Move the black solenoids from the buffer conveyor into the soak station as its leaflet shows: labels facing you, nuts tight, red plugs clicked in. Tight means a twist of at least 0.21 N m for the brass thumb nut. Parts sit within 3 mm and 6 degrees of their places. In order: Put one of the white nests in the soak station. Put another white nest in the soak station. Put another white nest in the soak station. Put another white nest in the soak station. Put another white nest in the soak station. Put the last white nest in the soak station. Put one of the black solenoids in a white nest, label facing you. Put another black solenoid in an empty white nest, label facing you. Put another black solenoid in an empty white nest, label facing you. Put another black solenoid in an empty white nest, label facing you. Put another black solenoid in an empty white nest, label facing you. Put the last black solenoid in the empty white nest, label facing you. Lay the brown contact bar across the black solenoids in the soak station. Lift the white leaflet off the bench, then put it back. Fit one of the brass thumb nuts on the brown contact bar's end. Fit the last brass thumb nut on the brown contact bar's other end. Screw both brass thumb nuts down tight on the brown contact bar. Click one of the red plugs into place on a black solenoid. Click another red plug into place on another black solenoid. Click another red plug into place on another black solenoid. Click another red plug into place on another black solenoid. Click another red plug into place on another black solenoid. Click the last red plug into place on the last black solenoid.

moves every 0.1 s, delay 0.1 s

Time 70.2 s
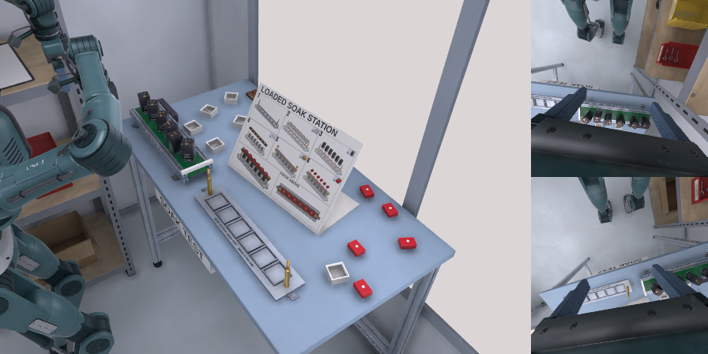C542 R407678488500600501453499588110e429634417 L365672538500600501453499588110e299617575

hold
B501499500
B505496501
B510491502
B515486502
B520482503
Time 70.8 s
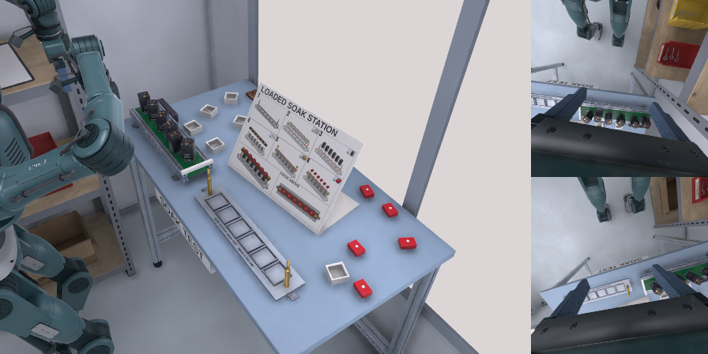C542 R409678487500600501453499588110e432634417 L367672538500600501453499588110e301617575

B524478504
B528475504
B532471505
B535468505
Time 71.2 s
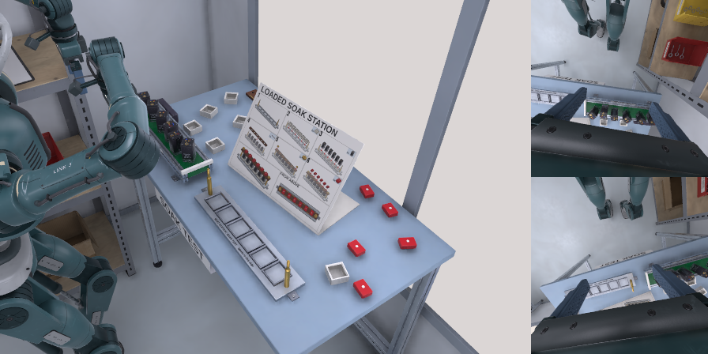C542 R421678485500600501452499588110e445634415 L378672535500600501452499588110e313617571

B538466506
B540464506
B542463507
B543462507
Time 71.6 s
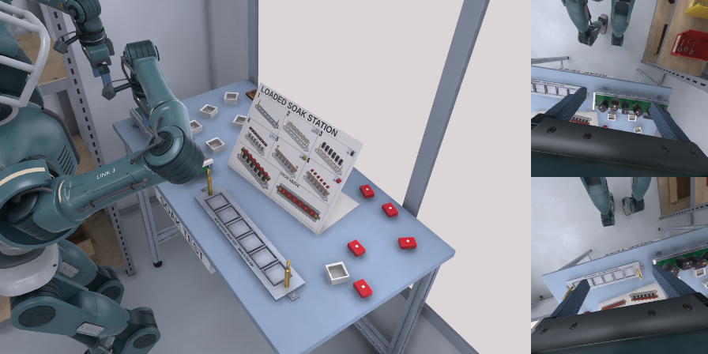C542 R441678482500600501451499587110e466634412 L398672531500600501451499587110e331617566

B544461507
B544460506
B544461506
B542463506
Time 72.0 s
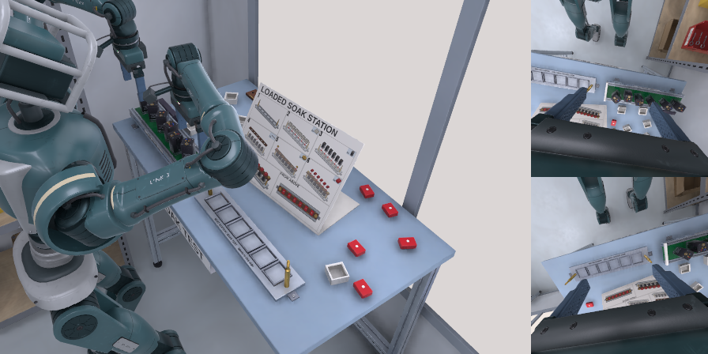C542 R465678478500600501449499586110e491634409 L420672527500600501449499586110e353617561

B540464507
B538466506
B535468506
B532471505
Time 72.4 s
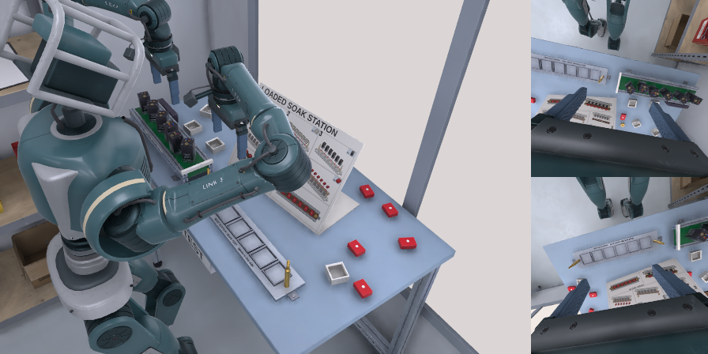C542 R486678476500600501448499585110e514634406 L441672523500600501447499585110e373617556

B528475504
B524479503
B520482503
B515486503
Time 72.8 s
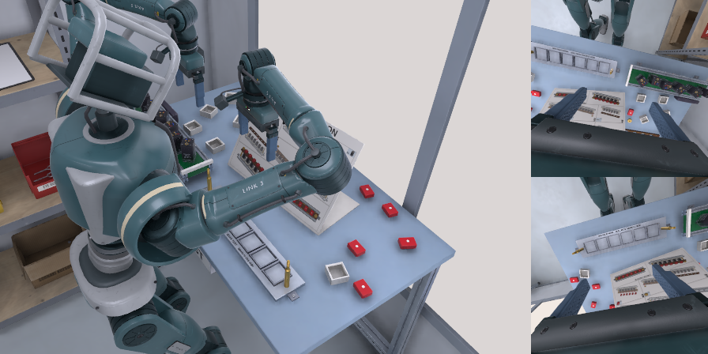C542 R502678474500600501447499585110e530634405 L456672521499600501446499584110e388617553

B510491502
hold
hold
hold
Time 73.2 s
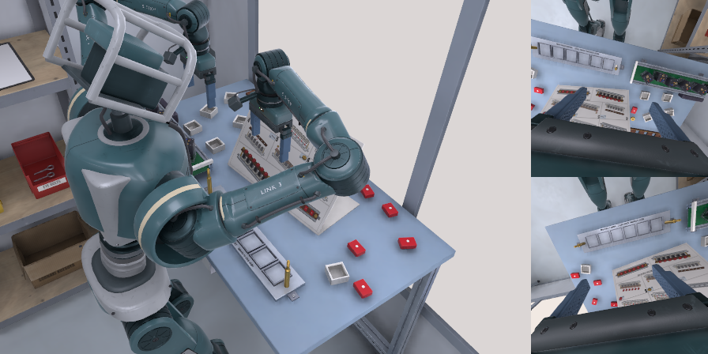C542 R508678473500600501446499584110e537634405 L462672520499600501446499584110e394617551

hold
hold
hold
hold
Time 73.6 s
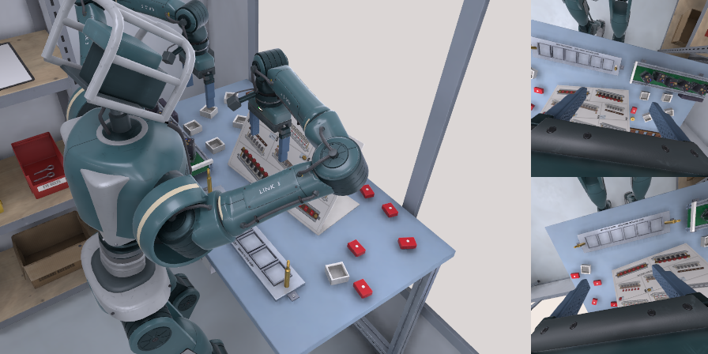C542 R508678473500600501446499584110e536634405 L462672520500600501446499584110e393617551

hold
L500500501
L499500504500499500500
L497499509501496499500
L495498514502494498500e487502499
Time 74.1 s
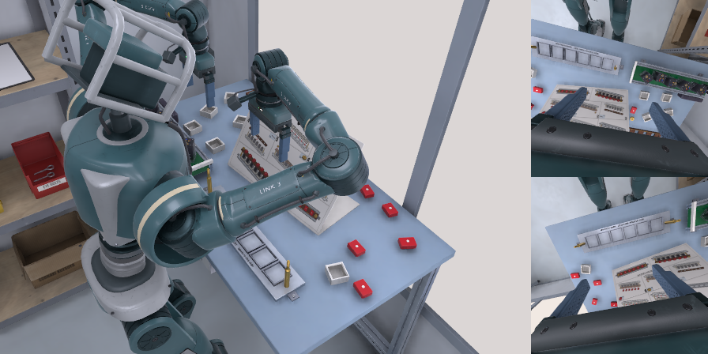C542 R508678473500600501446499584110e536634405 L461672521500600501445499583110e393617552

L492498519502492498500e483503498
L490499523502491498500e479506499
L487499527502489498500e476509499
L484500530502487497500e473512499
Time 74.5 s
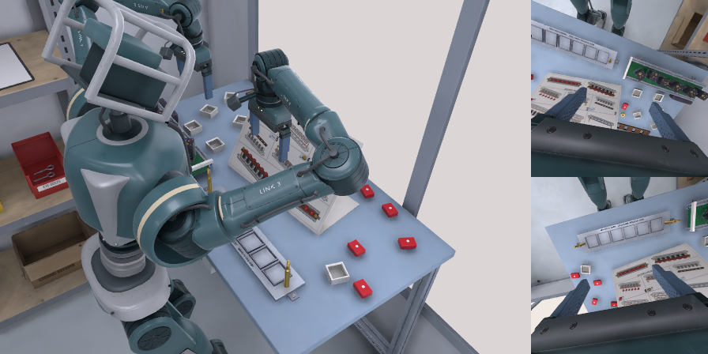C542 R508678473500600501446499584110e536634405 L458671529503600503435499576110e386619551

L482502532501486497500e471516500
L480504532501486497500e471519501
L478507531500486497500e471523501
L477510529499486498500e472527502
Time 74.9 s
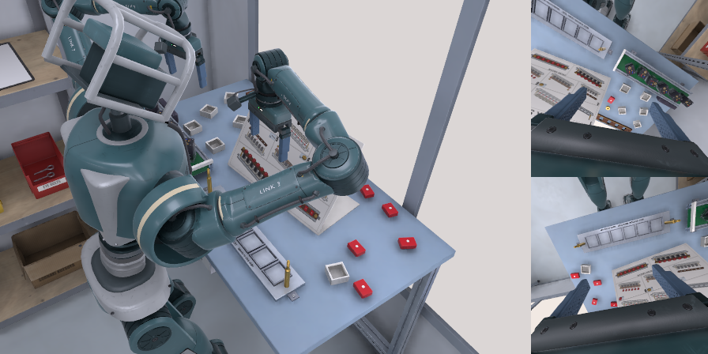C542 R508678473500600501446499584110e536634405 L450672543506600505421502562110e374625552

L478514526498487498500e476530503
L481518523497488498500e479532504
L484521519496490498500e483534505
L487524515496492499500
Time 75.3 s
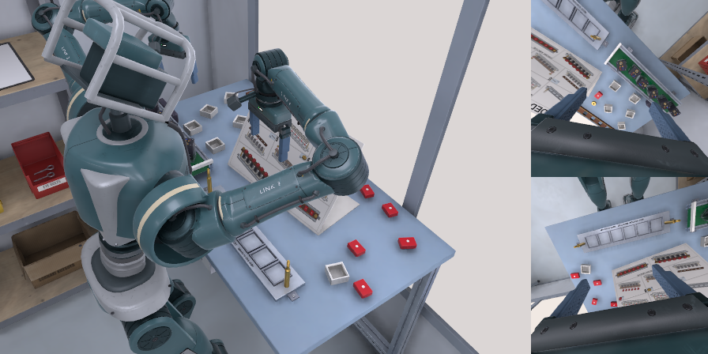C542 R508678473500600501446499584110e536634405 L441678553510600502411507546110e364638553

L492525511496494500500e494537509
L496526507496495501500e500535510
L501526504496497501500e506533511
L505525500497500502500e509530512
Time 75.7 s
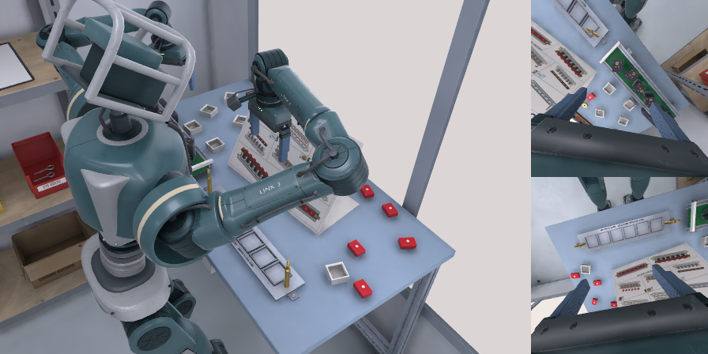C542 R508678473500600501446499584110e536635405 L438689558510599497408511537110e361654557

L508523498e514528513
L511521496500503502500e517526512
L513518495500504502500e520523512
Re500498500 L513515495501504503500e520516511
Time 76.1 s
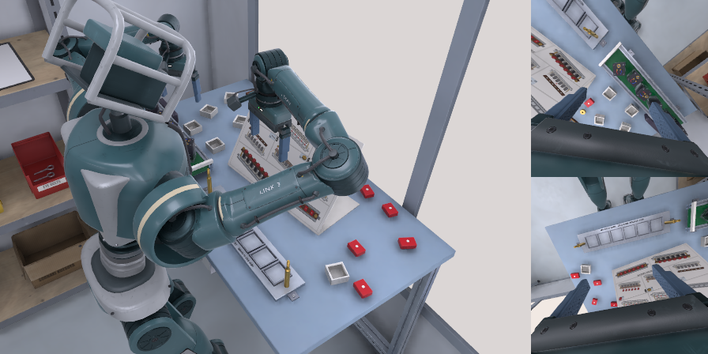C542 R508678473500600501446499584110e536635405 L442698557507600494409509540110e366666562

L512513495502504503500e520511511
L513509495503504503500e520510510
L512508495503504503500e519507509
L509506496503503502500e515504506
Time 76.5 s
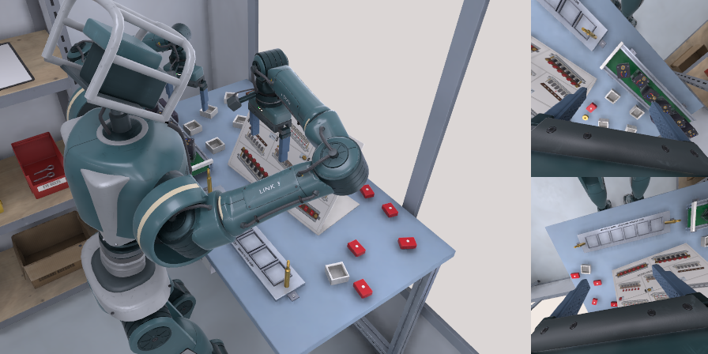C542 R508678473500600501446499584110e536634405 L447703555503600496411504545110e374671566

L507504497503503501500e511502504
L505503498502503501500e509501503
L504502499
hold
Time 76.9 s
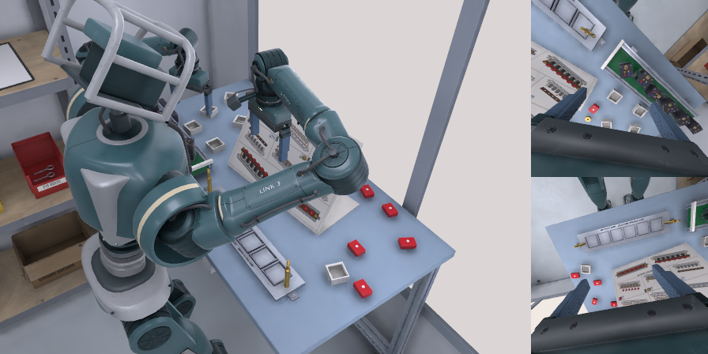C542 R508678473500600501446499584110e536634405 L450705554500600500413500548110e380672568

hold
hold
L499505505500496500460
L498512512499491499460
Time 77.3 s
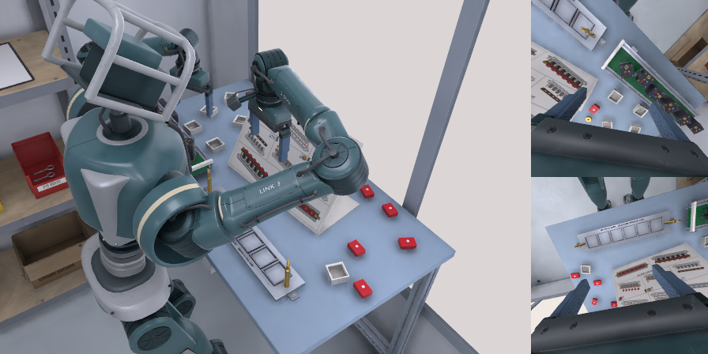C542 R508678473500600501446499584110e536634405 L450705554500600500412500548110e380673568

L496523524497483498461
L494532533496477498500
L492538539495473498500
L493539541494471498500
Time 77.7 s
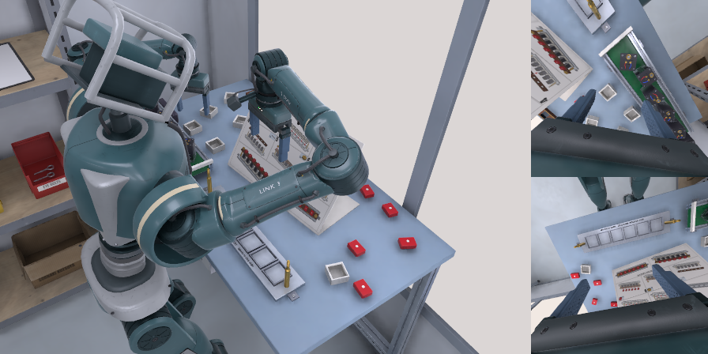C542 R508678473500600501446499584110e536634405 L448716565503600496403504523076e374672566

L493540542494470498500
L493540542494470499500
L493540541494471500500
L493539541493471500500
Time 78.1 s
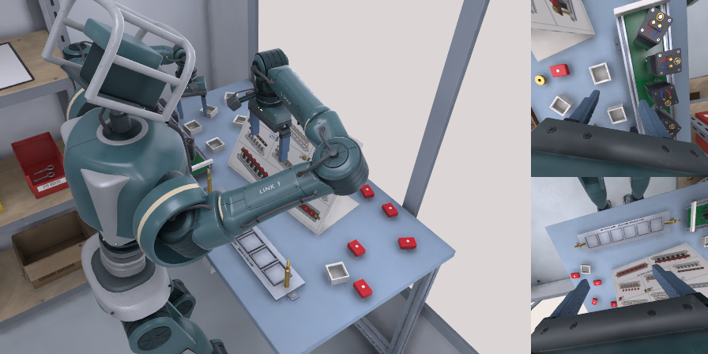C542 R508678473500600501446499584110e536634404 L445732582508599489402506480069e370671564

L493539540493472500500
L494536537494474501500
L496527527495480501500
L498517517497487500500
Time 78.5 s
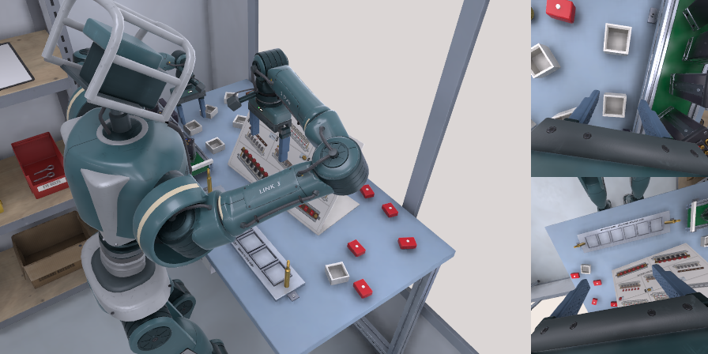C542 R508678473500600501446499584110e536634405 L442747598512598483417501444069e375677566

L499508508499494500500
hold
L501500500
hold
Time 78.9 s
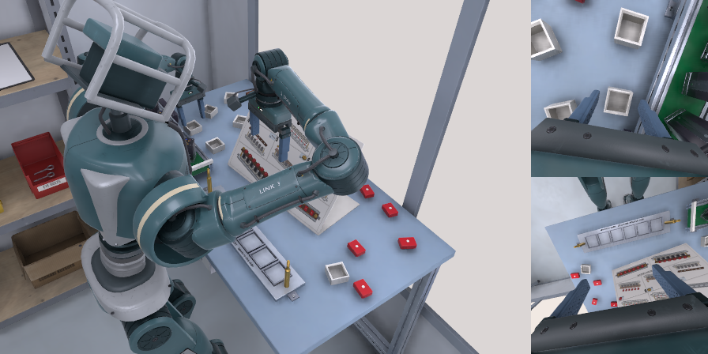C542 R508678473500600501446499584110e536634405 L441750601514598483422500438069e377679566

hold
hold
L498503502
L496508504500499500500
L495514504500498500500
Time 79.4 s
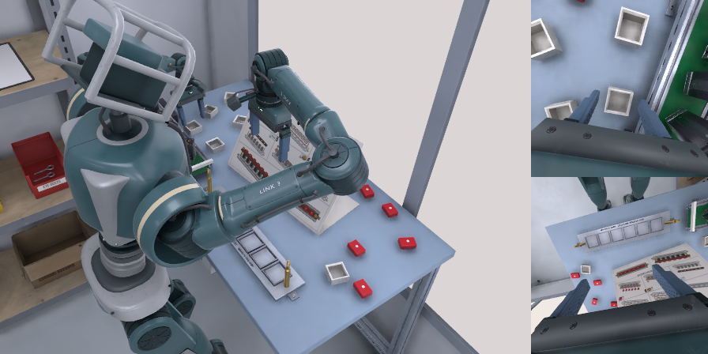C542 R508678473500600501446499584110e536634405 L441752602514598483422500438069e377680566

L495518504
L496517502
L499513501
L500507500
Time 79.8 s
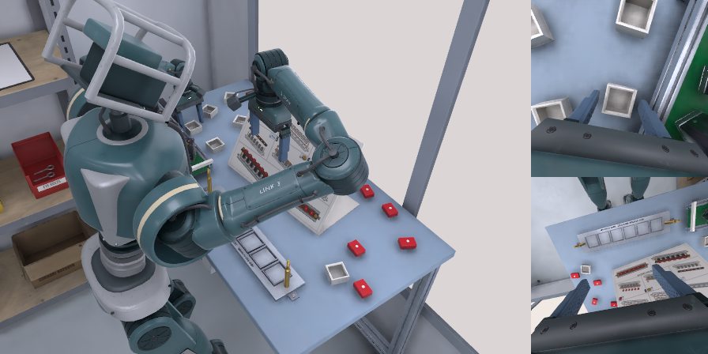C542 R508678473500600501446499584110e536634405 L439758603514598483423500437069e378681566

hold
hold
L500500500500500500460
L500500500500500500460
L500500500500500500460
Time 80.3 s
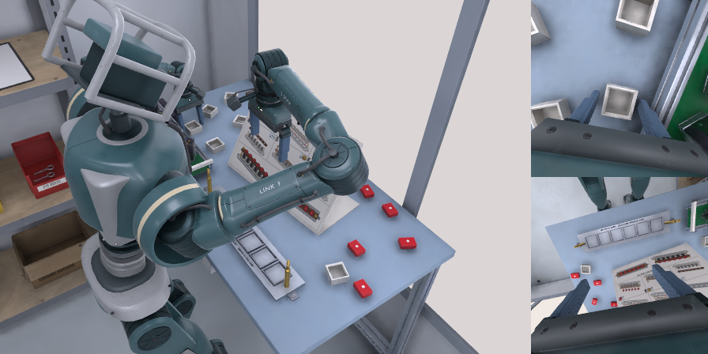C542 R508678473500600501446499584110e536634405 L439759603514598483423500437059e378682566

L500500500500500500460
L500500500500500500460
L500500500500500500490
R501501499 L500500500500500500490
R504504494500501500500 L500500500500500500490
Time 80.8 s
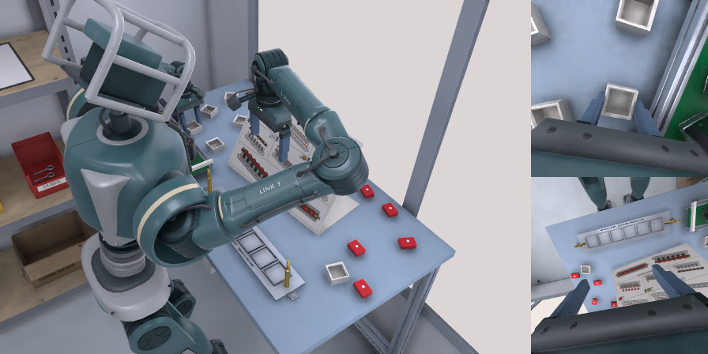C542 R508678473500600501446499584110e536634405 L439759603514598483423500437049e378682566

R508508487500503500500
R515516475500506500500
R521522464500509500500
R526527457500510500500
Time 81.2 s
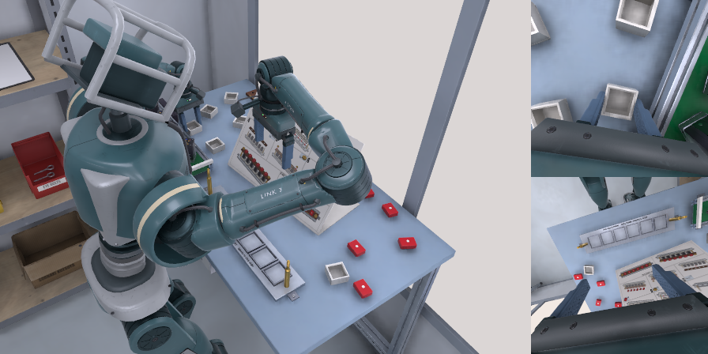C542 R512683466500600501451499587110e539639393 L439759603514598483423500437049e378682566

R527528455499510500500e500522447
R526528456499510500500e495522448
R526527456499510500500e491524448
R527528456500510500500e487526449 Le500497501
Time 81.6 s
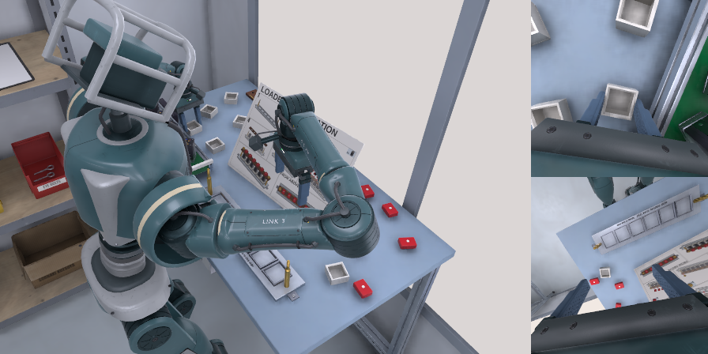C542 R522693449500600501463499593110e538647377 L439759603514598483423500437049e378682566

R528528456500511500500e482524451
R527528456499511500500
R526527456499510500500
R526527457499510500500
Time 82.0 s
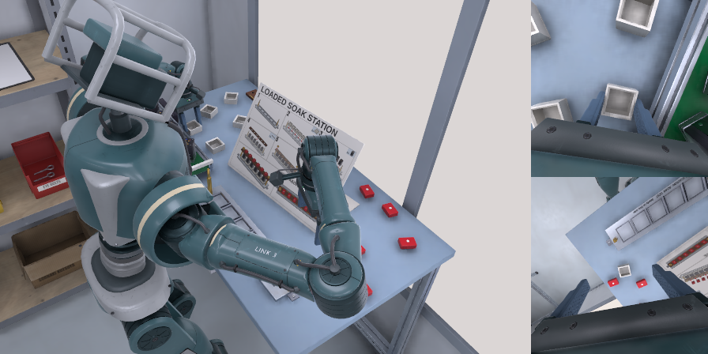C542 R533705431500600501478499597110e531657356 L439759603514598483423500437049e378681566

R525525460500509499500
R519519470500507499500
R512512481499505500500
R506505491 L500500500
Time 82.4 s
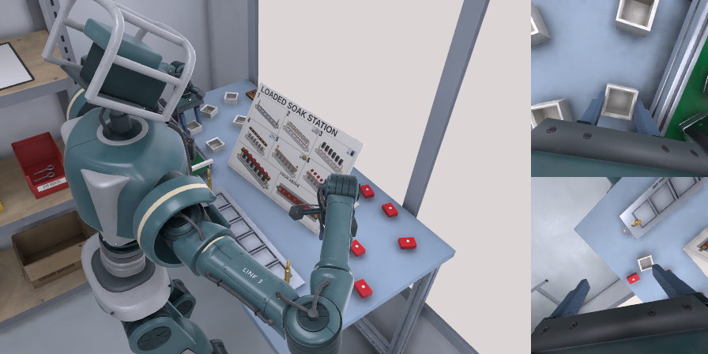C542 R543715414500600501490499600110e521665343 L439759603514598483423500437049e378681566

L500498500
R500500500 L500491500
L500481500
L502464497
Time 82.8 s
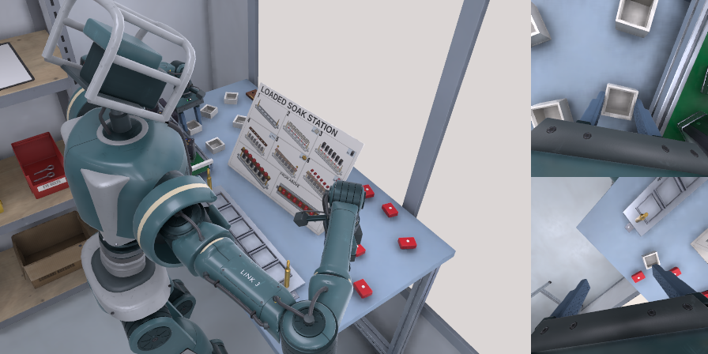C542 R544716412500600500492500600110e520666342 L439758603514598483423500437049e378681566

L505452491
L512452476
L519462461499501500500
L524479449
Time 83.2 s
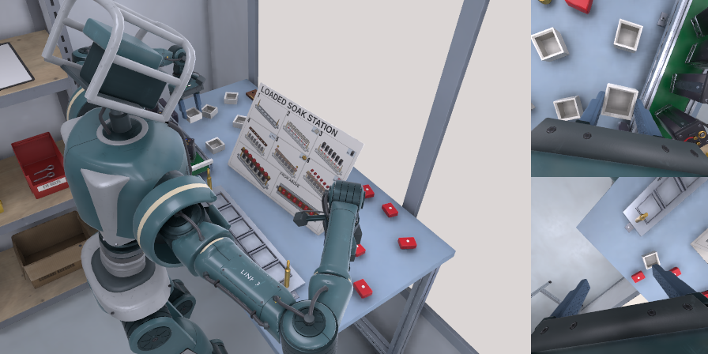C542 R544716412500600500492500600110e520665342 L442741598514598483423500437050e374675565

L526492444499501500500
L527498442499501499500
L527499441499502499500
L527499441
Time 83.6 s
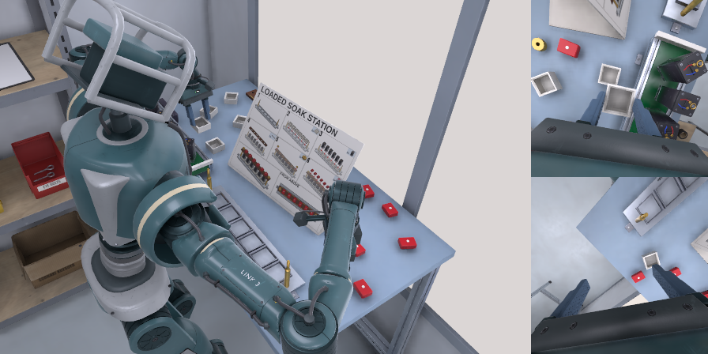C542 R544716412500600500492500600110e520665342 L452735576514598483422500438049e374674565

L527499441
L528499442500501499500e528516507
L527500442e534517507
L527499442499501500500e540519506
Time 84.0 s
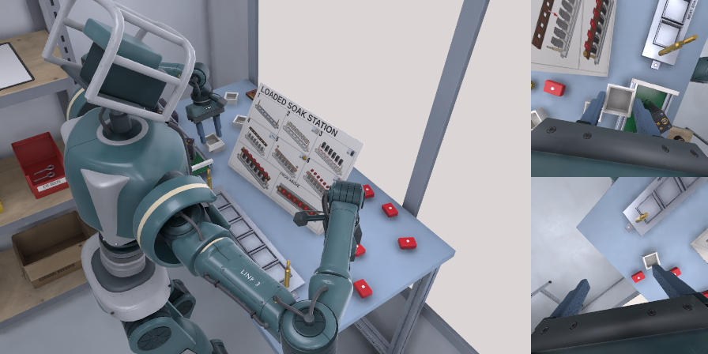C542 R544716412500600500492500600110e520665342 L464735552514598483421500439049e382680568

L527499442499501500500
L527499442
L526499442499501499500
L526499441499502499500
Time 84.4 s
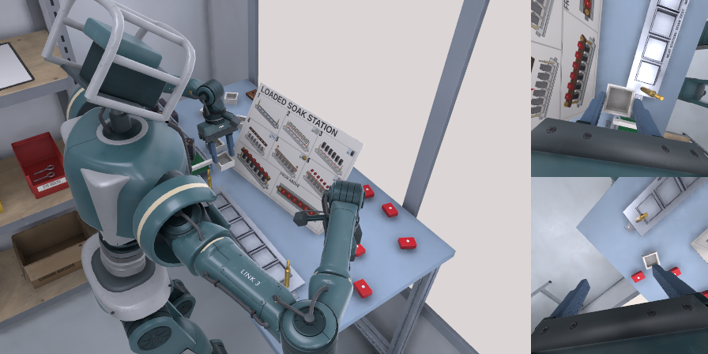C542 R544716412500600500492500600110e520665342 L475735528513598483420500440049e401689569

L526499442
L526500441500501500500
L525499441499501500500
L524499440
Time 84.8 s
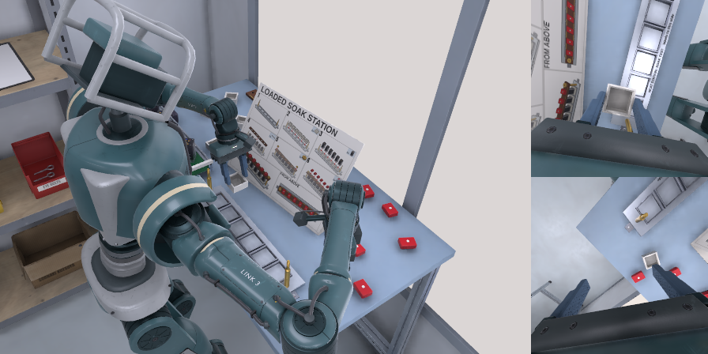C542 R544716412500600499492500600110e520665342 L486736504513598482419500442049e426698563

L523499441499501500500
L522499440500502500500
L521500440
L520503440499501499500
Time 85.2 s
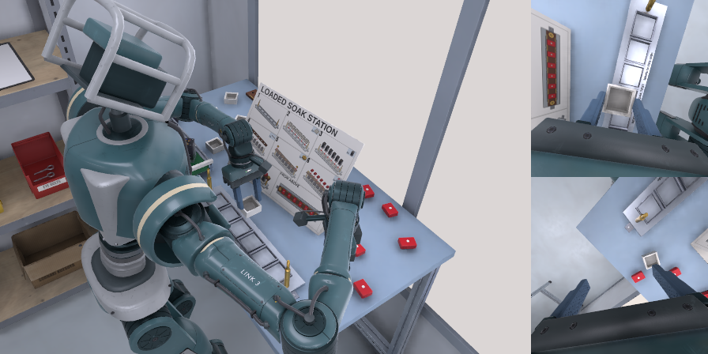C542 R544716412500600499492501600110e520665342 L496736479512598482417500444049e449702548

L518509443499501499500
L515523454
L511536467
L506535483
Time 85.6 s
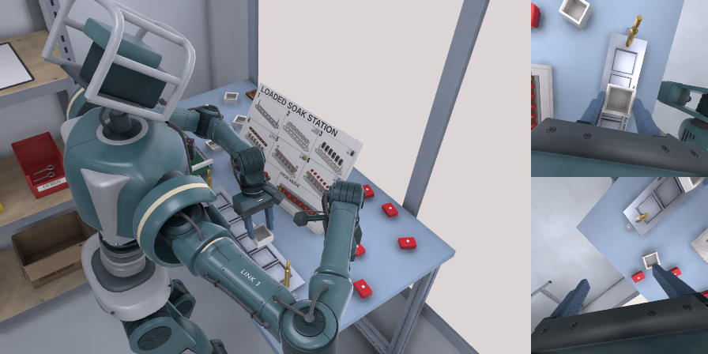C542 R544716412500600500492500600110e520665342 L504740456512598482417500445049e464704530

L502525494
L500513500
L500505502500501500500
hold
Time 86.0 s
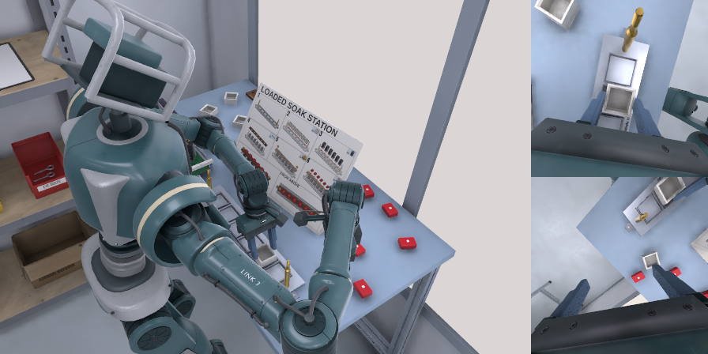C542 R544716412500600500492500600110e520665342 L505751452513597482417500445049e463708526

hold
L500500500
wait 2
L500496504497500498500
L499493508495499496500
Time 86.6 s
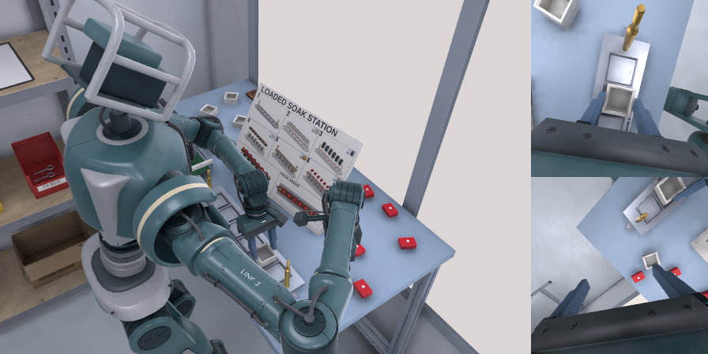C542 R544716412500600500492500600110e520665342 L505752452512598482416500445049e463708526

L499495509494499495500
L499499506496500496500
L500500503
hold
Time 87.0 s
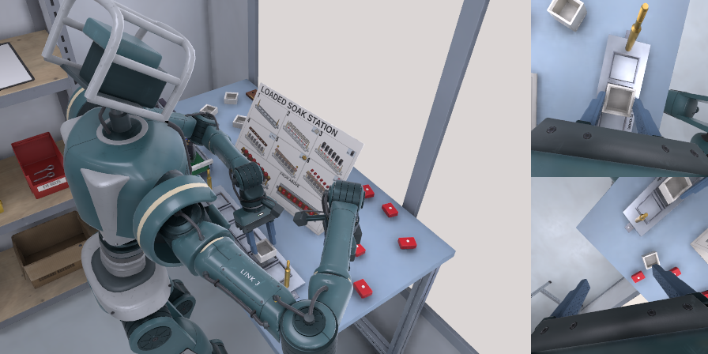C542 R544716412500600500492500600110e520665342 L505750455518595475417502445049e459709532

hold
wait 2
L500504499
L500508499499499500500
L500511499
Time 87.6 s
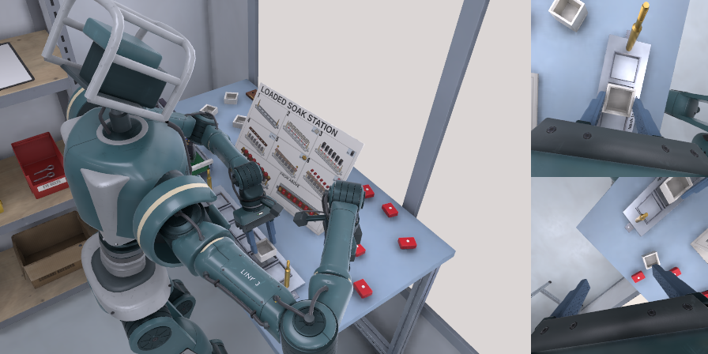C542 R544716412500600500492500600110e520665342 L505750455519595475417502445049e458710532

L500511500
L500510500
L500508500
hold
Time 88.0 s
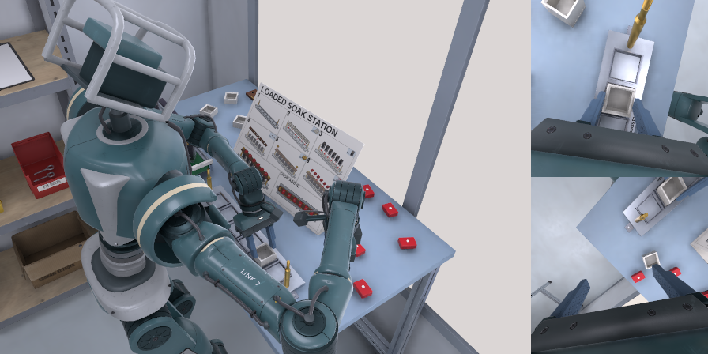C542 R544716412500600500492500600110e520665342 L505755455519595475417501444049e457711532

hold
L499503501500500500519
hold
hold
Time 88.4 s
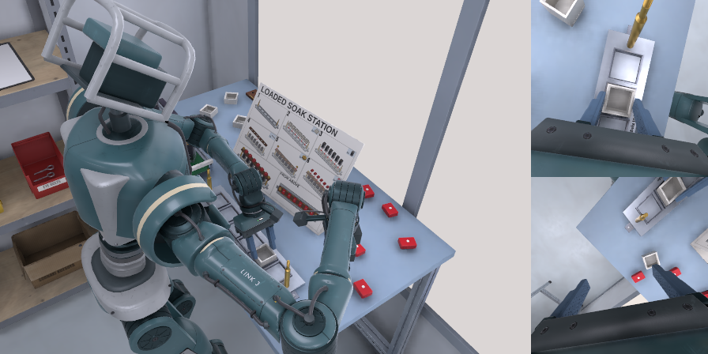C542 R544716412500600500492500600110e520665342 L505755455519595474417502444049e457712532

hold
hold
hold
L500499500
L500492500
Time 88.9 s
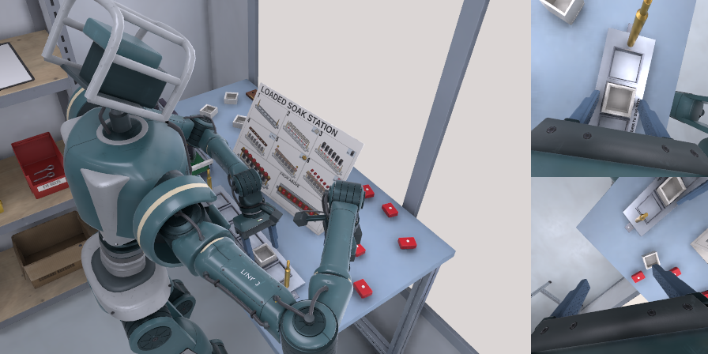C542 R544716412500600500492500600110e520665342 L505756455519595474417501444068e456712532

L500484502
L496478514501500501500
L490477530502499502500
L485483545503499502500
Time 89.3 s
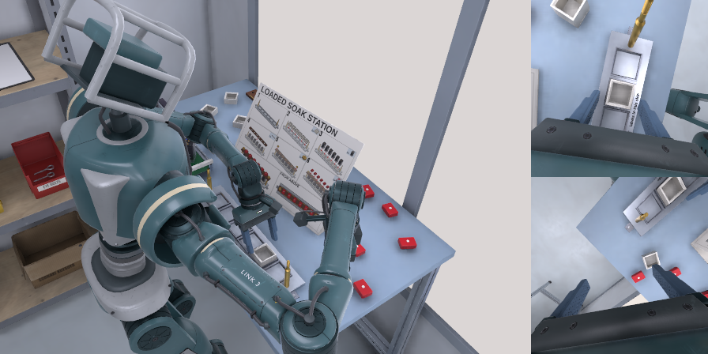C542 R544716412500600500492500600110e520665342 L504749459518595475417501444068e457710534

L482491554504500503500
L481495557504500503500
L481495558504500503500
L481495558504499503500
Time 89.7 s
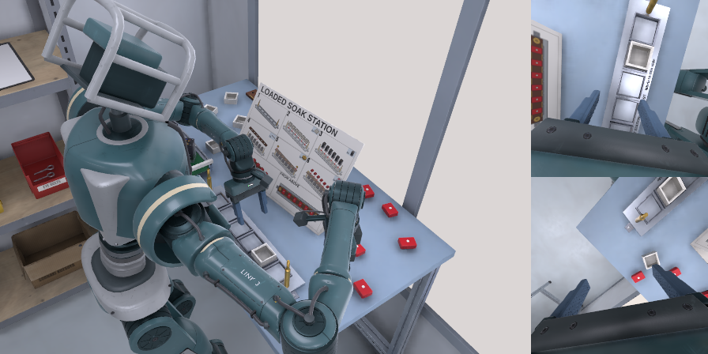C542 R544716412500600500492500600110e520665342 L496744481515597480418501443068e447704549

L481495558504499503500
L480495558504500503500
L481495558504500503500
L481495558504499503500
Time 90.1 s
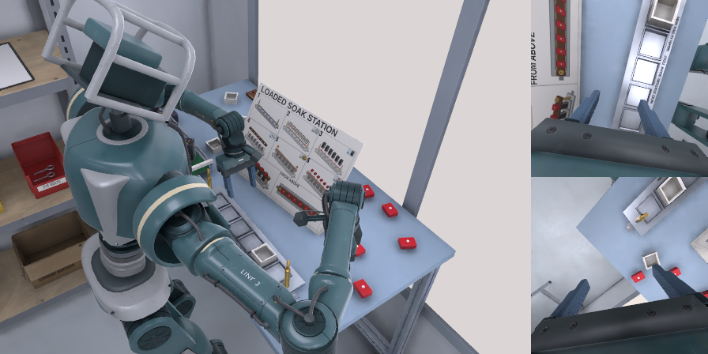C542 R544716412500600500492500600110e520665342 L488742505512598485418501443068e429697562

L481496558504499503500
L481495558505500503500
L482495558505500504500
L481495558504499504500
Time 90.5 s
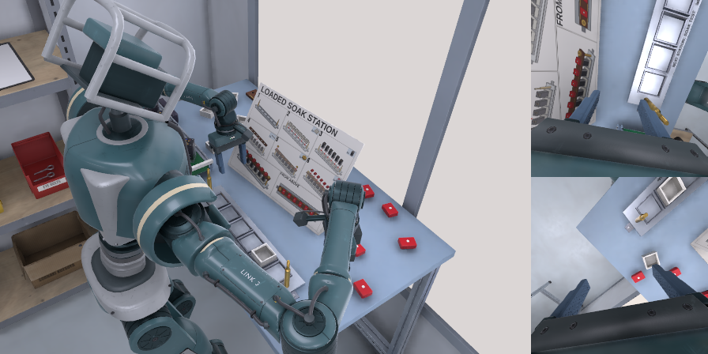C542 R544716412500600500492500600110e520665342 L480739529508599490418501442068e412690569

L481495558504499503500
L481495558504499503500
L481495557504500503500
L481499558504500503500
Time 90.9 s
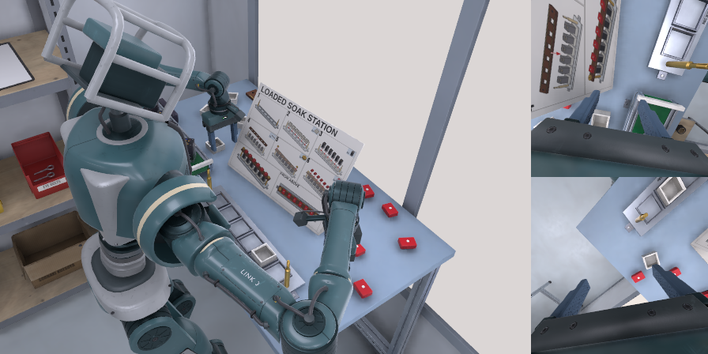C542 R544716412500600500492500600110e520665342 L472737553504600495419500441068e398683570

L482506556504499503500
L485523543503499502500
L490536529503500501500
L494535515502500501500
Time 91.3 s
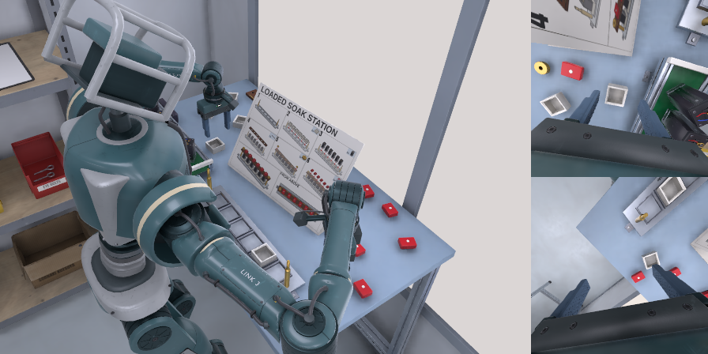C542 R544716412500600500492500600110e520665342 L465742573500600499419500441068e391681570

L499524505
L500511500
L500504499
L500500500
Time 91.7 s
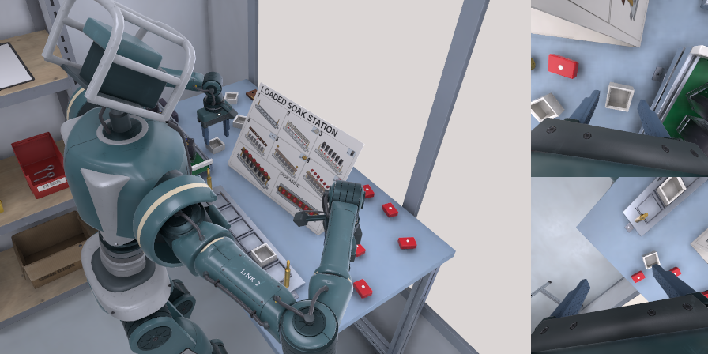C542 R544716412500600500492500600110e520665342 L464751576500600500419500441068e391684569

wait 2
L498504502
L496509504
L494515505
L495519504
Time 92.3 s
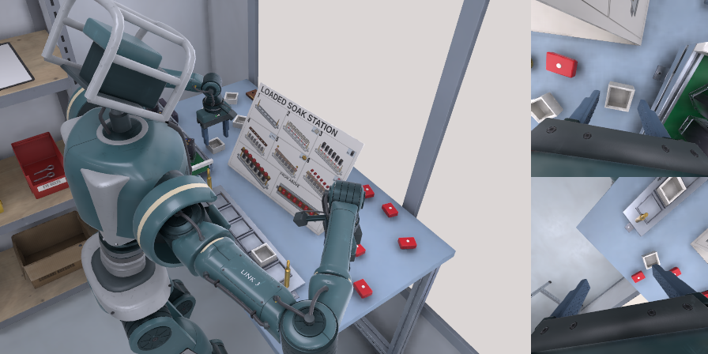C542 R544716412500600500492500600110e520665342 L463753576500600500420500441068e390684569

L497518503
L499513501
L500507500
hold
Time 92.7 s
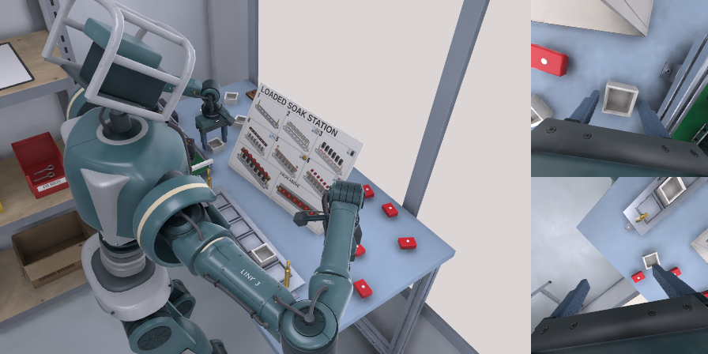C542 R544716412500600500492500600110e520665342 L462759578500600500420500441068e390686569

hold
hold
L500500500500500500460
L500500500500500500460
L500500500500500500460
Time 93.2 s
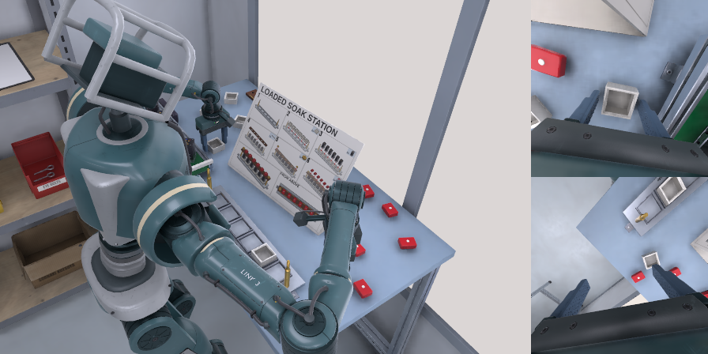C542 R544716412500600500492500600110e520665342 L462760578500600500419500441066e390686569

L500500500500500500460
L500500500500500500460
L500500500500500500490
L500495500500500500490
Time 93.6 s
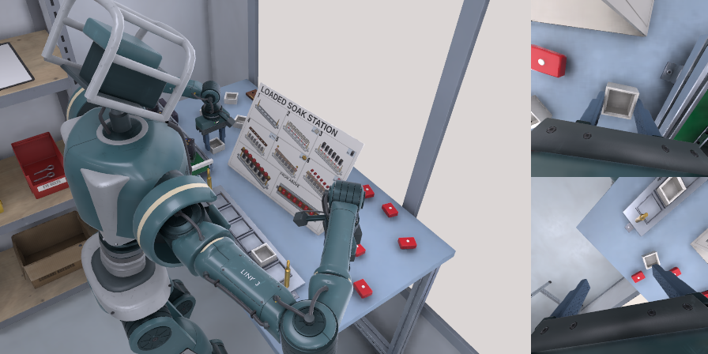C542 R544716412500600500492500600110e520665342 L462760578500600501419500441049e390686569

L500487500500500500490
L501474498
L502459493
L506455481
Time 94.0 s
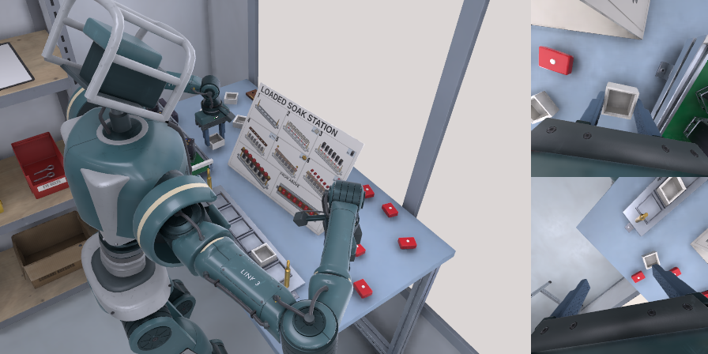C542 R544716412500600500492500600110e520665342 L462753577500600501419500441049e389684569

L511462464
L516477450e516498504
L518491444e525506503
L518501441499501500500e529510502
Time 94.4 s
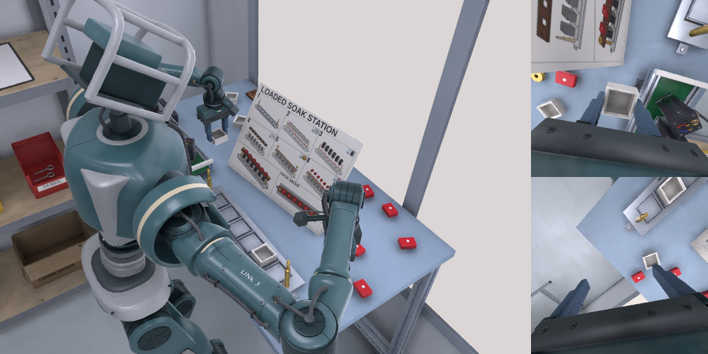C542 R544716412500600500492500600110e520665342 L467739561500600501419501441049e392681570

L518504440e534515500
L518504441
L518504441499501500500
L518503440
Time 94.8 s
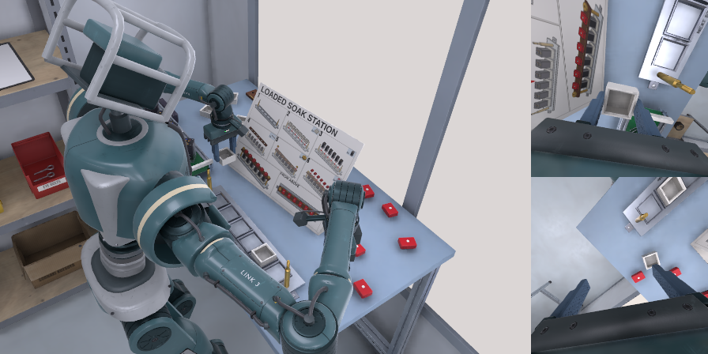C542 R544716412500600500492500600110e520666342 L475741537500600501419500442049e406687570

L518503440
L518504440
L518504441499501500500
L518503441
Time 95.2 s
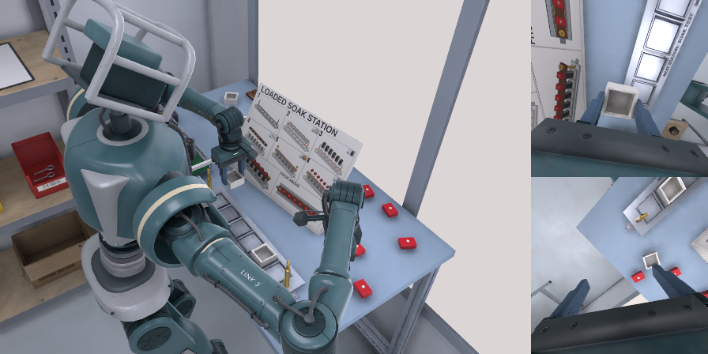C542 R544716412500600500492500600110e520666342 L482743512500600501418500442049e427695564

L518503441
L518503441
L518504441499501500500
L517508444
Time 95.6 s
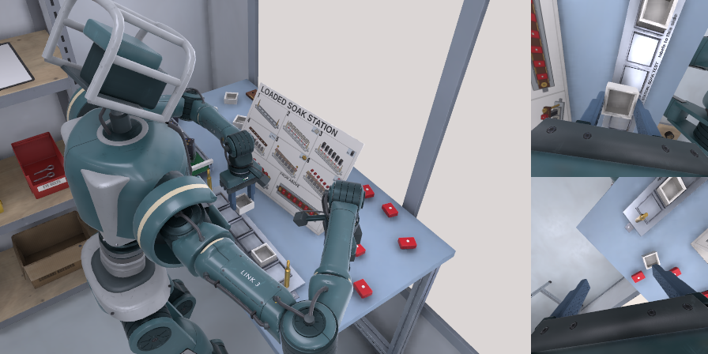C542 R544716412500600500492500600110e520666342 L490744487499600501418500443049e448701551

L515516450499501499500
L511521463
L506521481
L502515495
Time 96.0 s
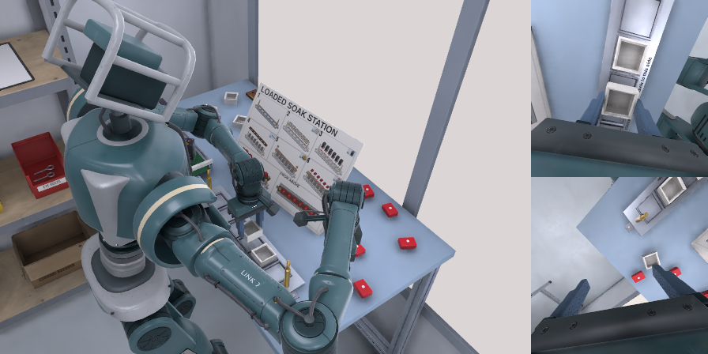C542 R544716412500600500492500600110e520666342 L496751469500600501417500444049e461705535

L500507500
hold
hold
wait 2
L500505500500501500500
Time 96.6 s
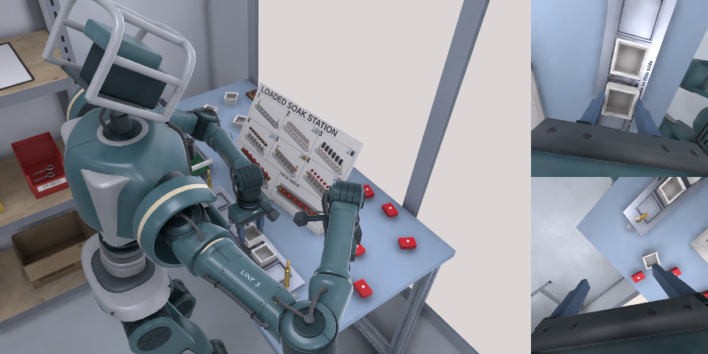C542 R544716412500600500492500600110e520666342 L496754469500600500417500444049e460706533

L499510500
L499513500
L500511500
L500507500
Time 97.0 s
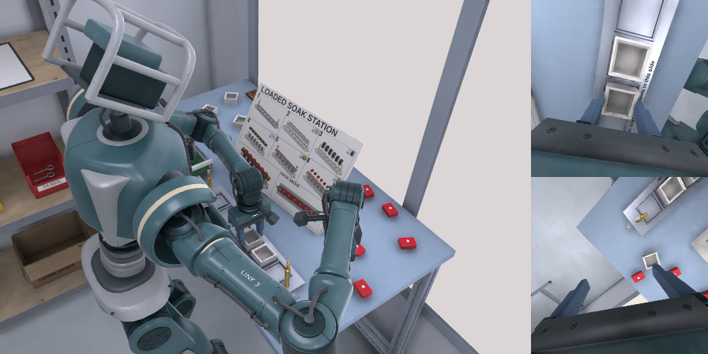C542 R544716412500600500492500600110e520666342 L496758469500600500417500445049e460708533

hold
hold
L500504500499500500510
hold
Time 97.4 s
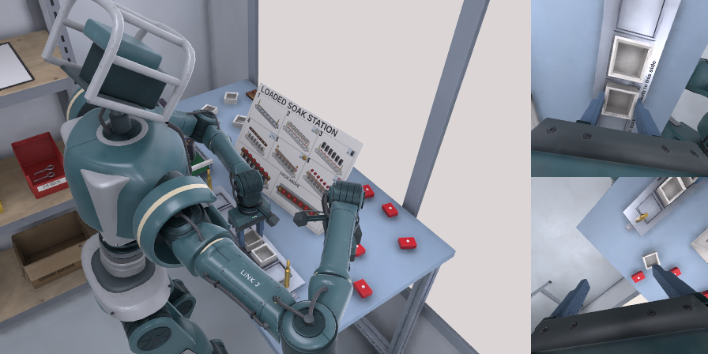C542 R544716412500600500492500600110e520666342 L496758469500600501417501445049e460708533

L500502500
hold
L499497499
L499489500
L500474500
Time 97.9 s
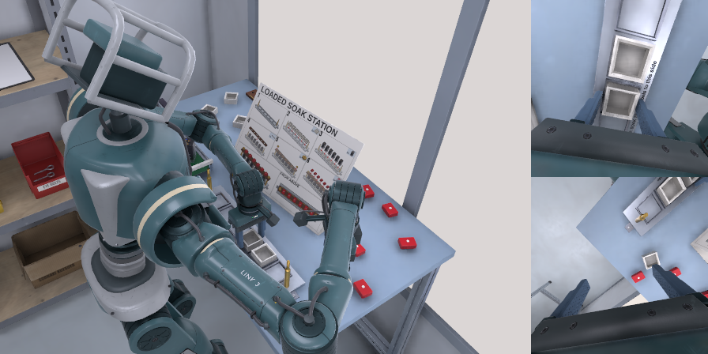C542 R544716412500600500492500600110e520666342 L496759469500600500417500445059e459708533

L500458501501500500500
L498447504e515462509
L495444511500499501500e513446518
L490451525500497501500e501443529
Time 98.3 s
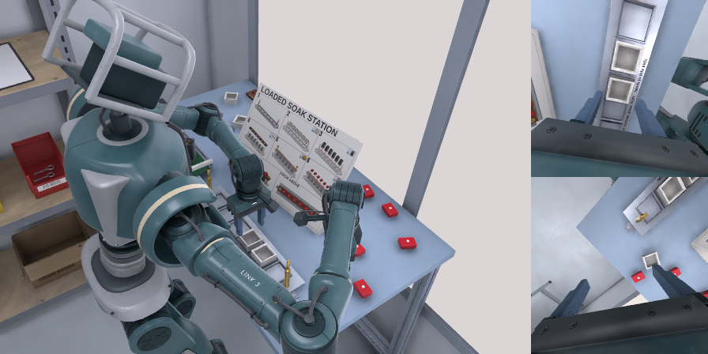C542 R544716412500600500492500600110e520666342 L496743469500600500417501445059e463700535

L483465540500495501500e482461538
L478480551500494500500
L476492556500493501500
L476498557501493501500
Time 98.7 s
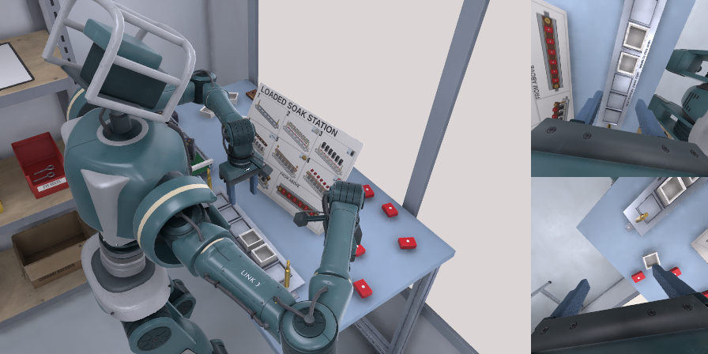C542 R544716412500600500492500600110e520666342 L489727483501600500420500440059e457683550

L476501557501493501500
L475501557500492500500
L475501557500492500500
L475501557501493501500
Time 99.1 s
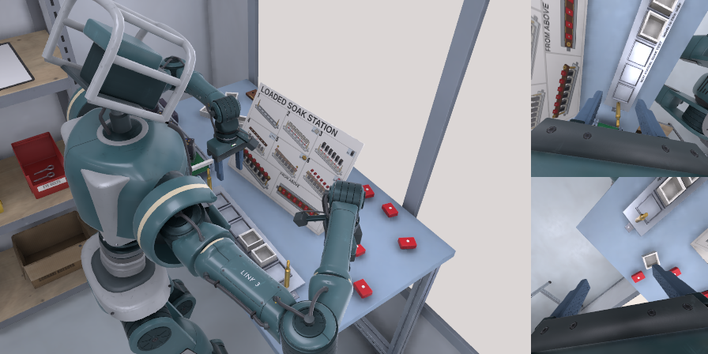C542 R544716412500600500492500600110e520666342 L479726507500600500427500432059e434682565

L476501557501493501500
L477500557501493500500
L476500558501493500500
L479500558501493501500
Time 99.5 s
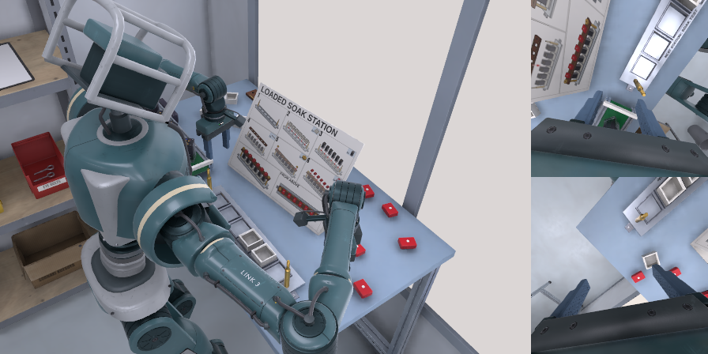C542 R544716412500600500492500600110e520666342 L469726531500600500435500424059e407678572

L483500560501492501500
L491501561501492501500
L500501562500492500500
L510501560500492500500
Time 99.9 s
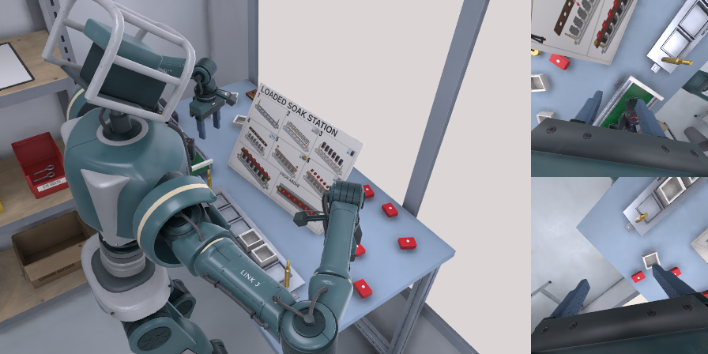C542 R544716412500600500492500600110e520666342 L461726555500600500443500418059e389675570

L519500559501492500500e515500503
L526500557501492500500e529500505
L530500555501492500500
L532501553501493500500
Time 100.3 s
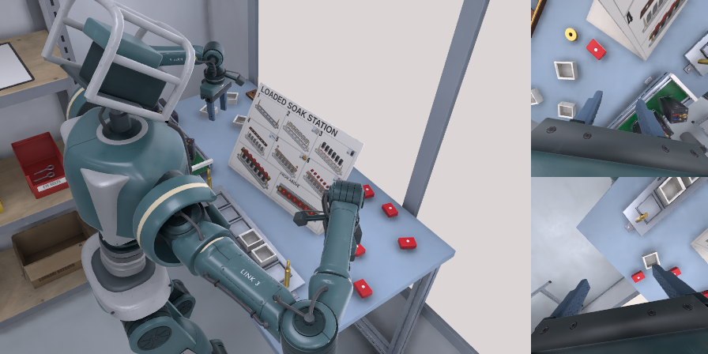C542 R544716412500600500492500600110e520665342 L467726580500600499453499412059e394675571

L534502553502493500500
L532512549502493500500
L529526544501494500500
L521540532501496500500
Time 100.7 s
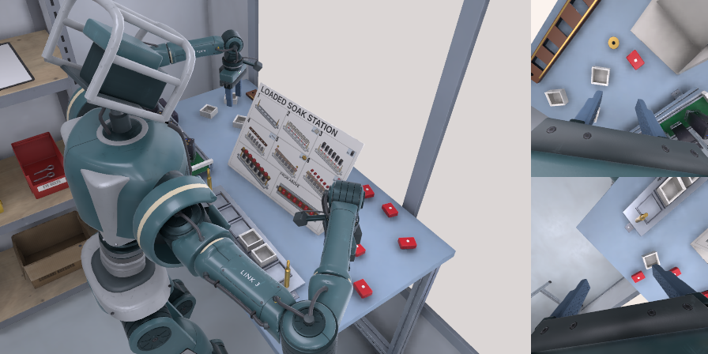C542 R544716412500600500492500600110e520666342 L480728601500600499463499407059e412677571

L513550518501498500500
L506548507501499500500
L503535501
L502520499
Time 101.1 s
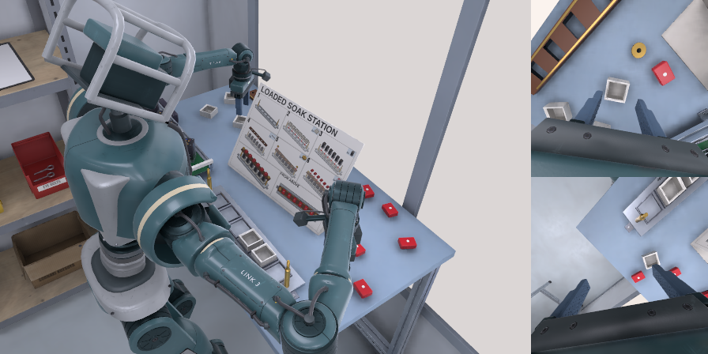C542 R544716412500600500492500600110e520666342 L485746611500600499467499406059e425683568

hold
hold
hold
hold
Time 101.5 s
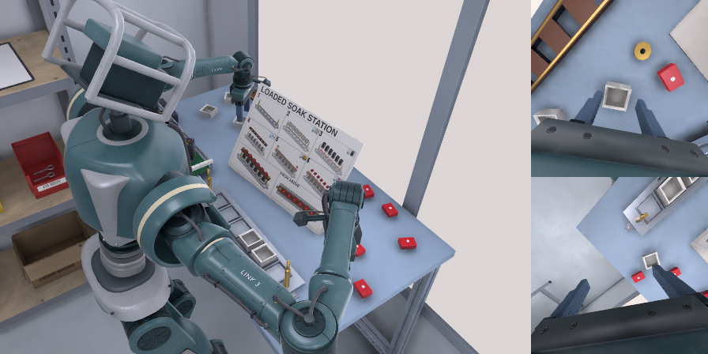C542 R544716412500600500492500600110e520666342 L486751611500600500467500406059e426685567

hold
L498504502500500500509
L496509503
L495515504
L495518504
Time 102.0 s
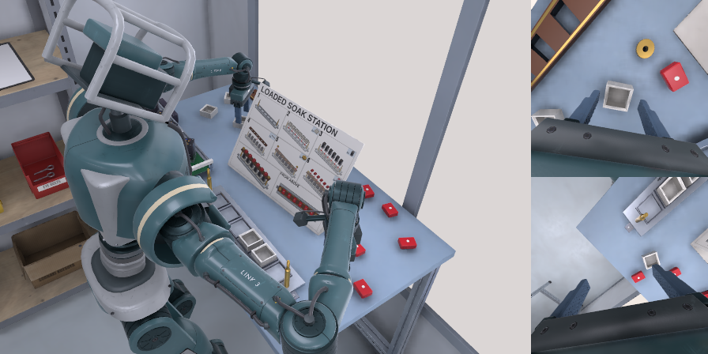C542 R544716412500600500492500600110e520666342 L485753612500600500467500406068e426686567

L496517503
L498513501
L500507500
hold
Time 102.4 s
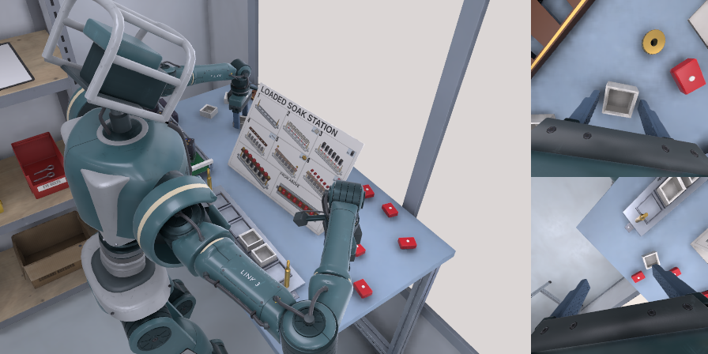C542 R544716412500600500492500600110e520666342 L483759613500600500467500406068e427689566

hold
hold
L500500500500499500460
L500500500500499500460
L500500500500500500460
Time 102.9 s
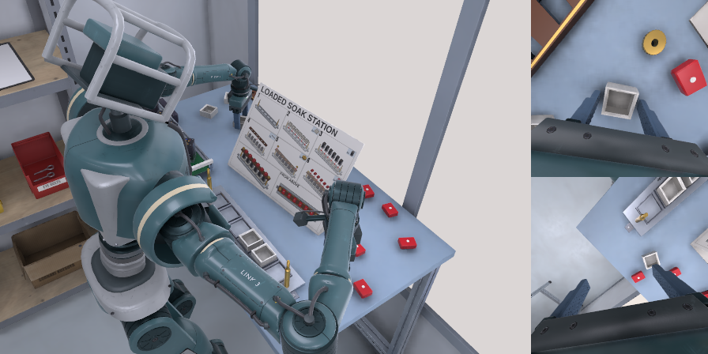C542 R544716412500600500492500600110e520666342 L483760613500600500468500405061e427689566

L500500500500500500460
L500500500500500500490
L500500500500500500490
L500495500500500500490
L500487500
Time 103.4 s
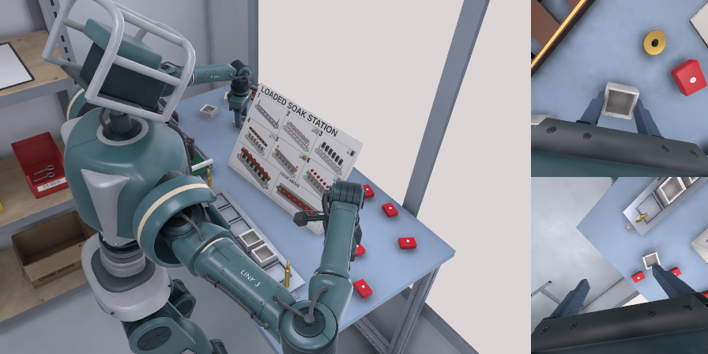C542 R544716412500600500492500600110e520666342 L483760613500600500467500405049e427689566

L500473500
L500457501
L500445500
L500440499
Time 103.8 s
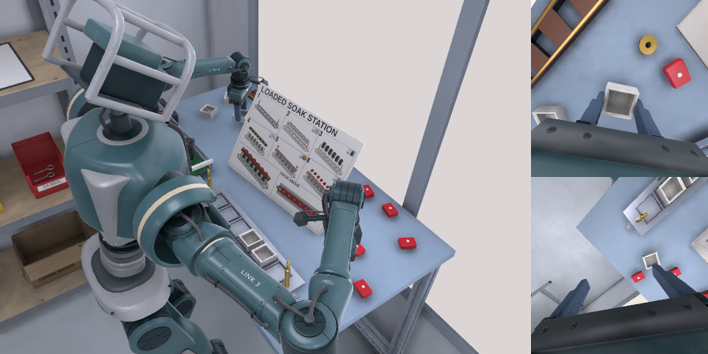C542 R544716412500600500492500600110e520666342 L483749613500600500468500405049e424685568

L499442491500501500500
L496447478500503500500
L493461463500506500500
L490479450500507500500
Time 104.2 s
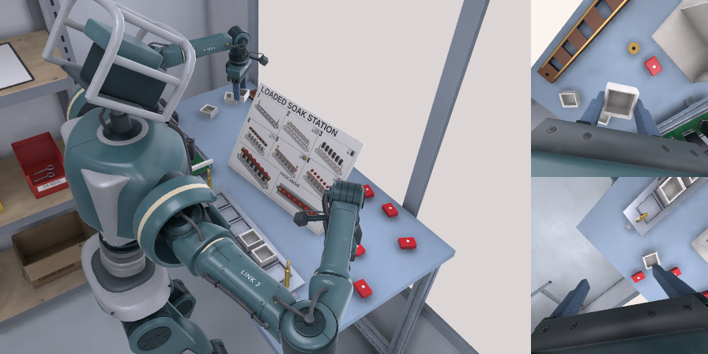C542 R544716412500600500492500600110e520666342 L483726608500600501466501406049e418676571

L489494442499508501500
L488502438498509501500
L489505438498509500500
L490506438499508500500
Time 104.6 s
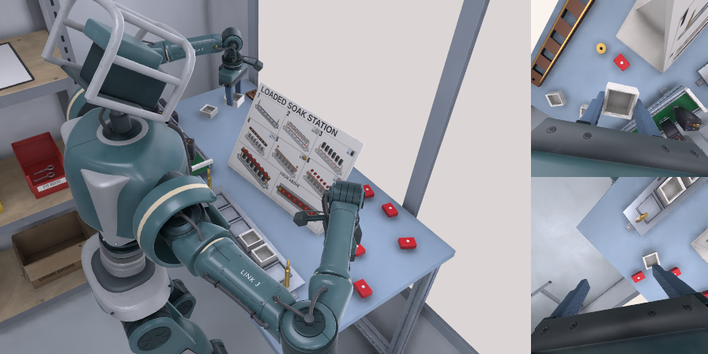C542 R544716412500600500492500600110e520666342 L479720586500600501455501411049e406675572

L493506437499508500500e492499500
L497506437498509500500
L500506437498509500500
L502506437499509500500
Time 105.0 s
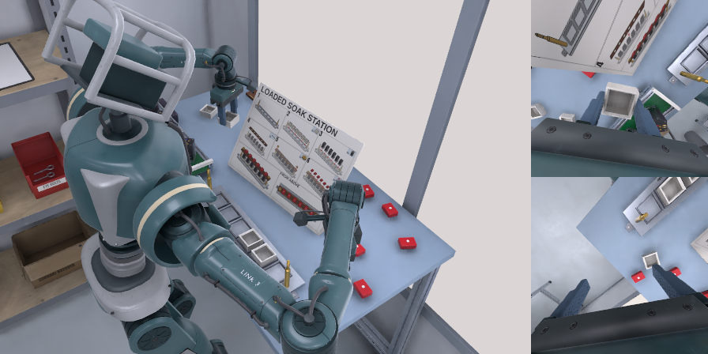C542 R544716412500600500492500600110e520665342 L476722561500600501445501417049e403675572

L505505437499509500500
L507505438499509500500
L509505438499509500500
L510504439499508500500
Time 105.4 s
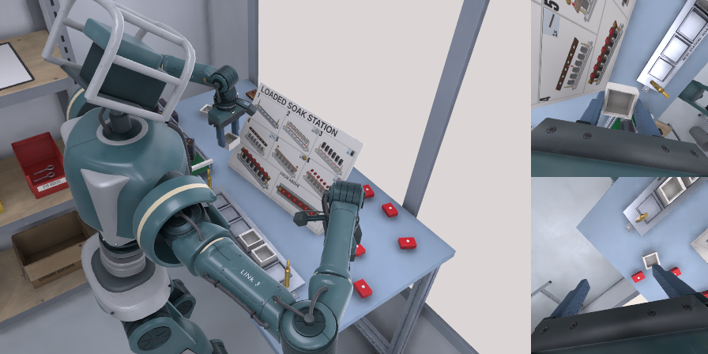C542 R544716412500600500492500600110e520665342 L478725535500600501434501425049e413678571

L510504439499508500500
L509504439499509500500
L509506439499509500500e553506476
L510507439499508500500
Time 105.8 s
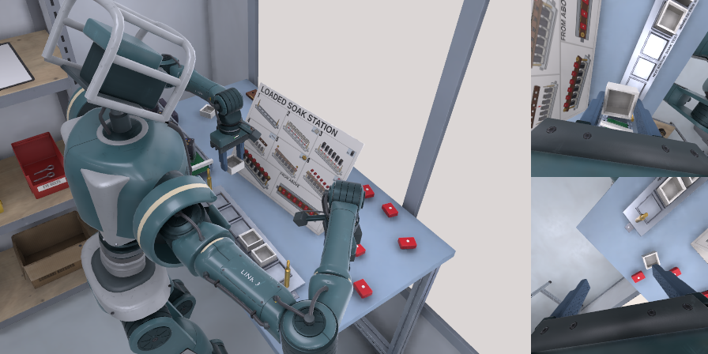C542 R544716412500600500492500600110e520665342 L482727510500600501426500433049e434682565

L510515444499508500500
L508529451499507500500
L505542465499505500500
L502549480
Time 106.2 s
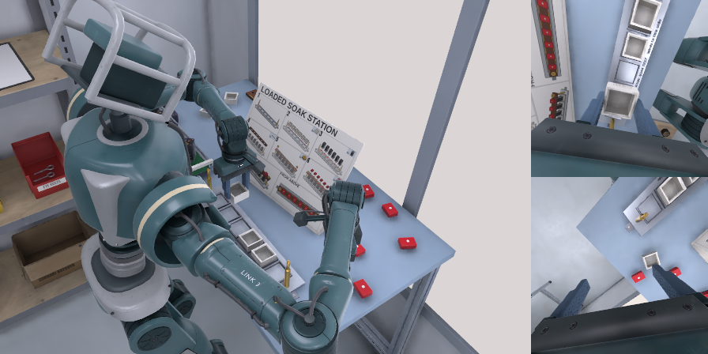C542 R544716412500600500492500600110e520666342 L486734487499600501419500442049e453687553

L501546492499501499500
L500533498
L500519500
hold
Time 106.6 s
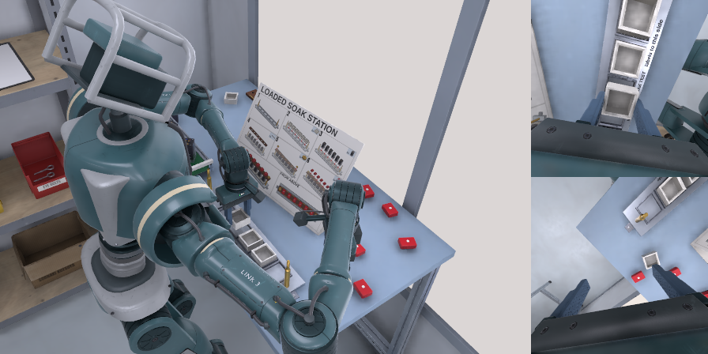C542 R544716412500600500492500600110e520666342 L487752482500600500417500444049e454696548

hold
L500500500
hold
hold
L500504500
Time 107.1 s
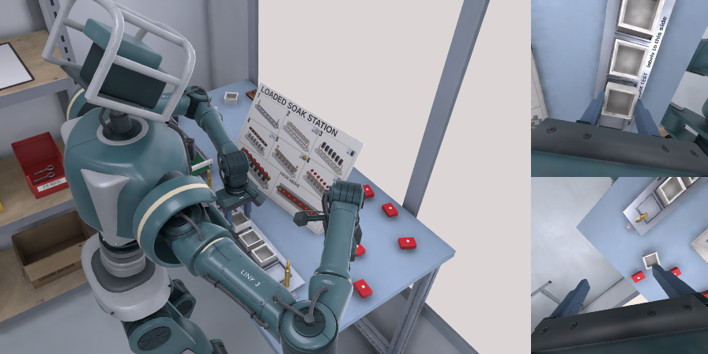C542 R544716412500600500492500600110e520666342 L487754482500600500417500444049e453697548

L501509501500501500500
L501511500
L500510500
L499507500
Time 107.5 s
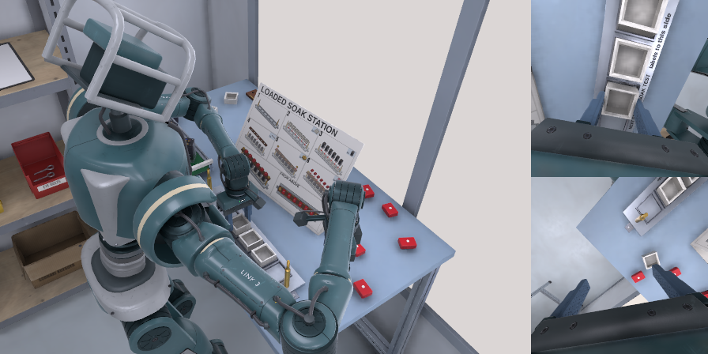C542 R544716412500600500492500600110e520666342 L487757482500600500417500445049e453698548

hold
hold
hold
L500501500500500500519
hold
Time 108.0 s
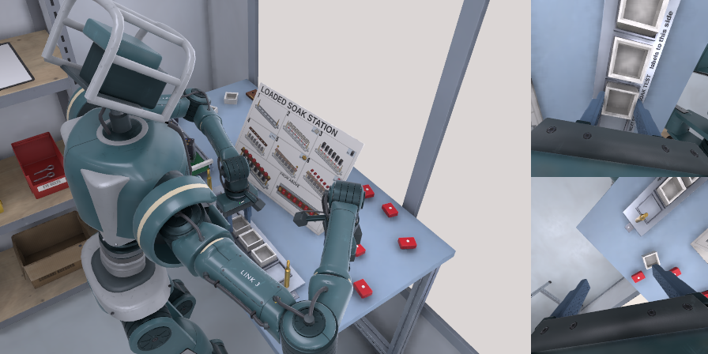C542 R544716412500600500492500600110e520666342 L487758482500600500417500445049e453699547

hold
hold
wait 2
L500496500
L500488501
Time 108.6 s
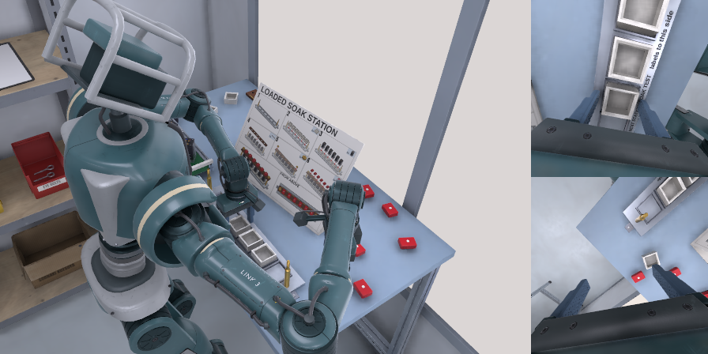C542 R544716412500600500492500600110e520666342 L487758482500600500417500445068e453699547

L500474503
L499460507500499501500
L497454518500498500500
L493461534500497500500
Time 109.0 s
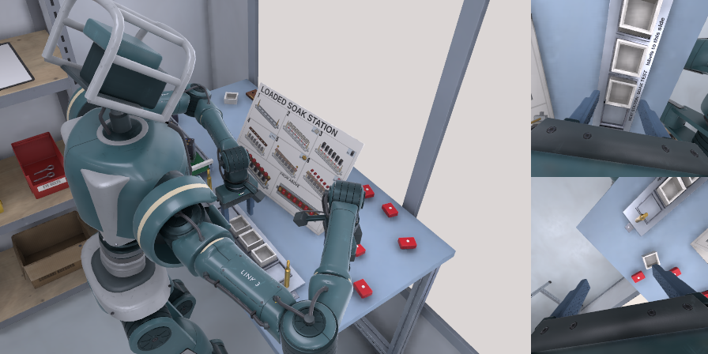C542 R544716412500600500492500600110e520666342 L487748483500600500417500444068e453694549

L490474548501496500500
L488489556501495501500
L487499559500494501500
L487503560500494501500
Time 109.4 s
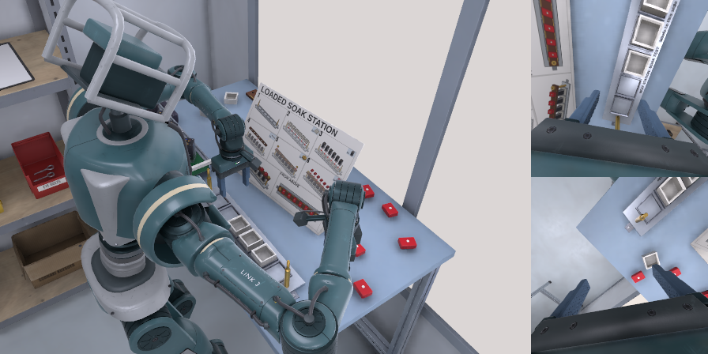C542 R544716412500600500492500600110e520666342 L483736501500600500420500440068e440686561

L487504560501494500500
L487504560501494500500
L487504560501495500500
L487503560500495500500
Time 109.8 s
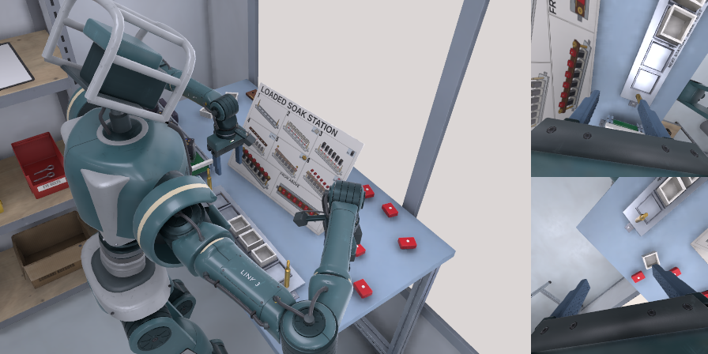C542 R544716412500600500492500600110e520666342 L477737526500600500426500433068e417683570

L488503560501494500500
L488503560501494501500
L487504559501494501500
L487504560500494500500
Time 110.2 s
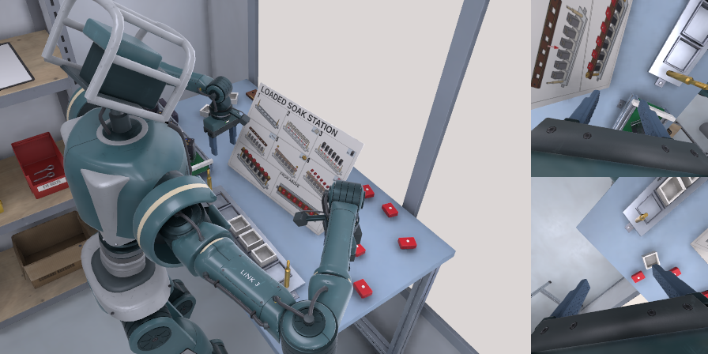C542 R544716412500600500492500600110e520666342 L472738550500600500431500427068e401680571

L487504560501494500500e482491499
L487503561501495500500
L487503560501495500500
L487503560500494500500
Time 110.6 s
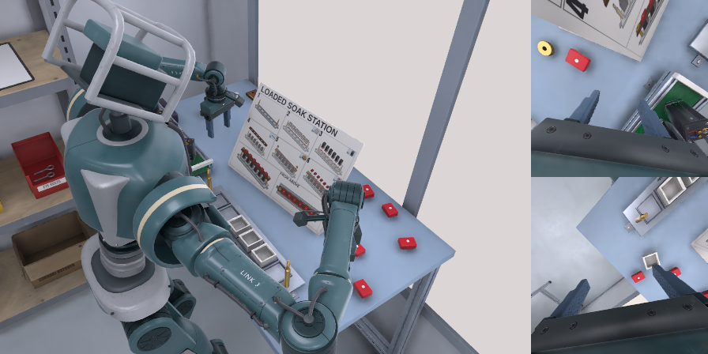C542 R544716412500600500492500600110e520666342 L466740575500600500437500422068e393677571

L487504560501494501500
L487504560501494501500
L488504559501494500500
L487503560501494500500
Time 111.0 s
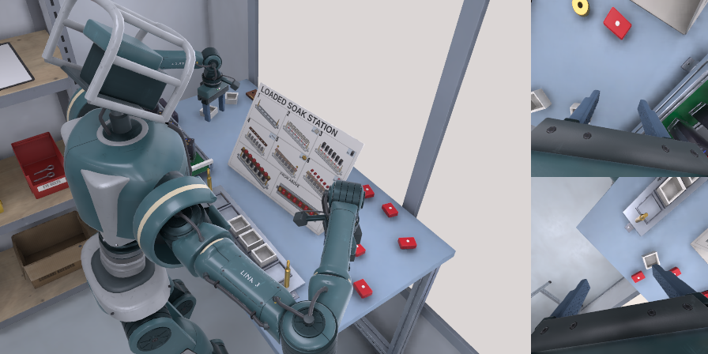C542 R544716412500600500492500600110e520666342 L460741600500600500444500417068e393677571

L488508557501495500500
L489516552501496500500
L493522537501497501500
L497522518
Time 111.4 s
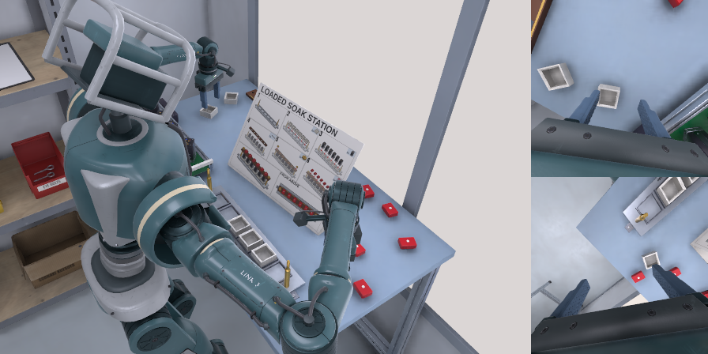C542 R544716412500600500492500600110e520666342 L455744623500600500451500413068e402679571

L500516505
hold
L501502499500500500500
hold
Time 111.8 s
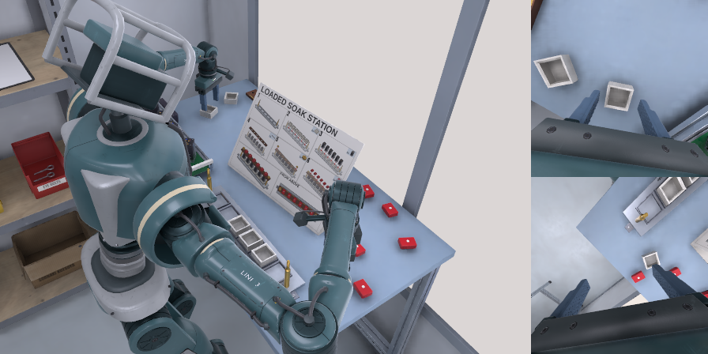C542 R544716412500600500492500600110e520666342 L454751628500600500452500412068e408682571

hold
L501500500
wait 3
L498503501500499500500
L495508503
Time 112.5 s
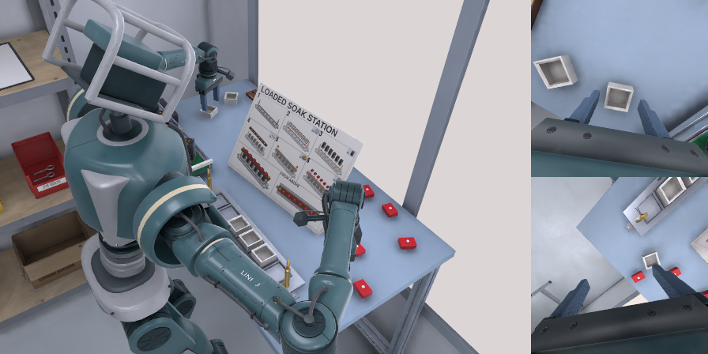C542 R544716412500600500492500600110e520666342 L454751628500600500452500412068e408682571

L493515503500499500500
L494519503
L496518502500499500500
L499513501
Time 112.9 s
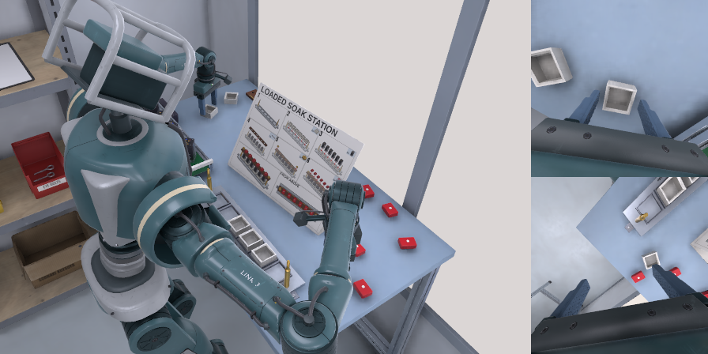C542 R544716412500600500492500600110e520666342 L452757629500600500453500412068e409685570

L500507500
hold
hold
L500500500500500500460
L500500500500500500460
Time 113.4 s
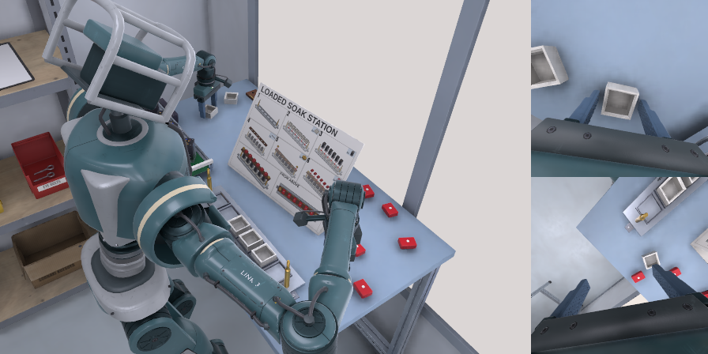C542 R544716412500600500492500600110e520666342 L452760630500600500454500411068e410686570

L500500500500500500460
L500500500500500500460
L500500500500500500490
L500500500500500500490
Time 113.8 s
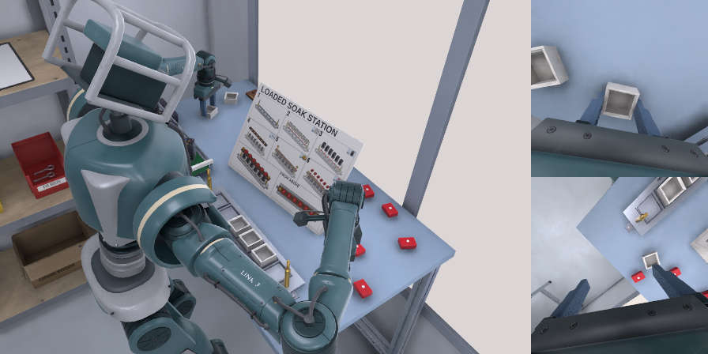C542 R544716412500600500492500600110e520666342 L452760629500600500454500411049e410686570

L500499500500500500490
L500491500
L500480500
L500463500
L500449499
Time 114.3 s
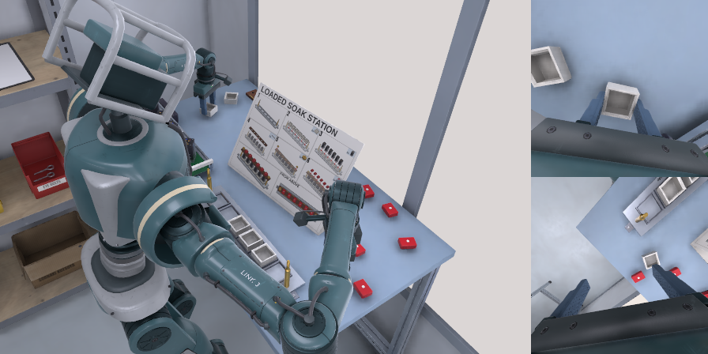C542 R544716412500600500492500600110e520666342 L452756629500600500454500411049e409685570

L502442490500501500500
L505445478500502500500
L508460461500504500500
L510475447499506500500
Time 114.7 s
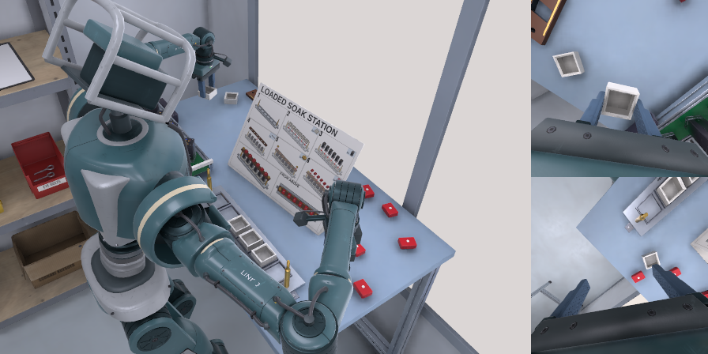C542 R544716412500600500492500600110e520666342 L452734625500600501452501412049e400676572

L511490439499507500500e475492497
L512497437499506500500
L513501435499506500500
L513501435499507500500
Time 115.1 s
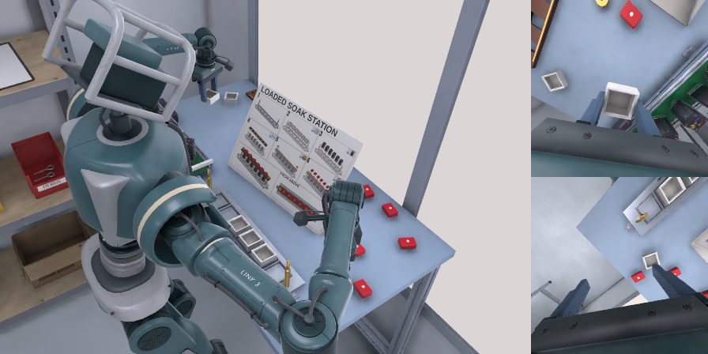C542 R544716412500600500492500600110e520666342 L457727602500600501445501417049e389673571

L513501435498507499500
L512501435498507499500
L512501435499507500500
L513501435499507500500
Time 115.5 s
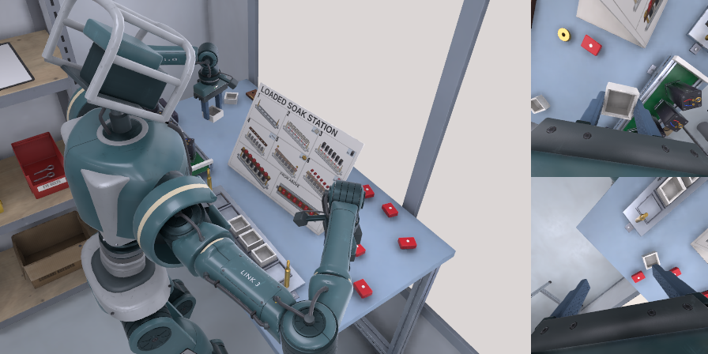C542 R544716412500600500492500600110e520666342 L462728576500600501437501422049e388673570

L513501435499506500500
L512501435498506500500e530503503
L512501435498507500500
L512500436499507500500
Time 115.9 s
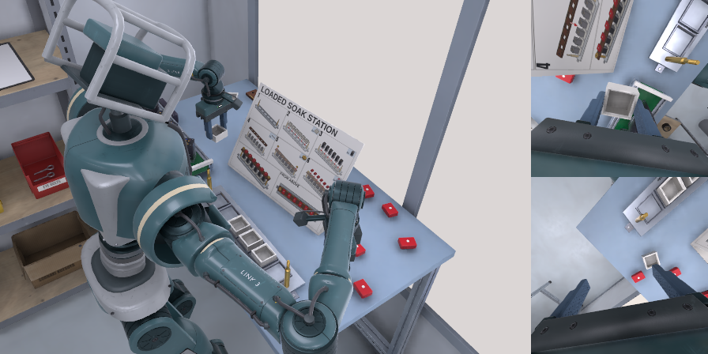C542 R544716412500600500492500600110e520665342 L467728549500600501430501428049e397675571

L512500437499507500500
L512500436499507500500
L512501436499507500500e558507490
L511504438499506500500
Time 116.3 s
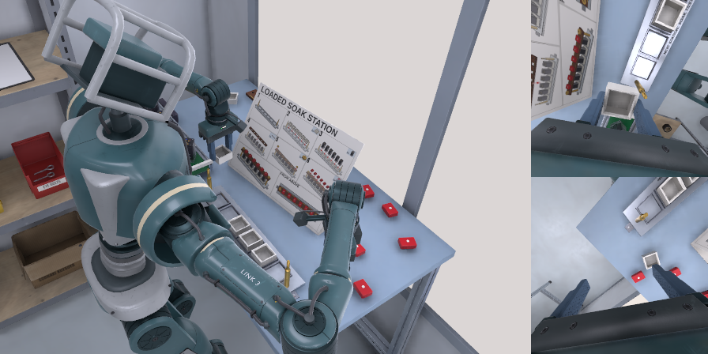C542 R544716412500600499492500600110e520665342 L473728523500600501423500436049e416678571

L510516443499506500500
L509531450499505500500
L506544468499503500500
L503550484
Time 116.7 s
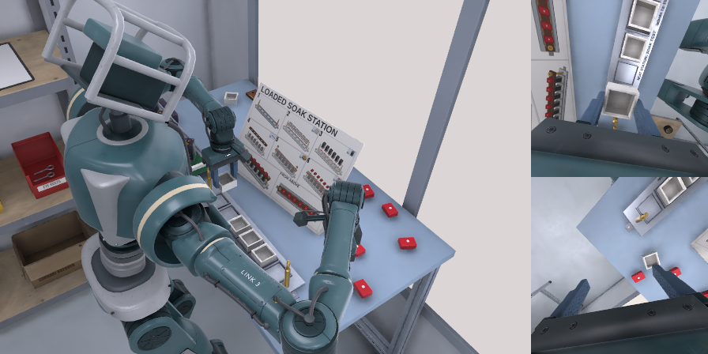C542 R544716412500600500492500600110e520665342 L477735500499600501418500443049e439684562

L501542495499501499500
L500527498
L500512500
hold
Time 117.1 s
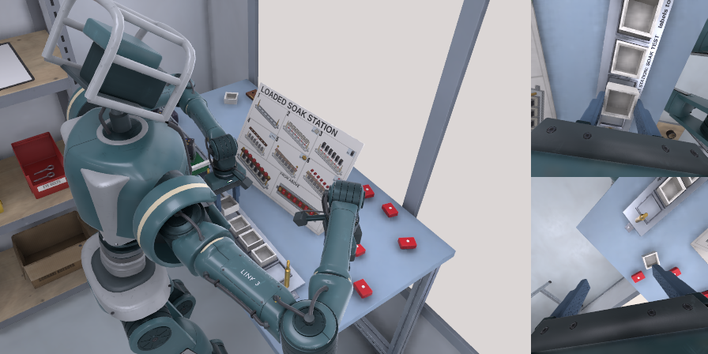C542 R544716412500600500492500600110e520665342 L478752495500600500417500444049e440694559

hold
hold
hold
L500504500
L501508500500499500500
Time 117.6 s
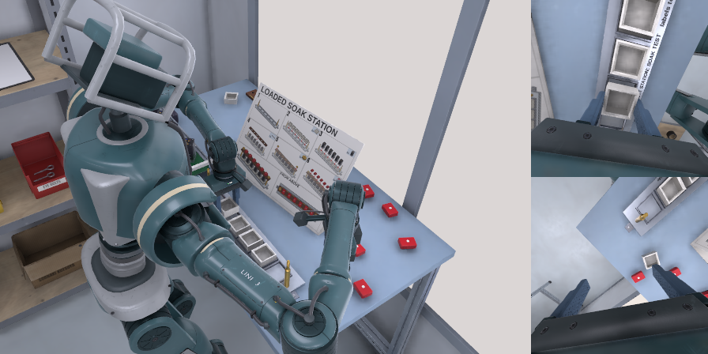C542 R544716412500600500492500600110e520665342 L478753495500600500417500444049e440694559

L500511500
L500510499
L500509499
L500508500
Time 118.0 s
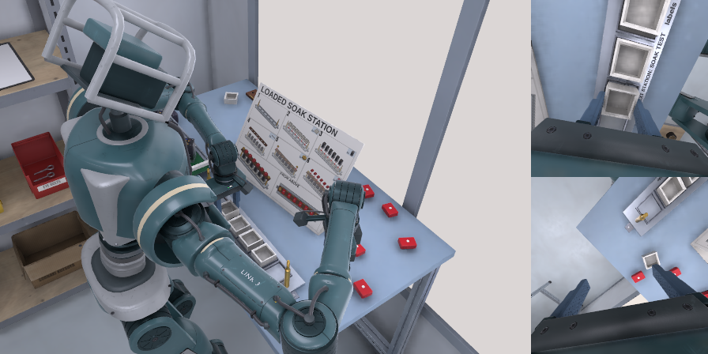C542 R544716412500600500492500600110e520665342 L478757495500600500418500443049e439696558

hold
hold
hold
L500503500500500500510
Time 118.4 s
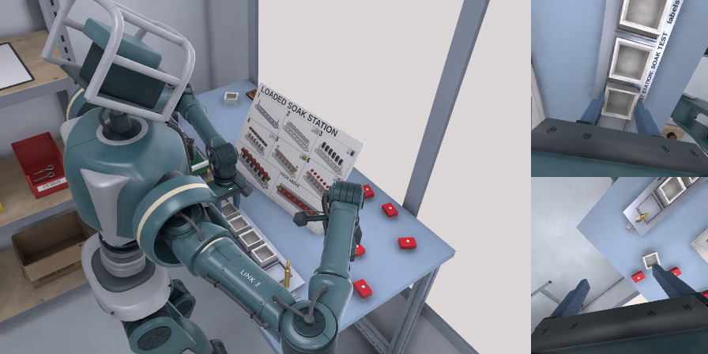C542 R544716412500600500492500600110e520665342 L478758495500600501418500443049e440697558

hold
hold
hold
L499497500
L499489500
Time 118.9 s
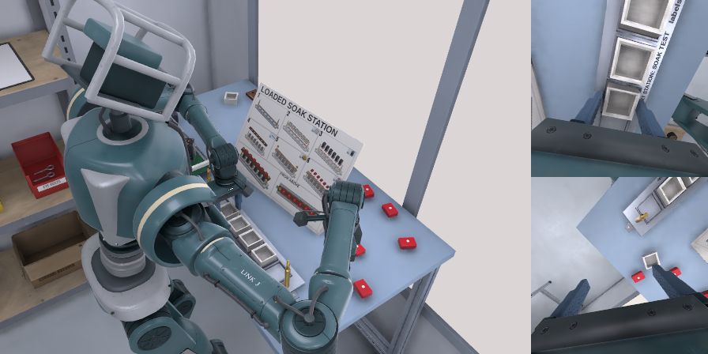C542 R544716412500600500492500600110e520665342 L479758496500600501418500443058e440697558

L500473501
L500456501
L499446507
L497445517502502500500e497466511
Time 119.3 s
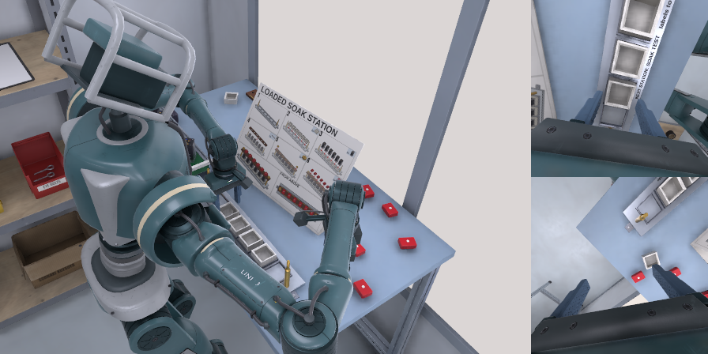C542 R544716412500600500492500600110e520665342 L478748496500600500418500443059e441692559

L495455532504505500500e483466517
L493474549506507500500
L492493561507507500500
L491504565507508500500
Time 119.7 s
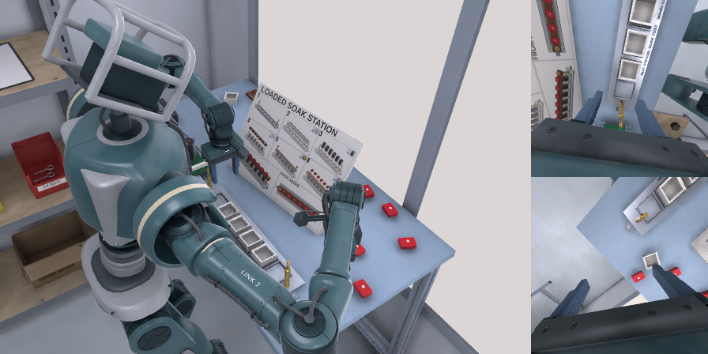C542 R544716412500600500492500600110e520665342 L476730507501600505414503448059e433680566

L491509565507509500500
L491511565508509501500
L491511564508508501500
L492510564508508501500
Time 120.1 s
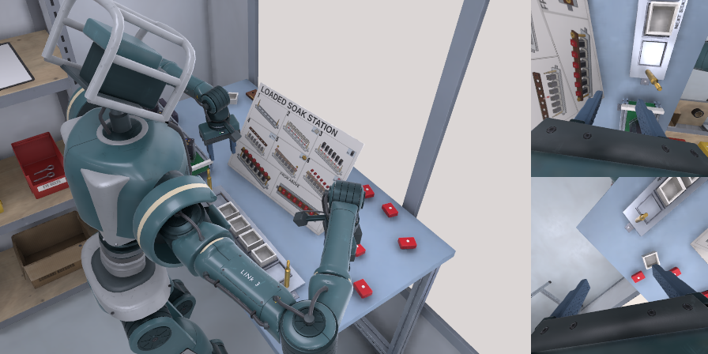C542 R544716412500600500492500600110e520665342 L472732534501599514409507459059e412677571

L495510565508508501500
L497510565508508501500
L499510565508508501500
L501510565508509501500
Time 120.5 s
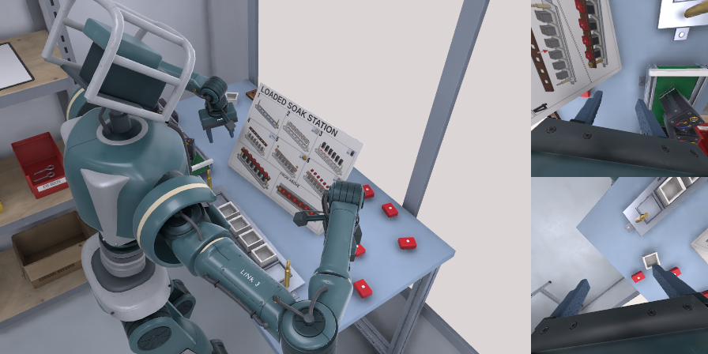C542 R544716412500600500492500600110e520665342 L470737561502597524405509471059e398676572

L503510565508509502500
L505510564508508502500e500499500
L506510565508508502500e506499501
L507509565508508502500
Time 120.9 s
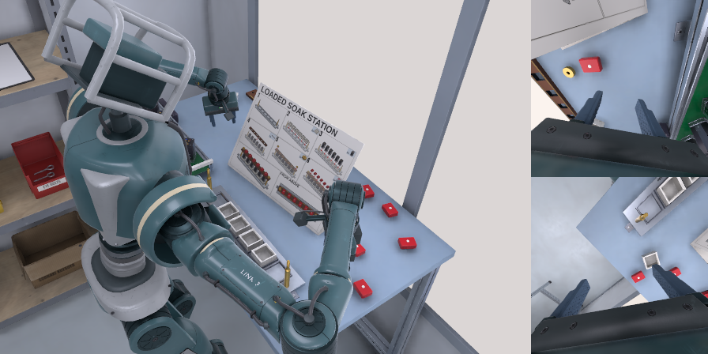C542 R544716412500600500492500600110e520665342 L470741588503594533402509483059e395676571

L507509564507508502500
L508509564507508502500
L508510564508508502500
L508510564508508503500
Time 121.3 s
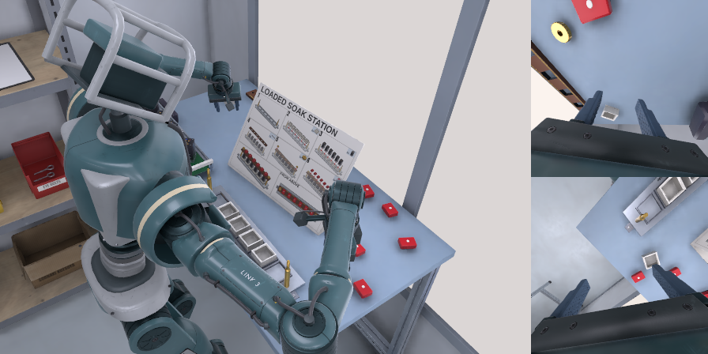C542 R544716412500600500492500600110e520666342 L472744615504591542400506495059e401677572

L507510562508507503500
L508509559507507502500
L507508550506506502500
L506505535505504501500
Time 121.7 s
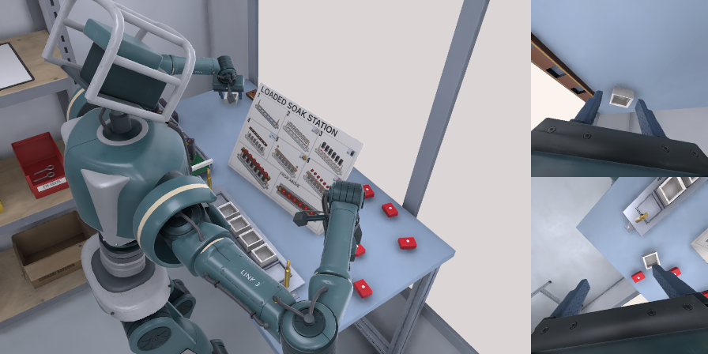C542 R544716412500600500492500600110e520666342 L473748641505586550400502506059e414681571

L505503520503502501500
L503501508502501500500
hold
hold
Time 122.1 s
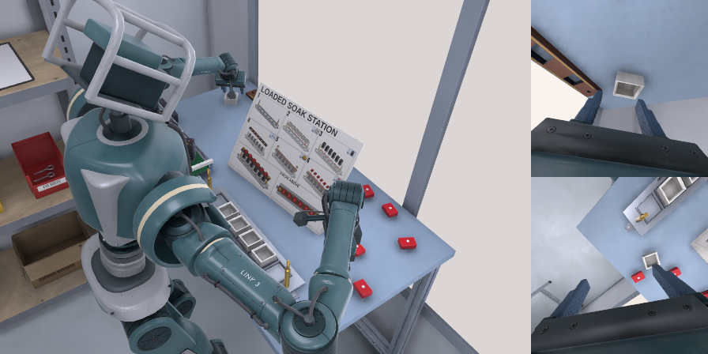C542 R544716412500600500492500600110e520666342 L475750652505584554400500510059e424684568

hold
hold
L497500502500499500509
L494500504
L492500506500499500500
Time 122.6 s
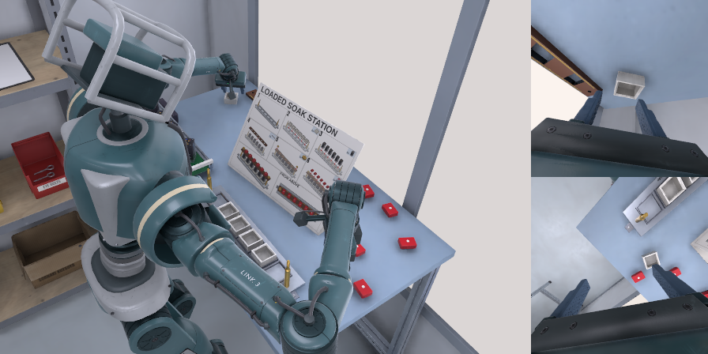C542 R544716412500600500492500600110e520666342 L474750652505584555400500509064e423684568

L492501505500498500500
L495500503
L498500501
hold
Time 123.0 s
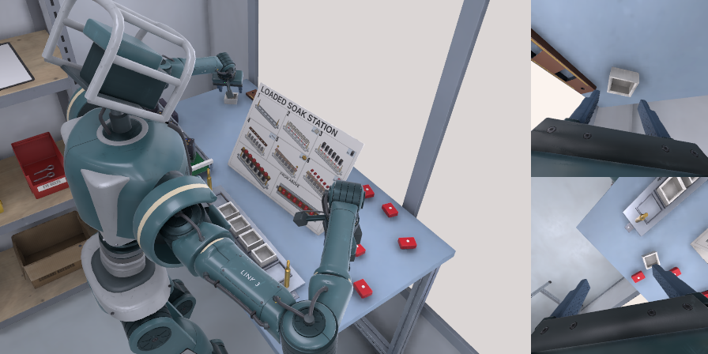C542 R544716412500600500492500600110e520666342 L471750654504584555400500507068e423684568

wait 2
L502494499
L504487498
L504483498
L503484499
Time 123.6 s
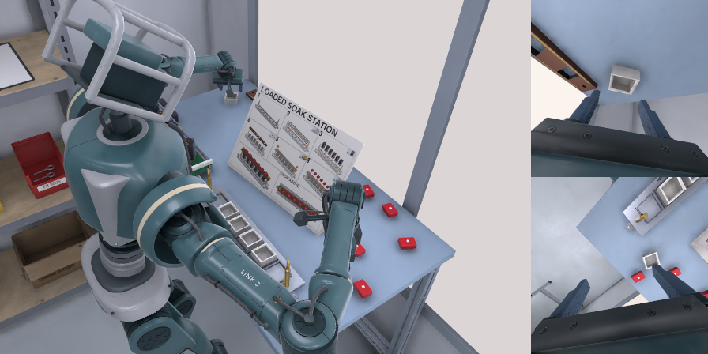C542 R544716412500600500492500600110e520666342 L472747654504584555400500507068e422683569

L502490499
hold
hold
hold
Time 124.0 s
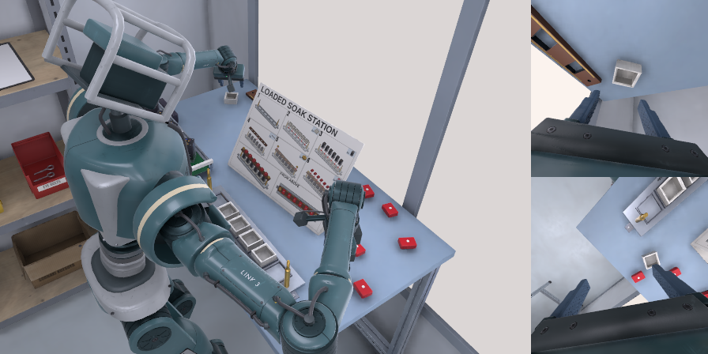C542 R544716412500600500492500600110e520666342 L473743653504584555400500507068e421681569

B500502501
B501508502
B502513503
B503512503
L500501501
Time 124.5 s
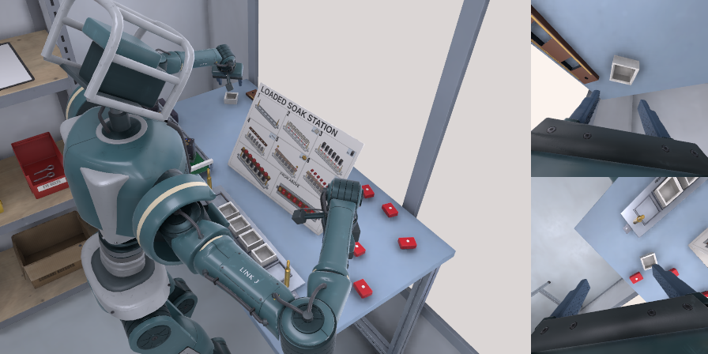C542 R543716415500600500492500600110e519666345 L471743656504584555400500507068e419681572

hold
hold
hold
hold
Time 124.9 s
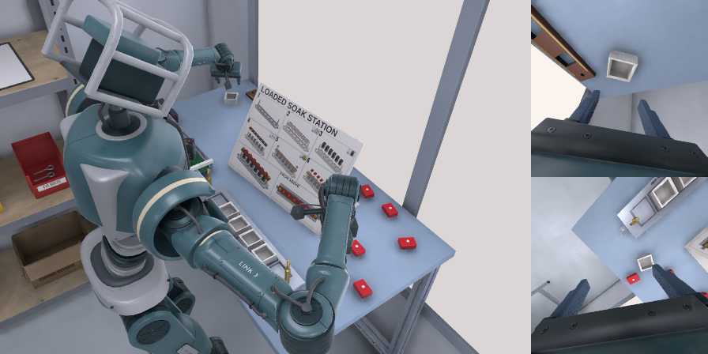C542 R543716417500600500491500600110e519666346 L470743657504584555400500507068e419681573

hold
hold
R500501500 L500501500
R500506500e500506500 L500506500e500506500
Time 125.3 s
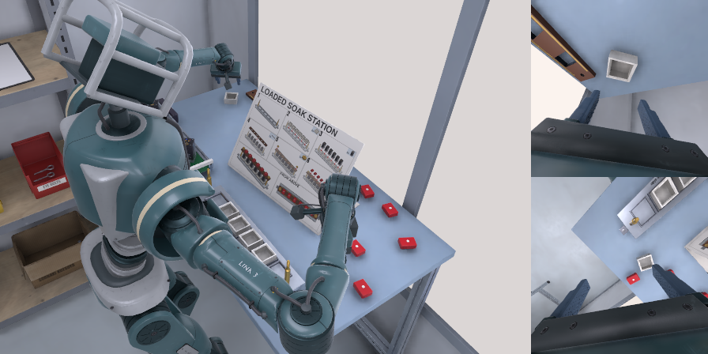C542 R543716417500600500491500600110e519666346 L470743657503584555400500507068e419681573

R500513500e500513500 L500513500e500513500
R500517500e500518500 L500517500e500518500
R500515500e500516500 L500515500e500516500
R500509500e500509500 L500509500e500509500
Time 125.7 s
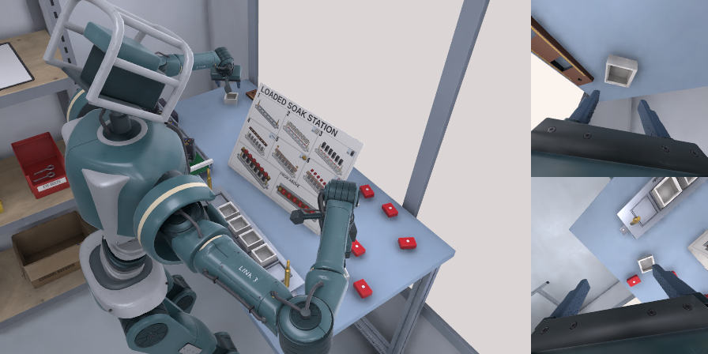C542 R543721417500600500491500600110e519670346 L470748657503584555400500507068e419686573

hold
L500500500
hold
hold
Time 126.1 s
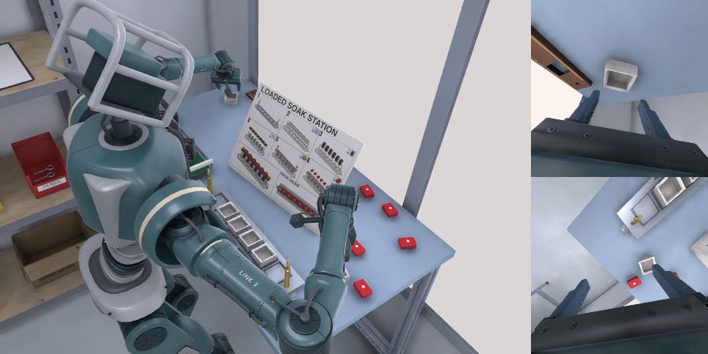C542 R543723417500600500491500600110e519672346 L470750657503584555400500507068e419688573

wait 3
L501505499
L502511498
L503517497500501500500
L504520497
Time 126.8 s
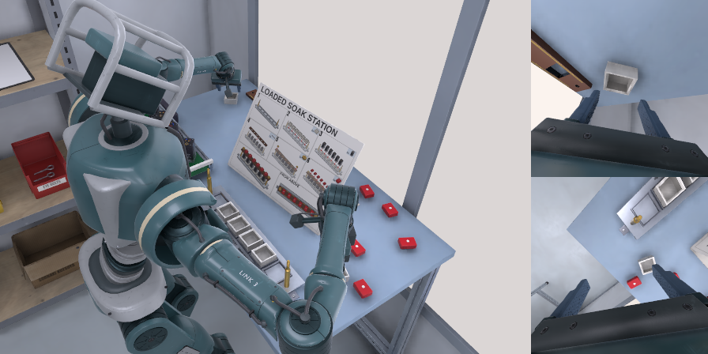C542 R543723417500600500491500600110e519672346 L470752657503584555400500507068e420689573

L502519498
L501515499499500500500
L500507500
hold
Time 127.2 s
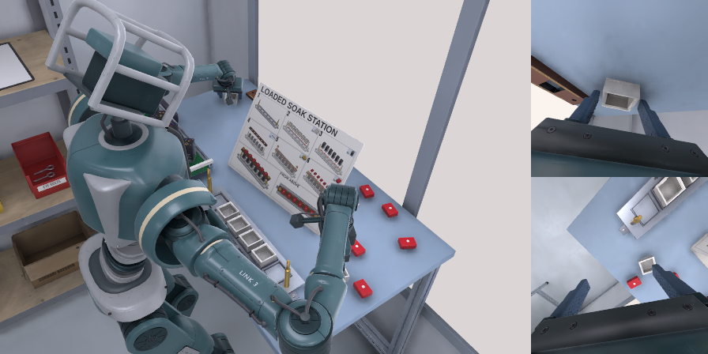C542 R543723417500600500491500600110e519672346 L471759656504584554400500507068e423693571

hold
L499500500500500500460
L500500500500500500460
L500500500500500500460
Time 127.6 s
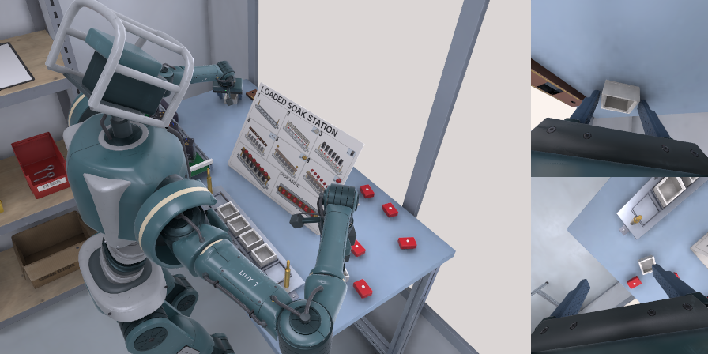C542 R543723417500600500491500600110e519672346 L471760656504584554400500507063e423693571

L500500500500500500460
L500500500500500500460
L500500500500500500490
L500499500500500500490
L500492500500500500490
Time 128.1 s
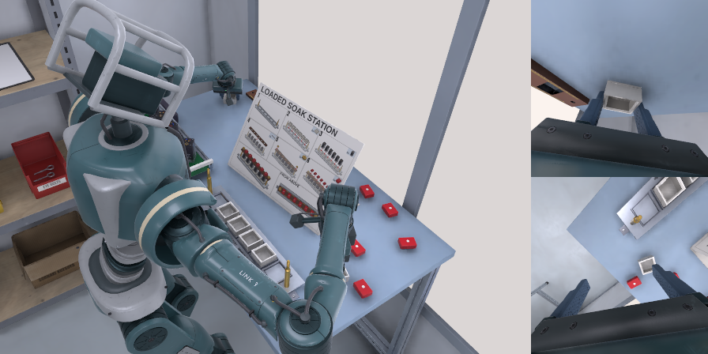C542 R543723417500600500491500600110e519672346 L471760656504584554400500507049e423693571

L500481499
L500466492500499500500
L501455482500498500500
L501460464500495500500
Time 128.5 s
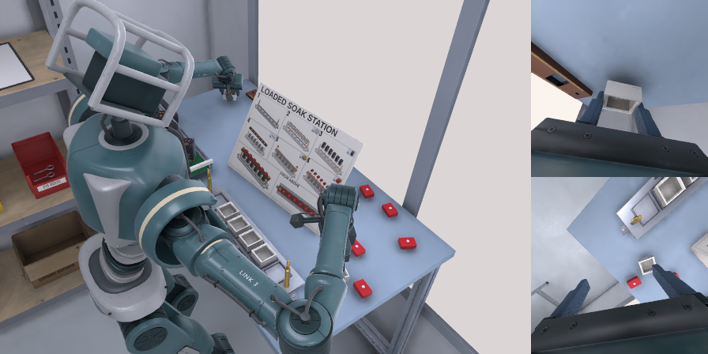C542 R543723417500600500491500600110e519672346 L471753655504584554400500507049e419689573

L501472448499493500500
L501483439498492500500
L501487438498492500500
L501489437498492500500
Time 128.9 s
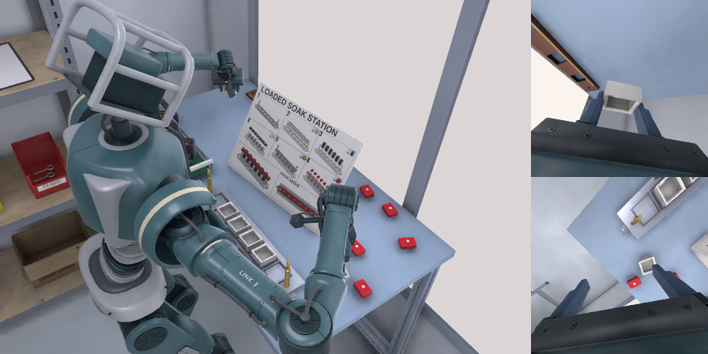C542 R543723417500600500491500600110e519672346 L472740636499585553400500499049e406681576

L501489437499491500500
L501489437499491500500
L501489437499491500500
L501489436498491500500
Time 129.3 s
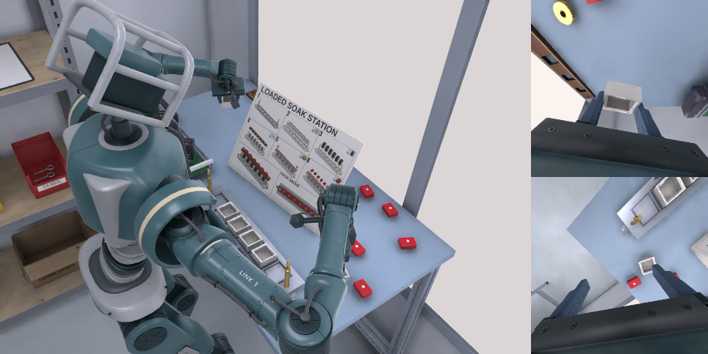C542 R543723417500600500491500600110e519672346 L472735610493585552401500487049e402680576

L502489436498491500500e517497500
L502489436499492500500e523496499
L502489437499492501500e529492498
L501489437499491501500e535483497
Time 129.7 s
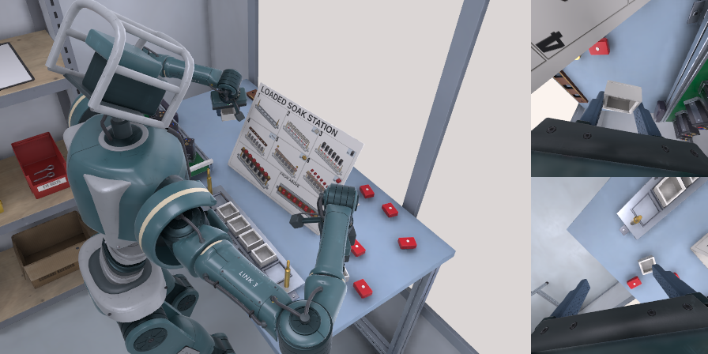C542 R543723417500600500491500600110e519673346 L473731584488585550403500475049e408679576

L501489436499491501500e540471492
L501489436500491501500e544462488
L500489436500491501500e548460481
L500489436500491501500e548456475
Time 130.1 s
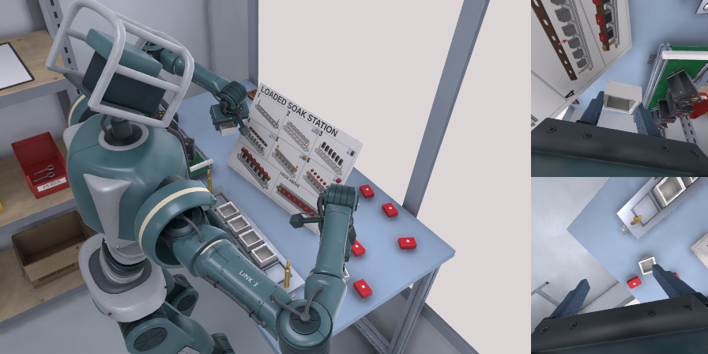C542 R543723417500600499491501600110e519673346 L474726558481585549407500464049e424668573

L499489436500492501500e548452466
L496489436500491501500e545455460
L493490437500491501500e540470462
L488499440500491501500e537489467
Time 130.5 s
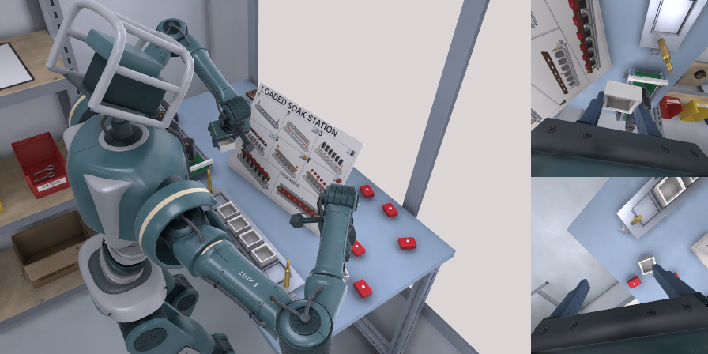C542 R543723417500600499491501600110e519673346 L474721532475584547411500453049e443650560

L486512446500492501500e536504470
L488534462e532519478
L493551479499497501500e527531485
L497560491e521540492
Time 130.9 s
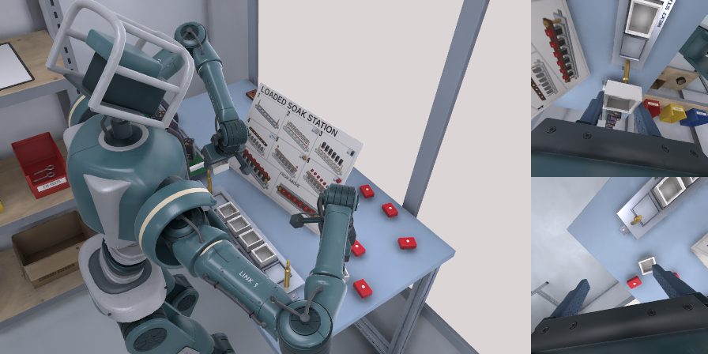C542 R543723417500600500491500600110e519673346 L469726511470584546417500445049e457650548

L499556497e514542497
L500543498
L500527499
L500512499
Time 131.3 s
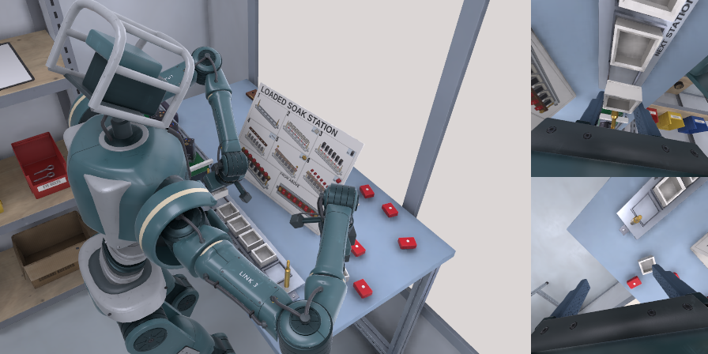C542 R543723417500600500491500600110e519673346 L469748509468583545417499444049e464666545

hold
hold
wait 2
L502503498
L504507496500499499500
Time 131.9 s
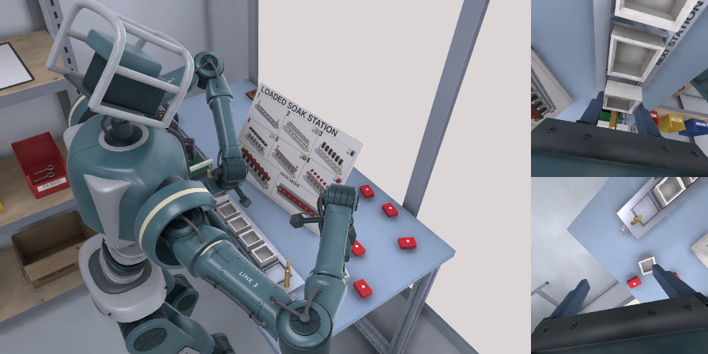C542 R543723417500600500491500600110e519673346 L469752509469584545417500444049e465668545

L504509496
L502509498
L501508499
L500507499
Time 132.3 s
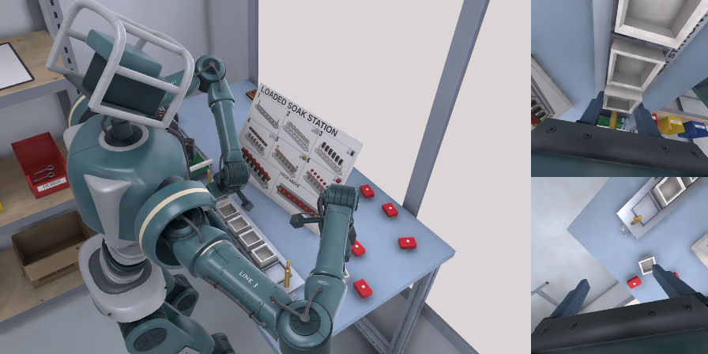C542 R543723417500600500491500600110e519673346 L470755508469584545418500443049e466670543

L500505499
hold
hold
L500500500
L500495500
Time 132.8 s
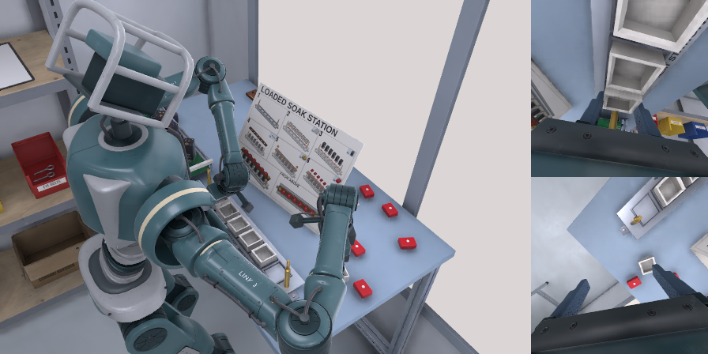C542 R543723417500600500491500600110e519673346 L470755508469584545418501443049e466671543

L500490500
L500488500
L500492500
hold
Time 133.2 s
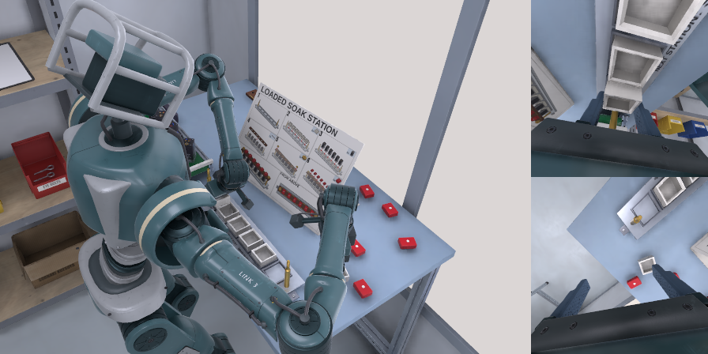C542 R543723417500600500491500600110e519673346 L470752508469584545418500443049e466669543

R500500500
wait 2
L500505501
L500510502
L500513502
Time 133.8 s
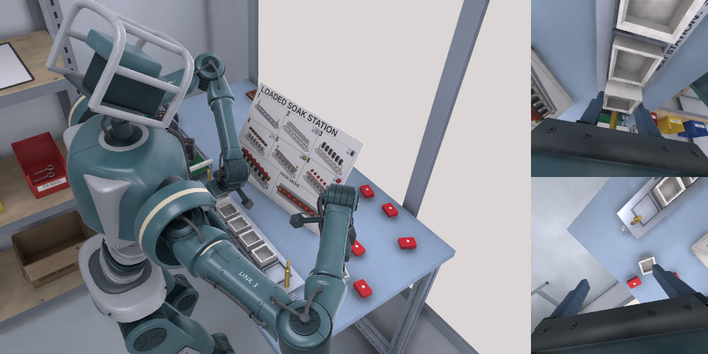C542 R543723417500600500491500600110e519673346 L470753508469584545418500443049e466669543

L501511501
L501507500
hold
hold
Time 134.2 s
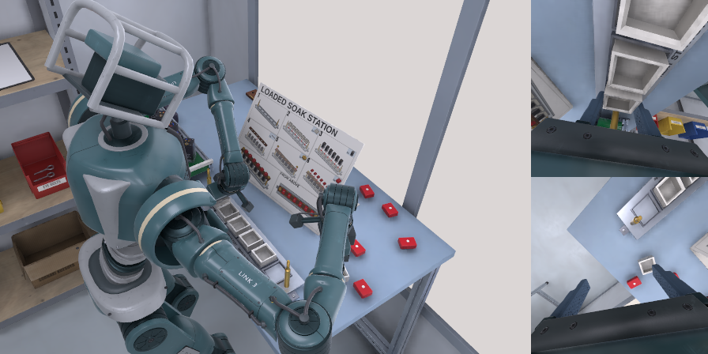C542 R542723417500600500491500600110e519673346 L470755509469584545418500443049e466671543

L500500500
L500494500
L500490500
L500488500
L500492500
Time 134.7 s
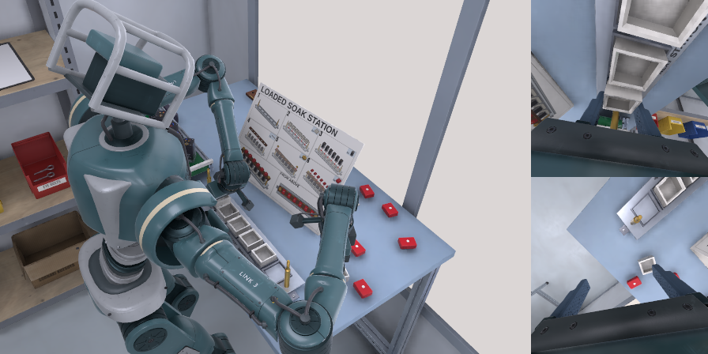C542 R543723417500600500491500600110e519673346 L470754508469584545418500443049e466670544

hold
hold
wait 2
L500505500
L500510500
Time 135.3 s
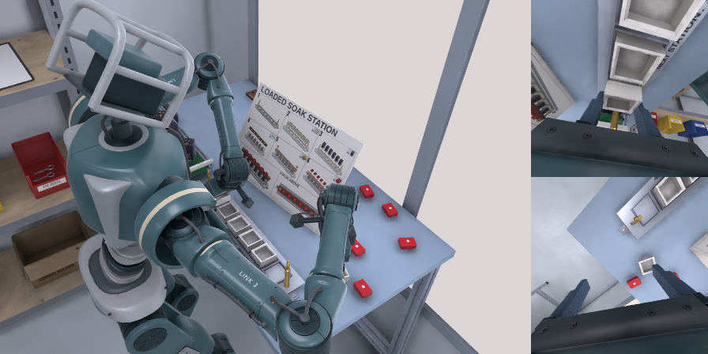C542 R543723417500600500491500600110e519673346 L470751508469584545418500443049e465668544

L500513500
L501512500
L500507499
hold
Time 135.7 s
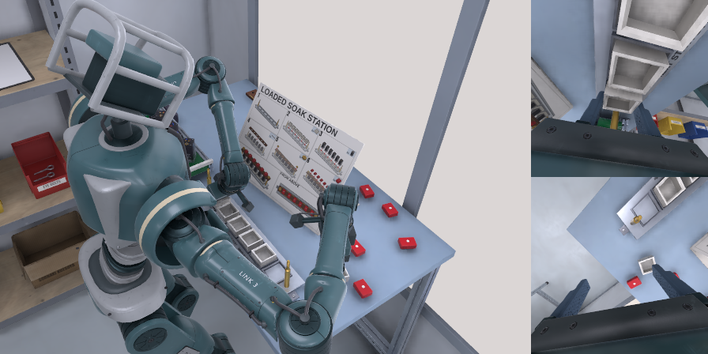C542 R543723417500600500491500600110e519673346 L470755509469584545418500443049e466671543

hold
L500499500
L500494500
L500489500
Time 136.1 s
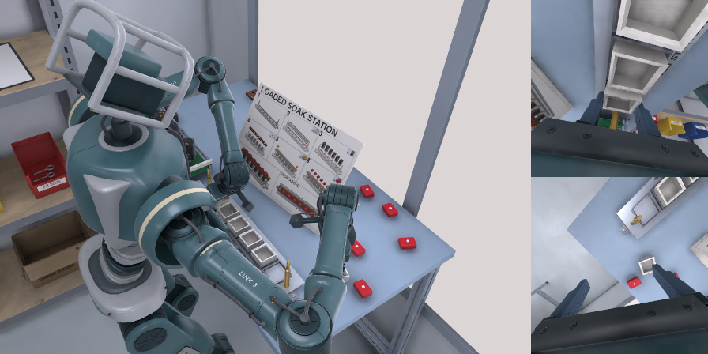C542 R543723417500600500491500600110e519673346 L470755509469584545418500443049e466671543

L500488500
L500493500
hold
hold
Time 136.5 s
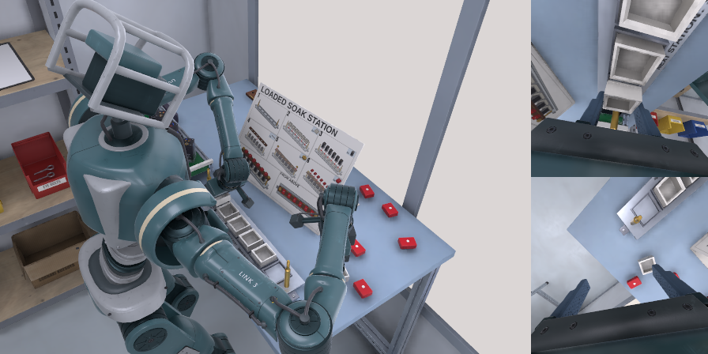C542 R543723417500600500491500600110e519673346 L470752508469584545418500443049e465669544

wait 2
L498503502
L496507504500499500500
L495510505
L496511504
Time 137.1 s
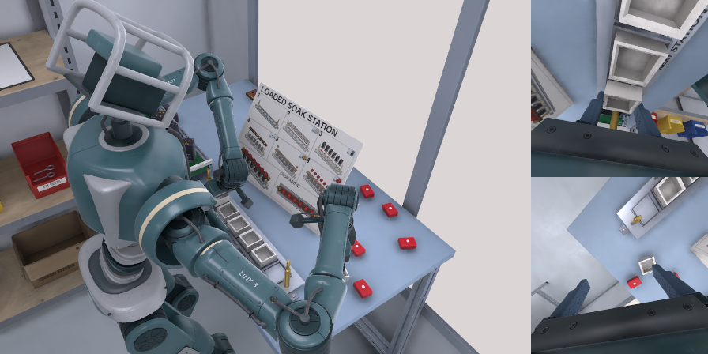C542 R543723417500600500491500600110e519673346 L469753510469584545418500442049e465669545

L497510501
L499508500
L500505500
hold
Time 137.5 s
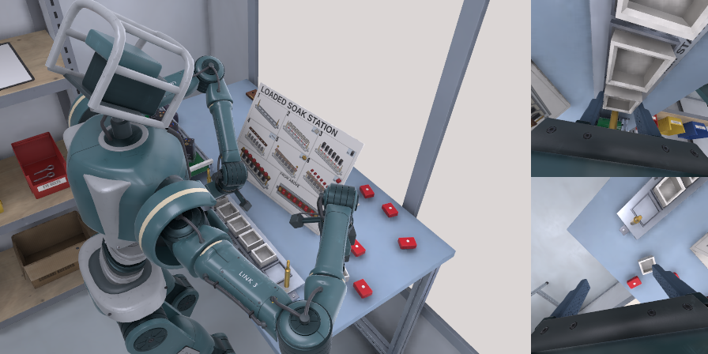C542 R543723417500600500491500600110e519673346 L468756510469583545418501442049e465671545

hold
L500503500499500499510
L500501500499500499509
hold
hold
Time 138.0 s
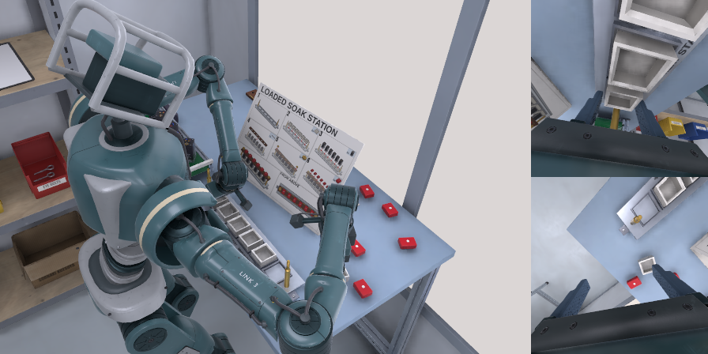C542 R543723417500600500491500600110e519673346 L469756510469584545418501442058e465671545

hold
hold
L499500500
hold
hold
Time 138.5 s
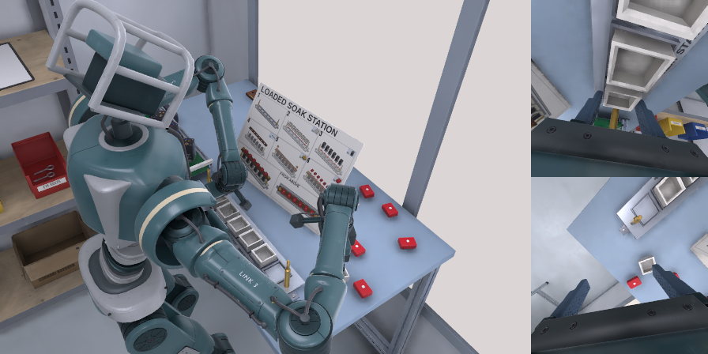C542 R543723417500600500491500600110e519673346 L468756510469584545418501442058e465671545

hold
R500500500500500500460 L500500500500500500511
R500500500500500500460
R500500500500500500463
hold
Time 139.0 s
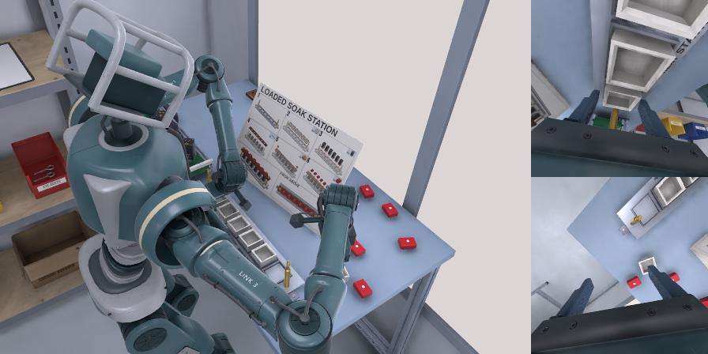C542 R543723417500600500491500600091e519673346 L468756510469584545418501442069e465671545

hold
hold
hold
hold
R501503502 L500496500
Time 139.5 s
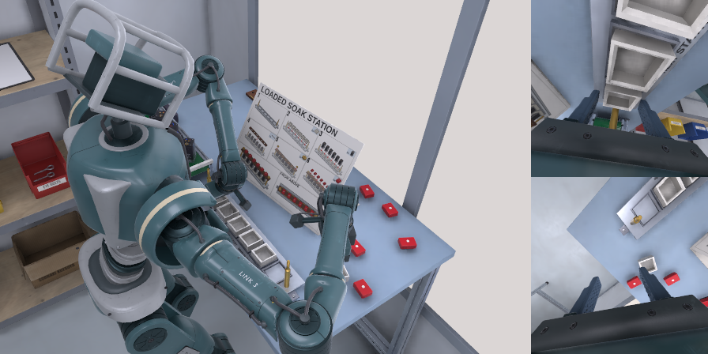C542 R543723417500600500491500600068e519673346 L468756510469584545418501442069e465671545

R503508506501499498500 L500489500
R507516513501497496500 L498479506499500499500
R511526521502495494500 L495470516497500498500
R513533527502494493500 L490467528494500496500
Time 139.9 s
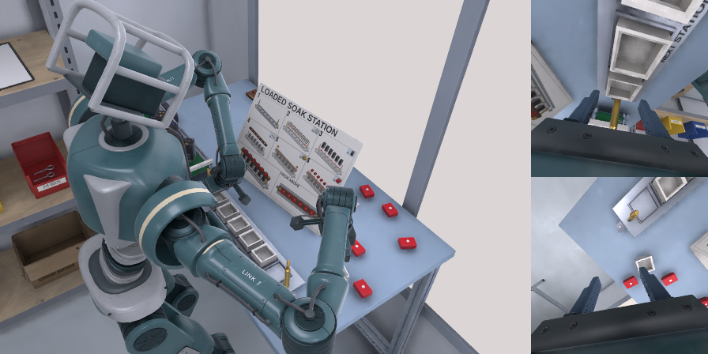C542 R545728421504600501489500599068e521673348 L468750512470585544418501442069e463668547

R515537530502494492500e519502523 L486470537491500494500
R515537531502494491500e520502526 L483474543489499493500
R515535530502494491500e519504527 L483475545489499493500
R512530525502495492500 L483475545489500493500
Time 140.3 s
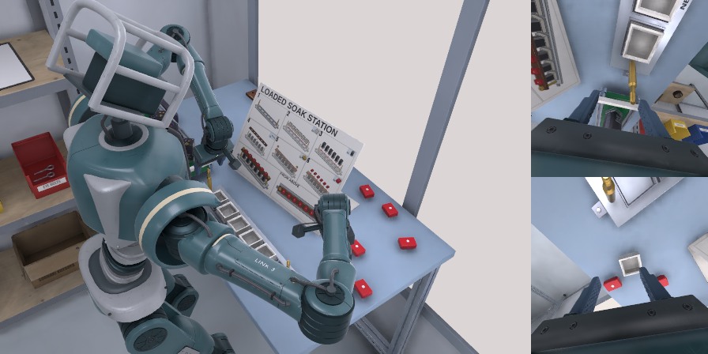C542 R551743433515599503480500598068e529674357 L462738527478592531419500442069e440657564

R509520517501497494500 L483474544490500493500
R505511509 L483474544490500493500
R502504504501499499500 L483474545490499493500
L483475545490499493500
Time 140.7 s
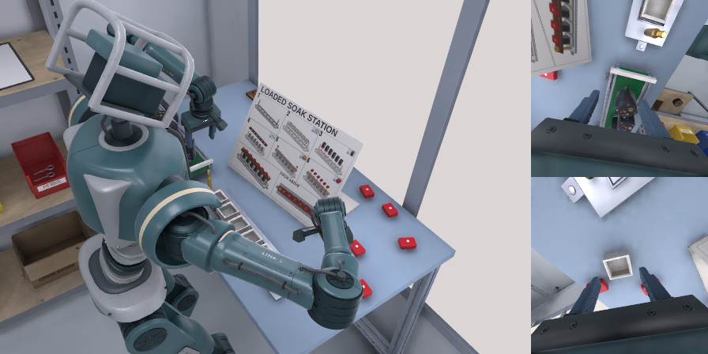C542 R555750439521598505476501597068e534676365 L454727545489598516418500442069e402657574

L483475543490500493500
R500500500 L486479536492500495500
L490486526495500497500
L495492514497500498500
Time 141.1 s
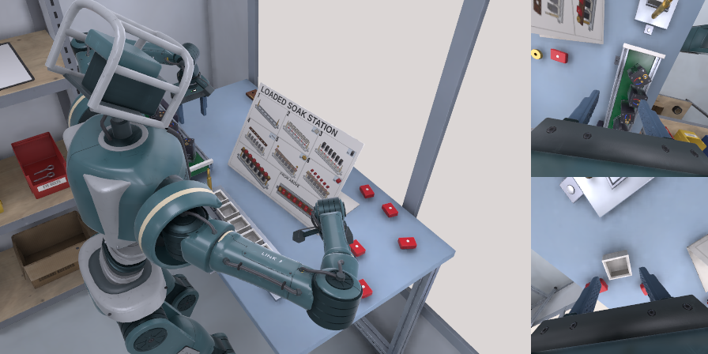C542 R554750439521598506475500597068e533676365 L448718561499600502419500442069e376667571

L498497505
L500499502
hold
hold
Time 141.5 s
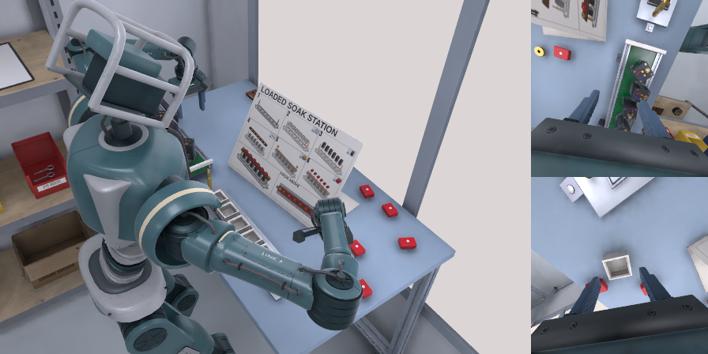C542 R555750439521598506476500597068e533676365 L447716564500600499419500442069e373668570

R501505499
R501510499
R501516499
R500520499
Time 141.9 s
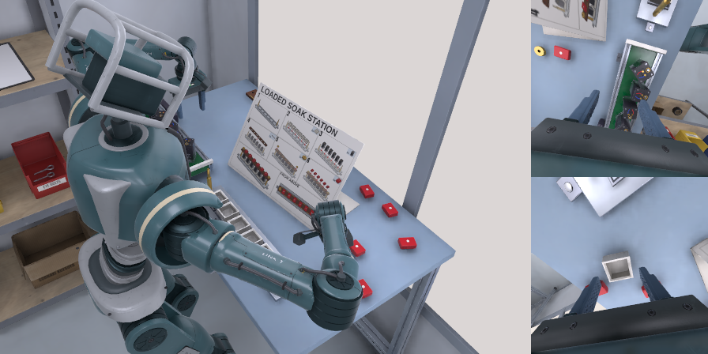C542 R555753439521598506475500597068e533677365 L447716564500600500419500442069e373668570

R500518500
R500513500
R500507500
hold
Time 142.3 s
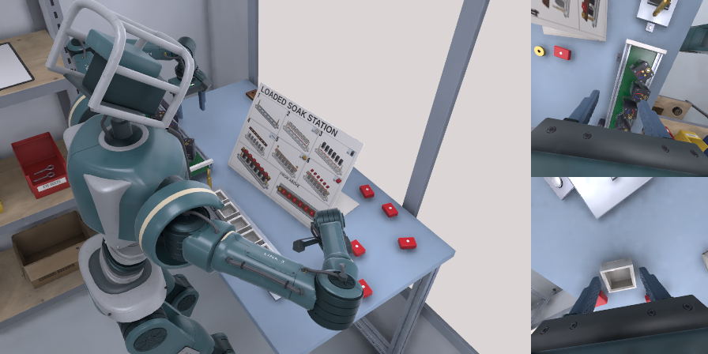C542 R555760439521598505476500597068e534679366 L447716564500600500419500442069e373668570

hold
hold
R500500500500500500460
R500500500500500500460
R500500500500500500460
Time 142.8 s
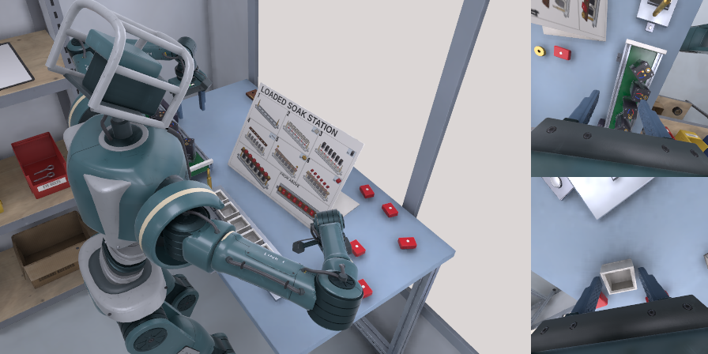C542 R555760439521598505475500597060e534679366 L447716564500600500419500442069e373668570

R500500500500500500460
R500500500500500500490
R500500500500500500490
R500496500500500500490
R500488500
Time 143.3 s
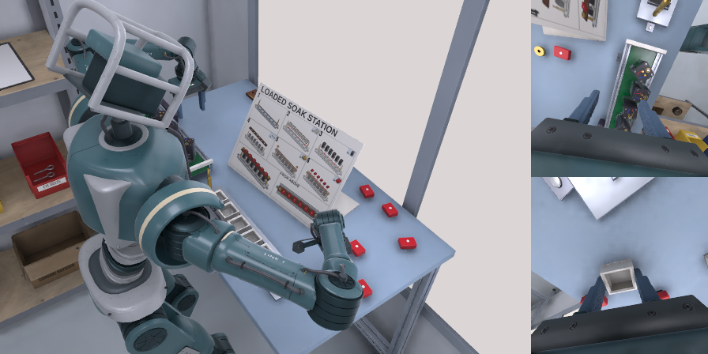C542 R555760439521598505475500597049e534679366 L447716564500600500419500442069e373668570

R495477500500505500500
R484467500500514501500
R473462500500524502500
R466463499499530503500e503487505 Le501500500
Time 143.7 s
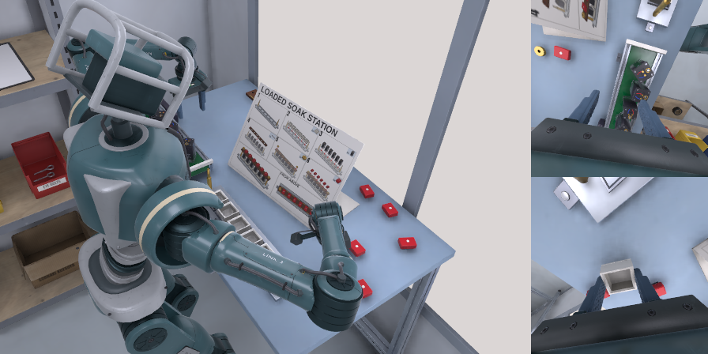C542 R552752439521598504484499599049e533677365 L447716564500600500419500442069e373668570

R462465499499533503500e505488511
R461466499499535502500e505487513
R460467499498535501500 Le500497499
R461467498498535500500
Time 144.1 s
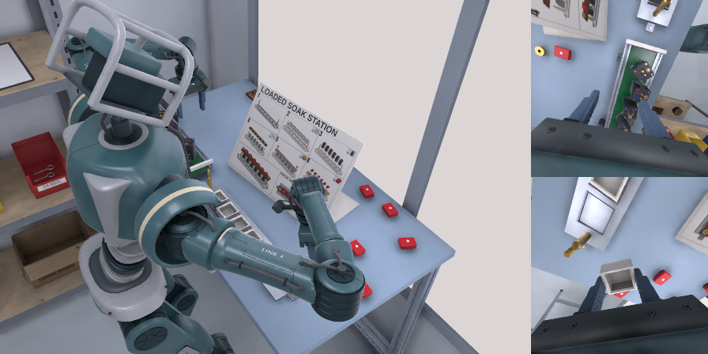C542 R537736439518598495529499596049e535672368 L447716564500600500419500442069e373668570

R461470499498535499500
R461483499498535498500
R467504500498529498500
R477531500498520499500 L500500500
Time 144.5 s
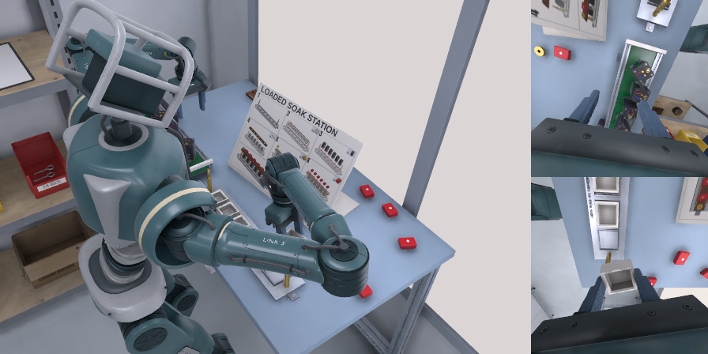C542 R521725438514598485572500570049e538666376 L447716563500600500419500442069e373667570

R487550499499511500500
R494554500
R498545500
R499532500
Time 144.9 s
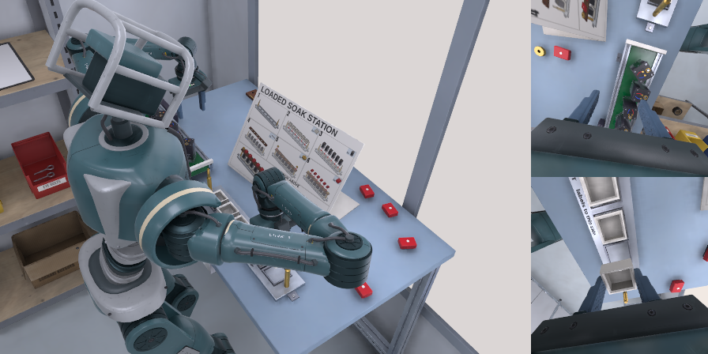C542 R514742438512597480584501555049e541674384 L447716563500600500419500442069e373667570

R500518501
hold
hold
hold
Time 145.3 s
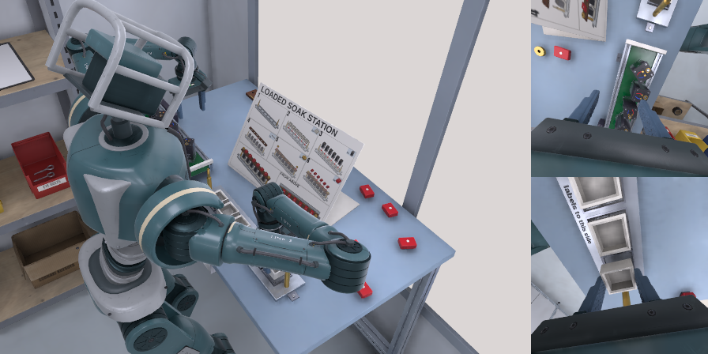C542 R514752439512597481584500555049e541679385 L447716563500600500419500442069e373667570

hold
hold
R501504500
R501509501
R501511501500501500500
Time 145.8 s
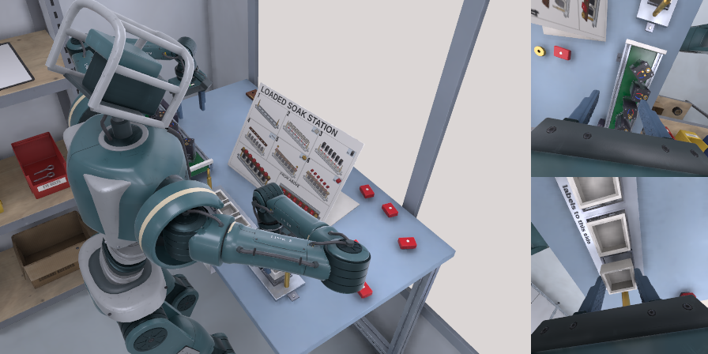C542 R514752439512597481584500555049e541679385 L447716563500600500419500442069e373667570

R500511501
R500510501
R500509501
R500505500
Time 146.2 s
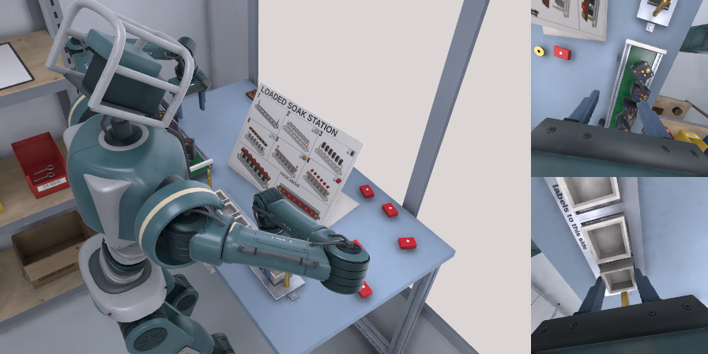C542 R515757439512597481584500554049e541682386 L447716563500600500419500442069e373667570

hold
hold
R500502500500500500510 L500500500500500500487
hold
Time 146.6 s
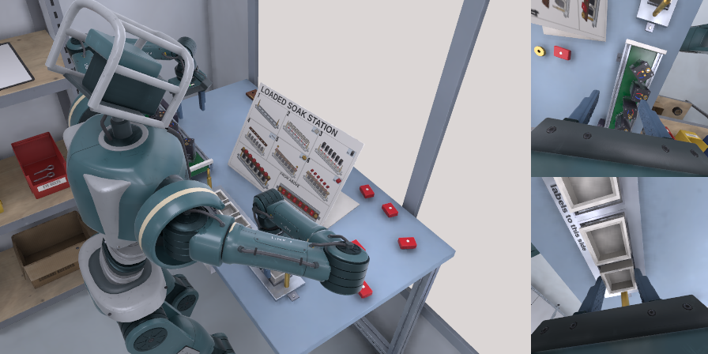C542 R515757439512597481584500554050e541682386 L447716563500600500419500442069e373667570

hold
hold
R500495500 L497501501500499500500
R500487500 L492504504500498500500
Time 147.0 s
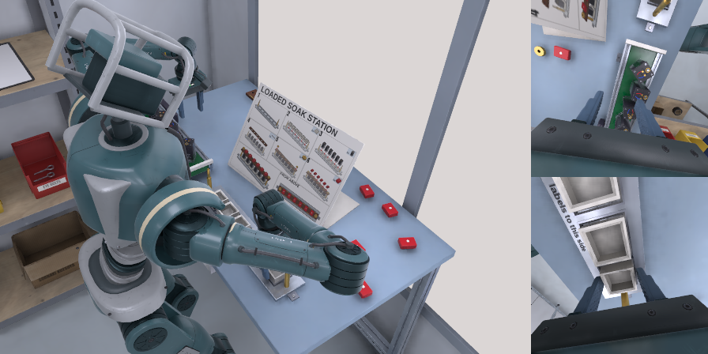C542 R515758439512597481584500554059e541683386 L447716563500600500419500442056e373667570

R505476496501500501500 L483509508500496500500
R512464490502500502500 L473514512500494500500
R522458483504500503500 L466517515500492500500
R530458477505500503500 L464518516500491500500
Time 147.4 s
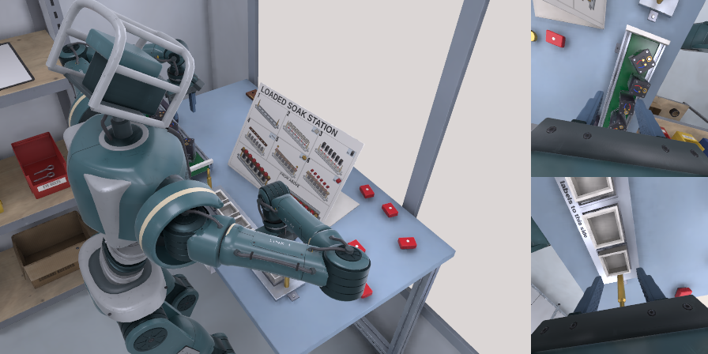C542 R518746437510598484584500554059e540678380 L438721567500600499423500437056e366673567

R534460474506500504500 L469515514501492501500
R536460473506500504500 L478511510501495501500
R536461473506500505500 L489506505501497500500
R534462474506500504500 L496502502500499500500
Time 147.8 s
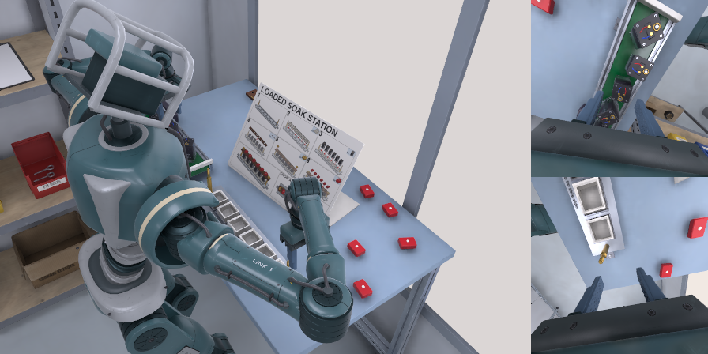C542 R532729426505600493584500554059e528672357 L427727572500600500429500430056e355682559

R529468479505500503500
R520478485503500502500 L500500500
R512488492501500502500
hold
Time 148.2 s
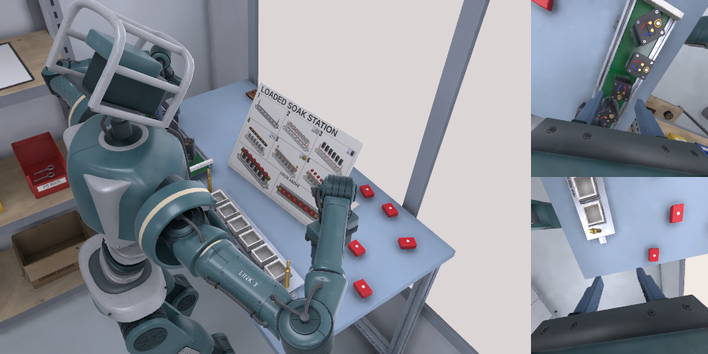C542 R542717417500600500584500554059e520672347 L427727572500600500429500429056e354683558

hold
hold
R500500500
L500501500
L500506499
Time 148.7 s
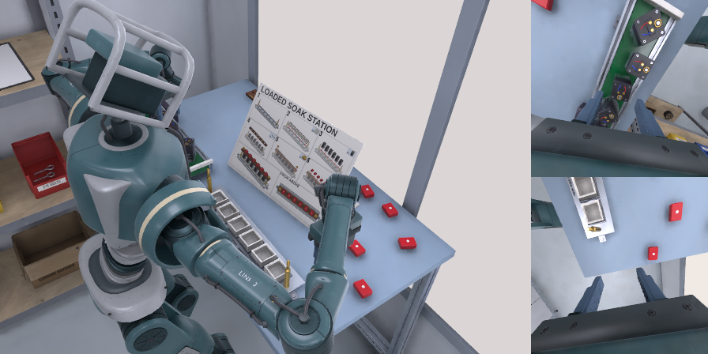C542 R543716417500600500584501554059e520672347 L427727572500600500429500429056e354683558

L500513498
L500522497
L500527497
L500524498
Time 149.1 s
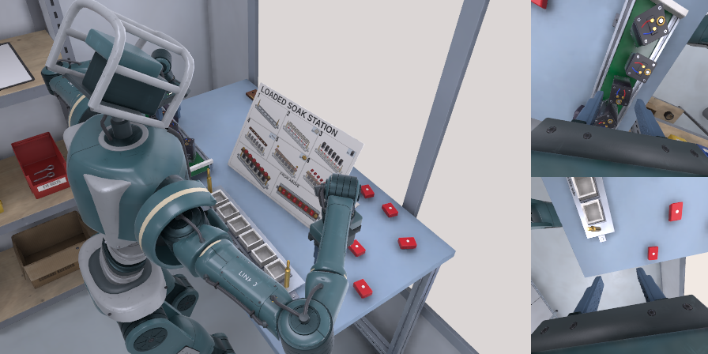C542 R543716417500600500584501554059e520672347 L427732572500600500429500429056e354683558

L500518499
L500509500
hold
L501500500
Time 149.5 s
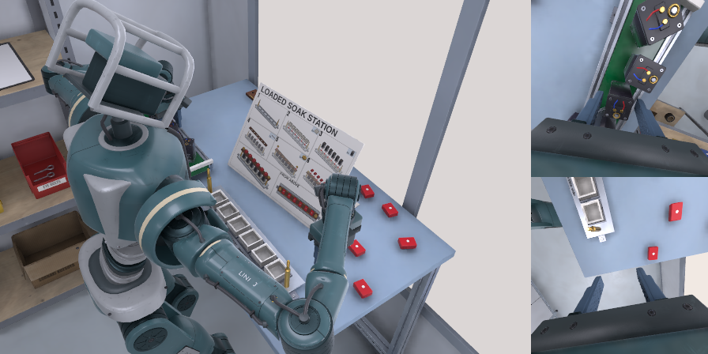C542 R543716417500600500584501554059e520672347 L426740571499600500430499429056e354683558

hold
L500500500500501500460
L500500500500501500460
L500500500500500500460
L500500500500500500460
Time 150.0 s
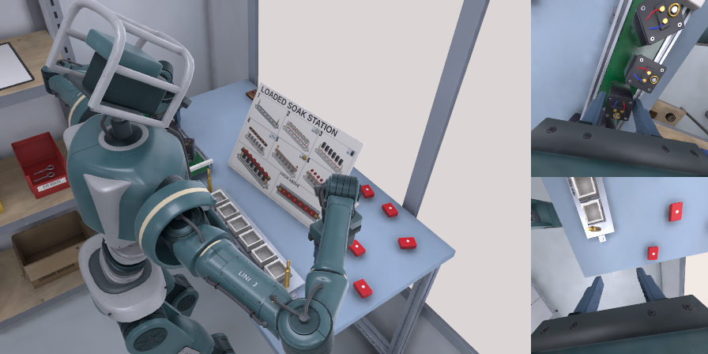C542 R543716417500600500584501554059e520672347 L427740571500600500429500430042e354683558

L500500500500500500462
hold
L500499500
L500492500
L500481500
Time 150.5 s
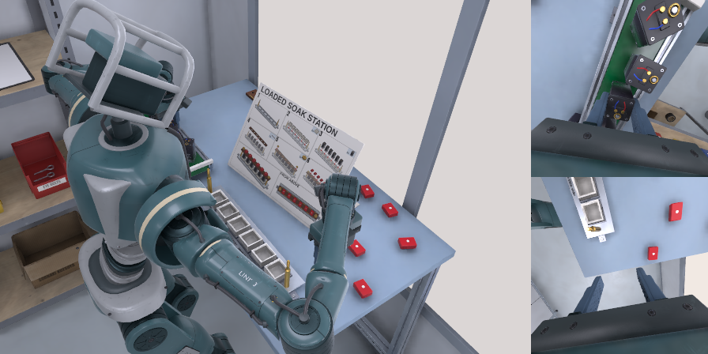C542 R543716417500600500584501554059e520672347 L427740571499600500429500429038e354683558

L500464501
L501451499500499500500
L506444493500495500500
L511447484500491500500
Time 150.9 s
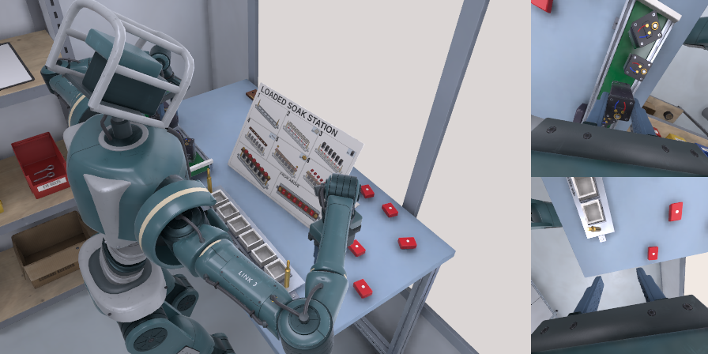C542 R543716417500600500584501554059e520672347 L427724571500600500430500429038e354682558

L520463469500484500500
L528483457500478500500
L533499450500475500500
L533508448499474500500
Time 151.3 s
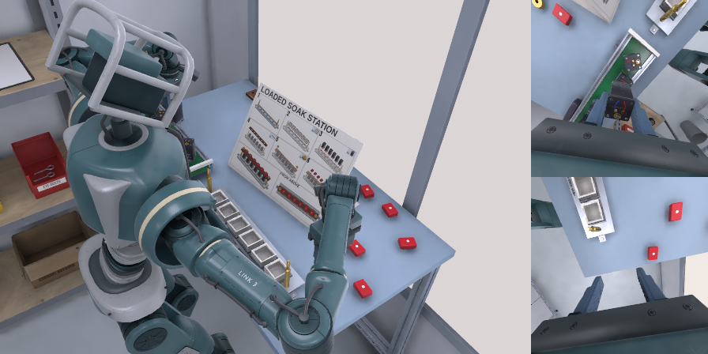C542 R543716417500600499584501554059e520672347 L436711557500600501450500414038e363675565

L531511449499474499500e543472517
L529511453499475499500e548469513
L522508464499481499500
L515505476499488500500
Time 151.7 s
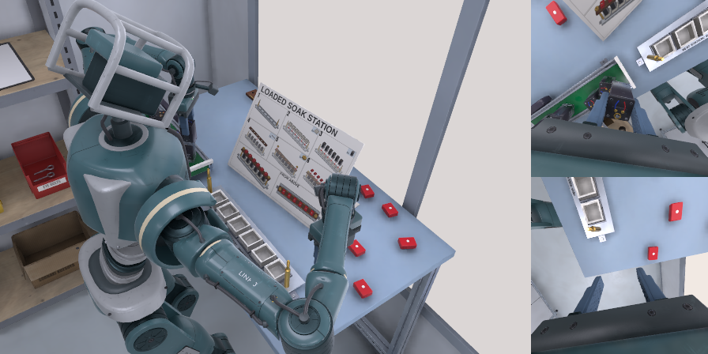C542 R543716417500600499584501554059e520672347 L450716536499600500485500401038e385661573

L507503489
hold
hold
L500499500
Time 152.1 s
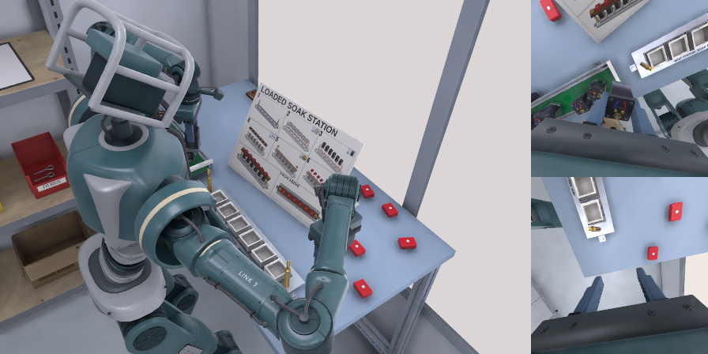C542 R543716417500600500584501554059e520672347 L451716534499600500490500400038e389659573

hold
B497496500
B493488501
B488480502
B484474503
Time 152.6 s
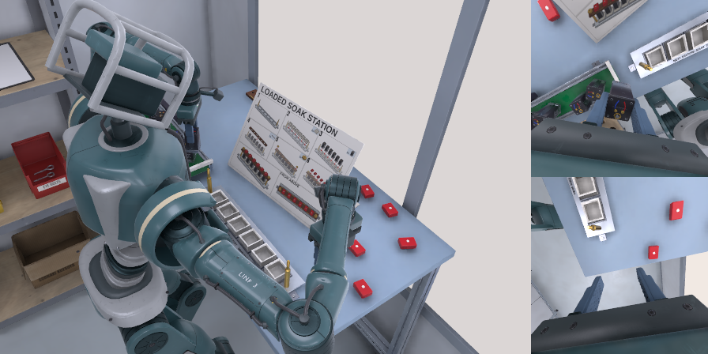C542 R543716415500600499584501554059e520672345 L451717532499600500490499400038e388659571

B481469503
B480467503
B481468503
B483472503
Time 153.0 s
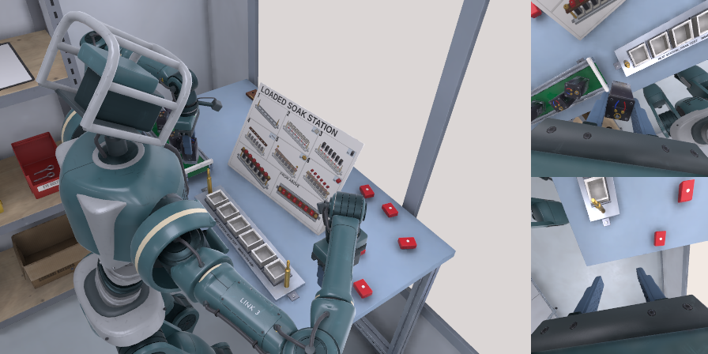C542 R543716402500600499584501555059e521672331 L451716518499600500491500400038e388659556

B486477503
B490484502
hold
hold
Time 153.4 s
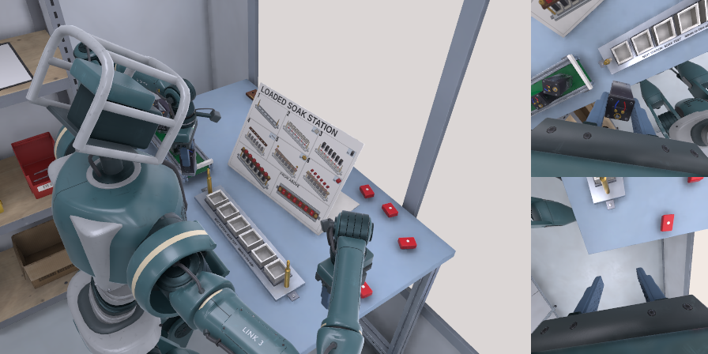C542 R544716391500600500583500556059e522672320 L451716506499600500492500400038e387659544

hold
hold
hold
hold
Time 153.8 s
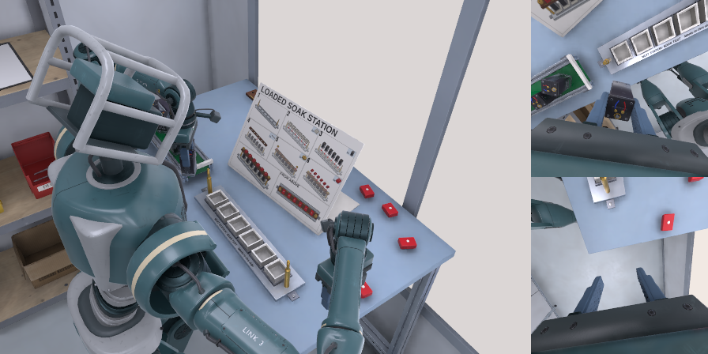C542 R544716391500600499583501556059e522672320 L451716506499600500492500400038e387659544

hold
L505501495500498500500
L512504487500496500500
L523508476500493500500
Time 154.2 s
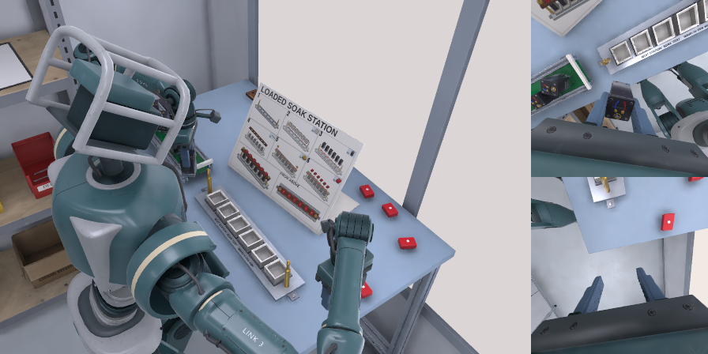C542 R544716391500600499583501556059e522672320 L451717505499600500493500400038e389659544

L532511467500491500500
L538513461499489500500e570483493
L539514458499488499500e571486486
L539514458499487499500e569491480
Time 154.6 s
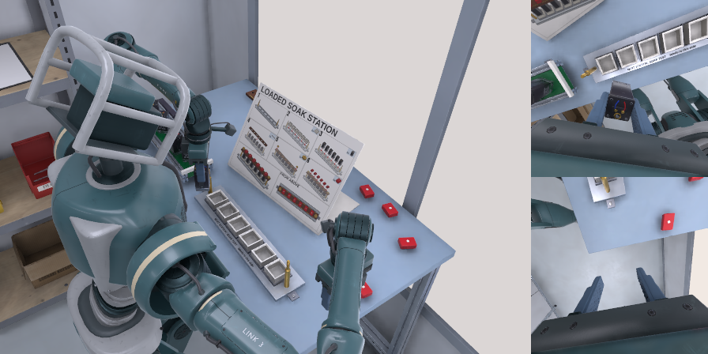C542 R544716391500600499583501556059e522672320 L464721493499600500505500400038e412653544

L540514458499487499500e566497476
L540514458499487500500e562501472
L540514458500488500500e558504468
L540514458500487500500e554505463
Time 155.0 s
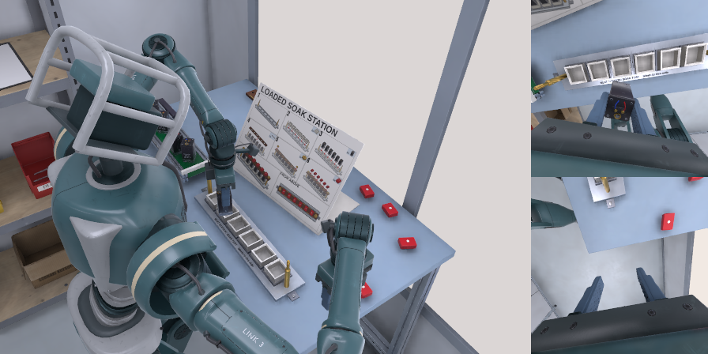C542 R544716391500600499583501556059e522672320 L480727476499600500523500403038e439651534

L541514458500487499500
L541514458500487499500
L540514459500488499500
L539513460500488499500
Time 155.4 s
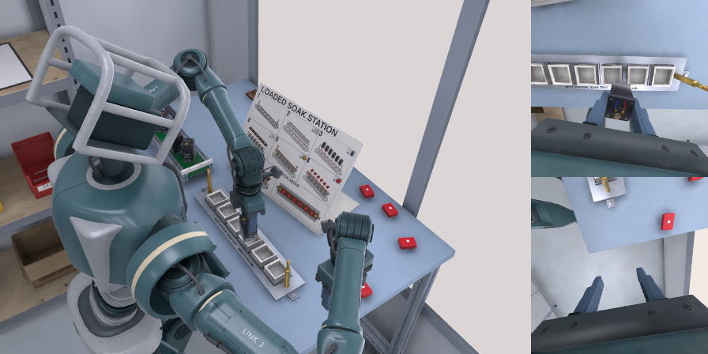C542 R544716391500600499583501556059e522672320 L497733459499600500540501409038e460654518

L536512463499489499500
L528509473499491499500
L518506483500494500500
L509502493
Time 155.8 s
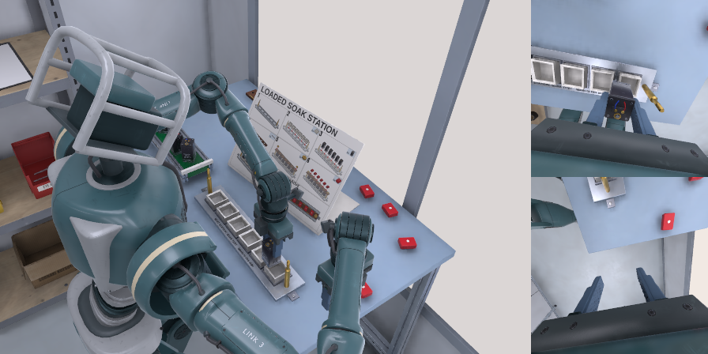C542 R544717391500600499583501556059e522672320 L512739444500600500554500416038e472660502

hold
hold
hold
hold
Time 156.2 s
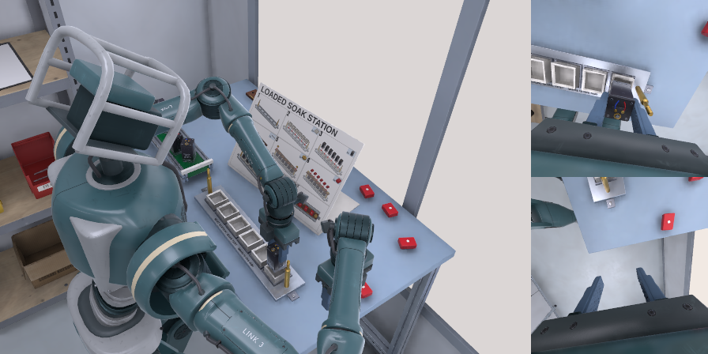C542 R544716391500600500583501556059e522672320 L514739442499600500556500417038e473661499

L501504499500499500500
L503508499
L502512499
L501513499
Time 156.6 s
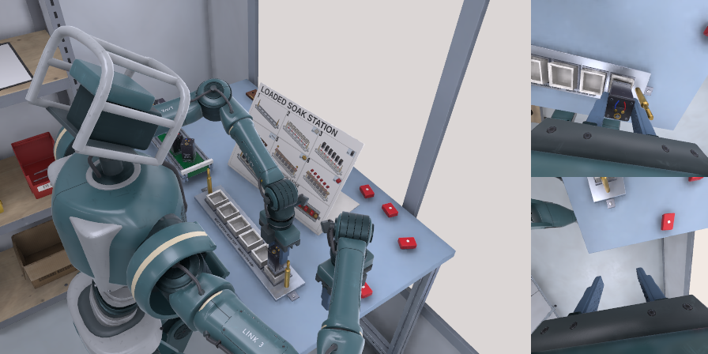C542 R544716391500600500583501556059e522672320 L515742442499600500557500418038e474662499

L500513499
L500511500
L500506500
hold
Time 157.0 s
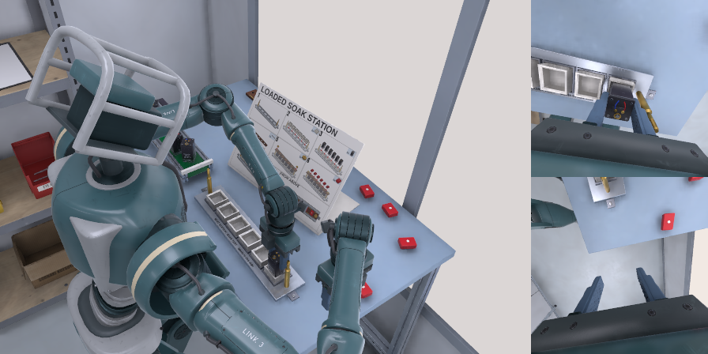C542 R544716391500600500583501556059e522672320 L515747442499600500557501418038e475665498

hold
hold
L500500500500500499510
hold
hold
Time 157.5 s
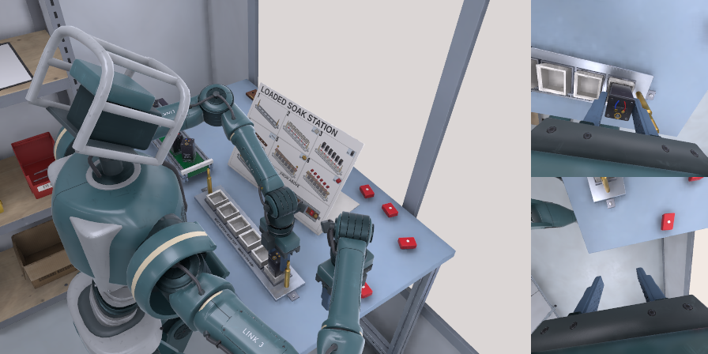C542 R544716391500600500583501556059e522672320 L515747442500600500556500417047e475666498

hold
L500496500
L500487500
L498474504
L494460510500501501500
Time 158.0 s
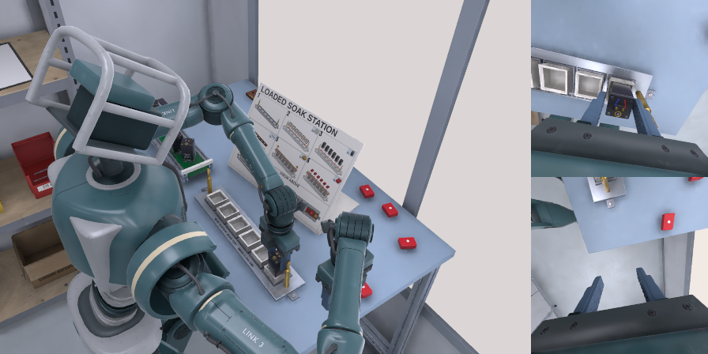C542 R544716391500600500583501556059e522672320 L515745442500600500557500418048e474664498

L486461523500504501500
L475476539500508500500
L467490551500510500500
L465497555500510500500
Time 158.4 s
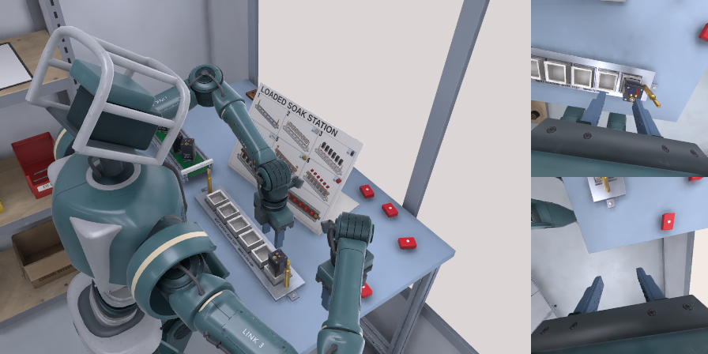C542 R544717391500600500583501556059e522672320 L509731451500600500552500414048e467656509

L465498555501510501500
L464499555501510501500e451496543
L464499555500511501500e447498539
L464499555500511500500e442500535
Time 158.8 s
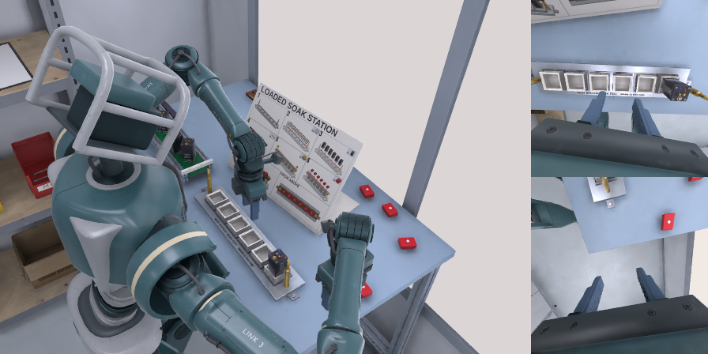C542 R544717391500600500583501556059e522672320 L494730473500600500539500408048e449654528

L464499555501510500500
L464498555501510501500
L465498555501510501500
L465498556501511501500
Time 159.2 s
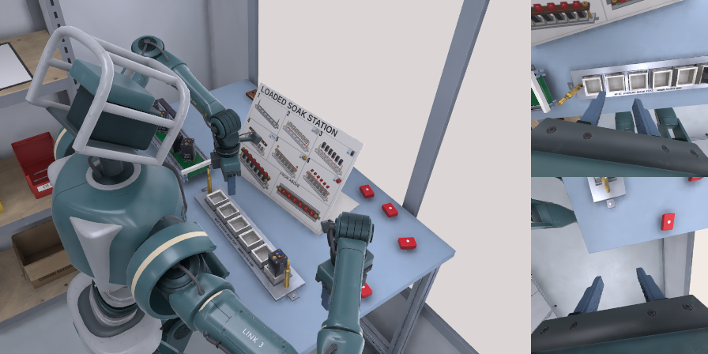C542 R544716391500600500583501556059e522672320 L479729496500600500525500403048e424655542

L465499555501511501500
L464499555501510501500e436514502
L465498556501510500500e440515496
L465498556501510500500e445517492
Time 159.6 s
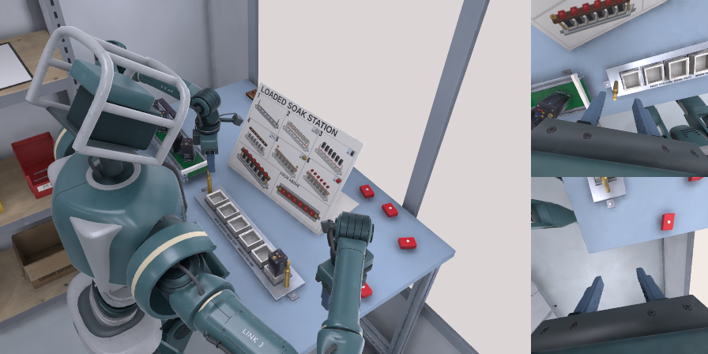C542 R544716391500600500583501556059e522672320 L464728518500600500509500400048e396661546

L465499555501510501500
L466498553501510501500
L472498545501508501500
L480499532501505501500
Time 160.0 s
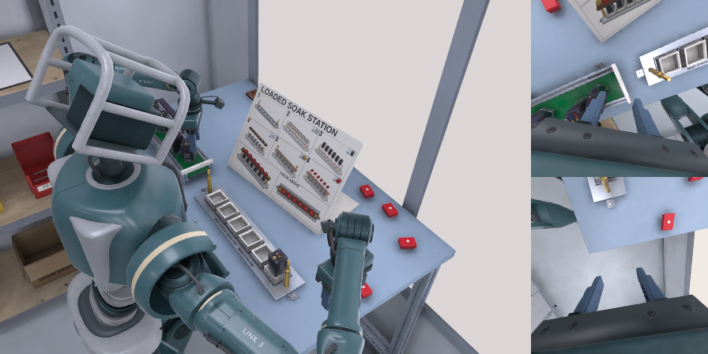C542 R544716391500600500583501556059e522672320 L449727540501600499495499400048e375669542

L489500518501503501500
hold
L499500502
hold
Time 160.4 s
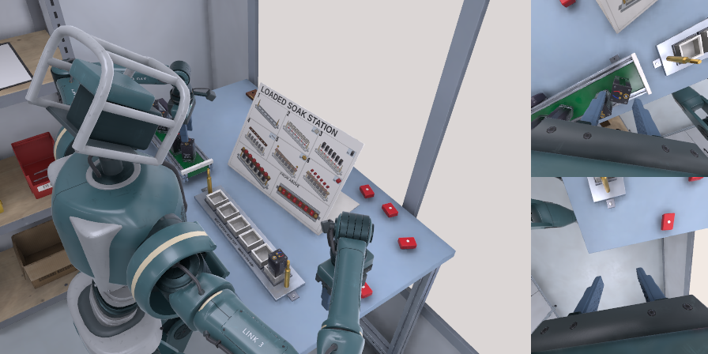C542 R544716391500600500583501556059e522672320 L444727549500600500489500401048e370671540

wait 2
L500506499500500500508
L499513499
L499521499
L499525499
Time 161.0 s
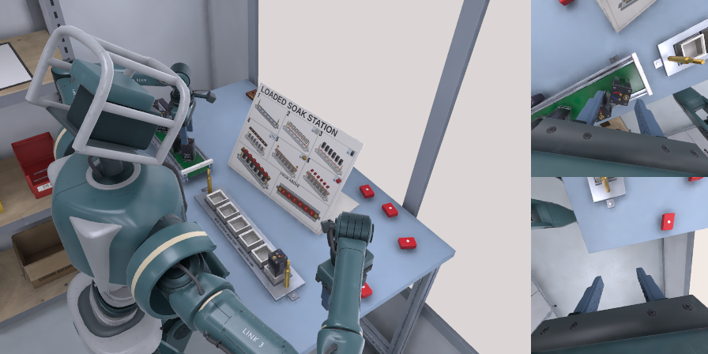C542 R544716391500600500583501556059e522672320 L444730549500600500489500401056e370672540

L499523499
L500517499
L500509499
L500503500
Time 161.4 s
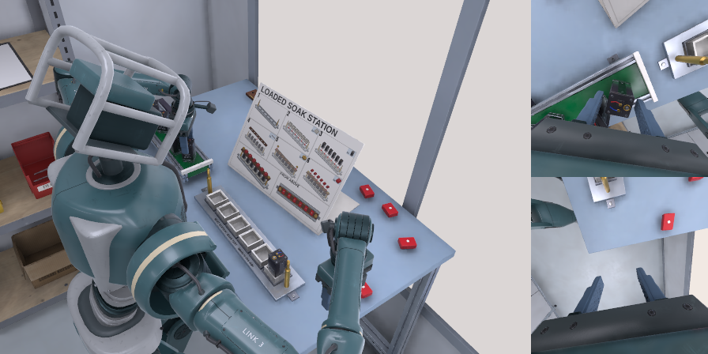C542 R544716391500600500583501556059e522672320 L443739548500600500490500401056e370673540

hold
hold
L500500500500501500460
L500500500500501500460
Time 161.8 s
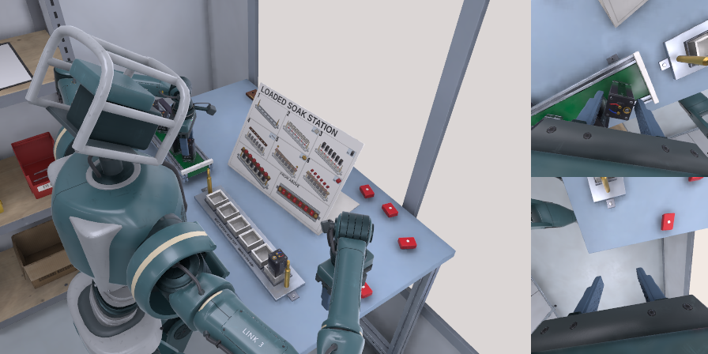C542 R544716391500600500583501556059e522672320 L443740548500600500489500401056e370673540

L500500500500500500460
L500500500499500500460
L500500500500500500490
L500500500500500500490
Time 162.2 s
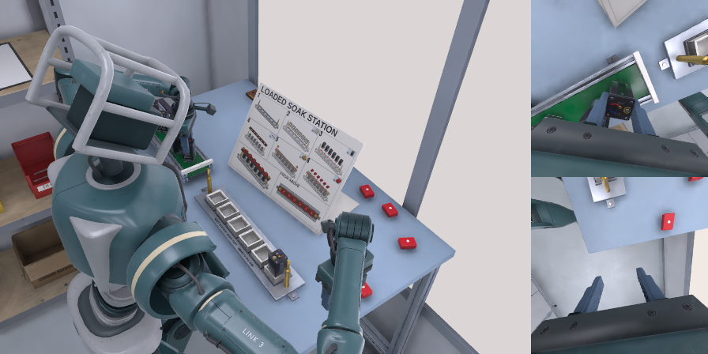C542 R544716391500600500583501556059e522672320 L443740548500600500489500401038e370673540

L500495500500500500490
L500487500
L508480495500501500500
L521478484500505500500
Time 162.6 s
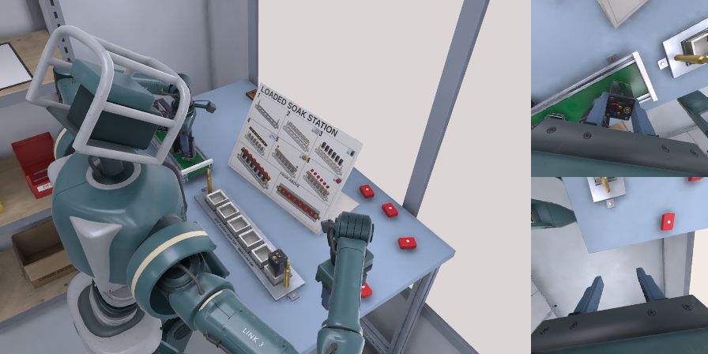C542 R544716391500600500583501556059e522672320 L443737548500600500489500401038e370673540

L535484473500509500500e535482512
L544495465500512500500e547477513
L549502462500513500500
L550504461500513500500
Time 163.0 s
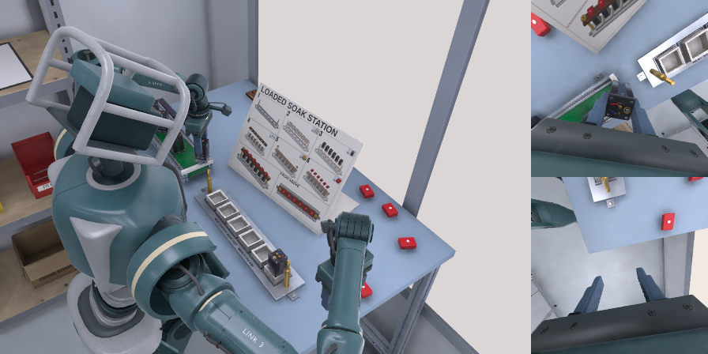C542 R544717391500600499583501556059e522672320 L458732537499600500475500403038e383666544

L550505460499513499500
L550505460499513499500
L548504457499513499500e563492493
L544504453499514499500e561493488
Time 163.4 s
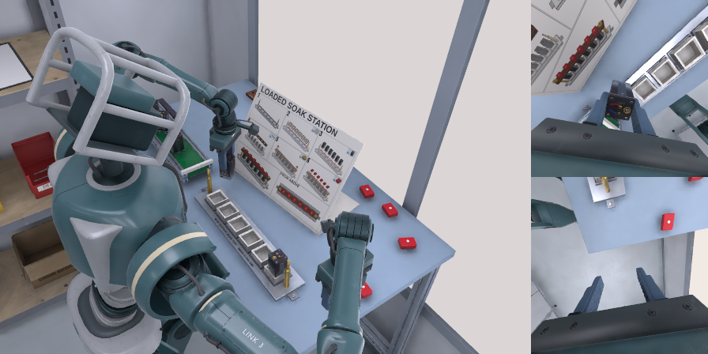C542 R544716391500600499583501556059e522672320 L479734521499600500458500409038e409661546

L538504450500514499500
L533504446500514500500
L527504443499514499500
L520504439499514499500
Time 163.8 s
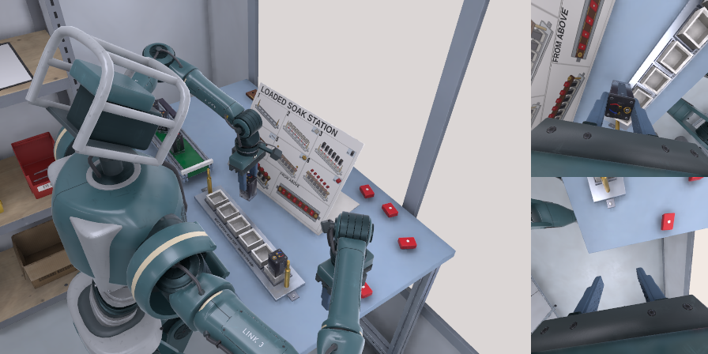C542 R544716391500600499583501556059e522672320 L495736500499600501440500420038e433659539

L515503439499513499500e544501472
L512503438499513500500e543499468
L511503439499513500500
L511503441500512500500
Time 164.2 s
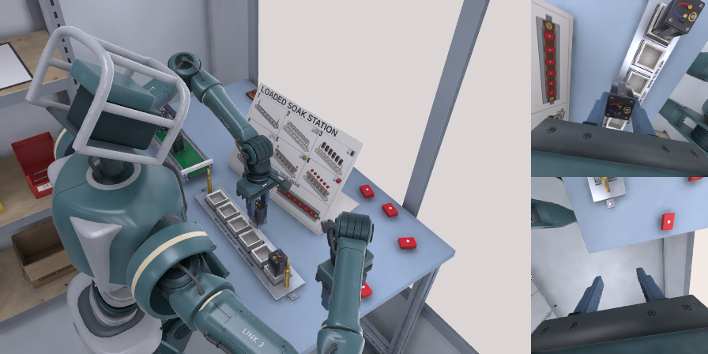C542 R544716391500600499583501556059e522672320 L501737474500600500426500433038e452660528

L510502451500510500500
L507501465499507499500
L503501482499504499500
L501500493
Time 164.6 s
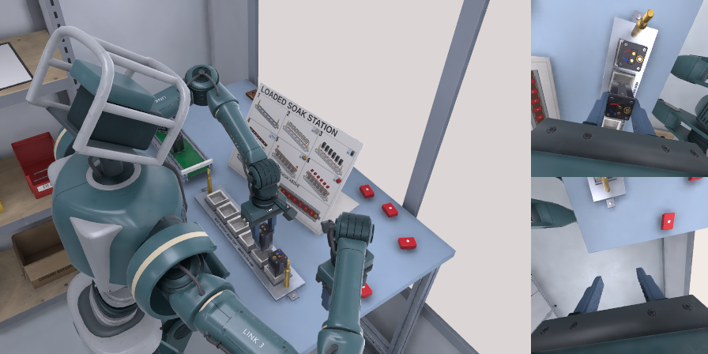C542 R544717391500600500583501556059e522672320 L505739456500600500418500443038e465662515

hold
hold
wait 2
L500504500
L500508499
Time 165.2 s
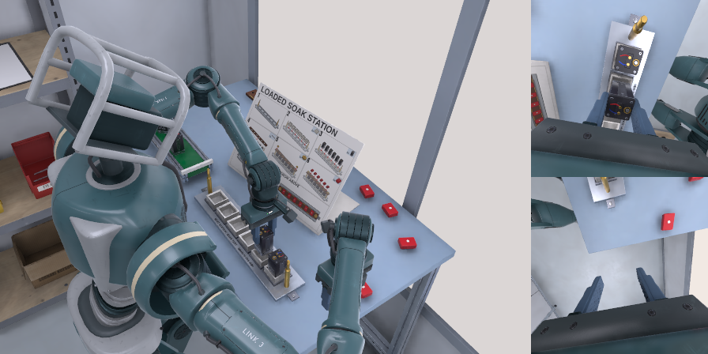C542 R544716391500600500583501556059e522672320 L505739455500600500418500443038e466662514

L500510499
L501510500
L500511500
L500511500
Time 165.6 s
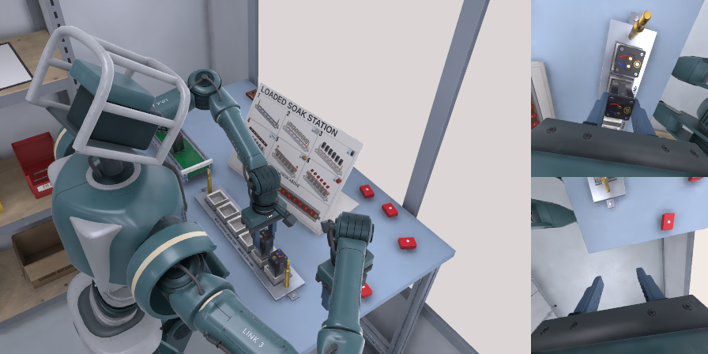C542 R544716391500600500583501556059e522672320 L506743455500600500418500443038e466664513

L500510499
L500508500
L499505500
hold
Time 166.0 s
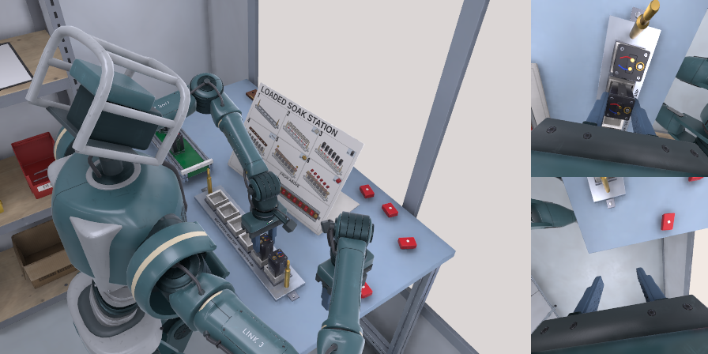C542 R544716391500600500583501556059e522672320 L506747455500600500418500443038e467667513

hold
L500502500500500501518
hold
hold
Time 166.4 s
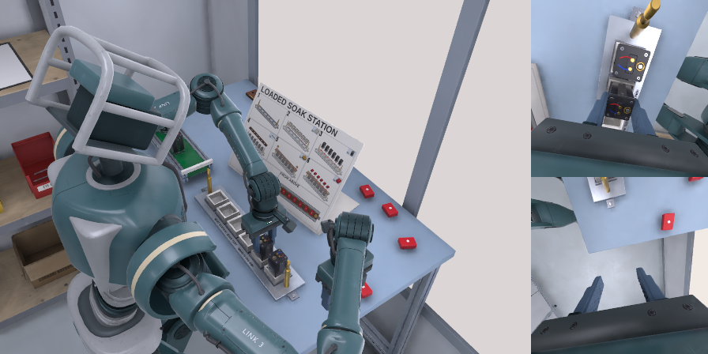C542 R544716391500600500583501556059e522672320 L506747455500600500418500443039e467667512

hold
L500498500
L500492500
L499483502
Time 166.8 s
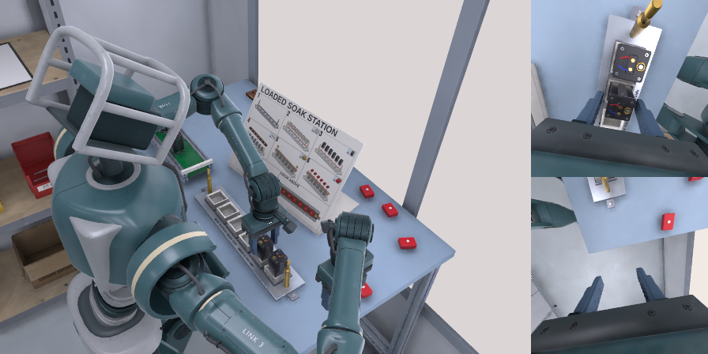C542 R544716391500600500583501556059e522672320 L506748455500600500418500443056e467667512

L494473510
L487468520
L477476535
L469488545500501500500e460487538
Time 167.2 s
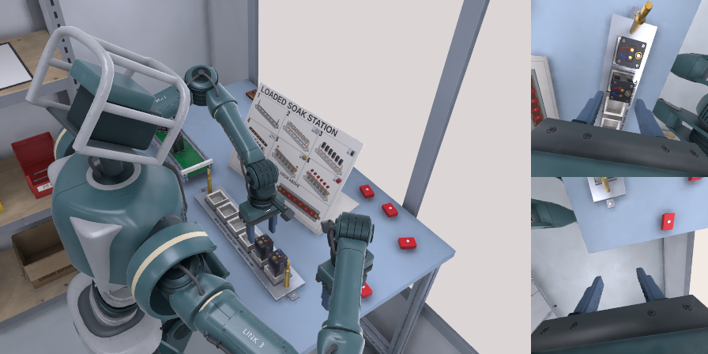C542 R544717391500600500583501556059e522672320 L503738459500600500418500443056e463661517

L465495551e453491539
L464495551e448494537
L464496552e443498534
L465496552501501501500
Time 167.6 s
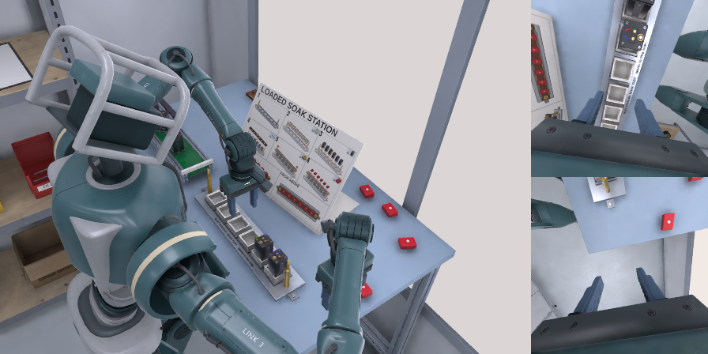C542 R544716391500600500583501556059e522672320 L489734478500600500417500444056e444657533

L465496552
L465495552
L465495552501501500500
L464495553e432509507
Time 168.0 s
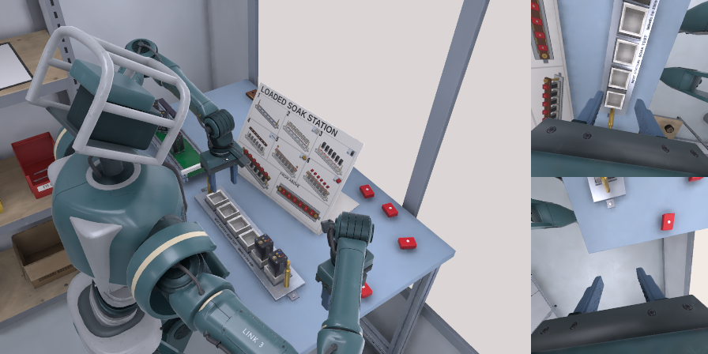C542 R544716391500600500583501556059e522672320 L474732499500600500417500445056e418658544

L464495553e433511501
L465495552e437515496
L465496553501500501500e444517491
L465496553501501501500
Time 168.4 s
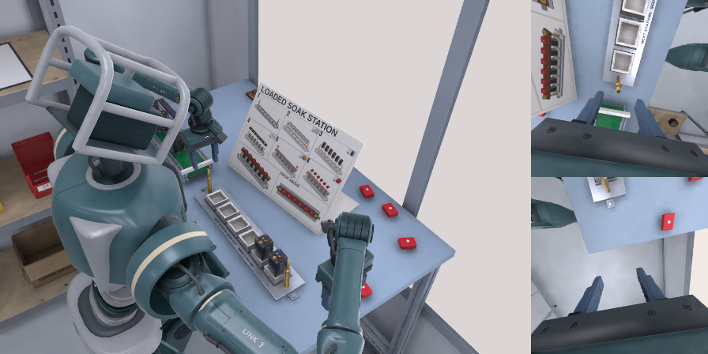C542 R544716391500600500583501556059e522672320 L459730521501600499416500445056e389664545

L465495553501501501500
L465494553
L465495552
L468495548501500501500
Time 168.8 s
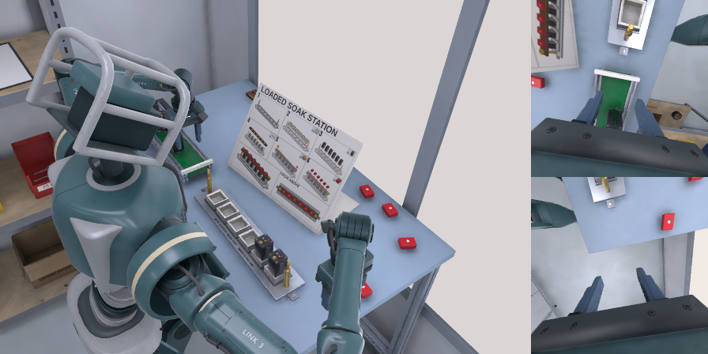C542 R544716391500600500583501556059e522672320 L444728542501600499416500446056e370672540

L476497537
L485498524
L493499512501501501500
hold
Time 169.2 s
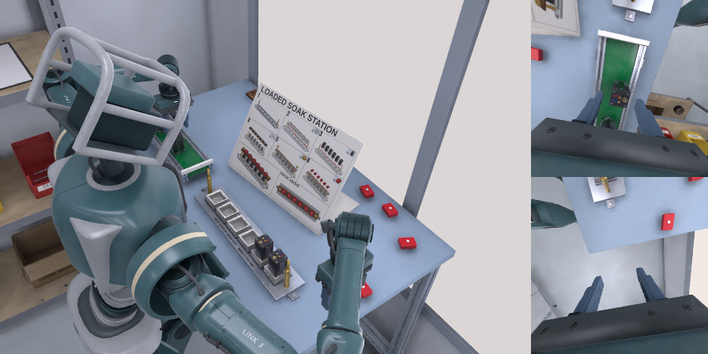C542 R544716391500600500583501556059e522672320 L434727556501600499415500447056e362676536

hold
hold
hold
L499506501500499500500
L497514501
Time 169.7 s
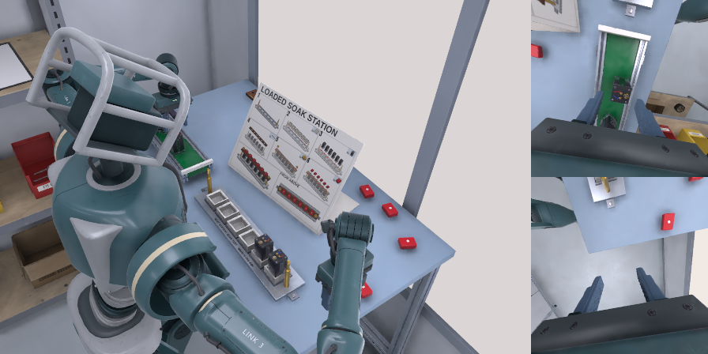C542 R544716391500600500583501556059e522672320 L433727557500600500415500447056e362676536

L496523501500499500500
L497527500
L499524500
L500518500
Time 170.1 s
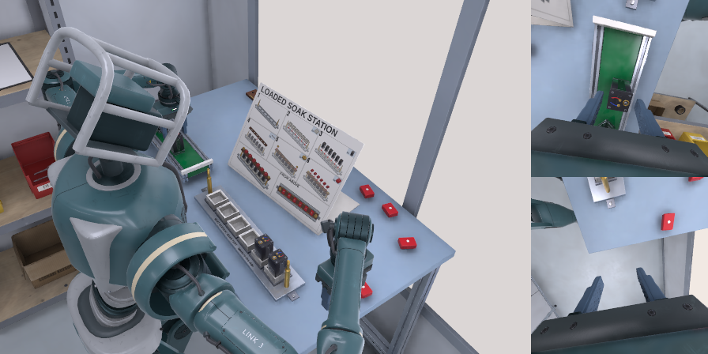C542 R544716391500600500583501556059e522672320 L432736558500600500416500446056e362677535

L500510500
hold
hold
hold
L500500500500500500460
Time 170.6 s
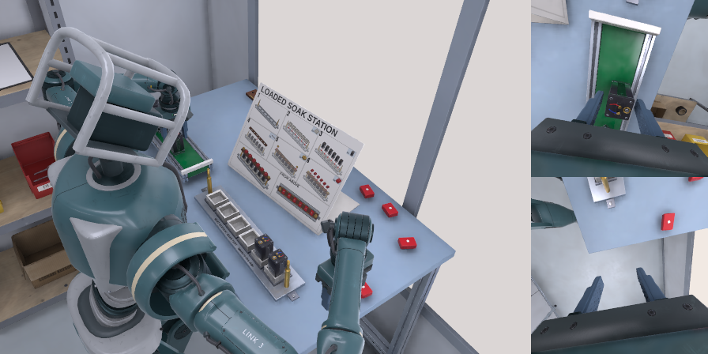C542 R544716391500600500583501556059e522672320 L432740558500600500416500446056e362677535

L500500500500500500460
L500500500500500500460
L500500500500500500460
L500500500500500500462
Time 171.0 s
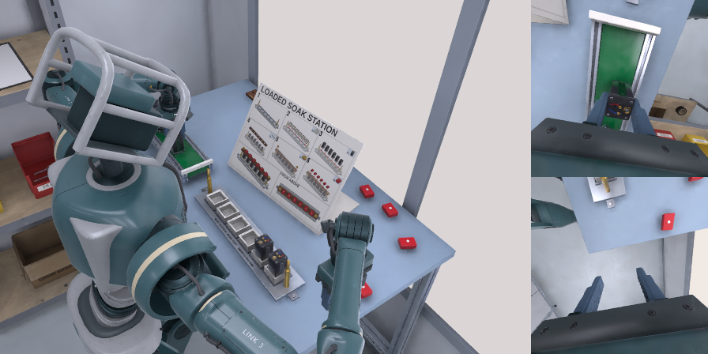C542 R544716391500600500583501556059e522672320 L432740558500600500416500446038e362677535

hold
L500495500
L500487500
L508480495
L521477484500499500500
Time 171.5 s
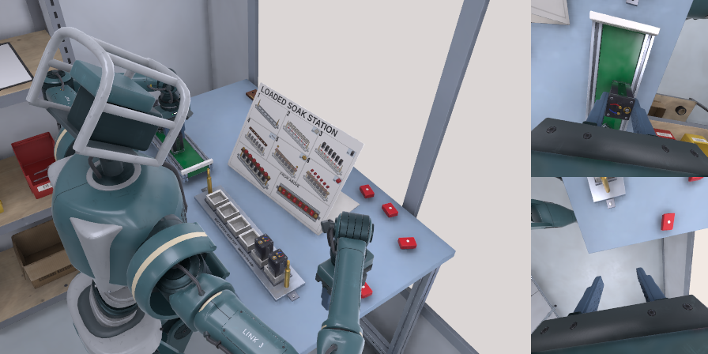C542 R544716391500600500583501556059e522672320 L432738558500600500416500446038e361677535

L535482473e526484513
L545491464e537478518
L549499461e544475518
L551501459499500499500
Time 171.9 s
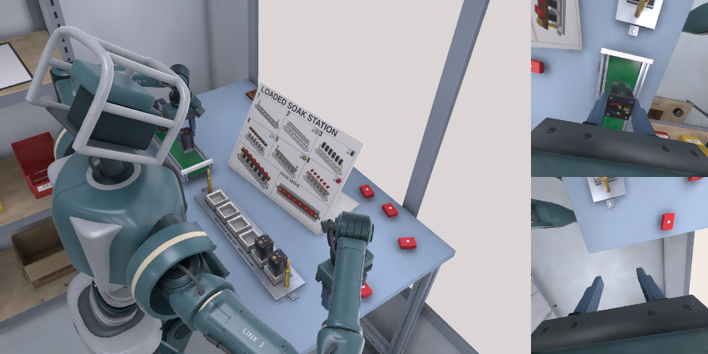C542 R544716391500600499583501556059e522672320 L445731548499600500416500445038e371671540

L550501458
L548500456
L545501453
L541501450499499499500e558487499
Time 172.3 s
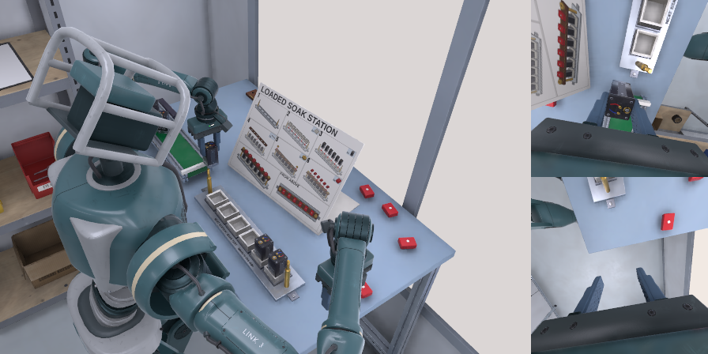C542 R544716391500600499583501556059e522672320 L465731531499600500416500445038e394663546

L537500447e556488495
L532500444e557491490
L528500441e556493486
L523500440499499500500e553492482
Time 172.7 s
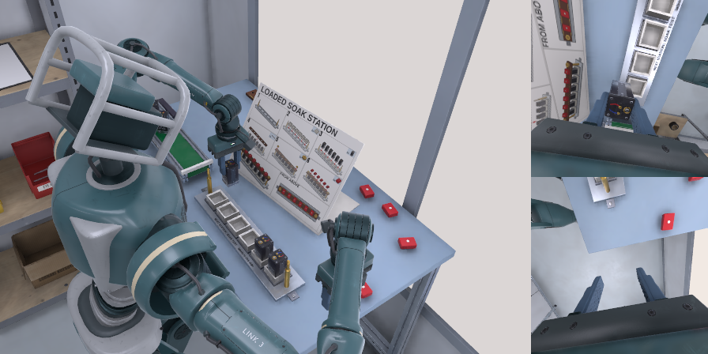C542 R544716391500600499583501556059e522672320 L481731510500600501417500444038e418658544

L521500439e553492477
L520500439
L520503441
L518510445
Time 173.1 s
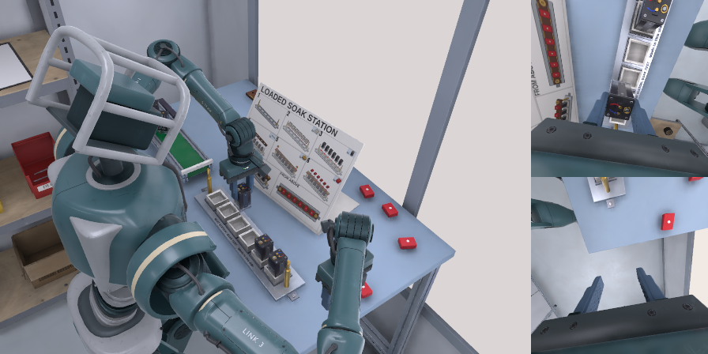C542 R544716391500600499583501556059e522672320 L491732485500600500417500444038e441655535

L513515459
L507518478
L503514495
L500507501
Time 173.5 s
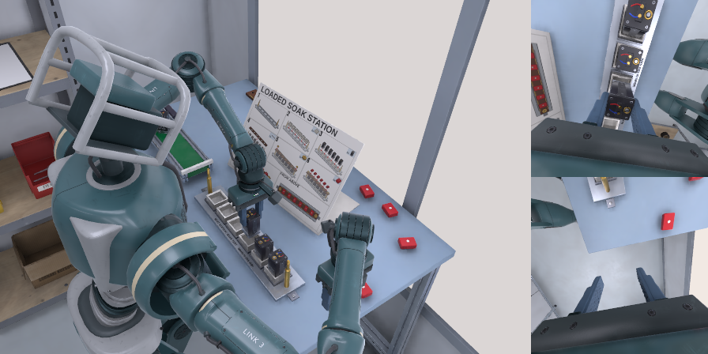C542 R544717391500600500583501556059e522672320 L497737468500600501417500444038e456658524

hold
hold
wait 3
L500504499
L500509498
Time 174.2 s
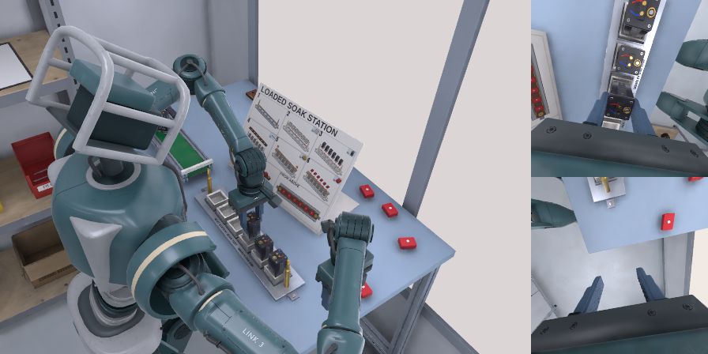C542 R544716391500600500583501556059e522672320 L497739468500600500417500444038e456659524

L500513498499500500500
L500513499
L499514500
L499518501
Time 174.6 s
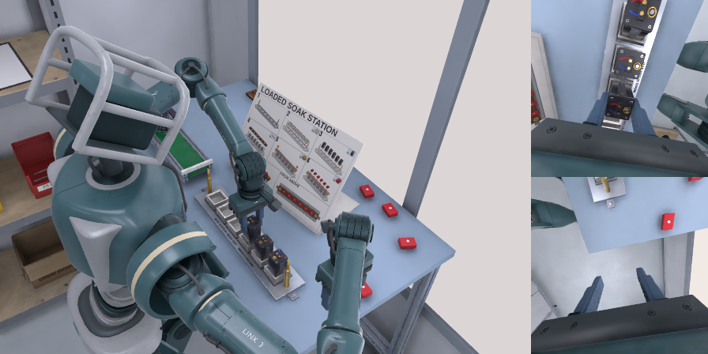C542 R544716391500600500583500556059e522672320 L497742467501600499417500444038e457662524

L497517503
L497517503
hold
hold
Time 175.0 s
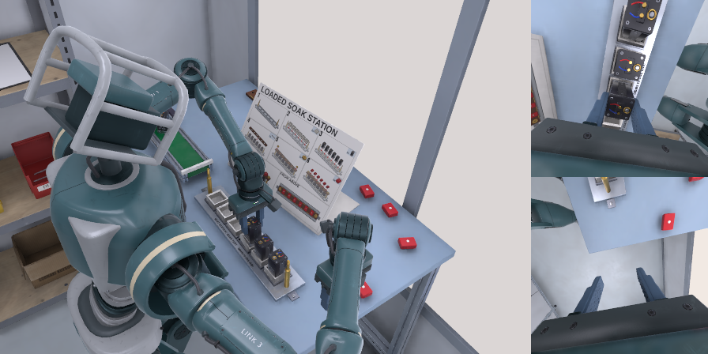C542 R544716391500600500583500556059e522672320 L497743467503600498418501443038e456662525

L497513502
L497508502
L497501503e503494495
L498494503e501492497
L499490501
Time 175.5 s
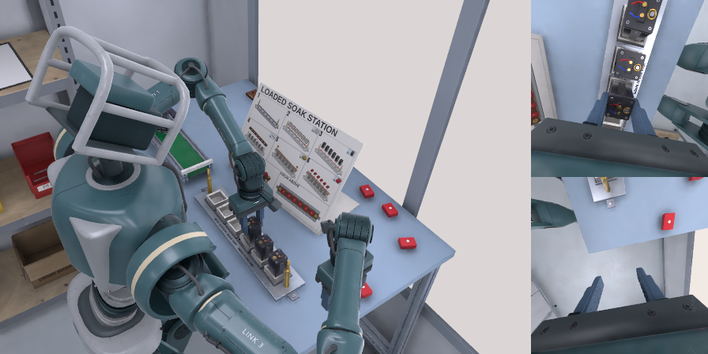C542 R544717391500600500583501556059e522672320 L497743467501600499417500444038e456661524

L500488499
L499492500
hold
hold
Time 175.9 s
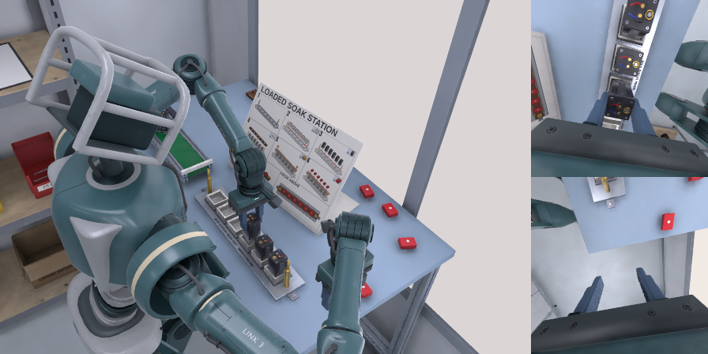C542 R544716391500600500583501556059e522672320 L497739467500600500418500443038e456659524

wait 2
L501505501
L501510501500499500500
L500513500
L499513500
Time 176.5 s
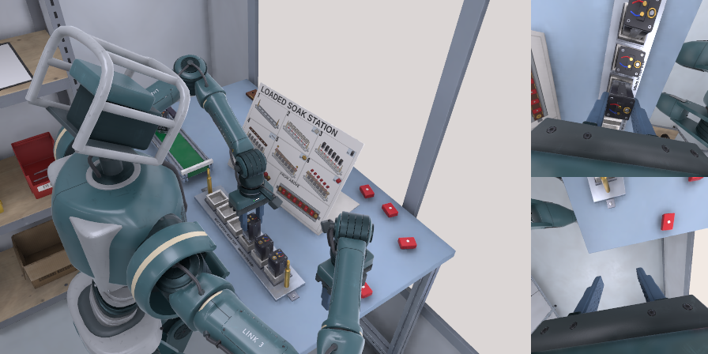C542 R544716391500600500583501556059e522672320 L497741468500600500418500443038e456660524

L500513500
L500512499
hold
hold
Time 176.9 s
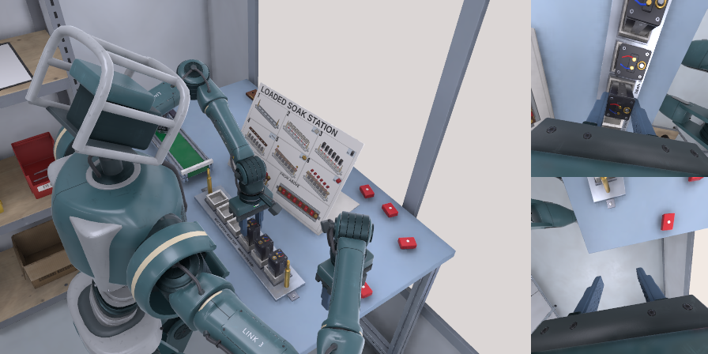C542 R544716391500600500583501556059e522672320 L497747468499600500418500443038e458663524

L501501499
hold
L501501499499500499518
hold
hold
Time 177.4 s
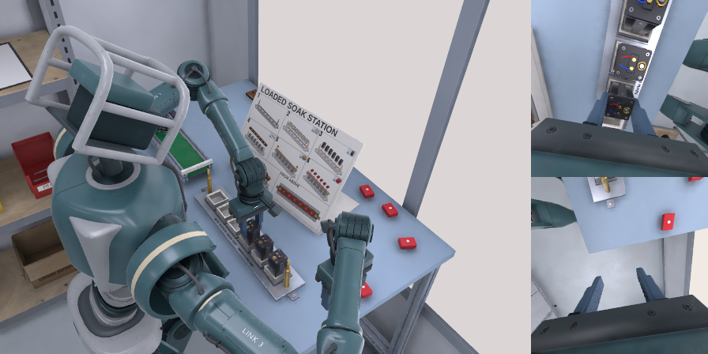C542 R544716391500600500583501556059e522672320 L497747468500600501418500443039e458663523

hold
L499499500
L500492500
L499482502
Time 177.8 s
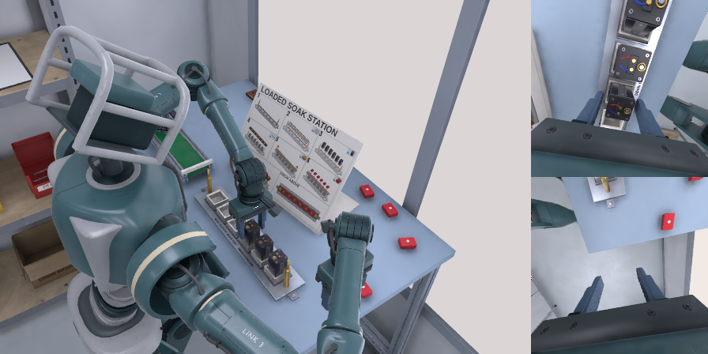C542 R544716391500600500583501556059e522672320 L497747468500600500418500443056e458664524

L494473511500498500500
L487469522500495501500
L477478537501492501500
L469489547500490500500e450491531
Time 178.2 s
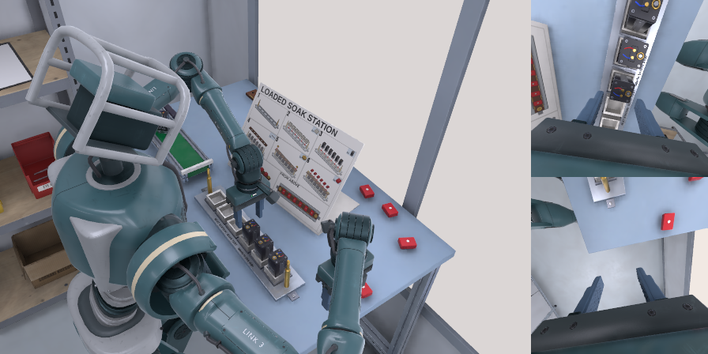C542 R544716391500600500583501556059e522672320 L494737472500600500420500440056e452658528

L465496552500489500500e442495531
L465497554500489500500e438499527
L465497554501489501500e437504522
L465497554501489501500e434506517
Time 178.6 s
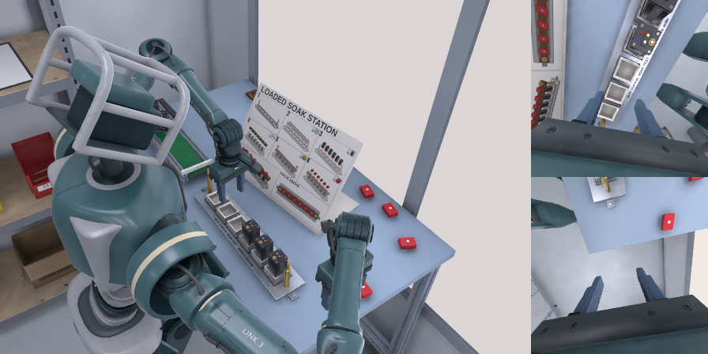C542 R544716391500600500583501556059e522672320 L480734492501600499430500429056e429656540

L465497553501489501500e434508511
L465497554501489500500e434513505
L465496555501489500500e434516500
L464497555501489501500e440518495
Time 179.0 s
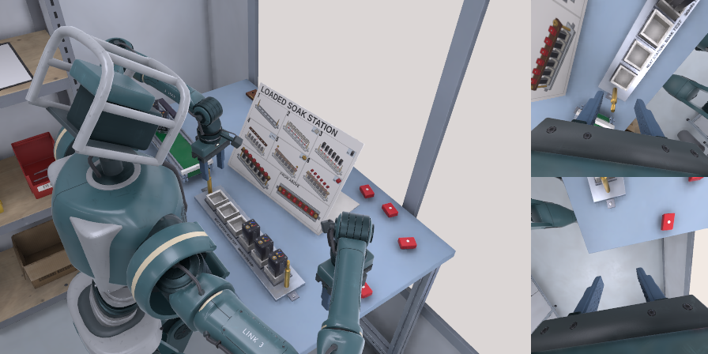C542 R544716391500600500583501556059e522672320 L466733514501600500442500419056e400659546

L465497555501489501500e446520491
L465497555501489501500e453519488
L465496555501489501500
L465496555501489501500
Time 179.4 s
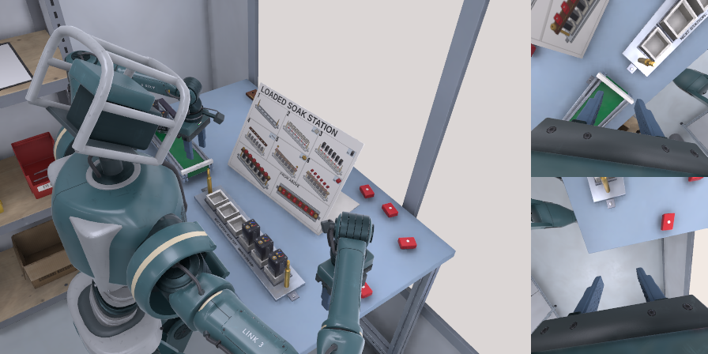C542 R544717391500600500583501556059e522672320 L450731536501600499455500411056e377668542

L464496556501488501500
L465496556502488501500
L464496556501489501500
L465496555501489501500
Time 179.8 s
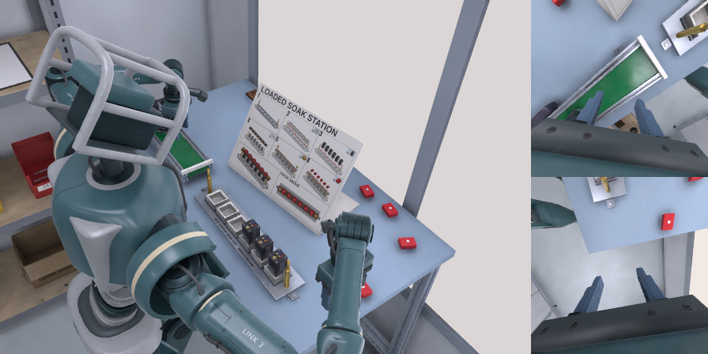C542 R544716391500600500583501556059e522672320 L436730558500600499470500404056e364675537

L466496553501489501500
L468496550501490501500
L476497538501493501500
L485498524501495501500
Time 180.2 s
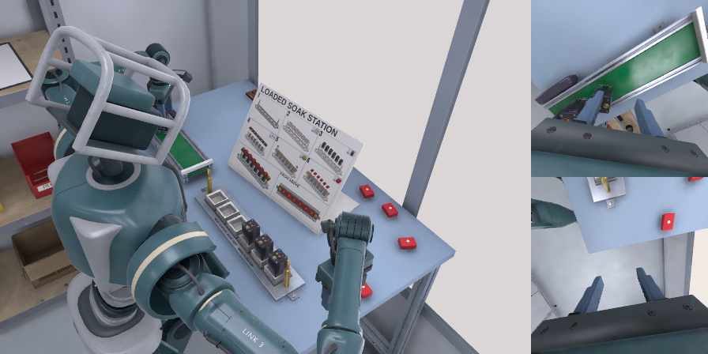C542 R544716391500600500583501556059e522672320 L421729579500600499485499401056e362676535

L494498512
L498499505
hold
hold
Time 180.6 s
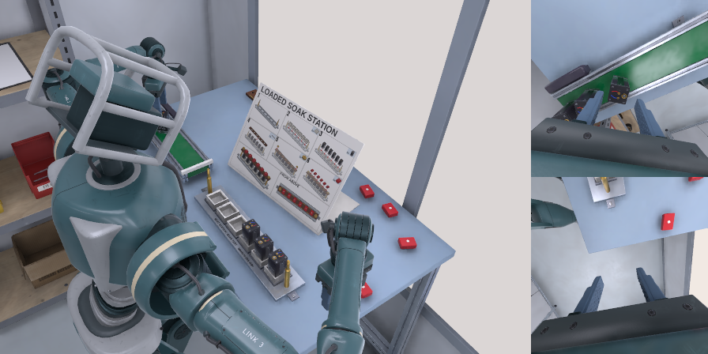C542 R544716391500600500583501556059e522672320 L417728586500600500490500401056e362676536

hold
hold
hold
L501500500
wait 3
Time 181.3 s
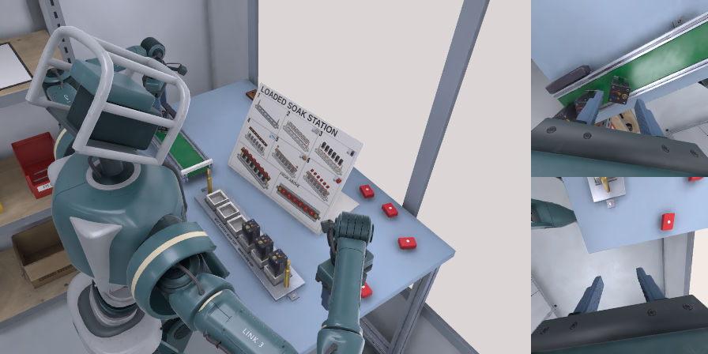C542 R544716391500600500583501556059e522672320 L417728586500600500490500401056e363676536

L500507500
L499513500
L499520500
L500524501
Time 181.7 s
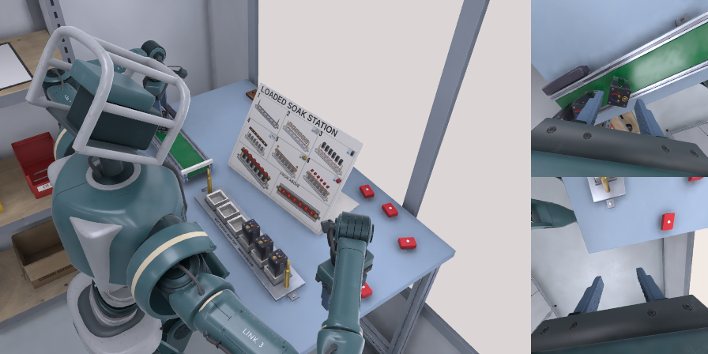C542 R544716391500600500583501556059e522672320 L417732586499600500490500401056e363676536

L500523500
L500517500
L500508500
hold
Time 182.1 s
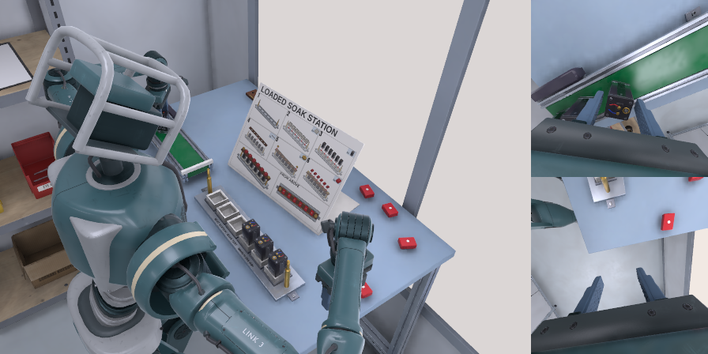C542 R544716391500600500583501556059e522672320 L417740586499600500490500401056e363676536

L500500500
hold
L500500500500500499460
L500500500500500500460
L500500500500500500460
L500500500500500500460
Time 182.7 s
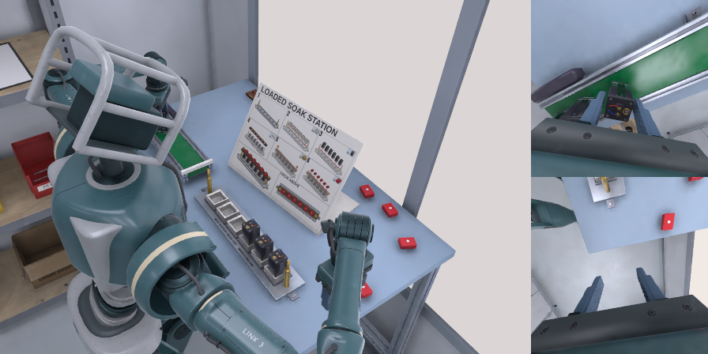C542 R544716391500600500583501556059e522672320 L417740586500600500490500401044e363676536

L500500500500500500490
L500500500500500500490
L500499500500500500490
L500491500
L503482498
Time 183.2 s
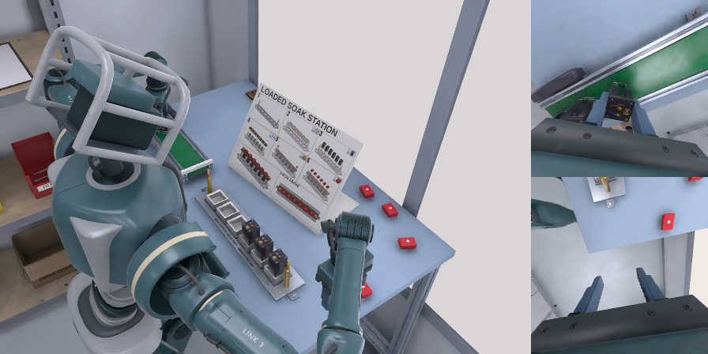C542 R544716391500600500583501556059e522672320 L417740586500600500490500401038e363676536

L515477489500504500500
L529479477500507500500
L542487467500510500500
L549495462500511500500
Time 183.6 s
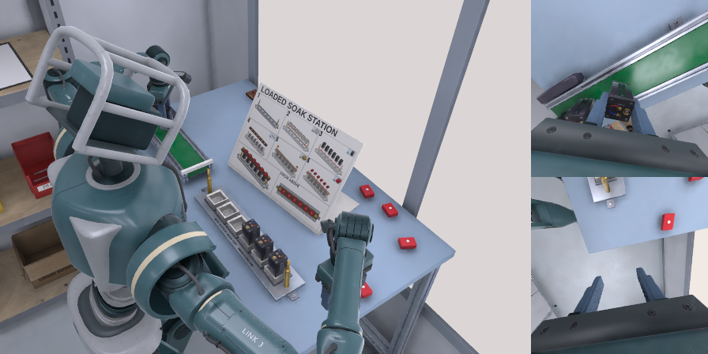C542 R544716391500600500583501556059e522672320 L423732582500600500485500401038e364675537

L552500459499512500500e526486511
L551501458499513499500e531484513
L549500457500513499500
L547501454499513500500
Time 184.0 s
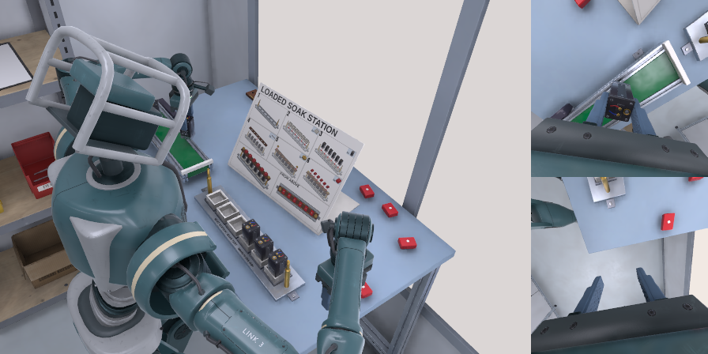C542 R544716391500600499583501556059e522672320 L444731566500600500468500405038e374670542

L544500451499512500500
L540500448499513499500e538488507
L535500444499513499500e536488505
L530500442500513499500e537488503
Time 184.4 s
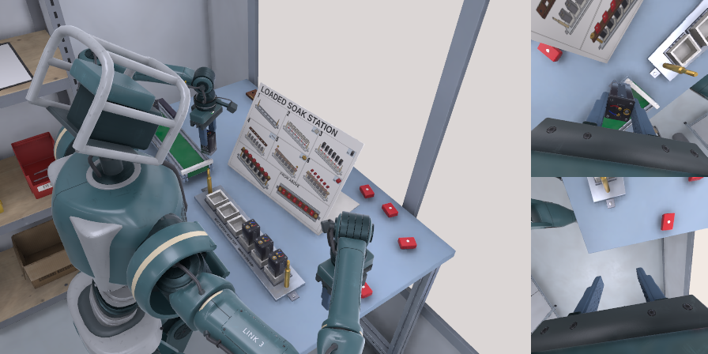C542 R544716391500600499583501556059e522672320 L462732546499600500451500413038e389665545

L526500439500512500500e540489501
L523499439499512500500e543489498
L521499438499512500500e544489496
L520500438499513499500e548490492
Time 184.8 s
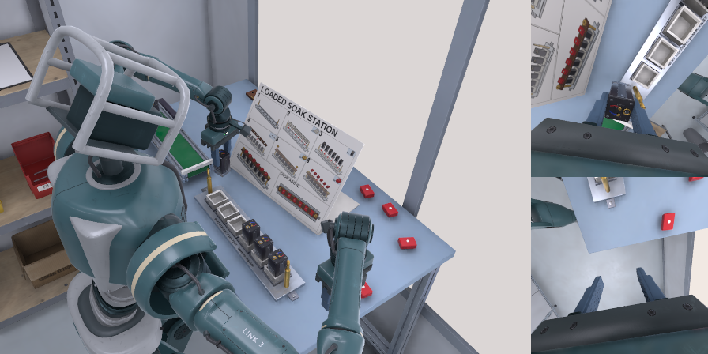C542 R544717391500600499583501556059e522672320 L474732521499600500437500423038e406660546

L520500438499513500500e552492488
L521501438499512500500e556494483
L520505442499511500500e554498480
L518510449499510499500e549503478
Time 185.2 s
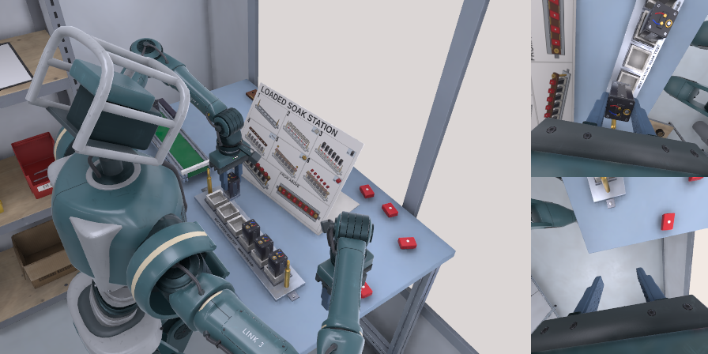C542 R544716391500600499583501556059e522672320 L483732496499600500424500435038e428657541

L511515467500507499500e533508485
L505516487e516508493
L501510498e504505499
L500504501499500500500e500502500
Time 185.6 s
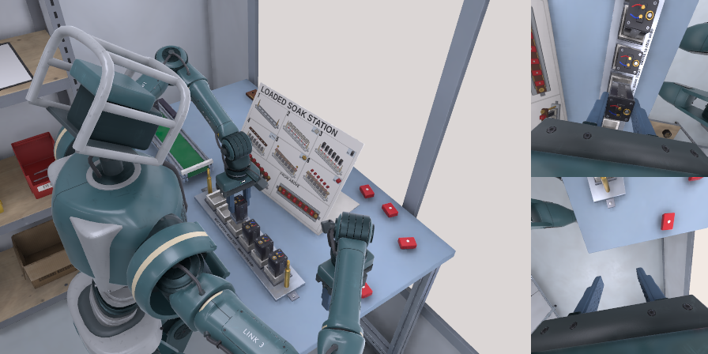C542 R544716391500600500583501556059e522672320 L488738481500600501418500443038e443659534

hold
hold
hold
hold
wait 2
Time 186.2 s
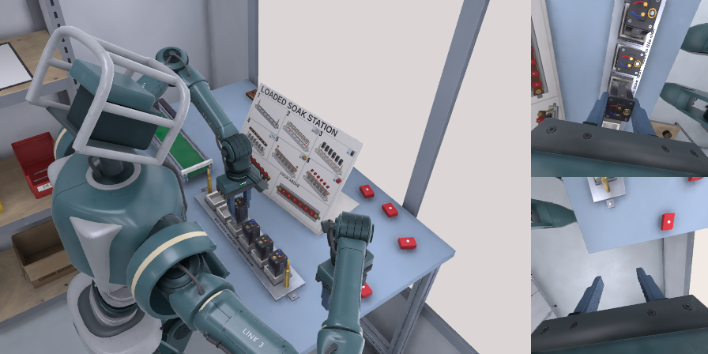C542 R544716391500600500583501556059e522672320 L488739481500600500418500443038e443659534

L499498500
hold
L500499500
hold
L500501500
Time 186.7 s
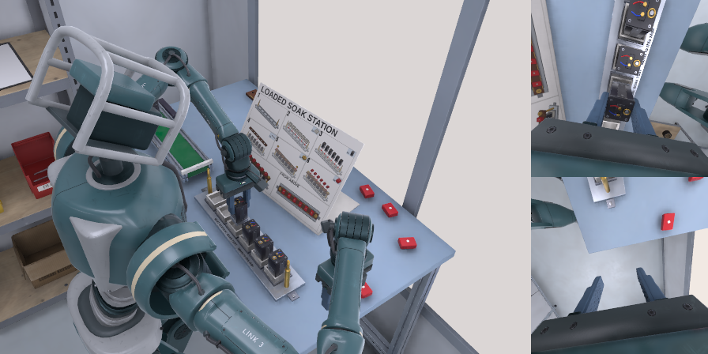C542 R544716391500600500583501556059e522672320 L488739481500600500418500443038e442659535

L499505500
L498510501
L498513500
L499514500
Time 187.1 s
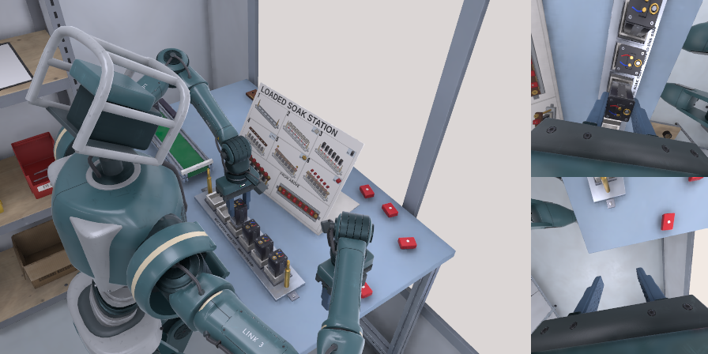C542 R544716391500600500583501556059e522672320 L487742482500600500418500443038e443661535

L499513500
L500511500
L500507500
hold
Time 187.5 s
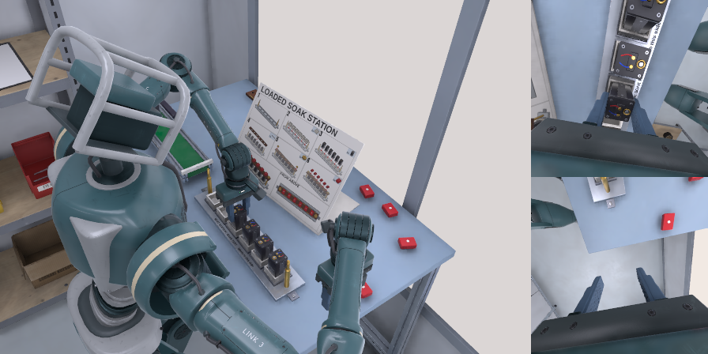C542 R544716391500600500583501556059e522672320 L487747481500600500418500443038e444664535

hold
L500501500500499500518
hold
L500501500500500500500
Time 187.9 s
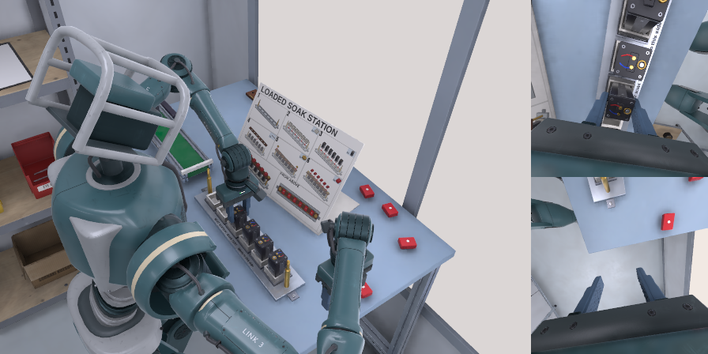C542 R544716391500600500583501556059e522672320 L487748481500600500418500443044e444664534

hold
hold
hold
L500495500
L500487501
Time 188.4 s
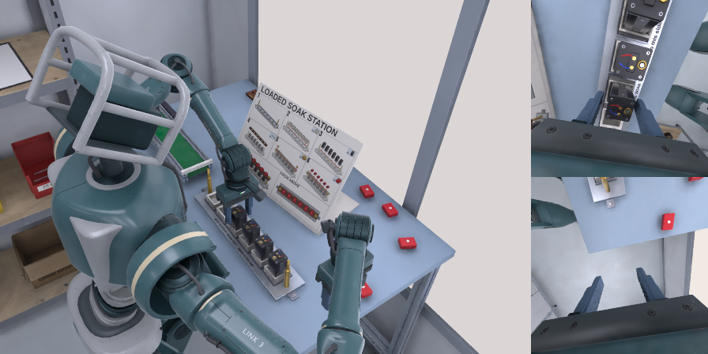C542 R544716391500600500583501556059e522672320 L487748481500600500418500443056e444664534

L496477507500499500500
L490469516500496500500
L481472530500492500500
L472484544500489500500e446491520
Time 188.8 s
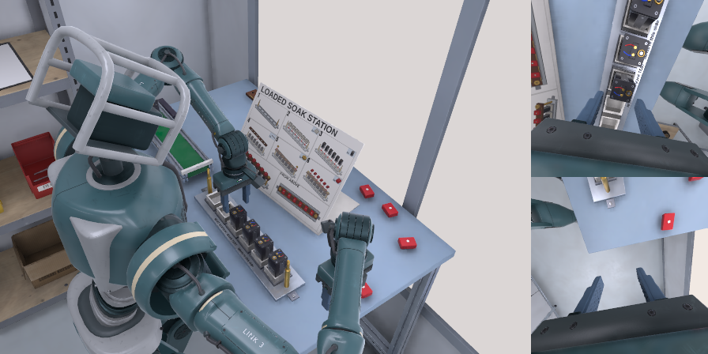C542 R544717391500600500583501556059e522672320 L485737486500600500420500440056e439660537

L466494553501487500500
L464496555501486501500
L464497555501486501500
L465497555501486500500
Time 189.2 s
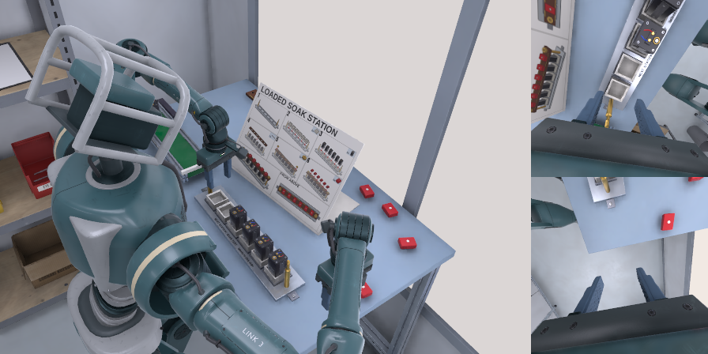C542 R544716391500600500583501556059e522672320 L470734507500600500433500426056e414659545

L464497556501486500500
L464496556501486501500
L464497556501486501500
L464496556501486501500
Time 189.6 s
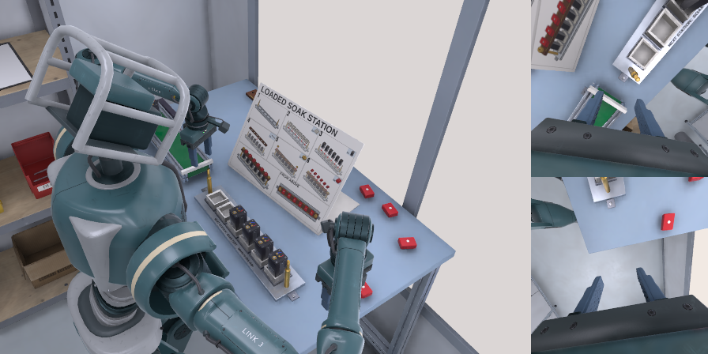C542 R544716391500600500583501556059e522672320 L455733529500600500449500414056e386666545

L464496557501485501500
L464496557501485501500
L464497557501486501500
L464497557501486501500
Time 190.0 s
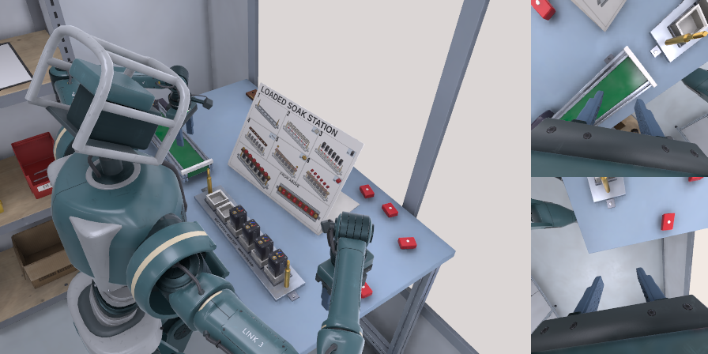C542 R544716391500600500583501556059e522672320 L440731552500600499468500405056e368673539

L464496556501486501500
L464496556501486501500
L464496557501486501500
L464496557501486501500
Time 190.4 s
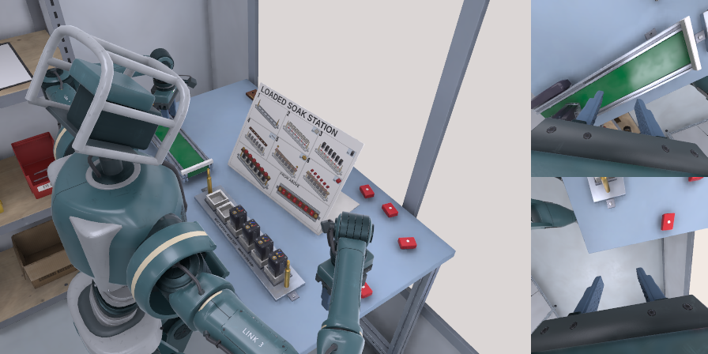C542 R544716391500600500583501556059e522672320 L425730575500600499487499401056e362676536

L464496555501486501500
L466496553501487501500
L472497545501489500500
L481498532501492500500
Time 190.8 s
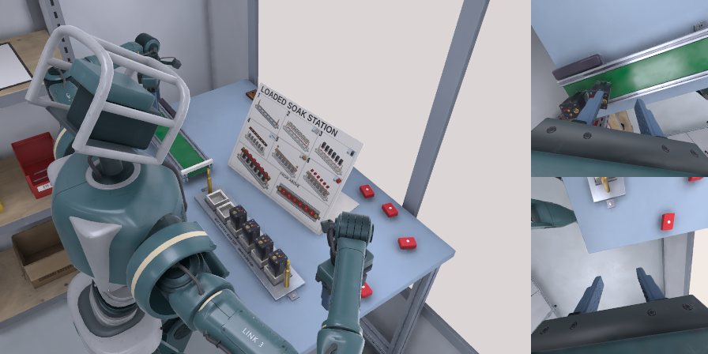C542 R544716391500600500583501556059e522672320 L410729596500600499507499400056e364675537

L490498519
L497499508501498501500
hold
hold
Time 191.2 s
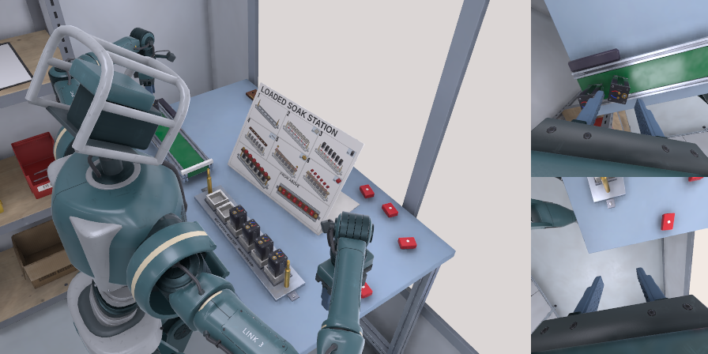C542 R544716391500600500583501556059e522672320 L406728603500600499513499401056e368673539

hold
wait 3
L501501500
hold
hold
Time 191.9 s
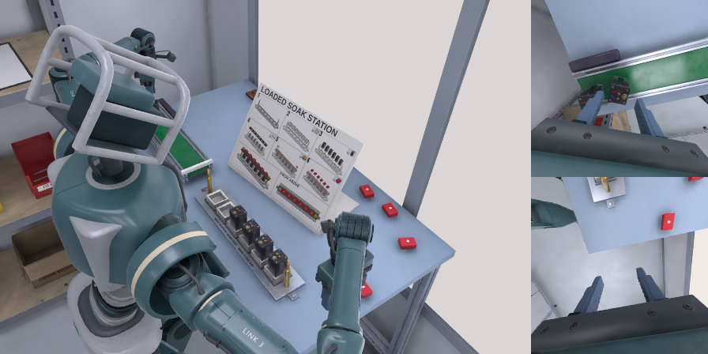C542 R544716391500600500583501556059e522672320 L406728603500600500513500401056e368673539

hold
L499499500500500503494
L499499500500500506500
L499499500499500511500
L498499501498500514500
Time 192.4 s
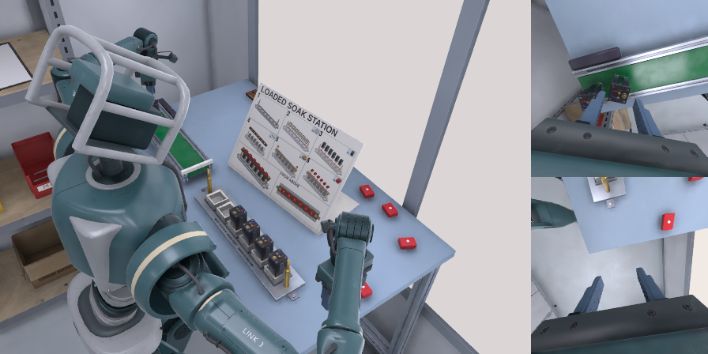C542 R544716391500600500583501556059e522672320 L406728603494600500513500401050e369673540

L499498501498500513500
L499499501499500509500
hold
L499500500
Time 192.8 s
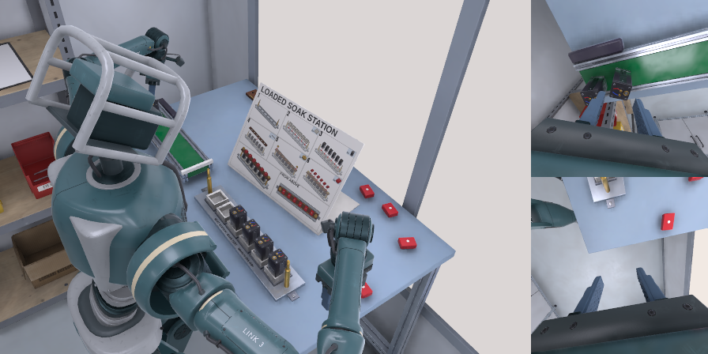C542 R544716391500600500583501556059e522672320 L405728603478598497512500401050e376671542

hold
hold
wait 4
L499499500
hold
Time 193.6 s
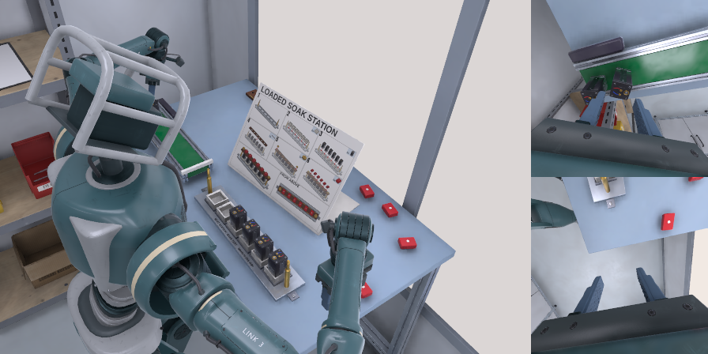C542 R544716391500600500583501556059e522672320 L405727603478598497512500401050e376671542

L500500500
hold
L500501500
L499506500500500501500
L498512500
L498519500
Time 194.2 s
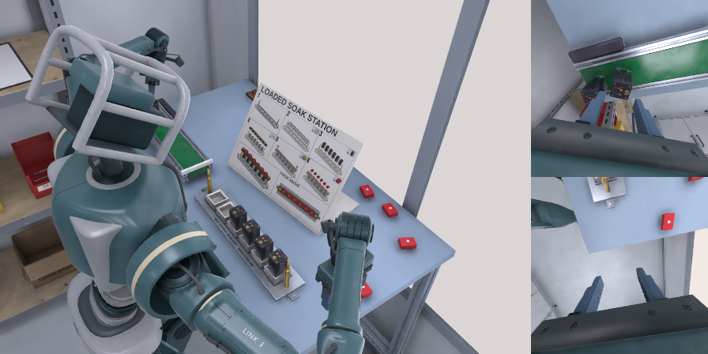C542 R544716391500600500583501556059e522672320 L405728603478597497512500401050e376671542

L498523500
L499522500
L500516500
L500509499
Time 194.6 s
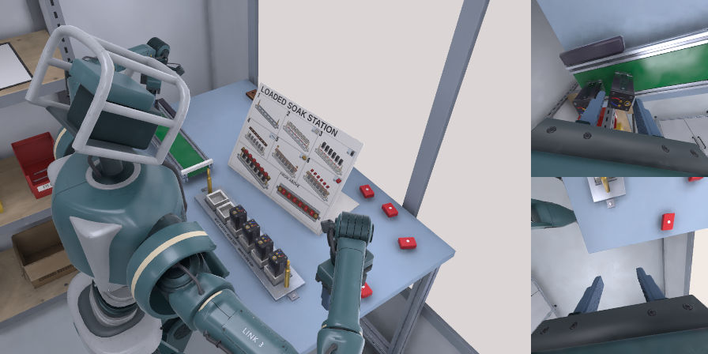C542 R544716391500600500583501556059e522672320 L404737603477597497513500401050e377673543

hold
hold
hold
L500500501500500500460
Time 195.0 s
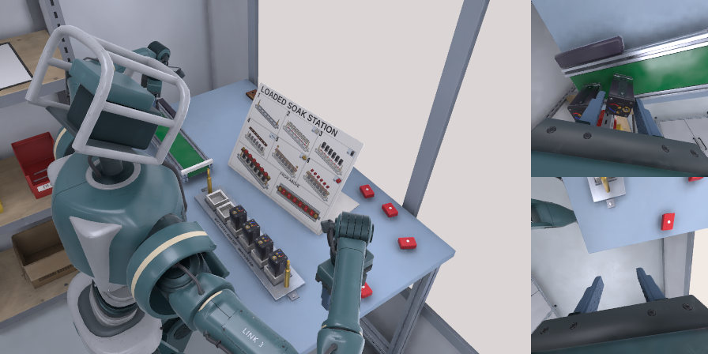C542 R544716391500600500583501556059e522672320 L404739603477597498513500401050e377674543

L500500500500500500460
L500500500500500500460
L500500500500500500460
hold
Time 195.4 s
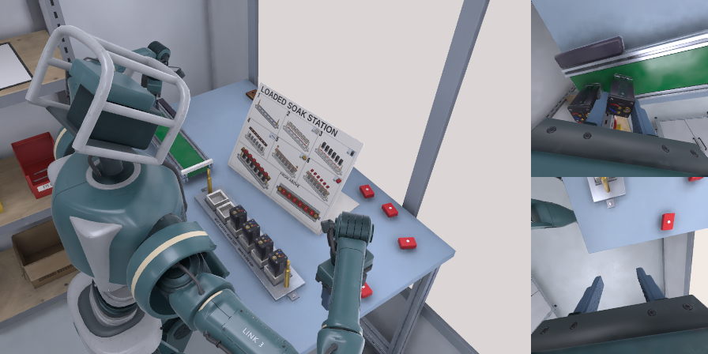C542 R544716391500600500583501556059e522672320 L404739603477597497513500401038e377674543

hold
L500498500
L500491500
L502482498500501500500
L509474488500504499500
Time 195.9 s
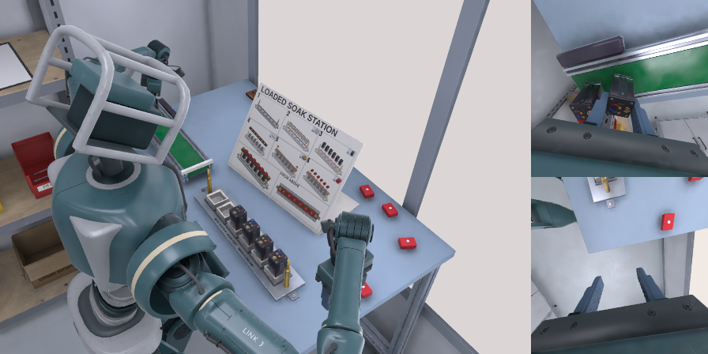C542 R544716391500600499583501556059e522672320 L404736603477597497512500401038e376673543

L518471475500508499500
L526476462500512499500
L531484454499515499500
L533488450499516499500
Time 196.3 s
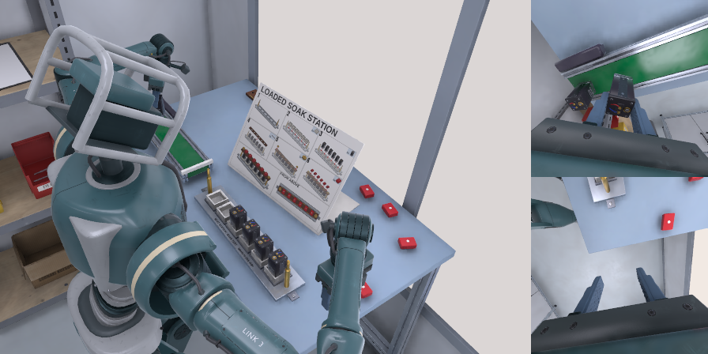C542 R544716391500600500583501556059e522672320 L412727591478598501499501400038e371673540

L533489450499516499500
L534489449499516499500
L534489449499517499500
L534489449499517499500
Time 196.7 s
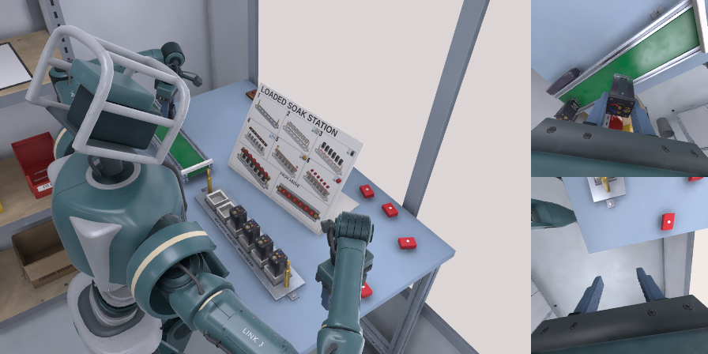C542 R544716391500600499583501556059e522672320 L426722571480598506475501403038e369673539

L534489449499516499500e516490506
L534489449499516500500e521486508
L535489449499517500500
L534489449499517500500
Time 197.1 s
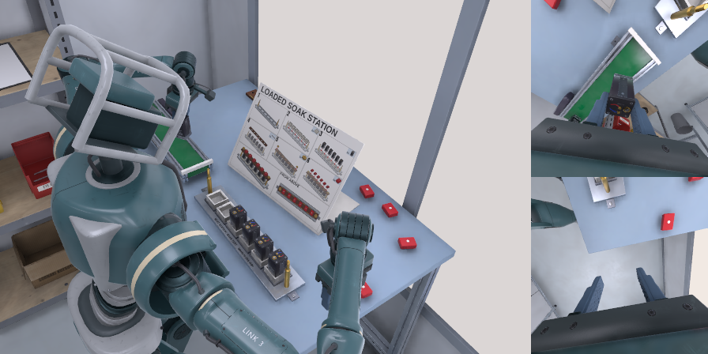C542 R544717391500600499583501556059e522671320 L440718550483598510453501412038e374670542

L534489449499516500500
L534489449500516501500
L534490449500517501500
L534495449500517501500e553482502
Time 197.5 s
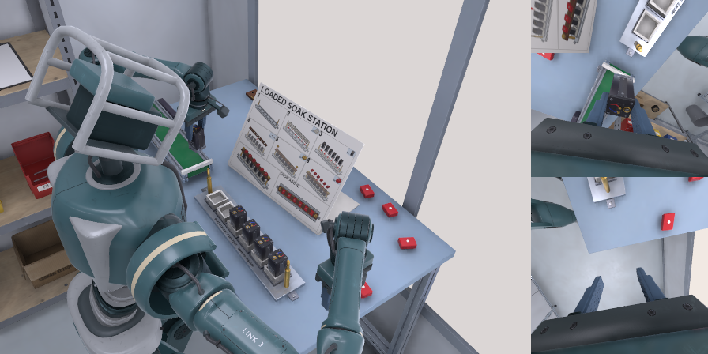C542 R544716391500600499583501556059e522672320 L454713530485598515434501425038e390663545

L532503450500516501500e555483498
L527521458499513501500e549494497
L520539469499510501500e541508497
L511551483e527519500
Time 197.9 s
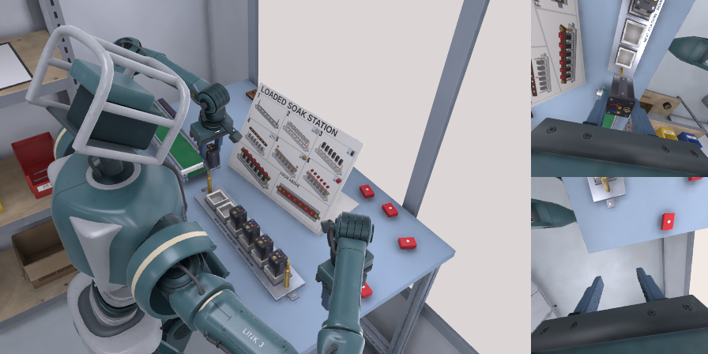C542 R544717391500600500583501556059e522672320 L466718512486597518420500440038e412658545

L504553492499502500500e516522501
L500541497
L500526499
L501512500
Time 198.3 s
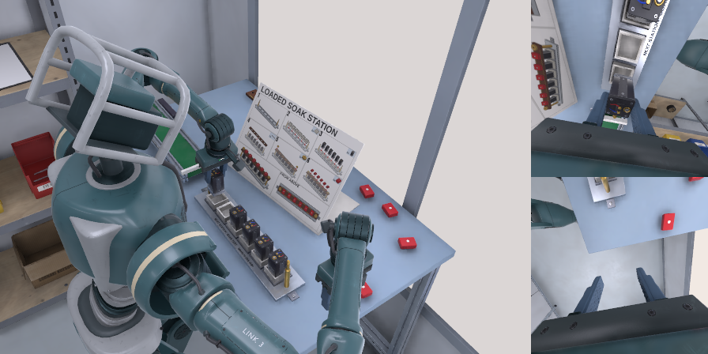C542 R544716391500600499583501556059e522672320 L468736509486597519418500443038e420666545

L500504500
hold
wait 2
L500505500
L500511499500501500500
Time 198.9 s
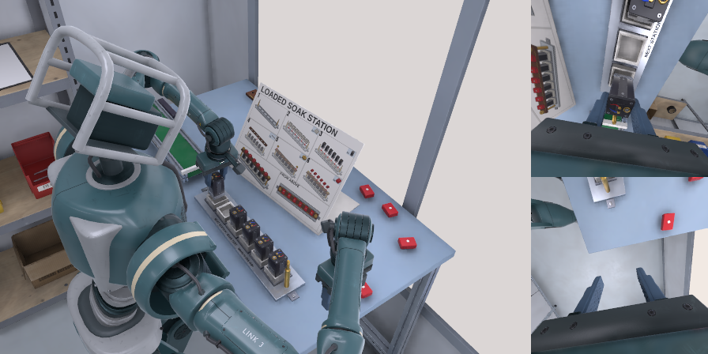C542 R544716391500600500583501556059e522672320 L468738509487597519418500443038e420667545

L500515499
L500514500
L500513500
L500512499
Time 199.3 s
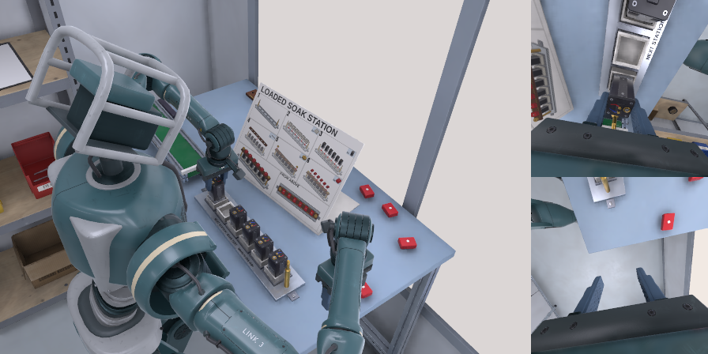C542 R544716391500600500583501556059e522672320 L468744509486597519417499444038e421670545

L500507499
hold
hold
L500503500499500499518
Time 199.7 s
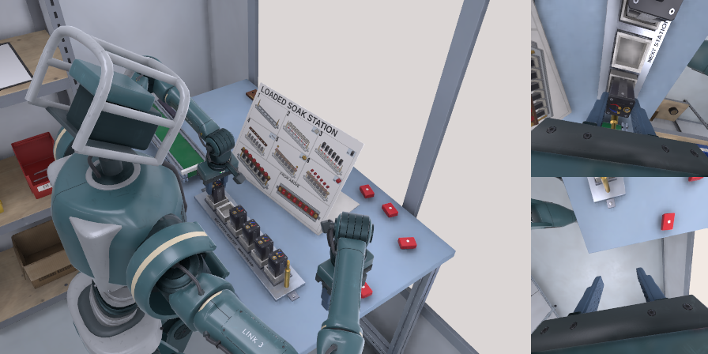C542 R544716391500600500583500556059e522672320 L468747509487597520418500443038e422671545

hold
L500503500499500500500
L500500500
L500498500
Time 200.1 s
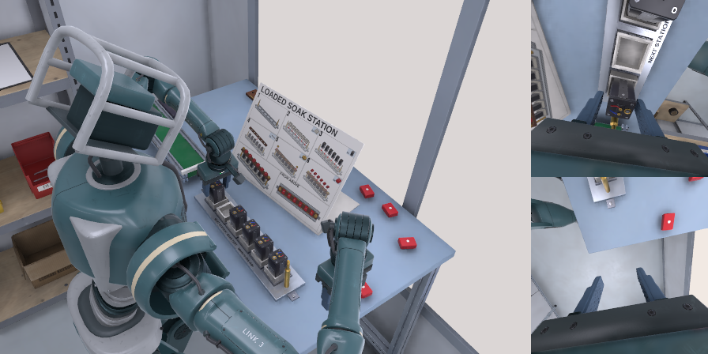C542 R544717391500600500583501556059e522672320 L468748509487597519418500443056e422672545

L500491500
L499482502500499500500
L493472511500496499500
L486468522500492498500
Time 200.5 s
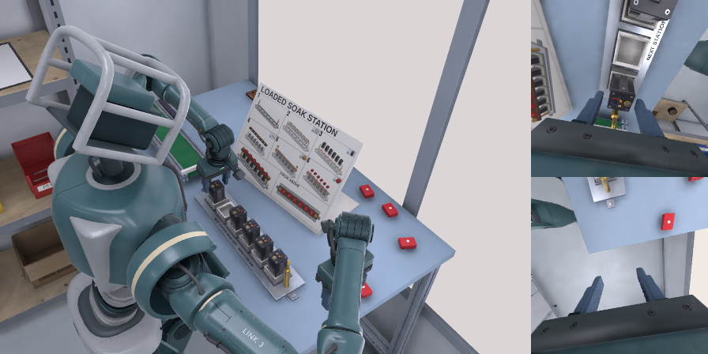C542 R544716391500600500583501556059e522672320 L468743510487597519418500443056e421670545

L476477536500487496500
L468489547500483496500e434500502
L464496554500480496500e429505497
L465496554500480496500
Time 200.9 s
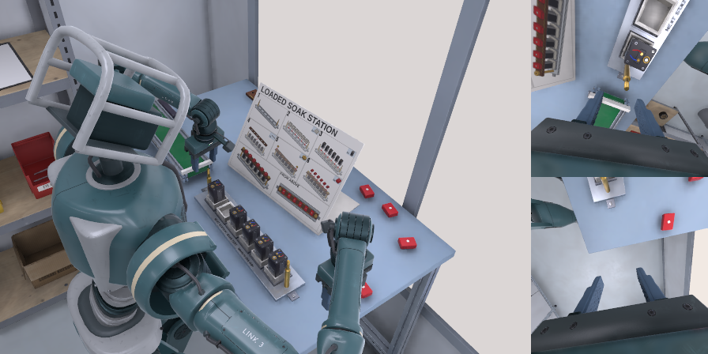C542 R544716391500600500583501556059e522672320 L457734525489598515431504427056e400668547

L465496553500480496500
L464495553500480496500
L464496554500480496500
L464496555500480496500
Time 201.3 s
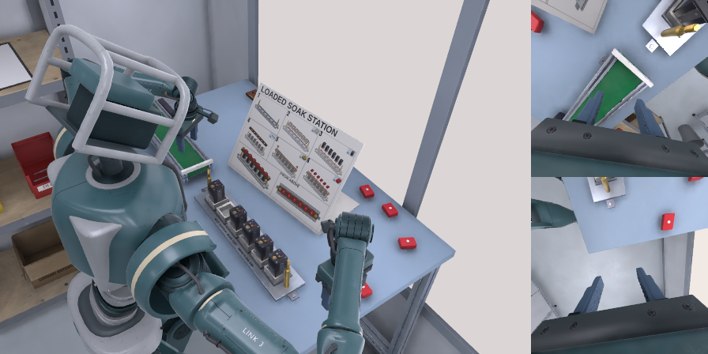C542 R544716391500600500583501556059e522671320 L442733547492599511455506411056e375672542

L464496554500480497500
L464495554500480497500
L464496553500480497500
L464496553499480497500
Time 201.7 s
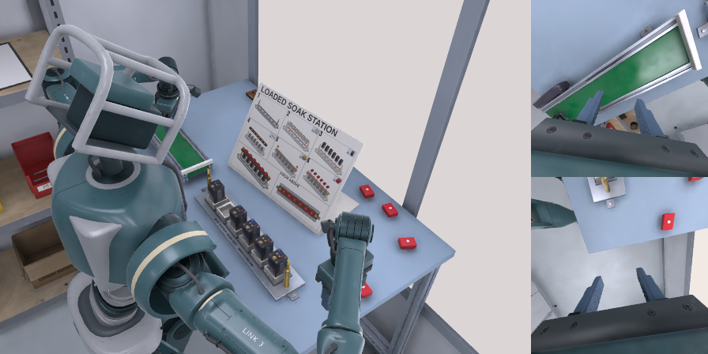C542 R544716391500600500583501556059e522672320 L427731569494600508483507402056e362675536

L464496553499480498500
L465496554499480498500
L465496554499480498500
L465496553499480498500
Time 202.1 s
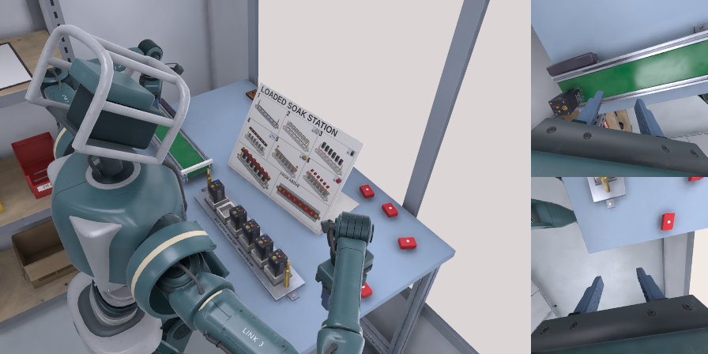C542 R544716391500600500583501556059e522671320 L411729591497600504513504401056e361675535

L467496550499481498500
L471497546499483499500
Re499500500 L478497536499487499500e530491514
L486498524500491500500
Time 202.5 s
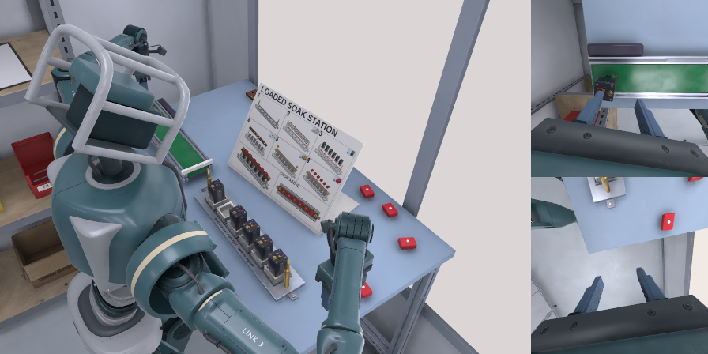C542 R544716391500600500583500556059e522671320 L397728610499600500538500408056e370674540

L494498514501495500500
hold
hold
hold
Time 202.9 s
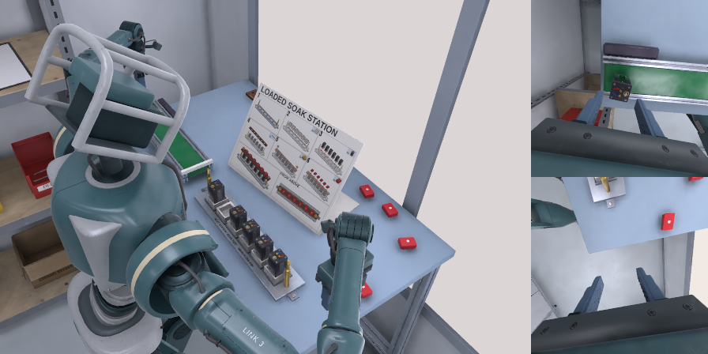C542 R544716391500600500583501556059e522671320 L395728615500600500544500410056e377672543

hold
L501506501
L501513502
L501521502
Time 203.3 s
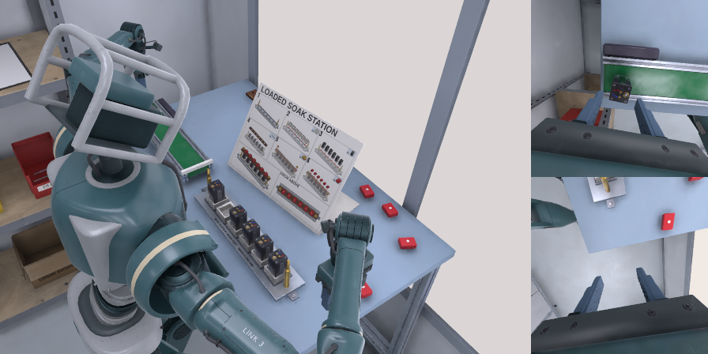C542 R544716391500600500583501556059e522671320 L395729615500600500544501410056e377672543

L501525501
L501523500
L501517500
L500509500
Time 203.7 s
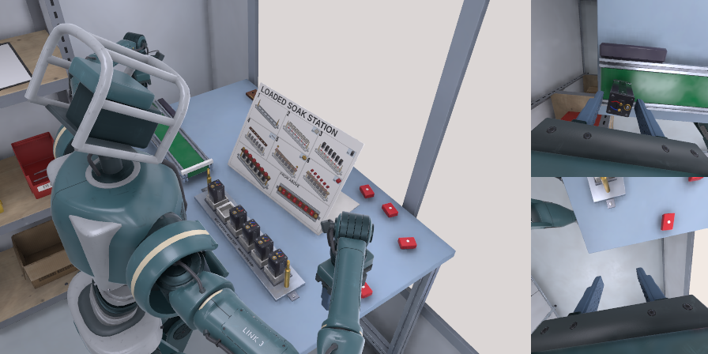C542 R544716391500600500583501556059e522671320 L395738616499600501544501410056e379674543

hold
L500500500499500500500
hold
L500500500
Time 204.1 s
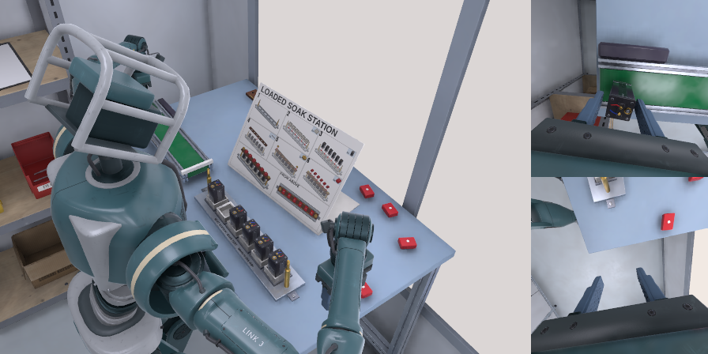C542 R544716391500600500583501556059e522671320 L395739616500600500544500410056e379675544

L499500500500499500460
L499500500500499500460
L500500500500500500460
L501500500500500500460
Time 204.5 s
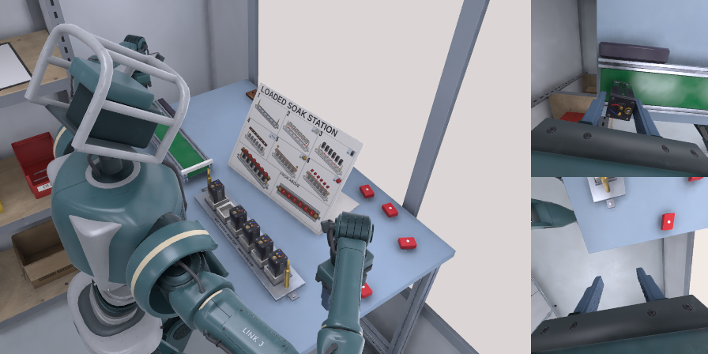C542 R544716391500600500583501556059e522671320 L395739616500600500545500411042e380675544

L500500500500500500462
hold
L500498500
L500491500
L501480500501500500500
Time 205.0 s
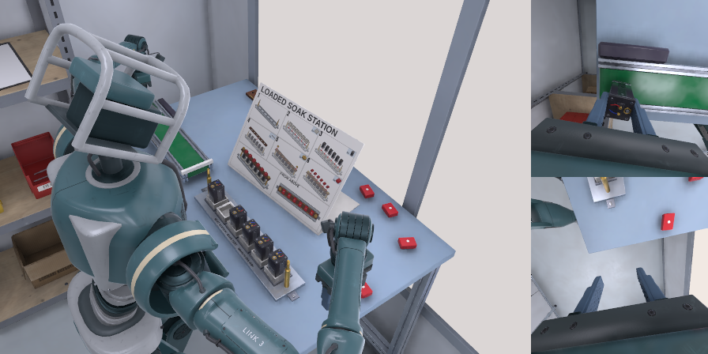C542 R544716391500600499583501556059e522671320 L395739616500600500544500410038e380675544

L503463497501502500500
L507451490501504500500
L516454477500507500500
L525466464500511500500
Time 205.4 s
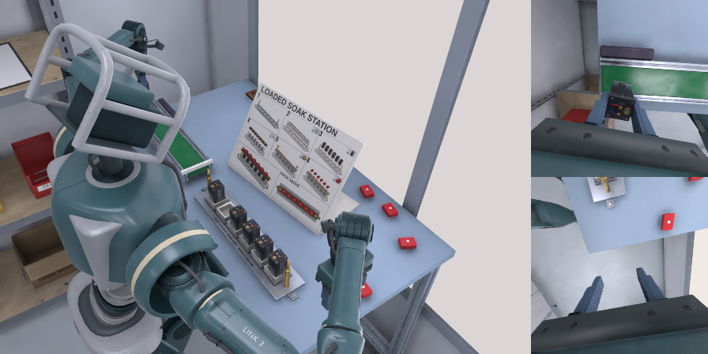C542 R544716391500600499583501556059e522671320 L397724613500600501541501409038e376672542

L531482454500515500500
L534493449499517500500
L536499447499518500500
L537501446498518500500
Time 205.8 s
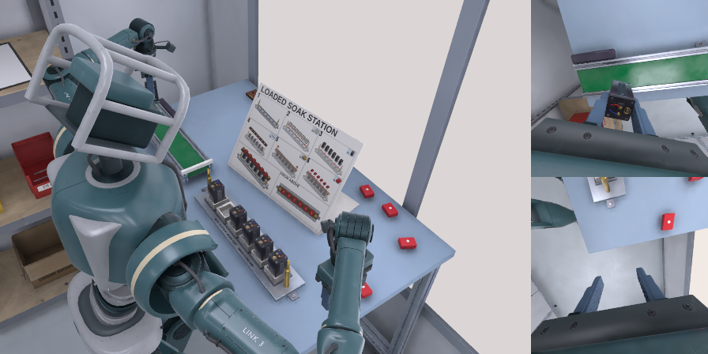C542 R544716391500600499583501556059e522671320 L410717594499600501520501402038e365673537

L537501445498518499500e494505496
L536501446499518499500e499504499
L536500446499518500500
L536500446499518500500
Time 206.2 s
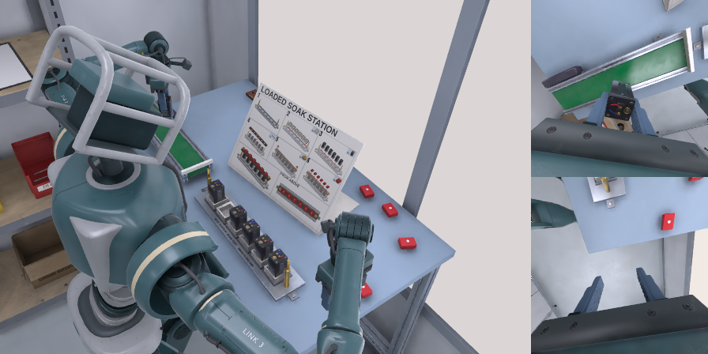C542 R544716391500600500583501556059e522672320 L425718573500600501495501400038e362675535

L537501445498518500500
L536501445498518500500e518492510
L536501446499518500500
L536501446499518500500
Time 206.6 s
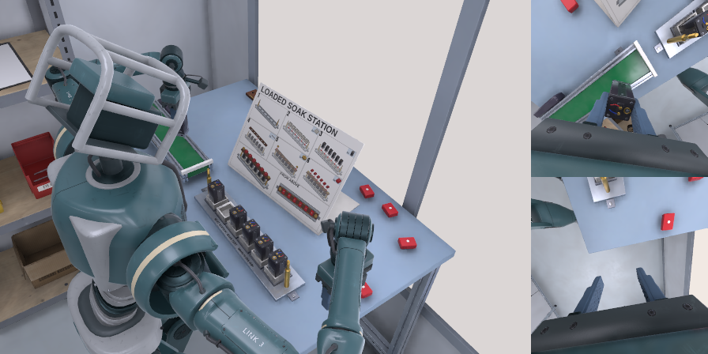C542 R544716391500600499583501556059e522672320 L440717551499600501470501405038e366673538

L536502445498518500500
L536501445498518499500e539480512
L536501446499518500500e545474511
L535499447499518500500e551475508
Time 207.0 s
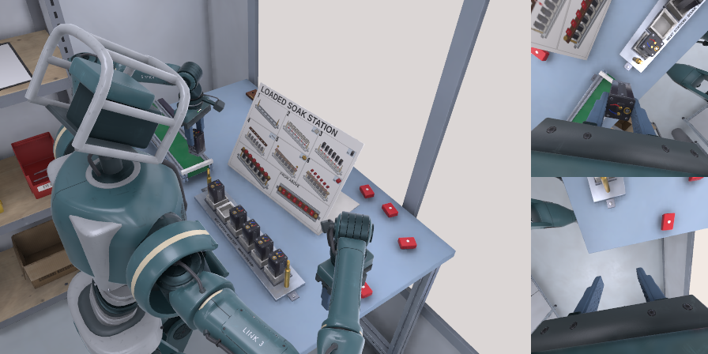C542 R544717391500600499583501556059e522672320 L455718529500600501446500416038e380668544

L535500445499518500500
L535502447499517500500
L534511449499517500500
L531522453498516500500
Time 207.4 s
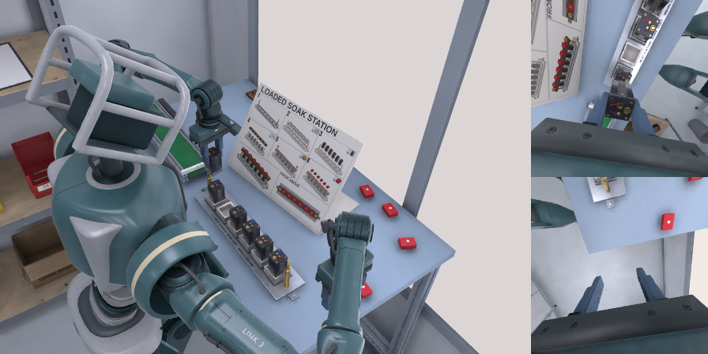C542 R544716391500600499583501556059e522672320 L470719508499600501427500432038e403660546

L523536464498512499500e546508494
L514546477499507499500e532515496
L505541490e518517498
L501529496499501500500e508514500
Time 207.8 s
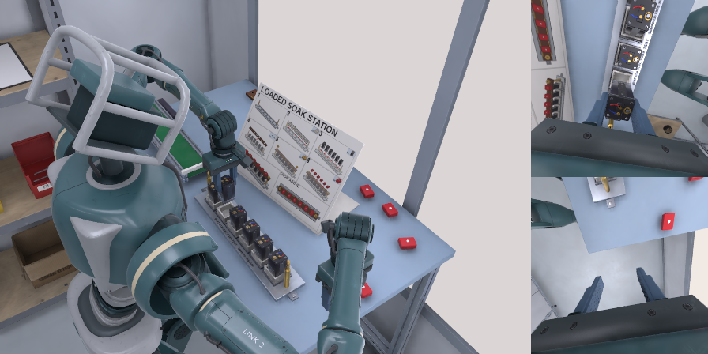C542 R544717391500600499583501556059e522672320 L478734495500600501418500443038e423662544

L500514500
hold
hold
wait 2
L501505499
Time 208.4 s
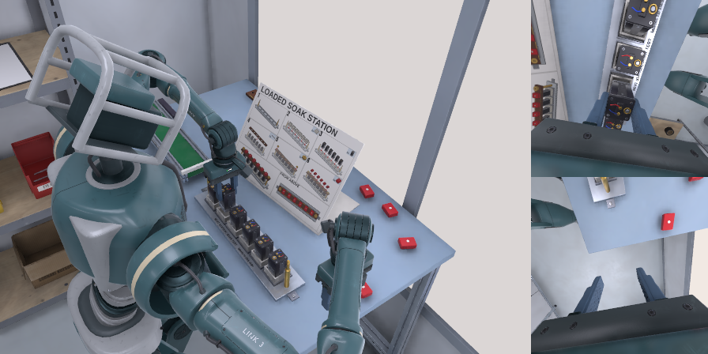C542 R544716391500600499583501556059e522672320 L478740495500600500418500443038e425666544

L501510499
L500513499
L500513499
L500513499
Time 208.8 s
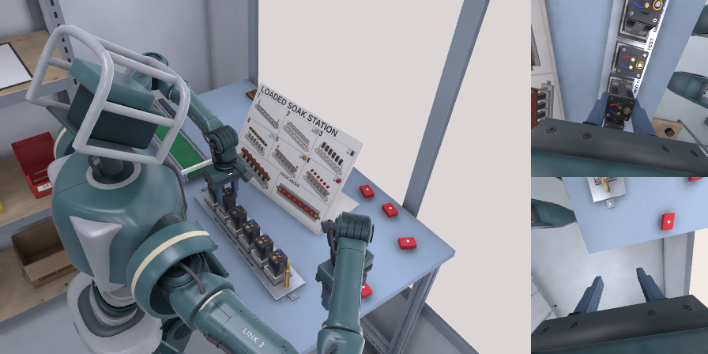C542 R544716391500600500583501556059e522672320 L478744495500600500418500443038e426668543

L500512500
L500507500
hold
hold
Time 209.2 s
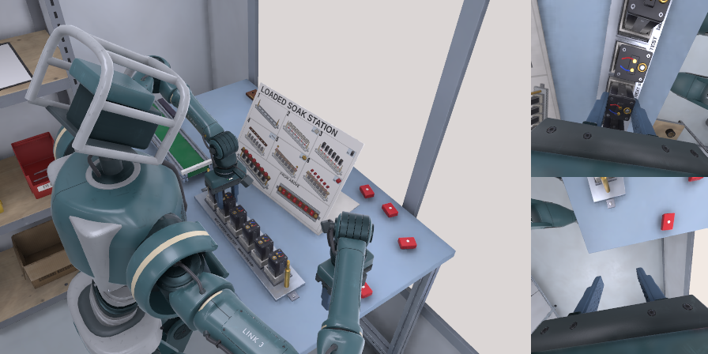C542 R544716391500600500583501556059e522672320 L478748495500600501418500443038e427670543

L500502500499499500518
hold
hold
hold
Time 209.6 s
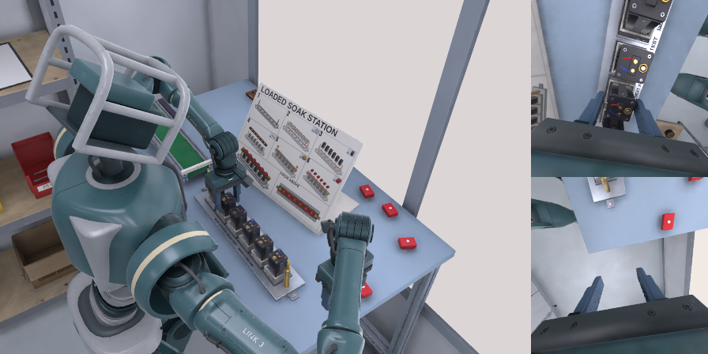C542 R544716391500600500583501556059e522672320 L478748495500600500418500443056e427671543

L500499500
L500494500
L500486500
L500475501
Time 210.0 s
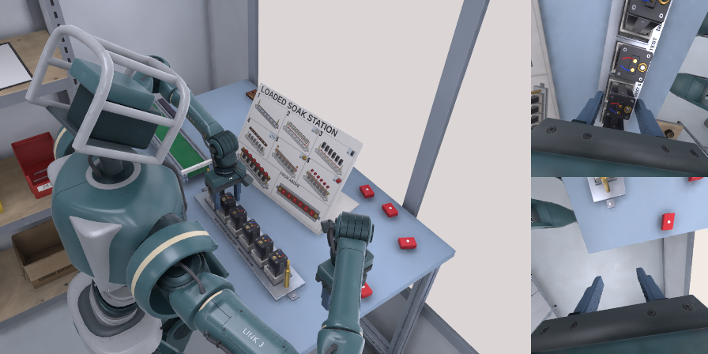C542 R544716391500600500583501556059e522672320 L478747495500600500418500443056e427671543

L500465501
L500460501501500500500e494478499
L500461500e495478498
L501470500
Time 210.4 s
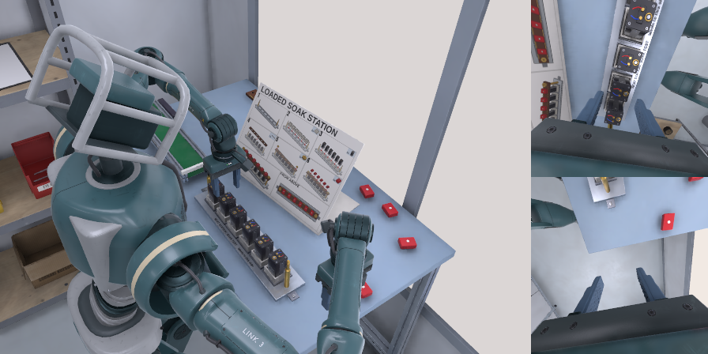C542 R544716391500600500583501556059e522672320 L478732495500600500418500443056e424664544

L500481500
L500491501
hold
hold
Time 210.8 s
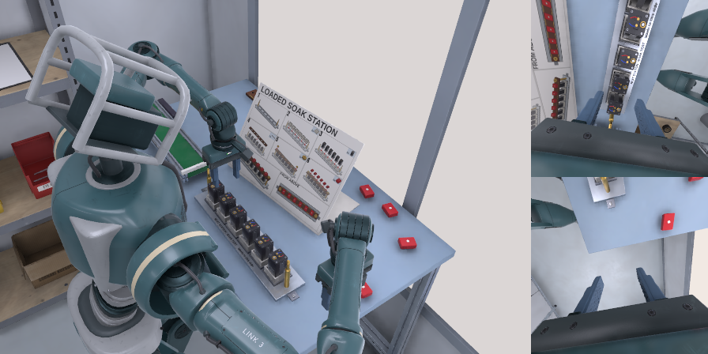C542 R544716391500600500583501556059e522672320 L478725495500600500418500443056e423659543

hold
B501502500
B503505500
B506511500
B509516500
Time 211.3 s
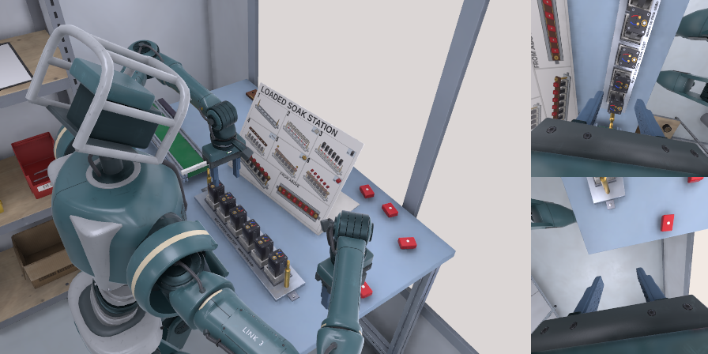C542 R544716392500600500583500556059e522672321 L478725496500600500418500443056e423659544

B512522500
B515527500
B517531500
B519534499
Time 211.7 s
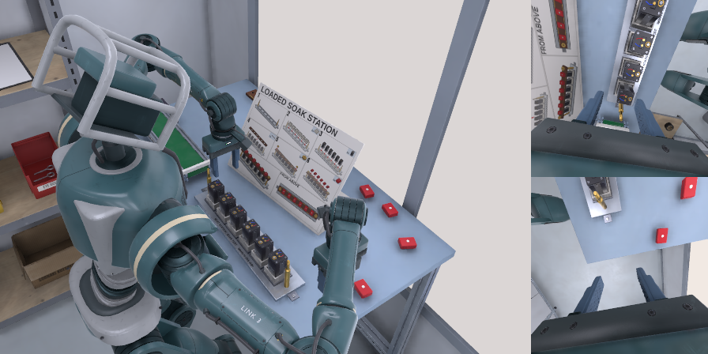C542 R543716403500600500583500556059e521672331 L477725507500600500418500443056e422659554

B520536499
B521537500
B521537500
B521537500
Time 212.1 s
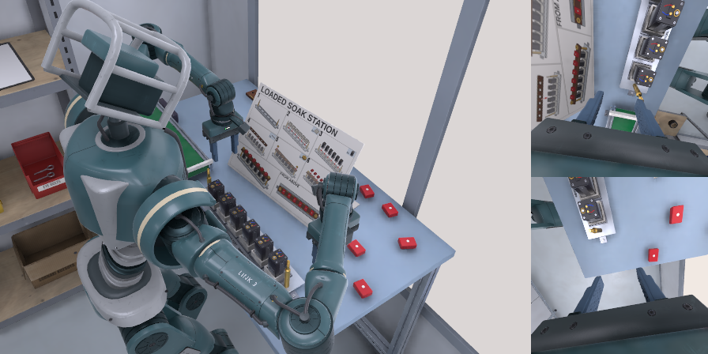C542 R542716420500600500583501556059e520672348 L476725524500600500418500443056e421659570

B520536500
B519534500
B517530499
B515526499
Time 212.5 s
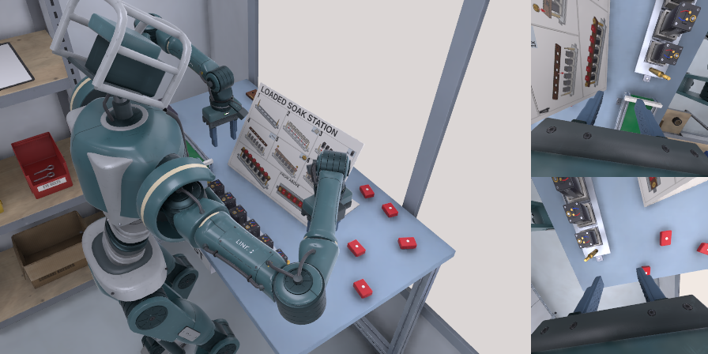C542 R540716437500600499583501556059e518672365 L474725541500600500418500443056e419659588

B512521500
L500500499 B509517500
B506511500
hold
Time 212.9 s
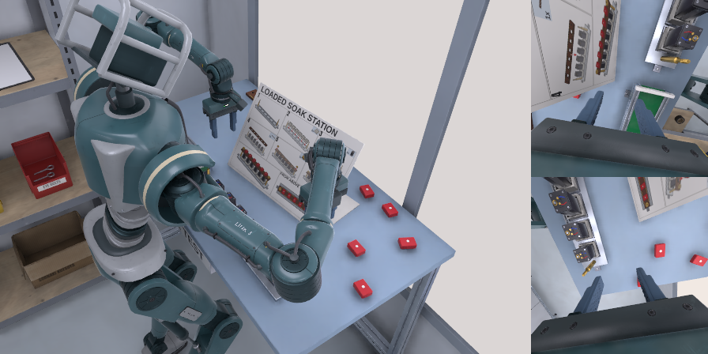C542 R539716447500600499583501555059e517672375 L474725551500600500418500443056e419659598

hold
hold
hold
hold
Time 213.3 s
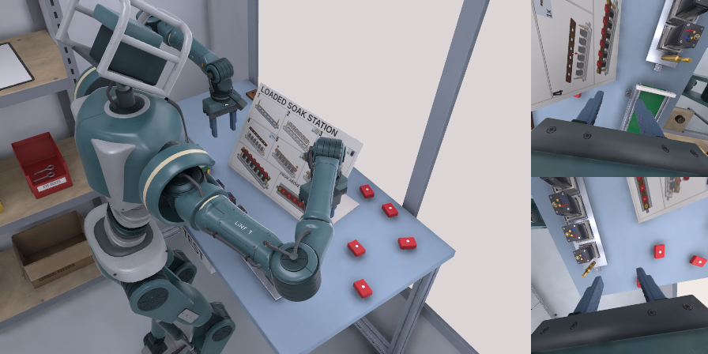C542 R539716447500600500583501555059e517672377 L474725551500600500418500443056e419659600

hold
hold
L501491501
L502484506500498500500
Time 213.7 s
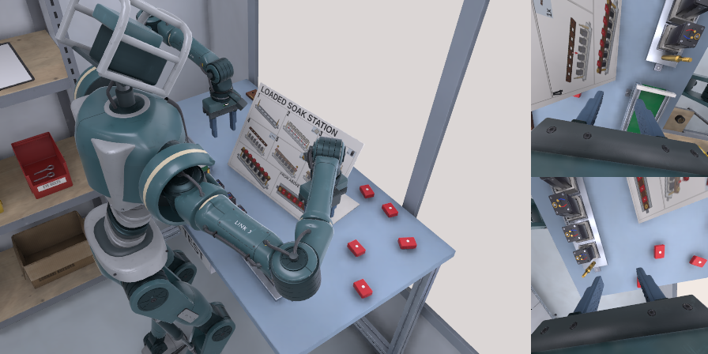C542 R539716447500600500583501555059e517672377 L474725551500600500418500443056e419659600

L509481522501489499500
L515485540502480497500
L520494554502473496500
L522503559501469496500
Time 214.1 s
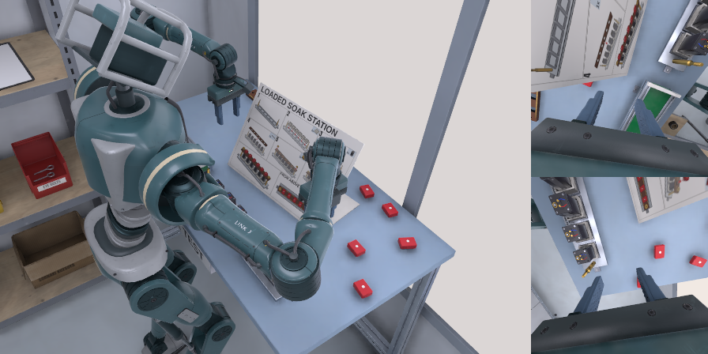C542 R539716447500600500583501555059e517672377 L478718563503600502430503428056e415658600

L523508561501468495500e493505502
L524509562502468494500
L525508560501468494500
L528509559500467494500
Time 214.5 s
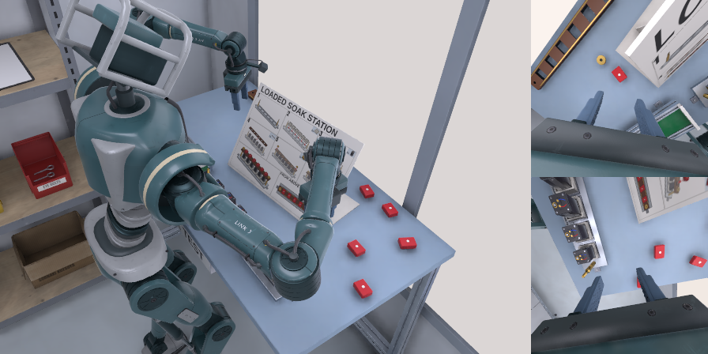C542 R539716447500600500583501555059e517672377 L487721588508600505470507405056e411660602

L534509556500467494500
L540510552500467493500
L548510544499467492500e540506489
L553513536499468492500
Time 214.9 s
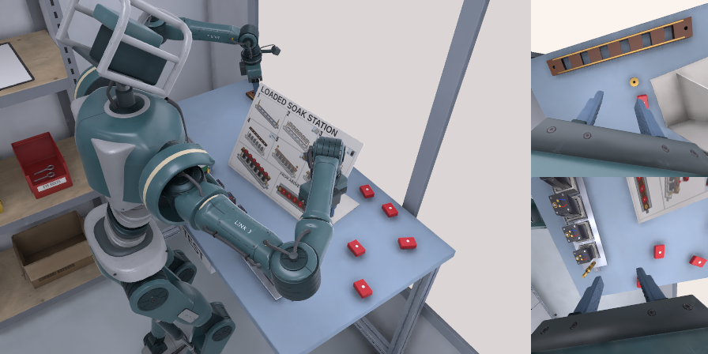C542 R539716447500600500583500555059e517672377 L501724611513599509518506402056e418664600

L551524527499472493500
L543538520499477494500
L528550512499485496500
L515554505500493497500
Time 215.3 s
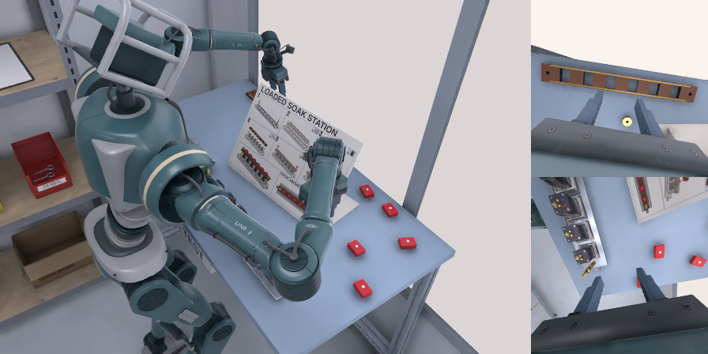C542 R539716447500600500583500555059e517673377 L520735622517598512553501415056e438671593

L506544500500498498500
L503529499
L502514499
hold
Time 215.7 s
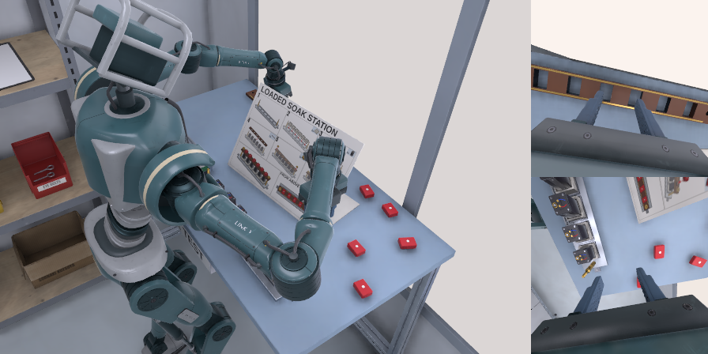C542 R539716447500600500583501555059e517673377 L522751623518598512556500417056e444681589

hold
hold
hold
L500504499
L501509499
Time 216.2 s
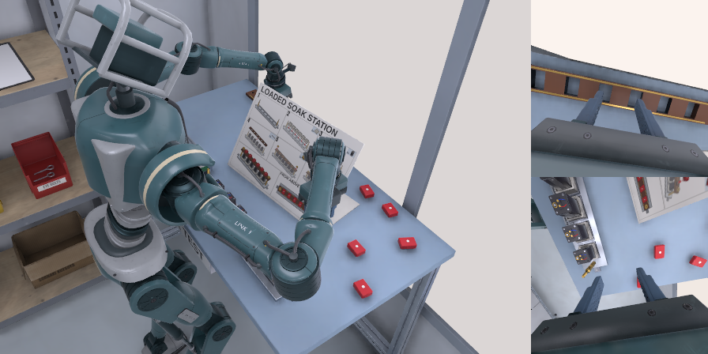C542 R539716447500600500583501555059e517673377 L522752623519597513556500417056e445682588

L501515499
L502518499
L501517498
L501513499
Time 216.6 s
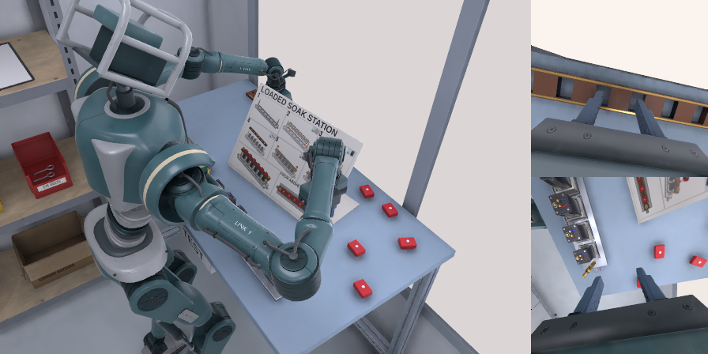C542 R539716447500600500583501555059e517673377 L523758622519597513556500417056e446685587

L500507500
hold
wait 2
L500500500500499500460
L500500500500499500460
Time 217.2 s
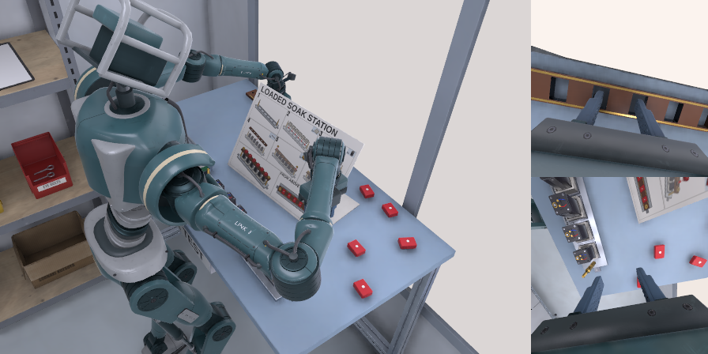C542 R539716447500600500583501555059e517673377 L523761622519597513556500417056e447687586

L500500500500500500460
L500500500500501500460
L500500500500500500462
hold
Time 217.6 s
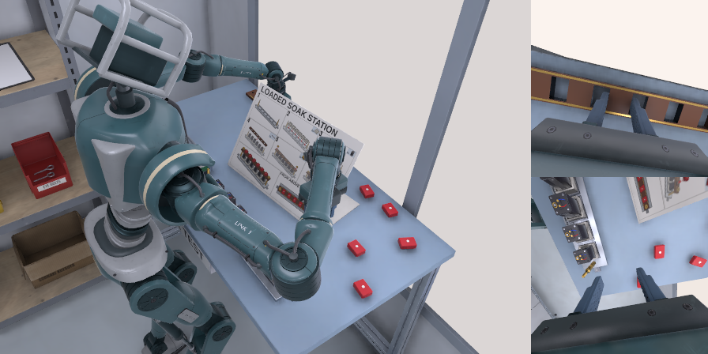C542 R539716447500600500583501555059e517673377 L523761622519597513556500417038e447687586

R501500502500503500500
R502500506500508500500
R503500512500516500500
R505501519500527500500
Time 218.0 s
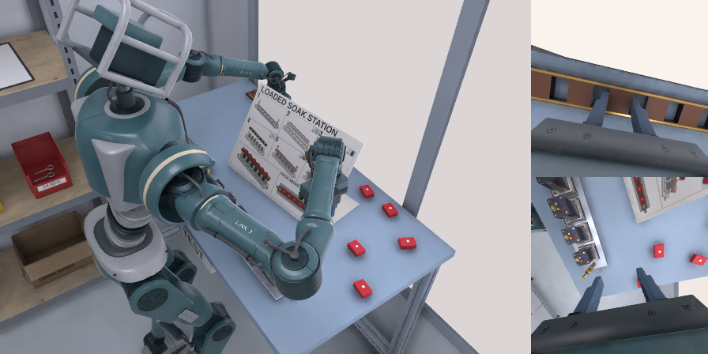C542 R540716448500600500586501551059e518672378 L523761622519597513557500418038e447687586

R507501525500534500500
R508501528500538499500
R507500529500539499500e517493524
R507501528500539499500e516492526
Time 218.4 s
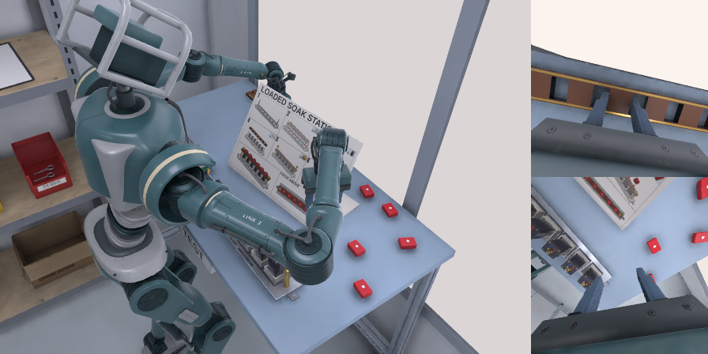C542 R542717458500600500600501509059e525671386 L523761622518597513557500418038e447687586

R508501528500539500500
R508501528500539500500
R508500528500539500500
R507500528500538499500
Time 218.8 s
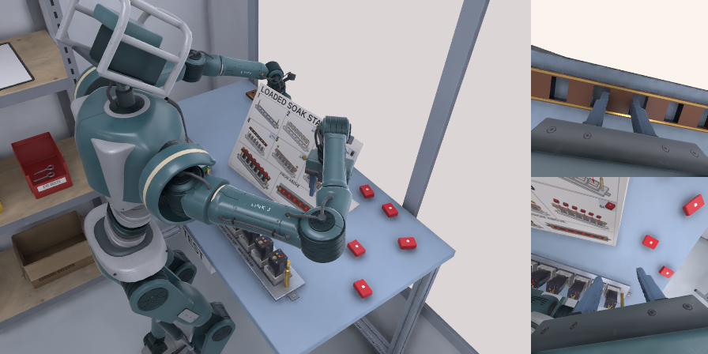C542 R546717469499600500589500454059e531669396 L523761622518597513557500418038e447687586

R506501523500532499500
R504501516500522499500
R502500509500513500500
R501500504
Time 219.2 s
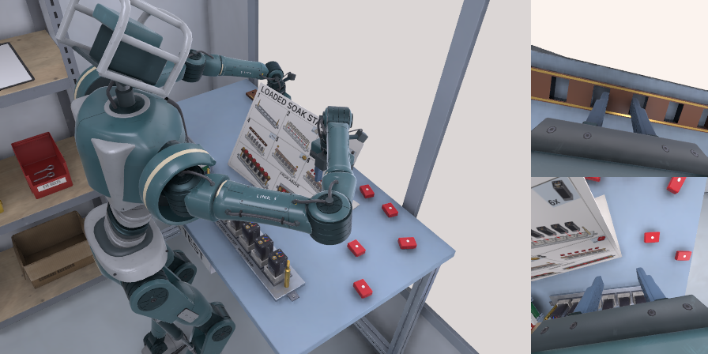C542 R548717479500600500560500420059e535668406 L523761622519597513557500418038e447687586

L500495500
L500487500
L501472501
L500455501
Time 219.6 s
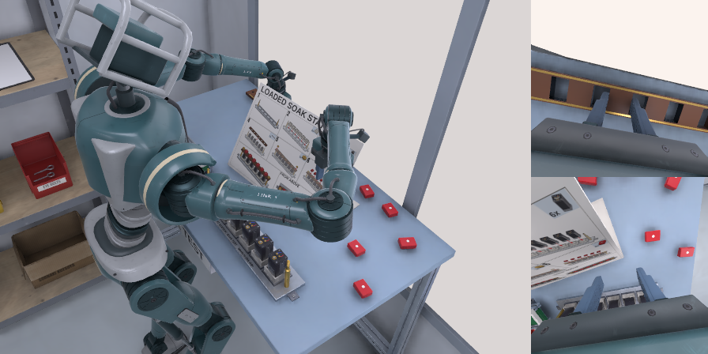C542 R549717480500600500556500417059e536668407 L523759622518597513557500418038e447686586

L500441501
L500436500
L500436500500500500500
L500436501
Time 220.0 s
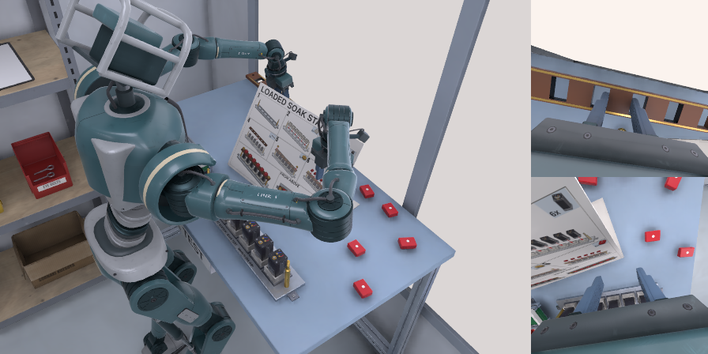C542 R549717480500600500556500417059e536668407 L523737622519597513557500418038e443674590

L500436501
L501435500
L500436499501500500500
L498437498501500501500
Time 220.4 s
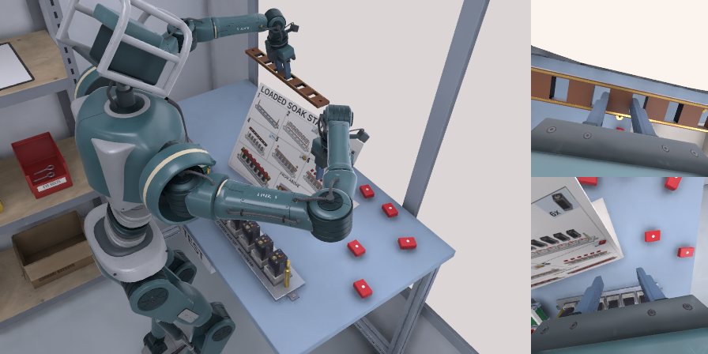C542 R549717480500600500556500417059e536668407 L523711622519597512556499417038e443662589

L490443491
L478455479
L467471470e454476519
L462488465e450484520
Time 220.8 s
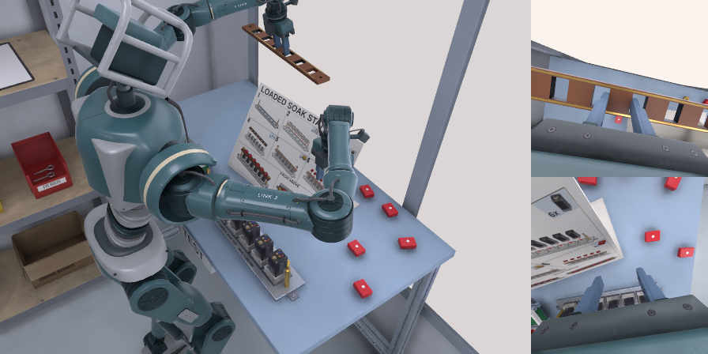C542 R549717480500600500556500417059e536668407 L519688618518597513556501417038e439651588

L459500462499500500500e451494519
L457506459499500500500e453500517
L455507457e456501513
L454508455e459502510
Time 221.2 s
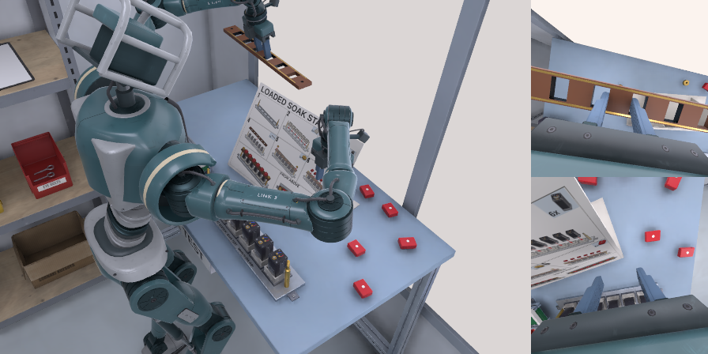C542 R549717480500600500556500417059e536668407 L502686602519597514556501417038e419647596

L454509455e463503507
L455513456e466505506
L457520460e470508505
L466532468e478512505
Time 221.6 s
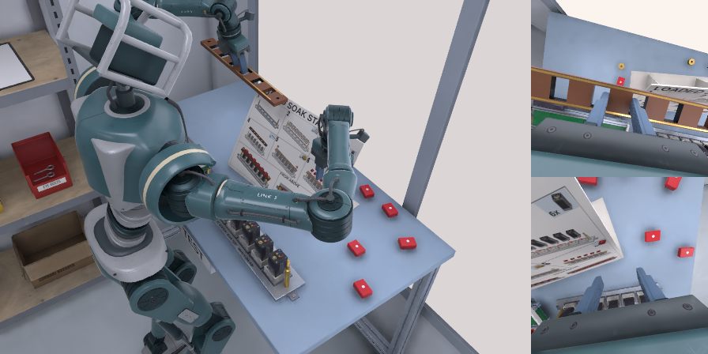C542 R549717480500600500556500417059e536668407 L484690584519597514557501418038e404648599

L477541478e486514505
L488537488
L496525495499500500500
L499512498
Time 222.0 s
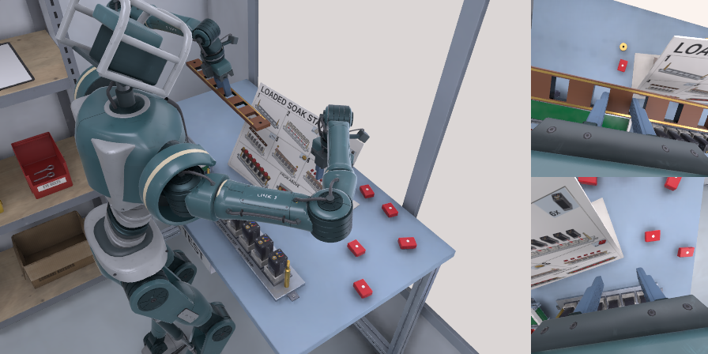C542 R549717480500600500556500417059e536668407 L473704575518597514557501418038e397653601

hold
L500499500
hold
B499499500
B494495500
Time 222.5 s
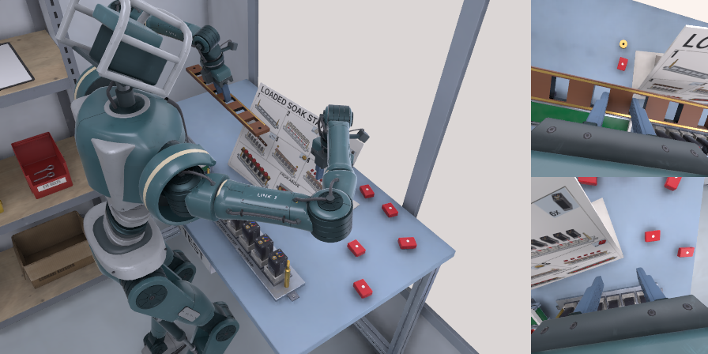C542 R549717480500600500556500417059e536668407 L473707574518597513557500418038e397654601

B486488500
B478480501
B471473501
B466469501
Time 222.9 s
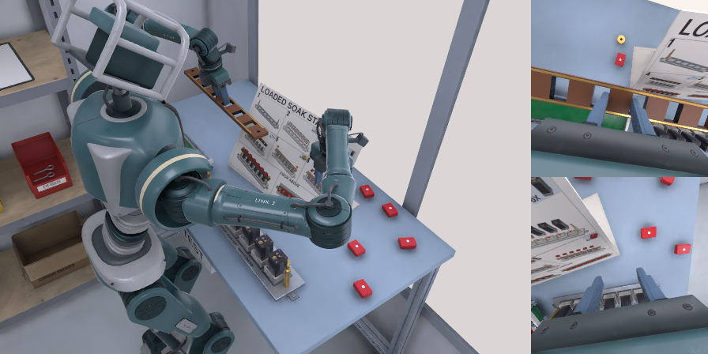C542 R547717474500600499557500418059e534668400 L472708569518597513557500418038e395654595

B464467500
B465468500
B469472501
B476479501
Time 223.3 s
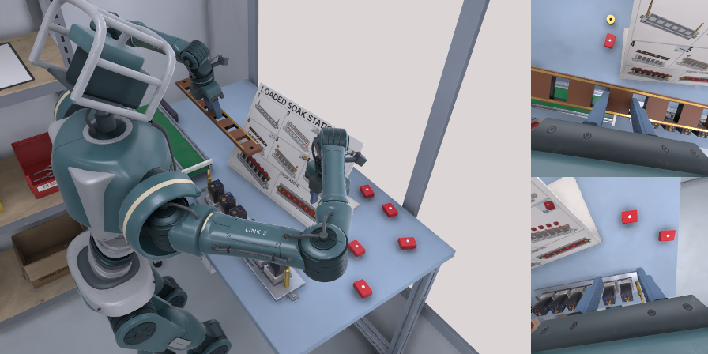C542 R542717454500600500557500418059e530668381 L467707549518597513557500418038e391654576

B484486500
hold
hold
hold
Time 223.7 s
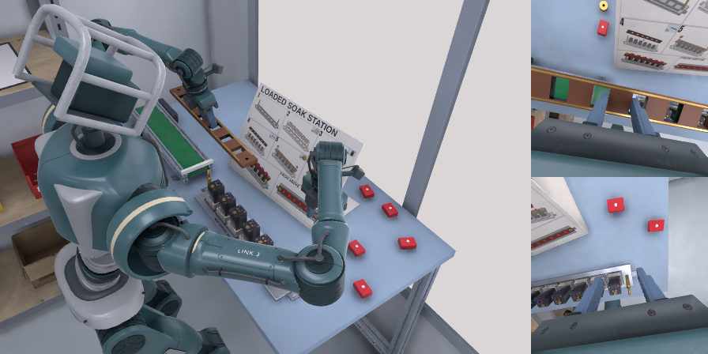C542 R540717445500600500557500418059e527668372 L464707539518597513557501418038e388654566

hold
hold
hold
hold
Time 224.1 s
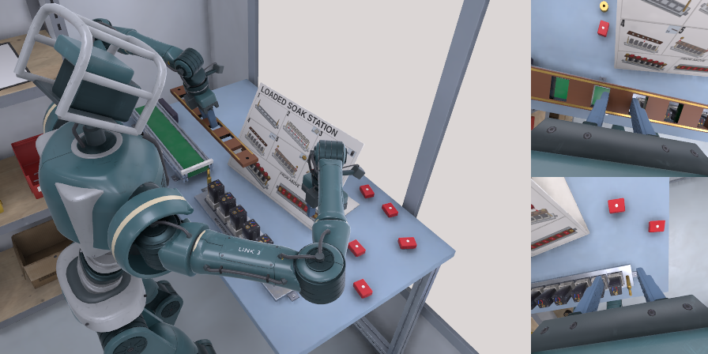C542 R540717445500600500557500418059e527668372 L464707540518597513557500418038e388654567

R500500500
hold
hold
L503502492
L507505482
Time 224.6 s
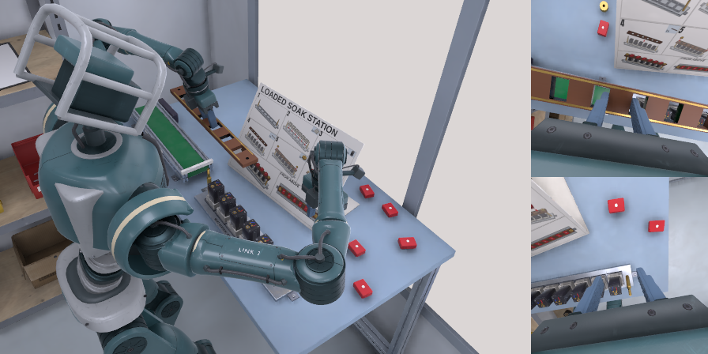C542 R540717445500600500557500418059e527668372 L465707540518597513557500418038e388654566

L513510467
L518514454
L521517446499501500500e556490487
L523518443e560492482
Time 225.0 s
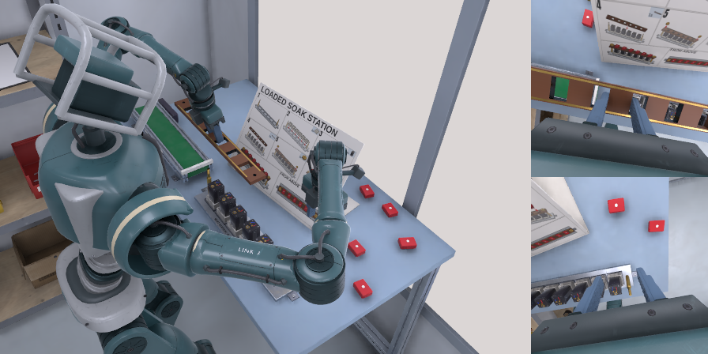C542 R540717445500600500557500418059e527668372 L471712525518597514557501418038e401652565

L523518443e561496477
L523518442499501500500e561499471
L523517443e558501466
L522518443e555505462
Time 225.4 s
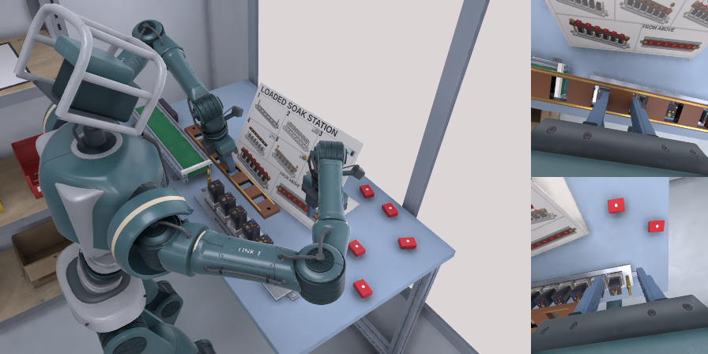C542 R540717445500600500557500418059e527668372 L481720501518598513557501418038e426650555

L522517445e549508460
L521516448e542509460
L516511461499501499500e529508469
L510507475e517505480
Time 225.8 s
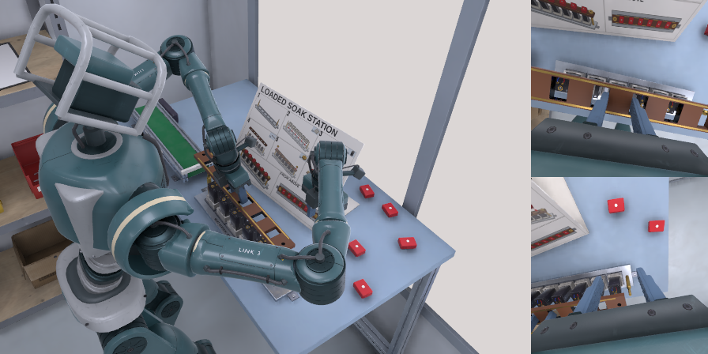C542 R540717445500600500557500418059e527668372 L490728479518597513557501418038e447653538

L505502490
hold
hold
hold
hold
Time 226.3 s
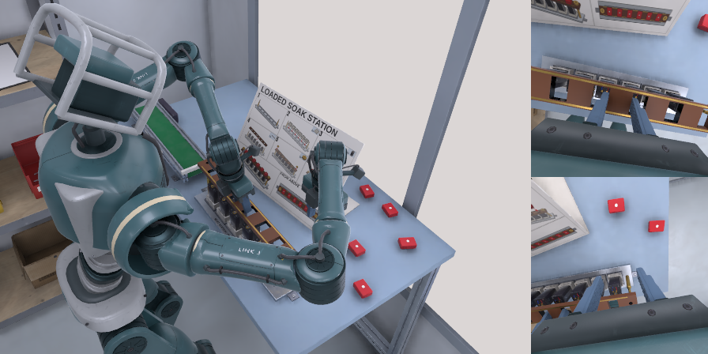C542 R540717445500600500557500418059e527668372 L492729475519597513556500417038e452654533

L501500500501499500500
L502501499
L502501499501500500500
hold
hold
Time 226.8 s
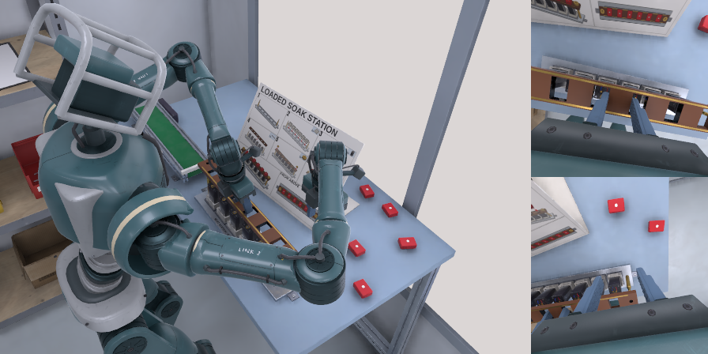C542 R540717445500600500557500418059e527668372 L492729475519597514557501418038e453655532

hold
hold
L500503500
L500507500
L500509500
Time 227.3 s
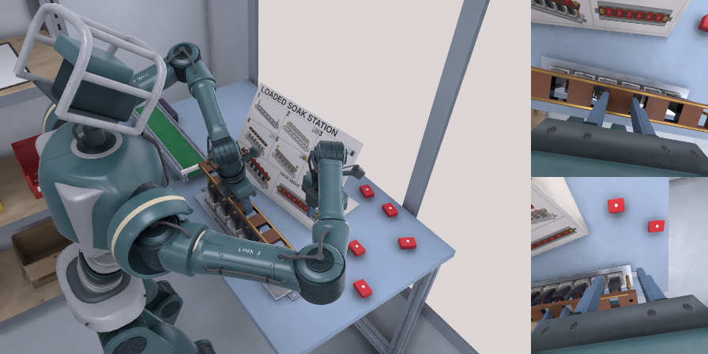C542 R540717445500600500557500418059e527668372 L492730475519597514556501417038e453655532

L500508499
L499508499
L499508499
L500505500
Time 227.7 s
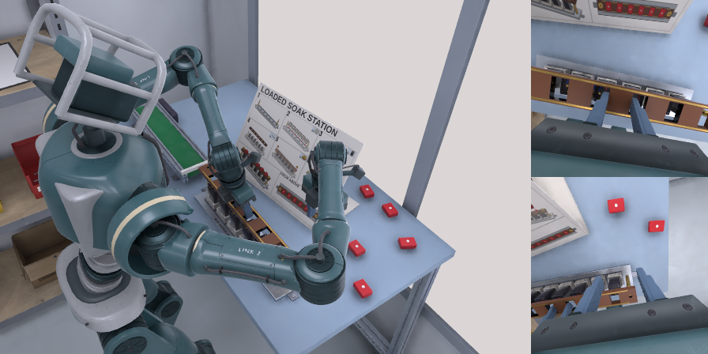C542 R540717445500600500557500418059e527668372 L492734475519597514557501418038e454657531

hold
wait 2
L500501500500499500500
L501503499500498500500
L500503498500500500500
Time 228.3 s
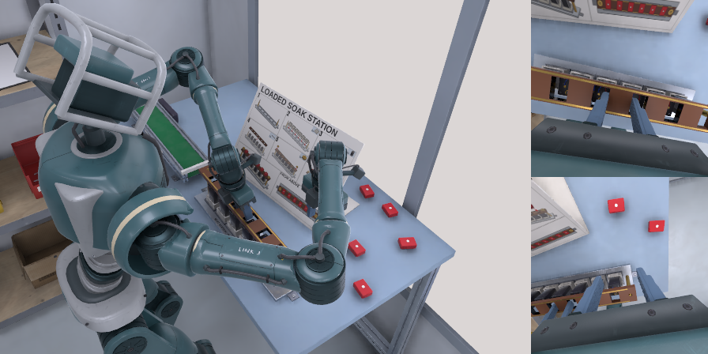C542 R540717445500600500557500418059e527668372 L493735475519597514557501418038e454658531

L499502499501502500500
L497501500500501500500
L497501502500498500500
L498501503500500500500
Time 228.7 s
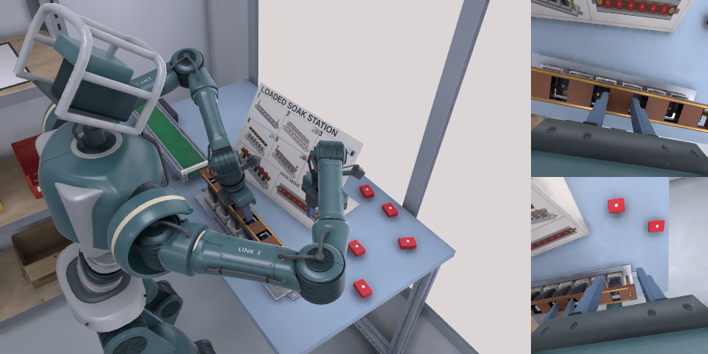C542 R540717445500600500557500418059e527668372 L492736475519597514557501418038e454658531

L500501502501502501500
L502500500500500501500
L502500498500498500500
L501500497500500499500
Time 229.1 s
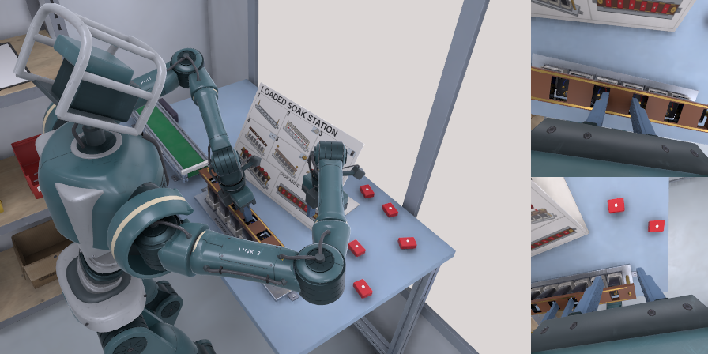C542 R540717445500600500557500418059e527668372 L492737475518597514557501418038e454659531

L499501498501502500500
L499503499
L499505501500500500500
L499506501
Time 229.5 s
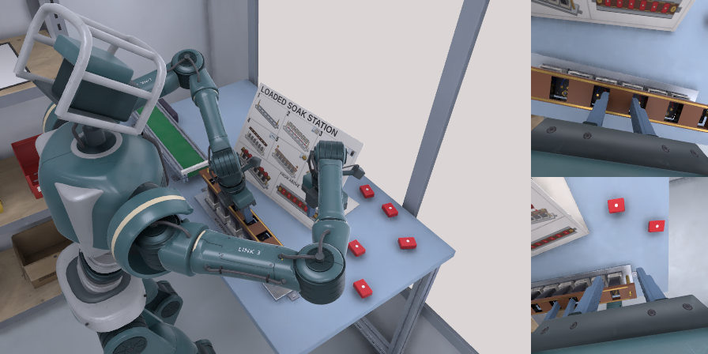C542 R540717445500600500557500418059e527668372 L493738475519597515557501418038e455659531

L499505501
hold
hold
L500503500500500500510
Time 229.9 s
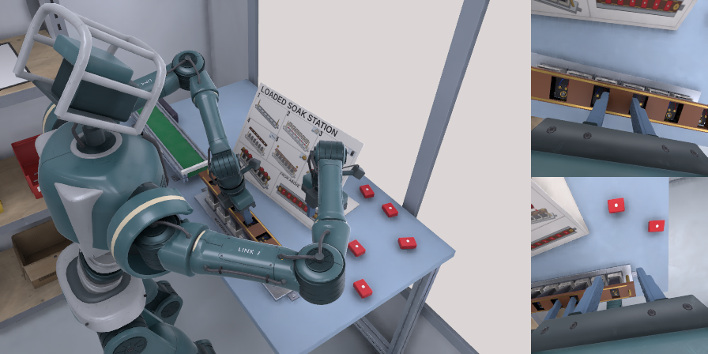C542 R540717445500600500557500418059e527668372 L492739475519597514557501418038e455660531

hold
hold
L499504501500500501500
R500500500 L499502502
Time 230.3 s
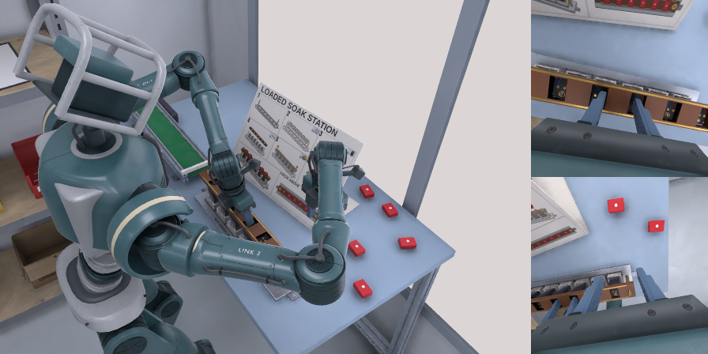C542 R540717445500600500557500418059e527668372 L493739474519597514557501418047e455660531

R497500493 L499498502
R493499484 L499493502
R487498468 L500483501
R482498456 L500477500
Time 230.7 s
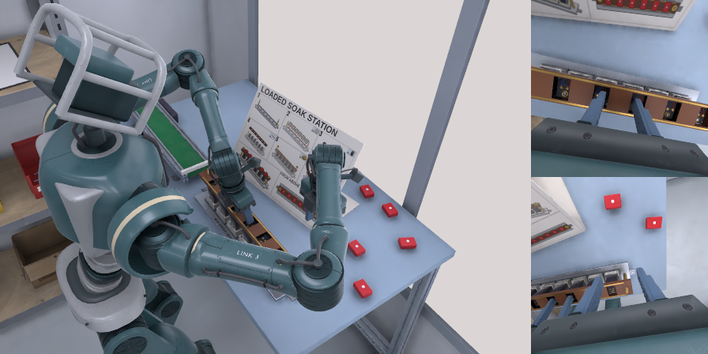C542 R538717441500600500557500418059e526668369 L492738475519597514557501418048e455660531

R480498449 L500479500
R480499451500500500500 L500486500
R484499462 L500493501
R490499475
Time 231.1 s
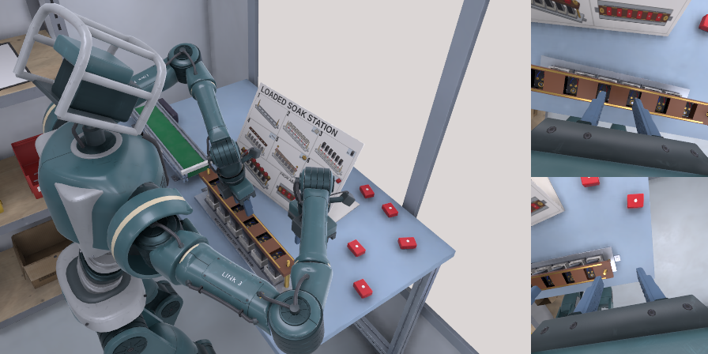C542 R530717421500600500557500418059e516671350 L492730475519597514557501418048e453656532

R496500488
hold
R500500500
hold
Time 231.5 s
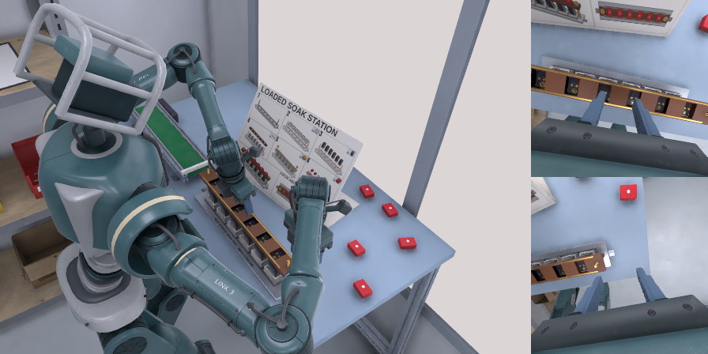C542 R528717416500600500557500418059e511672344 L492730475519597514557501418048e453655532

hold
B502504500
B504510500
B507517499
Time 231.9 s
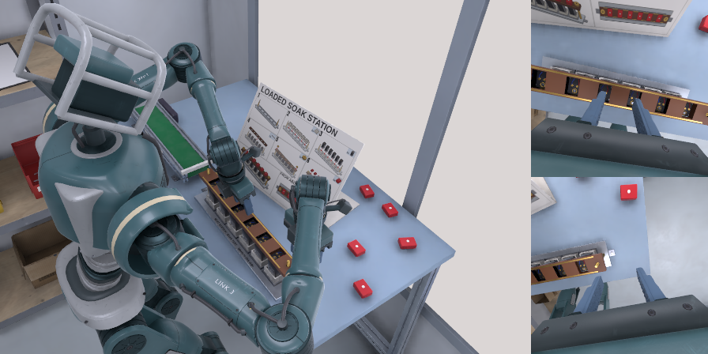C542 R528716417500600500557500418059e511672345 L492730476519597514557501418048e453655533

B509523499
B511528499
B513532499
B514534499
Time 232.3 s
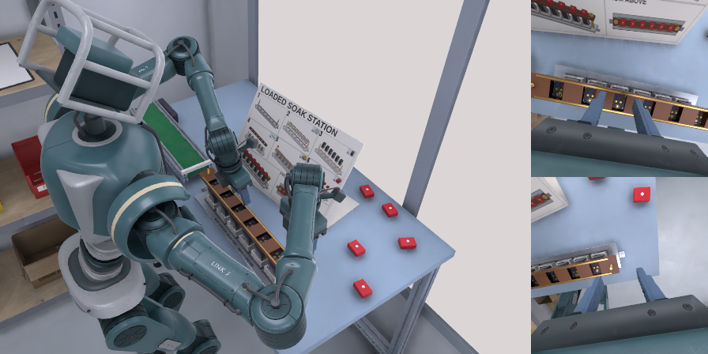C542 R525716427500600500556500417059e509672354 L490730486519597514556501417048e451655542

B514536498
B514535498
B514533499
B512529499
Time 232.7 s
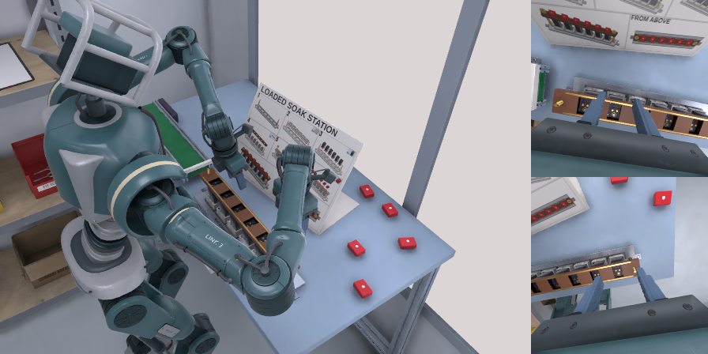C542 R522716443500600500556500417059e505672369 L487730501519597514556501417048e448655557

B510525499
L500499499 B507519499
B505513500
hold
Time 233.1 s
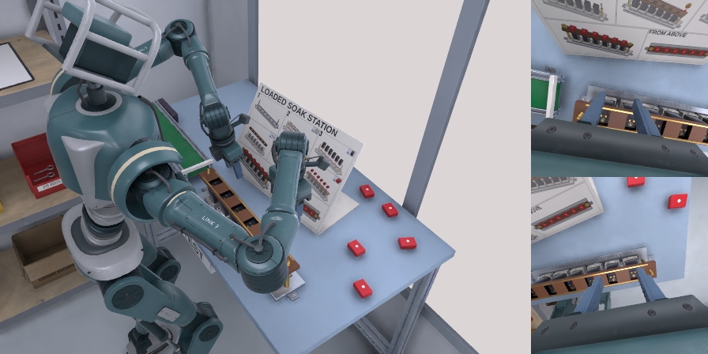C542 R520716453500600500556500417059e503672380 L485729512519597514556501417048e446655568

hold
hold
hold
hold
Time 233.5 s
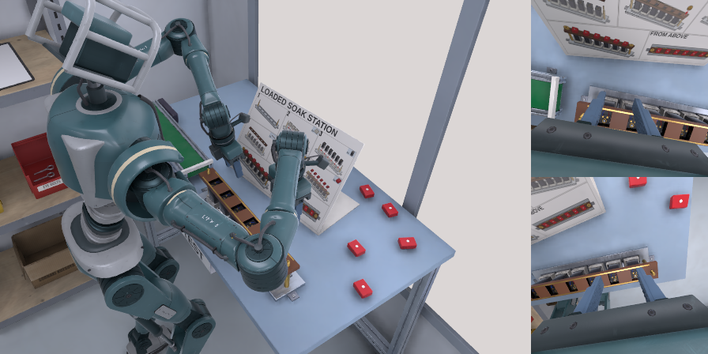C542 R520716453500600500556500417059e502672381 L485729512519597514556501417048e446655569

L500497506497503498500
L501494514493508496500
L502488527487514492500
L503483537482520488500
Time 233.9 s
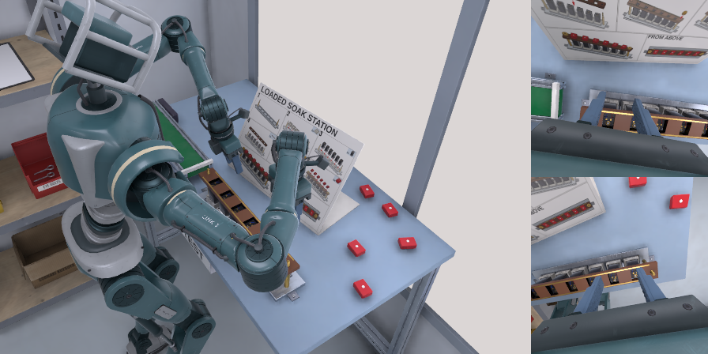C542 R520716453500600500556500417059e502672381 L485728516523597506549493413048e442655575

L502479544479523484500
L502478545480523481500
L503478544482521479500
L503478543484520478500
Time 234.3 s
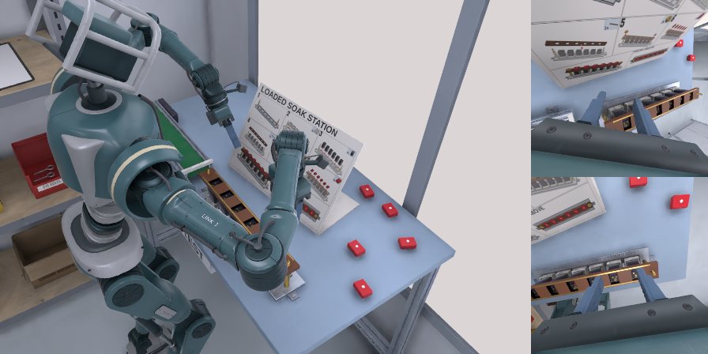C542 R520716453500600500556500417059e502672381 L485719533541586469515460409048e414664600

L504478544485518477500e439542514
L503477545485517475500e451548505
L502478546485515474500e459549499
L502479547486514472500e472541495
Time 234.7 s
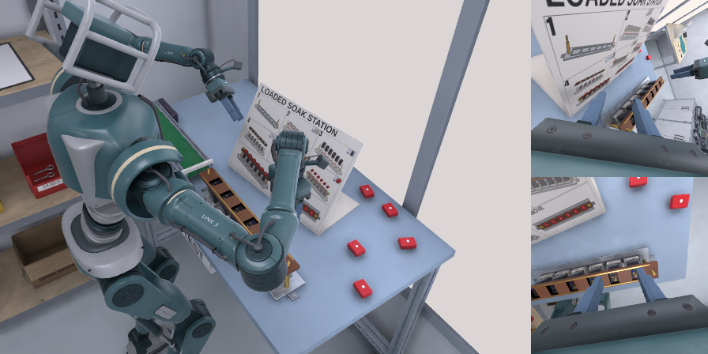C542 R520716453500600500556500417059e502672381 L486710552554559440475443422048e388681607

L501490546486512471500
L501508544487510471500
L500530534489507477500
L500547518494504486500
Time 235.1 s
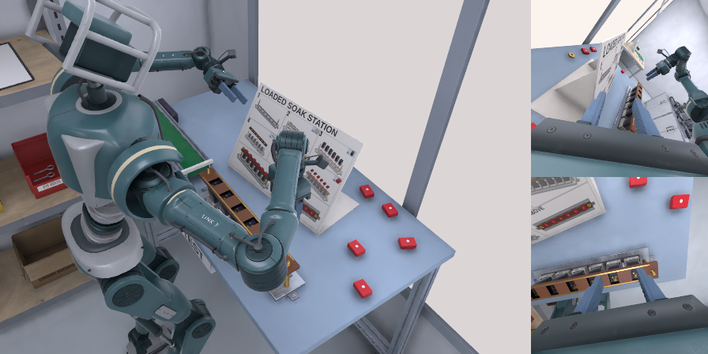C542 R520716453500600500556500417059e502672381 L486709571560523423442447439048e379697604

L500550504
L500539498
L500523498500500500500
L500510499
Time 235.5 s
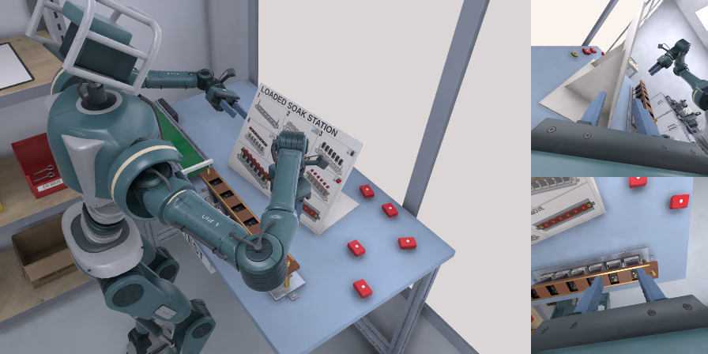C542 R520716453500600500556500417059e502672381 L486726574560515421436450442048e381708600

hold
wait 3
L500500499
hold
hold
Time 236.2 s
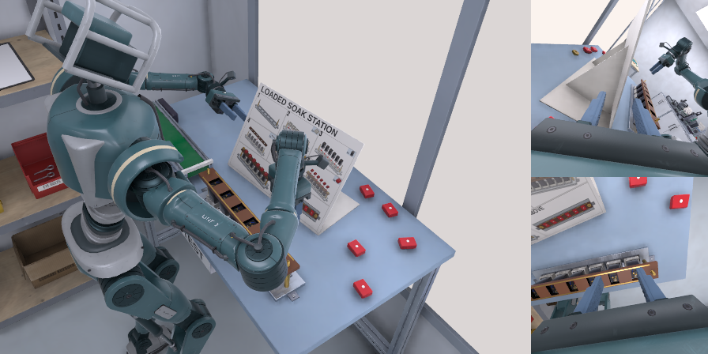C542 R520716453500600500556500417059e502672381 L486727573560515421436450442048e381709599

hold
L504501495
L509502489
L514503481
L517503477
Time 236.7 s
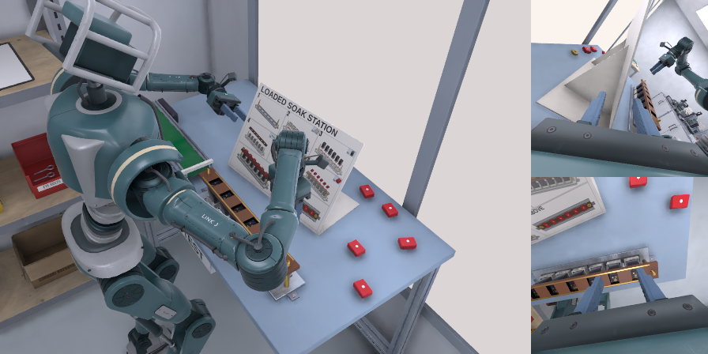C542 R520716453500600500556500417059e502672381 L488728571560515421436450442048e382710599

L515503479
L511502485
L506502492
hold
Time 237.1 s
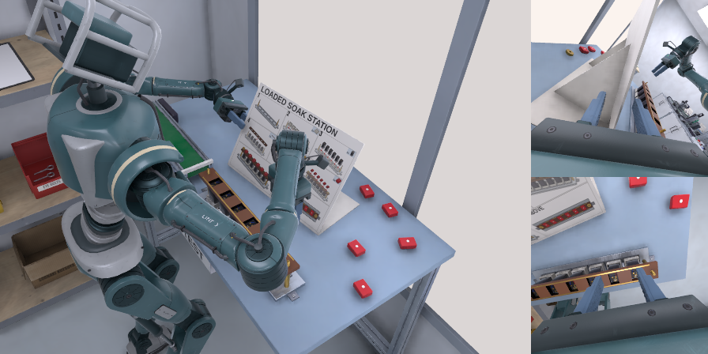C542 R520716453500600500556500417059e502672381 L494729563560515421436450442048e387712597

hold
hold
L500500501500500500460
L500500501500500500460
L500500500500500500460
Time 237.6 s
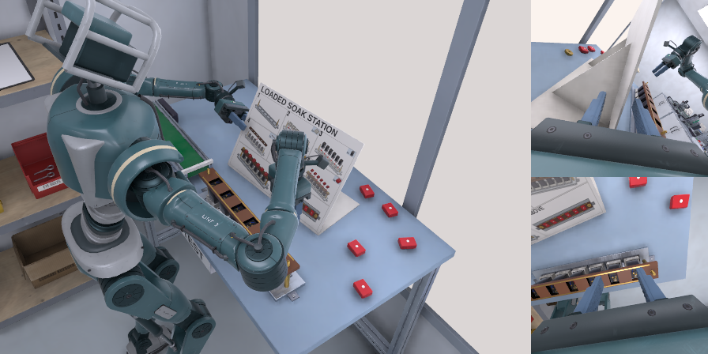C542 R520716453500600500556500417059e502672381 L494730562560515421436450442042e388713597

L500499500500500500462
hold
L500500500
hold
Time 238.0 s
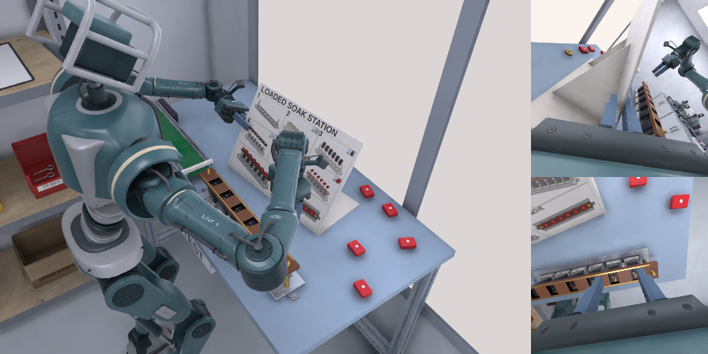C542 R520716453500600500556500417059e502672381 L494729562560515421436450442007e388713597

hold
L500498500
L500493500
L500482501
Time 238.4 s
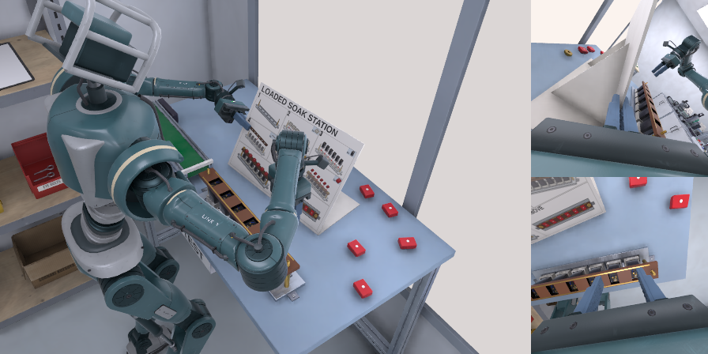C542 R520716453500600500556500417059e502672381 L494728562560516421436450442003e388712598

L500469501
L500454500e498481509
L500445500498500497500e499478510
L501440500
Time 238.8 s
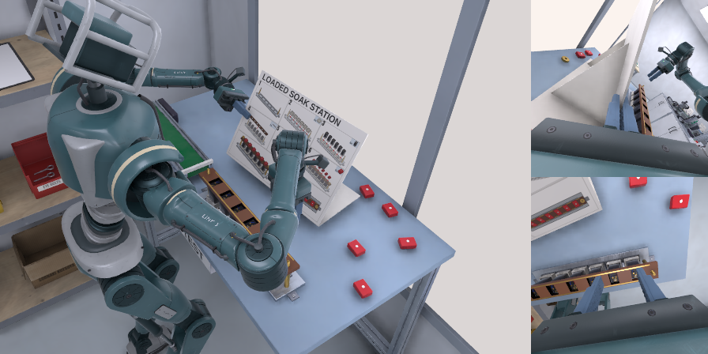C542 R520716453500600500556500417059e502672381 L494715563560517422437449441003e387707600

L500440500
L500440500
L500441500
L501440500
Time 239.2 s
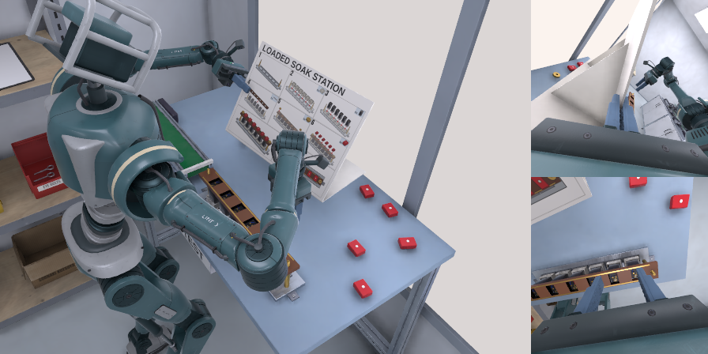C542 R520716453500600500556500417059e502672381 L494690563560517422437450441003e388696604

L501441500
L501440500
L501440500
L501440500
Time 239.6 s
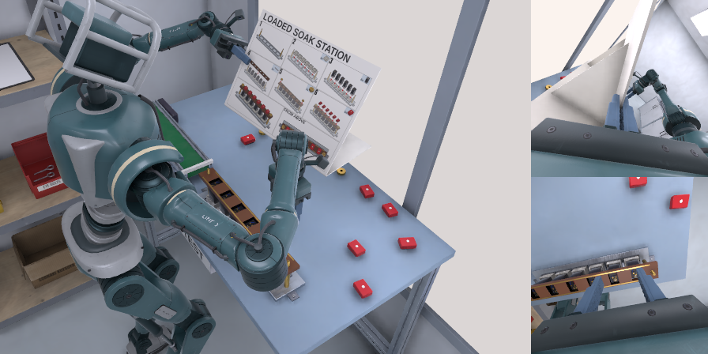C542 R520716453500600500556500417059e502672381 L494666562559516421437450441003e392687606

L501441500
L501442501
L501443500e514469497
L501452500e511473497
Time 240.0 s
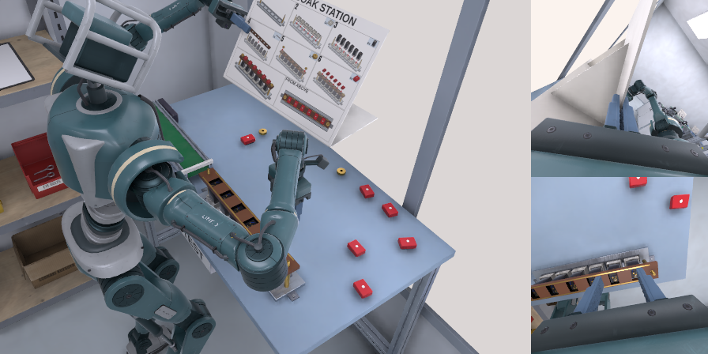C542 R520716453500600500556500417059e502672381 L494642563559516421436450442003e398676605

L500466500e509483497
L500482501e506493498
L500492501e504499499
L500496500
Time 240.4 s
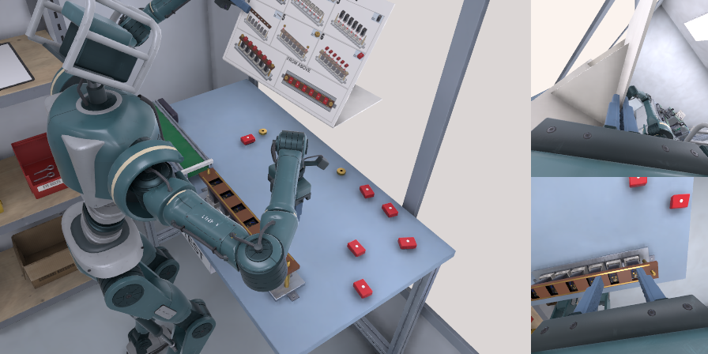C542 R520717453500600500556500417059e502672381 L494630563560516421436450442003e402667604

hold
hold
R509503500500500499488
R519506502501500498500
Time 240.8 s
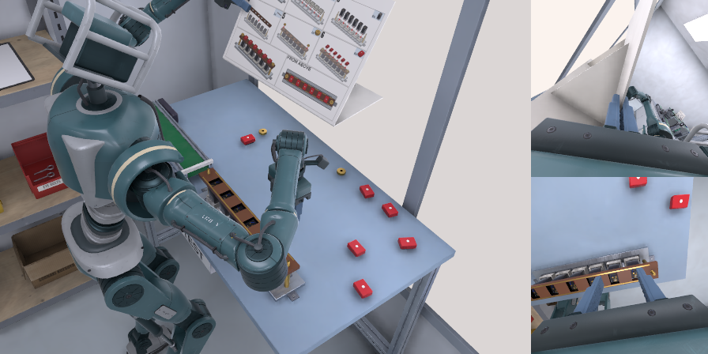C542 R520716453500600500556500417059e502672381 L494629562560515421436450442003e402667604

R535512506503500497500
R548517512504500496500
R551521524504500494500
R547523536504500493500
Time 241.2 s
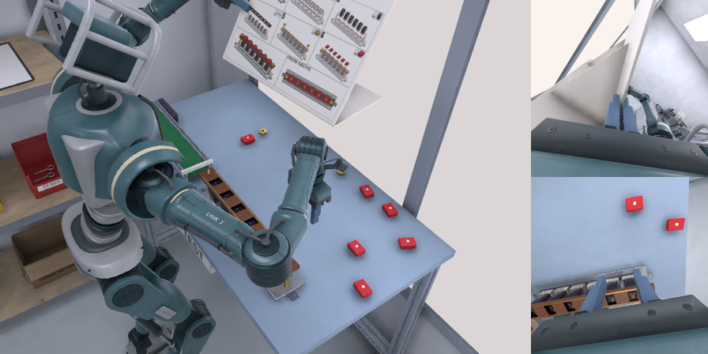C542 R536722457504600504556501417047e505673384 L494629562560515421436450442003e402667604

R539522548504500493500e525500539
R530521555504500493500 L500499500
R523519560505500493500
R519520561505500494500
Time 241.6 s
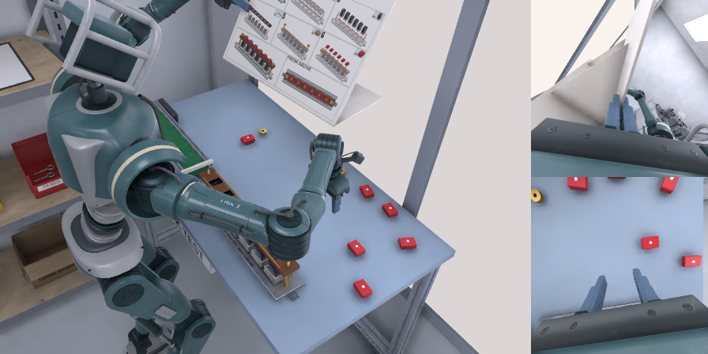C542 R551731476514599509556499417047e515673400 L494630562560515421436450442003e402667604

R518519562505500494500
R517519563504500494500
R517519563504500494500
R517519563504500494500
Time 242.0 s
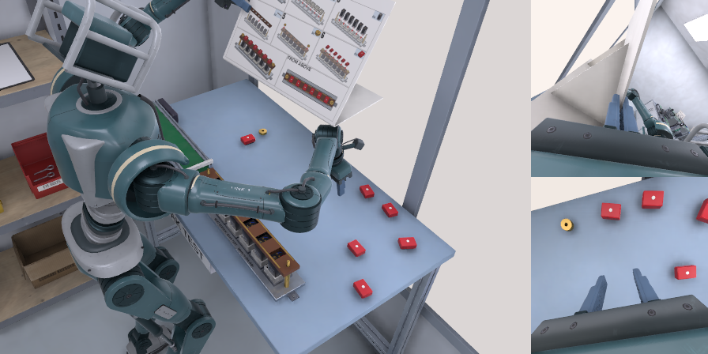C542 R559739502521597514556500417047e522678421 L494630562560515421436450442003e402667604

R517519563505500494500
R517519563505500494500
R517518561505500494500
R516516557504500494500
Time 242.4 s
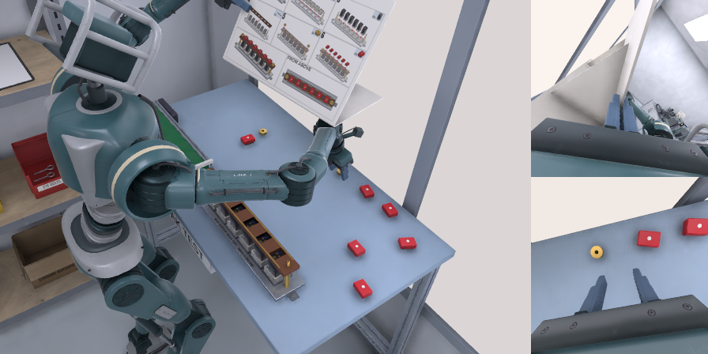C542 R567747527528594519556500417047e522683445 L494630562560515421436450442003e402667604

R511512543503500495500
R506508528
R503503513
R501500505501500499500
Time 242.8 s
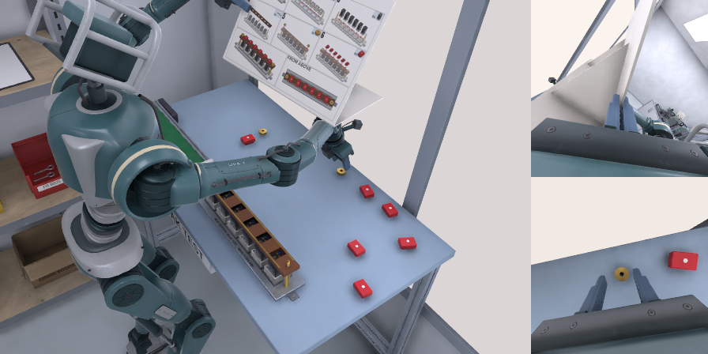C542 R571752542533592522556500417047e515688466 L494630562560515421436450442003e402667604

hold
hold
hold
R501504499
R502509498
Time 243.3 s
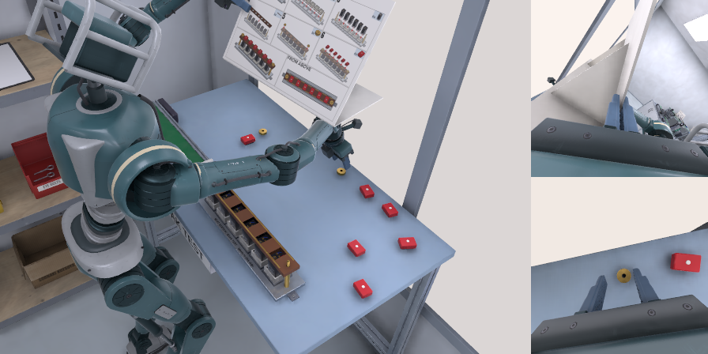C542 R572752543534591522556500417047e514688468 L494630562560515421436450442003e402667604

R502515498
R502517498
R501516499
R500512500
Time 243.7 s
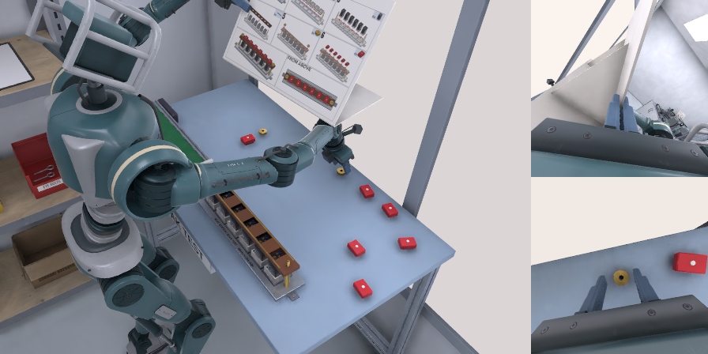C542 R573757542534591522556500417047e513691469 L494630562560515421436450442003e402667604

hold
R500501500
hold
hold
hold
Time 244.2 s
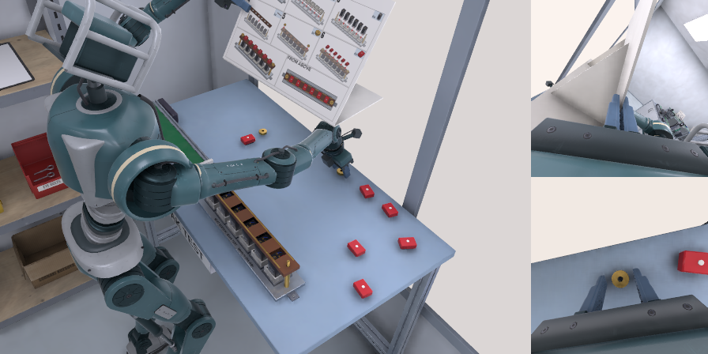C542 R573760542534591522556500417047e512693470 L494630562560515421436450442003e402667604

R500500500500500500460
R500500500500500500460
R500500500500500500460
R500500500500500500466
hold
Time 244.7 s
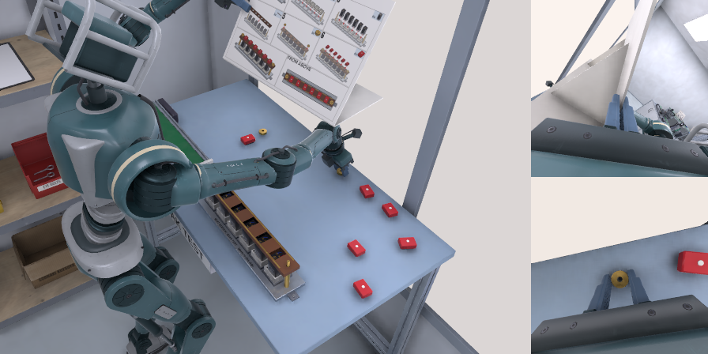C542 R573760542534591522556500417029e512693470 L494630562560515421436450442003e402667604

hold
R500499500
R500492499
R499483496
R495476481499500502500
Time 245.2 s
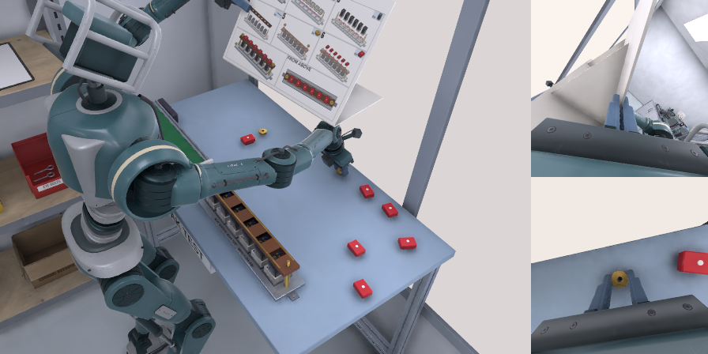C542 R573758542534591522556500417028e514691468 L494630562560515421436450442003e402667604

R488475464498500504500
R485476450497500505500e522479441
R483479444497500505500
R482481442496500506500
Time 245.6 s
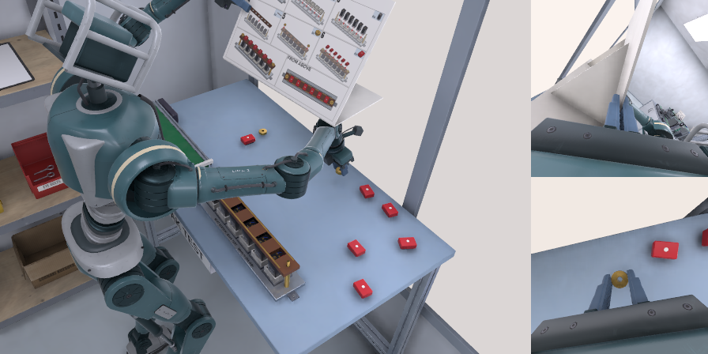C542 R569750529531593520556500417028e520685451 L494630562560515421436450442003e402667604

R482481442496500506500
R482481443496500506500
R482481443496500506500
R482480443496500505500
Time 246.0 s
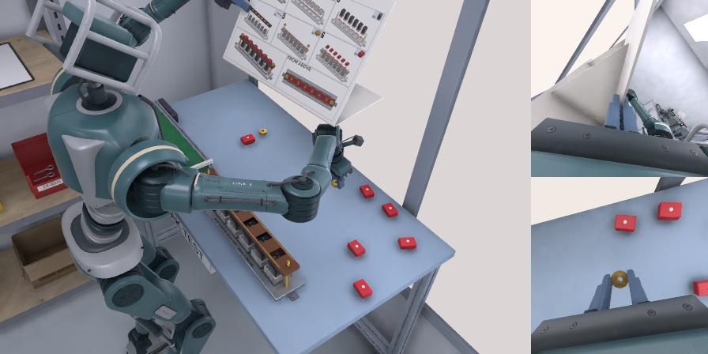C542 R561742506524596516556500417028e523679427 L494630562560515421436450442003e402667604

R482480442496500505500
R482481442496500506500
R482481443496500506500
R479479445496500506500
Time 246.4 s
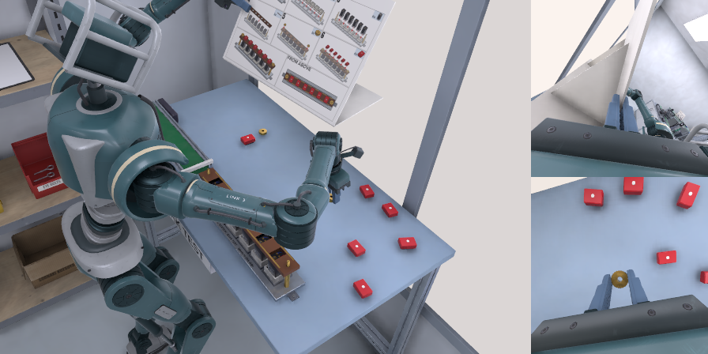C542 R553734482517598511556500417028e518676406 L494630562560515421436450442003e402667604

R473478448495500506500
R465478454495500506500
R457477462495500507500
R451478474496500507500
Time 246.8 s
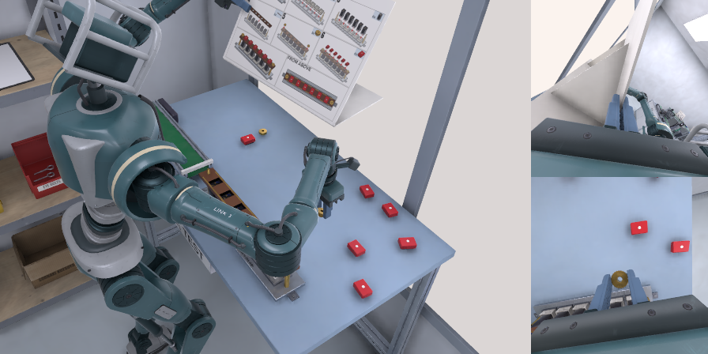C542 R542725461509599506556500417028e509674389 L494630562560515421436450442003e402667604

R450480485496500506500
R460486493497500504500
R474491497498500503500
R487496499
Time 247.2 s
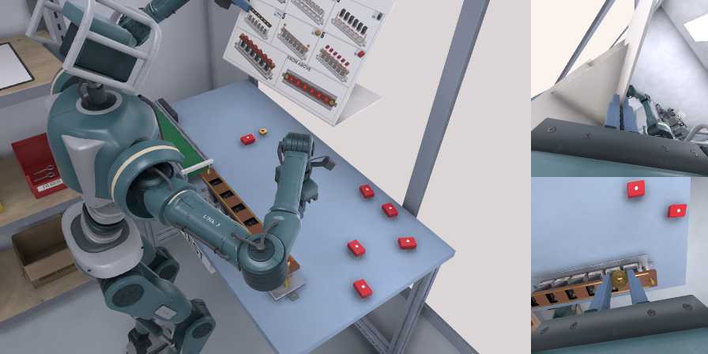C542 R523717454502600501555500417028e503673382 L494630562560515421436450442003e402667604

R495498500
hold
hold
L500507500
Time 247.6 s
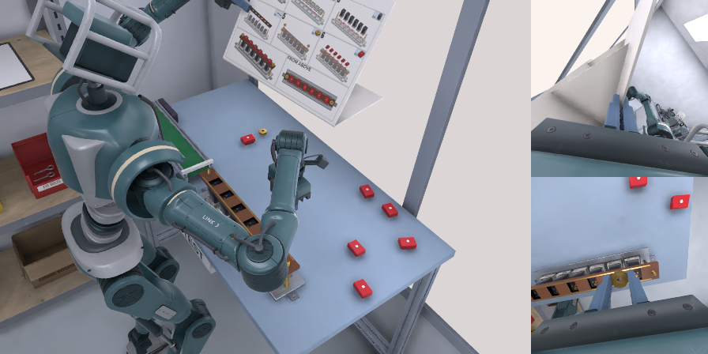C542 R520716454500600500555500417028e502673382 L494630562560515421436450442003e402667604

L500517500
L499534501
L499547500
L499556500
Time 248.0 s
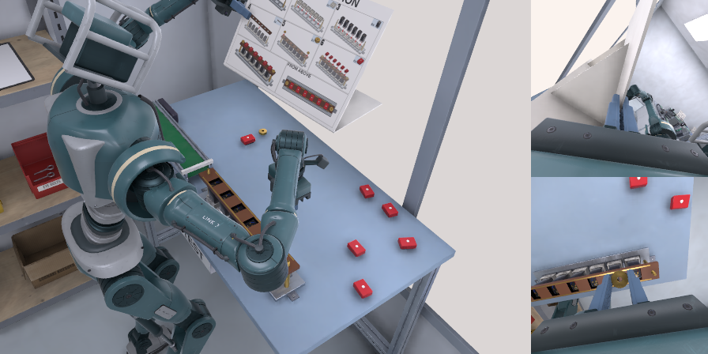C542 R520716454500600500556500417028e503673382 L495637562560515421436450442003e400671605

L499558500499501499500
L499559500
L499559499
L499559499e487523498
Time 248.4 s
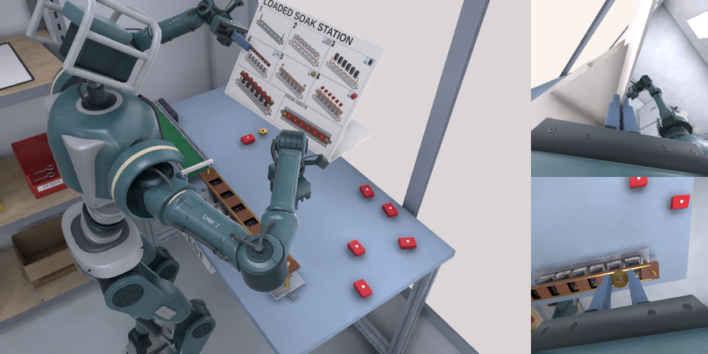C542 R520716454500600500556500417028e502673382 L495661562560515421436450442003e394684606

L499559499e487522497
R500500500 L499559500e491525495
L499560499
L500559499
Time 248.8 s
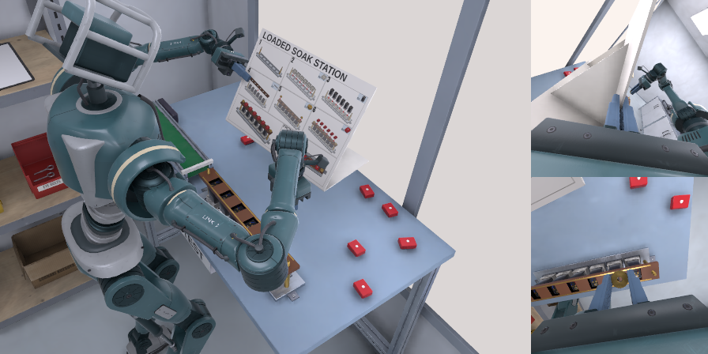C542 R520716454500600500556500417028e502673382 L494687562560515421436450442003e389694605

L500559499
L500560500
L499558500498500499500
L499546499
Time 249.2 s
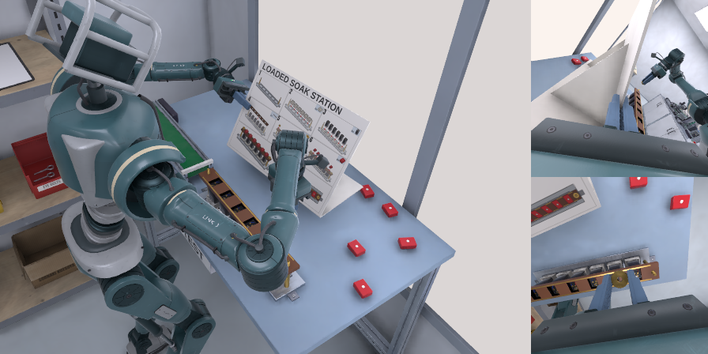C542 R520716454500600500555500417028e503673382 L495712562560516421436450442003e387705601

L499533499
L500520499
L500513500
L500506500
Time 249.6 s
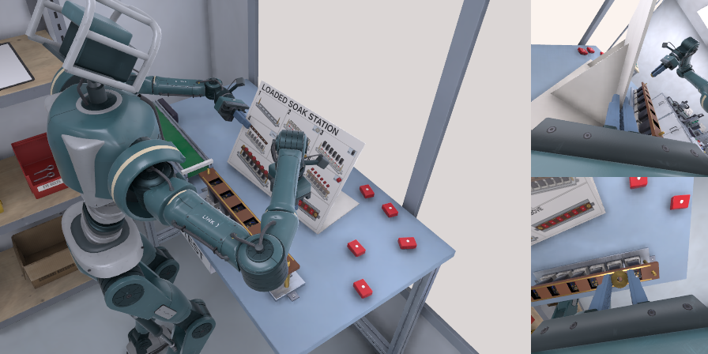C542 R520716454500600500556500417028e503673382 L494728562560515421436450442003e388712597

L500503500500500501500
hold
hold
L500502499501500501540
L500502500501500501540
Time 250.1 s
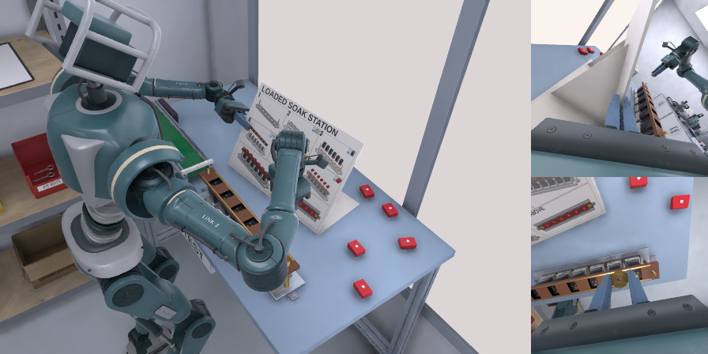C542 R520716454500600500556500417028e503672382 L494729562560514421435450442003e388713597

L500501500500500501536
hold
hold
hold
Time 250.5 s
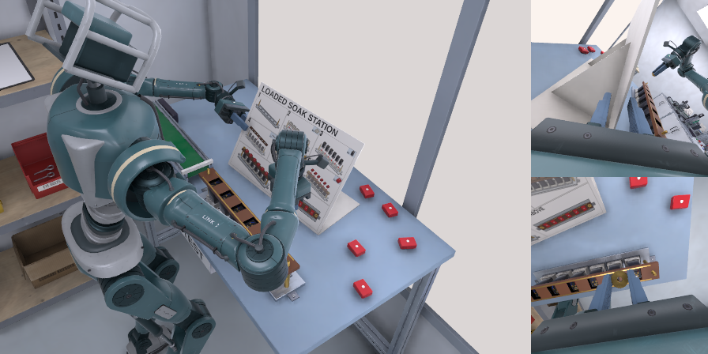C542 R520716454500600500556500417028e503673382 L494730562560515421436450442035e388713597

L499500501
L496499505
L492498510
L486496518
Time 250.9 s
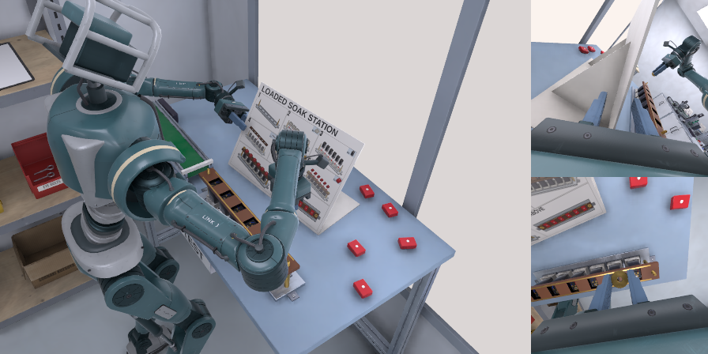C542 R520716454500600500556500417028e503673382 L494730563560515421436450442044e387713597

L482495524
L484495522
L489497515
L495499507
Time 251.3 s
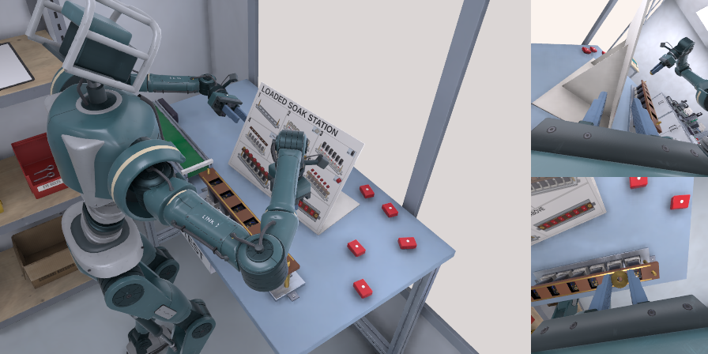C542 R520716454500600500556500417028e503673382 L487728571560515421436450442044e382710599

hold
hold
R500501498501495501500 L500492500
R500502495502490502500 L501481501501500502500
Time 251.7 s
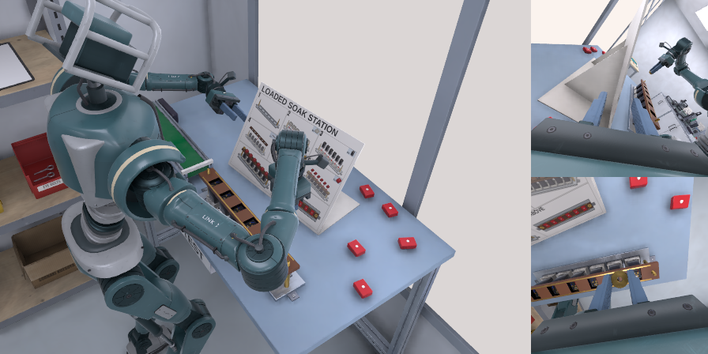C542 R520716454500600500555500417028e503673382 L486727573560515421436450442044e381710599

R500503491504481502500 L504466504503499508500
R501505487507474503500 L508457507506498516500
R501506485508469503500 L512458512509496524500
R501506484509468502500 L515465515512494530500
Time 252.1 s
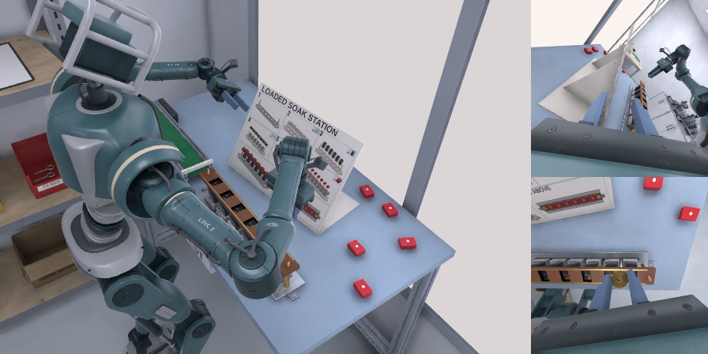C542 R520718451496600506574506434028e498673377 L488715575559525423443445439044e382701603

R501506485510467501500 L516473518513490533500
R501506484511467501500 L515478519514488533500e536454502
R500506484511467500500e480503486 L515480519515486532500e539454496
R500506484512467499500e481507488 L515481519516485530500e542455493
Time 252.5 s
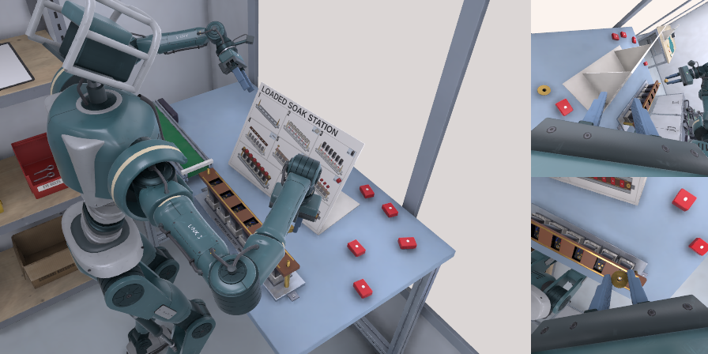C542 R520721444489598516596514476028e489674370 L494703582548561437478439424044e395683606

R501506484513468498500 L514482520517483529500
R501505484513468497500 L514481520518482527500
R500506484512469496500 L513485520520481525500
R501505486512471496500 L513491520521480524500
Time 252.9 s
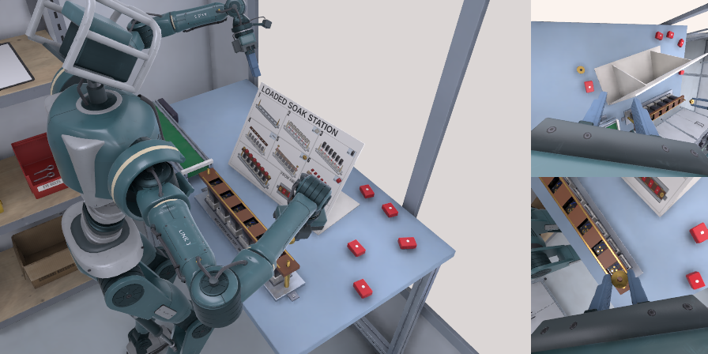C542 R520723437482595527597511523028e482676366 L499695590527589464520458412044e413665600

R501504489510478496500 L512507519521481521500
R501503492507486497500 L511526517519483517500
R500501497503493499500 L506545511512489510500
L503558504505496504500
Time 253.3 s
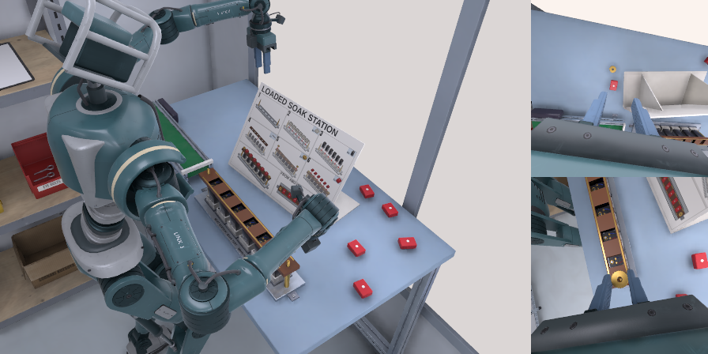C542 R521725432478592533584501554028e477676364 L504696597504600495552494415044e430657588

L500563500
L499563499
L500562499
L500562498
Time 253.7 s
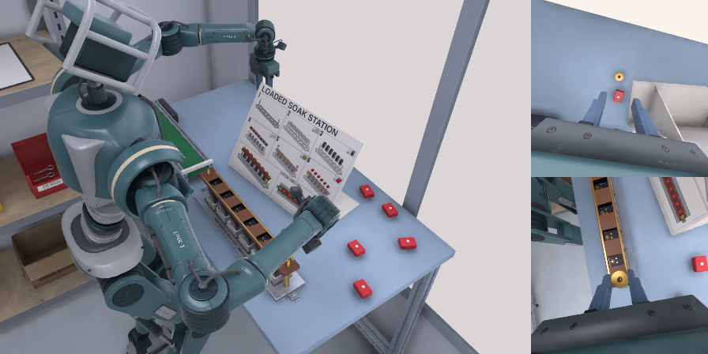C542 R520725432477591533583500556028e478676364 L505721599500600500556500417044e431668589

L500560499
L499555499
L500541499
L500526499
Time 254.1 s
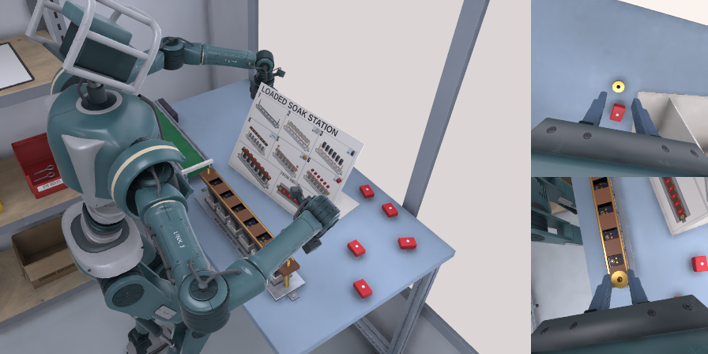C542 R521725432477591533583500556028e478676364 L505746599500600500556500417044e432680589

L500511500
L500504500
hold
hold
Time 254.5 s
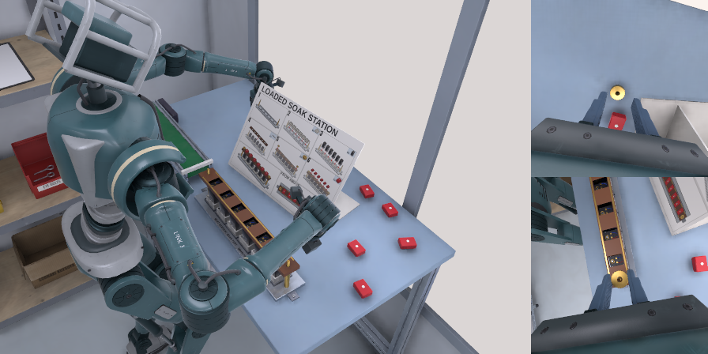C542 R521725432477591533583500556028e478676364 L505753599500600500555500417044e432683588

hold
L499503501
L499508503
L499514503
L499518502
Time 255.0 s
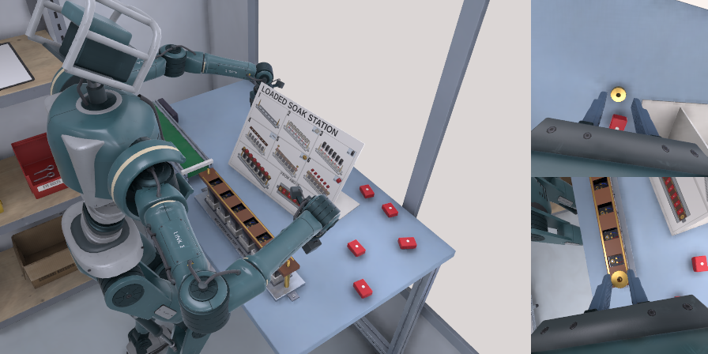C542 R521725432477591533583500556028e478676364 L505755599500600500556500417044e433684588

L499516501
L500512500
hold
L500502500
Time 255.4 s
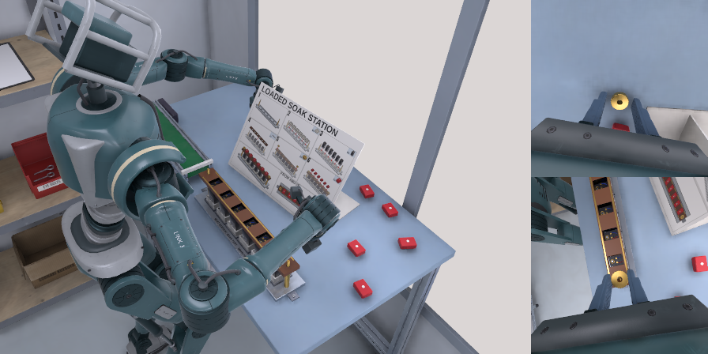C542 R521725432477591533583500556028e478676364 L504761600500600500555500417044e433688586

hold
hold
L500500500500500500460
L500500500500500500460
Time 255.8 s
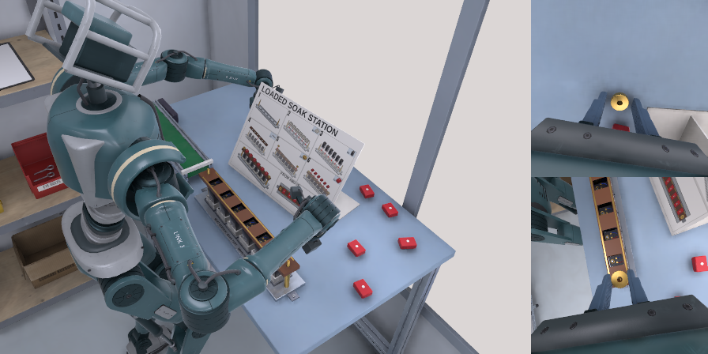C542 R521725432477591533583500555028e478676364 L504761600500600500556500417043e433688586

L500500500500500500461
hold
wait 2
L500499500
L500492500
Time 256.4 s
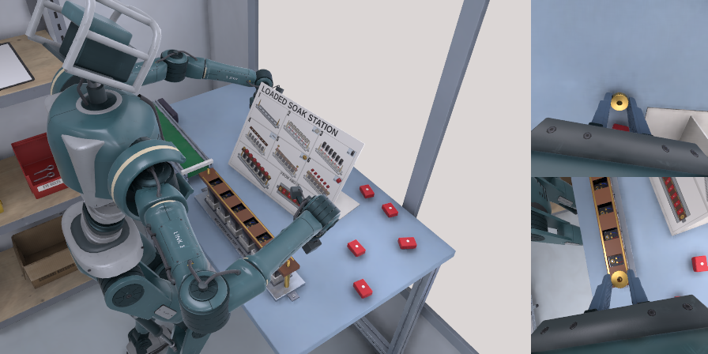C542 R521725432477591533583500555028e478676364 L504761600500600500556500417028e433688586

L497484500500499500500
L483477501499495500500
L467477499499490500500
L457478487500487500500e455480531
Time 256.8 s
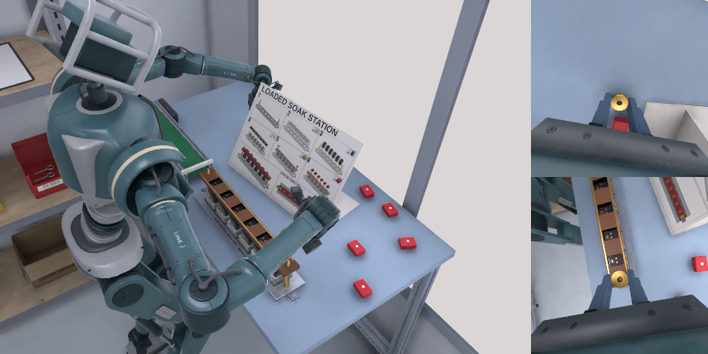C542 R521725432477591533583501555028e478676364 L502755600500600500558500418028e430685590

L454482472500485500500e456480526
L455484462499485500500
L457485460499485501500
L459484459499486501500
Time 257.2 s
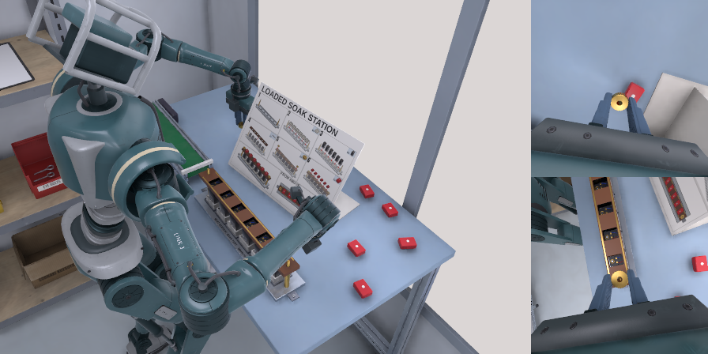C542 R521725432477591533583500555028e478678364 L484748590501600501573500432028e412677601

L460485458499486501500
L462485457499485501500
L464485455499485501500
L469484451499484501500e499490500
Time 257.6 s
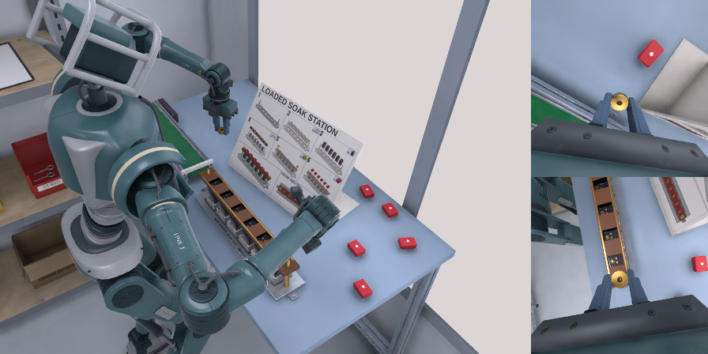C542 R521725432477591533583500555028e478677364 L468742573500600500585500448028e402674605

L476484448499484501500e511489497
L485484444499484501500e526490492
L493485443499485500500e537492486
L502485443500485500500e545491482
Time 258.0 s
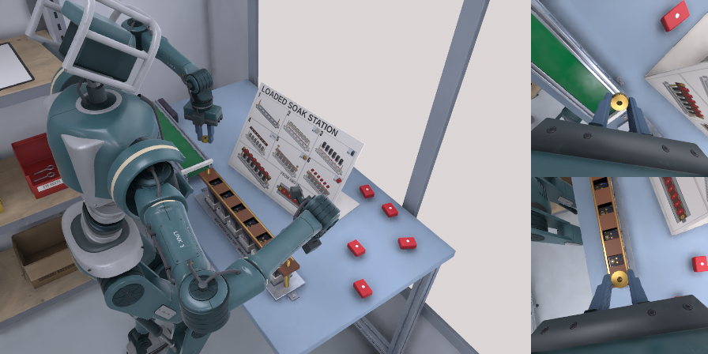C542 R520725432477591533583501556028e478676364 L458735552500600500595500469028e406670603

R500500500501500500500 L508486444499485501500e550490474
L511486445499486501500e549490471
L511487450499487500500
R500499500 L509490462499490500500
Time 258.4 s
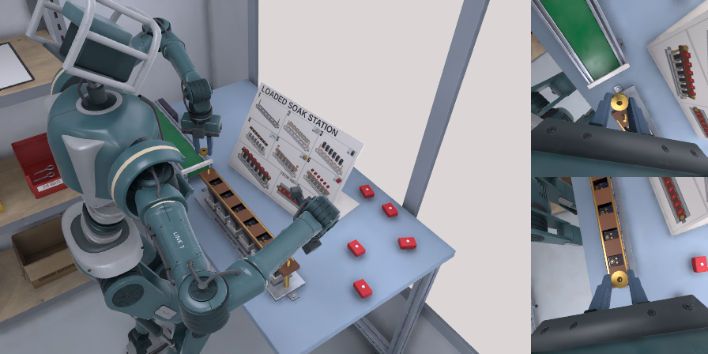C542 R520725432477591534583500556028e477677364 L460729529499600500599501489028e425666593

L506494477500494500500
L503497489500497500500
hold
hold
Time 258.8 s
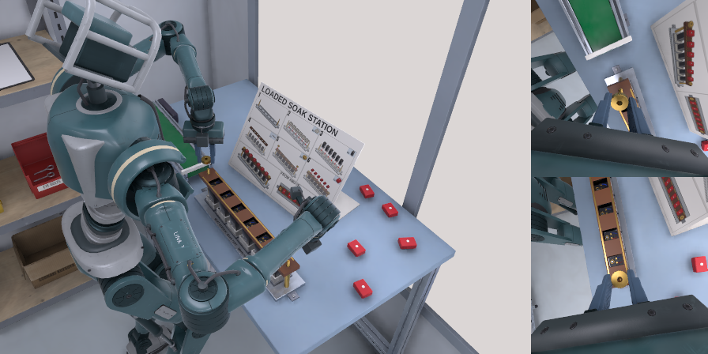C542 R521725432477591534583500556028e477676364 L463726517500600500600500499028e435664585

hold
hold
R499505498 L500505500
R498510496 L501510500
R498514495 L502514499
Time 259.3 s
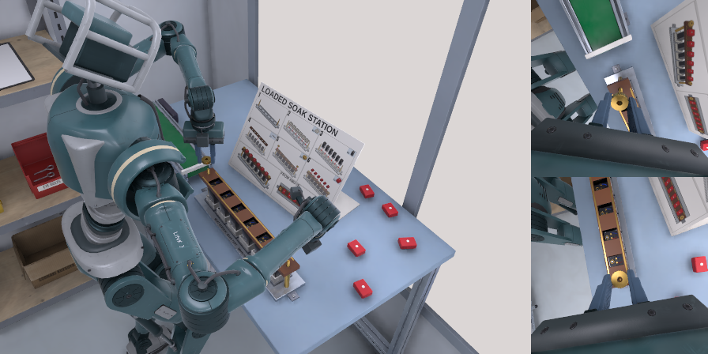C542 R520726432477591534583500556028e477676363 L463727517500600500600500499028e435664585

R499515495 L502515499
R499515496 L501513500
R500512499 L500511500
R500510500 L500509500
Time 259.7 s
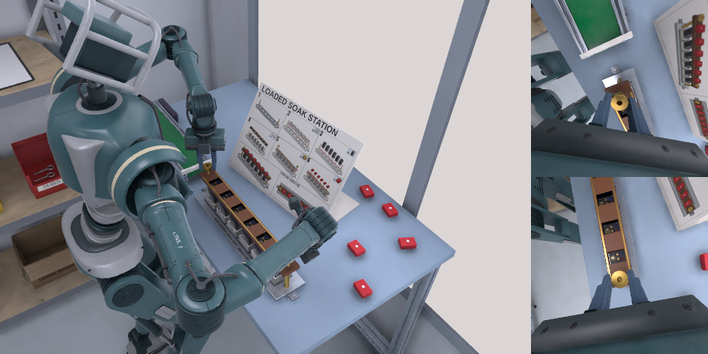C542 R520732430477591534583500556028e476676363 L464733517500600500600500499028e436667585

R500509500 L500509499
R500506500 L500506499
R500502501
L500502499
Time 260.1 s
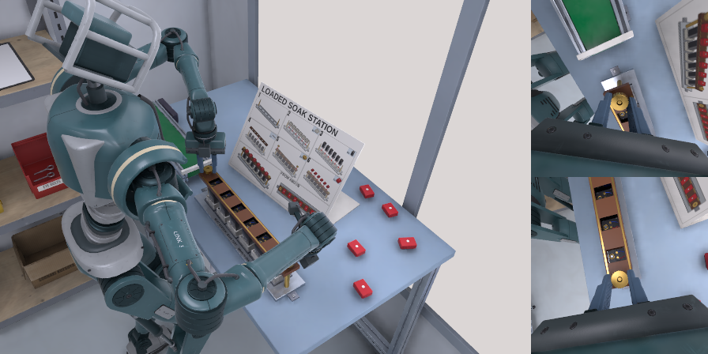C542 R520735430477591534583500556028e476676363 L464736517500600501600500499028e436669585

hold
R500502501500497498511
R500503501500481491500e500504501
R500503500501465484500
R501500500501455481500
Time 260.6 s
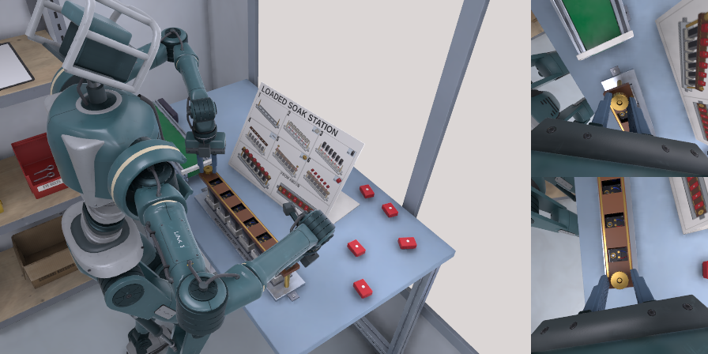C542 R520736430479593530572494569039e476677363 L464736517500600501600500499028e436669585

R501500499499453481500
R501501499498452483500
R501501499497452485500
R500501499496452487500
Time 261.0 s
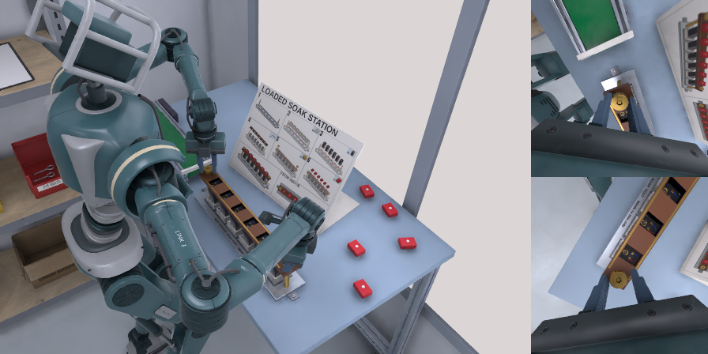C542 R520736430488598517509484598039e478676364 L464736517500600501600500499028e436669585

R500501499495451488500e505502504
R500501499494451490500
R501500499493454492500
R501500499495470495500
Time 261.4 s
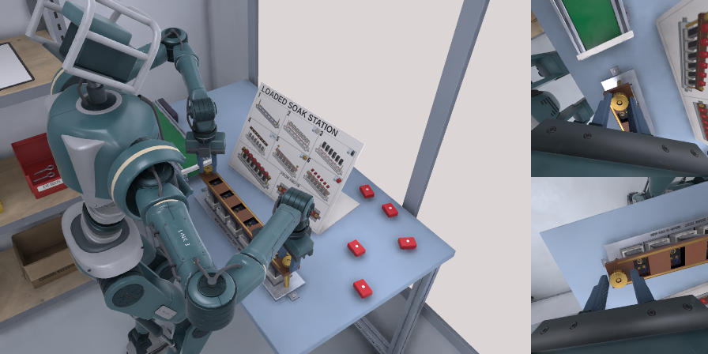C542 R520736429497600503442496581039e480676365 L464736517500600501600500499028e436669585

hold
hold
hold
hold
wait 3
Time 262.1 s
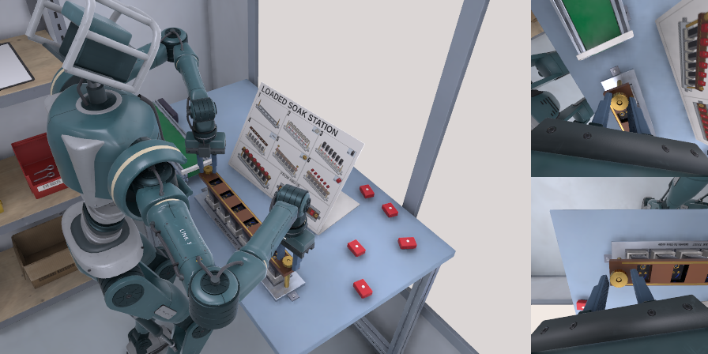C542 R520736429500600500428500570039e481676365 L464736517500600501600500499028e436669585

R500501499500522500461 L500502499499523499500
R500501499500545500500 L500502499499546499500
R500500500500556500500 L500502499500557499500
R500500501500557500500e499502500 L500502499500557499500
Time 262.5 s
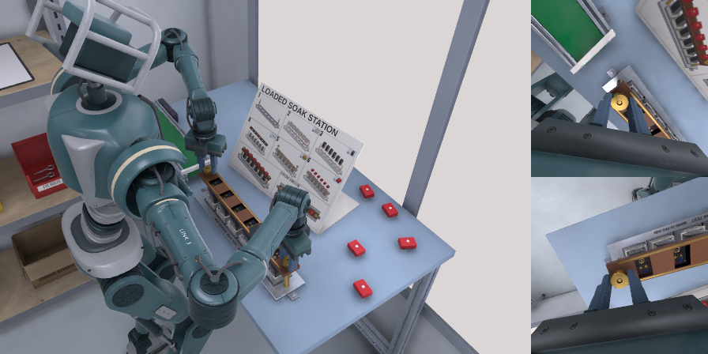C542 R520737429500600500461500592028e481676365 L464736517500600500592500460028e436669585

R500499501500558500500 L500502499500558499500
R500499500500557500500 L500502499499558499500e499499501
R500499500500557500500 L500502499499558499500
R500499500499557500500 L500502499499558499500
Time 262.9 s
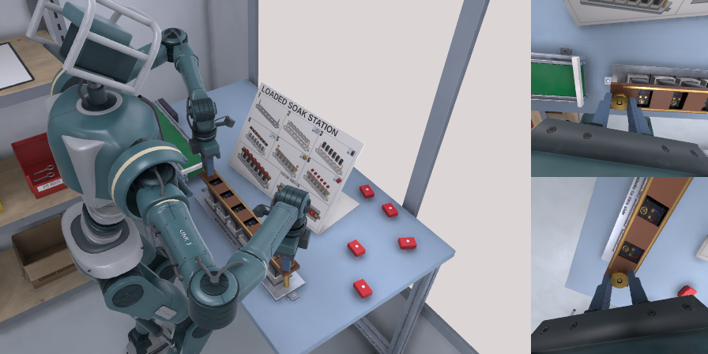C542 R520737429500600500550500587028e481676365 L464736517500600500524501403028e436669585

R500499500499558500500e501503500 L500502499499558499500e500503501
R500499500500557500500 L500502499500558499500
R500499500500557500500 L500502499500558499500
R500499500499557500500 L500501499499558499500
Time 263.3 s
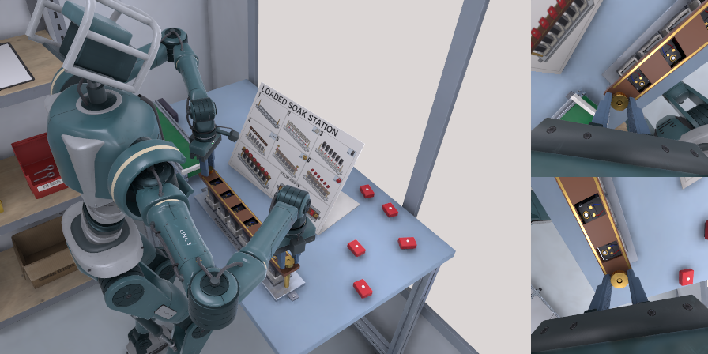C542 R520737429500600500595500532028e481676365 L464736517500600501454501411028e436669585

R500499500500557500500 L500501499499557499500
R500499500500557500500 L500501499500557499500
R500499500500557500500e499502500 L500501498500558499500
R500499500500557500500 L500501498500558499500
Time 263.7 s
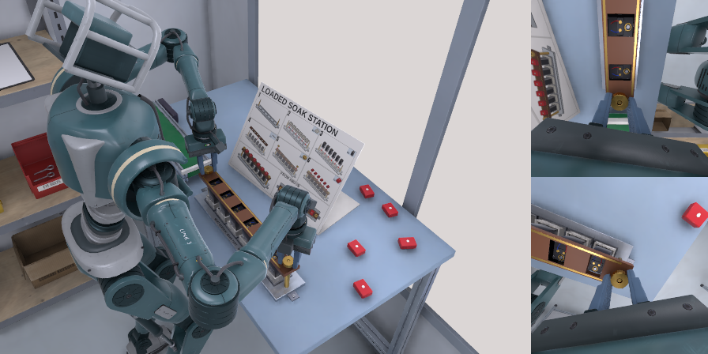C542 R520737429500600500588500453028e481676365 L464736518500600500404500472028e436670585

R500499500500557500500 L500501499500558499500e501497498
R499499500499557500500 L500501500500557499500
R499499500500557500500 L500501500500558499500
R499499500500557501500e500503500 L501501500500557499500e501502500
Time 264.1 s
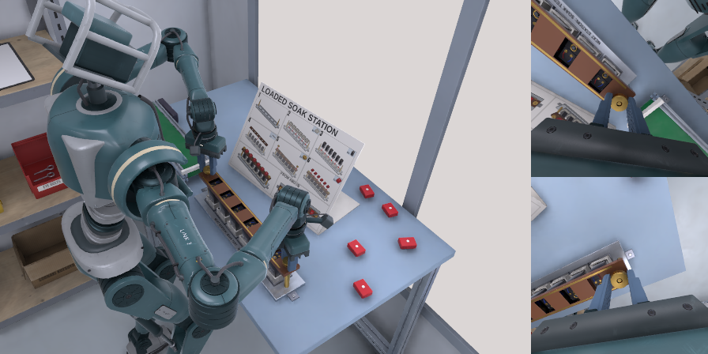C542 R520737429501600500526500403028e481676365 L464736517500600500414500552026e436669585

R499499500499557501500 L501501500500557499500
R499499500500557500500 L501501500500557498500
R499499500500557500500 L501501499499558498500
R499499501499558501500 L501501499499558498500
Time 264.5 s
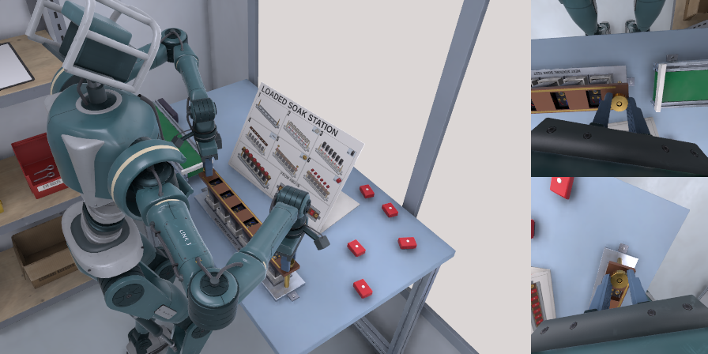C542 R520737429501600500448501415028e481676365 L464736517499600501479499598026e436670585

R499499501500558501500e501501502 L501501499499557499500
R500499501500557500500 L501501499499557499500
R500499501500557500500 L501501498499558499500
R500499501500553500500 L501501498499553499500
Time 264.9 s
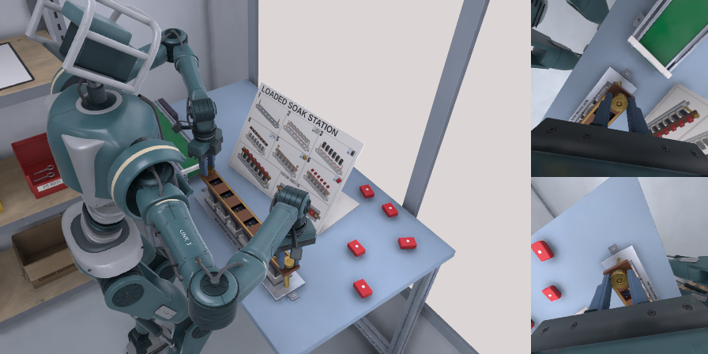C542 R520737429500600500402500481028e481676365 L464736518499600501558500582026e436670585

R500499501500534500500 L501501498499534499500
R500499501500513500500 L501501498499514499500
hold
hold
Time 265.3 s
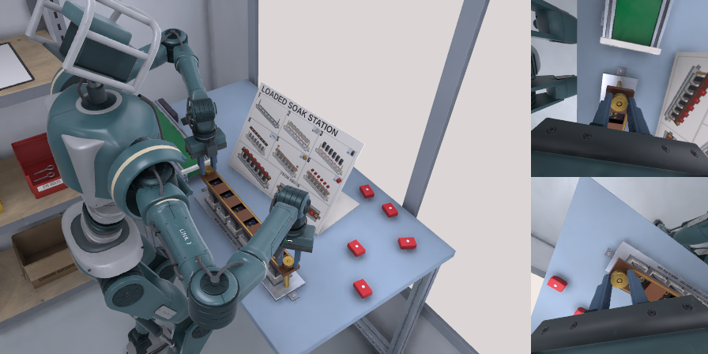C542 R520737429500600500402500521028e481676365 L464736518499600501585500552026e436670585

R500499501500477500511e500504500 L501501497499476500513e501499500
R500499501500454500500 L501501498499453500500
R500499500500443500500 L501501498499442500500
R500500500500442501500 L500500500499441500500
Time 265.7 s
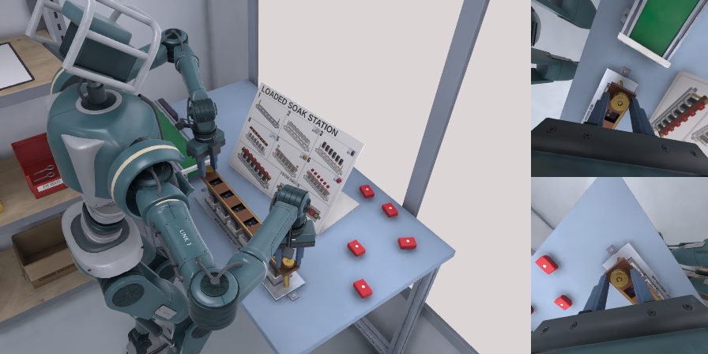C542 R520737429500600500402500480039e481677365 L464736517499600500557500582039e436670585

R500500500500442501500 L500499500500442500500e500498500
R500500500500442500500 L500499500500442501500
R500500499501442500500e498502500 L500500500500442501500
R500501500501442500500 L500500500500441501500
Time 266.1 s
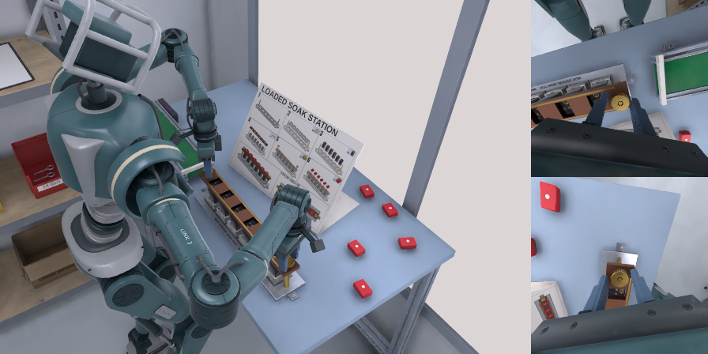C542 R520736429500600500448500414039e482676366 L464736517500600500477500597039e436670585

R500501500500442500500 L500500501500442500500e499496501
R500500500500442500500 L500500500500442500500
R500500500500442500500 L500500500500441501500
R500500500501443500500 L500499500499441501500
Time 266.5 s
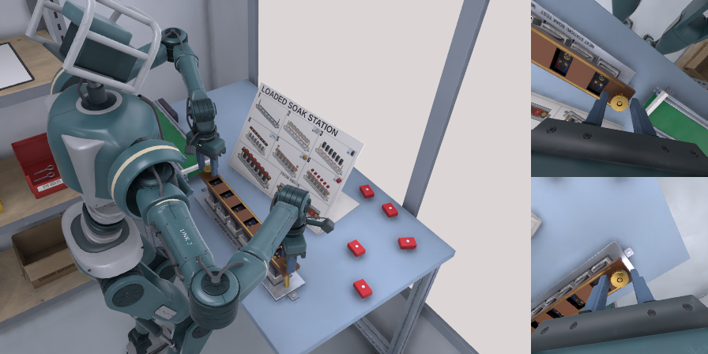C542 R520737429500600500528500404039e481676365 L464736517500600500413500549039e436669585

R500500500501442500500 L500499500499442500500
R500500500500442500500e499502500 L500500500500442500500
R500500500500442500500 L500500500500441501500e500498500
R500500500500442500500 L501500500500441501500
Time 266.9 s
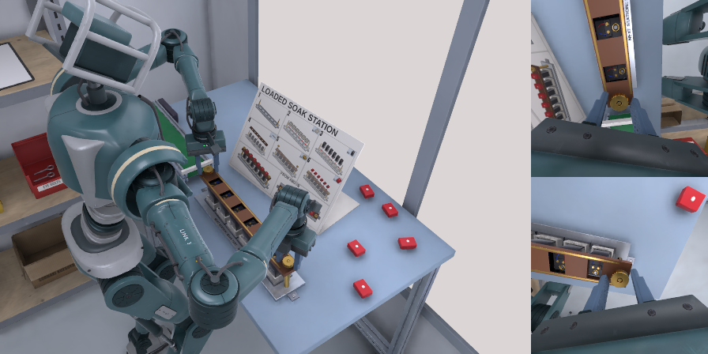C542 R520737429500600500590500456039e481676365 L464736517500600500405500467039e436670585

R500500500500443500500 L500500500500442501500
R500500500500443500500 L500501500500442501500
R500500500500442501500e500502500 L500500500500442501500e500497501
R500500500501442501500 L500500500500442500500
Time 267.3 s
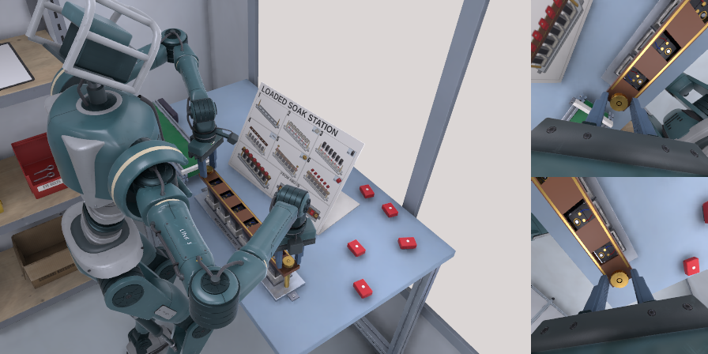C542 R520737429500600500593500536039e481676365 L464736517500600500461500408039e436670585

R500500500501442500500 L500500500500442500500
R500501500500442500500 L500500500500441501500
R500500500500442500500 L500499501500441501500
R500500500500442500500 L500500500500442501500e500497500
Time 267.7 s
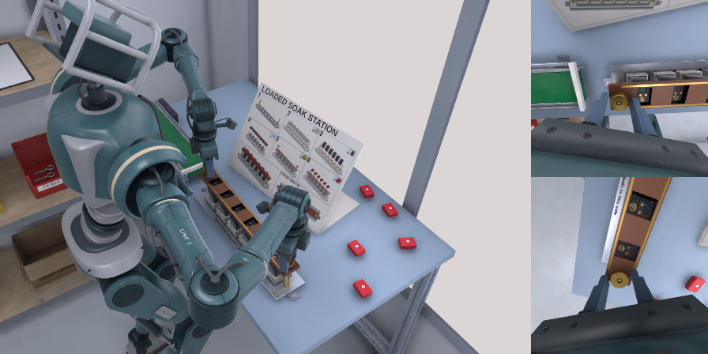C542 R520737429500600500536500593039e481676365 L464736517500600500542500409039e436669585

R500500500500443500500 L500500500500442501500
R500500500500443500500 L500500500500442501500
R500500500500442500500e500502500 L500500500500442500500e500501501
R500500500500446500500 L500500500500445500500
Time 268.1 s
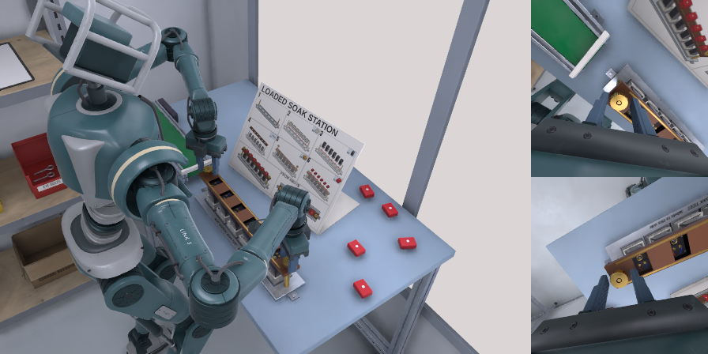C542 R520737429500600500457500590039e481675365 L464736517500600500595500470039e436669585

R500500500500465500500 L500500500500464500500
hold
R500500500500498500500
hold
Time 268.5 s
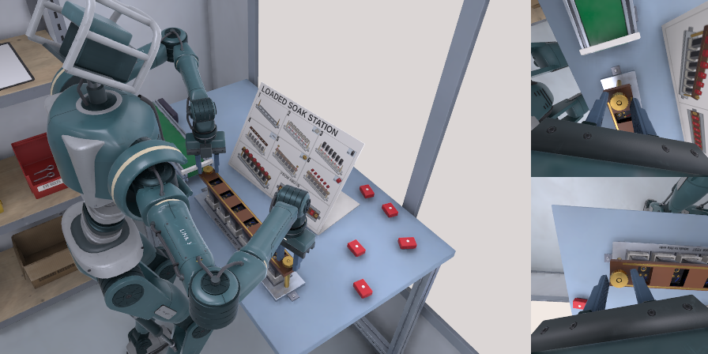C542 R520737429500600500424500565039e481676365 L464736517500600500599500512039e436669585

R500500500500504500461 L500500500500504500461
R500500500500523500500 L500499500500523500500
R500500500500544500500 L500500500500544500500
R500500500500556500500 L501500500500556499500
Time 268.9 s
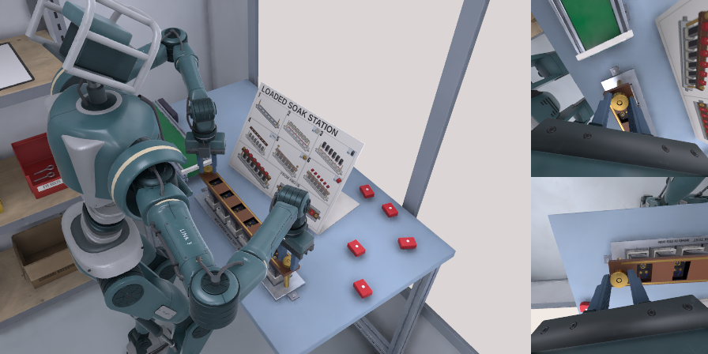C542 R520737429500600500439500580028e481676365 L464736517500600500599500490027e436669585

R500500500500558500500e500502500 L501500500500558499500e500498501
R500500500500558500500 L501500500500558499500
R500500500500558500500 L501500500500558499500
R500500500500559500500 L501500500500559499500
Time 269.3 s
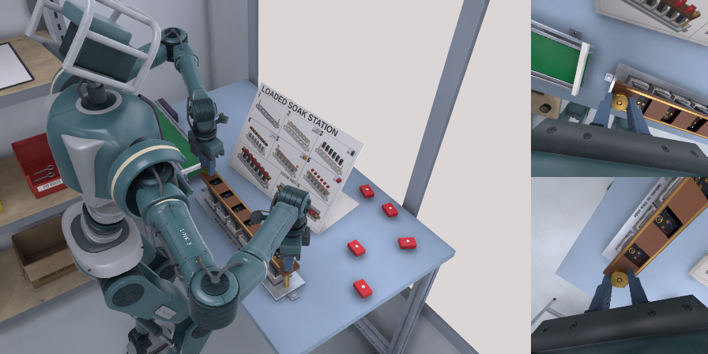C542 R520737429500600500517500598027e481676365 L464736517499600500560501420026e436669585

R500500500500558500500 L501500500500558498500
R500500500500558500500e499502500 L501500500499558498500
R500500501500558500500 L501500500499558499500
R500500501500558500500 L501499500500558499500
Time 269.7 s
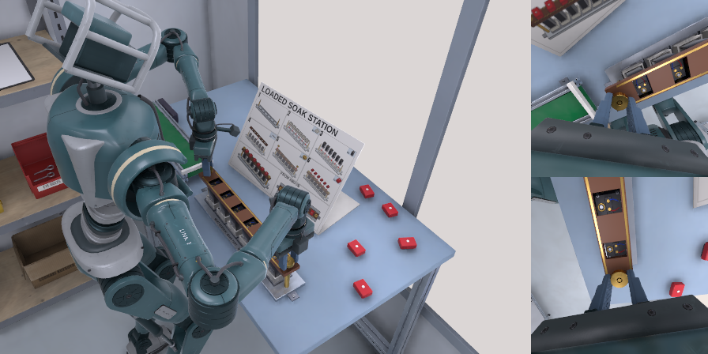C542 R520737429500600500585500553027e481676365 L464736517499600500481500402026e436670585

R500500501500558500500 L501499500499558499500e500496499
R500500500500558500500e499501500 L501499500499558499500
R500500501500558500500 L501499499499558498500
R500500501499559500500 L501499499499559499500
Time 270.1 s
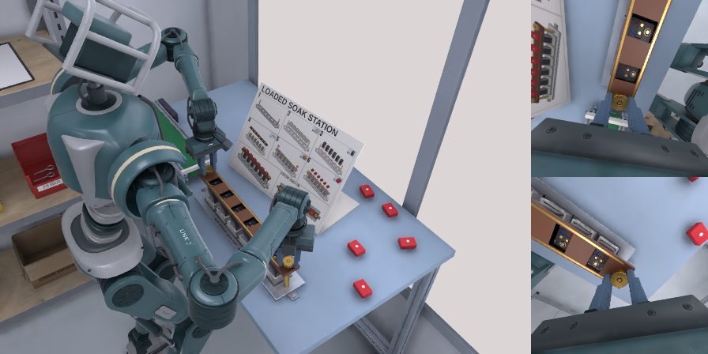C542 R520737429500600500596500473027e481676365 L464736518499600500415499448026e436669585

R500500501499558500500 L501499499500559499500
R500500501500558500500 L501499499500558498500
R500500501500558500500e499503500 L501499499499558499500e500500501
R500500500500558500500 L501499499499558499500
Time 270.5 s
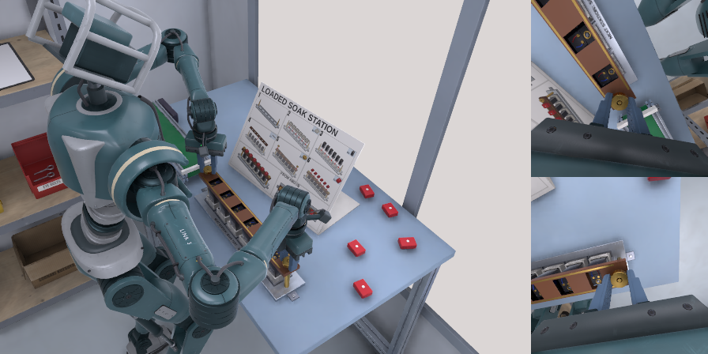C542 R520737429500600500545500411027e481676365 L464736518499600501404499528026e436670585

R500500500500559500500 L501499499499559499500
R500500500499558500500 L501499500499558499500
R500500500499558500500 L501499500499558498500
R500499500499558500500 L501499500499558498500
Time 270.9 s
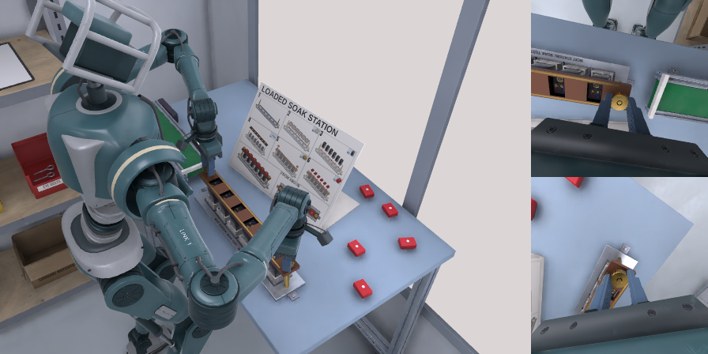C542 R520737429500600500464500407027e481676365 L464736518499600501456499590026e436670585

R500499500499559500500e499503501 L500499500499559499500
R500499500499559500500 L500499500500559499500e500497500
R500499500499558500500 L500499500499558499500
R500499500499558500500 L501499500499558499500
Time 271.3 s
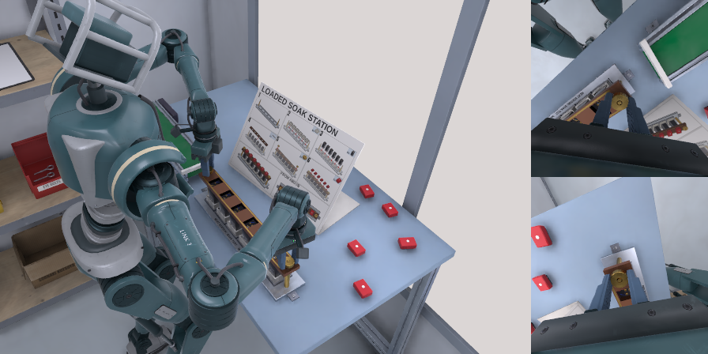C542 R520737429500600500407500464027e481677365 L464736517499600501538500593026e436670585

R500499500500554500500e499503501 L501499500500554499500
R500499500500535500500 L501499500500535499500
hold
hold
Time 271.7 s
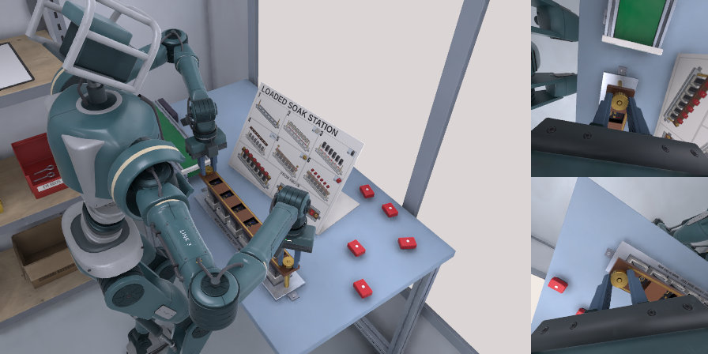C542 R520737429500600500403500525027e481677365 L464736517499600500584501553026e436670585

R500499500500500500500
R500499500500496500512 L501499500499496499513
R500499500500477500500 L501499500500477499500
R500500500500456500500 L499500500500455500500
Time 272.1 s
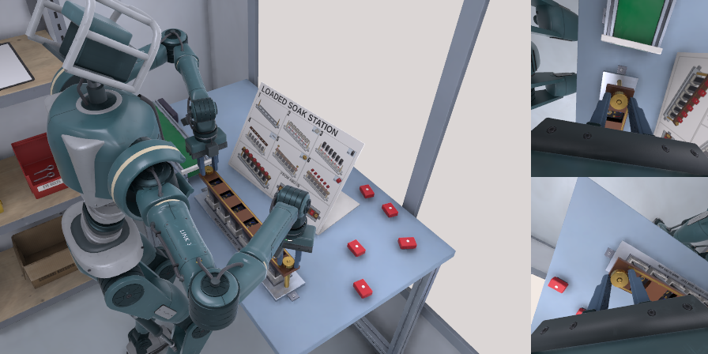C542 R520737429500600500402500520035e481677365 L464736517500600500582500557036e436670585

R499501500500445501500 L499500500500444501500e500498500
R500500500500442500500 L500500500499442501500
R500500500500442500500 L500500500500442501500
R500500500500442500500e499502501 L500501500500442501500
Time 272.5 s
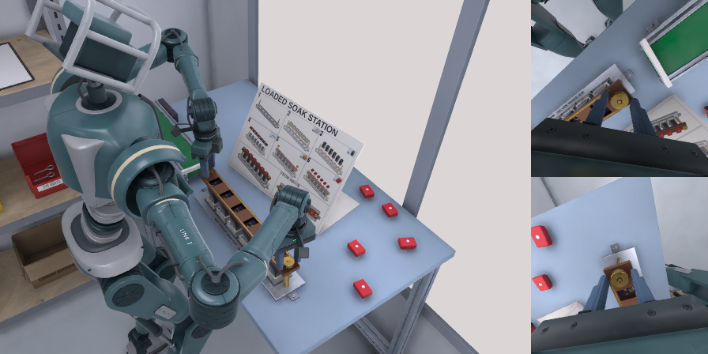C542 R520737429500600500416500446039e481676365 L464736517500600500518500598039e436670585

R500500500501442500500 L500500500500442501500e500498500
R500500500501442500500 L500500500500442500500
R500500500500441500500 L500500500500441500500
R500500500500442500500 L500500500500442501500
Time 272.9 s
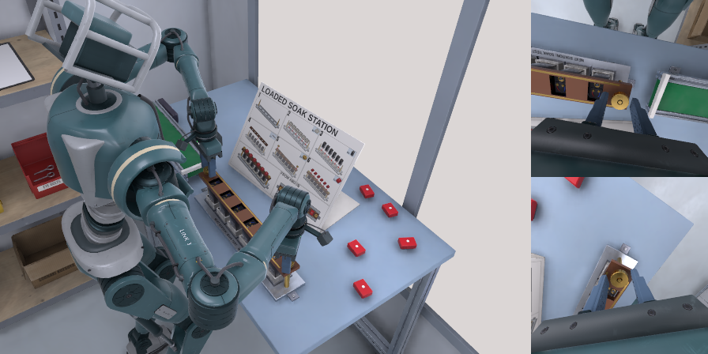C542 R520737429500600500484500401039e481676365 L464736517500600500439500579039e436669585

R500500500500442500500e500502500 L500500500499442501500e500499500
R500500500500442500500 L500500500500442501500
R500500500500442500500 L499500500500442500500
R500501500500442500500 L500500500500442500500
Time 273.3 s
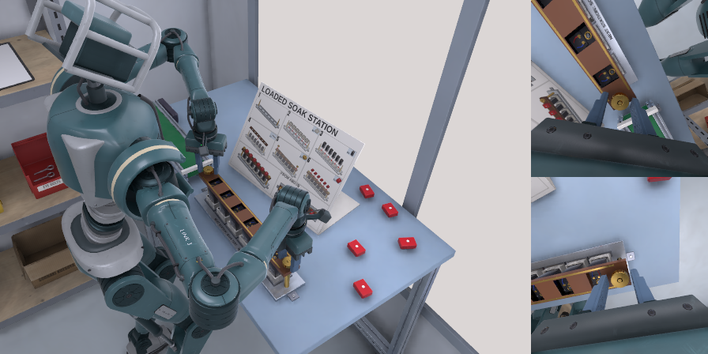C542 R520737429500600500562500422039e481676365 L464736517500600500400499508039e436670585

R500500500501442500500 L500500500500442501500e500499500
R500500500501442500500 L500500500500442501500
R500500500500442500500 L500500500500442500500
R500500500500442500500 L500500500500442500500
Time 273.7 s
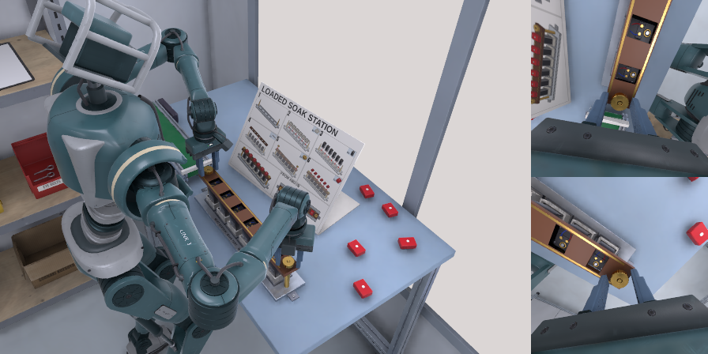C542 R520737429500600500600500503039e481676365 L464736517500600500434500425039e436670585

R500500500500441501500 L500500500499441501500e499499501
R500500500500442501500 L500500500499442501500
R500500500500442500500e500503500 L500500500500442501500e500499501
R500500500501442500500 L500500500500442501500
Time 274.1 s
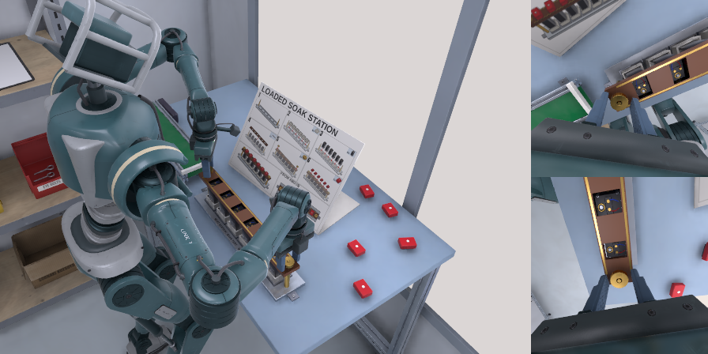C542 R520737429500600500572500569039e482676366 L464736517500600500502500400039e436669585

R500500500501442500500 L500500500500442501500
R500501499500442500500 L500500500500442501500
R500500500500442500500 L500501500500442501500e500498500
R500500500500442500500 L500501500500441501500
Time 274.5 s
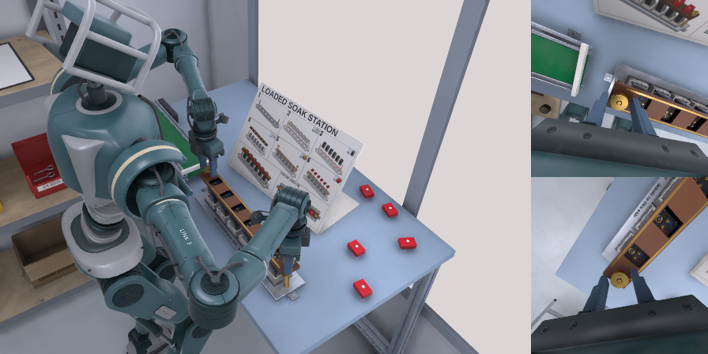C542 R520737429500600500487500599039e481676365 L464736517500600500581500442039e436670585

R500500500500441500500 L500500500500441501500
R500500500500445500500 L500499500500446501500
R500500500500465500500 L500500500500465500500
R500500500500487500500
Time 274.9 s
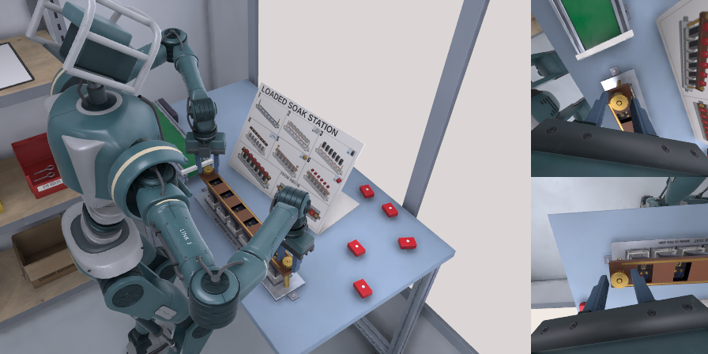C542 R520737429500600500427500569039e481676365 L464736517500600500600500506039e436670585

L500500500500498500500
L500500500
R500500500500504500460 L500500500500504500461
R500500500500523500500 L500500500500523500500
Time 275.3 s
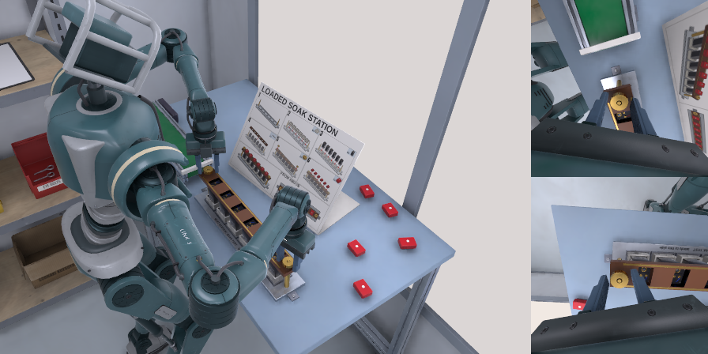C542 R520737429500600500424500565039e481676365 L464736517500600500599500511039e436670585

R500500500500544500500e500503500 L500500500500544500500e501501500
R500500500500556500500 L501500500500556499500
R500500501500558500500 L501500500500558499500e500497500
R500500501500558500500 L501500500500559499500
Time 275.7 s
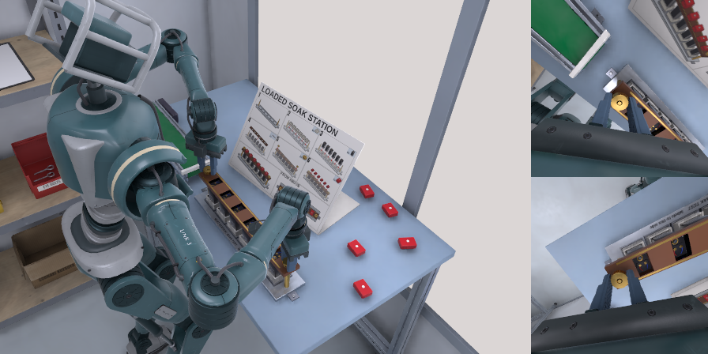C542 R520737429500600500476500597026e481676365 L464736517499600500587500451028e436670585

R500500500500559500500 L501500500500559498500
R500500500499559500500 L501500500500558498500
R500500500499558500500 L501500500500558498500
R500500500499558500500 L501500500500558499500
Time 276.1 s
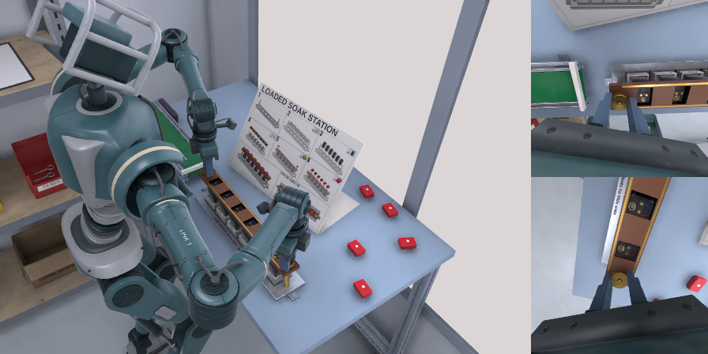C542 R520737429500600500556500583026e481676365 L464736517499600500522501403028e436670585

R500500500499558500500 L501500500499558499500
R500500500499559500500e500503500 L501500500499559499500e499497502
R500500500499559500500 L501500500500559499500
R500499500499558500500 L501499500500558499500
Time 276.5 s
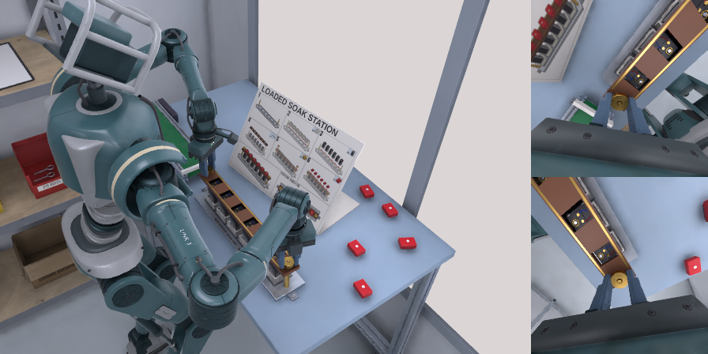C542 R520737429500600500599500514026e481676365 L464736517499600500442500418028e436670585

R500499500499558500500 L501499500500558499500
R500499500500558500500 L500500500500558499500
R500499500500558500500 L501500500500558499500
R500499500500559500500e499501500 L501499501500558499500
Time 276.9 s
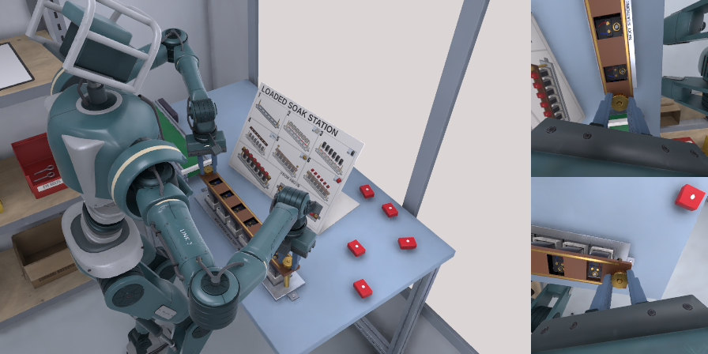C542 R520737429500600500577500436026e481676365 L464736517499600500401499487026e436670585

R500499500500558500500 L501499501499558499500
R499499500499558500500 L501499501499559499500
R499499500499558501500 L501499500500558498500
R499499500500558501500e500502500 L501499500500558498500e501500500
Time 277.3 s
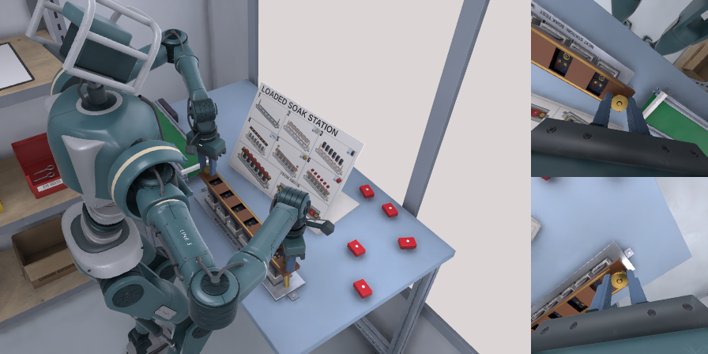C542 R520737429501600500504500400026e481676365 L464736517499600500424499565026e436670585

R499499500500558500500 L501499500499558498500
R499499500499559500500 L501499500499558498500e499497500
R499499501499558500500 L502499500499558498500
R499499501500558500500 L502499500499559499500
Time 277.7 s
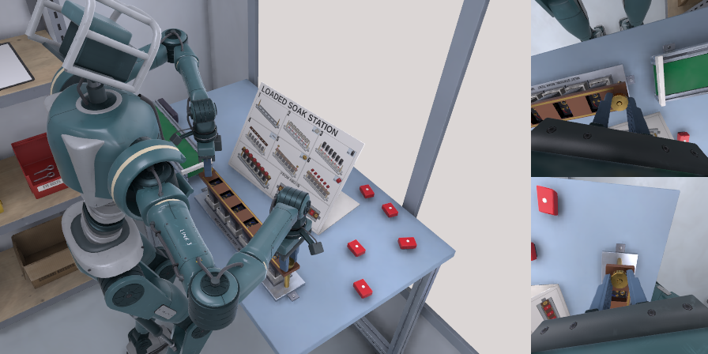C542 R520737429500600500429500430026e481676365 L464737517499600501496499600026e436670585

R500499501500558500500 L502499500499559499500
R500499501500559501500 L502499499499558498500
R500499501500555500500e500503501 L501499499499554498500
R500499501500535500500 L501499499499535499500
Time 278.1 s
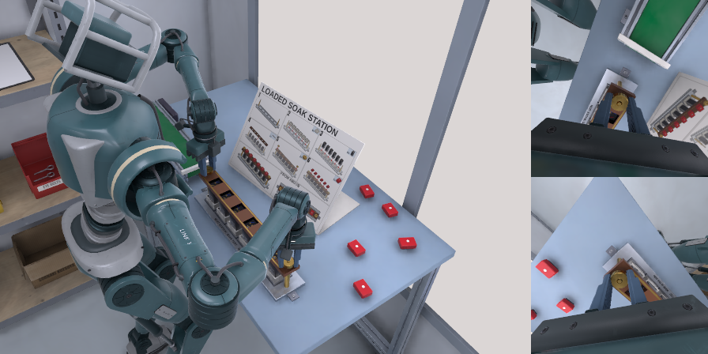C542 R520737429500600500401500514026e481676365 L464737518499600501578500563026e436670585

L501499499499514499500
R500499501500502500500
hold
hold
R500499501500476500513 L501499499499477500513
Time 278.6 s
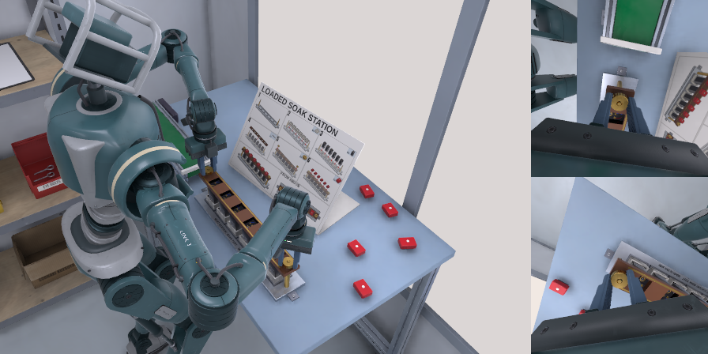C542 R520737429500600500404500526026e481677365 L464737518499600501585500553026e436670585

R500499501500453501500 L501499499499454500500e500497500
R500499501500442501500e501500502 L500500500500442500500
R500499501500441500500 L500501500500442500500
R500499501501441500500 L499501500499442501500
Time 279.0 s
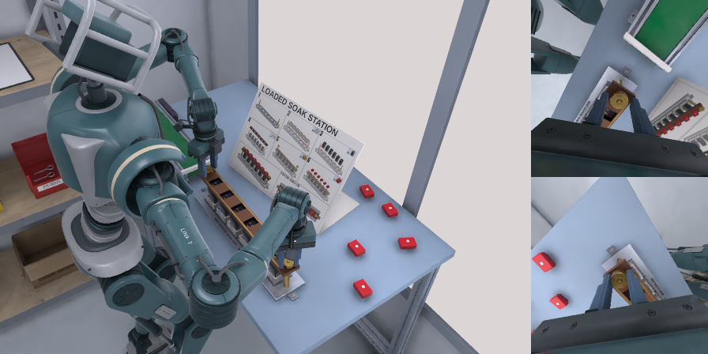C542 R520737429500600500403500475026e481676365 L464736517500600500547500588039e436669585

R500500500500441500500 L500499500499441501500e499498501
R500500499500442500500 L500500500500441501500
R500500500500442500500 L500500500500442501500
R500500500500442500500e499502501 L500500500500442501500
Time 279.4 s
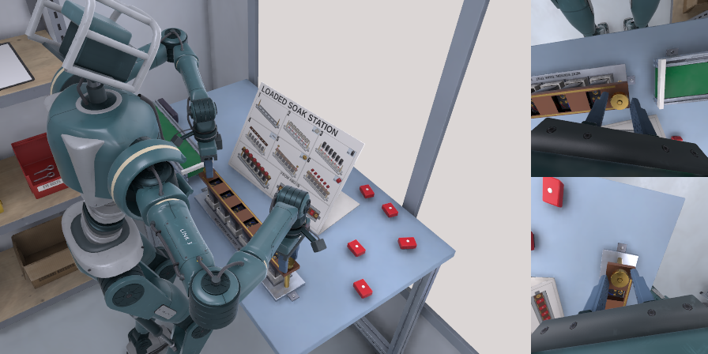C542 R520737429500600500454500411039e481676365 L464736517500600500467500594039e436670585

R500500500500442500500 L500500500500442500500
R500500499500442500500 L500500500500442500500e500498500
R500500499500442501500 L500500500500442501500
R500500500501442501500e499502501 L500500500499442501500
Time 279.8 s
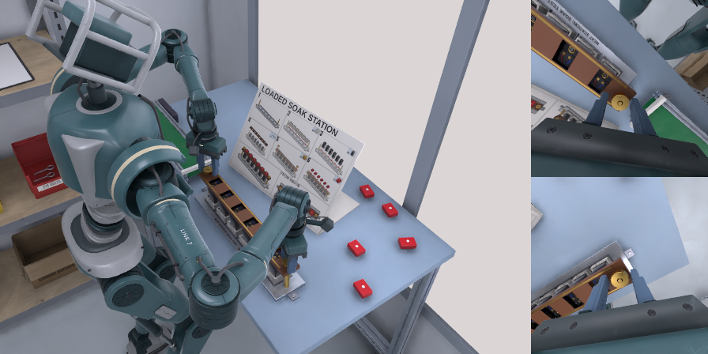C542 R520737429500600500535500406039e481676365 L464736517500600500408500539039e436670585

R500501501501442500500 L500501500499442501500
R500500500501442500500 L500500500500442500500e500499500
R500500500500442500500 L500500500500442501500
R500500500500442500500 L500500500500442501500
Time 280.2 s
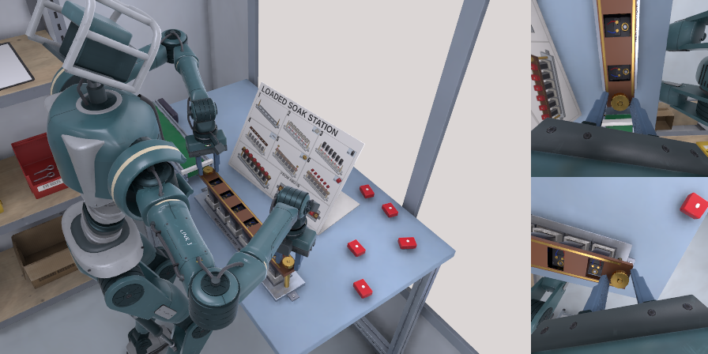C542 R520737429500600500593500463039e481676365 L464737518500600500410500457039e436670585

R500500500500442500500e500503500 L500500500500442501500e500498501
R500500500501442500500 L500500500500442501500
R500500500501442500500 L500500499500442501500
R500500500500442500500 L500500500500441501500
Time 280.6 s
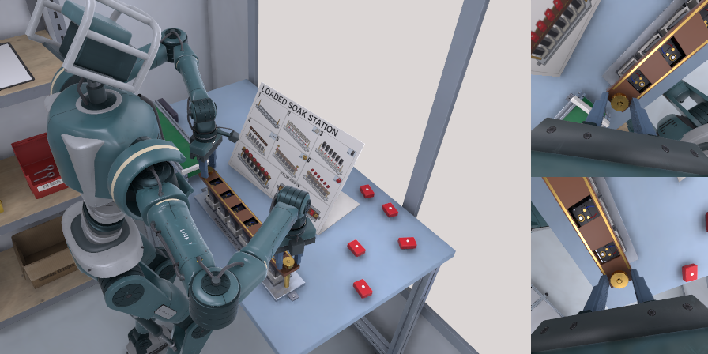C542 R520737429500600500590500544039e481676365 L464737517500600500470500404039e436670585

R500500500500441500500 L500500500500441500500e500499500
R500500500500442500500 L500500500500442500500
R500500500500442500500 L500500500500442501500
R500500500500442500500e500503500 L500500500500442501500e501499499
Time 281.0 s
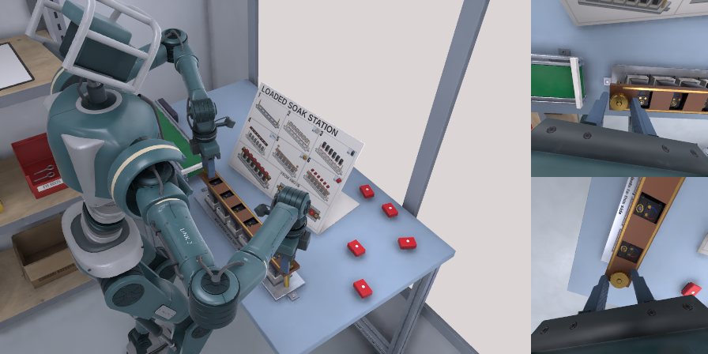C542 R520737429500600500528500596039e481676365 L464737517500600500551500414039e436670585

R500500500500442500500 L500500500500442501500
R500500500500442500500 L500500500500442501500
R500500500500445501500 L500500500500446501500
R500500500500465500500 L500500500500465500500
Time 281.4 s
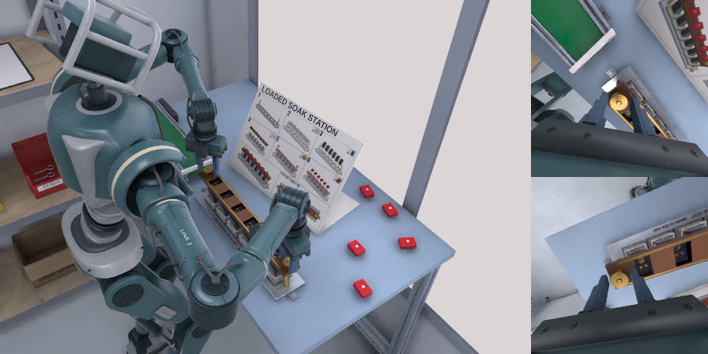C542 R520737429500600500448500585039e481676365 L464737517500600500598500481039e436670585

R500500500500486500500 L500500500500486500500
hold
hold
R500500500500524500461 L500500500500524500461
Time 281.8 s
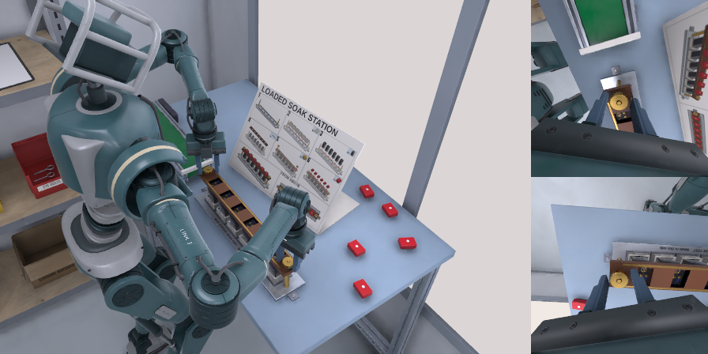C542 R520737429500600500424500564039e481676365 L464737517500600500599500512039e436671585

R500500500500547500500 L500500500500547500500e500496500
R500500500500557500500 L500500500500557499500
R500500500500558500500 L500500500500558499500
R500500500500558500500e499503500 L501500500500558499500e501501500
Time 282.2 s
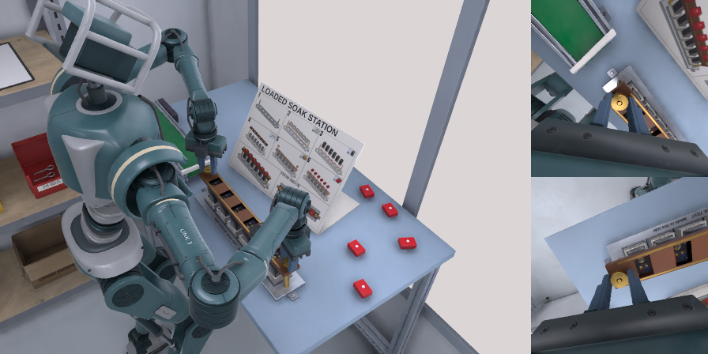C542 R520737429500600500466500594028e481676365 L464737517499600500592501460027e436670585

R500500500500559500500 L501500500500559499500
R500500500500559500500 L501500500499559498500
R500500500500558500500 L501500500499558498500
R500500500499558500500 L501500500499558498500
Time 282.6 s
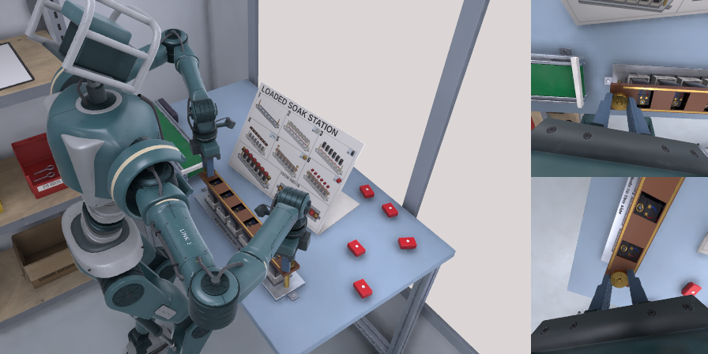C542 R520737429500600500547500588028e481676365 L464737517499600500532501405026e436670585

R500500501499558500500 L501500500499558499500
R500500501499558500500e500502500 L501500500499558499500
R500500501500558500500 L501500500499558499500e500497499
R500500501500559500500 L501500500499559498500
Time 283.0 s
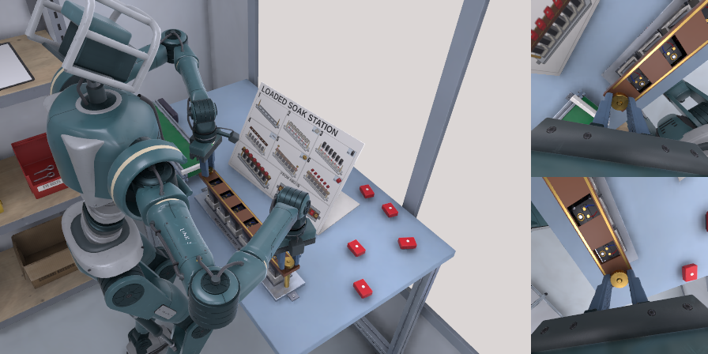C542 R520738429500600500597500525028e481676365 L464737518499600501452500412026e436670585

R500500501500558500500 L501500499499558498500
R500500501500558500500e499503501 L501500499499558499500
R500500501500559500500 L501500499500559499500
R500500501500559500500 L501500499500559499500
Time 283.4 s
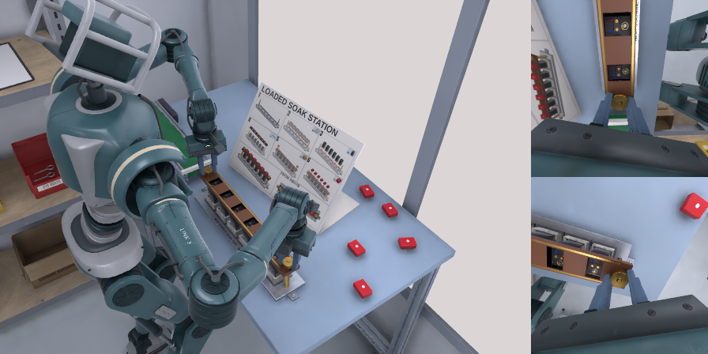C542 R520738429500600500583500445028e481676365 L464737518499600500403499477026e436670585

R500500501500558500500 L501500499500558499500
R500500500500558500500 L501500499499558498500
R500500500500558500500 L501500500499559498500
R500500500499558500500e500503501 L501500500499559498500
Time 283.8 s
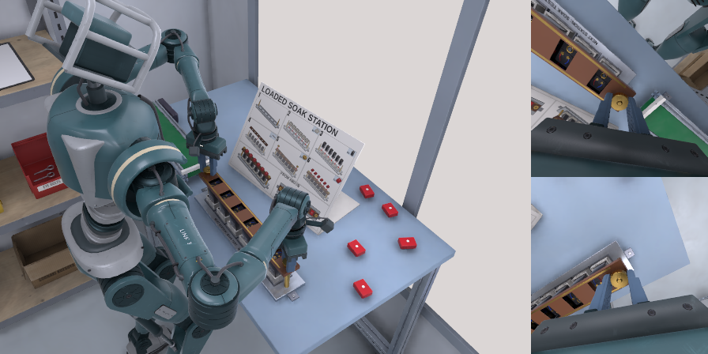C542 R520738429500600500515500401028e481676365 L464737518499600501418499557026e436670585

R500500500499559500500 L501500500500558499500
R500500500499558500500 L501499500500558499500e500496500
R500500500499558500500 L500499500499558499500
R500499500499558500500e500501501 L500499500499558498500
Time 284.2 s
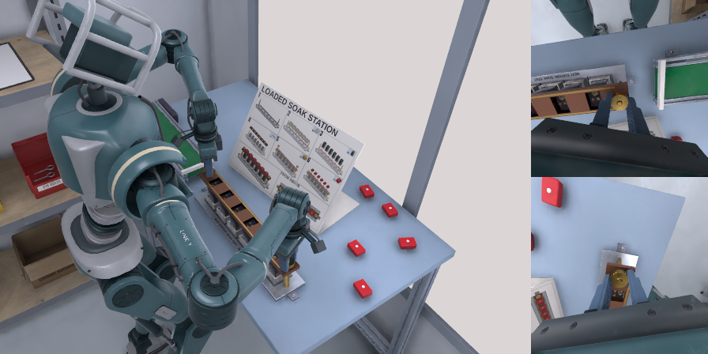C542 R520738429500600500436500423028e481676365 L464737517499600501487499599026e436670585

R500499500499559501500 L501499500499558498500
R500499500500558501500 L501499500500558499500
R500499500500555500500 L501499500500555499500
R500499500500536500500 L501499500500536499500
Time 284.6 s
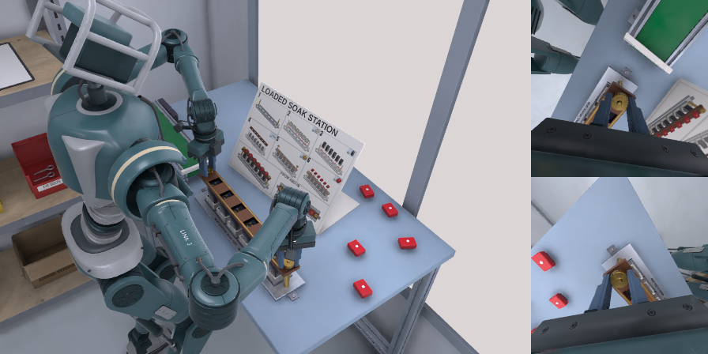C542 R520738429500600500400500495028e481676365 L464737517499600500564500577026e436670585

hold
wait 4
R500498500
hold
hold
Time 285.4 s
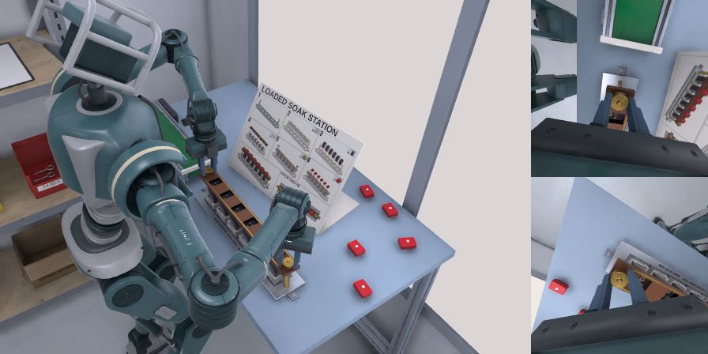C542 R520738429500600500403500526028e481676365 L464737517499600500585501552026e436670585

R500498501500477500511 L501499500500477499513
R500498500500454500500e501503500 L501499500500453500500e501497500
R499498500500443500500 L499500500500442501500
R500500500500442500500 L499501500500441501500
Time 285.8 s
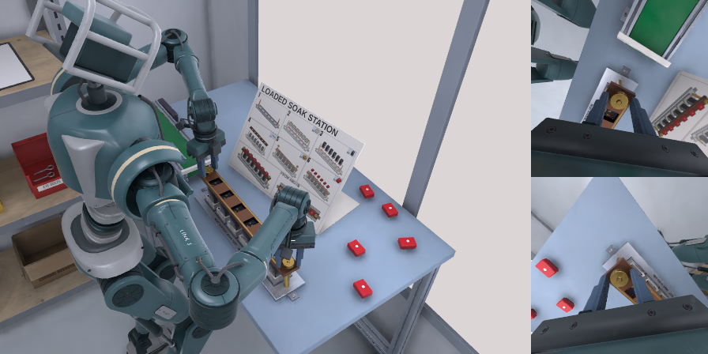C542 R520737429500600500401500485039e481676365 L464736517500600500556500583039e436670585

R499501500500441500500 L499501500500441500500
R500501500500441500500 L500500500500441500500
R500500500500442500500 L500500500500442501500e500497500
R500500500500442500500 L500500500499442501500
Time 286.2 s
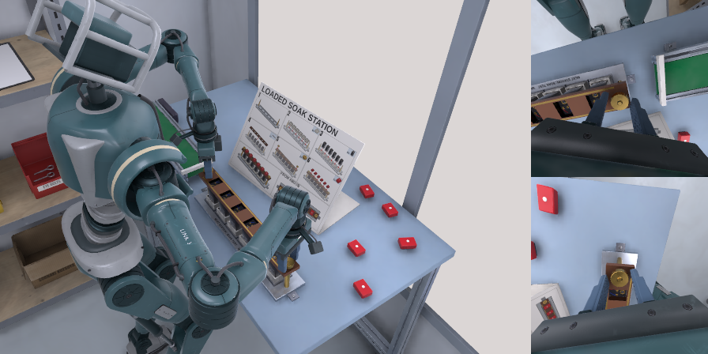C542 R520737429500600500445500416039e481676365 L464737517500600500476500597039e436670585

R500500500500442500500 L500500500500442500500
R500500500500442500500 L500500500500442500500
R500500500500442500500e500503500 L500500500500442501500e501501500
R500500500500442500500 L500500500499442501500
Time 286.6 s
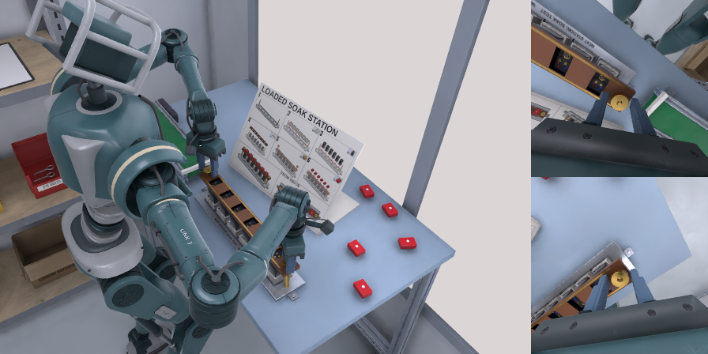C542 R520737429500600500525500403039e481676365 L464737517500600500412500548039e436670585

R500500500501442500500 L500500500499442501500
R499501500500442501500 L500500500500442501500e500498500
R500500500500442500500 L500500500500442501500
R500500500500441500500 L500500500500441500500
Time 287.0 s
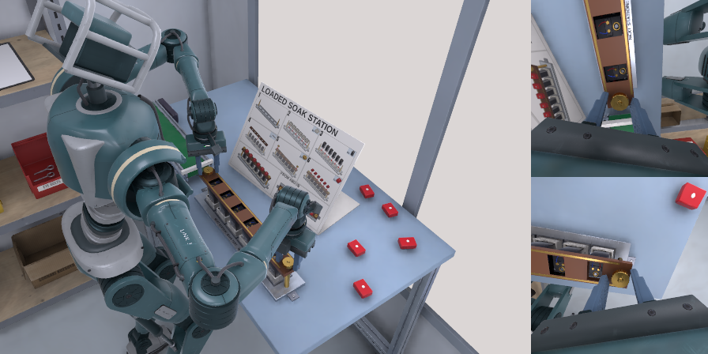C542 R520737429500600500588500453039e481676365 L464737517500600500406500467039e436670585

R500500499501442500500 L500500500500441500500
R500500500501442500500 L500500500500441501500
R500500500500442500500 L500500500500442501500
R500500500500442500500e501502501 L500500500500442501500e501498500
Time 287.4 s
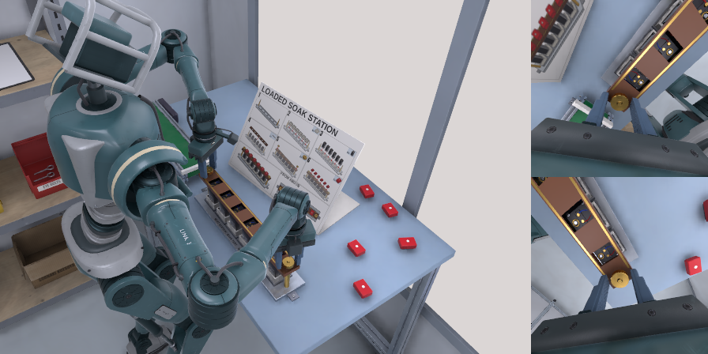C542 R520737429500600500594500534039e481676365 L464737517500600500462500408039e436671585

R500500500500442500500 L500501500500443501500
R501500500500442500500 L500501500500442501500
R500501500500441500500 L500500500500441501500
R500500500500442500500 L500499500500442500500e500499500
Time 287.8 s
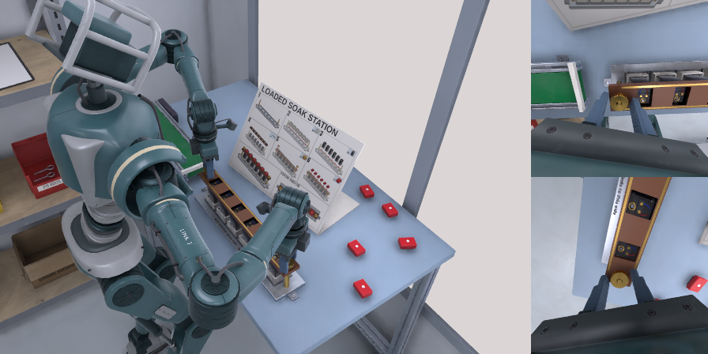C542 R520737429500600500538500592039e481676365 L464737517500600500542500409039e436671585

R500500500500442500500e499501500 L500500500500442500500
R500500500500442500500 L500500500500442501500
R500500500500442501500 L500500500499442501500e499499501
R500500500500445501500 L500500500500445501500
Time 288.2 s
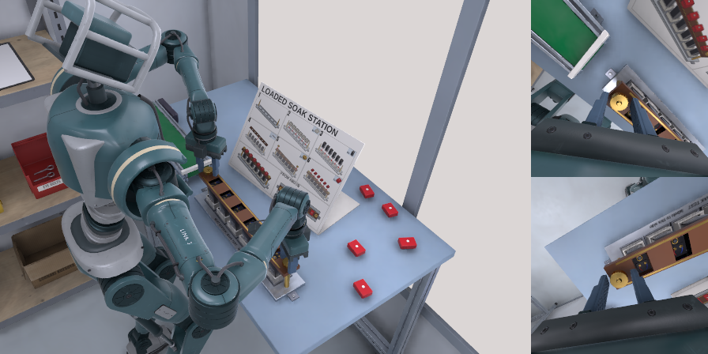C542 R520738429500600500457500590039e481676365 L464737517500600500595500470039e436671585

R500500500500464500500 L500500500500464501500
hold
L500500500500498500500
hold
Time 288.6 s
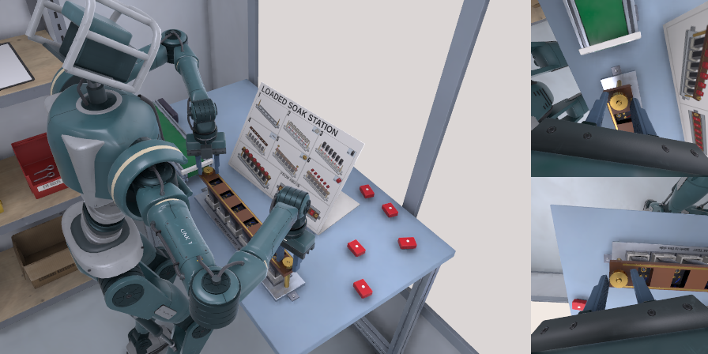C542 R520738429500600500424500565039e481676366 L464737517500600500599500512039e436671585

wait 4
R500501500
hold
hold
hold
R500500500500521500461 L500500500500521500461
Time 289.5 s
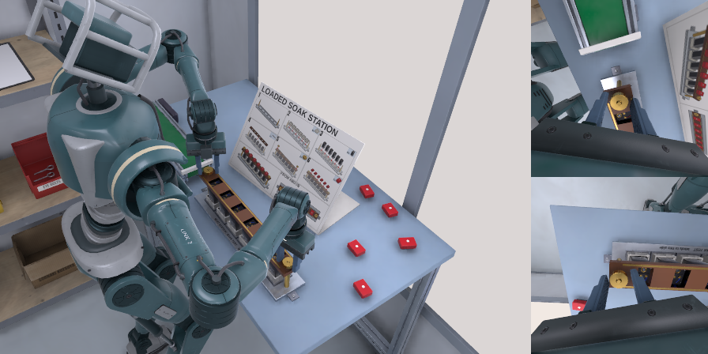C542 R520738429500600500424500565039e481676366 L464737517500600500599500512039e436671585

R500500500500543500500 L500500500500543499500
R500500500500553500500e498502500 L500500500500554499500
R500500500500554500500 L500500500500554499500
R499500500500554500500 L501500500500554499500
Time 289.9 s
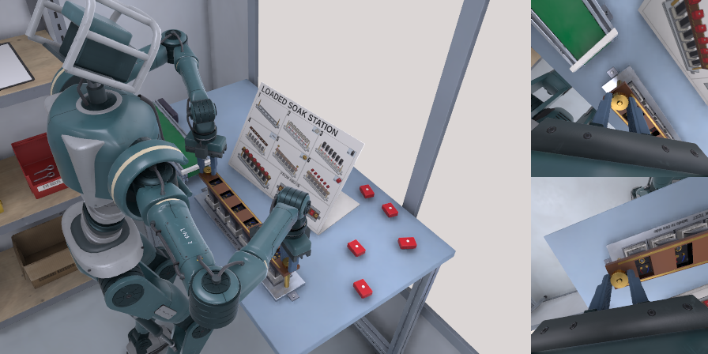C542 R520738429500600500463500593028e481676365 L464737517500600500593500464027e436671585

R499500501500554500500 L501500500500554499500e500496500
R499500501500554500500 L501500500500554499500
R499500501500554500500 L501500500500554498500
R499500501500554500500 L501500500499554498500
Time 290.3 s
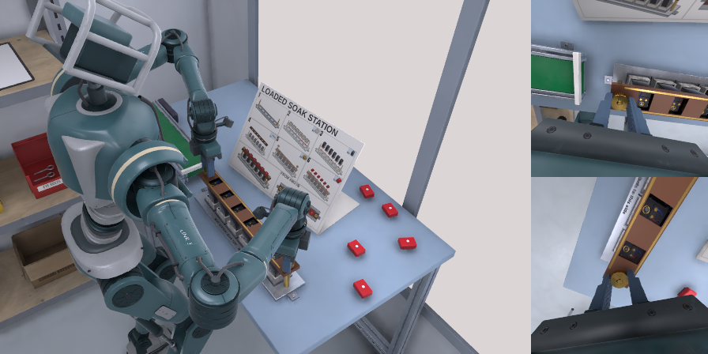C542 R520738429500600500539500592027e481676365 L464737517499600500542501409026e436670585

R499500501500554500500 L501500500499554498500
R499500501500554501500e500503500 L501500500499555499500e499501503
R499499501500554501500 L501500500499554499500
R500499501500554500500 L501500499500554499500
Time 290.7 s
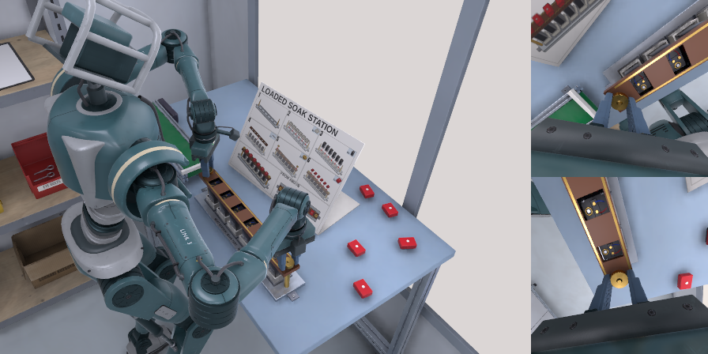C542 R520738429500600500592500539027e481676365 L464737518499600500466500406026e436670585

R500500500499555500500 L501500499499554499500
R500500500499554500500 L501500499499555499500
R500500500500554500500 L501500499499554498500e499498501
R499500500500554500500e498503501 L501500499499554498500
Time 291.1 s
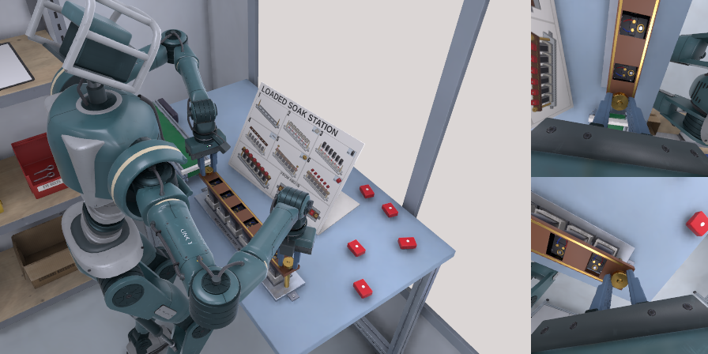C542 R520738429500600500593500463026e481676366 L464737518499600501410499457026e436671585

R499500500500555500500 L501500499499554499500
R499499500499555500500 L501500499500554499500
R499500500499555500500 L501500499500554498500
R500500501500556500500 L501500499499555498500
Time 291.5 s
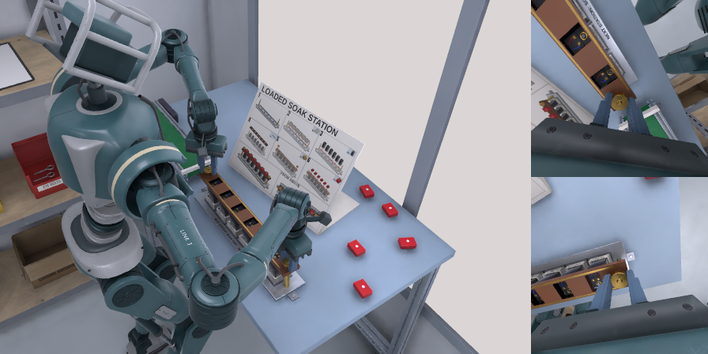C542 R520738429500600500542500409026e481676365 L464737518499600500405499532026e436670585

R500500501500557500500 L500500499499555499500
R500500501500557500500e499502500 L500500499499555499500
R500500500500552500500 L500500499499551499500e499496501
R500499500500534500500 L500499499499534499500
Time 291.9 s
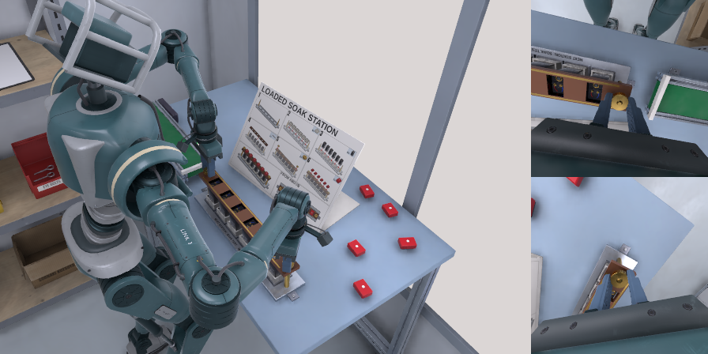C542 R520738429500600500466500406027e481676366 L464737518499600501454499589026e436670585

R500499500500515500500
hold
hold
hold
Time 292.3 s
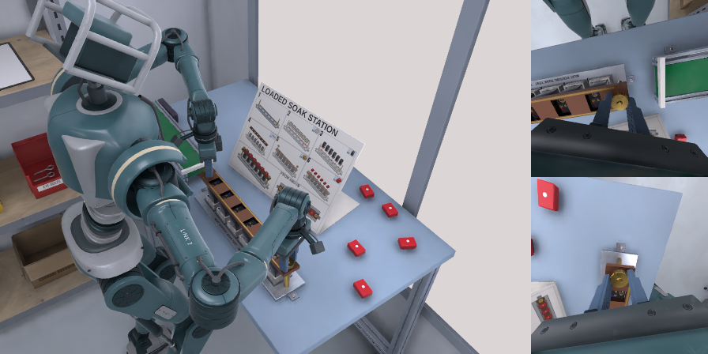C542 R520738429500600500440500420028e481676365 L464737517499600501482499598026e436669585

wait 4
R500499500500516500500 L500499500499516499500
R500499500500529500500 L500499500499528499500
R500499500500523500500 L500499500499523499500
R500499500500509500500
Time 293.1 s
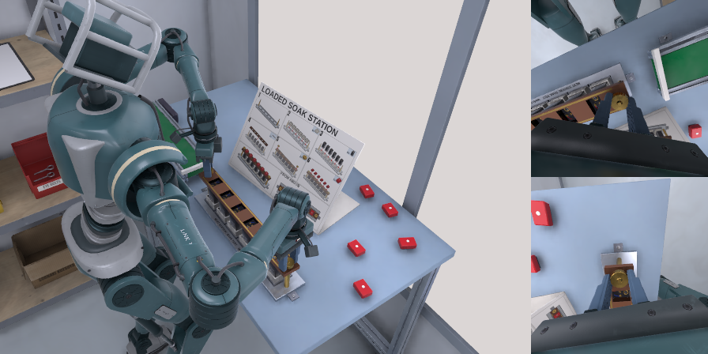C542 R520738429500600500422500437028e481676365 L464737517500600500505500600026e436669585

hold
L500499500500501500500
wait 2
R500499500500515500500 L500499500500516500500
R500499500500527500500 L500499500500528500500
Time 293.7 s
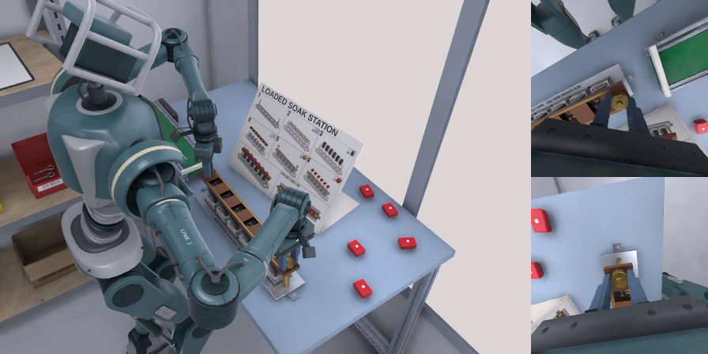C542 R520738429500600500420500440027e481676365 L464737517500600500509500600026e436669585

R500499500499522500500e500503500 L500499500500523500500e500500501
hold
R500499500500504500500
hold
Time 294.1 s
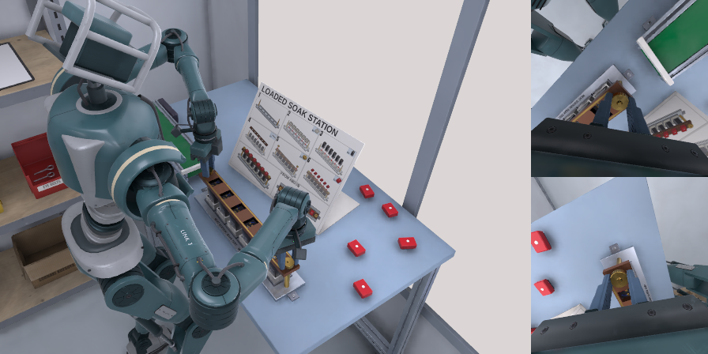C542 R520738429500600500408500461026e481677365 L464737517500600500535500594026e436670585

R500500500500505500500 L500499500500504500500
R500500500500517500500 L500499500500516499500
R500500500500528500500 L500499500500527499500
R500500500500523500500 L500499500500522500500
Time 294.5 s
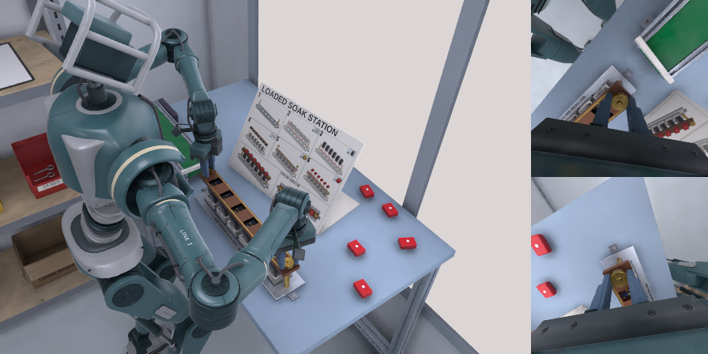C542 R520738429500600500405500469027e481677365 L464737517500600500542500591026e436670585

R500500500500511500500 L500499500500510500500
hold
hold
hold
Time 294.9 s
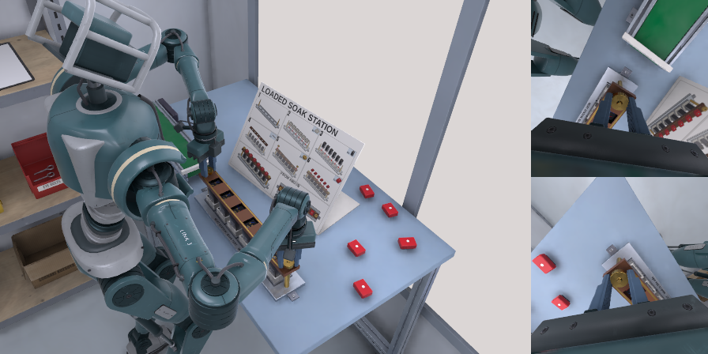C542 R520738429500600500401500488028e481677365 L464737517500600500558500581026e436670585

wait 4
L500499500500516500500
L500499500500528499500
L500499500500524499500
hold
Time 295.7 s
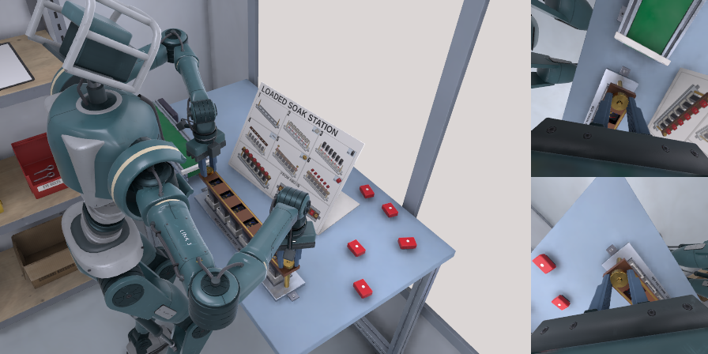C542 R520738429500600500401500488028e481677365 L464737517500600500573500569026e436670585

L500499500500503500500
hold
L500499500500498500513
L500499500500478500500
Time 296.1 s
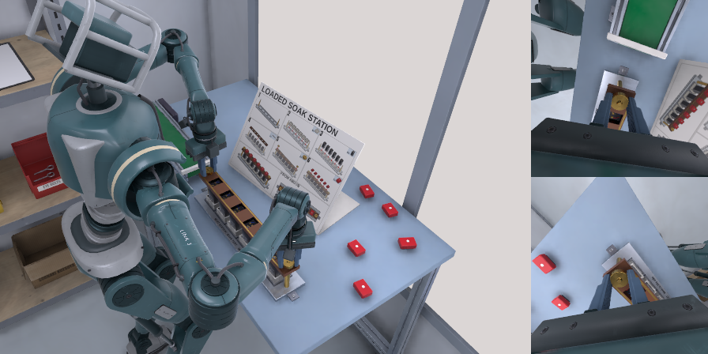C542 R520738429500600500401500488028e481677365 L464737517500600500578500563026e436670585

L500500500500455501500
L500501500500442501500e501499499
L500501500499439501500
L500500500499440500500
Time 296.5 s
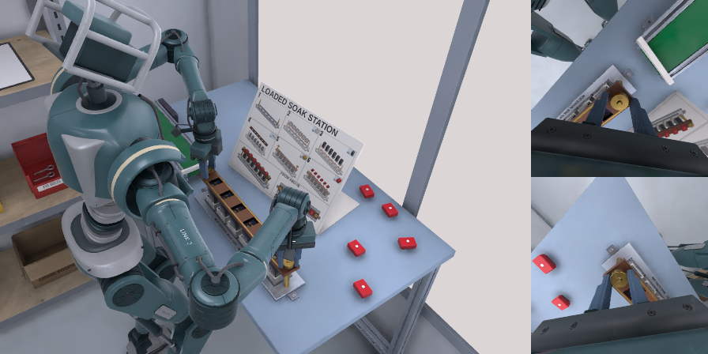C542 R520738429500600500401500489028e481676365 L464737517500600500525500597039e436670585

L500500500500440501500
L500500500500439501500e500498500
L500500500500439501500
L499500500500440501500
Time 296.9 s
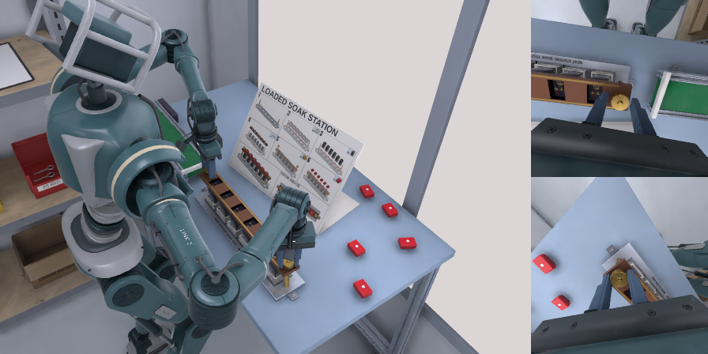C542 R520738429500600500401500489028e481676365 L464737517500600500442500582039e436670585

L500500500500440501500
L500501500500440500500
L501500500500443500500e500498500
L500500500499464500500
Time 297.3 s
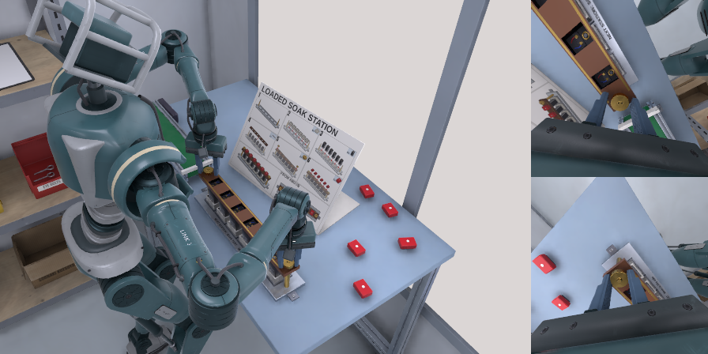C542 R520738429500600500401500489028e481677365 L464737517500600500400500510039e436671585

L500500500499486500500
hold
hold
L500500500501514500461
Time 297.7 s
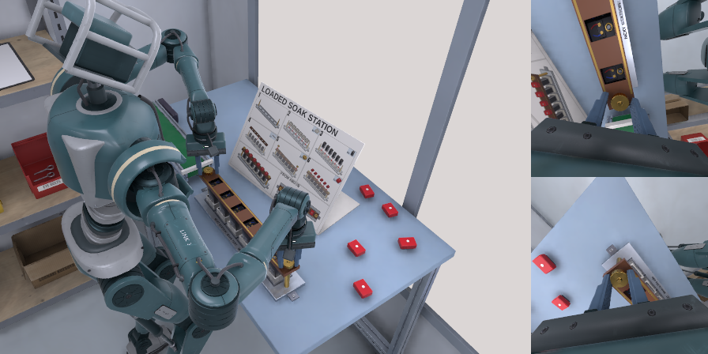C542 R520738429500600500401500489028e481677365 L464737517500600500401500488039e436670585

L500500500501528500500
L500500500500534500500
L501500500500532499500
L501500500500522499500
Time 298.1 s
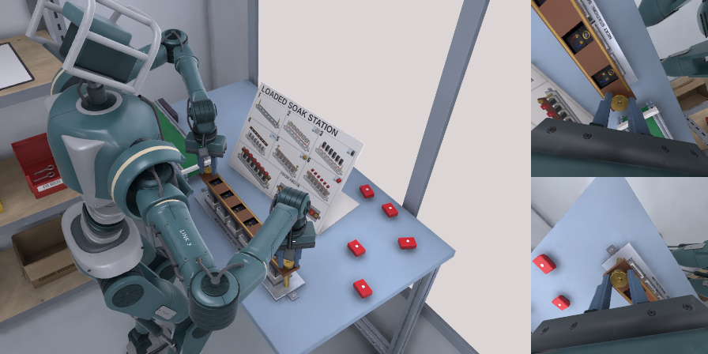C542 R520738429500600500401500489028e481677365 L464737517499600500403499524026e436670585

hold
hold
hold
L501500500500516500500
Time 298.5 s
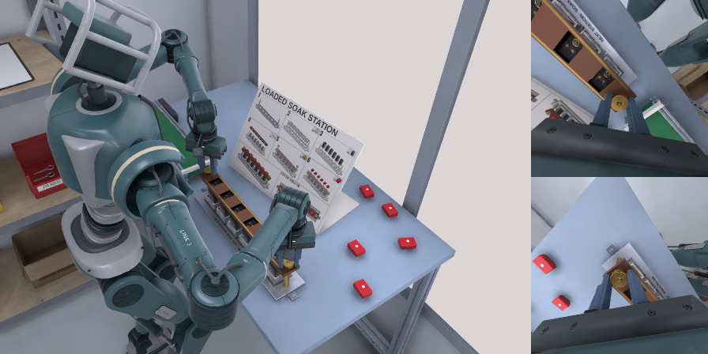C542 R520738429500600500401500489028e481677365 L464737517500600500407500535026e436670585

L501500500500529499500
L501500500500524499500
hold
hold
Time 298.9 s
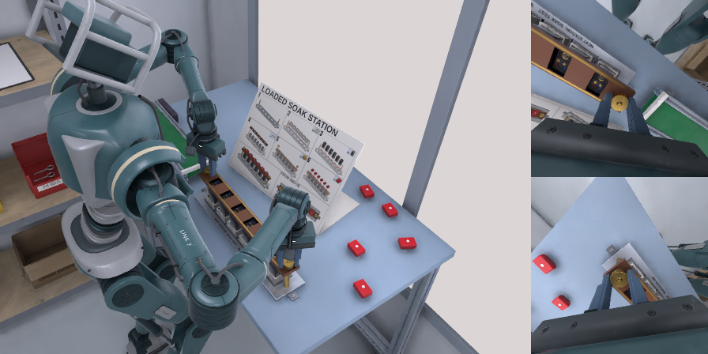C542 R520738429500600500401500489028e481677365 L464737517500600500419500558026e436670585

hold
R500500500500500500510 L501500500500503500538
R500500500500500500509
hold
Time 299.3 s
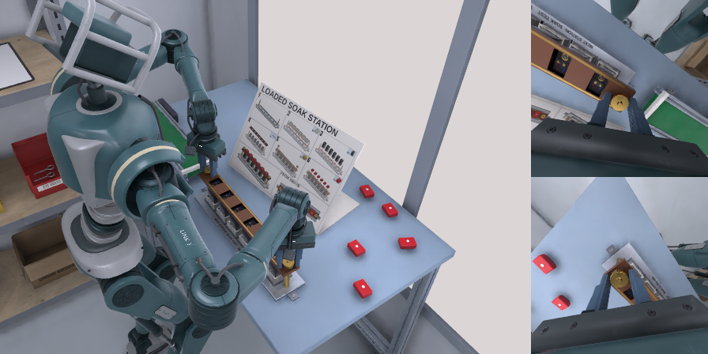C542 R520738429500600500401500489037e481677365 L464737518499600500420499560035e436670585

hold
hold
hold
hold
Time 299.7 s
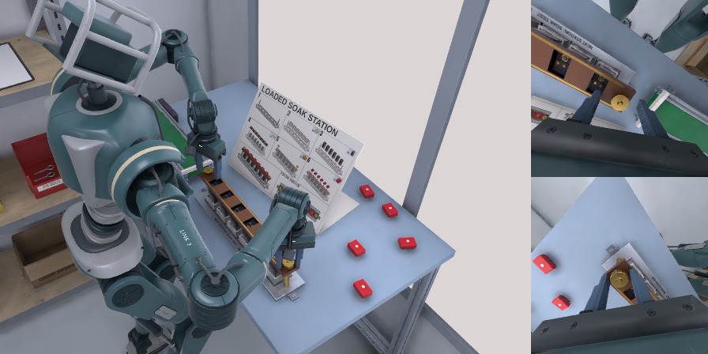C542 R520738429500600500401500489037e481677365 L464737517500600500420500560064e436670585

hold
R500496500 L500495500
R500488500 L500487500
R501478507499498500500 L497483510498496499500
R502468520499494500500 L493486528495489498500
R503464534500491500500 L490493545492482496500
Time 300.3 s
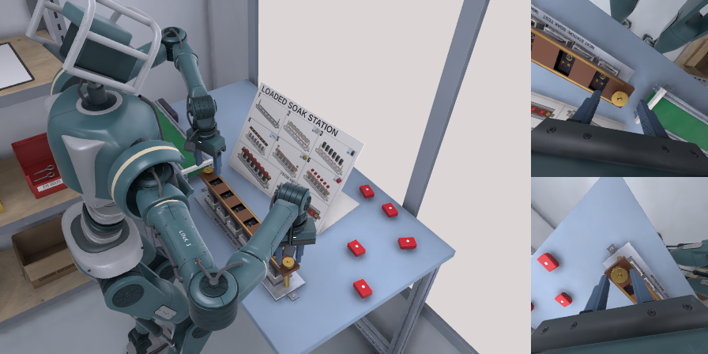C542 R520733430500600500401500488037e482677366 L464733518500600499419500559064e434668586

R504466543500489500500 L487502554490478496500e430507541
R504474539500489501500 L489507557489476497500e422511536
R503482529500491500500 L494509559488475498500e424513525
R502490516500495500500 L504510559487475499500
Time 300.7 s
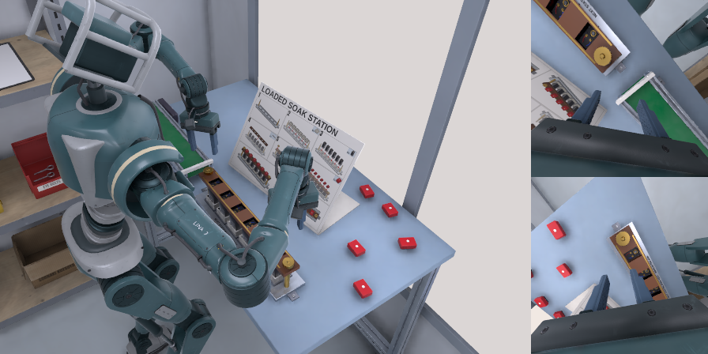C542 R522719445500600500404500474037e496673376 L459733539508599487406512532064e407671603

L515510557486474500500
R500499501 L527510553485474501500
R500500500 L538509548485475502500
L545509544485476502500
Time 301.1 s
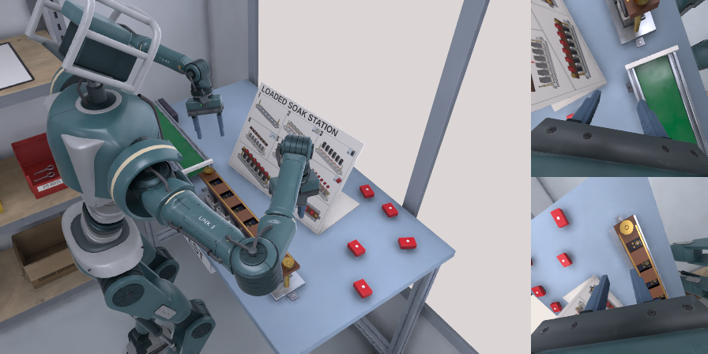C542 R522717449500600500405500469037e500672379 L464737563516594471401515493064e387677607

L549509540485478503500e525509497
Re499499500 L548513536486480503500
L544519532488482503500
L531524522491487503500
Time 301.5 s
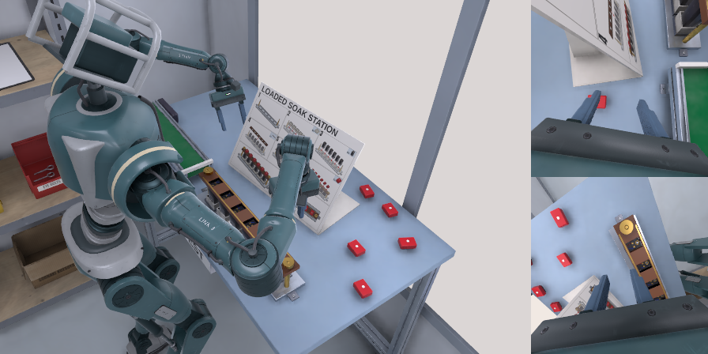C542 R522717449500600500405500469037e500672379 L483740580524587457409506460064e396681606

L516524511
L505516502499498500500
hold
L500502499
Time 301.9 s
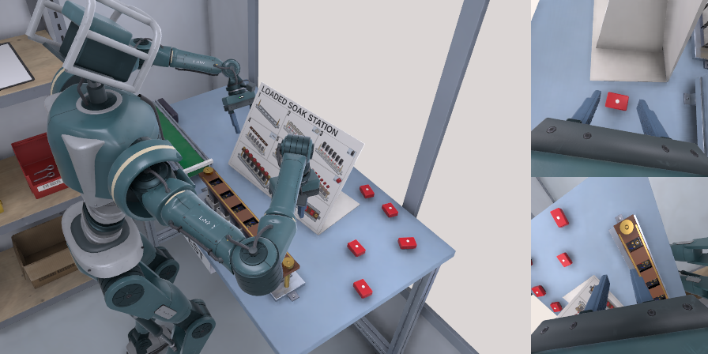C542 R522717450500600500405500469037e500672379 L491749587528584453414500449064e404687603

hold
hold
hold
L500504500
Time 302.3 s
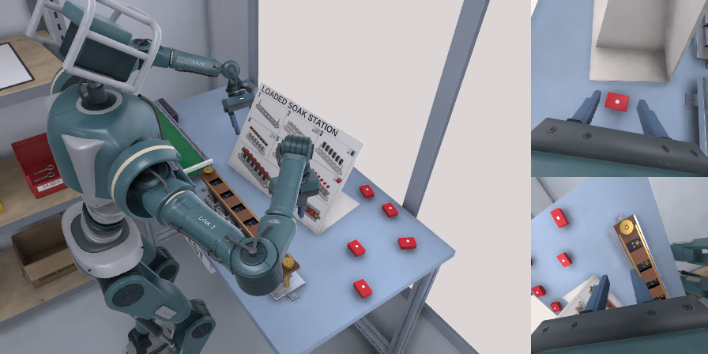C542 R522717450500600500405500469037e500672379 L491750586528584453414500449064e404687603

L501510500500501500500
L501516500
L501520500
L500518500
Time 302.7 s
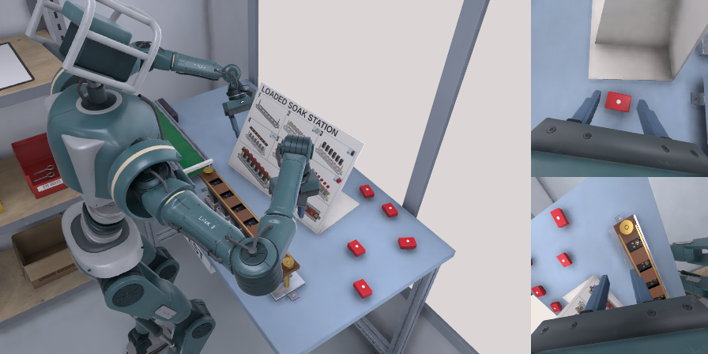C542 R522717450500600500405500469037e500672379 L492754586528584453414500449064e405689602

L500513500
L500507500
hold
hold
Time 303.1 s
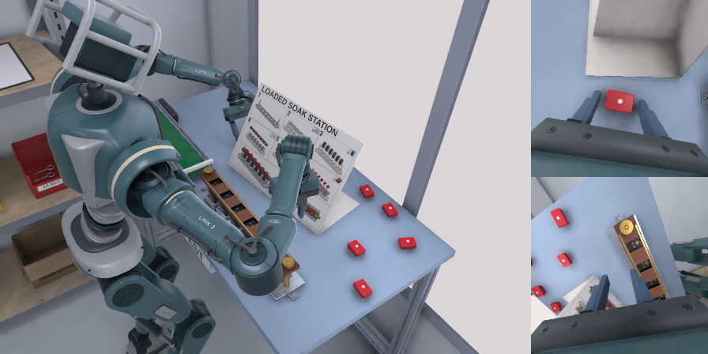C542 R522717450500600500405500469037e500672379 L492759586528584453414500449064e406692601

hold
L500500500500500500460
L500500500500500500460
L500500500500500500460
L500500500500500500460
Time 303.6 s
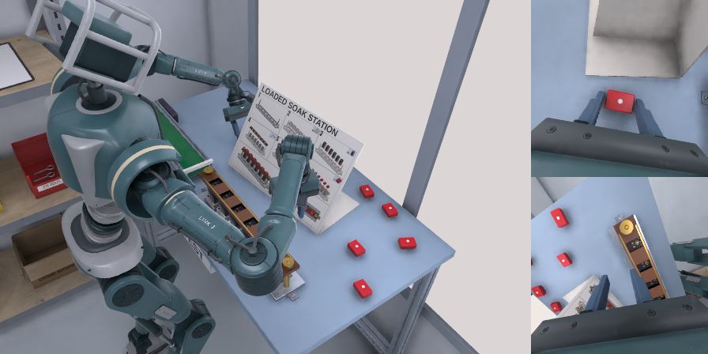C542 R522717450500600500405500469037e500672379 L492759586528584453414500449048e406692601

L500500500500500500460
L500500500500500500490
L500495500500500500490
L500487500500500500490
L500472501
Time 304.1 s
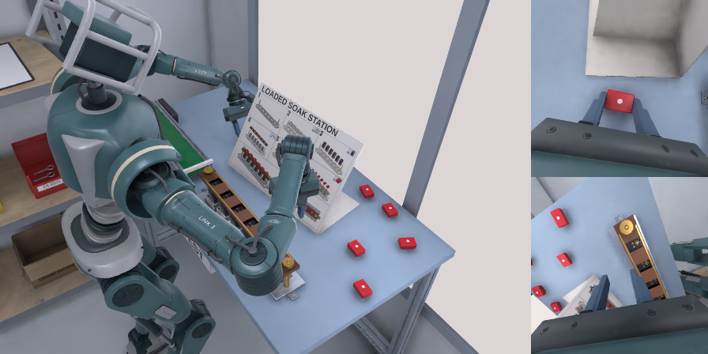C542 R522717450500600500405500469037e500672379 L492759586527584453414500449045e406692601

L500456501
L500444501
L501438500
L501437500
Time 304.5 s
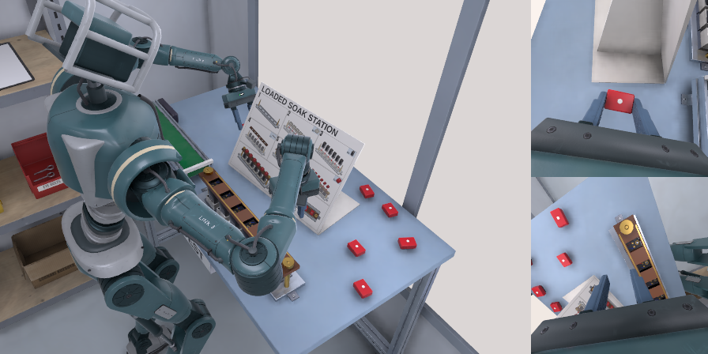C542 R522717450500600500405500469037e500672379 L492739587528584453414500449045e403682604

L500436500
L499437498500500501500
L498439493e500470499
L495447479500500500500e498473499
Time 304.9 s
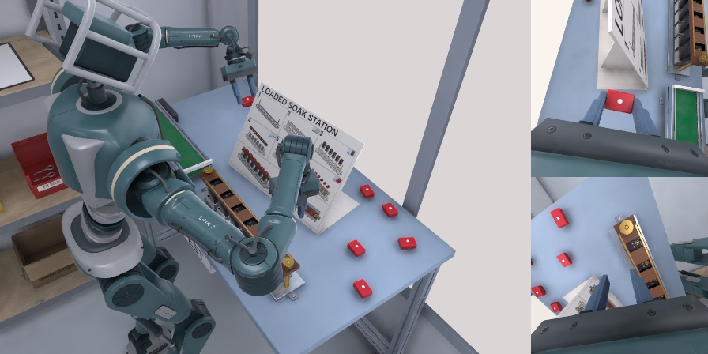C542 R522717450500600500405500469037e500672379 L491716586528584453414500449045e402674604

L491459462500499500500e493480500
L486475449500498500500
L484487442
L483497440499499500500
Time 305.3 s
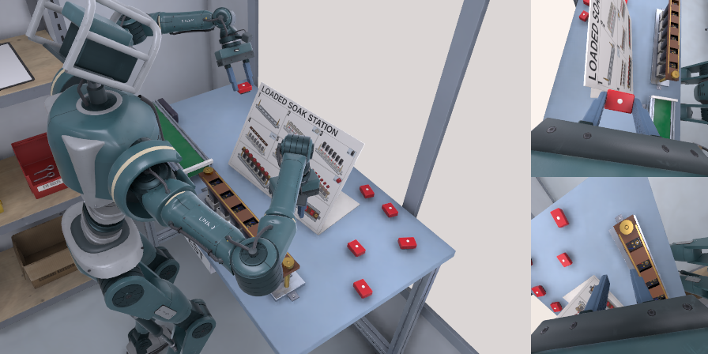C542 R522716450500600500405500469037e500672379 L488698572528584454415500448045e400665604

L484499439499499500500
L483500439499498500500
L483500438
L483500438499499500500e515486494
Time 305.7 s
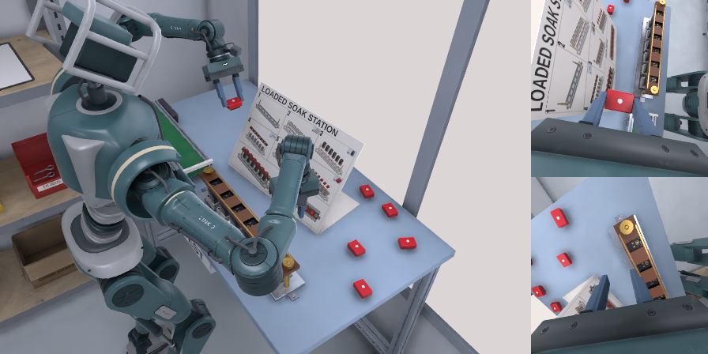C542 R522717450500600500405500469037e500672379 L481697547529584455416500446045e399663604

L483500439499499500500e520483491
L483506441e525485488
L484516443499499500500e529488486
L486531454499499500500
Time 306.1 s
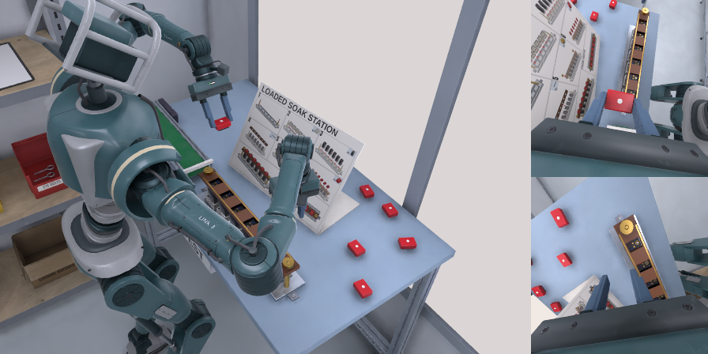C542 R522717450500600500405500469037e500672379 L475698522530584455417500444045e408656601

L491546470499499500500
L495556484
L497558494
L499549498e509526501
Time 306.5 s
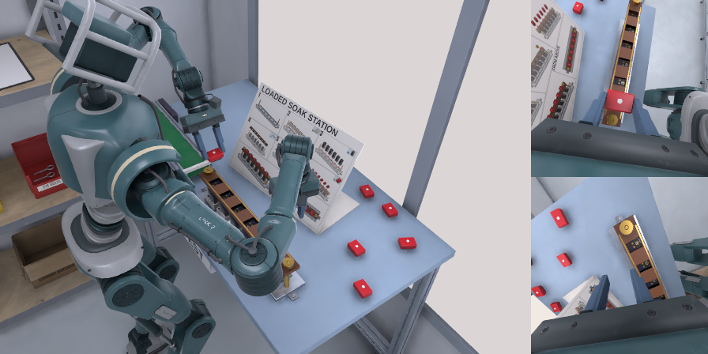C542 R522717449500600500405500469037e500672379 L471716508531584455418500443045e418659596

L499534500e506518499
L500518500500500500500e502511501
L500507500e501504500
hold
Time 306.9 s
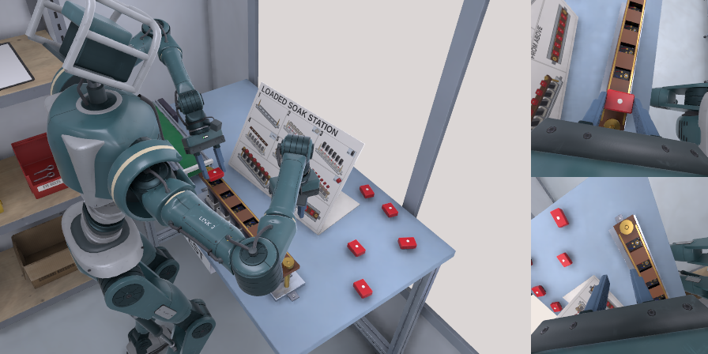C542 R522717450500600500405500469037e500672379 L471731507531584455418500443045e421668596

hold
hold
hold
L501505501
L501511502
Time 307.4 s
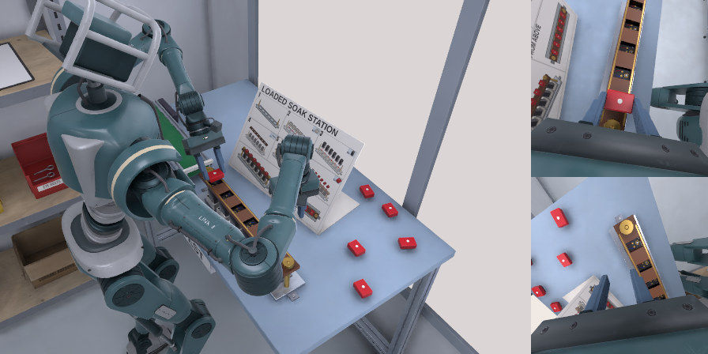C542 R522717450500600500405500469037e500672379 L471732507531584455418500443045e421668596

L500514502
L500513501
L500512500
L500512500
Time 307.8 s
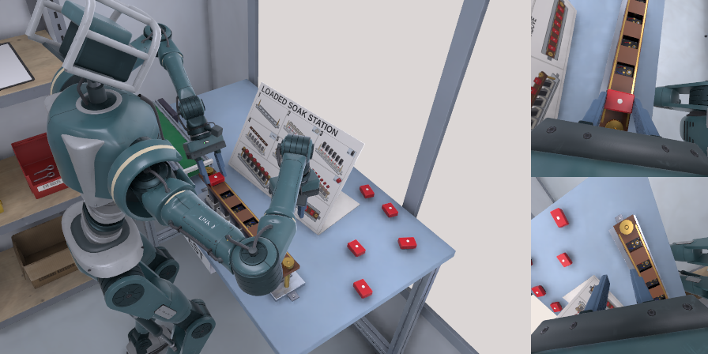C542 R522717450500600500405500469037e500672379 L471737508531584455418500443045e422671596

L500512500
hold
hold
hold
L500508500
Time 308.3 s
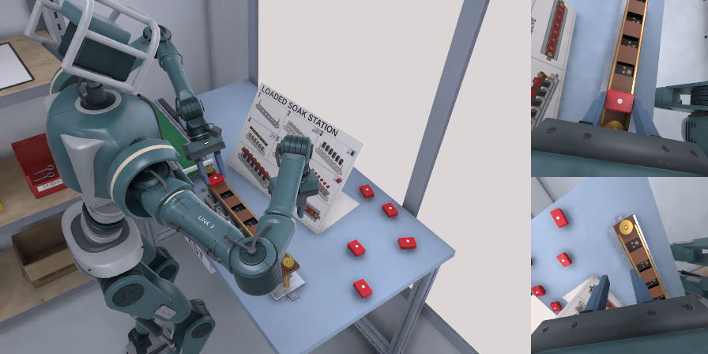C542 R522717450500600500405500469037e500672379 L471737508532583455418501443045e421672597

L501505500
L501501500
L501498500
L501497500
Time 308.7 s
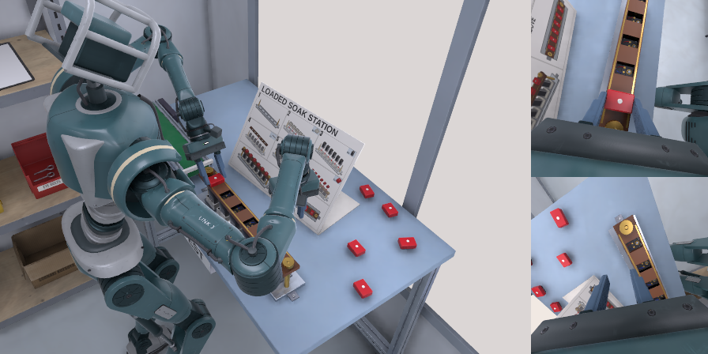C542 R522717449500600500405500469037e500672379 L471737508532584455418501443045e421672596

hold
hold
R500500500500500500527 L501497500500499501510
hold
R500501500 L500498501
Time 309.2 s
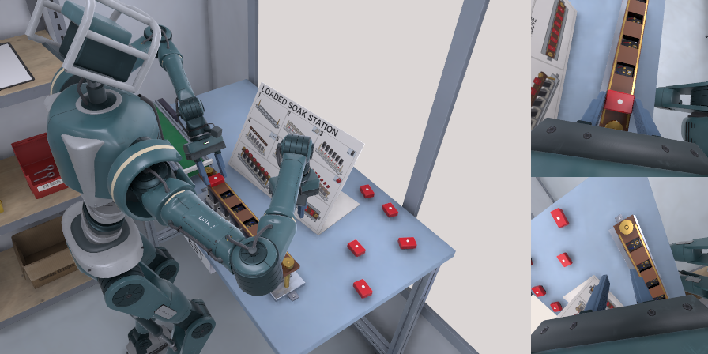C542 R522716450500600500405500469041e500672379 L471737508532584455418501443052e421672596

hold
hold
hold
R503502499500498500500 L500496500
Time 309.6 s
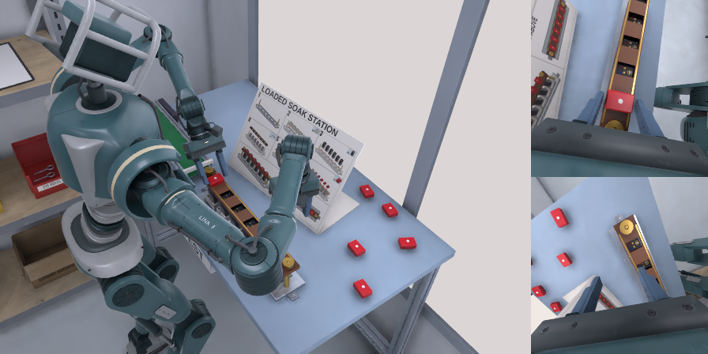C542 R522717450500600500405500469064e500672379 L471736508531584456418500442055e421672596

R507505497500493500500 L500489500e499490500
R515511493500485500500 L499481507501500501500e494482501
R524518488500475500500 L497474520504500503500
R532523485500468500500 L494474536507500505500
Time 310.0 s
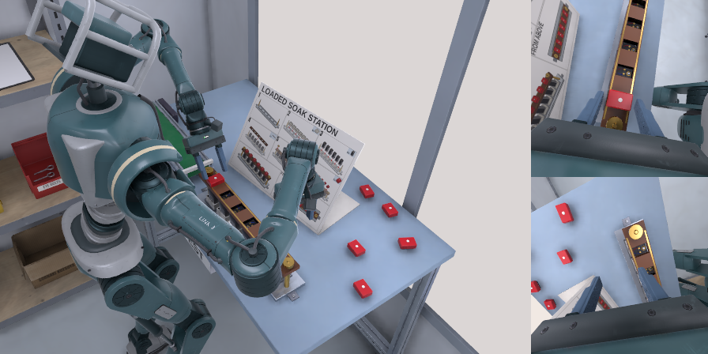C542 R527720447500600500410500455064e500672379 L471731510530585457418500443055e420668597

R535525484501465500500 L490479548510500506500
R535526484501464500500 L489484555511500507500
R536526483500464500500 L489485558512500508500
R536526484500464499500 L489485558512500508500
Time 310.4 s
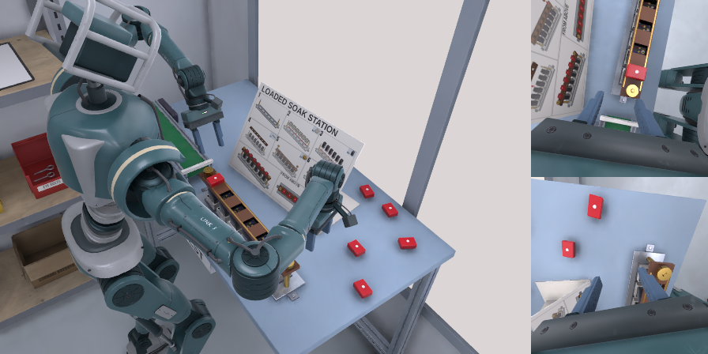C542 R541730440499600500443500418064e499674378 L466722529523592468418500442055e407659601

R536526484501463499500 L488485558513500508500e473488503
R535527484501463499500 L488485557513500509500e476487502
R536526484500464499500 L489485558512500509500
R536526484500464499500 L489485558512500508500
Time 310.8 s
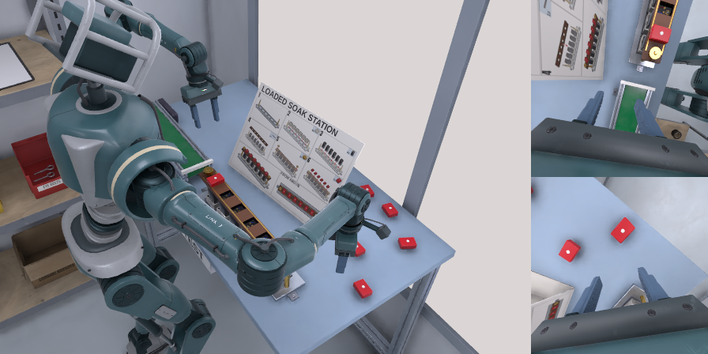C542 R556741433500600500492500400064e502675381 L461715553511598484418500443055e395655603

R534525485501466500500e513503515 L489485556512500508500
R528521487501471500500e512502515 L490486547510500507500
R521513492500480499500 L493491533507500505500
R511508496500488499500 L496496520505500503500
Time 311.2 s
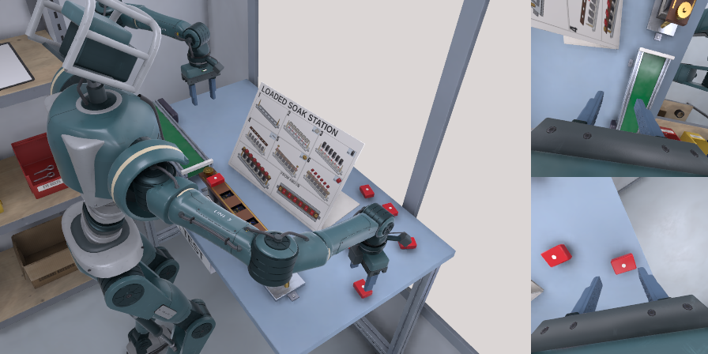C542 R568751427499600500535500406064e507677387 L457708573502600497418500443055e388653604

R504503499 L498498509
hold
L500500500
hold
hold
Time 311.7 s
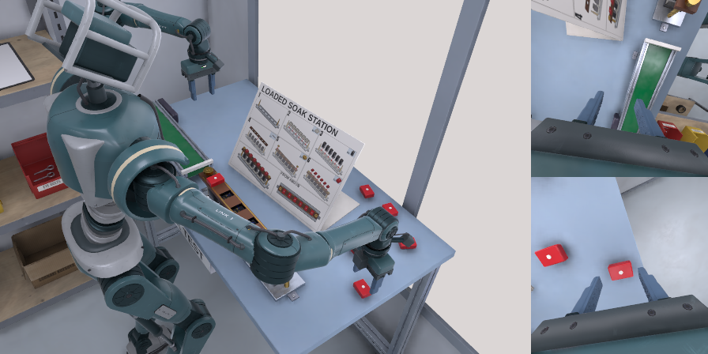C542 R570752426500600500542500409064e508677389 L456708576500600500418500443055e387653604

hold
R500505499
R499510499
R498516498
R499518499500499500500
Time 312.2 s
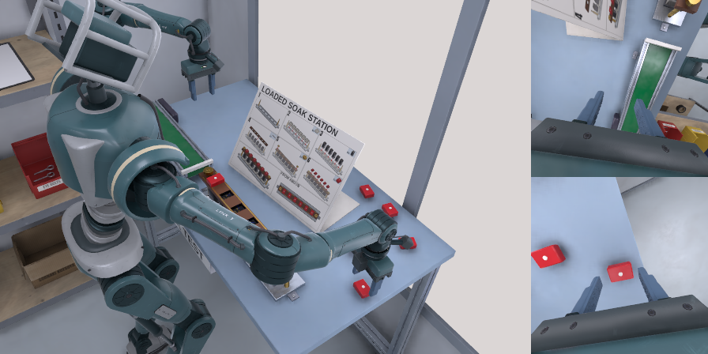C542 R570755426500600500542500409064e509678389 L456708576500600500418500443055e387653604

R499517499
R500513500
R500507500
hold
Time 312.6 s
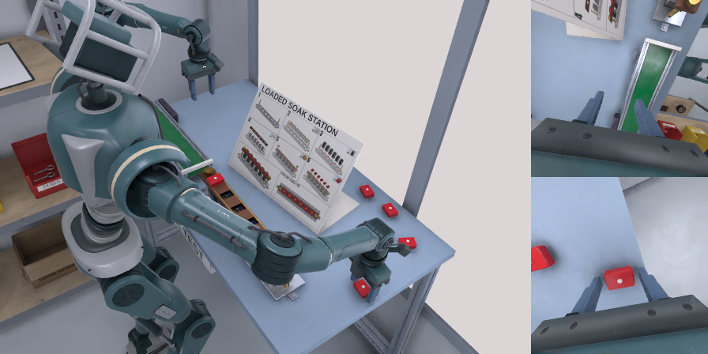C542 R570761426500600500543500410064e509680390 L456708576500600500418500443055e387653604

hold
R500500500500500500460
R500500500500500500460
R500500500500500500460
R500500500500500500460
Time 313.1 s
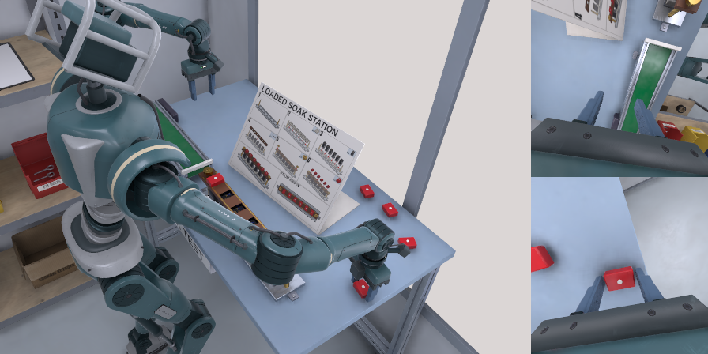C542 R570761426500600500543500410050e509680390 L456708576500600500418500443055e387653604

R500500500500500500490
R500500500500500500490
R500498500500500500490
R500492500
R500482500
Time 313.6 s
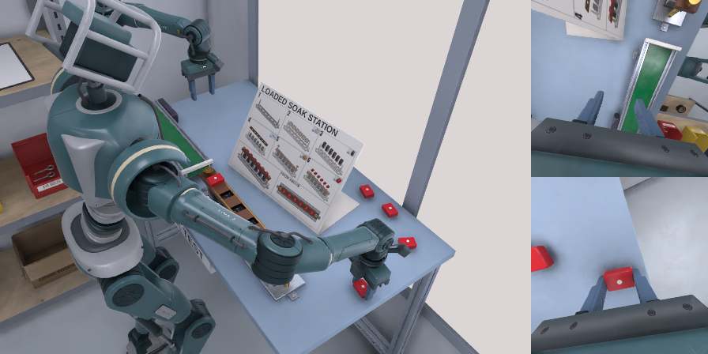C542 R570761426500600500543500410045e509680390 L456708576500600500418500443055e387653604

R498467501500502500500
R495455501500504500500
R485450503500512500500
R472454505499520500500
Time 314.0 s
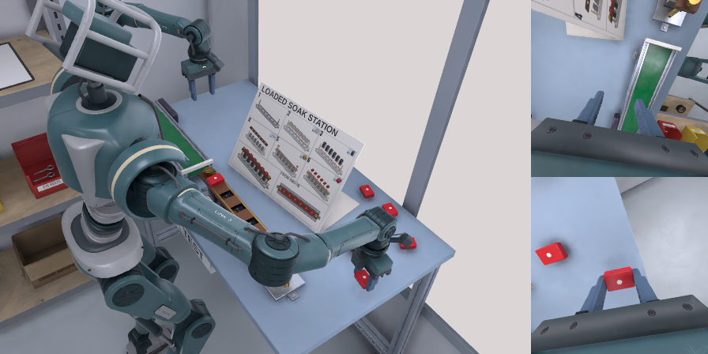C542 R569749426500600500540500408045e507677387 L456708576500600500418500443055e387653604

R462465508499528500500
R455476509500533501500
R452486510500535501500
R452490511500535501500
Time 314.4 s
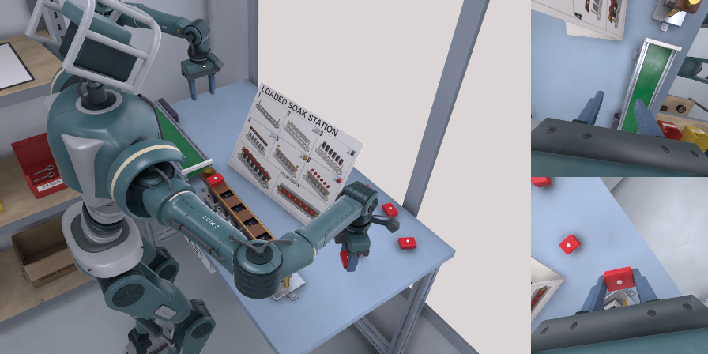C542 R554733429501600500504500400045e499674378 L456708576500600500418500443055e387653604

R452491511500535501500
R452491511500535501500
R451492510500535501500
R451494511500535501500
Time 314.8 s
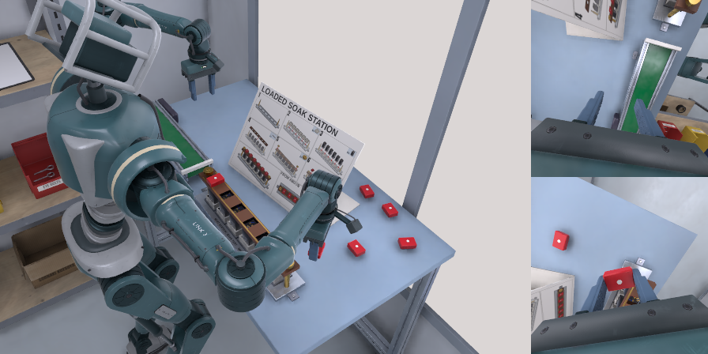C542 R535729434501600500456500410045e492675372 L456708576500600500418500443055e387653604

R455502510500533501500
R460510509500529501500
R475516506500518501500
R489517502501508501500e498503499
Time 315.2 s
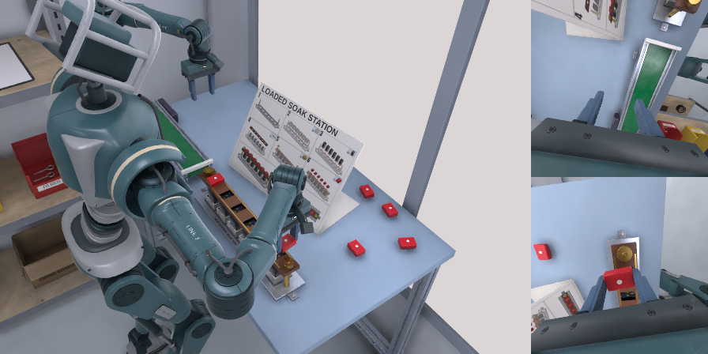C542 R517729438501600499420500439045e488675369 L456708576500600500418500443055e387653604

R498511500e499503499
R499504500e500502500
Re501501501
hold
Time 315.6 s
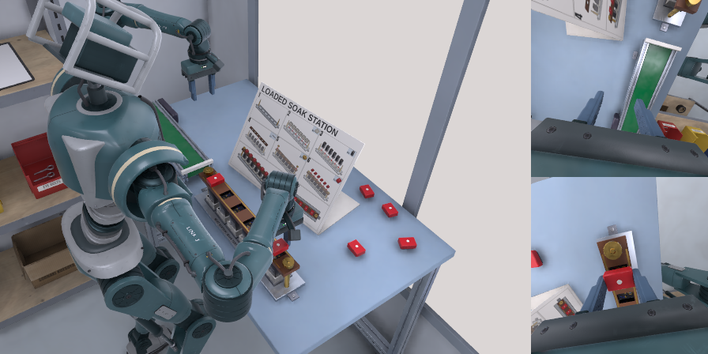C542 R514734439500600500416500445045e487676369 L456708576500600500418500443055e387653604

hold
R500505500
R500510500500499500500
R500512500
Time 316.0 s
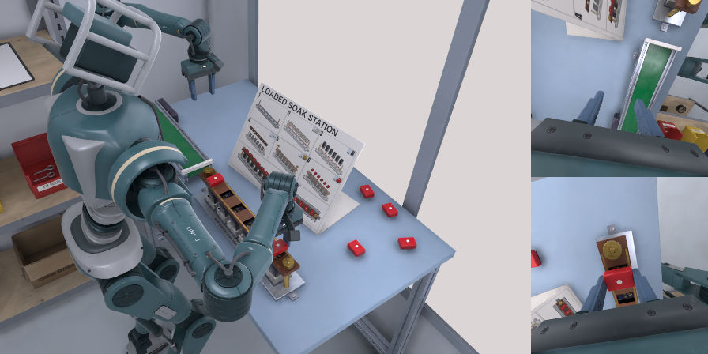C542 R514735439500600500416500445045e487676369 L456708576500600500418500443055e387653604

R500512500
R500512500
R500511500
R499512500
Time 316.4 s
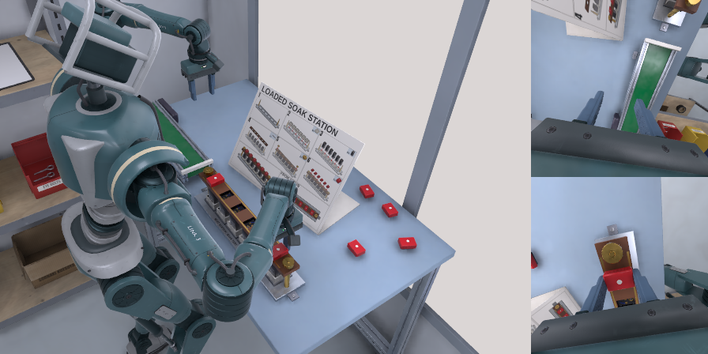C542 R514738439501600501417501445045e487676369 L456708576500600500418500443055e387653604

hold
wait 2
R499508500
R499505500
R499501500
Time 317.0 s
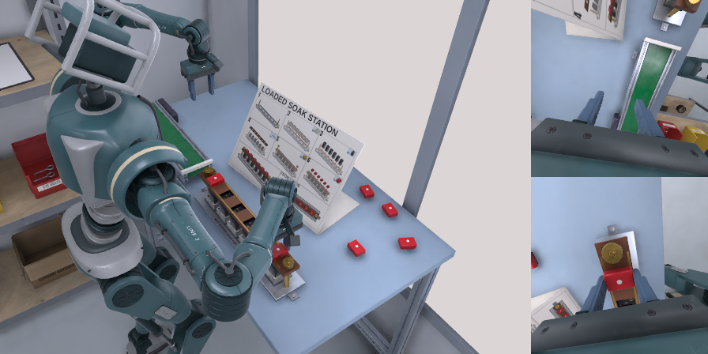C542 R514738438501600501417501445045e487676369 L456708576500600500418500443055e387653604

R499498500
hold
hold
hold
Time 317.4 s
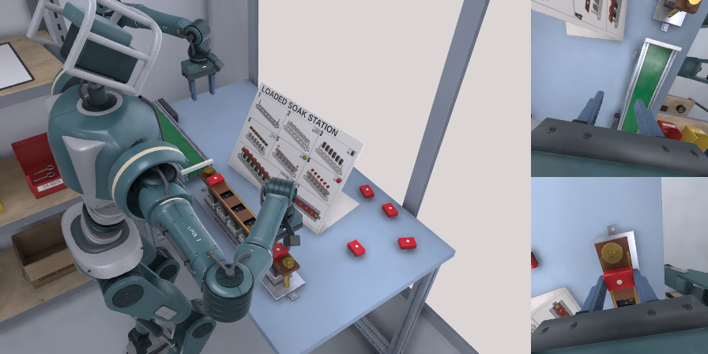C542 R514738439501600501417501445045e487676369 L456708576500600500418500443055e387653604

hold
R499498500499500501519
hold
hold
hold
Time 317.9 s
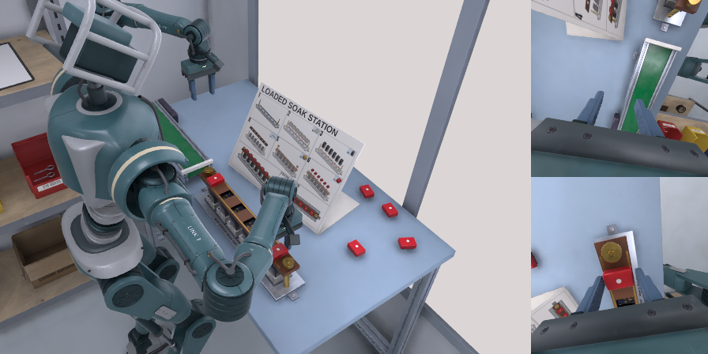C542 R514738439500600500417500445059e487676369 L456708576500600500418500443055e387653604

R501500500
hold
R500497500
R500493500
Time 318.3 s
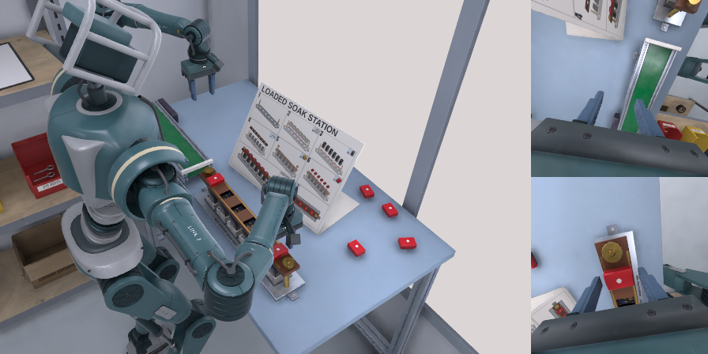C542 R514738439500600500417500445064e488676369 L456708576500600500418500443055e387653604

R500485500
R500477500
R500476500
R500481500
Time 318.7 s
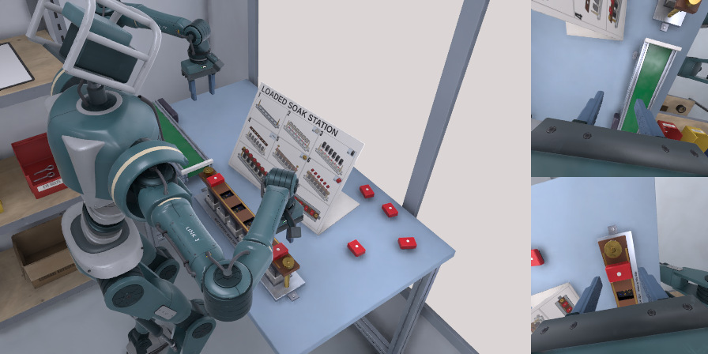C542 R514729439500600500417500445064e487675369 L456708576500600500418500443055e387653604

R501489500
hold
R500499500
hold
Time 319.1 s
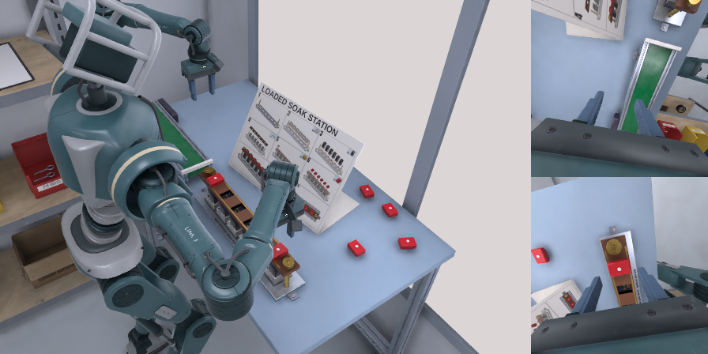C542 R514726439500600500417500445064e487675369 L456708576500600500418500443055e387653604

hold
B500498500
B501495500
B503489500
B504483500
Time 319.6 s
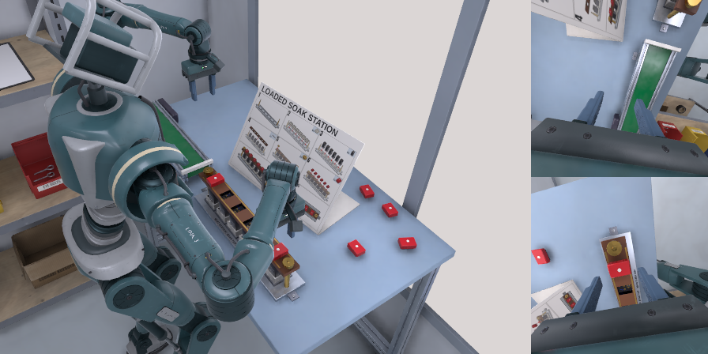C542 R515726438500600500417500445064e488675368 L457708575500600500418500443055e388653603

B505478500
B506474500
B508470499
B508466499
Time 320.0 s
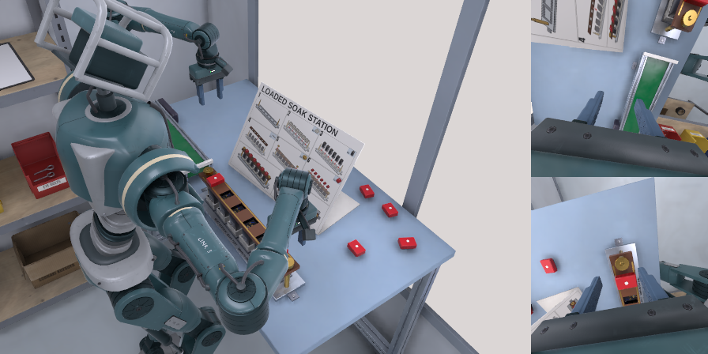C542 R522726431500600500417500445064e494675362 L464708569500600500418500443055e394653597

B509464500
B509463500
B509462500
B509463500
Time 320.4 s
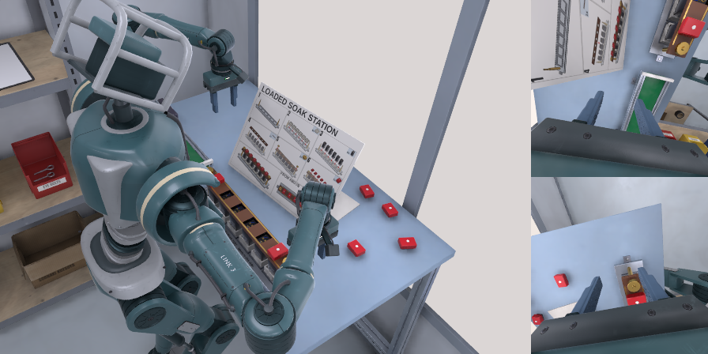C542 R533726420500600500417500445064e505675352 L476708558500600500418500443055e405653587

B509464500
B508466499
B507469499
B506473500
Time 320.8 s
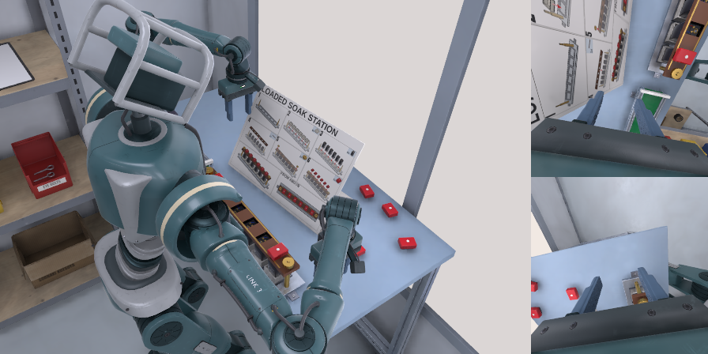C542 R545726410500600500417500445064e516675341 L487708548500600500418500443055e417653577

B506478500
B504483500
B503489500
hold
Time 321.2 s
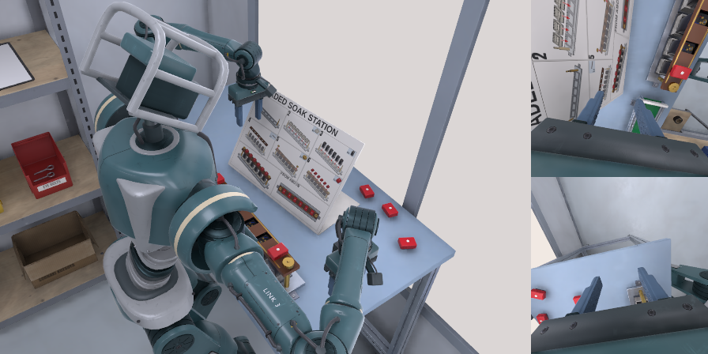C542 R551726404500600500417500445064e524675334 L494708542500600500418500443055e424653570

hold
hold
hold
hold
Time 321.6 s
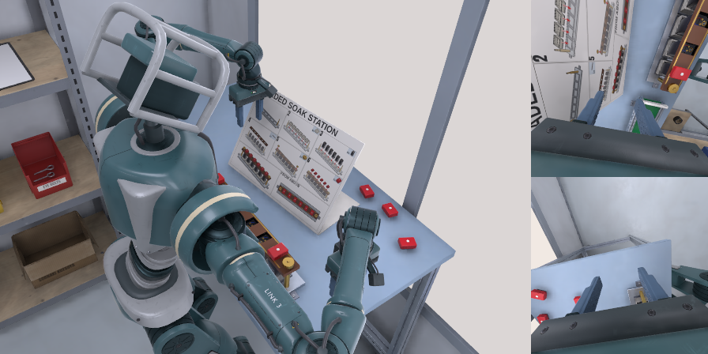C542 R551726404500600500417500445064e525675334 L494708541500600500418500443055e425653569

hold
hold
R502503507500495500500
R505507515500489500500
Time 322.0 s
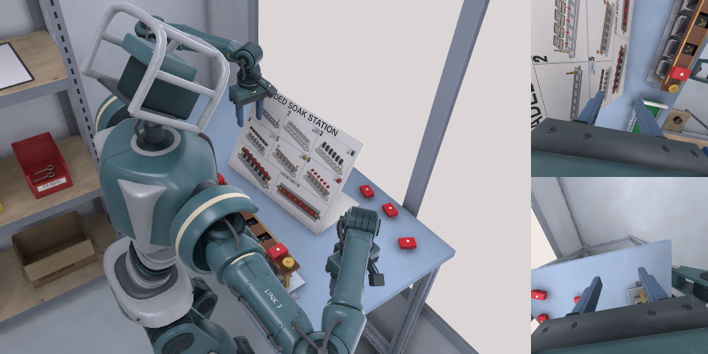C542 R552726404500600500417500444064e525675334 L494708541500600500418500443055e425653569

R509513528500479500500
R513517539500470500500
R515520547501465500500
R516521549501464500500
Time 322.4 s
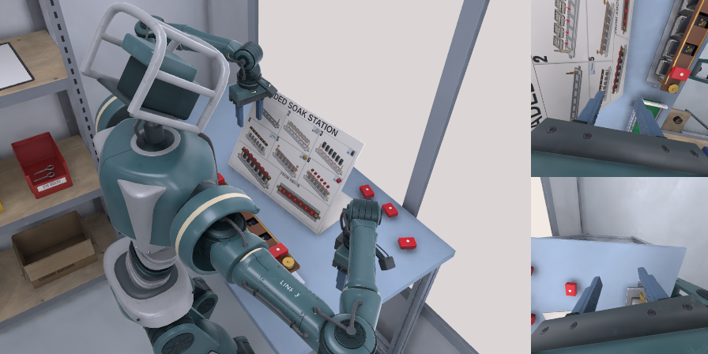C542 R556732416500600499440499420064e536676342 L494708541500600500418500443055e425653569

R516522550501463500500
R516522550501462500500e531506549
R516522550501462500500
R517521550501463499500
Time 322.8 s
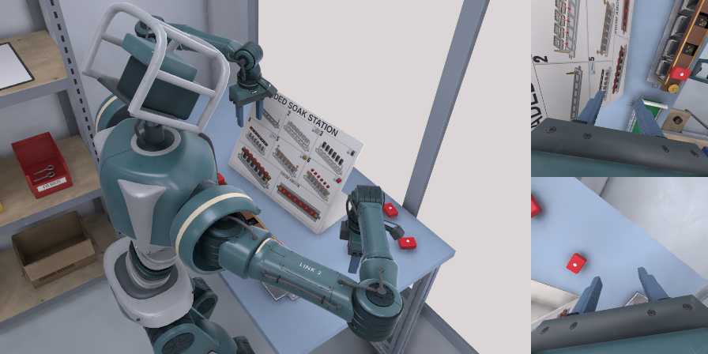C542 R563741437499600500490499401064e551679361 L494708541500600500418500443055e425653569

R515521548501464499500
R514519544501466499500
R511514534501474500500
R508509522501484500500
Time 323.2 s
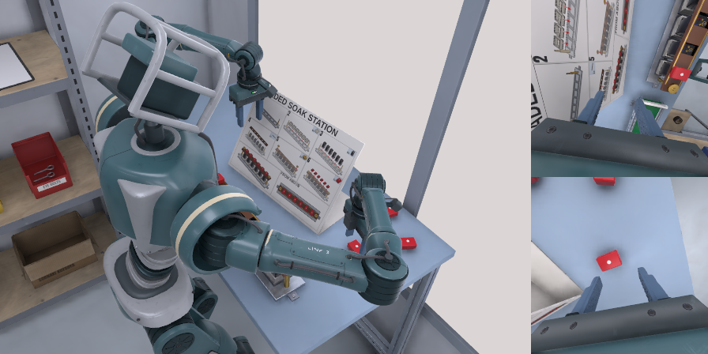C542 R569750456500600500539500408064e558683381 L494708541500600500418500443055e425653569

R504504510501493499500
hold
hold
R501500499500500500500
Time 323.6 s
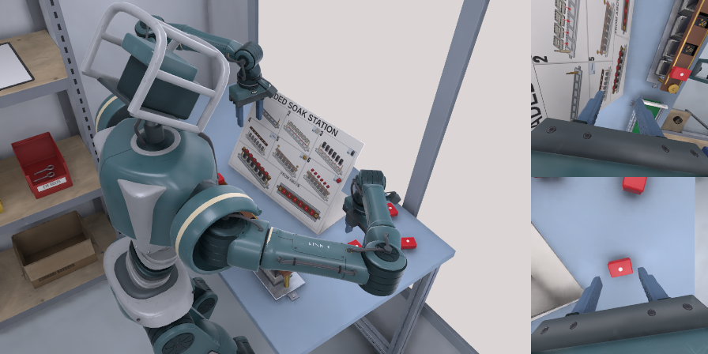C542 R571751460500600500548500412064e559684387 L494708541500600500418500443055e425653569

hold
R500500500
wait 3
R501505500
R501510500
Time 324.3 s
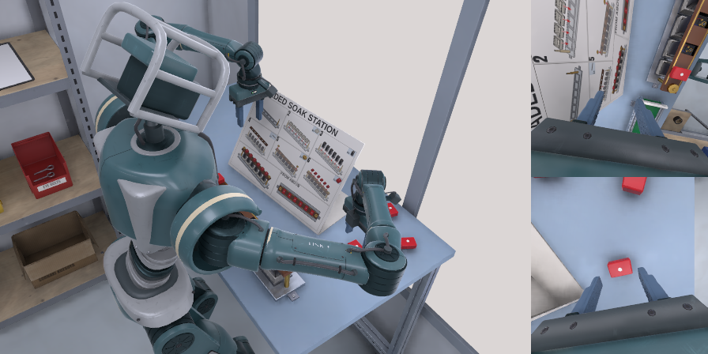C542 R571751460500600500548500412064e559684387 L494708541500600500418500443055e425653569

R501517499
R501520499
R501518500
R500513500
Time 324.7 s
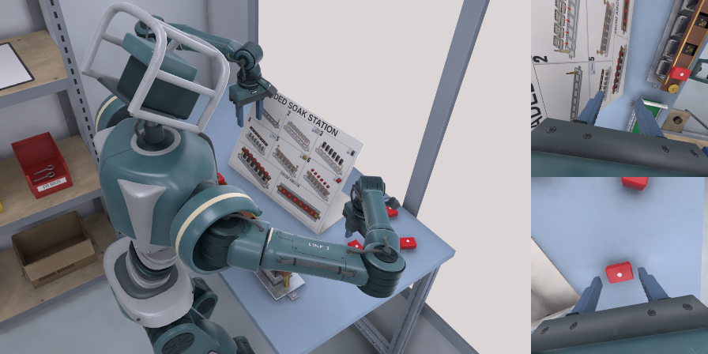C542 R571757460500600500548500412064e559687388 L494708541500600500418500443055e425653569

R500507501
R500503500
hold
hold
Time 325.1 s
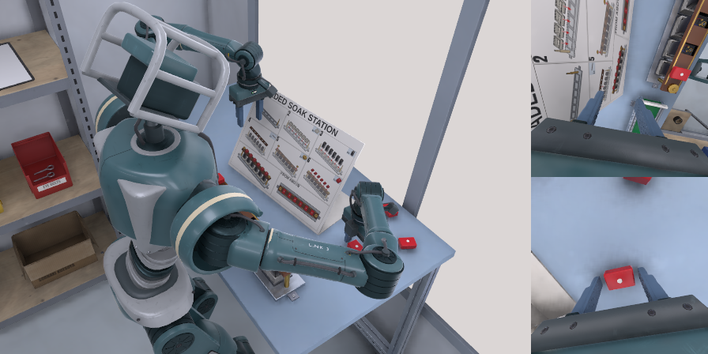C542 R571761460500600500548500412064e559689388 L494708541500600500418500443055e425653569

R500500500500499500460
R500500500500499500460
R500500500500500500460
R500500500500500500460
R500500500500500500490
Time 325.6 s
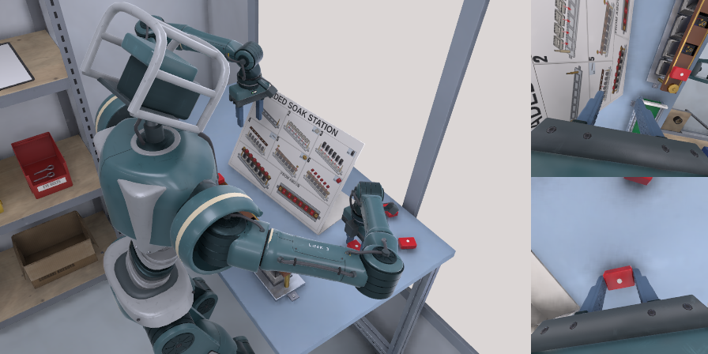C542 R571761460500600500548500413045e559689388 L494708541500600500418500443055e425653569

R500500500500500500490
R500495500500500500490
R501487500
R500473500
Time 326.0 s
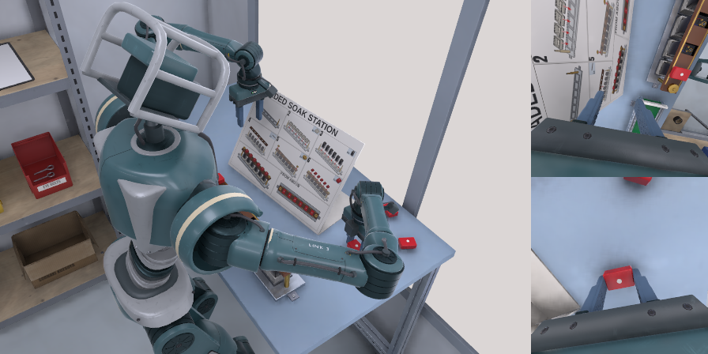C542 R571760460500600500549500413045e559688388 L494708541500600500418500443055e425653569

R499457500e502480496
R493447501500496500500e502475496
R482446504500489500500
R466457507499481500500
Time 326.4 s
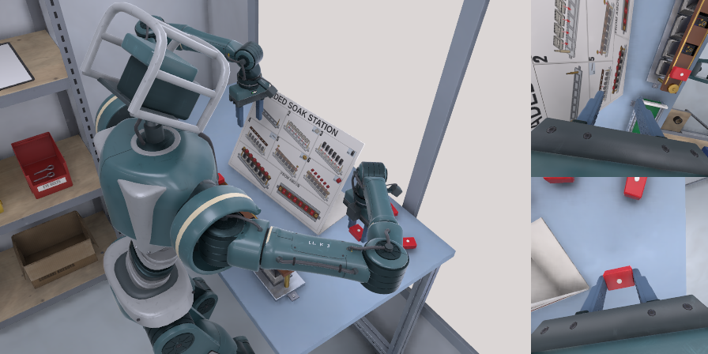C542 R569742460500600501552500415045e559681386 L494708541500600500418500443055e425653569

R452473510499473501500
R443487512500468501500
R440496512500466501500
R439499512500466500500
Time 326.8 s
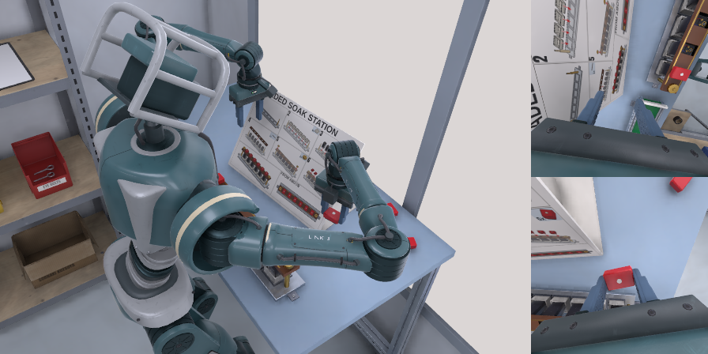C542 R549731465500600500581500441045e560676390 L494708541500600500418500443055e425653569

R439500513500466500500
R439500513500465501500e500498538
R440500512500466501500
R440500512500466501500
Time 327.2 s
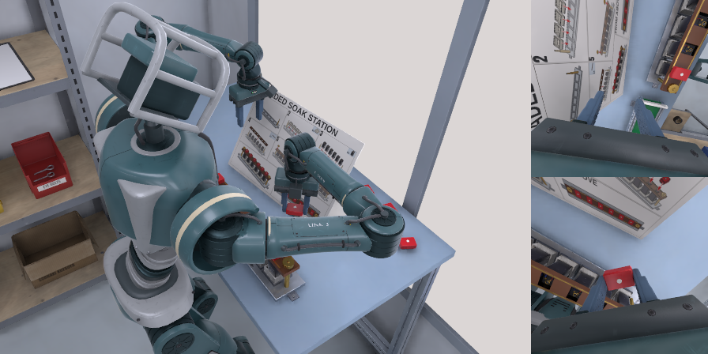C542 R524731471500600500599500487045e561676403 L494708541500600500418500443055e425653569

R439500513500466501500
R440500513500466501500
R442500512501467500500
R454502509501474500500
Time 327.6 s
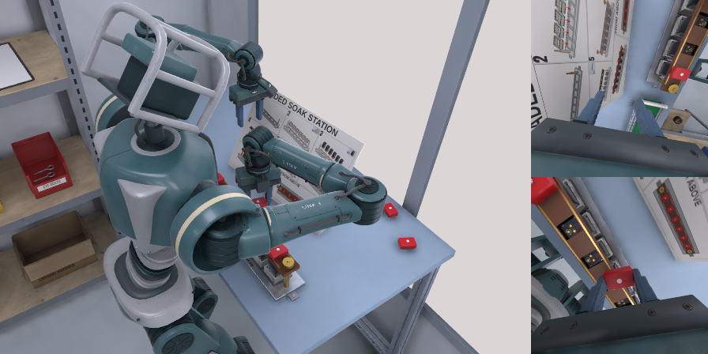C542 R499731476500600500593500536045e556676425 L494708541500600500418500443055e425653569

R471506506500484501500
R487507503500492501500
R496505501
hold
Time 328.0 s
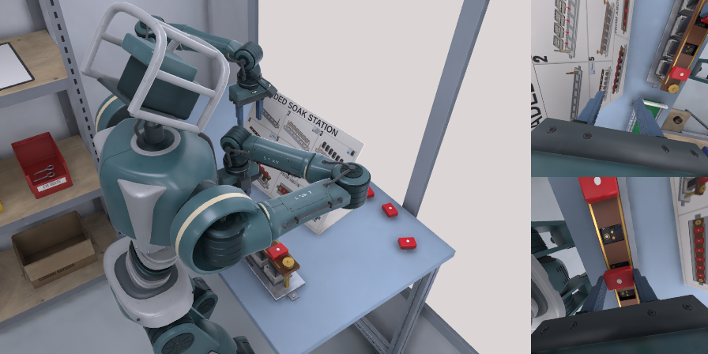C542 R488733479500600500583500555045e550678438 L494708541500600500418500443055e425653569

R500500500
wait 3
R501504503
R501508505
R501511504
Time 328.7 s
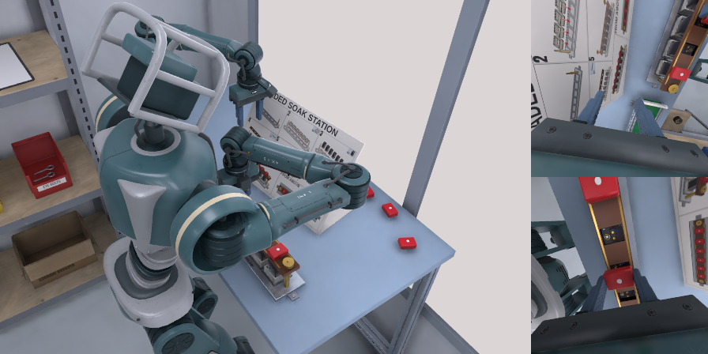C542 R488734479500600500584500555045e550678438 L494708541500600500418500443055e425653569

R500512501
R500512500
R500511500
R500511500
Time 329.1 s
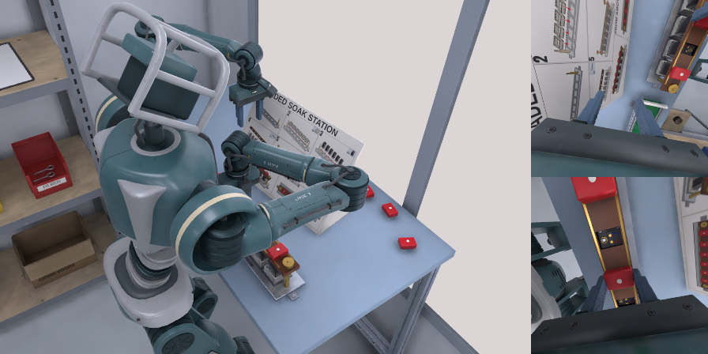C542 R488738480500600500584500555045e550680438 L494708541500600500418500443055e425653569

hold
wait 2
R500508500
R500504500
R500501500
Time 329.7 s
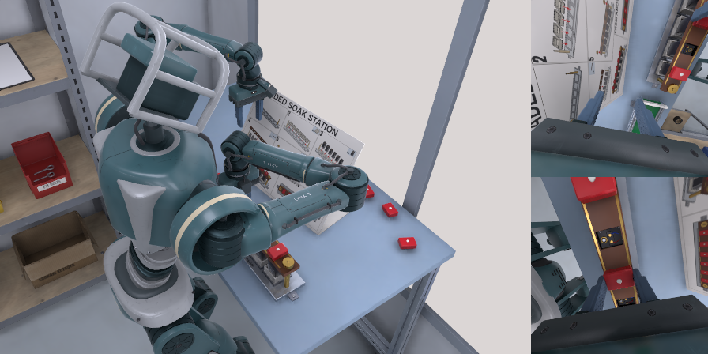C542 R488738480501600500584500555045e550680438 L494708541500600500418500443055e425653569

R500498500
R500497500
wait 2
R500497500500500500512
hold
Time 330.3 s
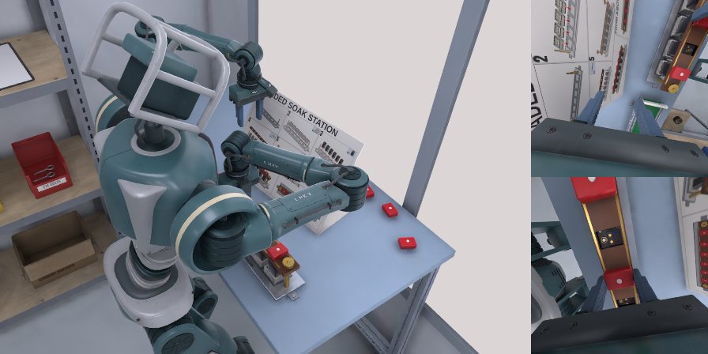C542 R488738480500600500584500555045e550680438 L494708541500600500418500443055e425653569

R500499500
hold
R500496500
R500488500
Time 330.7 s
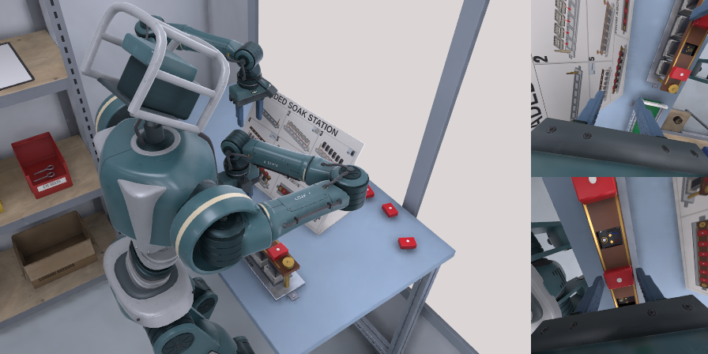C542 R488737480500600500584500555057e550680438 L494708541500600500418500443055e425653569

R508483496501501501500
R522483489503502501500
R537490481504503501500
R547499476505503502500
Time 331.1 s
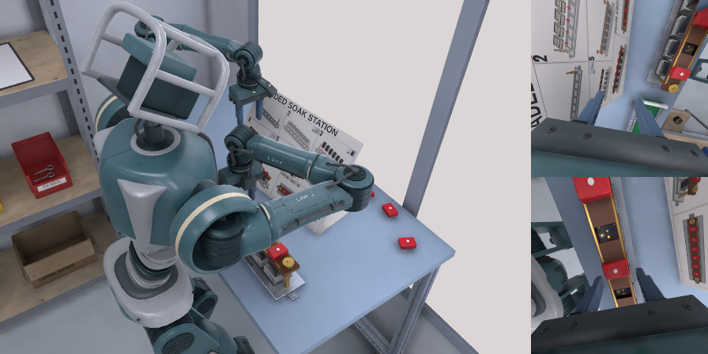C542 R492731478500600502584499554057e553677433 L494708541500600500418500443055e425653569

R551506474505503502500
R552509473506503502500
R552509473506503502500e502503422
R552508473506504502500
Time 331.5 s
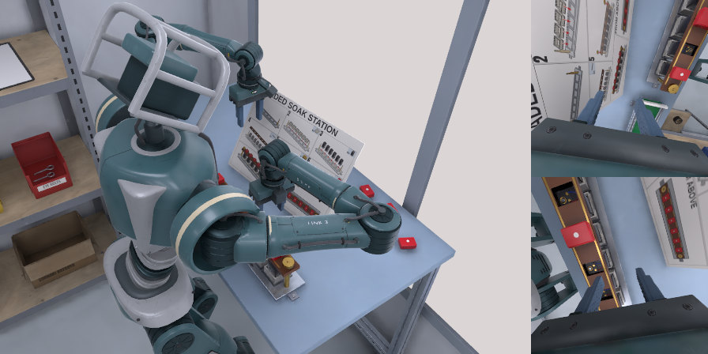C542 R512732467497599510587498550057e561679403 L494708541500600500418500443055e425653569

R554508476505504502500
R556509480506504502500
R557509489506504502500
R557509500506504502500
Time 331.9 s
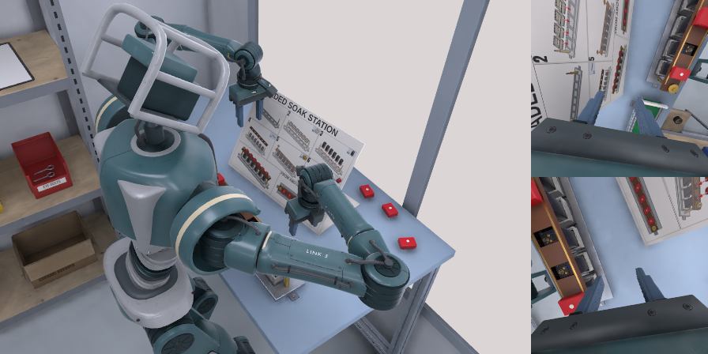C542 R535736457495598519589496545057e556680374 L494708541500600500418500443055e425653569

R558509513507504503500
R554510524507503503500e504505511
R551509533506503502500e509504525
R548508539506503502500
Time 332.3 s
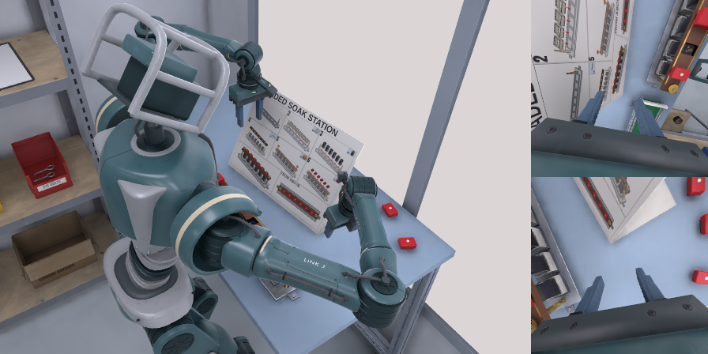C542 R559740460492596528592496540057e555682370 L494708541500600500418500443055e425653569

R546508542506504502500
R545508543506504503500
R543508545506503503500
R539509548506503503500
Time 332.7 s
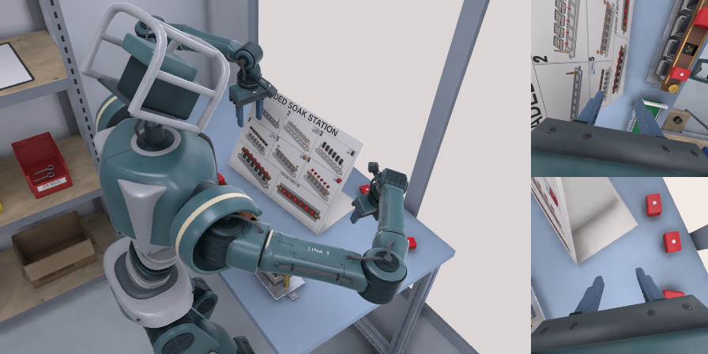C542 R579743476490593536594497535057e559686386 L494708541500600500418500443055e425653569

R530509553507504502500
R519509558507504503500
R505508561507504503500
R492507560506504503500
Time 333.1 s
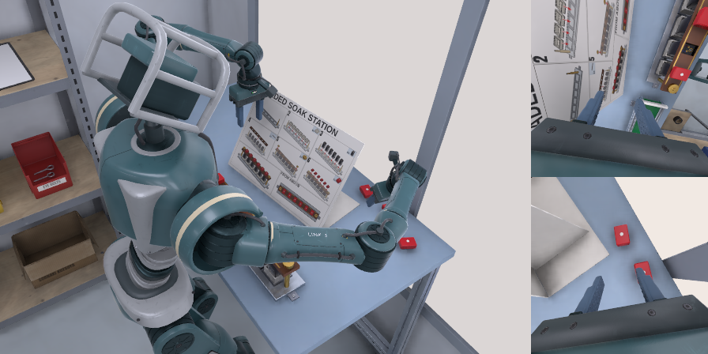C542 R592747496487588545595498530057e559691409 L494708541500600500418500443055e425653569

R486506550505503502500
R487504535504502502500
R491502520
hold
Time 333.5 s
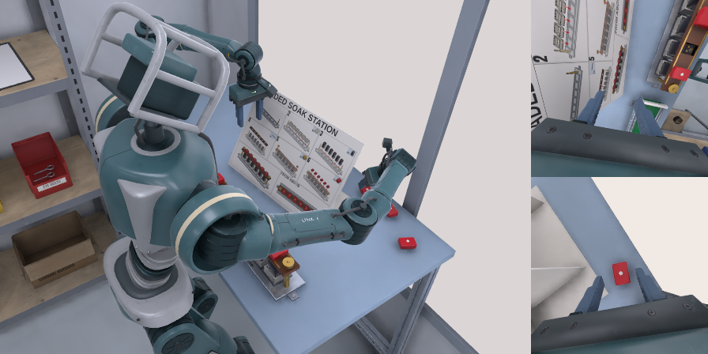C542 R589750516486584552596500526057e553694427 L494708541500600500418500443055e425653569

R498500503
hold
hold
hold
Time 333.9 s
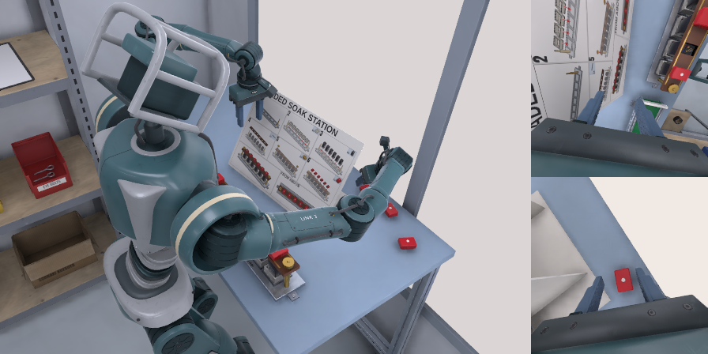C542 R588750518486584552597500526057e553694429 L494708541500600500418500443055e425653569

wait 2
R501504500500500500493
R502510499
R502517499
R503519499
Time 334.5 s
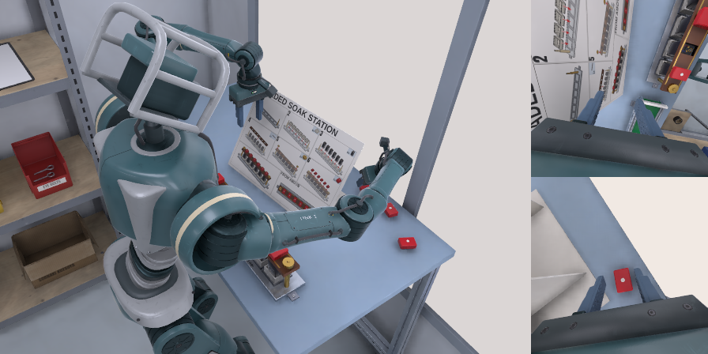C542 R588752518486584552597500526050e552695429 L494708541500600500418500443055e425653569

R501518500
R500513500
R500507500
hold
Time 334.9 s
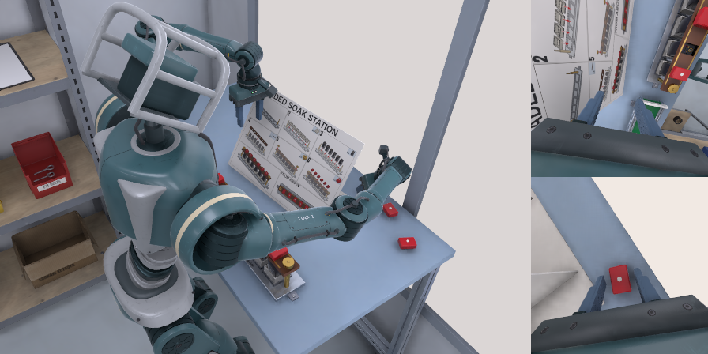C542 R589759518486584552597500526050e550698432 L494708541500600500418500443055e425653569

hold
hold
R500500500500500500460
R500500500500500500460
R500500500500500500460
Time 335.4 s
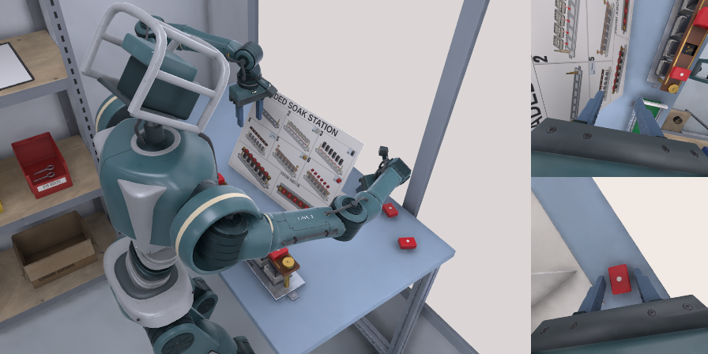C542 R589759518486584552597500526050e550698432 L494708541500600500418500443055e425653569

R500500500500500500460
hold
hold
R500496500
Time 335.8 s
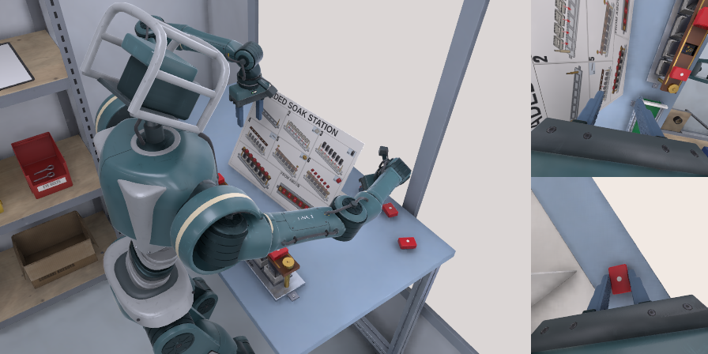C542 R589759518486584552597500526031e550698432 L494708541500600500418500443055e425653569

R500487500
R501472499
R501456499
R501444497500499500500
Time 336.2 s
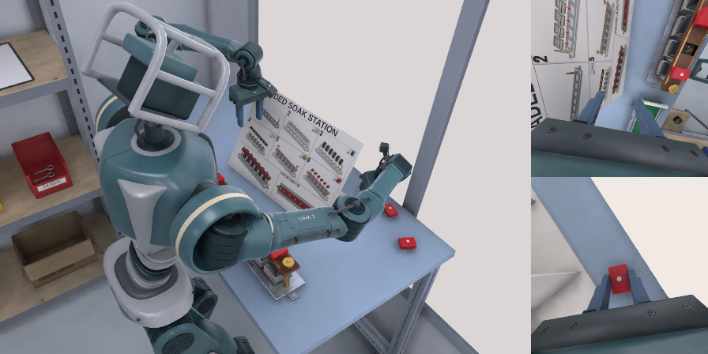C542 R589754518486584552597500526031e551696430 L494708541500600500418500443055e425653569

R502439494499497499500
R507445481497491497500
R513459464495484495500
R511476450494477493500
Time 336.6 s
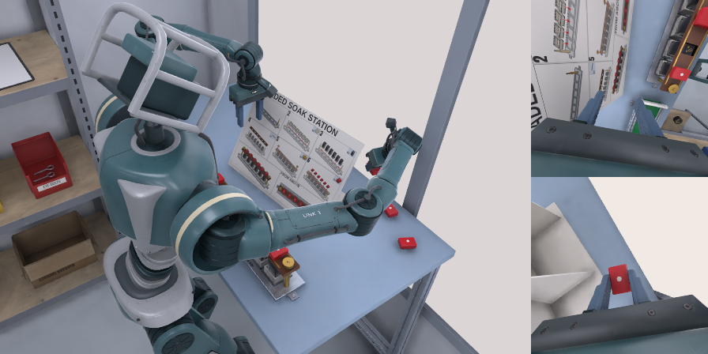C542 R590730514485585550595498531031e556684425 L494708541500600500418500443055e425653569

R499491444493471493500
R480499447492467493500
R462501454492466495500e506496464
R448501461493467497500e504497466
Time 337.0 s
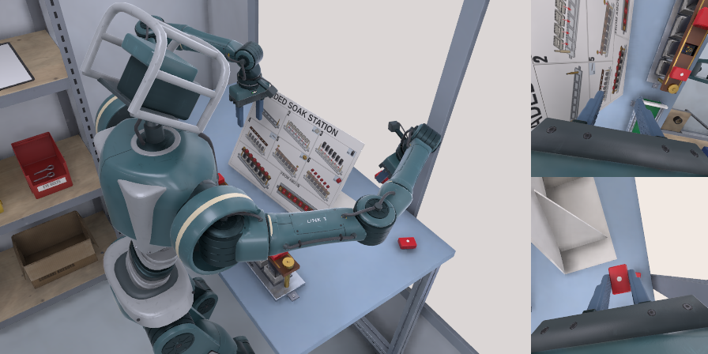C542 R589724493478591535576494565031e559680412 L494708541500600500418500443055e425653569

R441502467494468499500e502499472
R438502471495469500500e501499479
R437501472495470502500
R437500472496470503500
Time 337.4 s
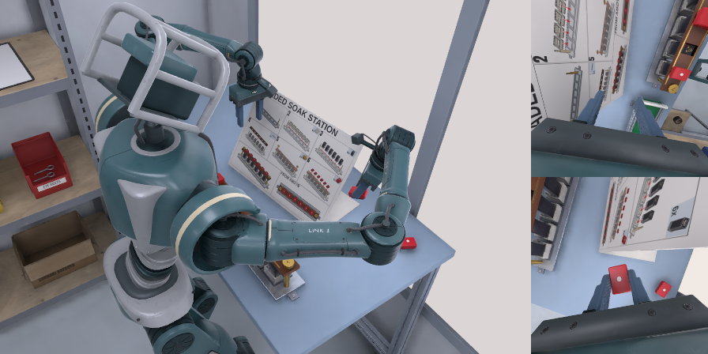C542 R567724479470594515540498592031e561679400 L494708541500600500418500443055e425653569

R437501472496470505500
R438500472497471506500
R438499473497471508500
R438499473498471509500e500506502
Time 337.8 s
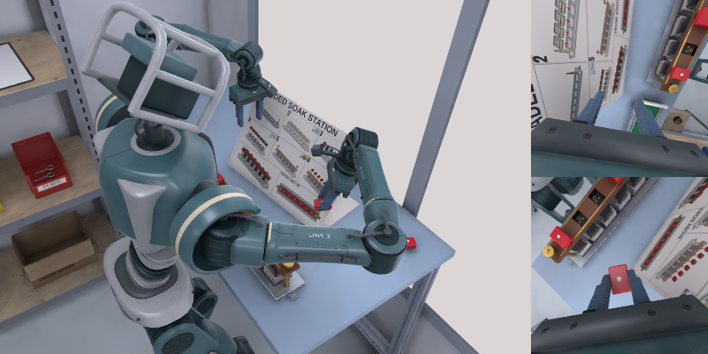C542 R541724468464593496499504600031e561680396 L494708541500600500418500443055e425653569

R438499473498472511500e500506507
R440504474499473511500e499511510
R445511476499476511500e498516513
R459517482500482509500e498517509
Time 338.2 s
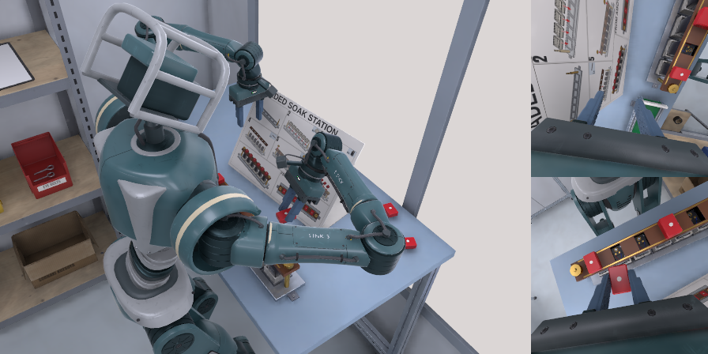C542 R516725457458588478460504591031e560683398 L494708541500600500418500443055e425653569

R479520491500491506500
R493515498
R498508500
hold
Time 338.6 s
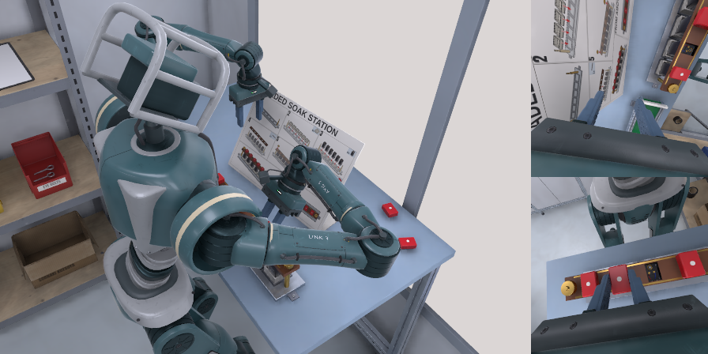C542 R505732453455584470445500584031e560689400 L494708541500600500418500443055e425653569

hold
hold
hold
R499504499
R498508499
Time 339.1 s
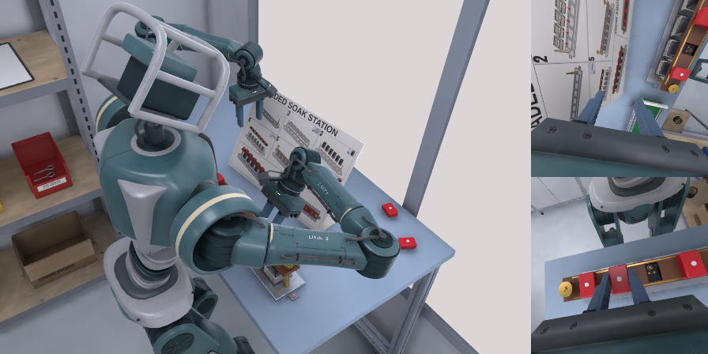C542 R505732453455584470445500584031e560689400 L494708541500600500418500443055e425653569

R498512499
R499512500
R500512500
R500511500
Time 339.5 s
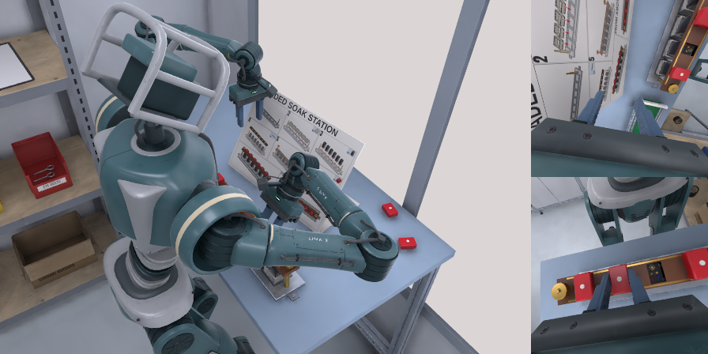C542 R505736452454584470445500584031e559691400 L494708541500600500418500443055e425653569

R500512500
hold
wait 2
R499508500
R500504500
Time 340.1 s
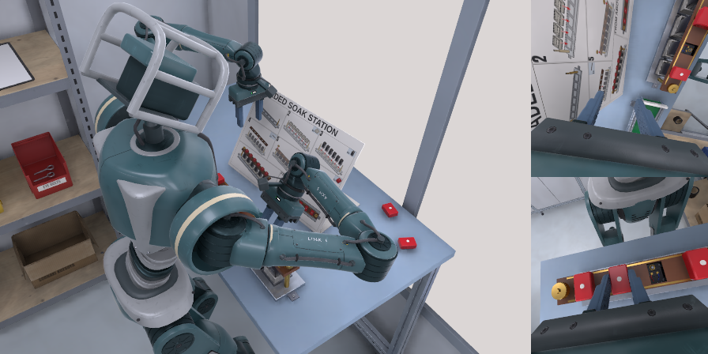C542 R505736452454583470445500583031e559691400 L494708541500600500418500443055e425653569

R500501500
R500498500
R500497501
hold
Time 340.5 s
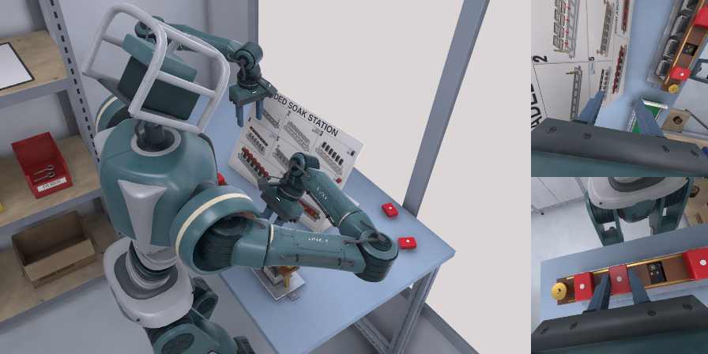C542 R505736452454584470445500584031e559692400 L494708541500600500418500443055e425653569

hold
hold
R500497500500500500533
hold
hold
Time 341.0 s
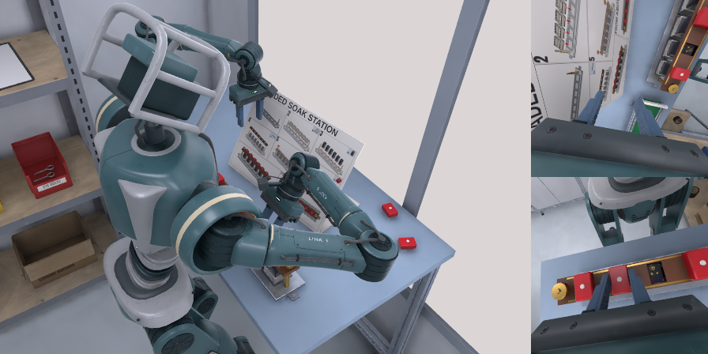C542 R505736452454583469445500583037e559692400 L494708541500600500418500443055e425653569

hold
R500501500
hold
R500499500
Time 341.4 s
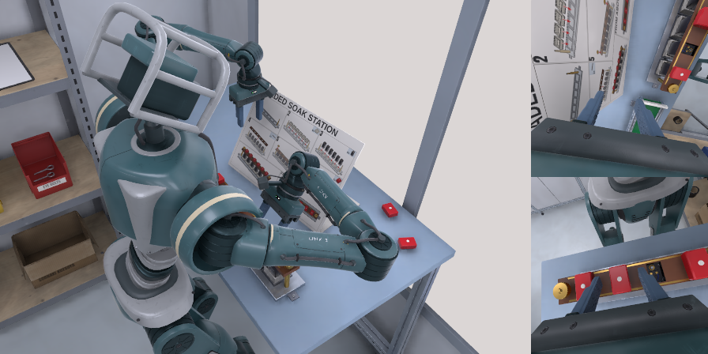C542 R505736452454584470445500584064e559691400 L494708541500600500418500443055e425653569

R500492500
R503485501500502499500
R518484503497509494500
R535489505494518489500
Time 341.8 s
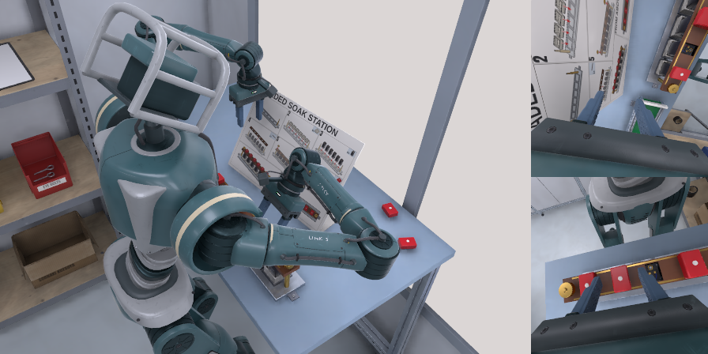C542 R506732453455584471447501585064e559690400 L494708541500600500418500443055e425653569

R550500507492525485500e502484487
R558510508492530483500e501486487
R561515509492532483500e501490487
R562516509493533483500
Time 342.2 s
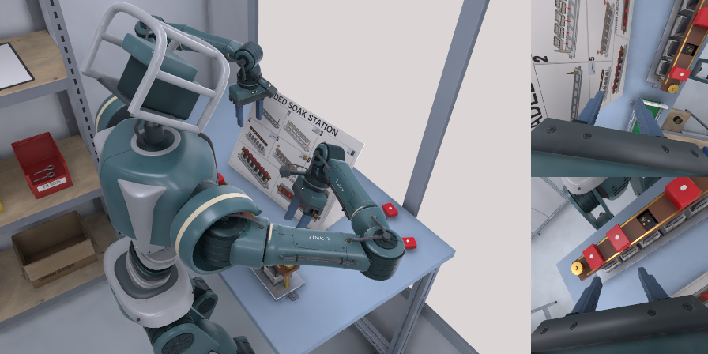C542 R527732455463590476484519597064e560683395 L494708541500600500418500443055e425653569

R563516510494533484500
R563515510495534484500
R562516510496534484500
R562516509497535485500
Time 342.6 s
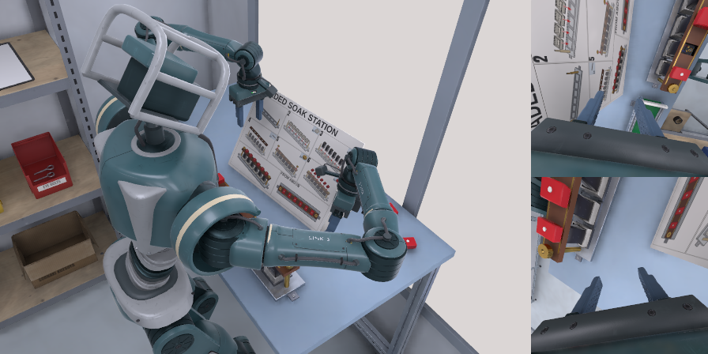C542 R553738459474595483536526590064e560682393 L494708541500600500418500443055e425654569

R562516510499535486500
R563516510500535487500
R563516510500536487500
R562515510501536488500
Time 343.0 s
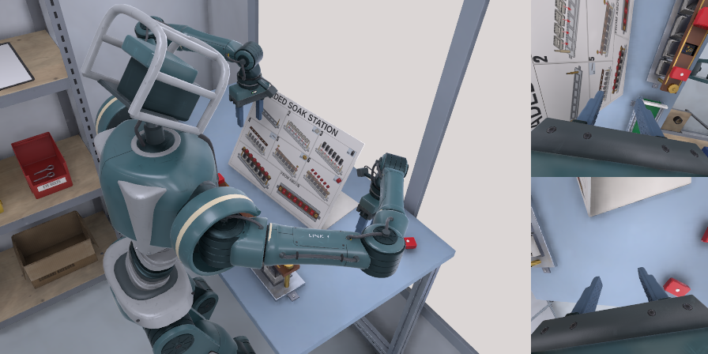C542 R582745462487599492583515554064e560683398 L494708541500600500418500443055e425654569

R560515510503535489500e500502523
R557514509503532490500
R543511507503524492500
R527507505502516495500
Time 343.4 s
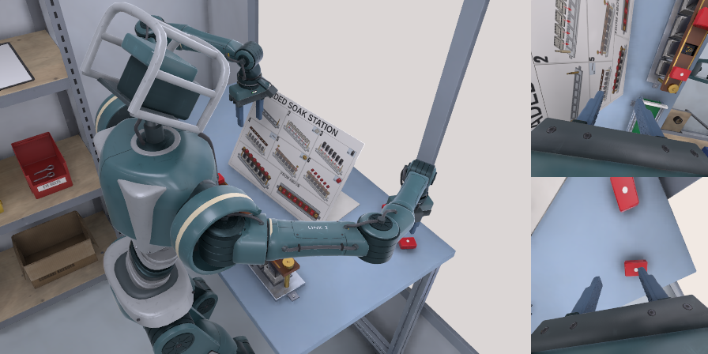C542 R603750465497600498599503516064e560684405 L494708541500600500418500443055e425653569

R512503503
R504501502501502499500
hold
hold
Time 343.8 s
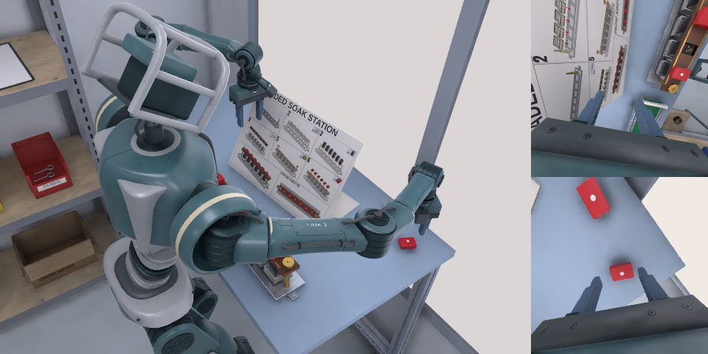C542 R608751466500600500600500506064e559685410 L494708541500600500418500443055e425653569

hold
hold
hold
R500501501
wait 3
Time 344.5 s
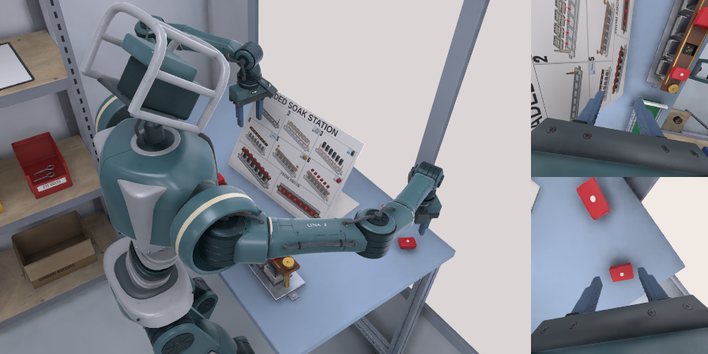C542 R608751466500600500600500506064e559685410 L494708541500600500418500443055e425653569

R501504498
R502509497500501500500
R502516496
R502520497
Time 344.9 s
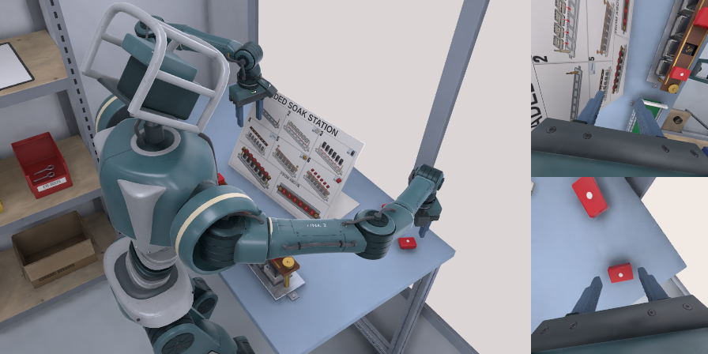C542 R608754465500600500600500505064e559686410 L494708541500600500418500443055e425653569

R501519498
R500514499
R500507500
hold
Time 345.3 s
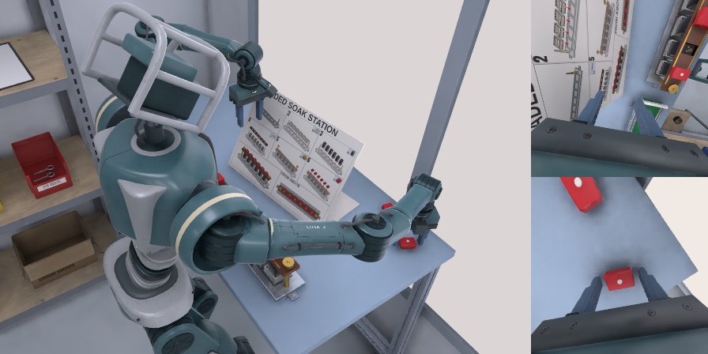C542 R608761464500600500600500505064e559689411 L494708541500600500418500443055e425653569

R500500500
R500500500
R500500500500500500460
R500500500500500500460
R500500500500500500460
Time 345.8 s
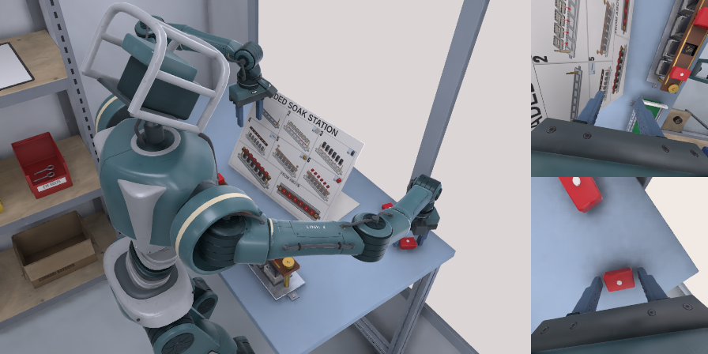C542 R609761464500600500600500505057e559690411 L494708541500600500418500443055e425653569

R500500500500500500460
R500500500500500500460
R500500500500500500490
R500498500500500500490
R500492500500500500490
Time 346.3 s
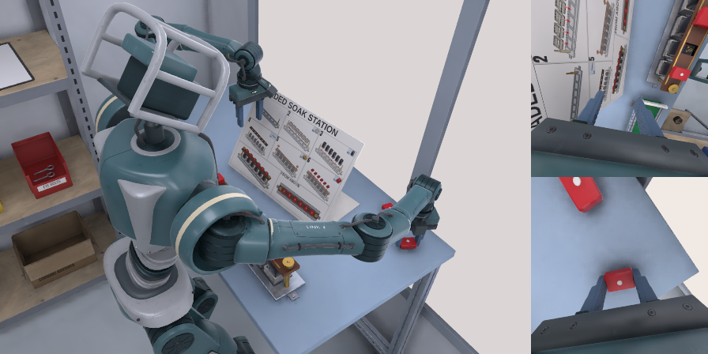C542 R609761464500600500600500506045e559690411 L494708541500600500418500443055e425653569

R499482500
R493468500500499500500
R482458500500497500500
R467462499500495500500
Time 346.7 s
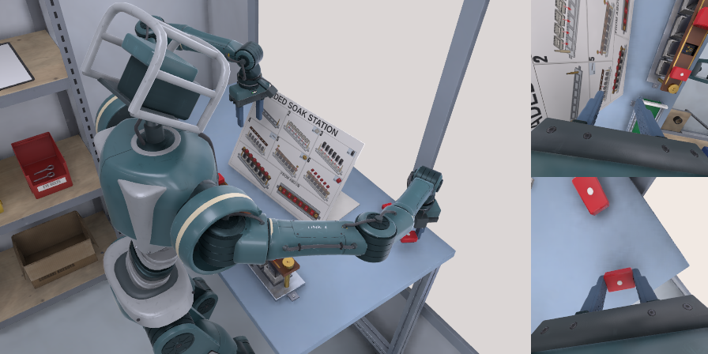C542 R607751464500600500600500506045e559686408 L494708541500600500418500443055e425653569

R452473499500494500500
R443483500500493501500
R440487500500492501500
R440489500499492501500
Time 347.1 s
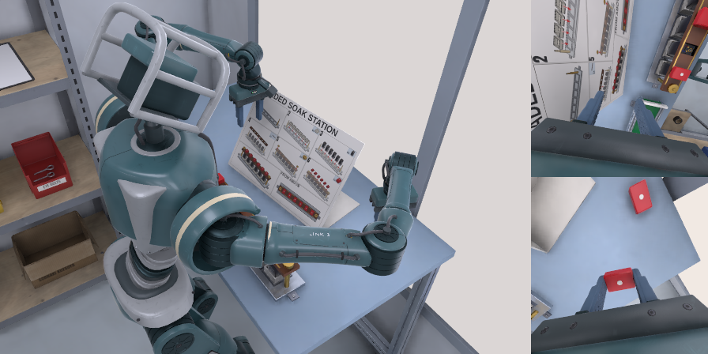C542 R587741465501600501599499516045e561680396 L494708541500600500418500443055e425653569

R440490500499492501500
R440491500500492501500
R439491500500492501500
R440490500500492501500
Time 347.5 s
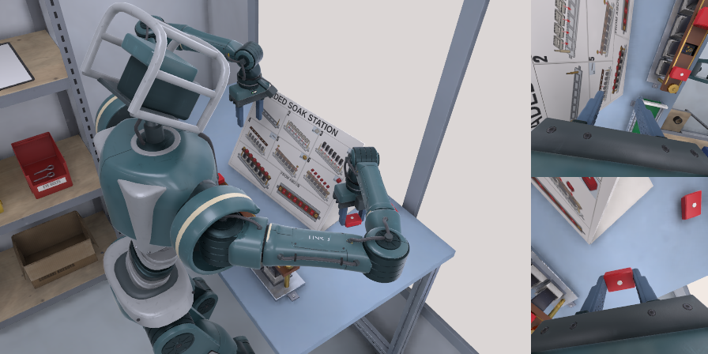C542 R562736465501600500596499527045e560678390 L494708541500600500418500443055e425653569

R440489500499492501500e501494511
R440490500499492501500e502492515
R439490501500492501500
R440490501500492501500
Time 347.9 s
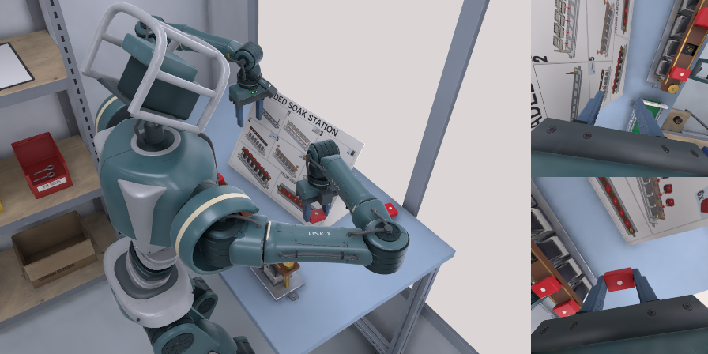C542 R538732466501600500593499538045e561676394 L494708541500600500418500443055e425653569

R440490500500492501500
R441490500500492501500
R442492500500492500500
R446499500500493500500
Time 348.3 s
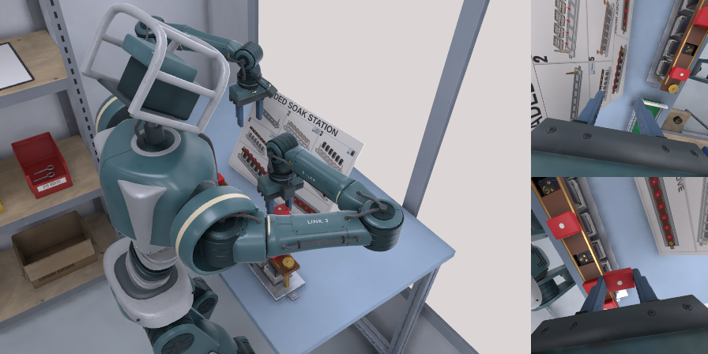C542 R513728466500600500588500548045e560674406 L494708541500600500418500443055e425653569

R452508500500494501500
R470515500500496501500
R488516500
R498511500
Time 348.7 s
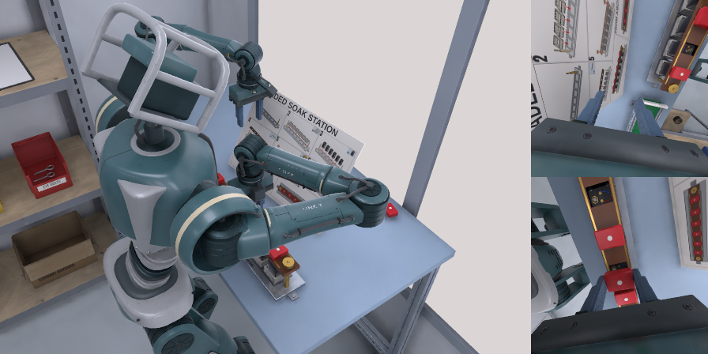C542 R496732467501600500584499554045e557675422 L494708541500600500418500443055e425653569

hold
hold
hold
hold
R501505501500499500500
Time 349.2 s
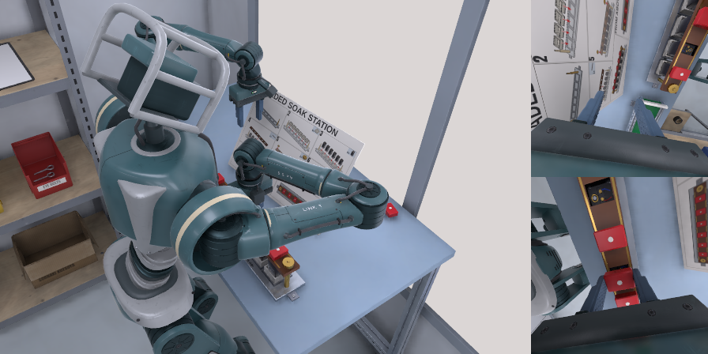C542 R496734467500600500584500554045e557677423 L494708541500600500418500443055e425653569

R500510502500498500500
R500513501
R500512500
R500512500
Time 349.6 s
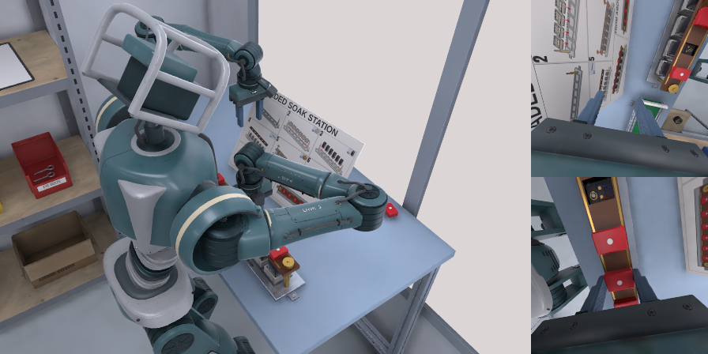C542 R496738467500600500583500556045e557679423 L494708541500600500418500443055e425653569

R500511500
R500512501
hold
hold
R500508501
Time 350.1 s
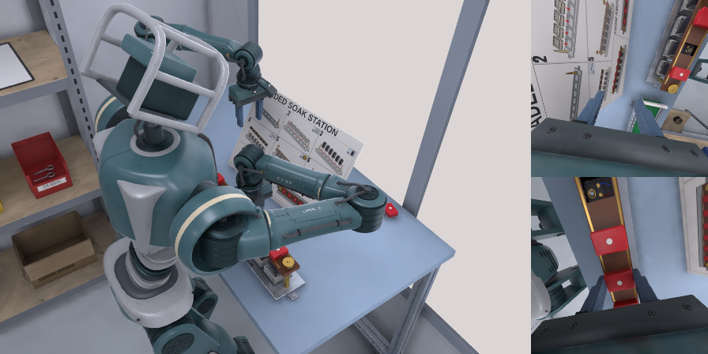C542 R496738467501600500583499556045e557680423 L494708541500600500418500443055e425653569

R500505501
R500501501
R500499501
R500498501
hold
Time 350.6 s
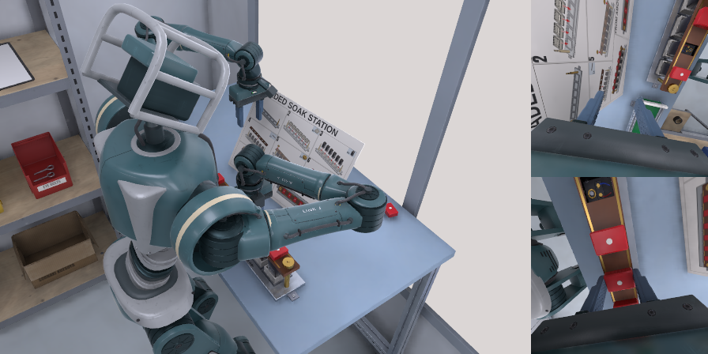C542 R496738467500600500583500556045e557680423 L494708541500600500418500443055e425653569

hold
R500498501500500500519
hold
hold
hold
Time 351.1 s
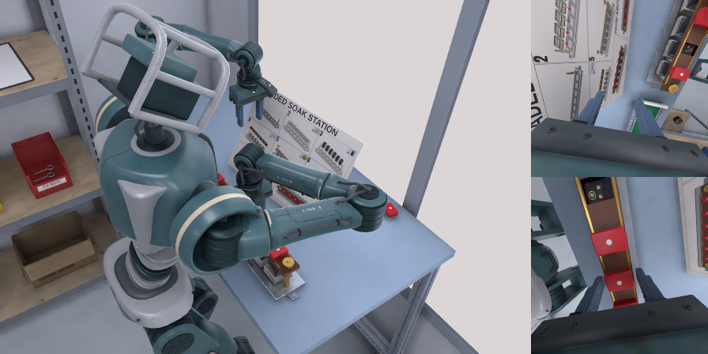C542 R496738467500600500583499556061e557680423 L494708541500600500418500443055e425653569

hold
hold
R500496499
R500488499
R509481497500504500500
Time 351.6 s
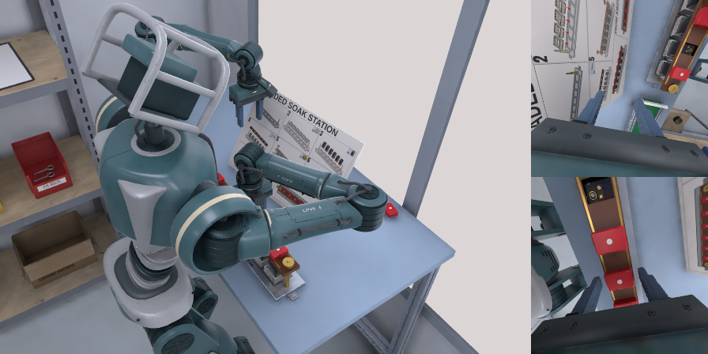C542 R496737467500600500583500556064e557679423 L494708541500600500418500443055e425653569

R525479492500511499500
R541485486501517498500e511486452
R552493482501522497500e509490442
R557499480501525497500
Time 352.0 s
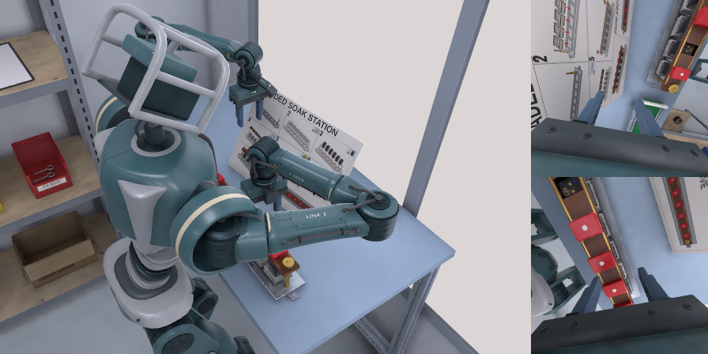C542 R508729463502600501591498540064e560674412 L494708541500600500418500443055e425653569

R559501480502526497500
R560502483502526497500
R561501489502527497500
R562500498503528497500
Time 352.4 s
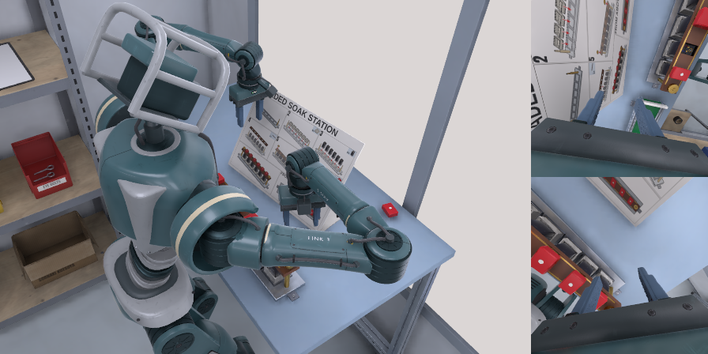C542 R533729455506600502600494504064e560674387 L494708541500600500418500443055e425653569

R562500508504528497500
R560500518504528497500
R556501528504527497500e504497520
R552501536504527498500
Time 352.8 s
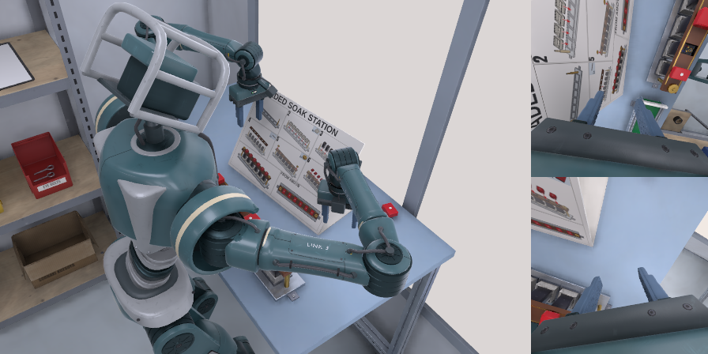C542 R559729458511599504593491463064e558675381 L494708541500600500418500443055e425653569

R550500541504526498500
R548500543505525497500
R548500544506525497500
R547500544506525498500
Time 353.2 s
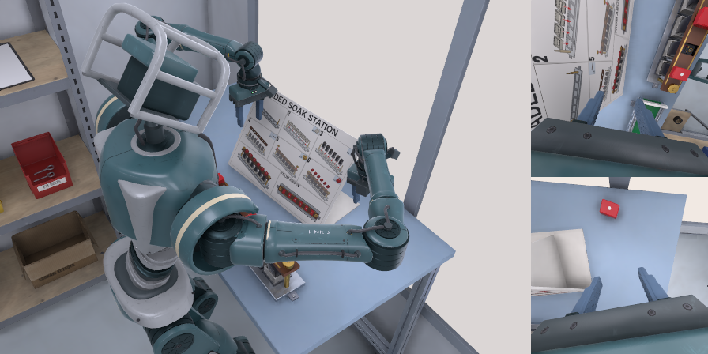C542 R580730474515599505572492432064e561675395 L494708541500600500418500443055e425653569

R547501545506525498500
R541506545506524498500
R532514545506522498500
R521527537505517498500
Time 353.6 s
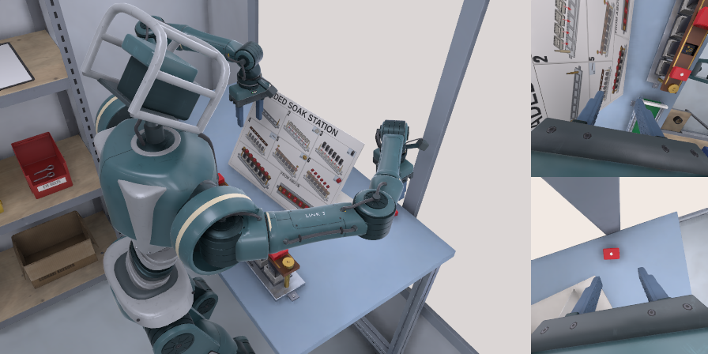C542 R599731490519598507544498410064e559677415 L494708541500600500418500443055e425653569

R509543523503509498500
R502546510
R499539504
R501500500500500501500
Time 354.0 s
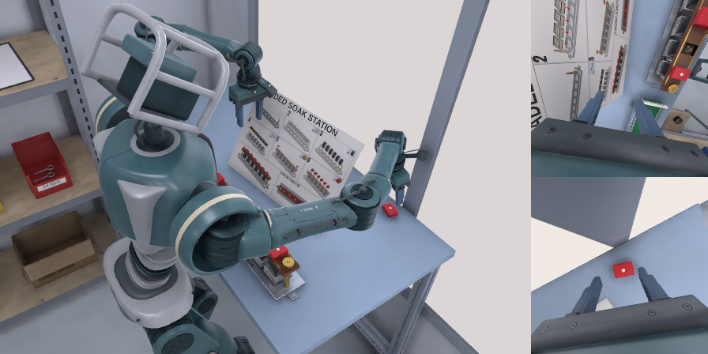C542 R603744498523597508532500405064e555684428 L494708541500600500418500443055e425653569

hold
hold
hold
hold
R497501499500499498500
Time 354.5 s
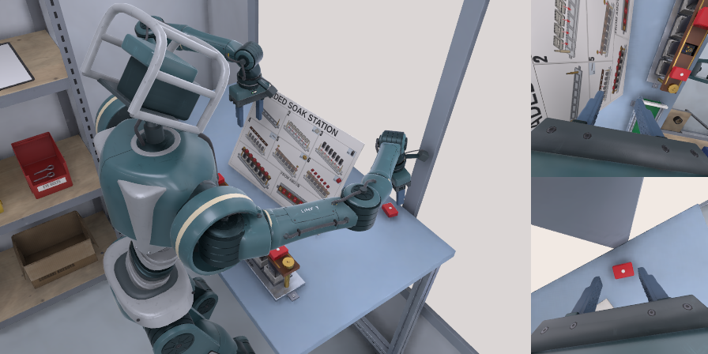C542 R603744498523597508531501405064e555684428 L494708541500600500418500443055e425653569

R496504497500499496500
R498509496501499495500
R501513498501499495500
R502513499501499496500
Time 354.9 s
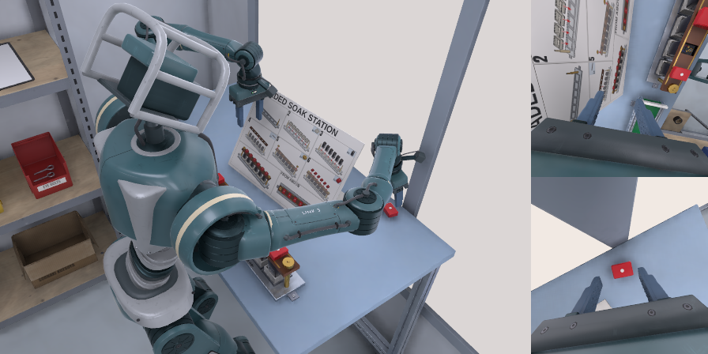C542 R602746497527596509532500405064e556685424 L494708541500600500418500443055e425653569

R502510500501500497500
R502505500
hold
hold
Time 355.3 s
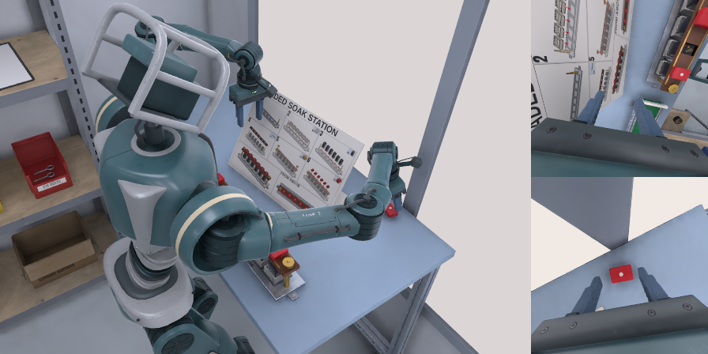C542 R603750497532594511533500406064e556687423 L494708541500600500418500443055e425653569

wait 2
R500505500
R500510500
R501517499
R501519499
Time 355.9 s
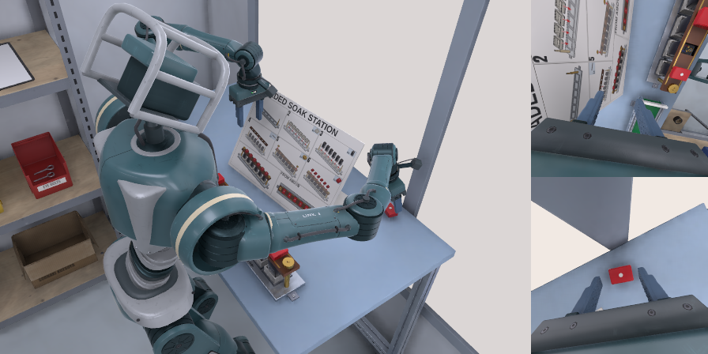C542 R603752497532594511533500406064e556688423 L494708541500600500418500443055e425653569

R500518499
R499513500
R500507500
hold
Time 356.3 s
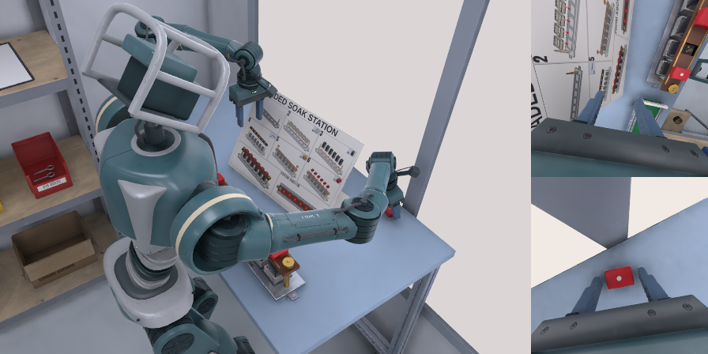C542 R603759496532594511533500406064e555691424 L494708541500600500418500443055e425653569

R500500501
hold
R500500500500500500460
R500500500500500500460
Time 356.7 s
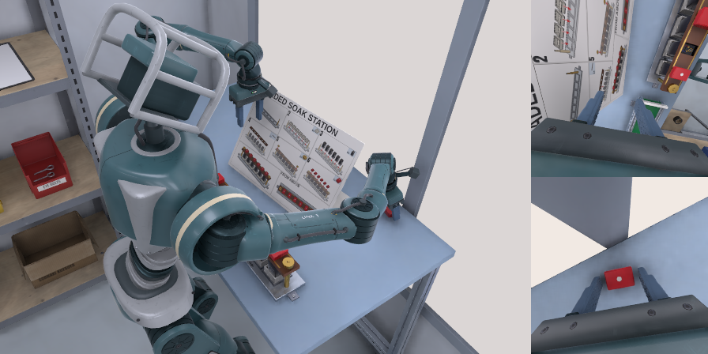C542 R603760496532594511533500406064e555691425 L494708541500600500418500443055e425653569

R500500500500500500460
R500500500500500500460
R500500500500500500460
R500500500500500500490
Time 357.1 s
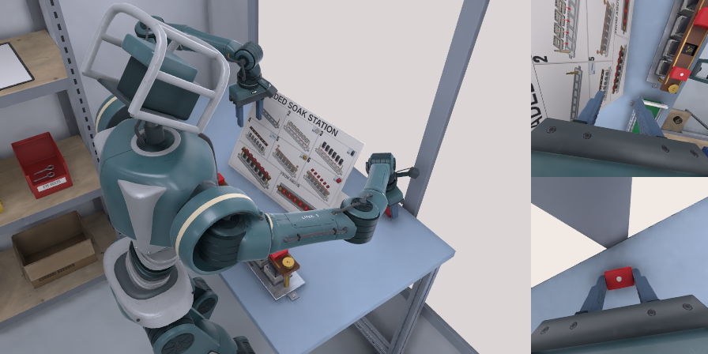C542 R604760496532594511533500406045e555691425 L494708541500600500418500443055e425653569

R500499500500500500490
R500492500500500500490
R499482499
R495467494499497500500
R488458486498494501500
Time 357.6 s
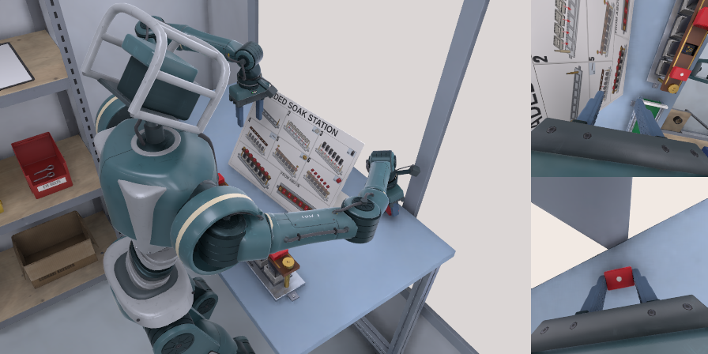C542 R603756496532594511533500406045e556690424 L494708541500600500418500443055e425653569

R477461474498489502500
R466473464497484503500
R460483457496480504500
R458487455496480504500
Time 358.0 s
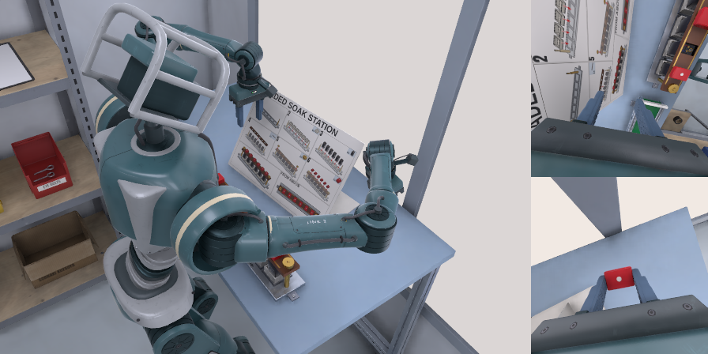C542 R594742487529595513547498412045e560682408 L494708541500600500418500443055e425653569

R457489455496479504500
R456490455497479504500
R457490455497479504500e492492451
R457490456498479503500e489490454
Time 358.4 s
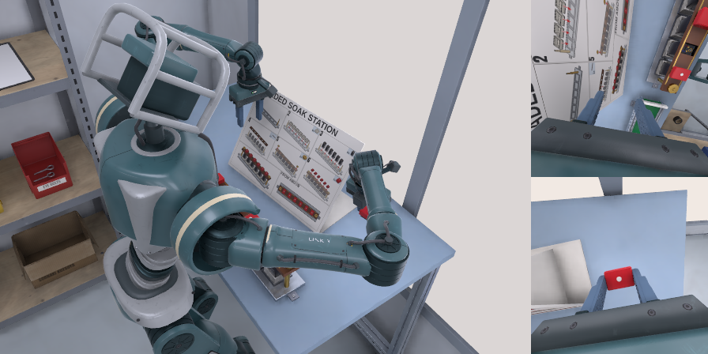C542 R577737469520597515570497429045e560679386 L494708541500600500418500443055e425653569

R453489460499478503500
R448489467499477504500
R443490481499475504500
R441491495500474503500
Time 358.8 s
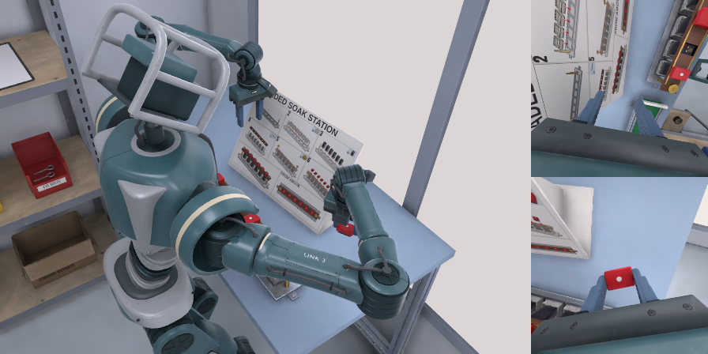C542 R557732453511598519589499454045e554676368 L494708541500600500418500443055e425653569

R440492511501475502500
R443493522501477502500
R445495530501479503500e515496549
R447496534502480502500
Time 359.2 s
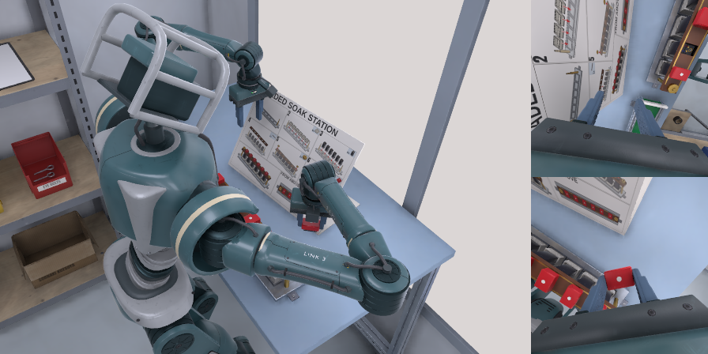C542 R533729457502598521599501487045e556676374 L494708541500600500418500443055e425653569

R447495535503480502500
R448495534504480502500
R448495534504481502500
R448495534504481501500e494498563
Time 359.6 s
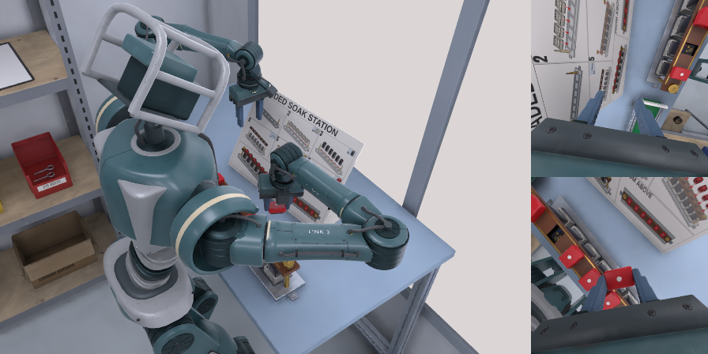C542 R512727471493597524599504516045e561675398 L494708541500600500418500443055e425653569

R448495534505481501500e488498562
R450496534505481501500e485500557
R453503531505482501500e483506551
R459512527505485501500e482509542 Le500501500
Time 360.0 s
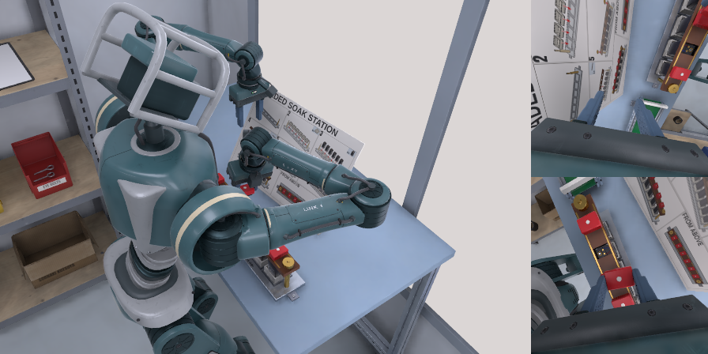C542 R490725486485595526591503542045e557675424 L494708541500600500418500443055e425653569

R475518517503491501500
R491517507
R500511500501500500500
R501504500
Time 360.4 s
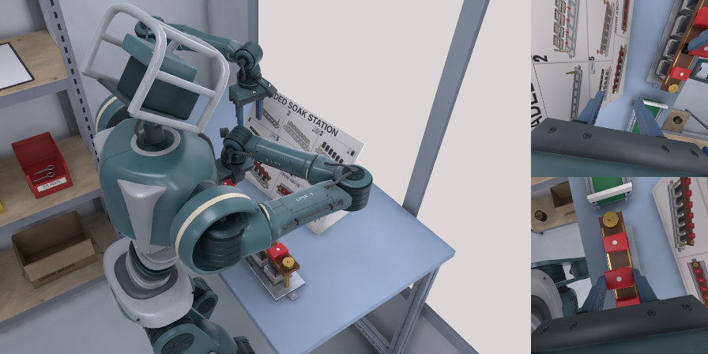C542 R479731493480594527583501555045e551678436 L494708541500600500418500443055e425653569

hold
R500500500
hold
hold
hold
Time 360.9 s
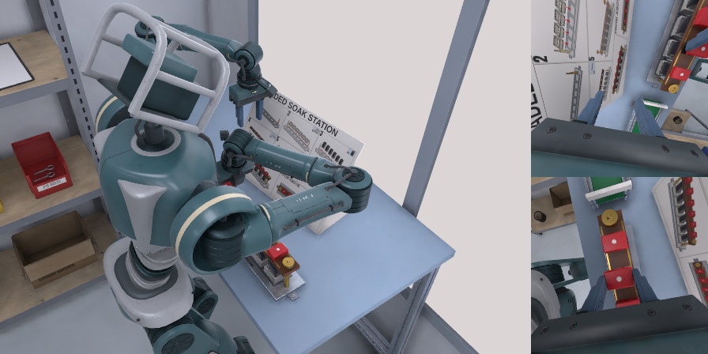C542 R479732493481594528584501555045e551679436 L494708541500600500418500443055e425653569

R501501501
R501502502501500500500
R501502501
R500501500
hold
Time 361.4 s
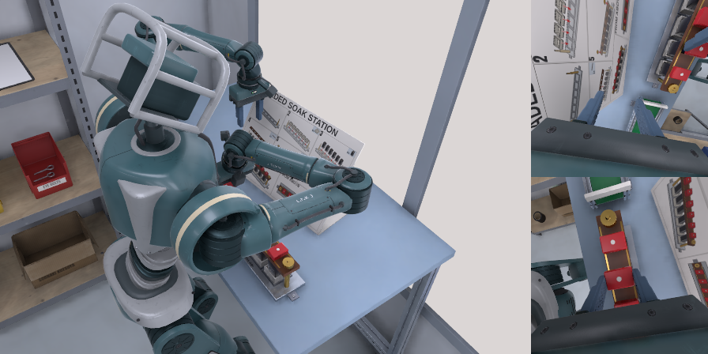C542 R479733494481594529584500555045e552679436 L494708541500600500418500443055e425653569

hold
hold
R500504500
R500509500
R500512501
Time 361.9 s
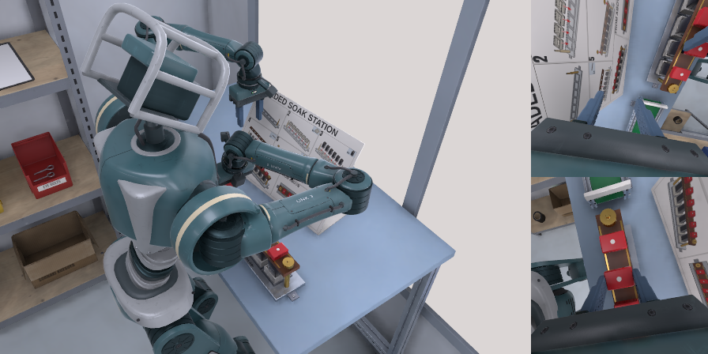C542 R479734494481594529584500555045e551680436 L494708541500600500418500443055e425653569

R500512501
R500512500
R500512500
R500511500
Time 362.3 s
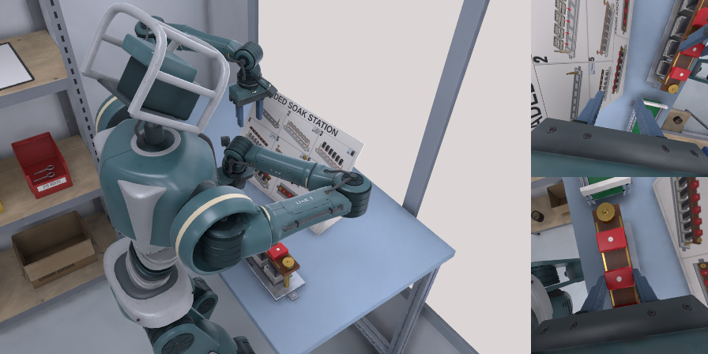C542 R479737494481594529584500555045e551682436 L494708541500600500418500443055e425653569

hold
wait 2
R500508500
R500504500
R500501500
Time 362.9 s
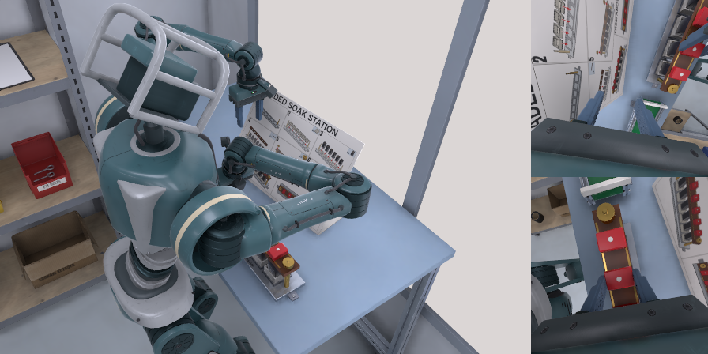C542 R479737494481594530584500555045e551682436 L494708541500600500418500443055e425653569

R500498500
hold
R500497500
hold
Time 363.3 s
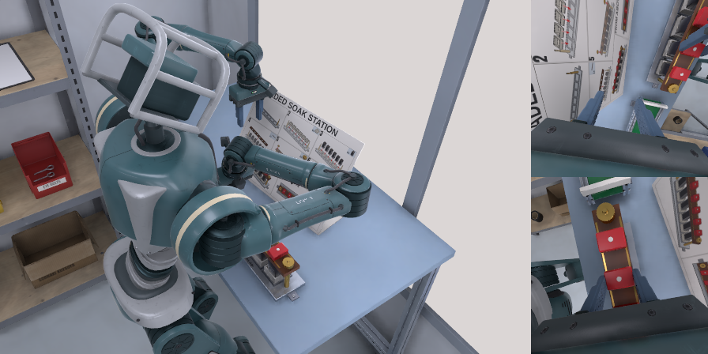C542 R479737494481594529584499555045e551682436 L494708541500600500418500443055e425653569

hold
R500500500499500500512
hold
hold
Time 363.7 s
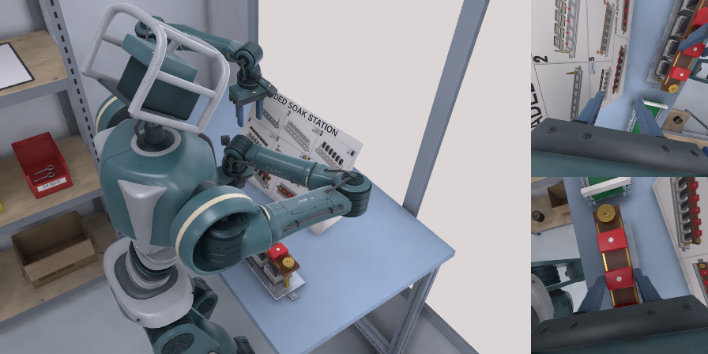C542 R479737494481594528584500555055e551682436 L494708541500600500418500443055e425653569

hold
R500495500
R500488500
R505480496501495498500
R514476489501485495500
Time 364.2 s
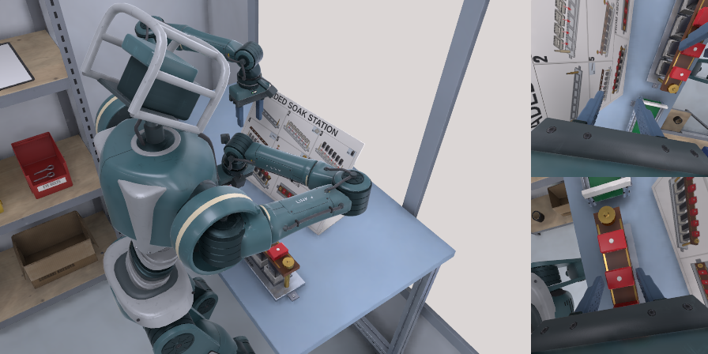C542 R479734494481594529584500555057e551681436 L494708541500600500418500443055e425653569

R523477481502476491500
R529484476502469489500
R531490474501466489500
R532491474501465489500
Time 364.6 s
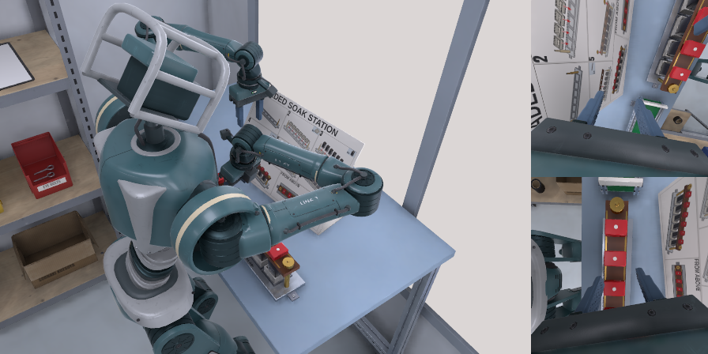C542 R487725487483595525563490577057e556673427 L494708541500600500418500443055e425653569

R532491474501464489500
R532491474501464489500
R532492474500464490500
R532491474499464491500
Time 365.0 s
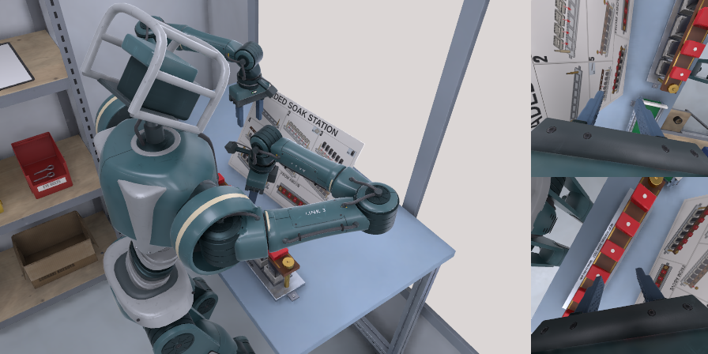C542 R500722476487597519515483597057e560670412 L494708541500600500418500443055e425653569

R532491474499464491500e501495465
R532491474499463492500e499493464
R532491474498463493500e498496465
R532491474498463493500
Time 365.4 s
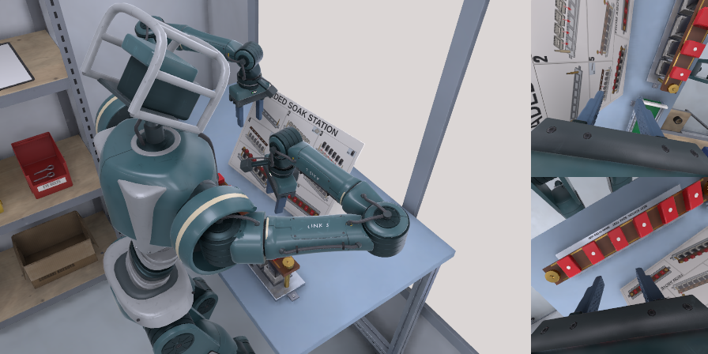C542 R514718465492599513463485592057e560668396 L494708541500600500418500443055e425653569

R532491474498463494500
R532491474497463494500
R531491475497464495500
R531491476497465495500
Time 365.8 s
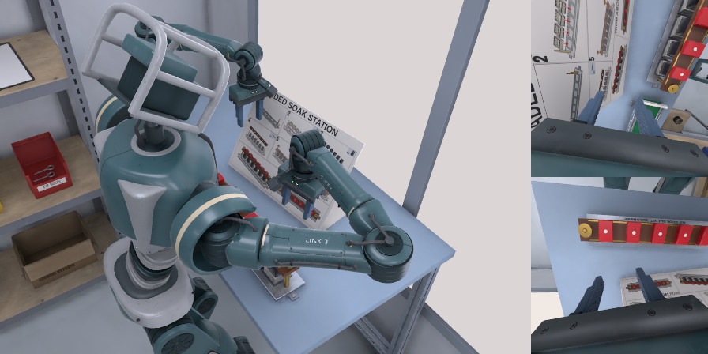C542 R527714453496600506421493561057e558669382 L494708541500600500418500443055e425653569

R526493479497470496500
R518495485497479497500
R510497492498488499500
R505498497499495499500
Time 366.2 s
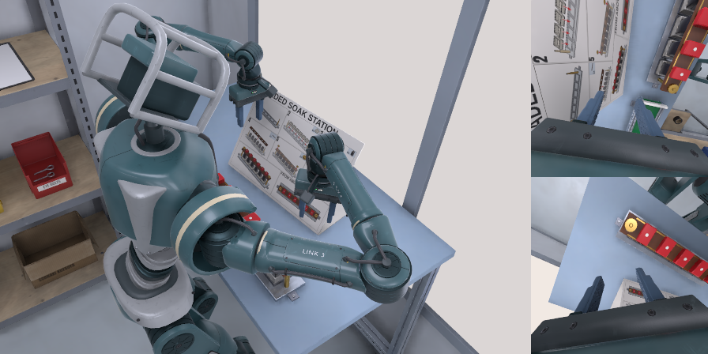C542 R537711445499600501403499523057e556670373 L494708541500600500418500443055e425653569

hold
hold
hold
L498503493501500500509
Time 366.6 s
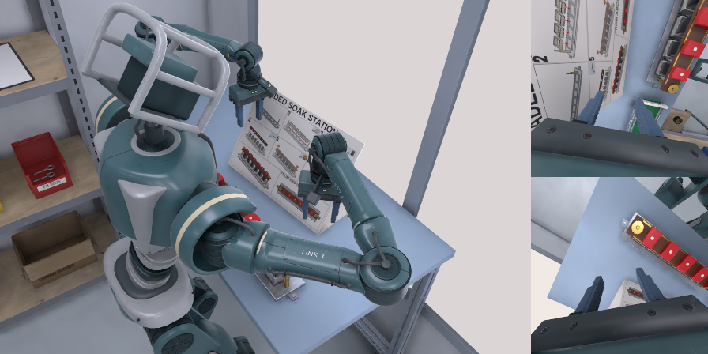C542 R538710444500600500402500519057e556670372 L494708541500600500418500443055e425653569

L495506485502500501500
L490512472503501502500
L486517461504501503500
L483520453505501504500
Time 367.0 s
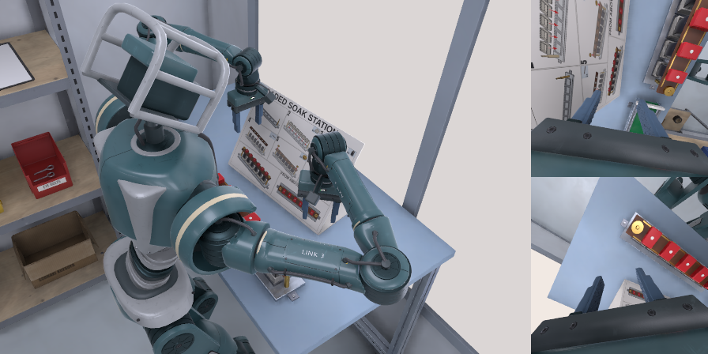C542 R538710444500600500402500519057e556670372 L492710535499600503417500444064e427653569

L482520451505500504500e535488489
L482521451505501504500
L482520451505501504500
L483520452505501504500
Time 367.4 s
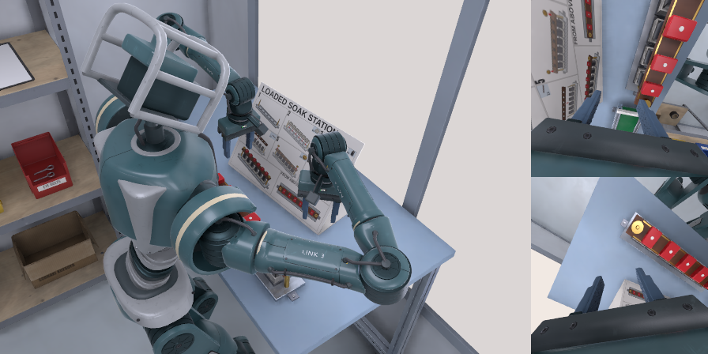C542 R538710444500600500402500519057e556670372 L485719516493599511417500444064e441649564

L484518456504500503500
L488514467503500503500
L493508480
L497504491
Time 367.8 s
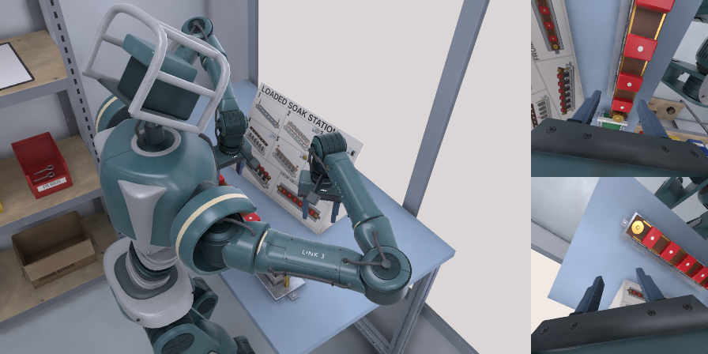C542 R539710444500600500402500519057e556670372 L479726498488598518416500445064e462648554

L499501497500500500500
hold
hold
hold
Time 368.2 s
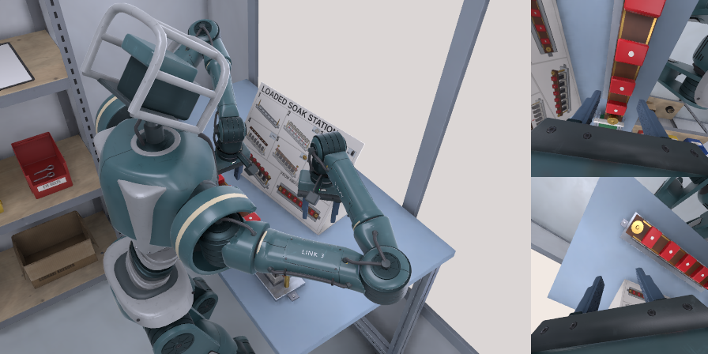C542 R538710444500600500402500519057e556670372 L478727496488597519416500445064e465648552

hold
L500505499
L500510497500499500500
L500515496500498500500
L501518496e510507495
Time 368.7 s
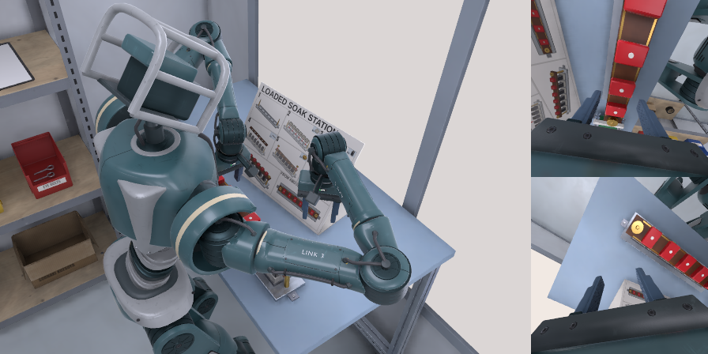C542 R538710444500600500402500519057e556670372 L478729495488597519417500445064e466649551

Re499496499 L500517498500499500500
R500500500 L500513499
L500507500
hold
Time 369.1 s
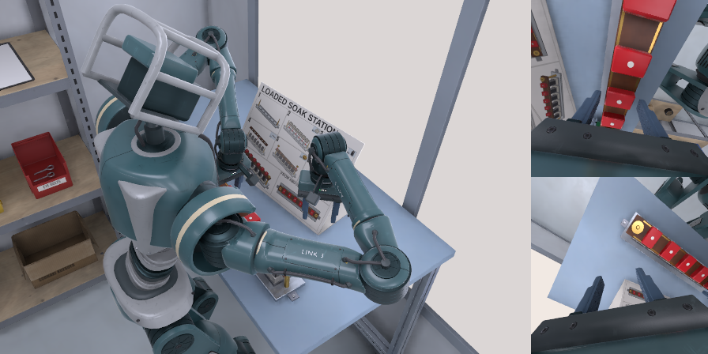C542 R539710444500600500402500519057e555669372 L478736494487597519418500443064e469652550

L500500500
hold
L500500500500500500460
L500500500500500500460
L500500500500500500460
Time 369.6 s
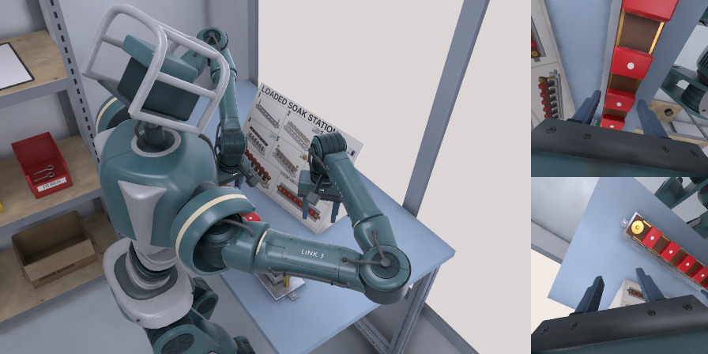C542 R538710444500600500402500519057e555669372 L479736494487597519418500443062e469653550

L500500500500500500460
L500500500500500500460
L500500500500500500490
L500499500500500500490
L500496500500500500490
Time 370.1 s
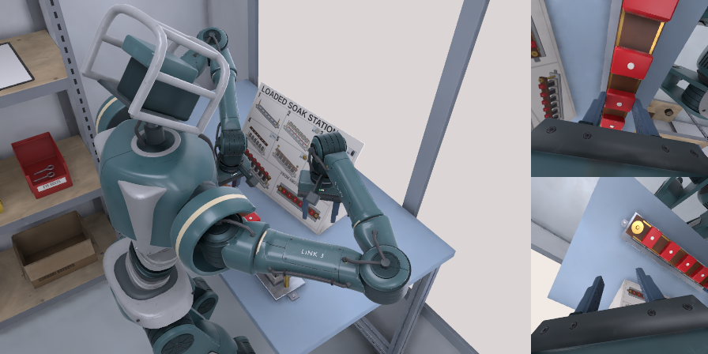C542 R538710444500600500402500519057e555669372 L479737494487597519418500443045e469653550

L500492500
L500490500
L500491500
L500494500
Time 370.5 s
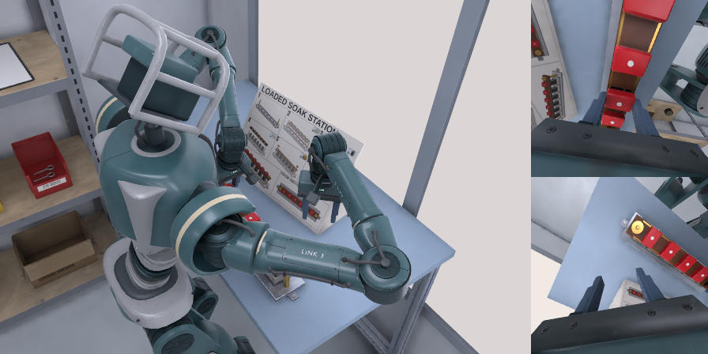C542 R538710444500600500402500519057e555669372 L479734494487597519418500443045e468651550

hold
hold
hold
hold
L500505500
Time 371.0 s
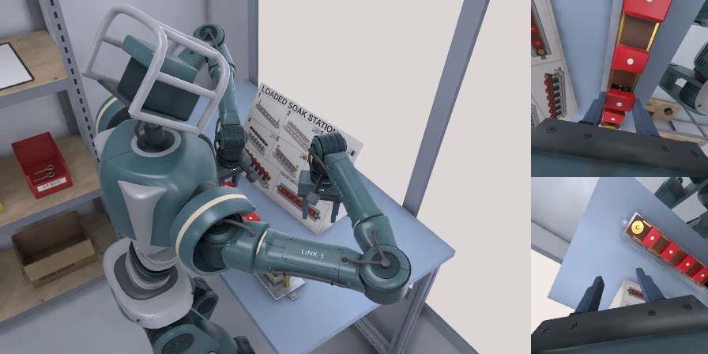C542 R538710444500600500402500519057e555669372 L479732494487597519418500443045e468650550

L500509500
L500512500
L500512500
L500512500
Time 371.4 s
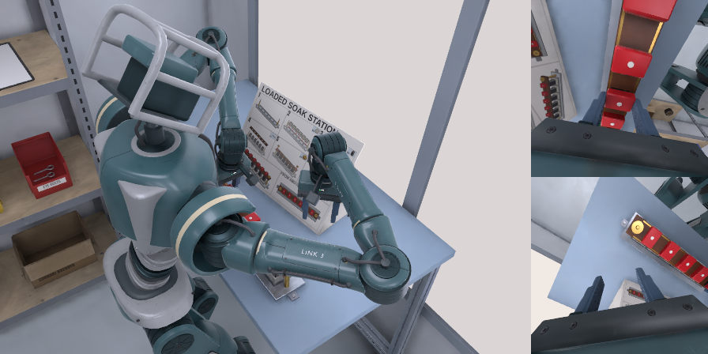C542 R538710444500600500402500519057e555669372 L479736494487597519418500443045e469652550

L500511500499500500500
hold
L499511500
hold
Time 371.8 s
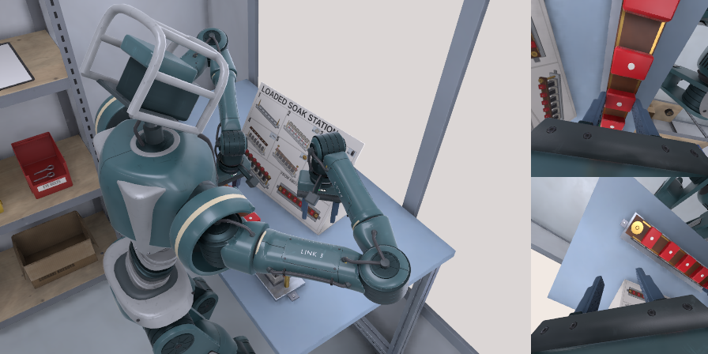C542 R538710444500600500402500519057e555669372 L479737494487597519418501443045e470653550

hold
L500508500
L500504500
L500501500
L500498500
hold
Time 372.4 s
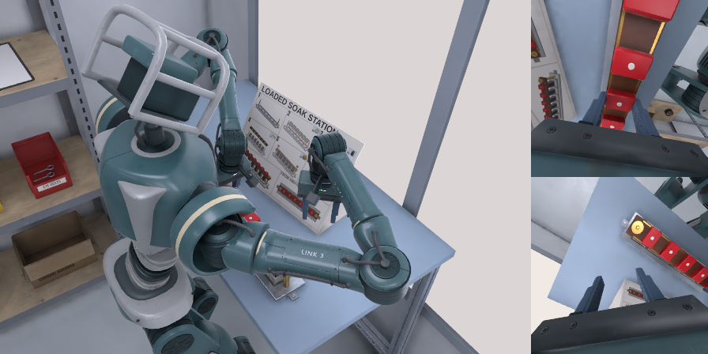C542 R538710444500600500402500519057e555669372 L479737494487597519418500443045e469653550

hold
L500499500500500500515
hold
L500500500
L500499500
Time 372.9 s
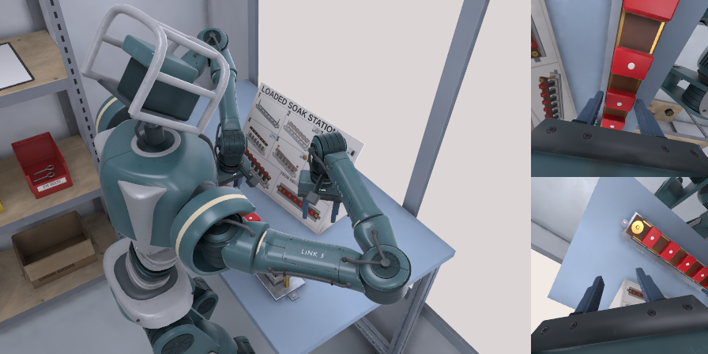C542 R538710444500600500402500519057e555669372 L479737494488597519418501443060e470653550

L500492500
L501483503e491487503
L504473514498500499500
L508467528497500498500
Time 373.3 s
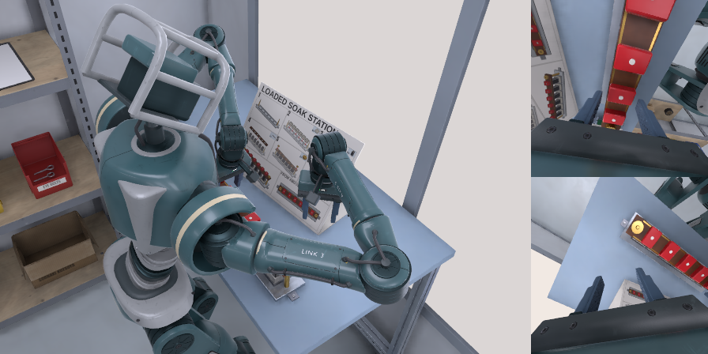C542 R538710444500600500402500519057e555668372 L479732495488597519418500443060e468651550

L513469543495500497500
L516473552494500496500
L517476556494500496500
L516477556495500495500
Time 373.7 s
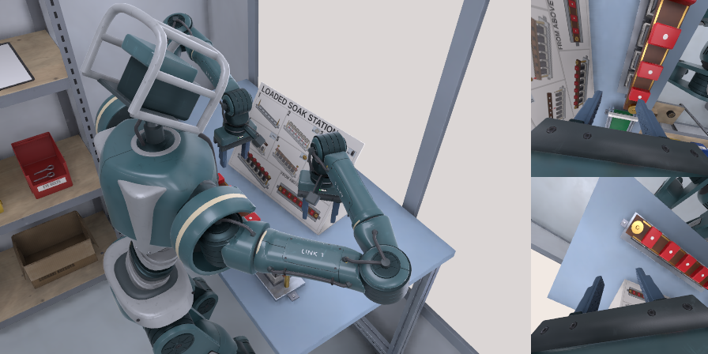C542 R538710444500600500402500519057e555668372 L484719513492599510418499443060e446649563

L517477555495500495500e455508511
L516478551495500496500e466507507
L512484538496500497500e480504503
L508490525
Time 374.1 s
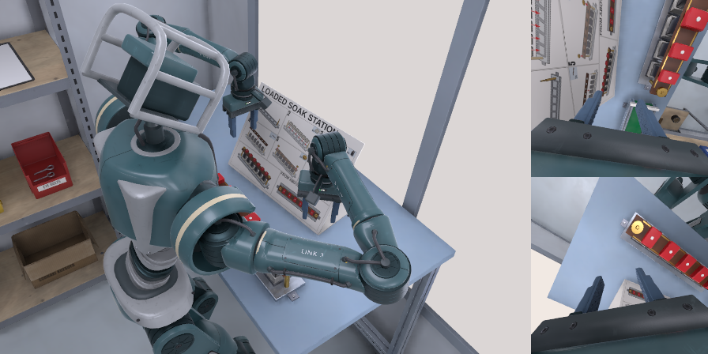C542 R538710444500600500402500519057e555668372 L490710535499600501418500443060e426652569

L503495512
hold
L501500500500500500500
hold
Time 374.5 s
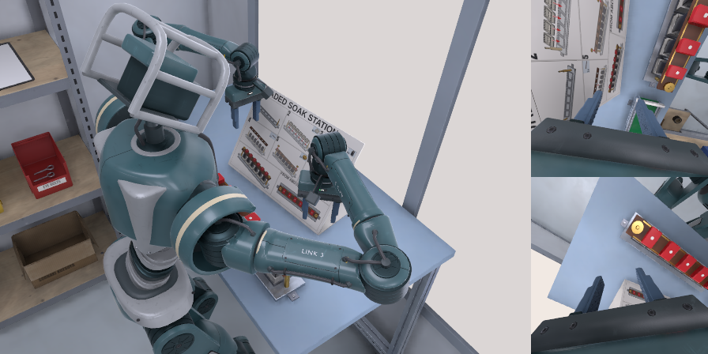C542 R538710444500600500402500519057e555668372 L491708539500600500418500443060e423653569

hold
hold
hold
hold
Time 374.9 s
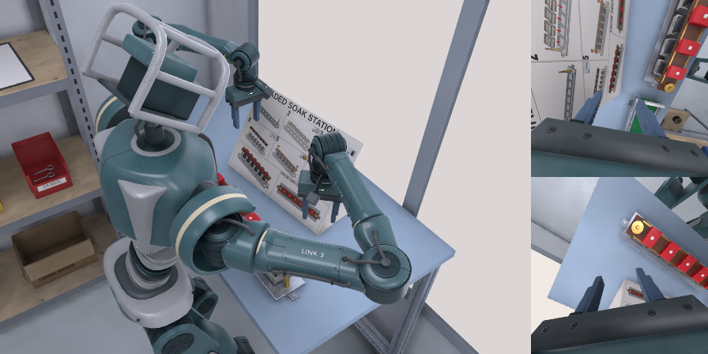C542 R538710444500600500402500519057e555668372 L491708539500600500418500443060e423653569

hold
hold
hold
hold
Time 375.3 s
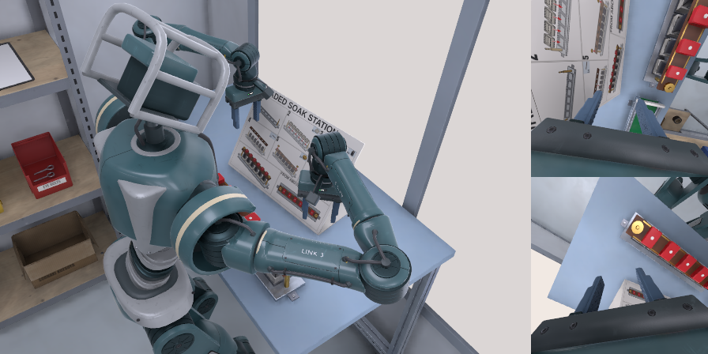C542 R538710444500600500402500519057e555668372 L491708539500600500418500443060e423653569

done
